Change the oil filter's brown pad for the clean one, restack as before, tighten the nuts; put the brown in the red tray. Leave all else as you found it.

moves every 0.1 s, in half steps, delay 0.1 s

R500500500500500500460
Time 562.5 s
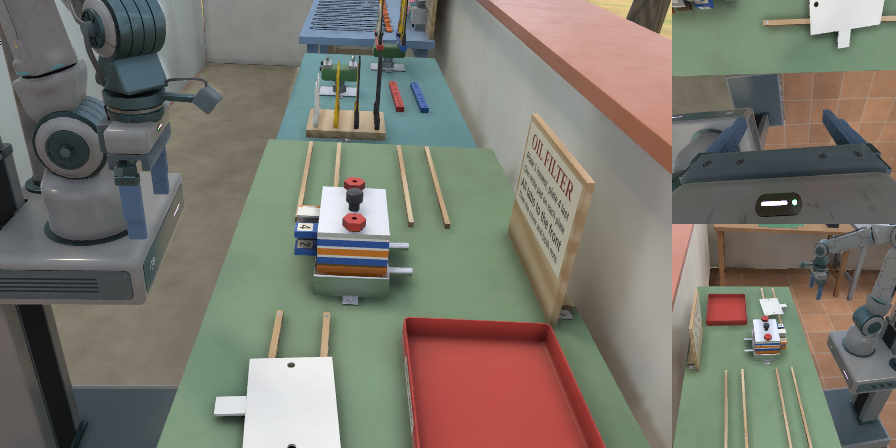C529 R447595417500600500503500400110e387500470

R500496500500504500460
R502488501500510500460
R508480503500522500473
R517472508500538500500
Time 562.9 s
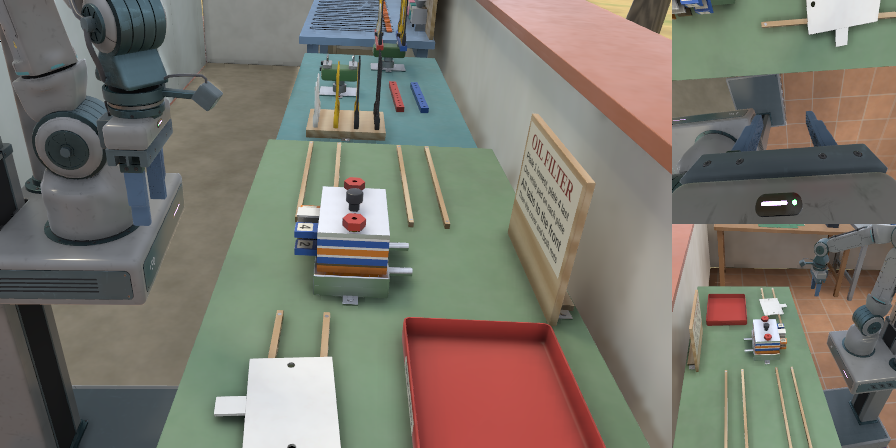C529 R447593417500600500497500400048e387500471

R532470514500556500500
R547472520500574500500
R561478526500586500500
R572484531500592500500
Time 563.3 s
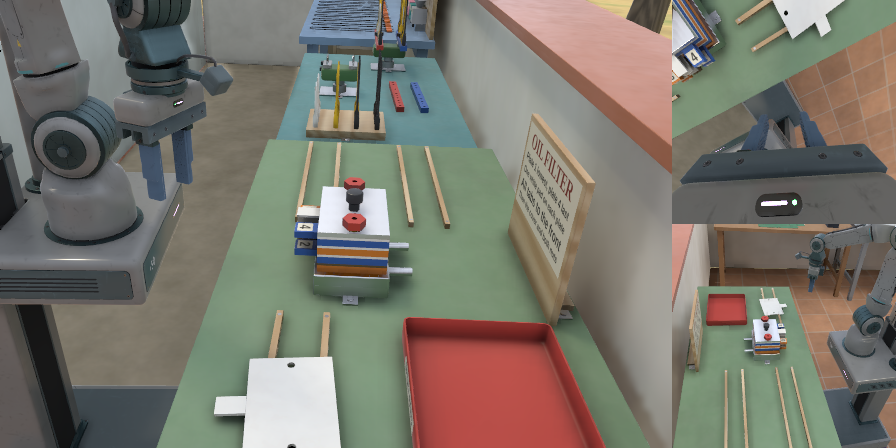C529 R455587421500600500452500412045e389500472

R575490534500588500500
R574494531500580500500
R567496528501572498500
R555498524501566498500
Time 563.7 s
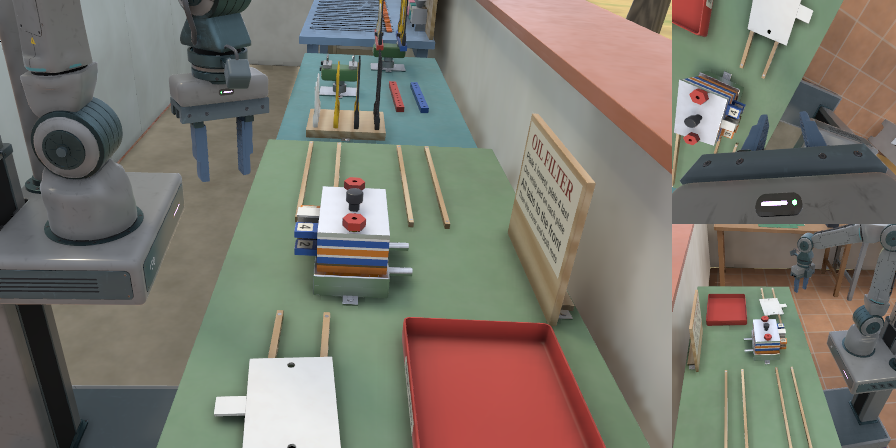C529 R473585428500600500407500463045e403499474

R549500522500564500500
R547500520500566500500
R550500523500566500500
R555500524500564500500
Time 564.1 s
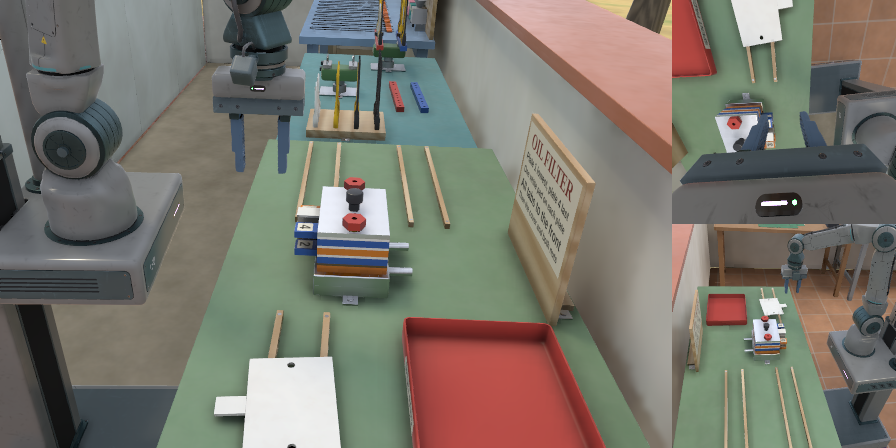C529 R484584433499600500401499512045e412499474

R564502528498570499500
R574506531498582499500
R576508532501590498500
R574514531501594498500
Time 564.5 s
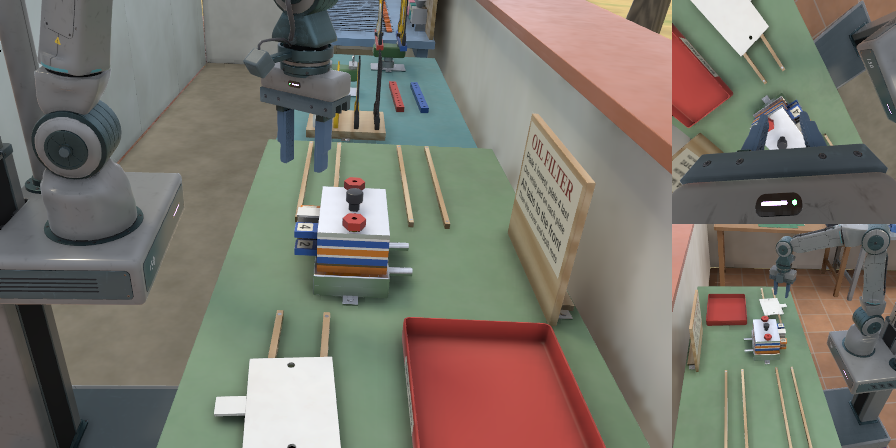C529 R497585438499600500419500559045e421501476

R564518528498592499500
R556524525498590499500
R546528519500578500500
R530532513500564500500
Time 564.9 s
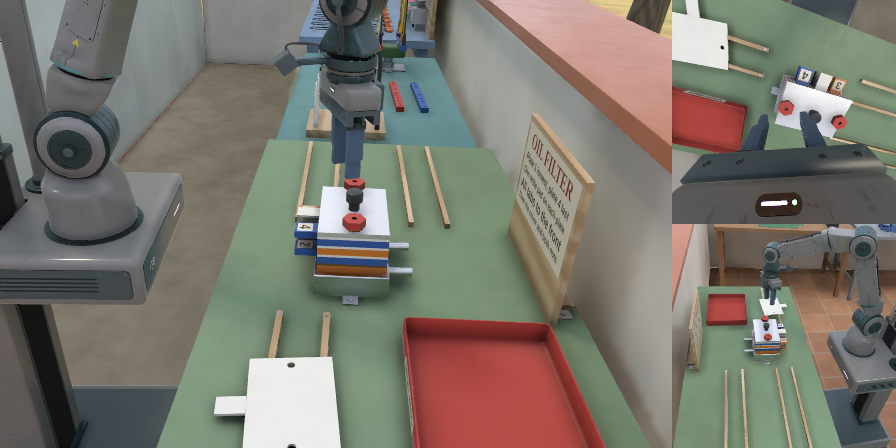C529 R511589444500600500474500596045e434505479

R517528508500544500500
R505522504500526500500
R503514500500512500500
hold
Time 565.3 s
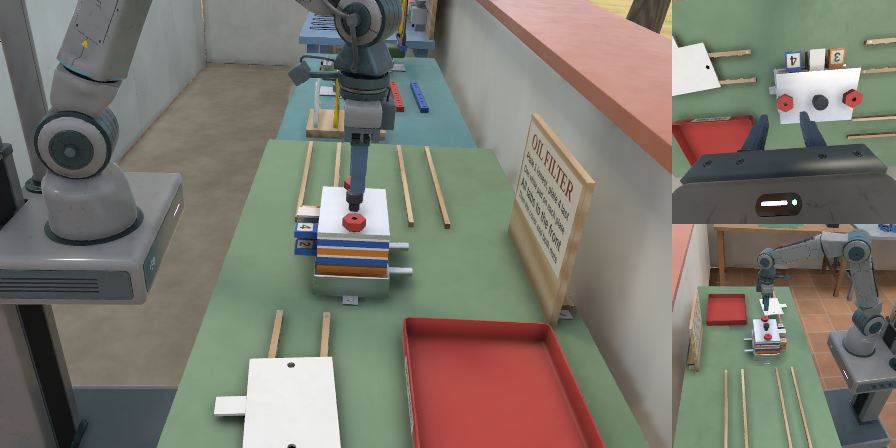C529 R514595445499600500503500600045e440507481

hold
hold
hold
R499508502
R499516502
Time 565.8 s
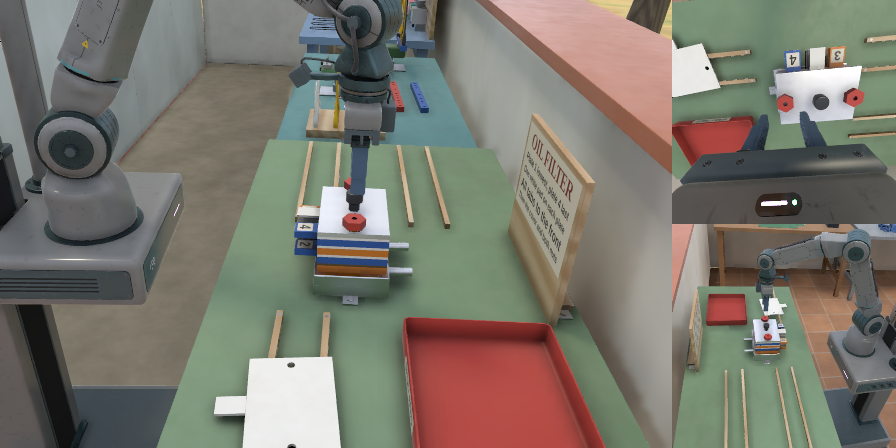C529 R514596445500600500503500600045e440507481

R499532502
R498546503
R498552503
R499548502
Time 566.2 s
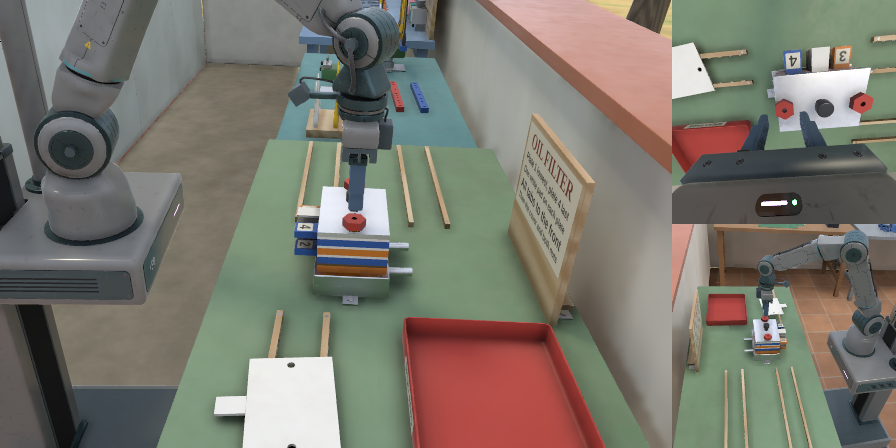C529 R514605446499600500503500600045e444509482

R500540500
R500534500
R500524500
R500514500
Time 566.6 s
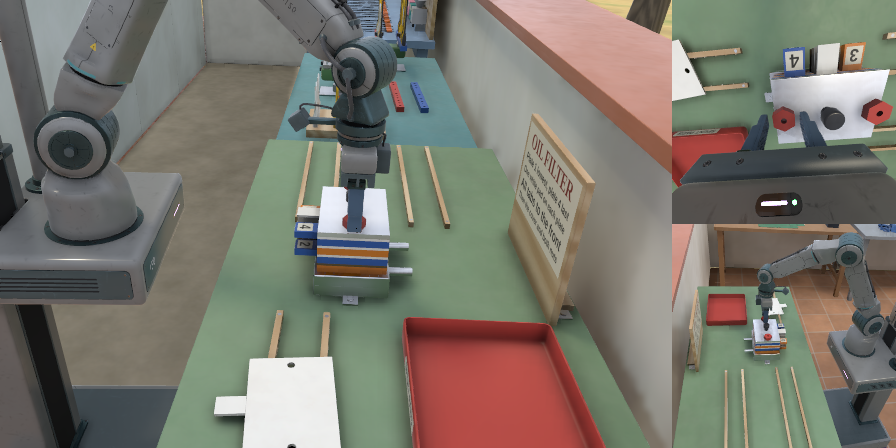C529 R514612446499600500503500600045e446510482

R500508500
hold
hold
hold
R500498500500500500460
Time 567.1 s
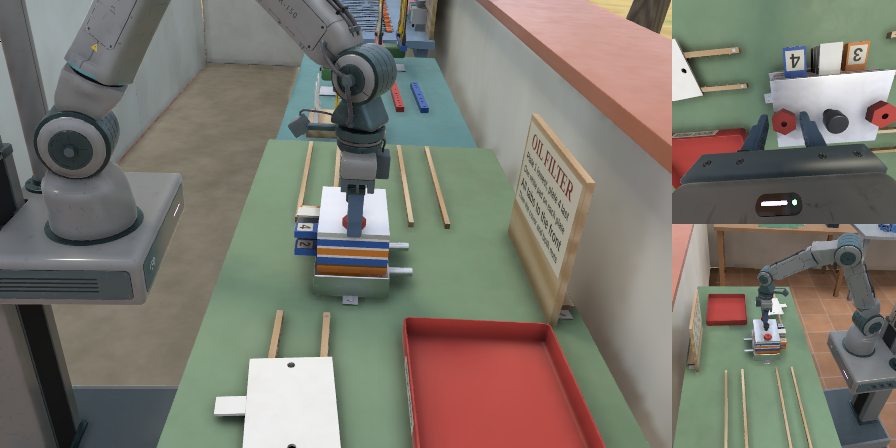C529 R514613446500600500503500600045e447511482

R500500500500500500460
R500500500498500499470
hold
R500500500500488500500
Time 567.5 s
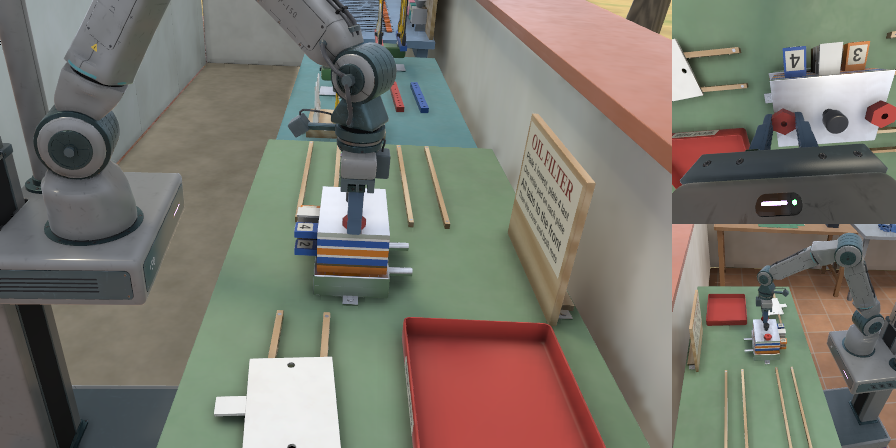C529 R514613446500600500503500600030e447511482

R500500500500464500500
R500500500501436498500
R500500500501412498500
R500500500501398498500
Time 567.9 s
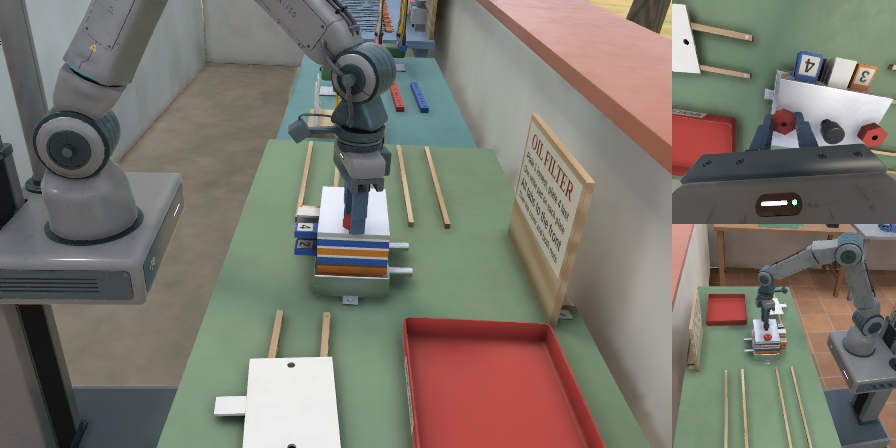C529 R514613446500600500469500595030e447511480

R500500500501394498500
R500500500503394500500
R500500500503394500500
R499500502503394500500
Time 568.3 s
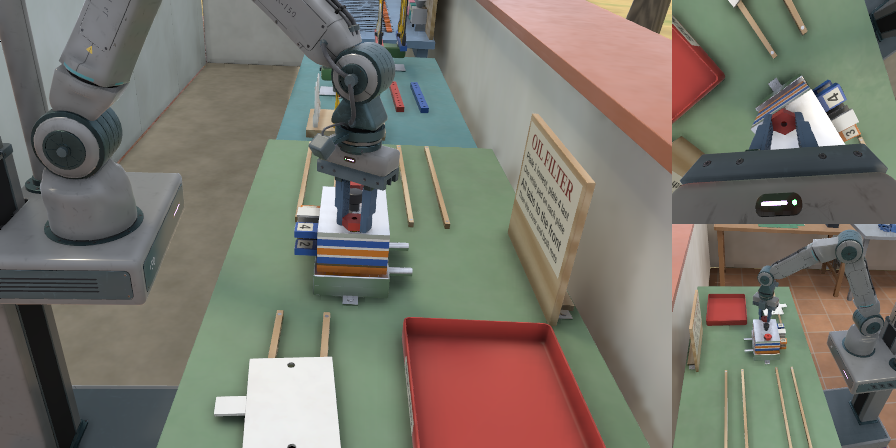C529 R514613446500600499406500535030e445510475

R499500502503394500500
R499500502503394500500
R499500502504394501500
R499500502504394501500
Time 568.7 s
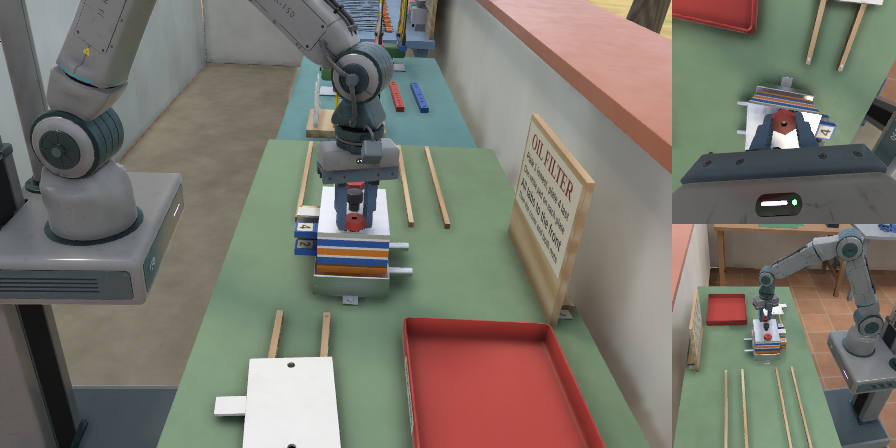C529 R514613446500600499406500467030e444509472

R499500502504394501500
R499498502502394501500
R499498502502394501500
R499498502503394502500
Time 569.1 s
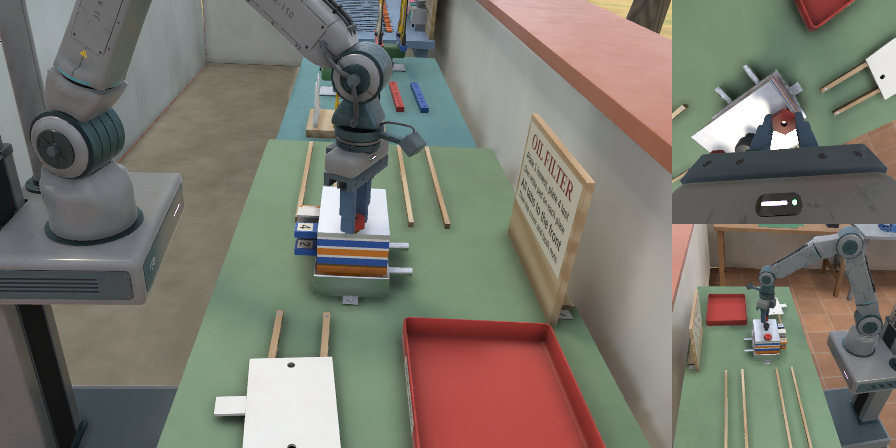C529 R514613446501600499458499409030e442509468

R499498502502394501500
R499498502502394501500
R499498502502394501500
R499498502502394501500
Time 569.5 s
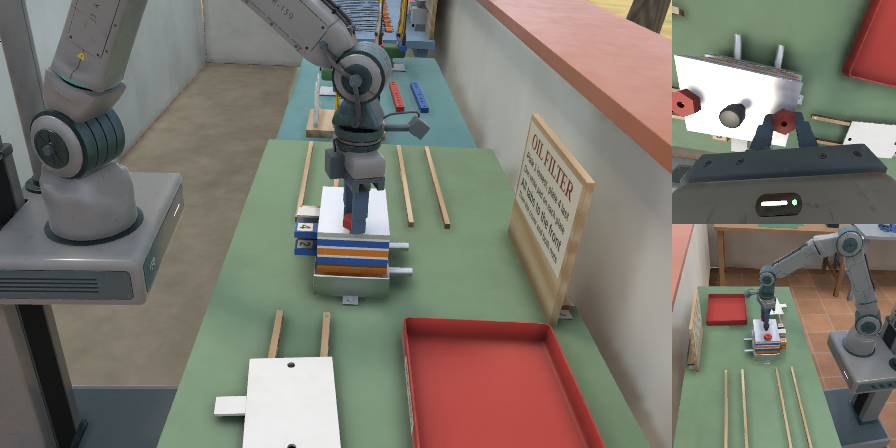C529 R514613446501600499536499407030e441509464

R499498502502394501500
R499498502502394501500
R499498502502394501500
R499498502502394501500
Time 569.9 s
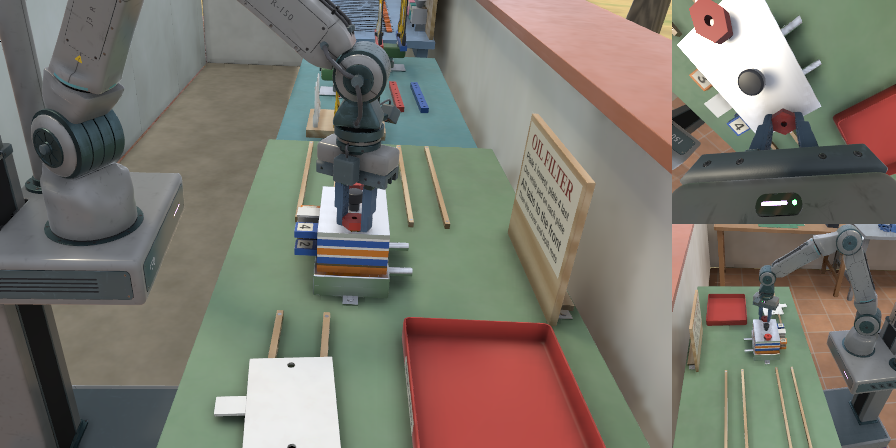C529 R514613446500600499595499470030e440509459

R499498502502394501500
R499498502502394501500
R499498502502394501500
R499498502503394500500
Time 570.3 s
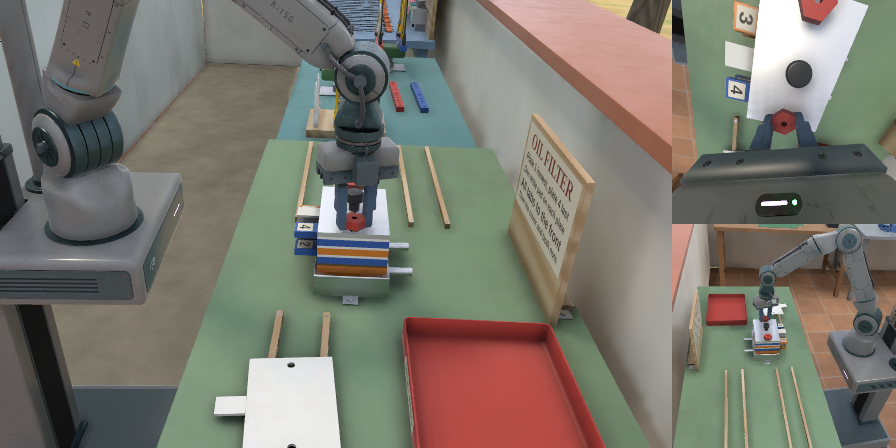C529 R514613446500600499588500547030e439510455

R499496502501394498500
R499496502501404498500
R499496502503424500500
R499496502503450500500
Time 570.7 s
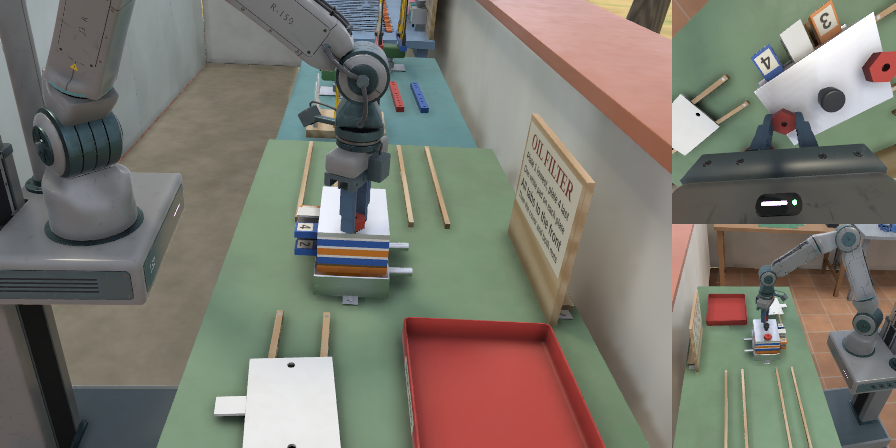C529 R514613446500600499537501593030e438511450

R499496502503478500500
hold
hold
R499496502503500500514
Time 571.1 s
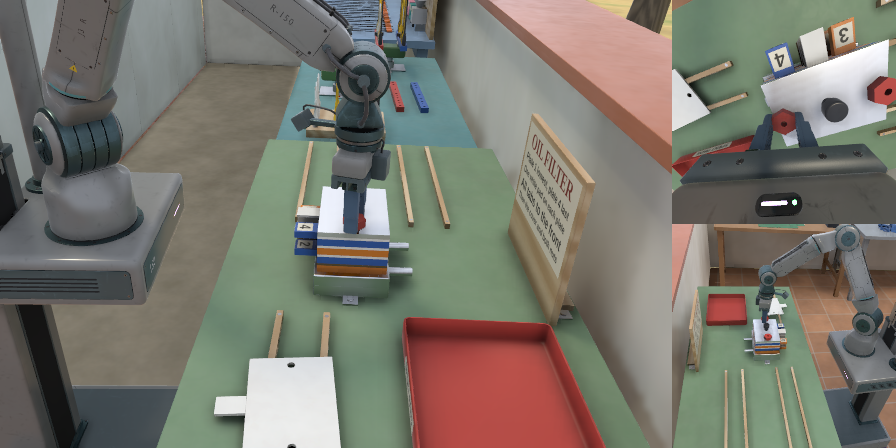C529 R514613446500600499528501596030e438511449

hold
hold
hold
R501502498500506500500
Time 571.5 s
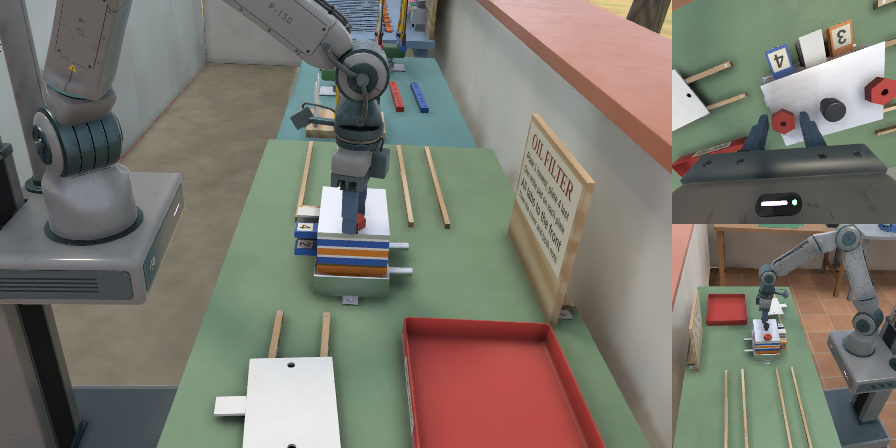C529 R514613446500600500527500596044e437511449

R500502500500526500500
R500500500499552502500
R500500500499578502500
R500500500500600500500
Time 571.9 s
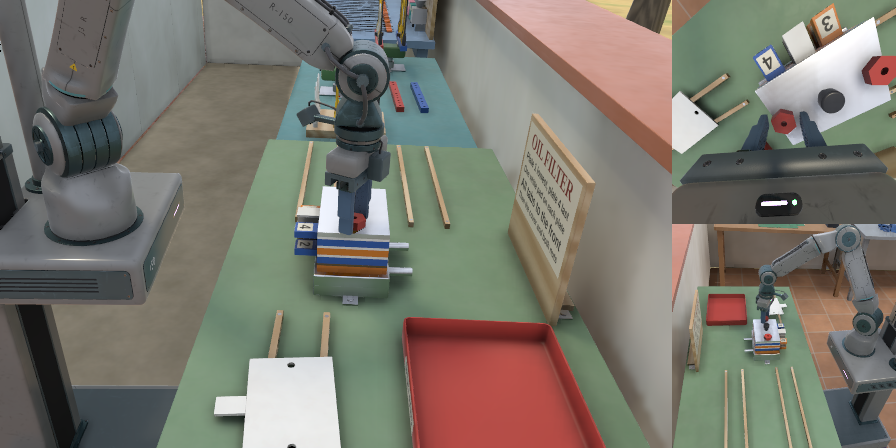C529 R514613446500600500553500585044e438511451

R500500500500608500500
R500500500499610502500
R500500500500610503500
R500500500499610502500
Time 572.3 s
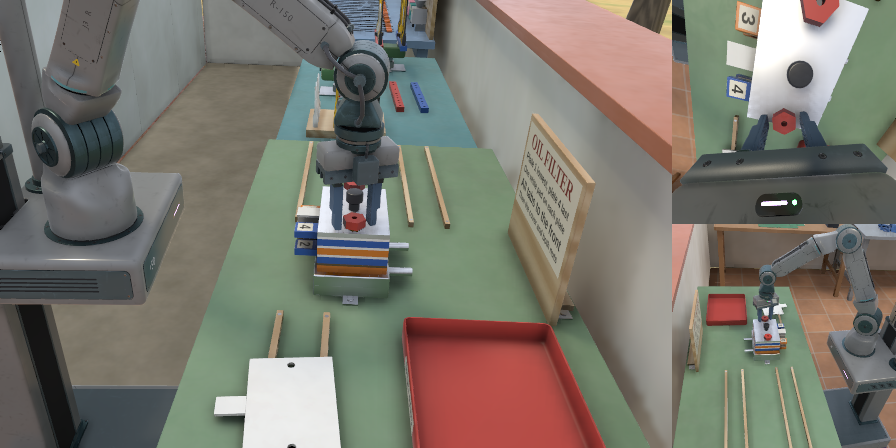C529 R514613446500600500598500520044e439510456

R500500500499610502500
R499500502500610500500
R500500500500612500500
R500500500499612502500
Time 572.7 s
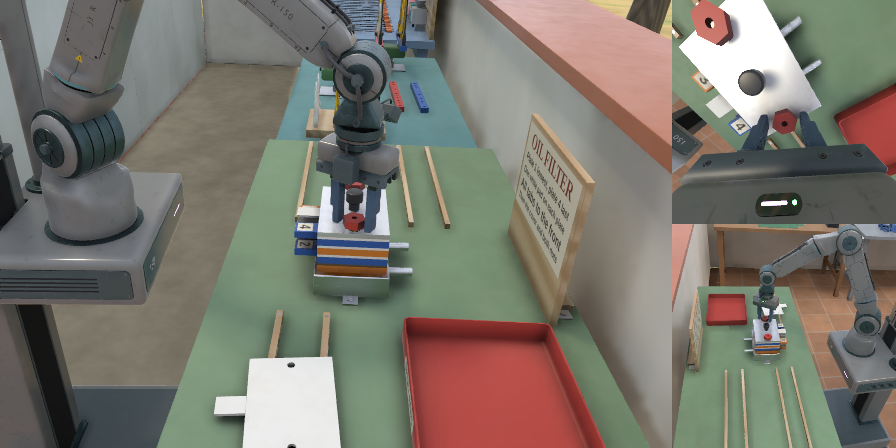C529 R514613446500600500581500441044e440509461

R500500500499610502500
R500500500500610500500
R500500500500610500500
R500500500499610502500
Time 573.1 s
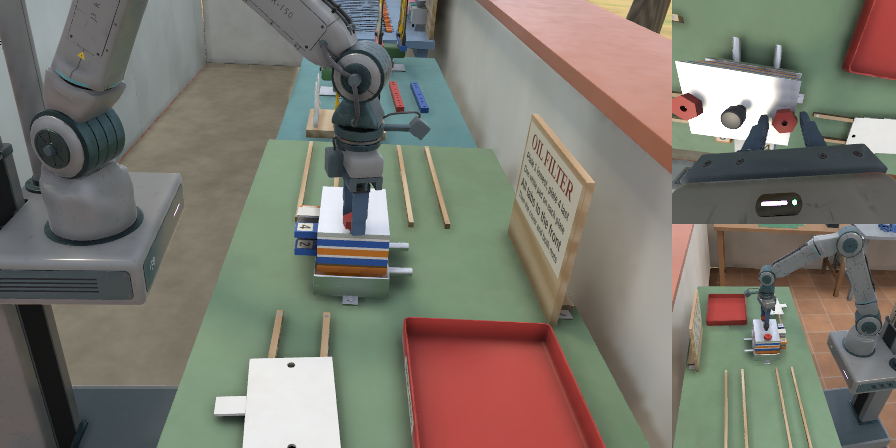C529 R514613446500600500511500401044e441509465

R500500500500610503500
R500500500500610500500
R501502498500610500500
R500500500499610502500
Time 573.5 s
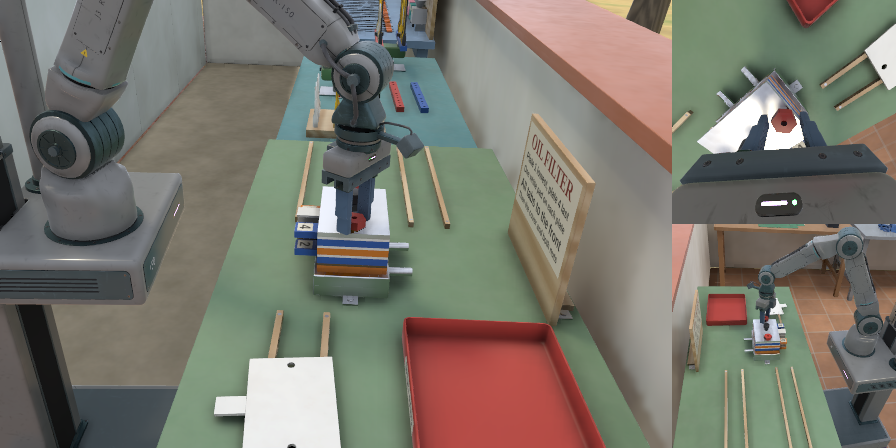C529 R514613446500600500427500432044e443509470

R500500500499610502500
R500500500500610500500
R500500500500610500500
R500500500499610502500
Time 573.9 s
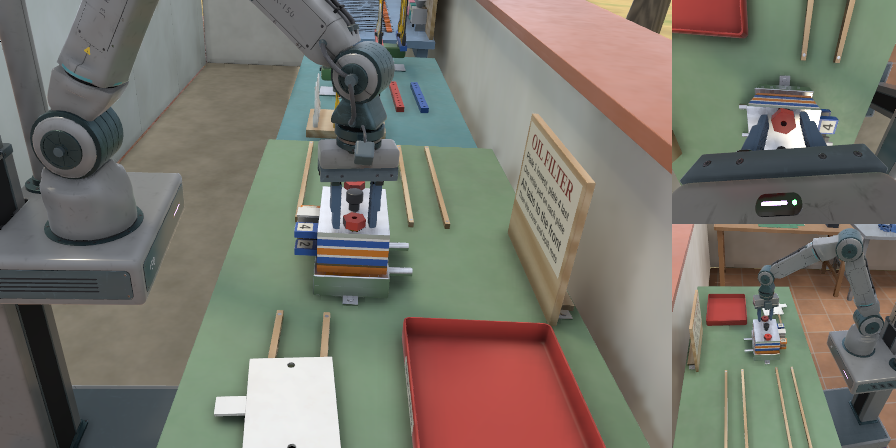C529 R514613446500600500400500498044e444509473

R500500500499610502500
R500500500500612500500
R498500499500612500500
R498500499499610502500e505502516
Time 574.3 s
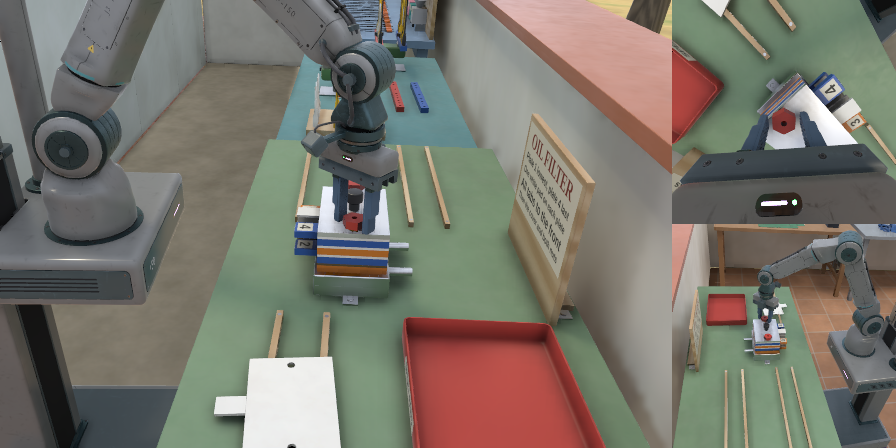C529 R514613446500600500432500573044e446510478

R500500500499610502500
R500500500497606500500
R500500500498590499500
R500500500500566500500
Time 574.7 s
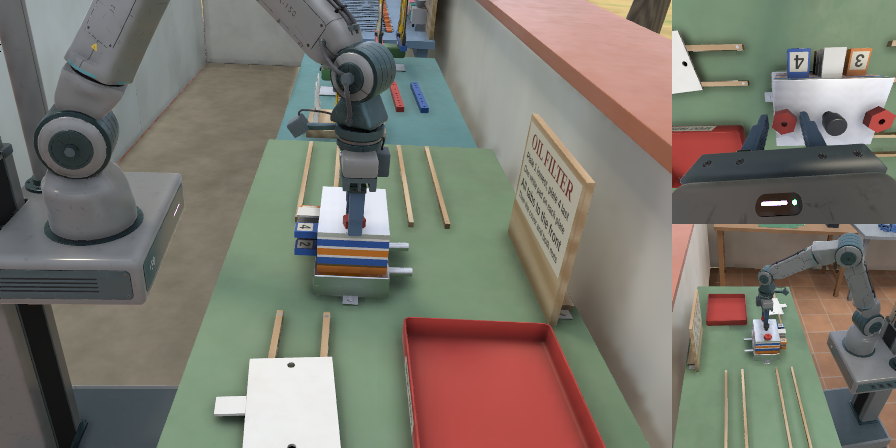C529 R514613446500600500512500599044e447511483

R501500498500536500500
R502500501500512500500
hold
hold
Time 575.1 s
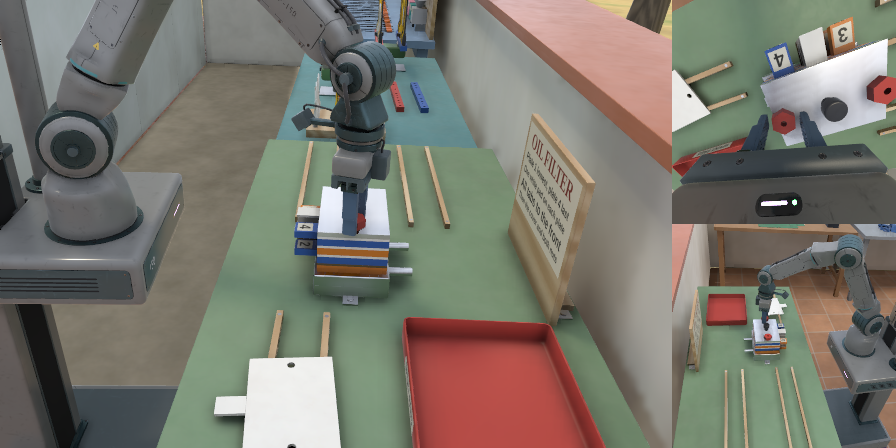C529 R514613446500600500528500596044e448511484

R500500500500500500460
R500500500500500500460
R498500499500500500464
hold
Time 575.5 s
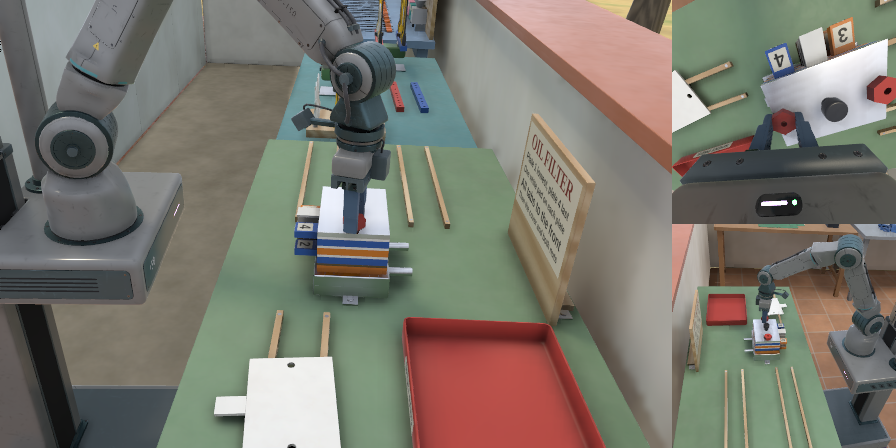C529 R514613446500600500528500596030e448511484

R500500500500496500500
R500500500500474500500
R500500500500448500500
R500500500500420500500
R500500500500400500500
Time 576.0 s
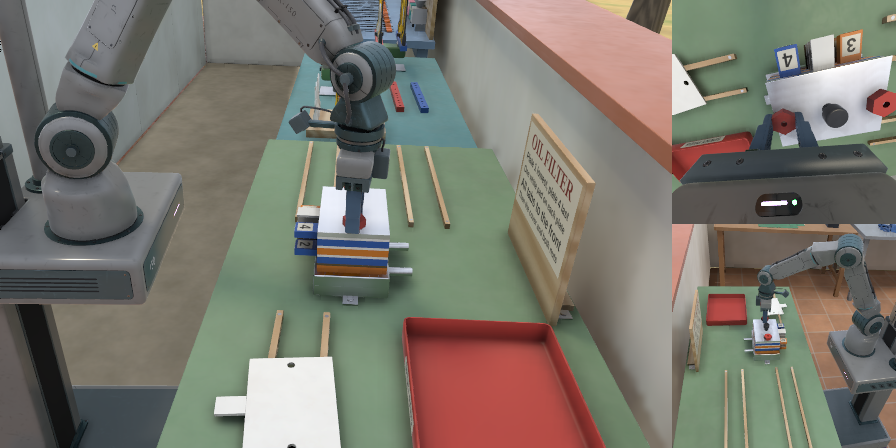C529 R514613446500600500509500600030e448511483

R500500500500392500500
R500500500501390498500
R500500500501388498500
R500500500503388500500
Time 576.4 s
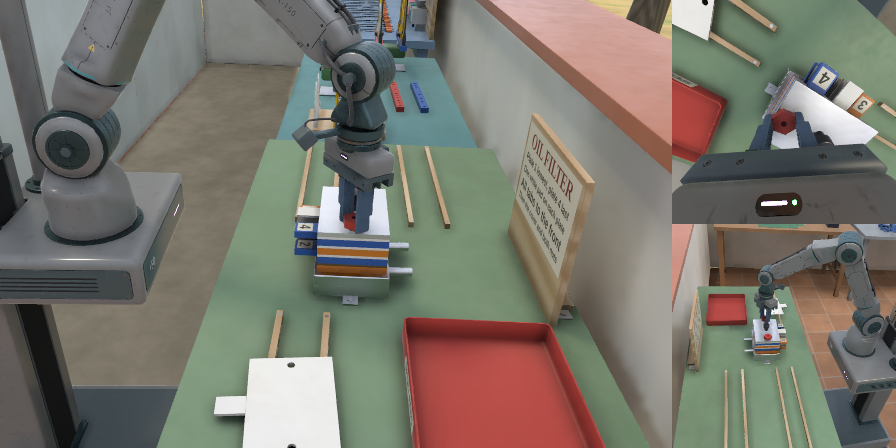C529 R514613446500600499428500569030e445510477

R500500500503390500500
R500500500503390500500
R499500502503390500500
R499500502503390500500
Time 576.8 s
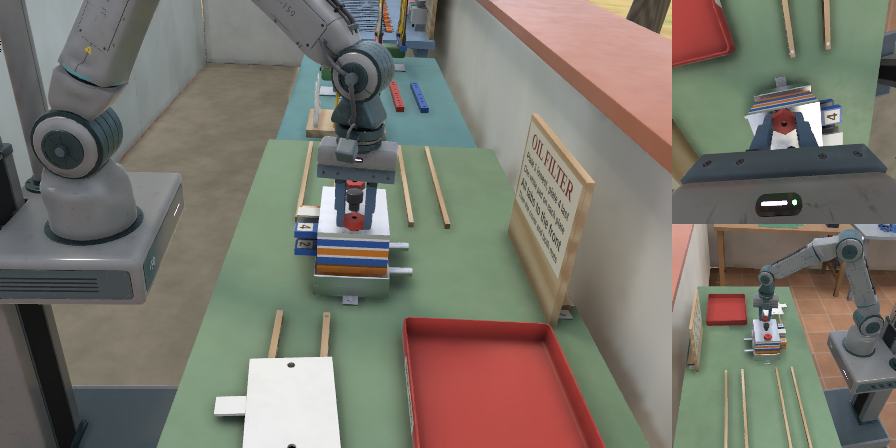C529 R514613446500600499400500504030e444509474

R499500502503390500500
R499502502503390500500
R499502502502390501500
R499502502502390501500
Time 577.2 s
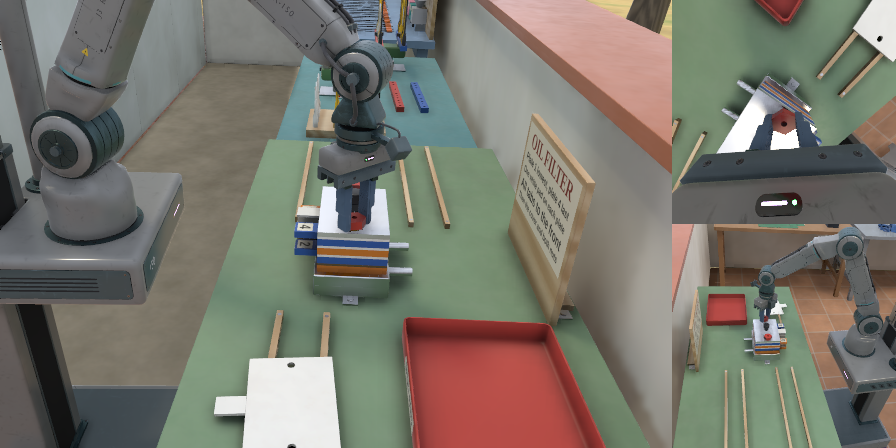C529 R514613446501600499438500422030e442509469

R497502500502390501500
R497500500502388501500
R497500500502388501500
R497500500502390501500
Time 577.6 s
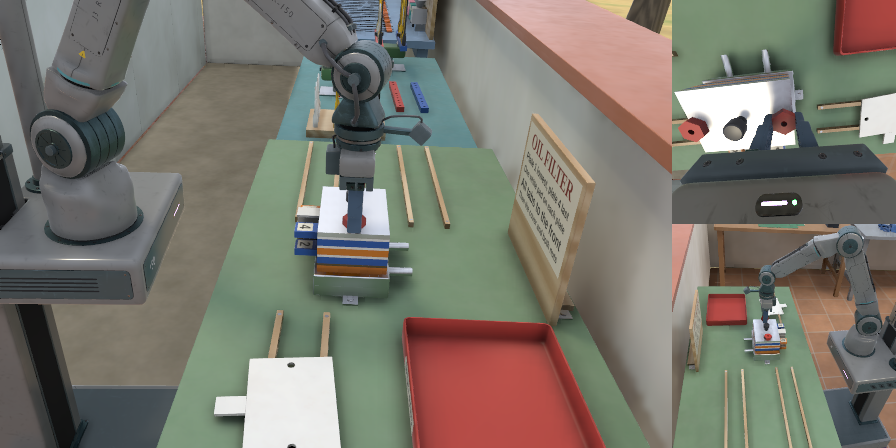C529 R514613446501600499516499401030e441509465

R498500499502390501500
R498500499502390501500
R498500499502390501500
R498500499502390501500
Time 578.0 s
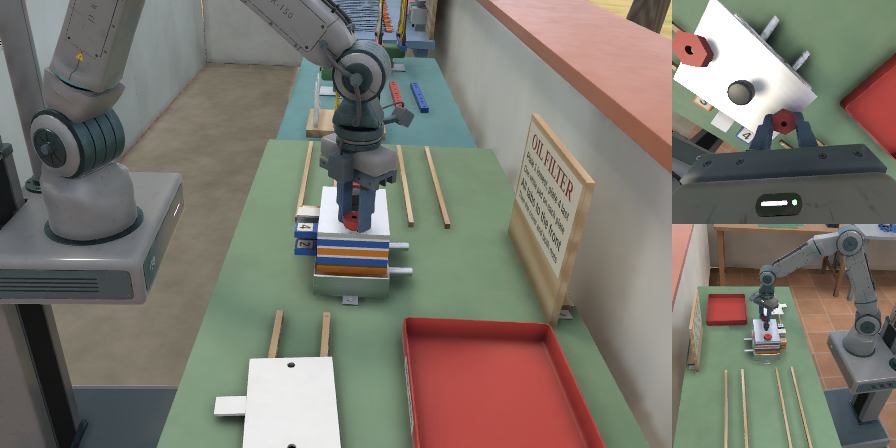C529 R514613446501600500584499445030e440509461

R498500499502388501500
R498500499502388501500
R500500500500390500500
R500500500500390500500
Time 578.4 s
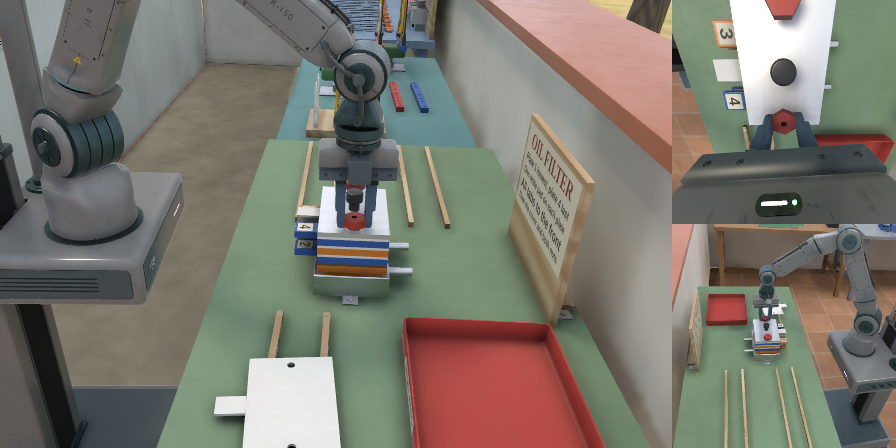C529 R514613446500600500597500525030e439510456

R500500500500390500500
R500500500501392498500
R500500500501410498500
R500500500501434498500
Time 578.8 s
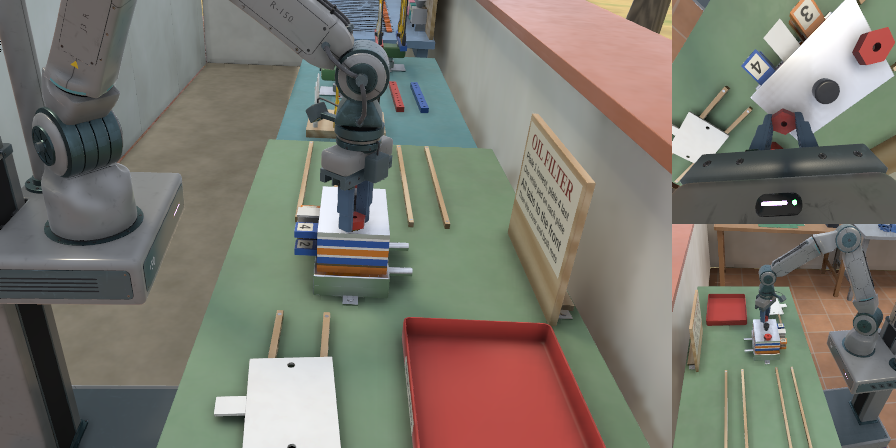C529 R514613446500600499549501587030e438511452

R500500500501464498500
hold
R500500500501498498500
hold
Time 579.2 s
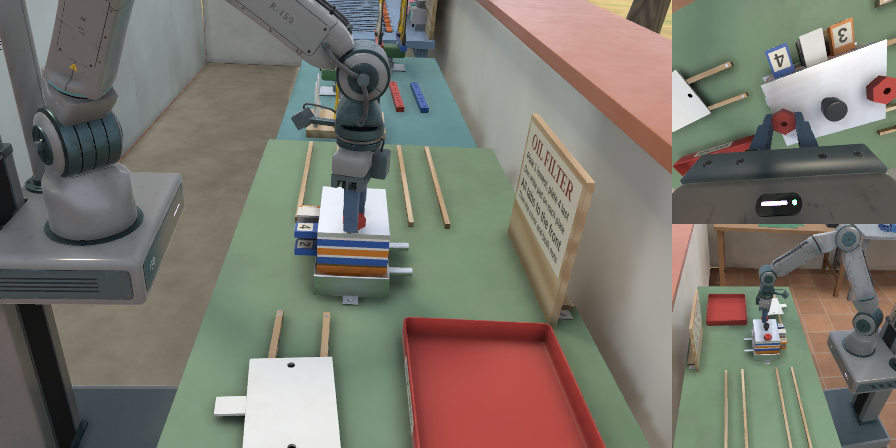C529 R514613446500600499528501596030e438511450

R500500500501500498514
hold
hold
hold
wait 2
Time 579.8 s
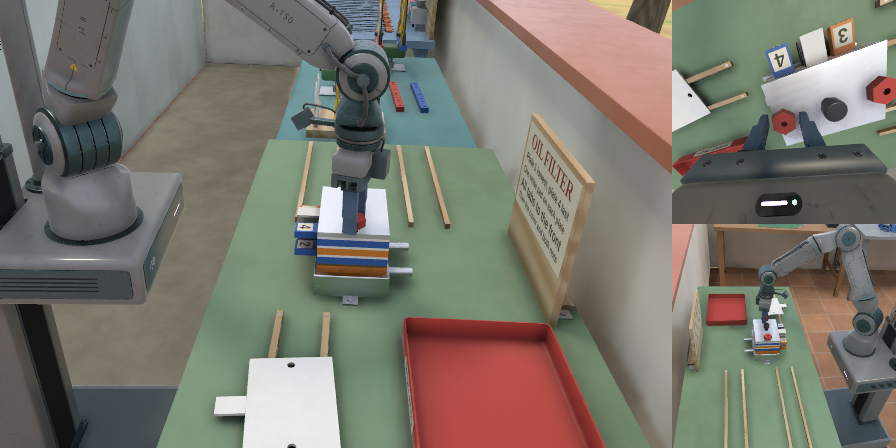C529 R514613446500600500528500596044e438511450

R500500500500504500500
R500500500502526501500
R500500500502552501500
R500500500499580502500
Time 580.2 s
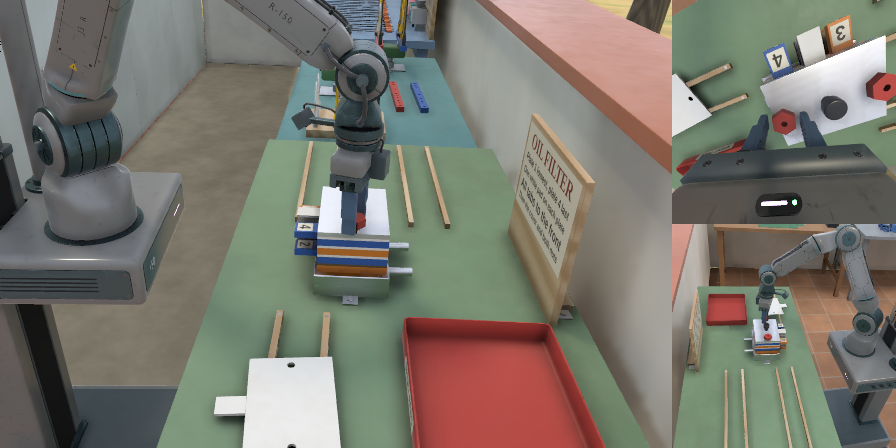C529 R514613446500600500541500591044e438511451

R500500500499600502500
R502500501500608500500
R500500500500610500500
R499500502499610502500
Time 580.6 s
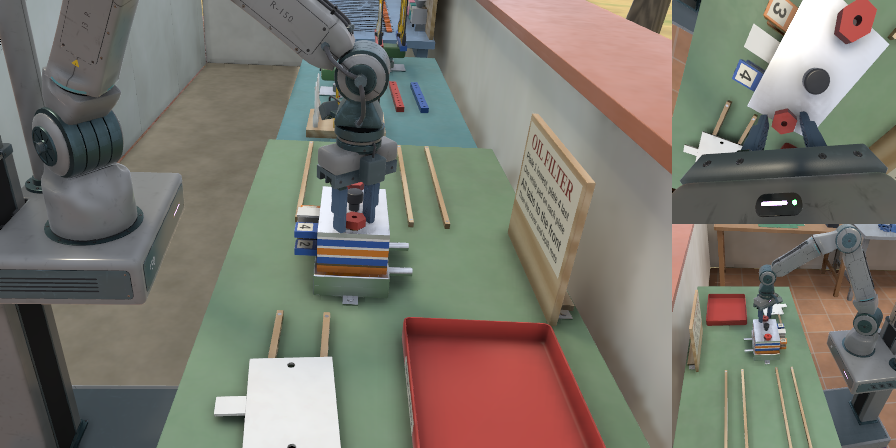C529 R514613446500600500592500540044e439510457

R500500500499610502500
R500500500499610502500
R500500500499610502500
R500500500500610500500
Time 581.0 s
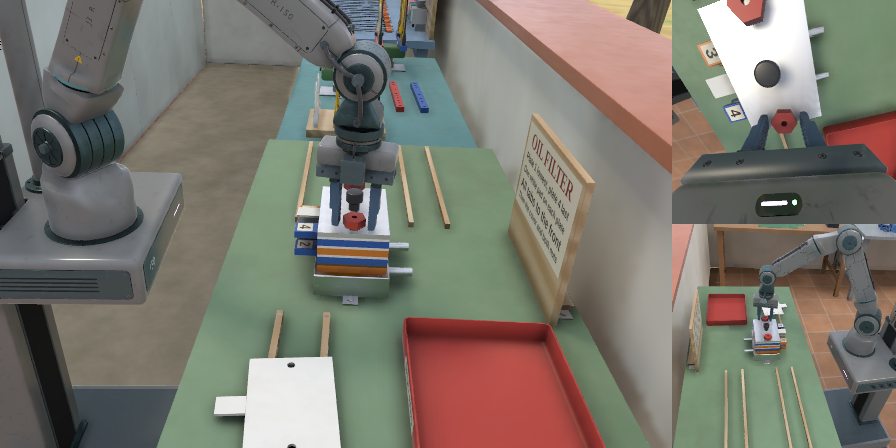C529 R514613446500600500595500469044e440509460

R500500500500610500500
R500500500499610502500
R500500500500610503500
R500500500500610500500
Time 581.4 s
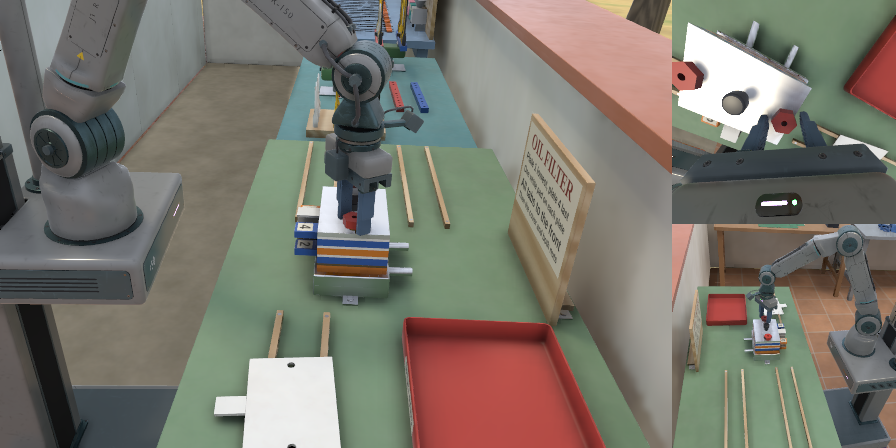C529 R514613446500600500541500409044e441509465

R500500500500610500500e502500511
R500500500500610500500
R500500500499612502500
R500500500499612502500
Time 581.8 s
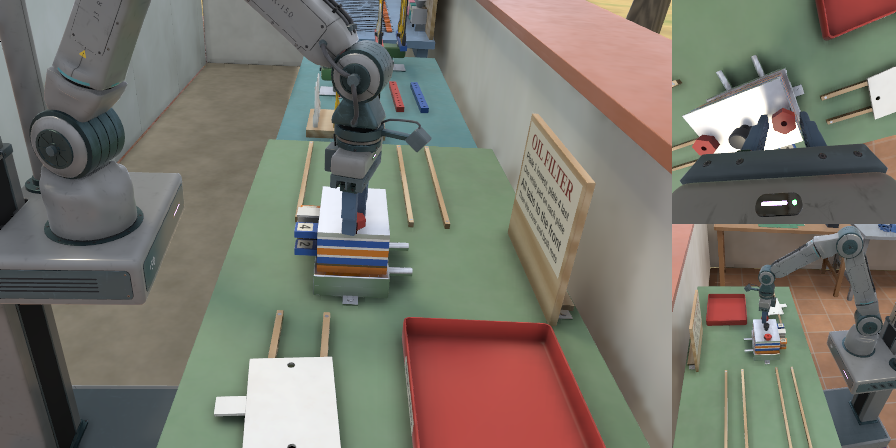C529 R514613446500600500451500413044e443509469

R500500500500610500500
R500500500500610500500
R500500500499610502500
R500500500499610502500
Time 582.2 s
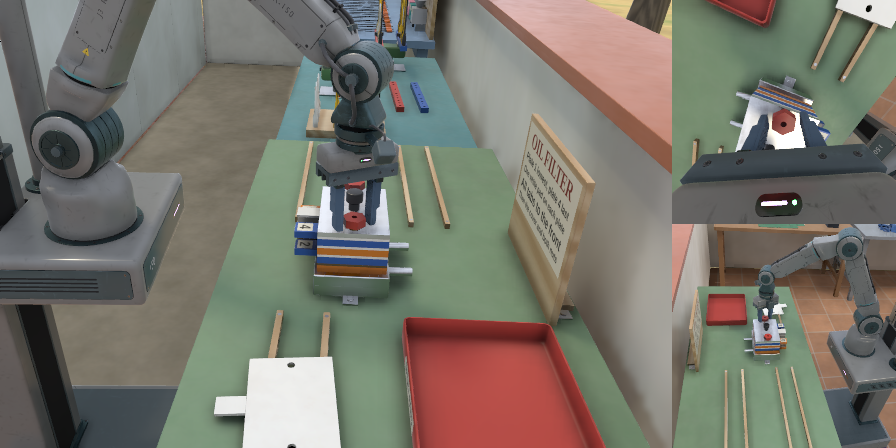C529 R514613446500600500402500478044e444509473

R500500500500610500500
R499500502500610500500
R500500500500610500500
R500500500499610502500
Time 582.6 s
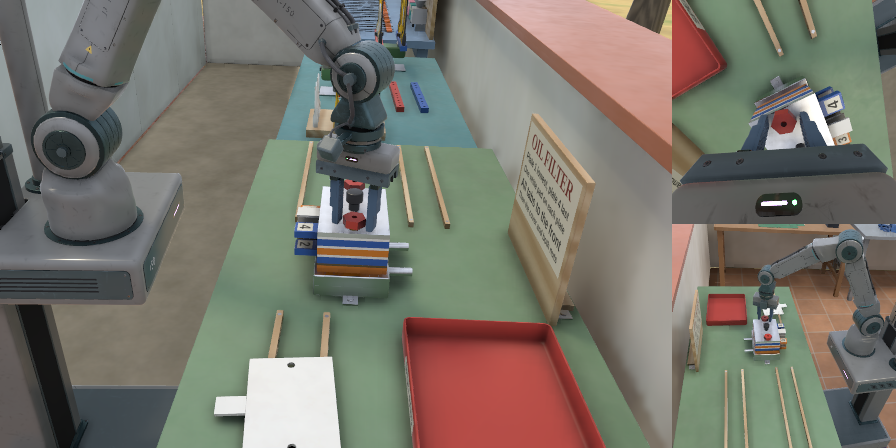C529 R514612446500600500418500557044e445510477

R500500500499610502500
R500500500500610500500
R500500500498608499500
R498500499499590502500
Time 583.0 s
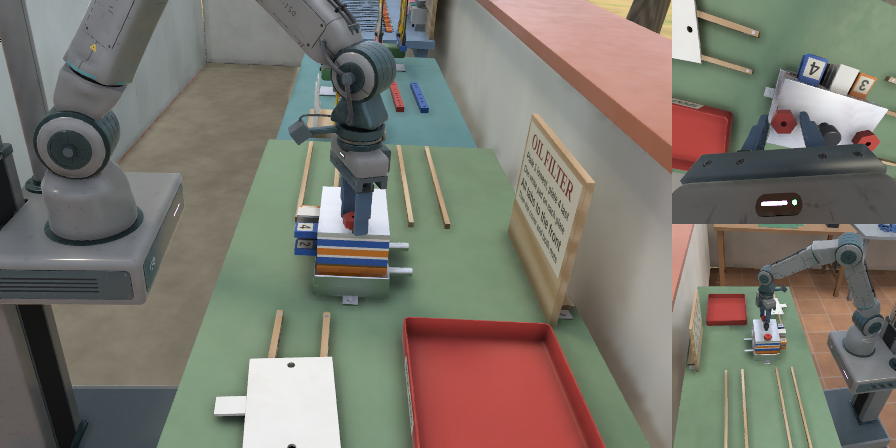C529 R514612446500600500477500597044e447511481

R500500500499566502500e506502509
R501500498500536500500
R500498500500512500500
hold
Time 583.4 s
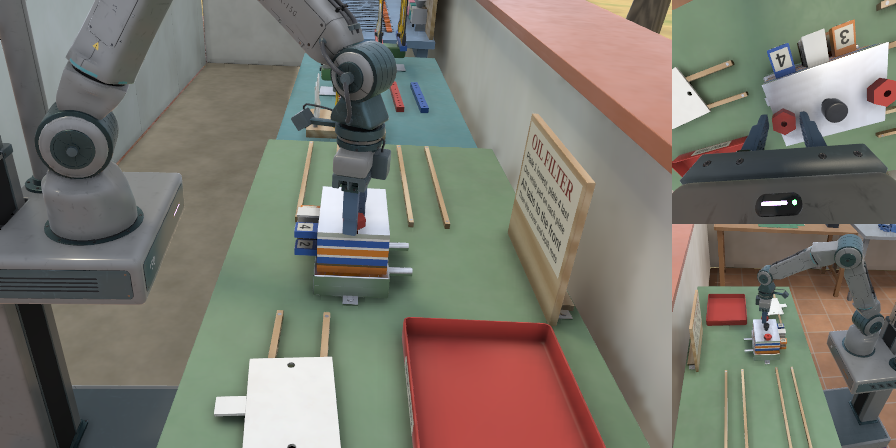C529 R514612446500600500528500596044e448511484

R500500500
R500500500500500500460
R500500500500500500460
R500500500500500500460
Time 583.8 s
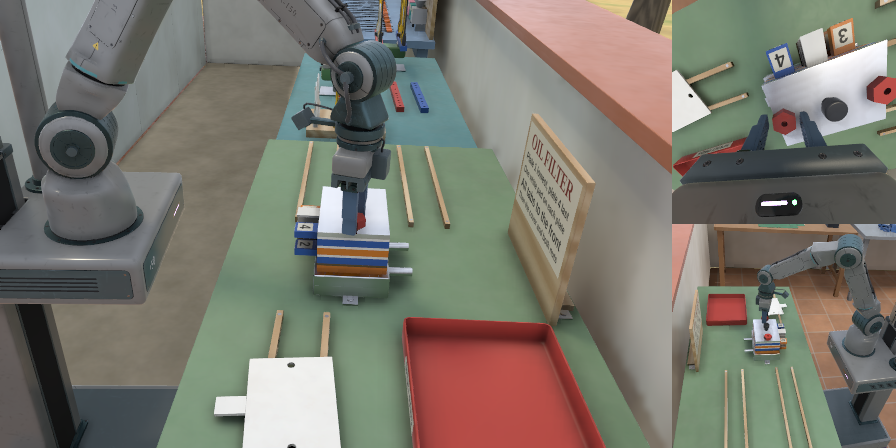C529 R514612446500600500528500596032e448511484

R500500500500500500490
R500500500500496500490
R500500500500476500490
R500500500500450500500
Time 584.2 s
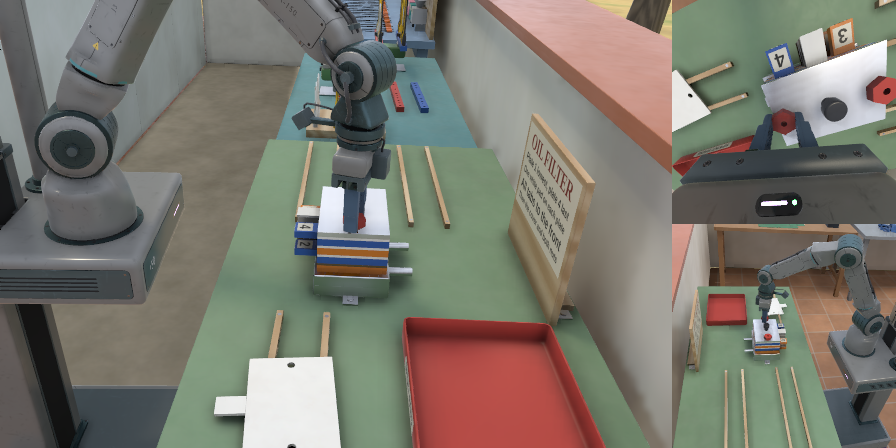C529 R514612446500600500525500597030e448511484

R500500500501424498500
R500500500501404498500
R500500500501396498500
R500500500501394498500
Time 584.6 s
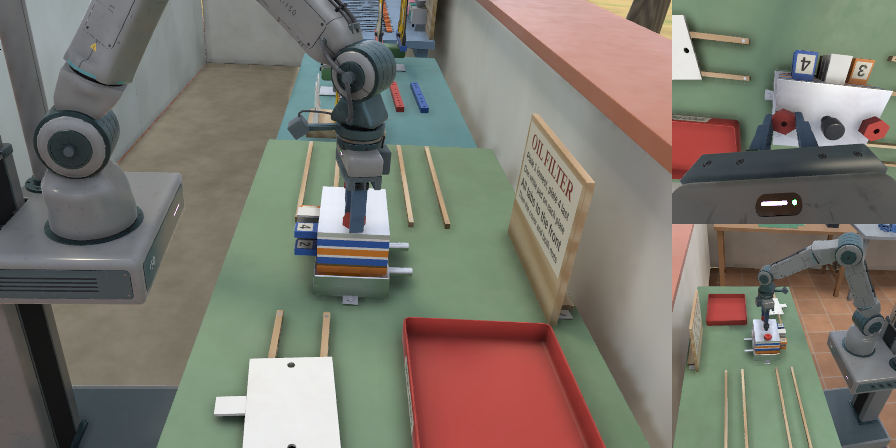C529 R514612446500600499465500594030e446510480

R500500500503394500500
R500500500503394500500
R500500500503394500500
R499500502503396500500
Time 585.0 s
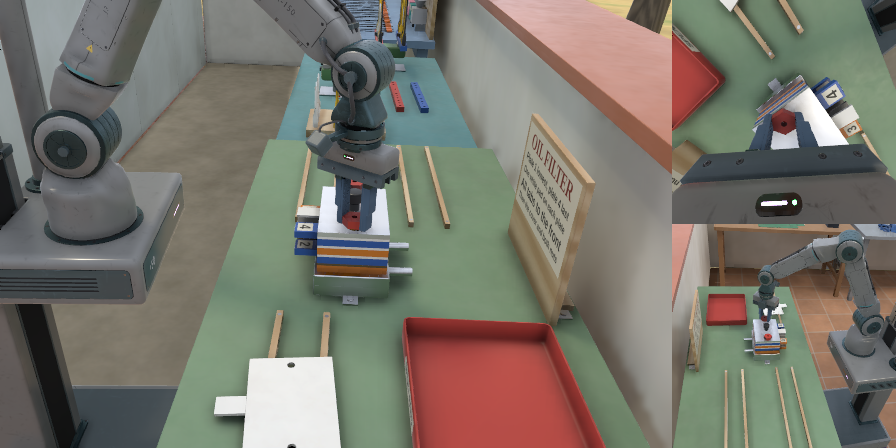C529 R514612446500600499408501540030e444509475

R499500502503396500500
R499500502504394501500
R499500502504394501500
R499500502503394502500
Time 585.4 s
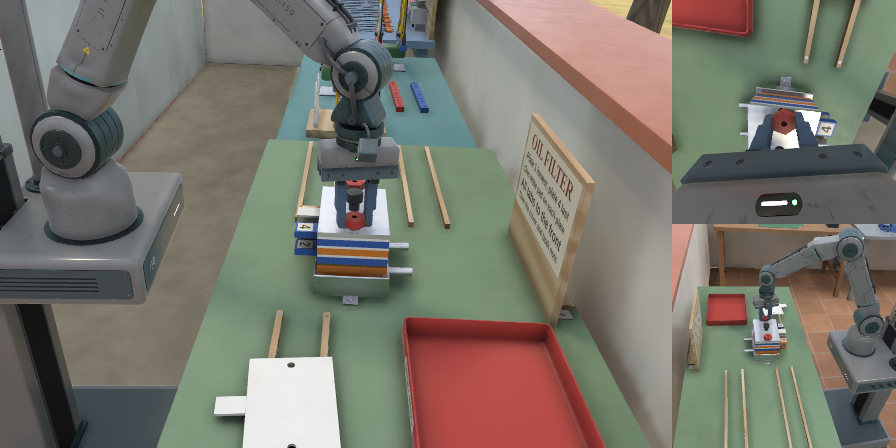C529 R514612446501600499404500472030e443509472

R499500502502394501500
R499500502502394501500
R497500500502394501500
R497500500502394501500
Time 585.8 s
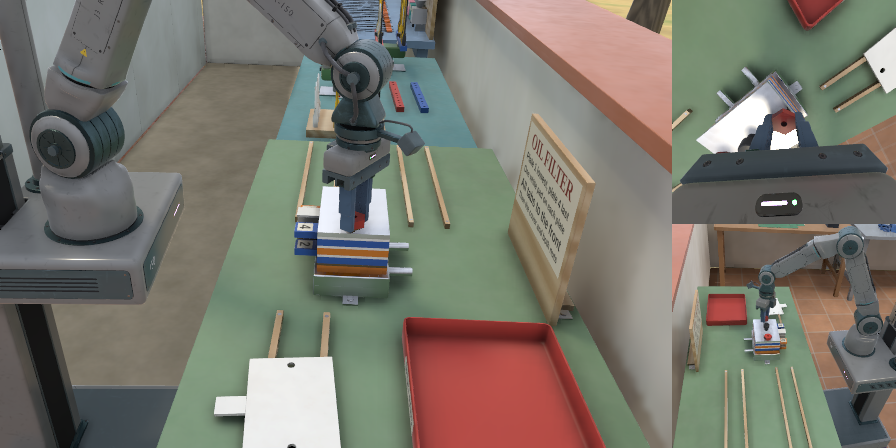C529 R514612446501600499453500412030e442509468

R497500500502394501500
R497500500502394501500
R498500499502394501500
R498500499502394501500
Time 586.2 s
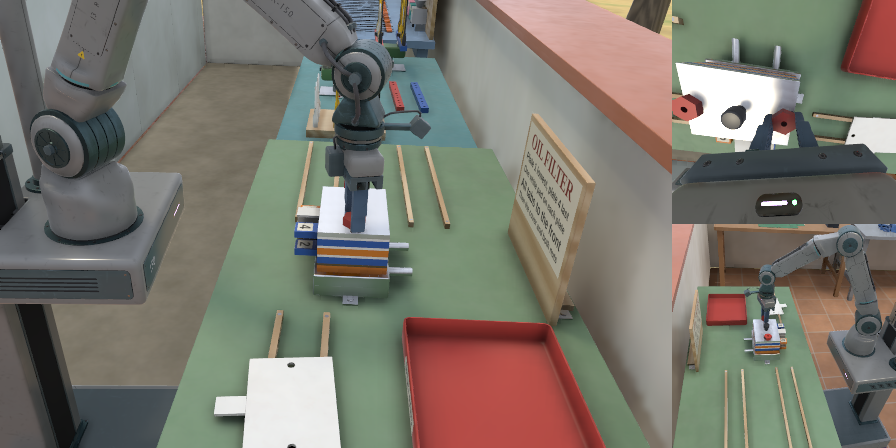C529 R514612446501600500539500408030e441509464

R498500499502396501500
R498500499500396500500
R498500499500394500500
R500500500500394500500
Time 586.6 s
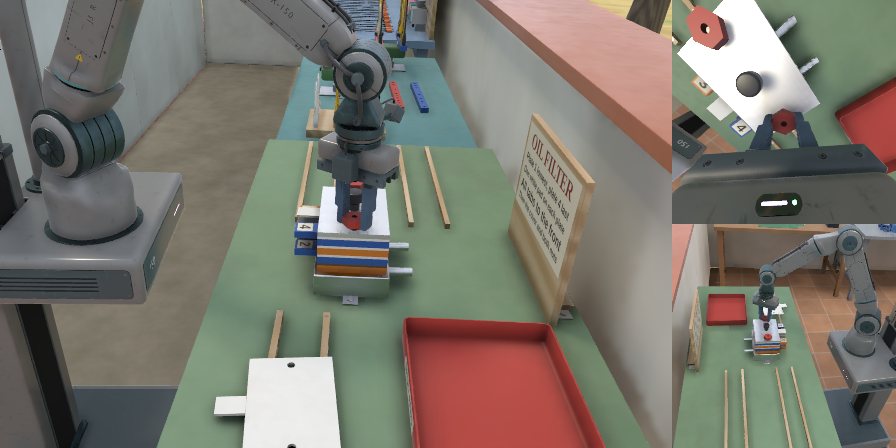C529 R514612446500600500593500463030e440509460

R500500500501394498500
R500500500501394498500
R500500500501394498500
R500500500501394498500
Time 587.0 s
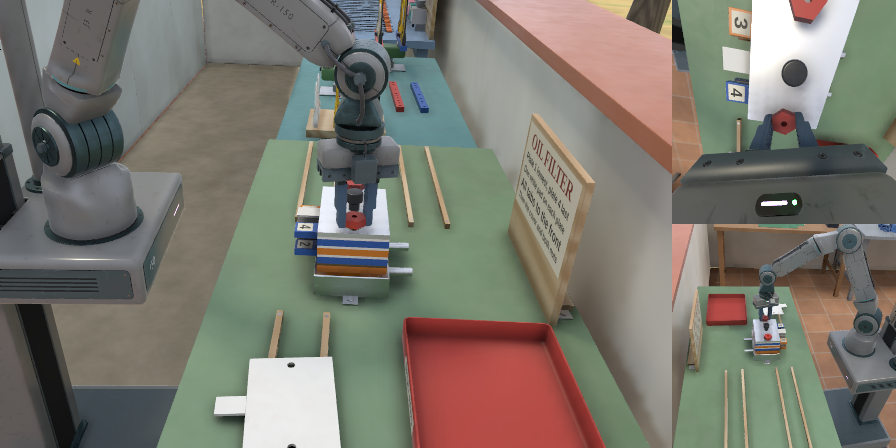C529 R514612446500600499595500532030e439510456

R500500500501394498500
R500500500501398498500
R500500500501416498500
R500500500503436500500e493508470
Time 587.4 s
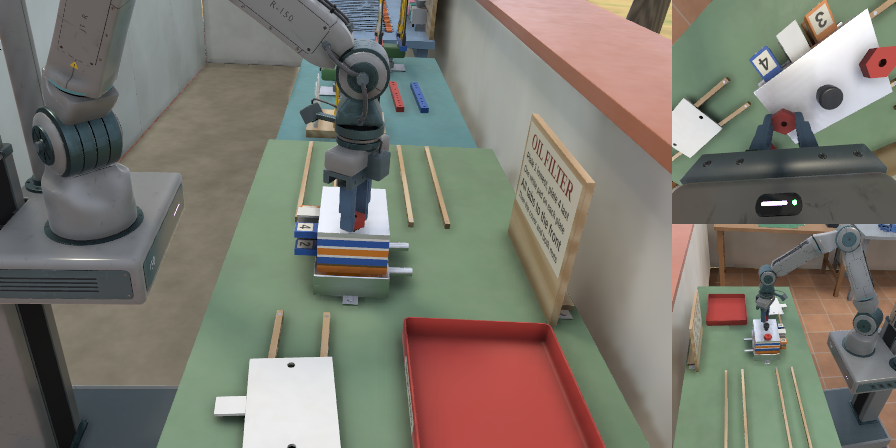C529 R514612446500600499544501590030e438510452

R500500500503444500500e491518446
R499500502503446500500e485536406
R499500502503444500500e484562371
R500498500503448500500e488582363
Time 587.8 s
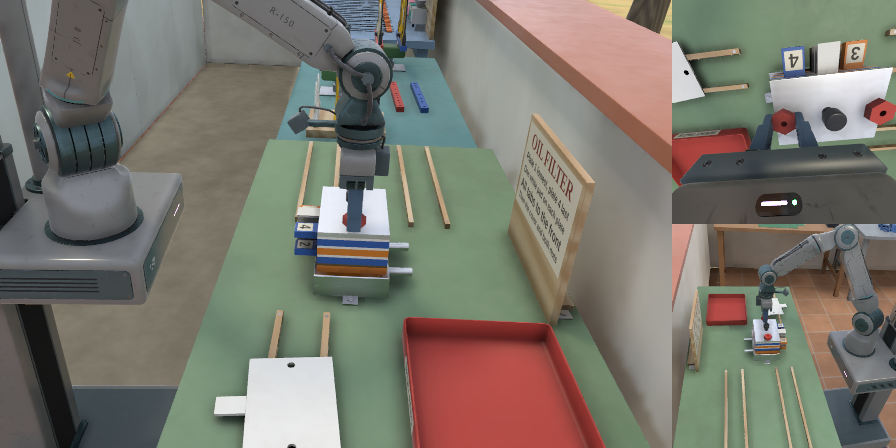C529 R514613446500600499500501600030e436515440

R500496500504470498500e493560410
hold
hold
hold
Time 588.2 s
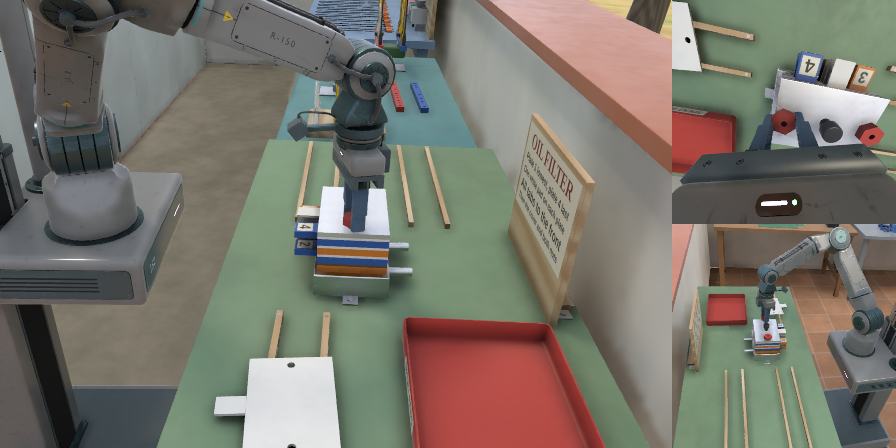C529 R514613446500600499476501597030e435526422

R500496500503500500514
hold
hold
hold
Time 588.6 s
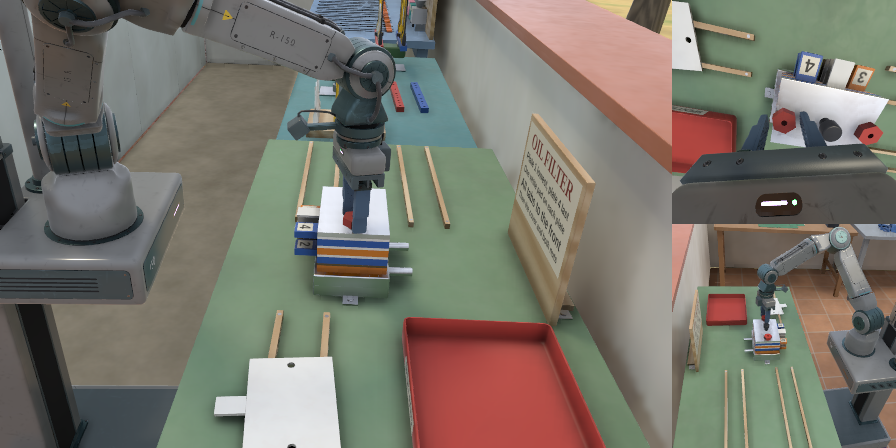C529 R514612446500600500475500597044e434526422

R500500500500506500500e498504496
R500500500500528500500e500510490
R500500500500554500500
R500500500500580500500e500480523
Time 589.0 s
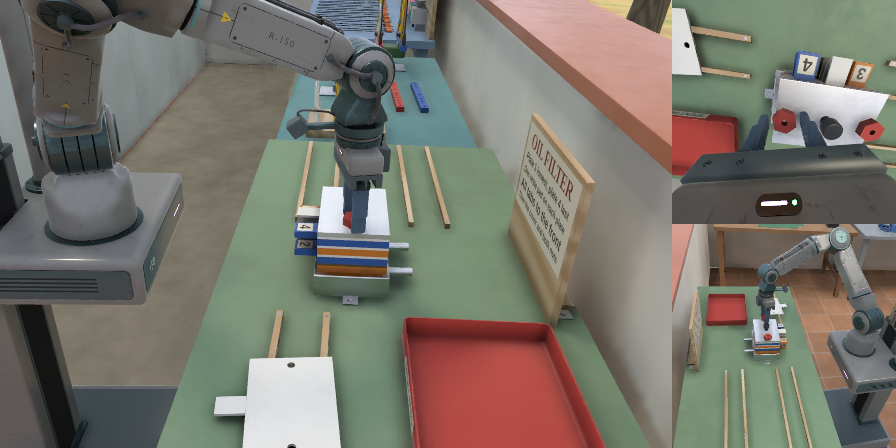C529 R514612446500600500490500599044e434526421

R500500503499598502500
R499502502500606503500e503464552
R499500502502608501500
R502498501500606500500
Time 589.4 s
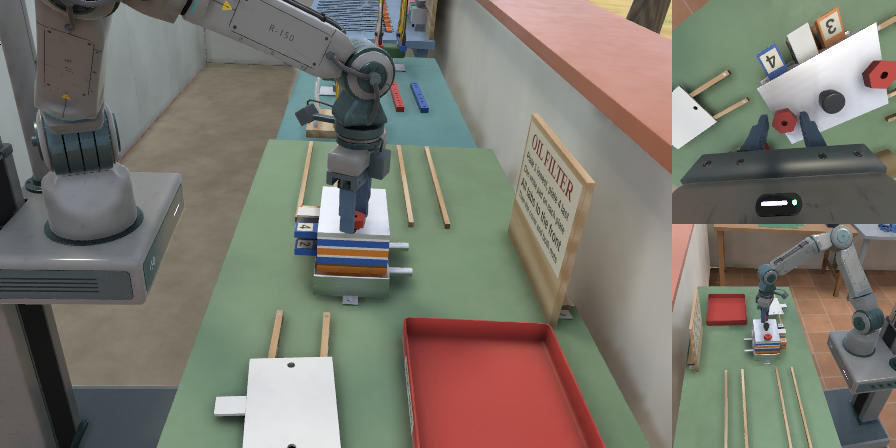C529 R514613446500600500551500586044e435521428

R501500498499606502500
R500500500499608502500
R499500502499608502500
R500500500500606503500
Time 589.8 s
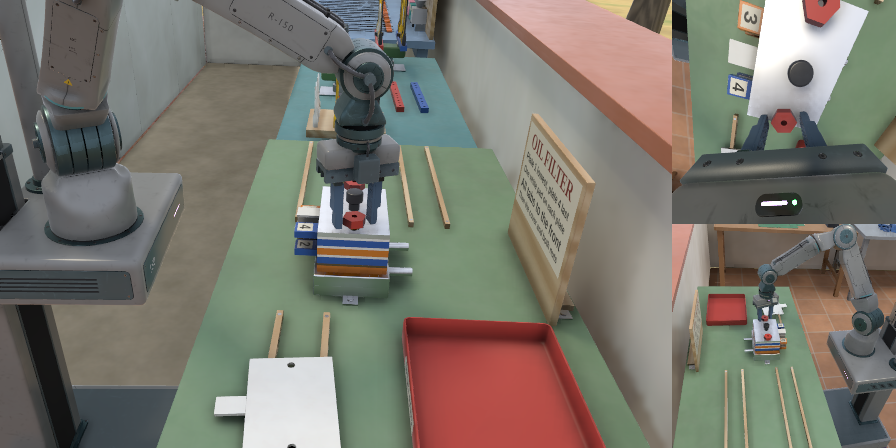C529 R514612446500600500597500523044e435515438

R500500500502606501500e505490526
R500500500500608500500
R500500500499608502500
R500500500499606502500
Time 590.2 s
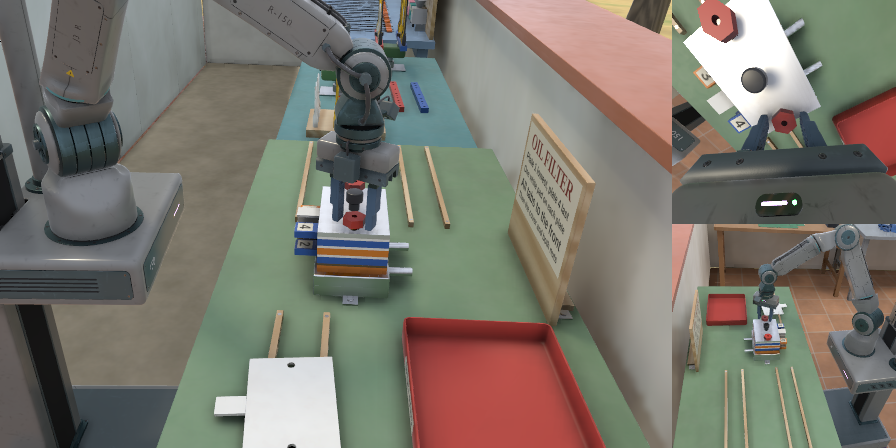C529 R514612446500600500577500437044e437512447

R500500500499606502500
R500500500500608503500
R500502500502608501500e506496519
R500502500500608500500
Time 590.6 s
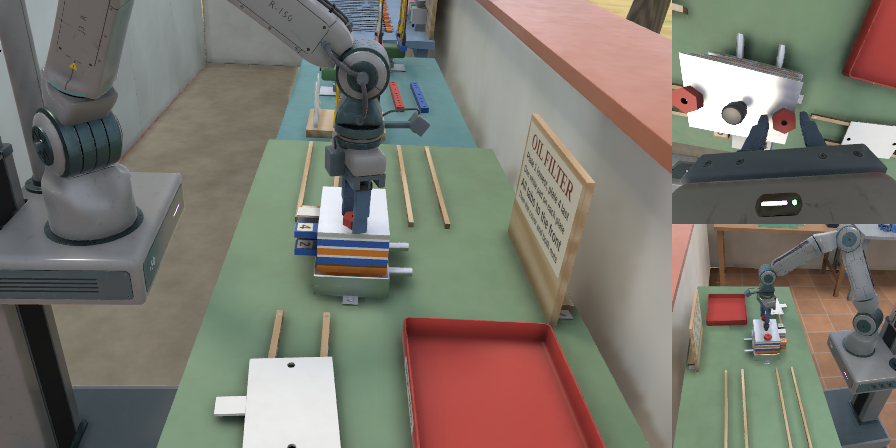C529 R514612446500600500508500400044e438510453

R498500499499608502500
R499498502499606502500
R500500500499606502500
R500500500499608502500e504498515
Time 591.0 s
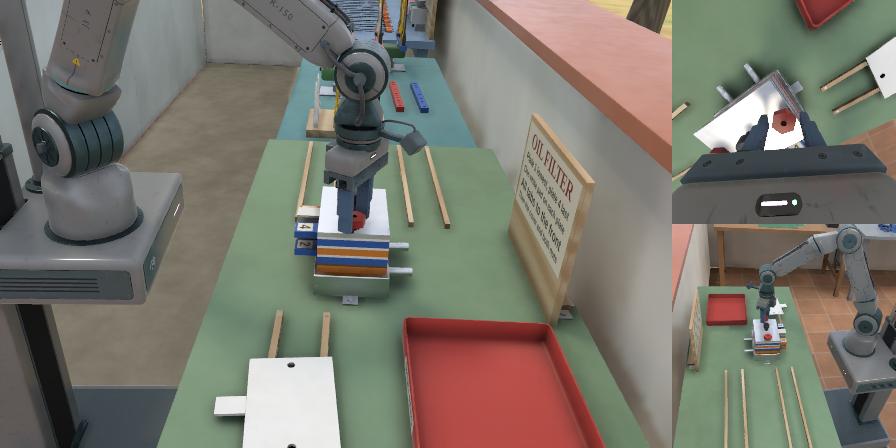C529 R514612446500600500441500419044e439510457

R502500501500608500500
R500500500500606500500
R500500500500606500500
R500500500499608502500
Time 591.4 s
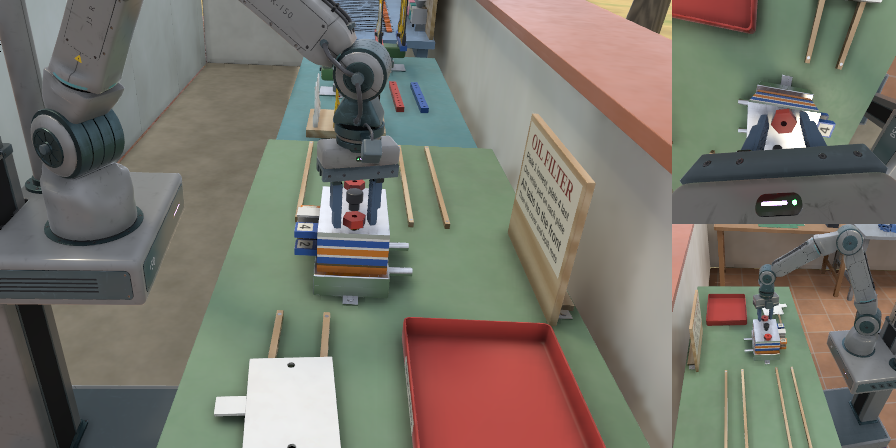C529 R514612446500600500400500497044e440509462

R500500500499608502500
R500500500500608500500
R500500500500608500500e502500511
R500500500500606500500
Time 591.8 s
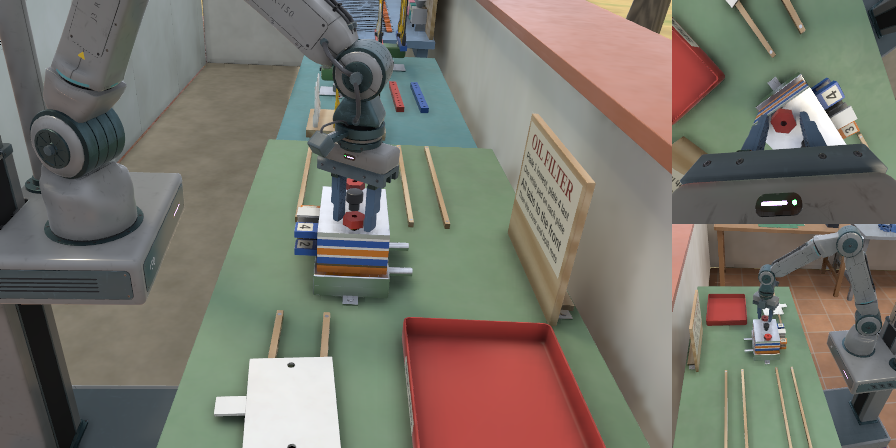C529 R514612446500600500429500571044e441509466

R500500500499606502500
R500500500499608502500
R500500500499602502500
R498502499500576500500e512502537
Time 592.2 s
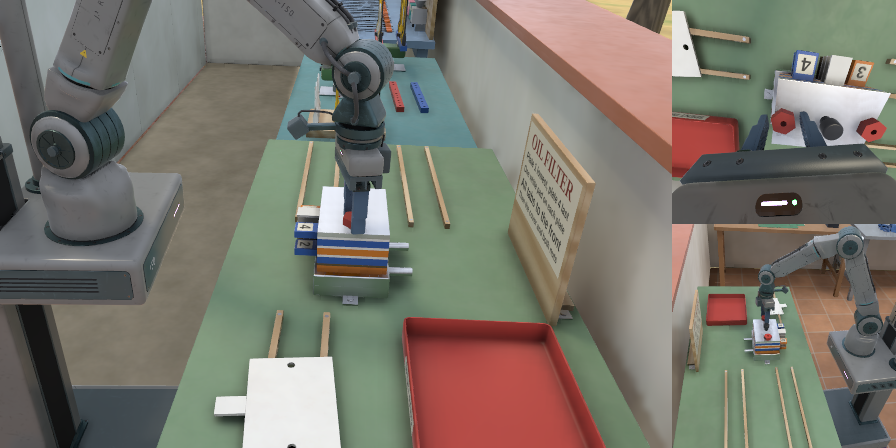C529 R514612446500600500502500600044e443509470

R498502499500550500500e520506563
R500500500499538502500e527514580
R500500500499536502500e531520586
R501500498498538499500e534526585
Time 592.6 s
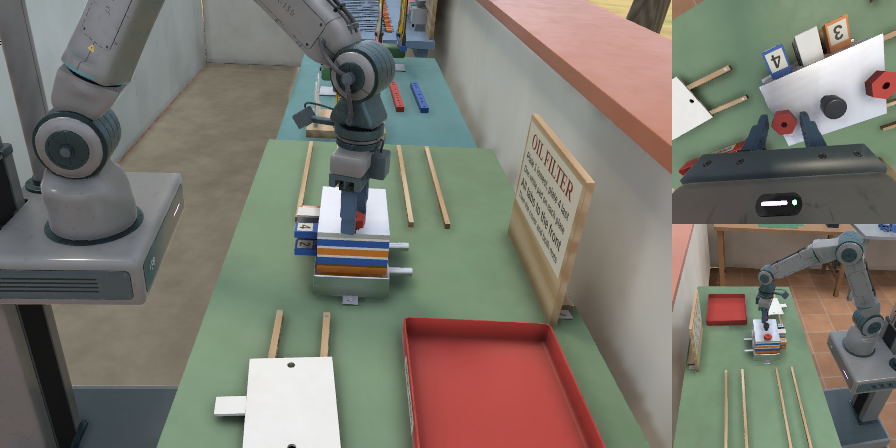C529 R514612446500600501540500592044e448512485

R500500497497542500500e539540594
R498500496499550502500e556568615
R501498498498544499500e555576606
R504496498498524499500
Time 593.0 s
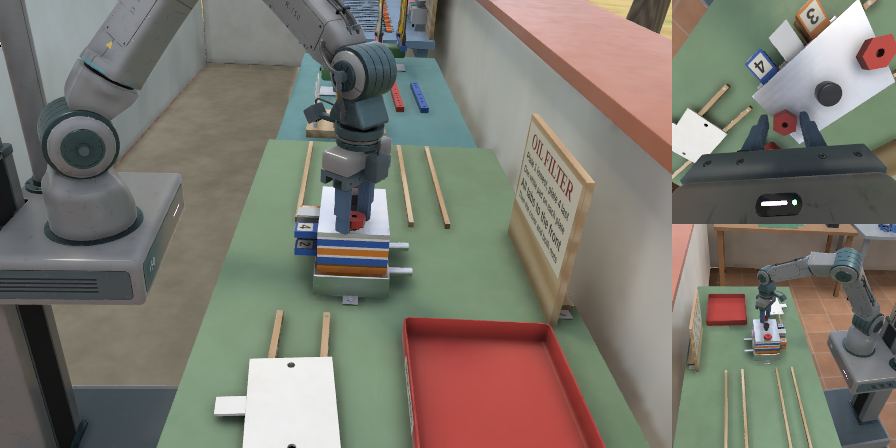C529 R514612446500600500568500574044e459524508

hold
hold
hold
R499500502500500500460
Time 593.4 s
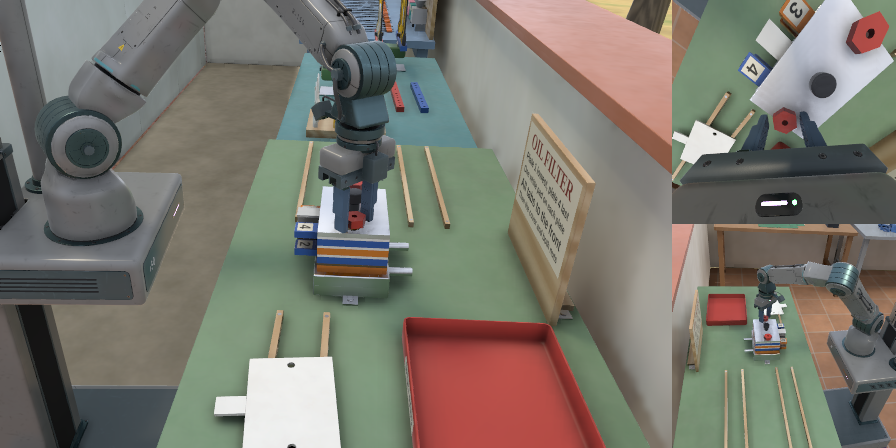C529 R514612446500600500572500569044e460525509

R498500499500500500460
R498500499500500500469
hold
R498500499500488500500e506510509
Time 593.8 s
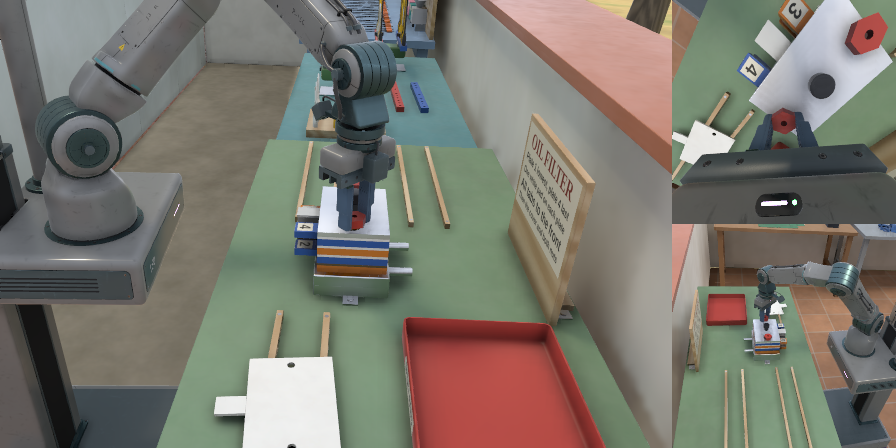C529 R514612446500600500572500569030e460525509

R498500499500464500500e506512512
R498500499500438500500
R498500499500412500500
R498500499500398500500
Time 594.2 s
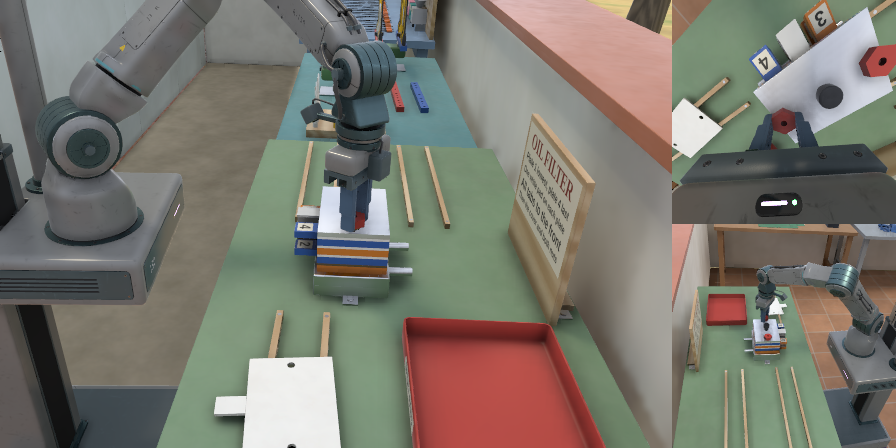C529 R514612446500600500536500593030e459524507

R498500499500392500500e473460452
R498500499500390500500
R498498499502392501500
R498498499502392501500
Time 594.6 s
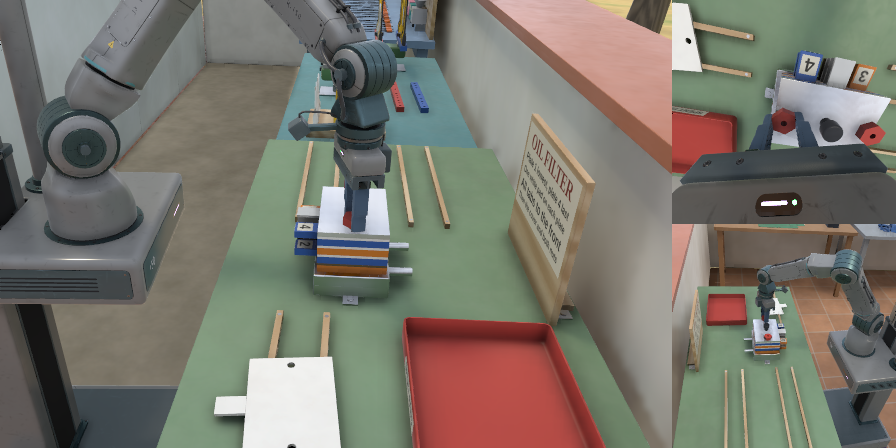C529 R514612446500600499467500594030e455518500

R498498499503390500500
R498498499503392500500
R498498499502392501500
R498498499502392501500
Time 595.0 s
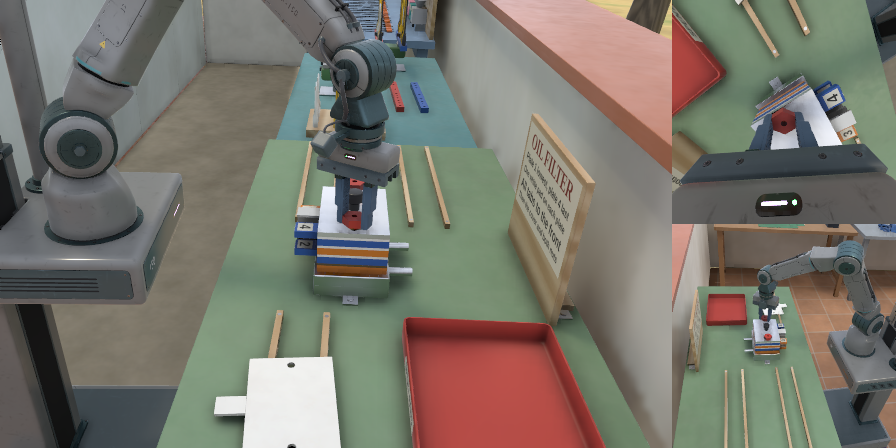C529 R514612446500600499405501531030e450513490

R498498499502392501500
R498498499502392501500
R498498499502392501500e492494477
R500498497502390501500
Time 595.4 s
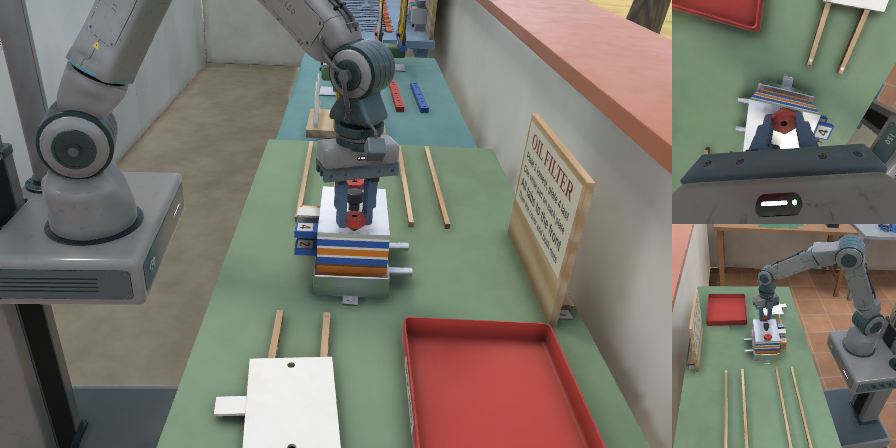C529 R514612446501600499412500452030e447511484

R500498497502390501500
R501498498502392501500
R500496500502392501500
R500496500502392501500
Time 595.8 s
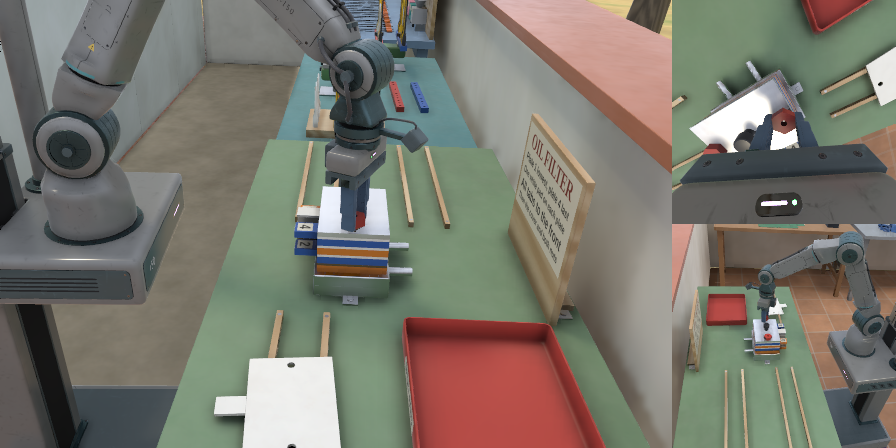C529 R514612446501600500475500403030e445510479

R500496500502392501500
R500496500502392501500
R500496500500392500500
R500496500500392500500
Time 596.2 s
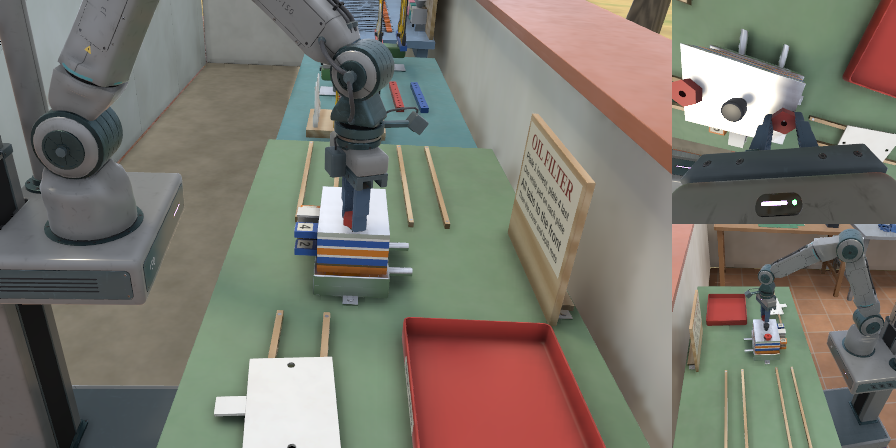C529 R514612446500600500553500415030e444509474

R500496500502392501500
R500496500500392500500e497500488
R500496500500392500500
R500496500500390500500
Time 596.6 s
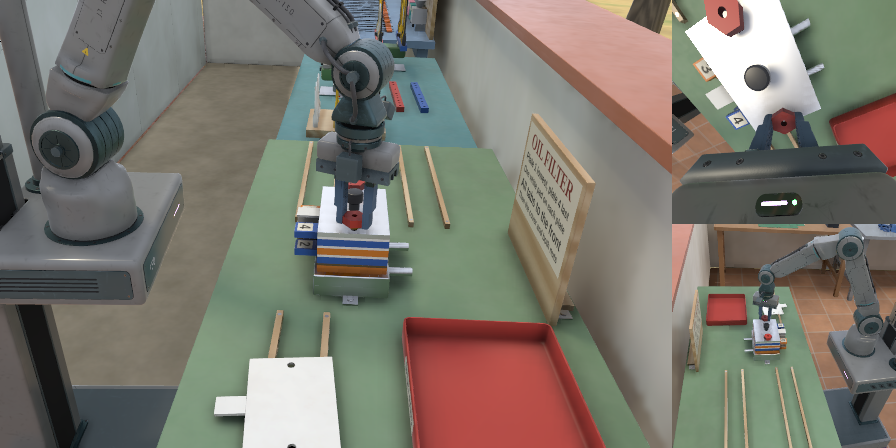C529 R514612446500600500598500481030e443509471

R500496500501390498500
R500494500503392500500
R500494500503392500500
R499494502501400498500
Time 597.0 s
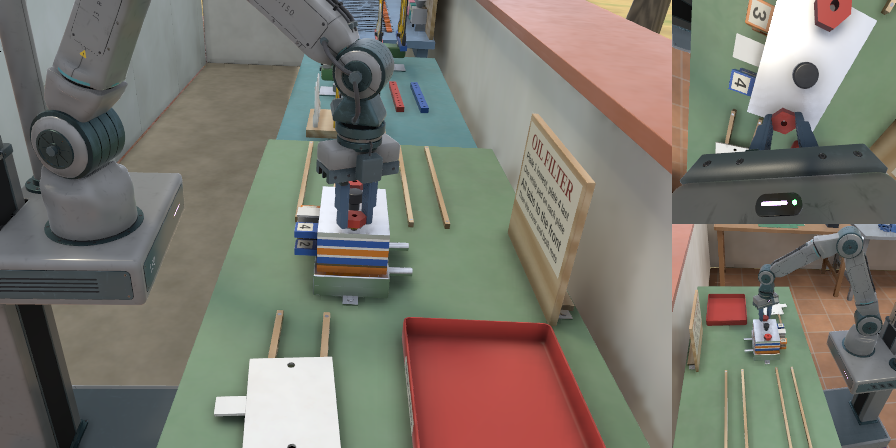C529 R514612446500600499581500559030e442509466

R499494502501420498500
R500500500500448500500
R500502500502476501500
hold
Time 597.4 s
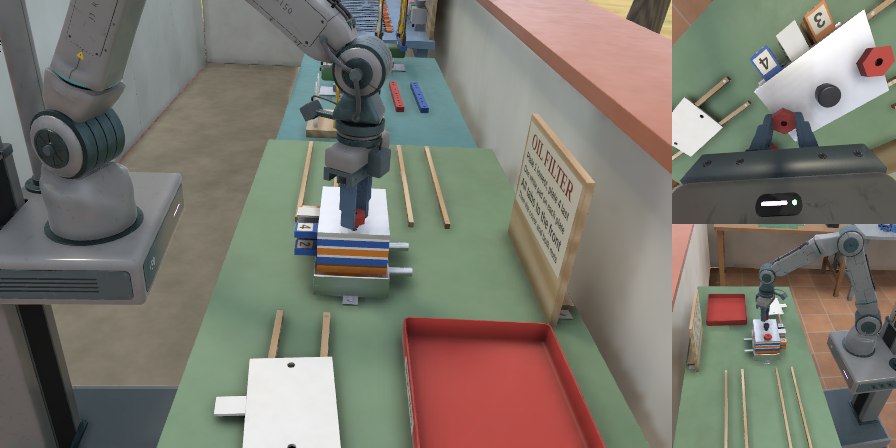C529 R514611446500600500550500587030e441509464

hold
hold
R500490500
R500478500
R500468500500506500500
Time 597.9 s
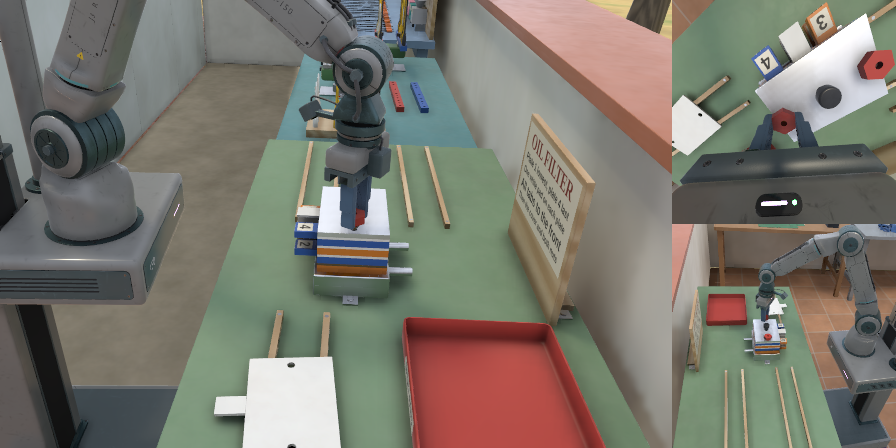C529 R514610446500600500550500587030e440508465

R501466496500518500500
R503470490499542502500
R505478484499566502500
R506498475500584500500
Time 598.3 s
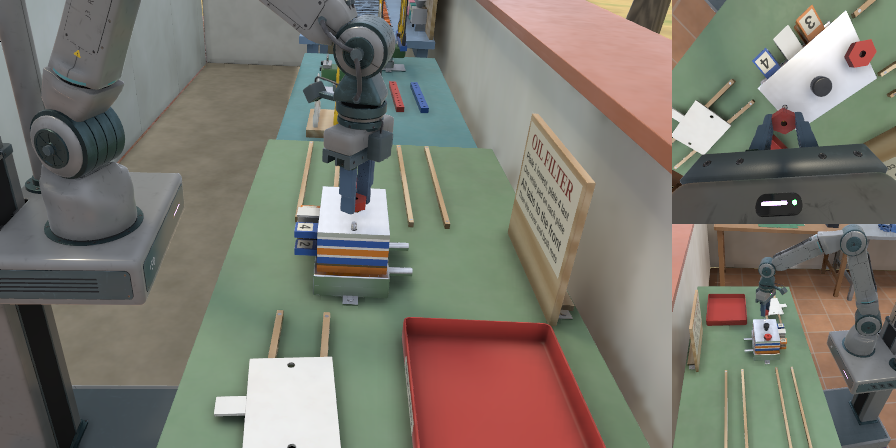C529 R514604445500600500563500577030e438507466

R508518466500594500500
R510534460499598502500e533516502
R511544458499600502500
R510546460498600499500
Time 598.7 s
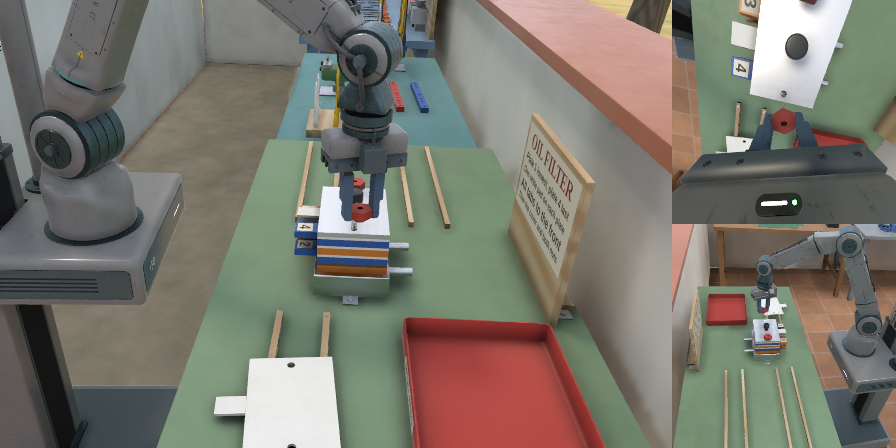C529 R516606438500600500598500520030e443509466

R508546459498600499500
R508550459499600502500
R510556460499600502500
R509558462500602500500
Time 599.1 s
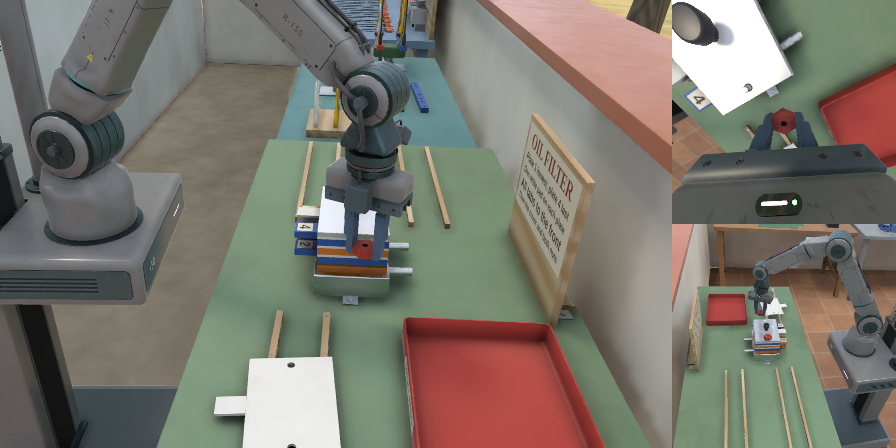C529 R518618428500600500580500440030e454516465

R508560466498600499500
R506562472500590500500
R504560478500578500500e545536506
R502552487499558502500
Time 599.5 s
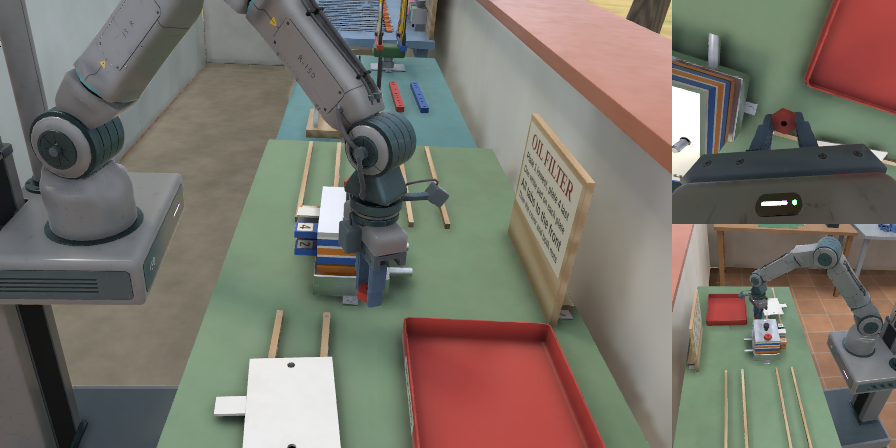C529 R520630422500600500528500404030e461522464

R501544496497536500500
R498534499500518500500
R498524499
R500512500
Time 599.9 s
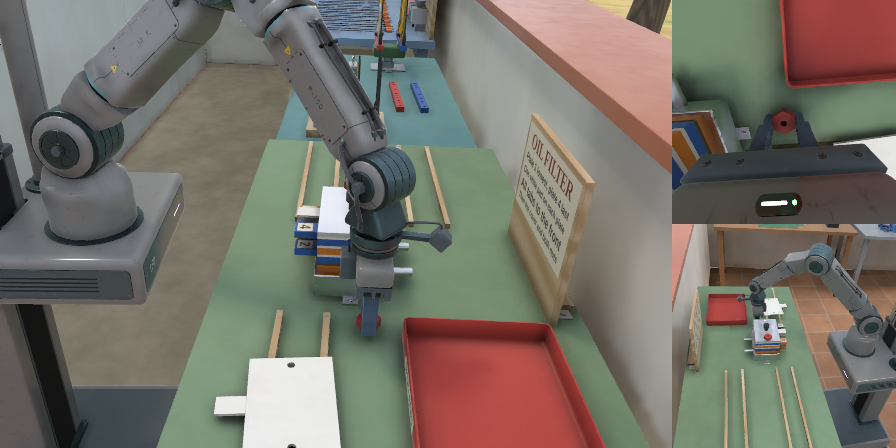C529 R520640420500600500497500400030e468528465

hold
hold
R500506500500500500514
hold
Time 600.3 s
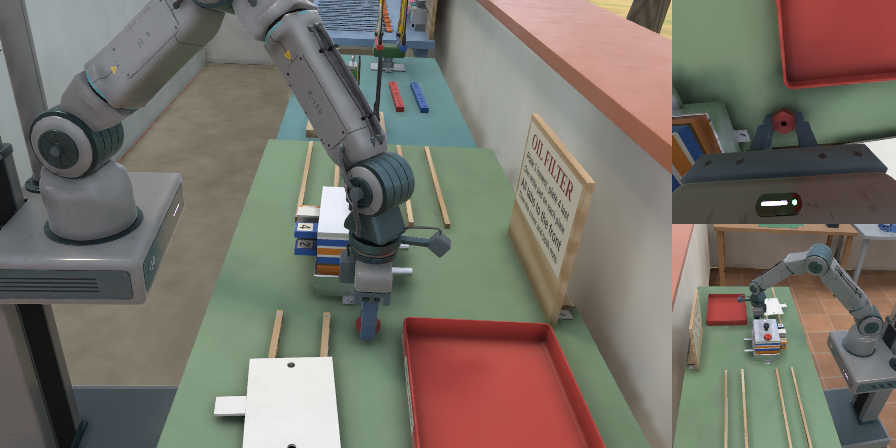C529 R520641420500600500496500400045e468528465

R502502501
hold
hold
hold
R500488500
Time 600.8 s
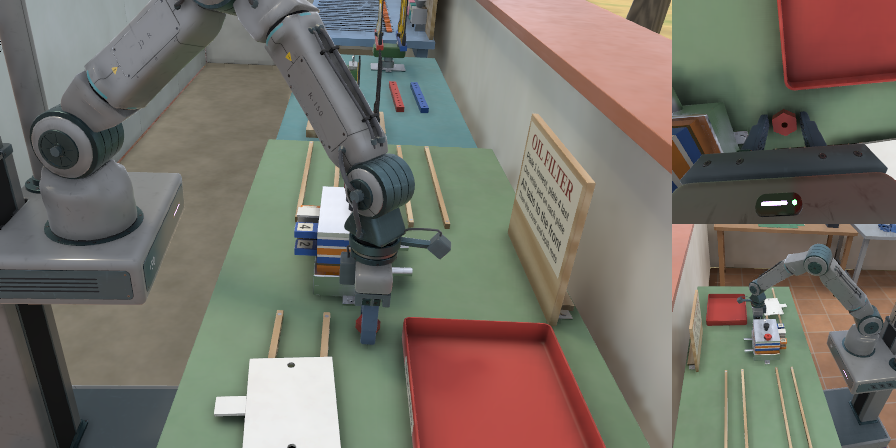C529 R520642420500600500497500400044e468528465

R500476500
R500464500500506500500
R499456502500516500500
R498444509500534500500
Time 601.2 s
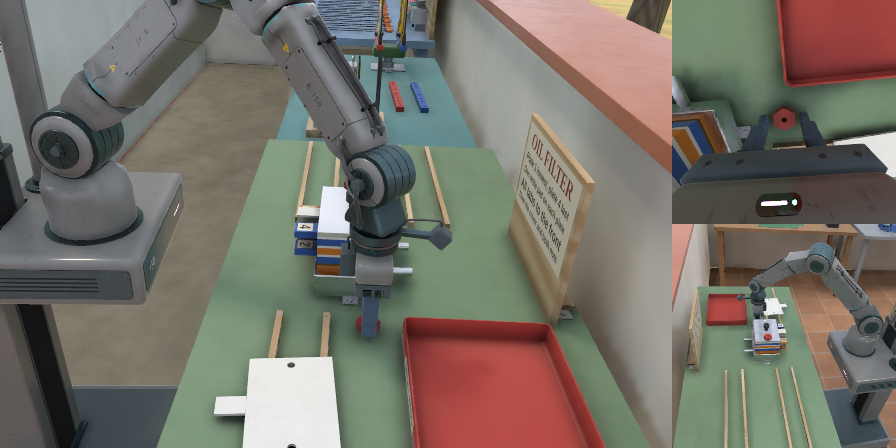C529 R520637420500600500495500400044e467526465

R498436516500554500500
R500432527499576502500
R498434536500592503500
R496440542500598500500
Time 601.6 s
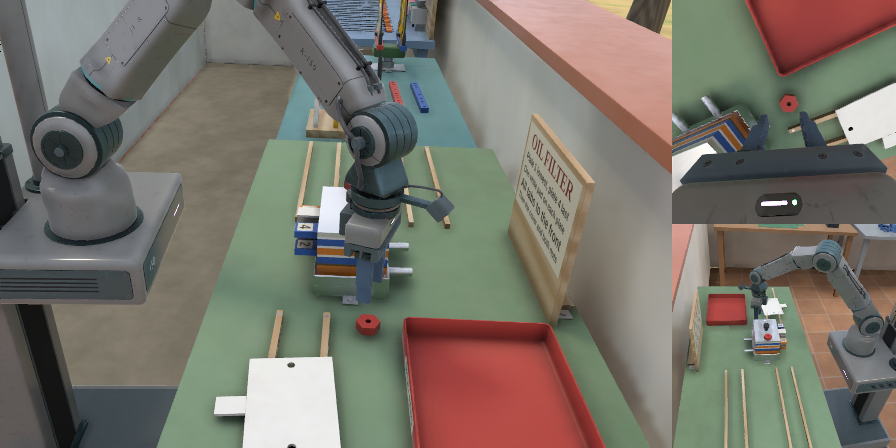C529 R520623423500600500457500410044e462521472

R495448546500600500500
R495454554499600502500e480488560
R496458559499602502500e480492563
R495460564500602500500e477490560
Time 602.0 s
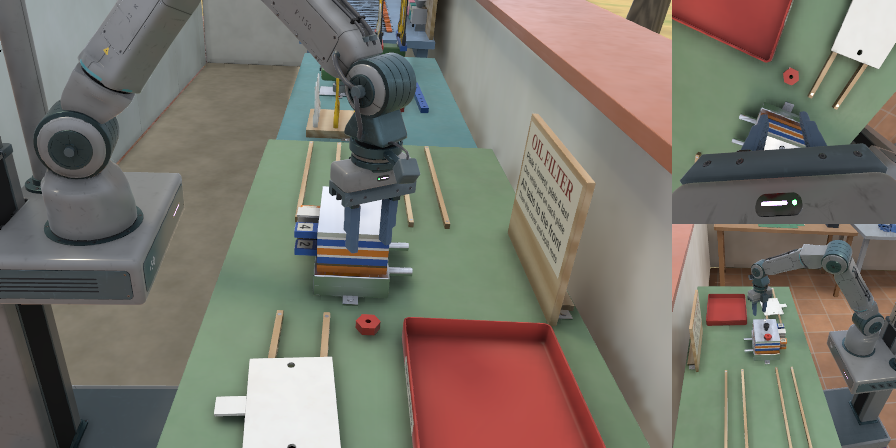C529 R519610435500600500404500472044e456517488

R492464567500602500500
R494468575500602500500
R494470585500600500500
R490472593500600500500
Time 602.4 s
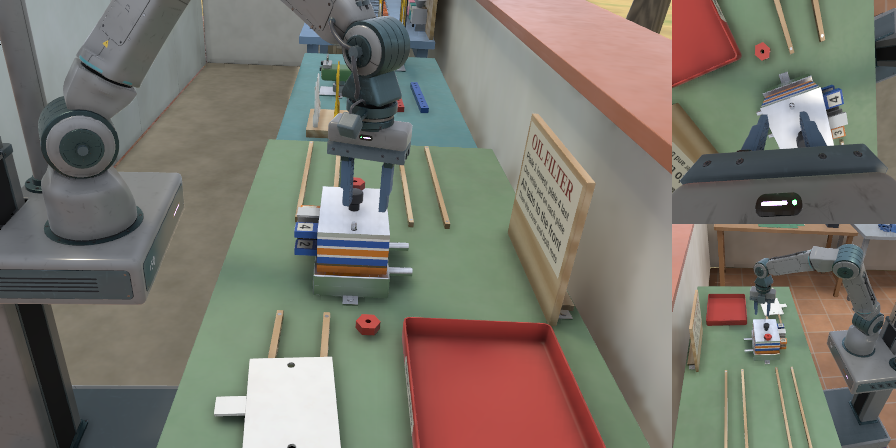C529 R518604449500600500407500538044e451515498

R491476598499600502500e467508578
R491490596499596502500e474518581
R492506584500590500500e481524576
R494522558500576500500
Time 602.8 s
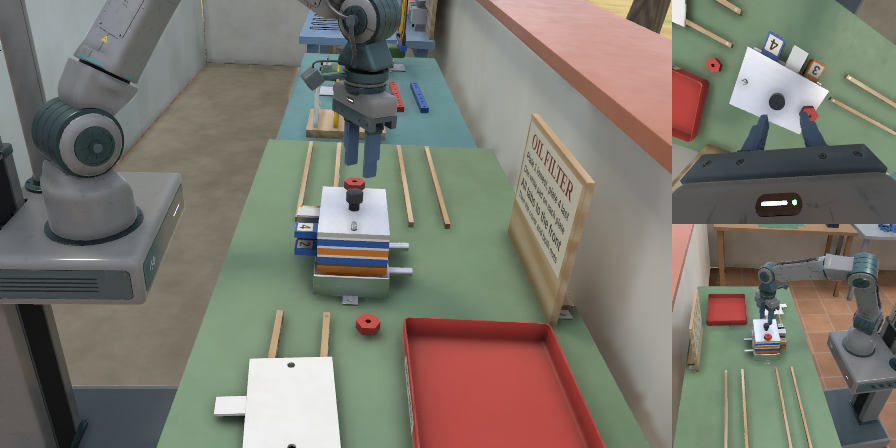C529 R516599472500600500465500594044e443518518

R497534538500558500500
R498534519500536500500
R498526506500518500500
R500514500
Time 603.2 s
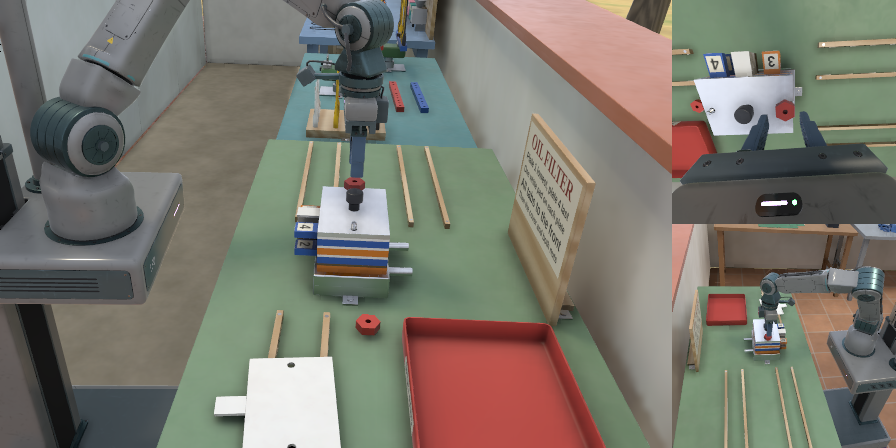C529 R515605479500600500502500600044e444523525

hold
hold
hold
hold
R500504500
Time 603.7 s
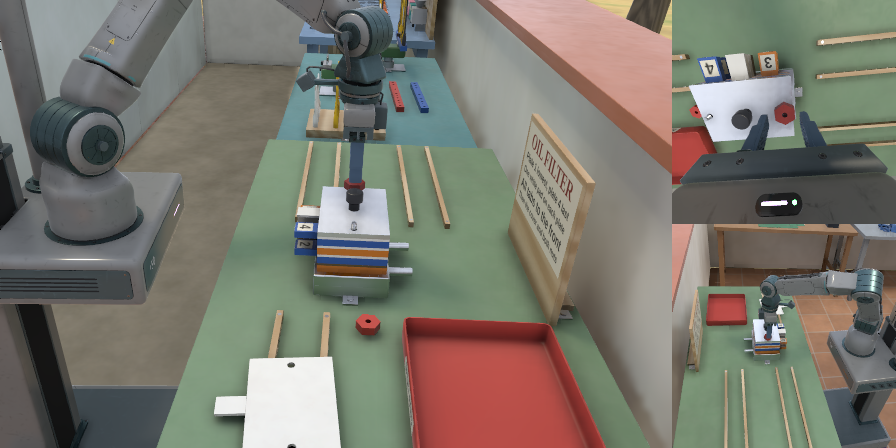C529 R515607479500600500503500600044e445523525

R499510502
R499518502
R499522502
R498522499
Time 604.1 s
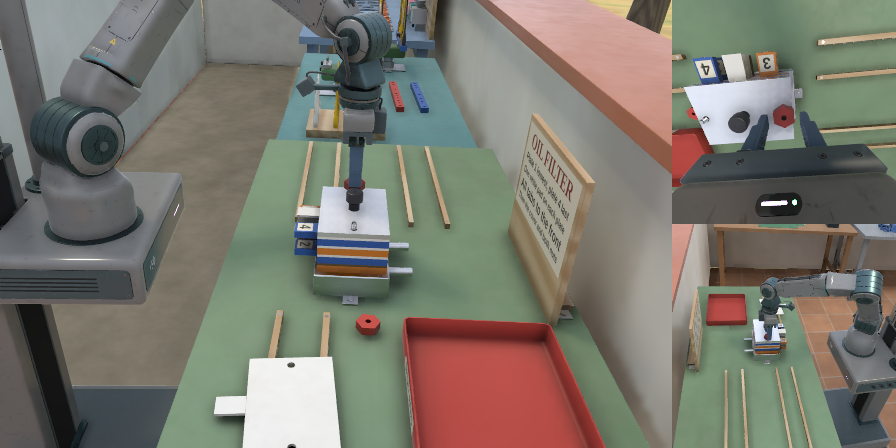C529 R515610479500600500503500600044e445524525

R500518500
R500512500
R500508500
hold
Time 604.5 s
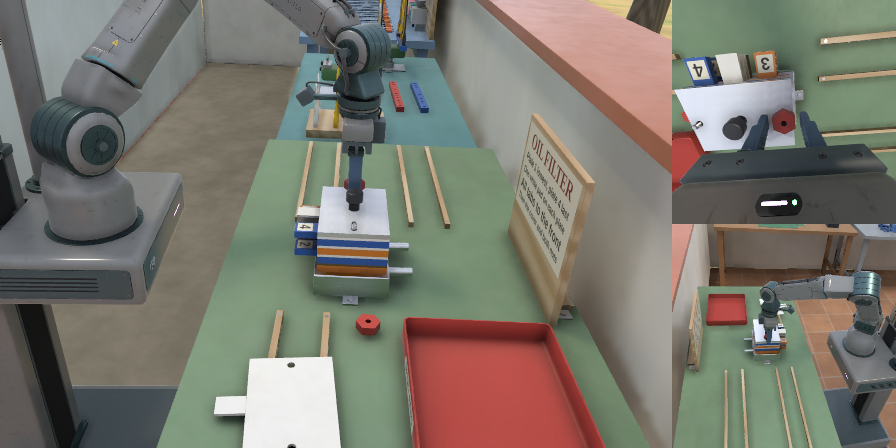C529 R515613480500600500503500600044e447525526

hold
hold
R500498500500500500460
R500500500500500500460
R500500500500500500470
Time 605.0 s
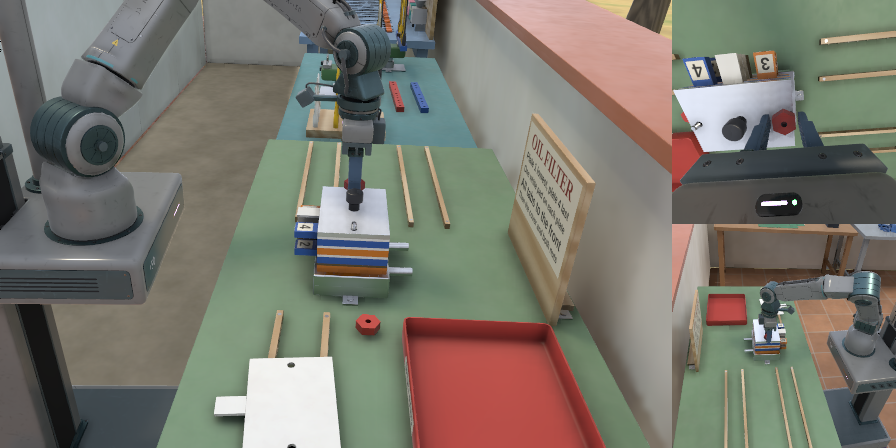C529 R515613480500600500503500600030e447525526

hold
R500500500500486500500
R500500500500464500500
R500500500502438501500
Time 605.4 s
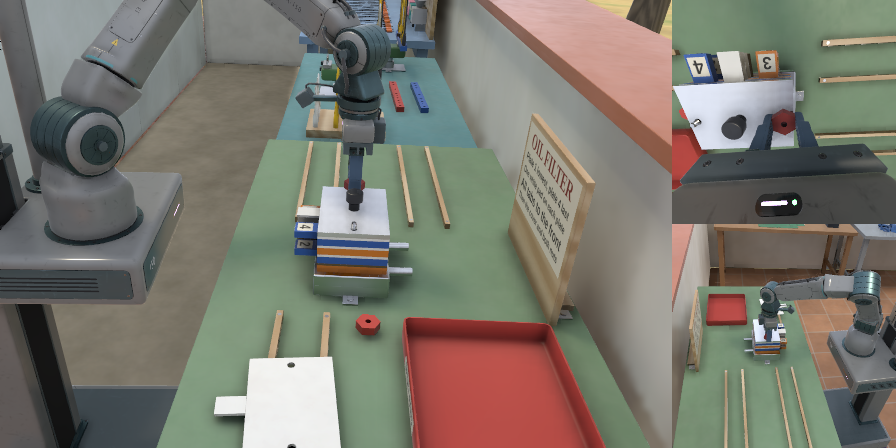C529 R515613479500600500496500600030e446524525

R500500500502414501500
R500500500502400501500
R500500500502396501500
R500500500502396501500
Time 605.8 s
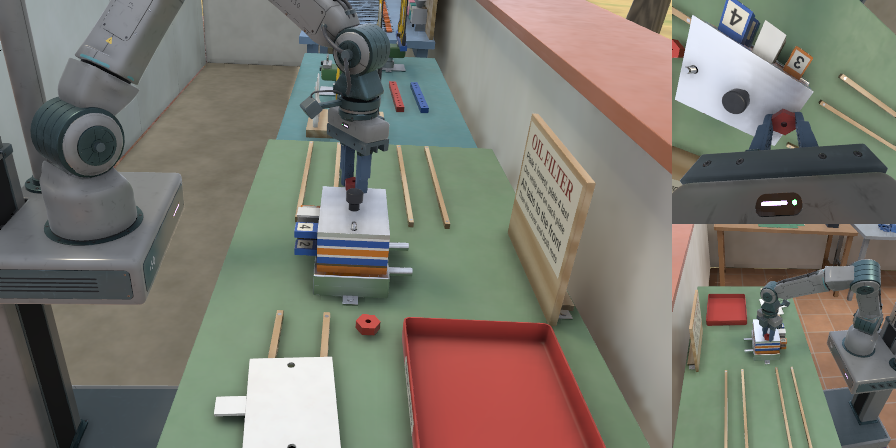C529 R515613479500600500428501570030e444517515

R499500502502396501500e495482464
R499500502502396501500
R499500502502396501500
R499500502502396501500
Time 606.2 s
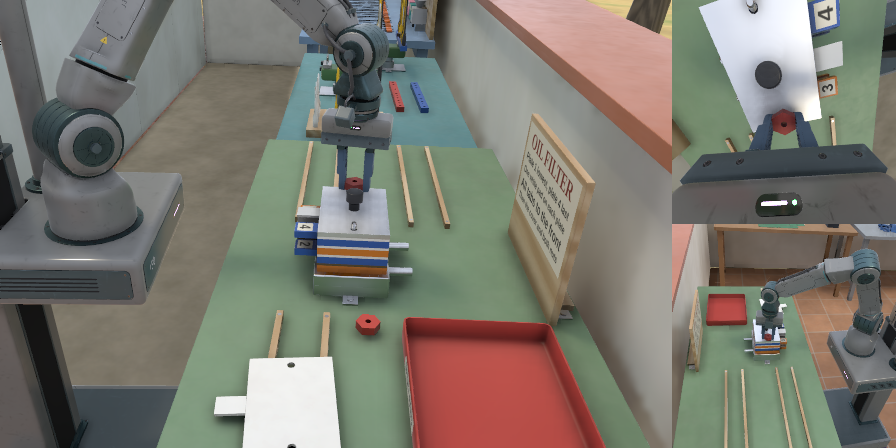C529 R515613479501600500400501509030e443514509

R499500502502396501500
R499500502500396503500
R499500502500396503500
R499500502500396503500
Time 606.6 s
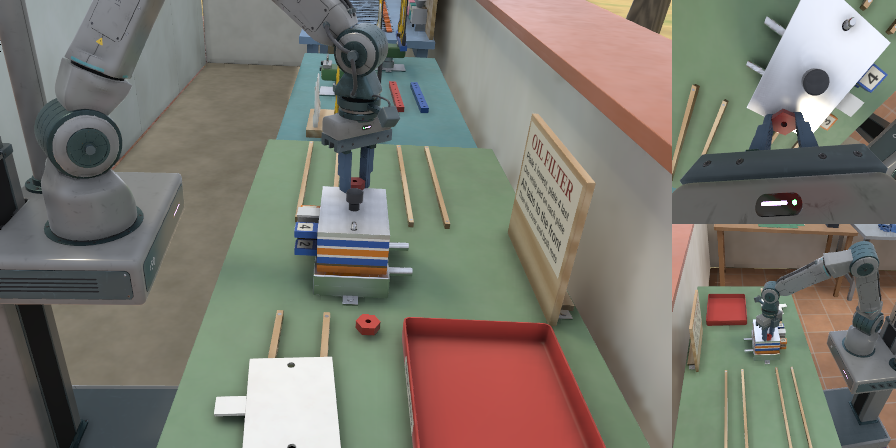C529 R515613479501600500430501429030e442510499

R499500502500396503500e501496478
R499500502500396503500
R497502500500396503500
R497502500500396503500
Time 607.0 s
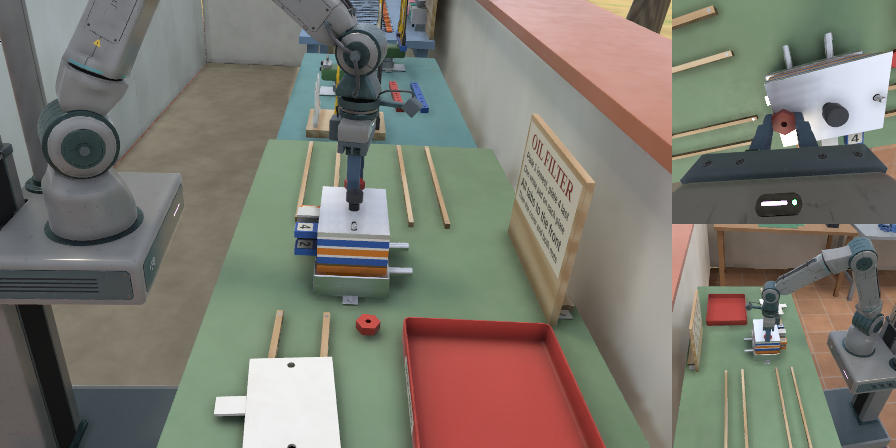C529 R515613479501600500501500400030e441509493

R497502500500396503500
R497502500500396503500
R497502500499396502500e502500487
R497502500499396502500
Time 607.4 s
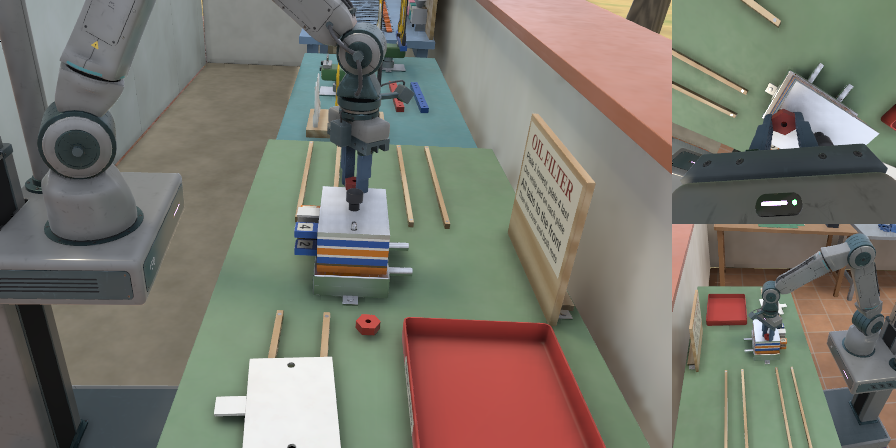C529 R515613479501600500564500423030e441508489

R497502500499396502500
R497502500500396500500
R497502500500396500500
R500502500500396500500
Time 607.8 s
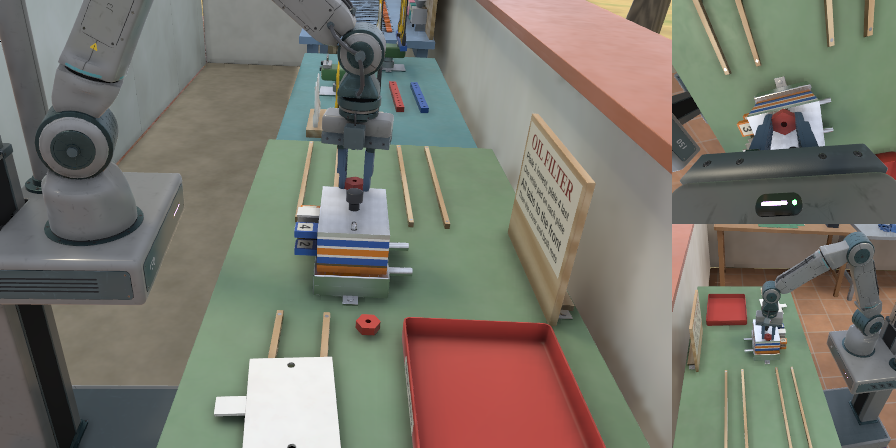C529 R515613479500600500600500501030e441508485

R500502500500396500500
R500502500500396500500
R500502500500396500500e500500490
R500502500500396500500
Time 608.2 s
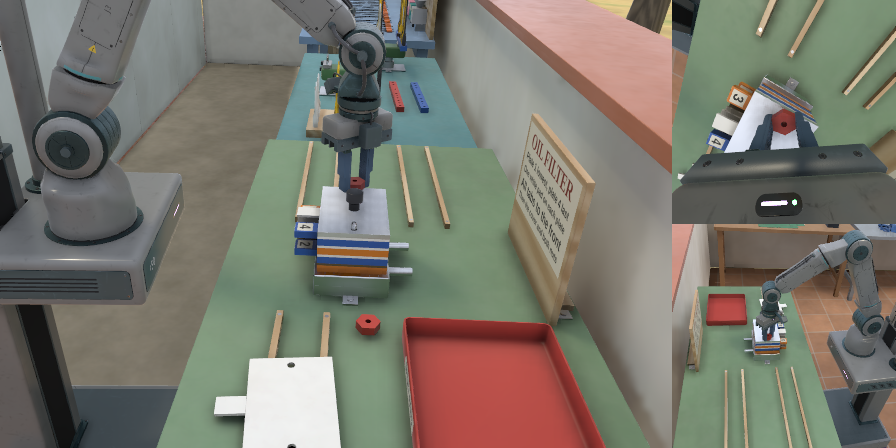C529 R515613479500600500570500571030e441508481

R500502500502396501500
R500502500503412500500
R502502501503440500500
R500504503502460501500e504502465
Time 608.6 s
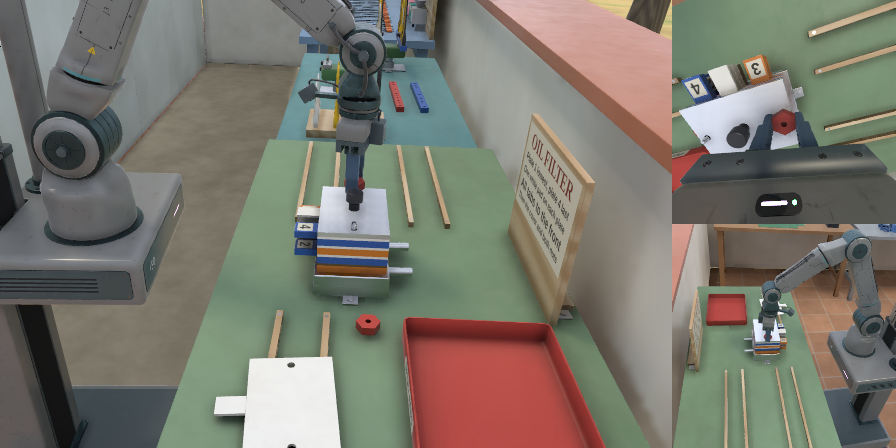C529 R515613479500600499514501599030e441508478

R500502503503470500500e503504442
R500502503503484500500
hold
hold
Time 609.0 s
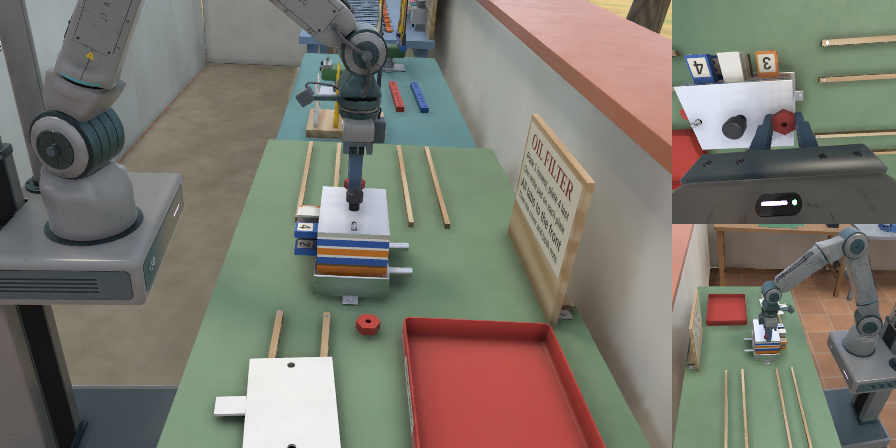C529 R515613479500600499500501600030e441508471

R500502503503500500514
hold
hold
hold
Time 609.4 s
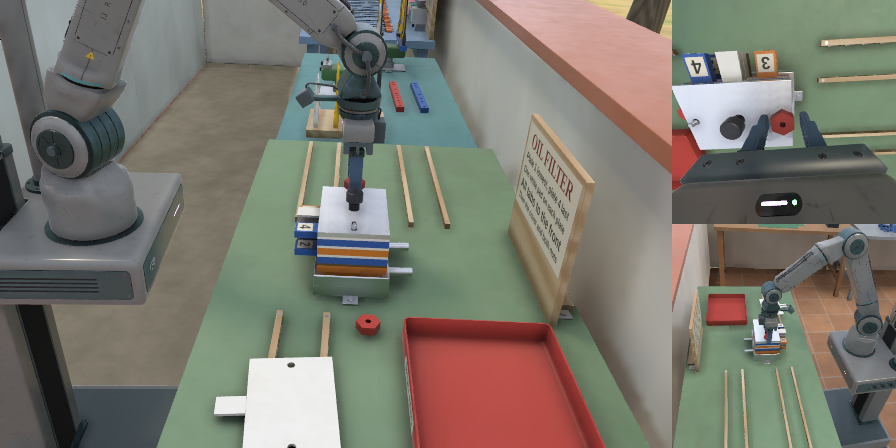C529 R515613479500600500499500600044e441508471

R500500500500506500500
R500500500500528500500
R500500500500554500500
R500500500499582502500
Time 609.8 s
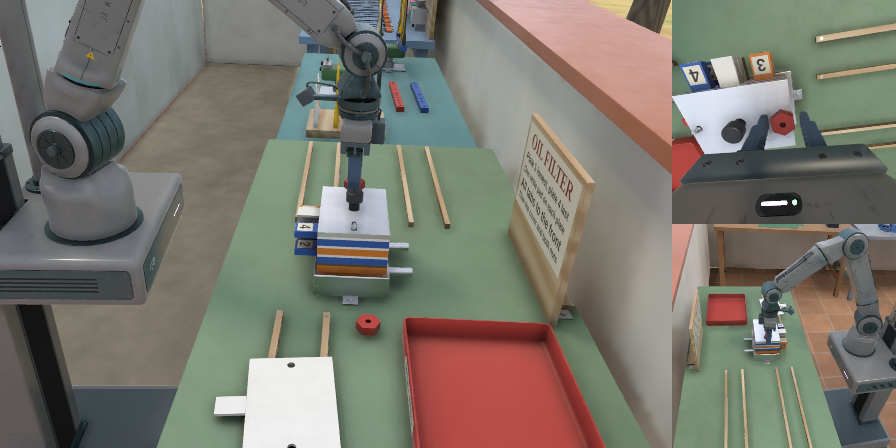C529 R515613479500600500514500599044e441508472

R501500498499602502500
R500500500500610500500
R500498500500610500500
R500498500499610502500
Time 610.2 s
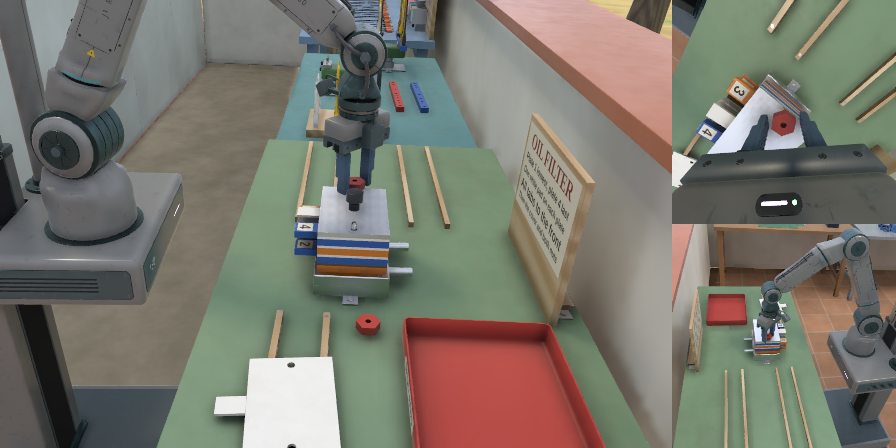C529 R515613479500600500584500554044e441508476

R500500500499610502500
R500500500499610502500
R500500500499610502500
R500500500500610500500
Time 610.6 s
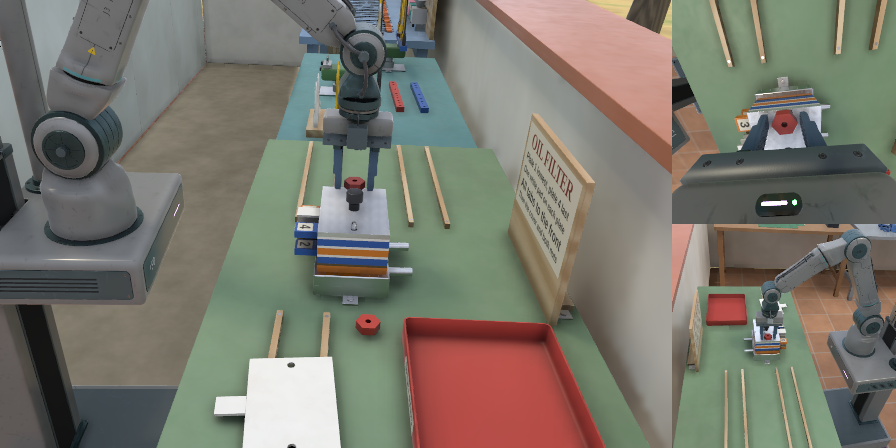C529 R515613479500600500599500485044e441508479

R500500500498612499500
R500500500499612502500
R500500500499610502500
R500500500500610500500
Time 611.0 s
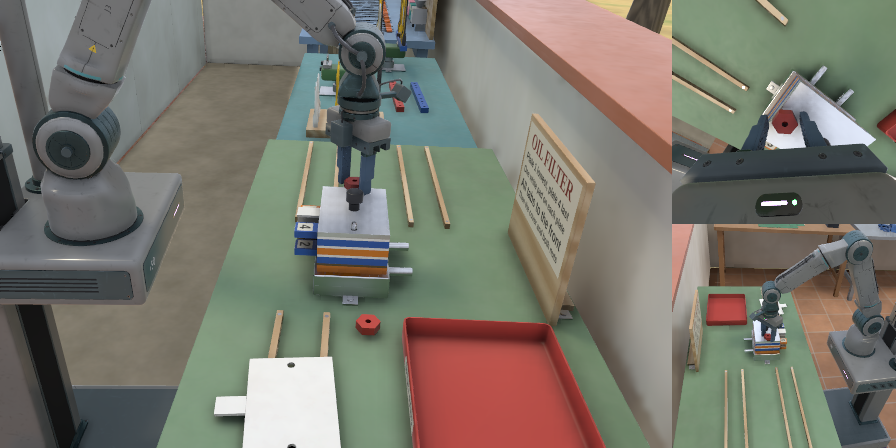C529 R515613479500600500555500416044e441508482

R498500499500610500500
R500500500499610502500
R500500500499610502500
R500500500500610500500
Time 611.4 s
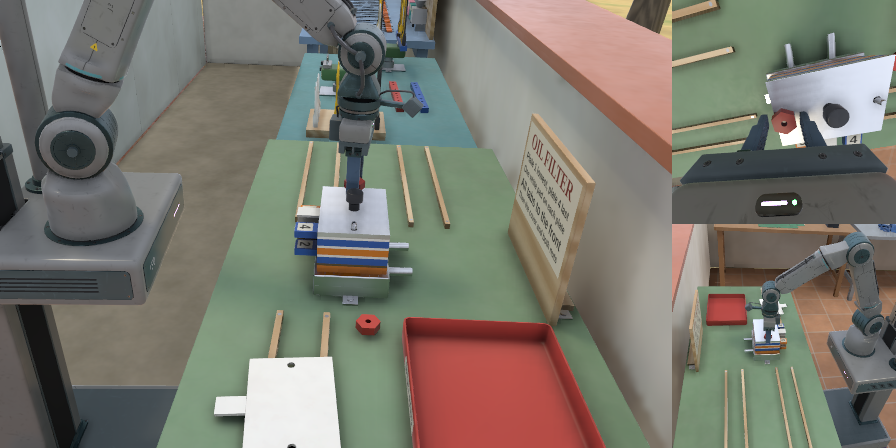C529 R515613479500600500475500403044e441508486

R500500500500610500500
R500500500499610502500
R500500500499610502500
R500500500498610499500
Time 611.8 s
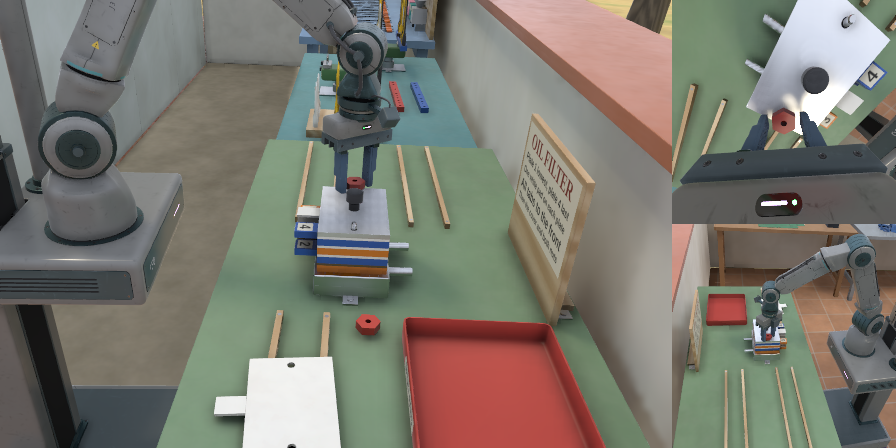C529 R515613479500600500407500463044e441509491

R500500500498610499500
R500500500500610500500
R500500500500612500500
R500500500499612502500
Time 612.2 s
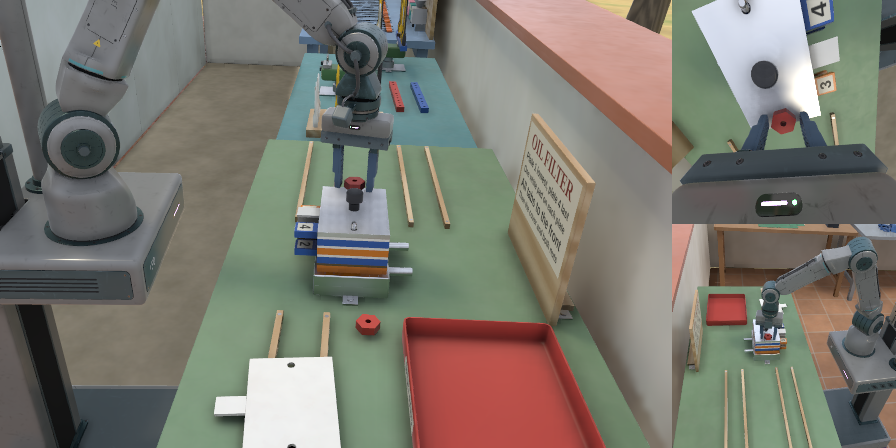C529 R515613479500600500410500544044e441510496

R500500500499610502500
R500498500498610499500
R500498500498606499500
R500500500500586500500
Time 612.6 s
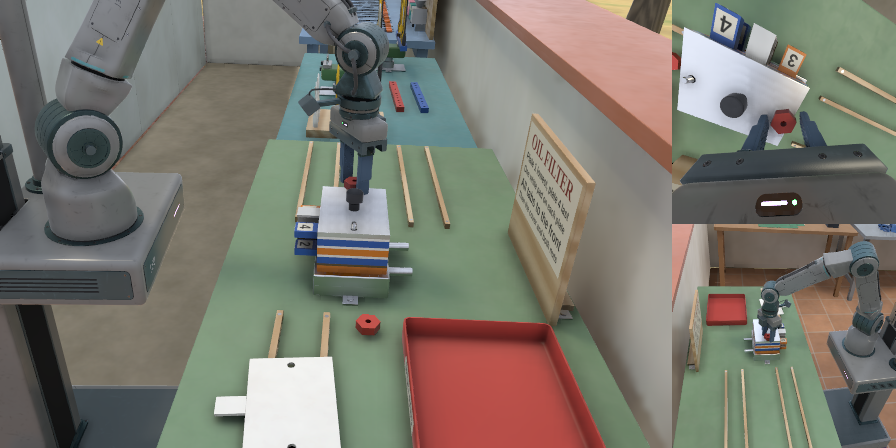C529 R515613479500600500471500596044e442511502

R501502498500562500500
R500500500500534500500
hold
hold
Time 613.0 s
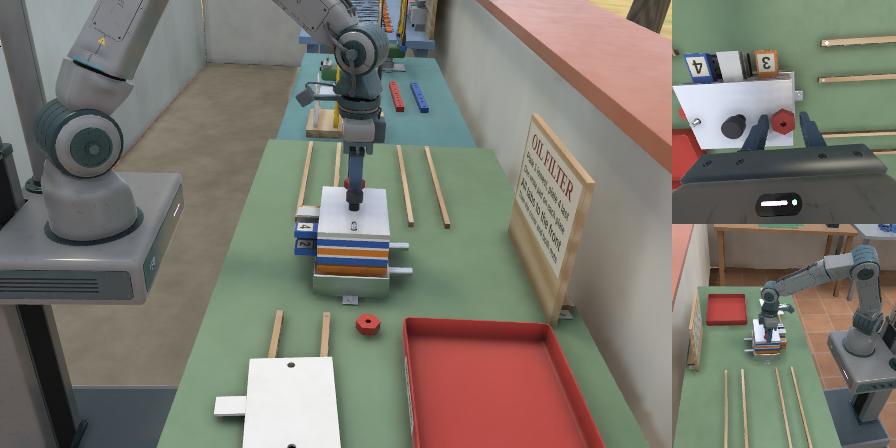C529 R515613480500600500500500600044e442512505

R500500497500500500460
R500500497500500500460
R500500500500500500461
hold
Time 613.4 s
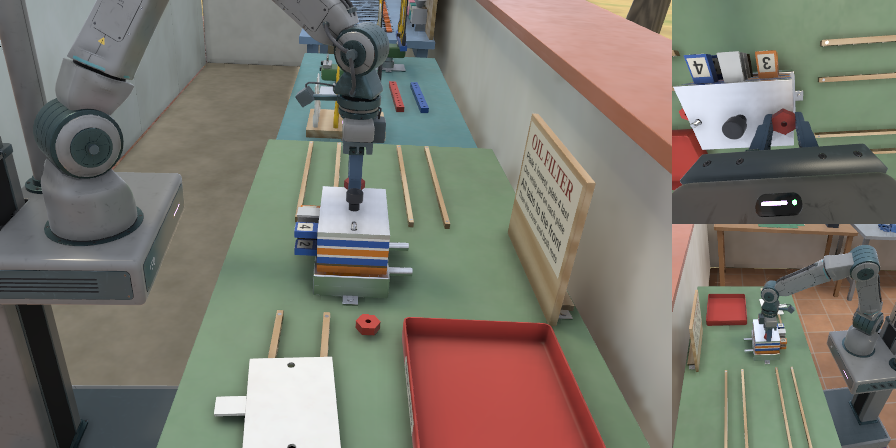C529 R515613479500600500500500600030e442512505

hold
R500500500500484500500
R500500500500458500500
R500500500500430500500
R500500500500406500500
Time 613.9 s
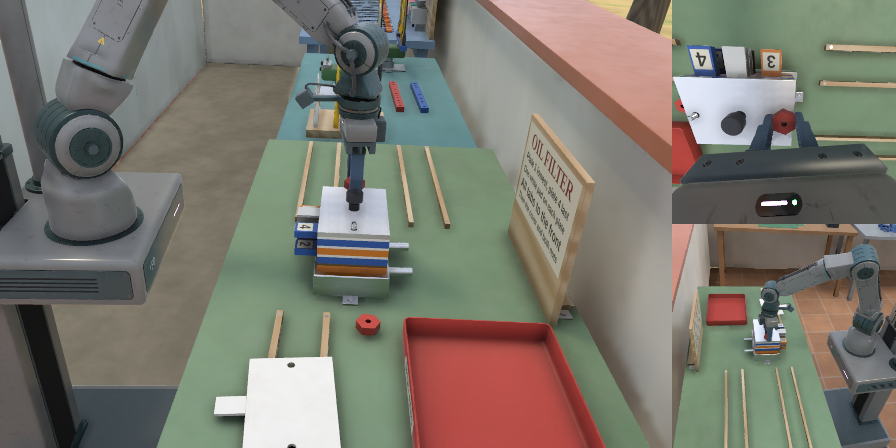C529 R515613479500600500479500598030e442511502

R500500500500394500500
R499500502500390500500
R499500502500390500500
R499500502502390501500
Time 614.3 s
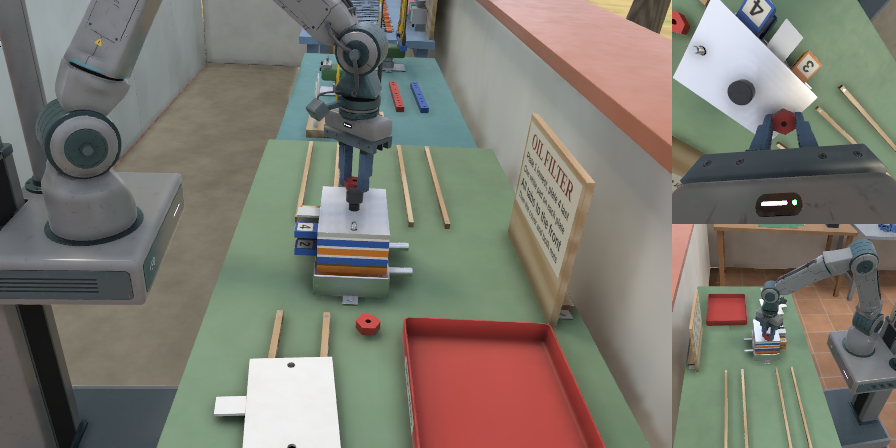C529 R515613479500600500416500554030e441509496

R499500502502390501500
R499500502502390501500
R499500502502390501500
R499500502502390501500e501498486
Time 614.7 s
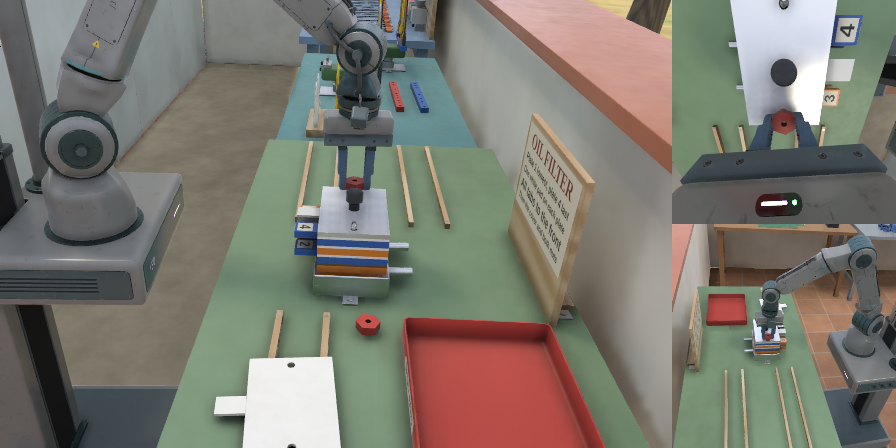C529 R515613479500600499403500474030e441508490

R499500502502388501500
R499500502502388501500
R499500502502390501500
R499500502502390501500
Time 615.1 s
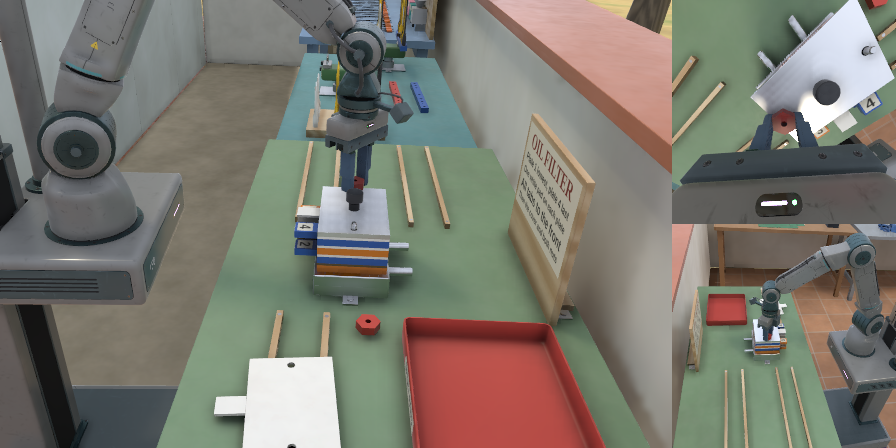C529 R515613479501600499455500411030e441508487

R499502502502390501500
R497502500502390501500
R497502500502390501500
R497502500502390501500
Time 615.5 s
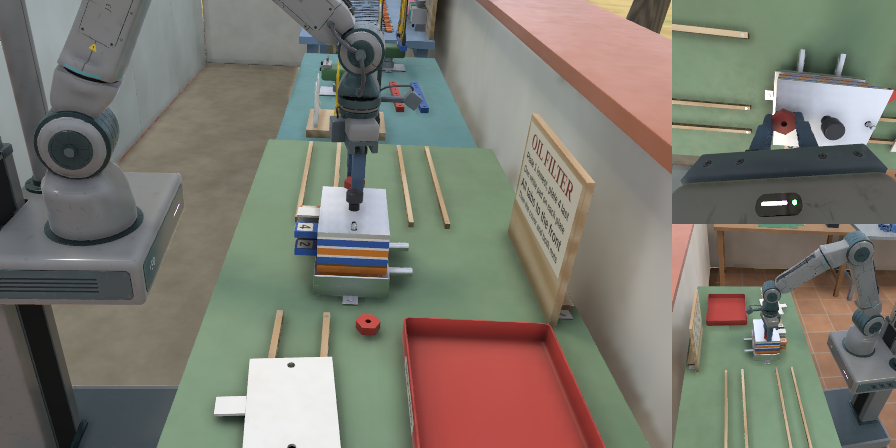C529 R515612479501600499525499403030e441508484

R497502500502390501500
R497500500502388501500
R497500500502388501500
R498500499502390501500
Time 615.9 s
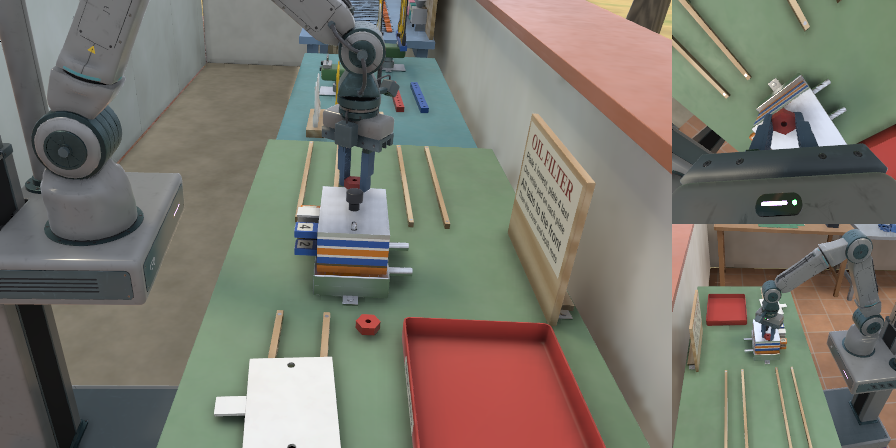C529 R515612479501600500593499463030e441507478

R498500499502390501500
R500500500502390501500
R500500500502390501500
R500500500502390501500e503502490
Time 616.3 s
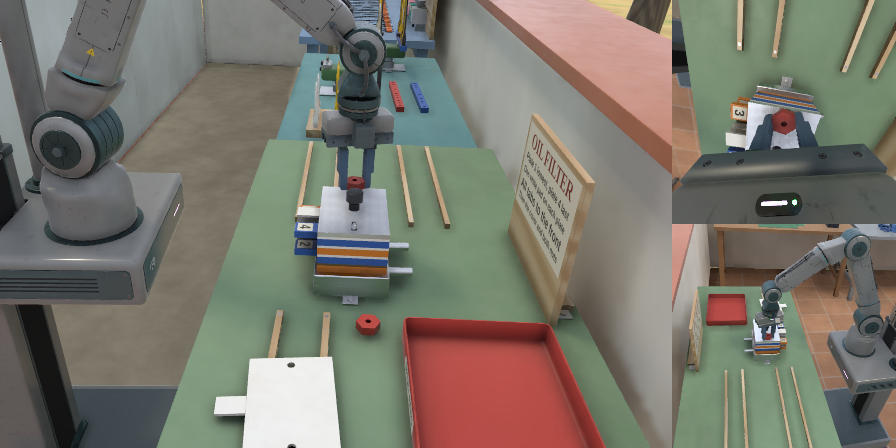C529 R515612479501600500590500544030e441508475

R500500500502390501500
R500500500500390500500
R500500500500402500500
R500500500502422501500
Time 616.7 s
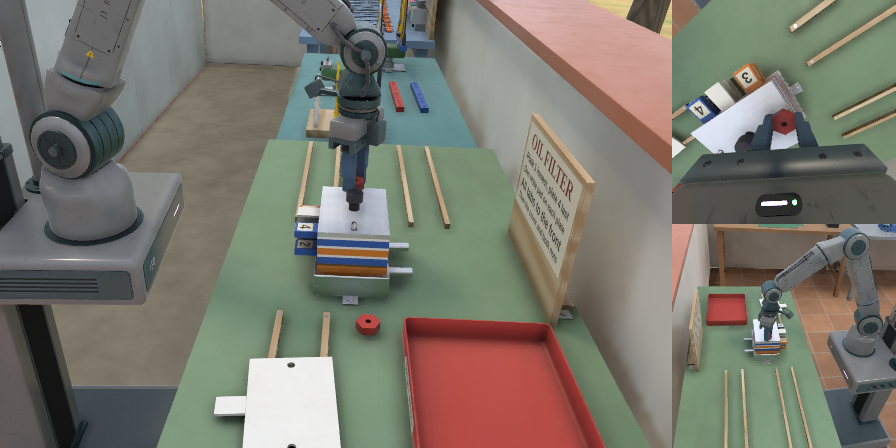C529 R515612479500600500530500596030e441508472

R500500500502450501500
hold
hold
R500500500500500500514
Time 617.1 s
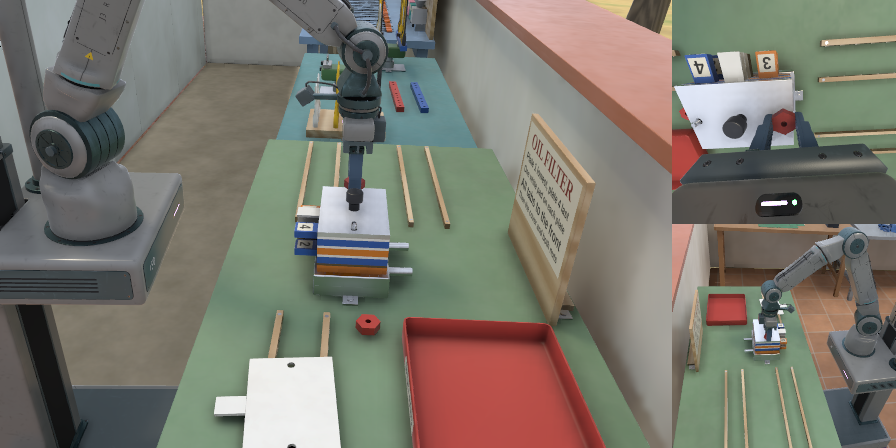C529 R515613479500600499500501600030e441508471

hold
hold
hold
hold
R500500500502516501500
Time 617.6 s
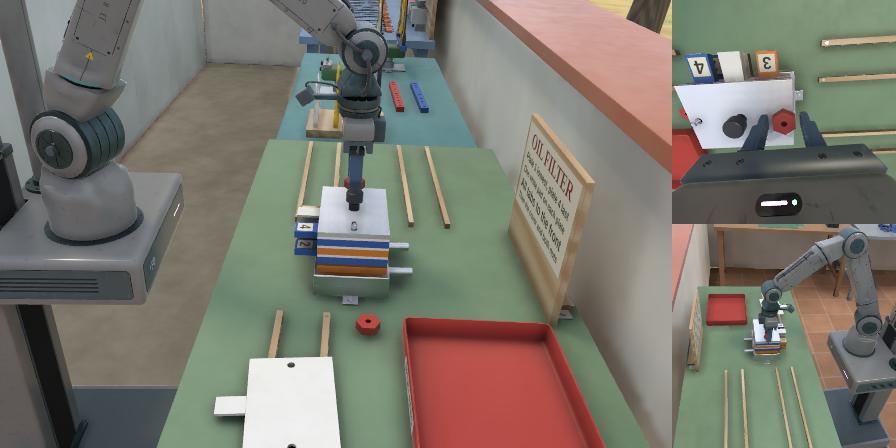C529 R515613479500600499500501600044e441508471

R500500500502540501500
R500502500500568500500
R500500500498594499500
R500500500499608502500
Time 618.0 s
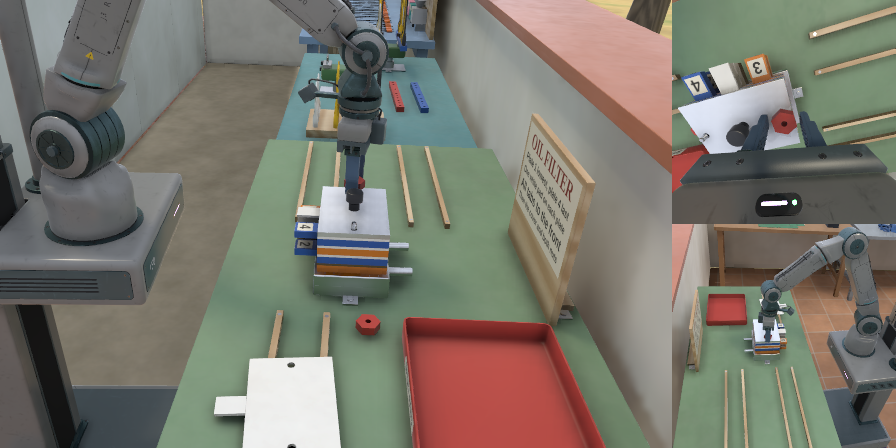C529 R515613479500600500528500596044e441508472

R500500500499610502500
R500500500499610502500
R500500500500610500500
R500500500500610500500
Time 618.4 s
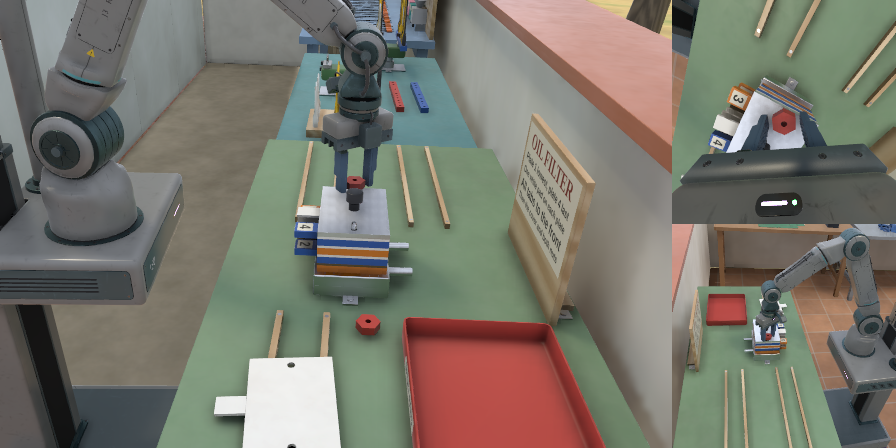C529 R515613479500600500589500545044e441508475

R500500500499610502500
R500500500499610502500
R500500500499610502500
R500500500499610502500
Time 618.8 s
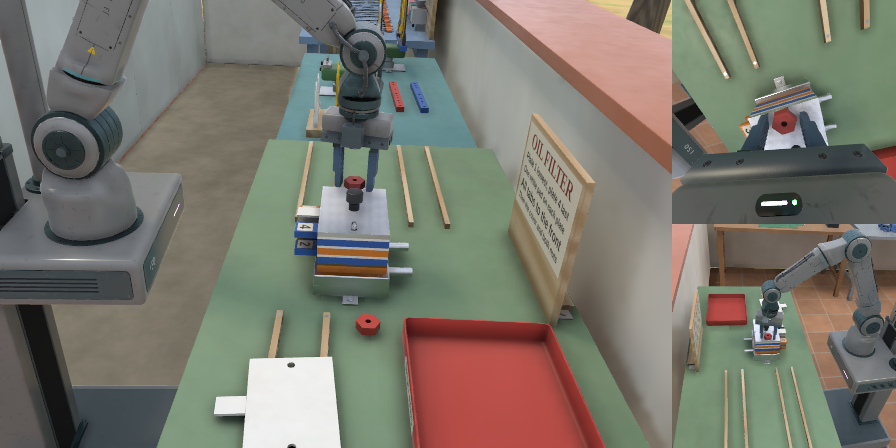C529 R515613479500600500589500455044e441508480

R500500500499612502500
R500500500500612500500
R500500500498610499500
R500500500499610502500
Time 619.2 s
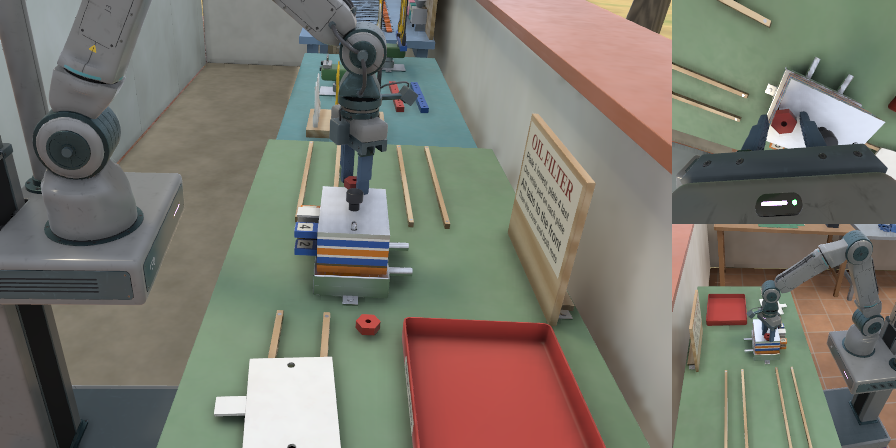C529 R515613479500600500526500403044e441508484

R500500500499610502500
R500500500500610500500
R499500502500610500500
R500500500500610500500
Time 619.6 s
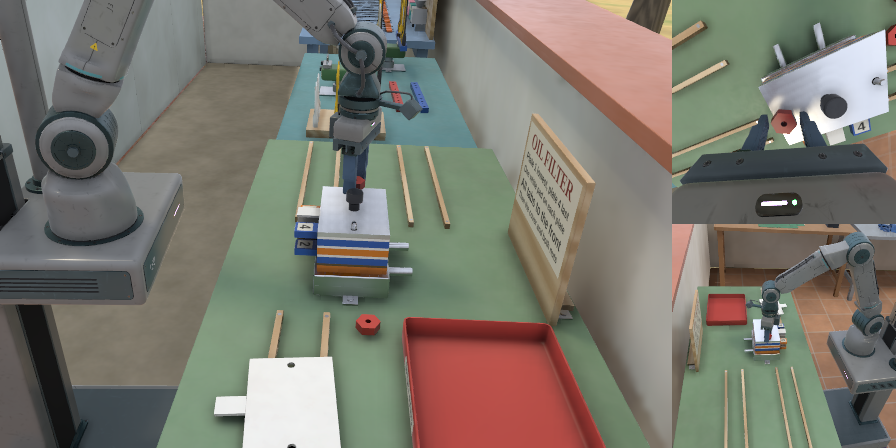C529 R515612479500600500447500415044e441508487

R501500498497610500500
R500500500499610502500
R500500500500610500500
R500500500498610499500
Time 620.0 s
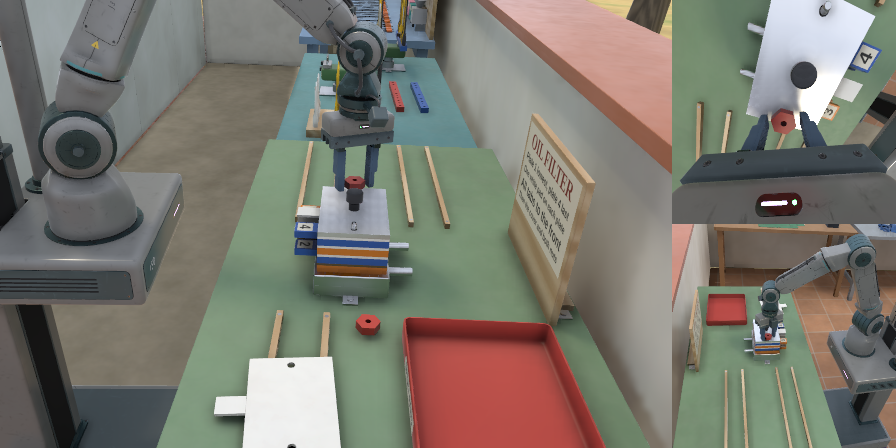C529 R515612479500600500404500472044e441509491

R500500500498612499500e502506531
R500500500500612500500
R500500500500610500500
R500500500499610502500
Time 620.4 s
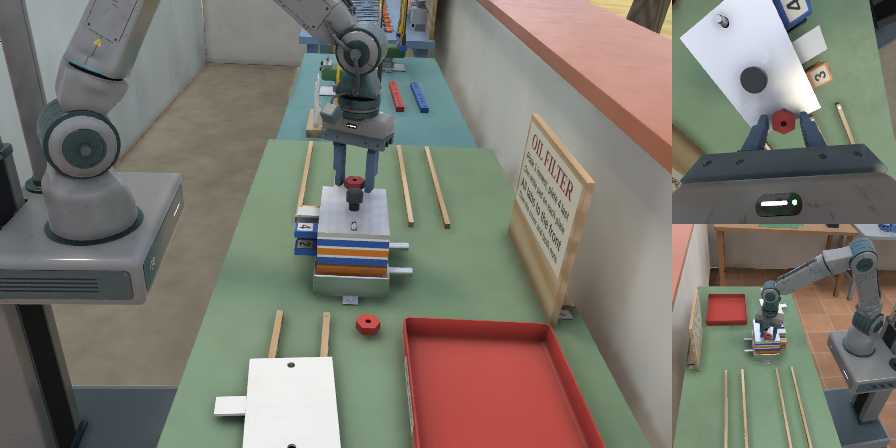C529 R515613479500600500415500553044e441510497

R500500500499610502500
R500500500498596499500
R500498500498576499500
R500500500500548500500
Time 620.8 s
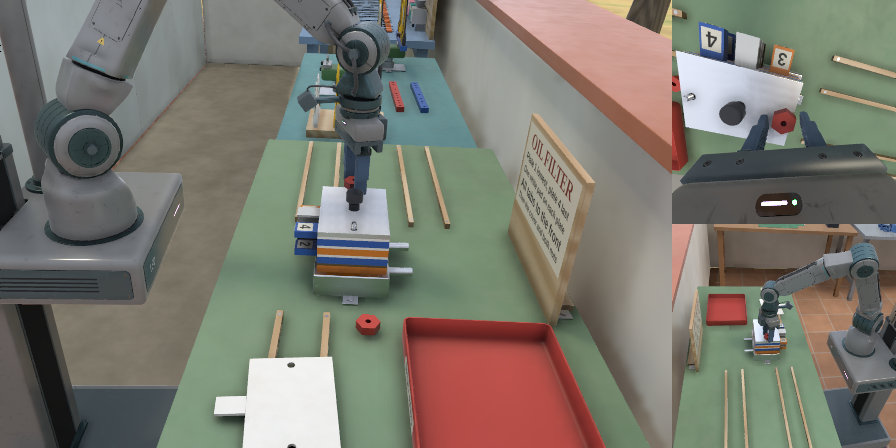C529 R515612479500600500485500599044e442512504

R500502500500520500500
hold
R498498499500500500500
R500498500500500500460
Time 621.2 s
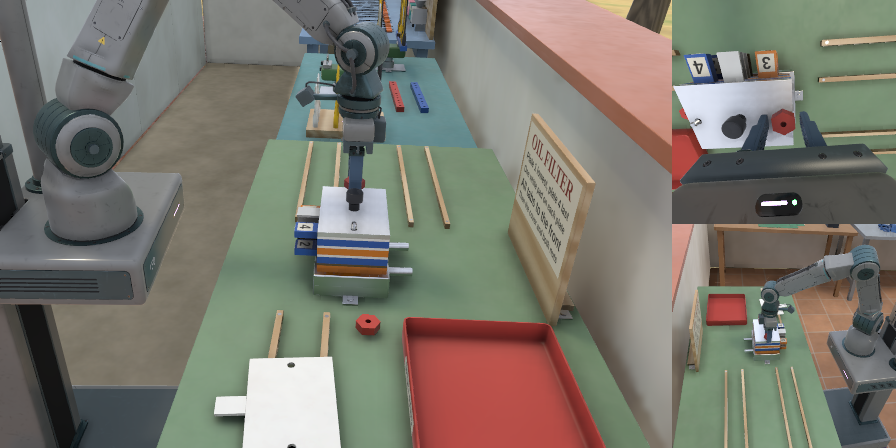C529 R515612479500600500500500600044e442512505

R500500500500500500460
R500500500500500500469
hold
hold
R500500500500484500500
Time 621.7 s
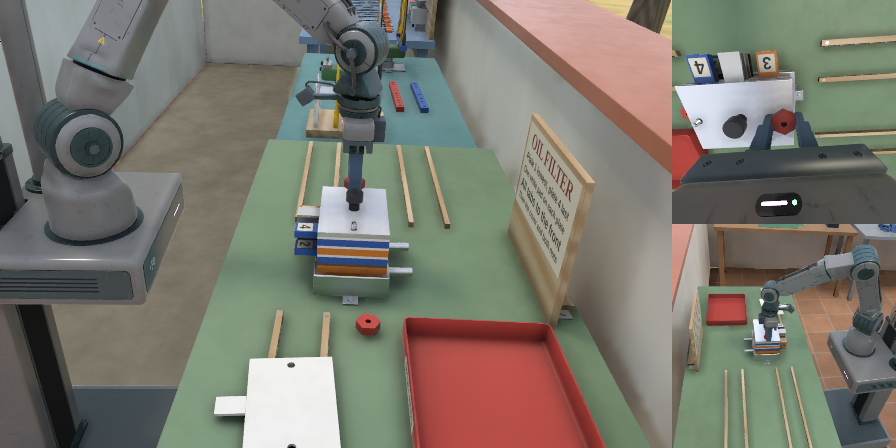C529 R515612479500600500500500600030e442512505

R500500500500458500500
R500500500500430500500
R500500500502408501500
R502500501502394501500
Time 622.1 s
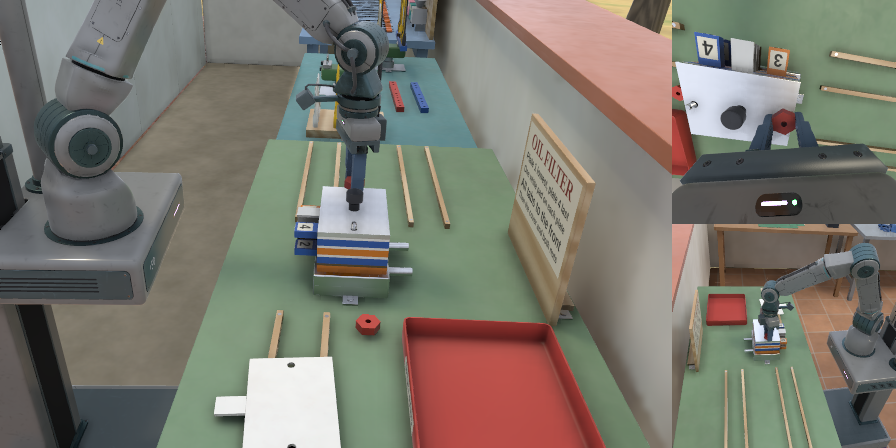C529 R515612479500600500471500596030e442511502

R500500503502390501500
R500500503502390501500
R500500503502390501500
R499500502502388501500
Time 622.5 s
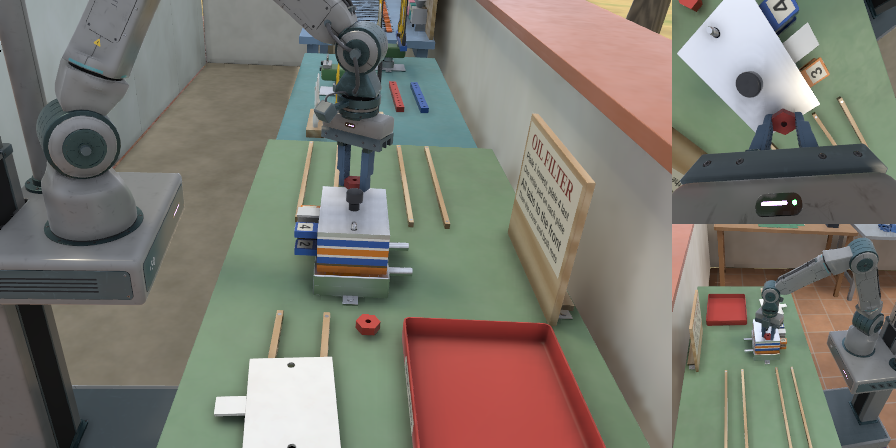C529 R515612479500600499411501545030e441509496

R499500502502388501500
R499500502502390501500
R499500502502390501500
R499500502502390501500
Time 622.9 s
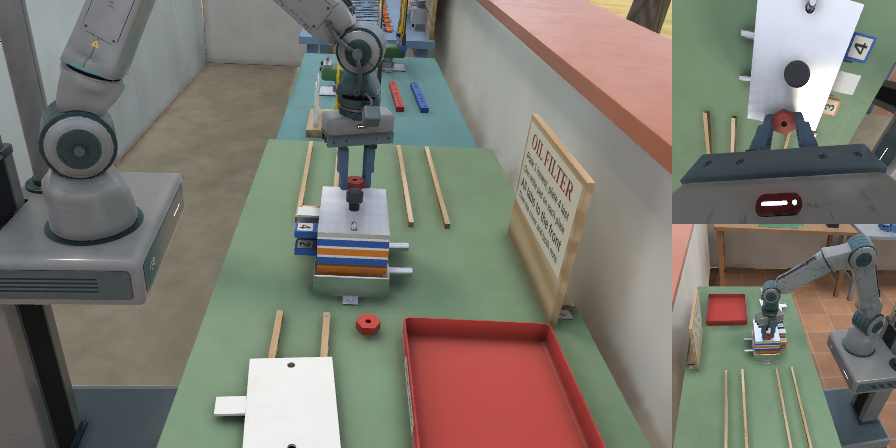C529 R515612479501600499407501464030e441508490

R499500502502390501500
R499500502502390501500
R499500502502390501500
R499500502502388501500
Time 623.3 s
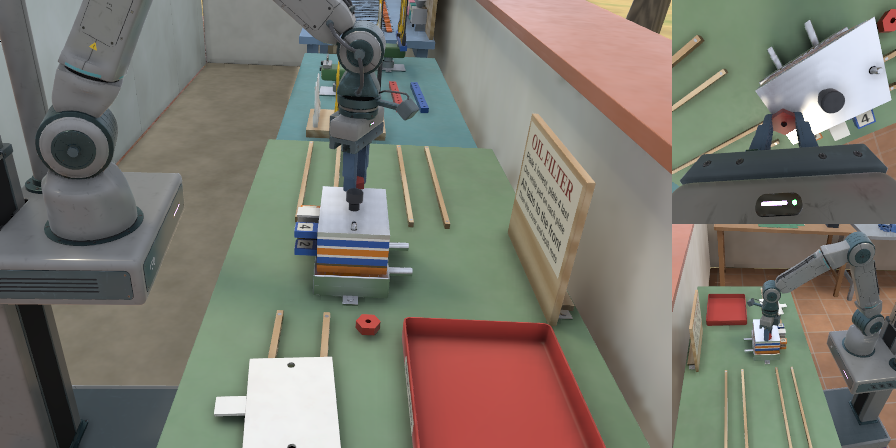C529 R515612479501600500473500404030e441508485

R497500500500388503500
R497500500500390503500
R497500500502390501500
R497500500502390501500e503500490
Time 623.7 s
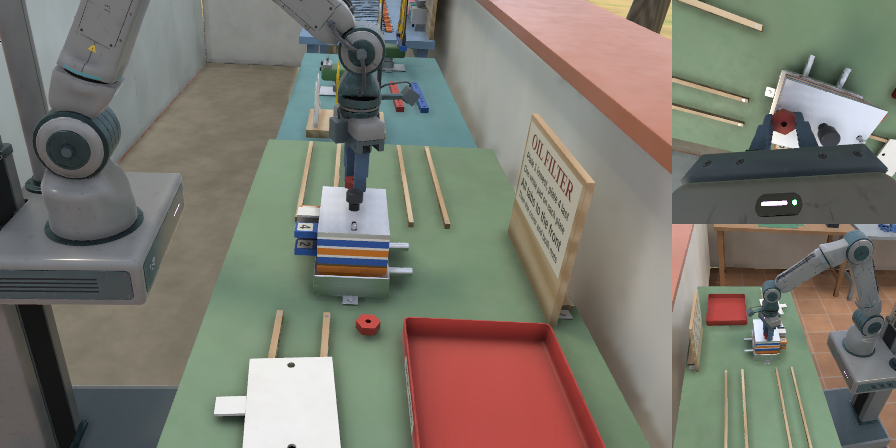C529 R515612479501600500545500411030e441507482

R498500499500390500500
R498500499500390500500
R500500500502390501500
R500500500500390500500
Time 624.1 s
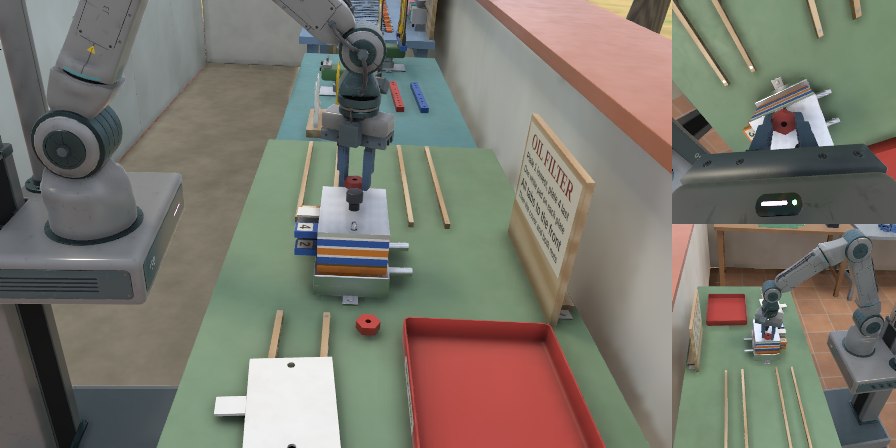C529 R515612479500600500599500483030e441507478

R500500500500388500500
R500500500502388501500
R500500500500390500500
R500500500501390498500
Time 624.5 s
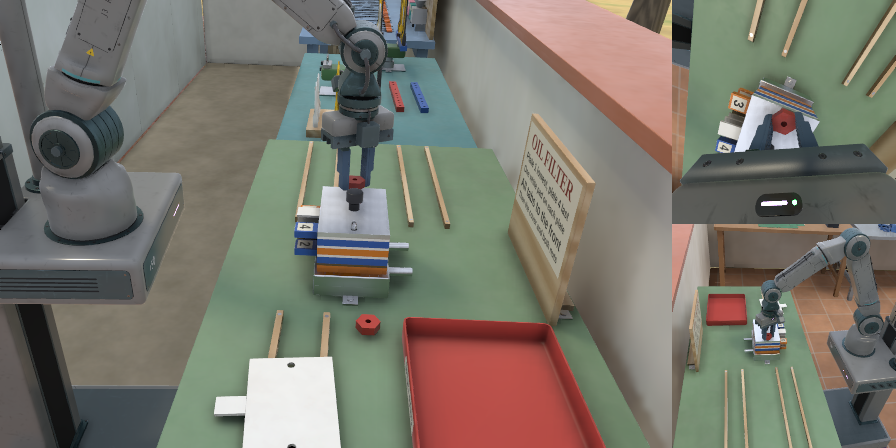C529 R515612479500600500585500553030e441508475

R501500498503390500500
R501500498503402500500
R503500500503424500500
R502500501503452500500
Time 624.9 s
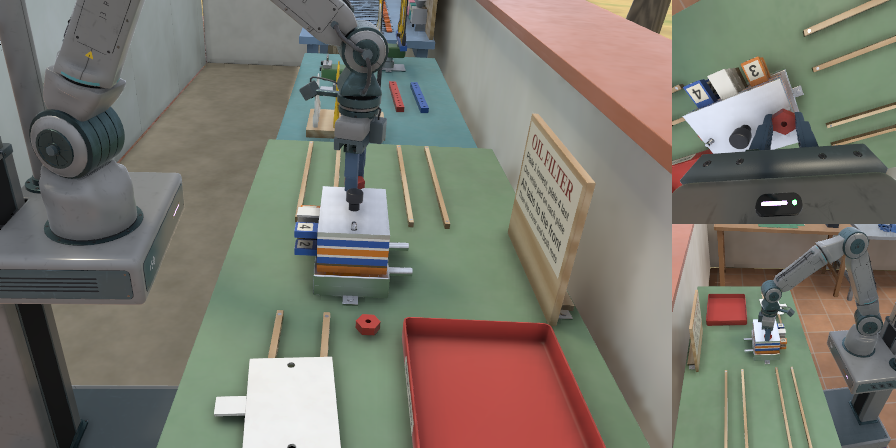C529 R515612479500600499515501599030e441508470

R502500501503480500500
hold
hold
R502500501502500501514
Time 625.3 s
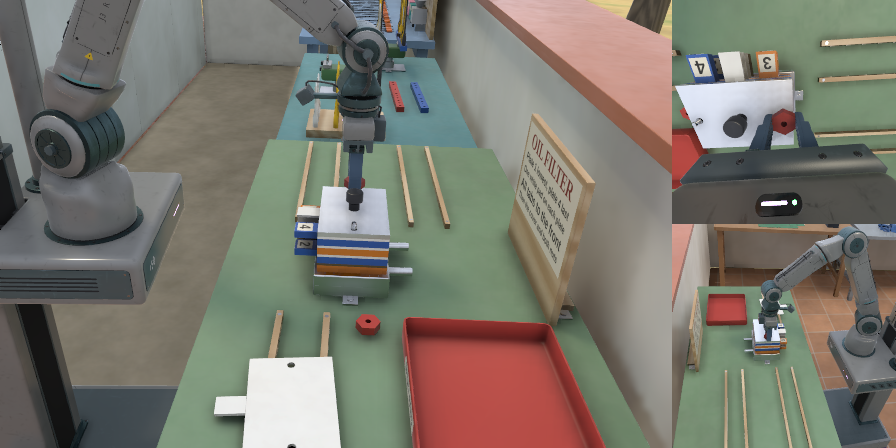C529 R515612479500600499500501600030e441508470

hold
hold
hold
R500500500501506498500
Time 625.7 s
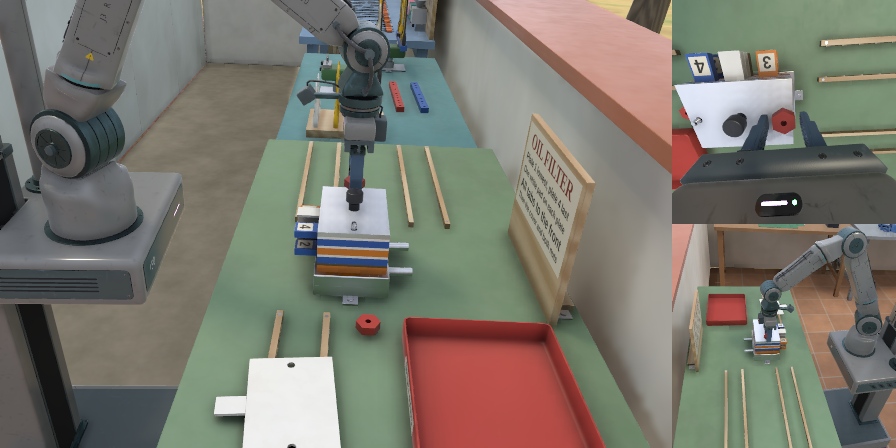C529 R515612479500600500500500600044e441508470

R500500500500528500500
R498500499500554500500
R500500500500582500500
R500500500499602502500
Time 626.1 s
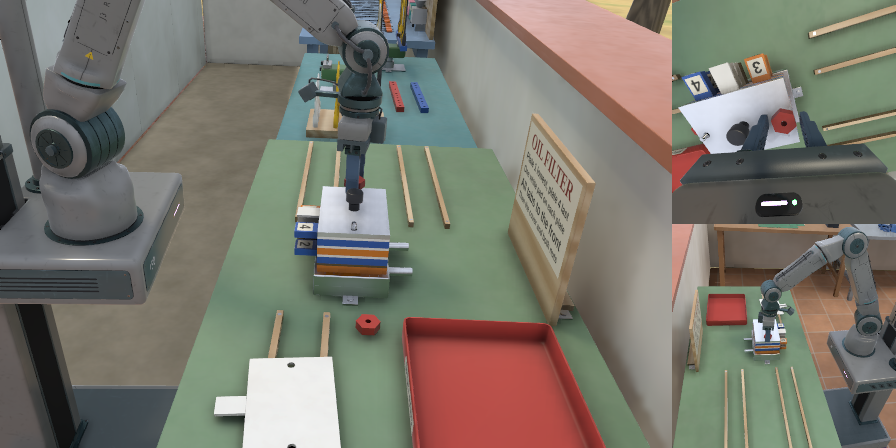C529 R515612479500600500528500596044e441508470

R500500500499610502500
R500500500499610502500
R500500500500610500500
R500500500497610500500
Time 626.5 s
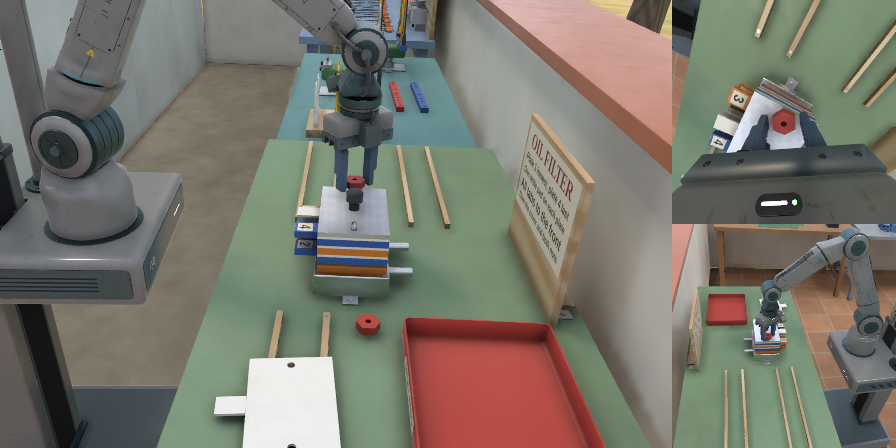C529 R515612479500600500594500535044e441508475

R500500500499610502500
R500500500500610500500
R498500499500610500500
R498500499499610502500
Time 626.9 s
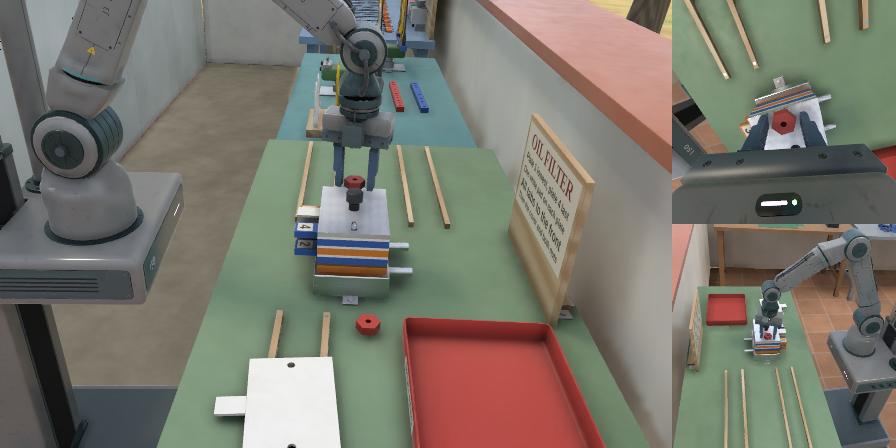C529 R515612479500600500589500455044e441507479

R500500500499612502500
R500500500499612502500
R499500502500610500500
R500500500500610500500
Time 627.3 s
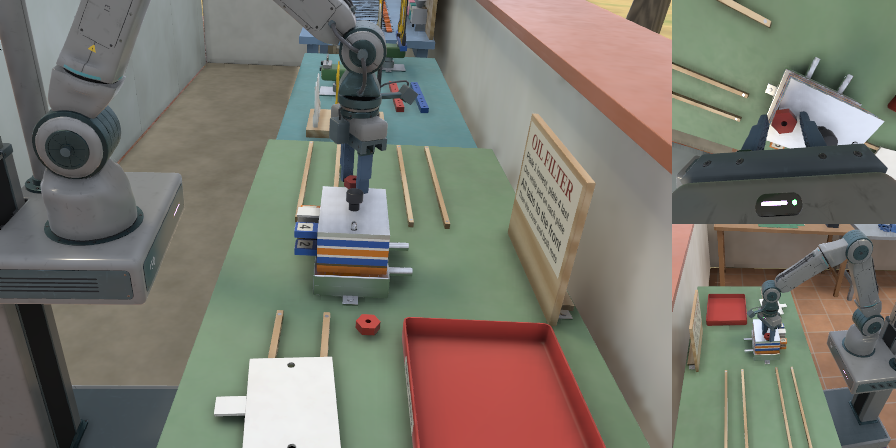C529 R515612479500600500526500404044e441507482

R500500500499610502500e501502526
R500500500499610502500
R502500501500610500500
R500500500500610500500
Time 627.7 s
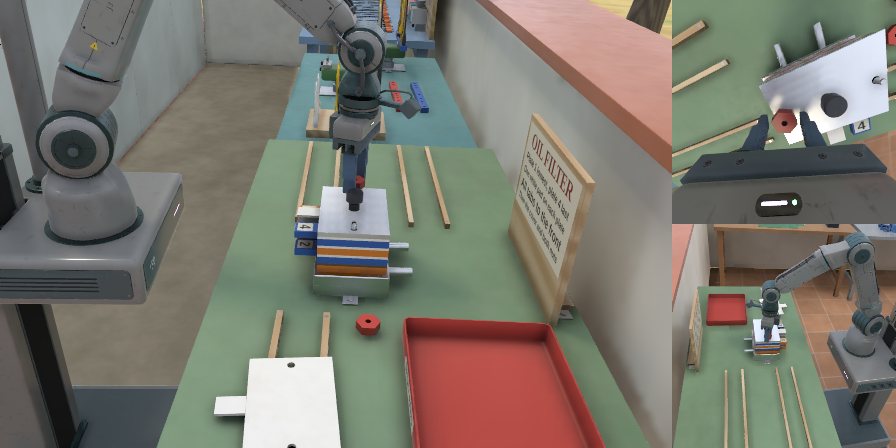C529 R515612479500600500447500416044e441508487

R500500500499610502500
R500500500499610502500
R500500500498610499500
R498500499498610499500
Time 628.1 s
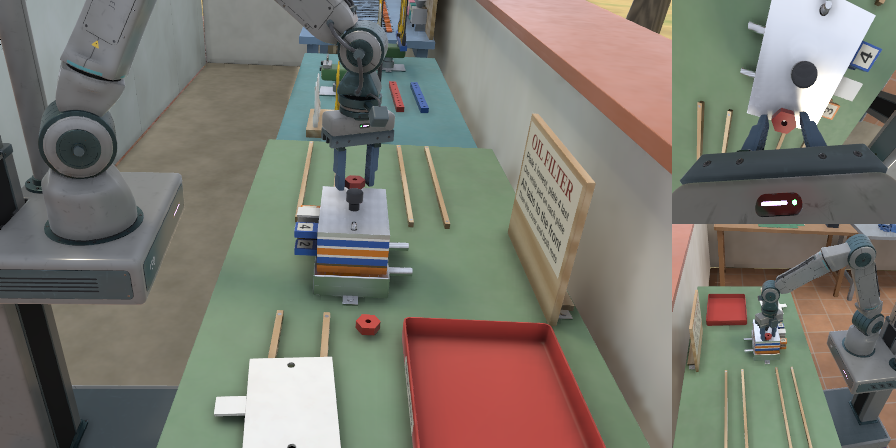C529 R515612479500600500402500482044e441508492

R500500500500610500500
R500500500499612502500
R500500500499612502500
R500500500500610500500
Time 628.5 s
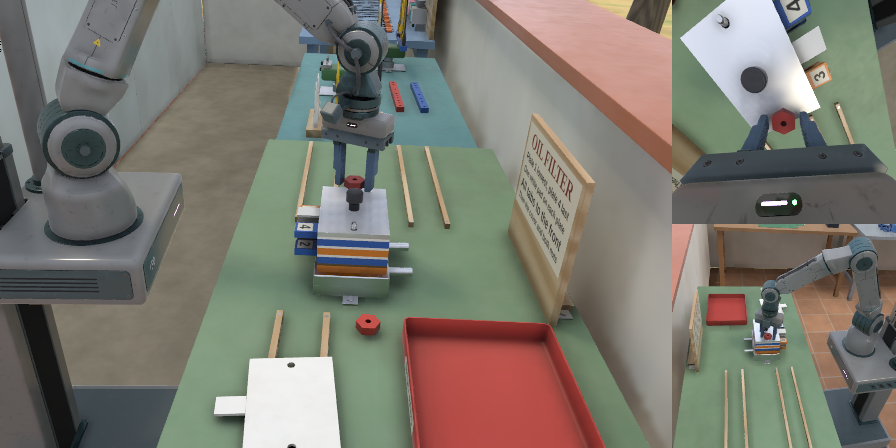C529 R515612479500600500421500561044e442510497

R500500500498610499500
R500500500498606499500
R500500500500586500500
R500500500500564500500
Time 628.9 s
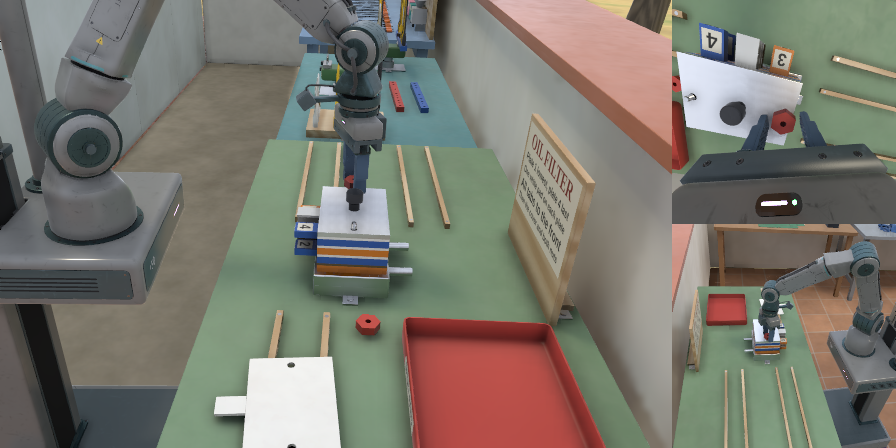C529 R515612479500600500485500599044e442511502

R500500500500534500500
hold
hold
R501500498499500502460
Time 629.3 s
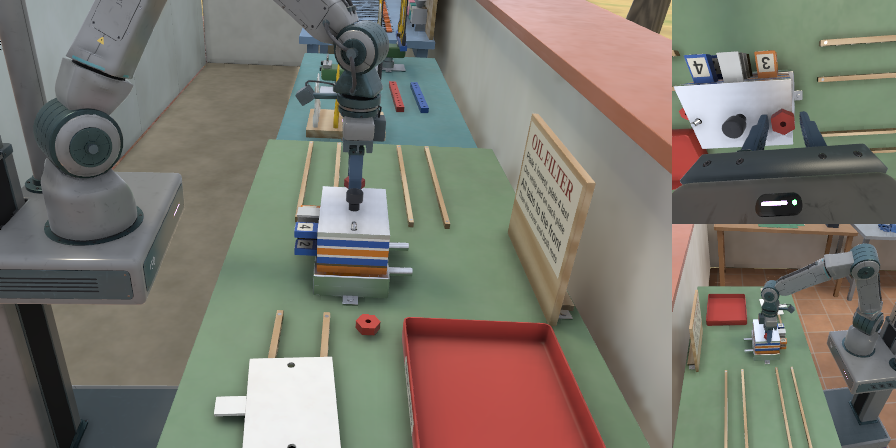C529 R515612479500600500500500600044e442512504

R500500500499500502460
R500500500500500500467
hold
R500500500500494500500
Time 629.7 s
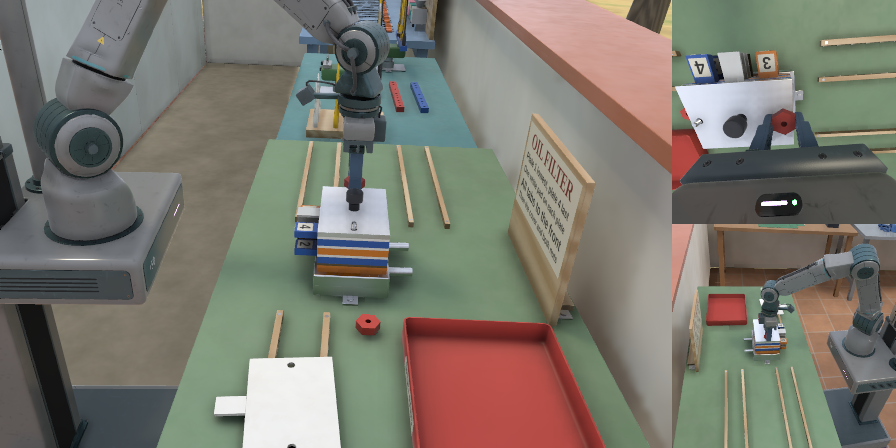C529 R515612479500600500500500600030e442512504

R500500500500472500500
R500500500500448500500
R500498500500422500500
R500498500500402500500
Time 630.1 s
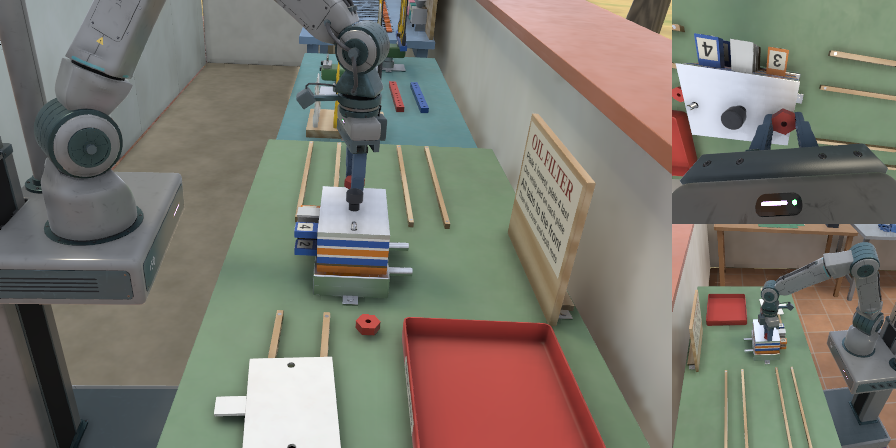C529 R515612479500600500464500593030e442511501

R499498502503396500500
R499498502503394500500
R499498502502394501500
R499498502502394501500
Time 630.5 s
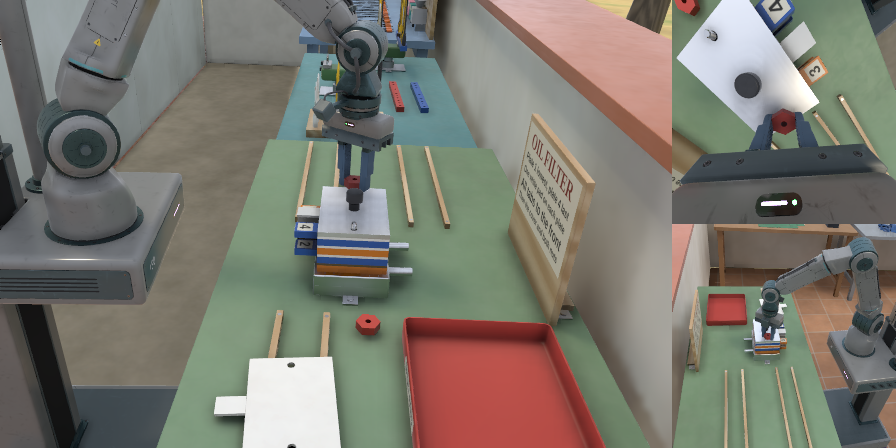C529 R515612479500600499408500540030e441509495

R499498502503394500500
R499498502502394501500
R499498502502394501500
R499498502502394501500
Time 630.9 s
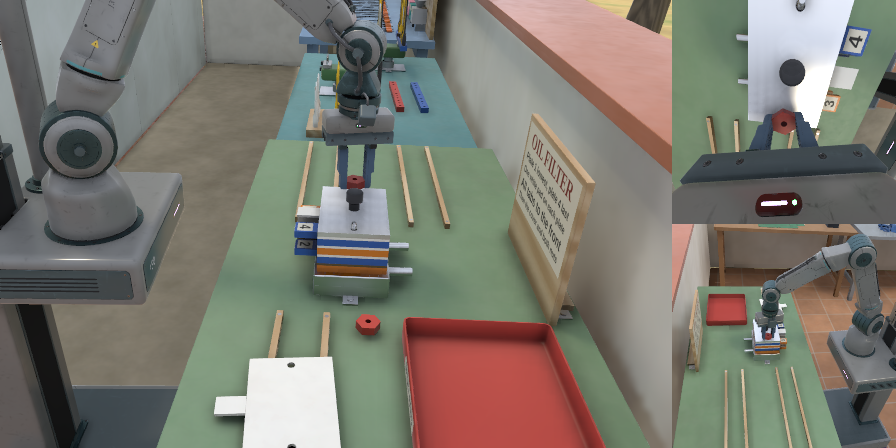C529 R515612479501600499407500462030e441508490

R499496502502396501500
R499496502503396502500
R499496502502394501500
R499496502502394501500e501500488
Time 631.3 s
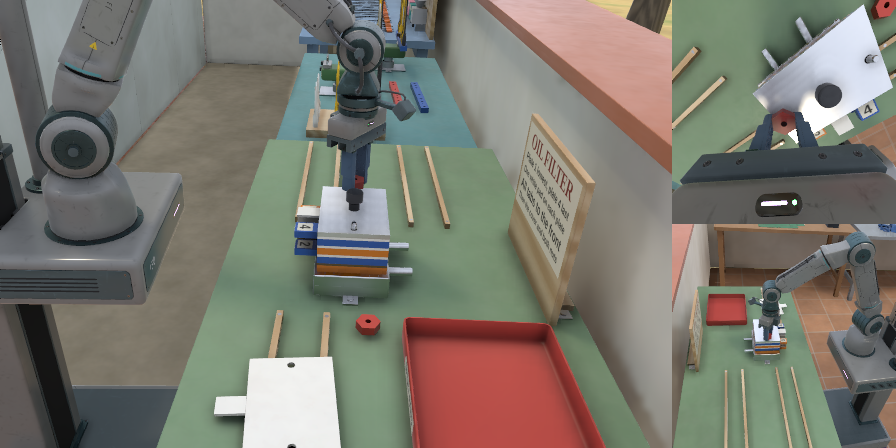C529 R515612479501600500462500407030e440507485

R499496502502394501500
R499496502502394501500
R499496502502394501500
R499496502502394501500
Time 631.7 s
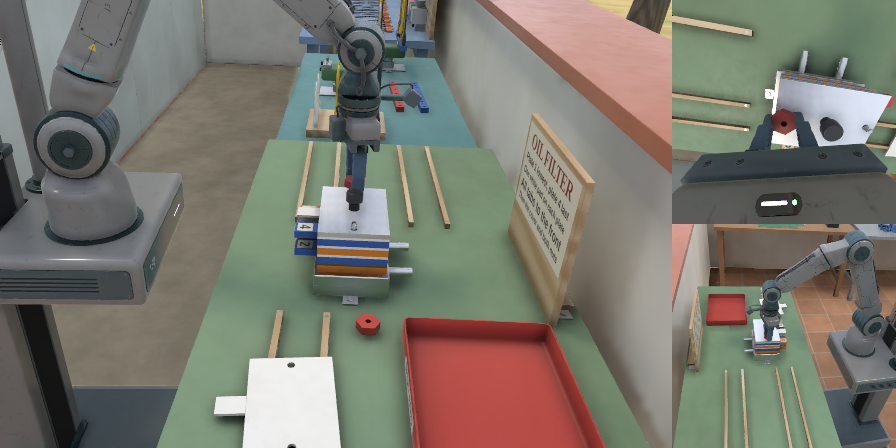C529 R515612479501600500530500405030e440507483

R500494500502394501500
R500494500500394500500
R500494500500394500500
R500494500500394500500
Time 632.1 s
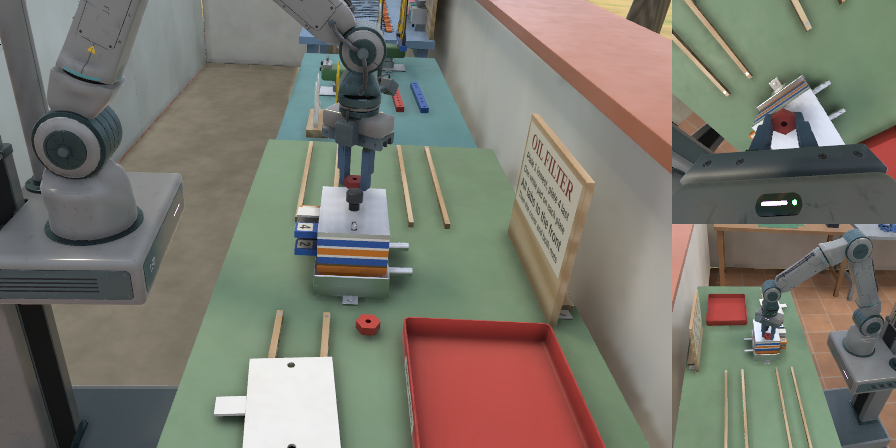C529 R515612479500600500593500464030e441507479

R500494500500394500500
R500494500500394500500
R500494500500394500500
R500492500500394500500
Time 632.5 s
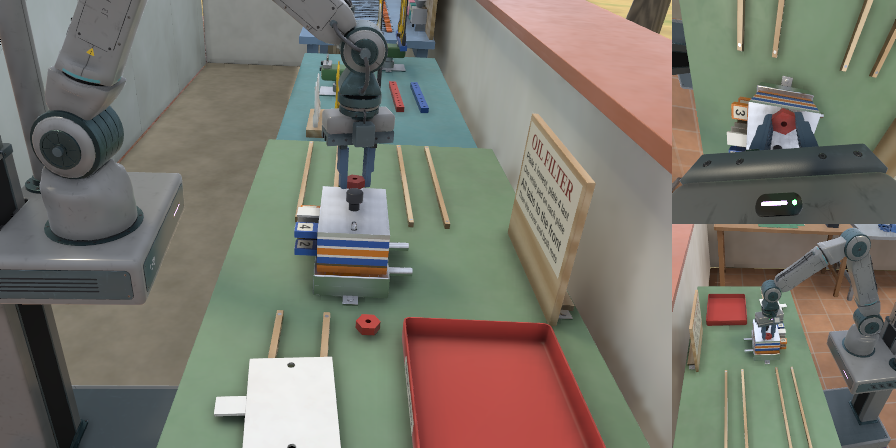C529 R515612479500600499591500542030e441508475

R500492500503394500500
R500492500503394500500
R500492500501396498500e497500490
R500492500501402498500
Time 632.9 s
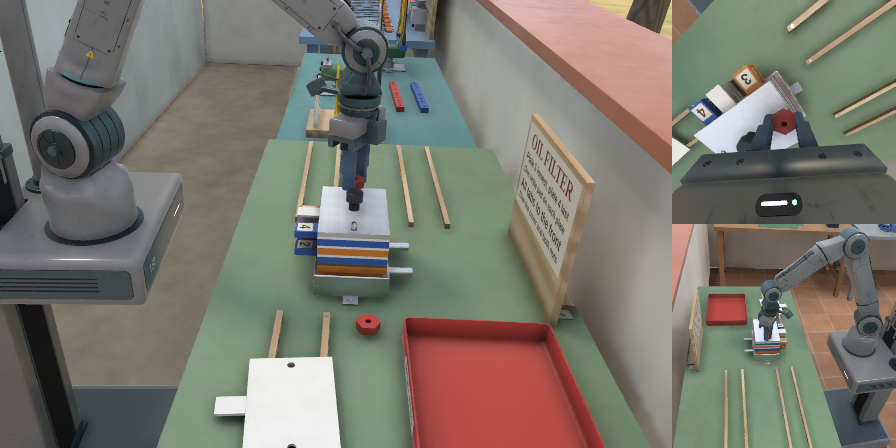C529 R515612479500600499534501594030e441508472

R502492501503424500500
R500492500503448500500e501506456
R502492501503460500500e503514422
R502490501503462500500e505522406
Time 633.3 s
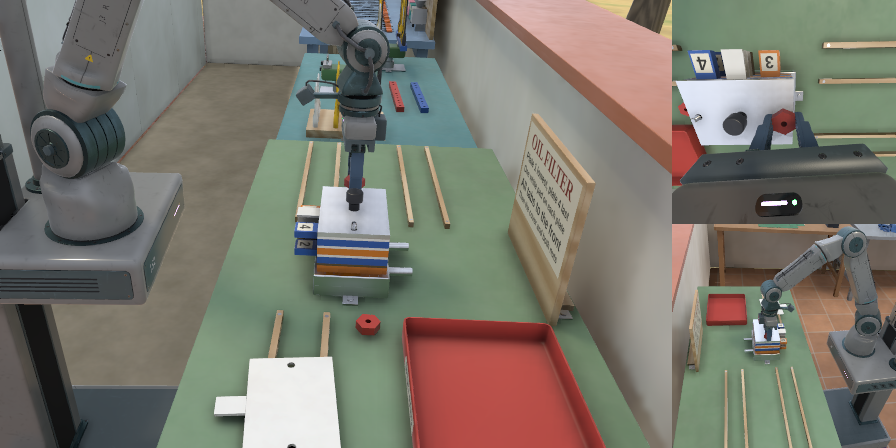C529 R515611479500600499488501599030e441509463

R500496500503460500500e509530402
R499500502502456501500e518548386
R499500502501450498500e528574366
R500498500501462498500e521568396
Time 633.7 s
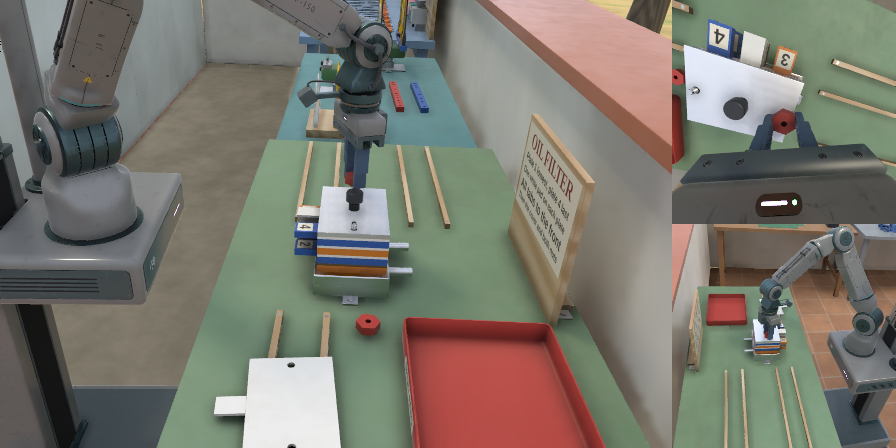C529 R515611479499600499461501592030e443515446

R500498500501484498500
R500500503500496500500
hold
hold
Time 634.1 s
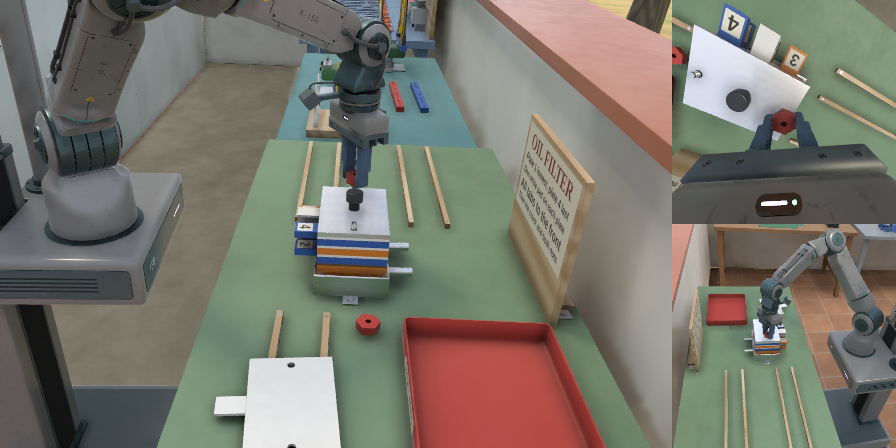C529 R515611479500600500449500586030e446524433

R499492502
R499484502e496500495
R500476500500504500500e497506488
R500472500500512500500e499508484
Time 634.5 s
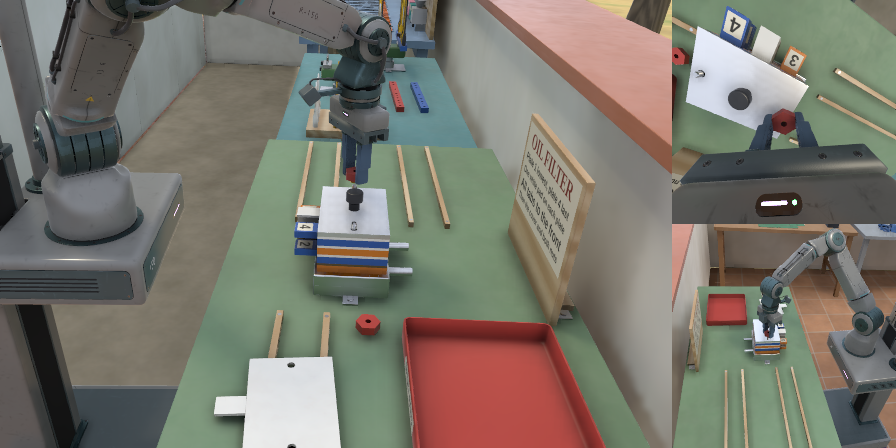C529 R515608479500600500450500587030e445524432

R501472506500530500500e496498499
R503476510500550500500
R504488518500570503500
R506498525500584503500
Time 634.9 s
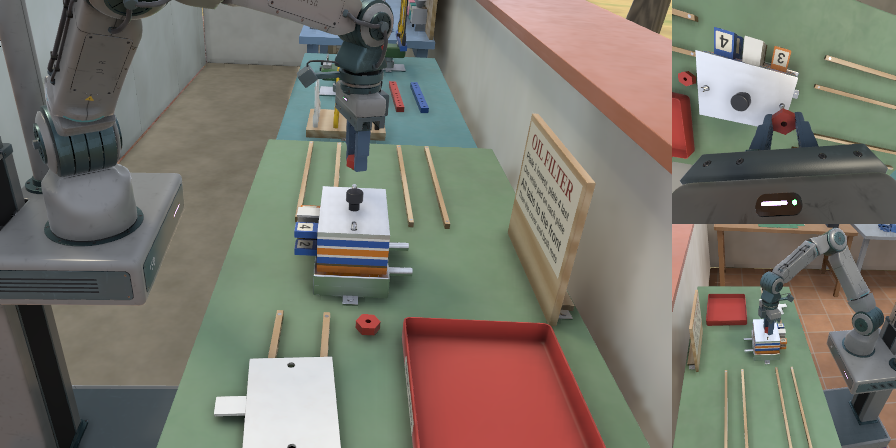C529 R516603481500600500484500599030e444522435

R508510529499592502500e504468561
R509518534498596499500
R510528537498596499500
R511536538500594500500
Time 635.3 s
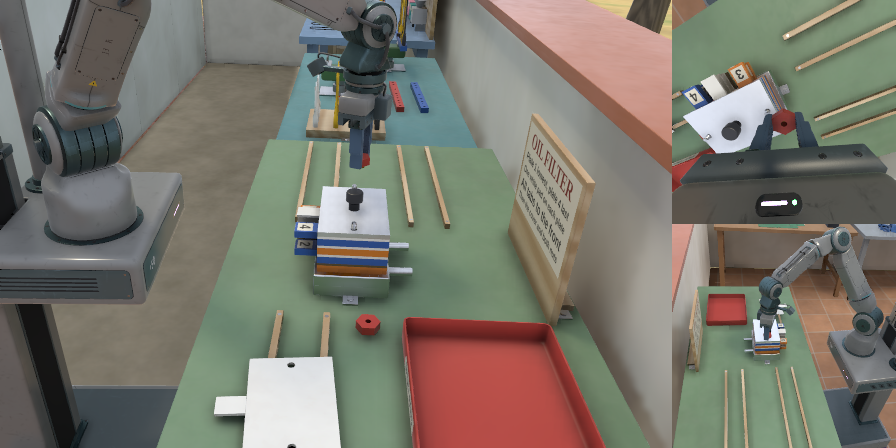C529 R517606487500600500544500590030e445517445

R512540541500594503500
R510542543499596502500
R509546542499596502500
R508546539500596500500
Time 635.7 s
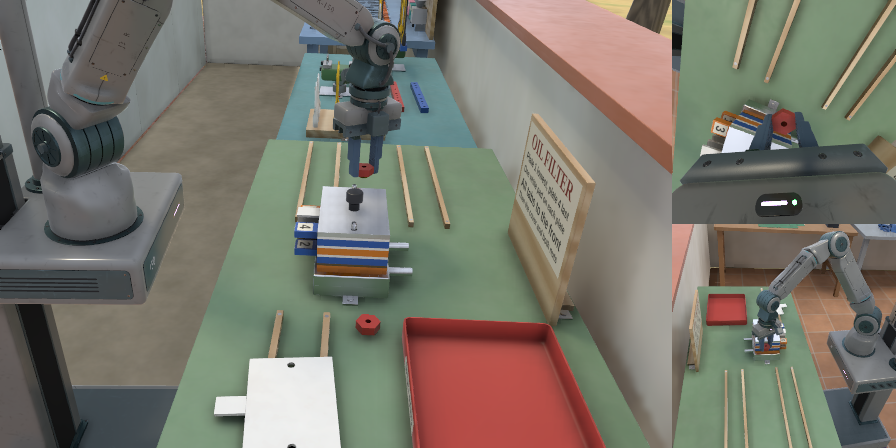C529 R520615496499600499592501539030e451517456

R508546536500596500500e528512539
R508546533499596502500e527514538
R507548530499596502500e526514542
R507548528499596502500e525512544
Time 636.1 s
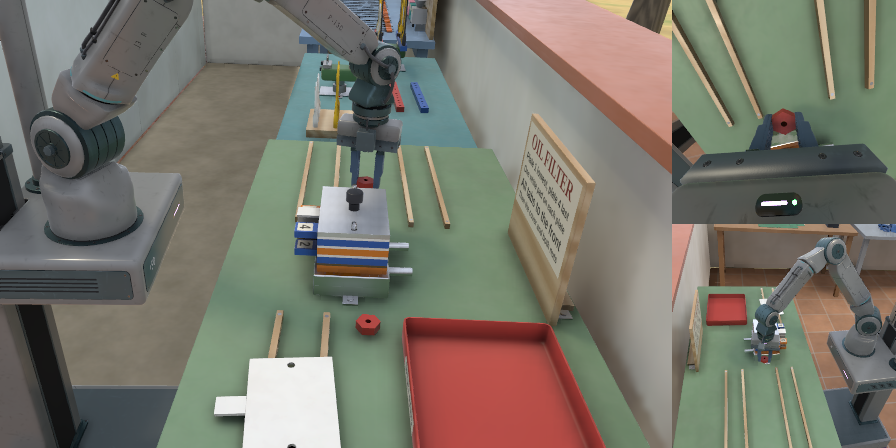C529 R522625504499600500595501468030e458519465

R506548522500588500500e521512538
R505546516500576500500e520514533
R502542511500558500500e518514523
R501534506500538500500
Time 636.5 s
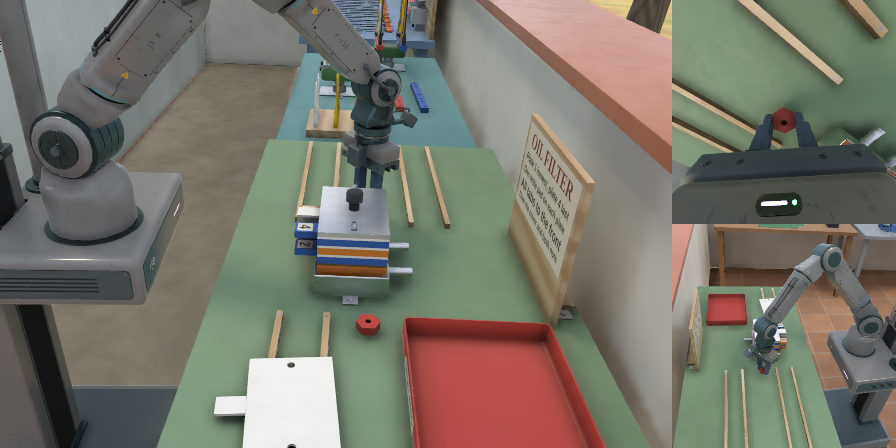C529 R523636509500600500555501417030e464523475

R499528502500520500500
R500522500
R500514500
hold
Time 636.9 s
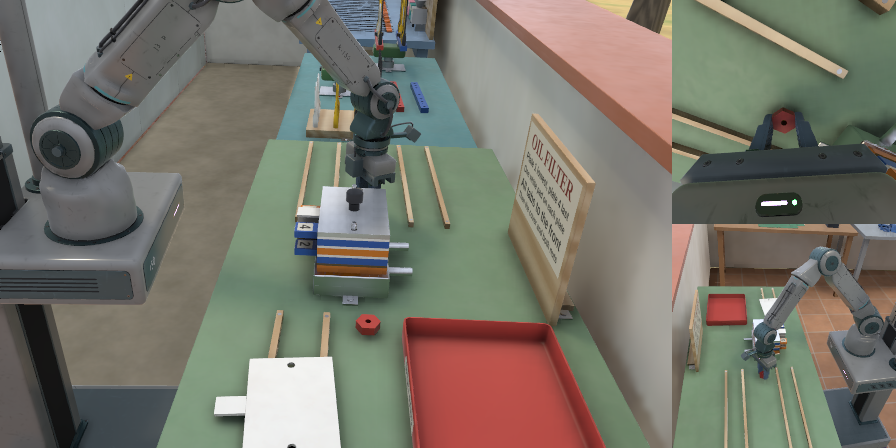C529 R523640509500600500547501412030e466524476

hold
R498508499499500502514
hold
hold
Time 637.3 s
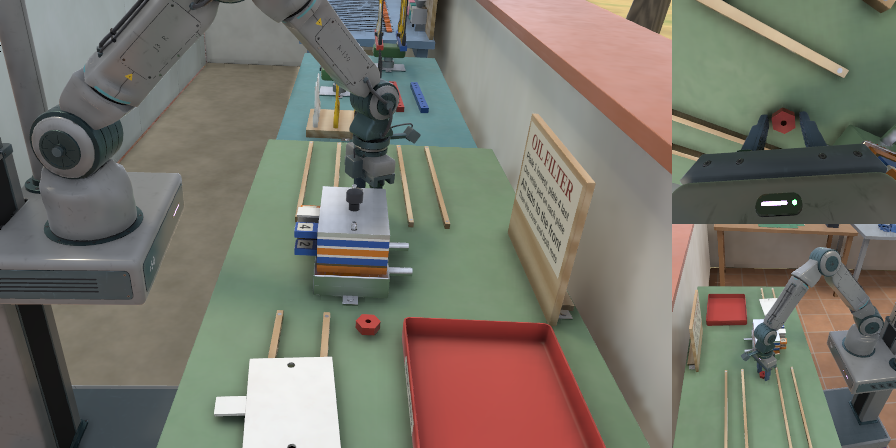C529 R523641509499600500547500412044e466525476

R500498500
hold
hold
hold
R500490500
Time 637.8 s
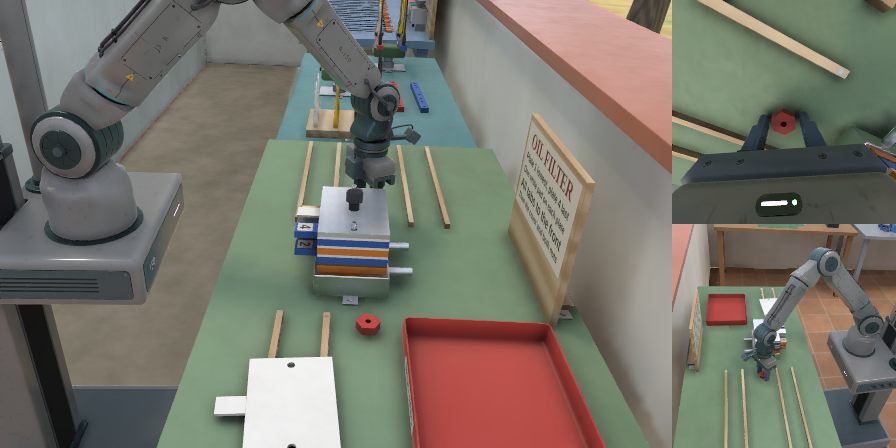C529 R523641509499600500547500412044e466525476

R500478500
R500458497501502498500
R500440493501506498500
R498422483500512500500
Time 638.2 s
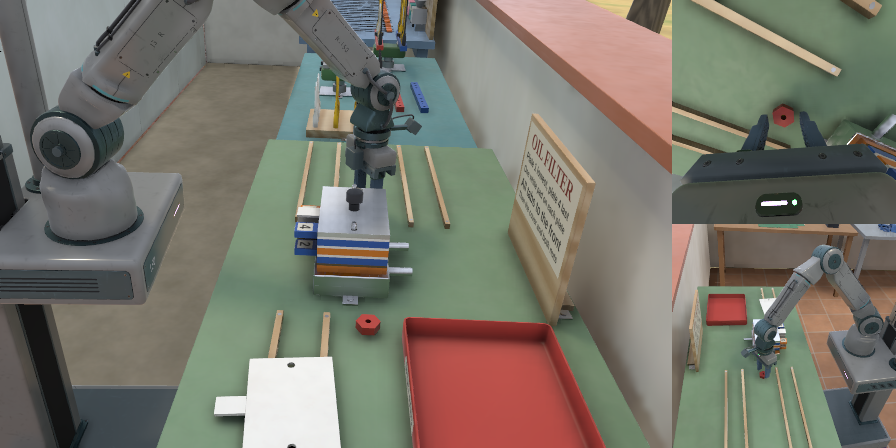C529 R523633508500600500545500411044e462521475

R496410472499520502500
R494410455500526500500
R490418440500528500500
R487430428499528502500
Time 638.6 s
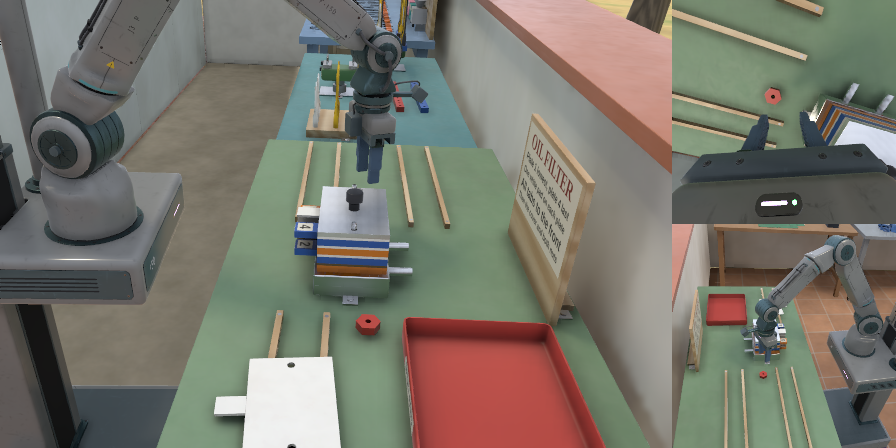C529 R521614499500600500529500404044e449512473

R487438420499528502500
R486448412500526500500
R484456408500524500500
R484464408500520500500
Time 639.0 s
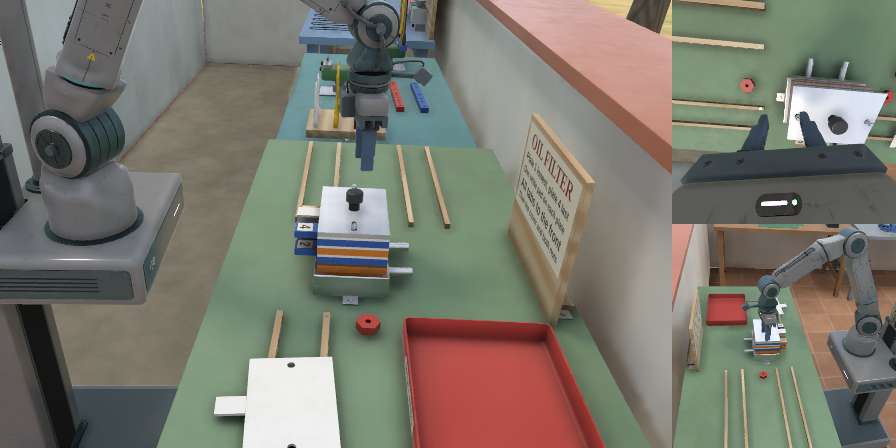C529 R518603483500600500512500401044e441508470

R484472411500518500500
R488492426500514500500
R491510446499510502500
R496520469499506502500
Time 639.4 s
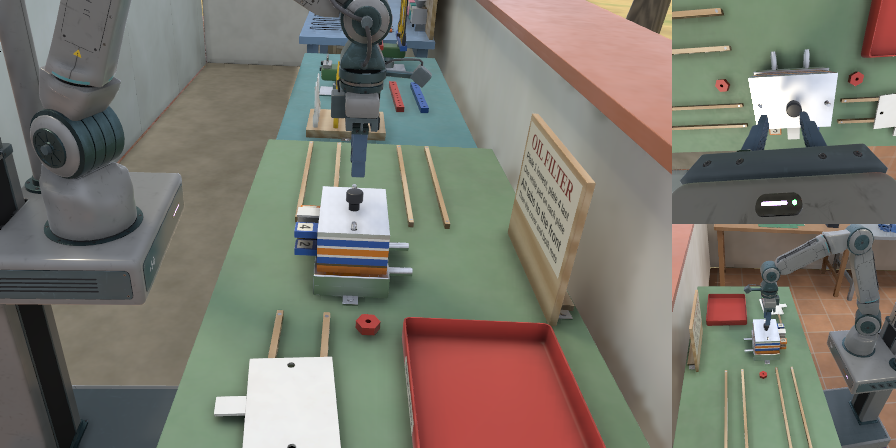C529 R515599465500600501499501400044e435506467

R497520488
R500512497500502500500
R500504500
hold
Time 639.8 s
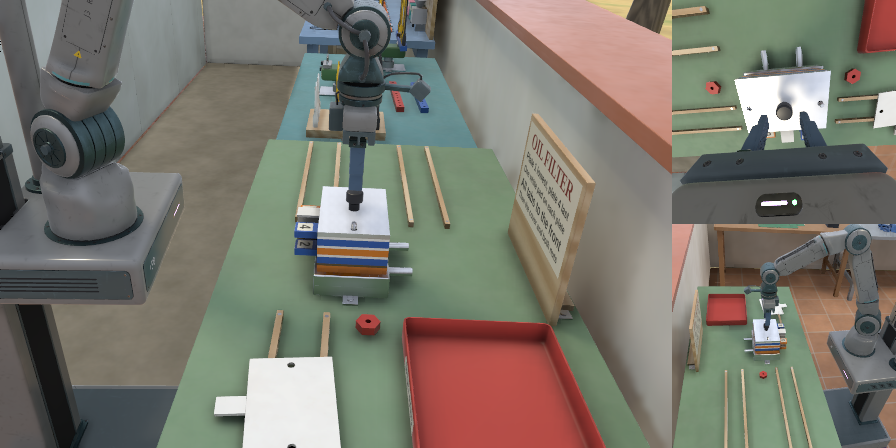C529 R515602463500600501497501400044e436506466

hold
hold
R501508498
R501516498
R501524498
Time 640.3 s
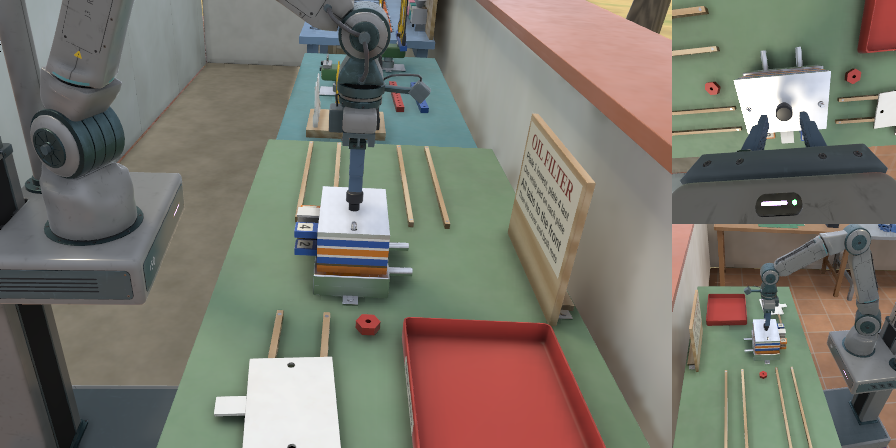C529 R515604462500600500497500400044e436507466

R500528500
R499530502
R500526500
R500518500
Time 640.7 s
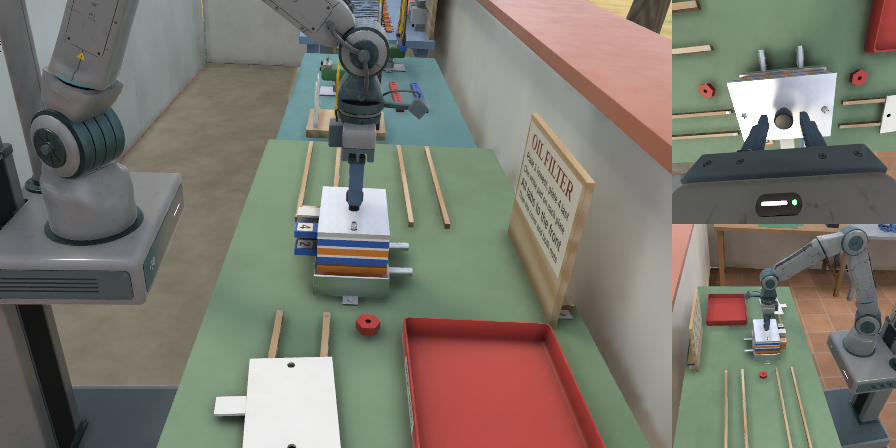C529 R515610462500600500497500400044e439508465

R500510500
hold
hold
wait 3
R500500500500500500460
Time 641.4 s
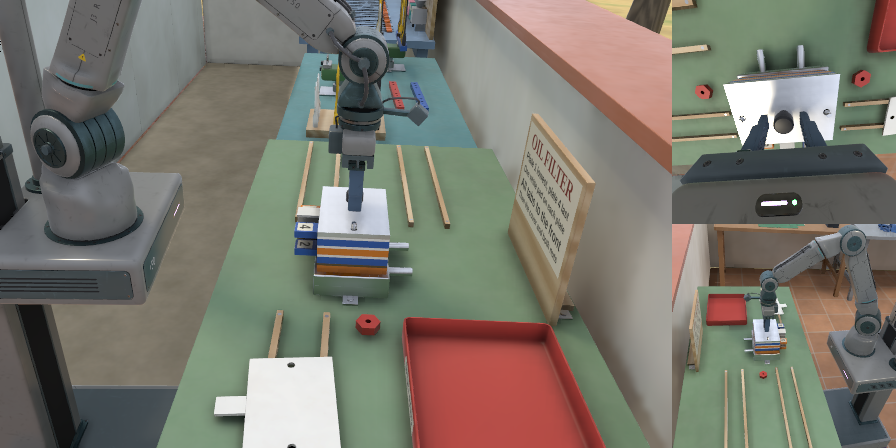C529 R515611462500600500497500400044e439508465

R500500500500500500460
R500500500500500500470
hold
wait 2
R498490499
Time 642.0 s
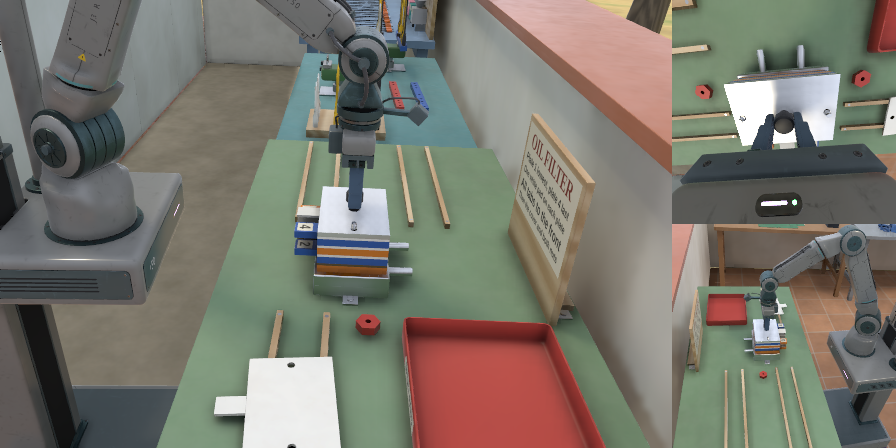C529 R515611462500600500497500400027e439508465

R500478500
R500456500
R504444501
R518444499
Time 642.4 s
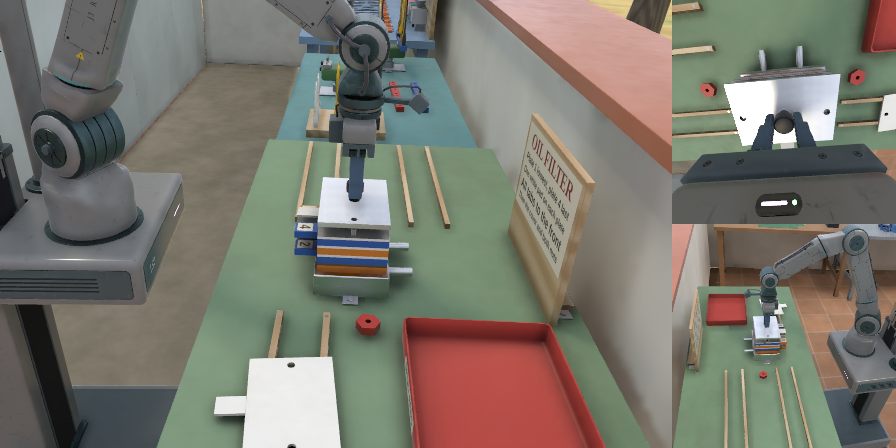C529 R515605462500600500497500400027e437507465

R537456498
R563484500e546524482
R583512500
R594534498
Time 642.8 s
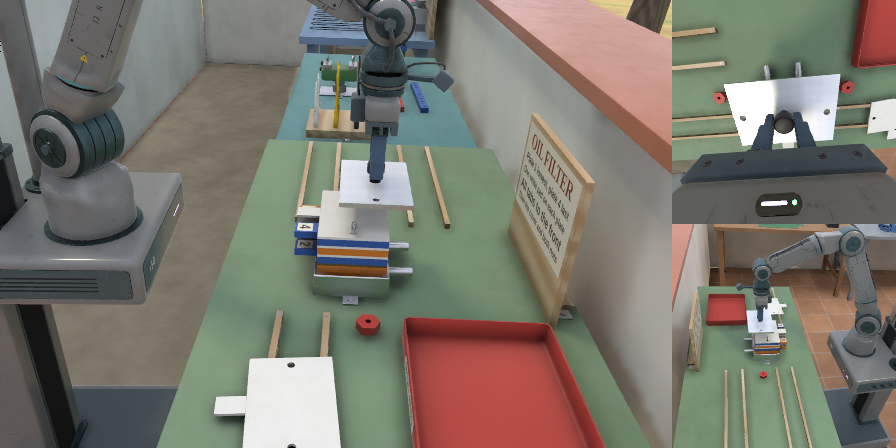C529 R525599462500600500497500400027e441509464

R596544499
R594552498
R591558498
R586564499
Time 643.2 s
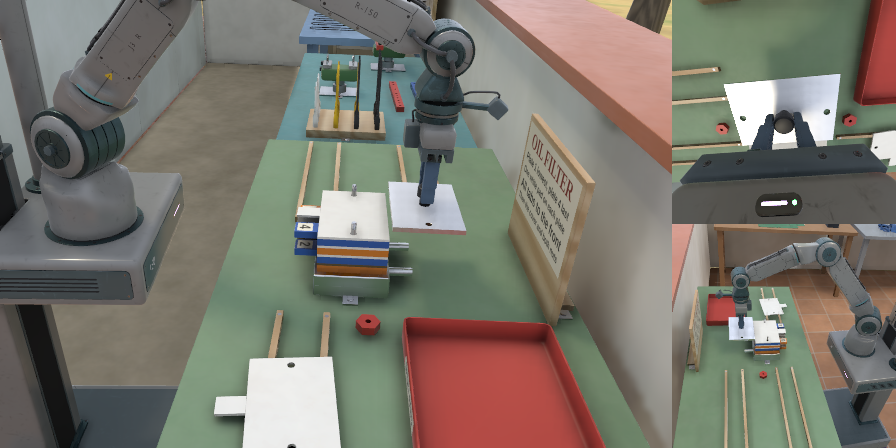C529 R548611461499600500497500400027e465526460

R580570500
R566578499
R551580498
R530570500
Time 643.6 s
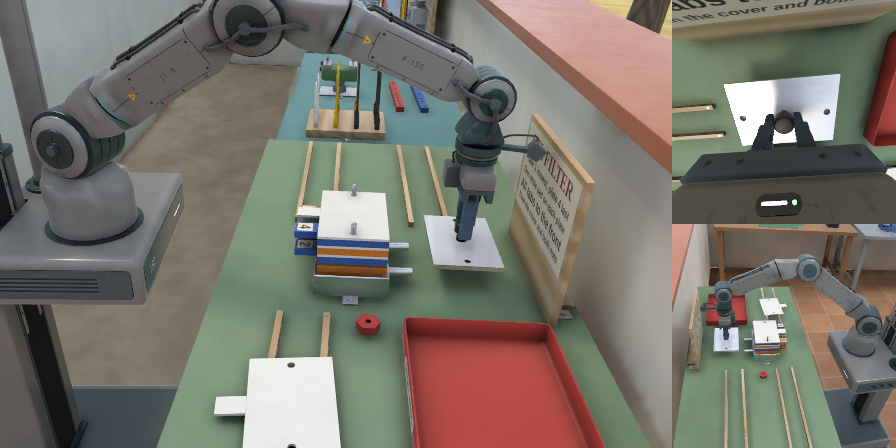C529 R563627461499600500497500400027e479543461

R514556501
R503536500
R500522500
hold
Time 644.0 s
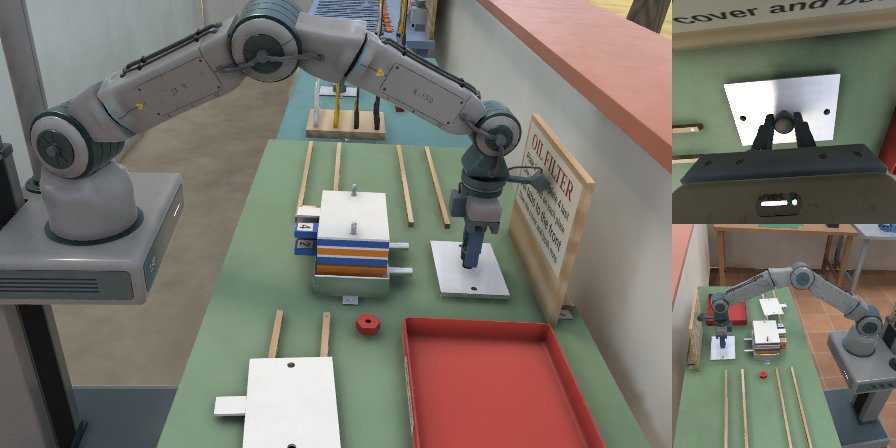C529 R565637461500600500497500400027e482548460

R500502500
hold
hold
R500504500500500500518
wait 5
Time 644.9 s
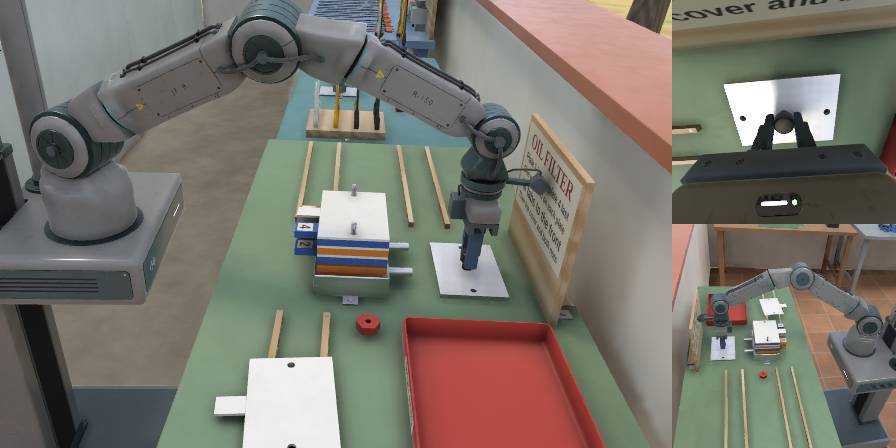C529 R564637461500600500497500400032e482548460

hold
hold
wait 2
R500488500
R500474500
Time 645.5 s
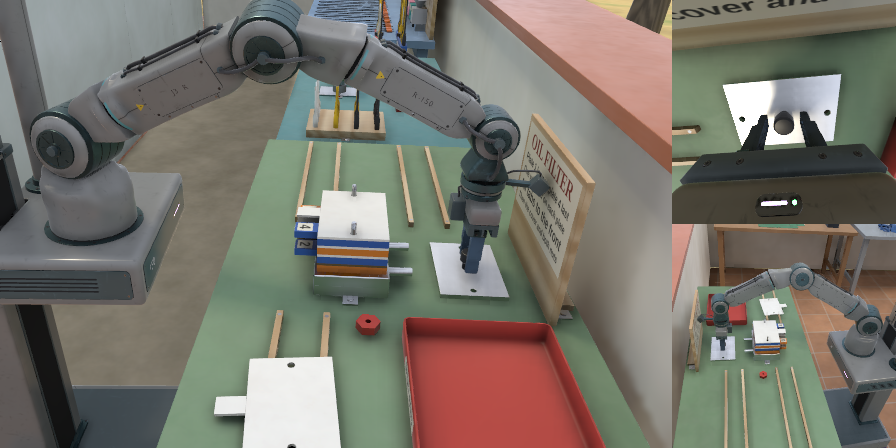C529 R564637461500600500497500400045e482548461

R497454500
R488438499500500497491
R466426495500500493500e451432488
R442424491500500490500e429410484
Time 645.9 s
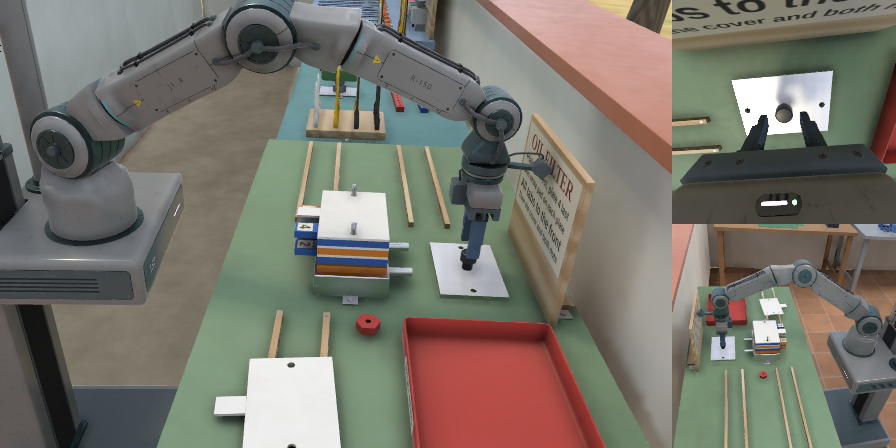C529 R564628461501600500497500400043e479543461

R421432488500500490500
R408444489499500492500
R401456488499500492500
R398464486500500493500
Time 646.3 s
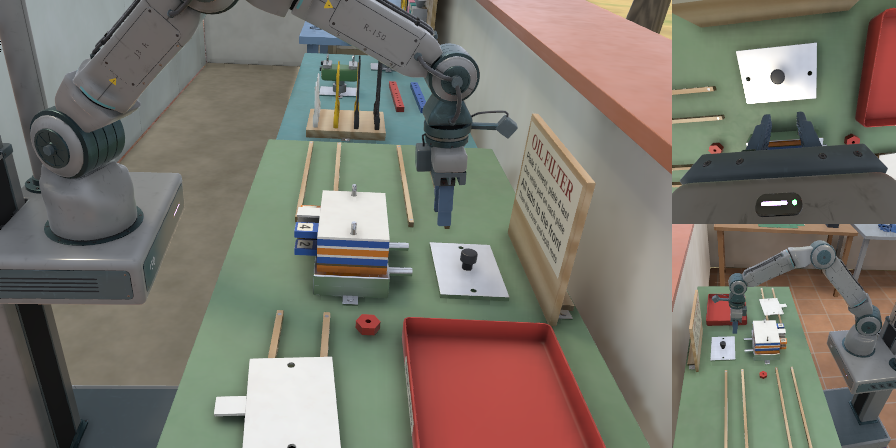C529 R548614459509600500497500400036e461523459

R395470486500500493500
R396474485500500493500
R395478486499500494500
R395482486499500494500
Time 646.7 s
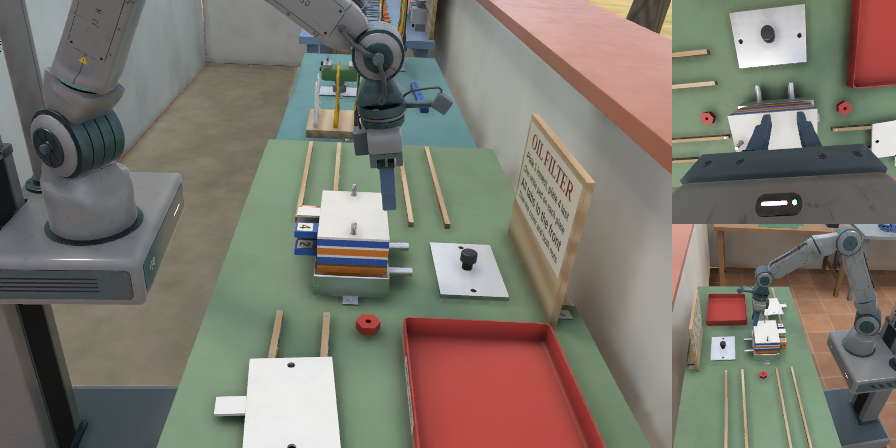C529 R525607456515599500497500400036e439508462

R395490486500500493500
R398498486500500493500
R418514486499500494500
R443530490499500494500
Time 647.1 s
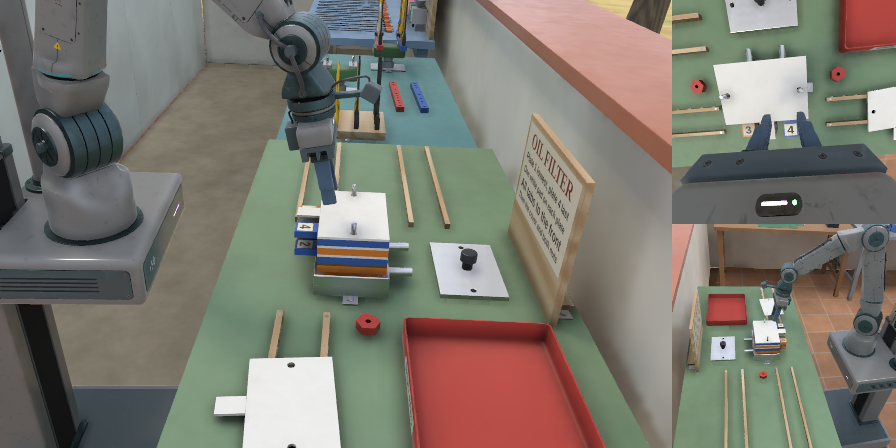C529 R502605453521598499497500400036e418501470

R472534494
R491526498501500498500
R500514500
hold
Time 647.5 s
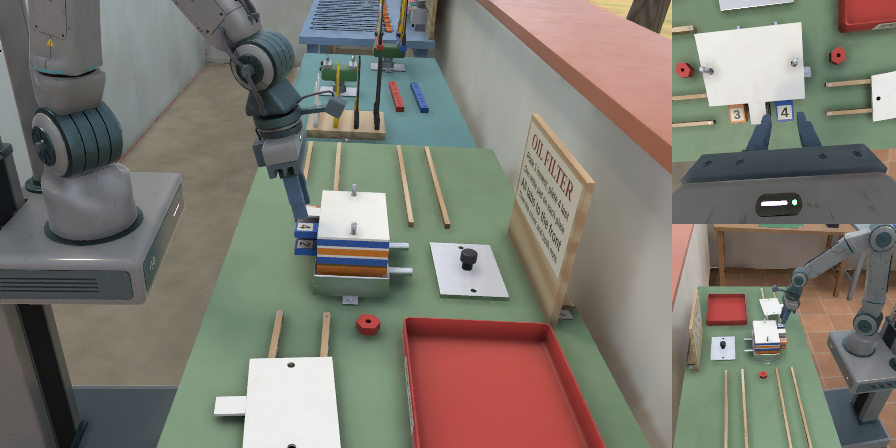C529 R494611452524597500497500400036e415500472

hold
hold
hold
R503508500
R507516498
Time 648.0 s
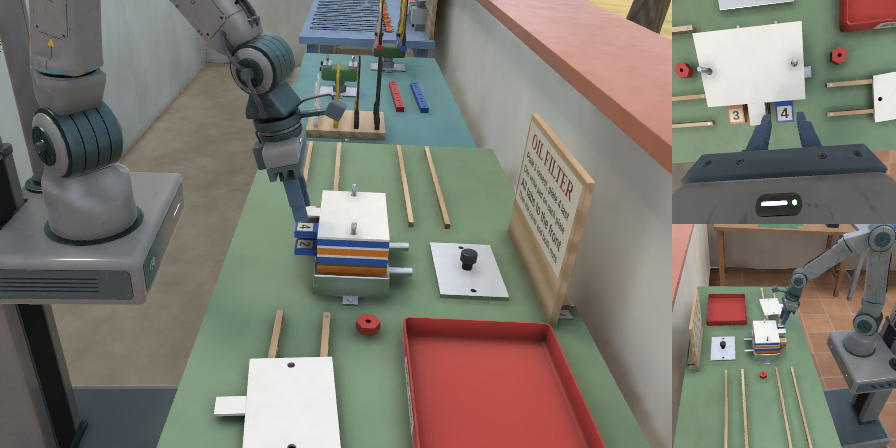C529 R495612452524597500497500400036e415500472

R508526499
R508532499
R507532500
R506526499
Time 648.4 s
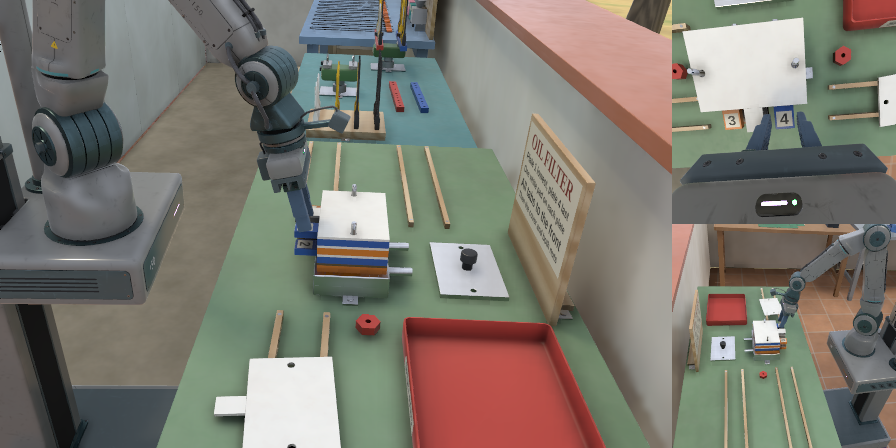C529 R496618452524597500497500400036e420501468

R503518500
R503512500
hold
hold
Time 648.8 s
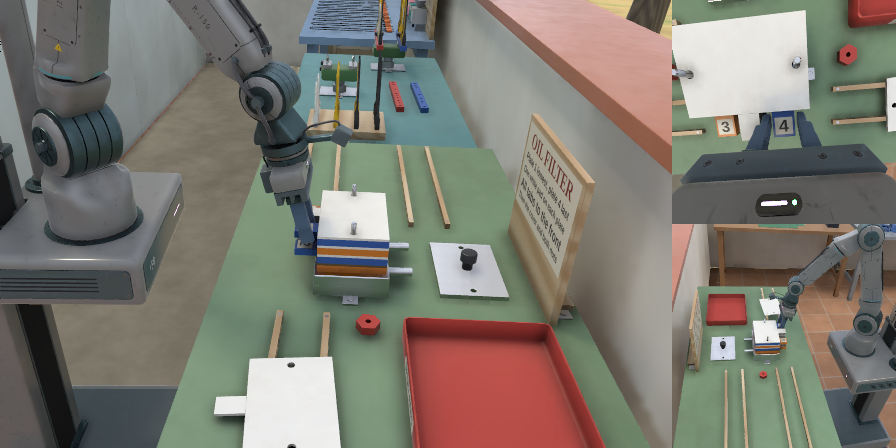C529 R497621452524597500497500400036e423502466

hold
hold
hold
R500500500500500500464
hold
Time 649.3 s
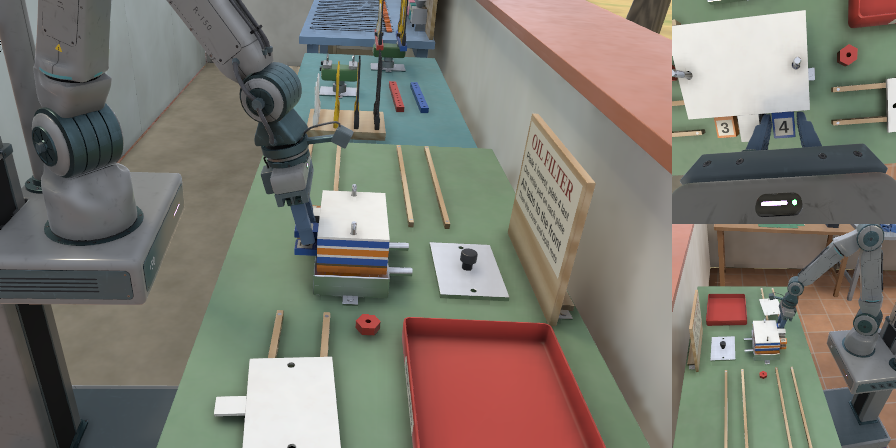C529 R497621452524597500497500400036e423502466

hold
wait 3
R500490500
R500476500
R502456501
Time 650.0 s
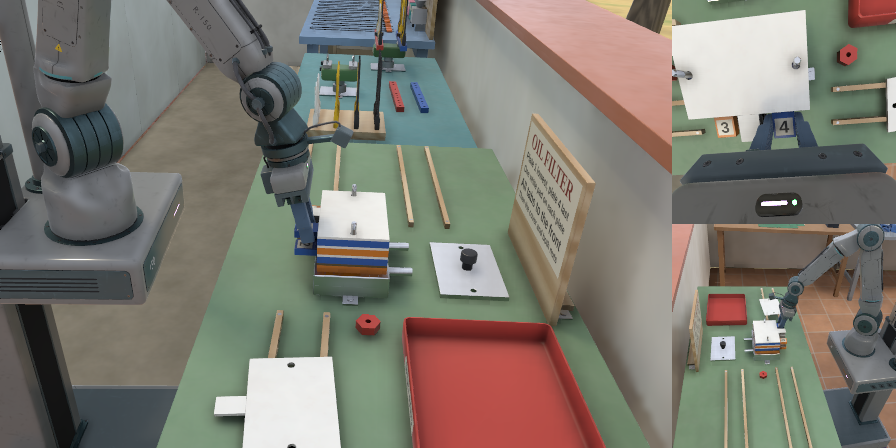C529 R497620452524597499497500400030e421502467

R502442501
R499434504
R498434513
R496444539
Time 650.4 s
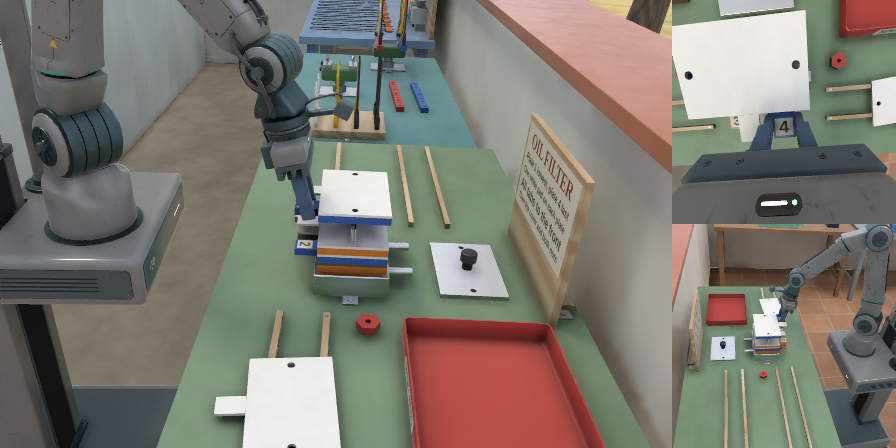C529 R497609452524597499497500400030e415500472

R491462568
R487484590
R483504602
R484518605
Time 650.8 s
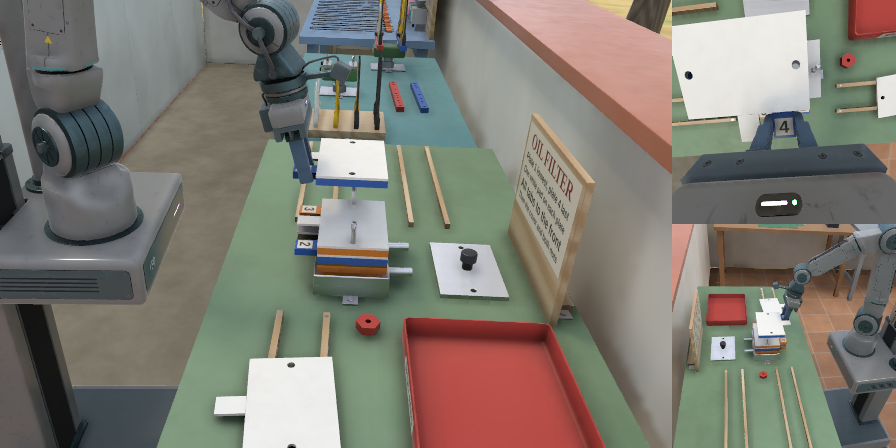C529 R495601468524597499497500400030e406499480

R484526605
R484530605
R485534604
R483538602
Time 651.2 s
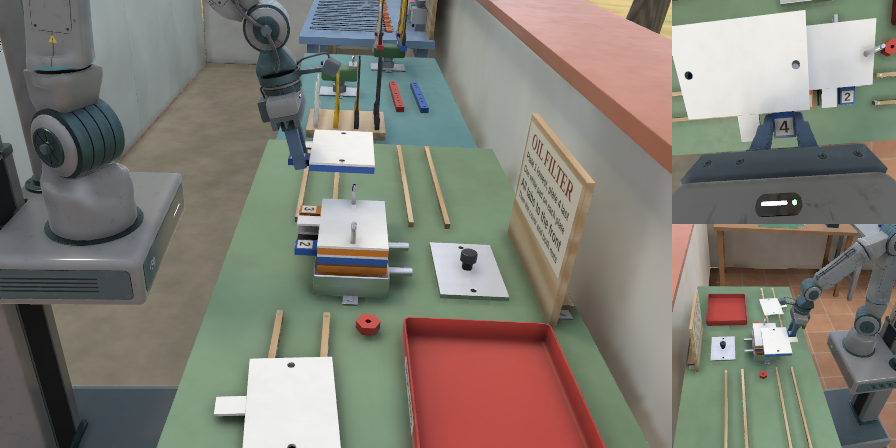C529 R491607491524597499497500400030e408499482

R483538602
R485538604
R485538604e572514494
R484538601e579518502
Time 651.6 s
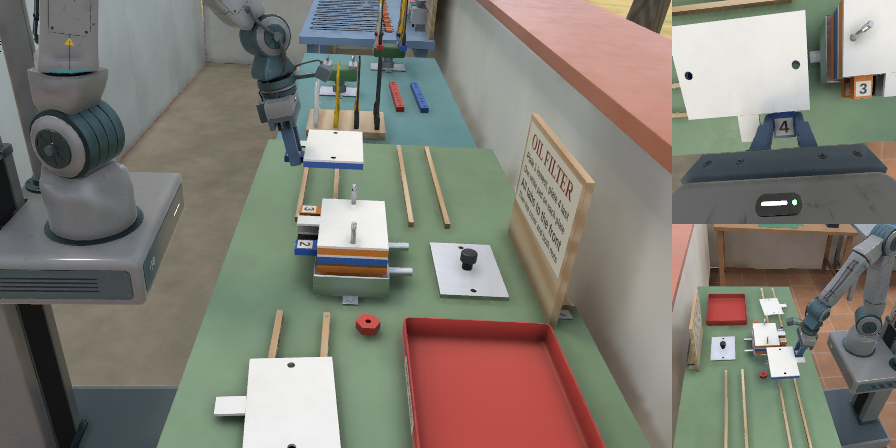C529 R488616514524597499497499400030e421501480

R486538599503502500500e577522520
R483540602e574526538
R483542600500500500500
R483546592
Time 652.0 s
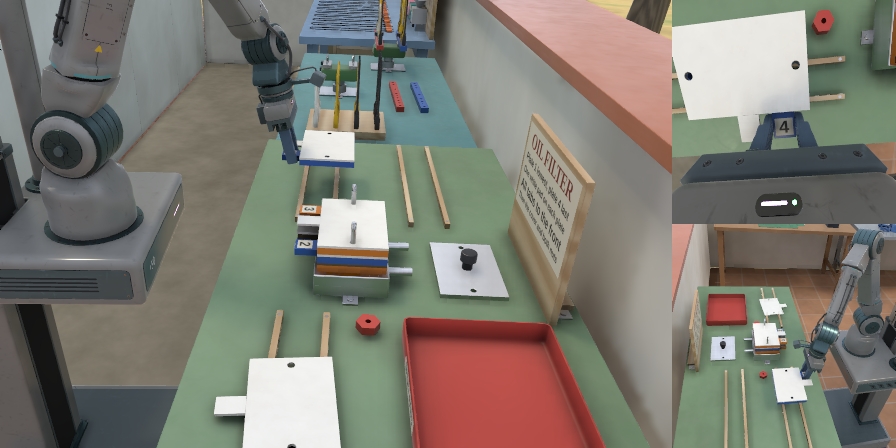C529 R486624533524597499496500400030e434505485

R486548582
R490548560
R494546535
R499534514
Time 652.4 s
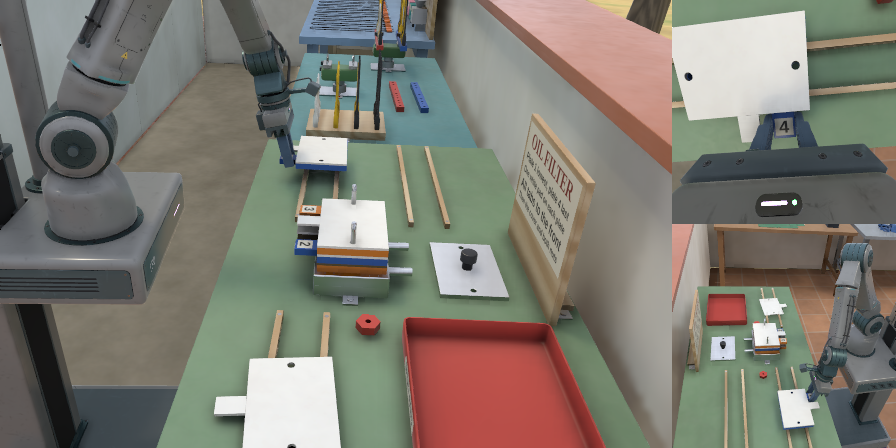C529 R483634551524597498497499400030e446512497

R500522503
R498510499
hold
hold
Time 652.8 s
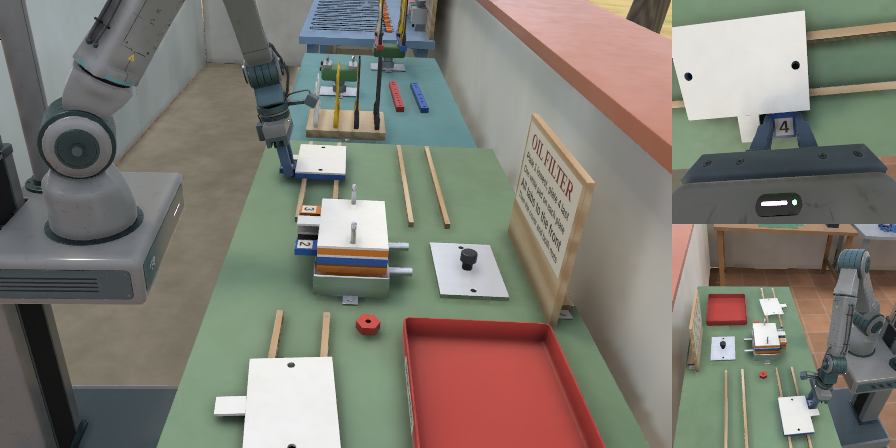C529 R483640553525597500497501400030e449515502

hold
R500500500499500502510
R500500500499500502506
hold
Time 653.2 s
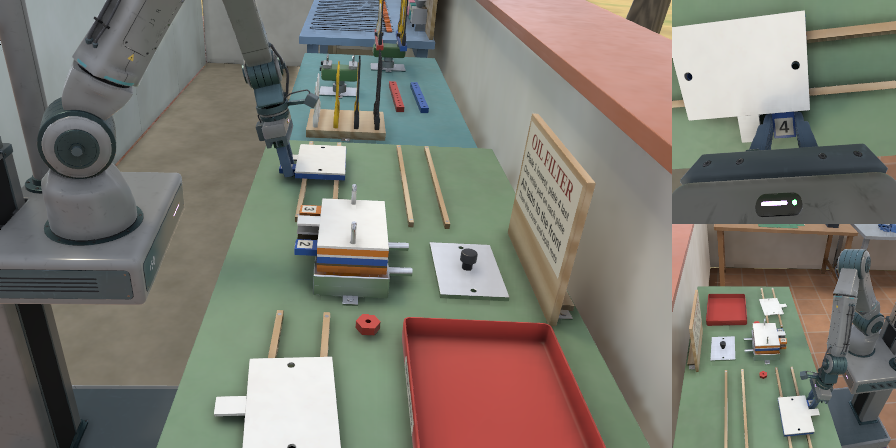C529 R483640553524597500497500400035e449515501

hold
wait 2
R498492499
R496480499
R491466498
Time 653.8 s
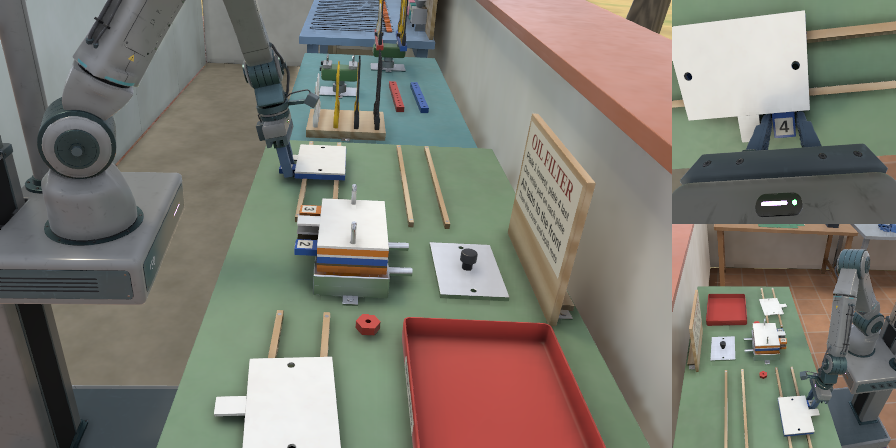C529 R482639552524597499497500400036e448514500

R491454496
R496452475
R502458451
R508464426
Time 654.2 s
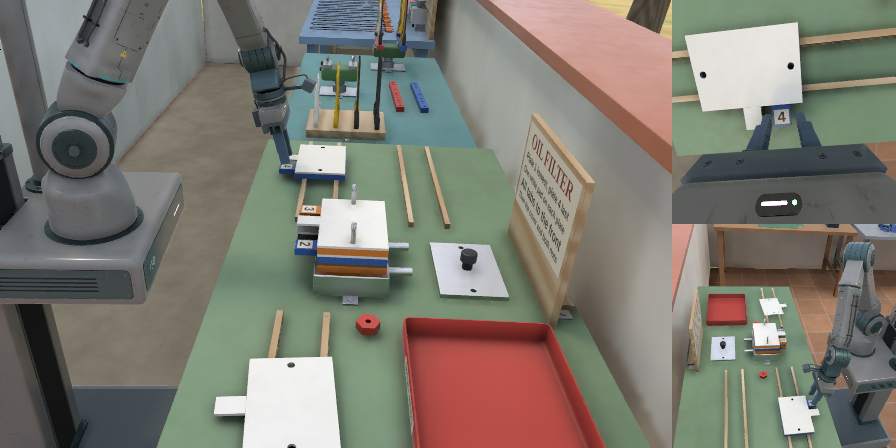C529 R481629549524597499497500400036e440508493

R514468411
R518472403
R520476403
R520476403500500500500
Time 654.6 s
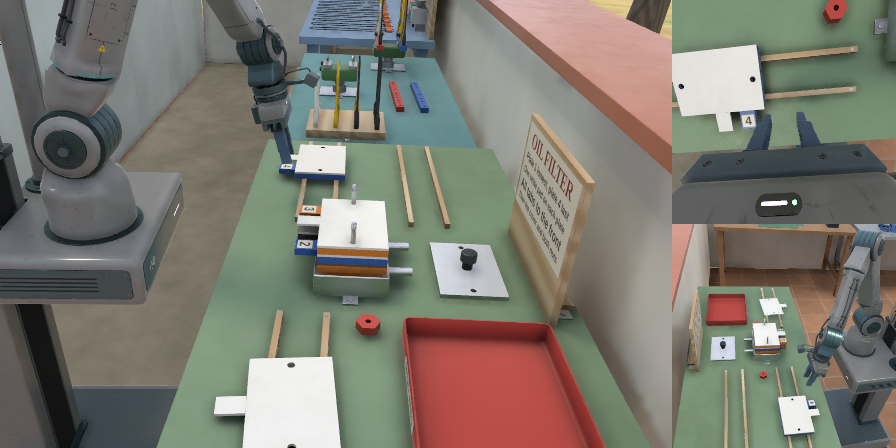C529 R484623529524597499497500400036e428503483

R519476402
R519476402
R519476402
R520476403498500499500
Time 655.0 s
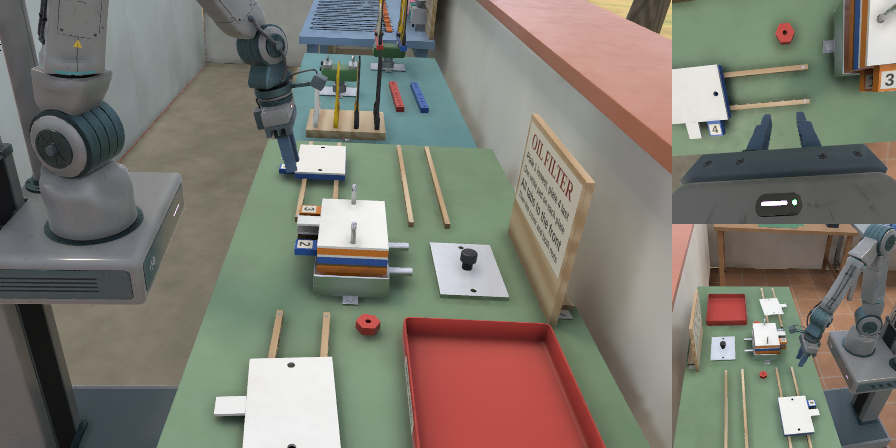C529 R488618508524597500496501400036e416500480

R519476402
R518478403
R520482407
R521496418
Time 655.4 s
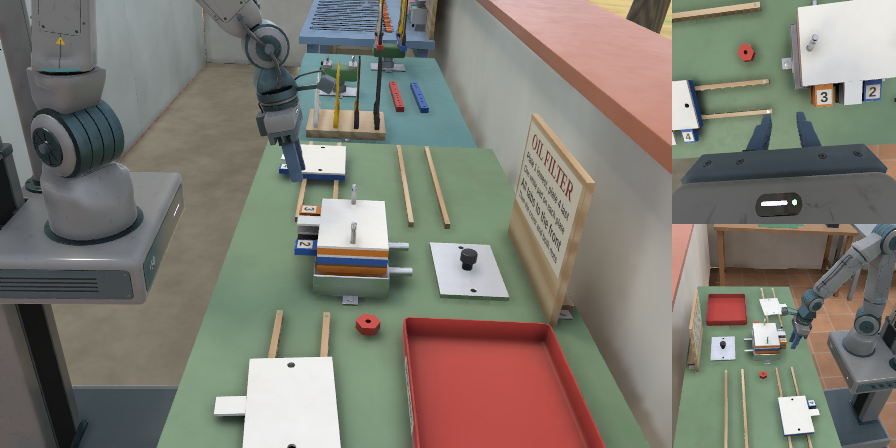C529 R492613487524597499496500400036e411499479

R519508434
R513516460
R506516485
R504510498
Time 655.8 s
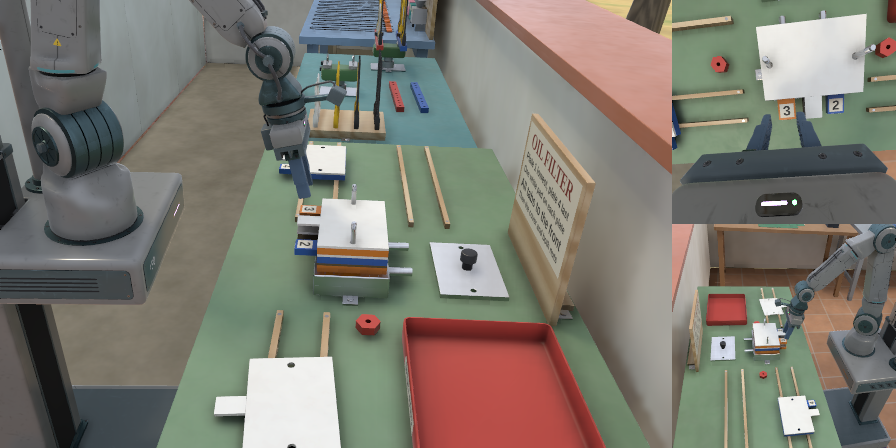C529 R495615475524597499497500400036e416500475

hold
R500500500
hold
hold
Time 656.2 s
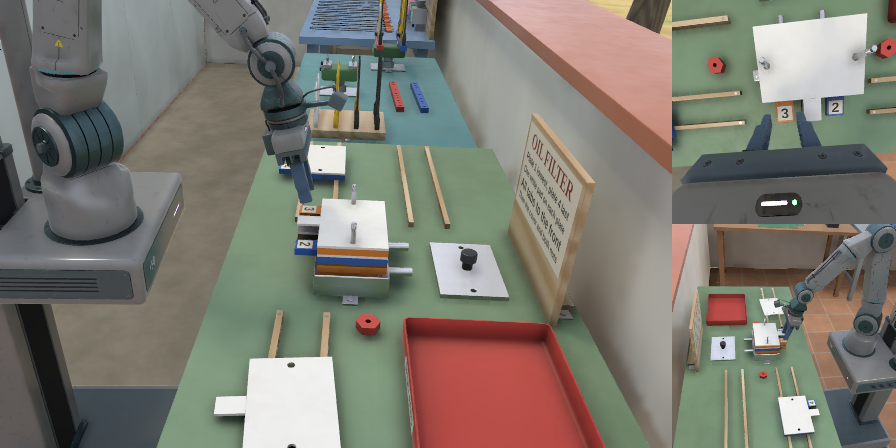C529 R495615475524597499496500400036e416500475

R502508497500498500500
R505516496
R507526498
R507532500
R507532500e531510476
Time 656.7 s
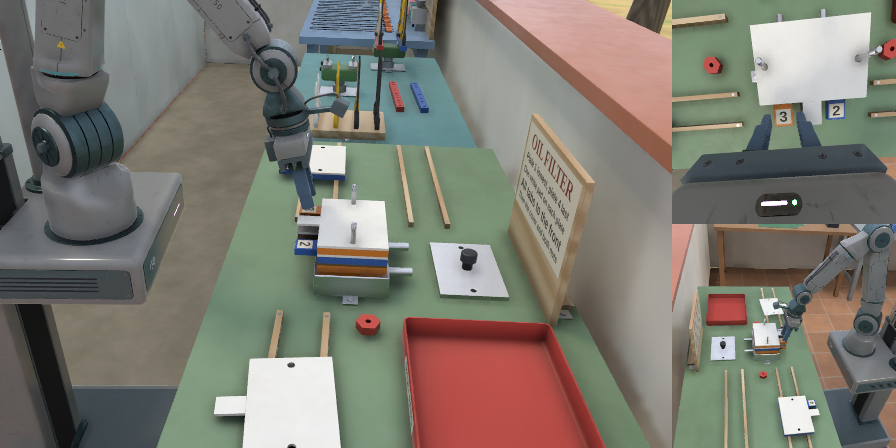C529 R496620474524597499497500400036e421501471

R507528500
R506518499
R502510501
R500504500
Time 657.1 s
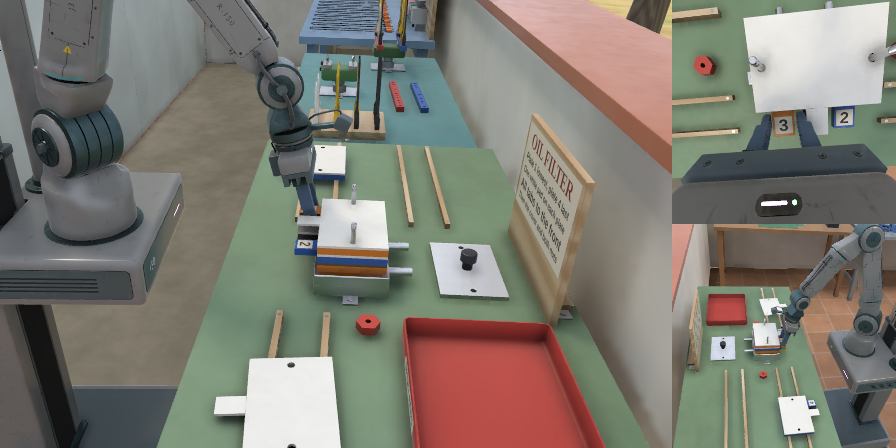C529 R498625474524597499497500400036e426503468

R500502500
hold
hold
hold
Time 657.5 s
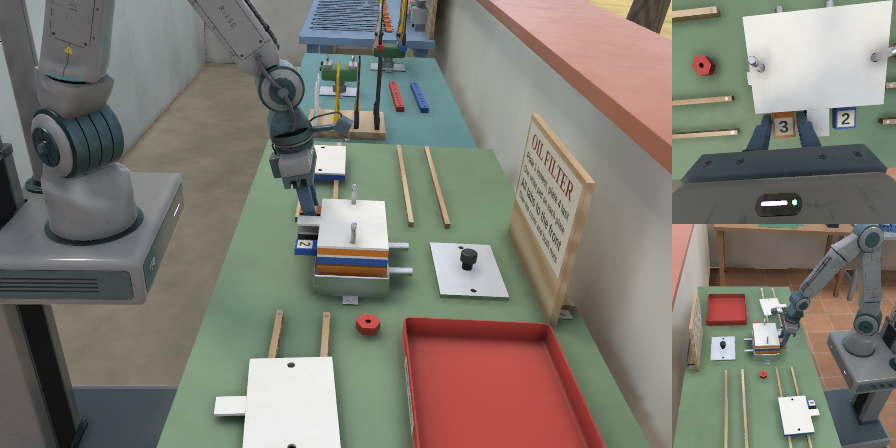C529 R498625474524597499497500400036e426503468

R500500500500500500465
hold
hold
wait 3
R500490500
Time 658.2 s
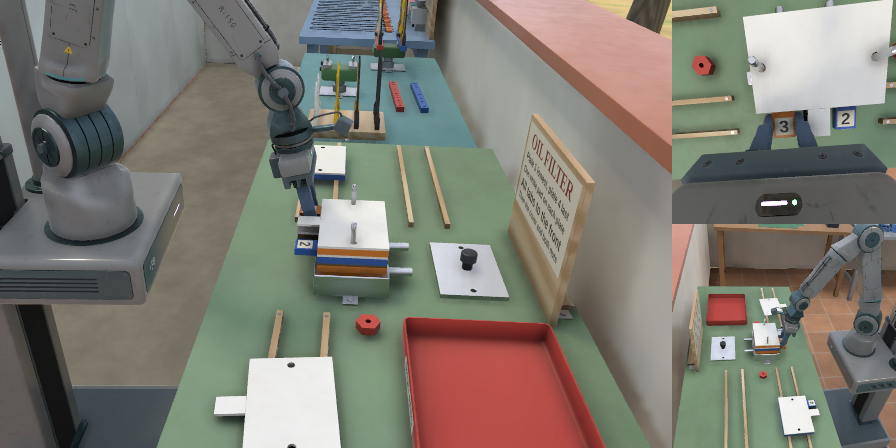C529 R498625474524597499497500400030e426503468

R500476500
R501456498
R501442498
R501436498
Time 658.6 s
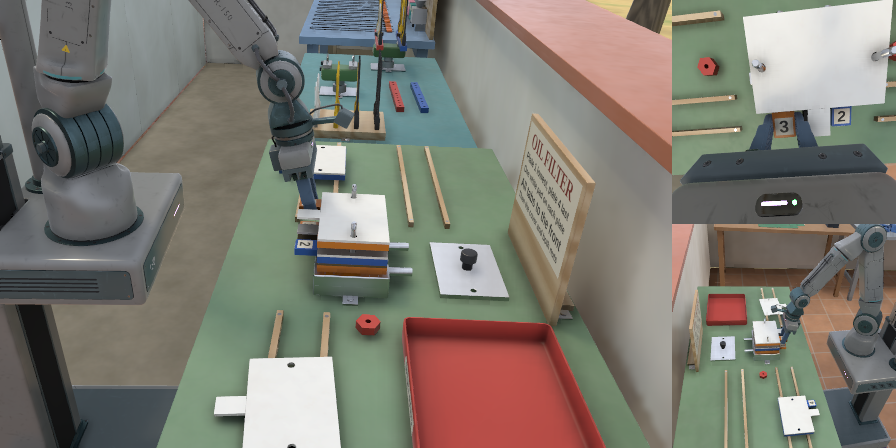C529 R498619474523597499497500400030e419501471

R500434503
R496434512
R492438527
R485456554
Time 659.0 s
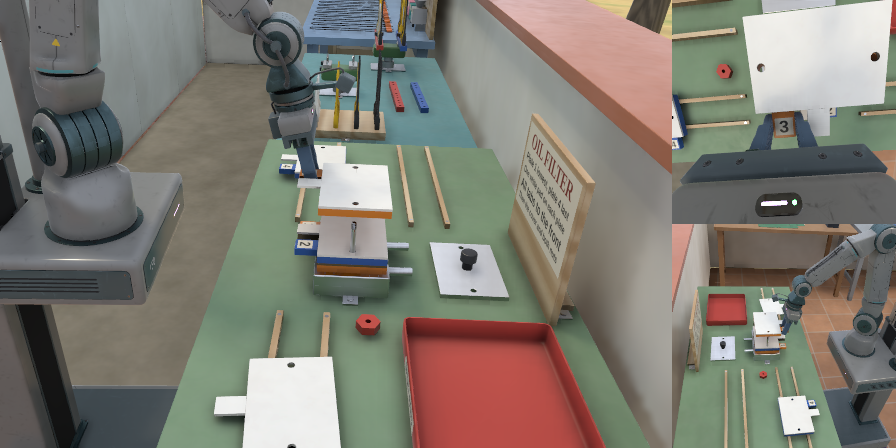C529 R497606475523597499497500400030e412499477

R477478580
R472498597
R469512602
R469524602
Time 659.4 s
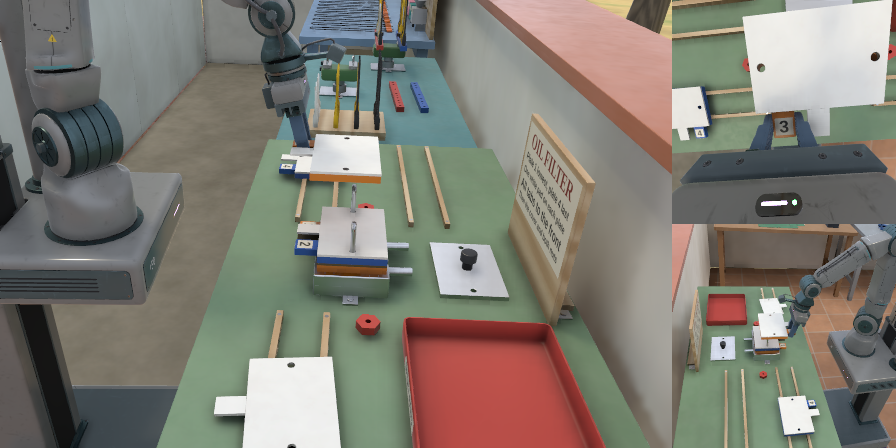C529 R492601494524597499497500400030e404499485

R470532600
R472542594501502498500
R474552588
R476566579
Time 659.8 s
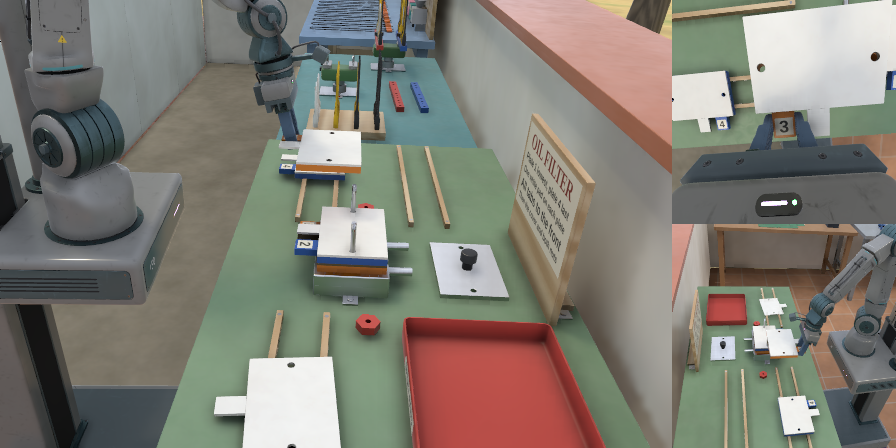C529 R487608513524597499496500400030e408499483

R480578567e617524480
R484588551e618532503
R489590534e601536526
R492578517500502500500e572532534
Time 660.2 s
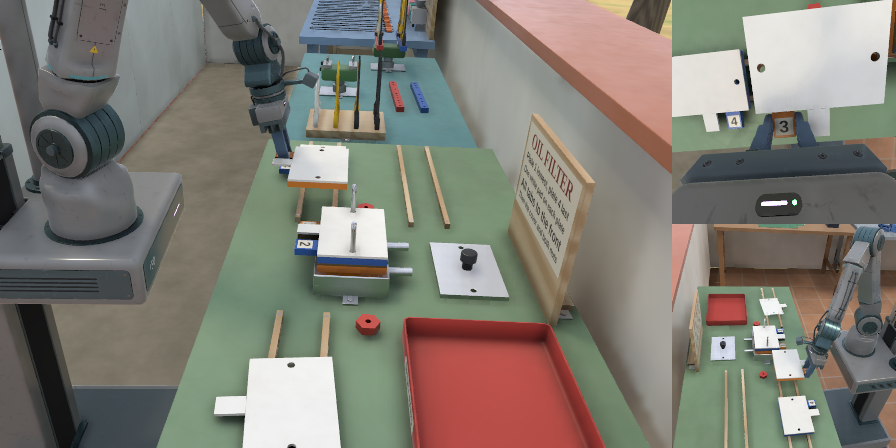C529 R482627528524597499497500400030e438506481

R496558505
R500538500
R500522500
R500510500
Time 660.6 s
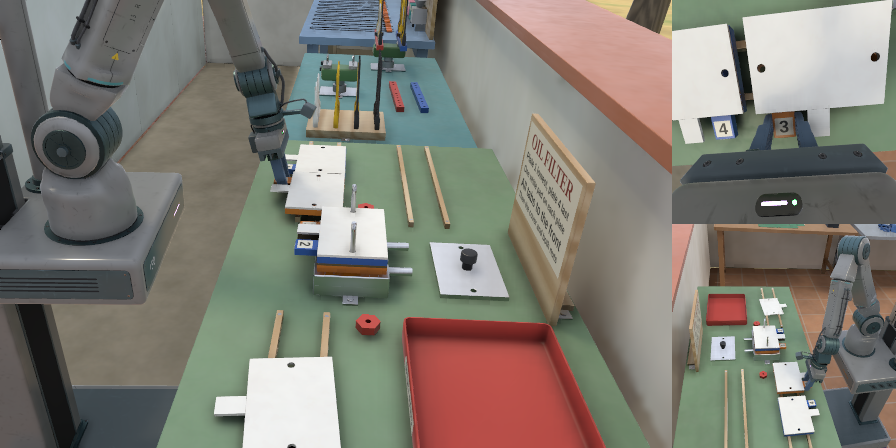C529 R482639530524597499496500400030e445510486

hold
hold
hold
R501500498500500500510
R501500498500500500506
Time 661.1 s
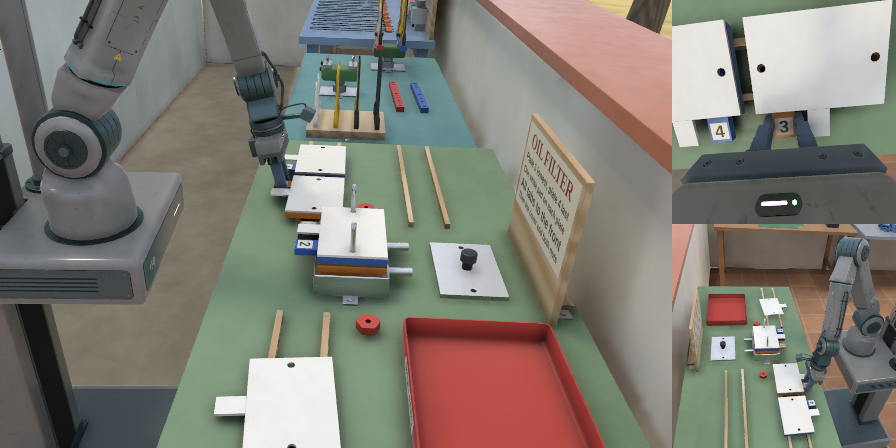C529 R482640530524597499496500400030e446510487

hold
hold
hold
hold
R497490500
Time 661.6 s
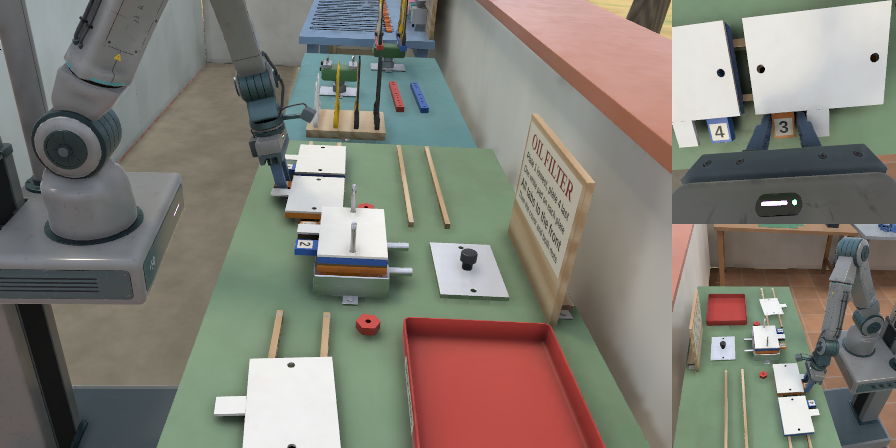C529 R482640530524597499496500400036e446510487

R494480501
R491466498
R492456494
R496454475
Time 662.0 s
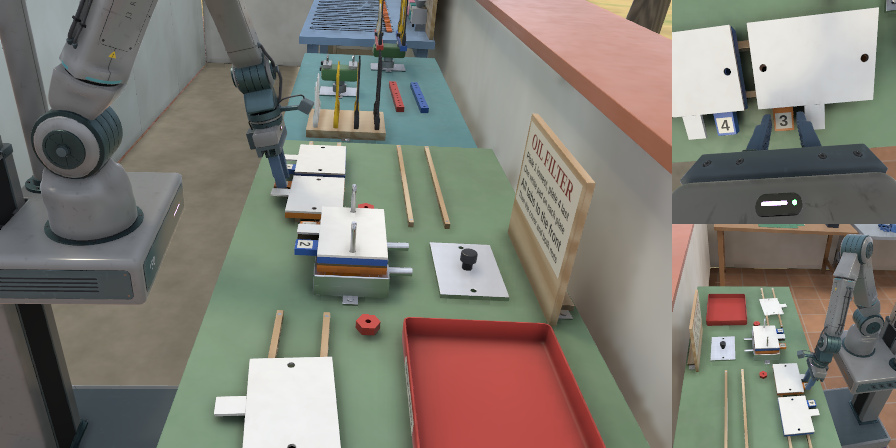C529 R481635530524597499496500400036e442508485

R502460451
R510468427
R516472412
R519478404
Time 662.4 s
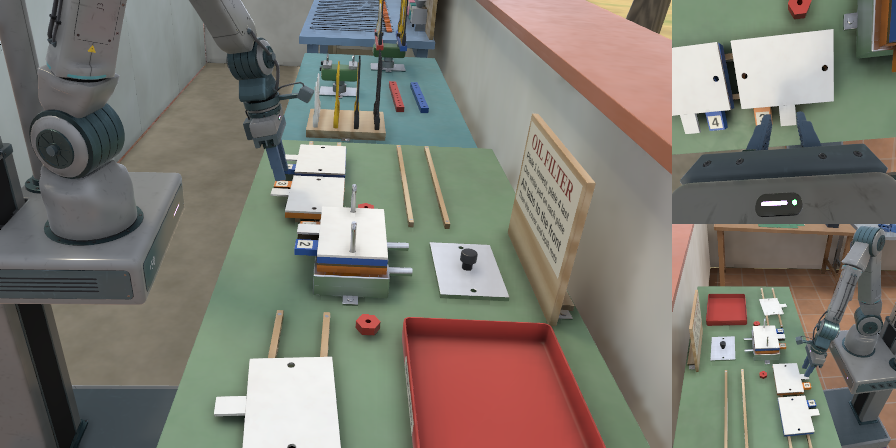C529 R482626515524597499496500400036e425502478

R519480402500498500500
R519480402
R520480400
R520480400
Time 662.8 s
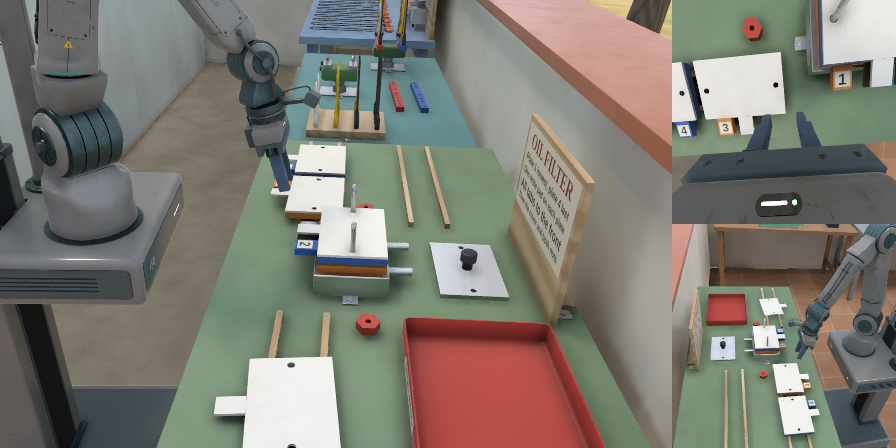C529 R486622493524597500496500400036e415500476

R520480400
R519480402
R519482402498498499500
R520484403
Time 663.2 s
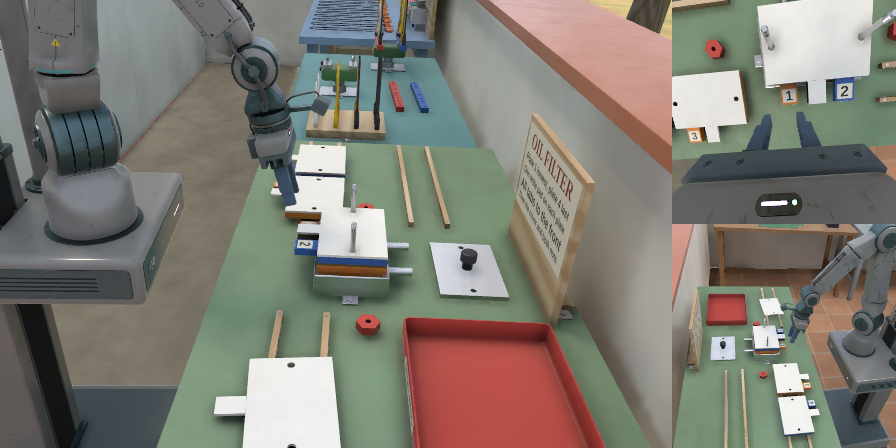C529 R489618475524597500496500400036e413499475

R521488406
R518500419
R517510438
R513516462
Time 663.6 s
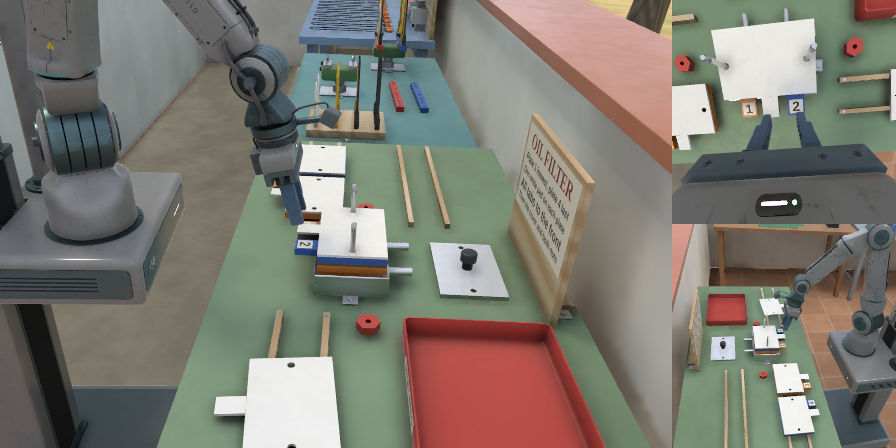C529 R493617456524597500497500400036e415500468

R509518484
R504512498e506506482
hold
R498500499
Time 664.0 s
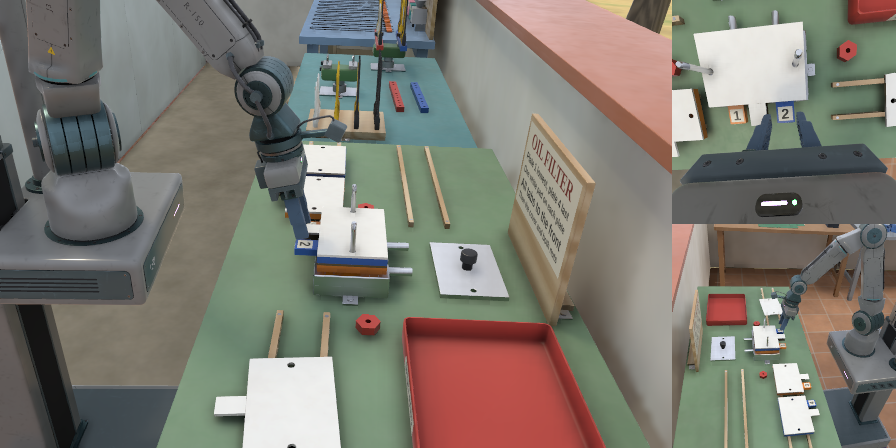C529 R495620452524597499497500400036e418502461

hold
R500500500
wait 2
R501508498
R505516496
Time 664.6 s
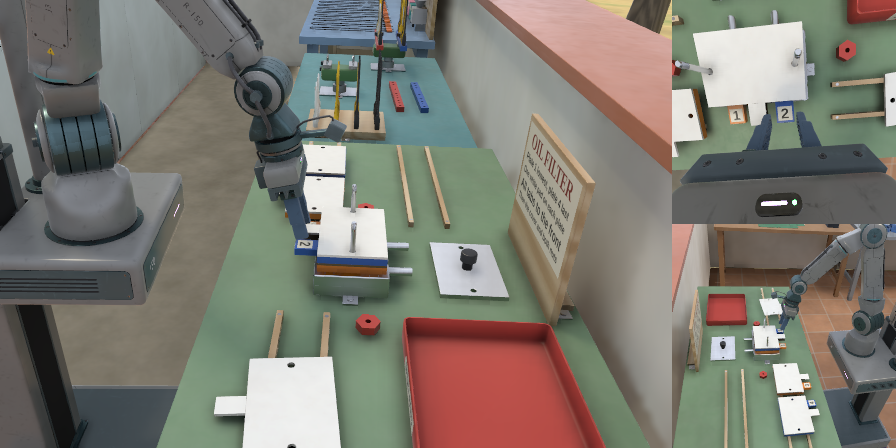C529 R495620452524597499497500400036e418502461

R508526496
R508532499
R507532500
R507528500
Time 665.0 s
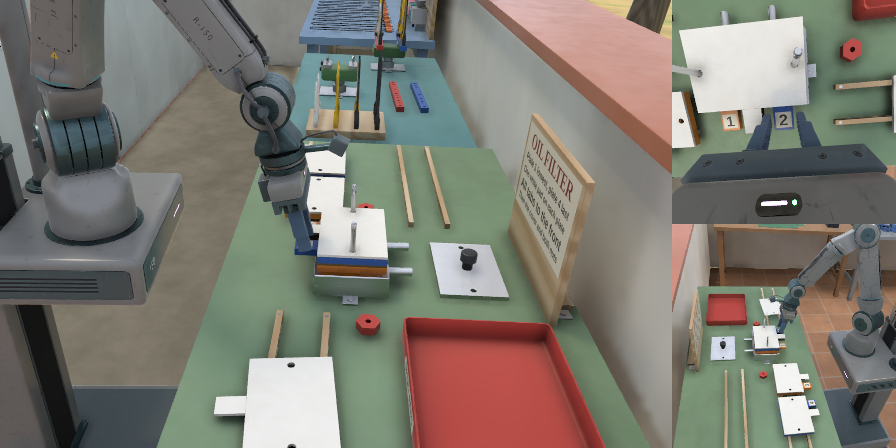C529 R496626451524597499497500400036e423504456

R504520501
R503512500
hold
hold
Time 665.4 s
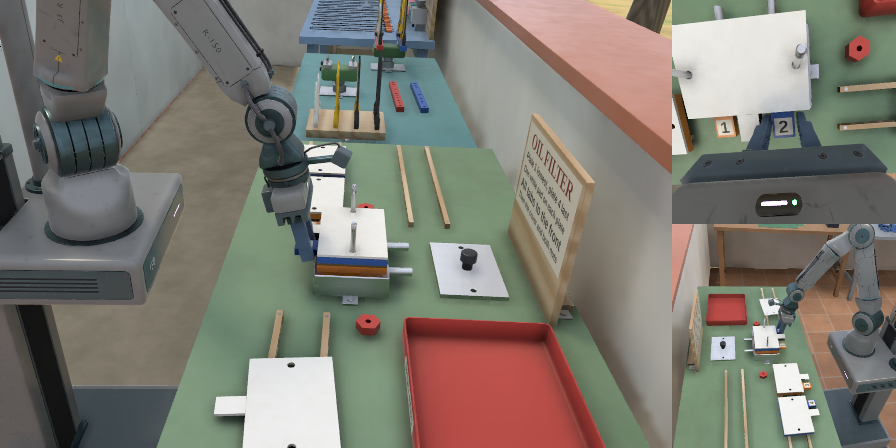C529 R497629451524597499497500400036e426506454

hold
hold
hold
R500500500500500500465
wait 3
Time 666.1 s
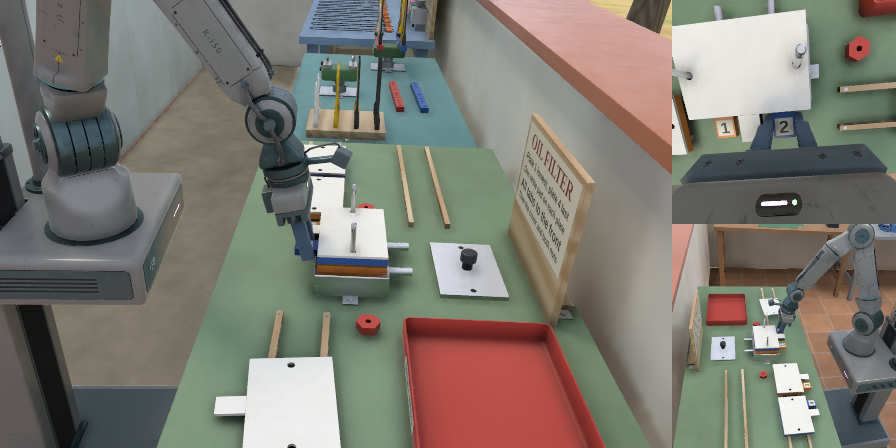C529 R497629451524597499497500400030e426506454

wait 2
R500490500
R500476500
R502456501501500498500
R500442500
R500436500
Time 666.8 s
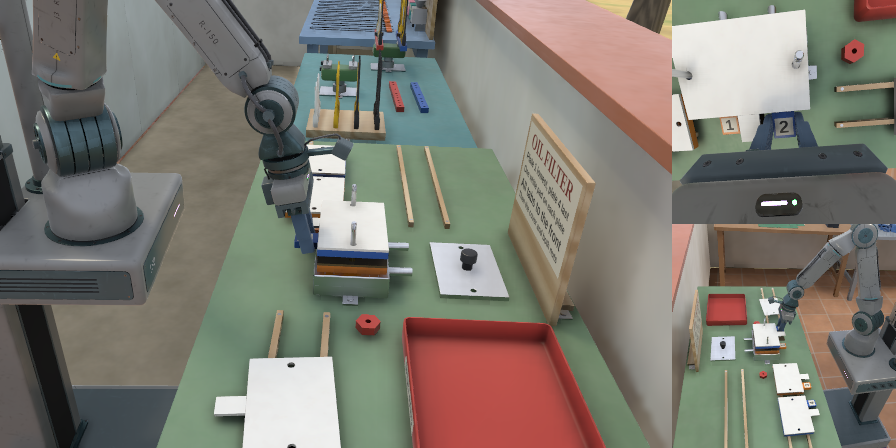C529 R497623451524597499497500400030e420503459

R502434501
R503432502
R505434506
R518444523
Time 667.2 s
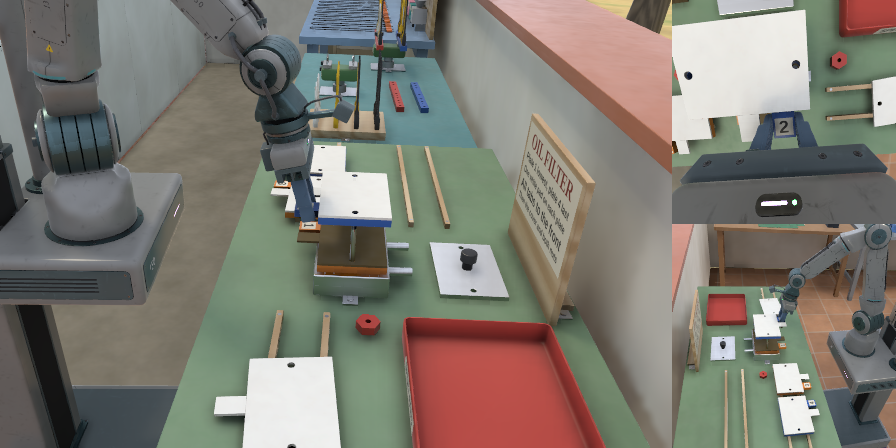C529 R497608452524597499497500400030e413500469

R532460544
R546484565
R557504580
R564516588
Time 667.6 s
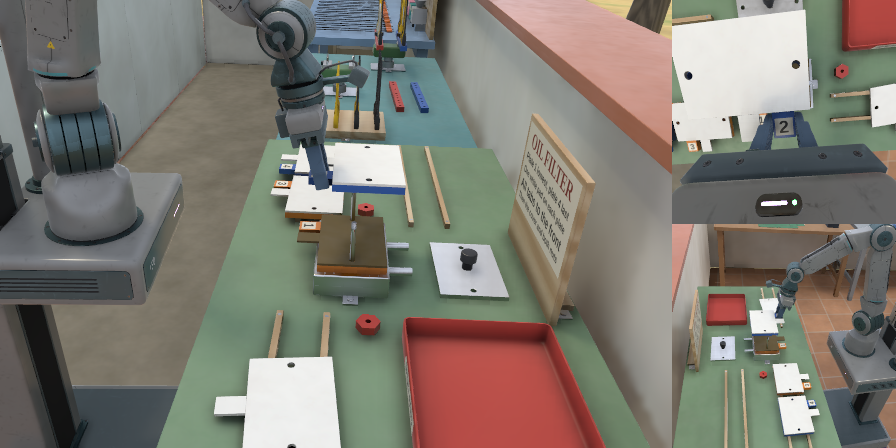C529 R503602461524597499497500400030e414500469

R563522590501500498500e574522461
R561526588
R561528586
R558536586
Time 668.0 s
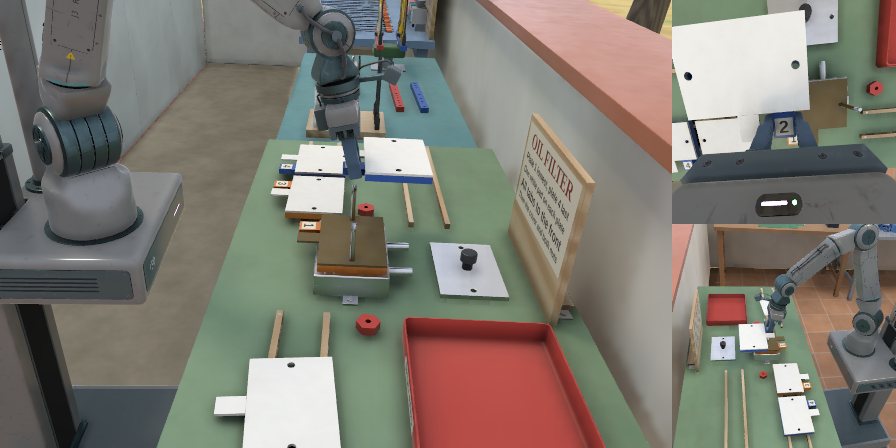C529 R519607482523597499496499400030e435507461

R556544582
R552558574501500498500
R545570566
R536580552e576548519
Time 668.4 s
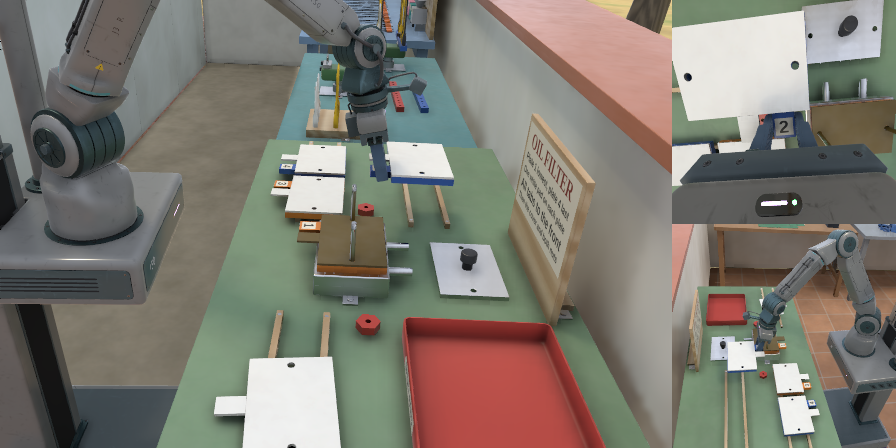C529 R530616497523597498496499400030e449513464

R525584536e565548516
R514574518
R505558506
R500538500
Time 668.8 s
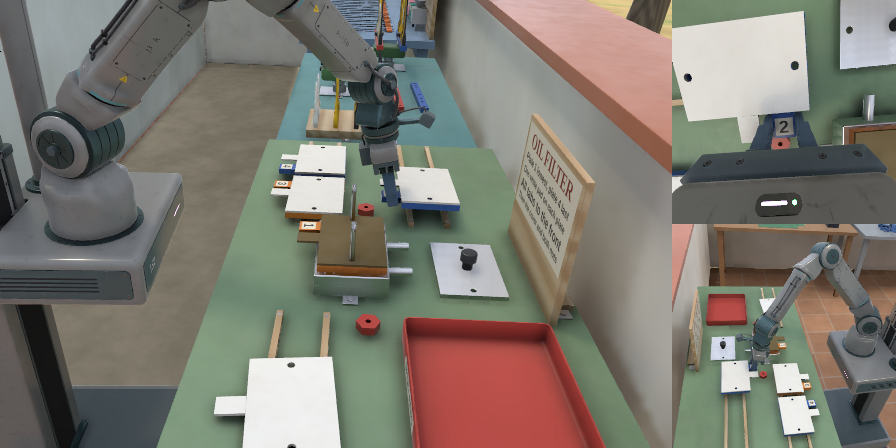C529 R536635506524597499496499400030e465524469

R500524497
R498512499
hold
hold
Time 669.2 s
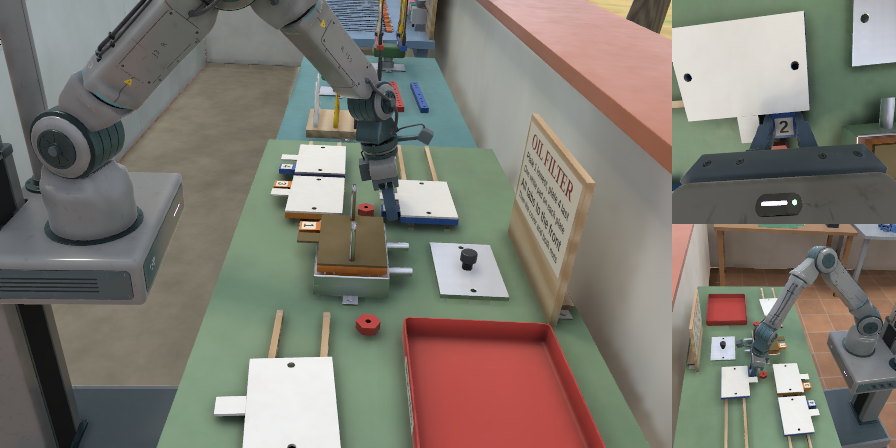C529 R536640506524597499496500400030e467526470

hold
R500500500502500501510
R500500500502500501506
hold
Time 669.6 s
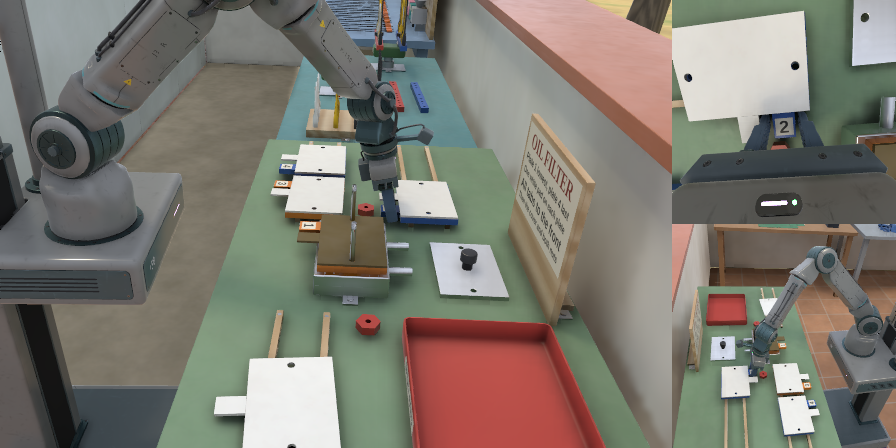C529 R536640506524597499496500400036e467526469

hold
hold
R500500500
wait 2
R497492500
R494480501
R490462500
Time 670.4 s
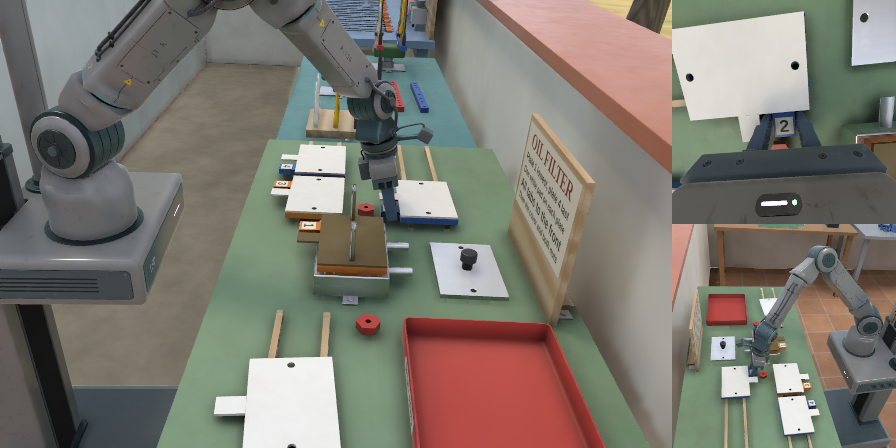C529 R536638506524597500496500400036e465525469

R487448498
R481430496499500502500
R472418491499500504500
R463414480500500507500
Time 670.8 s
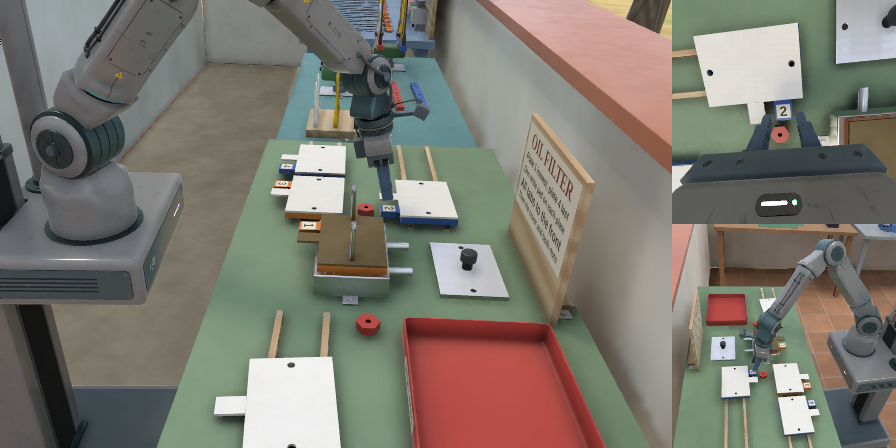C529 R532626505523597499496500400036e459520468

R455418466500500510500
R448432453500500513500e436468472
R440448440501500516500e436472472
R438470426501500516500
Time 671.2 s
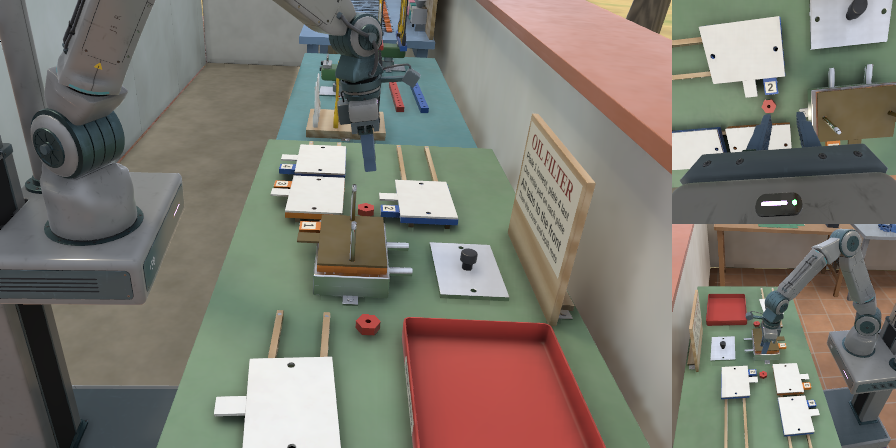C529 R521610497516599499496500400036e445511464

R438488419501500516500
R439506414500500513500
R444516415500498510500
R447526418500498510500
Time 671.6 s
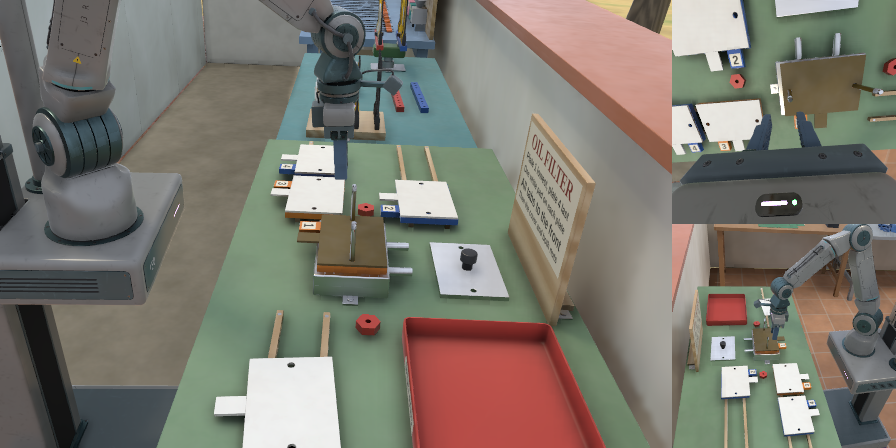C529 R508608480506600500497500400036e432506461

R450534423500500507500
R461542438499500504500
R476544459499500504500
R488538479
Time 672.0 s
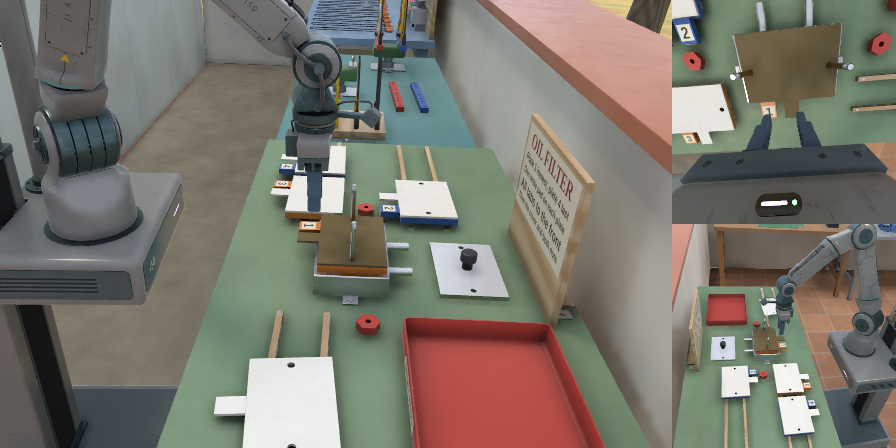C529 R498617464501600500497500400036e428506456

R496526492
R498512499
hold
hold
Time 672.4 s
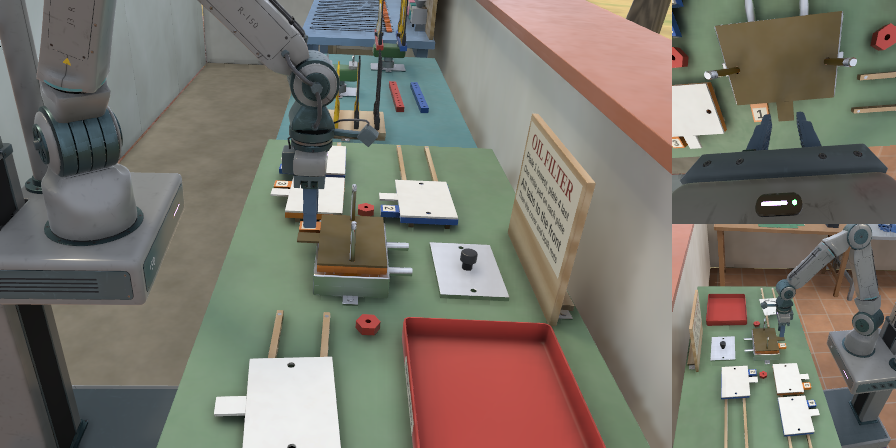C529 R497621463500600500497500400036e430507455

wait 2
R500506497500502500500
R498514496
R500524497e515510484
R500530500
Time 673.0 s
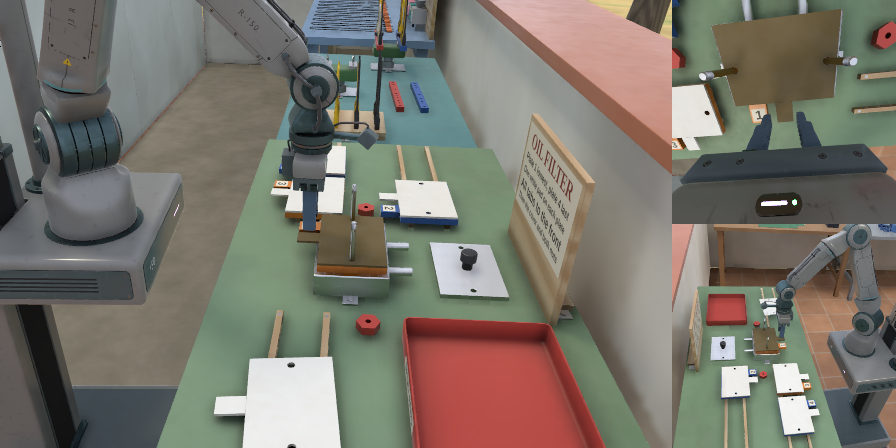C529 R497622463500600500496500400036e431507454

R500530500
R500524500
R500518500
R500512500
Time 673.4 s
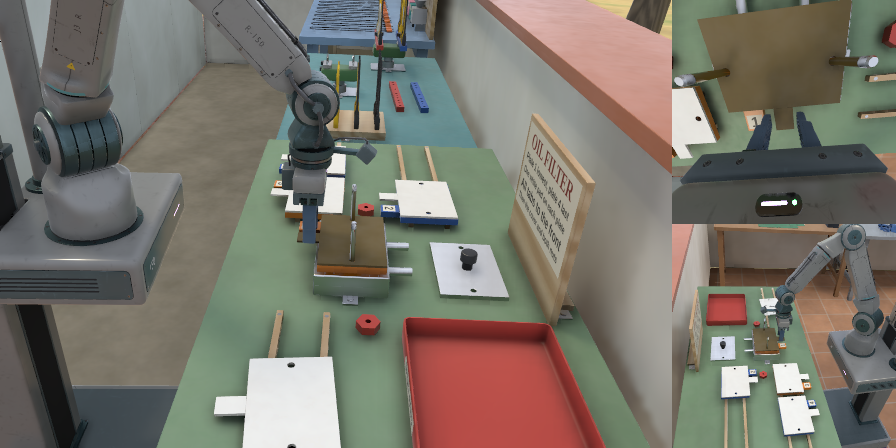C529 R497628463500600500496500400036e434509451

hold
hold
hold
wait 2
R500500500500502500465
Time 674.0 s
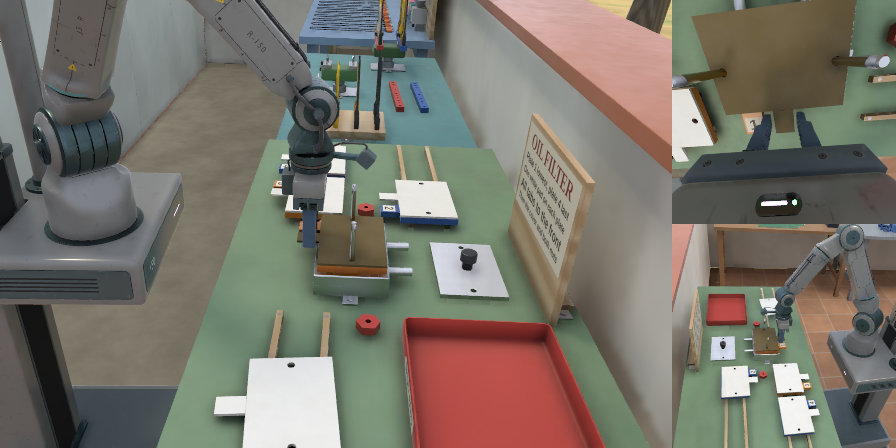C529 R497630463500600500496500400036e435510451

hold
R500500500500500500500
hold
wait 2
R500490500
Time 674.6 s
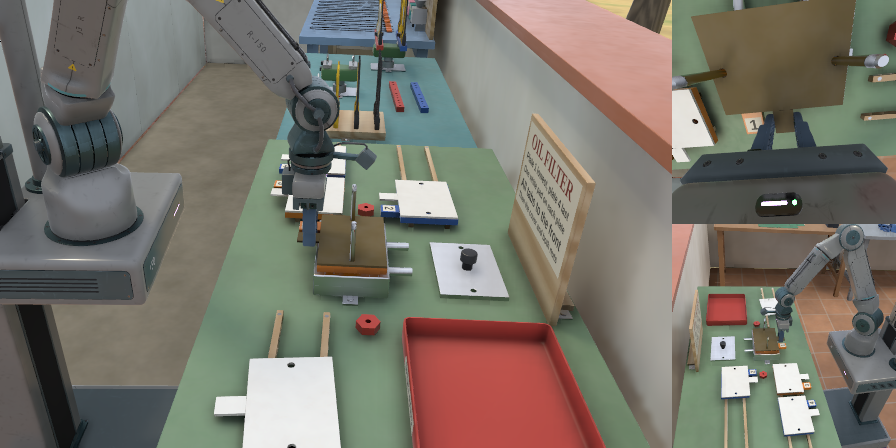C529 R497630463500600500496500400027e435510451

R500478500
R500462500
R500448500
R500442500
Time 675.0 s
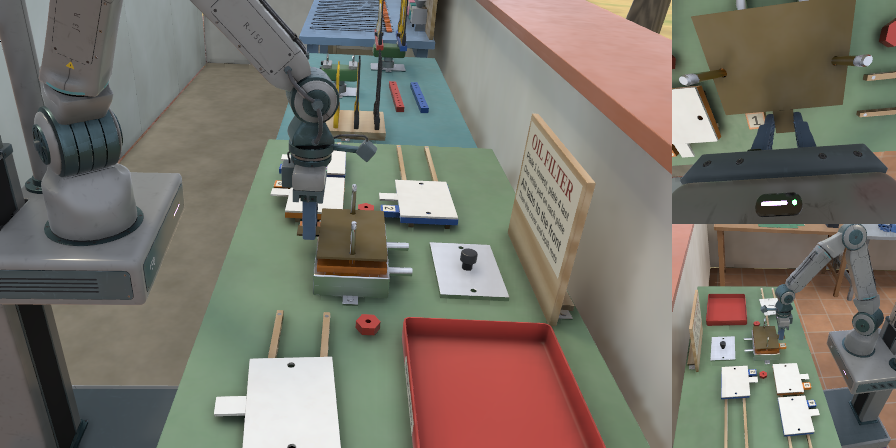C529 R497625463500600500496500400027e432508452

R500442500
R501440498
R502440497
R509448484
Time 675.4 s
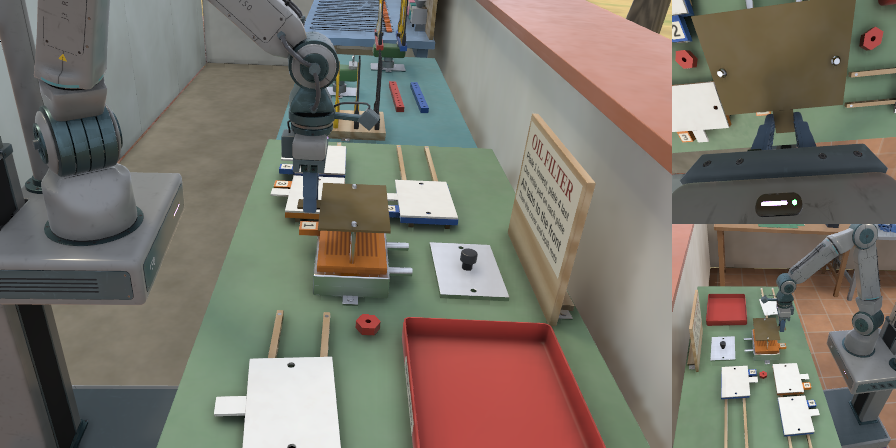C529 R497611463500600500496500400027e423503460

R520460470
R536478449e516512462
R547496430
R554514418
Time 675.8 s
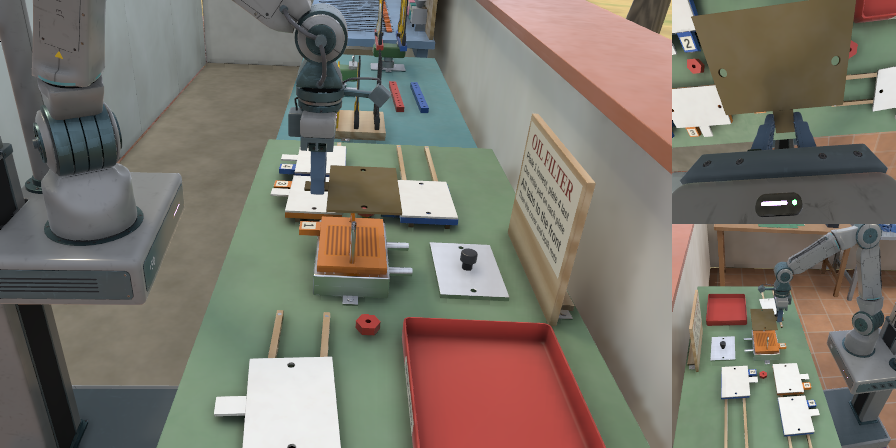C529 R502603454500600500496500400027e426506453

R555522416
R555528416
R554530418
R554530418498498499500
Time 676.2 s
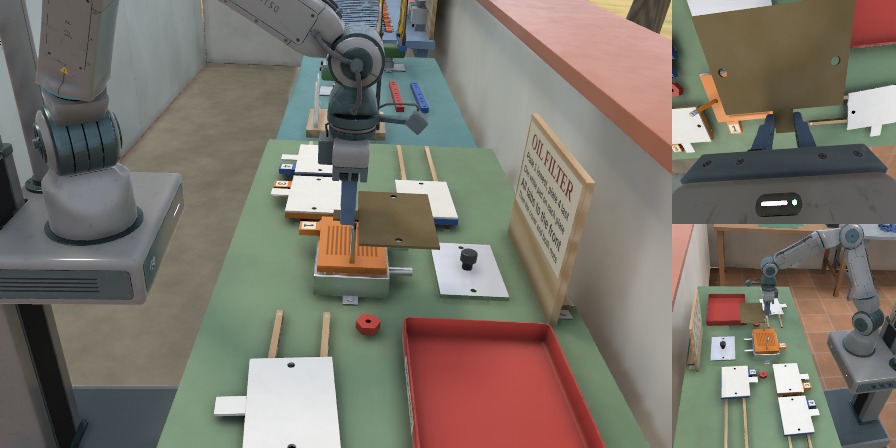C529 R513608438499600500496500400027e434512443

R554530418e544554445
R554532418
R554532418
R556530419
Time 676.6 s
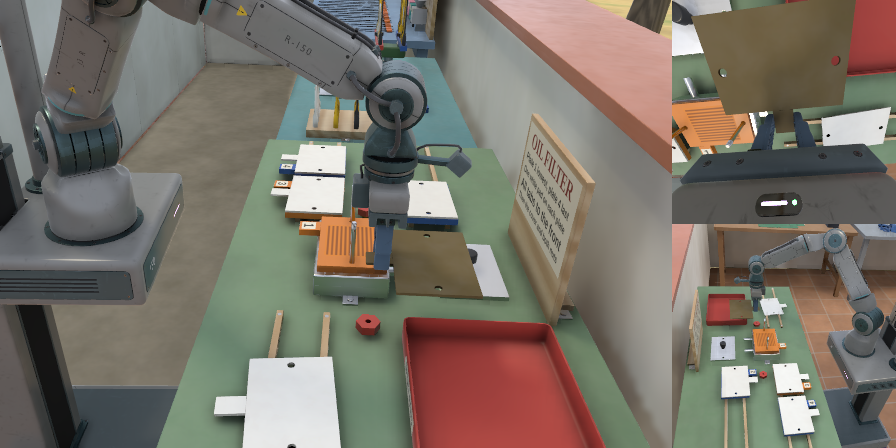C529 R524614420499600500496500400027e444524431

R554532418
R553536420501500498500
R549538424
R541540438
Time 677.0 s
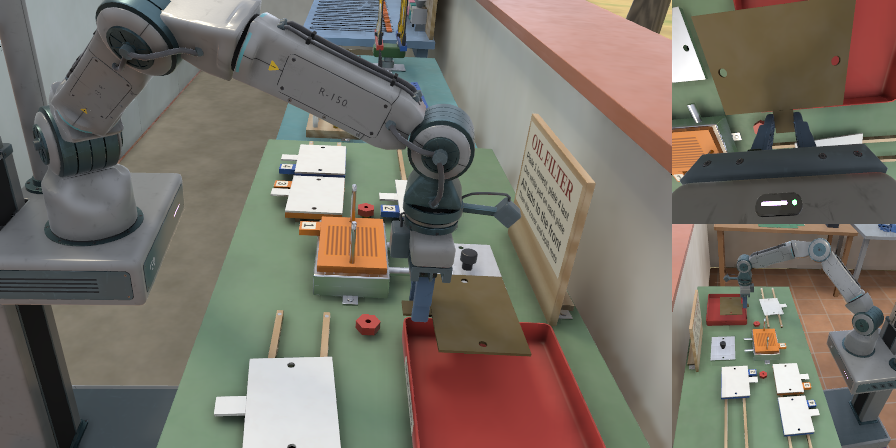C529 R536621402499600501497501400027e455539423

R529540454
R518534476
R508524489
hold
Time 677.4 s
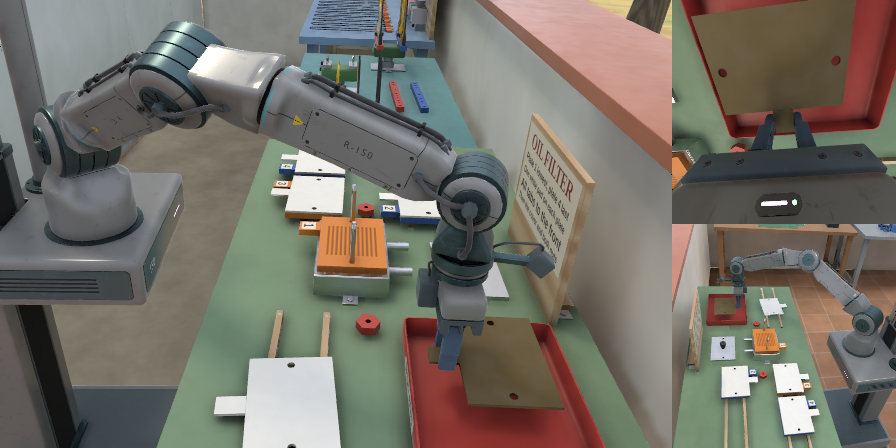C529 R543630392499600501497501400027e462552420

R500502500
hold
hold
hold
R500510503498498499500
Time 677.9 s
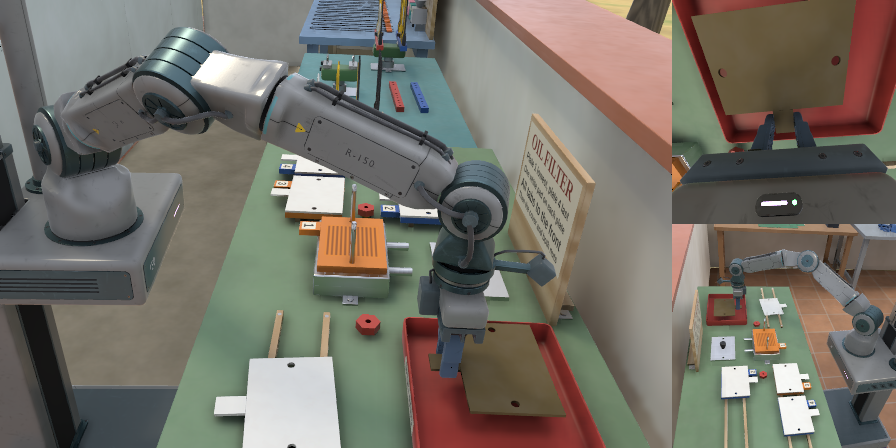C529 R543631391500600500497500400027e462552420

R501522506
R502536504e503516490
R502544501
R500538500
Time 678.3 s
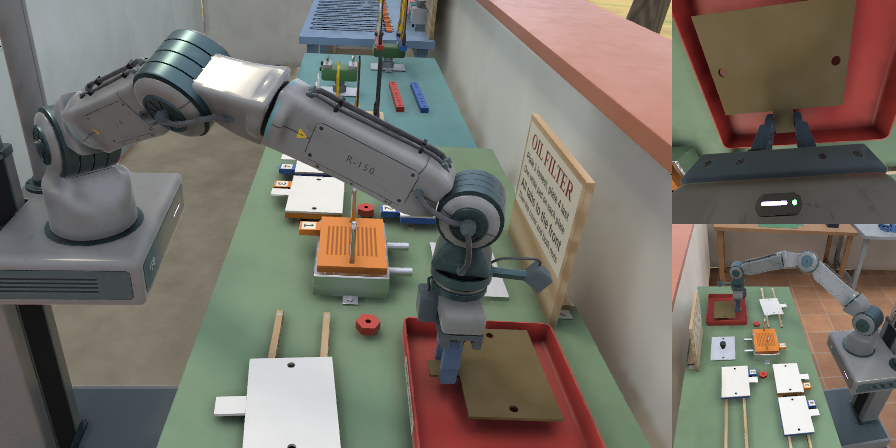C529 R543637392500600500498500400027e463555418

R499524502
hold
hold
hold
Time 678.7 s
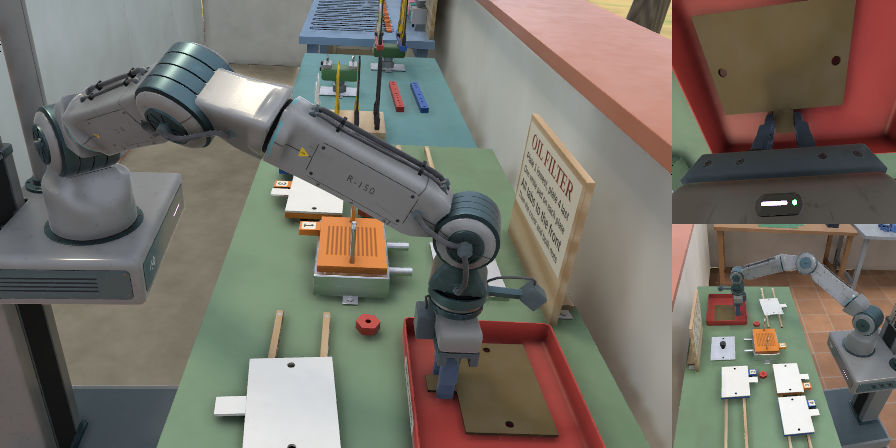C529 R543641392500600499498499400027e463556418

R500504500502500501510
R500504500502500501509
hold
R500504500501500498500
hold
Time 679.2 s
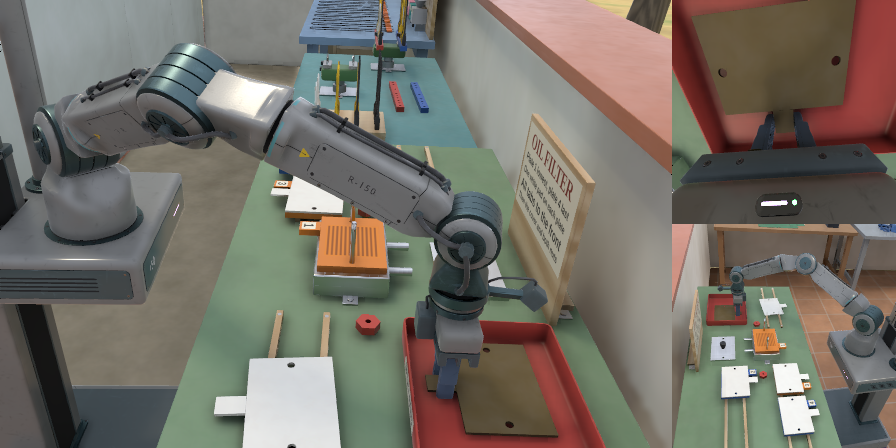C529 R543641392500600500498500400036e463556418

hold
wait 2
R500494500
R498480499
R490458497
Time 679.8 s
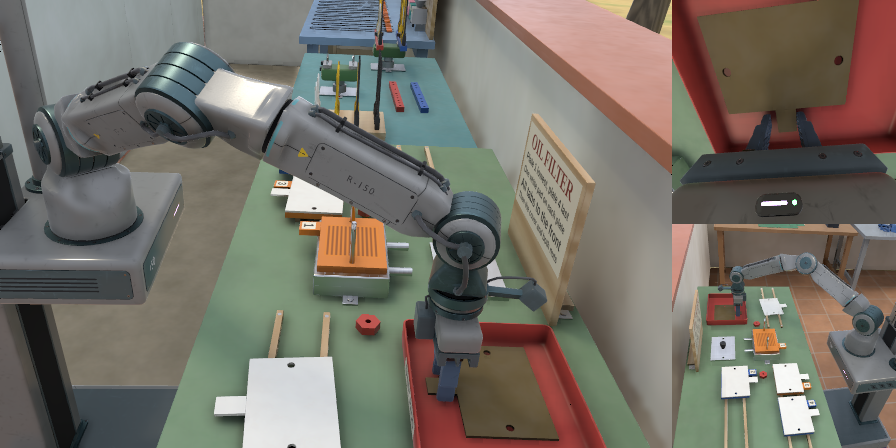C529 R543641392500600500498500400036e463556418

R475444494500498500500
R447446488500496500500
R419458482500496500500
R401474478500496500500
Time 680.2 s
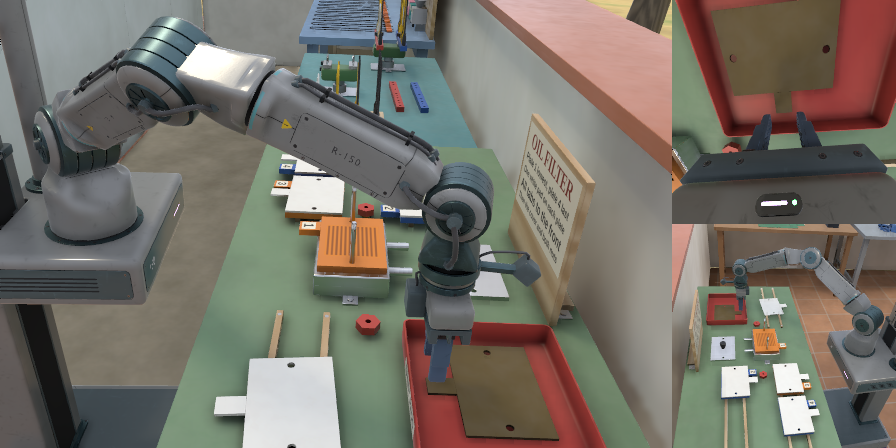C529 R537631391500600500499500400036e457548418

R397486478500496500500e416444485
R395490476500496500500
R395490474502496501500
R395490476502496501500
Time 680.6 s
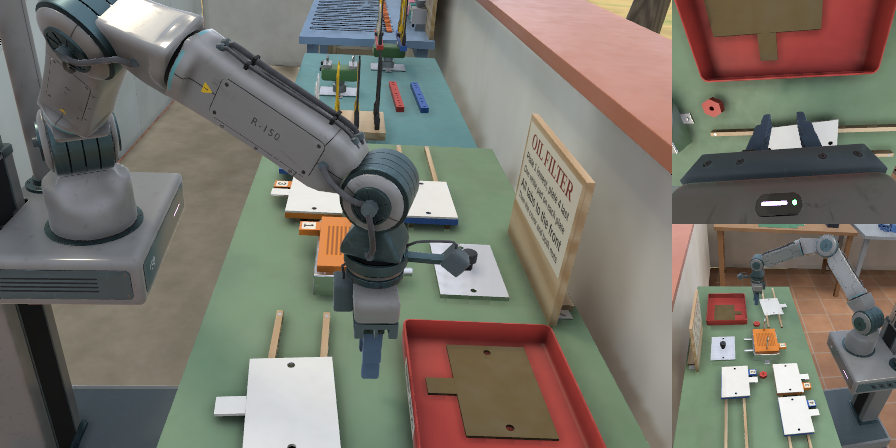C529 R515627386501600500502500400036e439534415

R397492478500494500500
R397492478
R401494476500496500500e432472507
R417506480e444484501
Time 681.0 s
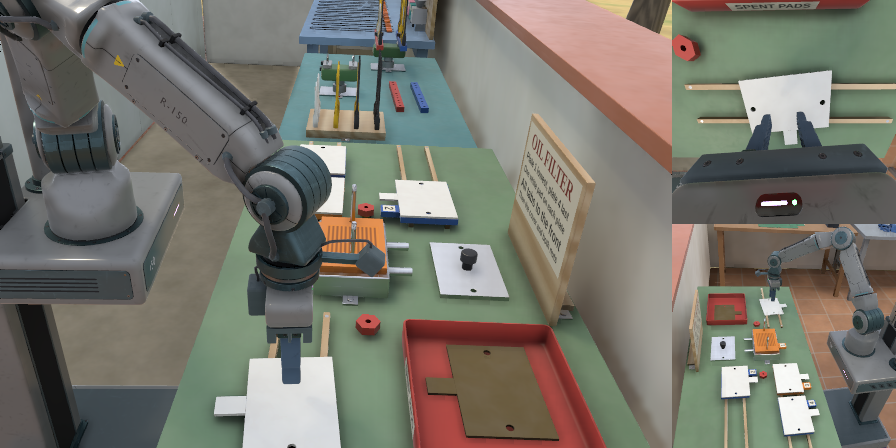C529 R489625380501600500506500400036e419524417

R436520485500498503500e462496497
R463526492e485502494
R485524496
R498514499500500500500
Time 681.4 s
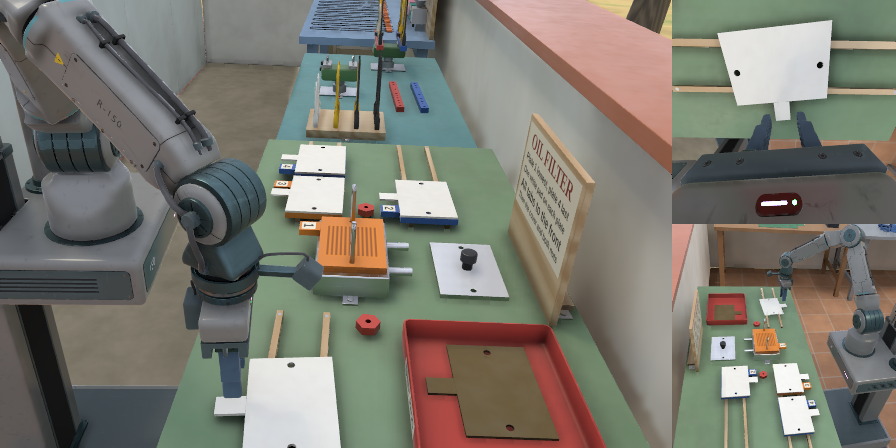C529 R477629378500600500507500400036e414523416

hold
hold
hold
hold
R499510502
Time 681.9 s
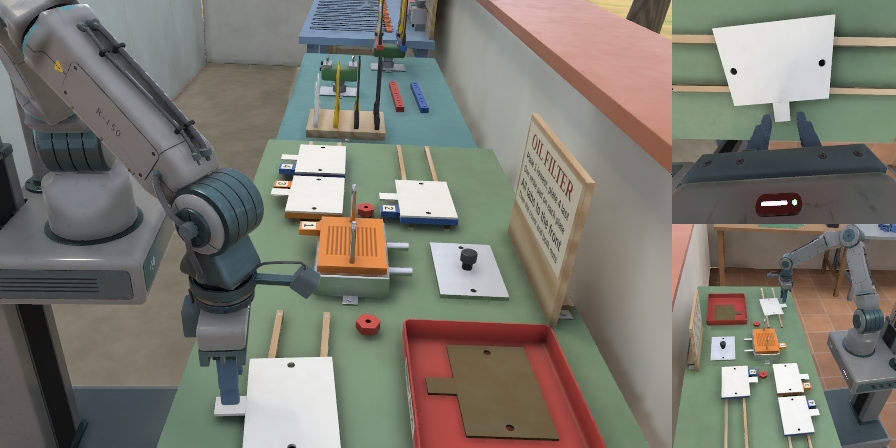C529 R477630378500600500507500400036e415524416

R499522504
R498534506
R498542506
R499534502
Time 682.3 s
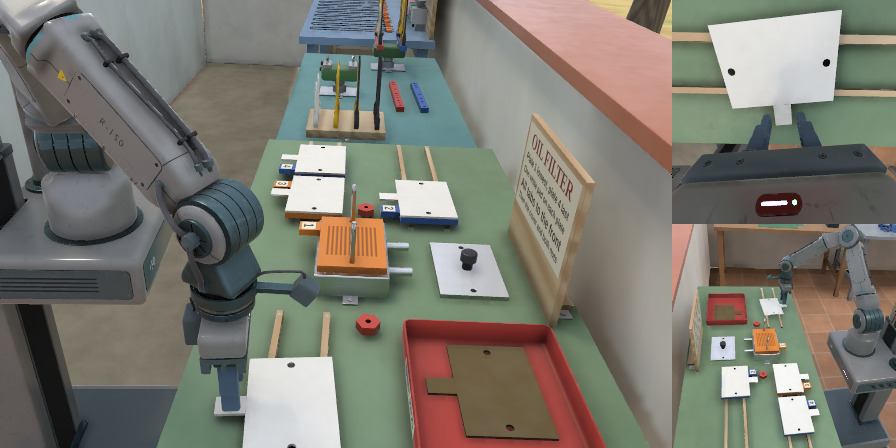C529 R477635378500600500507500400036e416525415

R500522500
hold
hold
hold
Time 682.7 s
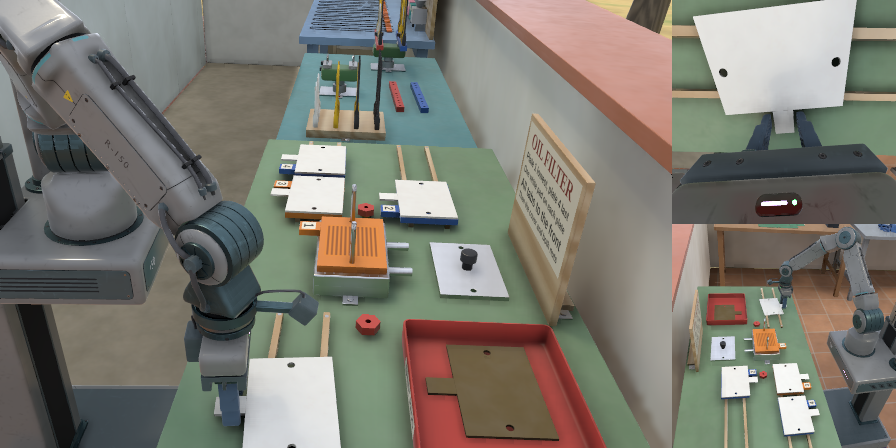C529 R477640379500600500507500400036e417527413

R500500500500500500464
hold
hold
hold
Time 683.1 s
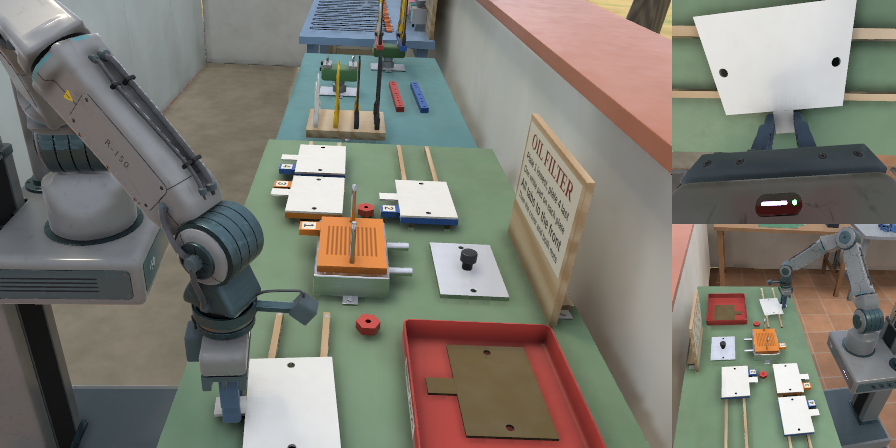C529 R477640379500600500507500400027e417527413

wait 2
R500490500
R500476503
R501454508
R504436518500502500500
R508424539500504500500
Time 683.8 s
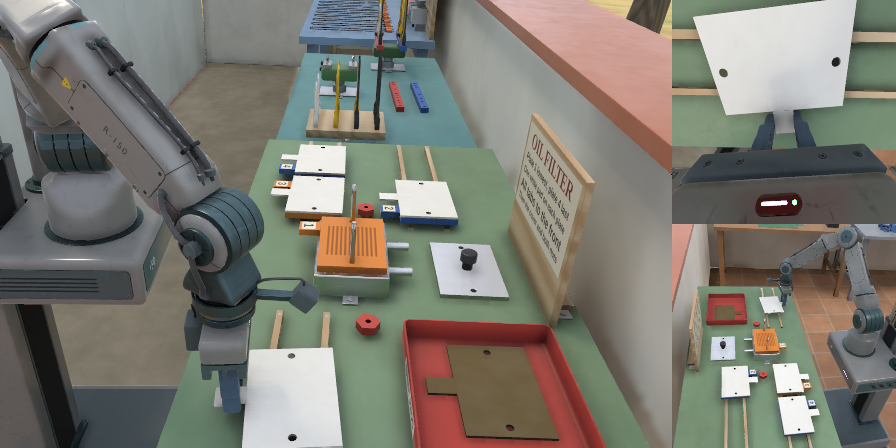C529 R477633380500600500507500400027e415522418

R514422561500504500500e488454556
R517430578500504500500e490456560
R518442589502506501500
R524454595
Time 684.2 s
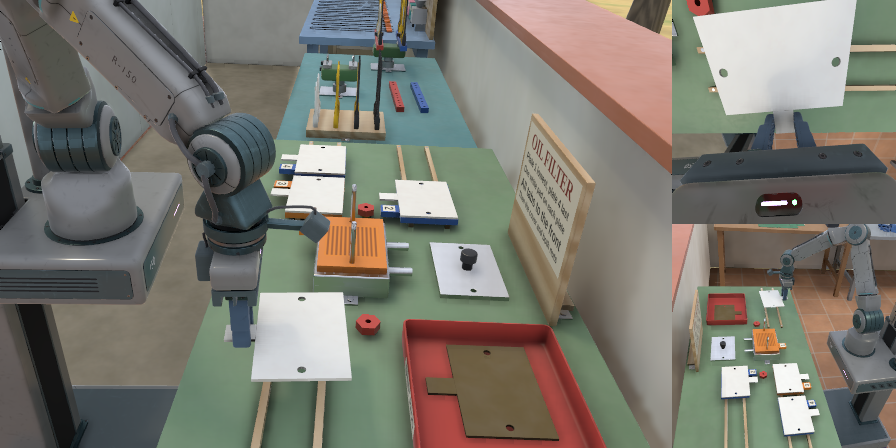C529 R480617394500600499504499400027e414512431

R523462600500504500500
R522468601500504500500
R522472604502504501500
R524478605
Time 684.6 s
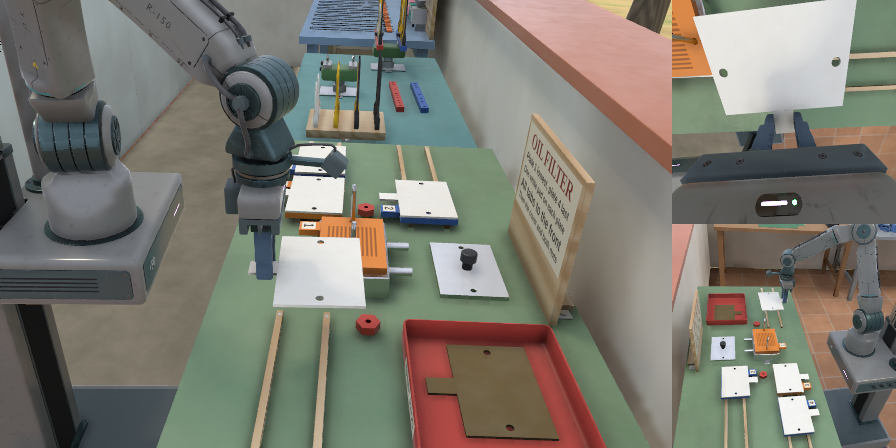C529 R486609416500600499500499400027e415506446

R525482604501502498500e504486545
R524484605501504498500e503488540
R524486605
R525490606502502501500
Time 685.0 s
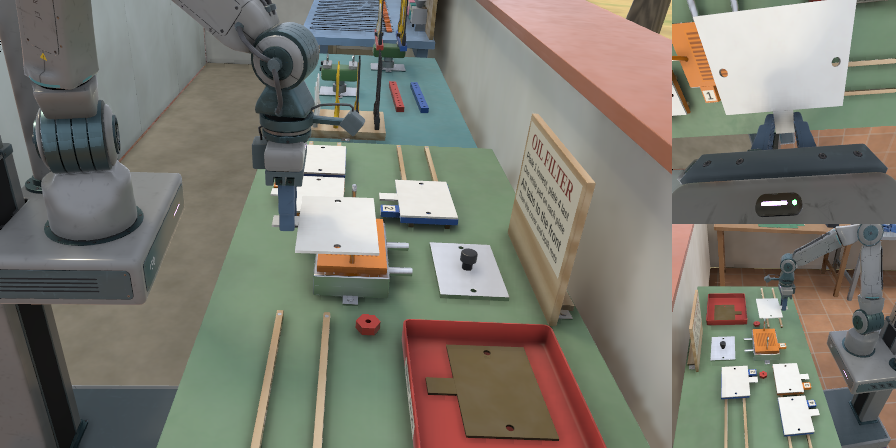C529 R490605436500600500498500400027e416503453

R523496602
R520508587500502500500
R516520569
R510526540
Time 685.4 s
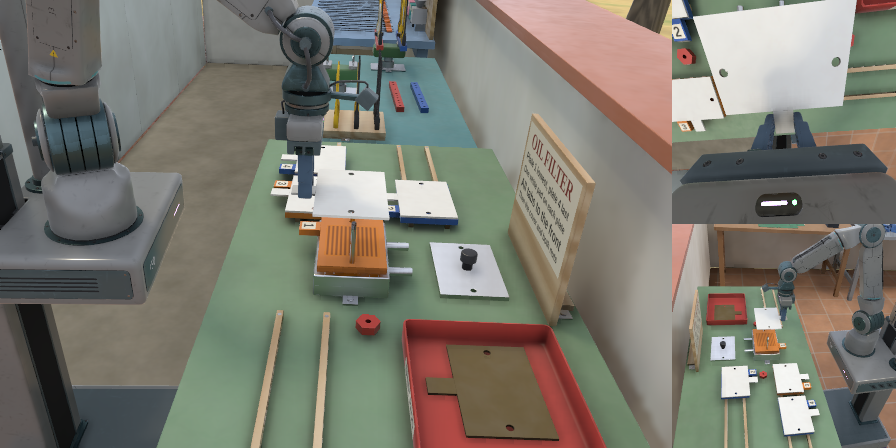C529 R496605459500600499496499400027e421503459

R504524515
R500514503
hold
hold
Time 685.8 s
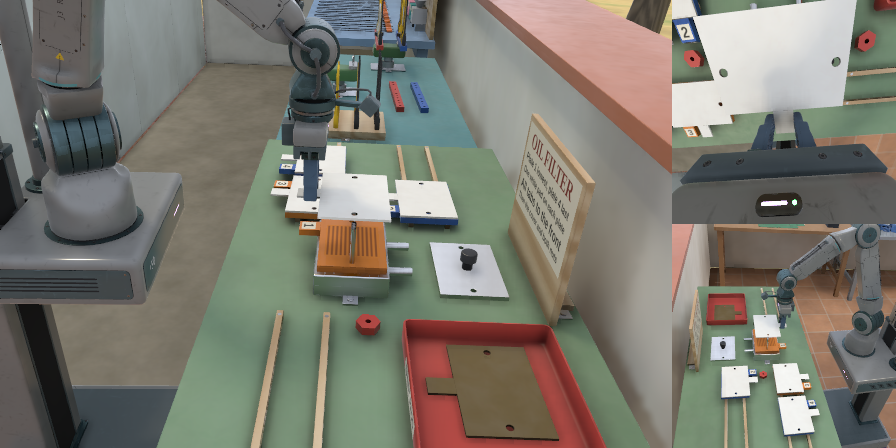C529 R497610463500600500496500400027e423504457

hold
hold
R500504500
R500506500501500498500
R500512500
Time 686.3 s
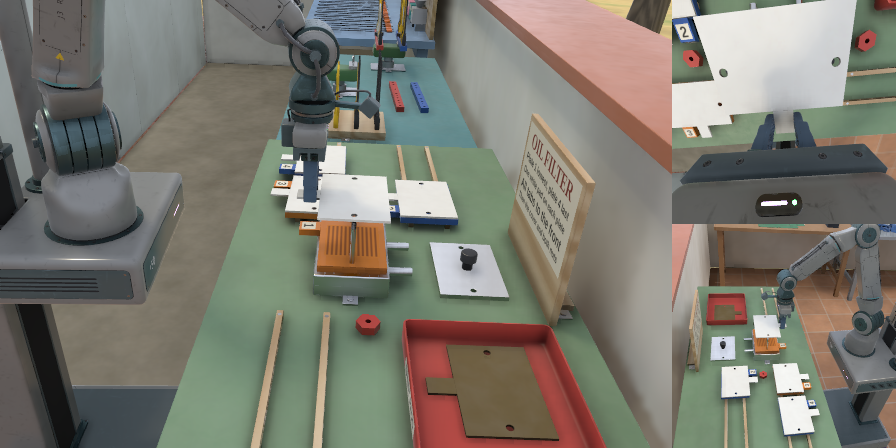C529 R497610463500600500496500400027e423504457

R500514500
R500518500e509508484
R500518500
R500514500
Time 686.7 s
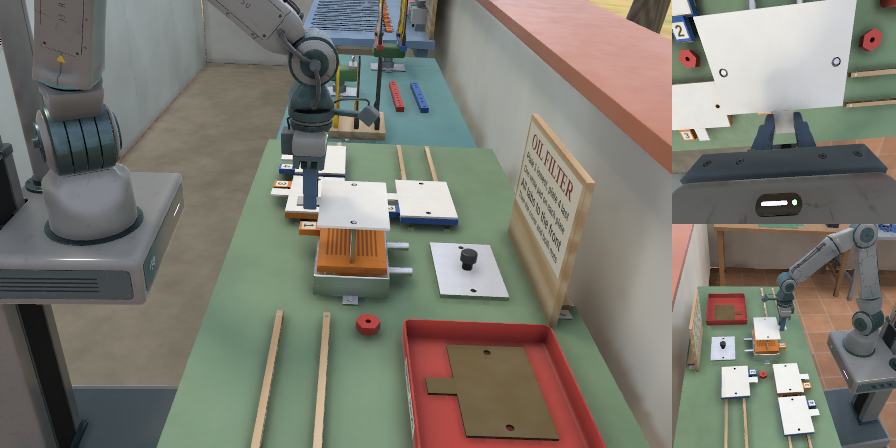C529 R497614463501600500496500400027e425505454

R500510500
R498506499
hold
R500500500
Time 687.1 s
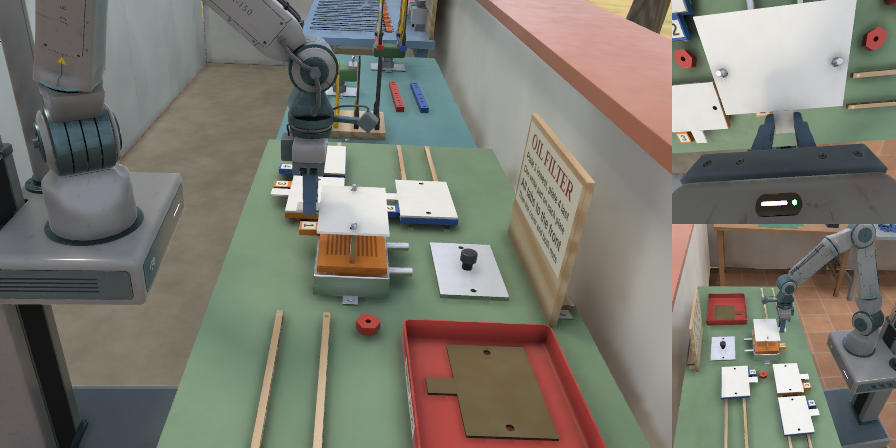C529 R497616463501600500496500400027e426506454

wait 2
R500512500
R500524500
R500534500502500501500
R500540500
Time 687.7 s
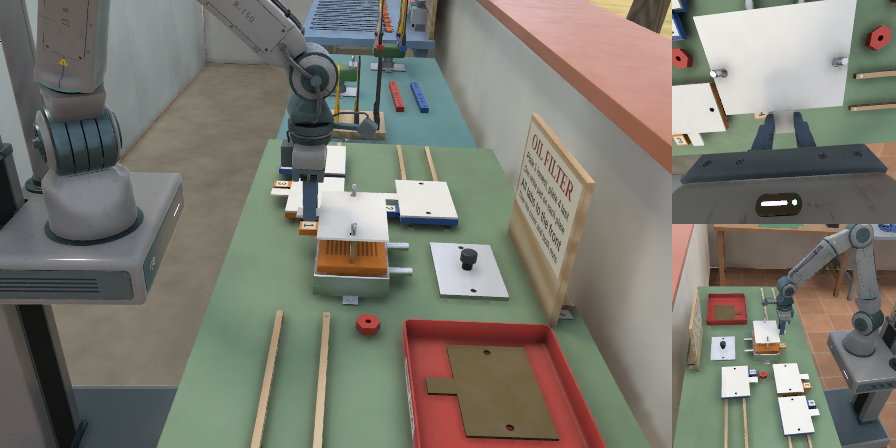C529 R497620463500600501496501400027e429507452

R499544502
R499542502
R500532500
R500520500
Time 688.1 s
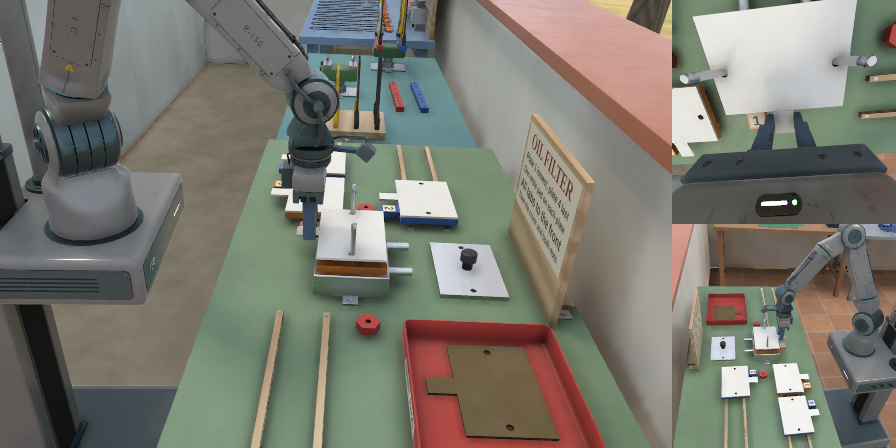C529 R497628463500600501497501400027e433509449

R500508500
R500502500
hold
hold
R500500500500500500510
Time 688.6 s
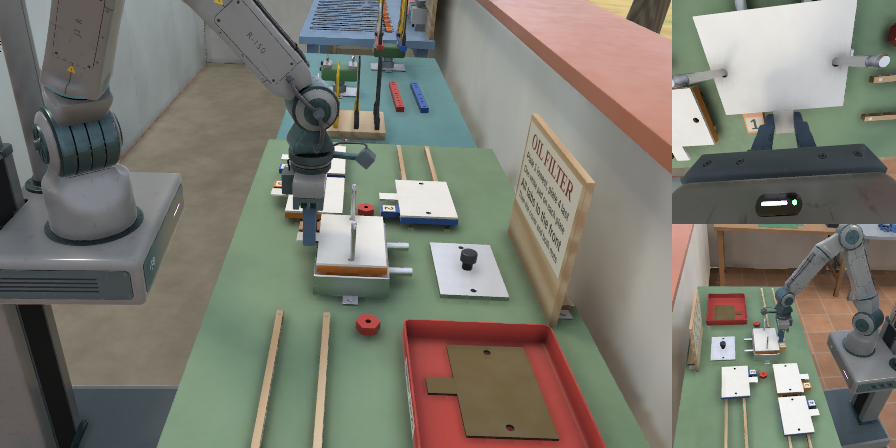C529 R497630463500600501497501400027e435511448

R500500500500500500509
hold
hold
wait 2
R500490500
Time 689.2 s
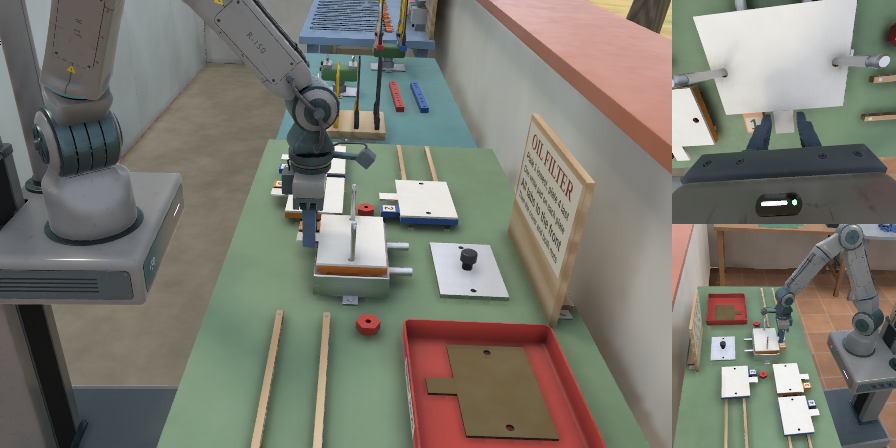C529 R497630463500600501497501400036e435511448

R500478500
R502460501
R505442506500500497500e464482518
R515428524499500494500
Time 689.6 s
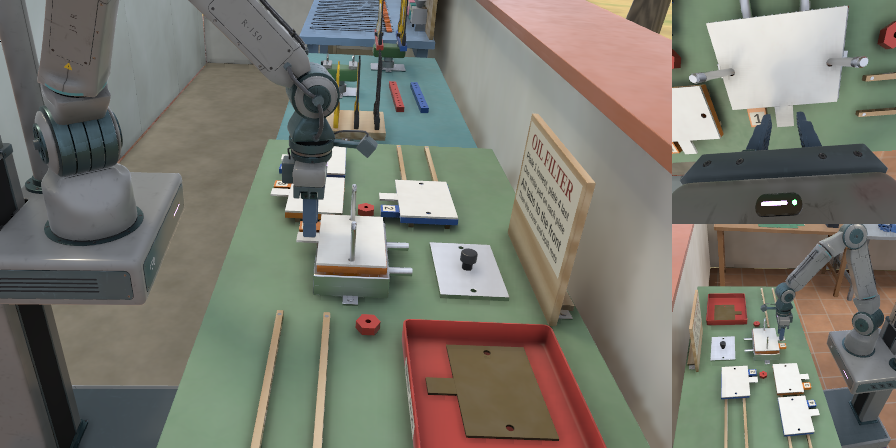C529 R498622464501600500496501400036e430508451

R526422539499500494500
R538434559500500493500
R546452572500500493500
R553470580500498493500
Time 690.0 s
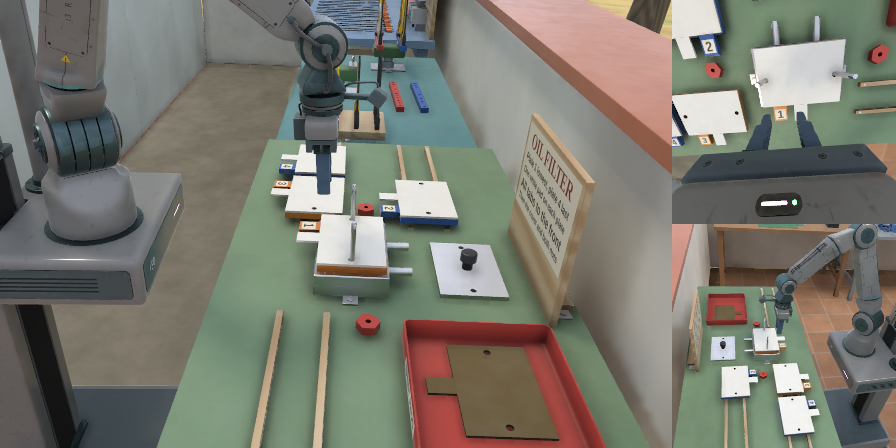C529 R505607475506600500496500400036e427505459

R558484583500498490500
R559498584500500487500
R559510582500500487500e561522508
R561530576500498487500e570530507
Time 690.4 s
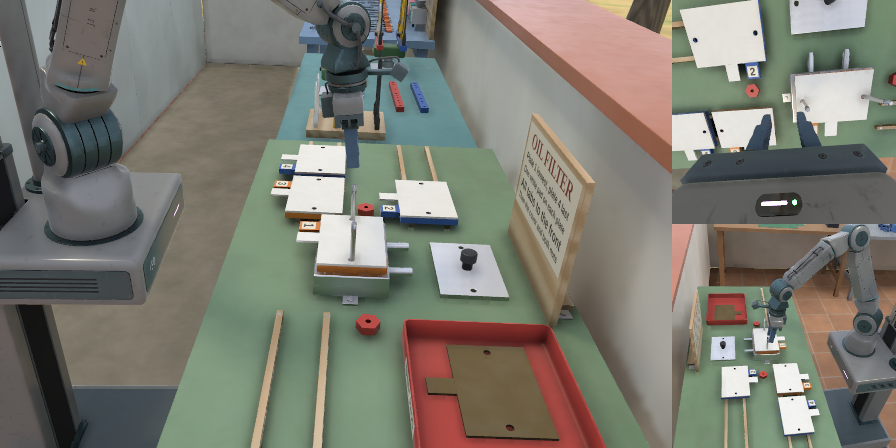C529 R518606494514599499497500400036e438508461

R559550564501498488500
R552566551500500490500
R545576534500500490500
R534576518
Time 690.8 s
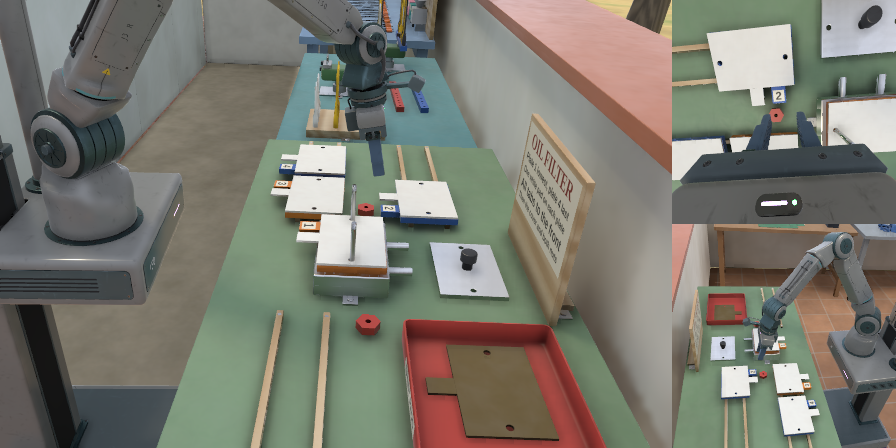C529 R530619505522598499498500400036e454516464

R524564508501500496500
R513544502
R507528500500498497500
hold
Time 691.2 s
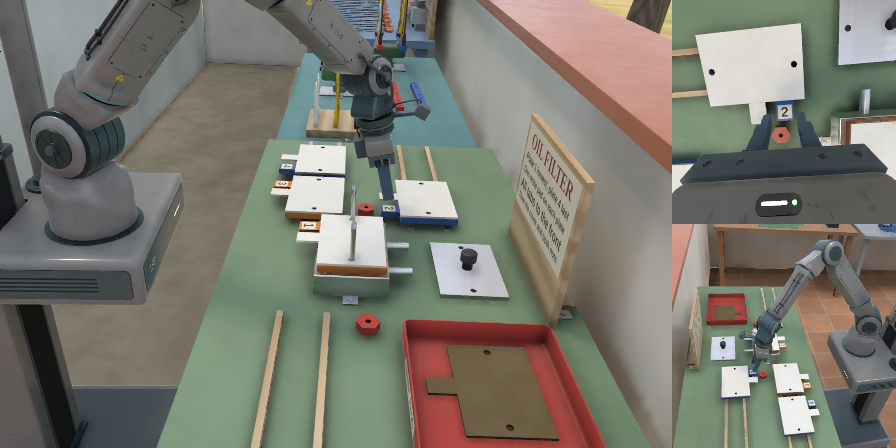C529 R533630506524597499499500400036e461521466

R500504500
hold
hold
hold
R502498504500502503500
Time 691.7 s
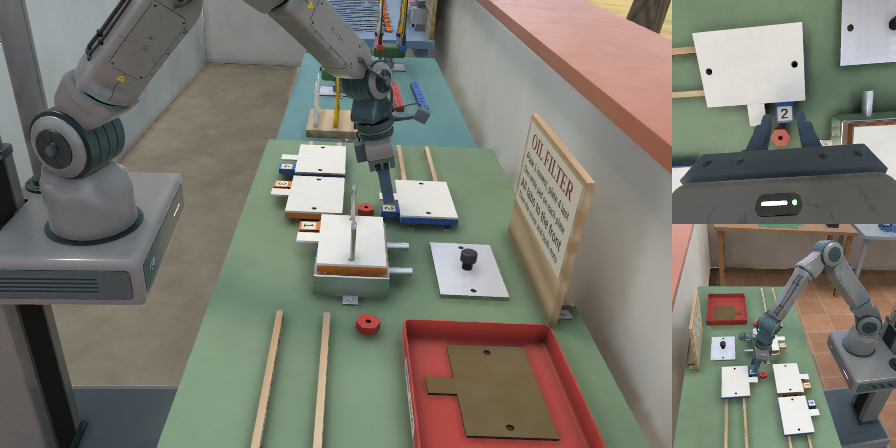C529 R533631506524597500499500400036e461521467

R503496512501502506500
R506494525500500513500e524522495
R506492532500500523500
R506492535500500527500
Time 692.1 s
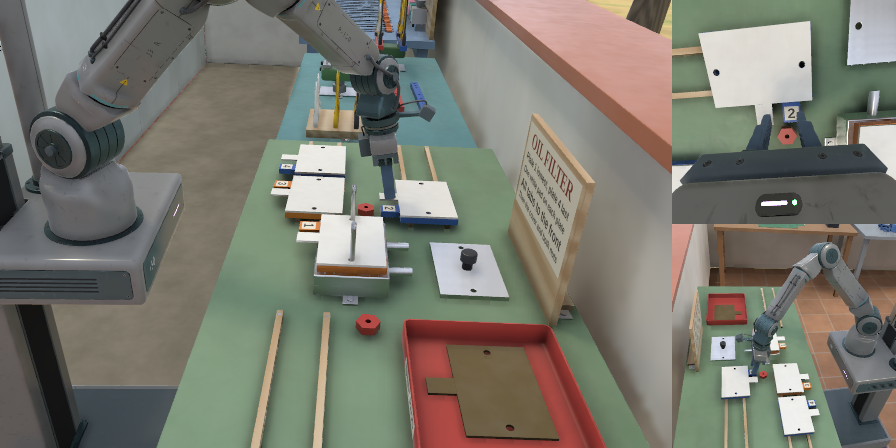C529 R535629511514599500498500400036e466526466

R505492536501500526500
R503494530501500518500
R504496515500502510500
R502498507
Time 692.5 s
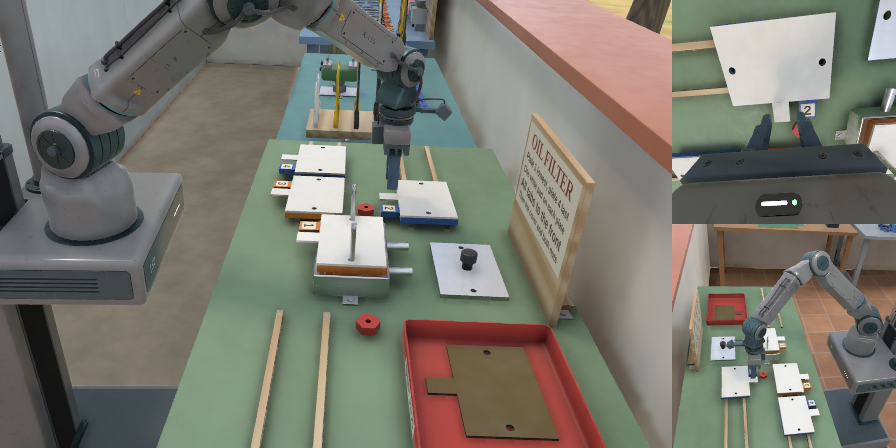C529 R535628516501600500498500400036e471531468

R500500503
hold
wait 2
R500506500500498500500
R500514500
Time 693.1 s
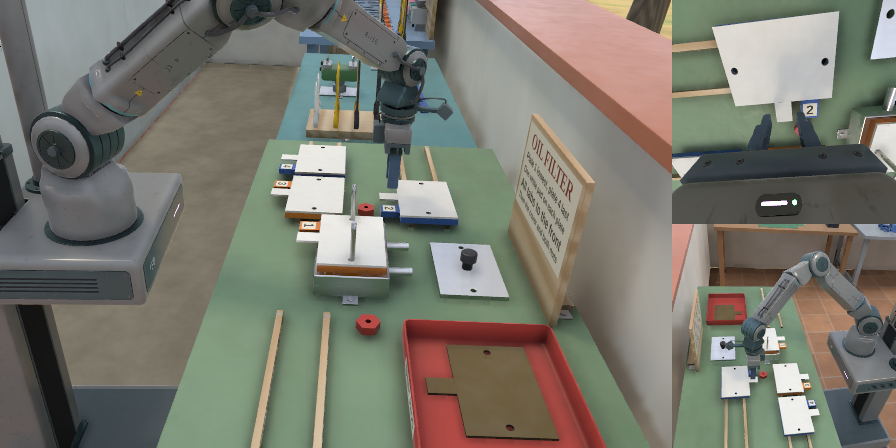C529 R536628517500600500497500400036e472532469

R500524500
R500530500
R499530502
R499524502
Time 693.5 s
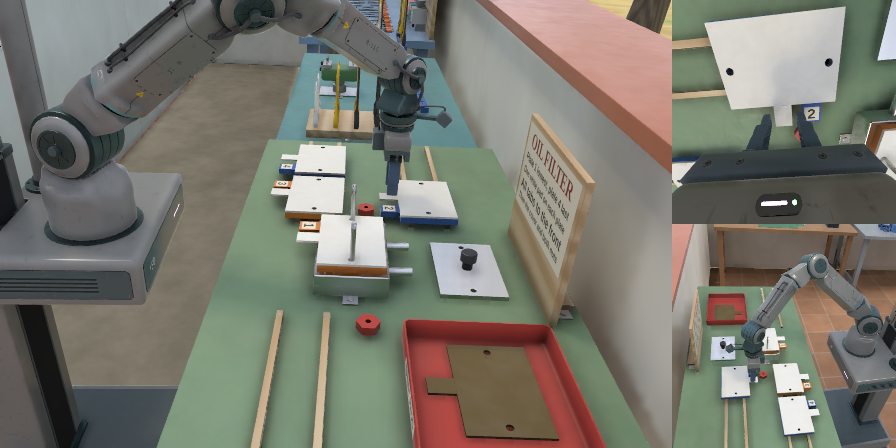C529 R536633517500600500498500400036e474535469

R500516500
R501510498
hold
hold
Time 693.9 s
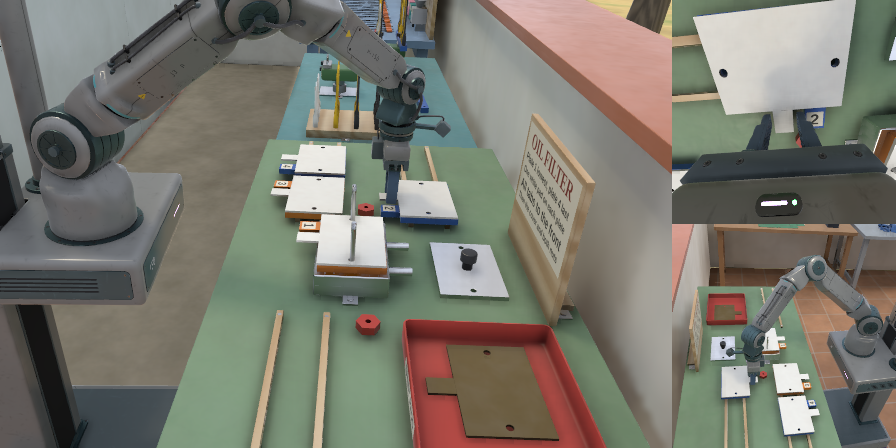C529 R536637517500600500498500400036e475536469

hold
hold
hold
R500500500500500500464
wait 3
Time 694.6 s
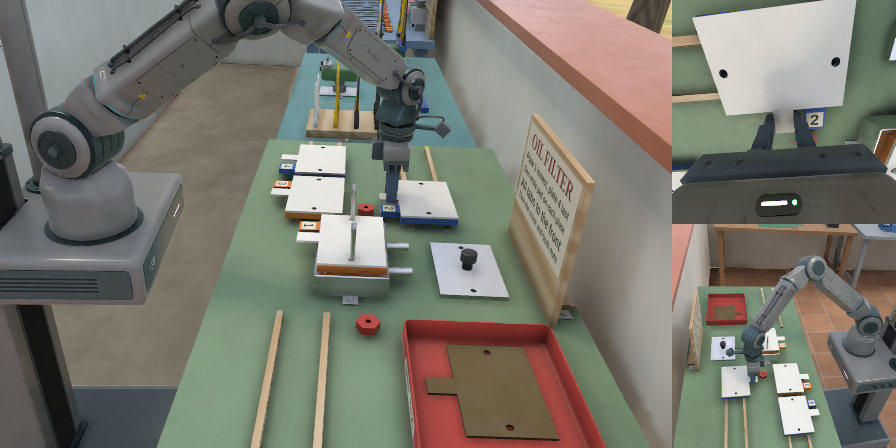C529 R536637517500600500498500400027e475535469

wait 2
R500496500500502500500
R502494501
R502498501500502500500
R502504501
hold
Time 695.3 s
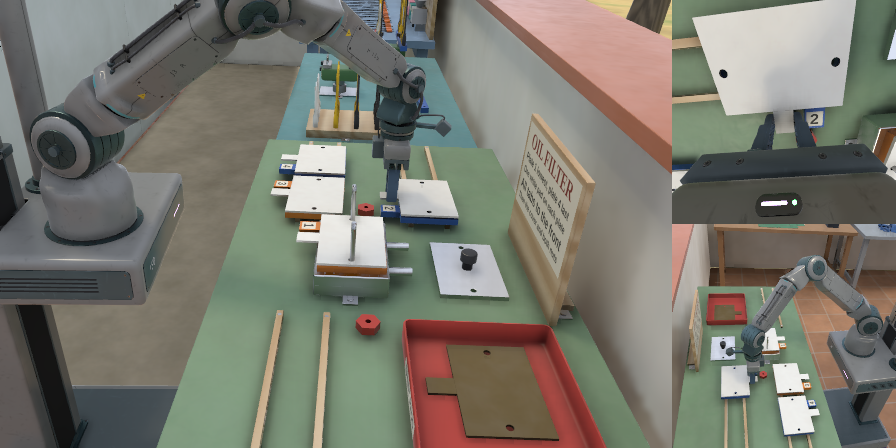C529 R536636517500600500497500400027e475535470

R500502500
hold
hold
R500500500500500500510
R500500500500500500509
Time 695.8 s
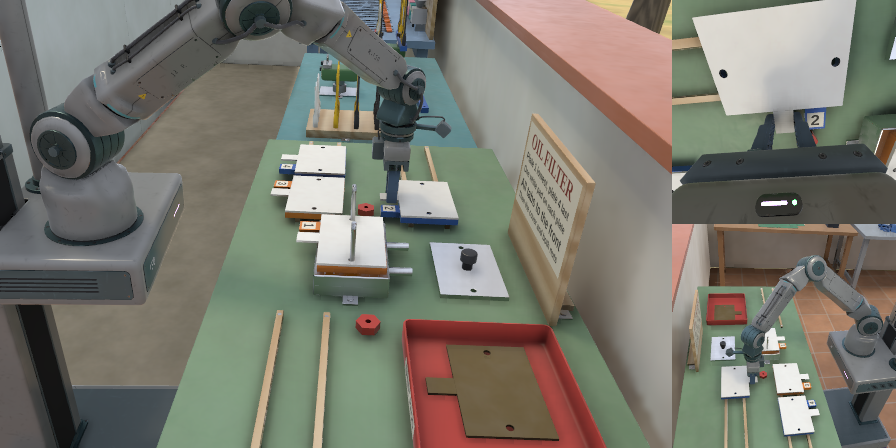C529 R536637517500600500497500400027e475536470

hold
hold
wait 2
R500490500
R501480498500500497500
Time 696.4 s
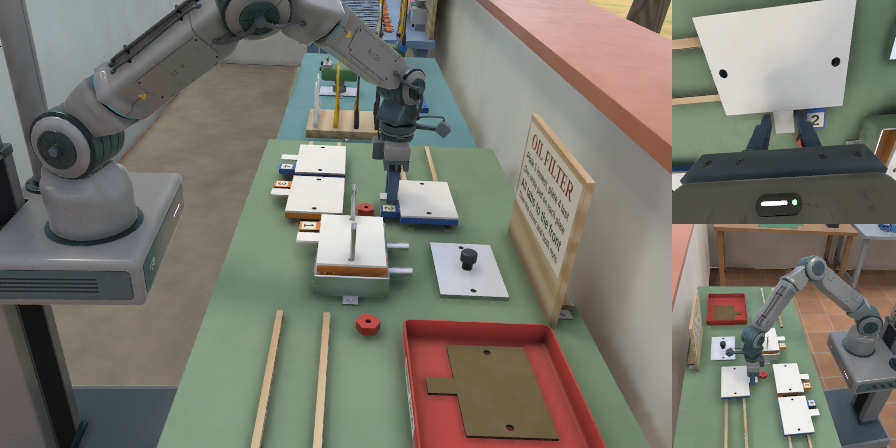C529 R536637517500600500497500400036e475536470

R501474488500500487500
R498472476501500476500e458454486
R492478461500500470500e448446483
R488490453499500472500e445450486
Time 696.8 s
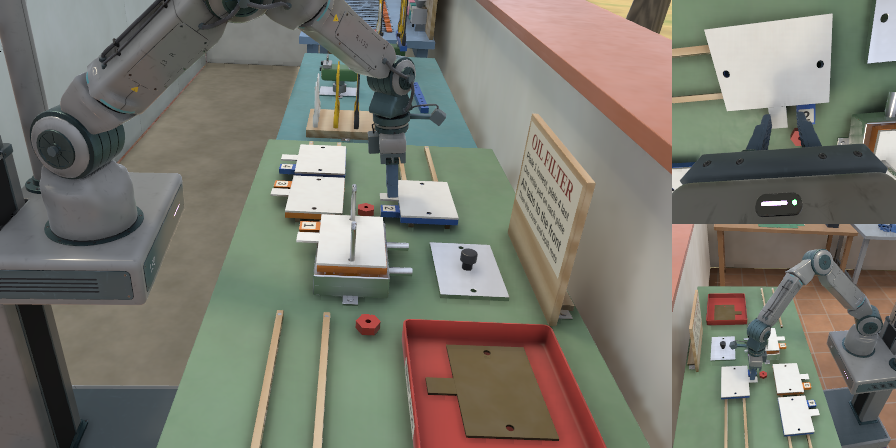C529 R536631514513599500497500400036e470529468

R487498460499498482500e462466491
R490500473499498492500
R498502486
hold
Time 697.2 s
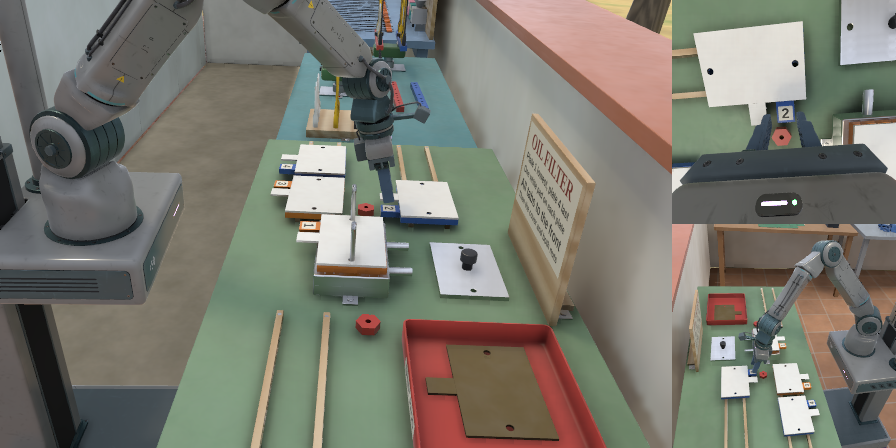C529 R533630506524597499497500400036e461521466

R500500500
hold
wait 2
R503506500500502500500
R506516499
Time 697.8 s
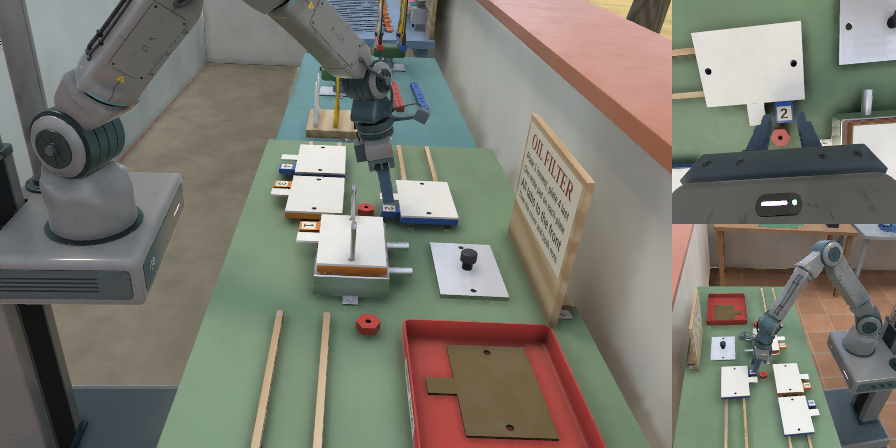C529 R533631506524597499497500400036e461521466

R508526499500502500500
R508532499
R507532500
R504526501
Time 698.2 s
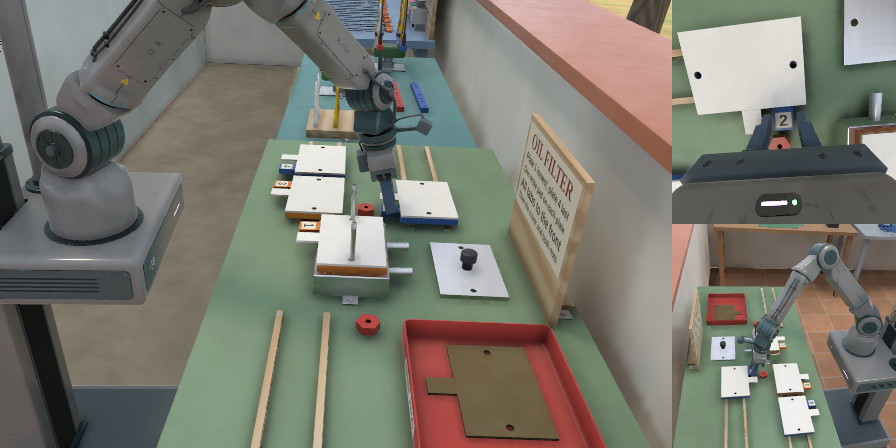C529 R535636506524597499496500400036e464524467

R503518500
R503510500
R503506500
hold
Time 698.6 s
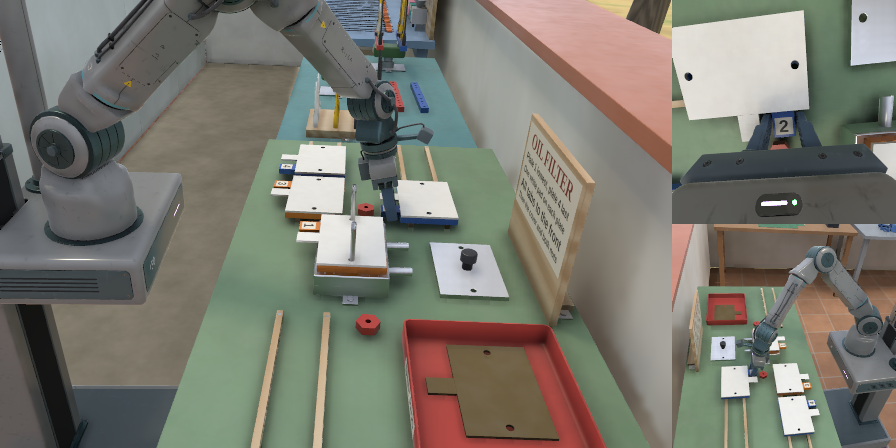C529 R536640506524597499496500400036e467526468

hold
R500500500500500500464
hold
hold
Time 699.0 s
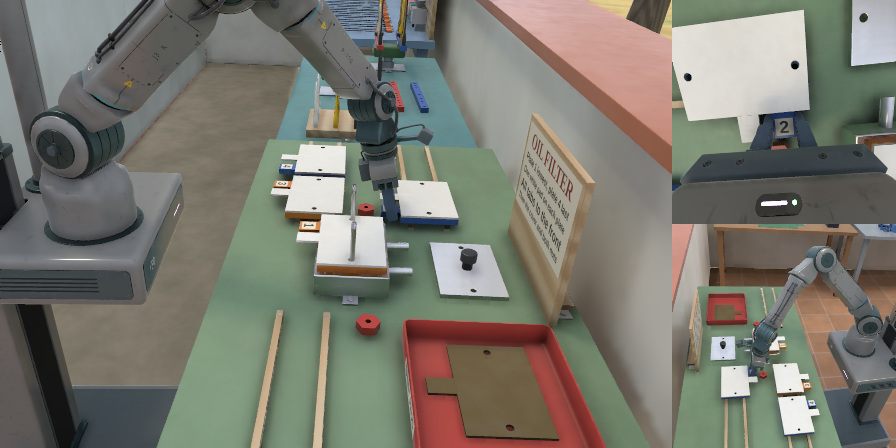C529 R536640506524597499496500400029e467527468

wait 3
R500488500
R498474499
R498452496
R493432490501500498500
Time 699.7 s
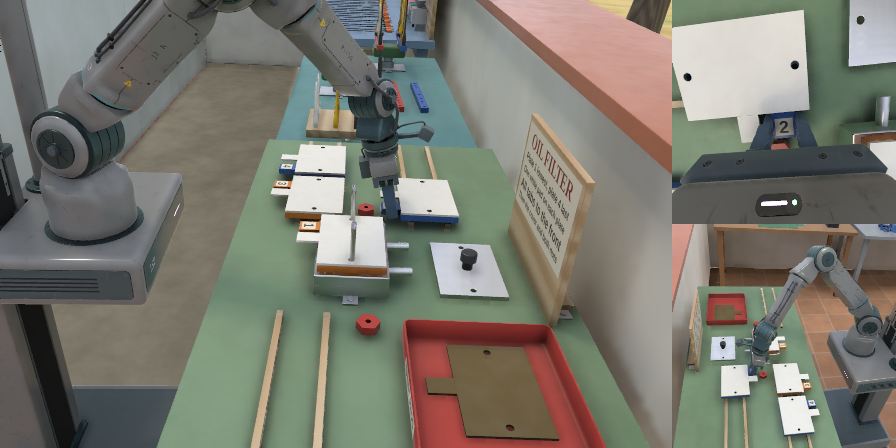C529 R536637505523597498496499400030e464524467

R484416475e446460472
R472410461
R462416444
R456428435
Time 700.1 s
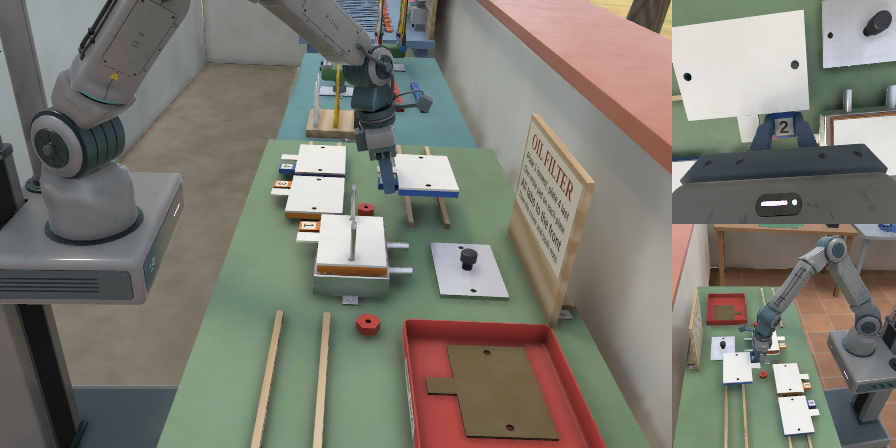C529 R531619499524597499496500400030e450514461

R450440427
R444450421
R441458416501500498500
R440466413
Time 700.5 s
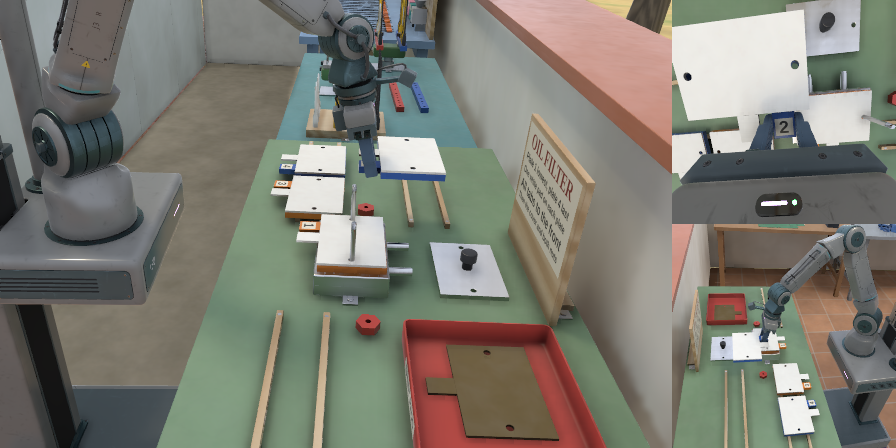C529 R520607483524597499496500400030e430505460

R440472413
R440478413
R440490413
R442504417
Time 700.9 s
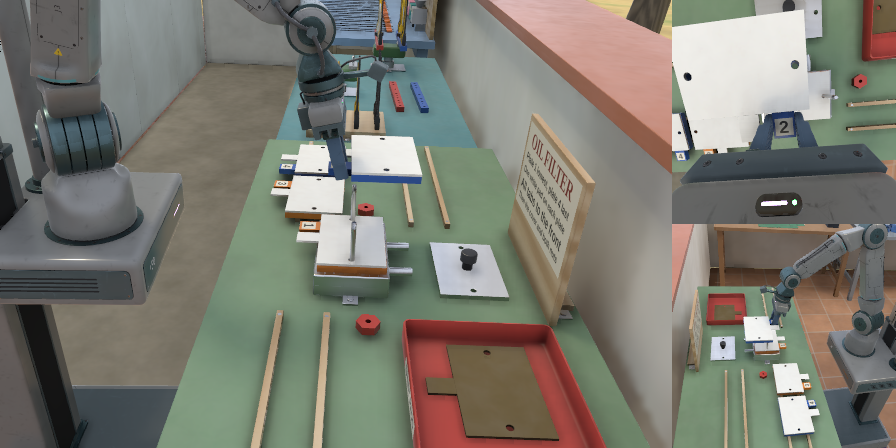C529 R506601464524597500496500400030e414501466

R455524436
R471538458
R487538478
R496528492e507506470
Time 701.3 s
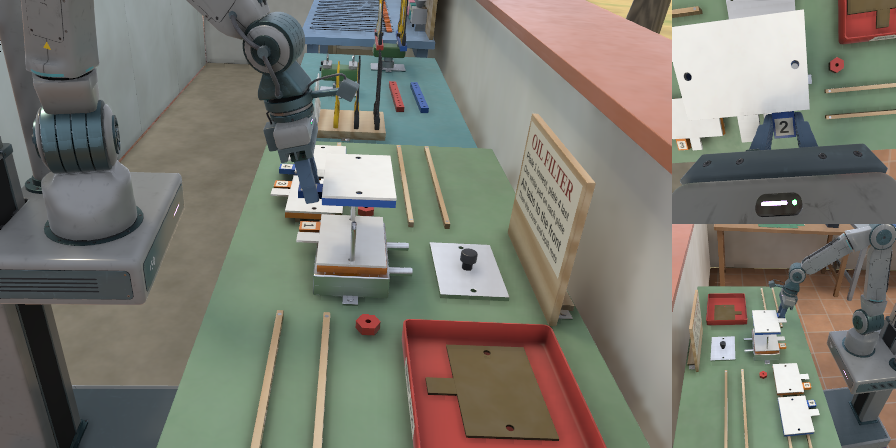C529 R498606453524597499496500400030e412500467

R499514502e503504482
hold
R502498501
hold
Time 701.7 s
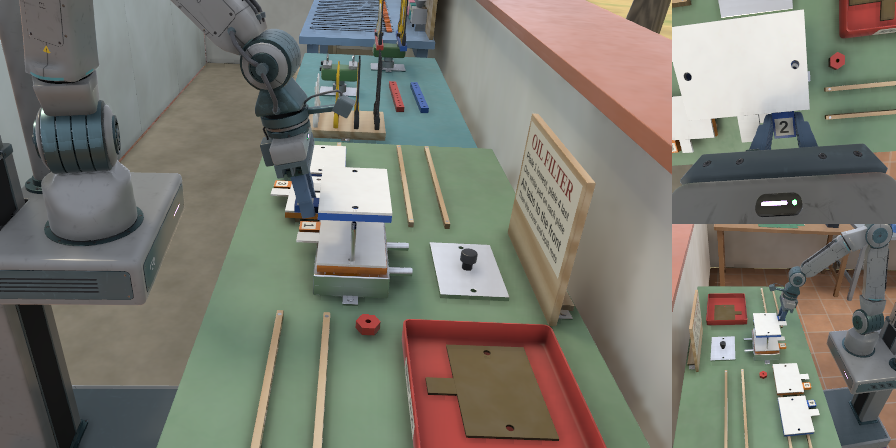C529 R497610452524597499496500400030e413501463

hold
hold
R500502500
R500506500
R500510500
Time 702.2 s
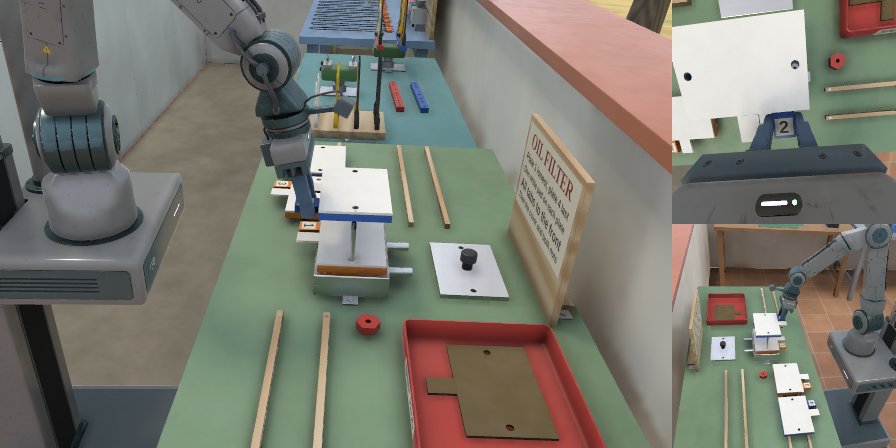C529 R497611452524597499496500400030e414501462

R500514500
R500518500
R502518501
R500514500
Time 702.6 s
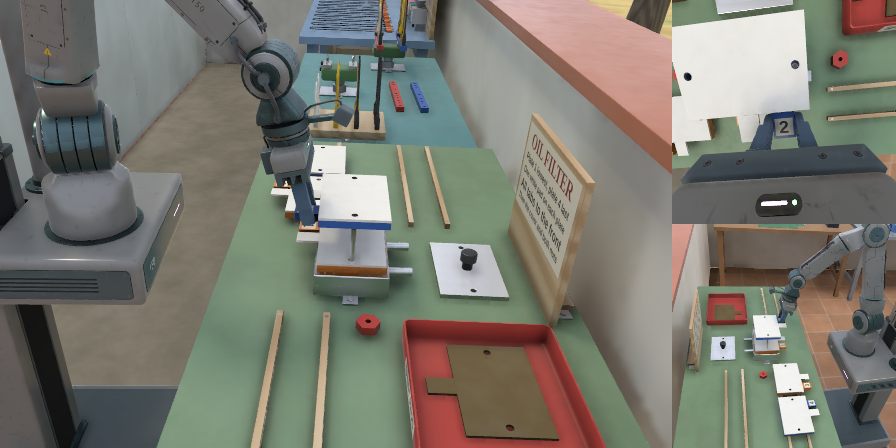C529 R497614452524597499496500400030e416502459

R500510500
hold
hold
hold
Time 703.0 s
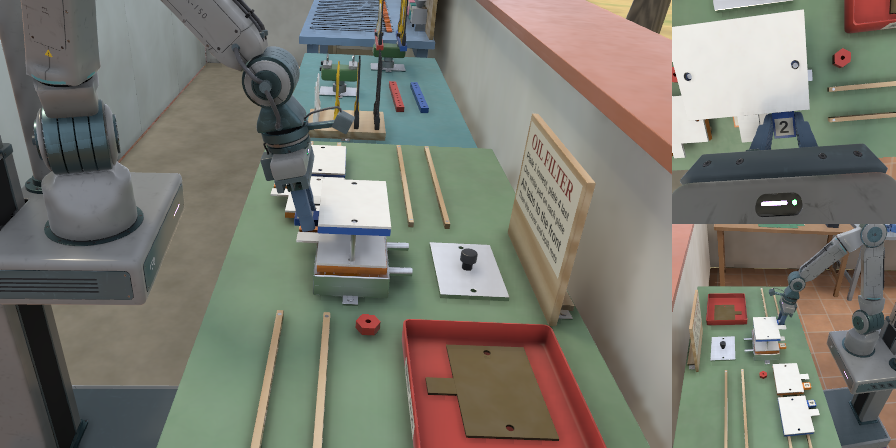C529 R497616452524597499496500400030e416502458

R500510500
R500522500
R502532501
R500538503
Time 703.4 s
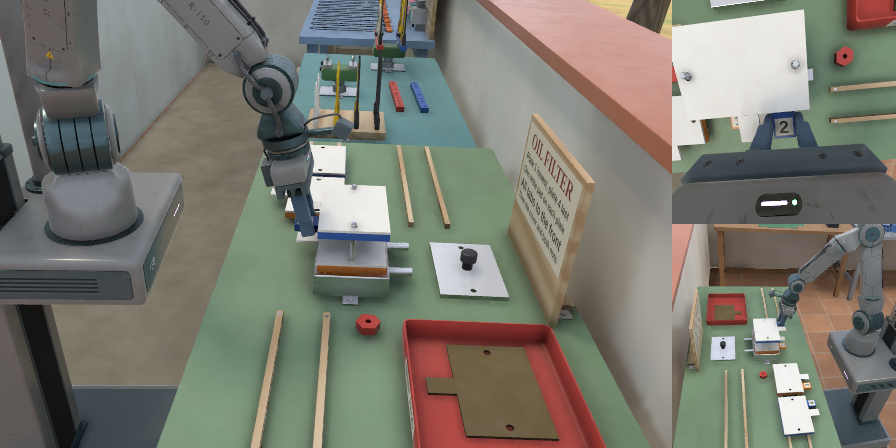C529 R497619451524597499496500400030e418503457

R499540502
R500538500
R500528500
R500518500
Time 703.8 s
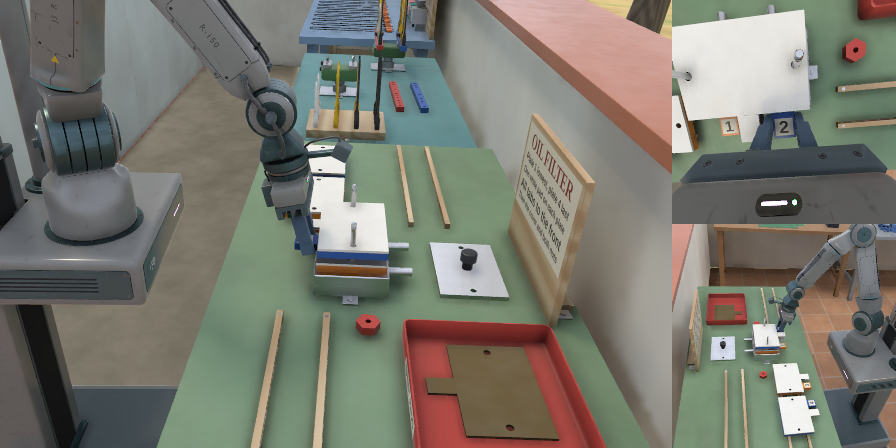C529 R497628452524597499496500400030e425506452

R500508500
hold
hold
R499500502502502501510
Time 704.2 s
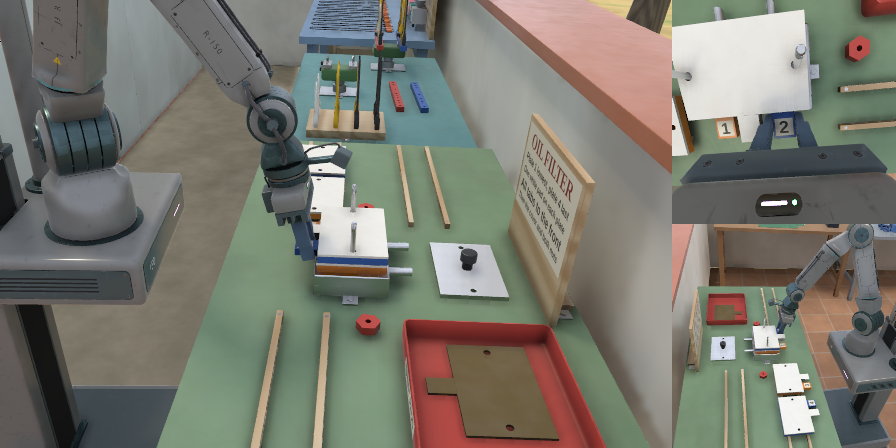C529 R497629452524597499496500400030e426506452

R499500502502502501506
R500502500500500500500
hold
hold
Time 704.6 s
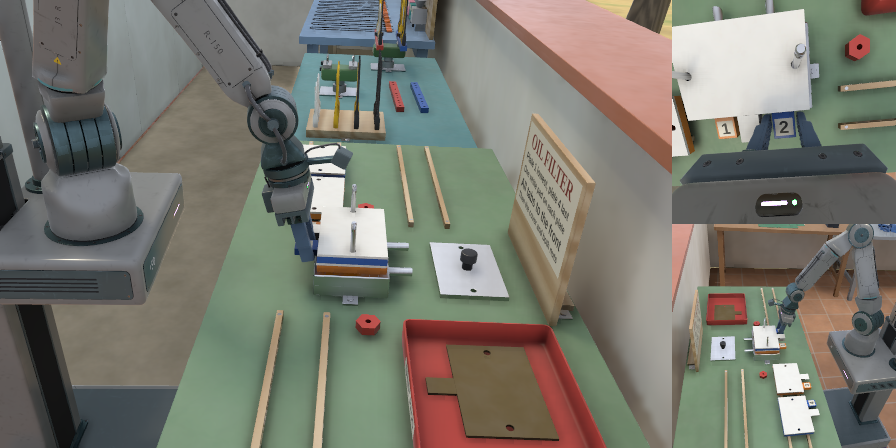C529 R497630452524597499496500400036e426506452

hold
R497490500
R494478501e479494502
R492464501
R489456504
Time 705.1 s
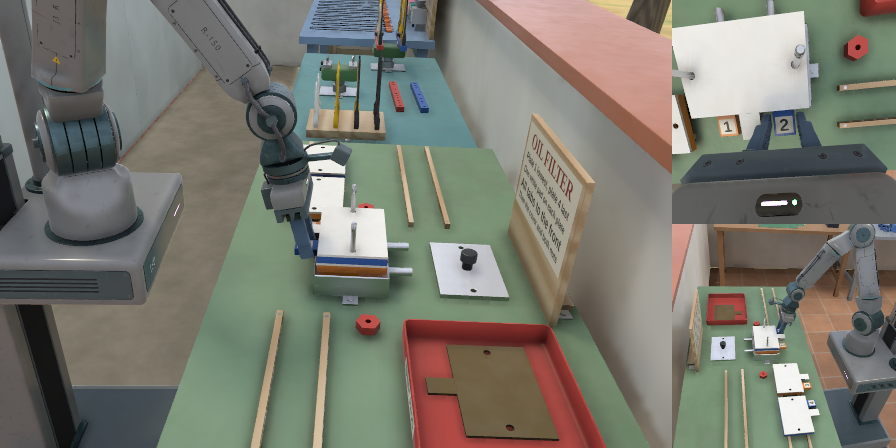C529 R496626452523597499496500400036e422505453

R485462526
R481474548
R480488573
R478498589
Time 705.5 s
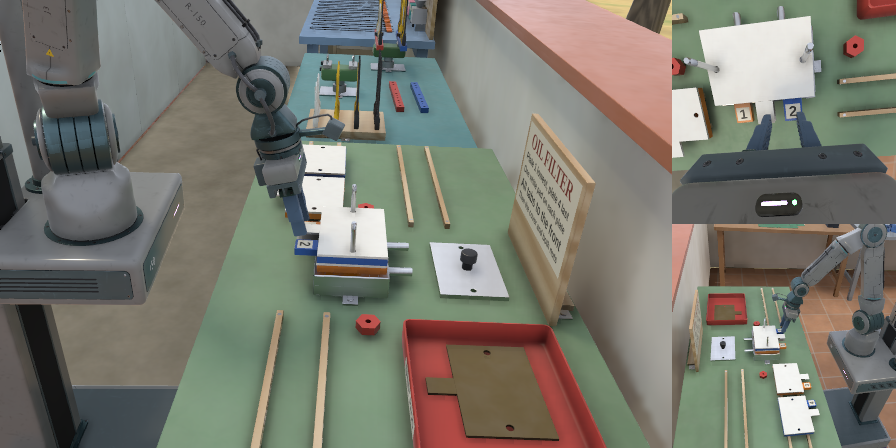C529 R493620457524597499496500400036e416502461

R478506599
R477508600
R477508600
R477508600
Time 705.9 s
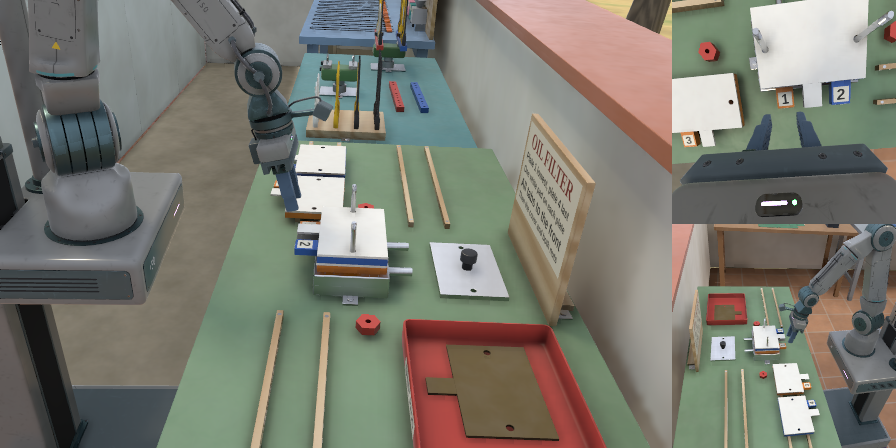C529 R488620481524597499496500400036e414500474

R477510600
R478508599
R478508599e530506500
R477510600e541508498
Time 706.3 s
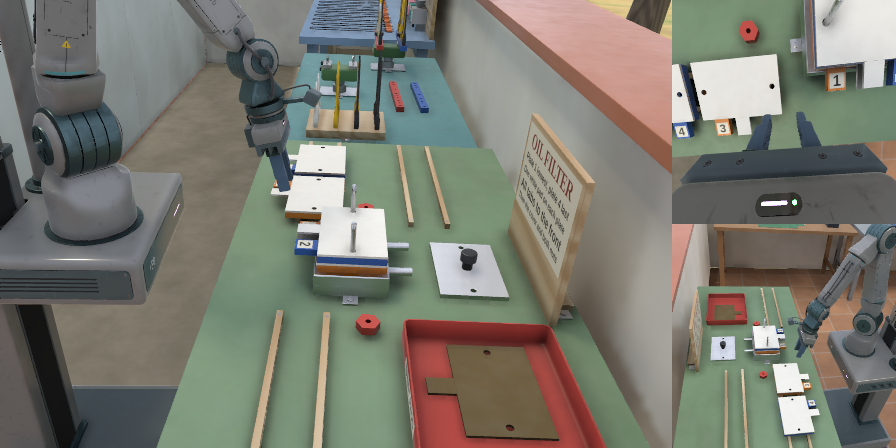C529 R484622500524597499496500400036e416500477

R478512599
R481516596
R487524580
R492530561
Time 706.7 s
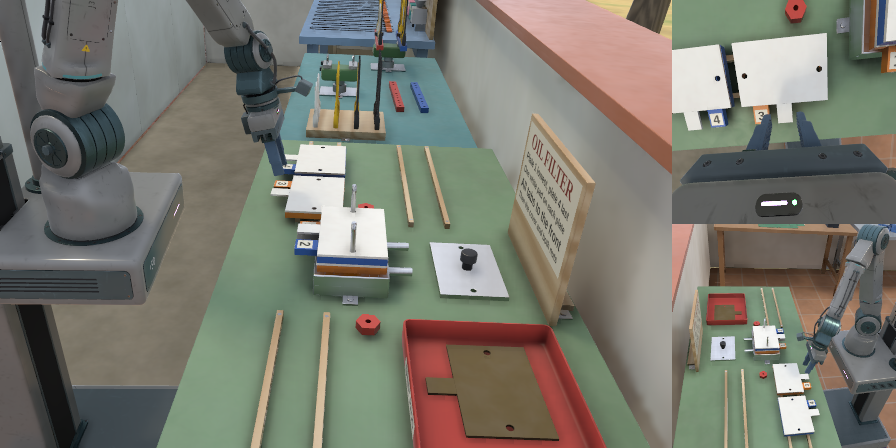C529 R480624521524597499496500400036e426502478

R498526536
R501520516
R500512503
hold
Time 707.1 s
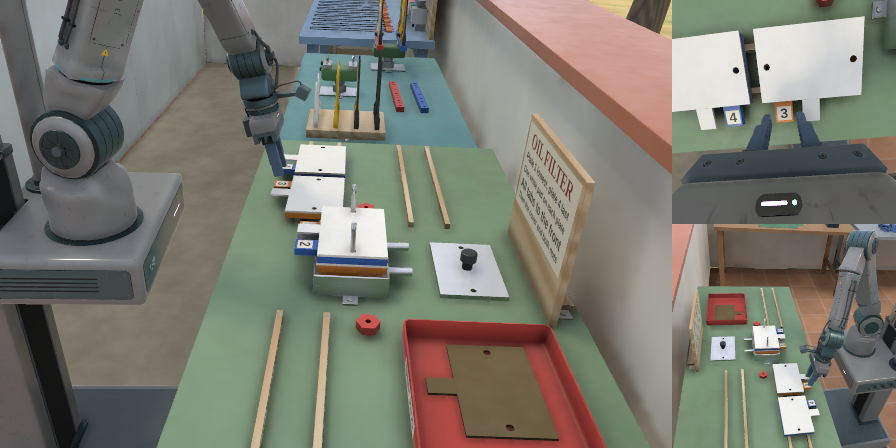C529 R479630530524597499496500400036e436506482

hold
hold
hold
R501508498
R504516498e523510500
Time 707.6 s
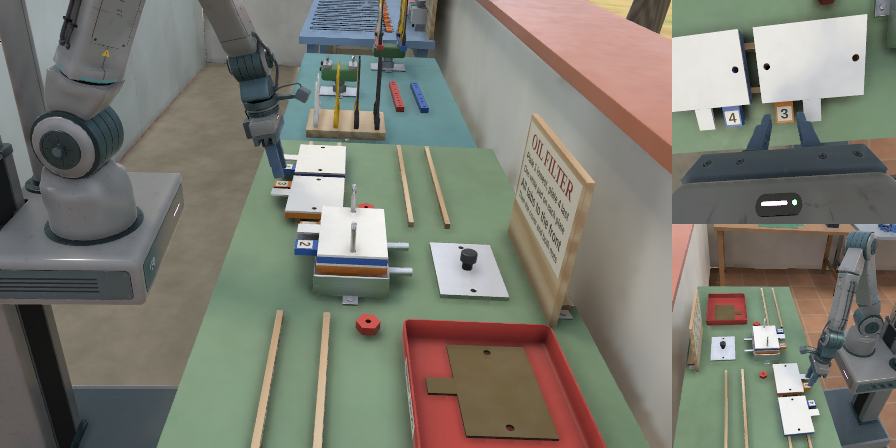C529 R479631530524597499496500400036e437506482

R507526498
R508532499
R507532500
R507526500
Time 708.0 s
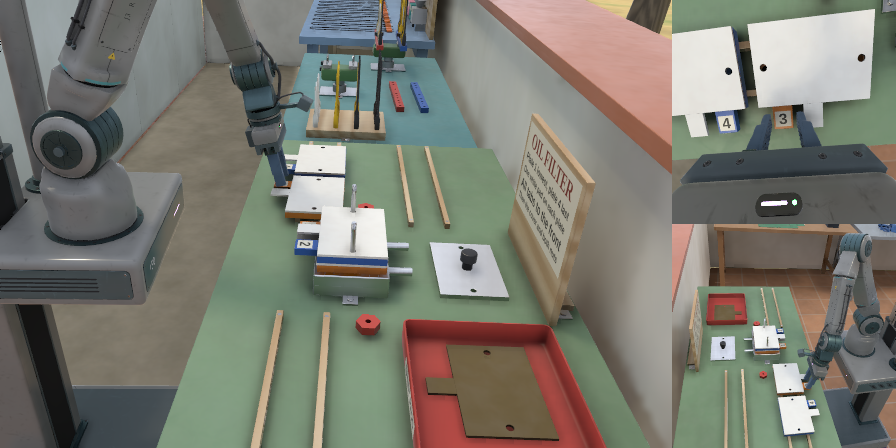C529 R481637530524597499496500400036e444509484

R504518498
R503510500
R500506500
hold
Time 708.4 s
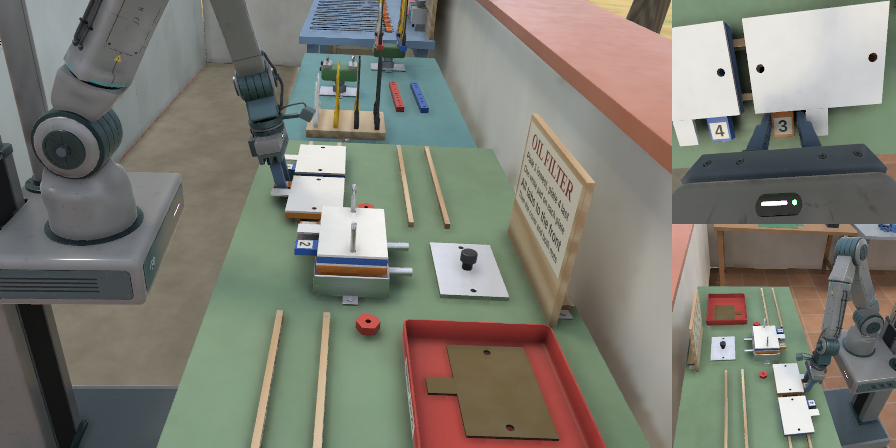C529 R482640530524597499496500400036e447511485

hold
R500498500499500502465
hold
R500500500500500500500
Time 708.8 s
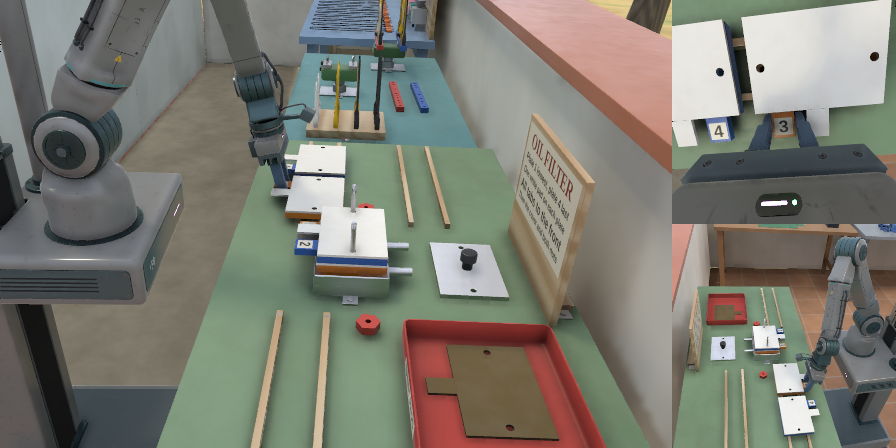C529 R482640530524597499496500400029e447511485

hold
R500500500
hold
hold
R500490500
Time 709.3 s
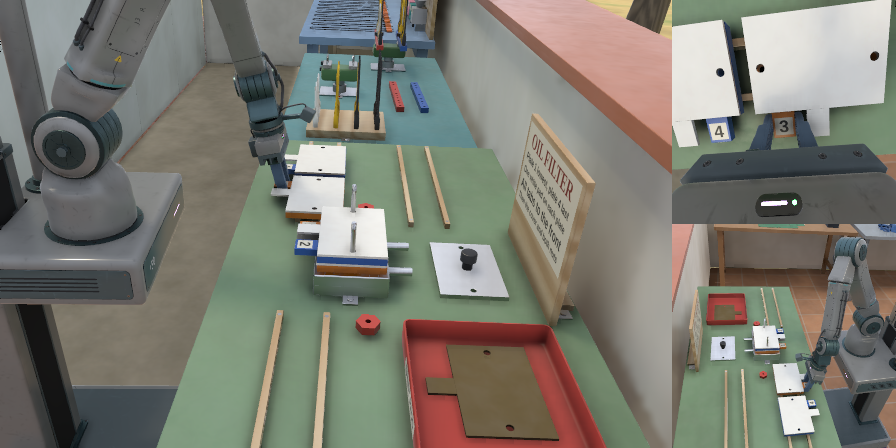C529 R482640530524597499496500400030e447511485

R500478500
R502456497
R502436494
R505418486
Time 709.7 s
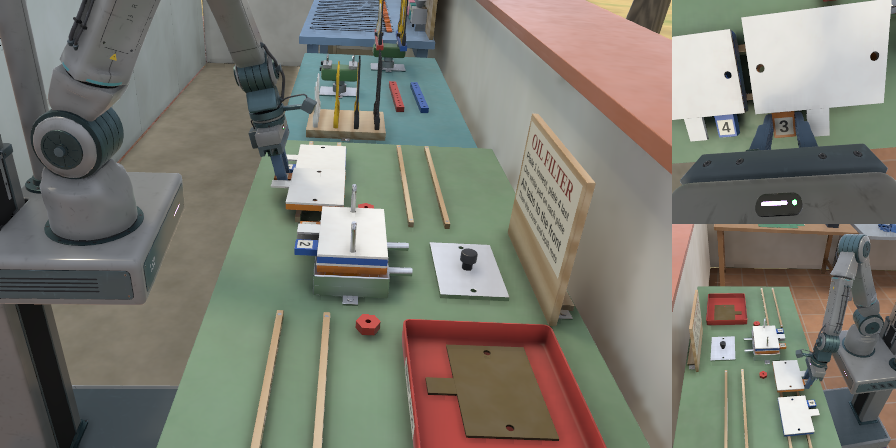C529 R482632529524597499496500400030e439507481

R509408474
R514408458
R518414443
R523430430
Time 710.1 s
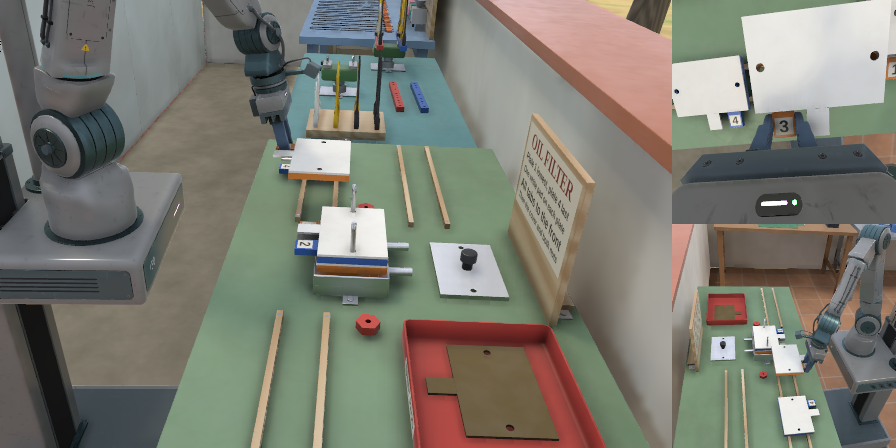C529 R484612521523597499495500400030e417500479

R526446419
R527460410
R528470406500500497500
R529482402
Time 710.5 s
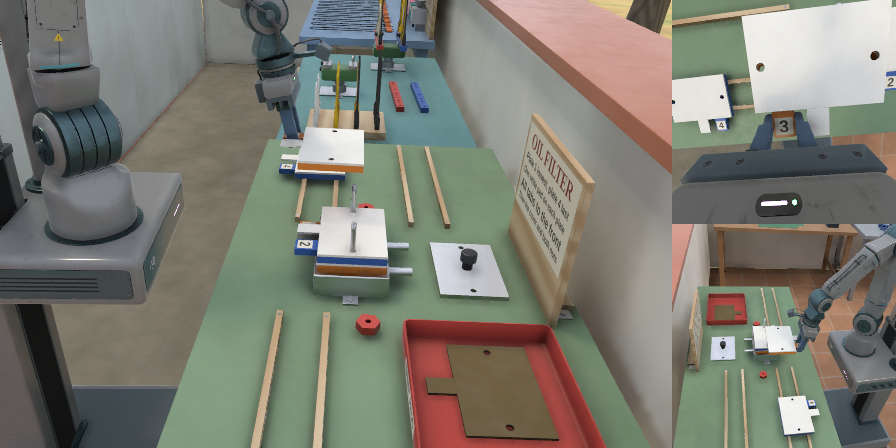C529 R490603502523597500496501400030e403499487

R530492400
R530500403
R528508409
R521522428
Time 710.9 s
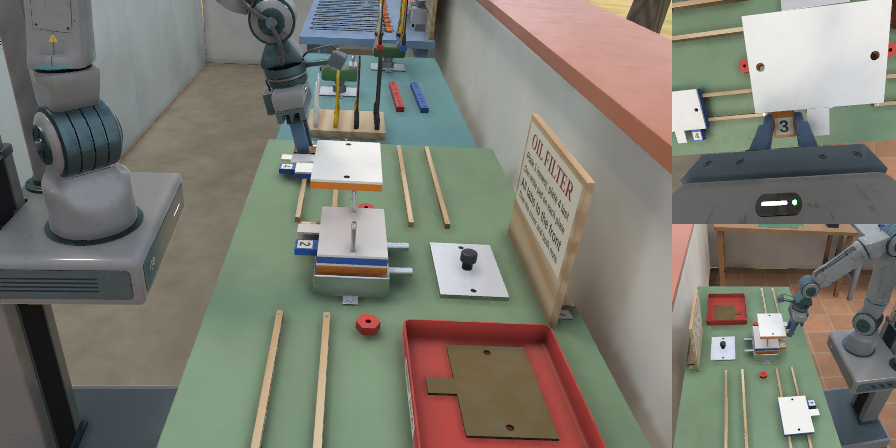C529 R496603481524597500496501400030e408499481

R514534451
R506532475
R500524493
R499512502
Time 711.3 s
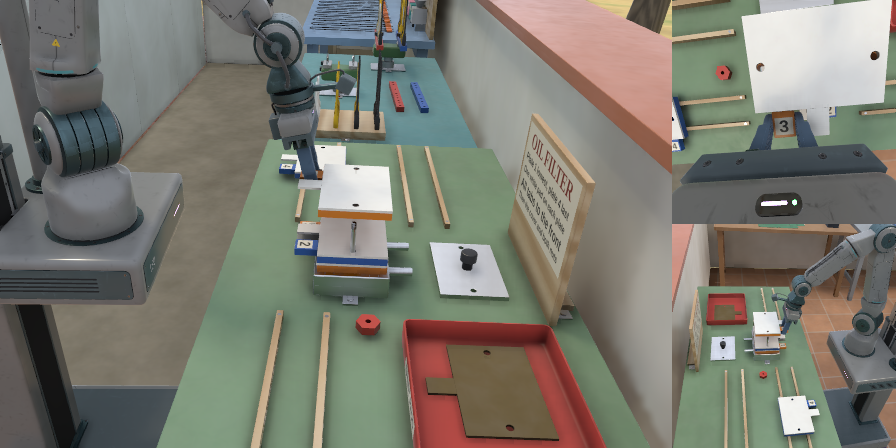C529 R498610474523597500495501400030e414500474

hold
hold
hold
R500500500500498497500
R500504500
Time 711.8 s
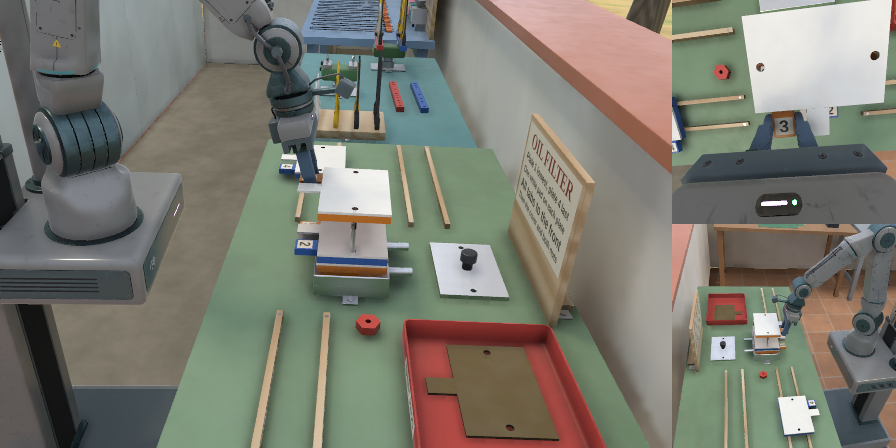C529 R498610474524597500496501400030e414500474

R498510499
R500516500
R500518500
R500516500
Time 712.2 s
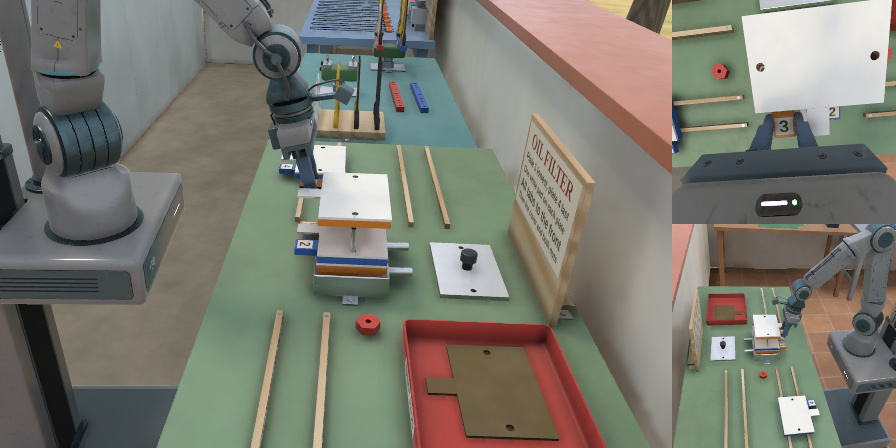C529 R498613474524597500496501400030e416500473

R500512500
R500510500
hold
hold
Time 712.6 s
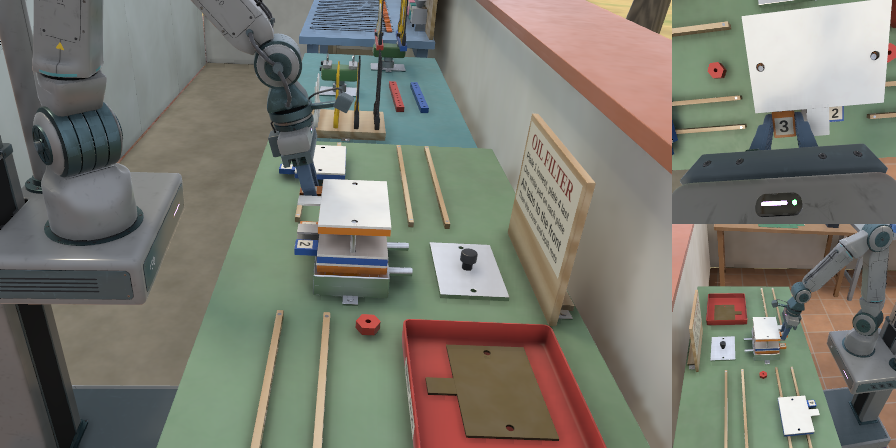C529 R498616474524597500496501400030e418501471

hold
R500510500
R500522500
R500534500
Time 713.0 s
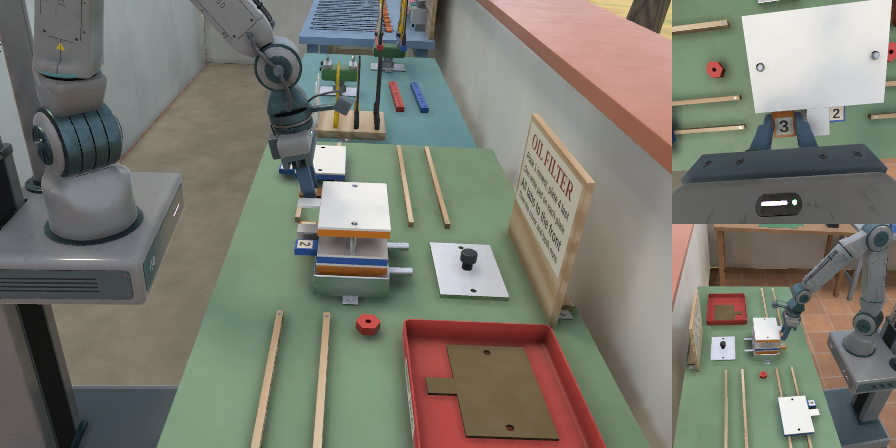C529 R498618474524597500496501400030e419501470

R500538500
R500530500
R500518500
hold
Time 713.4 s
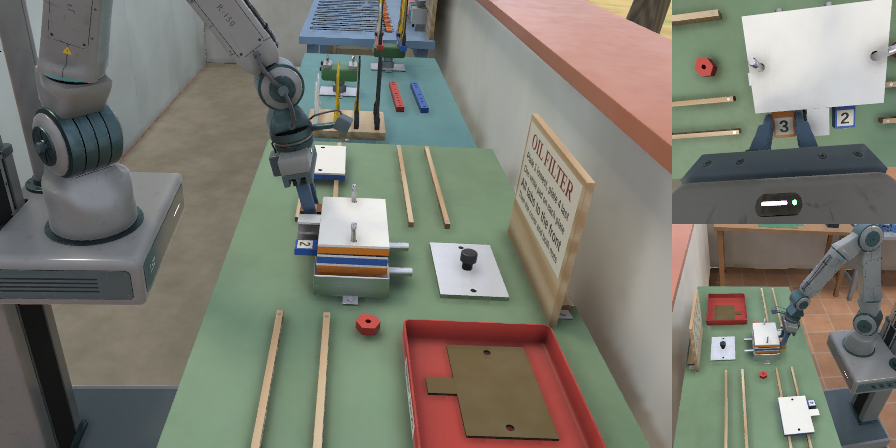C529 R498625474524597500496501400030e425503467

hold
R500500500
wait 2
R500502500500500500510
R500502500500500500506
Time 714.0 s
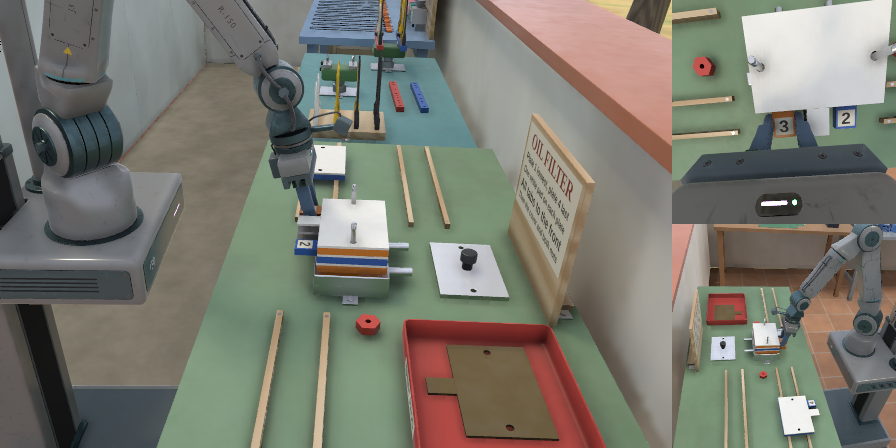C529 R498625474524597499496500400031e426503467

hold
hold
hold
hold
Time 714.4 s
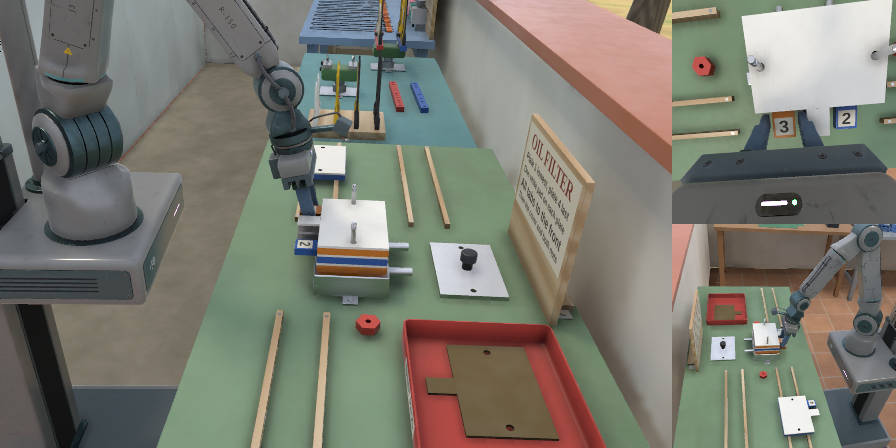C529 R498626474524597499496500400036e426503467

hold
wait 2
R497490500
R494478501
R492466501
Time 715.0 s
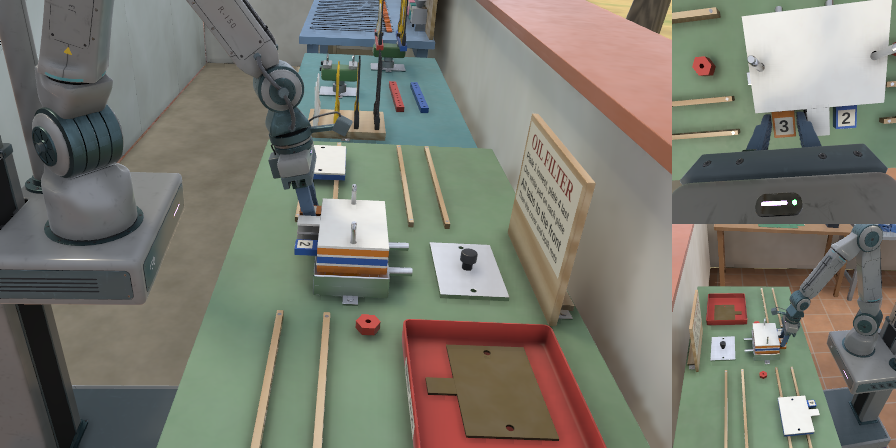C529 R498625474524597499496500400036e425503467

R489458504
R484464525
R481476548
R480492573
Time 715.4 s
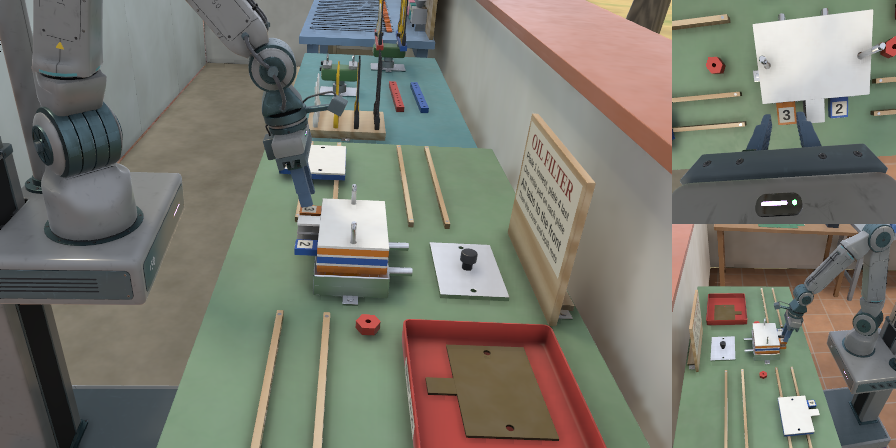C529 R494616478525597499496500400036e415500475

R478504589
R477510598
R477512600
R477514600e530506497
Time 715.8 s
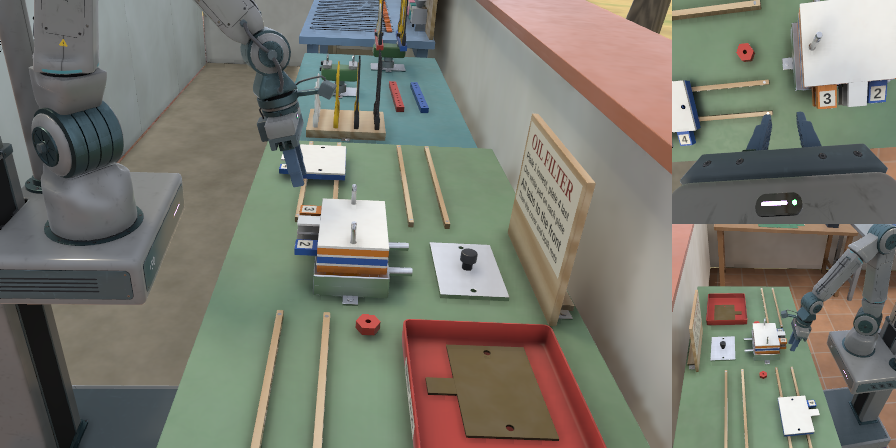C529 R491617495525597499496500400036e415500478

R479514602
R480512600502500501500
R477514600
R477514600
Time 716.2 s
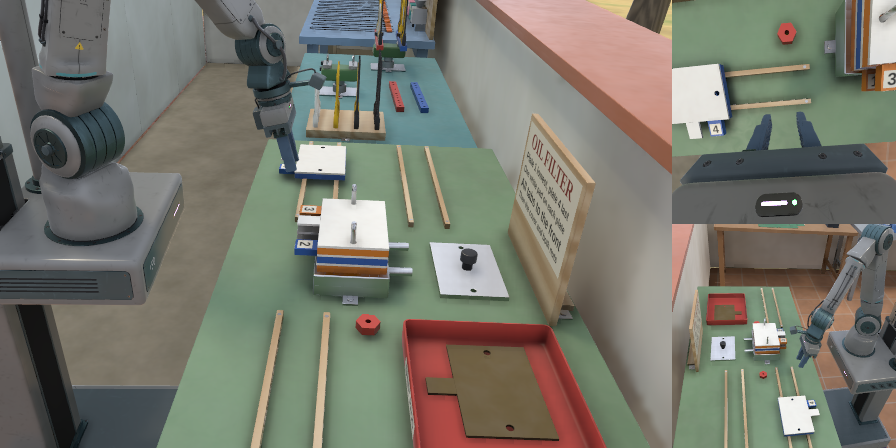C529 R486620520525597499497500400036e425502480

R478514599
R478516599
R482522594499498502500
R486528579e559530542
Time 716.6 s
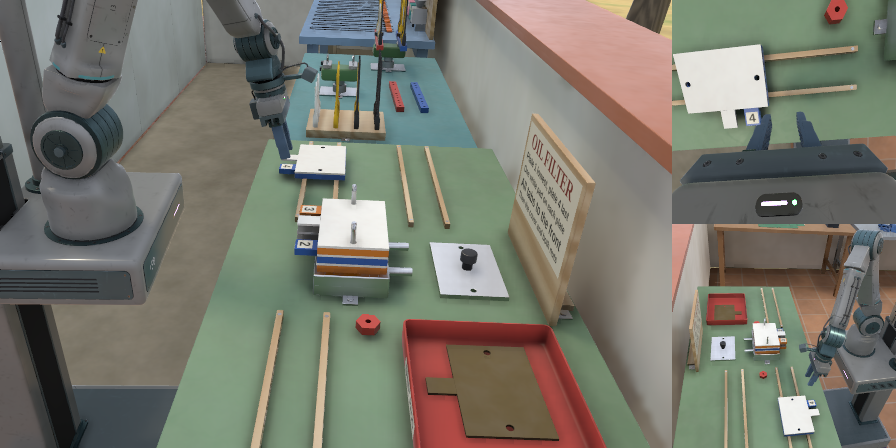C529 R481623541525597499497500400036e437507488

R493530560e551528536
R498526536
R501522516
R502512504
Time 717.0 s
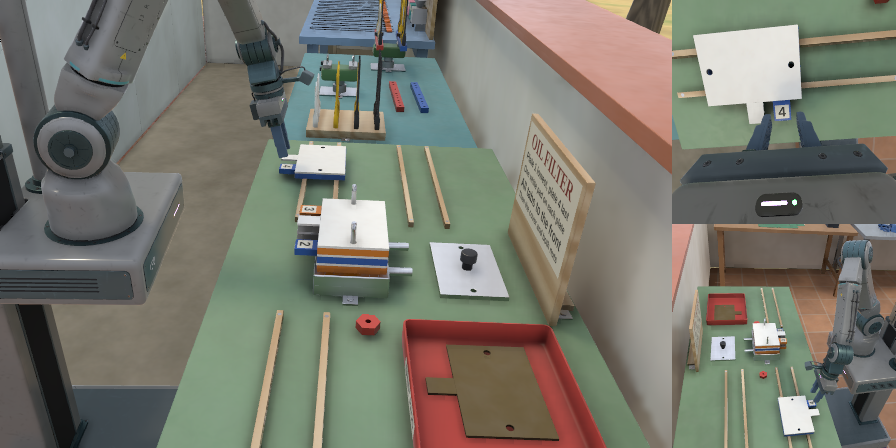C529 R480629553524597499498499400036e446511494

hold
hold
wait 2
R501508498500502500500
R504516498500504500500
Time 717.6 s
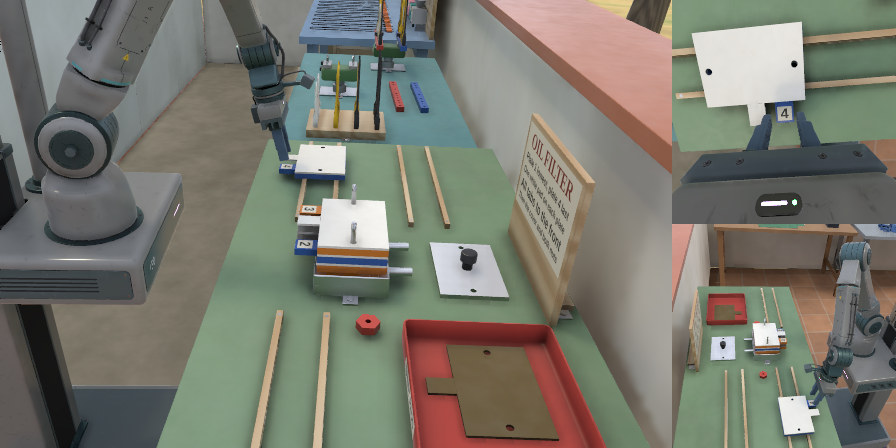C529 R480630553524597499498500400036e446512494

R507526498
R508532499
R507532498
R506526499
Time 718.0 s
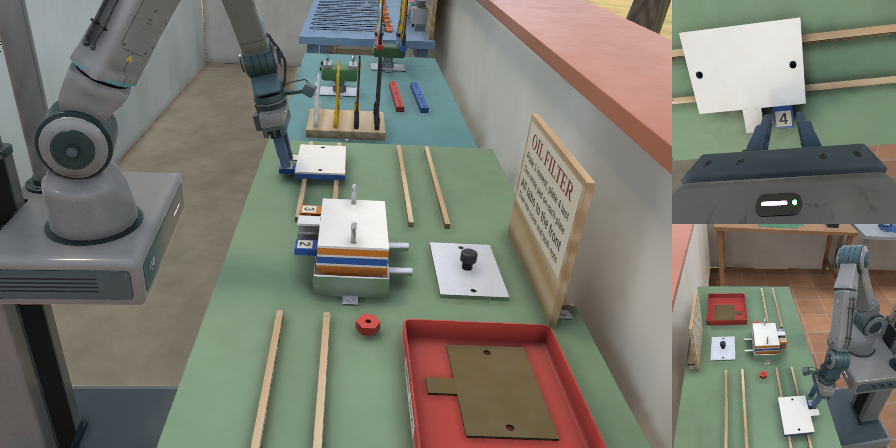C529 R481636552524597499496500400036e449514497

R504518501
R503512500
hold
R500500500
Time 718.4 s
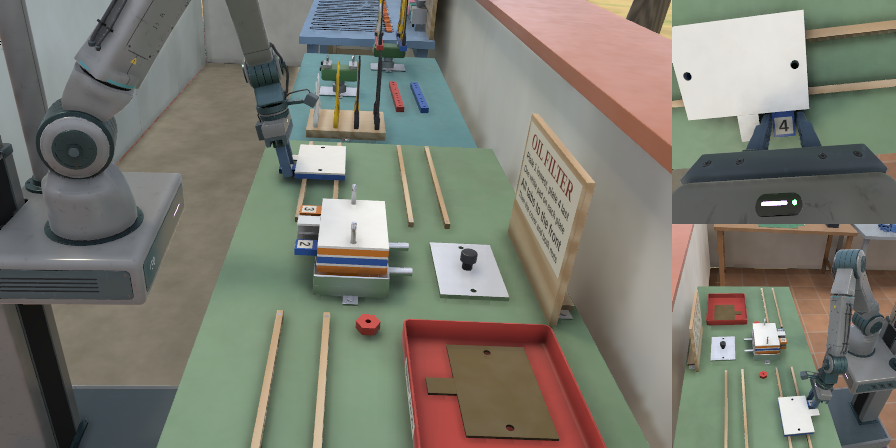C529 R482640552524597499496500400036e452516499

R500498500500500500465
hold
R500500500
hold
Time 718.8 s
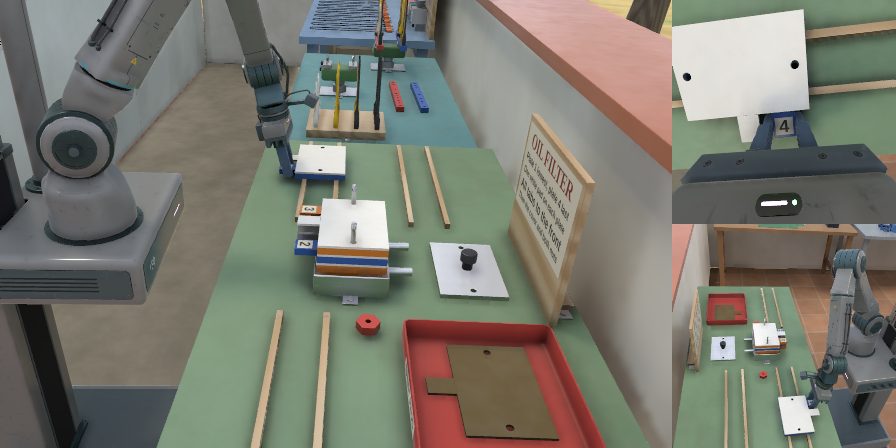C529 R482640552524597499496500400030e452516499

hold
hold
R500490500
R500480497
R505464484501500498500
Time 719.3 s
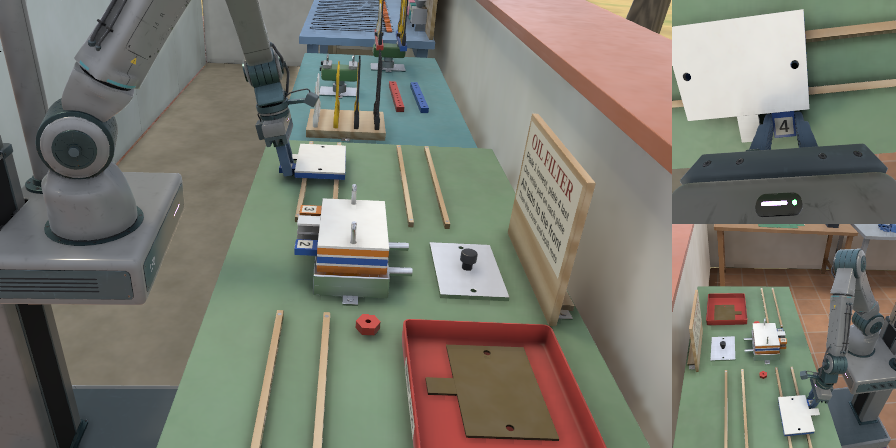C529 R482638552524597498496499400030e451515498

R506454465
R510448440
R512452421e447464438
R514456411
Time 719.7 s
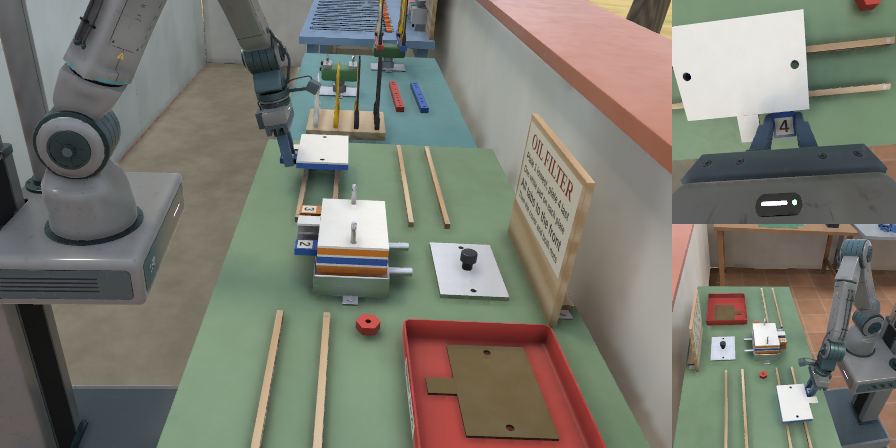C529 R484628540524597499496500400030e441508487

R515460406
R515460406
R515460406
R517460408501500498500
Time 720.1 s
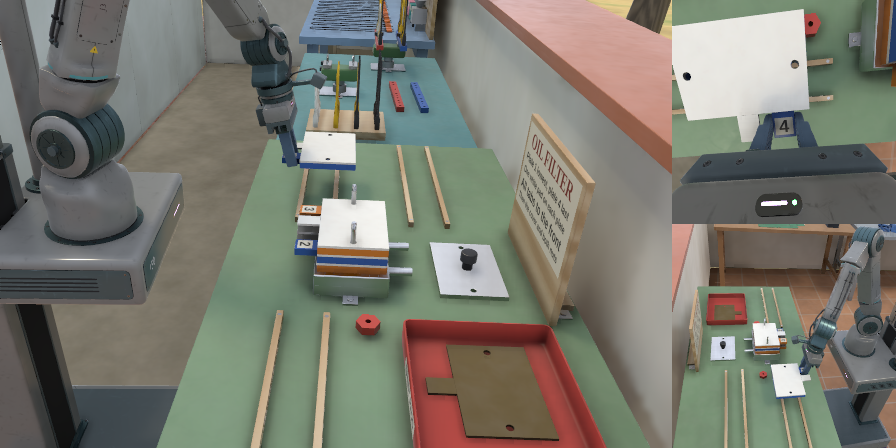C529 R487621522524597499496500400030e430503479

R517462408
R518460406
R515460406
R515462406
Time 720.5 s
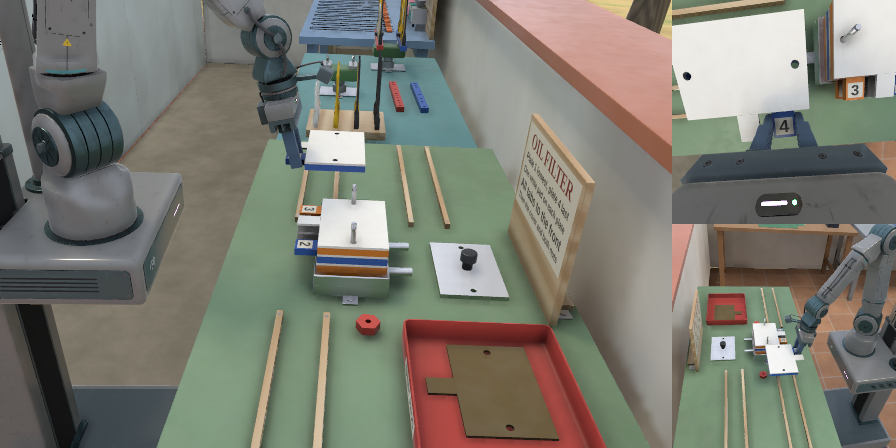C529 R490611499524597500496500400030e411499481

R516464405
R518466403
R515468404
R515474404
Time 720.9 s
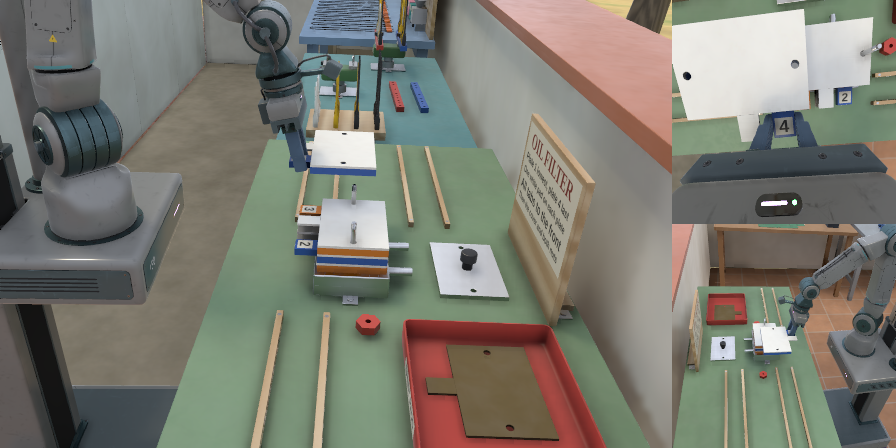C529 R493605481523597500496501400030e407499483

R516480402
R516494402
R514508411
R510524433500500497500
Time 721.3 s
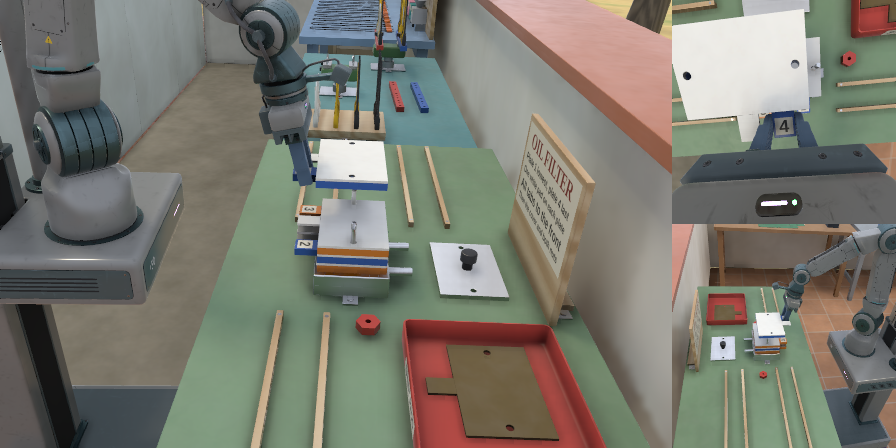C529 R496602460523597499496500400030e409499478

R507538458
R503536480
R502524494
R499510502
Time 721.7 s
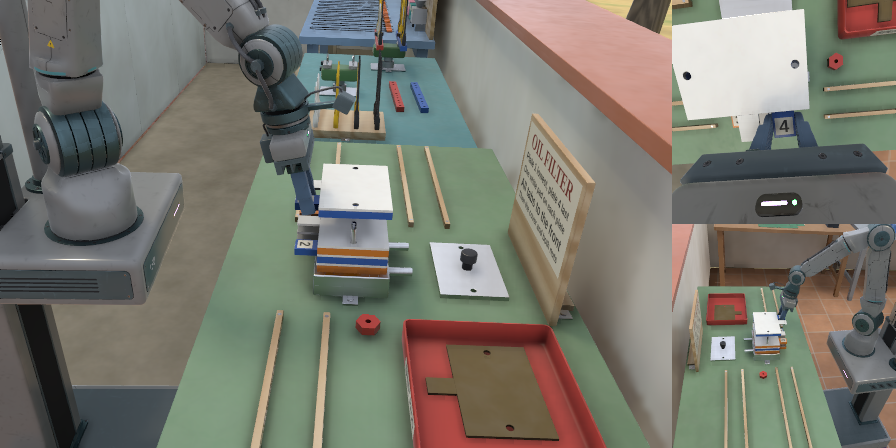C529 R497609451524597499496500400030e415500470

R500502503
hold
hold
hold
R500502500
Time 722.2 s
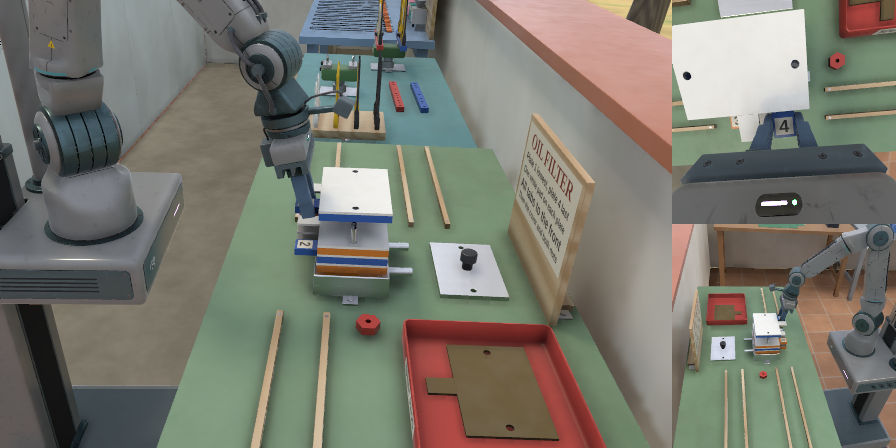C529 R497610452524597499496500400030e415500470

R500506500500500497500
R500510500
R500514500501498498500
R500516500
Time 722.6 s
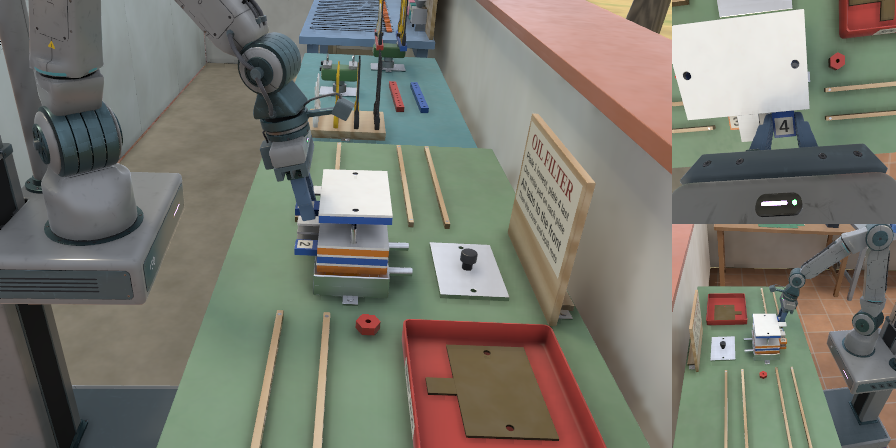C529 R497611452525597499496499400030e416500469

R500518500501500498500
R500518500
R502510501
R499504502
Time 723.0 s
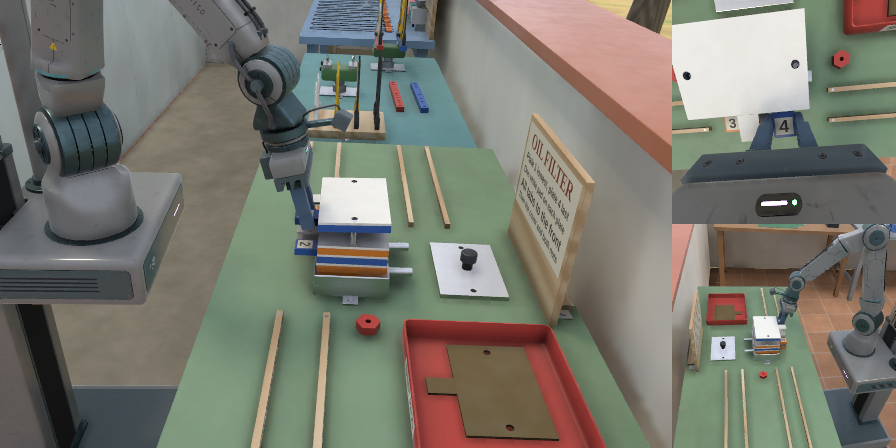C529 R497615451525597499497500400030e418501467

hold
hold
hold
R502504501502500501500
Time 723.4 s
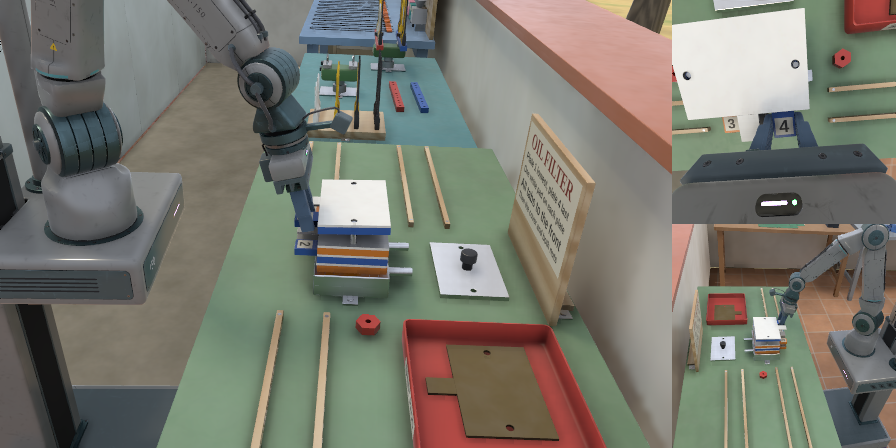C529 R497616452525597499497500400030e418501466

R502512501
R500518500500502500500
R500520500
R500516500
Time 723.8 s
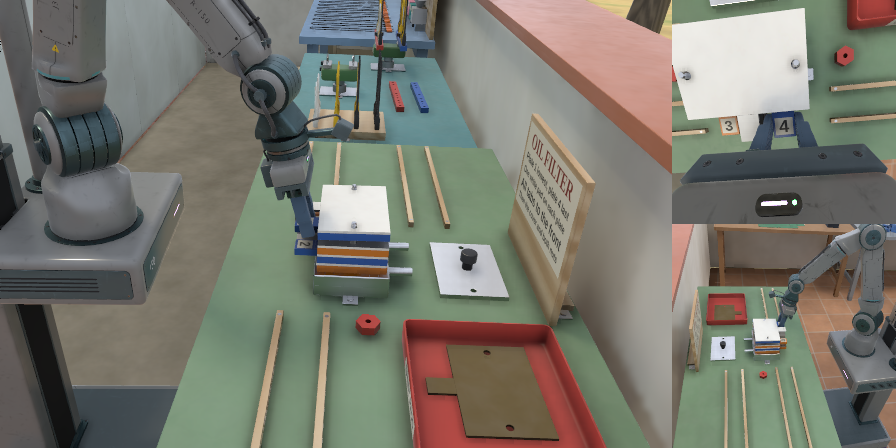C529 R497620452524597499496500400030e421502464

R500510500
R500504500
hold
hold
R500500500502500501510
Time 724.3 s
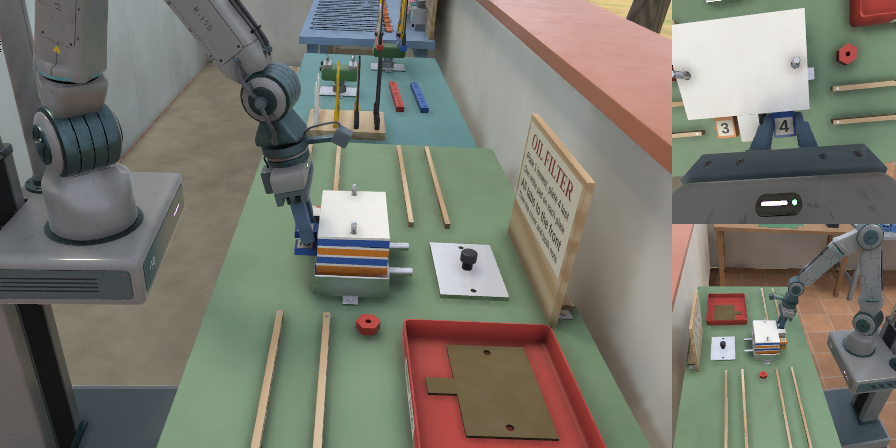C529 R497621452524597499496500400030e422502464

R500500500502500501506
hold
hold
hold
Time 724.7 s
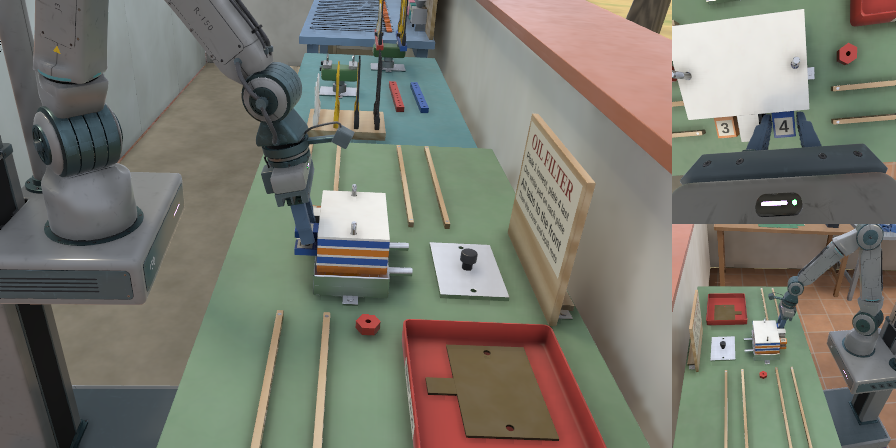C529 R497621452523597499496500400036e422502463

hold
R499492502
R496480502
R493464500
R493452500499498502510
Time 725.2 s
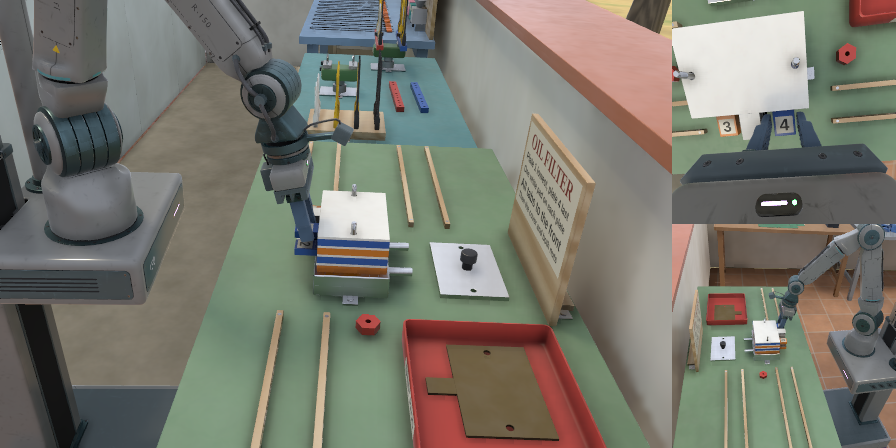C529 R496618452523597500496501400036e419501466

R510450503
R534456508501500506500
R563472510501500508500e537512468
R584484511501500508500e563522450
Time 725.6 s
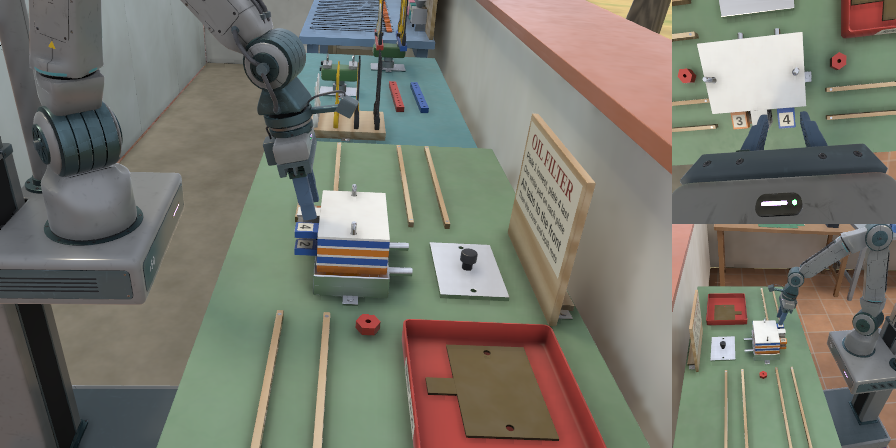C529 R499609453522598499496500400046e417501468

R596496512500500507500e577530450
R598502516501500506500e587536458
R599508514501500506500e589542464
R600512513501500506500
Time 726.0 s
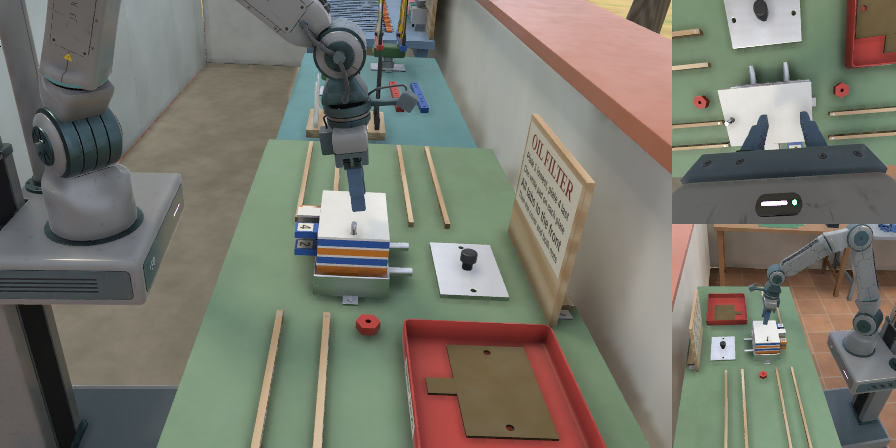C529 R522607455515599500496501400046e438509456

R599516514500500507500
R596518515500500507500
R595524514500500507500
R593530512500500507500
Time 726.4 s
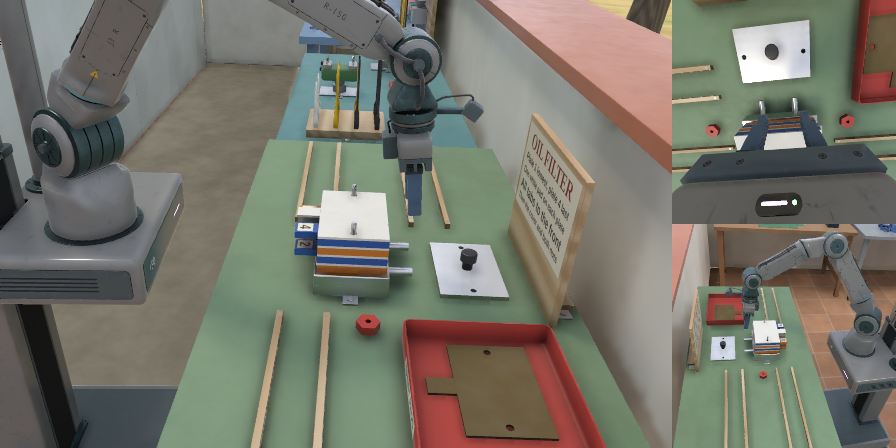C529 R540610458510600500496500400046e454519454

R589542512500498507500
R577550510501498508500
R557554508500500507500
R536552505499500504500
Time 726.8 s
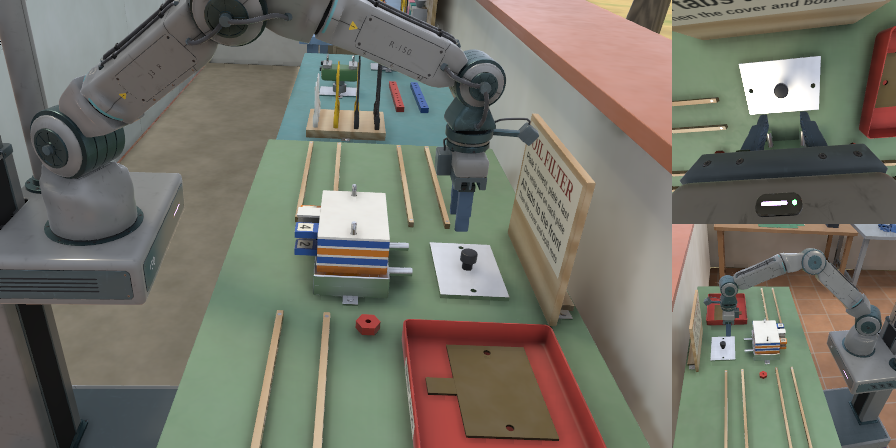C529 R559619460503600500497500400046e473537455

R516540502500500503500
R507526500
R503512500
hold
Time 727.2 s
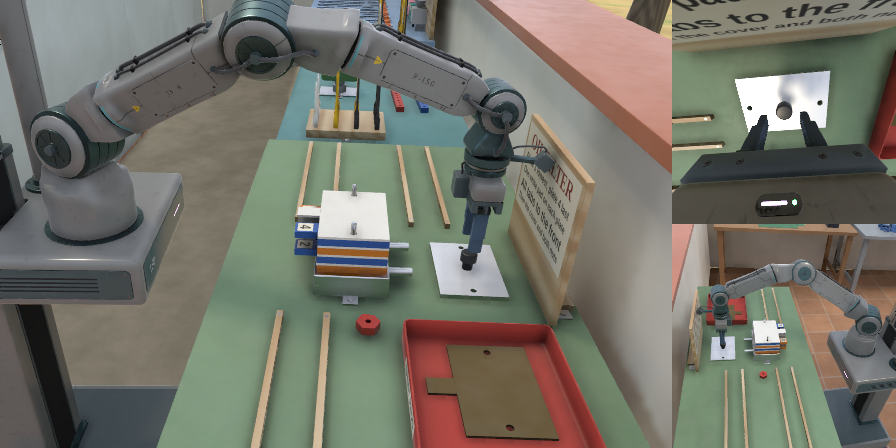C529 R565628461500600500497500400046e480546456

hold
hold
hold
R498506499
R497514498
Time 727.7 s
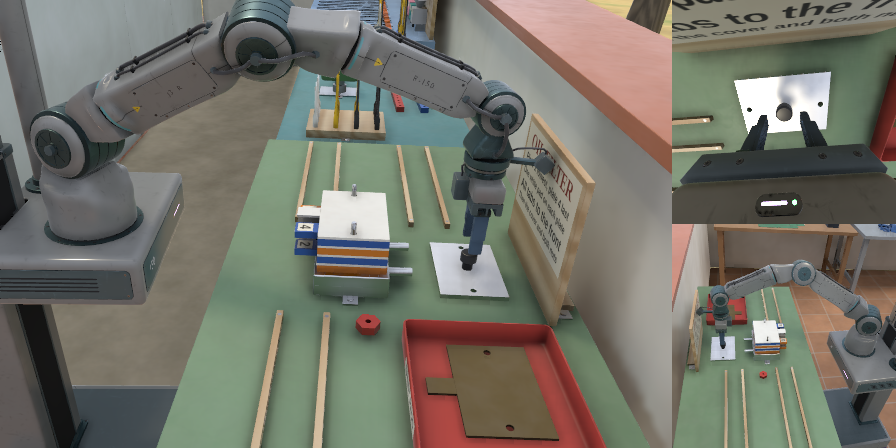C529 R565628461500600500497500400046e480546456

R500524497
R501528498e506514492
R500528500e506514492
R498524499
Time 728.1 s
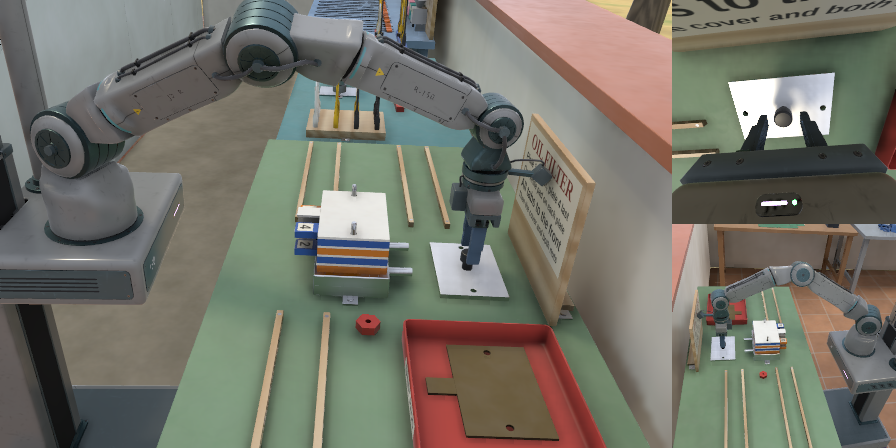C529 R564634461500600500497500400046e481549455

R499518502
R500512500
R500504500
hold
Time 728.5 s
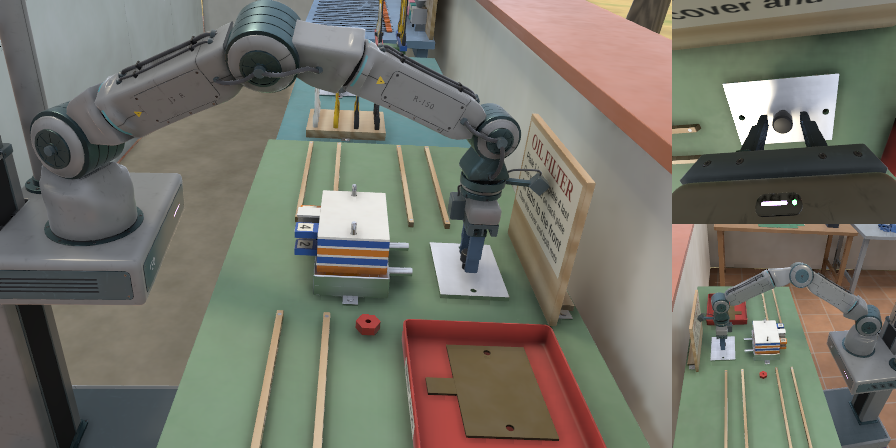C529 R564637461500600500497500400046e482550455

R500500500500500500460
R500500500500500500460
R500500500500500500463
hold
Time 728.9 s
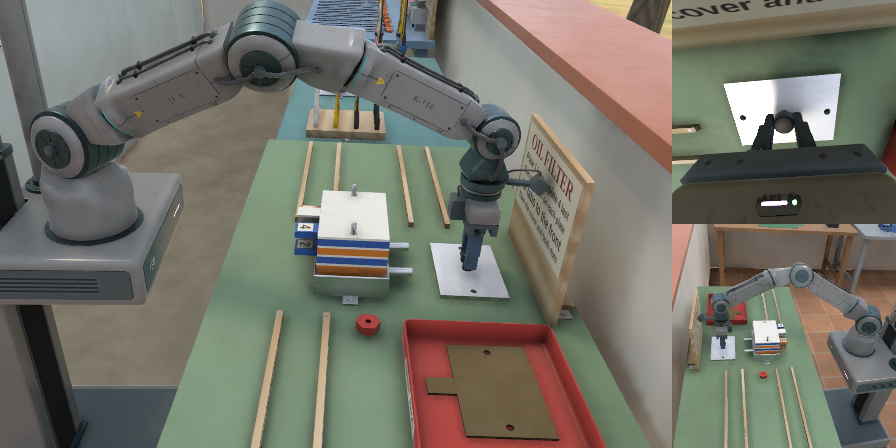C529 R564637461500600500497500400027e482550455

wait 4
R500490500
R500478500
R494454501
R486436502
R467418500
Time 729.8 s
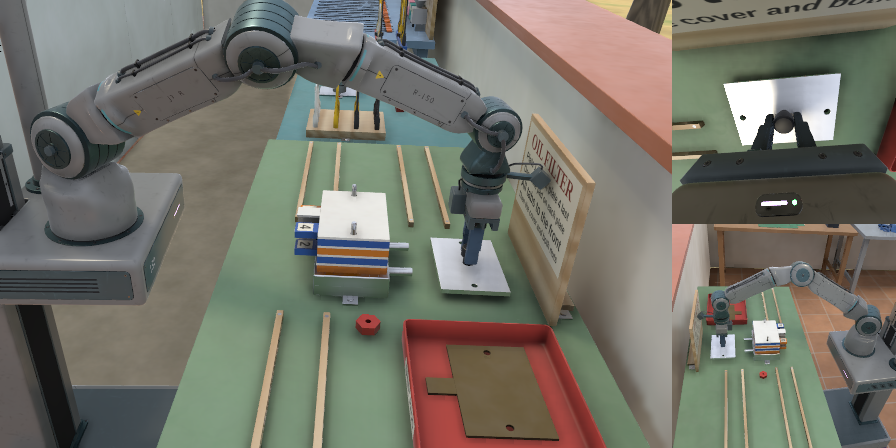C529 R564633461500600500497500400027e480548455

R450414500
R434416501
R426426502
R418434503
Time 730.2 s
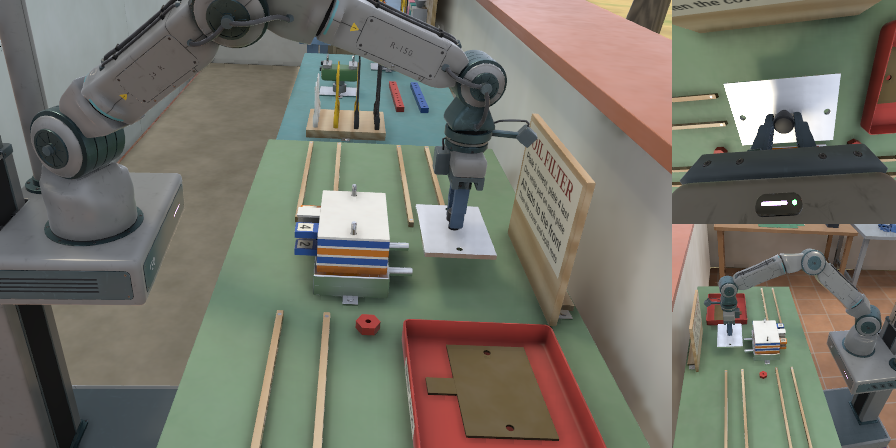C529 R554616461500600500497500400027e469533455

R413440502e420430500
R409446502
R406452502
R408464503
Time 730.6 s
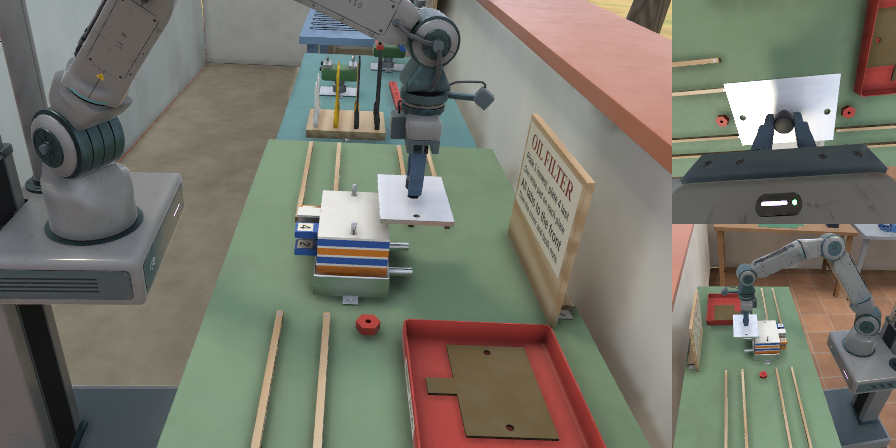C529 R533602462500600500497500400027e447514457

R415478504499500502500
R434504501
R456524502
R477530500
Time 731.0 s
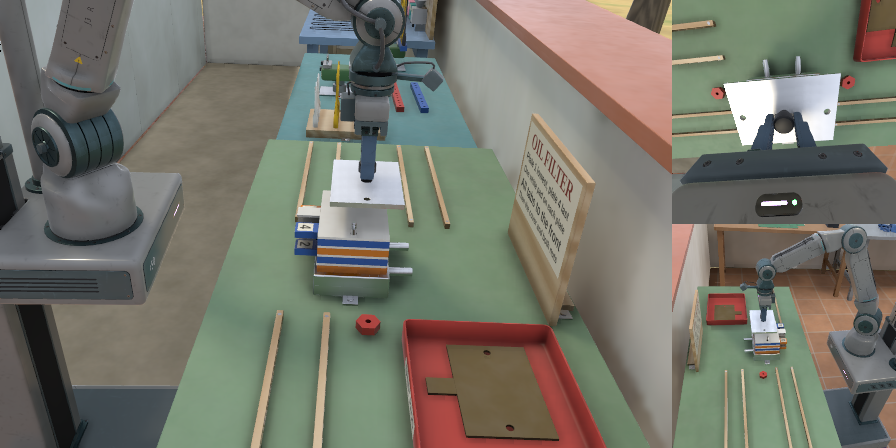C529 R516600462500600500497500400027e435507461

R493522500
R498510499
hold
hold
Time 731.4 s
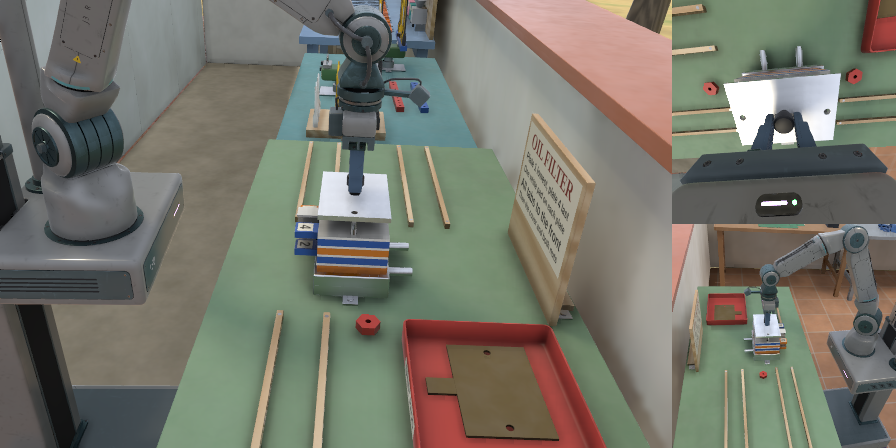C529 R515604462500600500497500400027e436507460

hold
hold
R500502500
R500506500501500498500
R500512500
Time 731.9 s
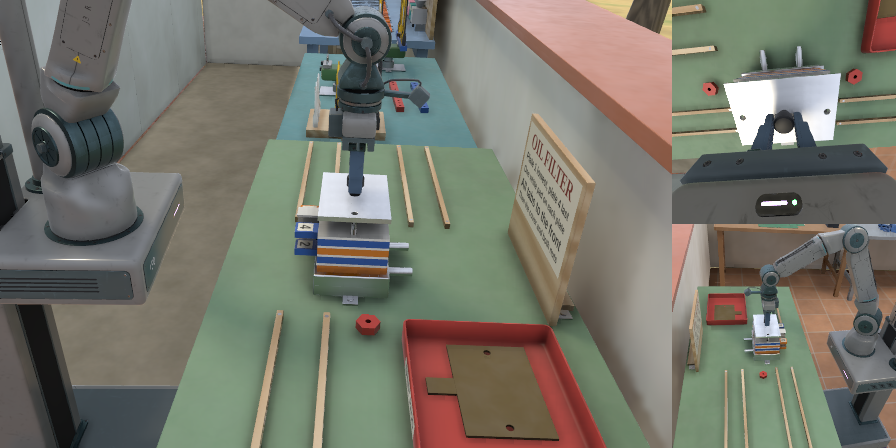C529 R515605462500600500497500400027e436507460

R498516499
R500518500
R500520500
R499516502
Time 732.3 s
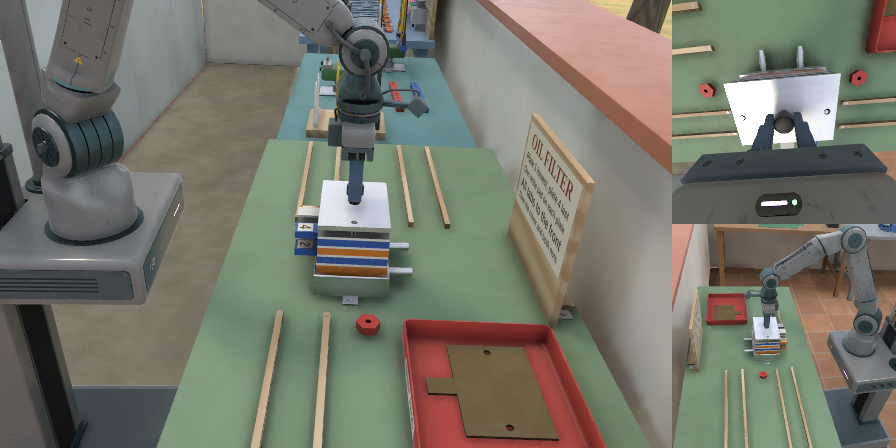C529 R515610462500600501497501400027e438508459

R499512502
hold
hold
hold
R500500500500500500518
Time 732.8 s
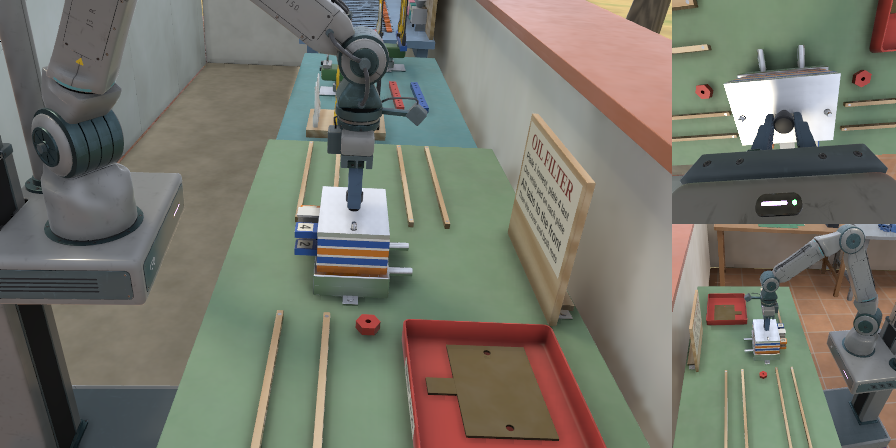C529 R514611462500600501497501400027e438509459

hold
hold
hold
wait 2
R498490499
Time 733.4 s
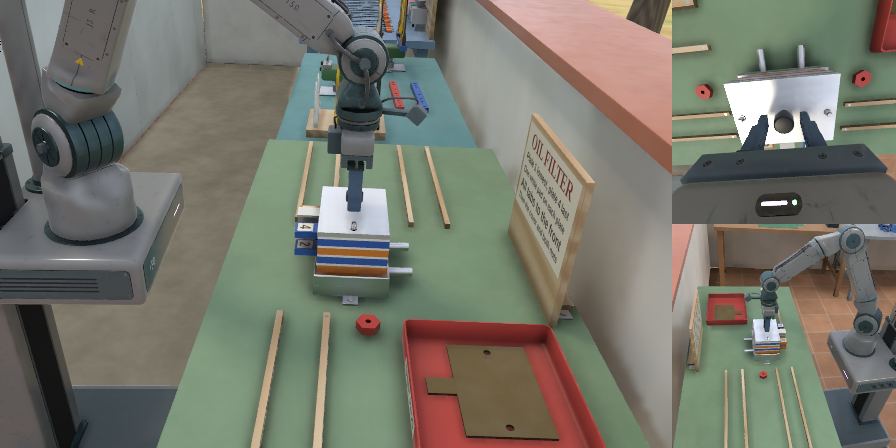C529 R515611462500600501497501400045e439509459

R500478497
R501462496500496500500
R503454490500494500500
R506462469500488500500
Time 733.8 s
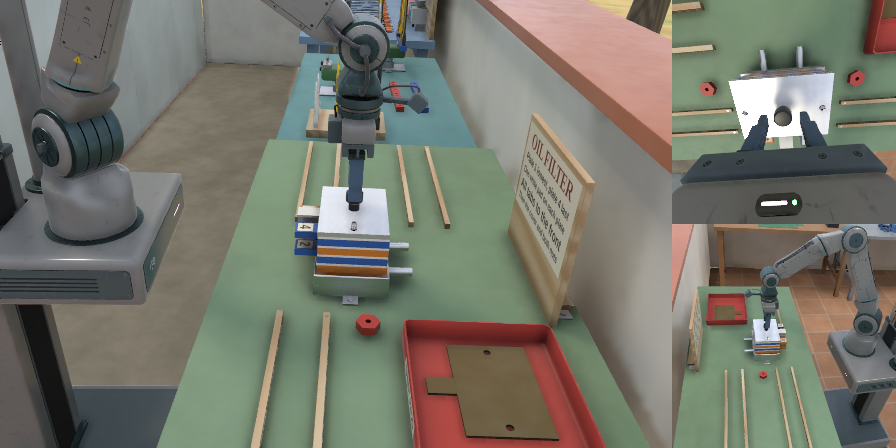C529 R515605462500600501499501400045e437508460

R508478446500482500500
R512496421500472500500e506512459
R512510407500460500500
R513524402500450500500
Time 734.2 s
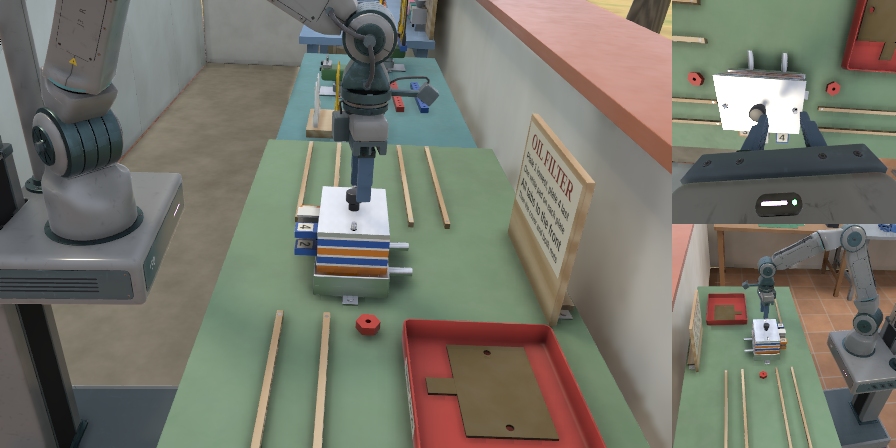C529 R517602446500600501520501402045e436510453

R514536405500440500500
R513552412498432499500
R510566423500430497500
R509580442500438497500
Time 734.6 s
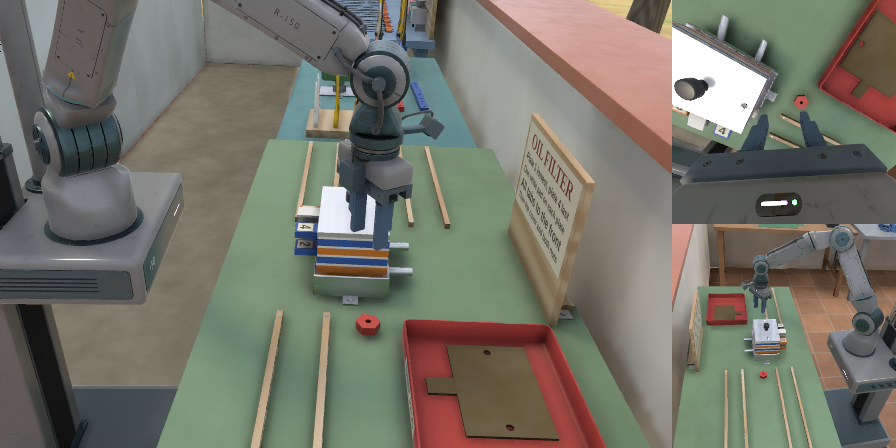C529 R519613426500600501564501423045e441517439

R507586458498446499500
R504580475498462499500
R501566488498476499500
R501546496498488499500
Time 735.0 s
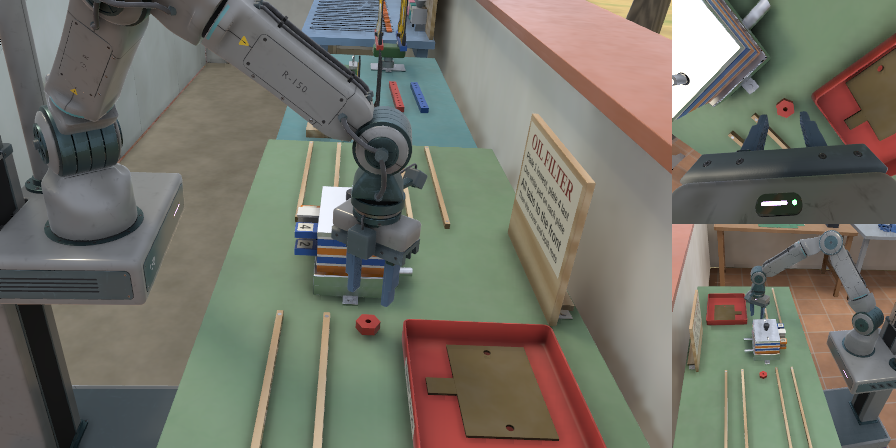C529 R520630420500600500584500446045e446526430

R500528500500494500500e506516485
R499514502
hold
hold
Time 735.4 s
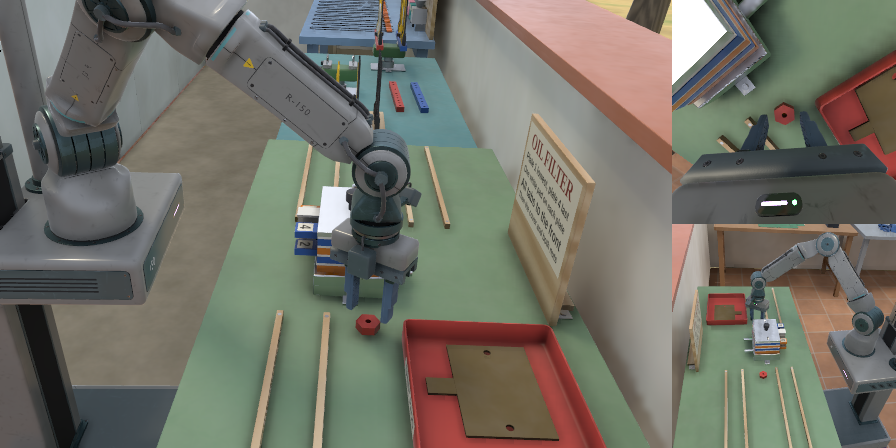C529 R520634420500600500585500448045e447528428

R500498500
hold
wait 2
R500506497
R499514494500498500500
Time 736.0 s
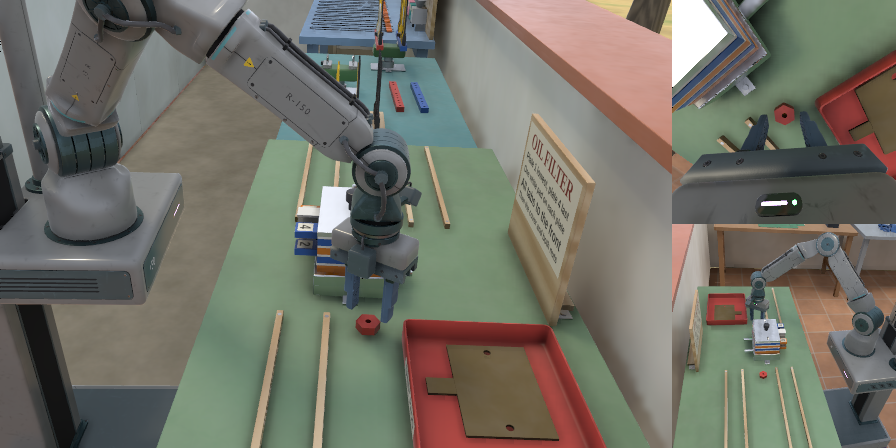C529 R520635420500600500585500448045e447528428

R499524494
R498528499
R499524502
R500514500
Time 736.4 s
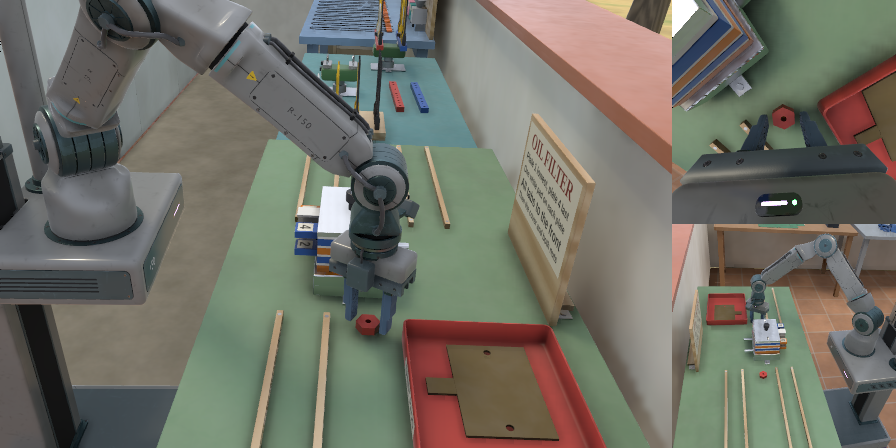C529 R520640419500600500586500449045e449530427

R501506498
R500502500
hold
R500500500500500500460
R501500498500500500460
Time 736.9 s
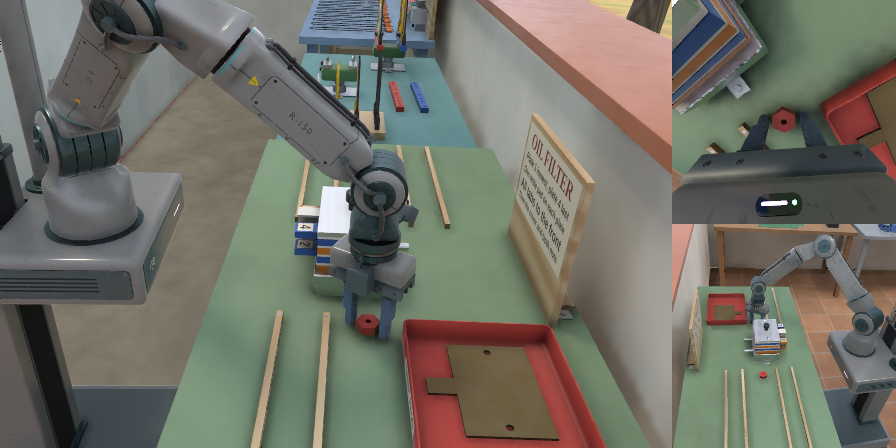C529 R520641419500600500586500449045e449531426

R500500500500500500463
hold
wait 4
R500492500
R500480500500496500500
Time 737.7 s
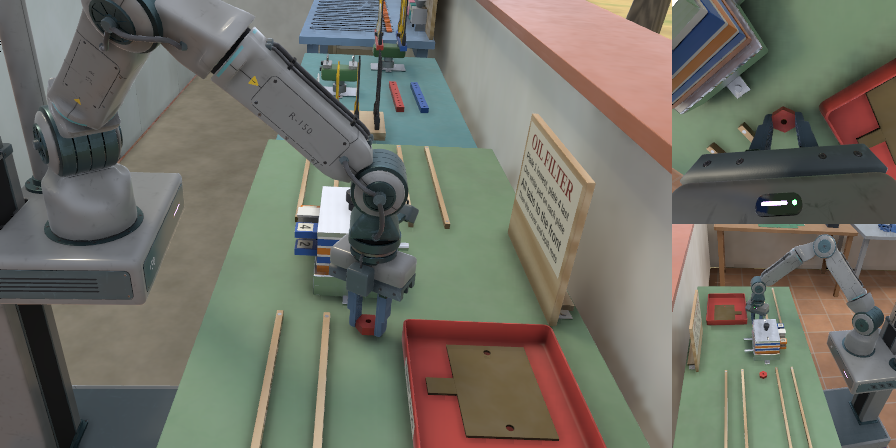C529 R520641419500600500586500449030e449531427

R500464500500486500500
R499452504500474500500
R499442512501456498500
R495434516501438498500
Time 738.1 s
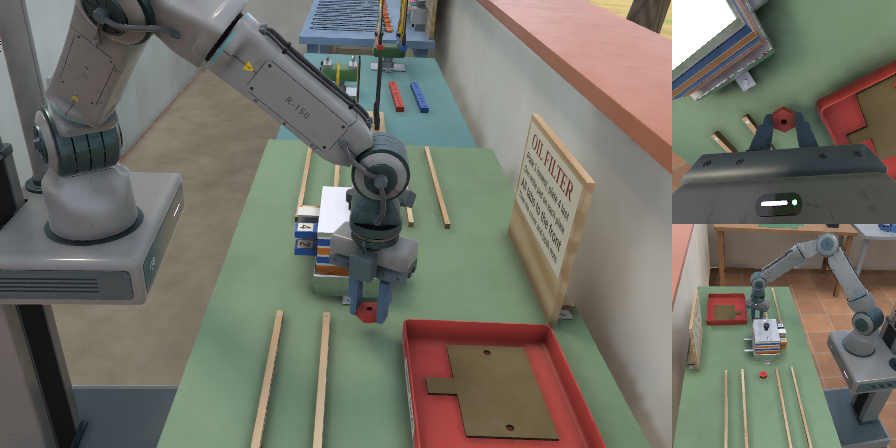C529 R520632420500600500592500462030e445527427

R494430525500422500500
R492432534500412500500
R491436538500408500500
R489440542501406498500e470486497
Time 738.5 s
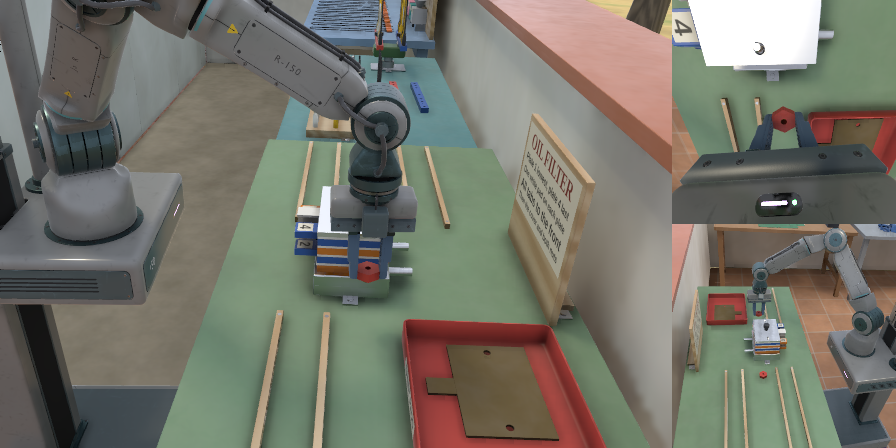C529 R519619425500600500599500512030e439523428

R488442549501406498500e471488496
R488446553500406500500e476490499
R488454556500408500500e481494498
R489466554501408498500e486500492
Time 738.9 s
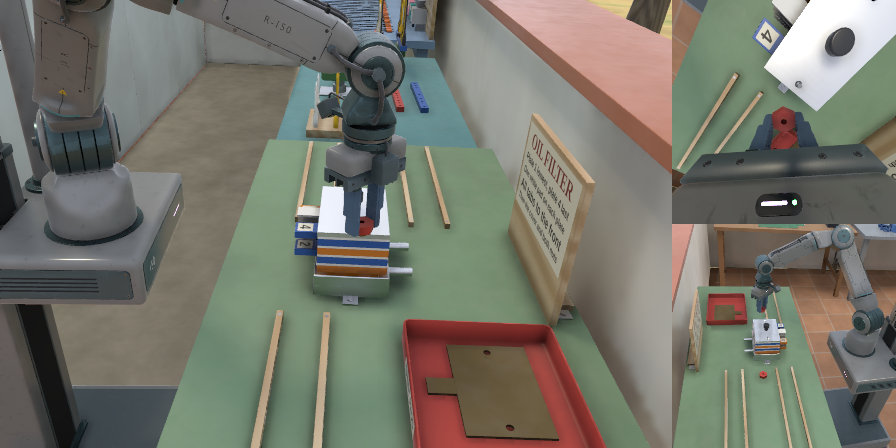C529 R516605437500600500560500580030e432520428

R490490543501416498500e495508484
R492512531500428500500e502516477
R497528518500448500500e508520479
R498534509500470500500
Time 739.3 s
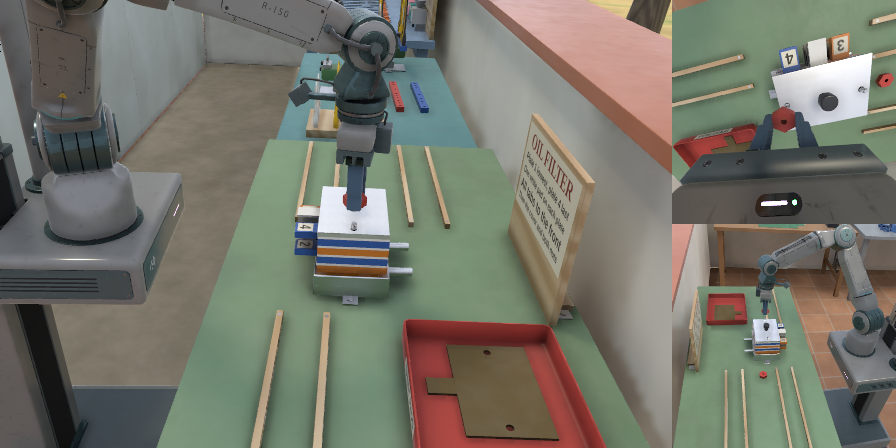C529 R514604445500600500506500600030e432523424

R499530504501488498500
R499526502
R500522500500500500500
R501518498
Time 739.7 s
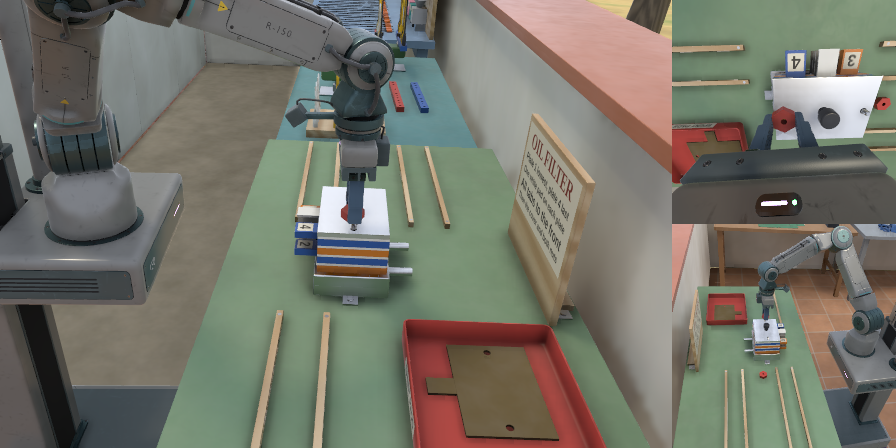C529 R514610446500600500497500600030e433524423

R501520498
hold
hold
R501510498
R501500498
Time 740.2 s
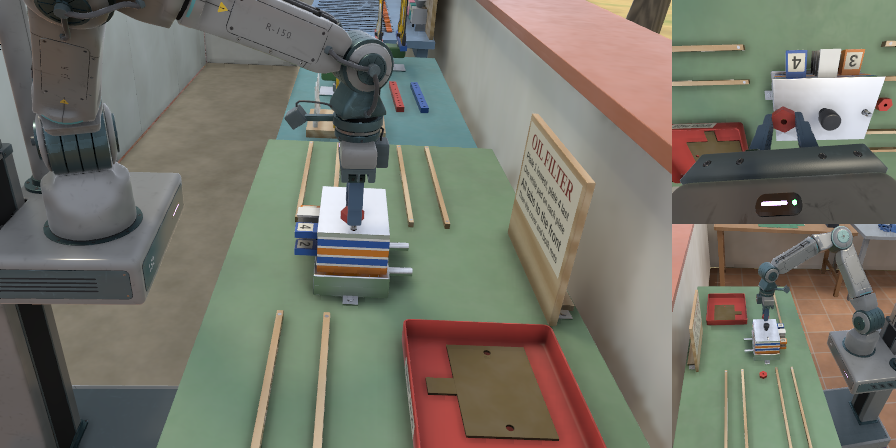C529 R514610446500600500497500600030e433524423

R503500500
R504502501
hold
R500502503
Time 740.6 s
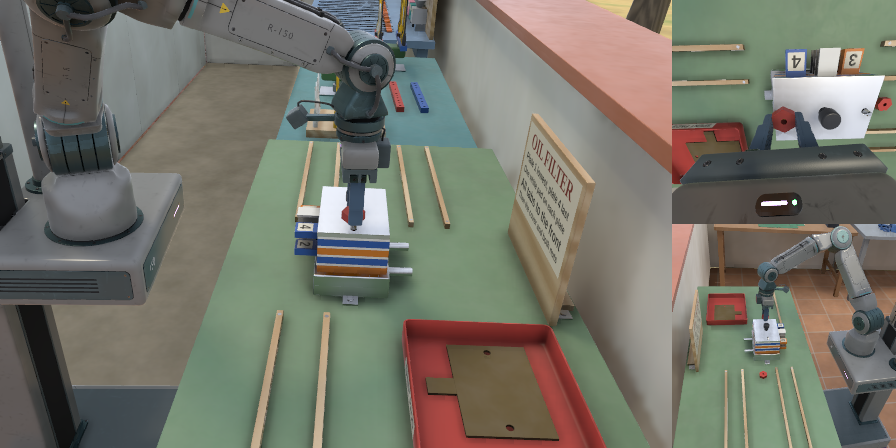C529 R514610446500600500497500600030e434524423

R499502502
R496502502
R496504499
R494504498
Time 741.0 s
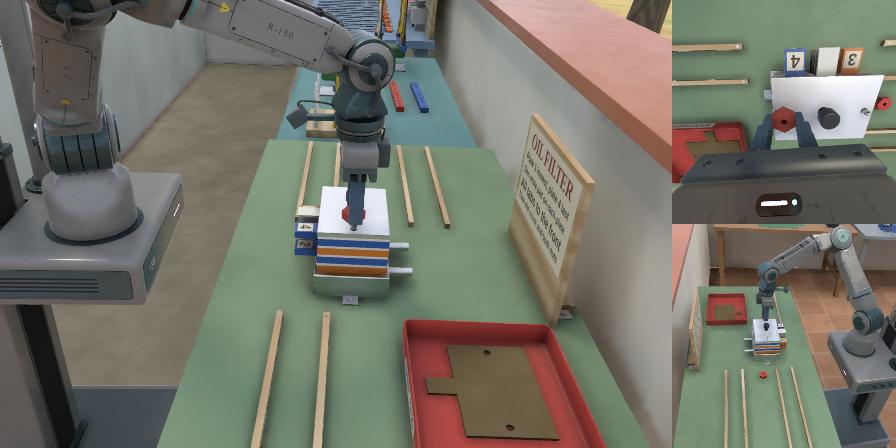C529 R514610447500600500497500600030e433524423

R496504495
hold
R499504494
R502504494
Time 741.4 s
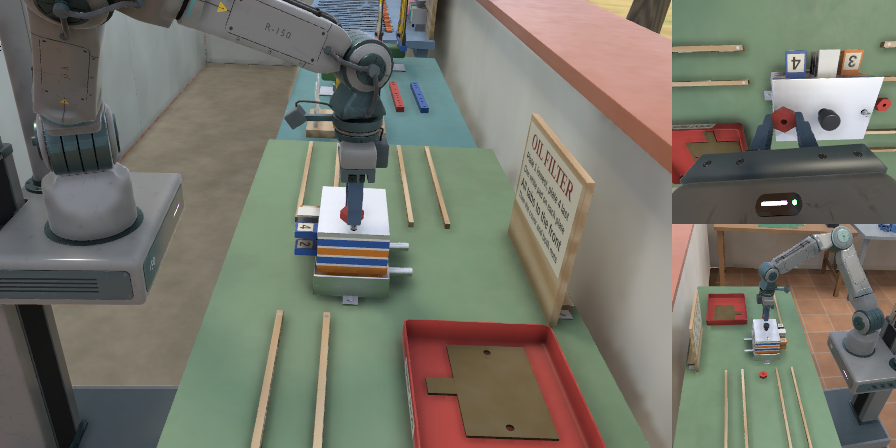C529 R514610446500600500497500600030e433524423

R504504495
R504504498
R504506501
R503506502
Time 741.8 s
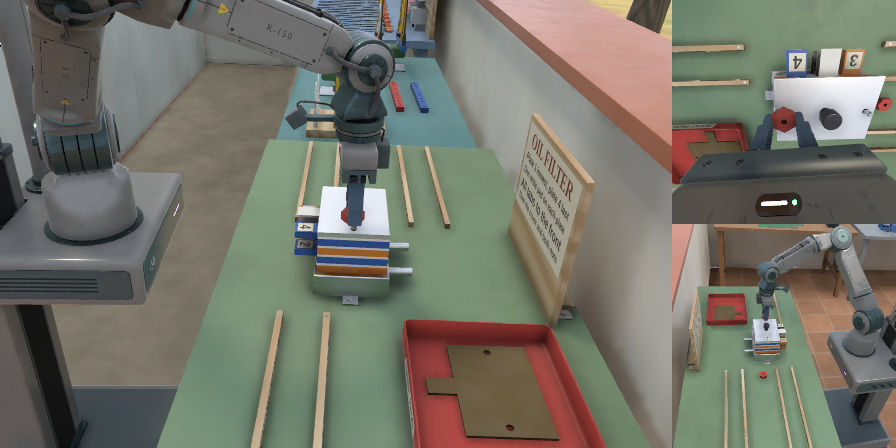C529 R514610446500600500497500600030e434524423

R503510502
R500514503
R499516502
R499520502
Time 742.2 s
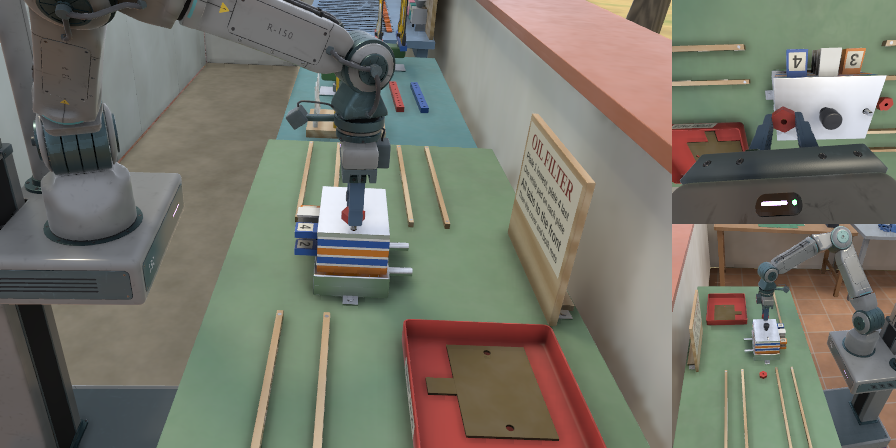C529 R514610446500600499497501600030e434524423

hold
hold
hold
R499510502
R499500502
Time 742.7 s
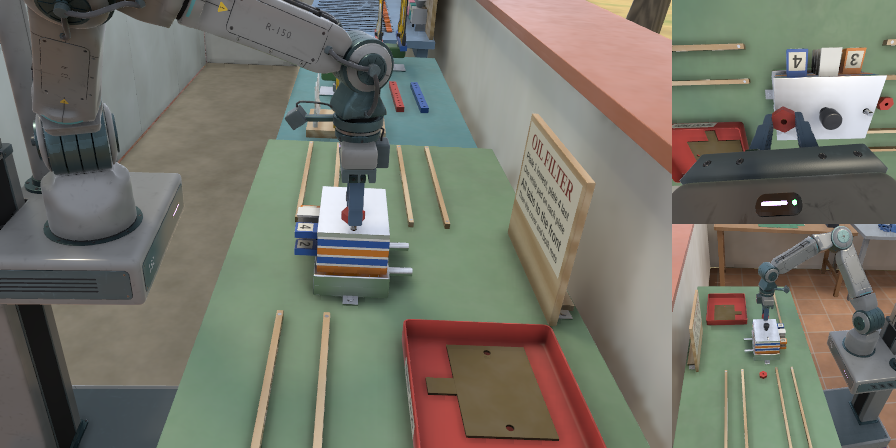C529 R514610446501600499497501600030e434524423

R501500506
R502502507
R500502503
R496502502
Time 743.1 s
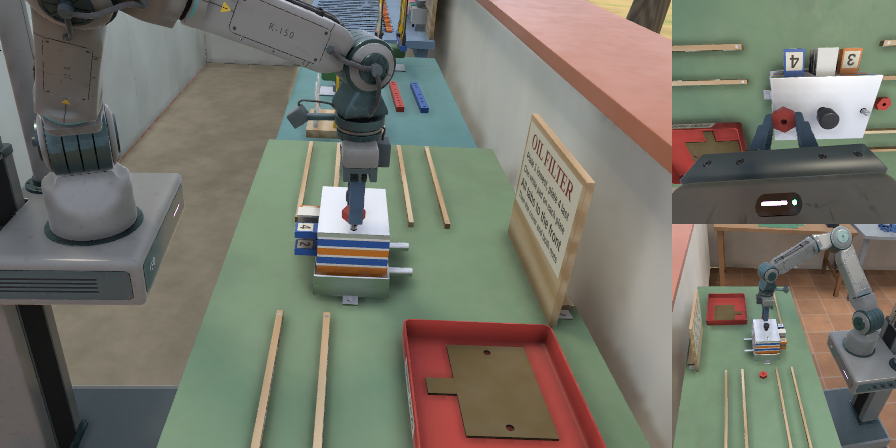C529 R514610447500600500497500600030e434524423

R494502501
R494502498
R496502495
R495502494
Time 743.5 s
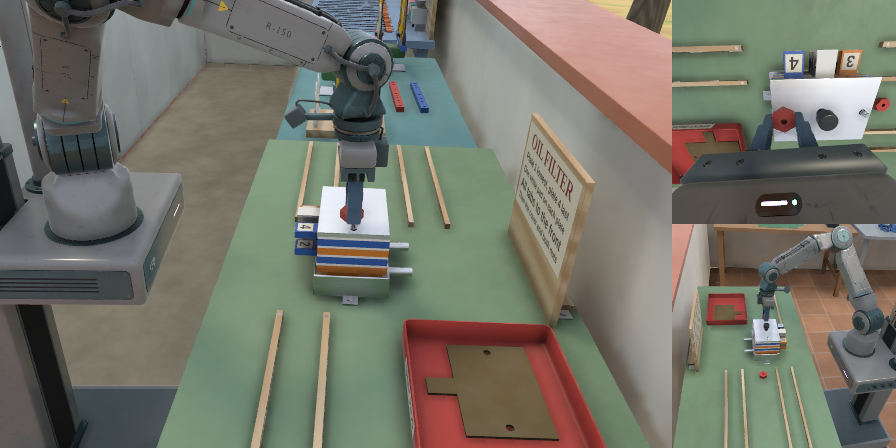C529 R513610447500600500497500600030e433524423

R498502493
R500504493
R504504495
R505504496
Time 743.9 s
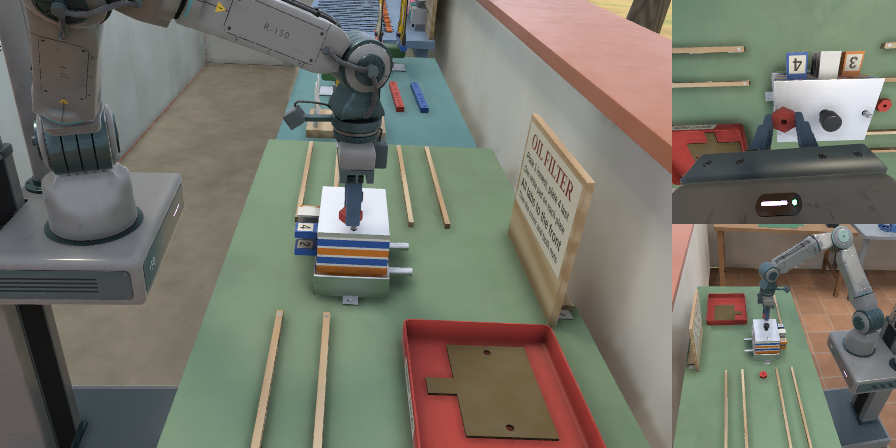C529 R513610446500600500497500600030e433524423

R507504498
R507504498
R507504500
R506504502
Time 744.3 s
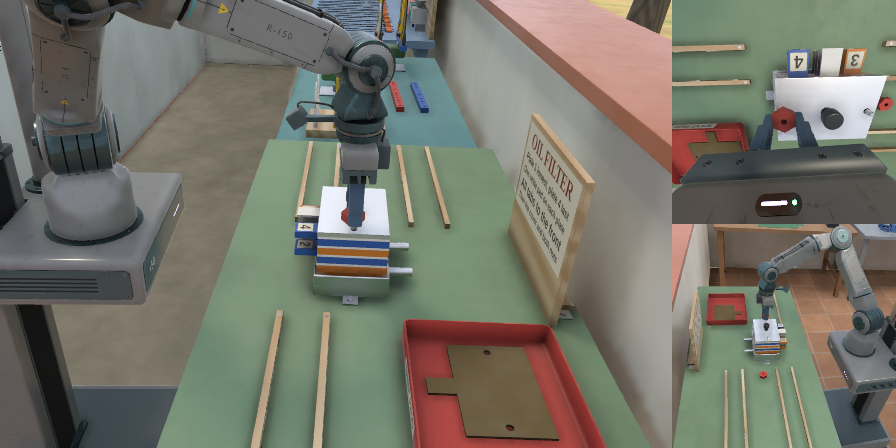C529 R514610445500600500497500600030e433524423

R504504505
R502504507
R501504508
R498502506
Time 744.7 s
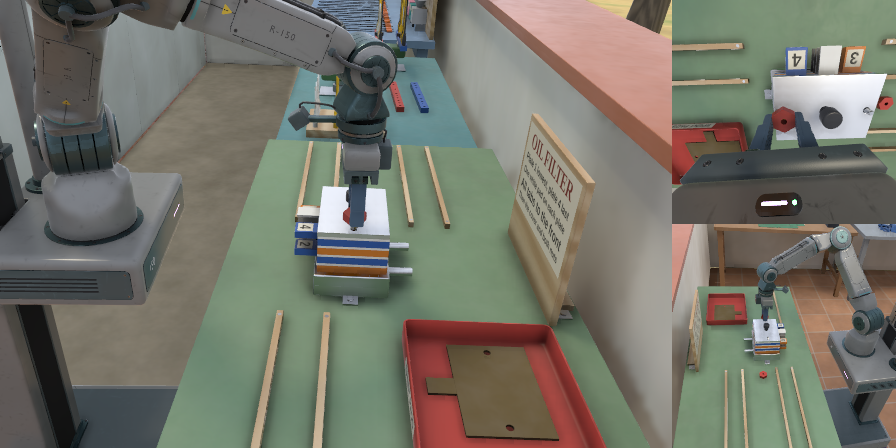C529 R515611446500600500497500600030e434525423

R498504503
R496506502
R497508500
R496508499
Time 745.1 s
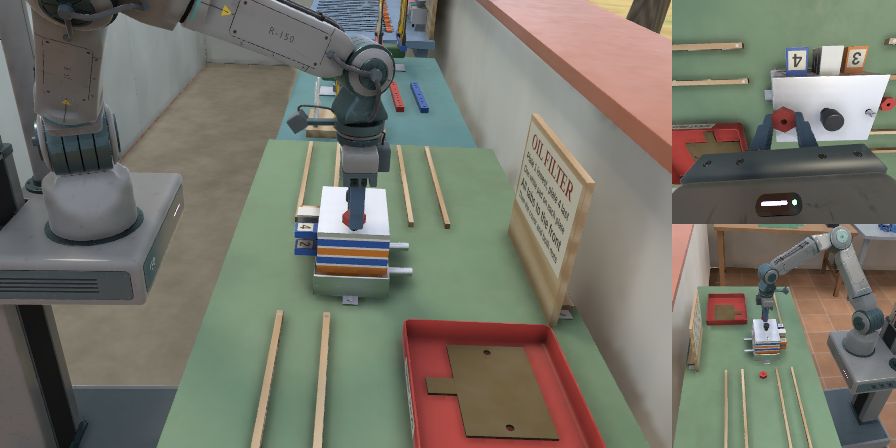C529 R515612446500600499497501600031e434525423

hold
hold
hold
R496506502502524501500
R496506502502554501500
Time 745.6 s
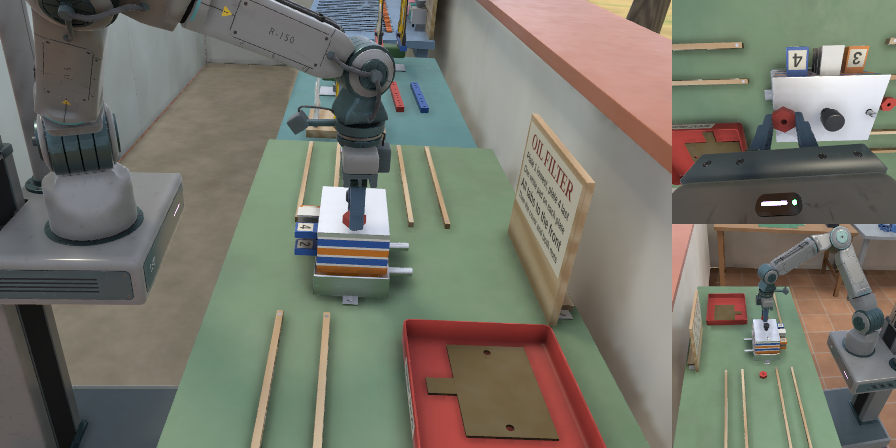C529 R515612446501600499497501600030e434525423

R496506502502580501500
R496506502502598504500e503478532
R496506502502608504500
R495506504503612502500
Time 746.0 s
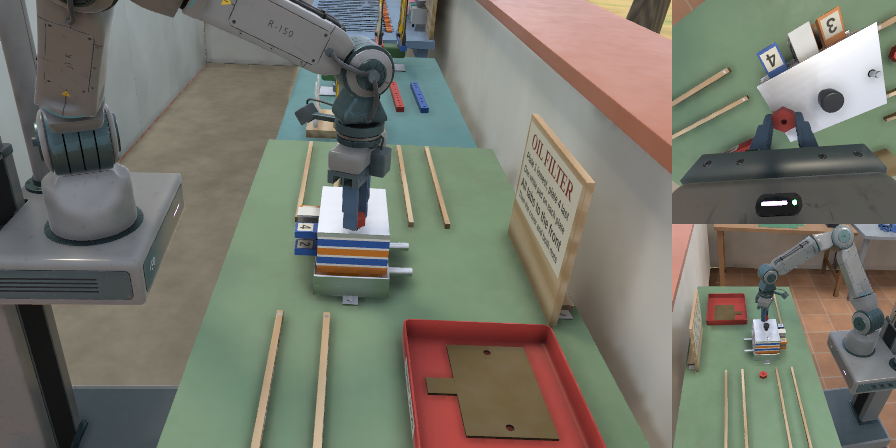C529 R514612446501600499558500582030e435519432

R495508504503612502500
R496508505503610502500
R496508505503610502500e507488530
R498508503503610502500
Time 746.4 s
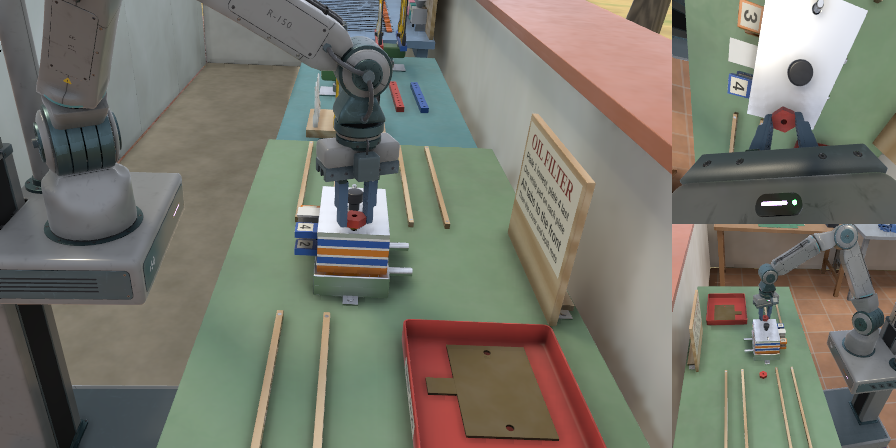C529 R514612446501600499597499523030e435515439

R498508503503610502500
R499508504503610502500
R499508504503610502500
R499508504503610502500
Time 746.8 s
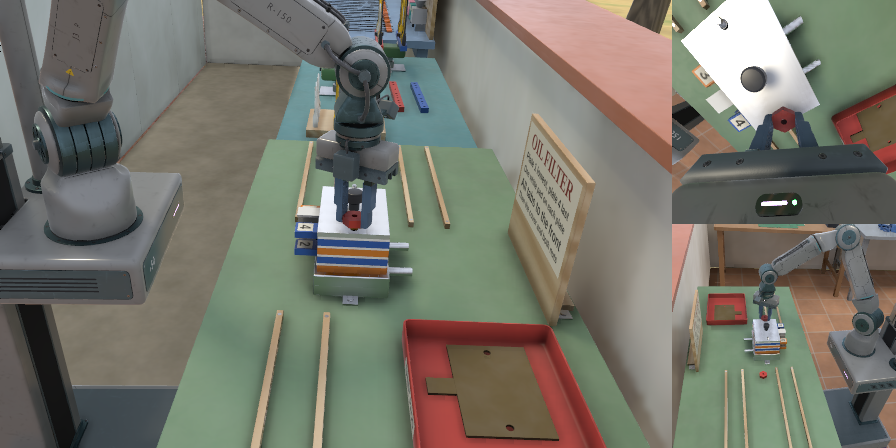C529 R514612446500600499577499437030e437511448

R500508503503610502500e508496519
R500508503503612502500e508498516
R500508503503612502500e507498518
R502508501502610501500e508498519
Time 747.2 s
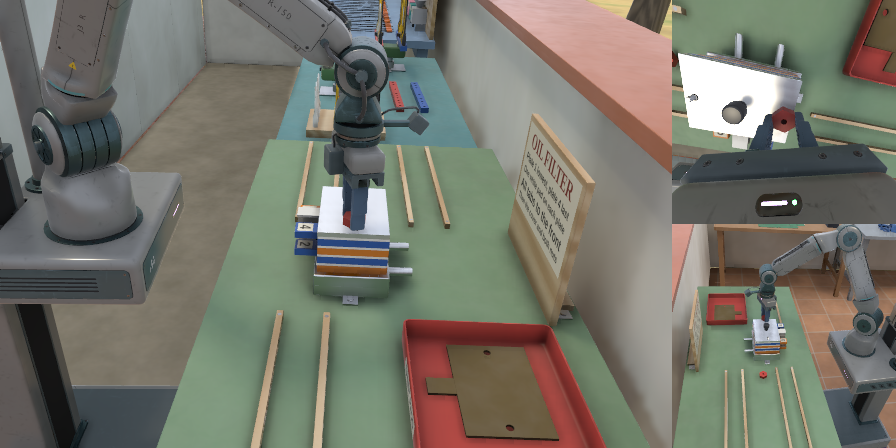C529 R514612446500600499506499400030e438510453

R502508501502610501500
R502508501503610500500
R502508501502610501500
R500508500502612501500
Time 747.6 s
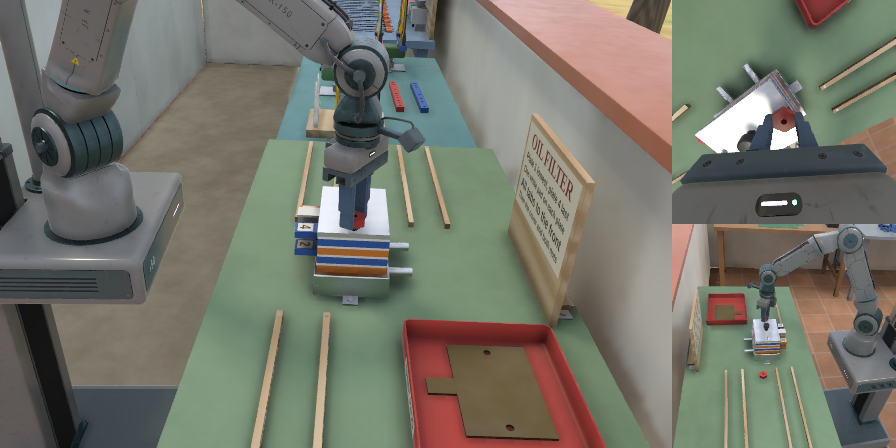C529 R514612446500600499432499427030e439509459

R500508500502612501500
R500508500502610501500
R500508500502610501500e506502512
R498508499502610501500e504502511
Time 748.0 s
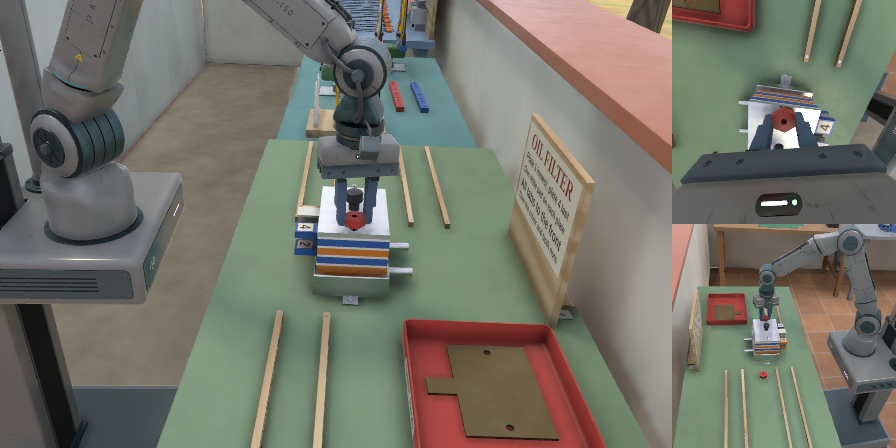C529 R514611446500600499400500500030e440509463

R498508499502610501500e505500514
R498508499502612501500e506500515
R497508498502612501500e508500516
R496508499502610501500e508500516
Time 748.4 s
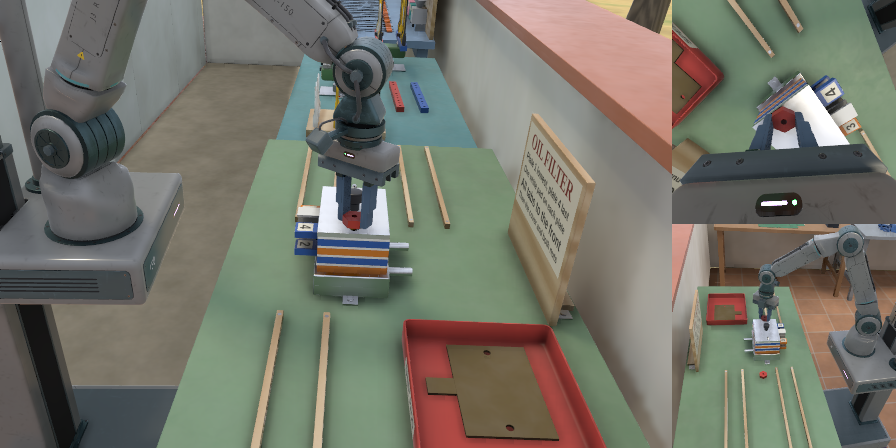C529 R514611446500600500425501566030e441509465

R496506499500610503500e506502515
R496506499500606503500
R496506499500582503500
R494506501500554503500
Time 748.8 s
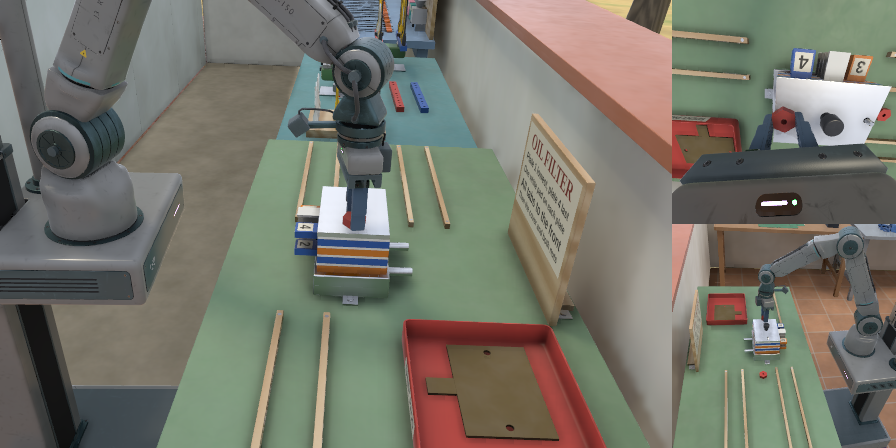C529 R515611446501600500503500600030e442509470

R494508501500540503500e514504535
R494506501500526503500e516504539
hold
hold
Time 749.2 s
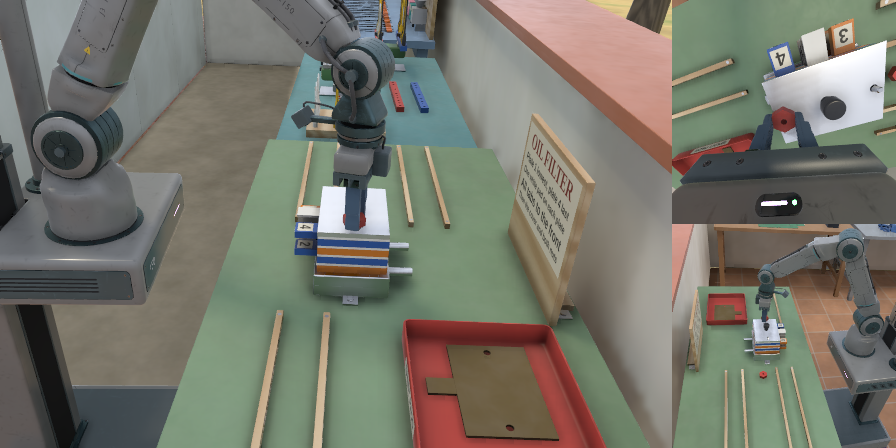C529 R515611446501600500527500596030e444509475

R494506501500502503514
hold
R499504502500500500500
R500500500
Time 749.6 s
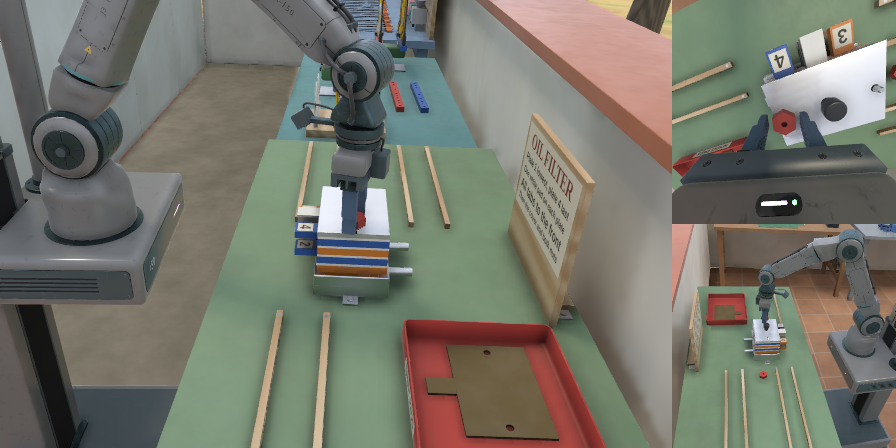C529 R514612446500600500528500596044e444509475

R500500500500498500500
R501500498500480500500
R500500500500454500500
R500500500500426500500
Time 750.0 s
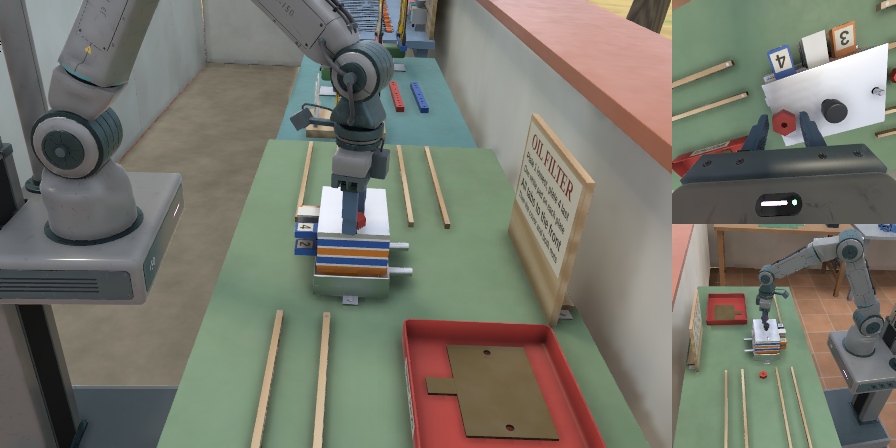C529 R514612446500600500522500598044e444509475

R500500500500404500500
R502500501501392498500
R500498500503390500500
R500500500500390500500
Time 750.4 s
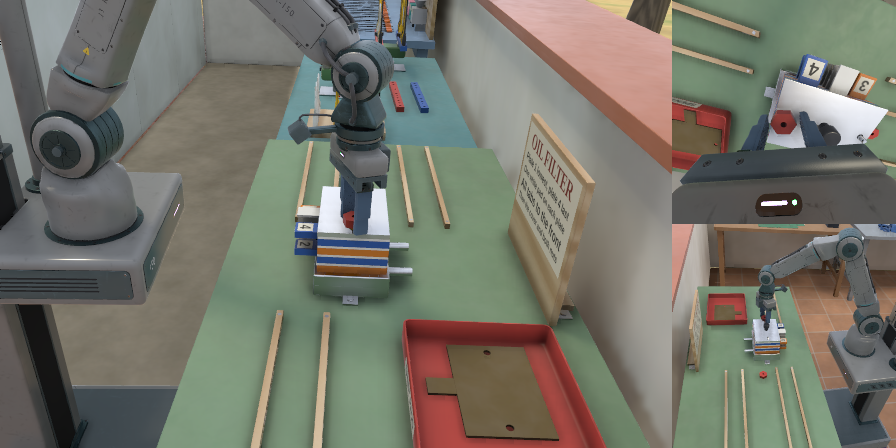C529 R514612446500600500456500590044e443509472

R500500500500390500500
R500500500501388498500
R501500498501388498500
R500500500500390500500
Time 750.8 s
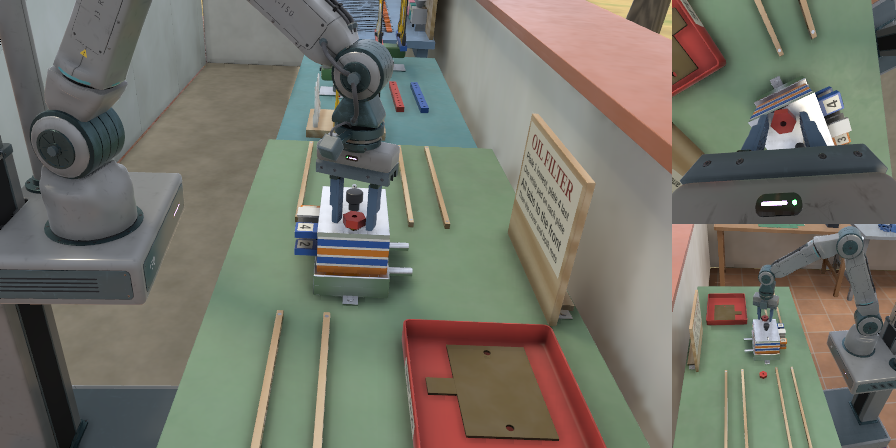C529 R514612446500600500402500518044e442509467

R502500501500390500500
R500500500500390500500
R500500500501390498500
R500500500501390498500
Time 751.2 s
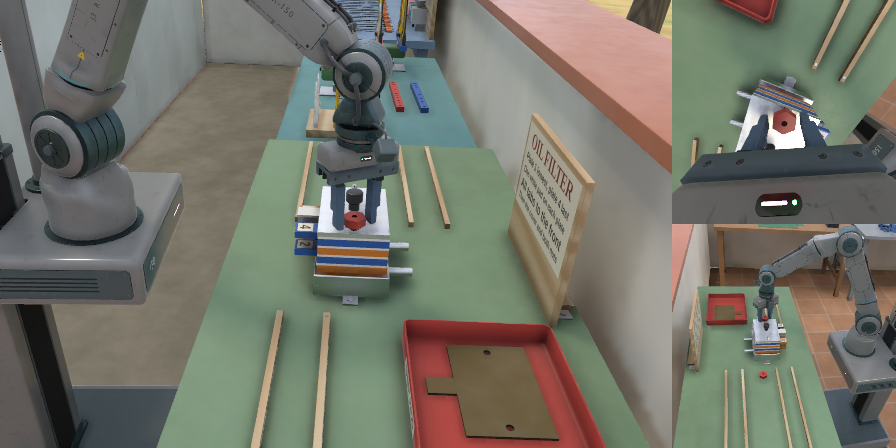C529 R514612446500600500420500440044e441509463

R500500500500390500500
R500500500500390500500e495504474
R500500500500390500500
R500500497500390500500
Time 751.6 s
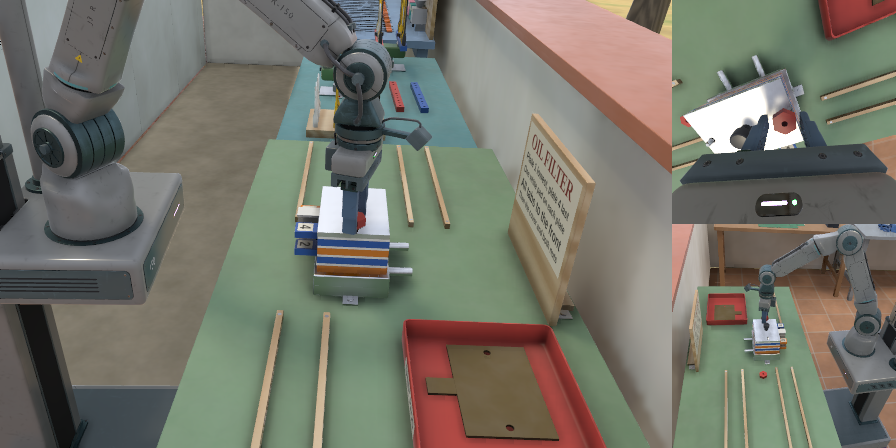C529 R514612446500600500491500400044e440510458

R500500500501390498500
R500500500501390498500
R500500500500390500500
R500500500500388500500
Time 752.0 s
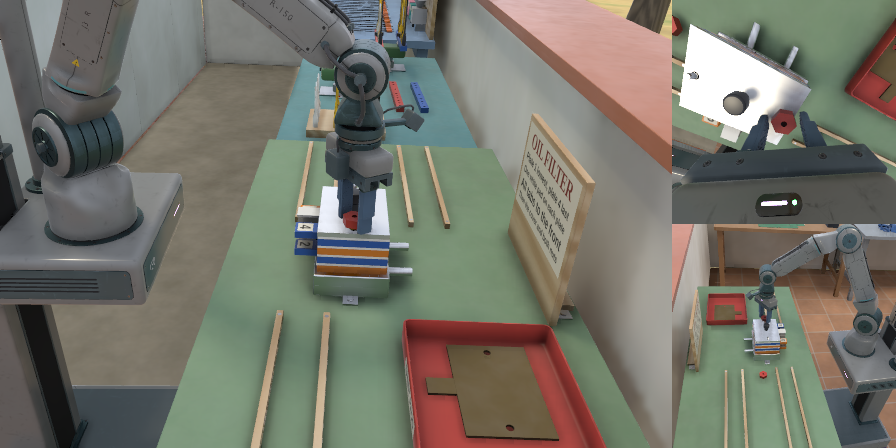C529 R514612446500600500559500420044e439510455

R500500500501390498500
R500500500501390498500
R502500501500390497500
R503498500500390497500e494510465
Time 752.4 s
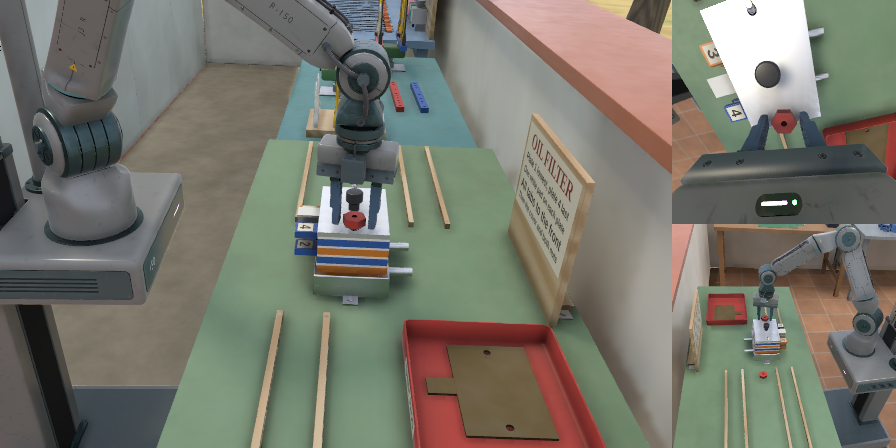C529 R514612446500600500599500490044e438511450

R500498500500390500500
R498500499500390500500
R500500500501390498500
R500500500501406498500
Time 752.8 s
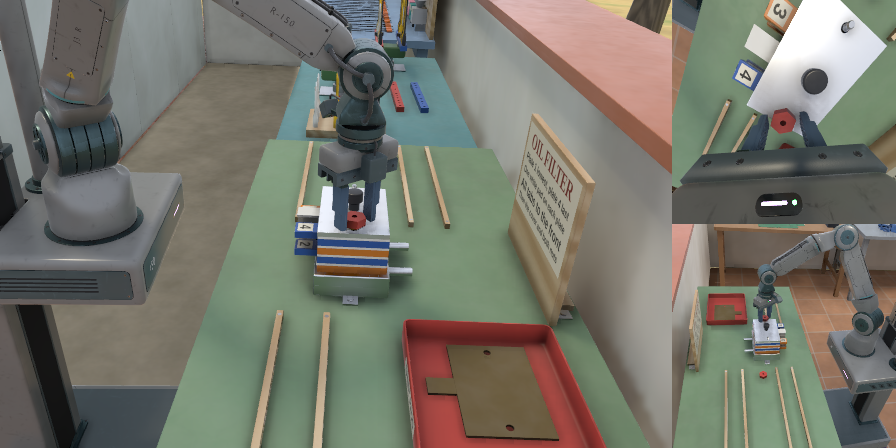C529 R514612446500600500567500574044e436514441

R501500498501428498500
R502500501500458500500
hold
R500500500500498500500
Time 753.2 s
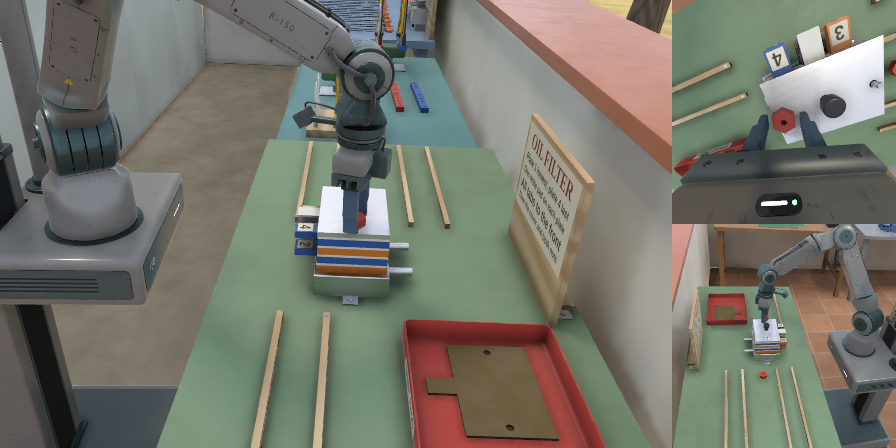C529 R514612446500600500529500596044e436516437

hold
R498500499500500500460
R500500500500500500460
R500500500500500500461
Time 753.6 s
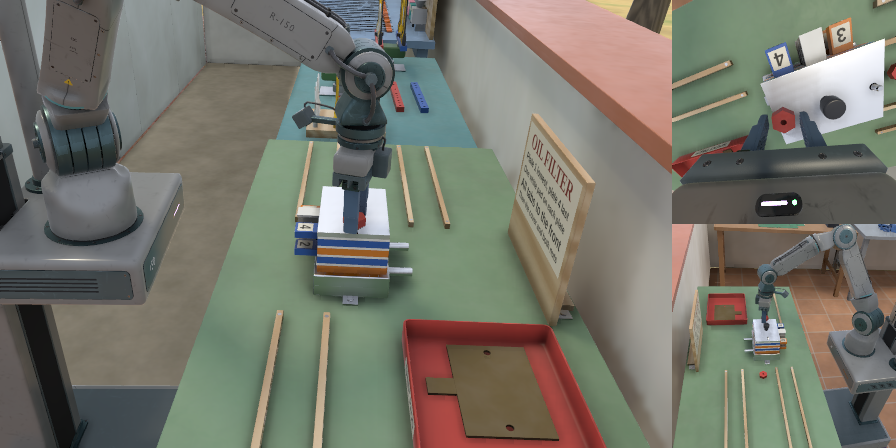C529 R514612446500600500527500596031e436516437

hold
R500500500500502500500
R500500500500522500500
R500500500500546500500
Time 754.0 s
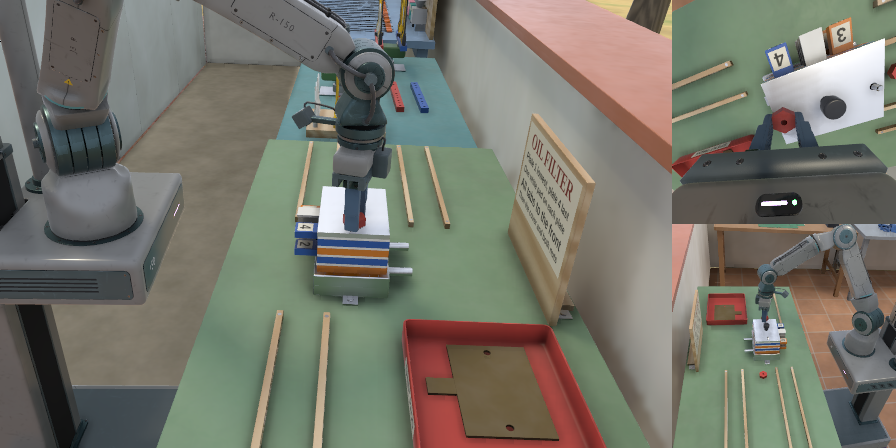C529 R514612446500600500534500594030e436516438

R500500500500574500500
R502502501499598502500
R502502501499608502500
R502502501500610503500
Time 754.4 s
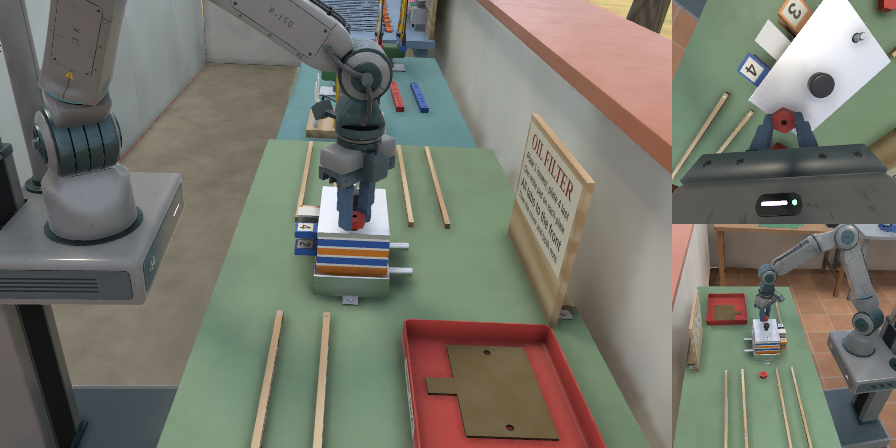C529 R514612446500600500585500553030e437513445

R502502501500610503500
R502502501500610503500
R502502501500610503500
R502502501500610503500e508498519
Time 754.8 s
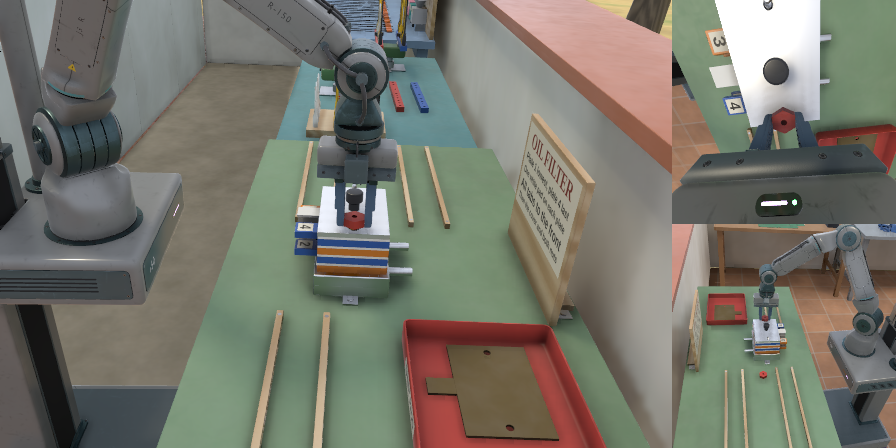C529 R514612446501600500599499483030e437511450

R503502502500610503500
R503502502502610504500
R503502502502610504500
R504502501502612504500
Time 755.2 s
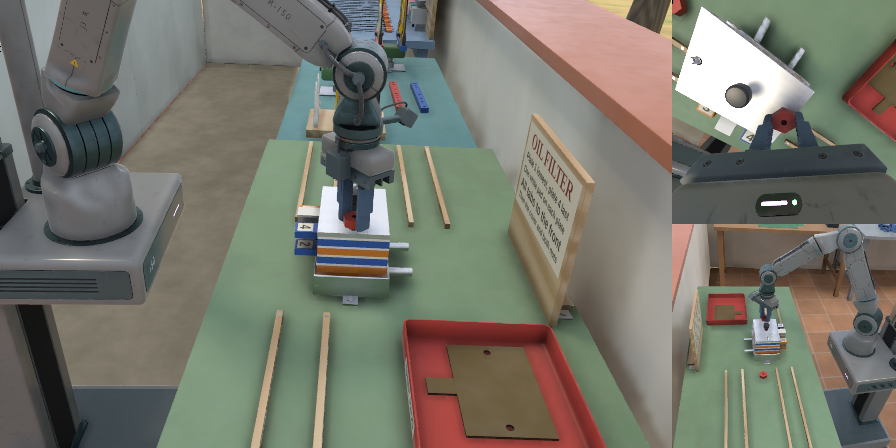C529 R514612446501600499554499416030e438510455

R504502501502612501500
R504502501502610501500
R504502501502610501500
R506502499502610501500
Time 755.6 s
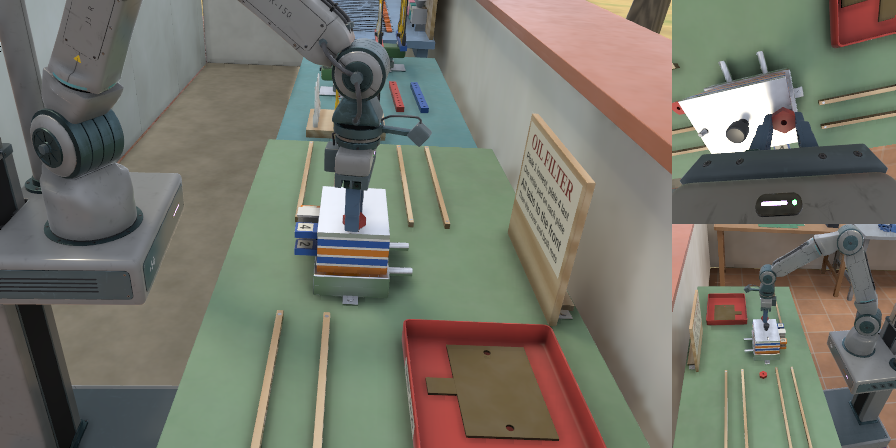C529 R514612446501600499464500407030e440509461

R504502498502610501500
R504502498502610501500e507502510
R504502498502612501500
R504502498502612501500
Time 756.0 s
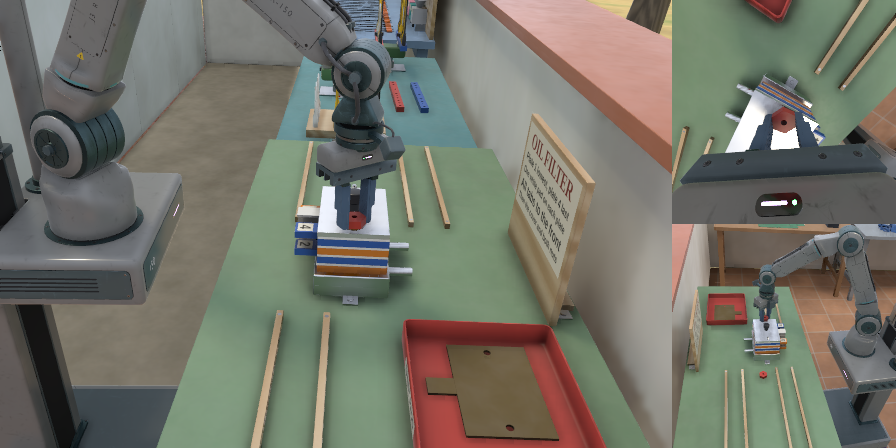C529 R514612446501600499407500464030e441509465

R504502498502610501500
R502502497502610501500
R502502497502610501500
R502502497502610501500
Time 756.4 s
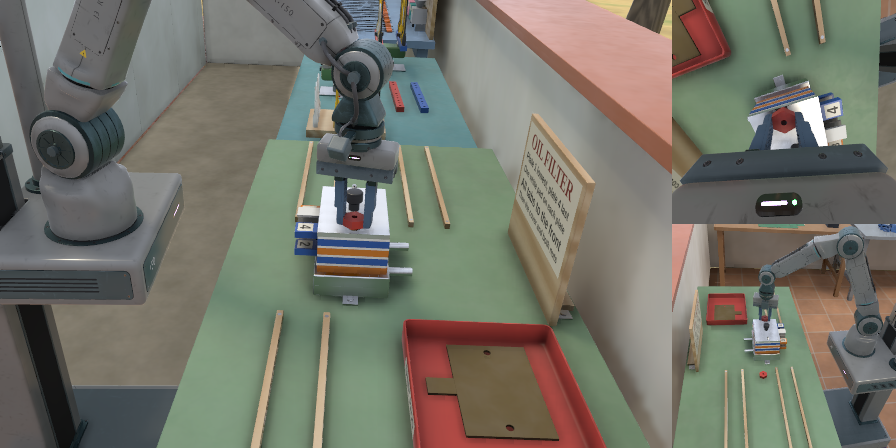C529 R514612446501600499410501544030e442509469

R501502498502612501500
R501502498502612501500e507502510
R501502498502610501500
R501502498502608501500
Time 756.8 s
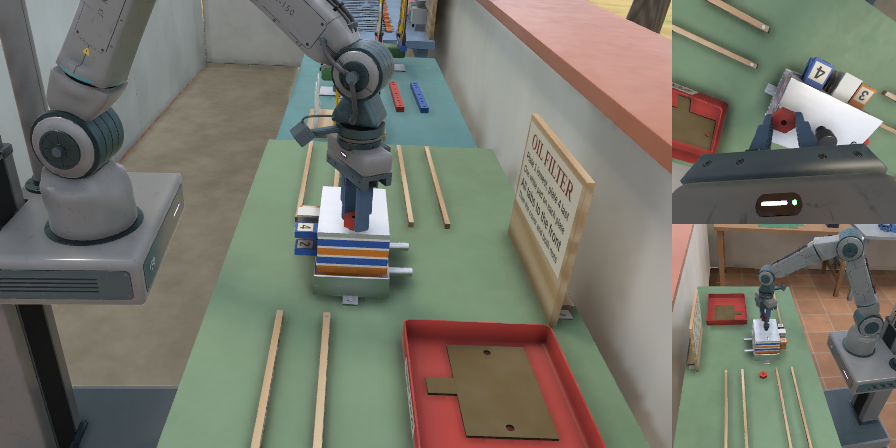C529 R514612446501600499463501593030e443509472

R501502498502594501500
R501502498502574501500
R501502498502544501500
hold
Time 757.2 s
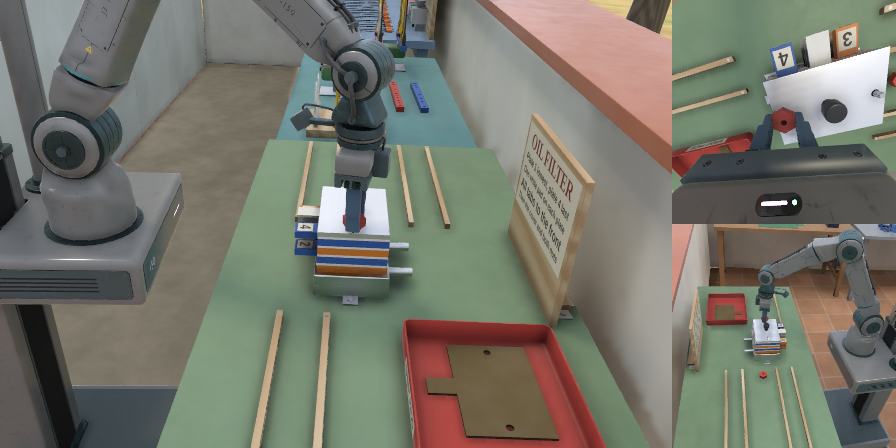C529 R514612446500600499527500596030e445510476

hold
R501500498502500501514
hold
R500502500
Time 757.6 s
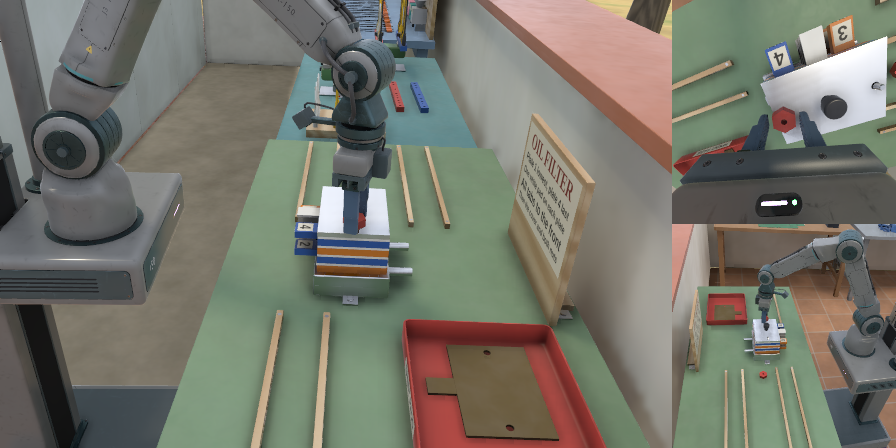C529 R515612446500600500529500596044e445510476

hold
R499500502500496500500
R498500499500478500500
R498500499500454500500
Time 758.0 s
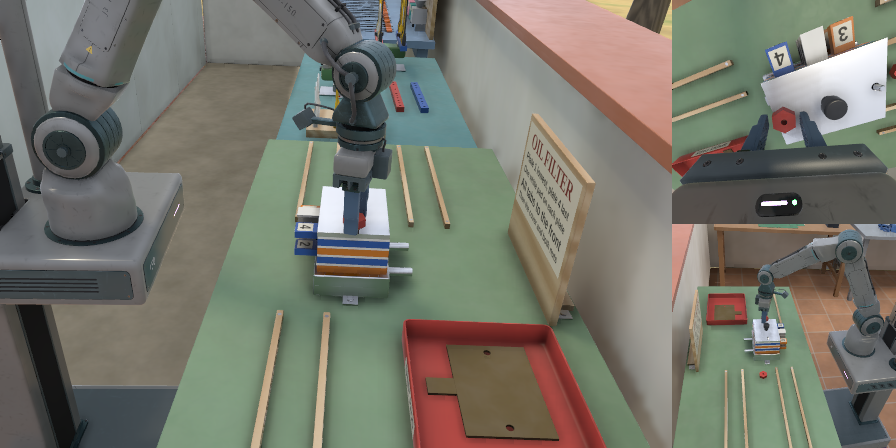C529 R514612446500600500522500598044e445510475

R500500500500426500500
R500500500500402500500
R500500500501392498500
R500500500501390498500
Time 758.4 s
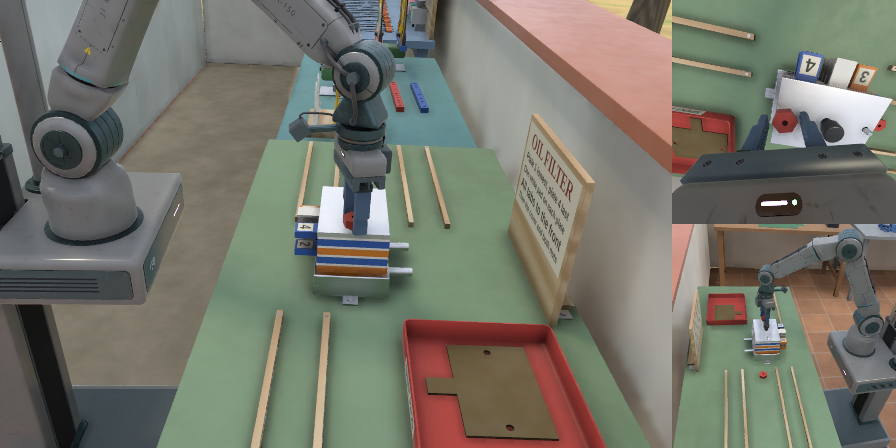C529 R514612446500600500466500594044e444509473

R500500500500390500500
R502500501500390500500
R502500501503390500500
R500500500501390498500e492500474
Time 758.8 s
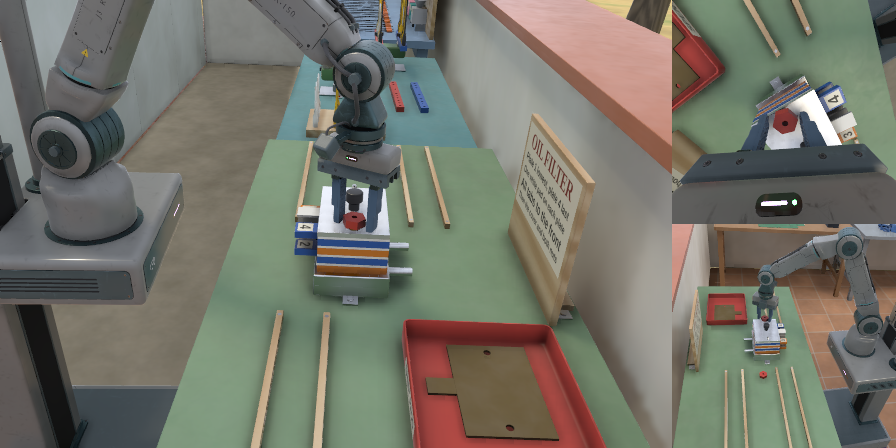C529 R515612446500600500404500529044e443509468

R500500500500390500500
R500500500500390500500
R499500502501388498500
R499500502501388498500
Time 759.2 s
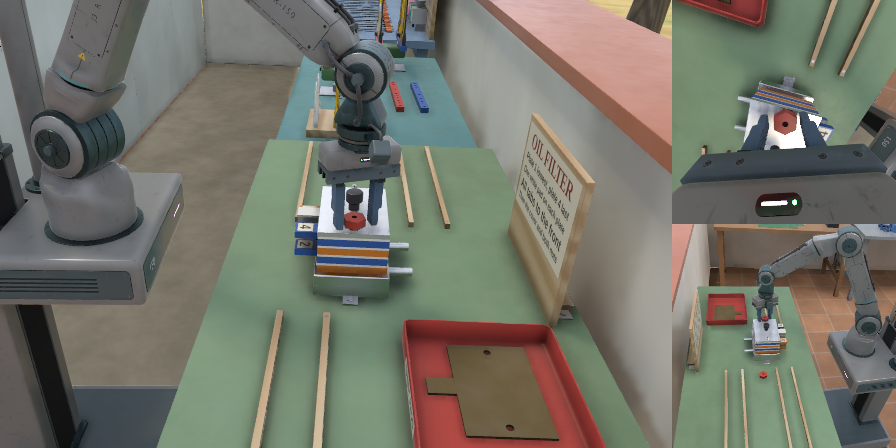C529 R515613446500600500409500458044e442509465

R500500500500390500500
R500500500500390500500
R500500500501390498500
R500500500501390498500
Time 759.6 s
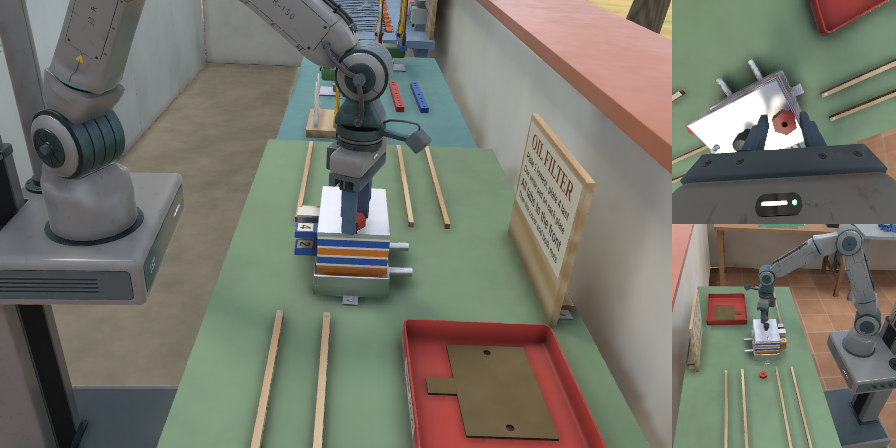C529 R514612446500600500481500402044e440509460

R500500500500390500500
R500500500500390500500
R500500500501390498500e494504471
R500500500501390498500
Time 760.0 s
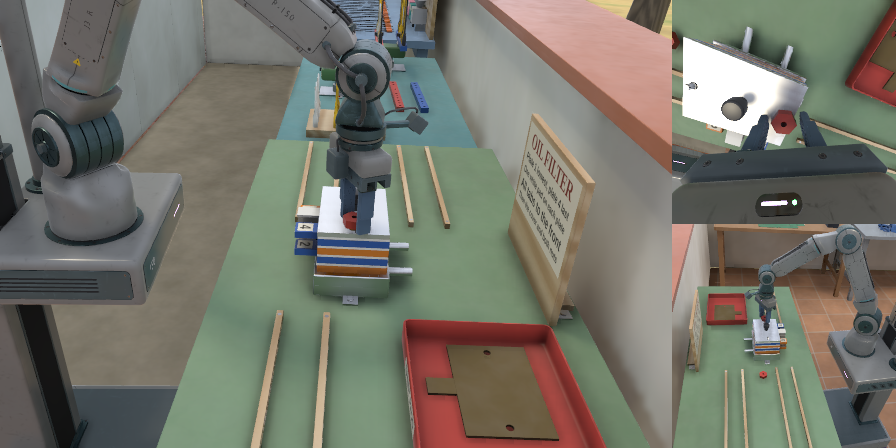C529 R515613446500600500560500420044e439510455

R498500499501390498500
R500500500500390497500
R500500500500390497500
R500500500500390500500
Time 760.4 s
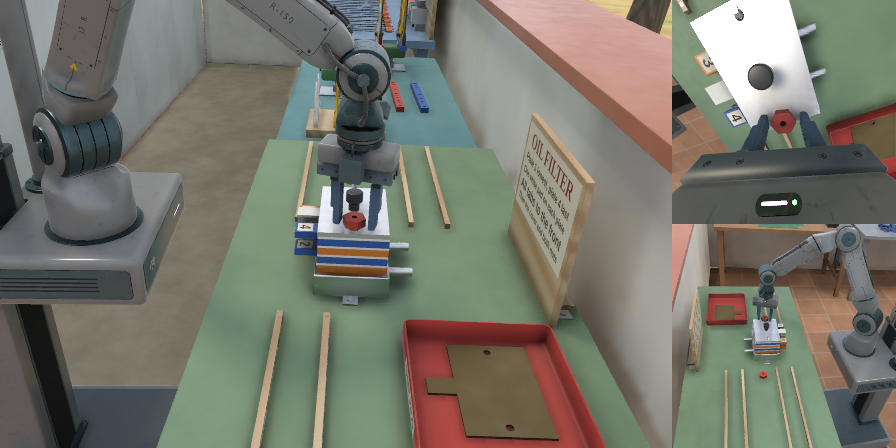C529 R514613446500600500599500490044e438511449

R500500500500388500500
R500500500500388497500
R500500500500390497500
R500500500501392498500e494516461
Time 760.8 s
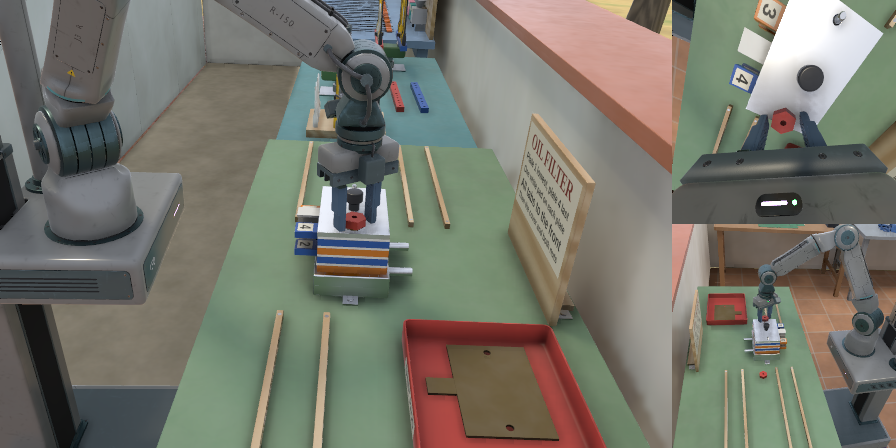C529 R514613446500600500574500567044e437513443

R500500500500408500500
R500500500500428500500
R500500503500458500500
R500500500500484500500
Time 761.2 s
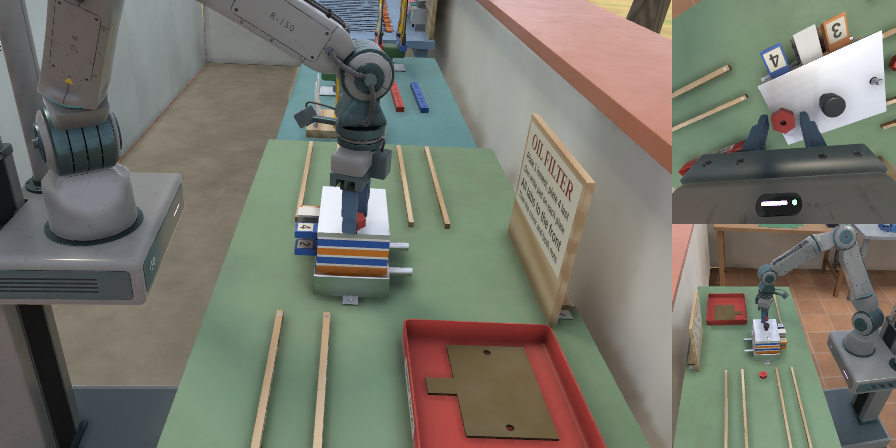C529 R515613446500600500529500596044e436516438

hold
hold
R500500500500502500460
R500500500501502498460
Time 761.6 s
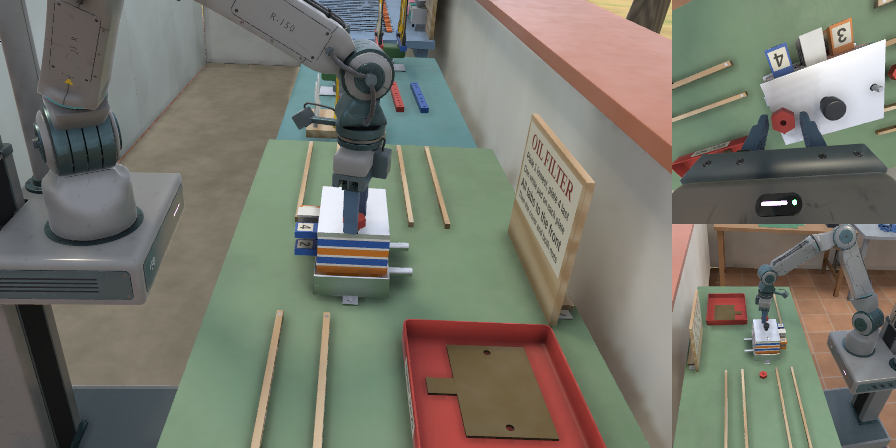C529 R514613446500600500528500596031e436516438

R502500501501500498490
R502500501500500500490
R502500501500502500490
R500500500500520500500
R500500500500546500500
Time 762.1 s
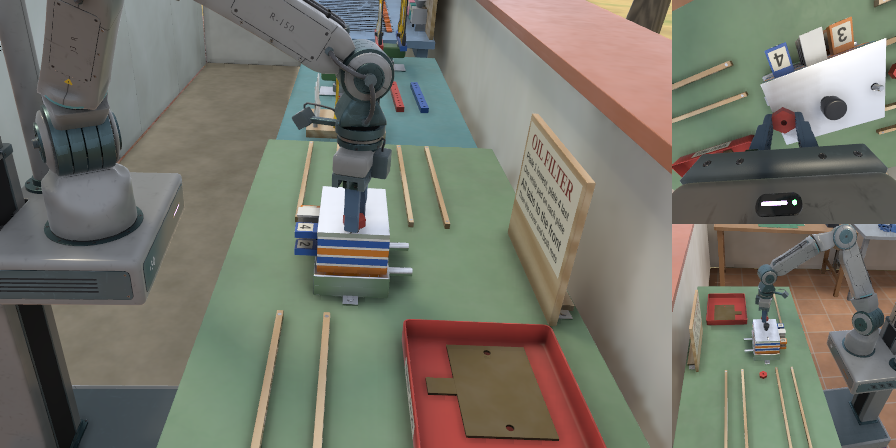C529 R514613446500600500528500596030e436516438

R500500500500574500500
R502500501502596501500
R502500501502608501500
R500500503500610503500
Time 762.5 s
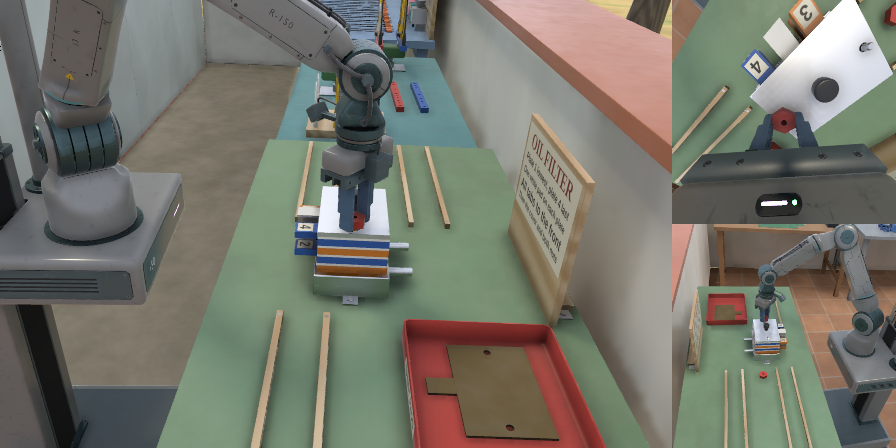C529 R514613446500600500579500562030e437513445

R500500503500610503500
R502502501500610503500
R502502501500612503500e507496520
R502502501500612503500
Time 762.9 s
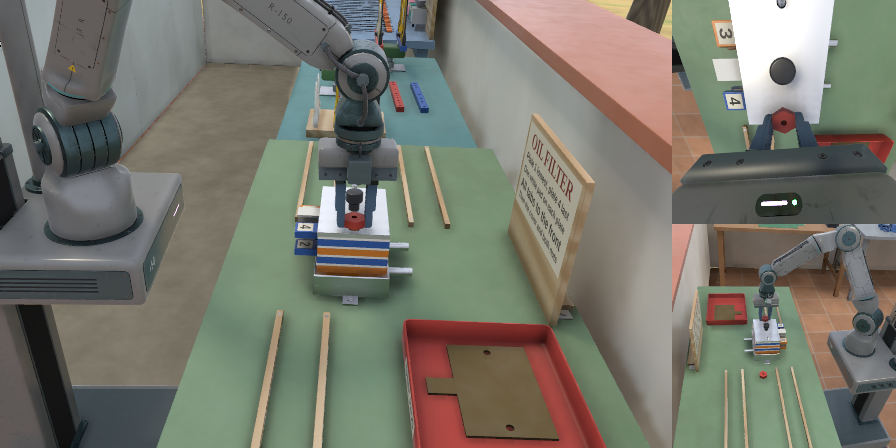C529 R514613446501600499599499483030e438511451

R502502501500610503500
R503502502500610503500
R503502502502610504500
R503502502503610502500
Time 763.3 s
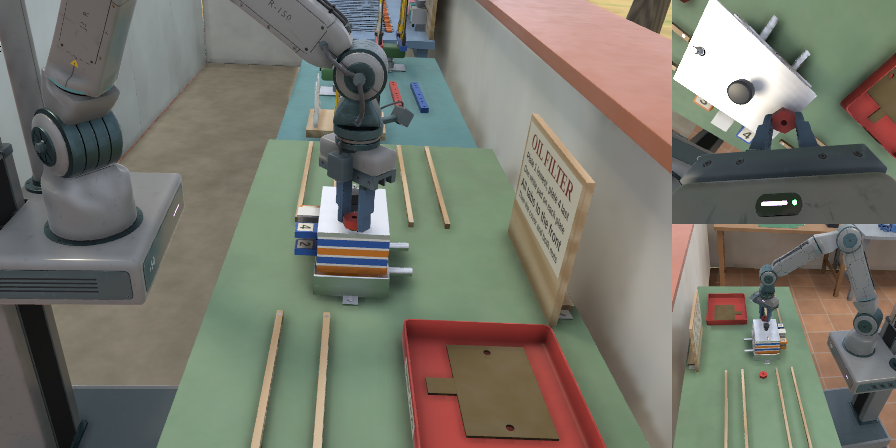C529 R514612446501600499554499416030e439510457

R503502502502610501500
R504502501502610501500
R504502501502612501500
R503502500502612501500e507500510
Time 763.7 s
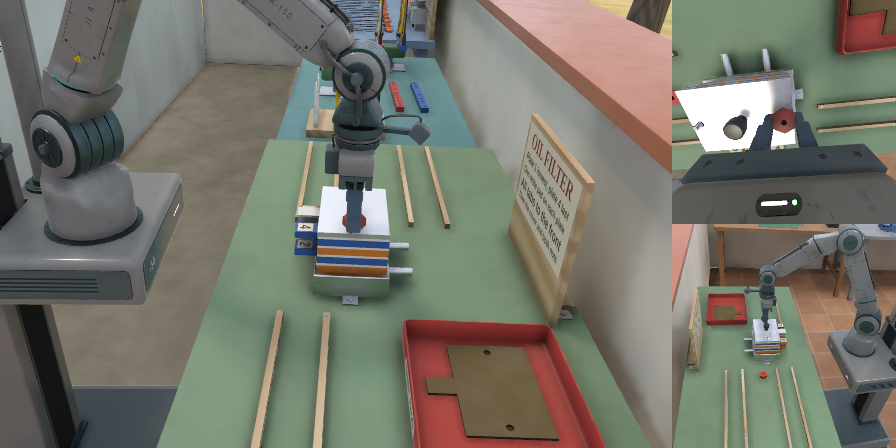C529 R514612446501600499474499403030e440509462

R503502500502610501500
R503502500502610501500
R503502500502610501500
R503502500502610501500
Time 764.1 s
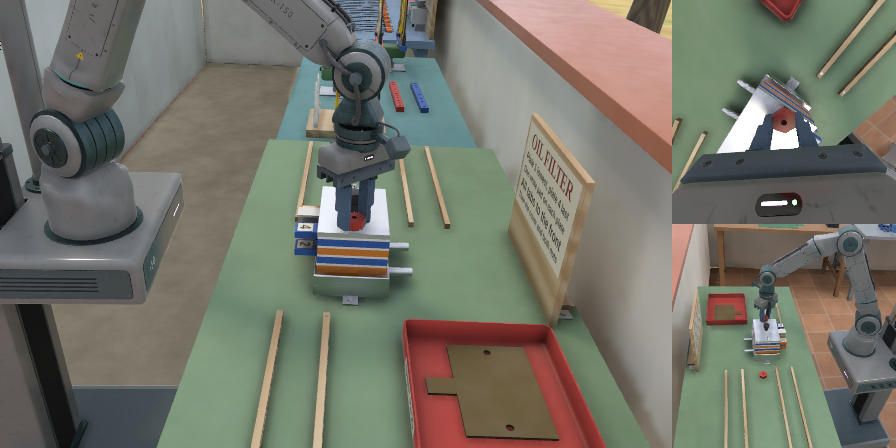C529 R514612446500600499411500454030e441509465

R501502498502610501500
R501500498502612501500
R501500498502612501500
R501500498502610501500
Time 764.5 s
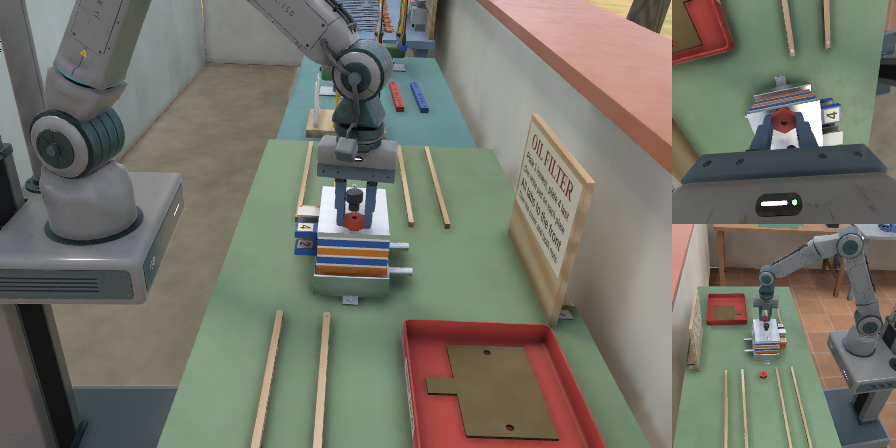C529 R514612446500600499406500535030e443509470

R501500498502610501500
R501500498502612501500e504502511
R500500497500610500500
R498500499500608500500
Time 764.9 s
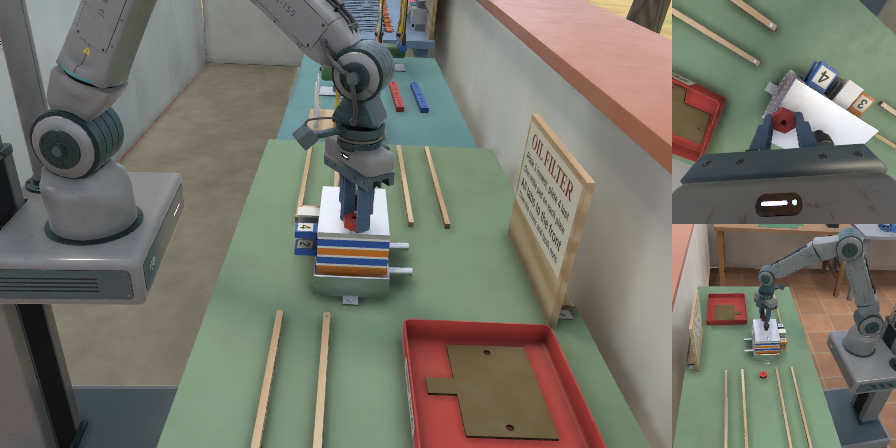C529 R514612446500600500453501589030e444509472

R498500499500594500500
R498500499500574500500
R498500499500544500500
hold
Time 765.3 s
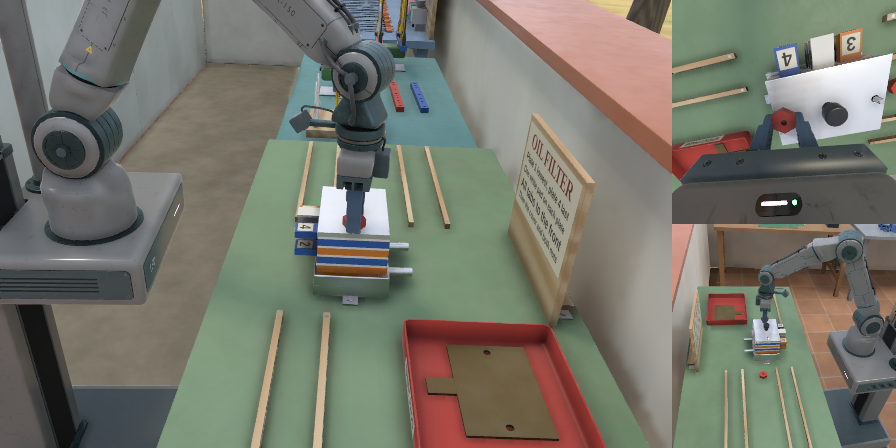C529 R514612446500600500521500598030e445510476

hold
R500500500500500500514
hold
hold
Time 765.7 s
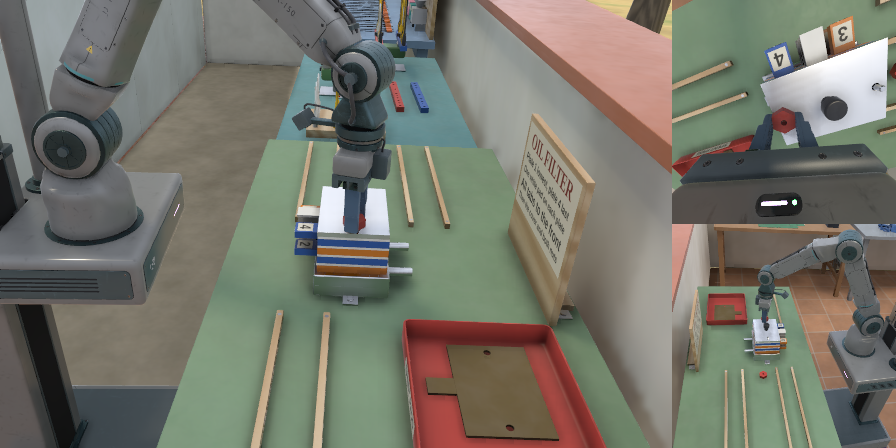C529 R514612446500600500528500596032e445510476

hold
R500500500500498500500
R500500500500478500500
R500500500500454500500
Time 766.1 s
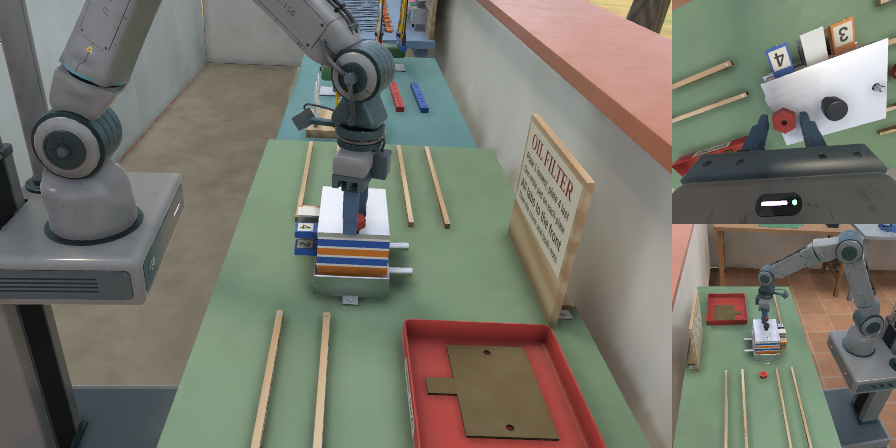C529 R514612446500600500526500597044e445510476

R500500500502426501500
R500500500502402501500
R500500500501392498500
R500500500501390498500
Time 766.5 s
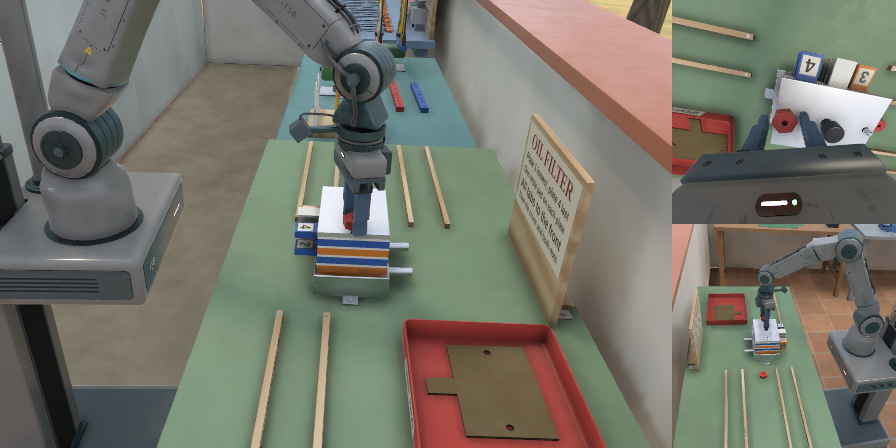C529 R514613446500600500456500590044e444509472

R500500500501390498500
R500500500501390498500
R500500500500390500500
R500500500500390500500e494500475
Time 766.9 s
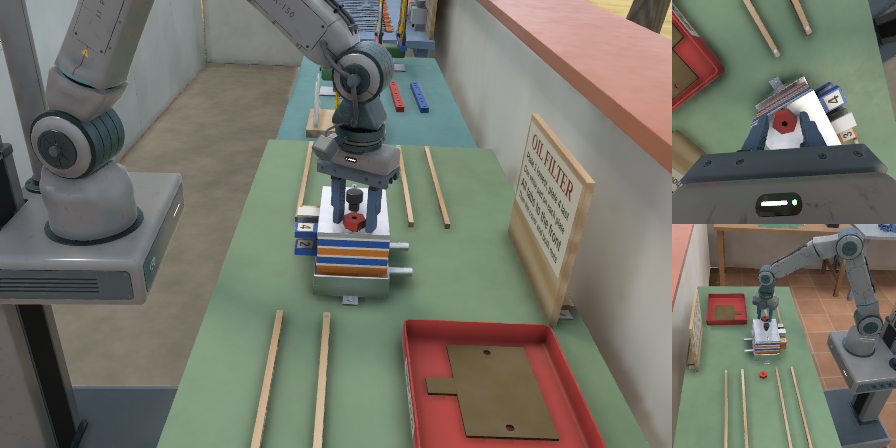C529 R514613446500600500404500529044e443509469

R502500501501390498500
R500500500501390498500
R499500502500388500500
R500500500500388500500
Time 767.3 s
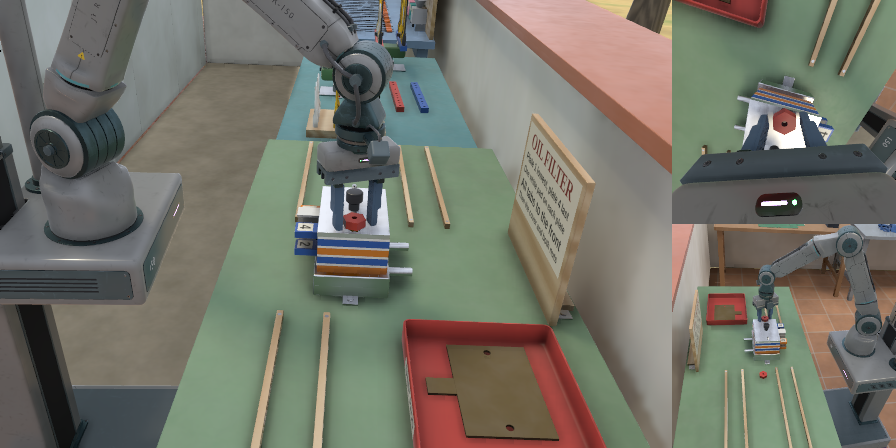C529 R514613446500600500415500448044e441509464

R501500498501390498500
R500500500501390498500
R500500500500390500500
R499500502500390500500
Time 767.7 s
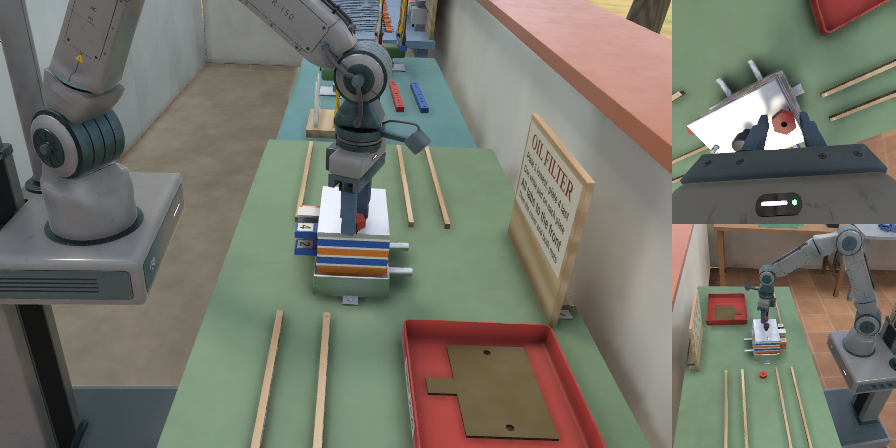C529 R514613446500600500471500404044e441509461

R500500500501390498500
R500500500501390498500
R500500500500390500500
R500500500500390500500e494506471
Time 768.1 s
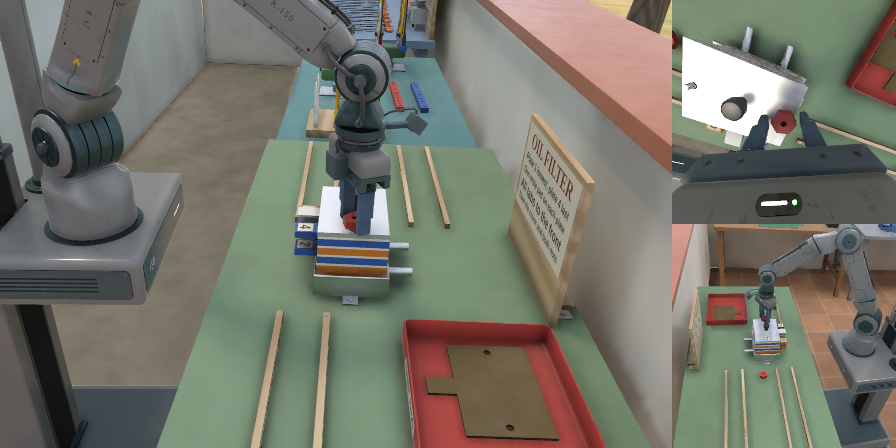C529 R514613446500600500559500420044e439510456

R500500500501390498500
R500500500501390498500
R500500503500390497500
R500500500500390497500
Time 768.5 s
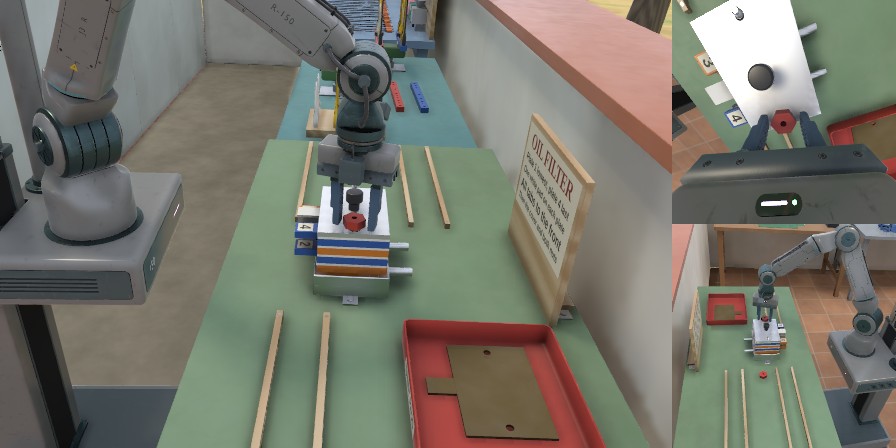C529 R515613446500600500599500490044e438511450

R500500497501390498500
R500500500500388500500
R500500500500388500500
R500500500501392498500
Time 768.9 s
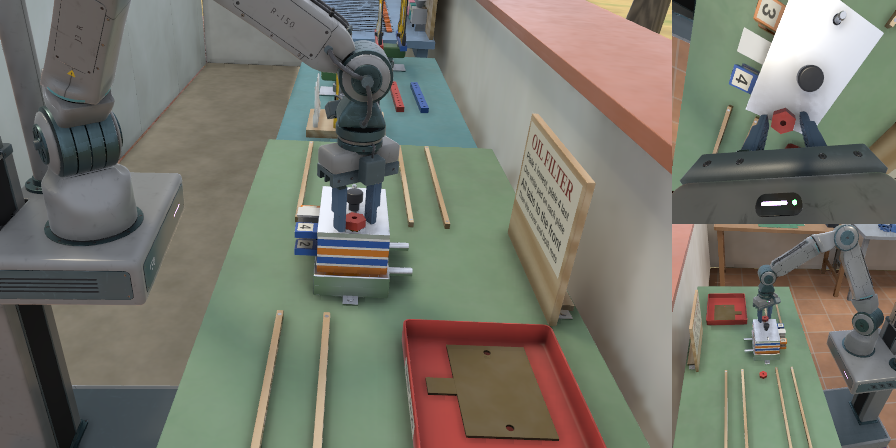C529 R514613446499600500574501567044e437514443

R500500500501408498500e493514462
R500500500500428497500
R500500500500458500500
R500500500500484500500
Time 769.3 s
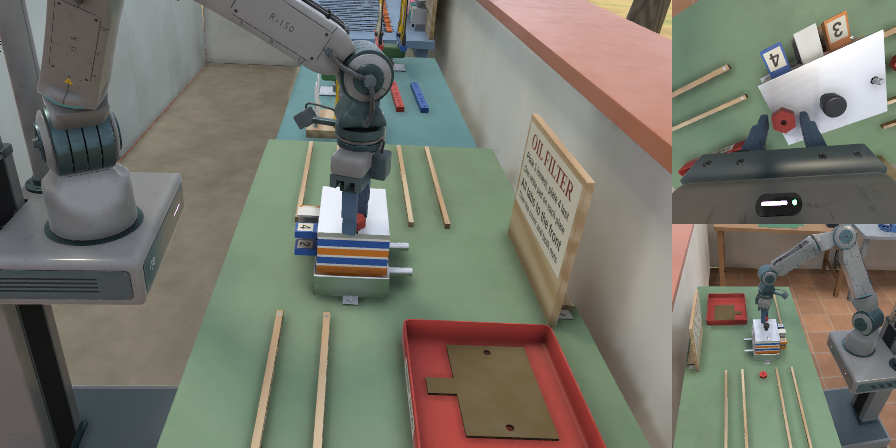C529 R514613446500600500529500596044e436516437

hold
hold
R500500500500502500460
R500500500500500500460
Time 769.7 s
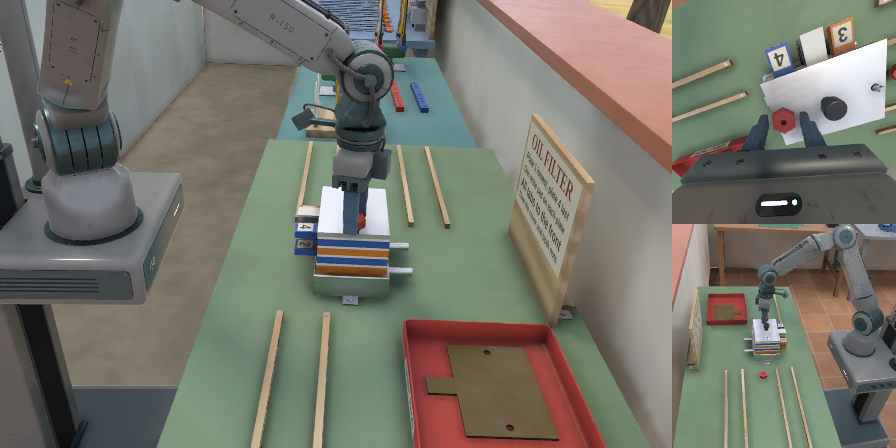C529 R514613446500600500528500596033e436516437

R500500500500500500467
hold
R499500502500502500500
R499500502500520500500
R499500502500546500500
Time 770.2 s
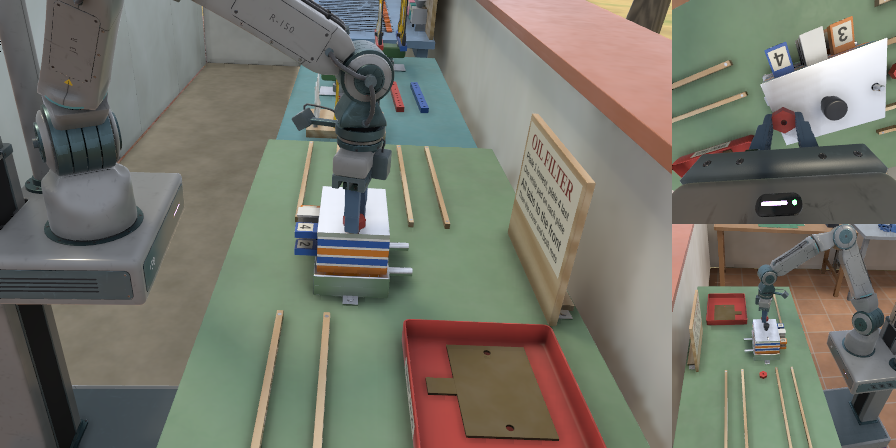C529 R514613446500600500528500596030e436516437

R499500502502574501500
R499500502500596503500
R500500503500608503500
R500500503500610503500
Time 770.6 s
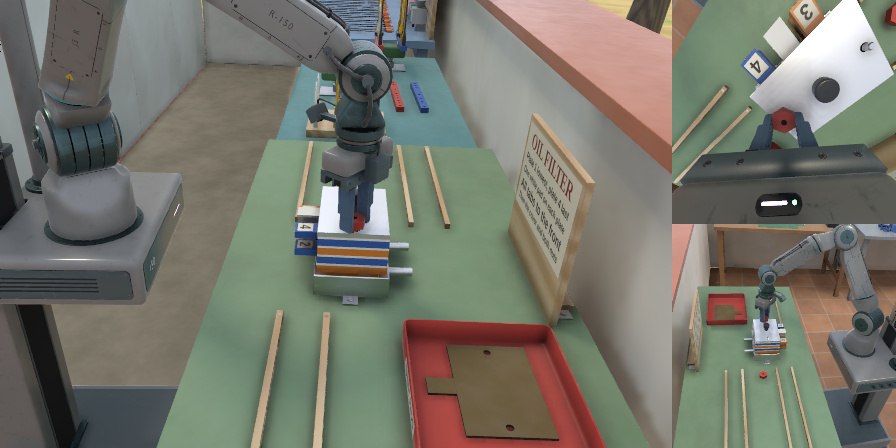C529 R514613446501600500578500562030e437513444

R500502503500610503500
R500502503500610503500
R500502503500610503500
R500502503502610504500
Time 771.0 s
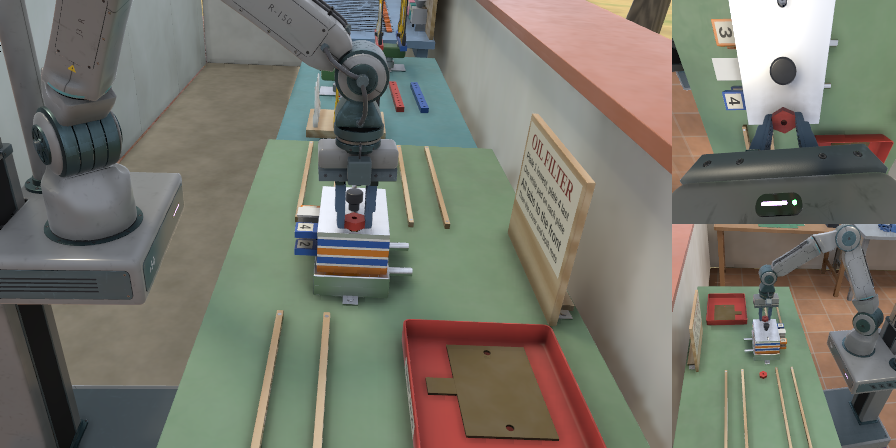C529 R514613446501600499599499484030e438511451

R503502502502610504500
R503502502502610504500e508500516
R503502502502610501500
R503502502502610501500
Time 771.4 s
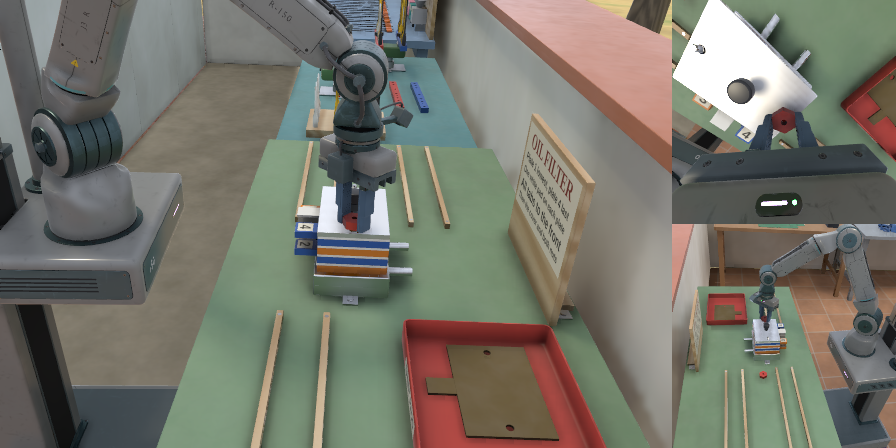C529 R514613446501600499555499417030e439510456

R503502502502610501500
R504502501502610501500
R504502501503610502500
R504502501502610501500
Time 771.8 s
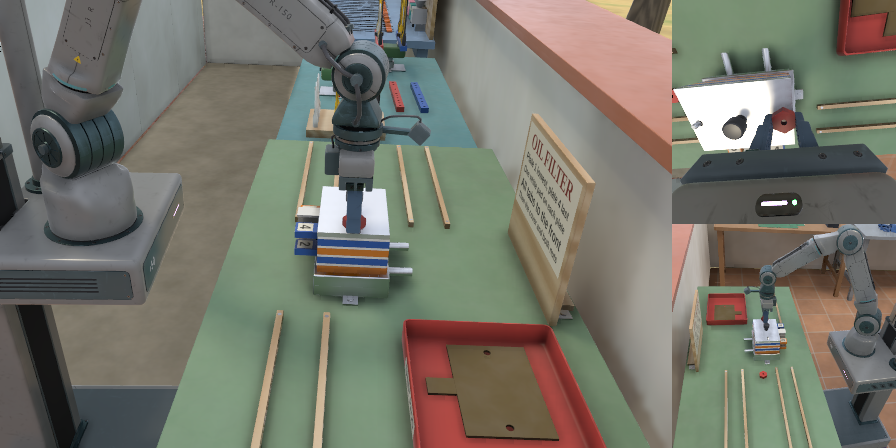C529 R514613446501600499476499403030e440509461

R503502500502610501500
R503502500502610501500e507500510
R503502500502610501500
R503500500502610501500
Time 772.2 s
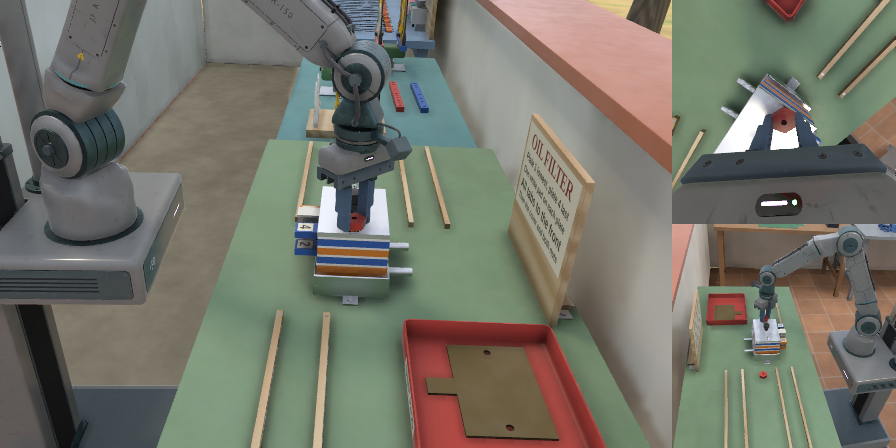C529 R514613446500600499412500452030e441509465

R501500498502610501500
R501500498502610501500
R501500498502610501500
R501500498502610501500
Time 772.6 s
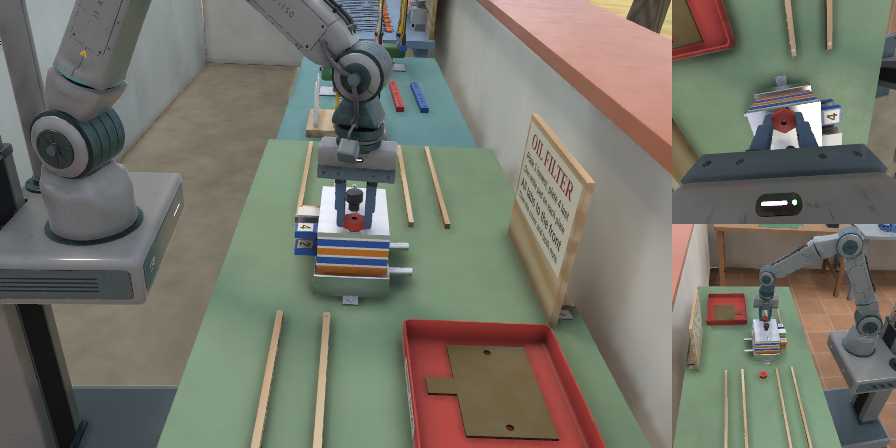C529 R514613446500600499405501532030e443509469

R500500497502610501500
R500500497502610501500
R498500499502610501500e506502512
R498500499500608503500
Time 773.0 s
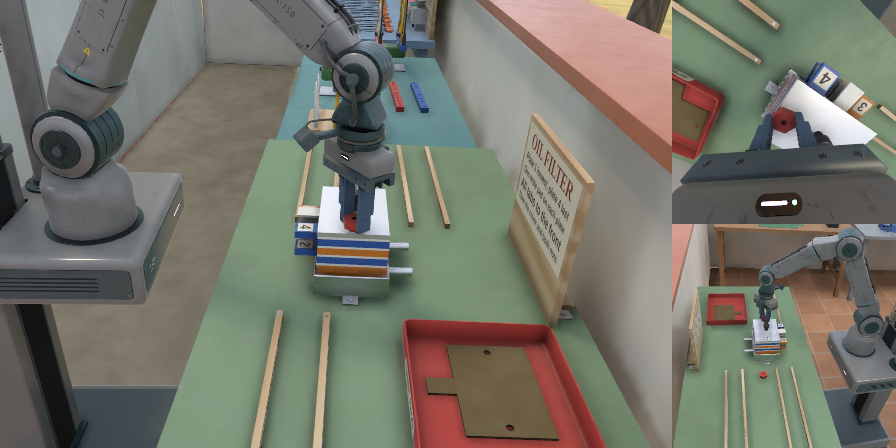C529 R514613446501600500459501591030e444509473

R498500499502588501500
R498500499502562501500
R498500499502546501500
R498500499500544503500e508504519
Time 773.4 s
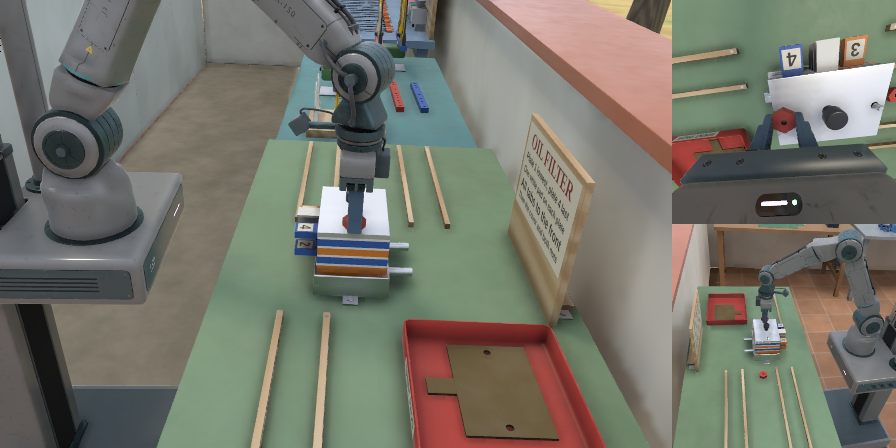C529 R515613446500600500512500599030e445510475

R498502499500544503500e519512552
R497502498500546503500e534524585
R497502498499548502500e542536604
R497502498499544502500e544542598
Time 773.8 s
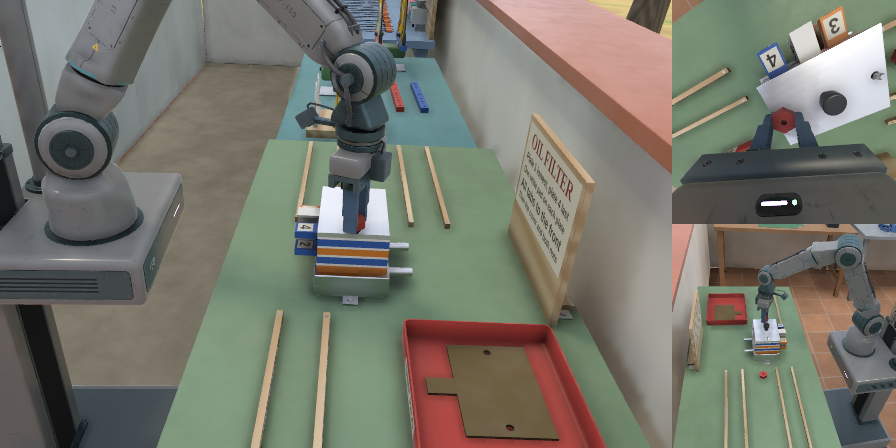C529 R514613446500600501547499588030e451514491

R498500499499526502500
hold
hold
R498500499499502502514
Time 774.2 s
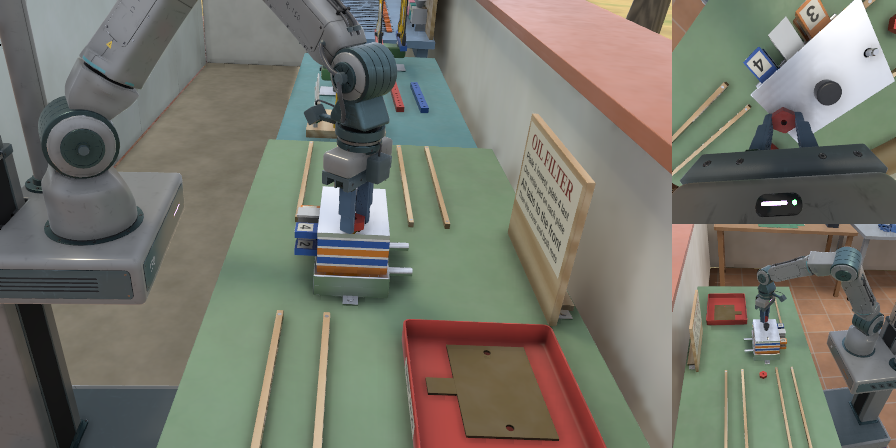C529 R514613446500600501560499580030e454517498

hold
hold
hold
hold
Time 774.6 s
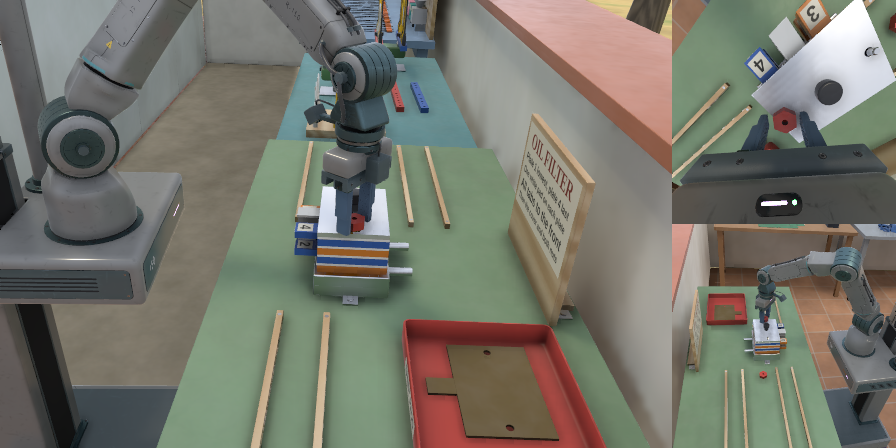C529 R514613446500600500560500580044e454517498

hold
R500490500e498502509
R500480500e496502512
R500472500500494500500e495500514
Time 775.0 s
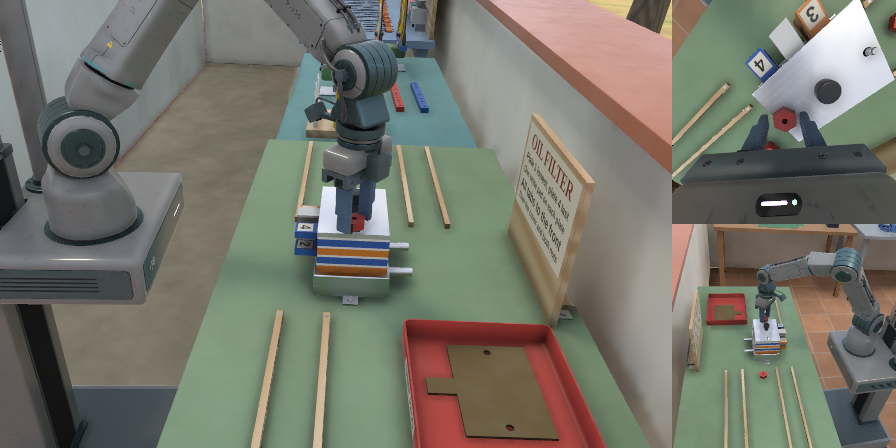C529 R514611446500600500560500580044e454517498

R500464503500486500500e492500517
R503458510500470500500e489500522
R503456520500452500500e480492513
R505464534500430500500e468480499
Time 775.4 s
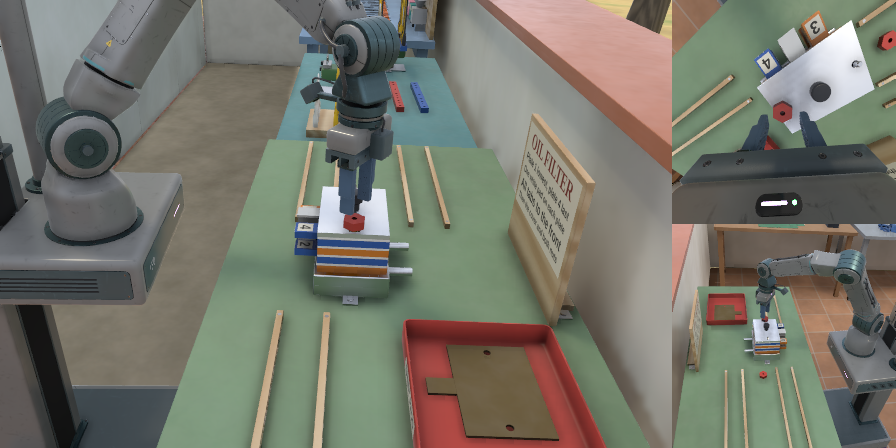C529 R515603448500600500546500589044e453518502

R504474545500416500500e463474490
R507488558500408500500
R508498563502406501500e470478483
R508508569502406501500e476482485
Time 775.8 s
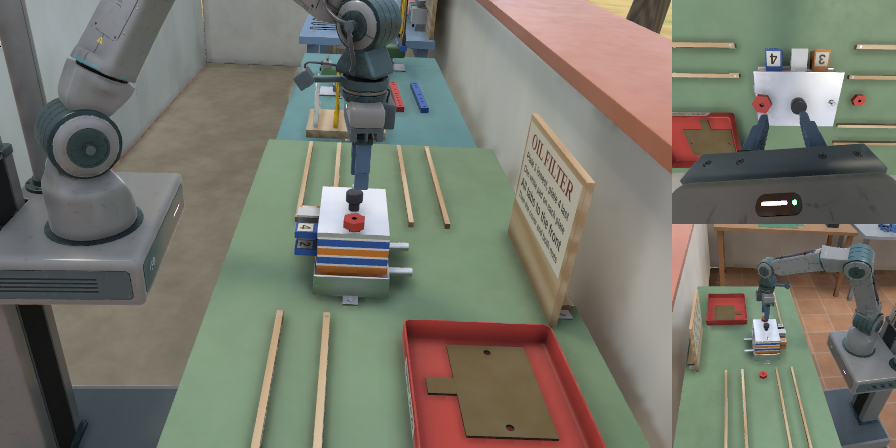C529 R516599458500600500484500599044e445513501

R510516573501406498500
R510526583501406498500
R510530587502406501500
R511534586502406501500
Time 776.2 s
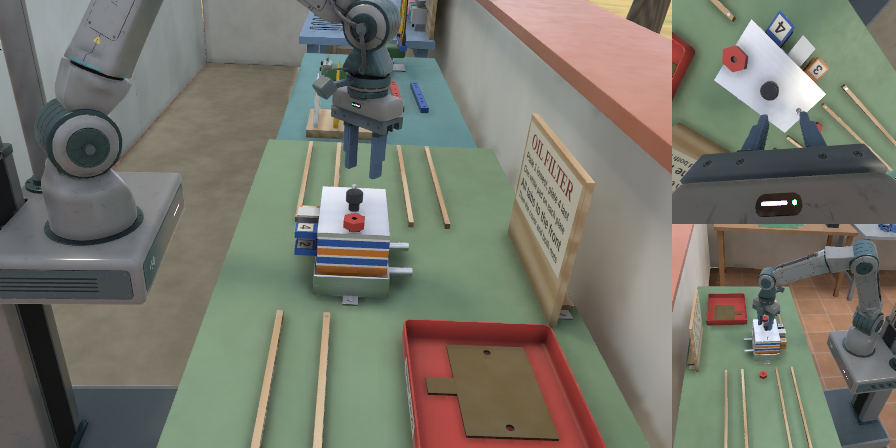C529 R518604477500600500418500557044e441510500

R512540584500406500500
R510542580501406498500
R508544573503406500500
R506548565502406501500
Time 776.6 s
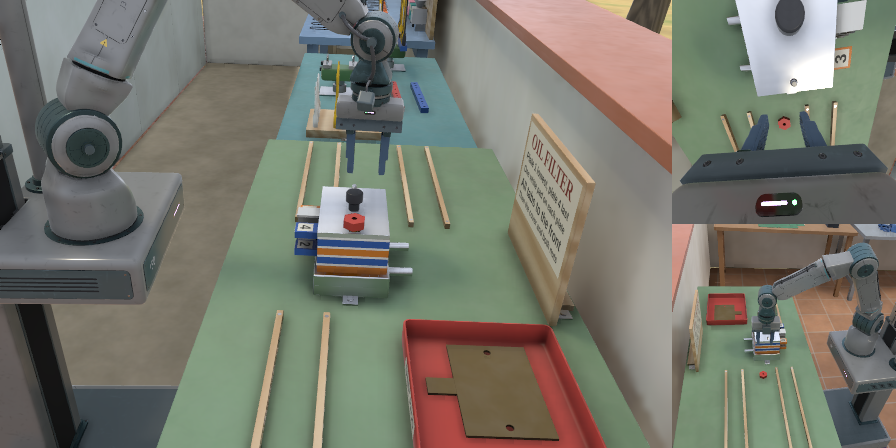C529 R521611493500600500400500498044e443512502

R507554560500408500500
R508556553501414498500
R503558542503420500500
R502556527502436501500
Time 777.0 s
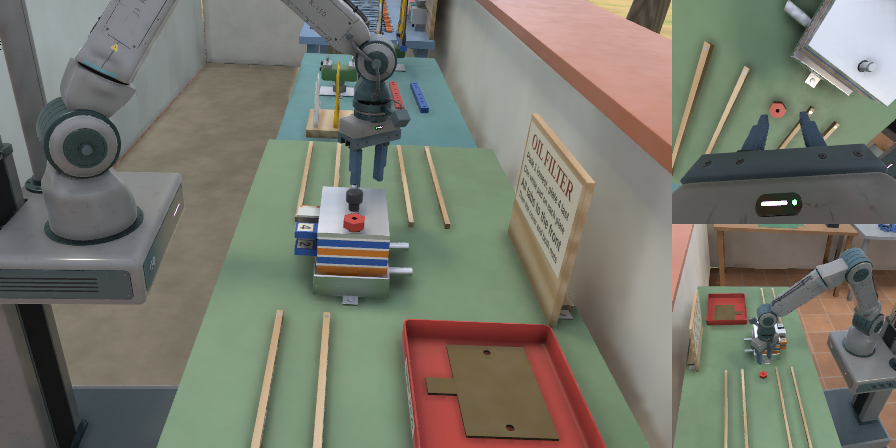C529 R522623505500600500423500436044e449515503

R502550517500454500500
R500536510501472498500
R499524504501486498500
hold
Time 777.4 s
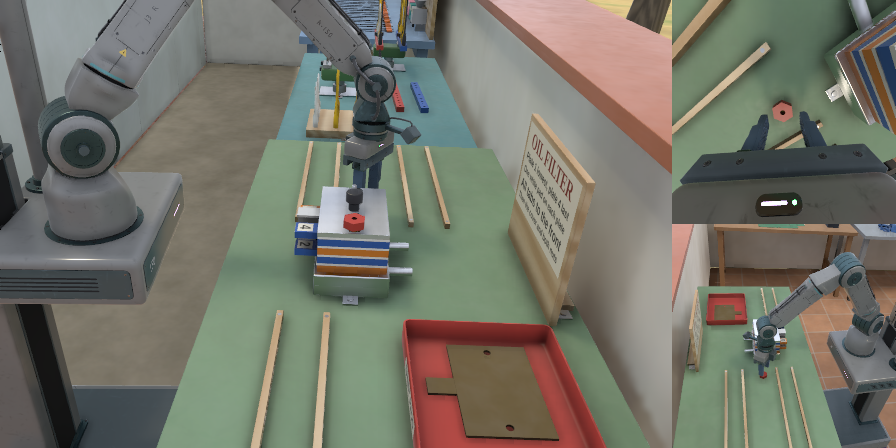C529 R523633509500600500447500415044e455520504

R500504500
R500500500500500500500
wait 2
R500504500500498500500
R500510503500496500500
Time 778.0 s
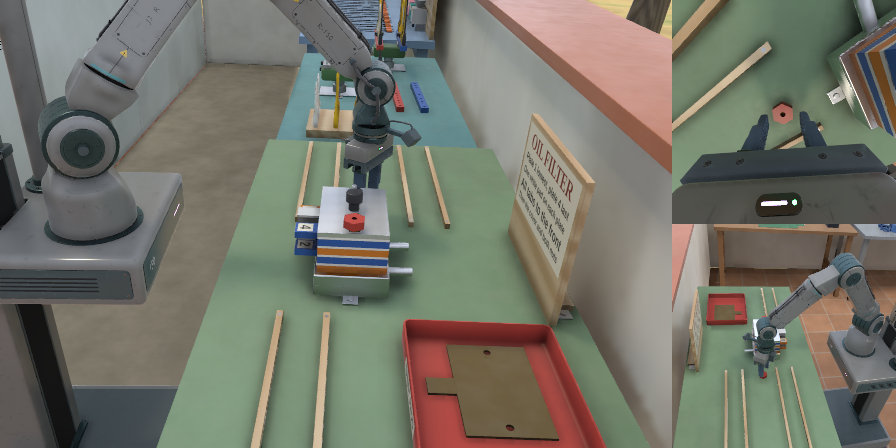C529 R523634509500600500448500415044e455520504

R500518503
R500522500
R498520499
R500518500
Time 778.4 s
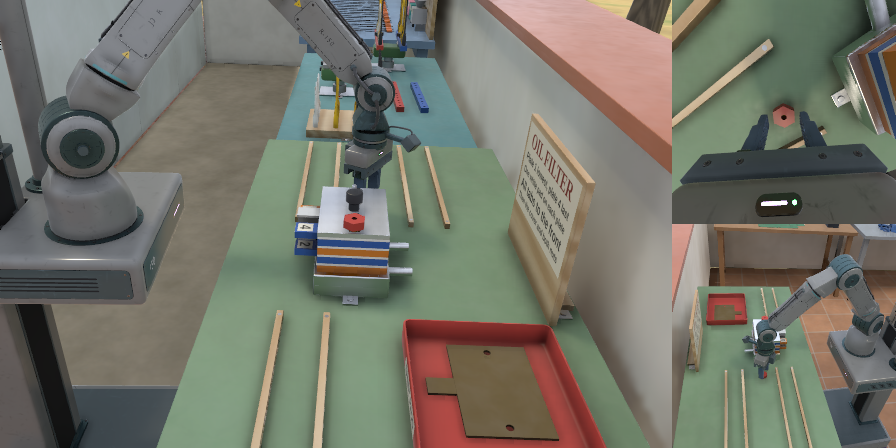C529 R523638509500600500449500414044e457522504

R500514500
R501508498
hold
R500500500
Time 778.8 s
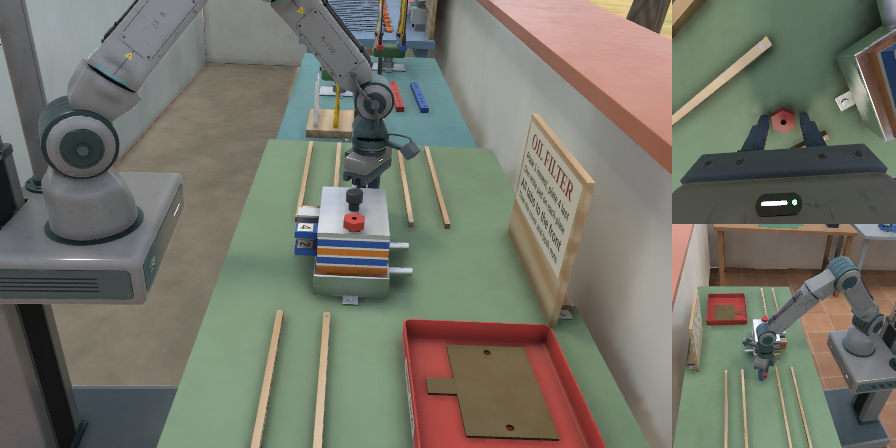C529 R523640509500600500449500414044e458523505

R500500500500500500460
R500500500500500500460
R500500500500500500464
hold
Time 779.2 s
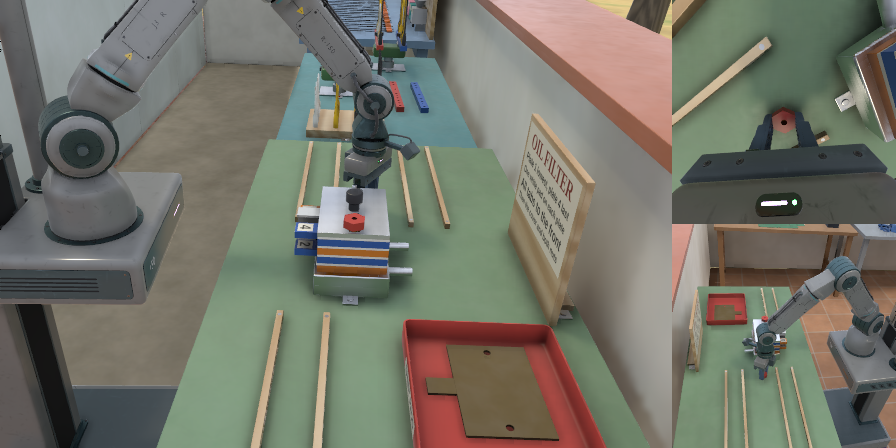C529 R523640509500600500449500414030e459523505

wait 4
R500490500500498500500
R500480500500496500500
R500470497500482500500
R499464492500466500500
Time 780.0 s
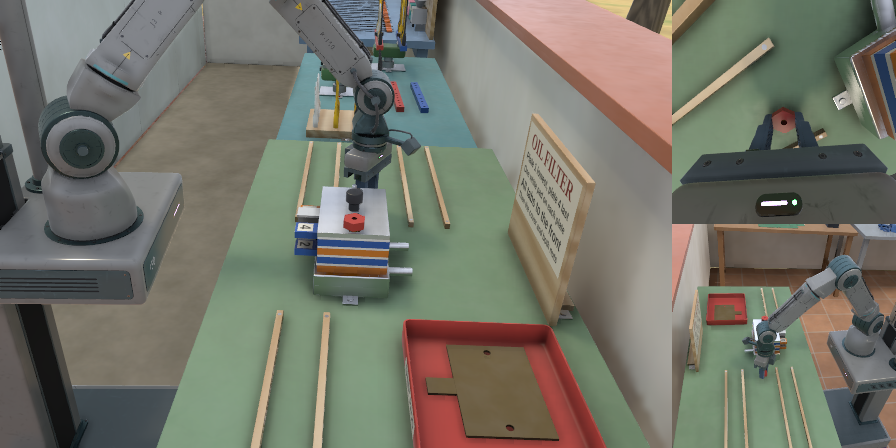C529 R523637509500600500455500411030e457521503

R496456482500444500500
R494452475502426501500
R493452470502412501500e477476460
R492456467500404500500
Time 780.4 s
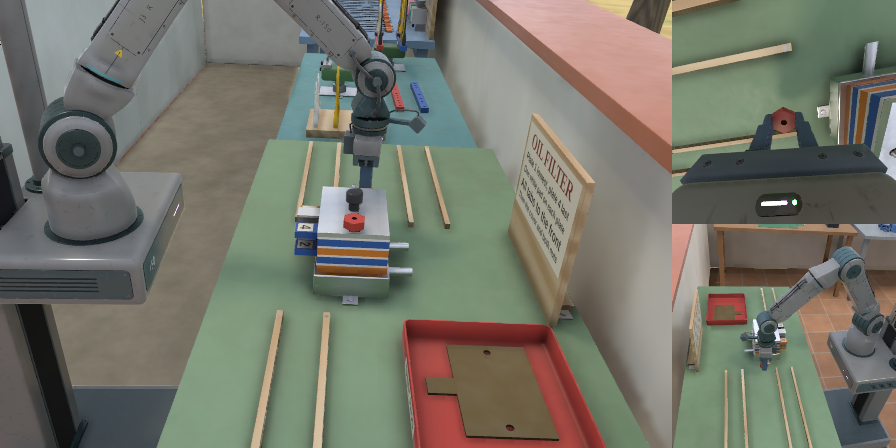C529 R522627504500600500505500400030e452516496

R491460468500400500500
R494462468500400500500
R494464471500400500500
R495466474501400498500
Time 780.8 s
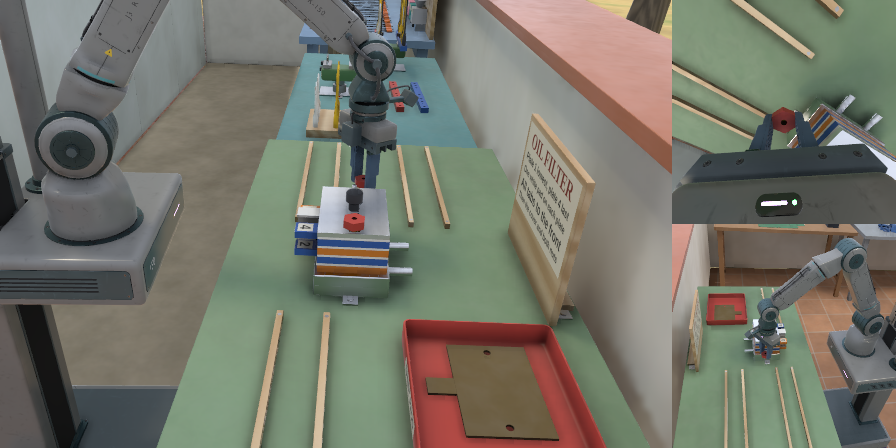C529 R520618497500600500572500431030e448512487

R494468475500400500500
R495468474500400500500
R495468474500400500500
R495468474503400500500
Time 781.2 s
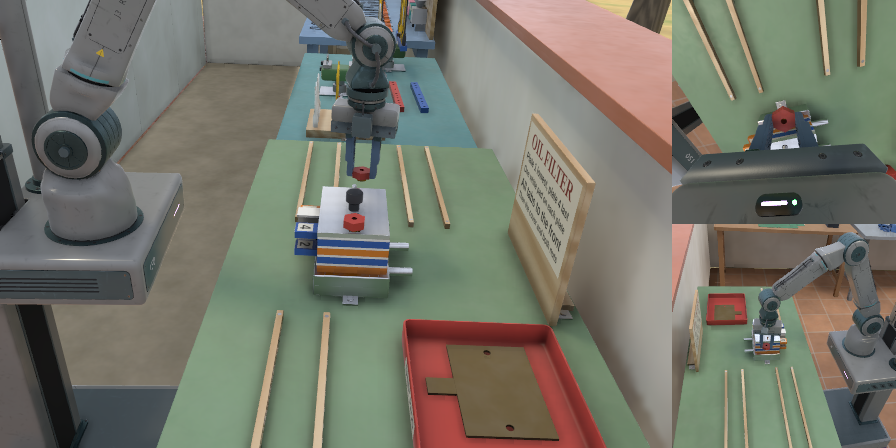C529 R518611491500600500600500499030e444509480

R495466474502400501500
R493468472500400500500
R493472472501400498500
R494476475501400498500
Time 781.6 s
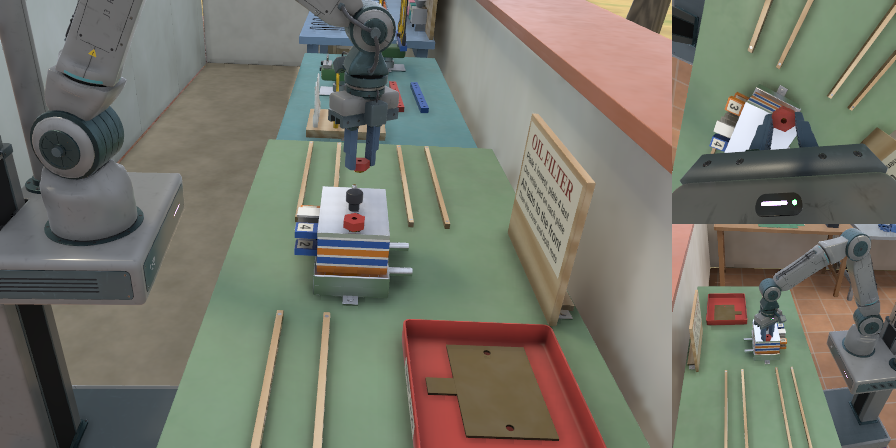C529 R517605486500600500580500560030e441508476

R495484476500398500500
R496492479500404500500
R496498485501428498500
R497502490501454498500
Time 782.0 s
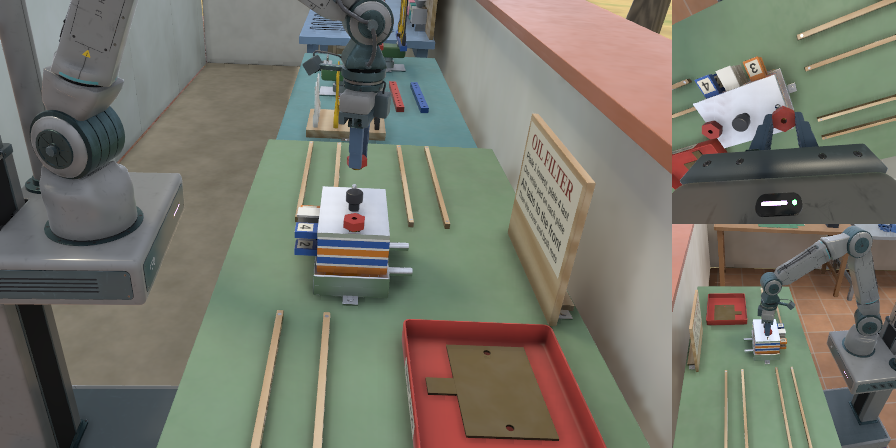C529 R516602481500600500516500599030e437506471

R499504494500466500500
R498508496500468500500e506506465
R498508496500468500500e509514432
R499508492502468501500e511522416
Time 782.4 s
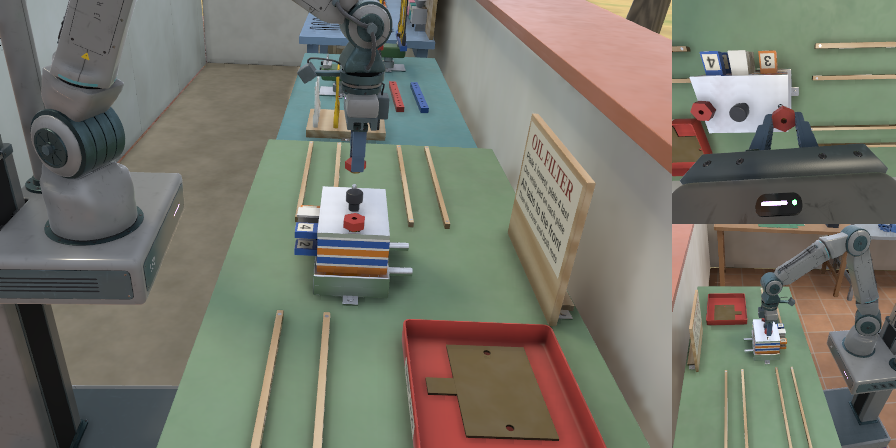C529 R515604480500600499490501600030e438508463

R501516496503464500500e518530409
R500524500501466498500e521534416
R500526500501482498500e518528443
R499524502500494500500e514520471
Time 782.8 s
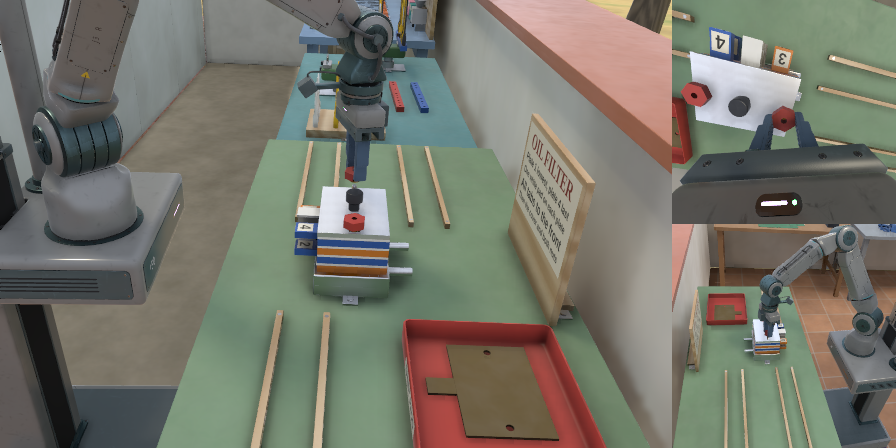C529 R515608479500600500470500595030e441513449

R499522502e513514482
R500518500e510510487
R500510500
hold
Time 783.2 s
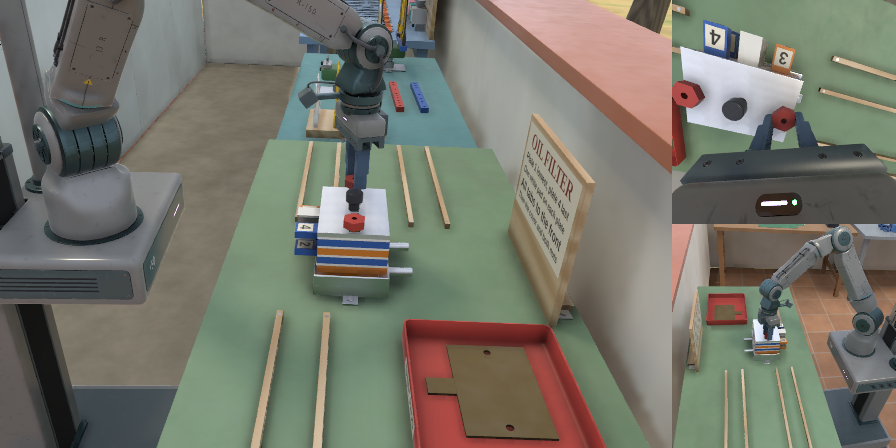C529 R516611479500600500468500595030e444516444

hold
R500508500500526500500e503506490
R500508500502554501500e500502497
R500508500502580501500e497490520
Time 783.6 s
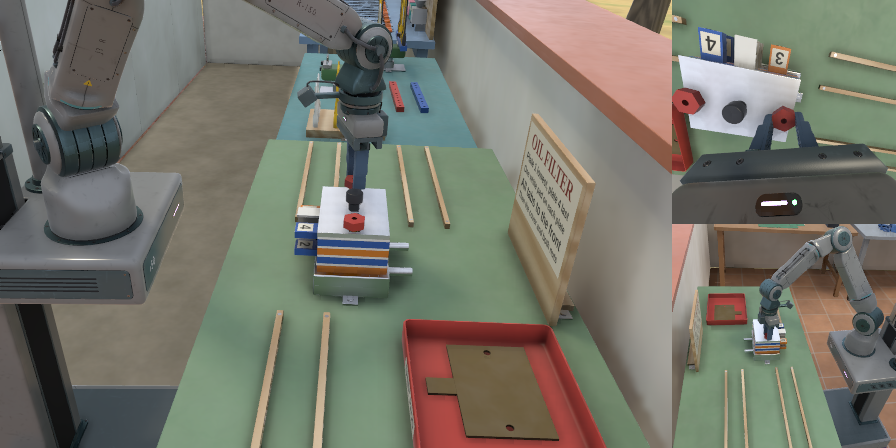C529 R516611479500600500487500599030e444517444

R499508502499600502500e493480540
R499508502500608503500e493478550
R499508502500610503500e495482546
R498508503500612503500e497486538
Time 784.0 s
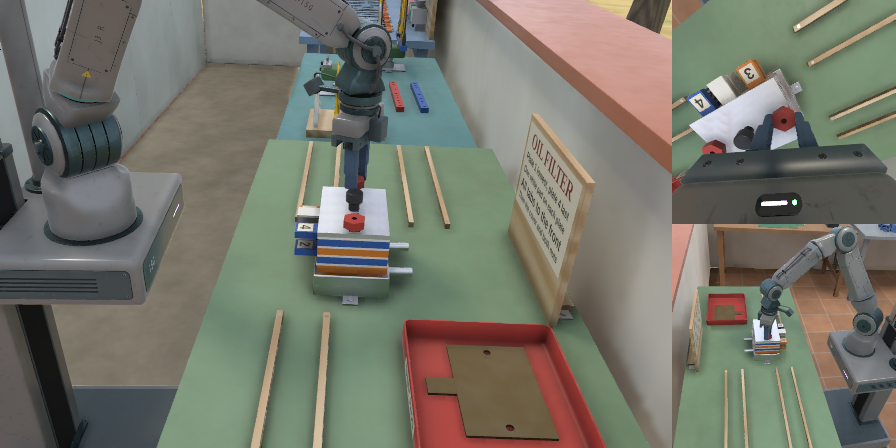C529 R516611479501600500560500580030e442512453

R498508503500612503500
R499508504500610503500
R499508504500610503500
R499508504502610504500
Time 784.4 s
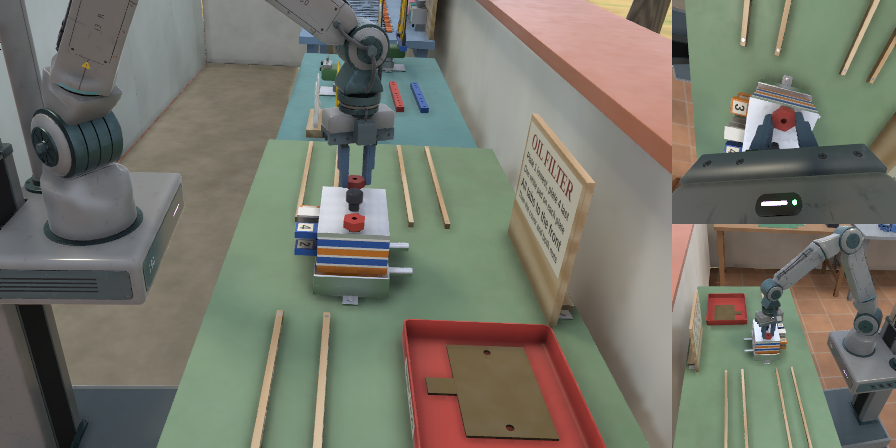C529 R515611479501600499599499511030e441509461

R501508506502610504500
R501508506502612504500
R502508504502612504500
R502508504500610503500
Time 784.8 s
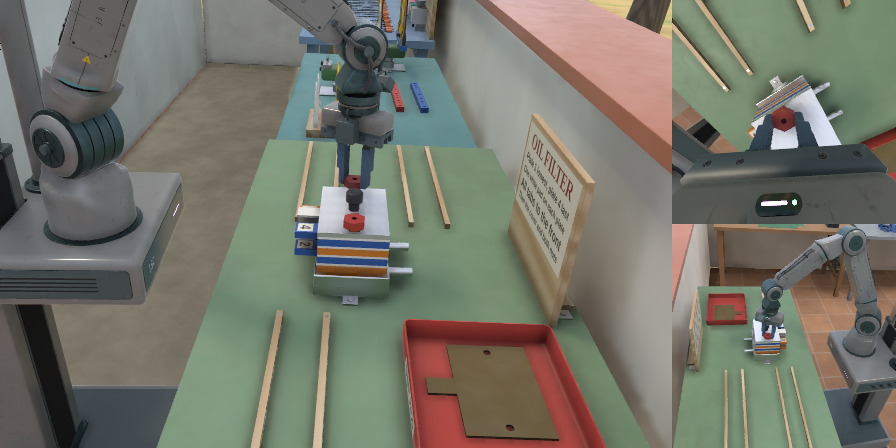C529 R515611479501600499582499443030e440508465

R502508504500610503500
R502506504502612501500
R504506505502612501500e506502512
R503506502502610501500
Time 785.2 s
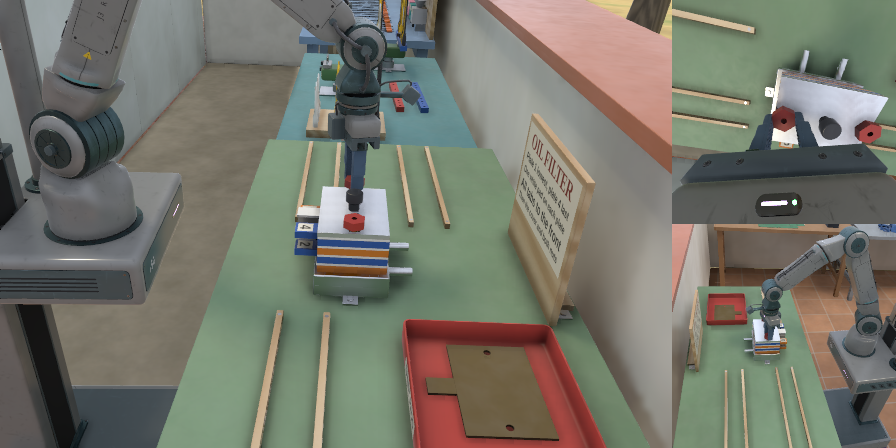C529 R515611479501600499504499400030e440508471

R503506502502610501500
R503506502502610501500
R503506502502612501500
R502506501502612501500
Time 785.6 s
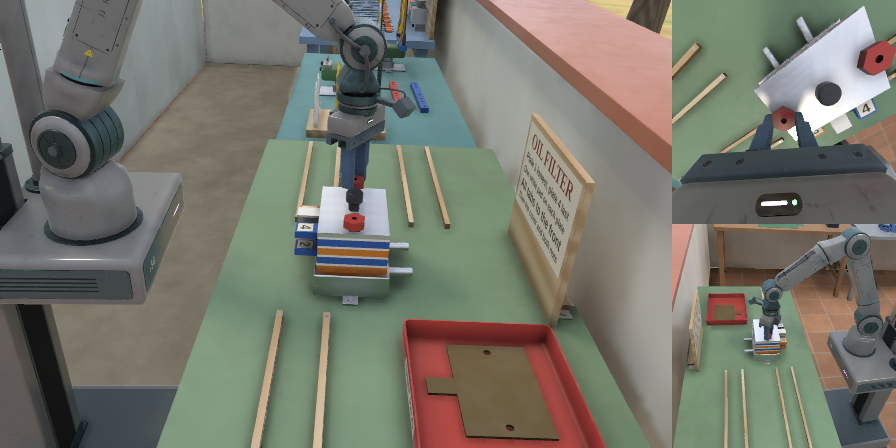C529 R515611479500600499430500429030e440507474

R502506501502610501500
R502506501502610501500
R500506500502612501500
R500506500502612501500
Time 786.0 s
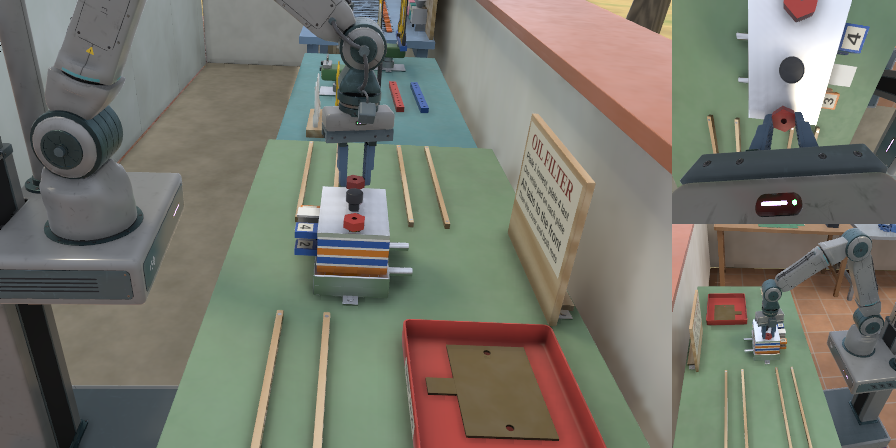C529 R515611480501600500400501503030e440507478

R498506499502610501500
R498504499502610501500
R497504500500612503500e502502511
R497504500500612503500
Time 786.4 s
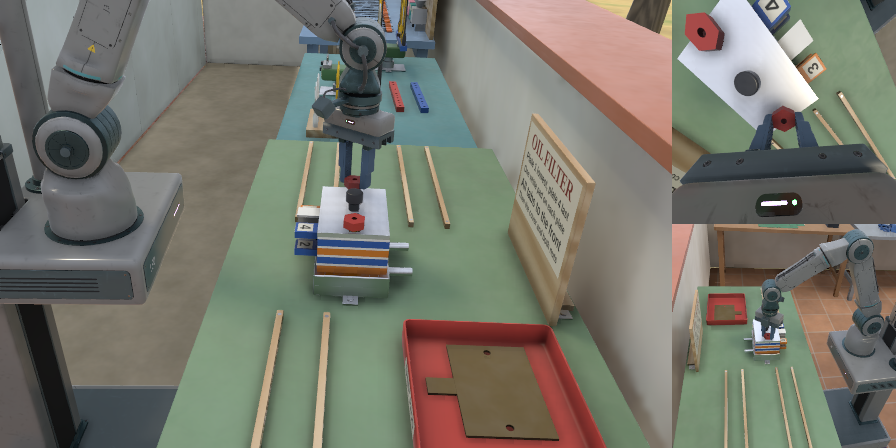C529 R516611479500600500434501575030e440507482

R496504499500606500500
R494504501500580503500
R494504501500552503500
R494504501500540503500e503502520
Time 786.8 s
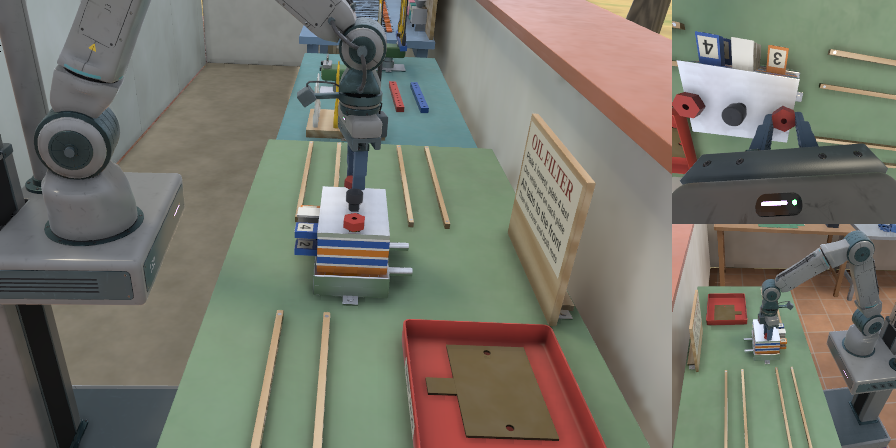C529 R516611479501600500487500599030e440508484

R494504501500528503500e502502527
hold
hold
R494504501500502503514
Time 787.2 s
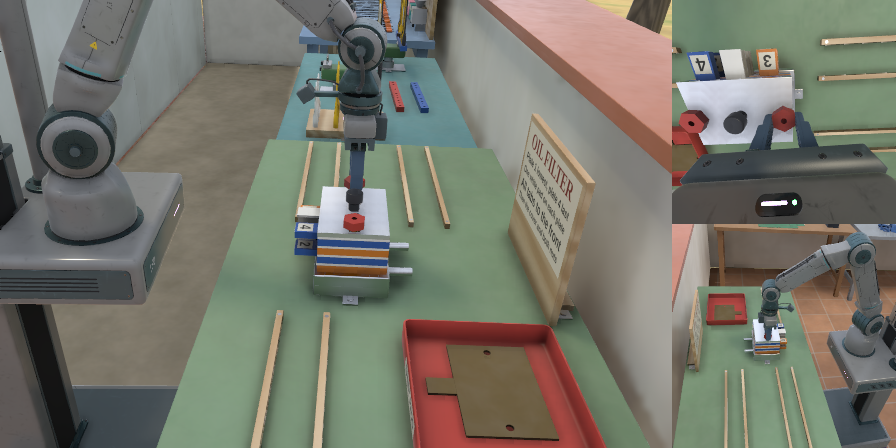C529 R516611479501600500499500600030e440508487

hold
hold
R502498501500500500500
hold
R500500500500484500500
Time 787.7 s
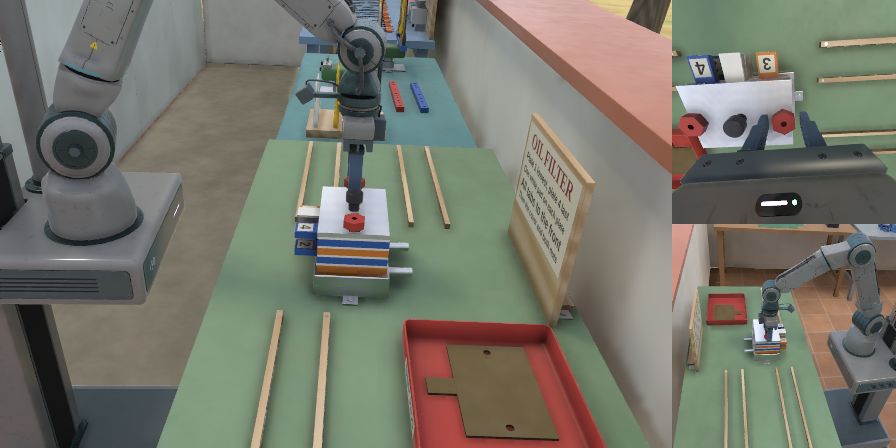C529 R515612479500600500500500600044e441508488

R500500500500460500500
R500500500501432498500
R500500500501406498500
R500500500500394500500
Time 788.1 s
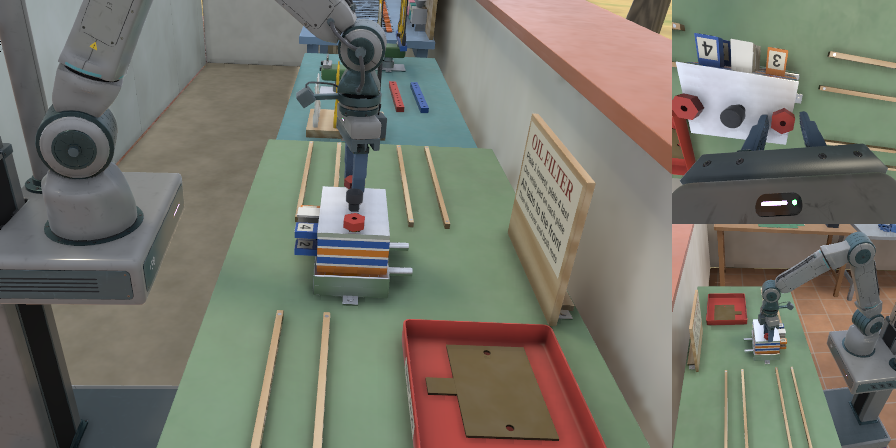C529 R515612479500600500462500593044e440508485

R500500500502390501500
R500500500502390501500
R501500498501390498500
R502500501501390498500
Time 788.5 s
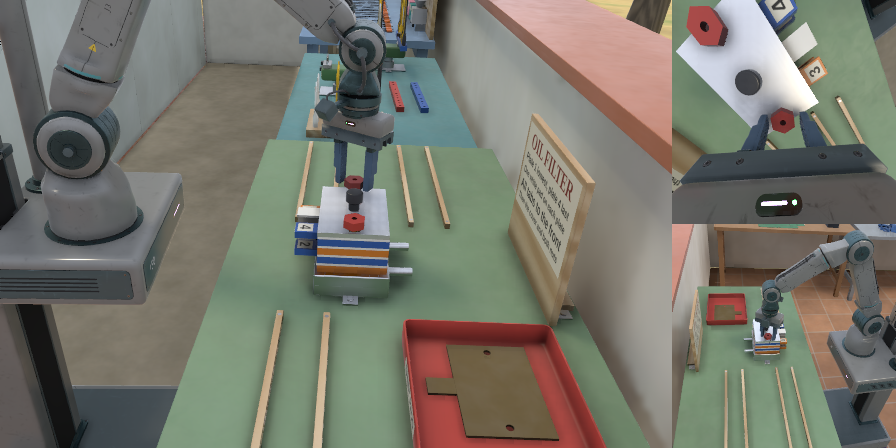C529 R515612479500600500406500535044e440507482

R500500500500388500500
R500500500500388500500
R500500500502390501500
R500500500502390501500
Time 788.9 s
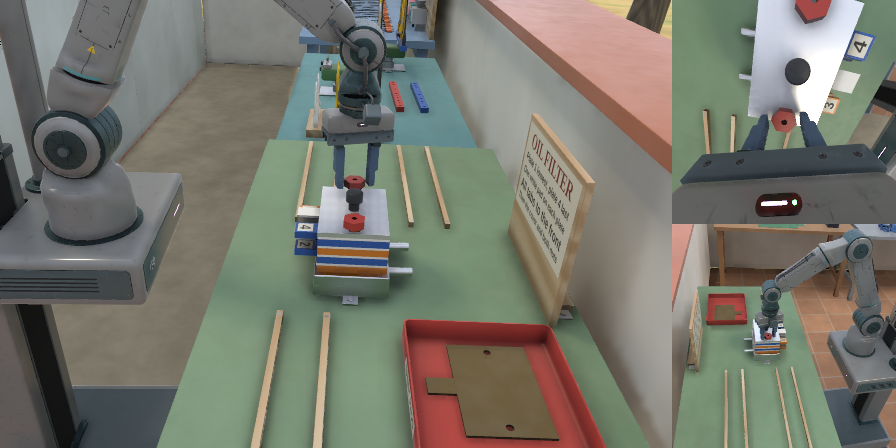C529 R515612479500600500411500454044e441507478

R501500498501390498500
R500500500501390498500
R500500500500390500500
R500500500500390500500
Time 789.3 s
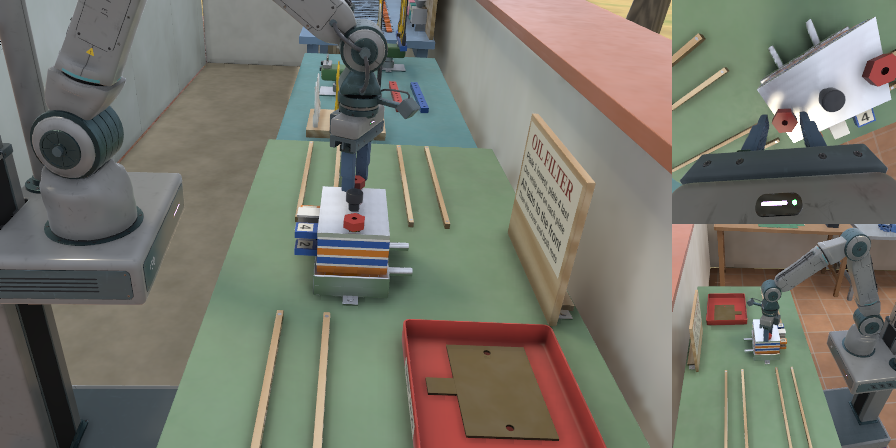C529 R515612479500600500464500407044e441507476

R500500500501390498500
R500500500501390498500
R501500498500390500500
R501500498500390500500
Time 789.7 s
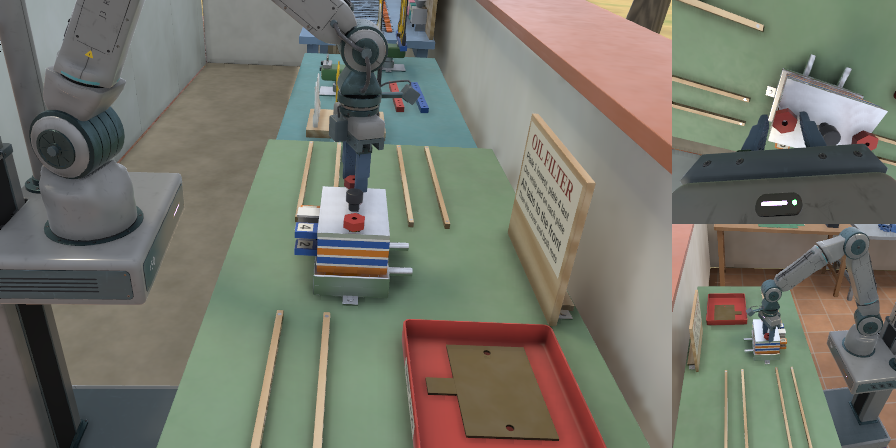C529 R515612479500600500554500416044e441508471

R500500500501390498500
R500500500501390498500
R500500500500388500500
R500500500500388500500
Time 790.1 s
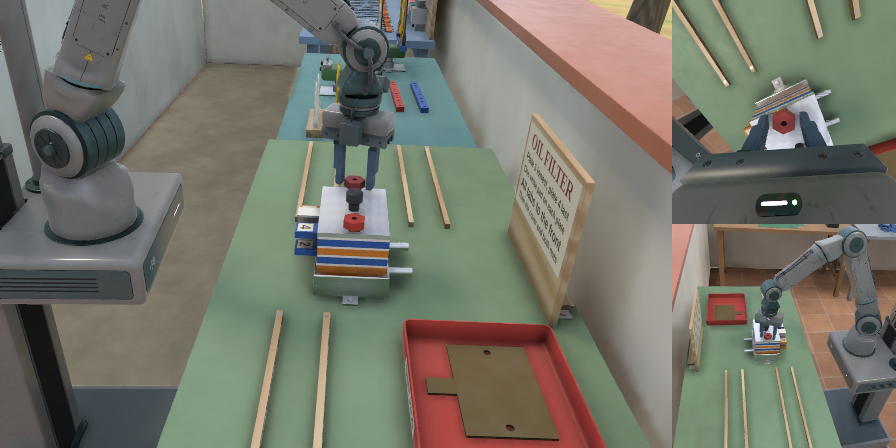C529 R515612479500600500599500483044e441509467

R500500500501390498500
R500500500501390498500
R501500498501390498500e502508467
R501500498500390500500
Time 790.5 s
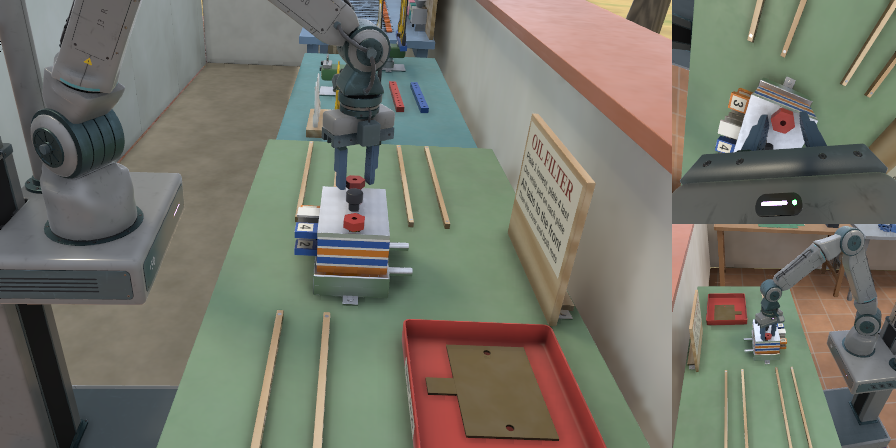C529 R515612479500600500579500562044e442510461

R501500498501390498500
R499500502501402498500
R498500499500424500500
R500500500500452500500
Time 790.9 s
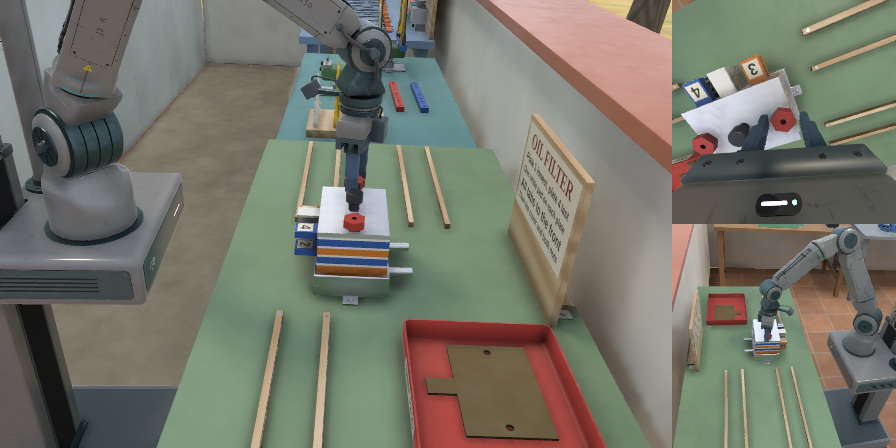C529 R515612479500600500514500599044e442512455

R502500501500480500500
hold
hold
R500500500500500500460
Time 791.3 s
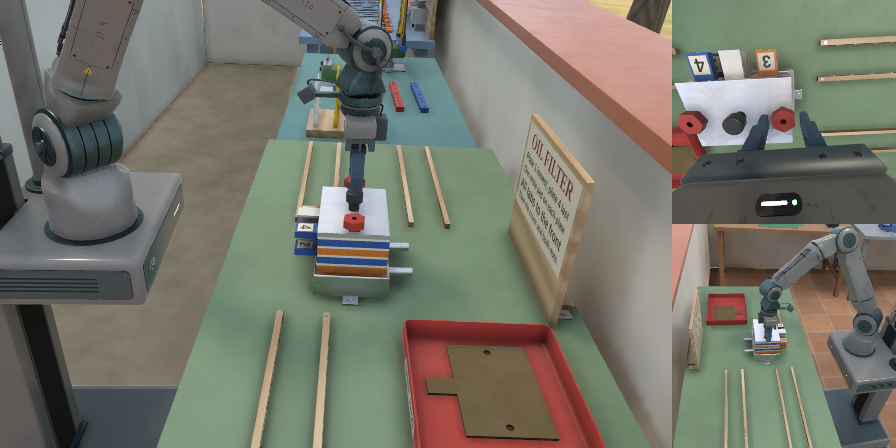C529 R516612479500600500499500600044e442512454

R500500500501500498460
R500500500501500498467
hold
hold
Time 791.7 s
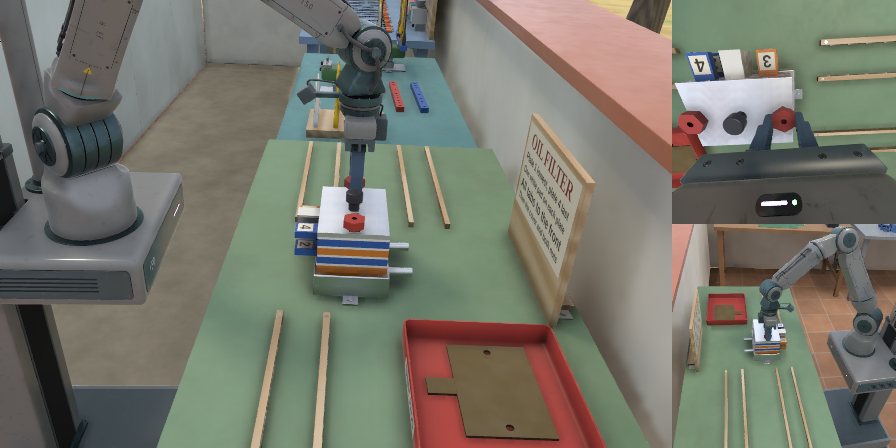C529 R516612479500600500499500600030e442512454

R499500502500516500500
R499500502500542500500
R499500502500570500500
R499502502499594502500
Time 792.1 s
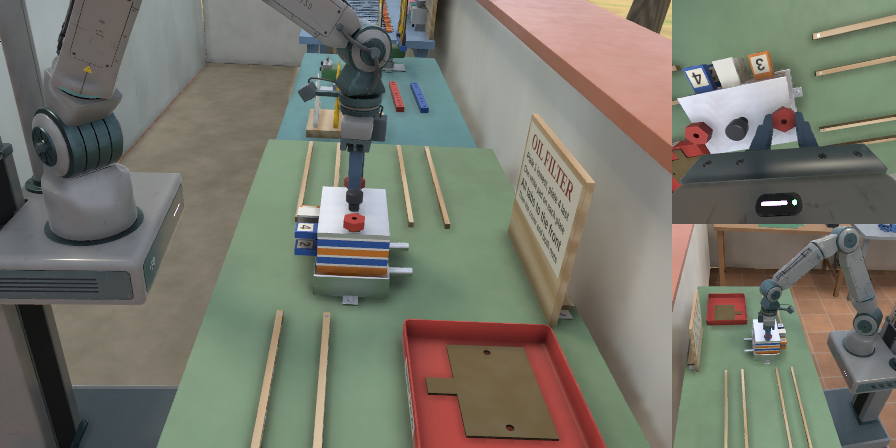C529 R516612479500600500528500596030e442511457

R499502502500606503500
R499502502499610502500
R500502503500612503500
R500502503500612503500
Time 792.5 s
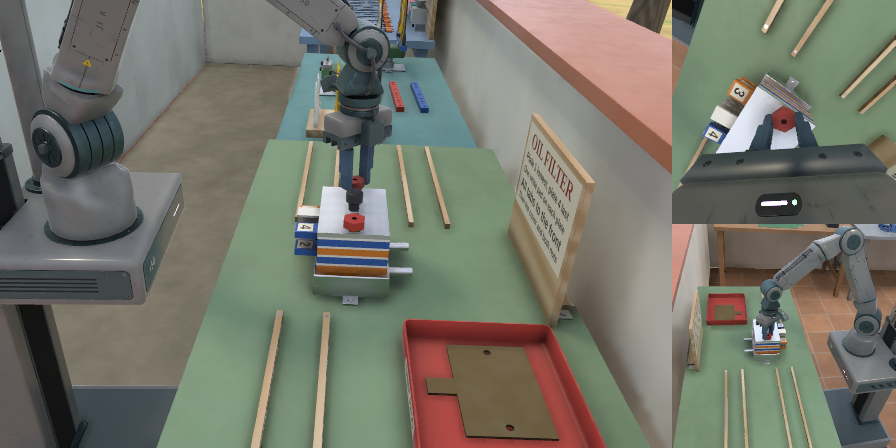C529 R515612479501600500584500555030e441509462

R500502503500612503500
R502502504500612503500
R502502504500612503500
R502502504500612503500
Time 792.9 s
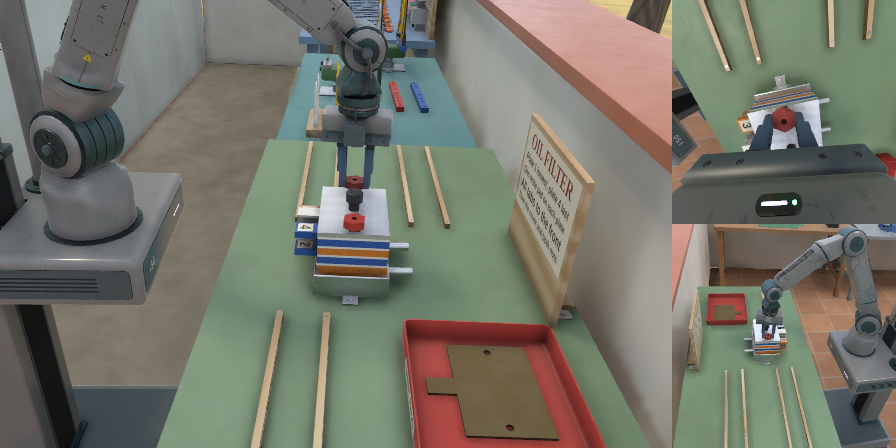C529 R515612479501600500597499475030e441508467

R502502504500612503500
R505502504500612503500
R505502504502612504500
R505502504502612501500
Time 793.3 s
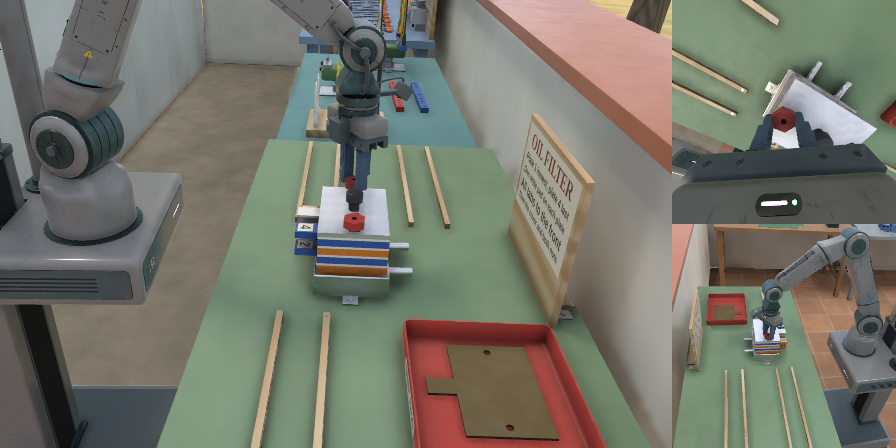C529 R515612479501600499547499411030e440508472

R506502502502612501500
R506502502502612501500
R504502501502612501500e504502508
R504504501500612500500
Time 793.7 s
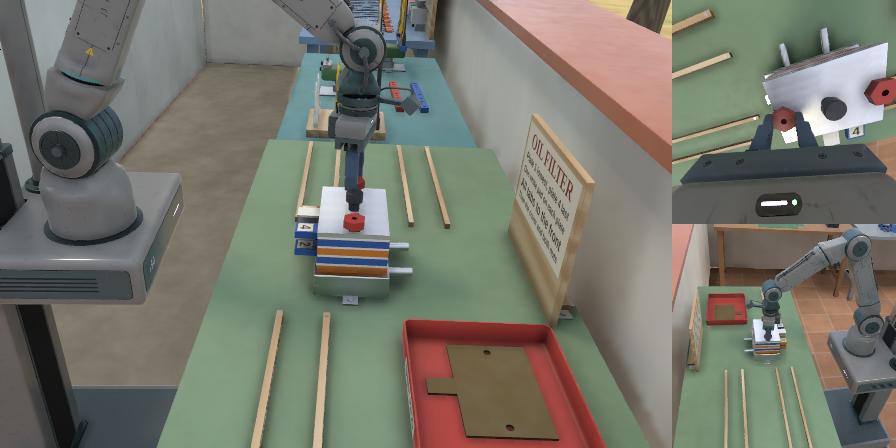C529 R515612479500600500466500406030e440507476

R506504499500612500500
R506504499500612500500
R504504498500612500500
R504504498500612500500
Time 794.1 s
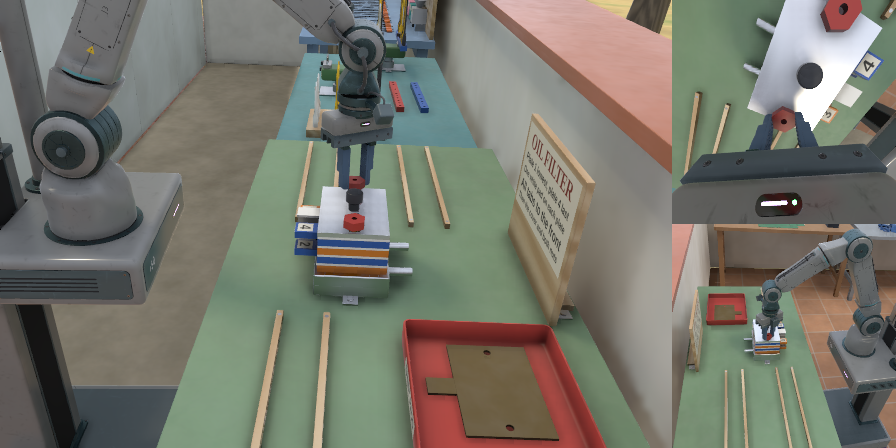C529 R515612479500600500404500472030e440507480

R504504498499612502500
R502504497499612502500
R501504498499612502500
R501504498499612502500
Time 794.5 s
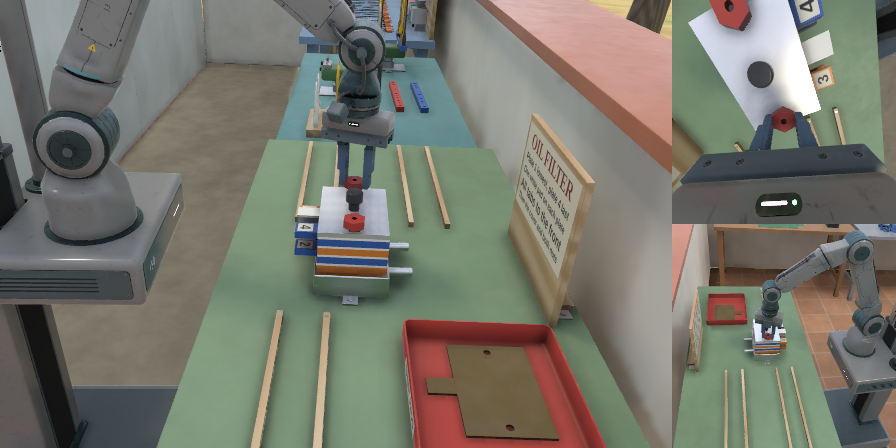C529 R515612479501600500415501552030e441508484

R500504497500612503500
R500504497500612503500
R498504499500598503500
R498504499500578503500
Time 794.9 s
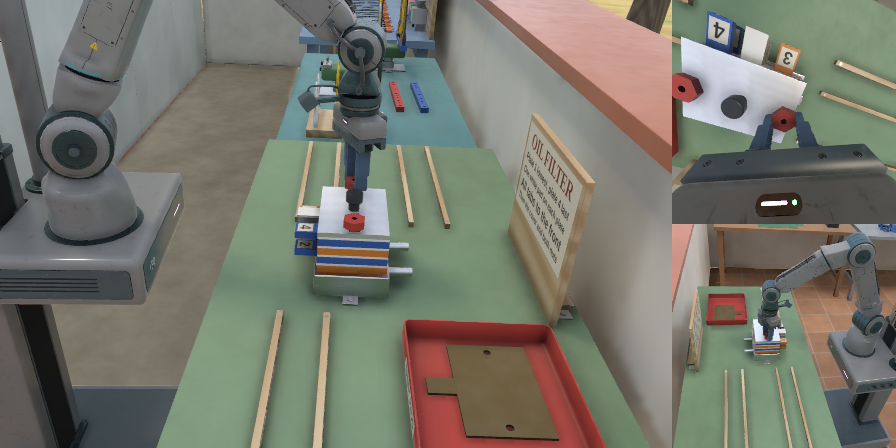C529 R516612479501600500477500597030e441508488

R498504499500550503500
R498504499500522503500
hold
hold
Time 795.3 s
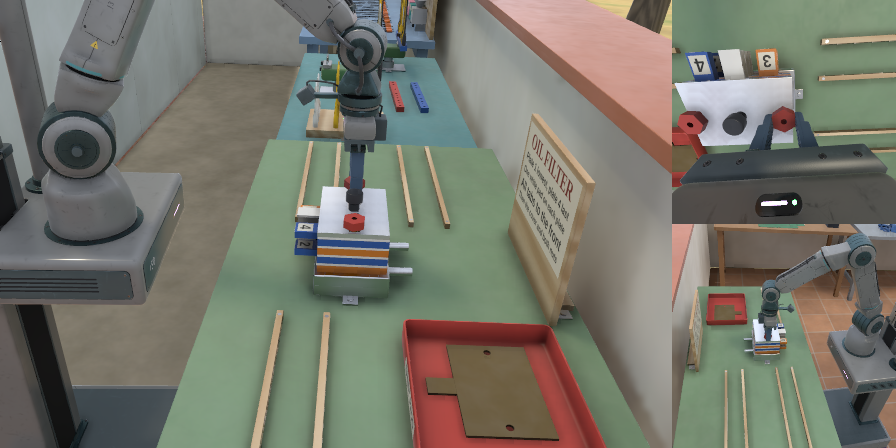C529 R516612479501600500500500600030e441508489

R498504499500500503514
hold
hold
R500500500
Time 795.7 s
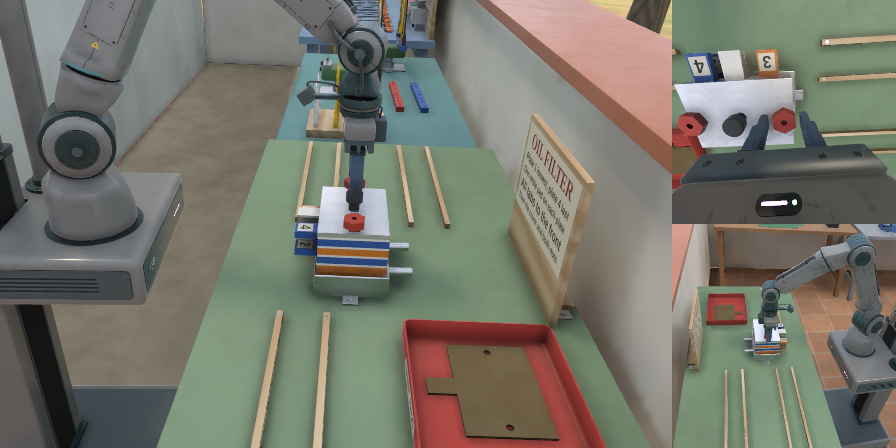C529 R515612479500600500500500600044e441508489

R500498500500494500500
R500500500500472500500
R500500500500446500500
R500500500501418498500
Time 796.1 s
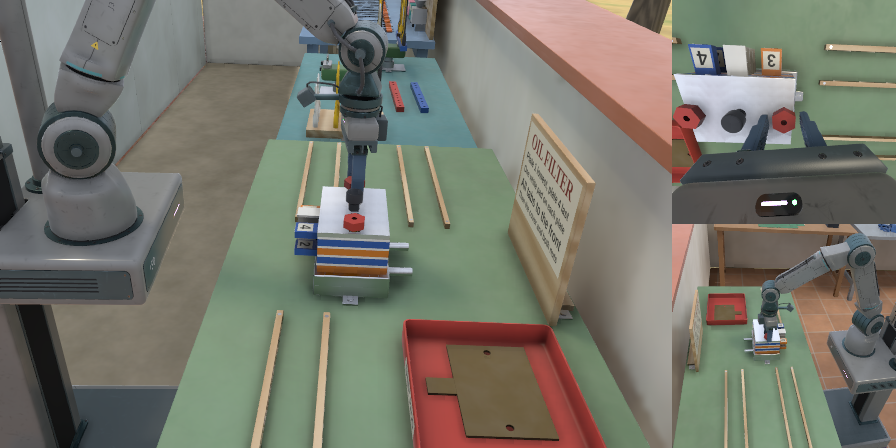C529 R515612479500600500479500598044e441508488

R500500500501398498500
R500500500500392500500
R500500500502390501500e501498476
R500500500502390501500
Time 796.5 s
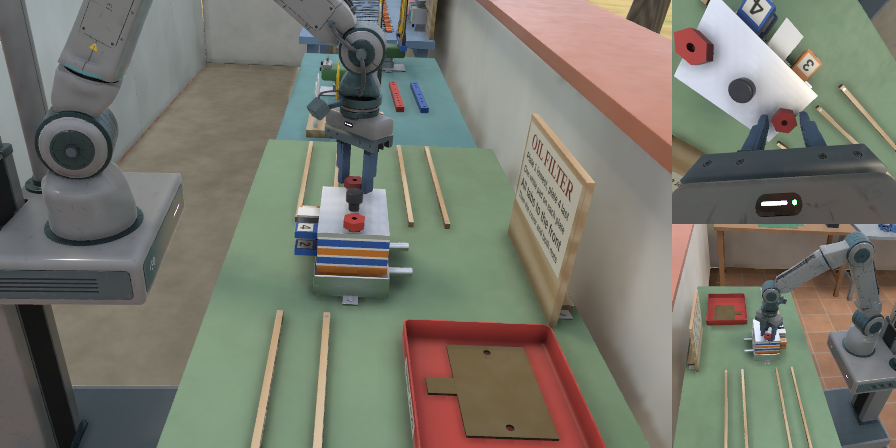C529 R515612479500600500422500562044e441508485

R500498500501390498500
R499500502501388498500
R500500500500390500500
R501500498500390500500
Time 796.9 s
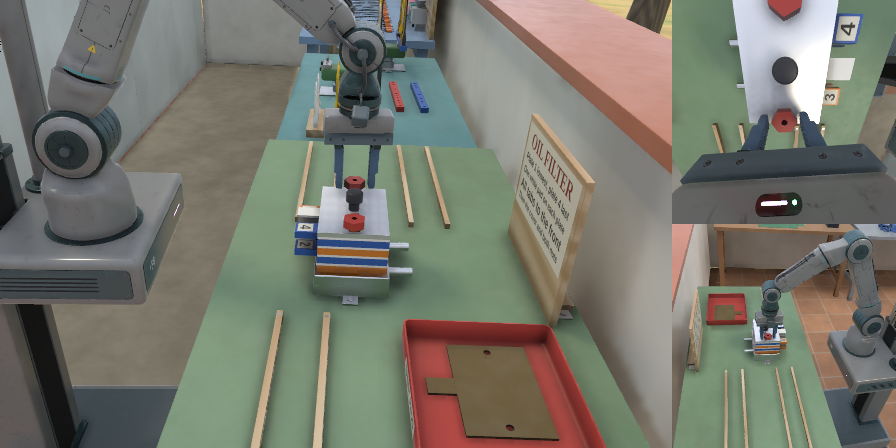C529 R515612479500600500404500474044e441508480

R500500500502390501500
R499500502502390501500
R500500500501390498500
R500500500501390498500
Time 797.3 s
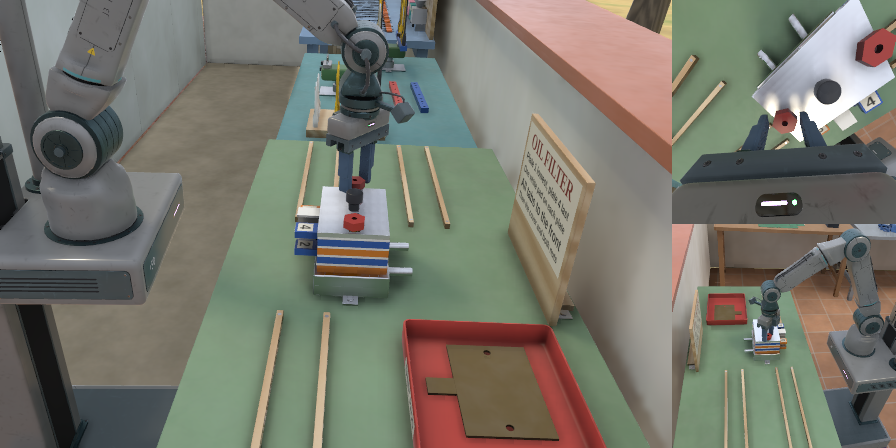C529 R515612479500600500446500416044e441508477

R500500500501390498500
R500500500500388500500
R500500500500388500500
R500500500501390498500
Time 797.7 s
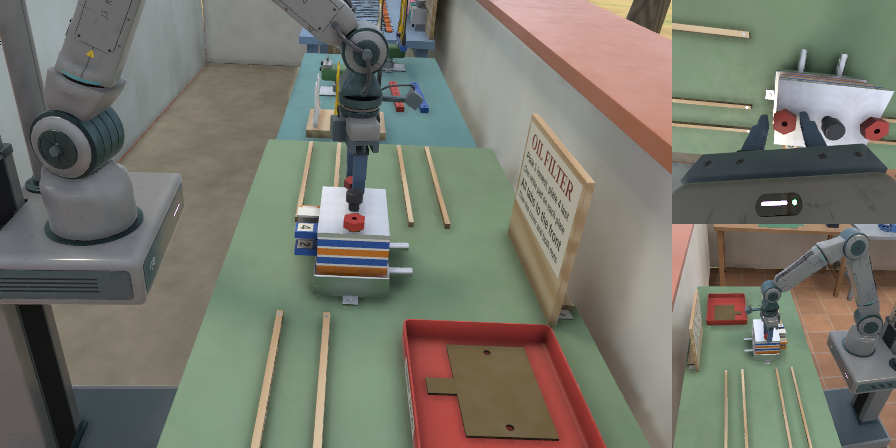C529 R515612479500600500536500407044e441508473

R501500498501390498500
R500500500500390500500
R500500500500390500500
R500500500501390498500
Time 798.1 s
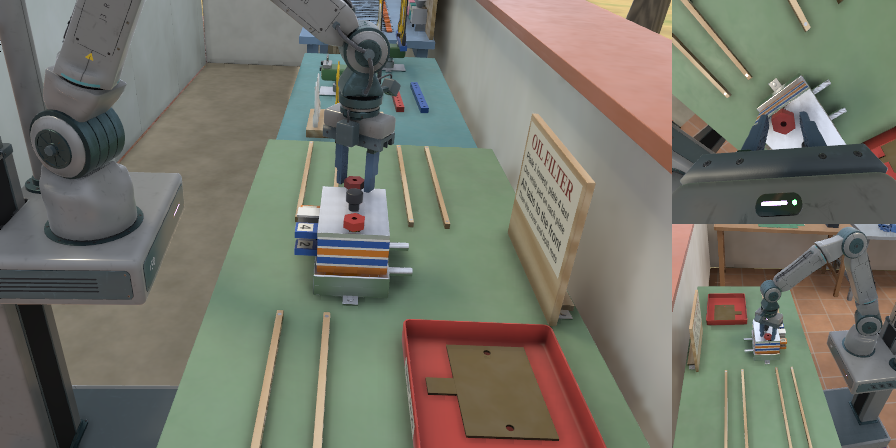C529 R516612479500600500593500463044e441508469

R500498500501390498500e500504470
R500500500501390498500
R501500498501390498500
R500500500500390500500
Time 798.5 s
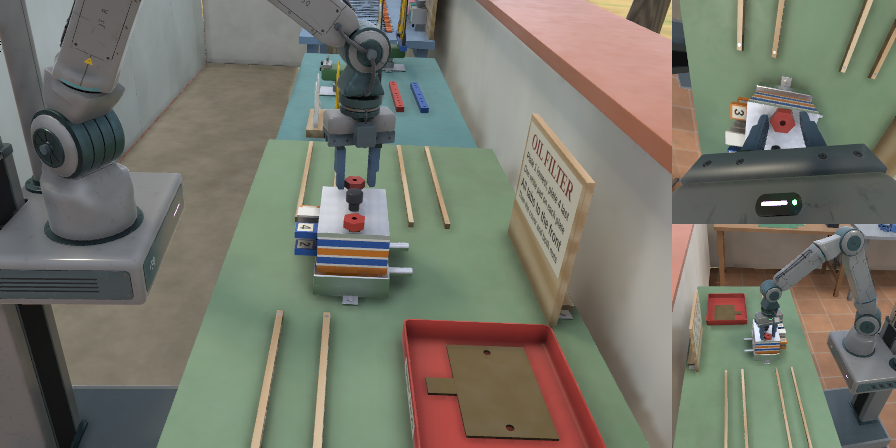C529 R516612479500600500590500544044e442510462

R500500500500390500500
R500500500501390498500
R500500500501394498500
R500500500501412498500
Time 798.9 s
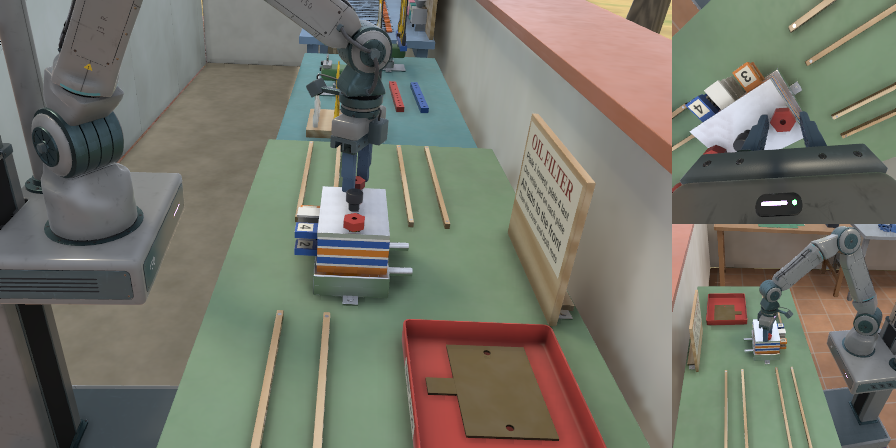C529 R516612479500600500529500596044e442511456

R500498500501436498500
R498500499500466500500
R499500502
hold
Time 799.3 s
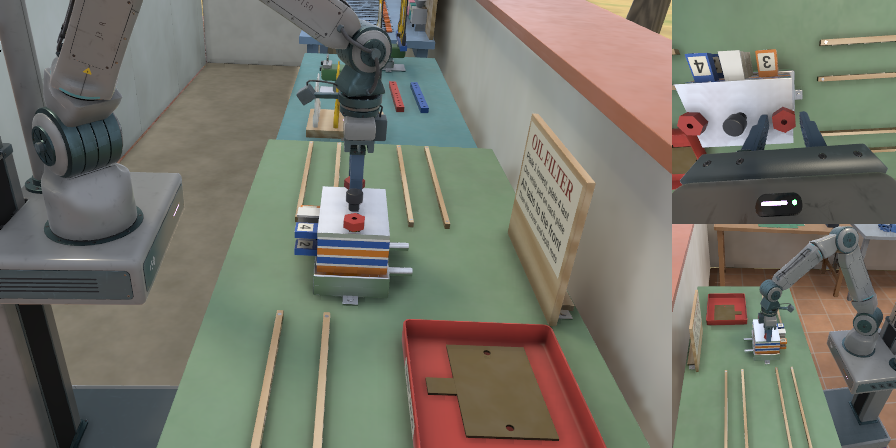C529 R515612479500600500499500600044e442512454

hold
R501500498500500500460
R501500498500500500460
R500500500500500500464
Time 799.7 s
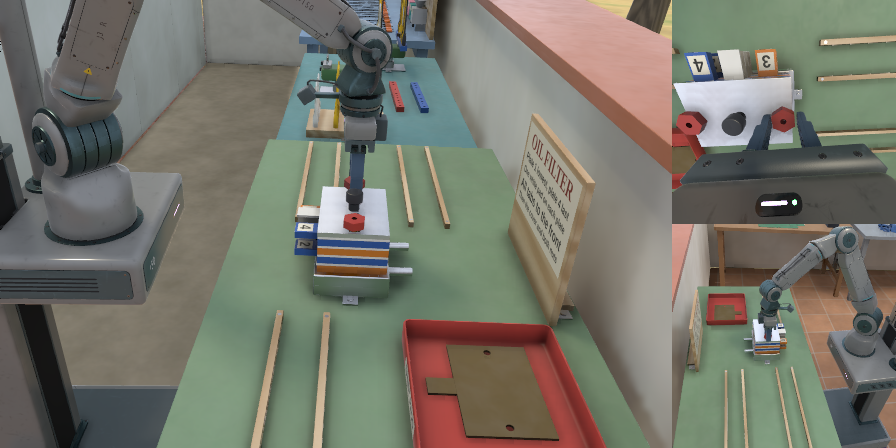C529 R516612479500600500499500600030e443512454

hold
R499500502500506500500
R499500502500528500500
R499500502500554500500
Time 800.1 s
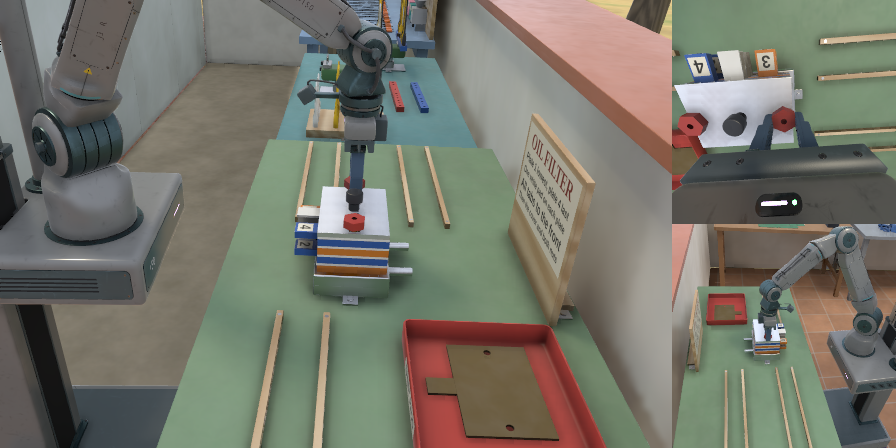C529 R516612479500600500508500600030e442512455

R499500502500582500500
R499500502499602502500
R499500502499610502500
R500502503499612502500
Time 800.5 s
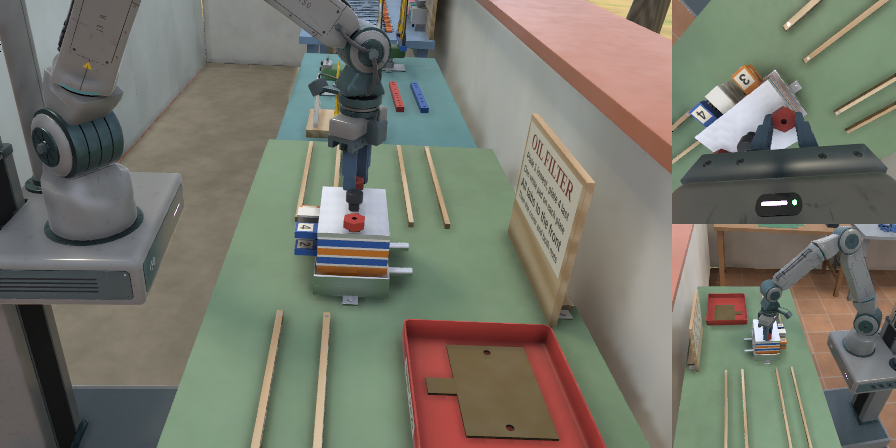C529 R516612479501600500571500571030e441510461

R500502503500612503500
R500502503500612503500
R502502504500612503500
R502502504500612503500
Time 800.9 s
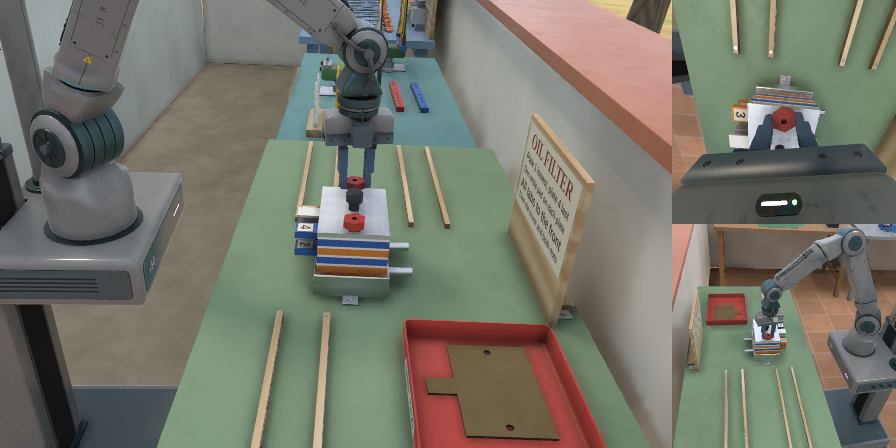C529 R515612479501600500600499506030e441509465

R502502504500612503500
R502502504500612503500
R505502504500612503500
R505502504502612504500
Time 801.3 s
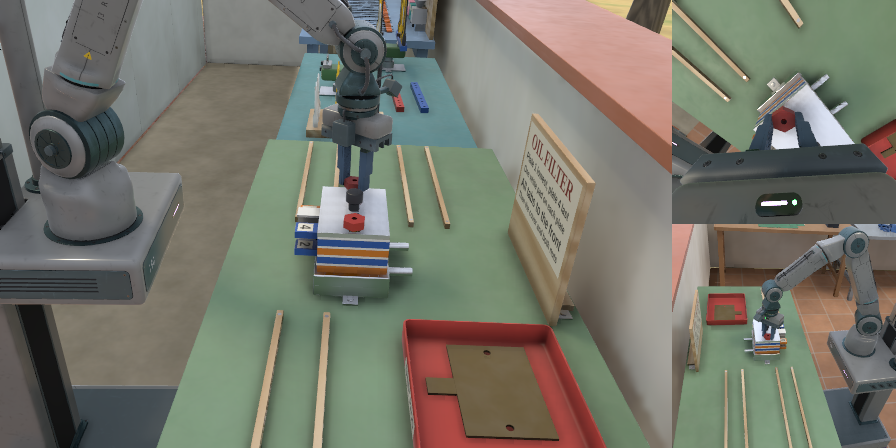C529 R515612479501600499564499423030e440508471

R505502504500610503500
R506502502502612501500
R506502502502612501500
R506502502502612501500
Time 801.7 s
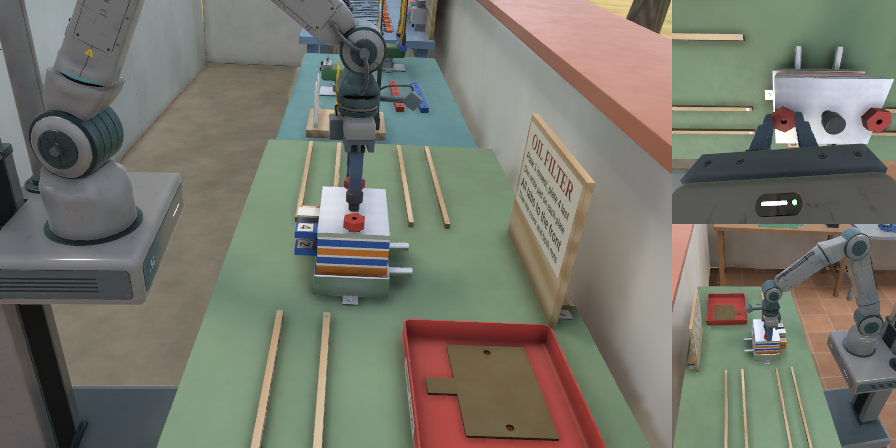C529 R515612479500600499486500401030e441508476

R507502500500612500500
R507502500500612500500e504502508
R506502499500612500500
R506502499500612500500
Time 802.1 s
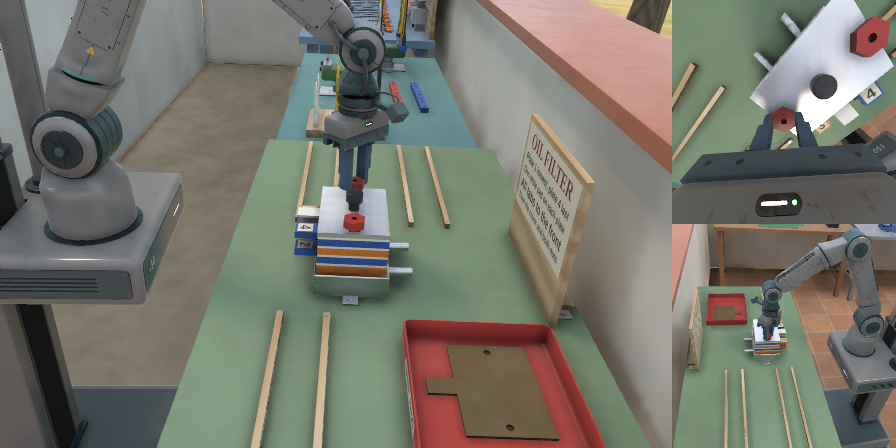C529 R515612479500600500417500444030e441507478

R504502498500612500500
R504502498499612502500
R504502498499612502500
R502502497499612502500
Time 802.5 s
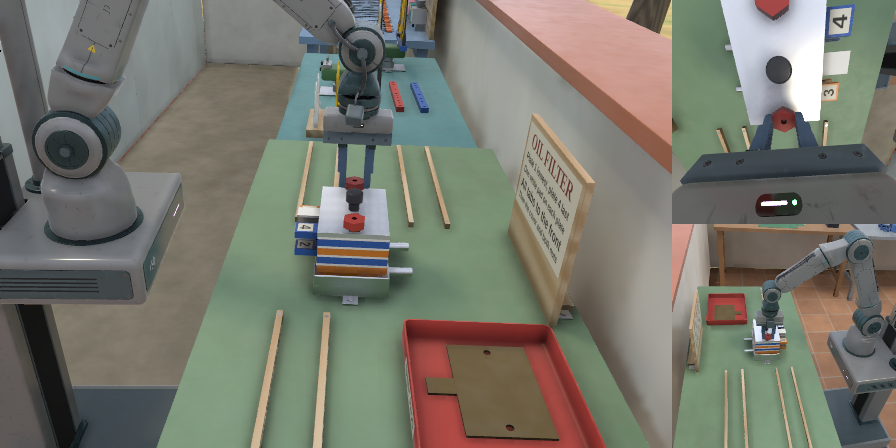C529 R515612480501600500403501523030e441508482

R502502497499612502500
R502502497499612502500
R501502498499612502500
R501502498500606503500
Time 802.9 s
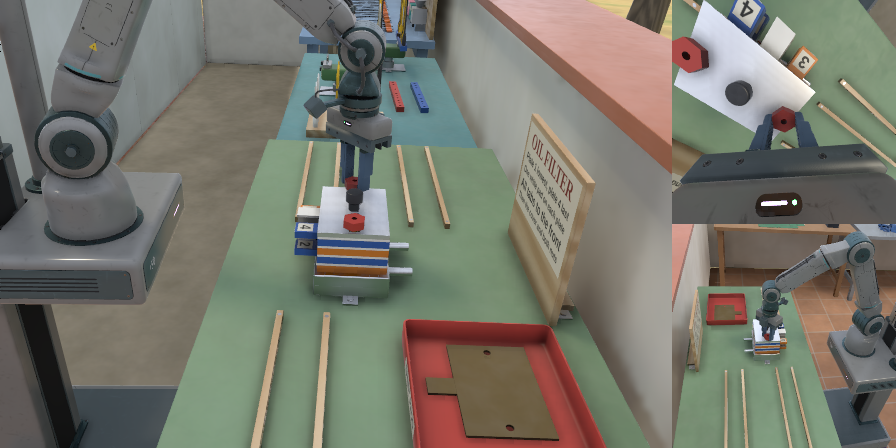C529 R516612479501600500443501582030e441508485

R500502497500588503500
R500500500500564503500
R500500500500534503500
hold
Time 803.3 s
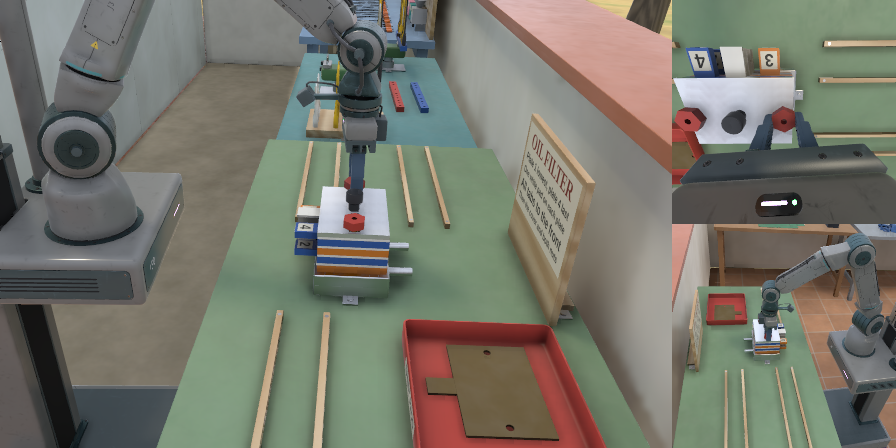C529 R516612479501600500498500600030e441508489

hold
R500500500500500503514
hold
hold
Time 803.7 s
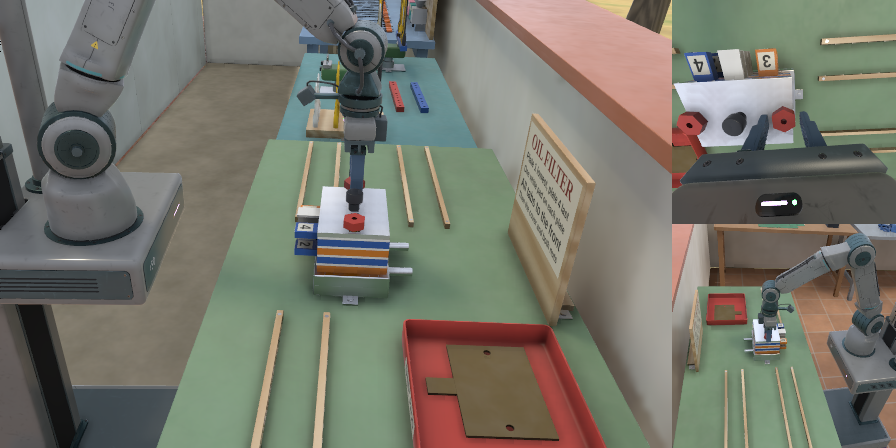C529 R516612479500600500500500600044e441508489

R498502499500500500500
R498502499500494500500
R500500500500472500500
R500500500500446500500
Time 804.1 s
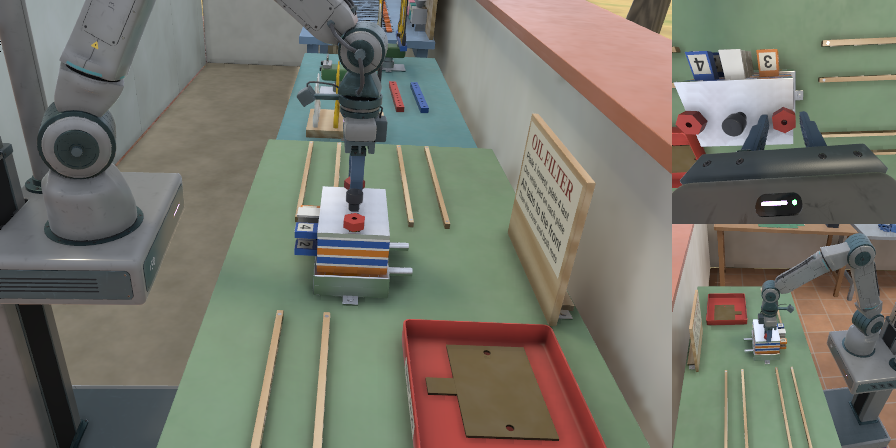C529 R515612479500600500495500600044e441508489

R500500500500418500500
R500500500503398500500
R500498500503392500500
R500498500500390500500
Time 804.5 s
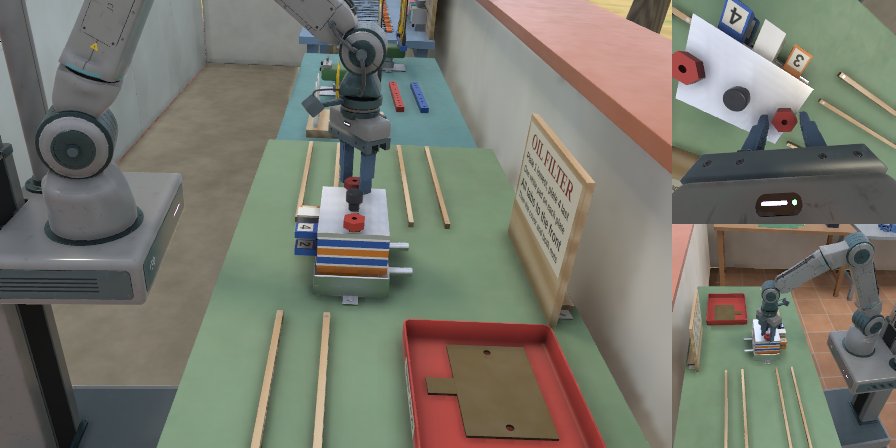C529 R516612479500600500436500577044e441508486

R500500500500390500500
R500500500501390498500
R500500500501390498500
R499500502500390500500
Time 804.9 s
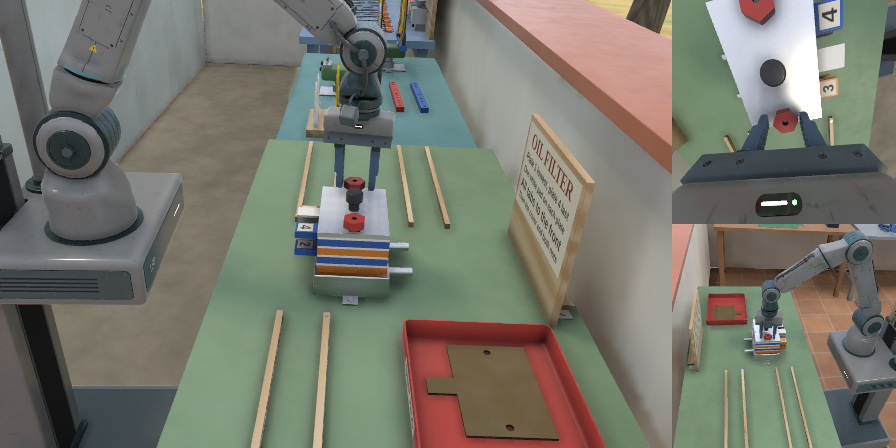C529 R515612479501600500400500494044e441508481

R502500501500388500500
R500500500502388501500
R498500499502390501500
R500500500501390498500
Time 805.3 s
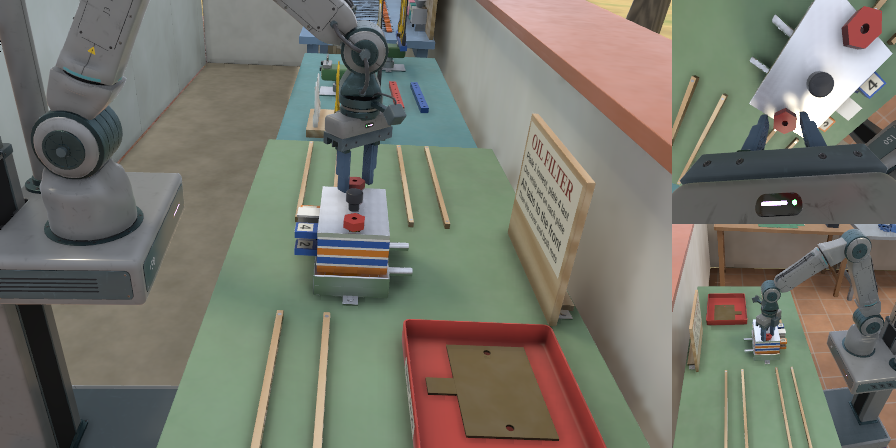C529 R515612479500600500437500422044e441508478

R500500500501390498500
R500500500500390500500e501502476
R500500500500390500500
R500500500501390498500
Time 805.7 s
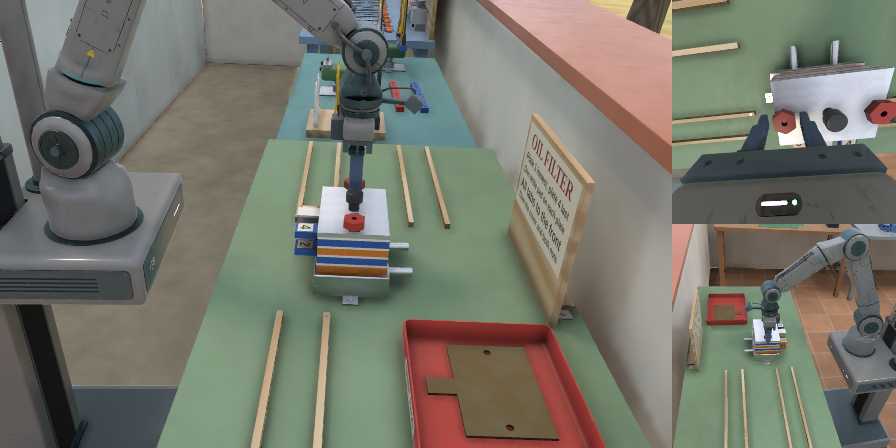C529 R516612479500600500515500401044e441508473

R499500502501390498500
R500500500500390500500
R500500500500390500500
R500500500501388498500
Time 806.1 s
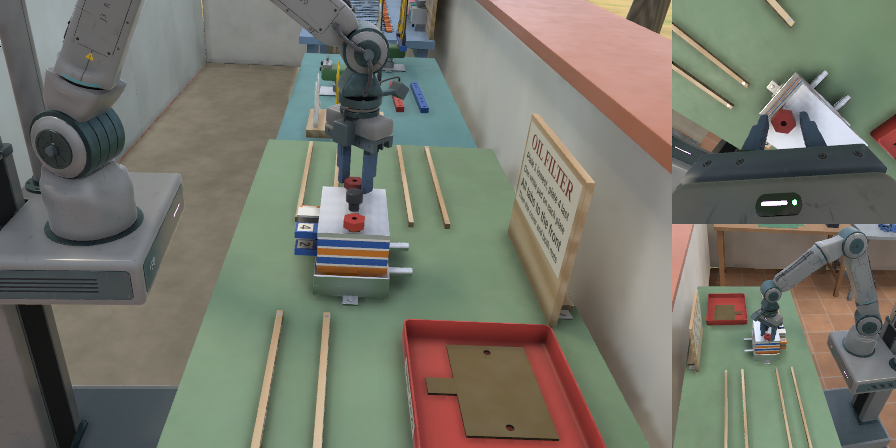C529 R516612479500600500577500436044e441508470

R500500500501388498500
R500500500500390500500
R500500500500390500500
R500500500501390498500
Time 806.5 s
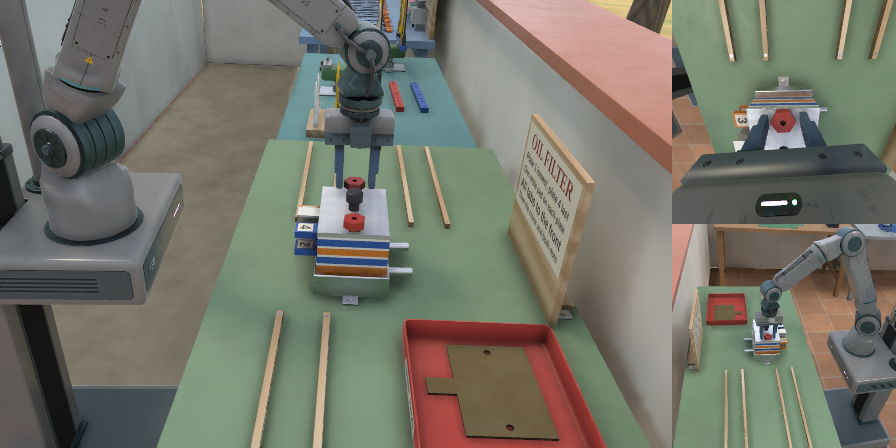C529 R515612479500600500599500514044e441509466

R500500500501390498500
R500500500501390498500
R500500500501390498500
R500500500500394500500
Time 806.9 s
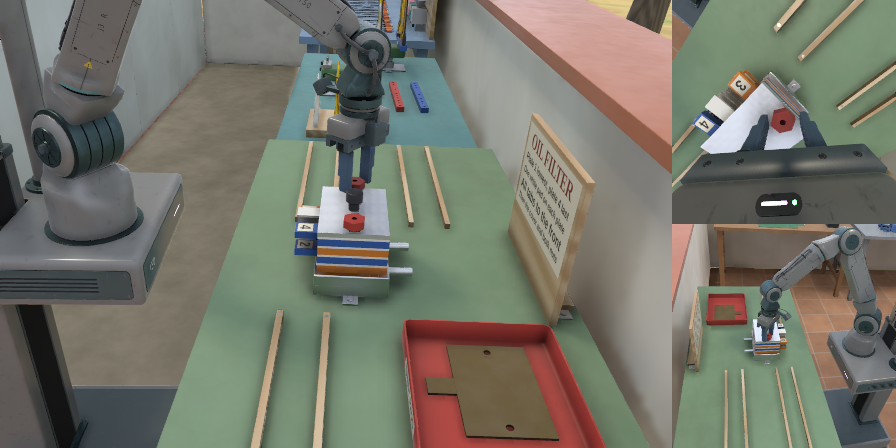C529 R516612479500600500556500583044e442510460

R500500500500412500500
R500500500501436498500
R498500499501466498500
R500500500
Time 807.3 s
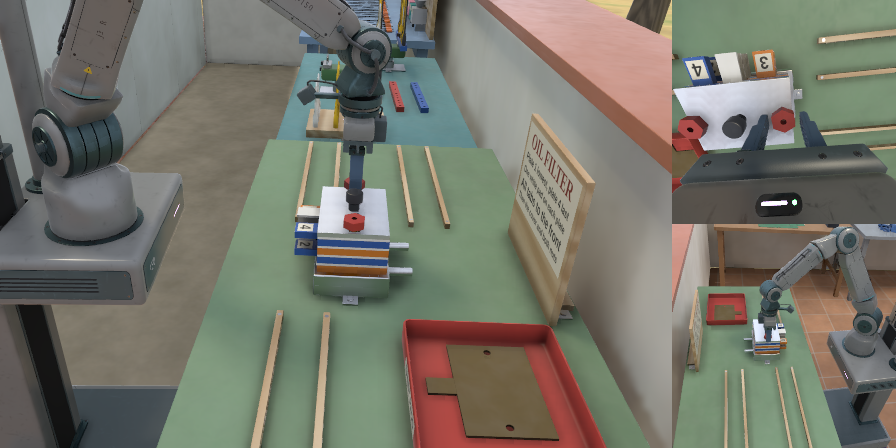C529 R515613479500600500501500600044e442512455

hold
hold
R500500500500502500460
R500500500500500500460
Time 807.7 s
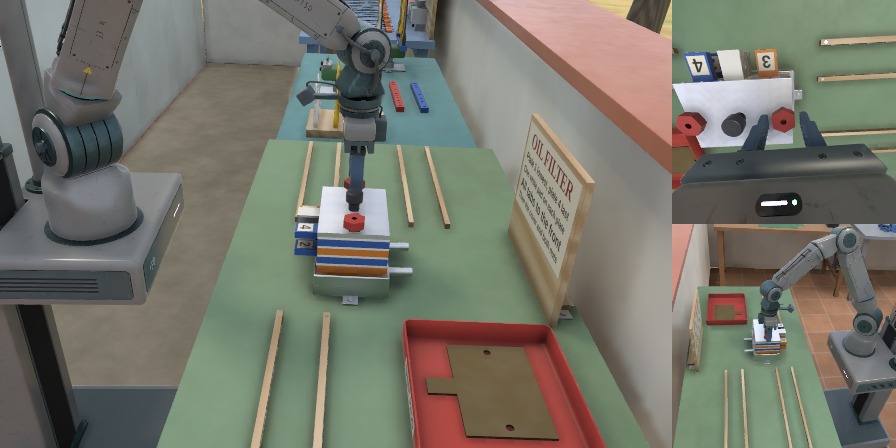C529 R515613479500600500499500600042e442512455

R500500500500500500469
hold
R500500500500506500500
R500500500500528500500
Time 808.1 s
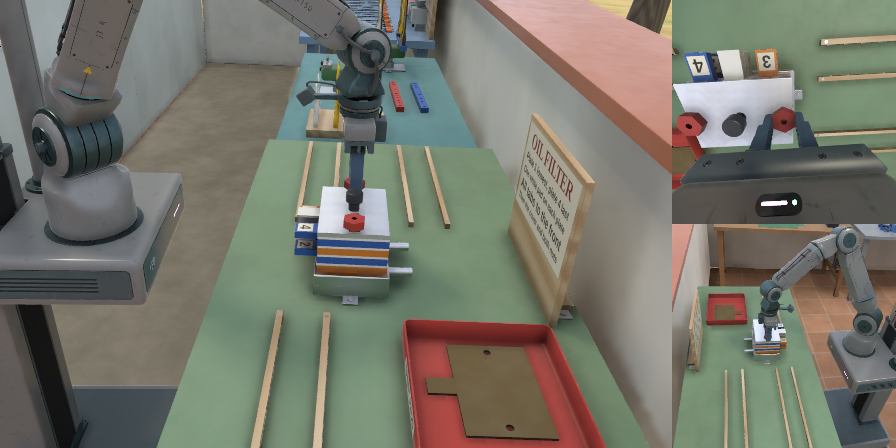C529 R515613479500600500501500600030e442512455

R500500500499554502500
R500500500499582502500
R500500500499600502500
R500500503500608503500
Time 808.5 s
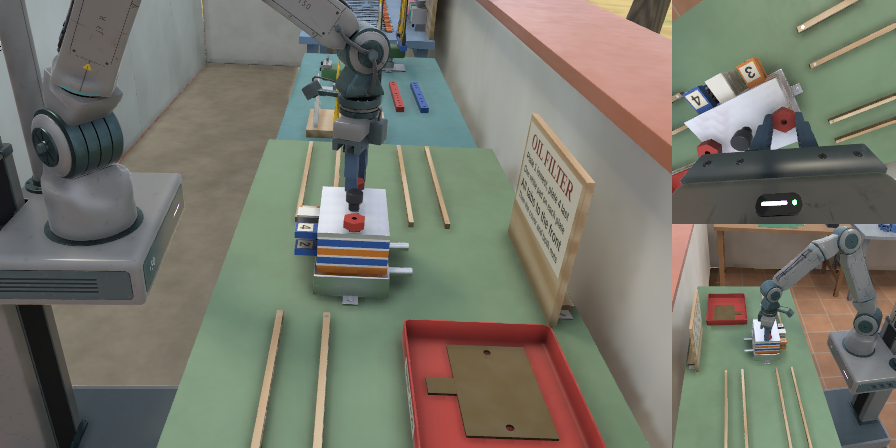C529 R515613479501600500555500584030e441510460

R500500503500610503500
R500500503500610503500
R500500503500610503500
R500500503500610503500
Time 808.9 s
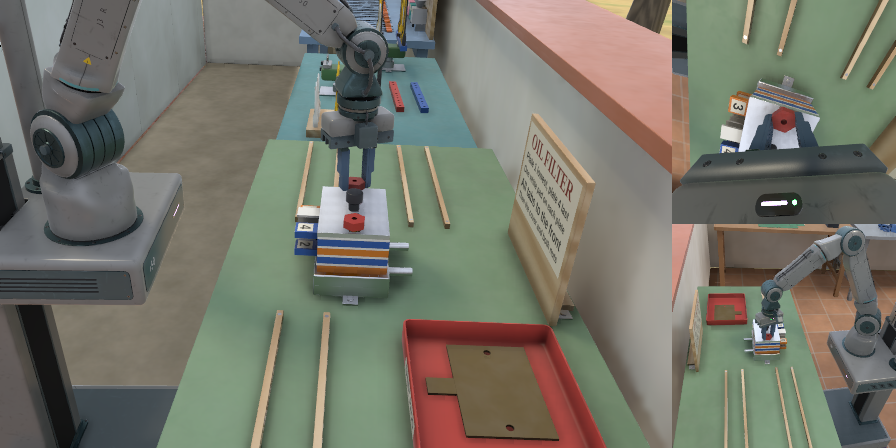C529 R515612479501600500596499526030e441509464

R503500502500608503500
R503500502502608504500
R503500502502610504500e507502510
R503500502500610503500
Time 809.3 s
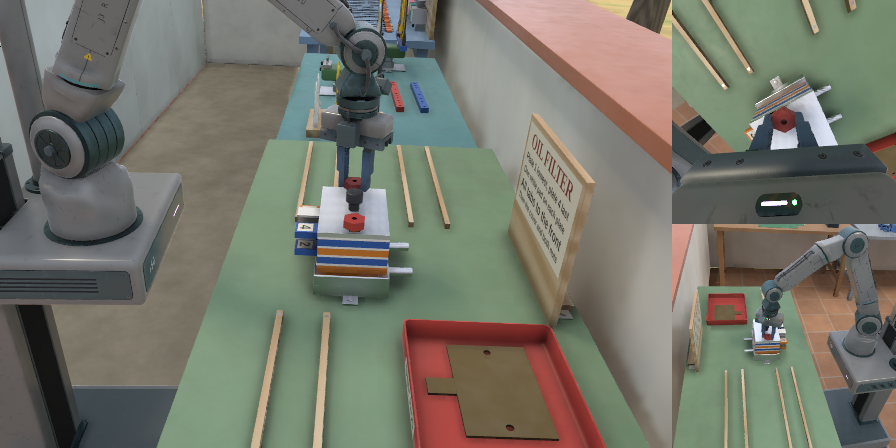C529 R515612479501600499579499439030e441508470

R503500502500610503500
R505500504500610503500
R506500502502610501500
R504500501502610501500
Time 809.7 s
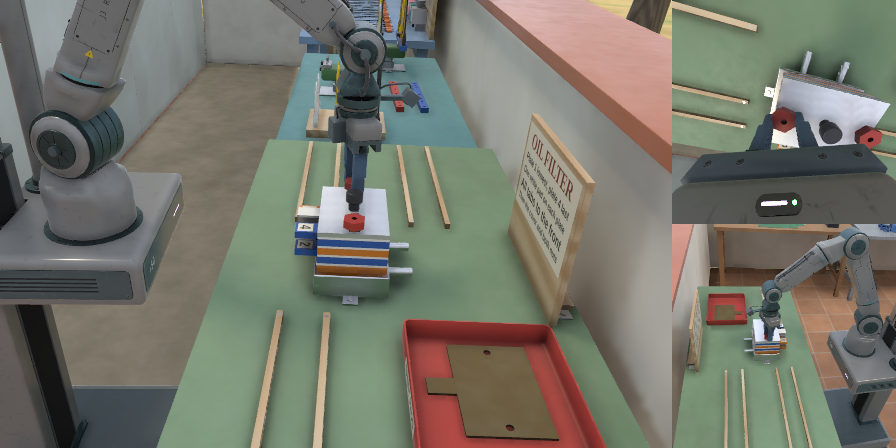C529 R515612479500600499519499402030e441508473

R504500501502610501500
R504500501502610501500
R506500499502610501500
R506500499502610501500
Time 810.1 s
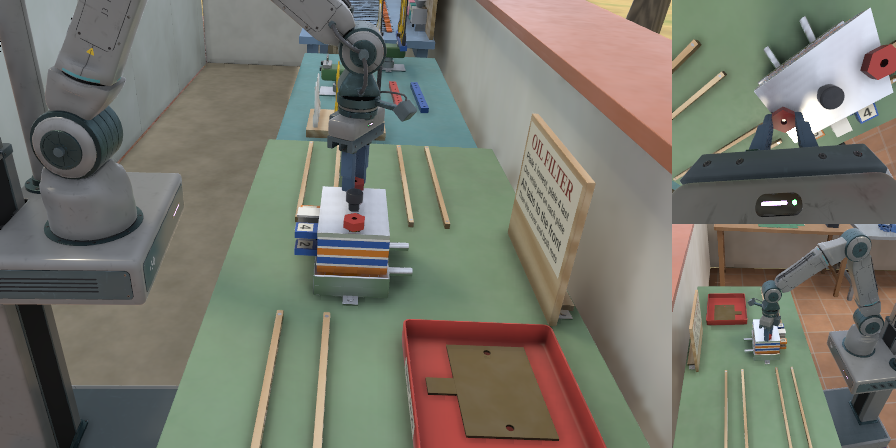C529 R515612479500600500433500426030e441508478

R506500499502610501500
R504500498500610500500
R504500498500610500500
R504500498499610502500
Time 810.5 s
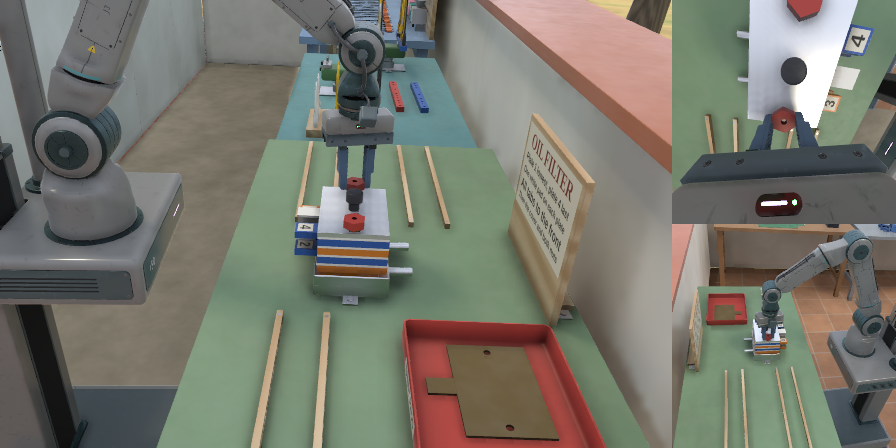C529 R515612479500600500401500489030e441508481

R504500498499608502500
R502500497499610502500
R502500497499610502500e504502511
R501500498499610502500
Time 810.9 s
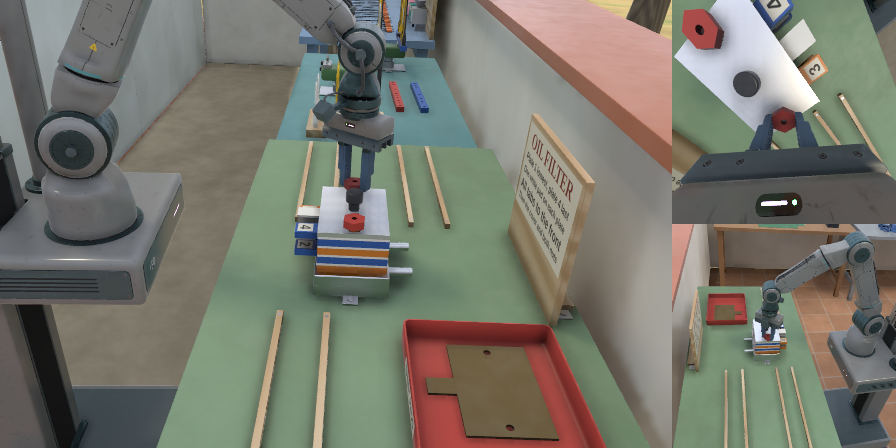C529 R515612479501600500432501573030e441508485

R501500498499604502500
R501500498500578503500
R501500498500554503500
R501500498499546502500
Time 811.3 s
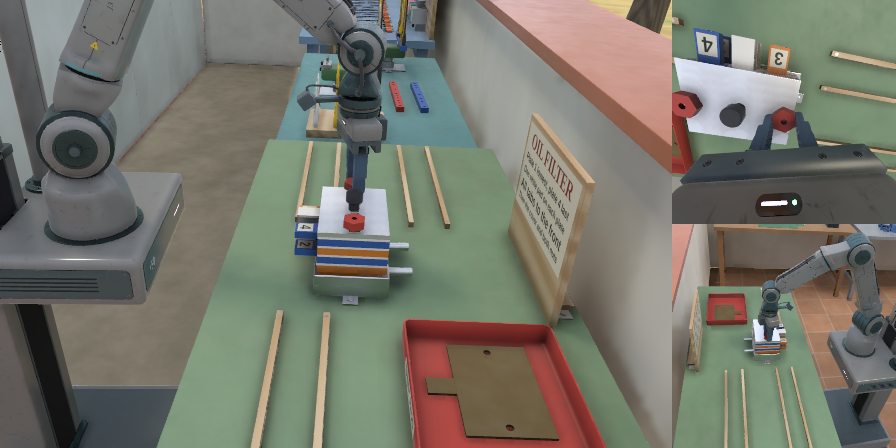C529 R515612479501600500481500598030e441508487

R501502498499544502500e504506525
R501502498499544502500e507514560
R500502497499546502500e511524596
R500502497499548502500e515538614
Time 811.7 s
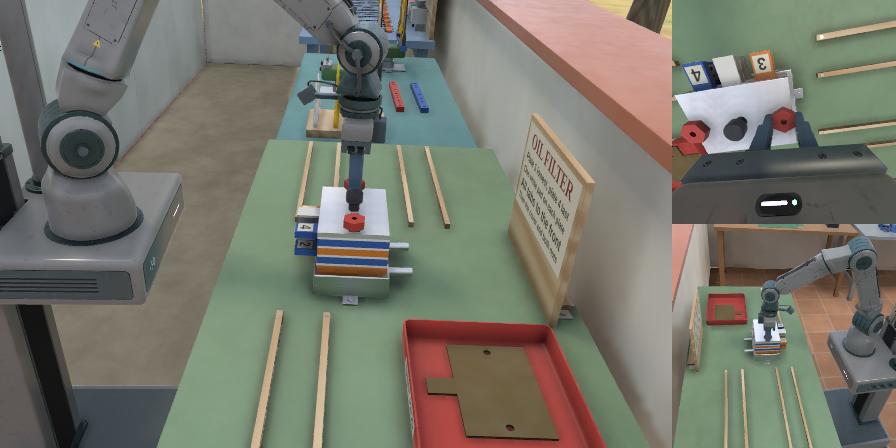C529 R515612479500600500518500598030e442511500

R501500498499540502500e514542598
hold
hold
R501500498499504502500
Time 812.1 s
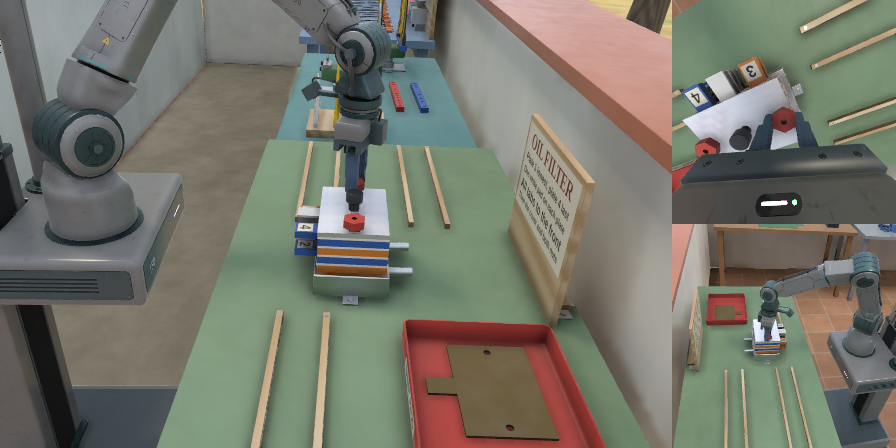C529 R515612479500600501534499594030e444516511

hold
hold
R501500498499502502514
hold
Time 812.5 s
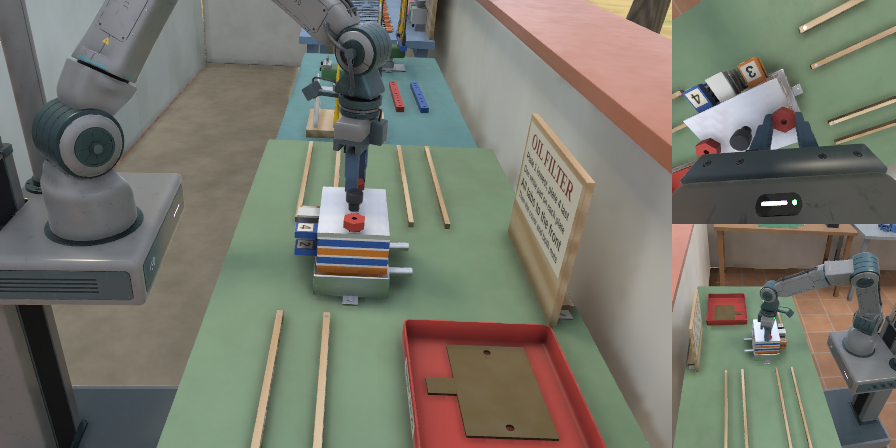C529 R516612479500600501535499594044e444516512

hold
hold
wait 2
R500492500e497500508
R500478500e491498508
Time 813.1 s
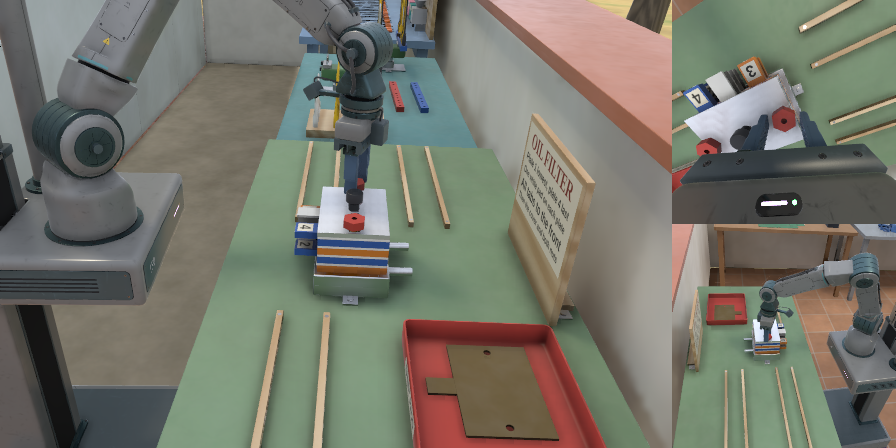C529 R516612479499600500536500593044e444516512

R499460502e483494510
R494442501e474492511
R480430500e460486513
R460426500e443480512
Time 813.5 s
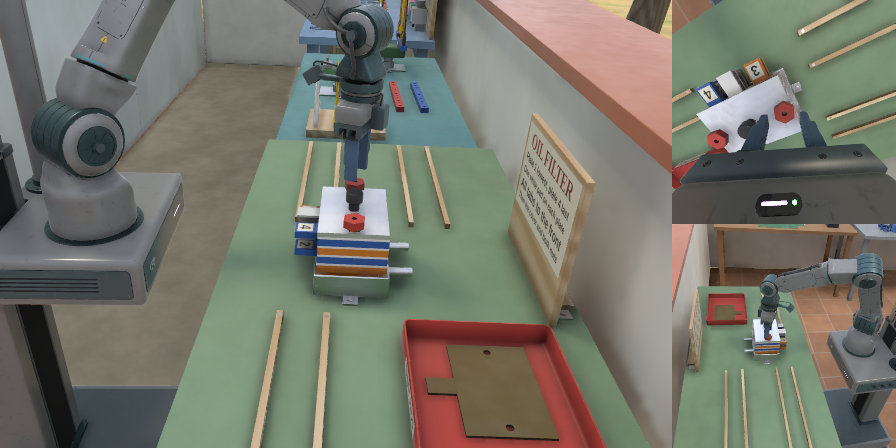C529 R515602479500600500536500593044e438514515

R440432503500498500500e429476512
R429444502e423478512
R432460501500500500500e434490525
R440472500e452506541
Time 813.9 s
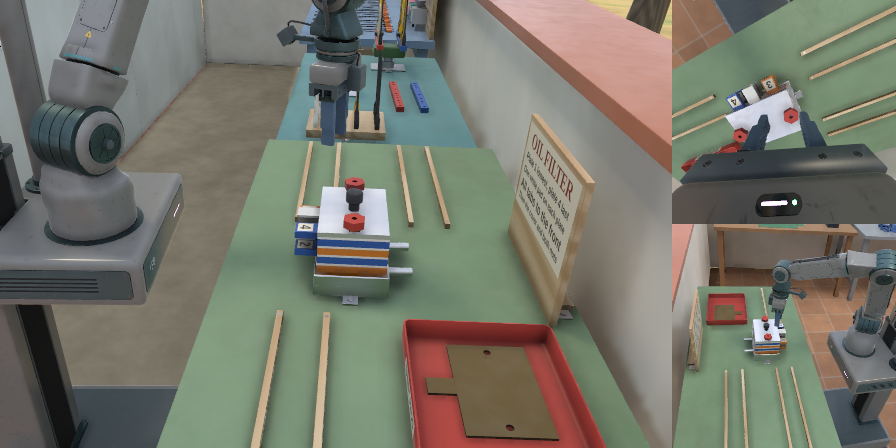C529 R501589479500600500535500594044e423510518

R459482502e470512540
R474488501e484510528
R487494500499500502500
hold
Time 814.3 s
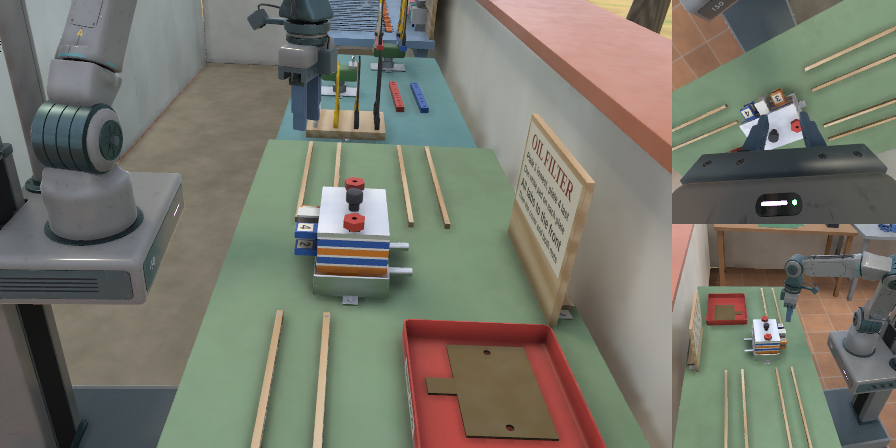C529 R493585480500600500535500594044e418512524

hold
hold
hold
hold
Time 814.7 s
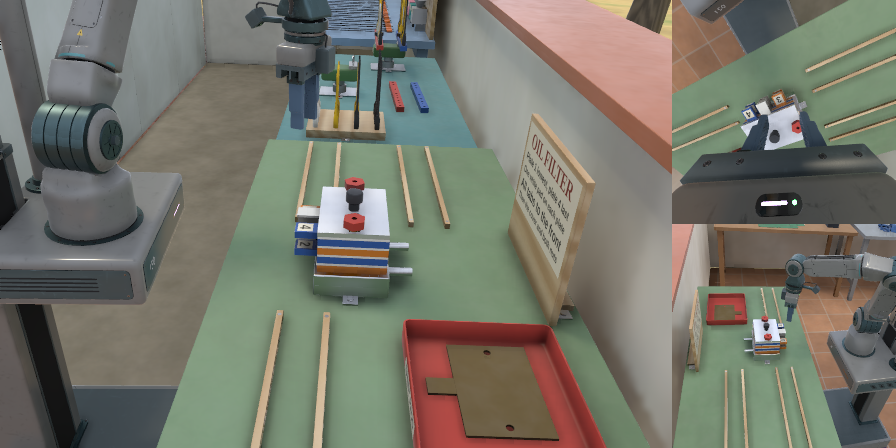C529 R493585480500600500535500594044e419512524

hold
hold
hold
hold
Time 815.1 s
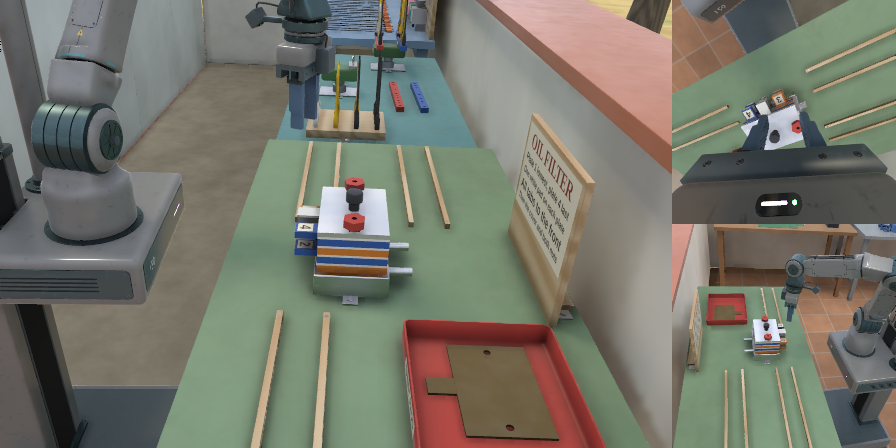C529 R493585480500600500535500594044e419512524

hold
hold
hold
hold
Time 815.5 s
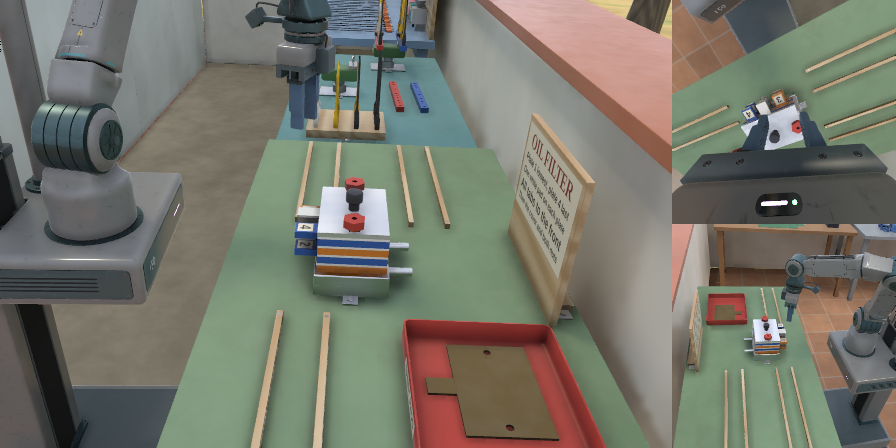C529 R493585480500600500535500594044e419512524

done
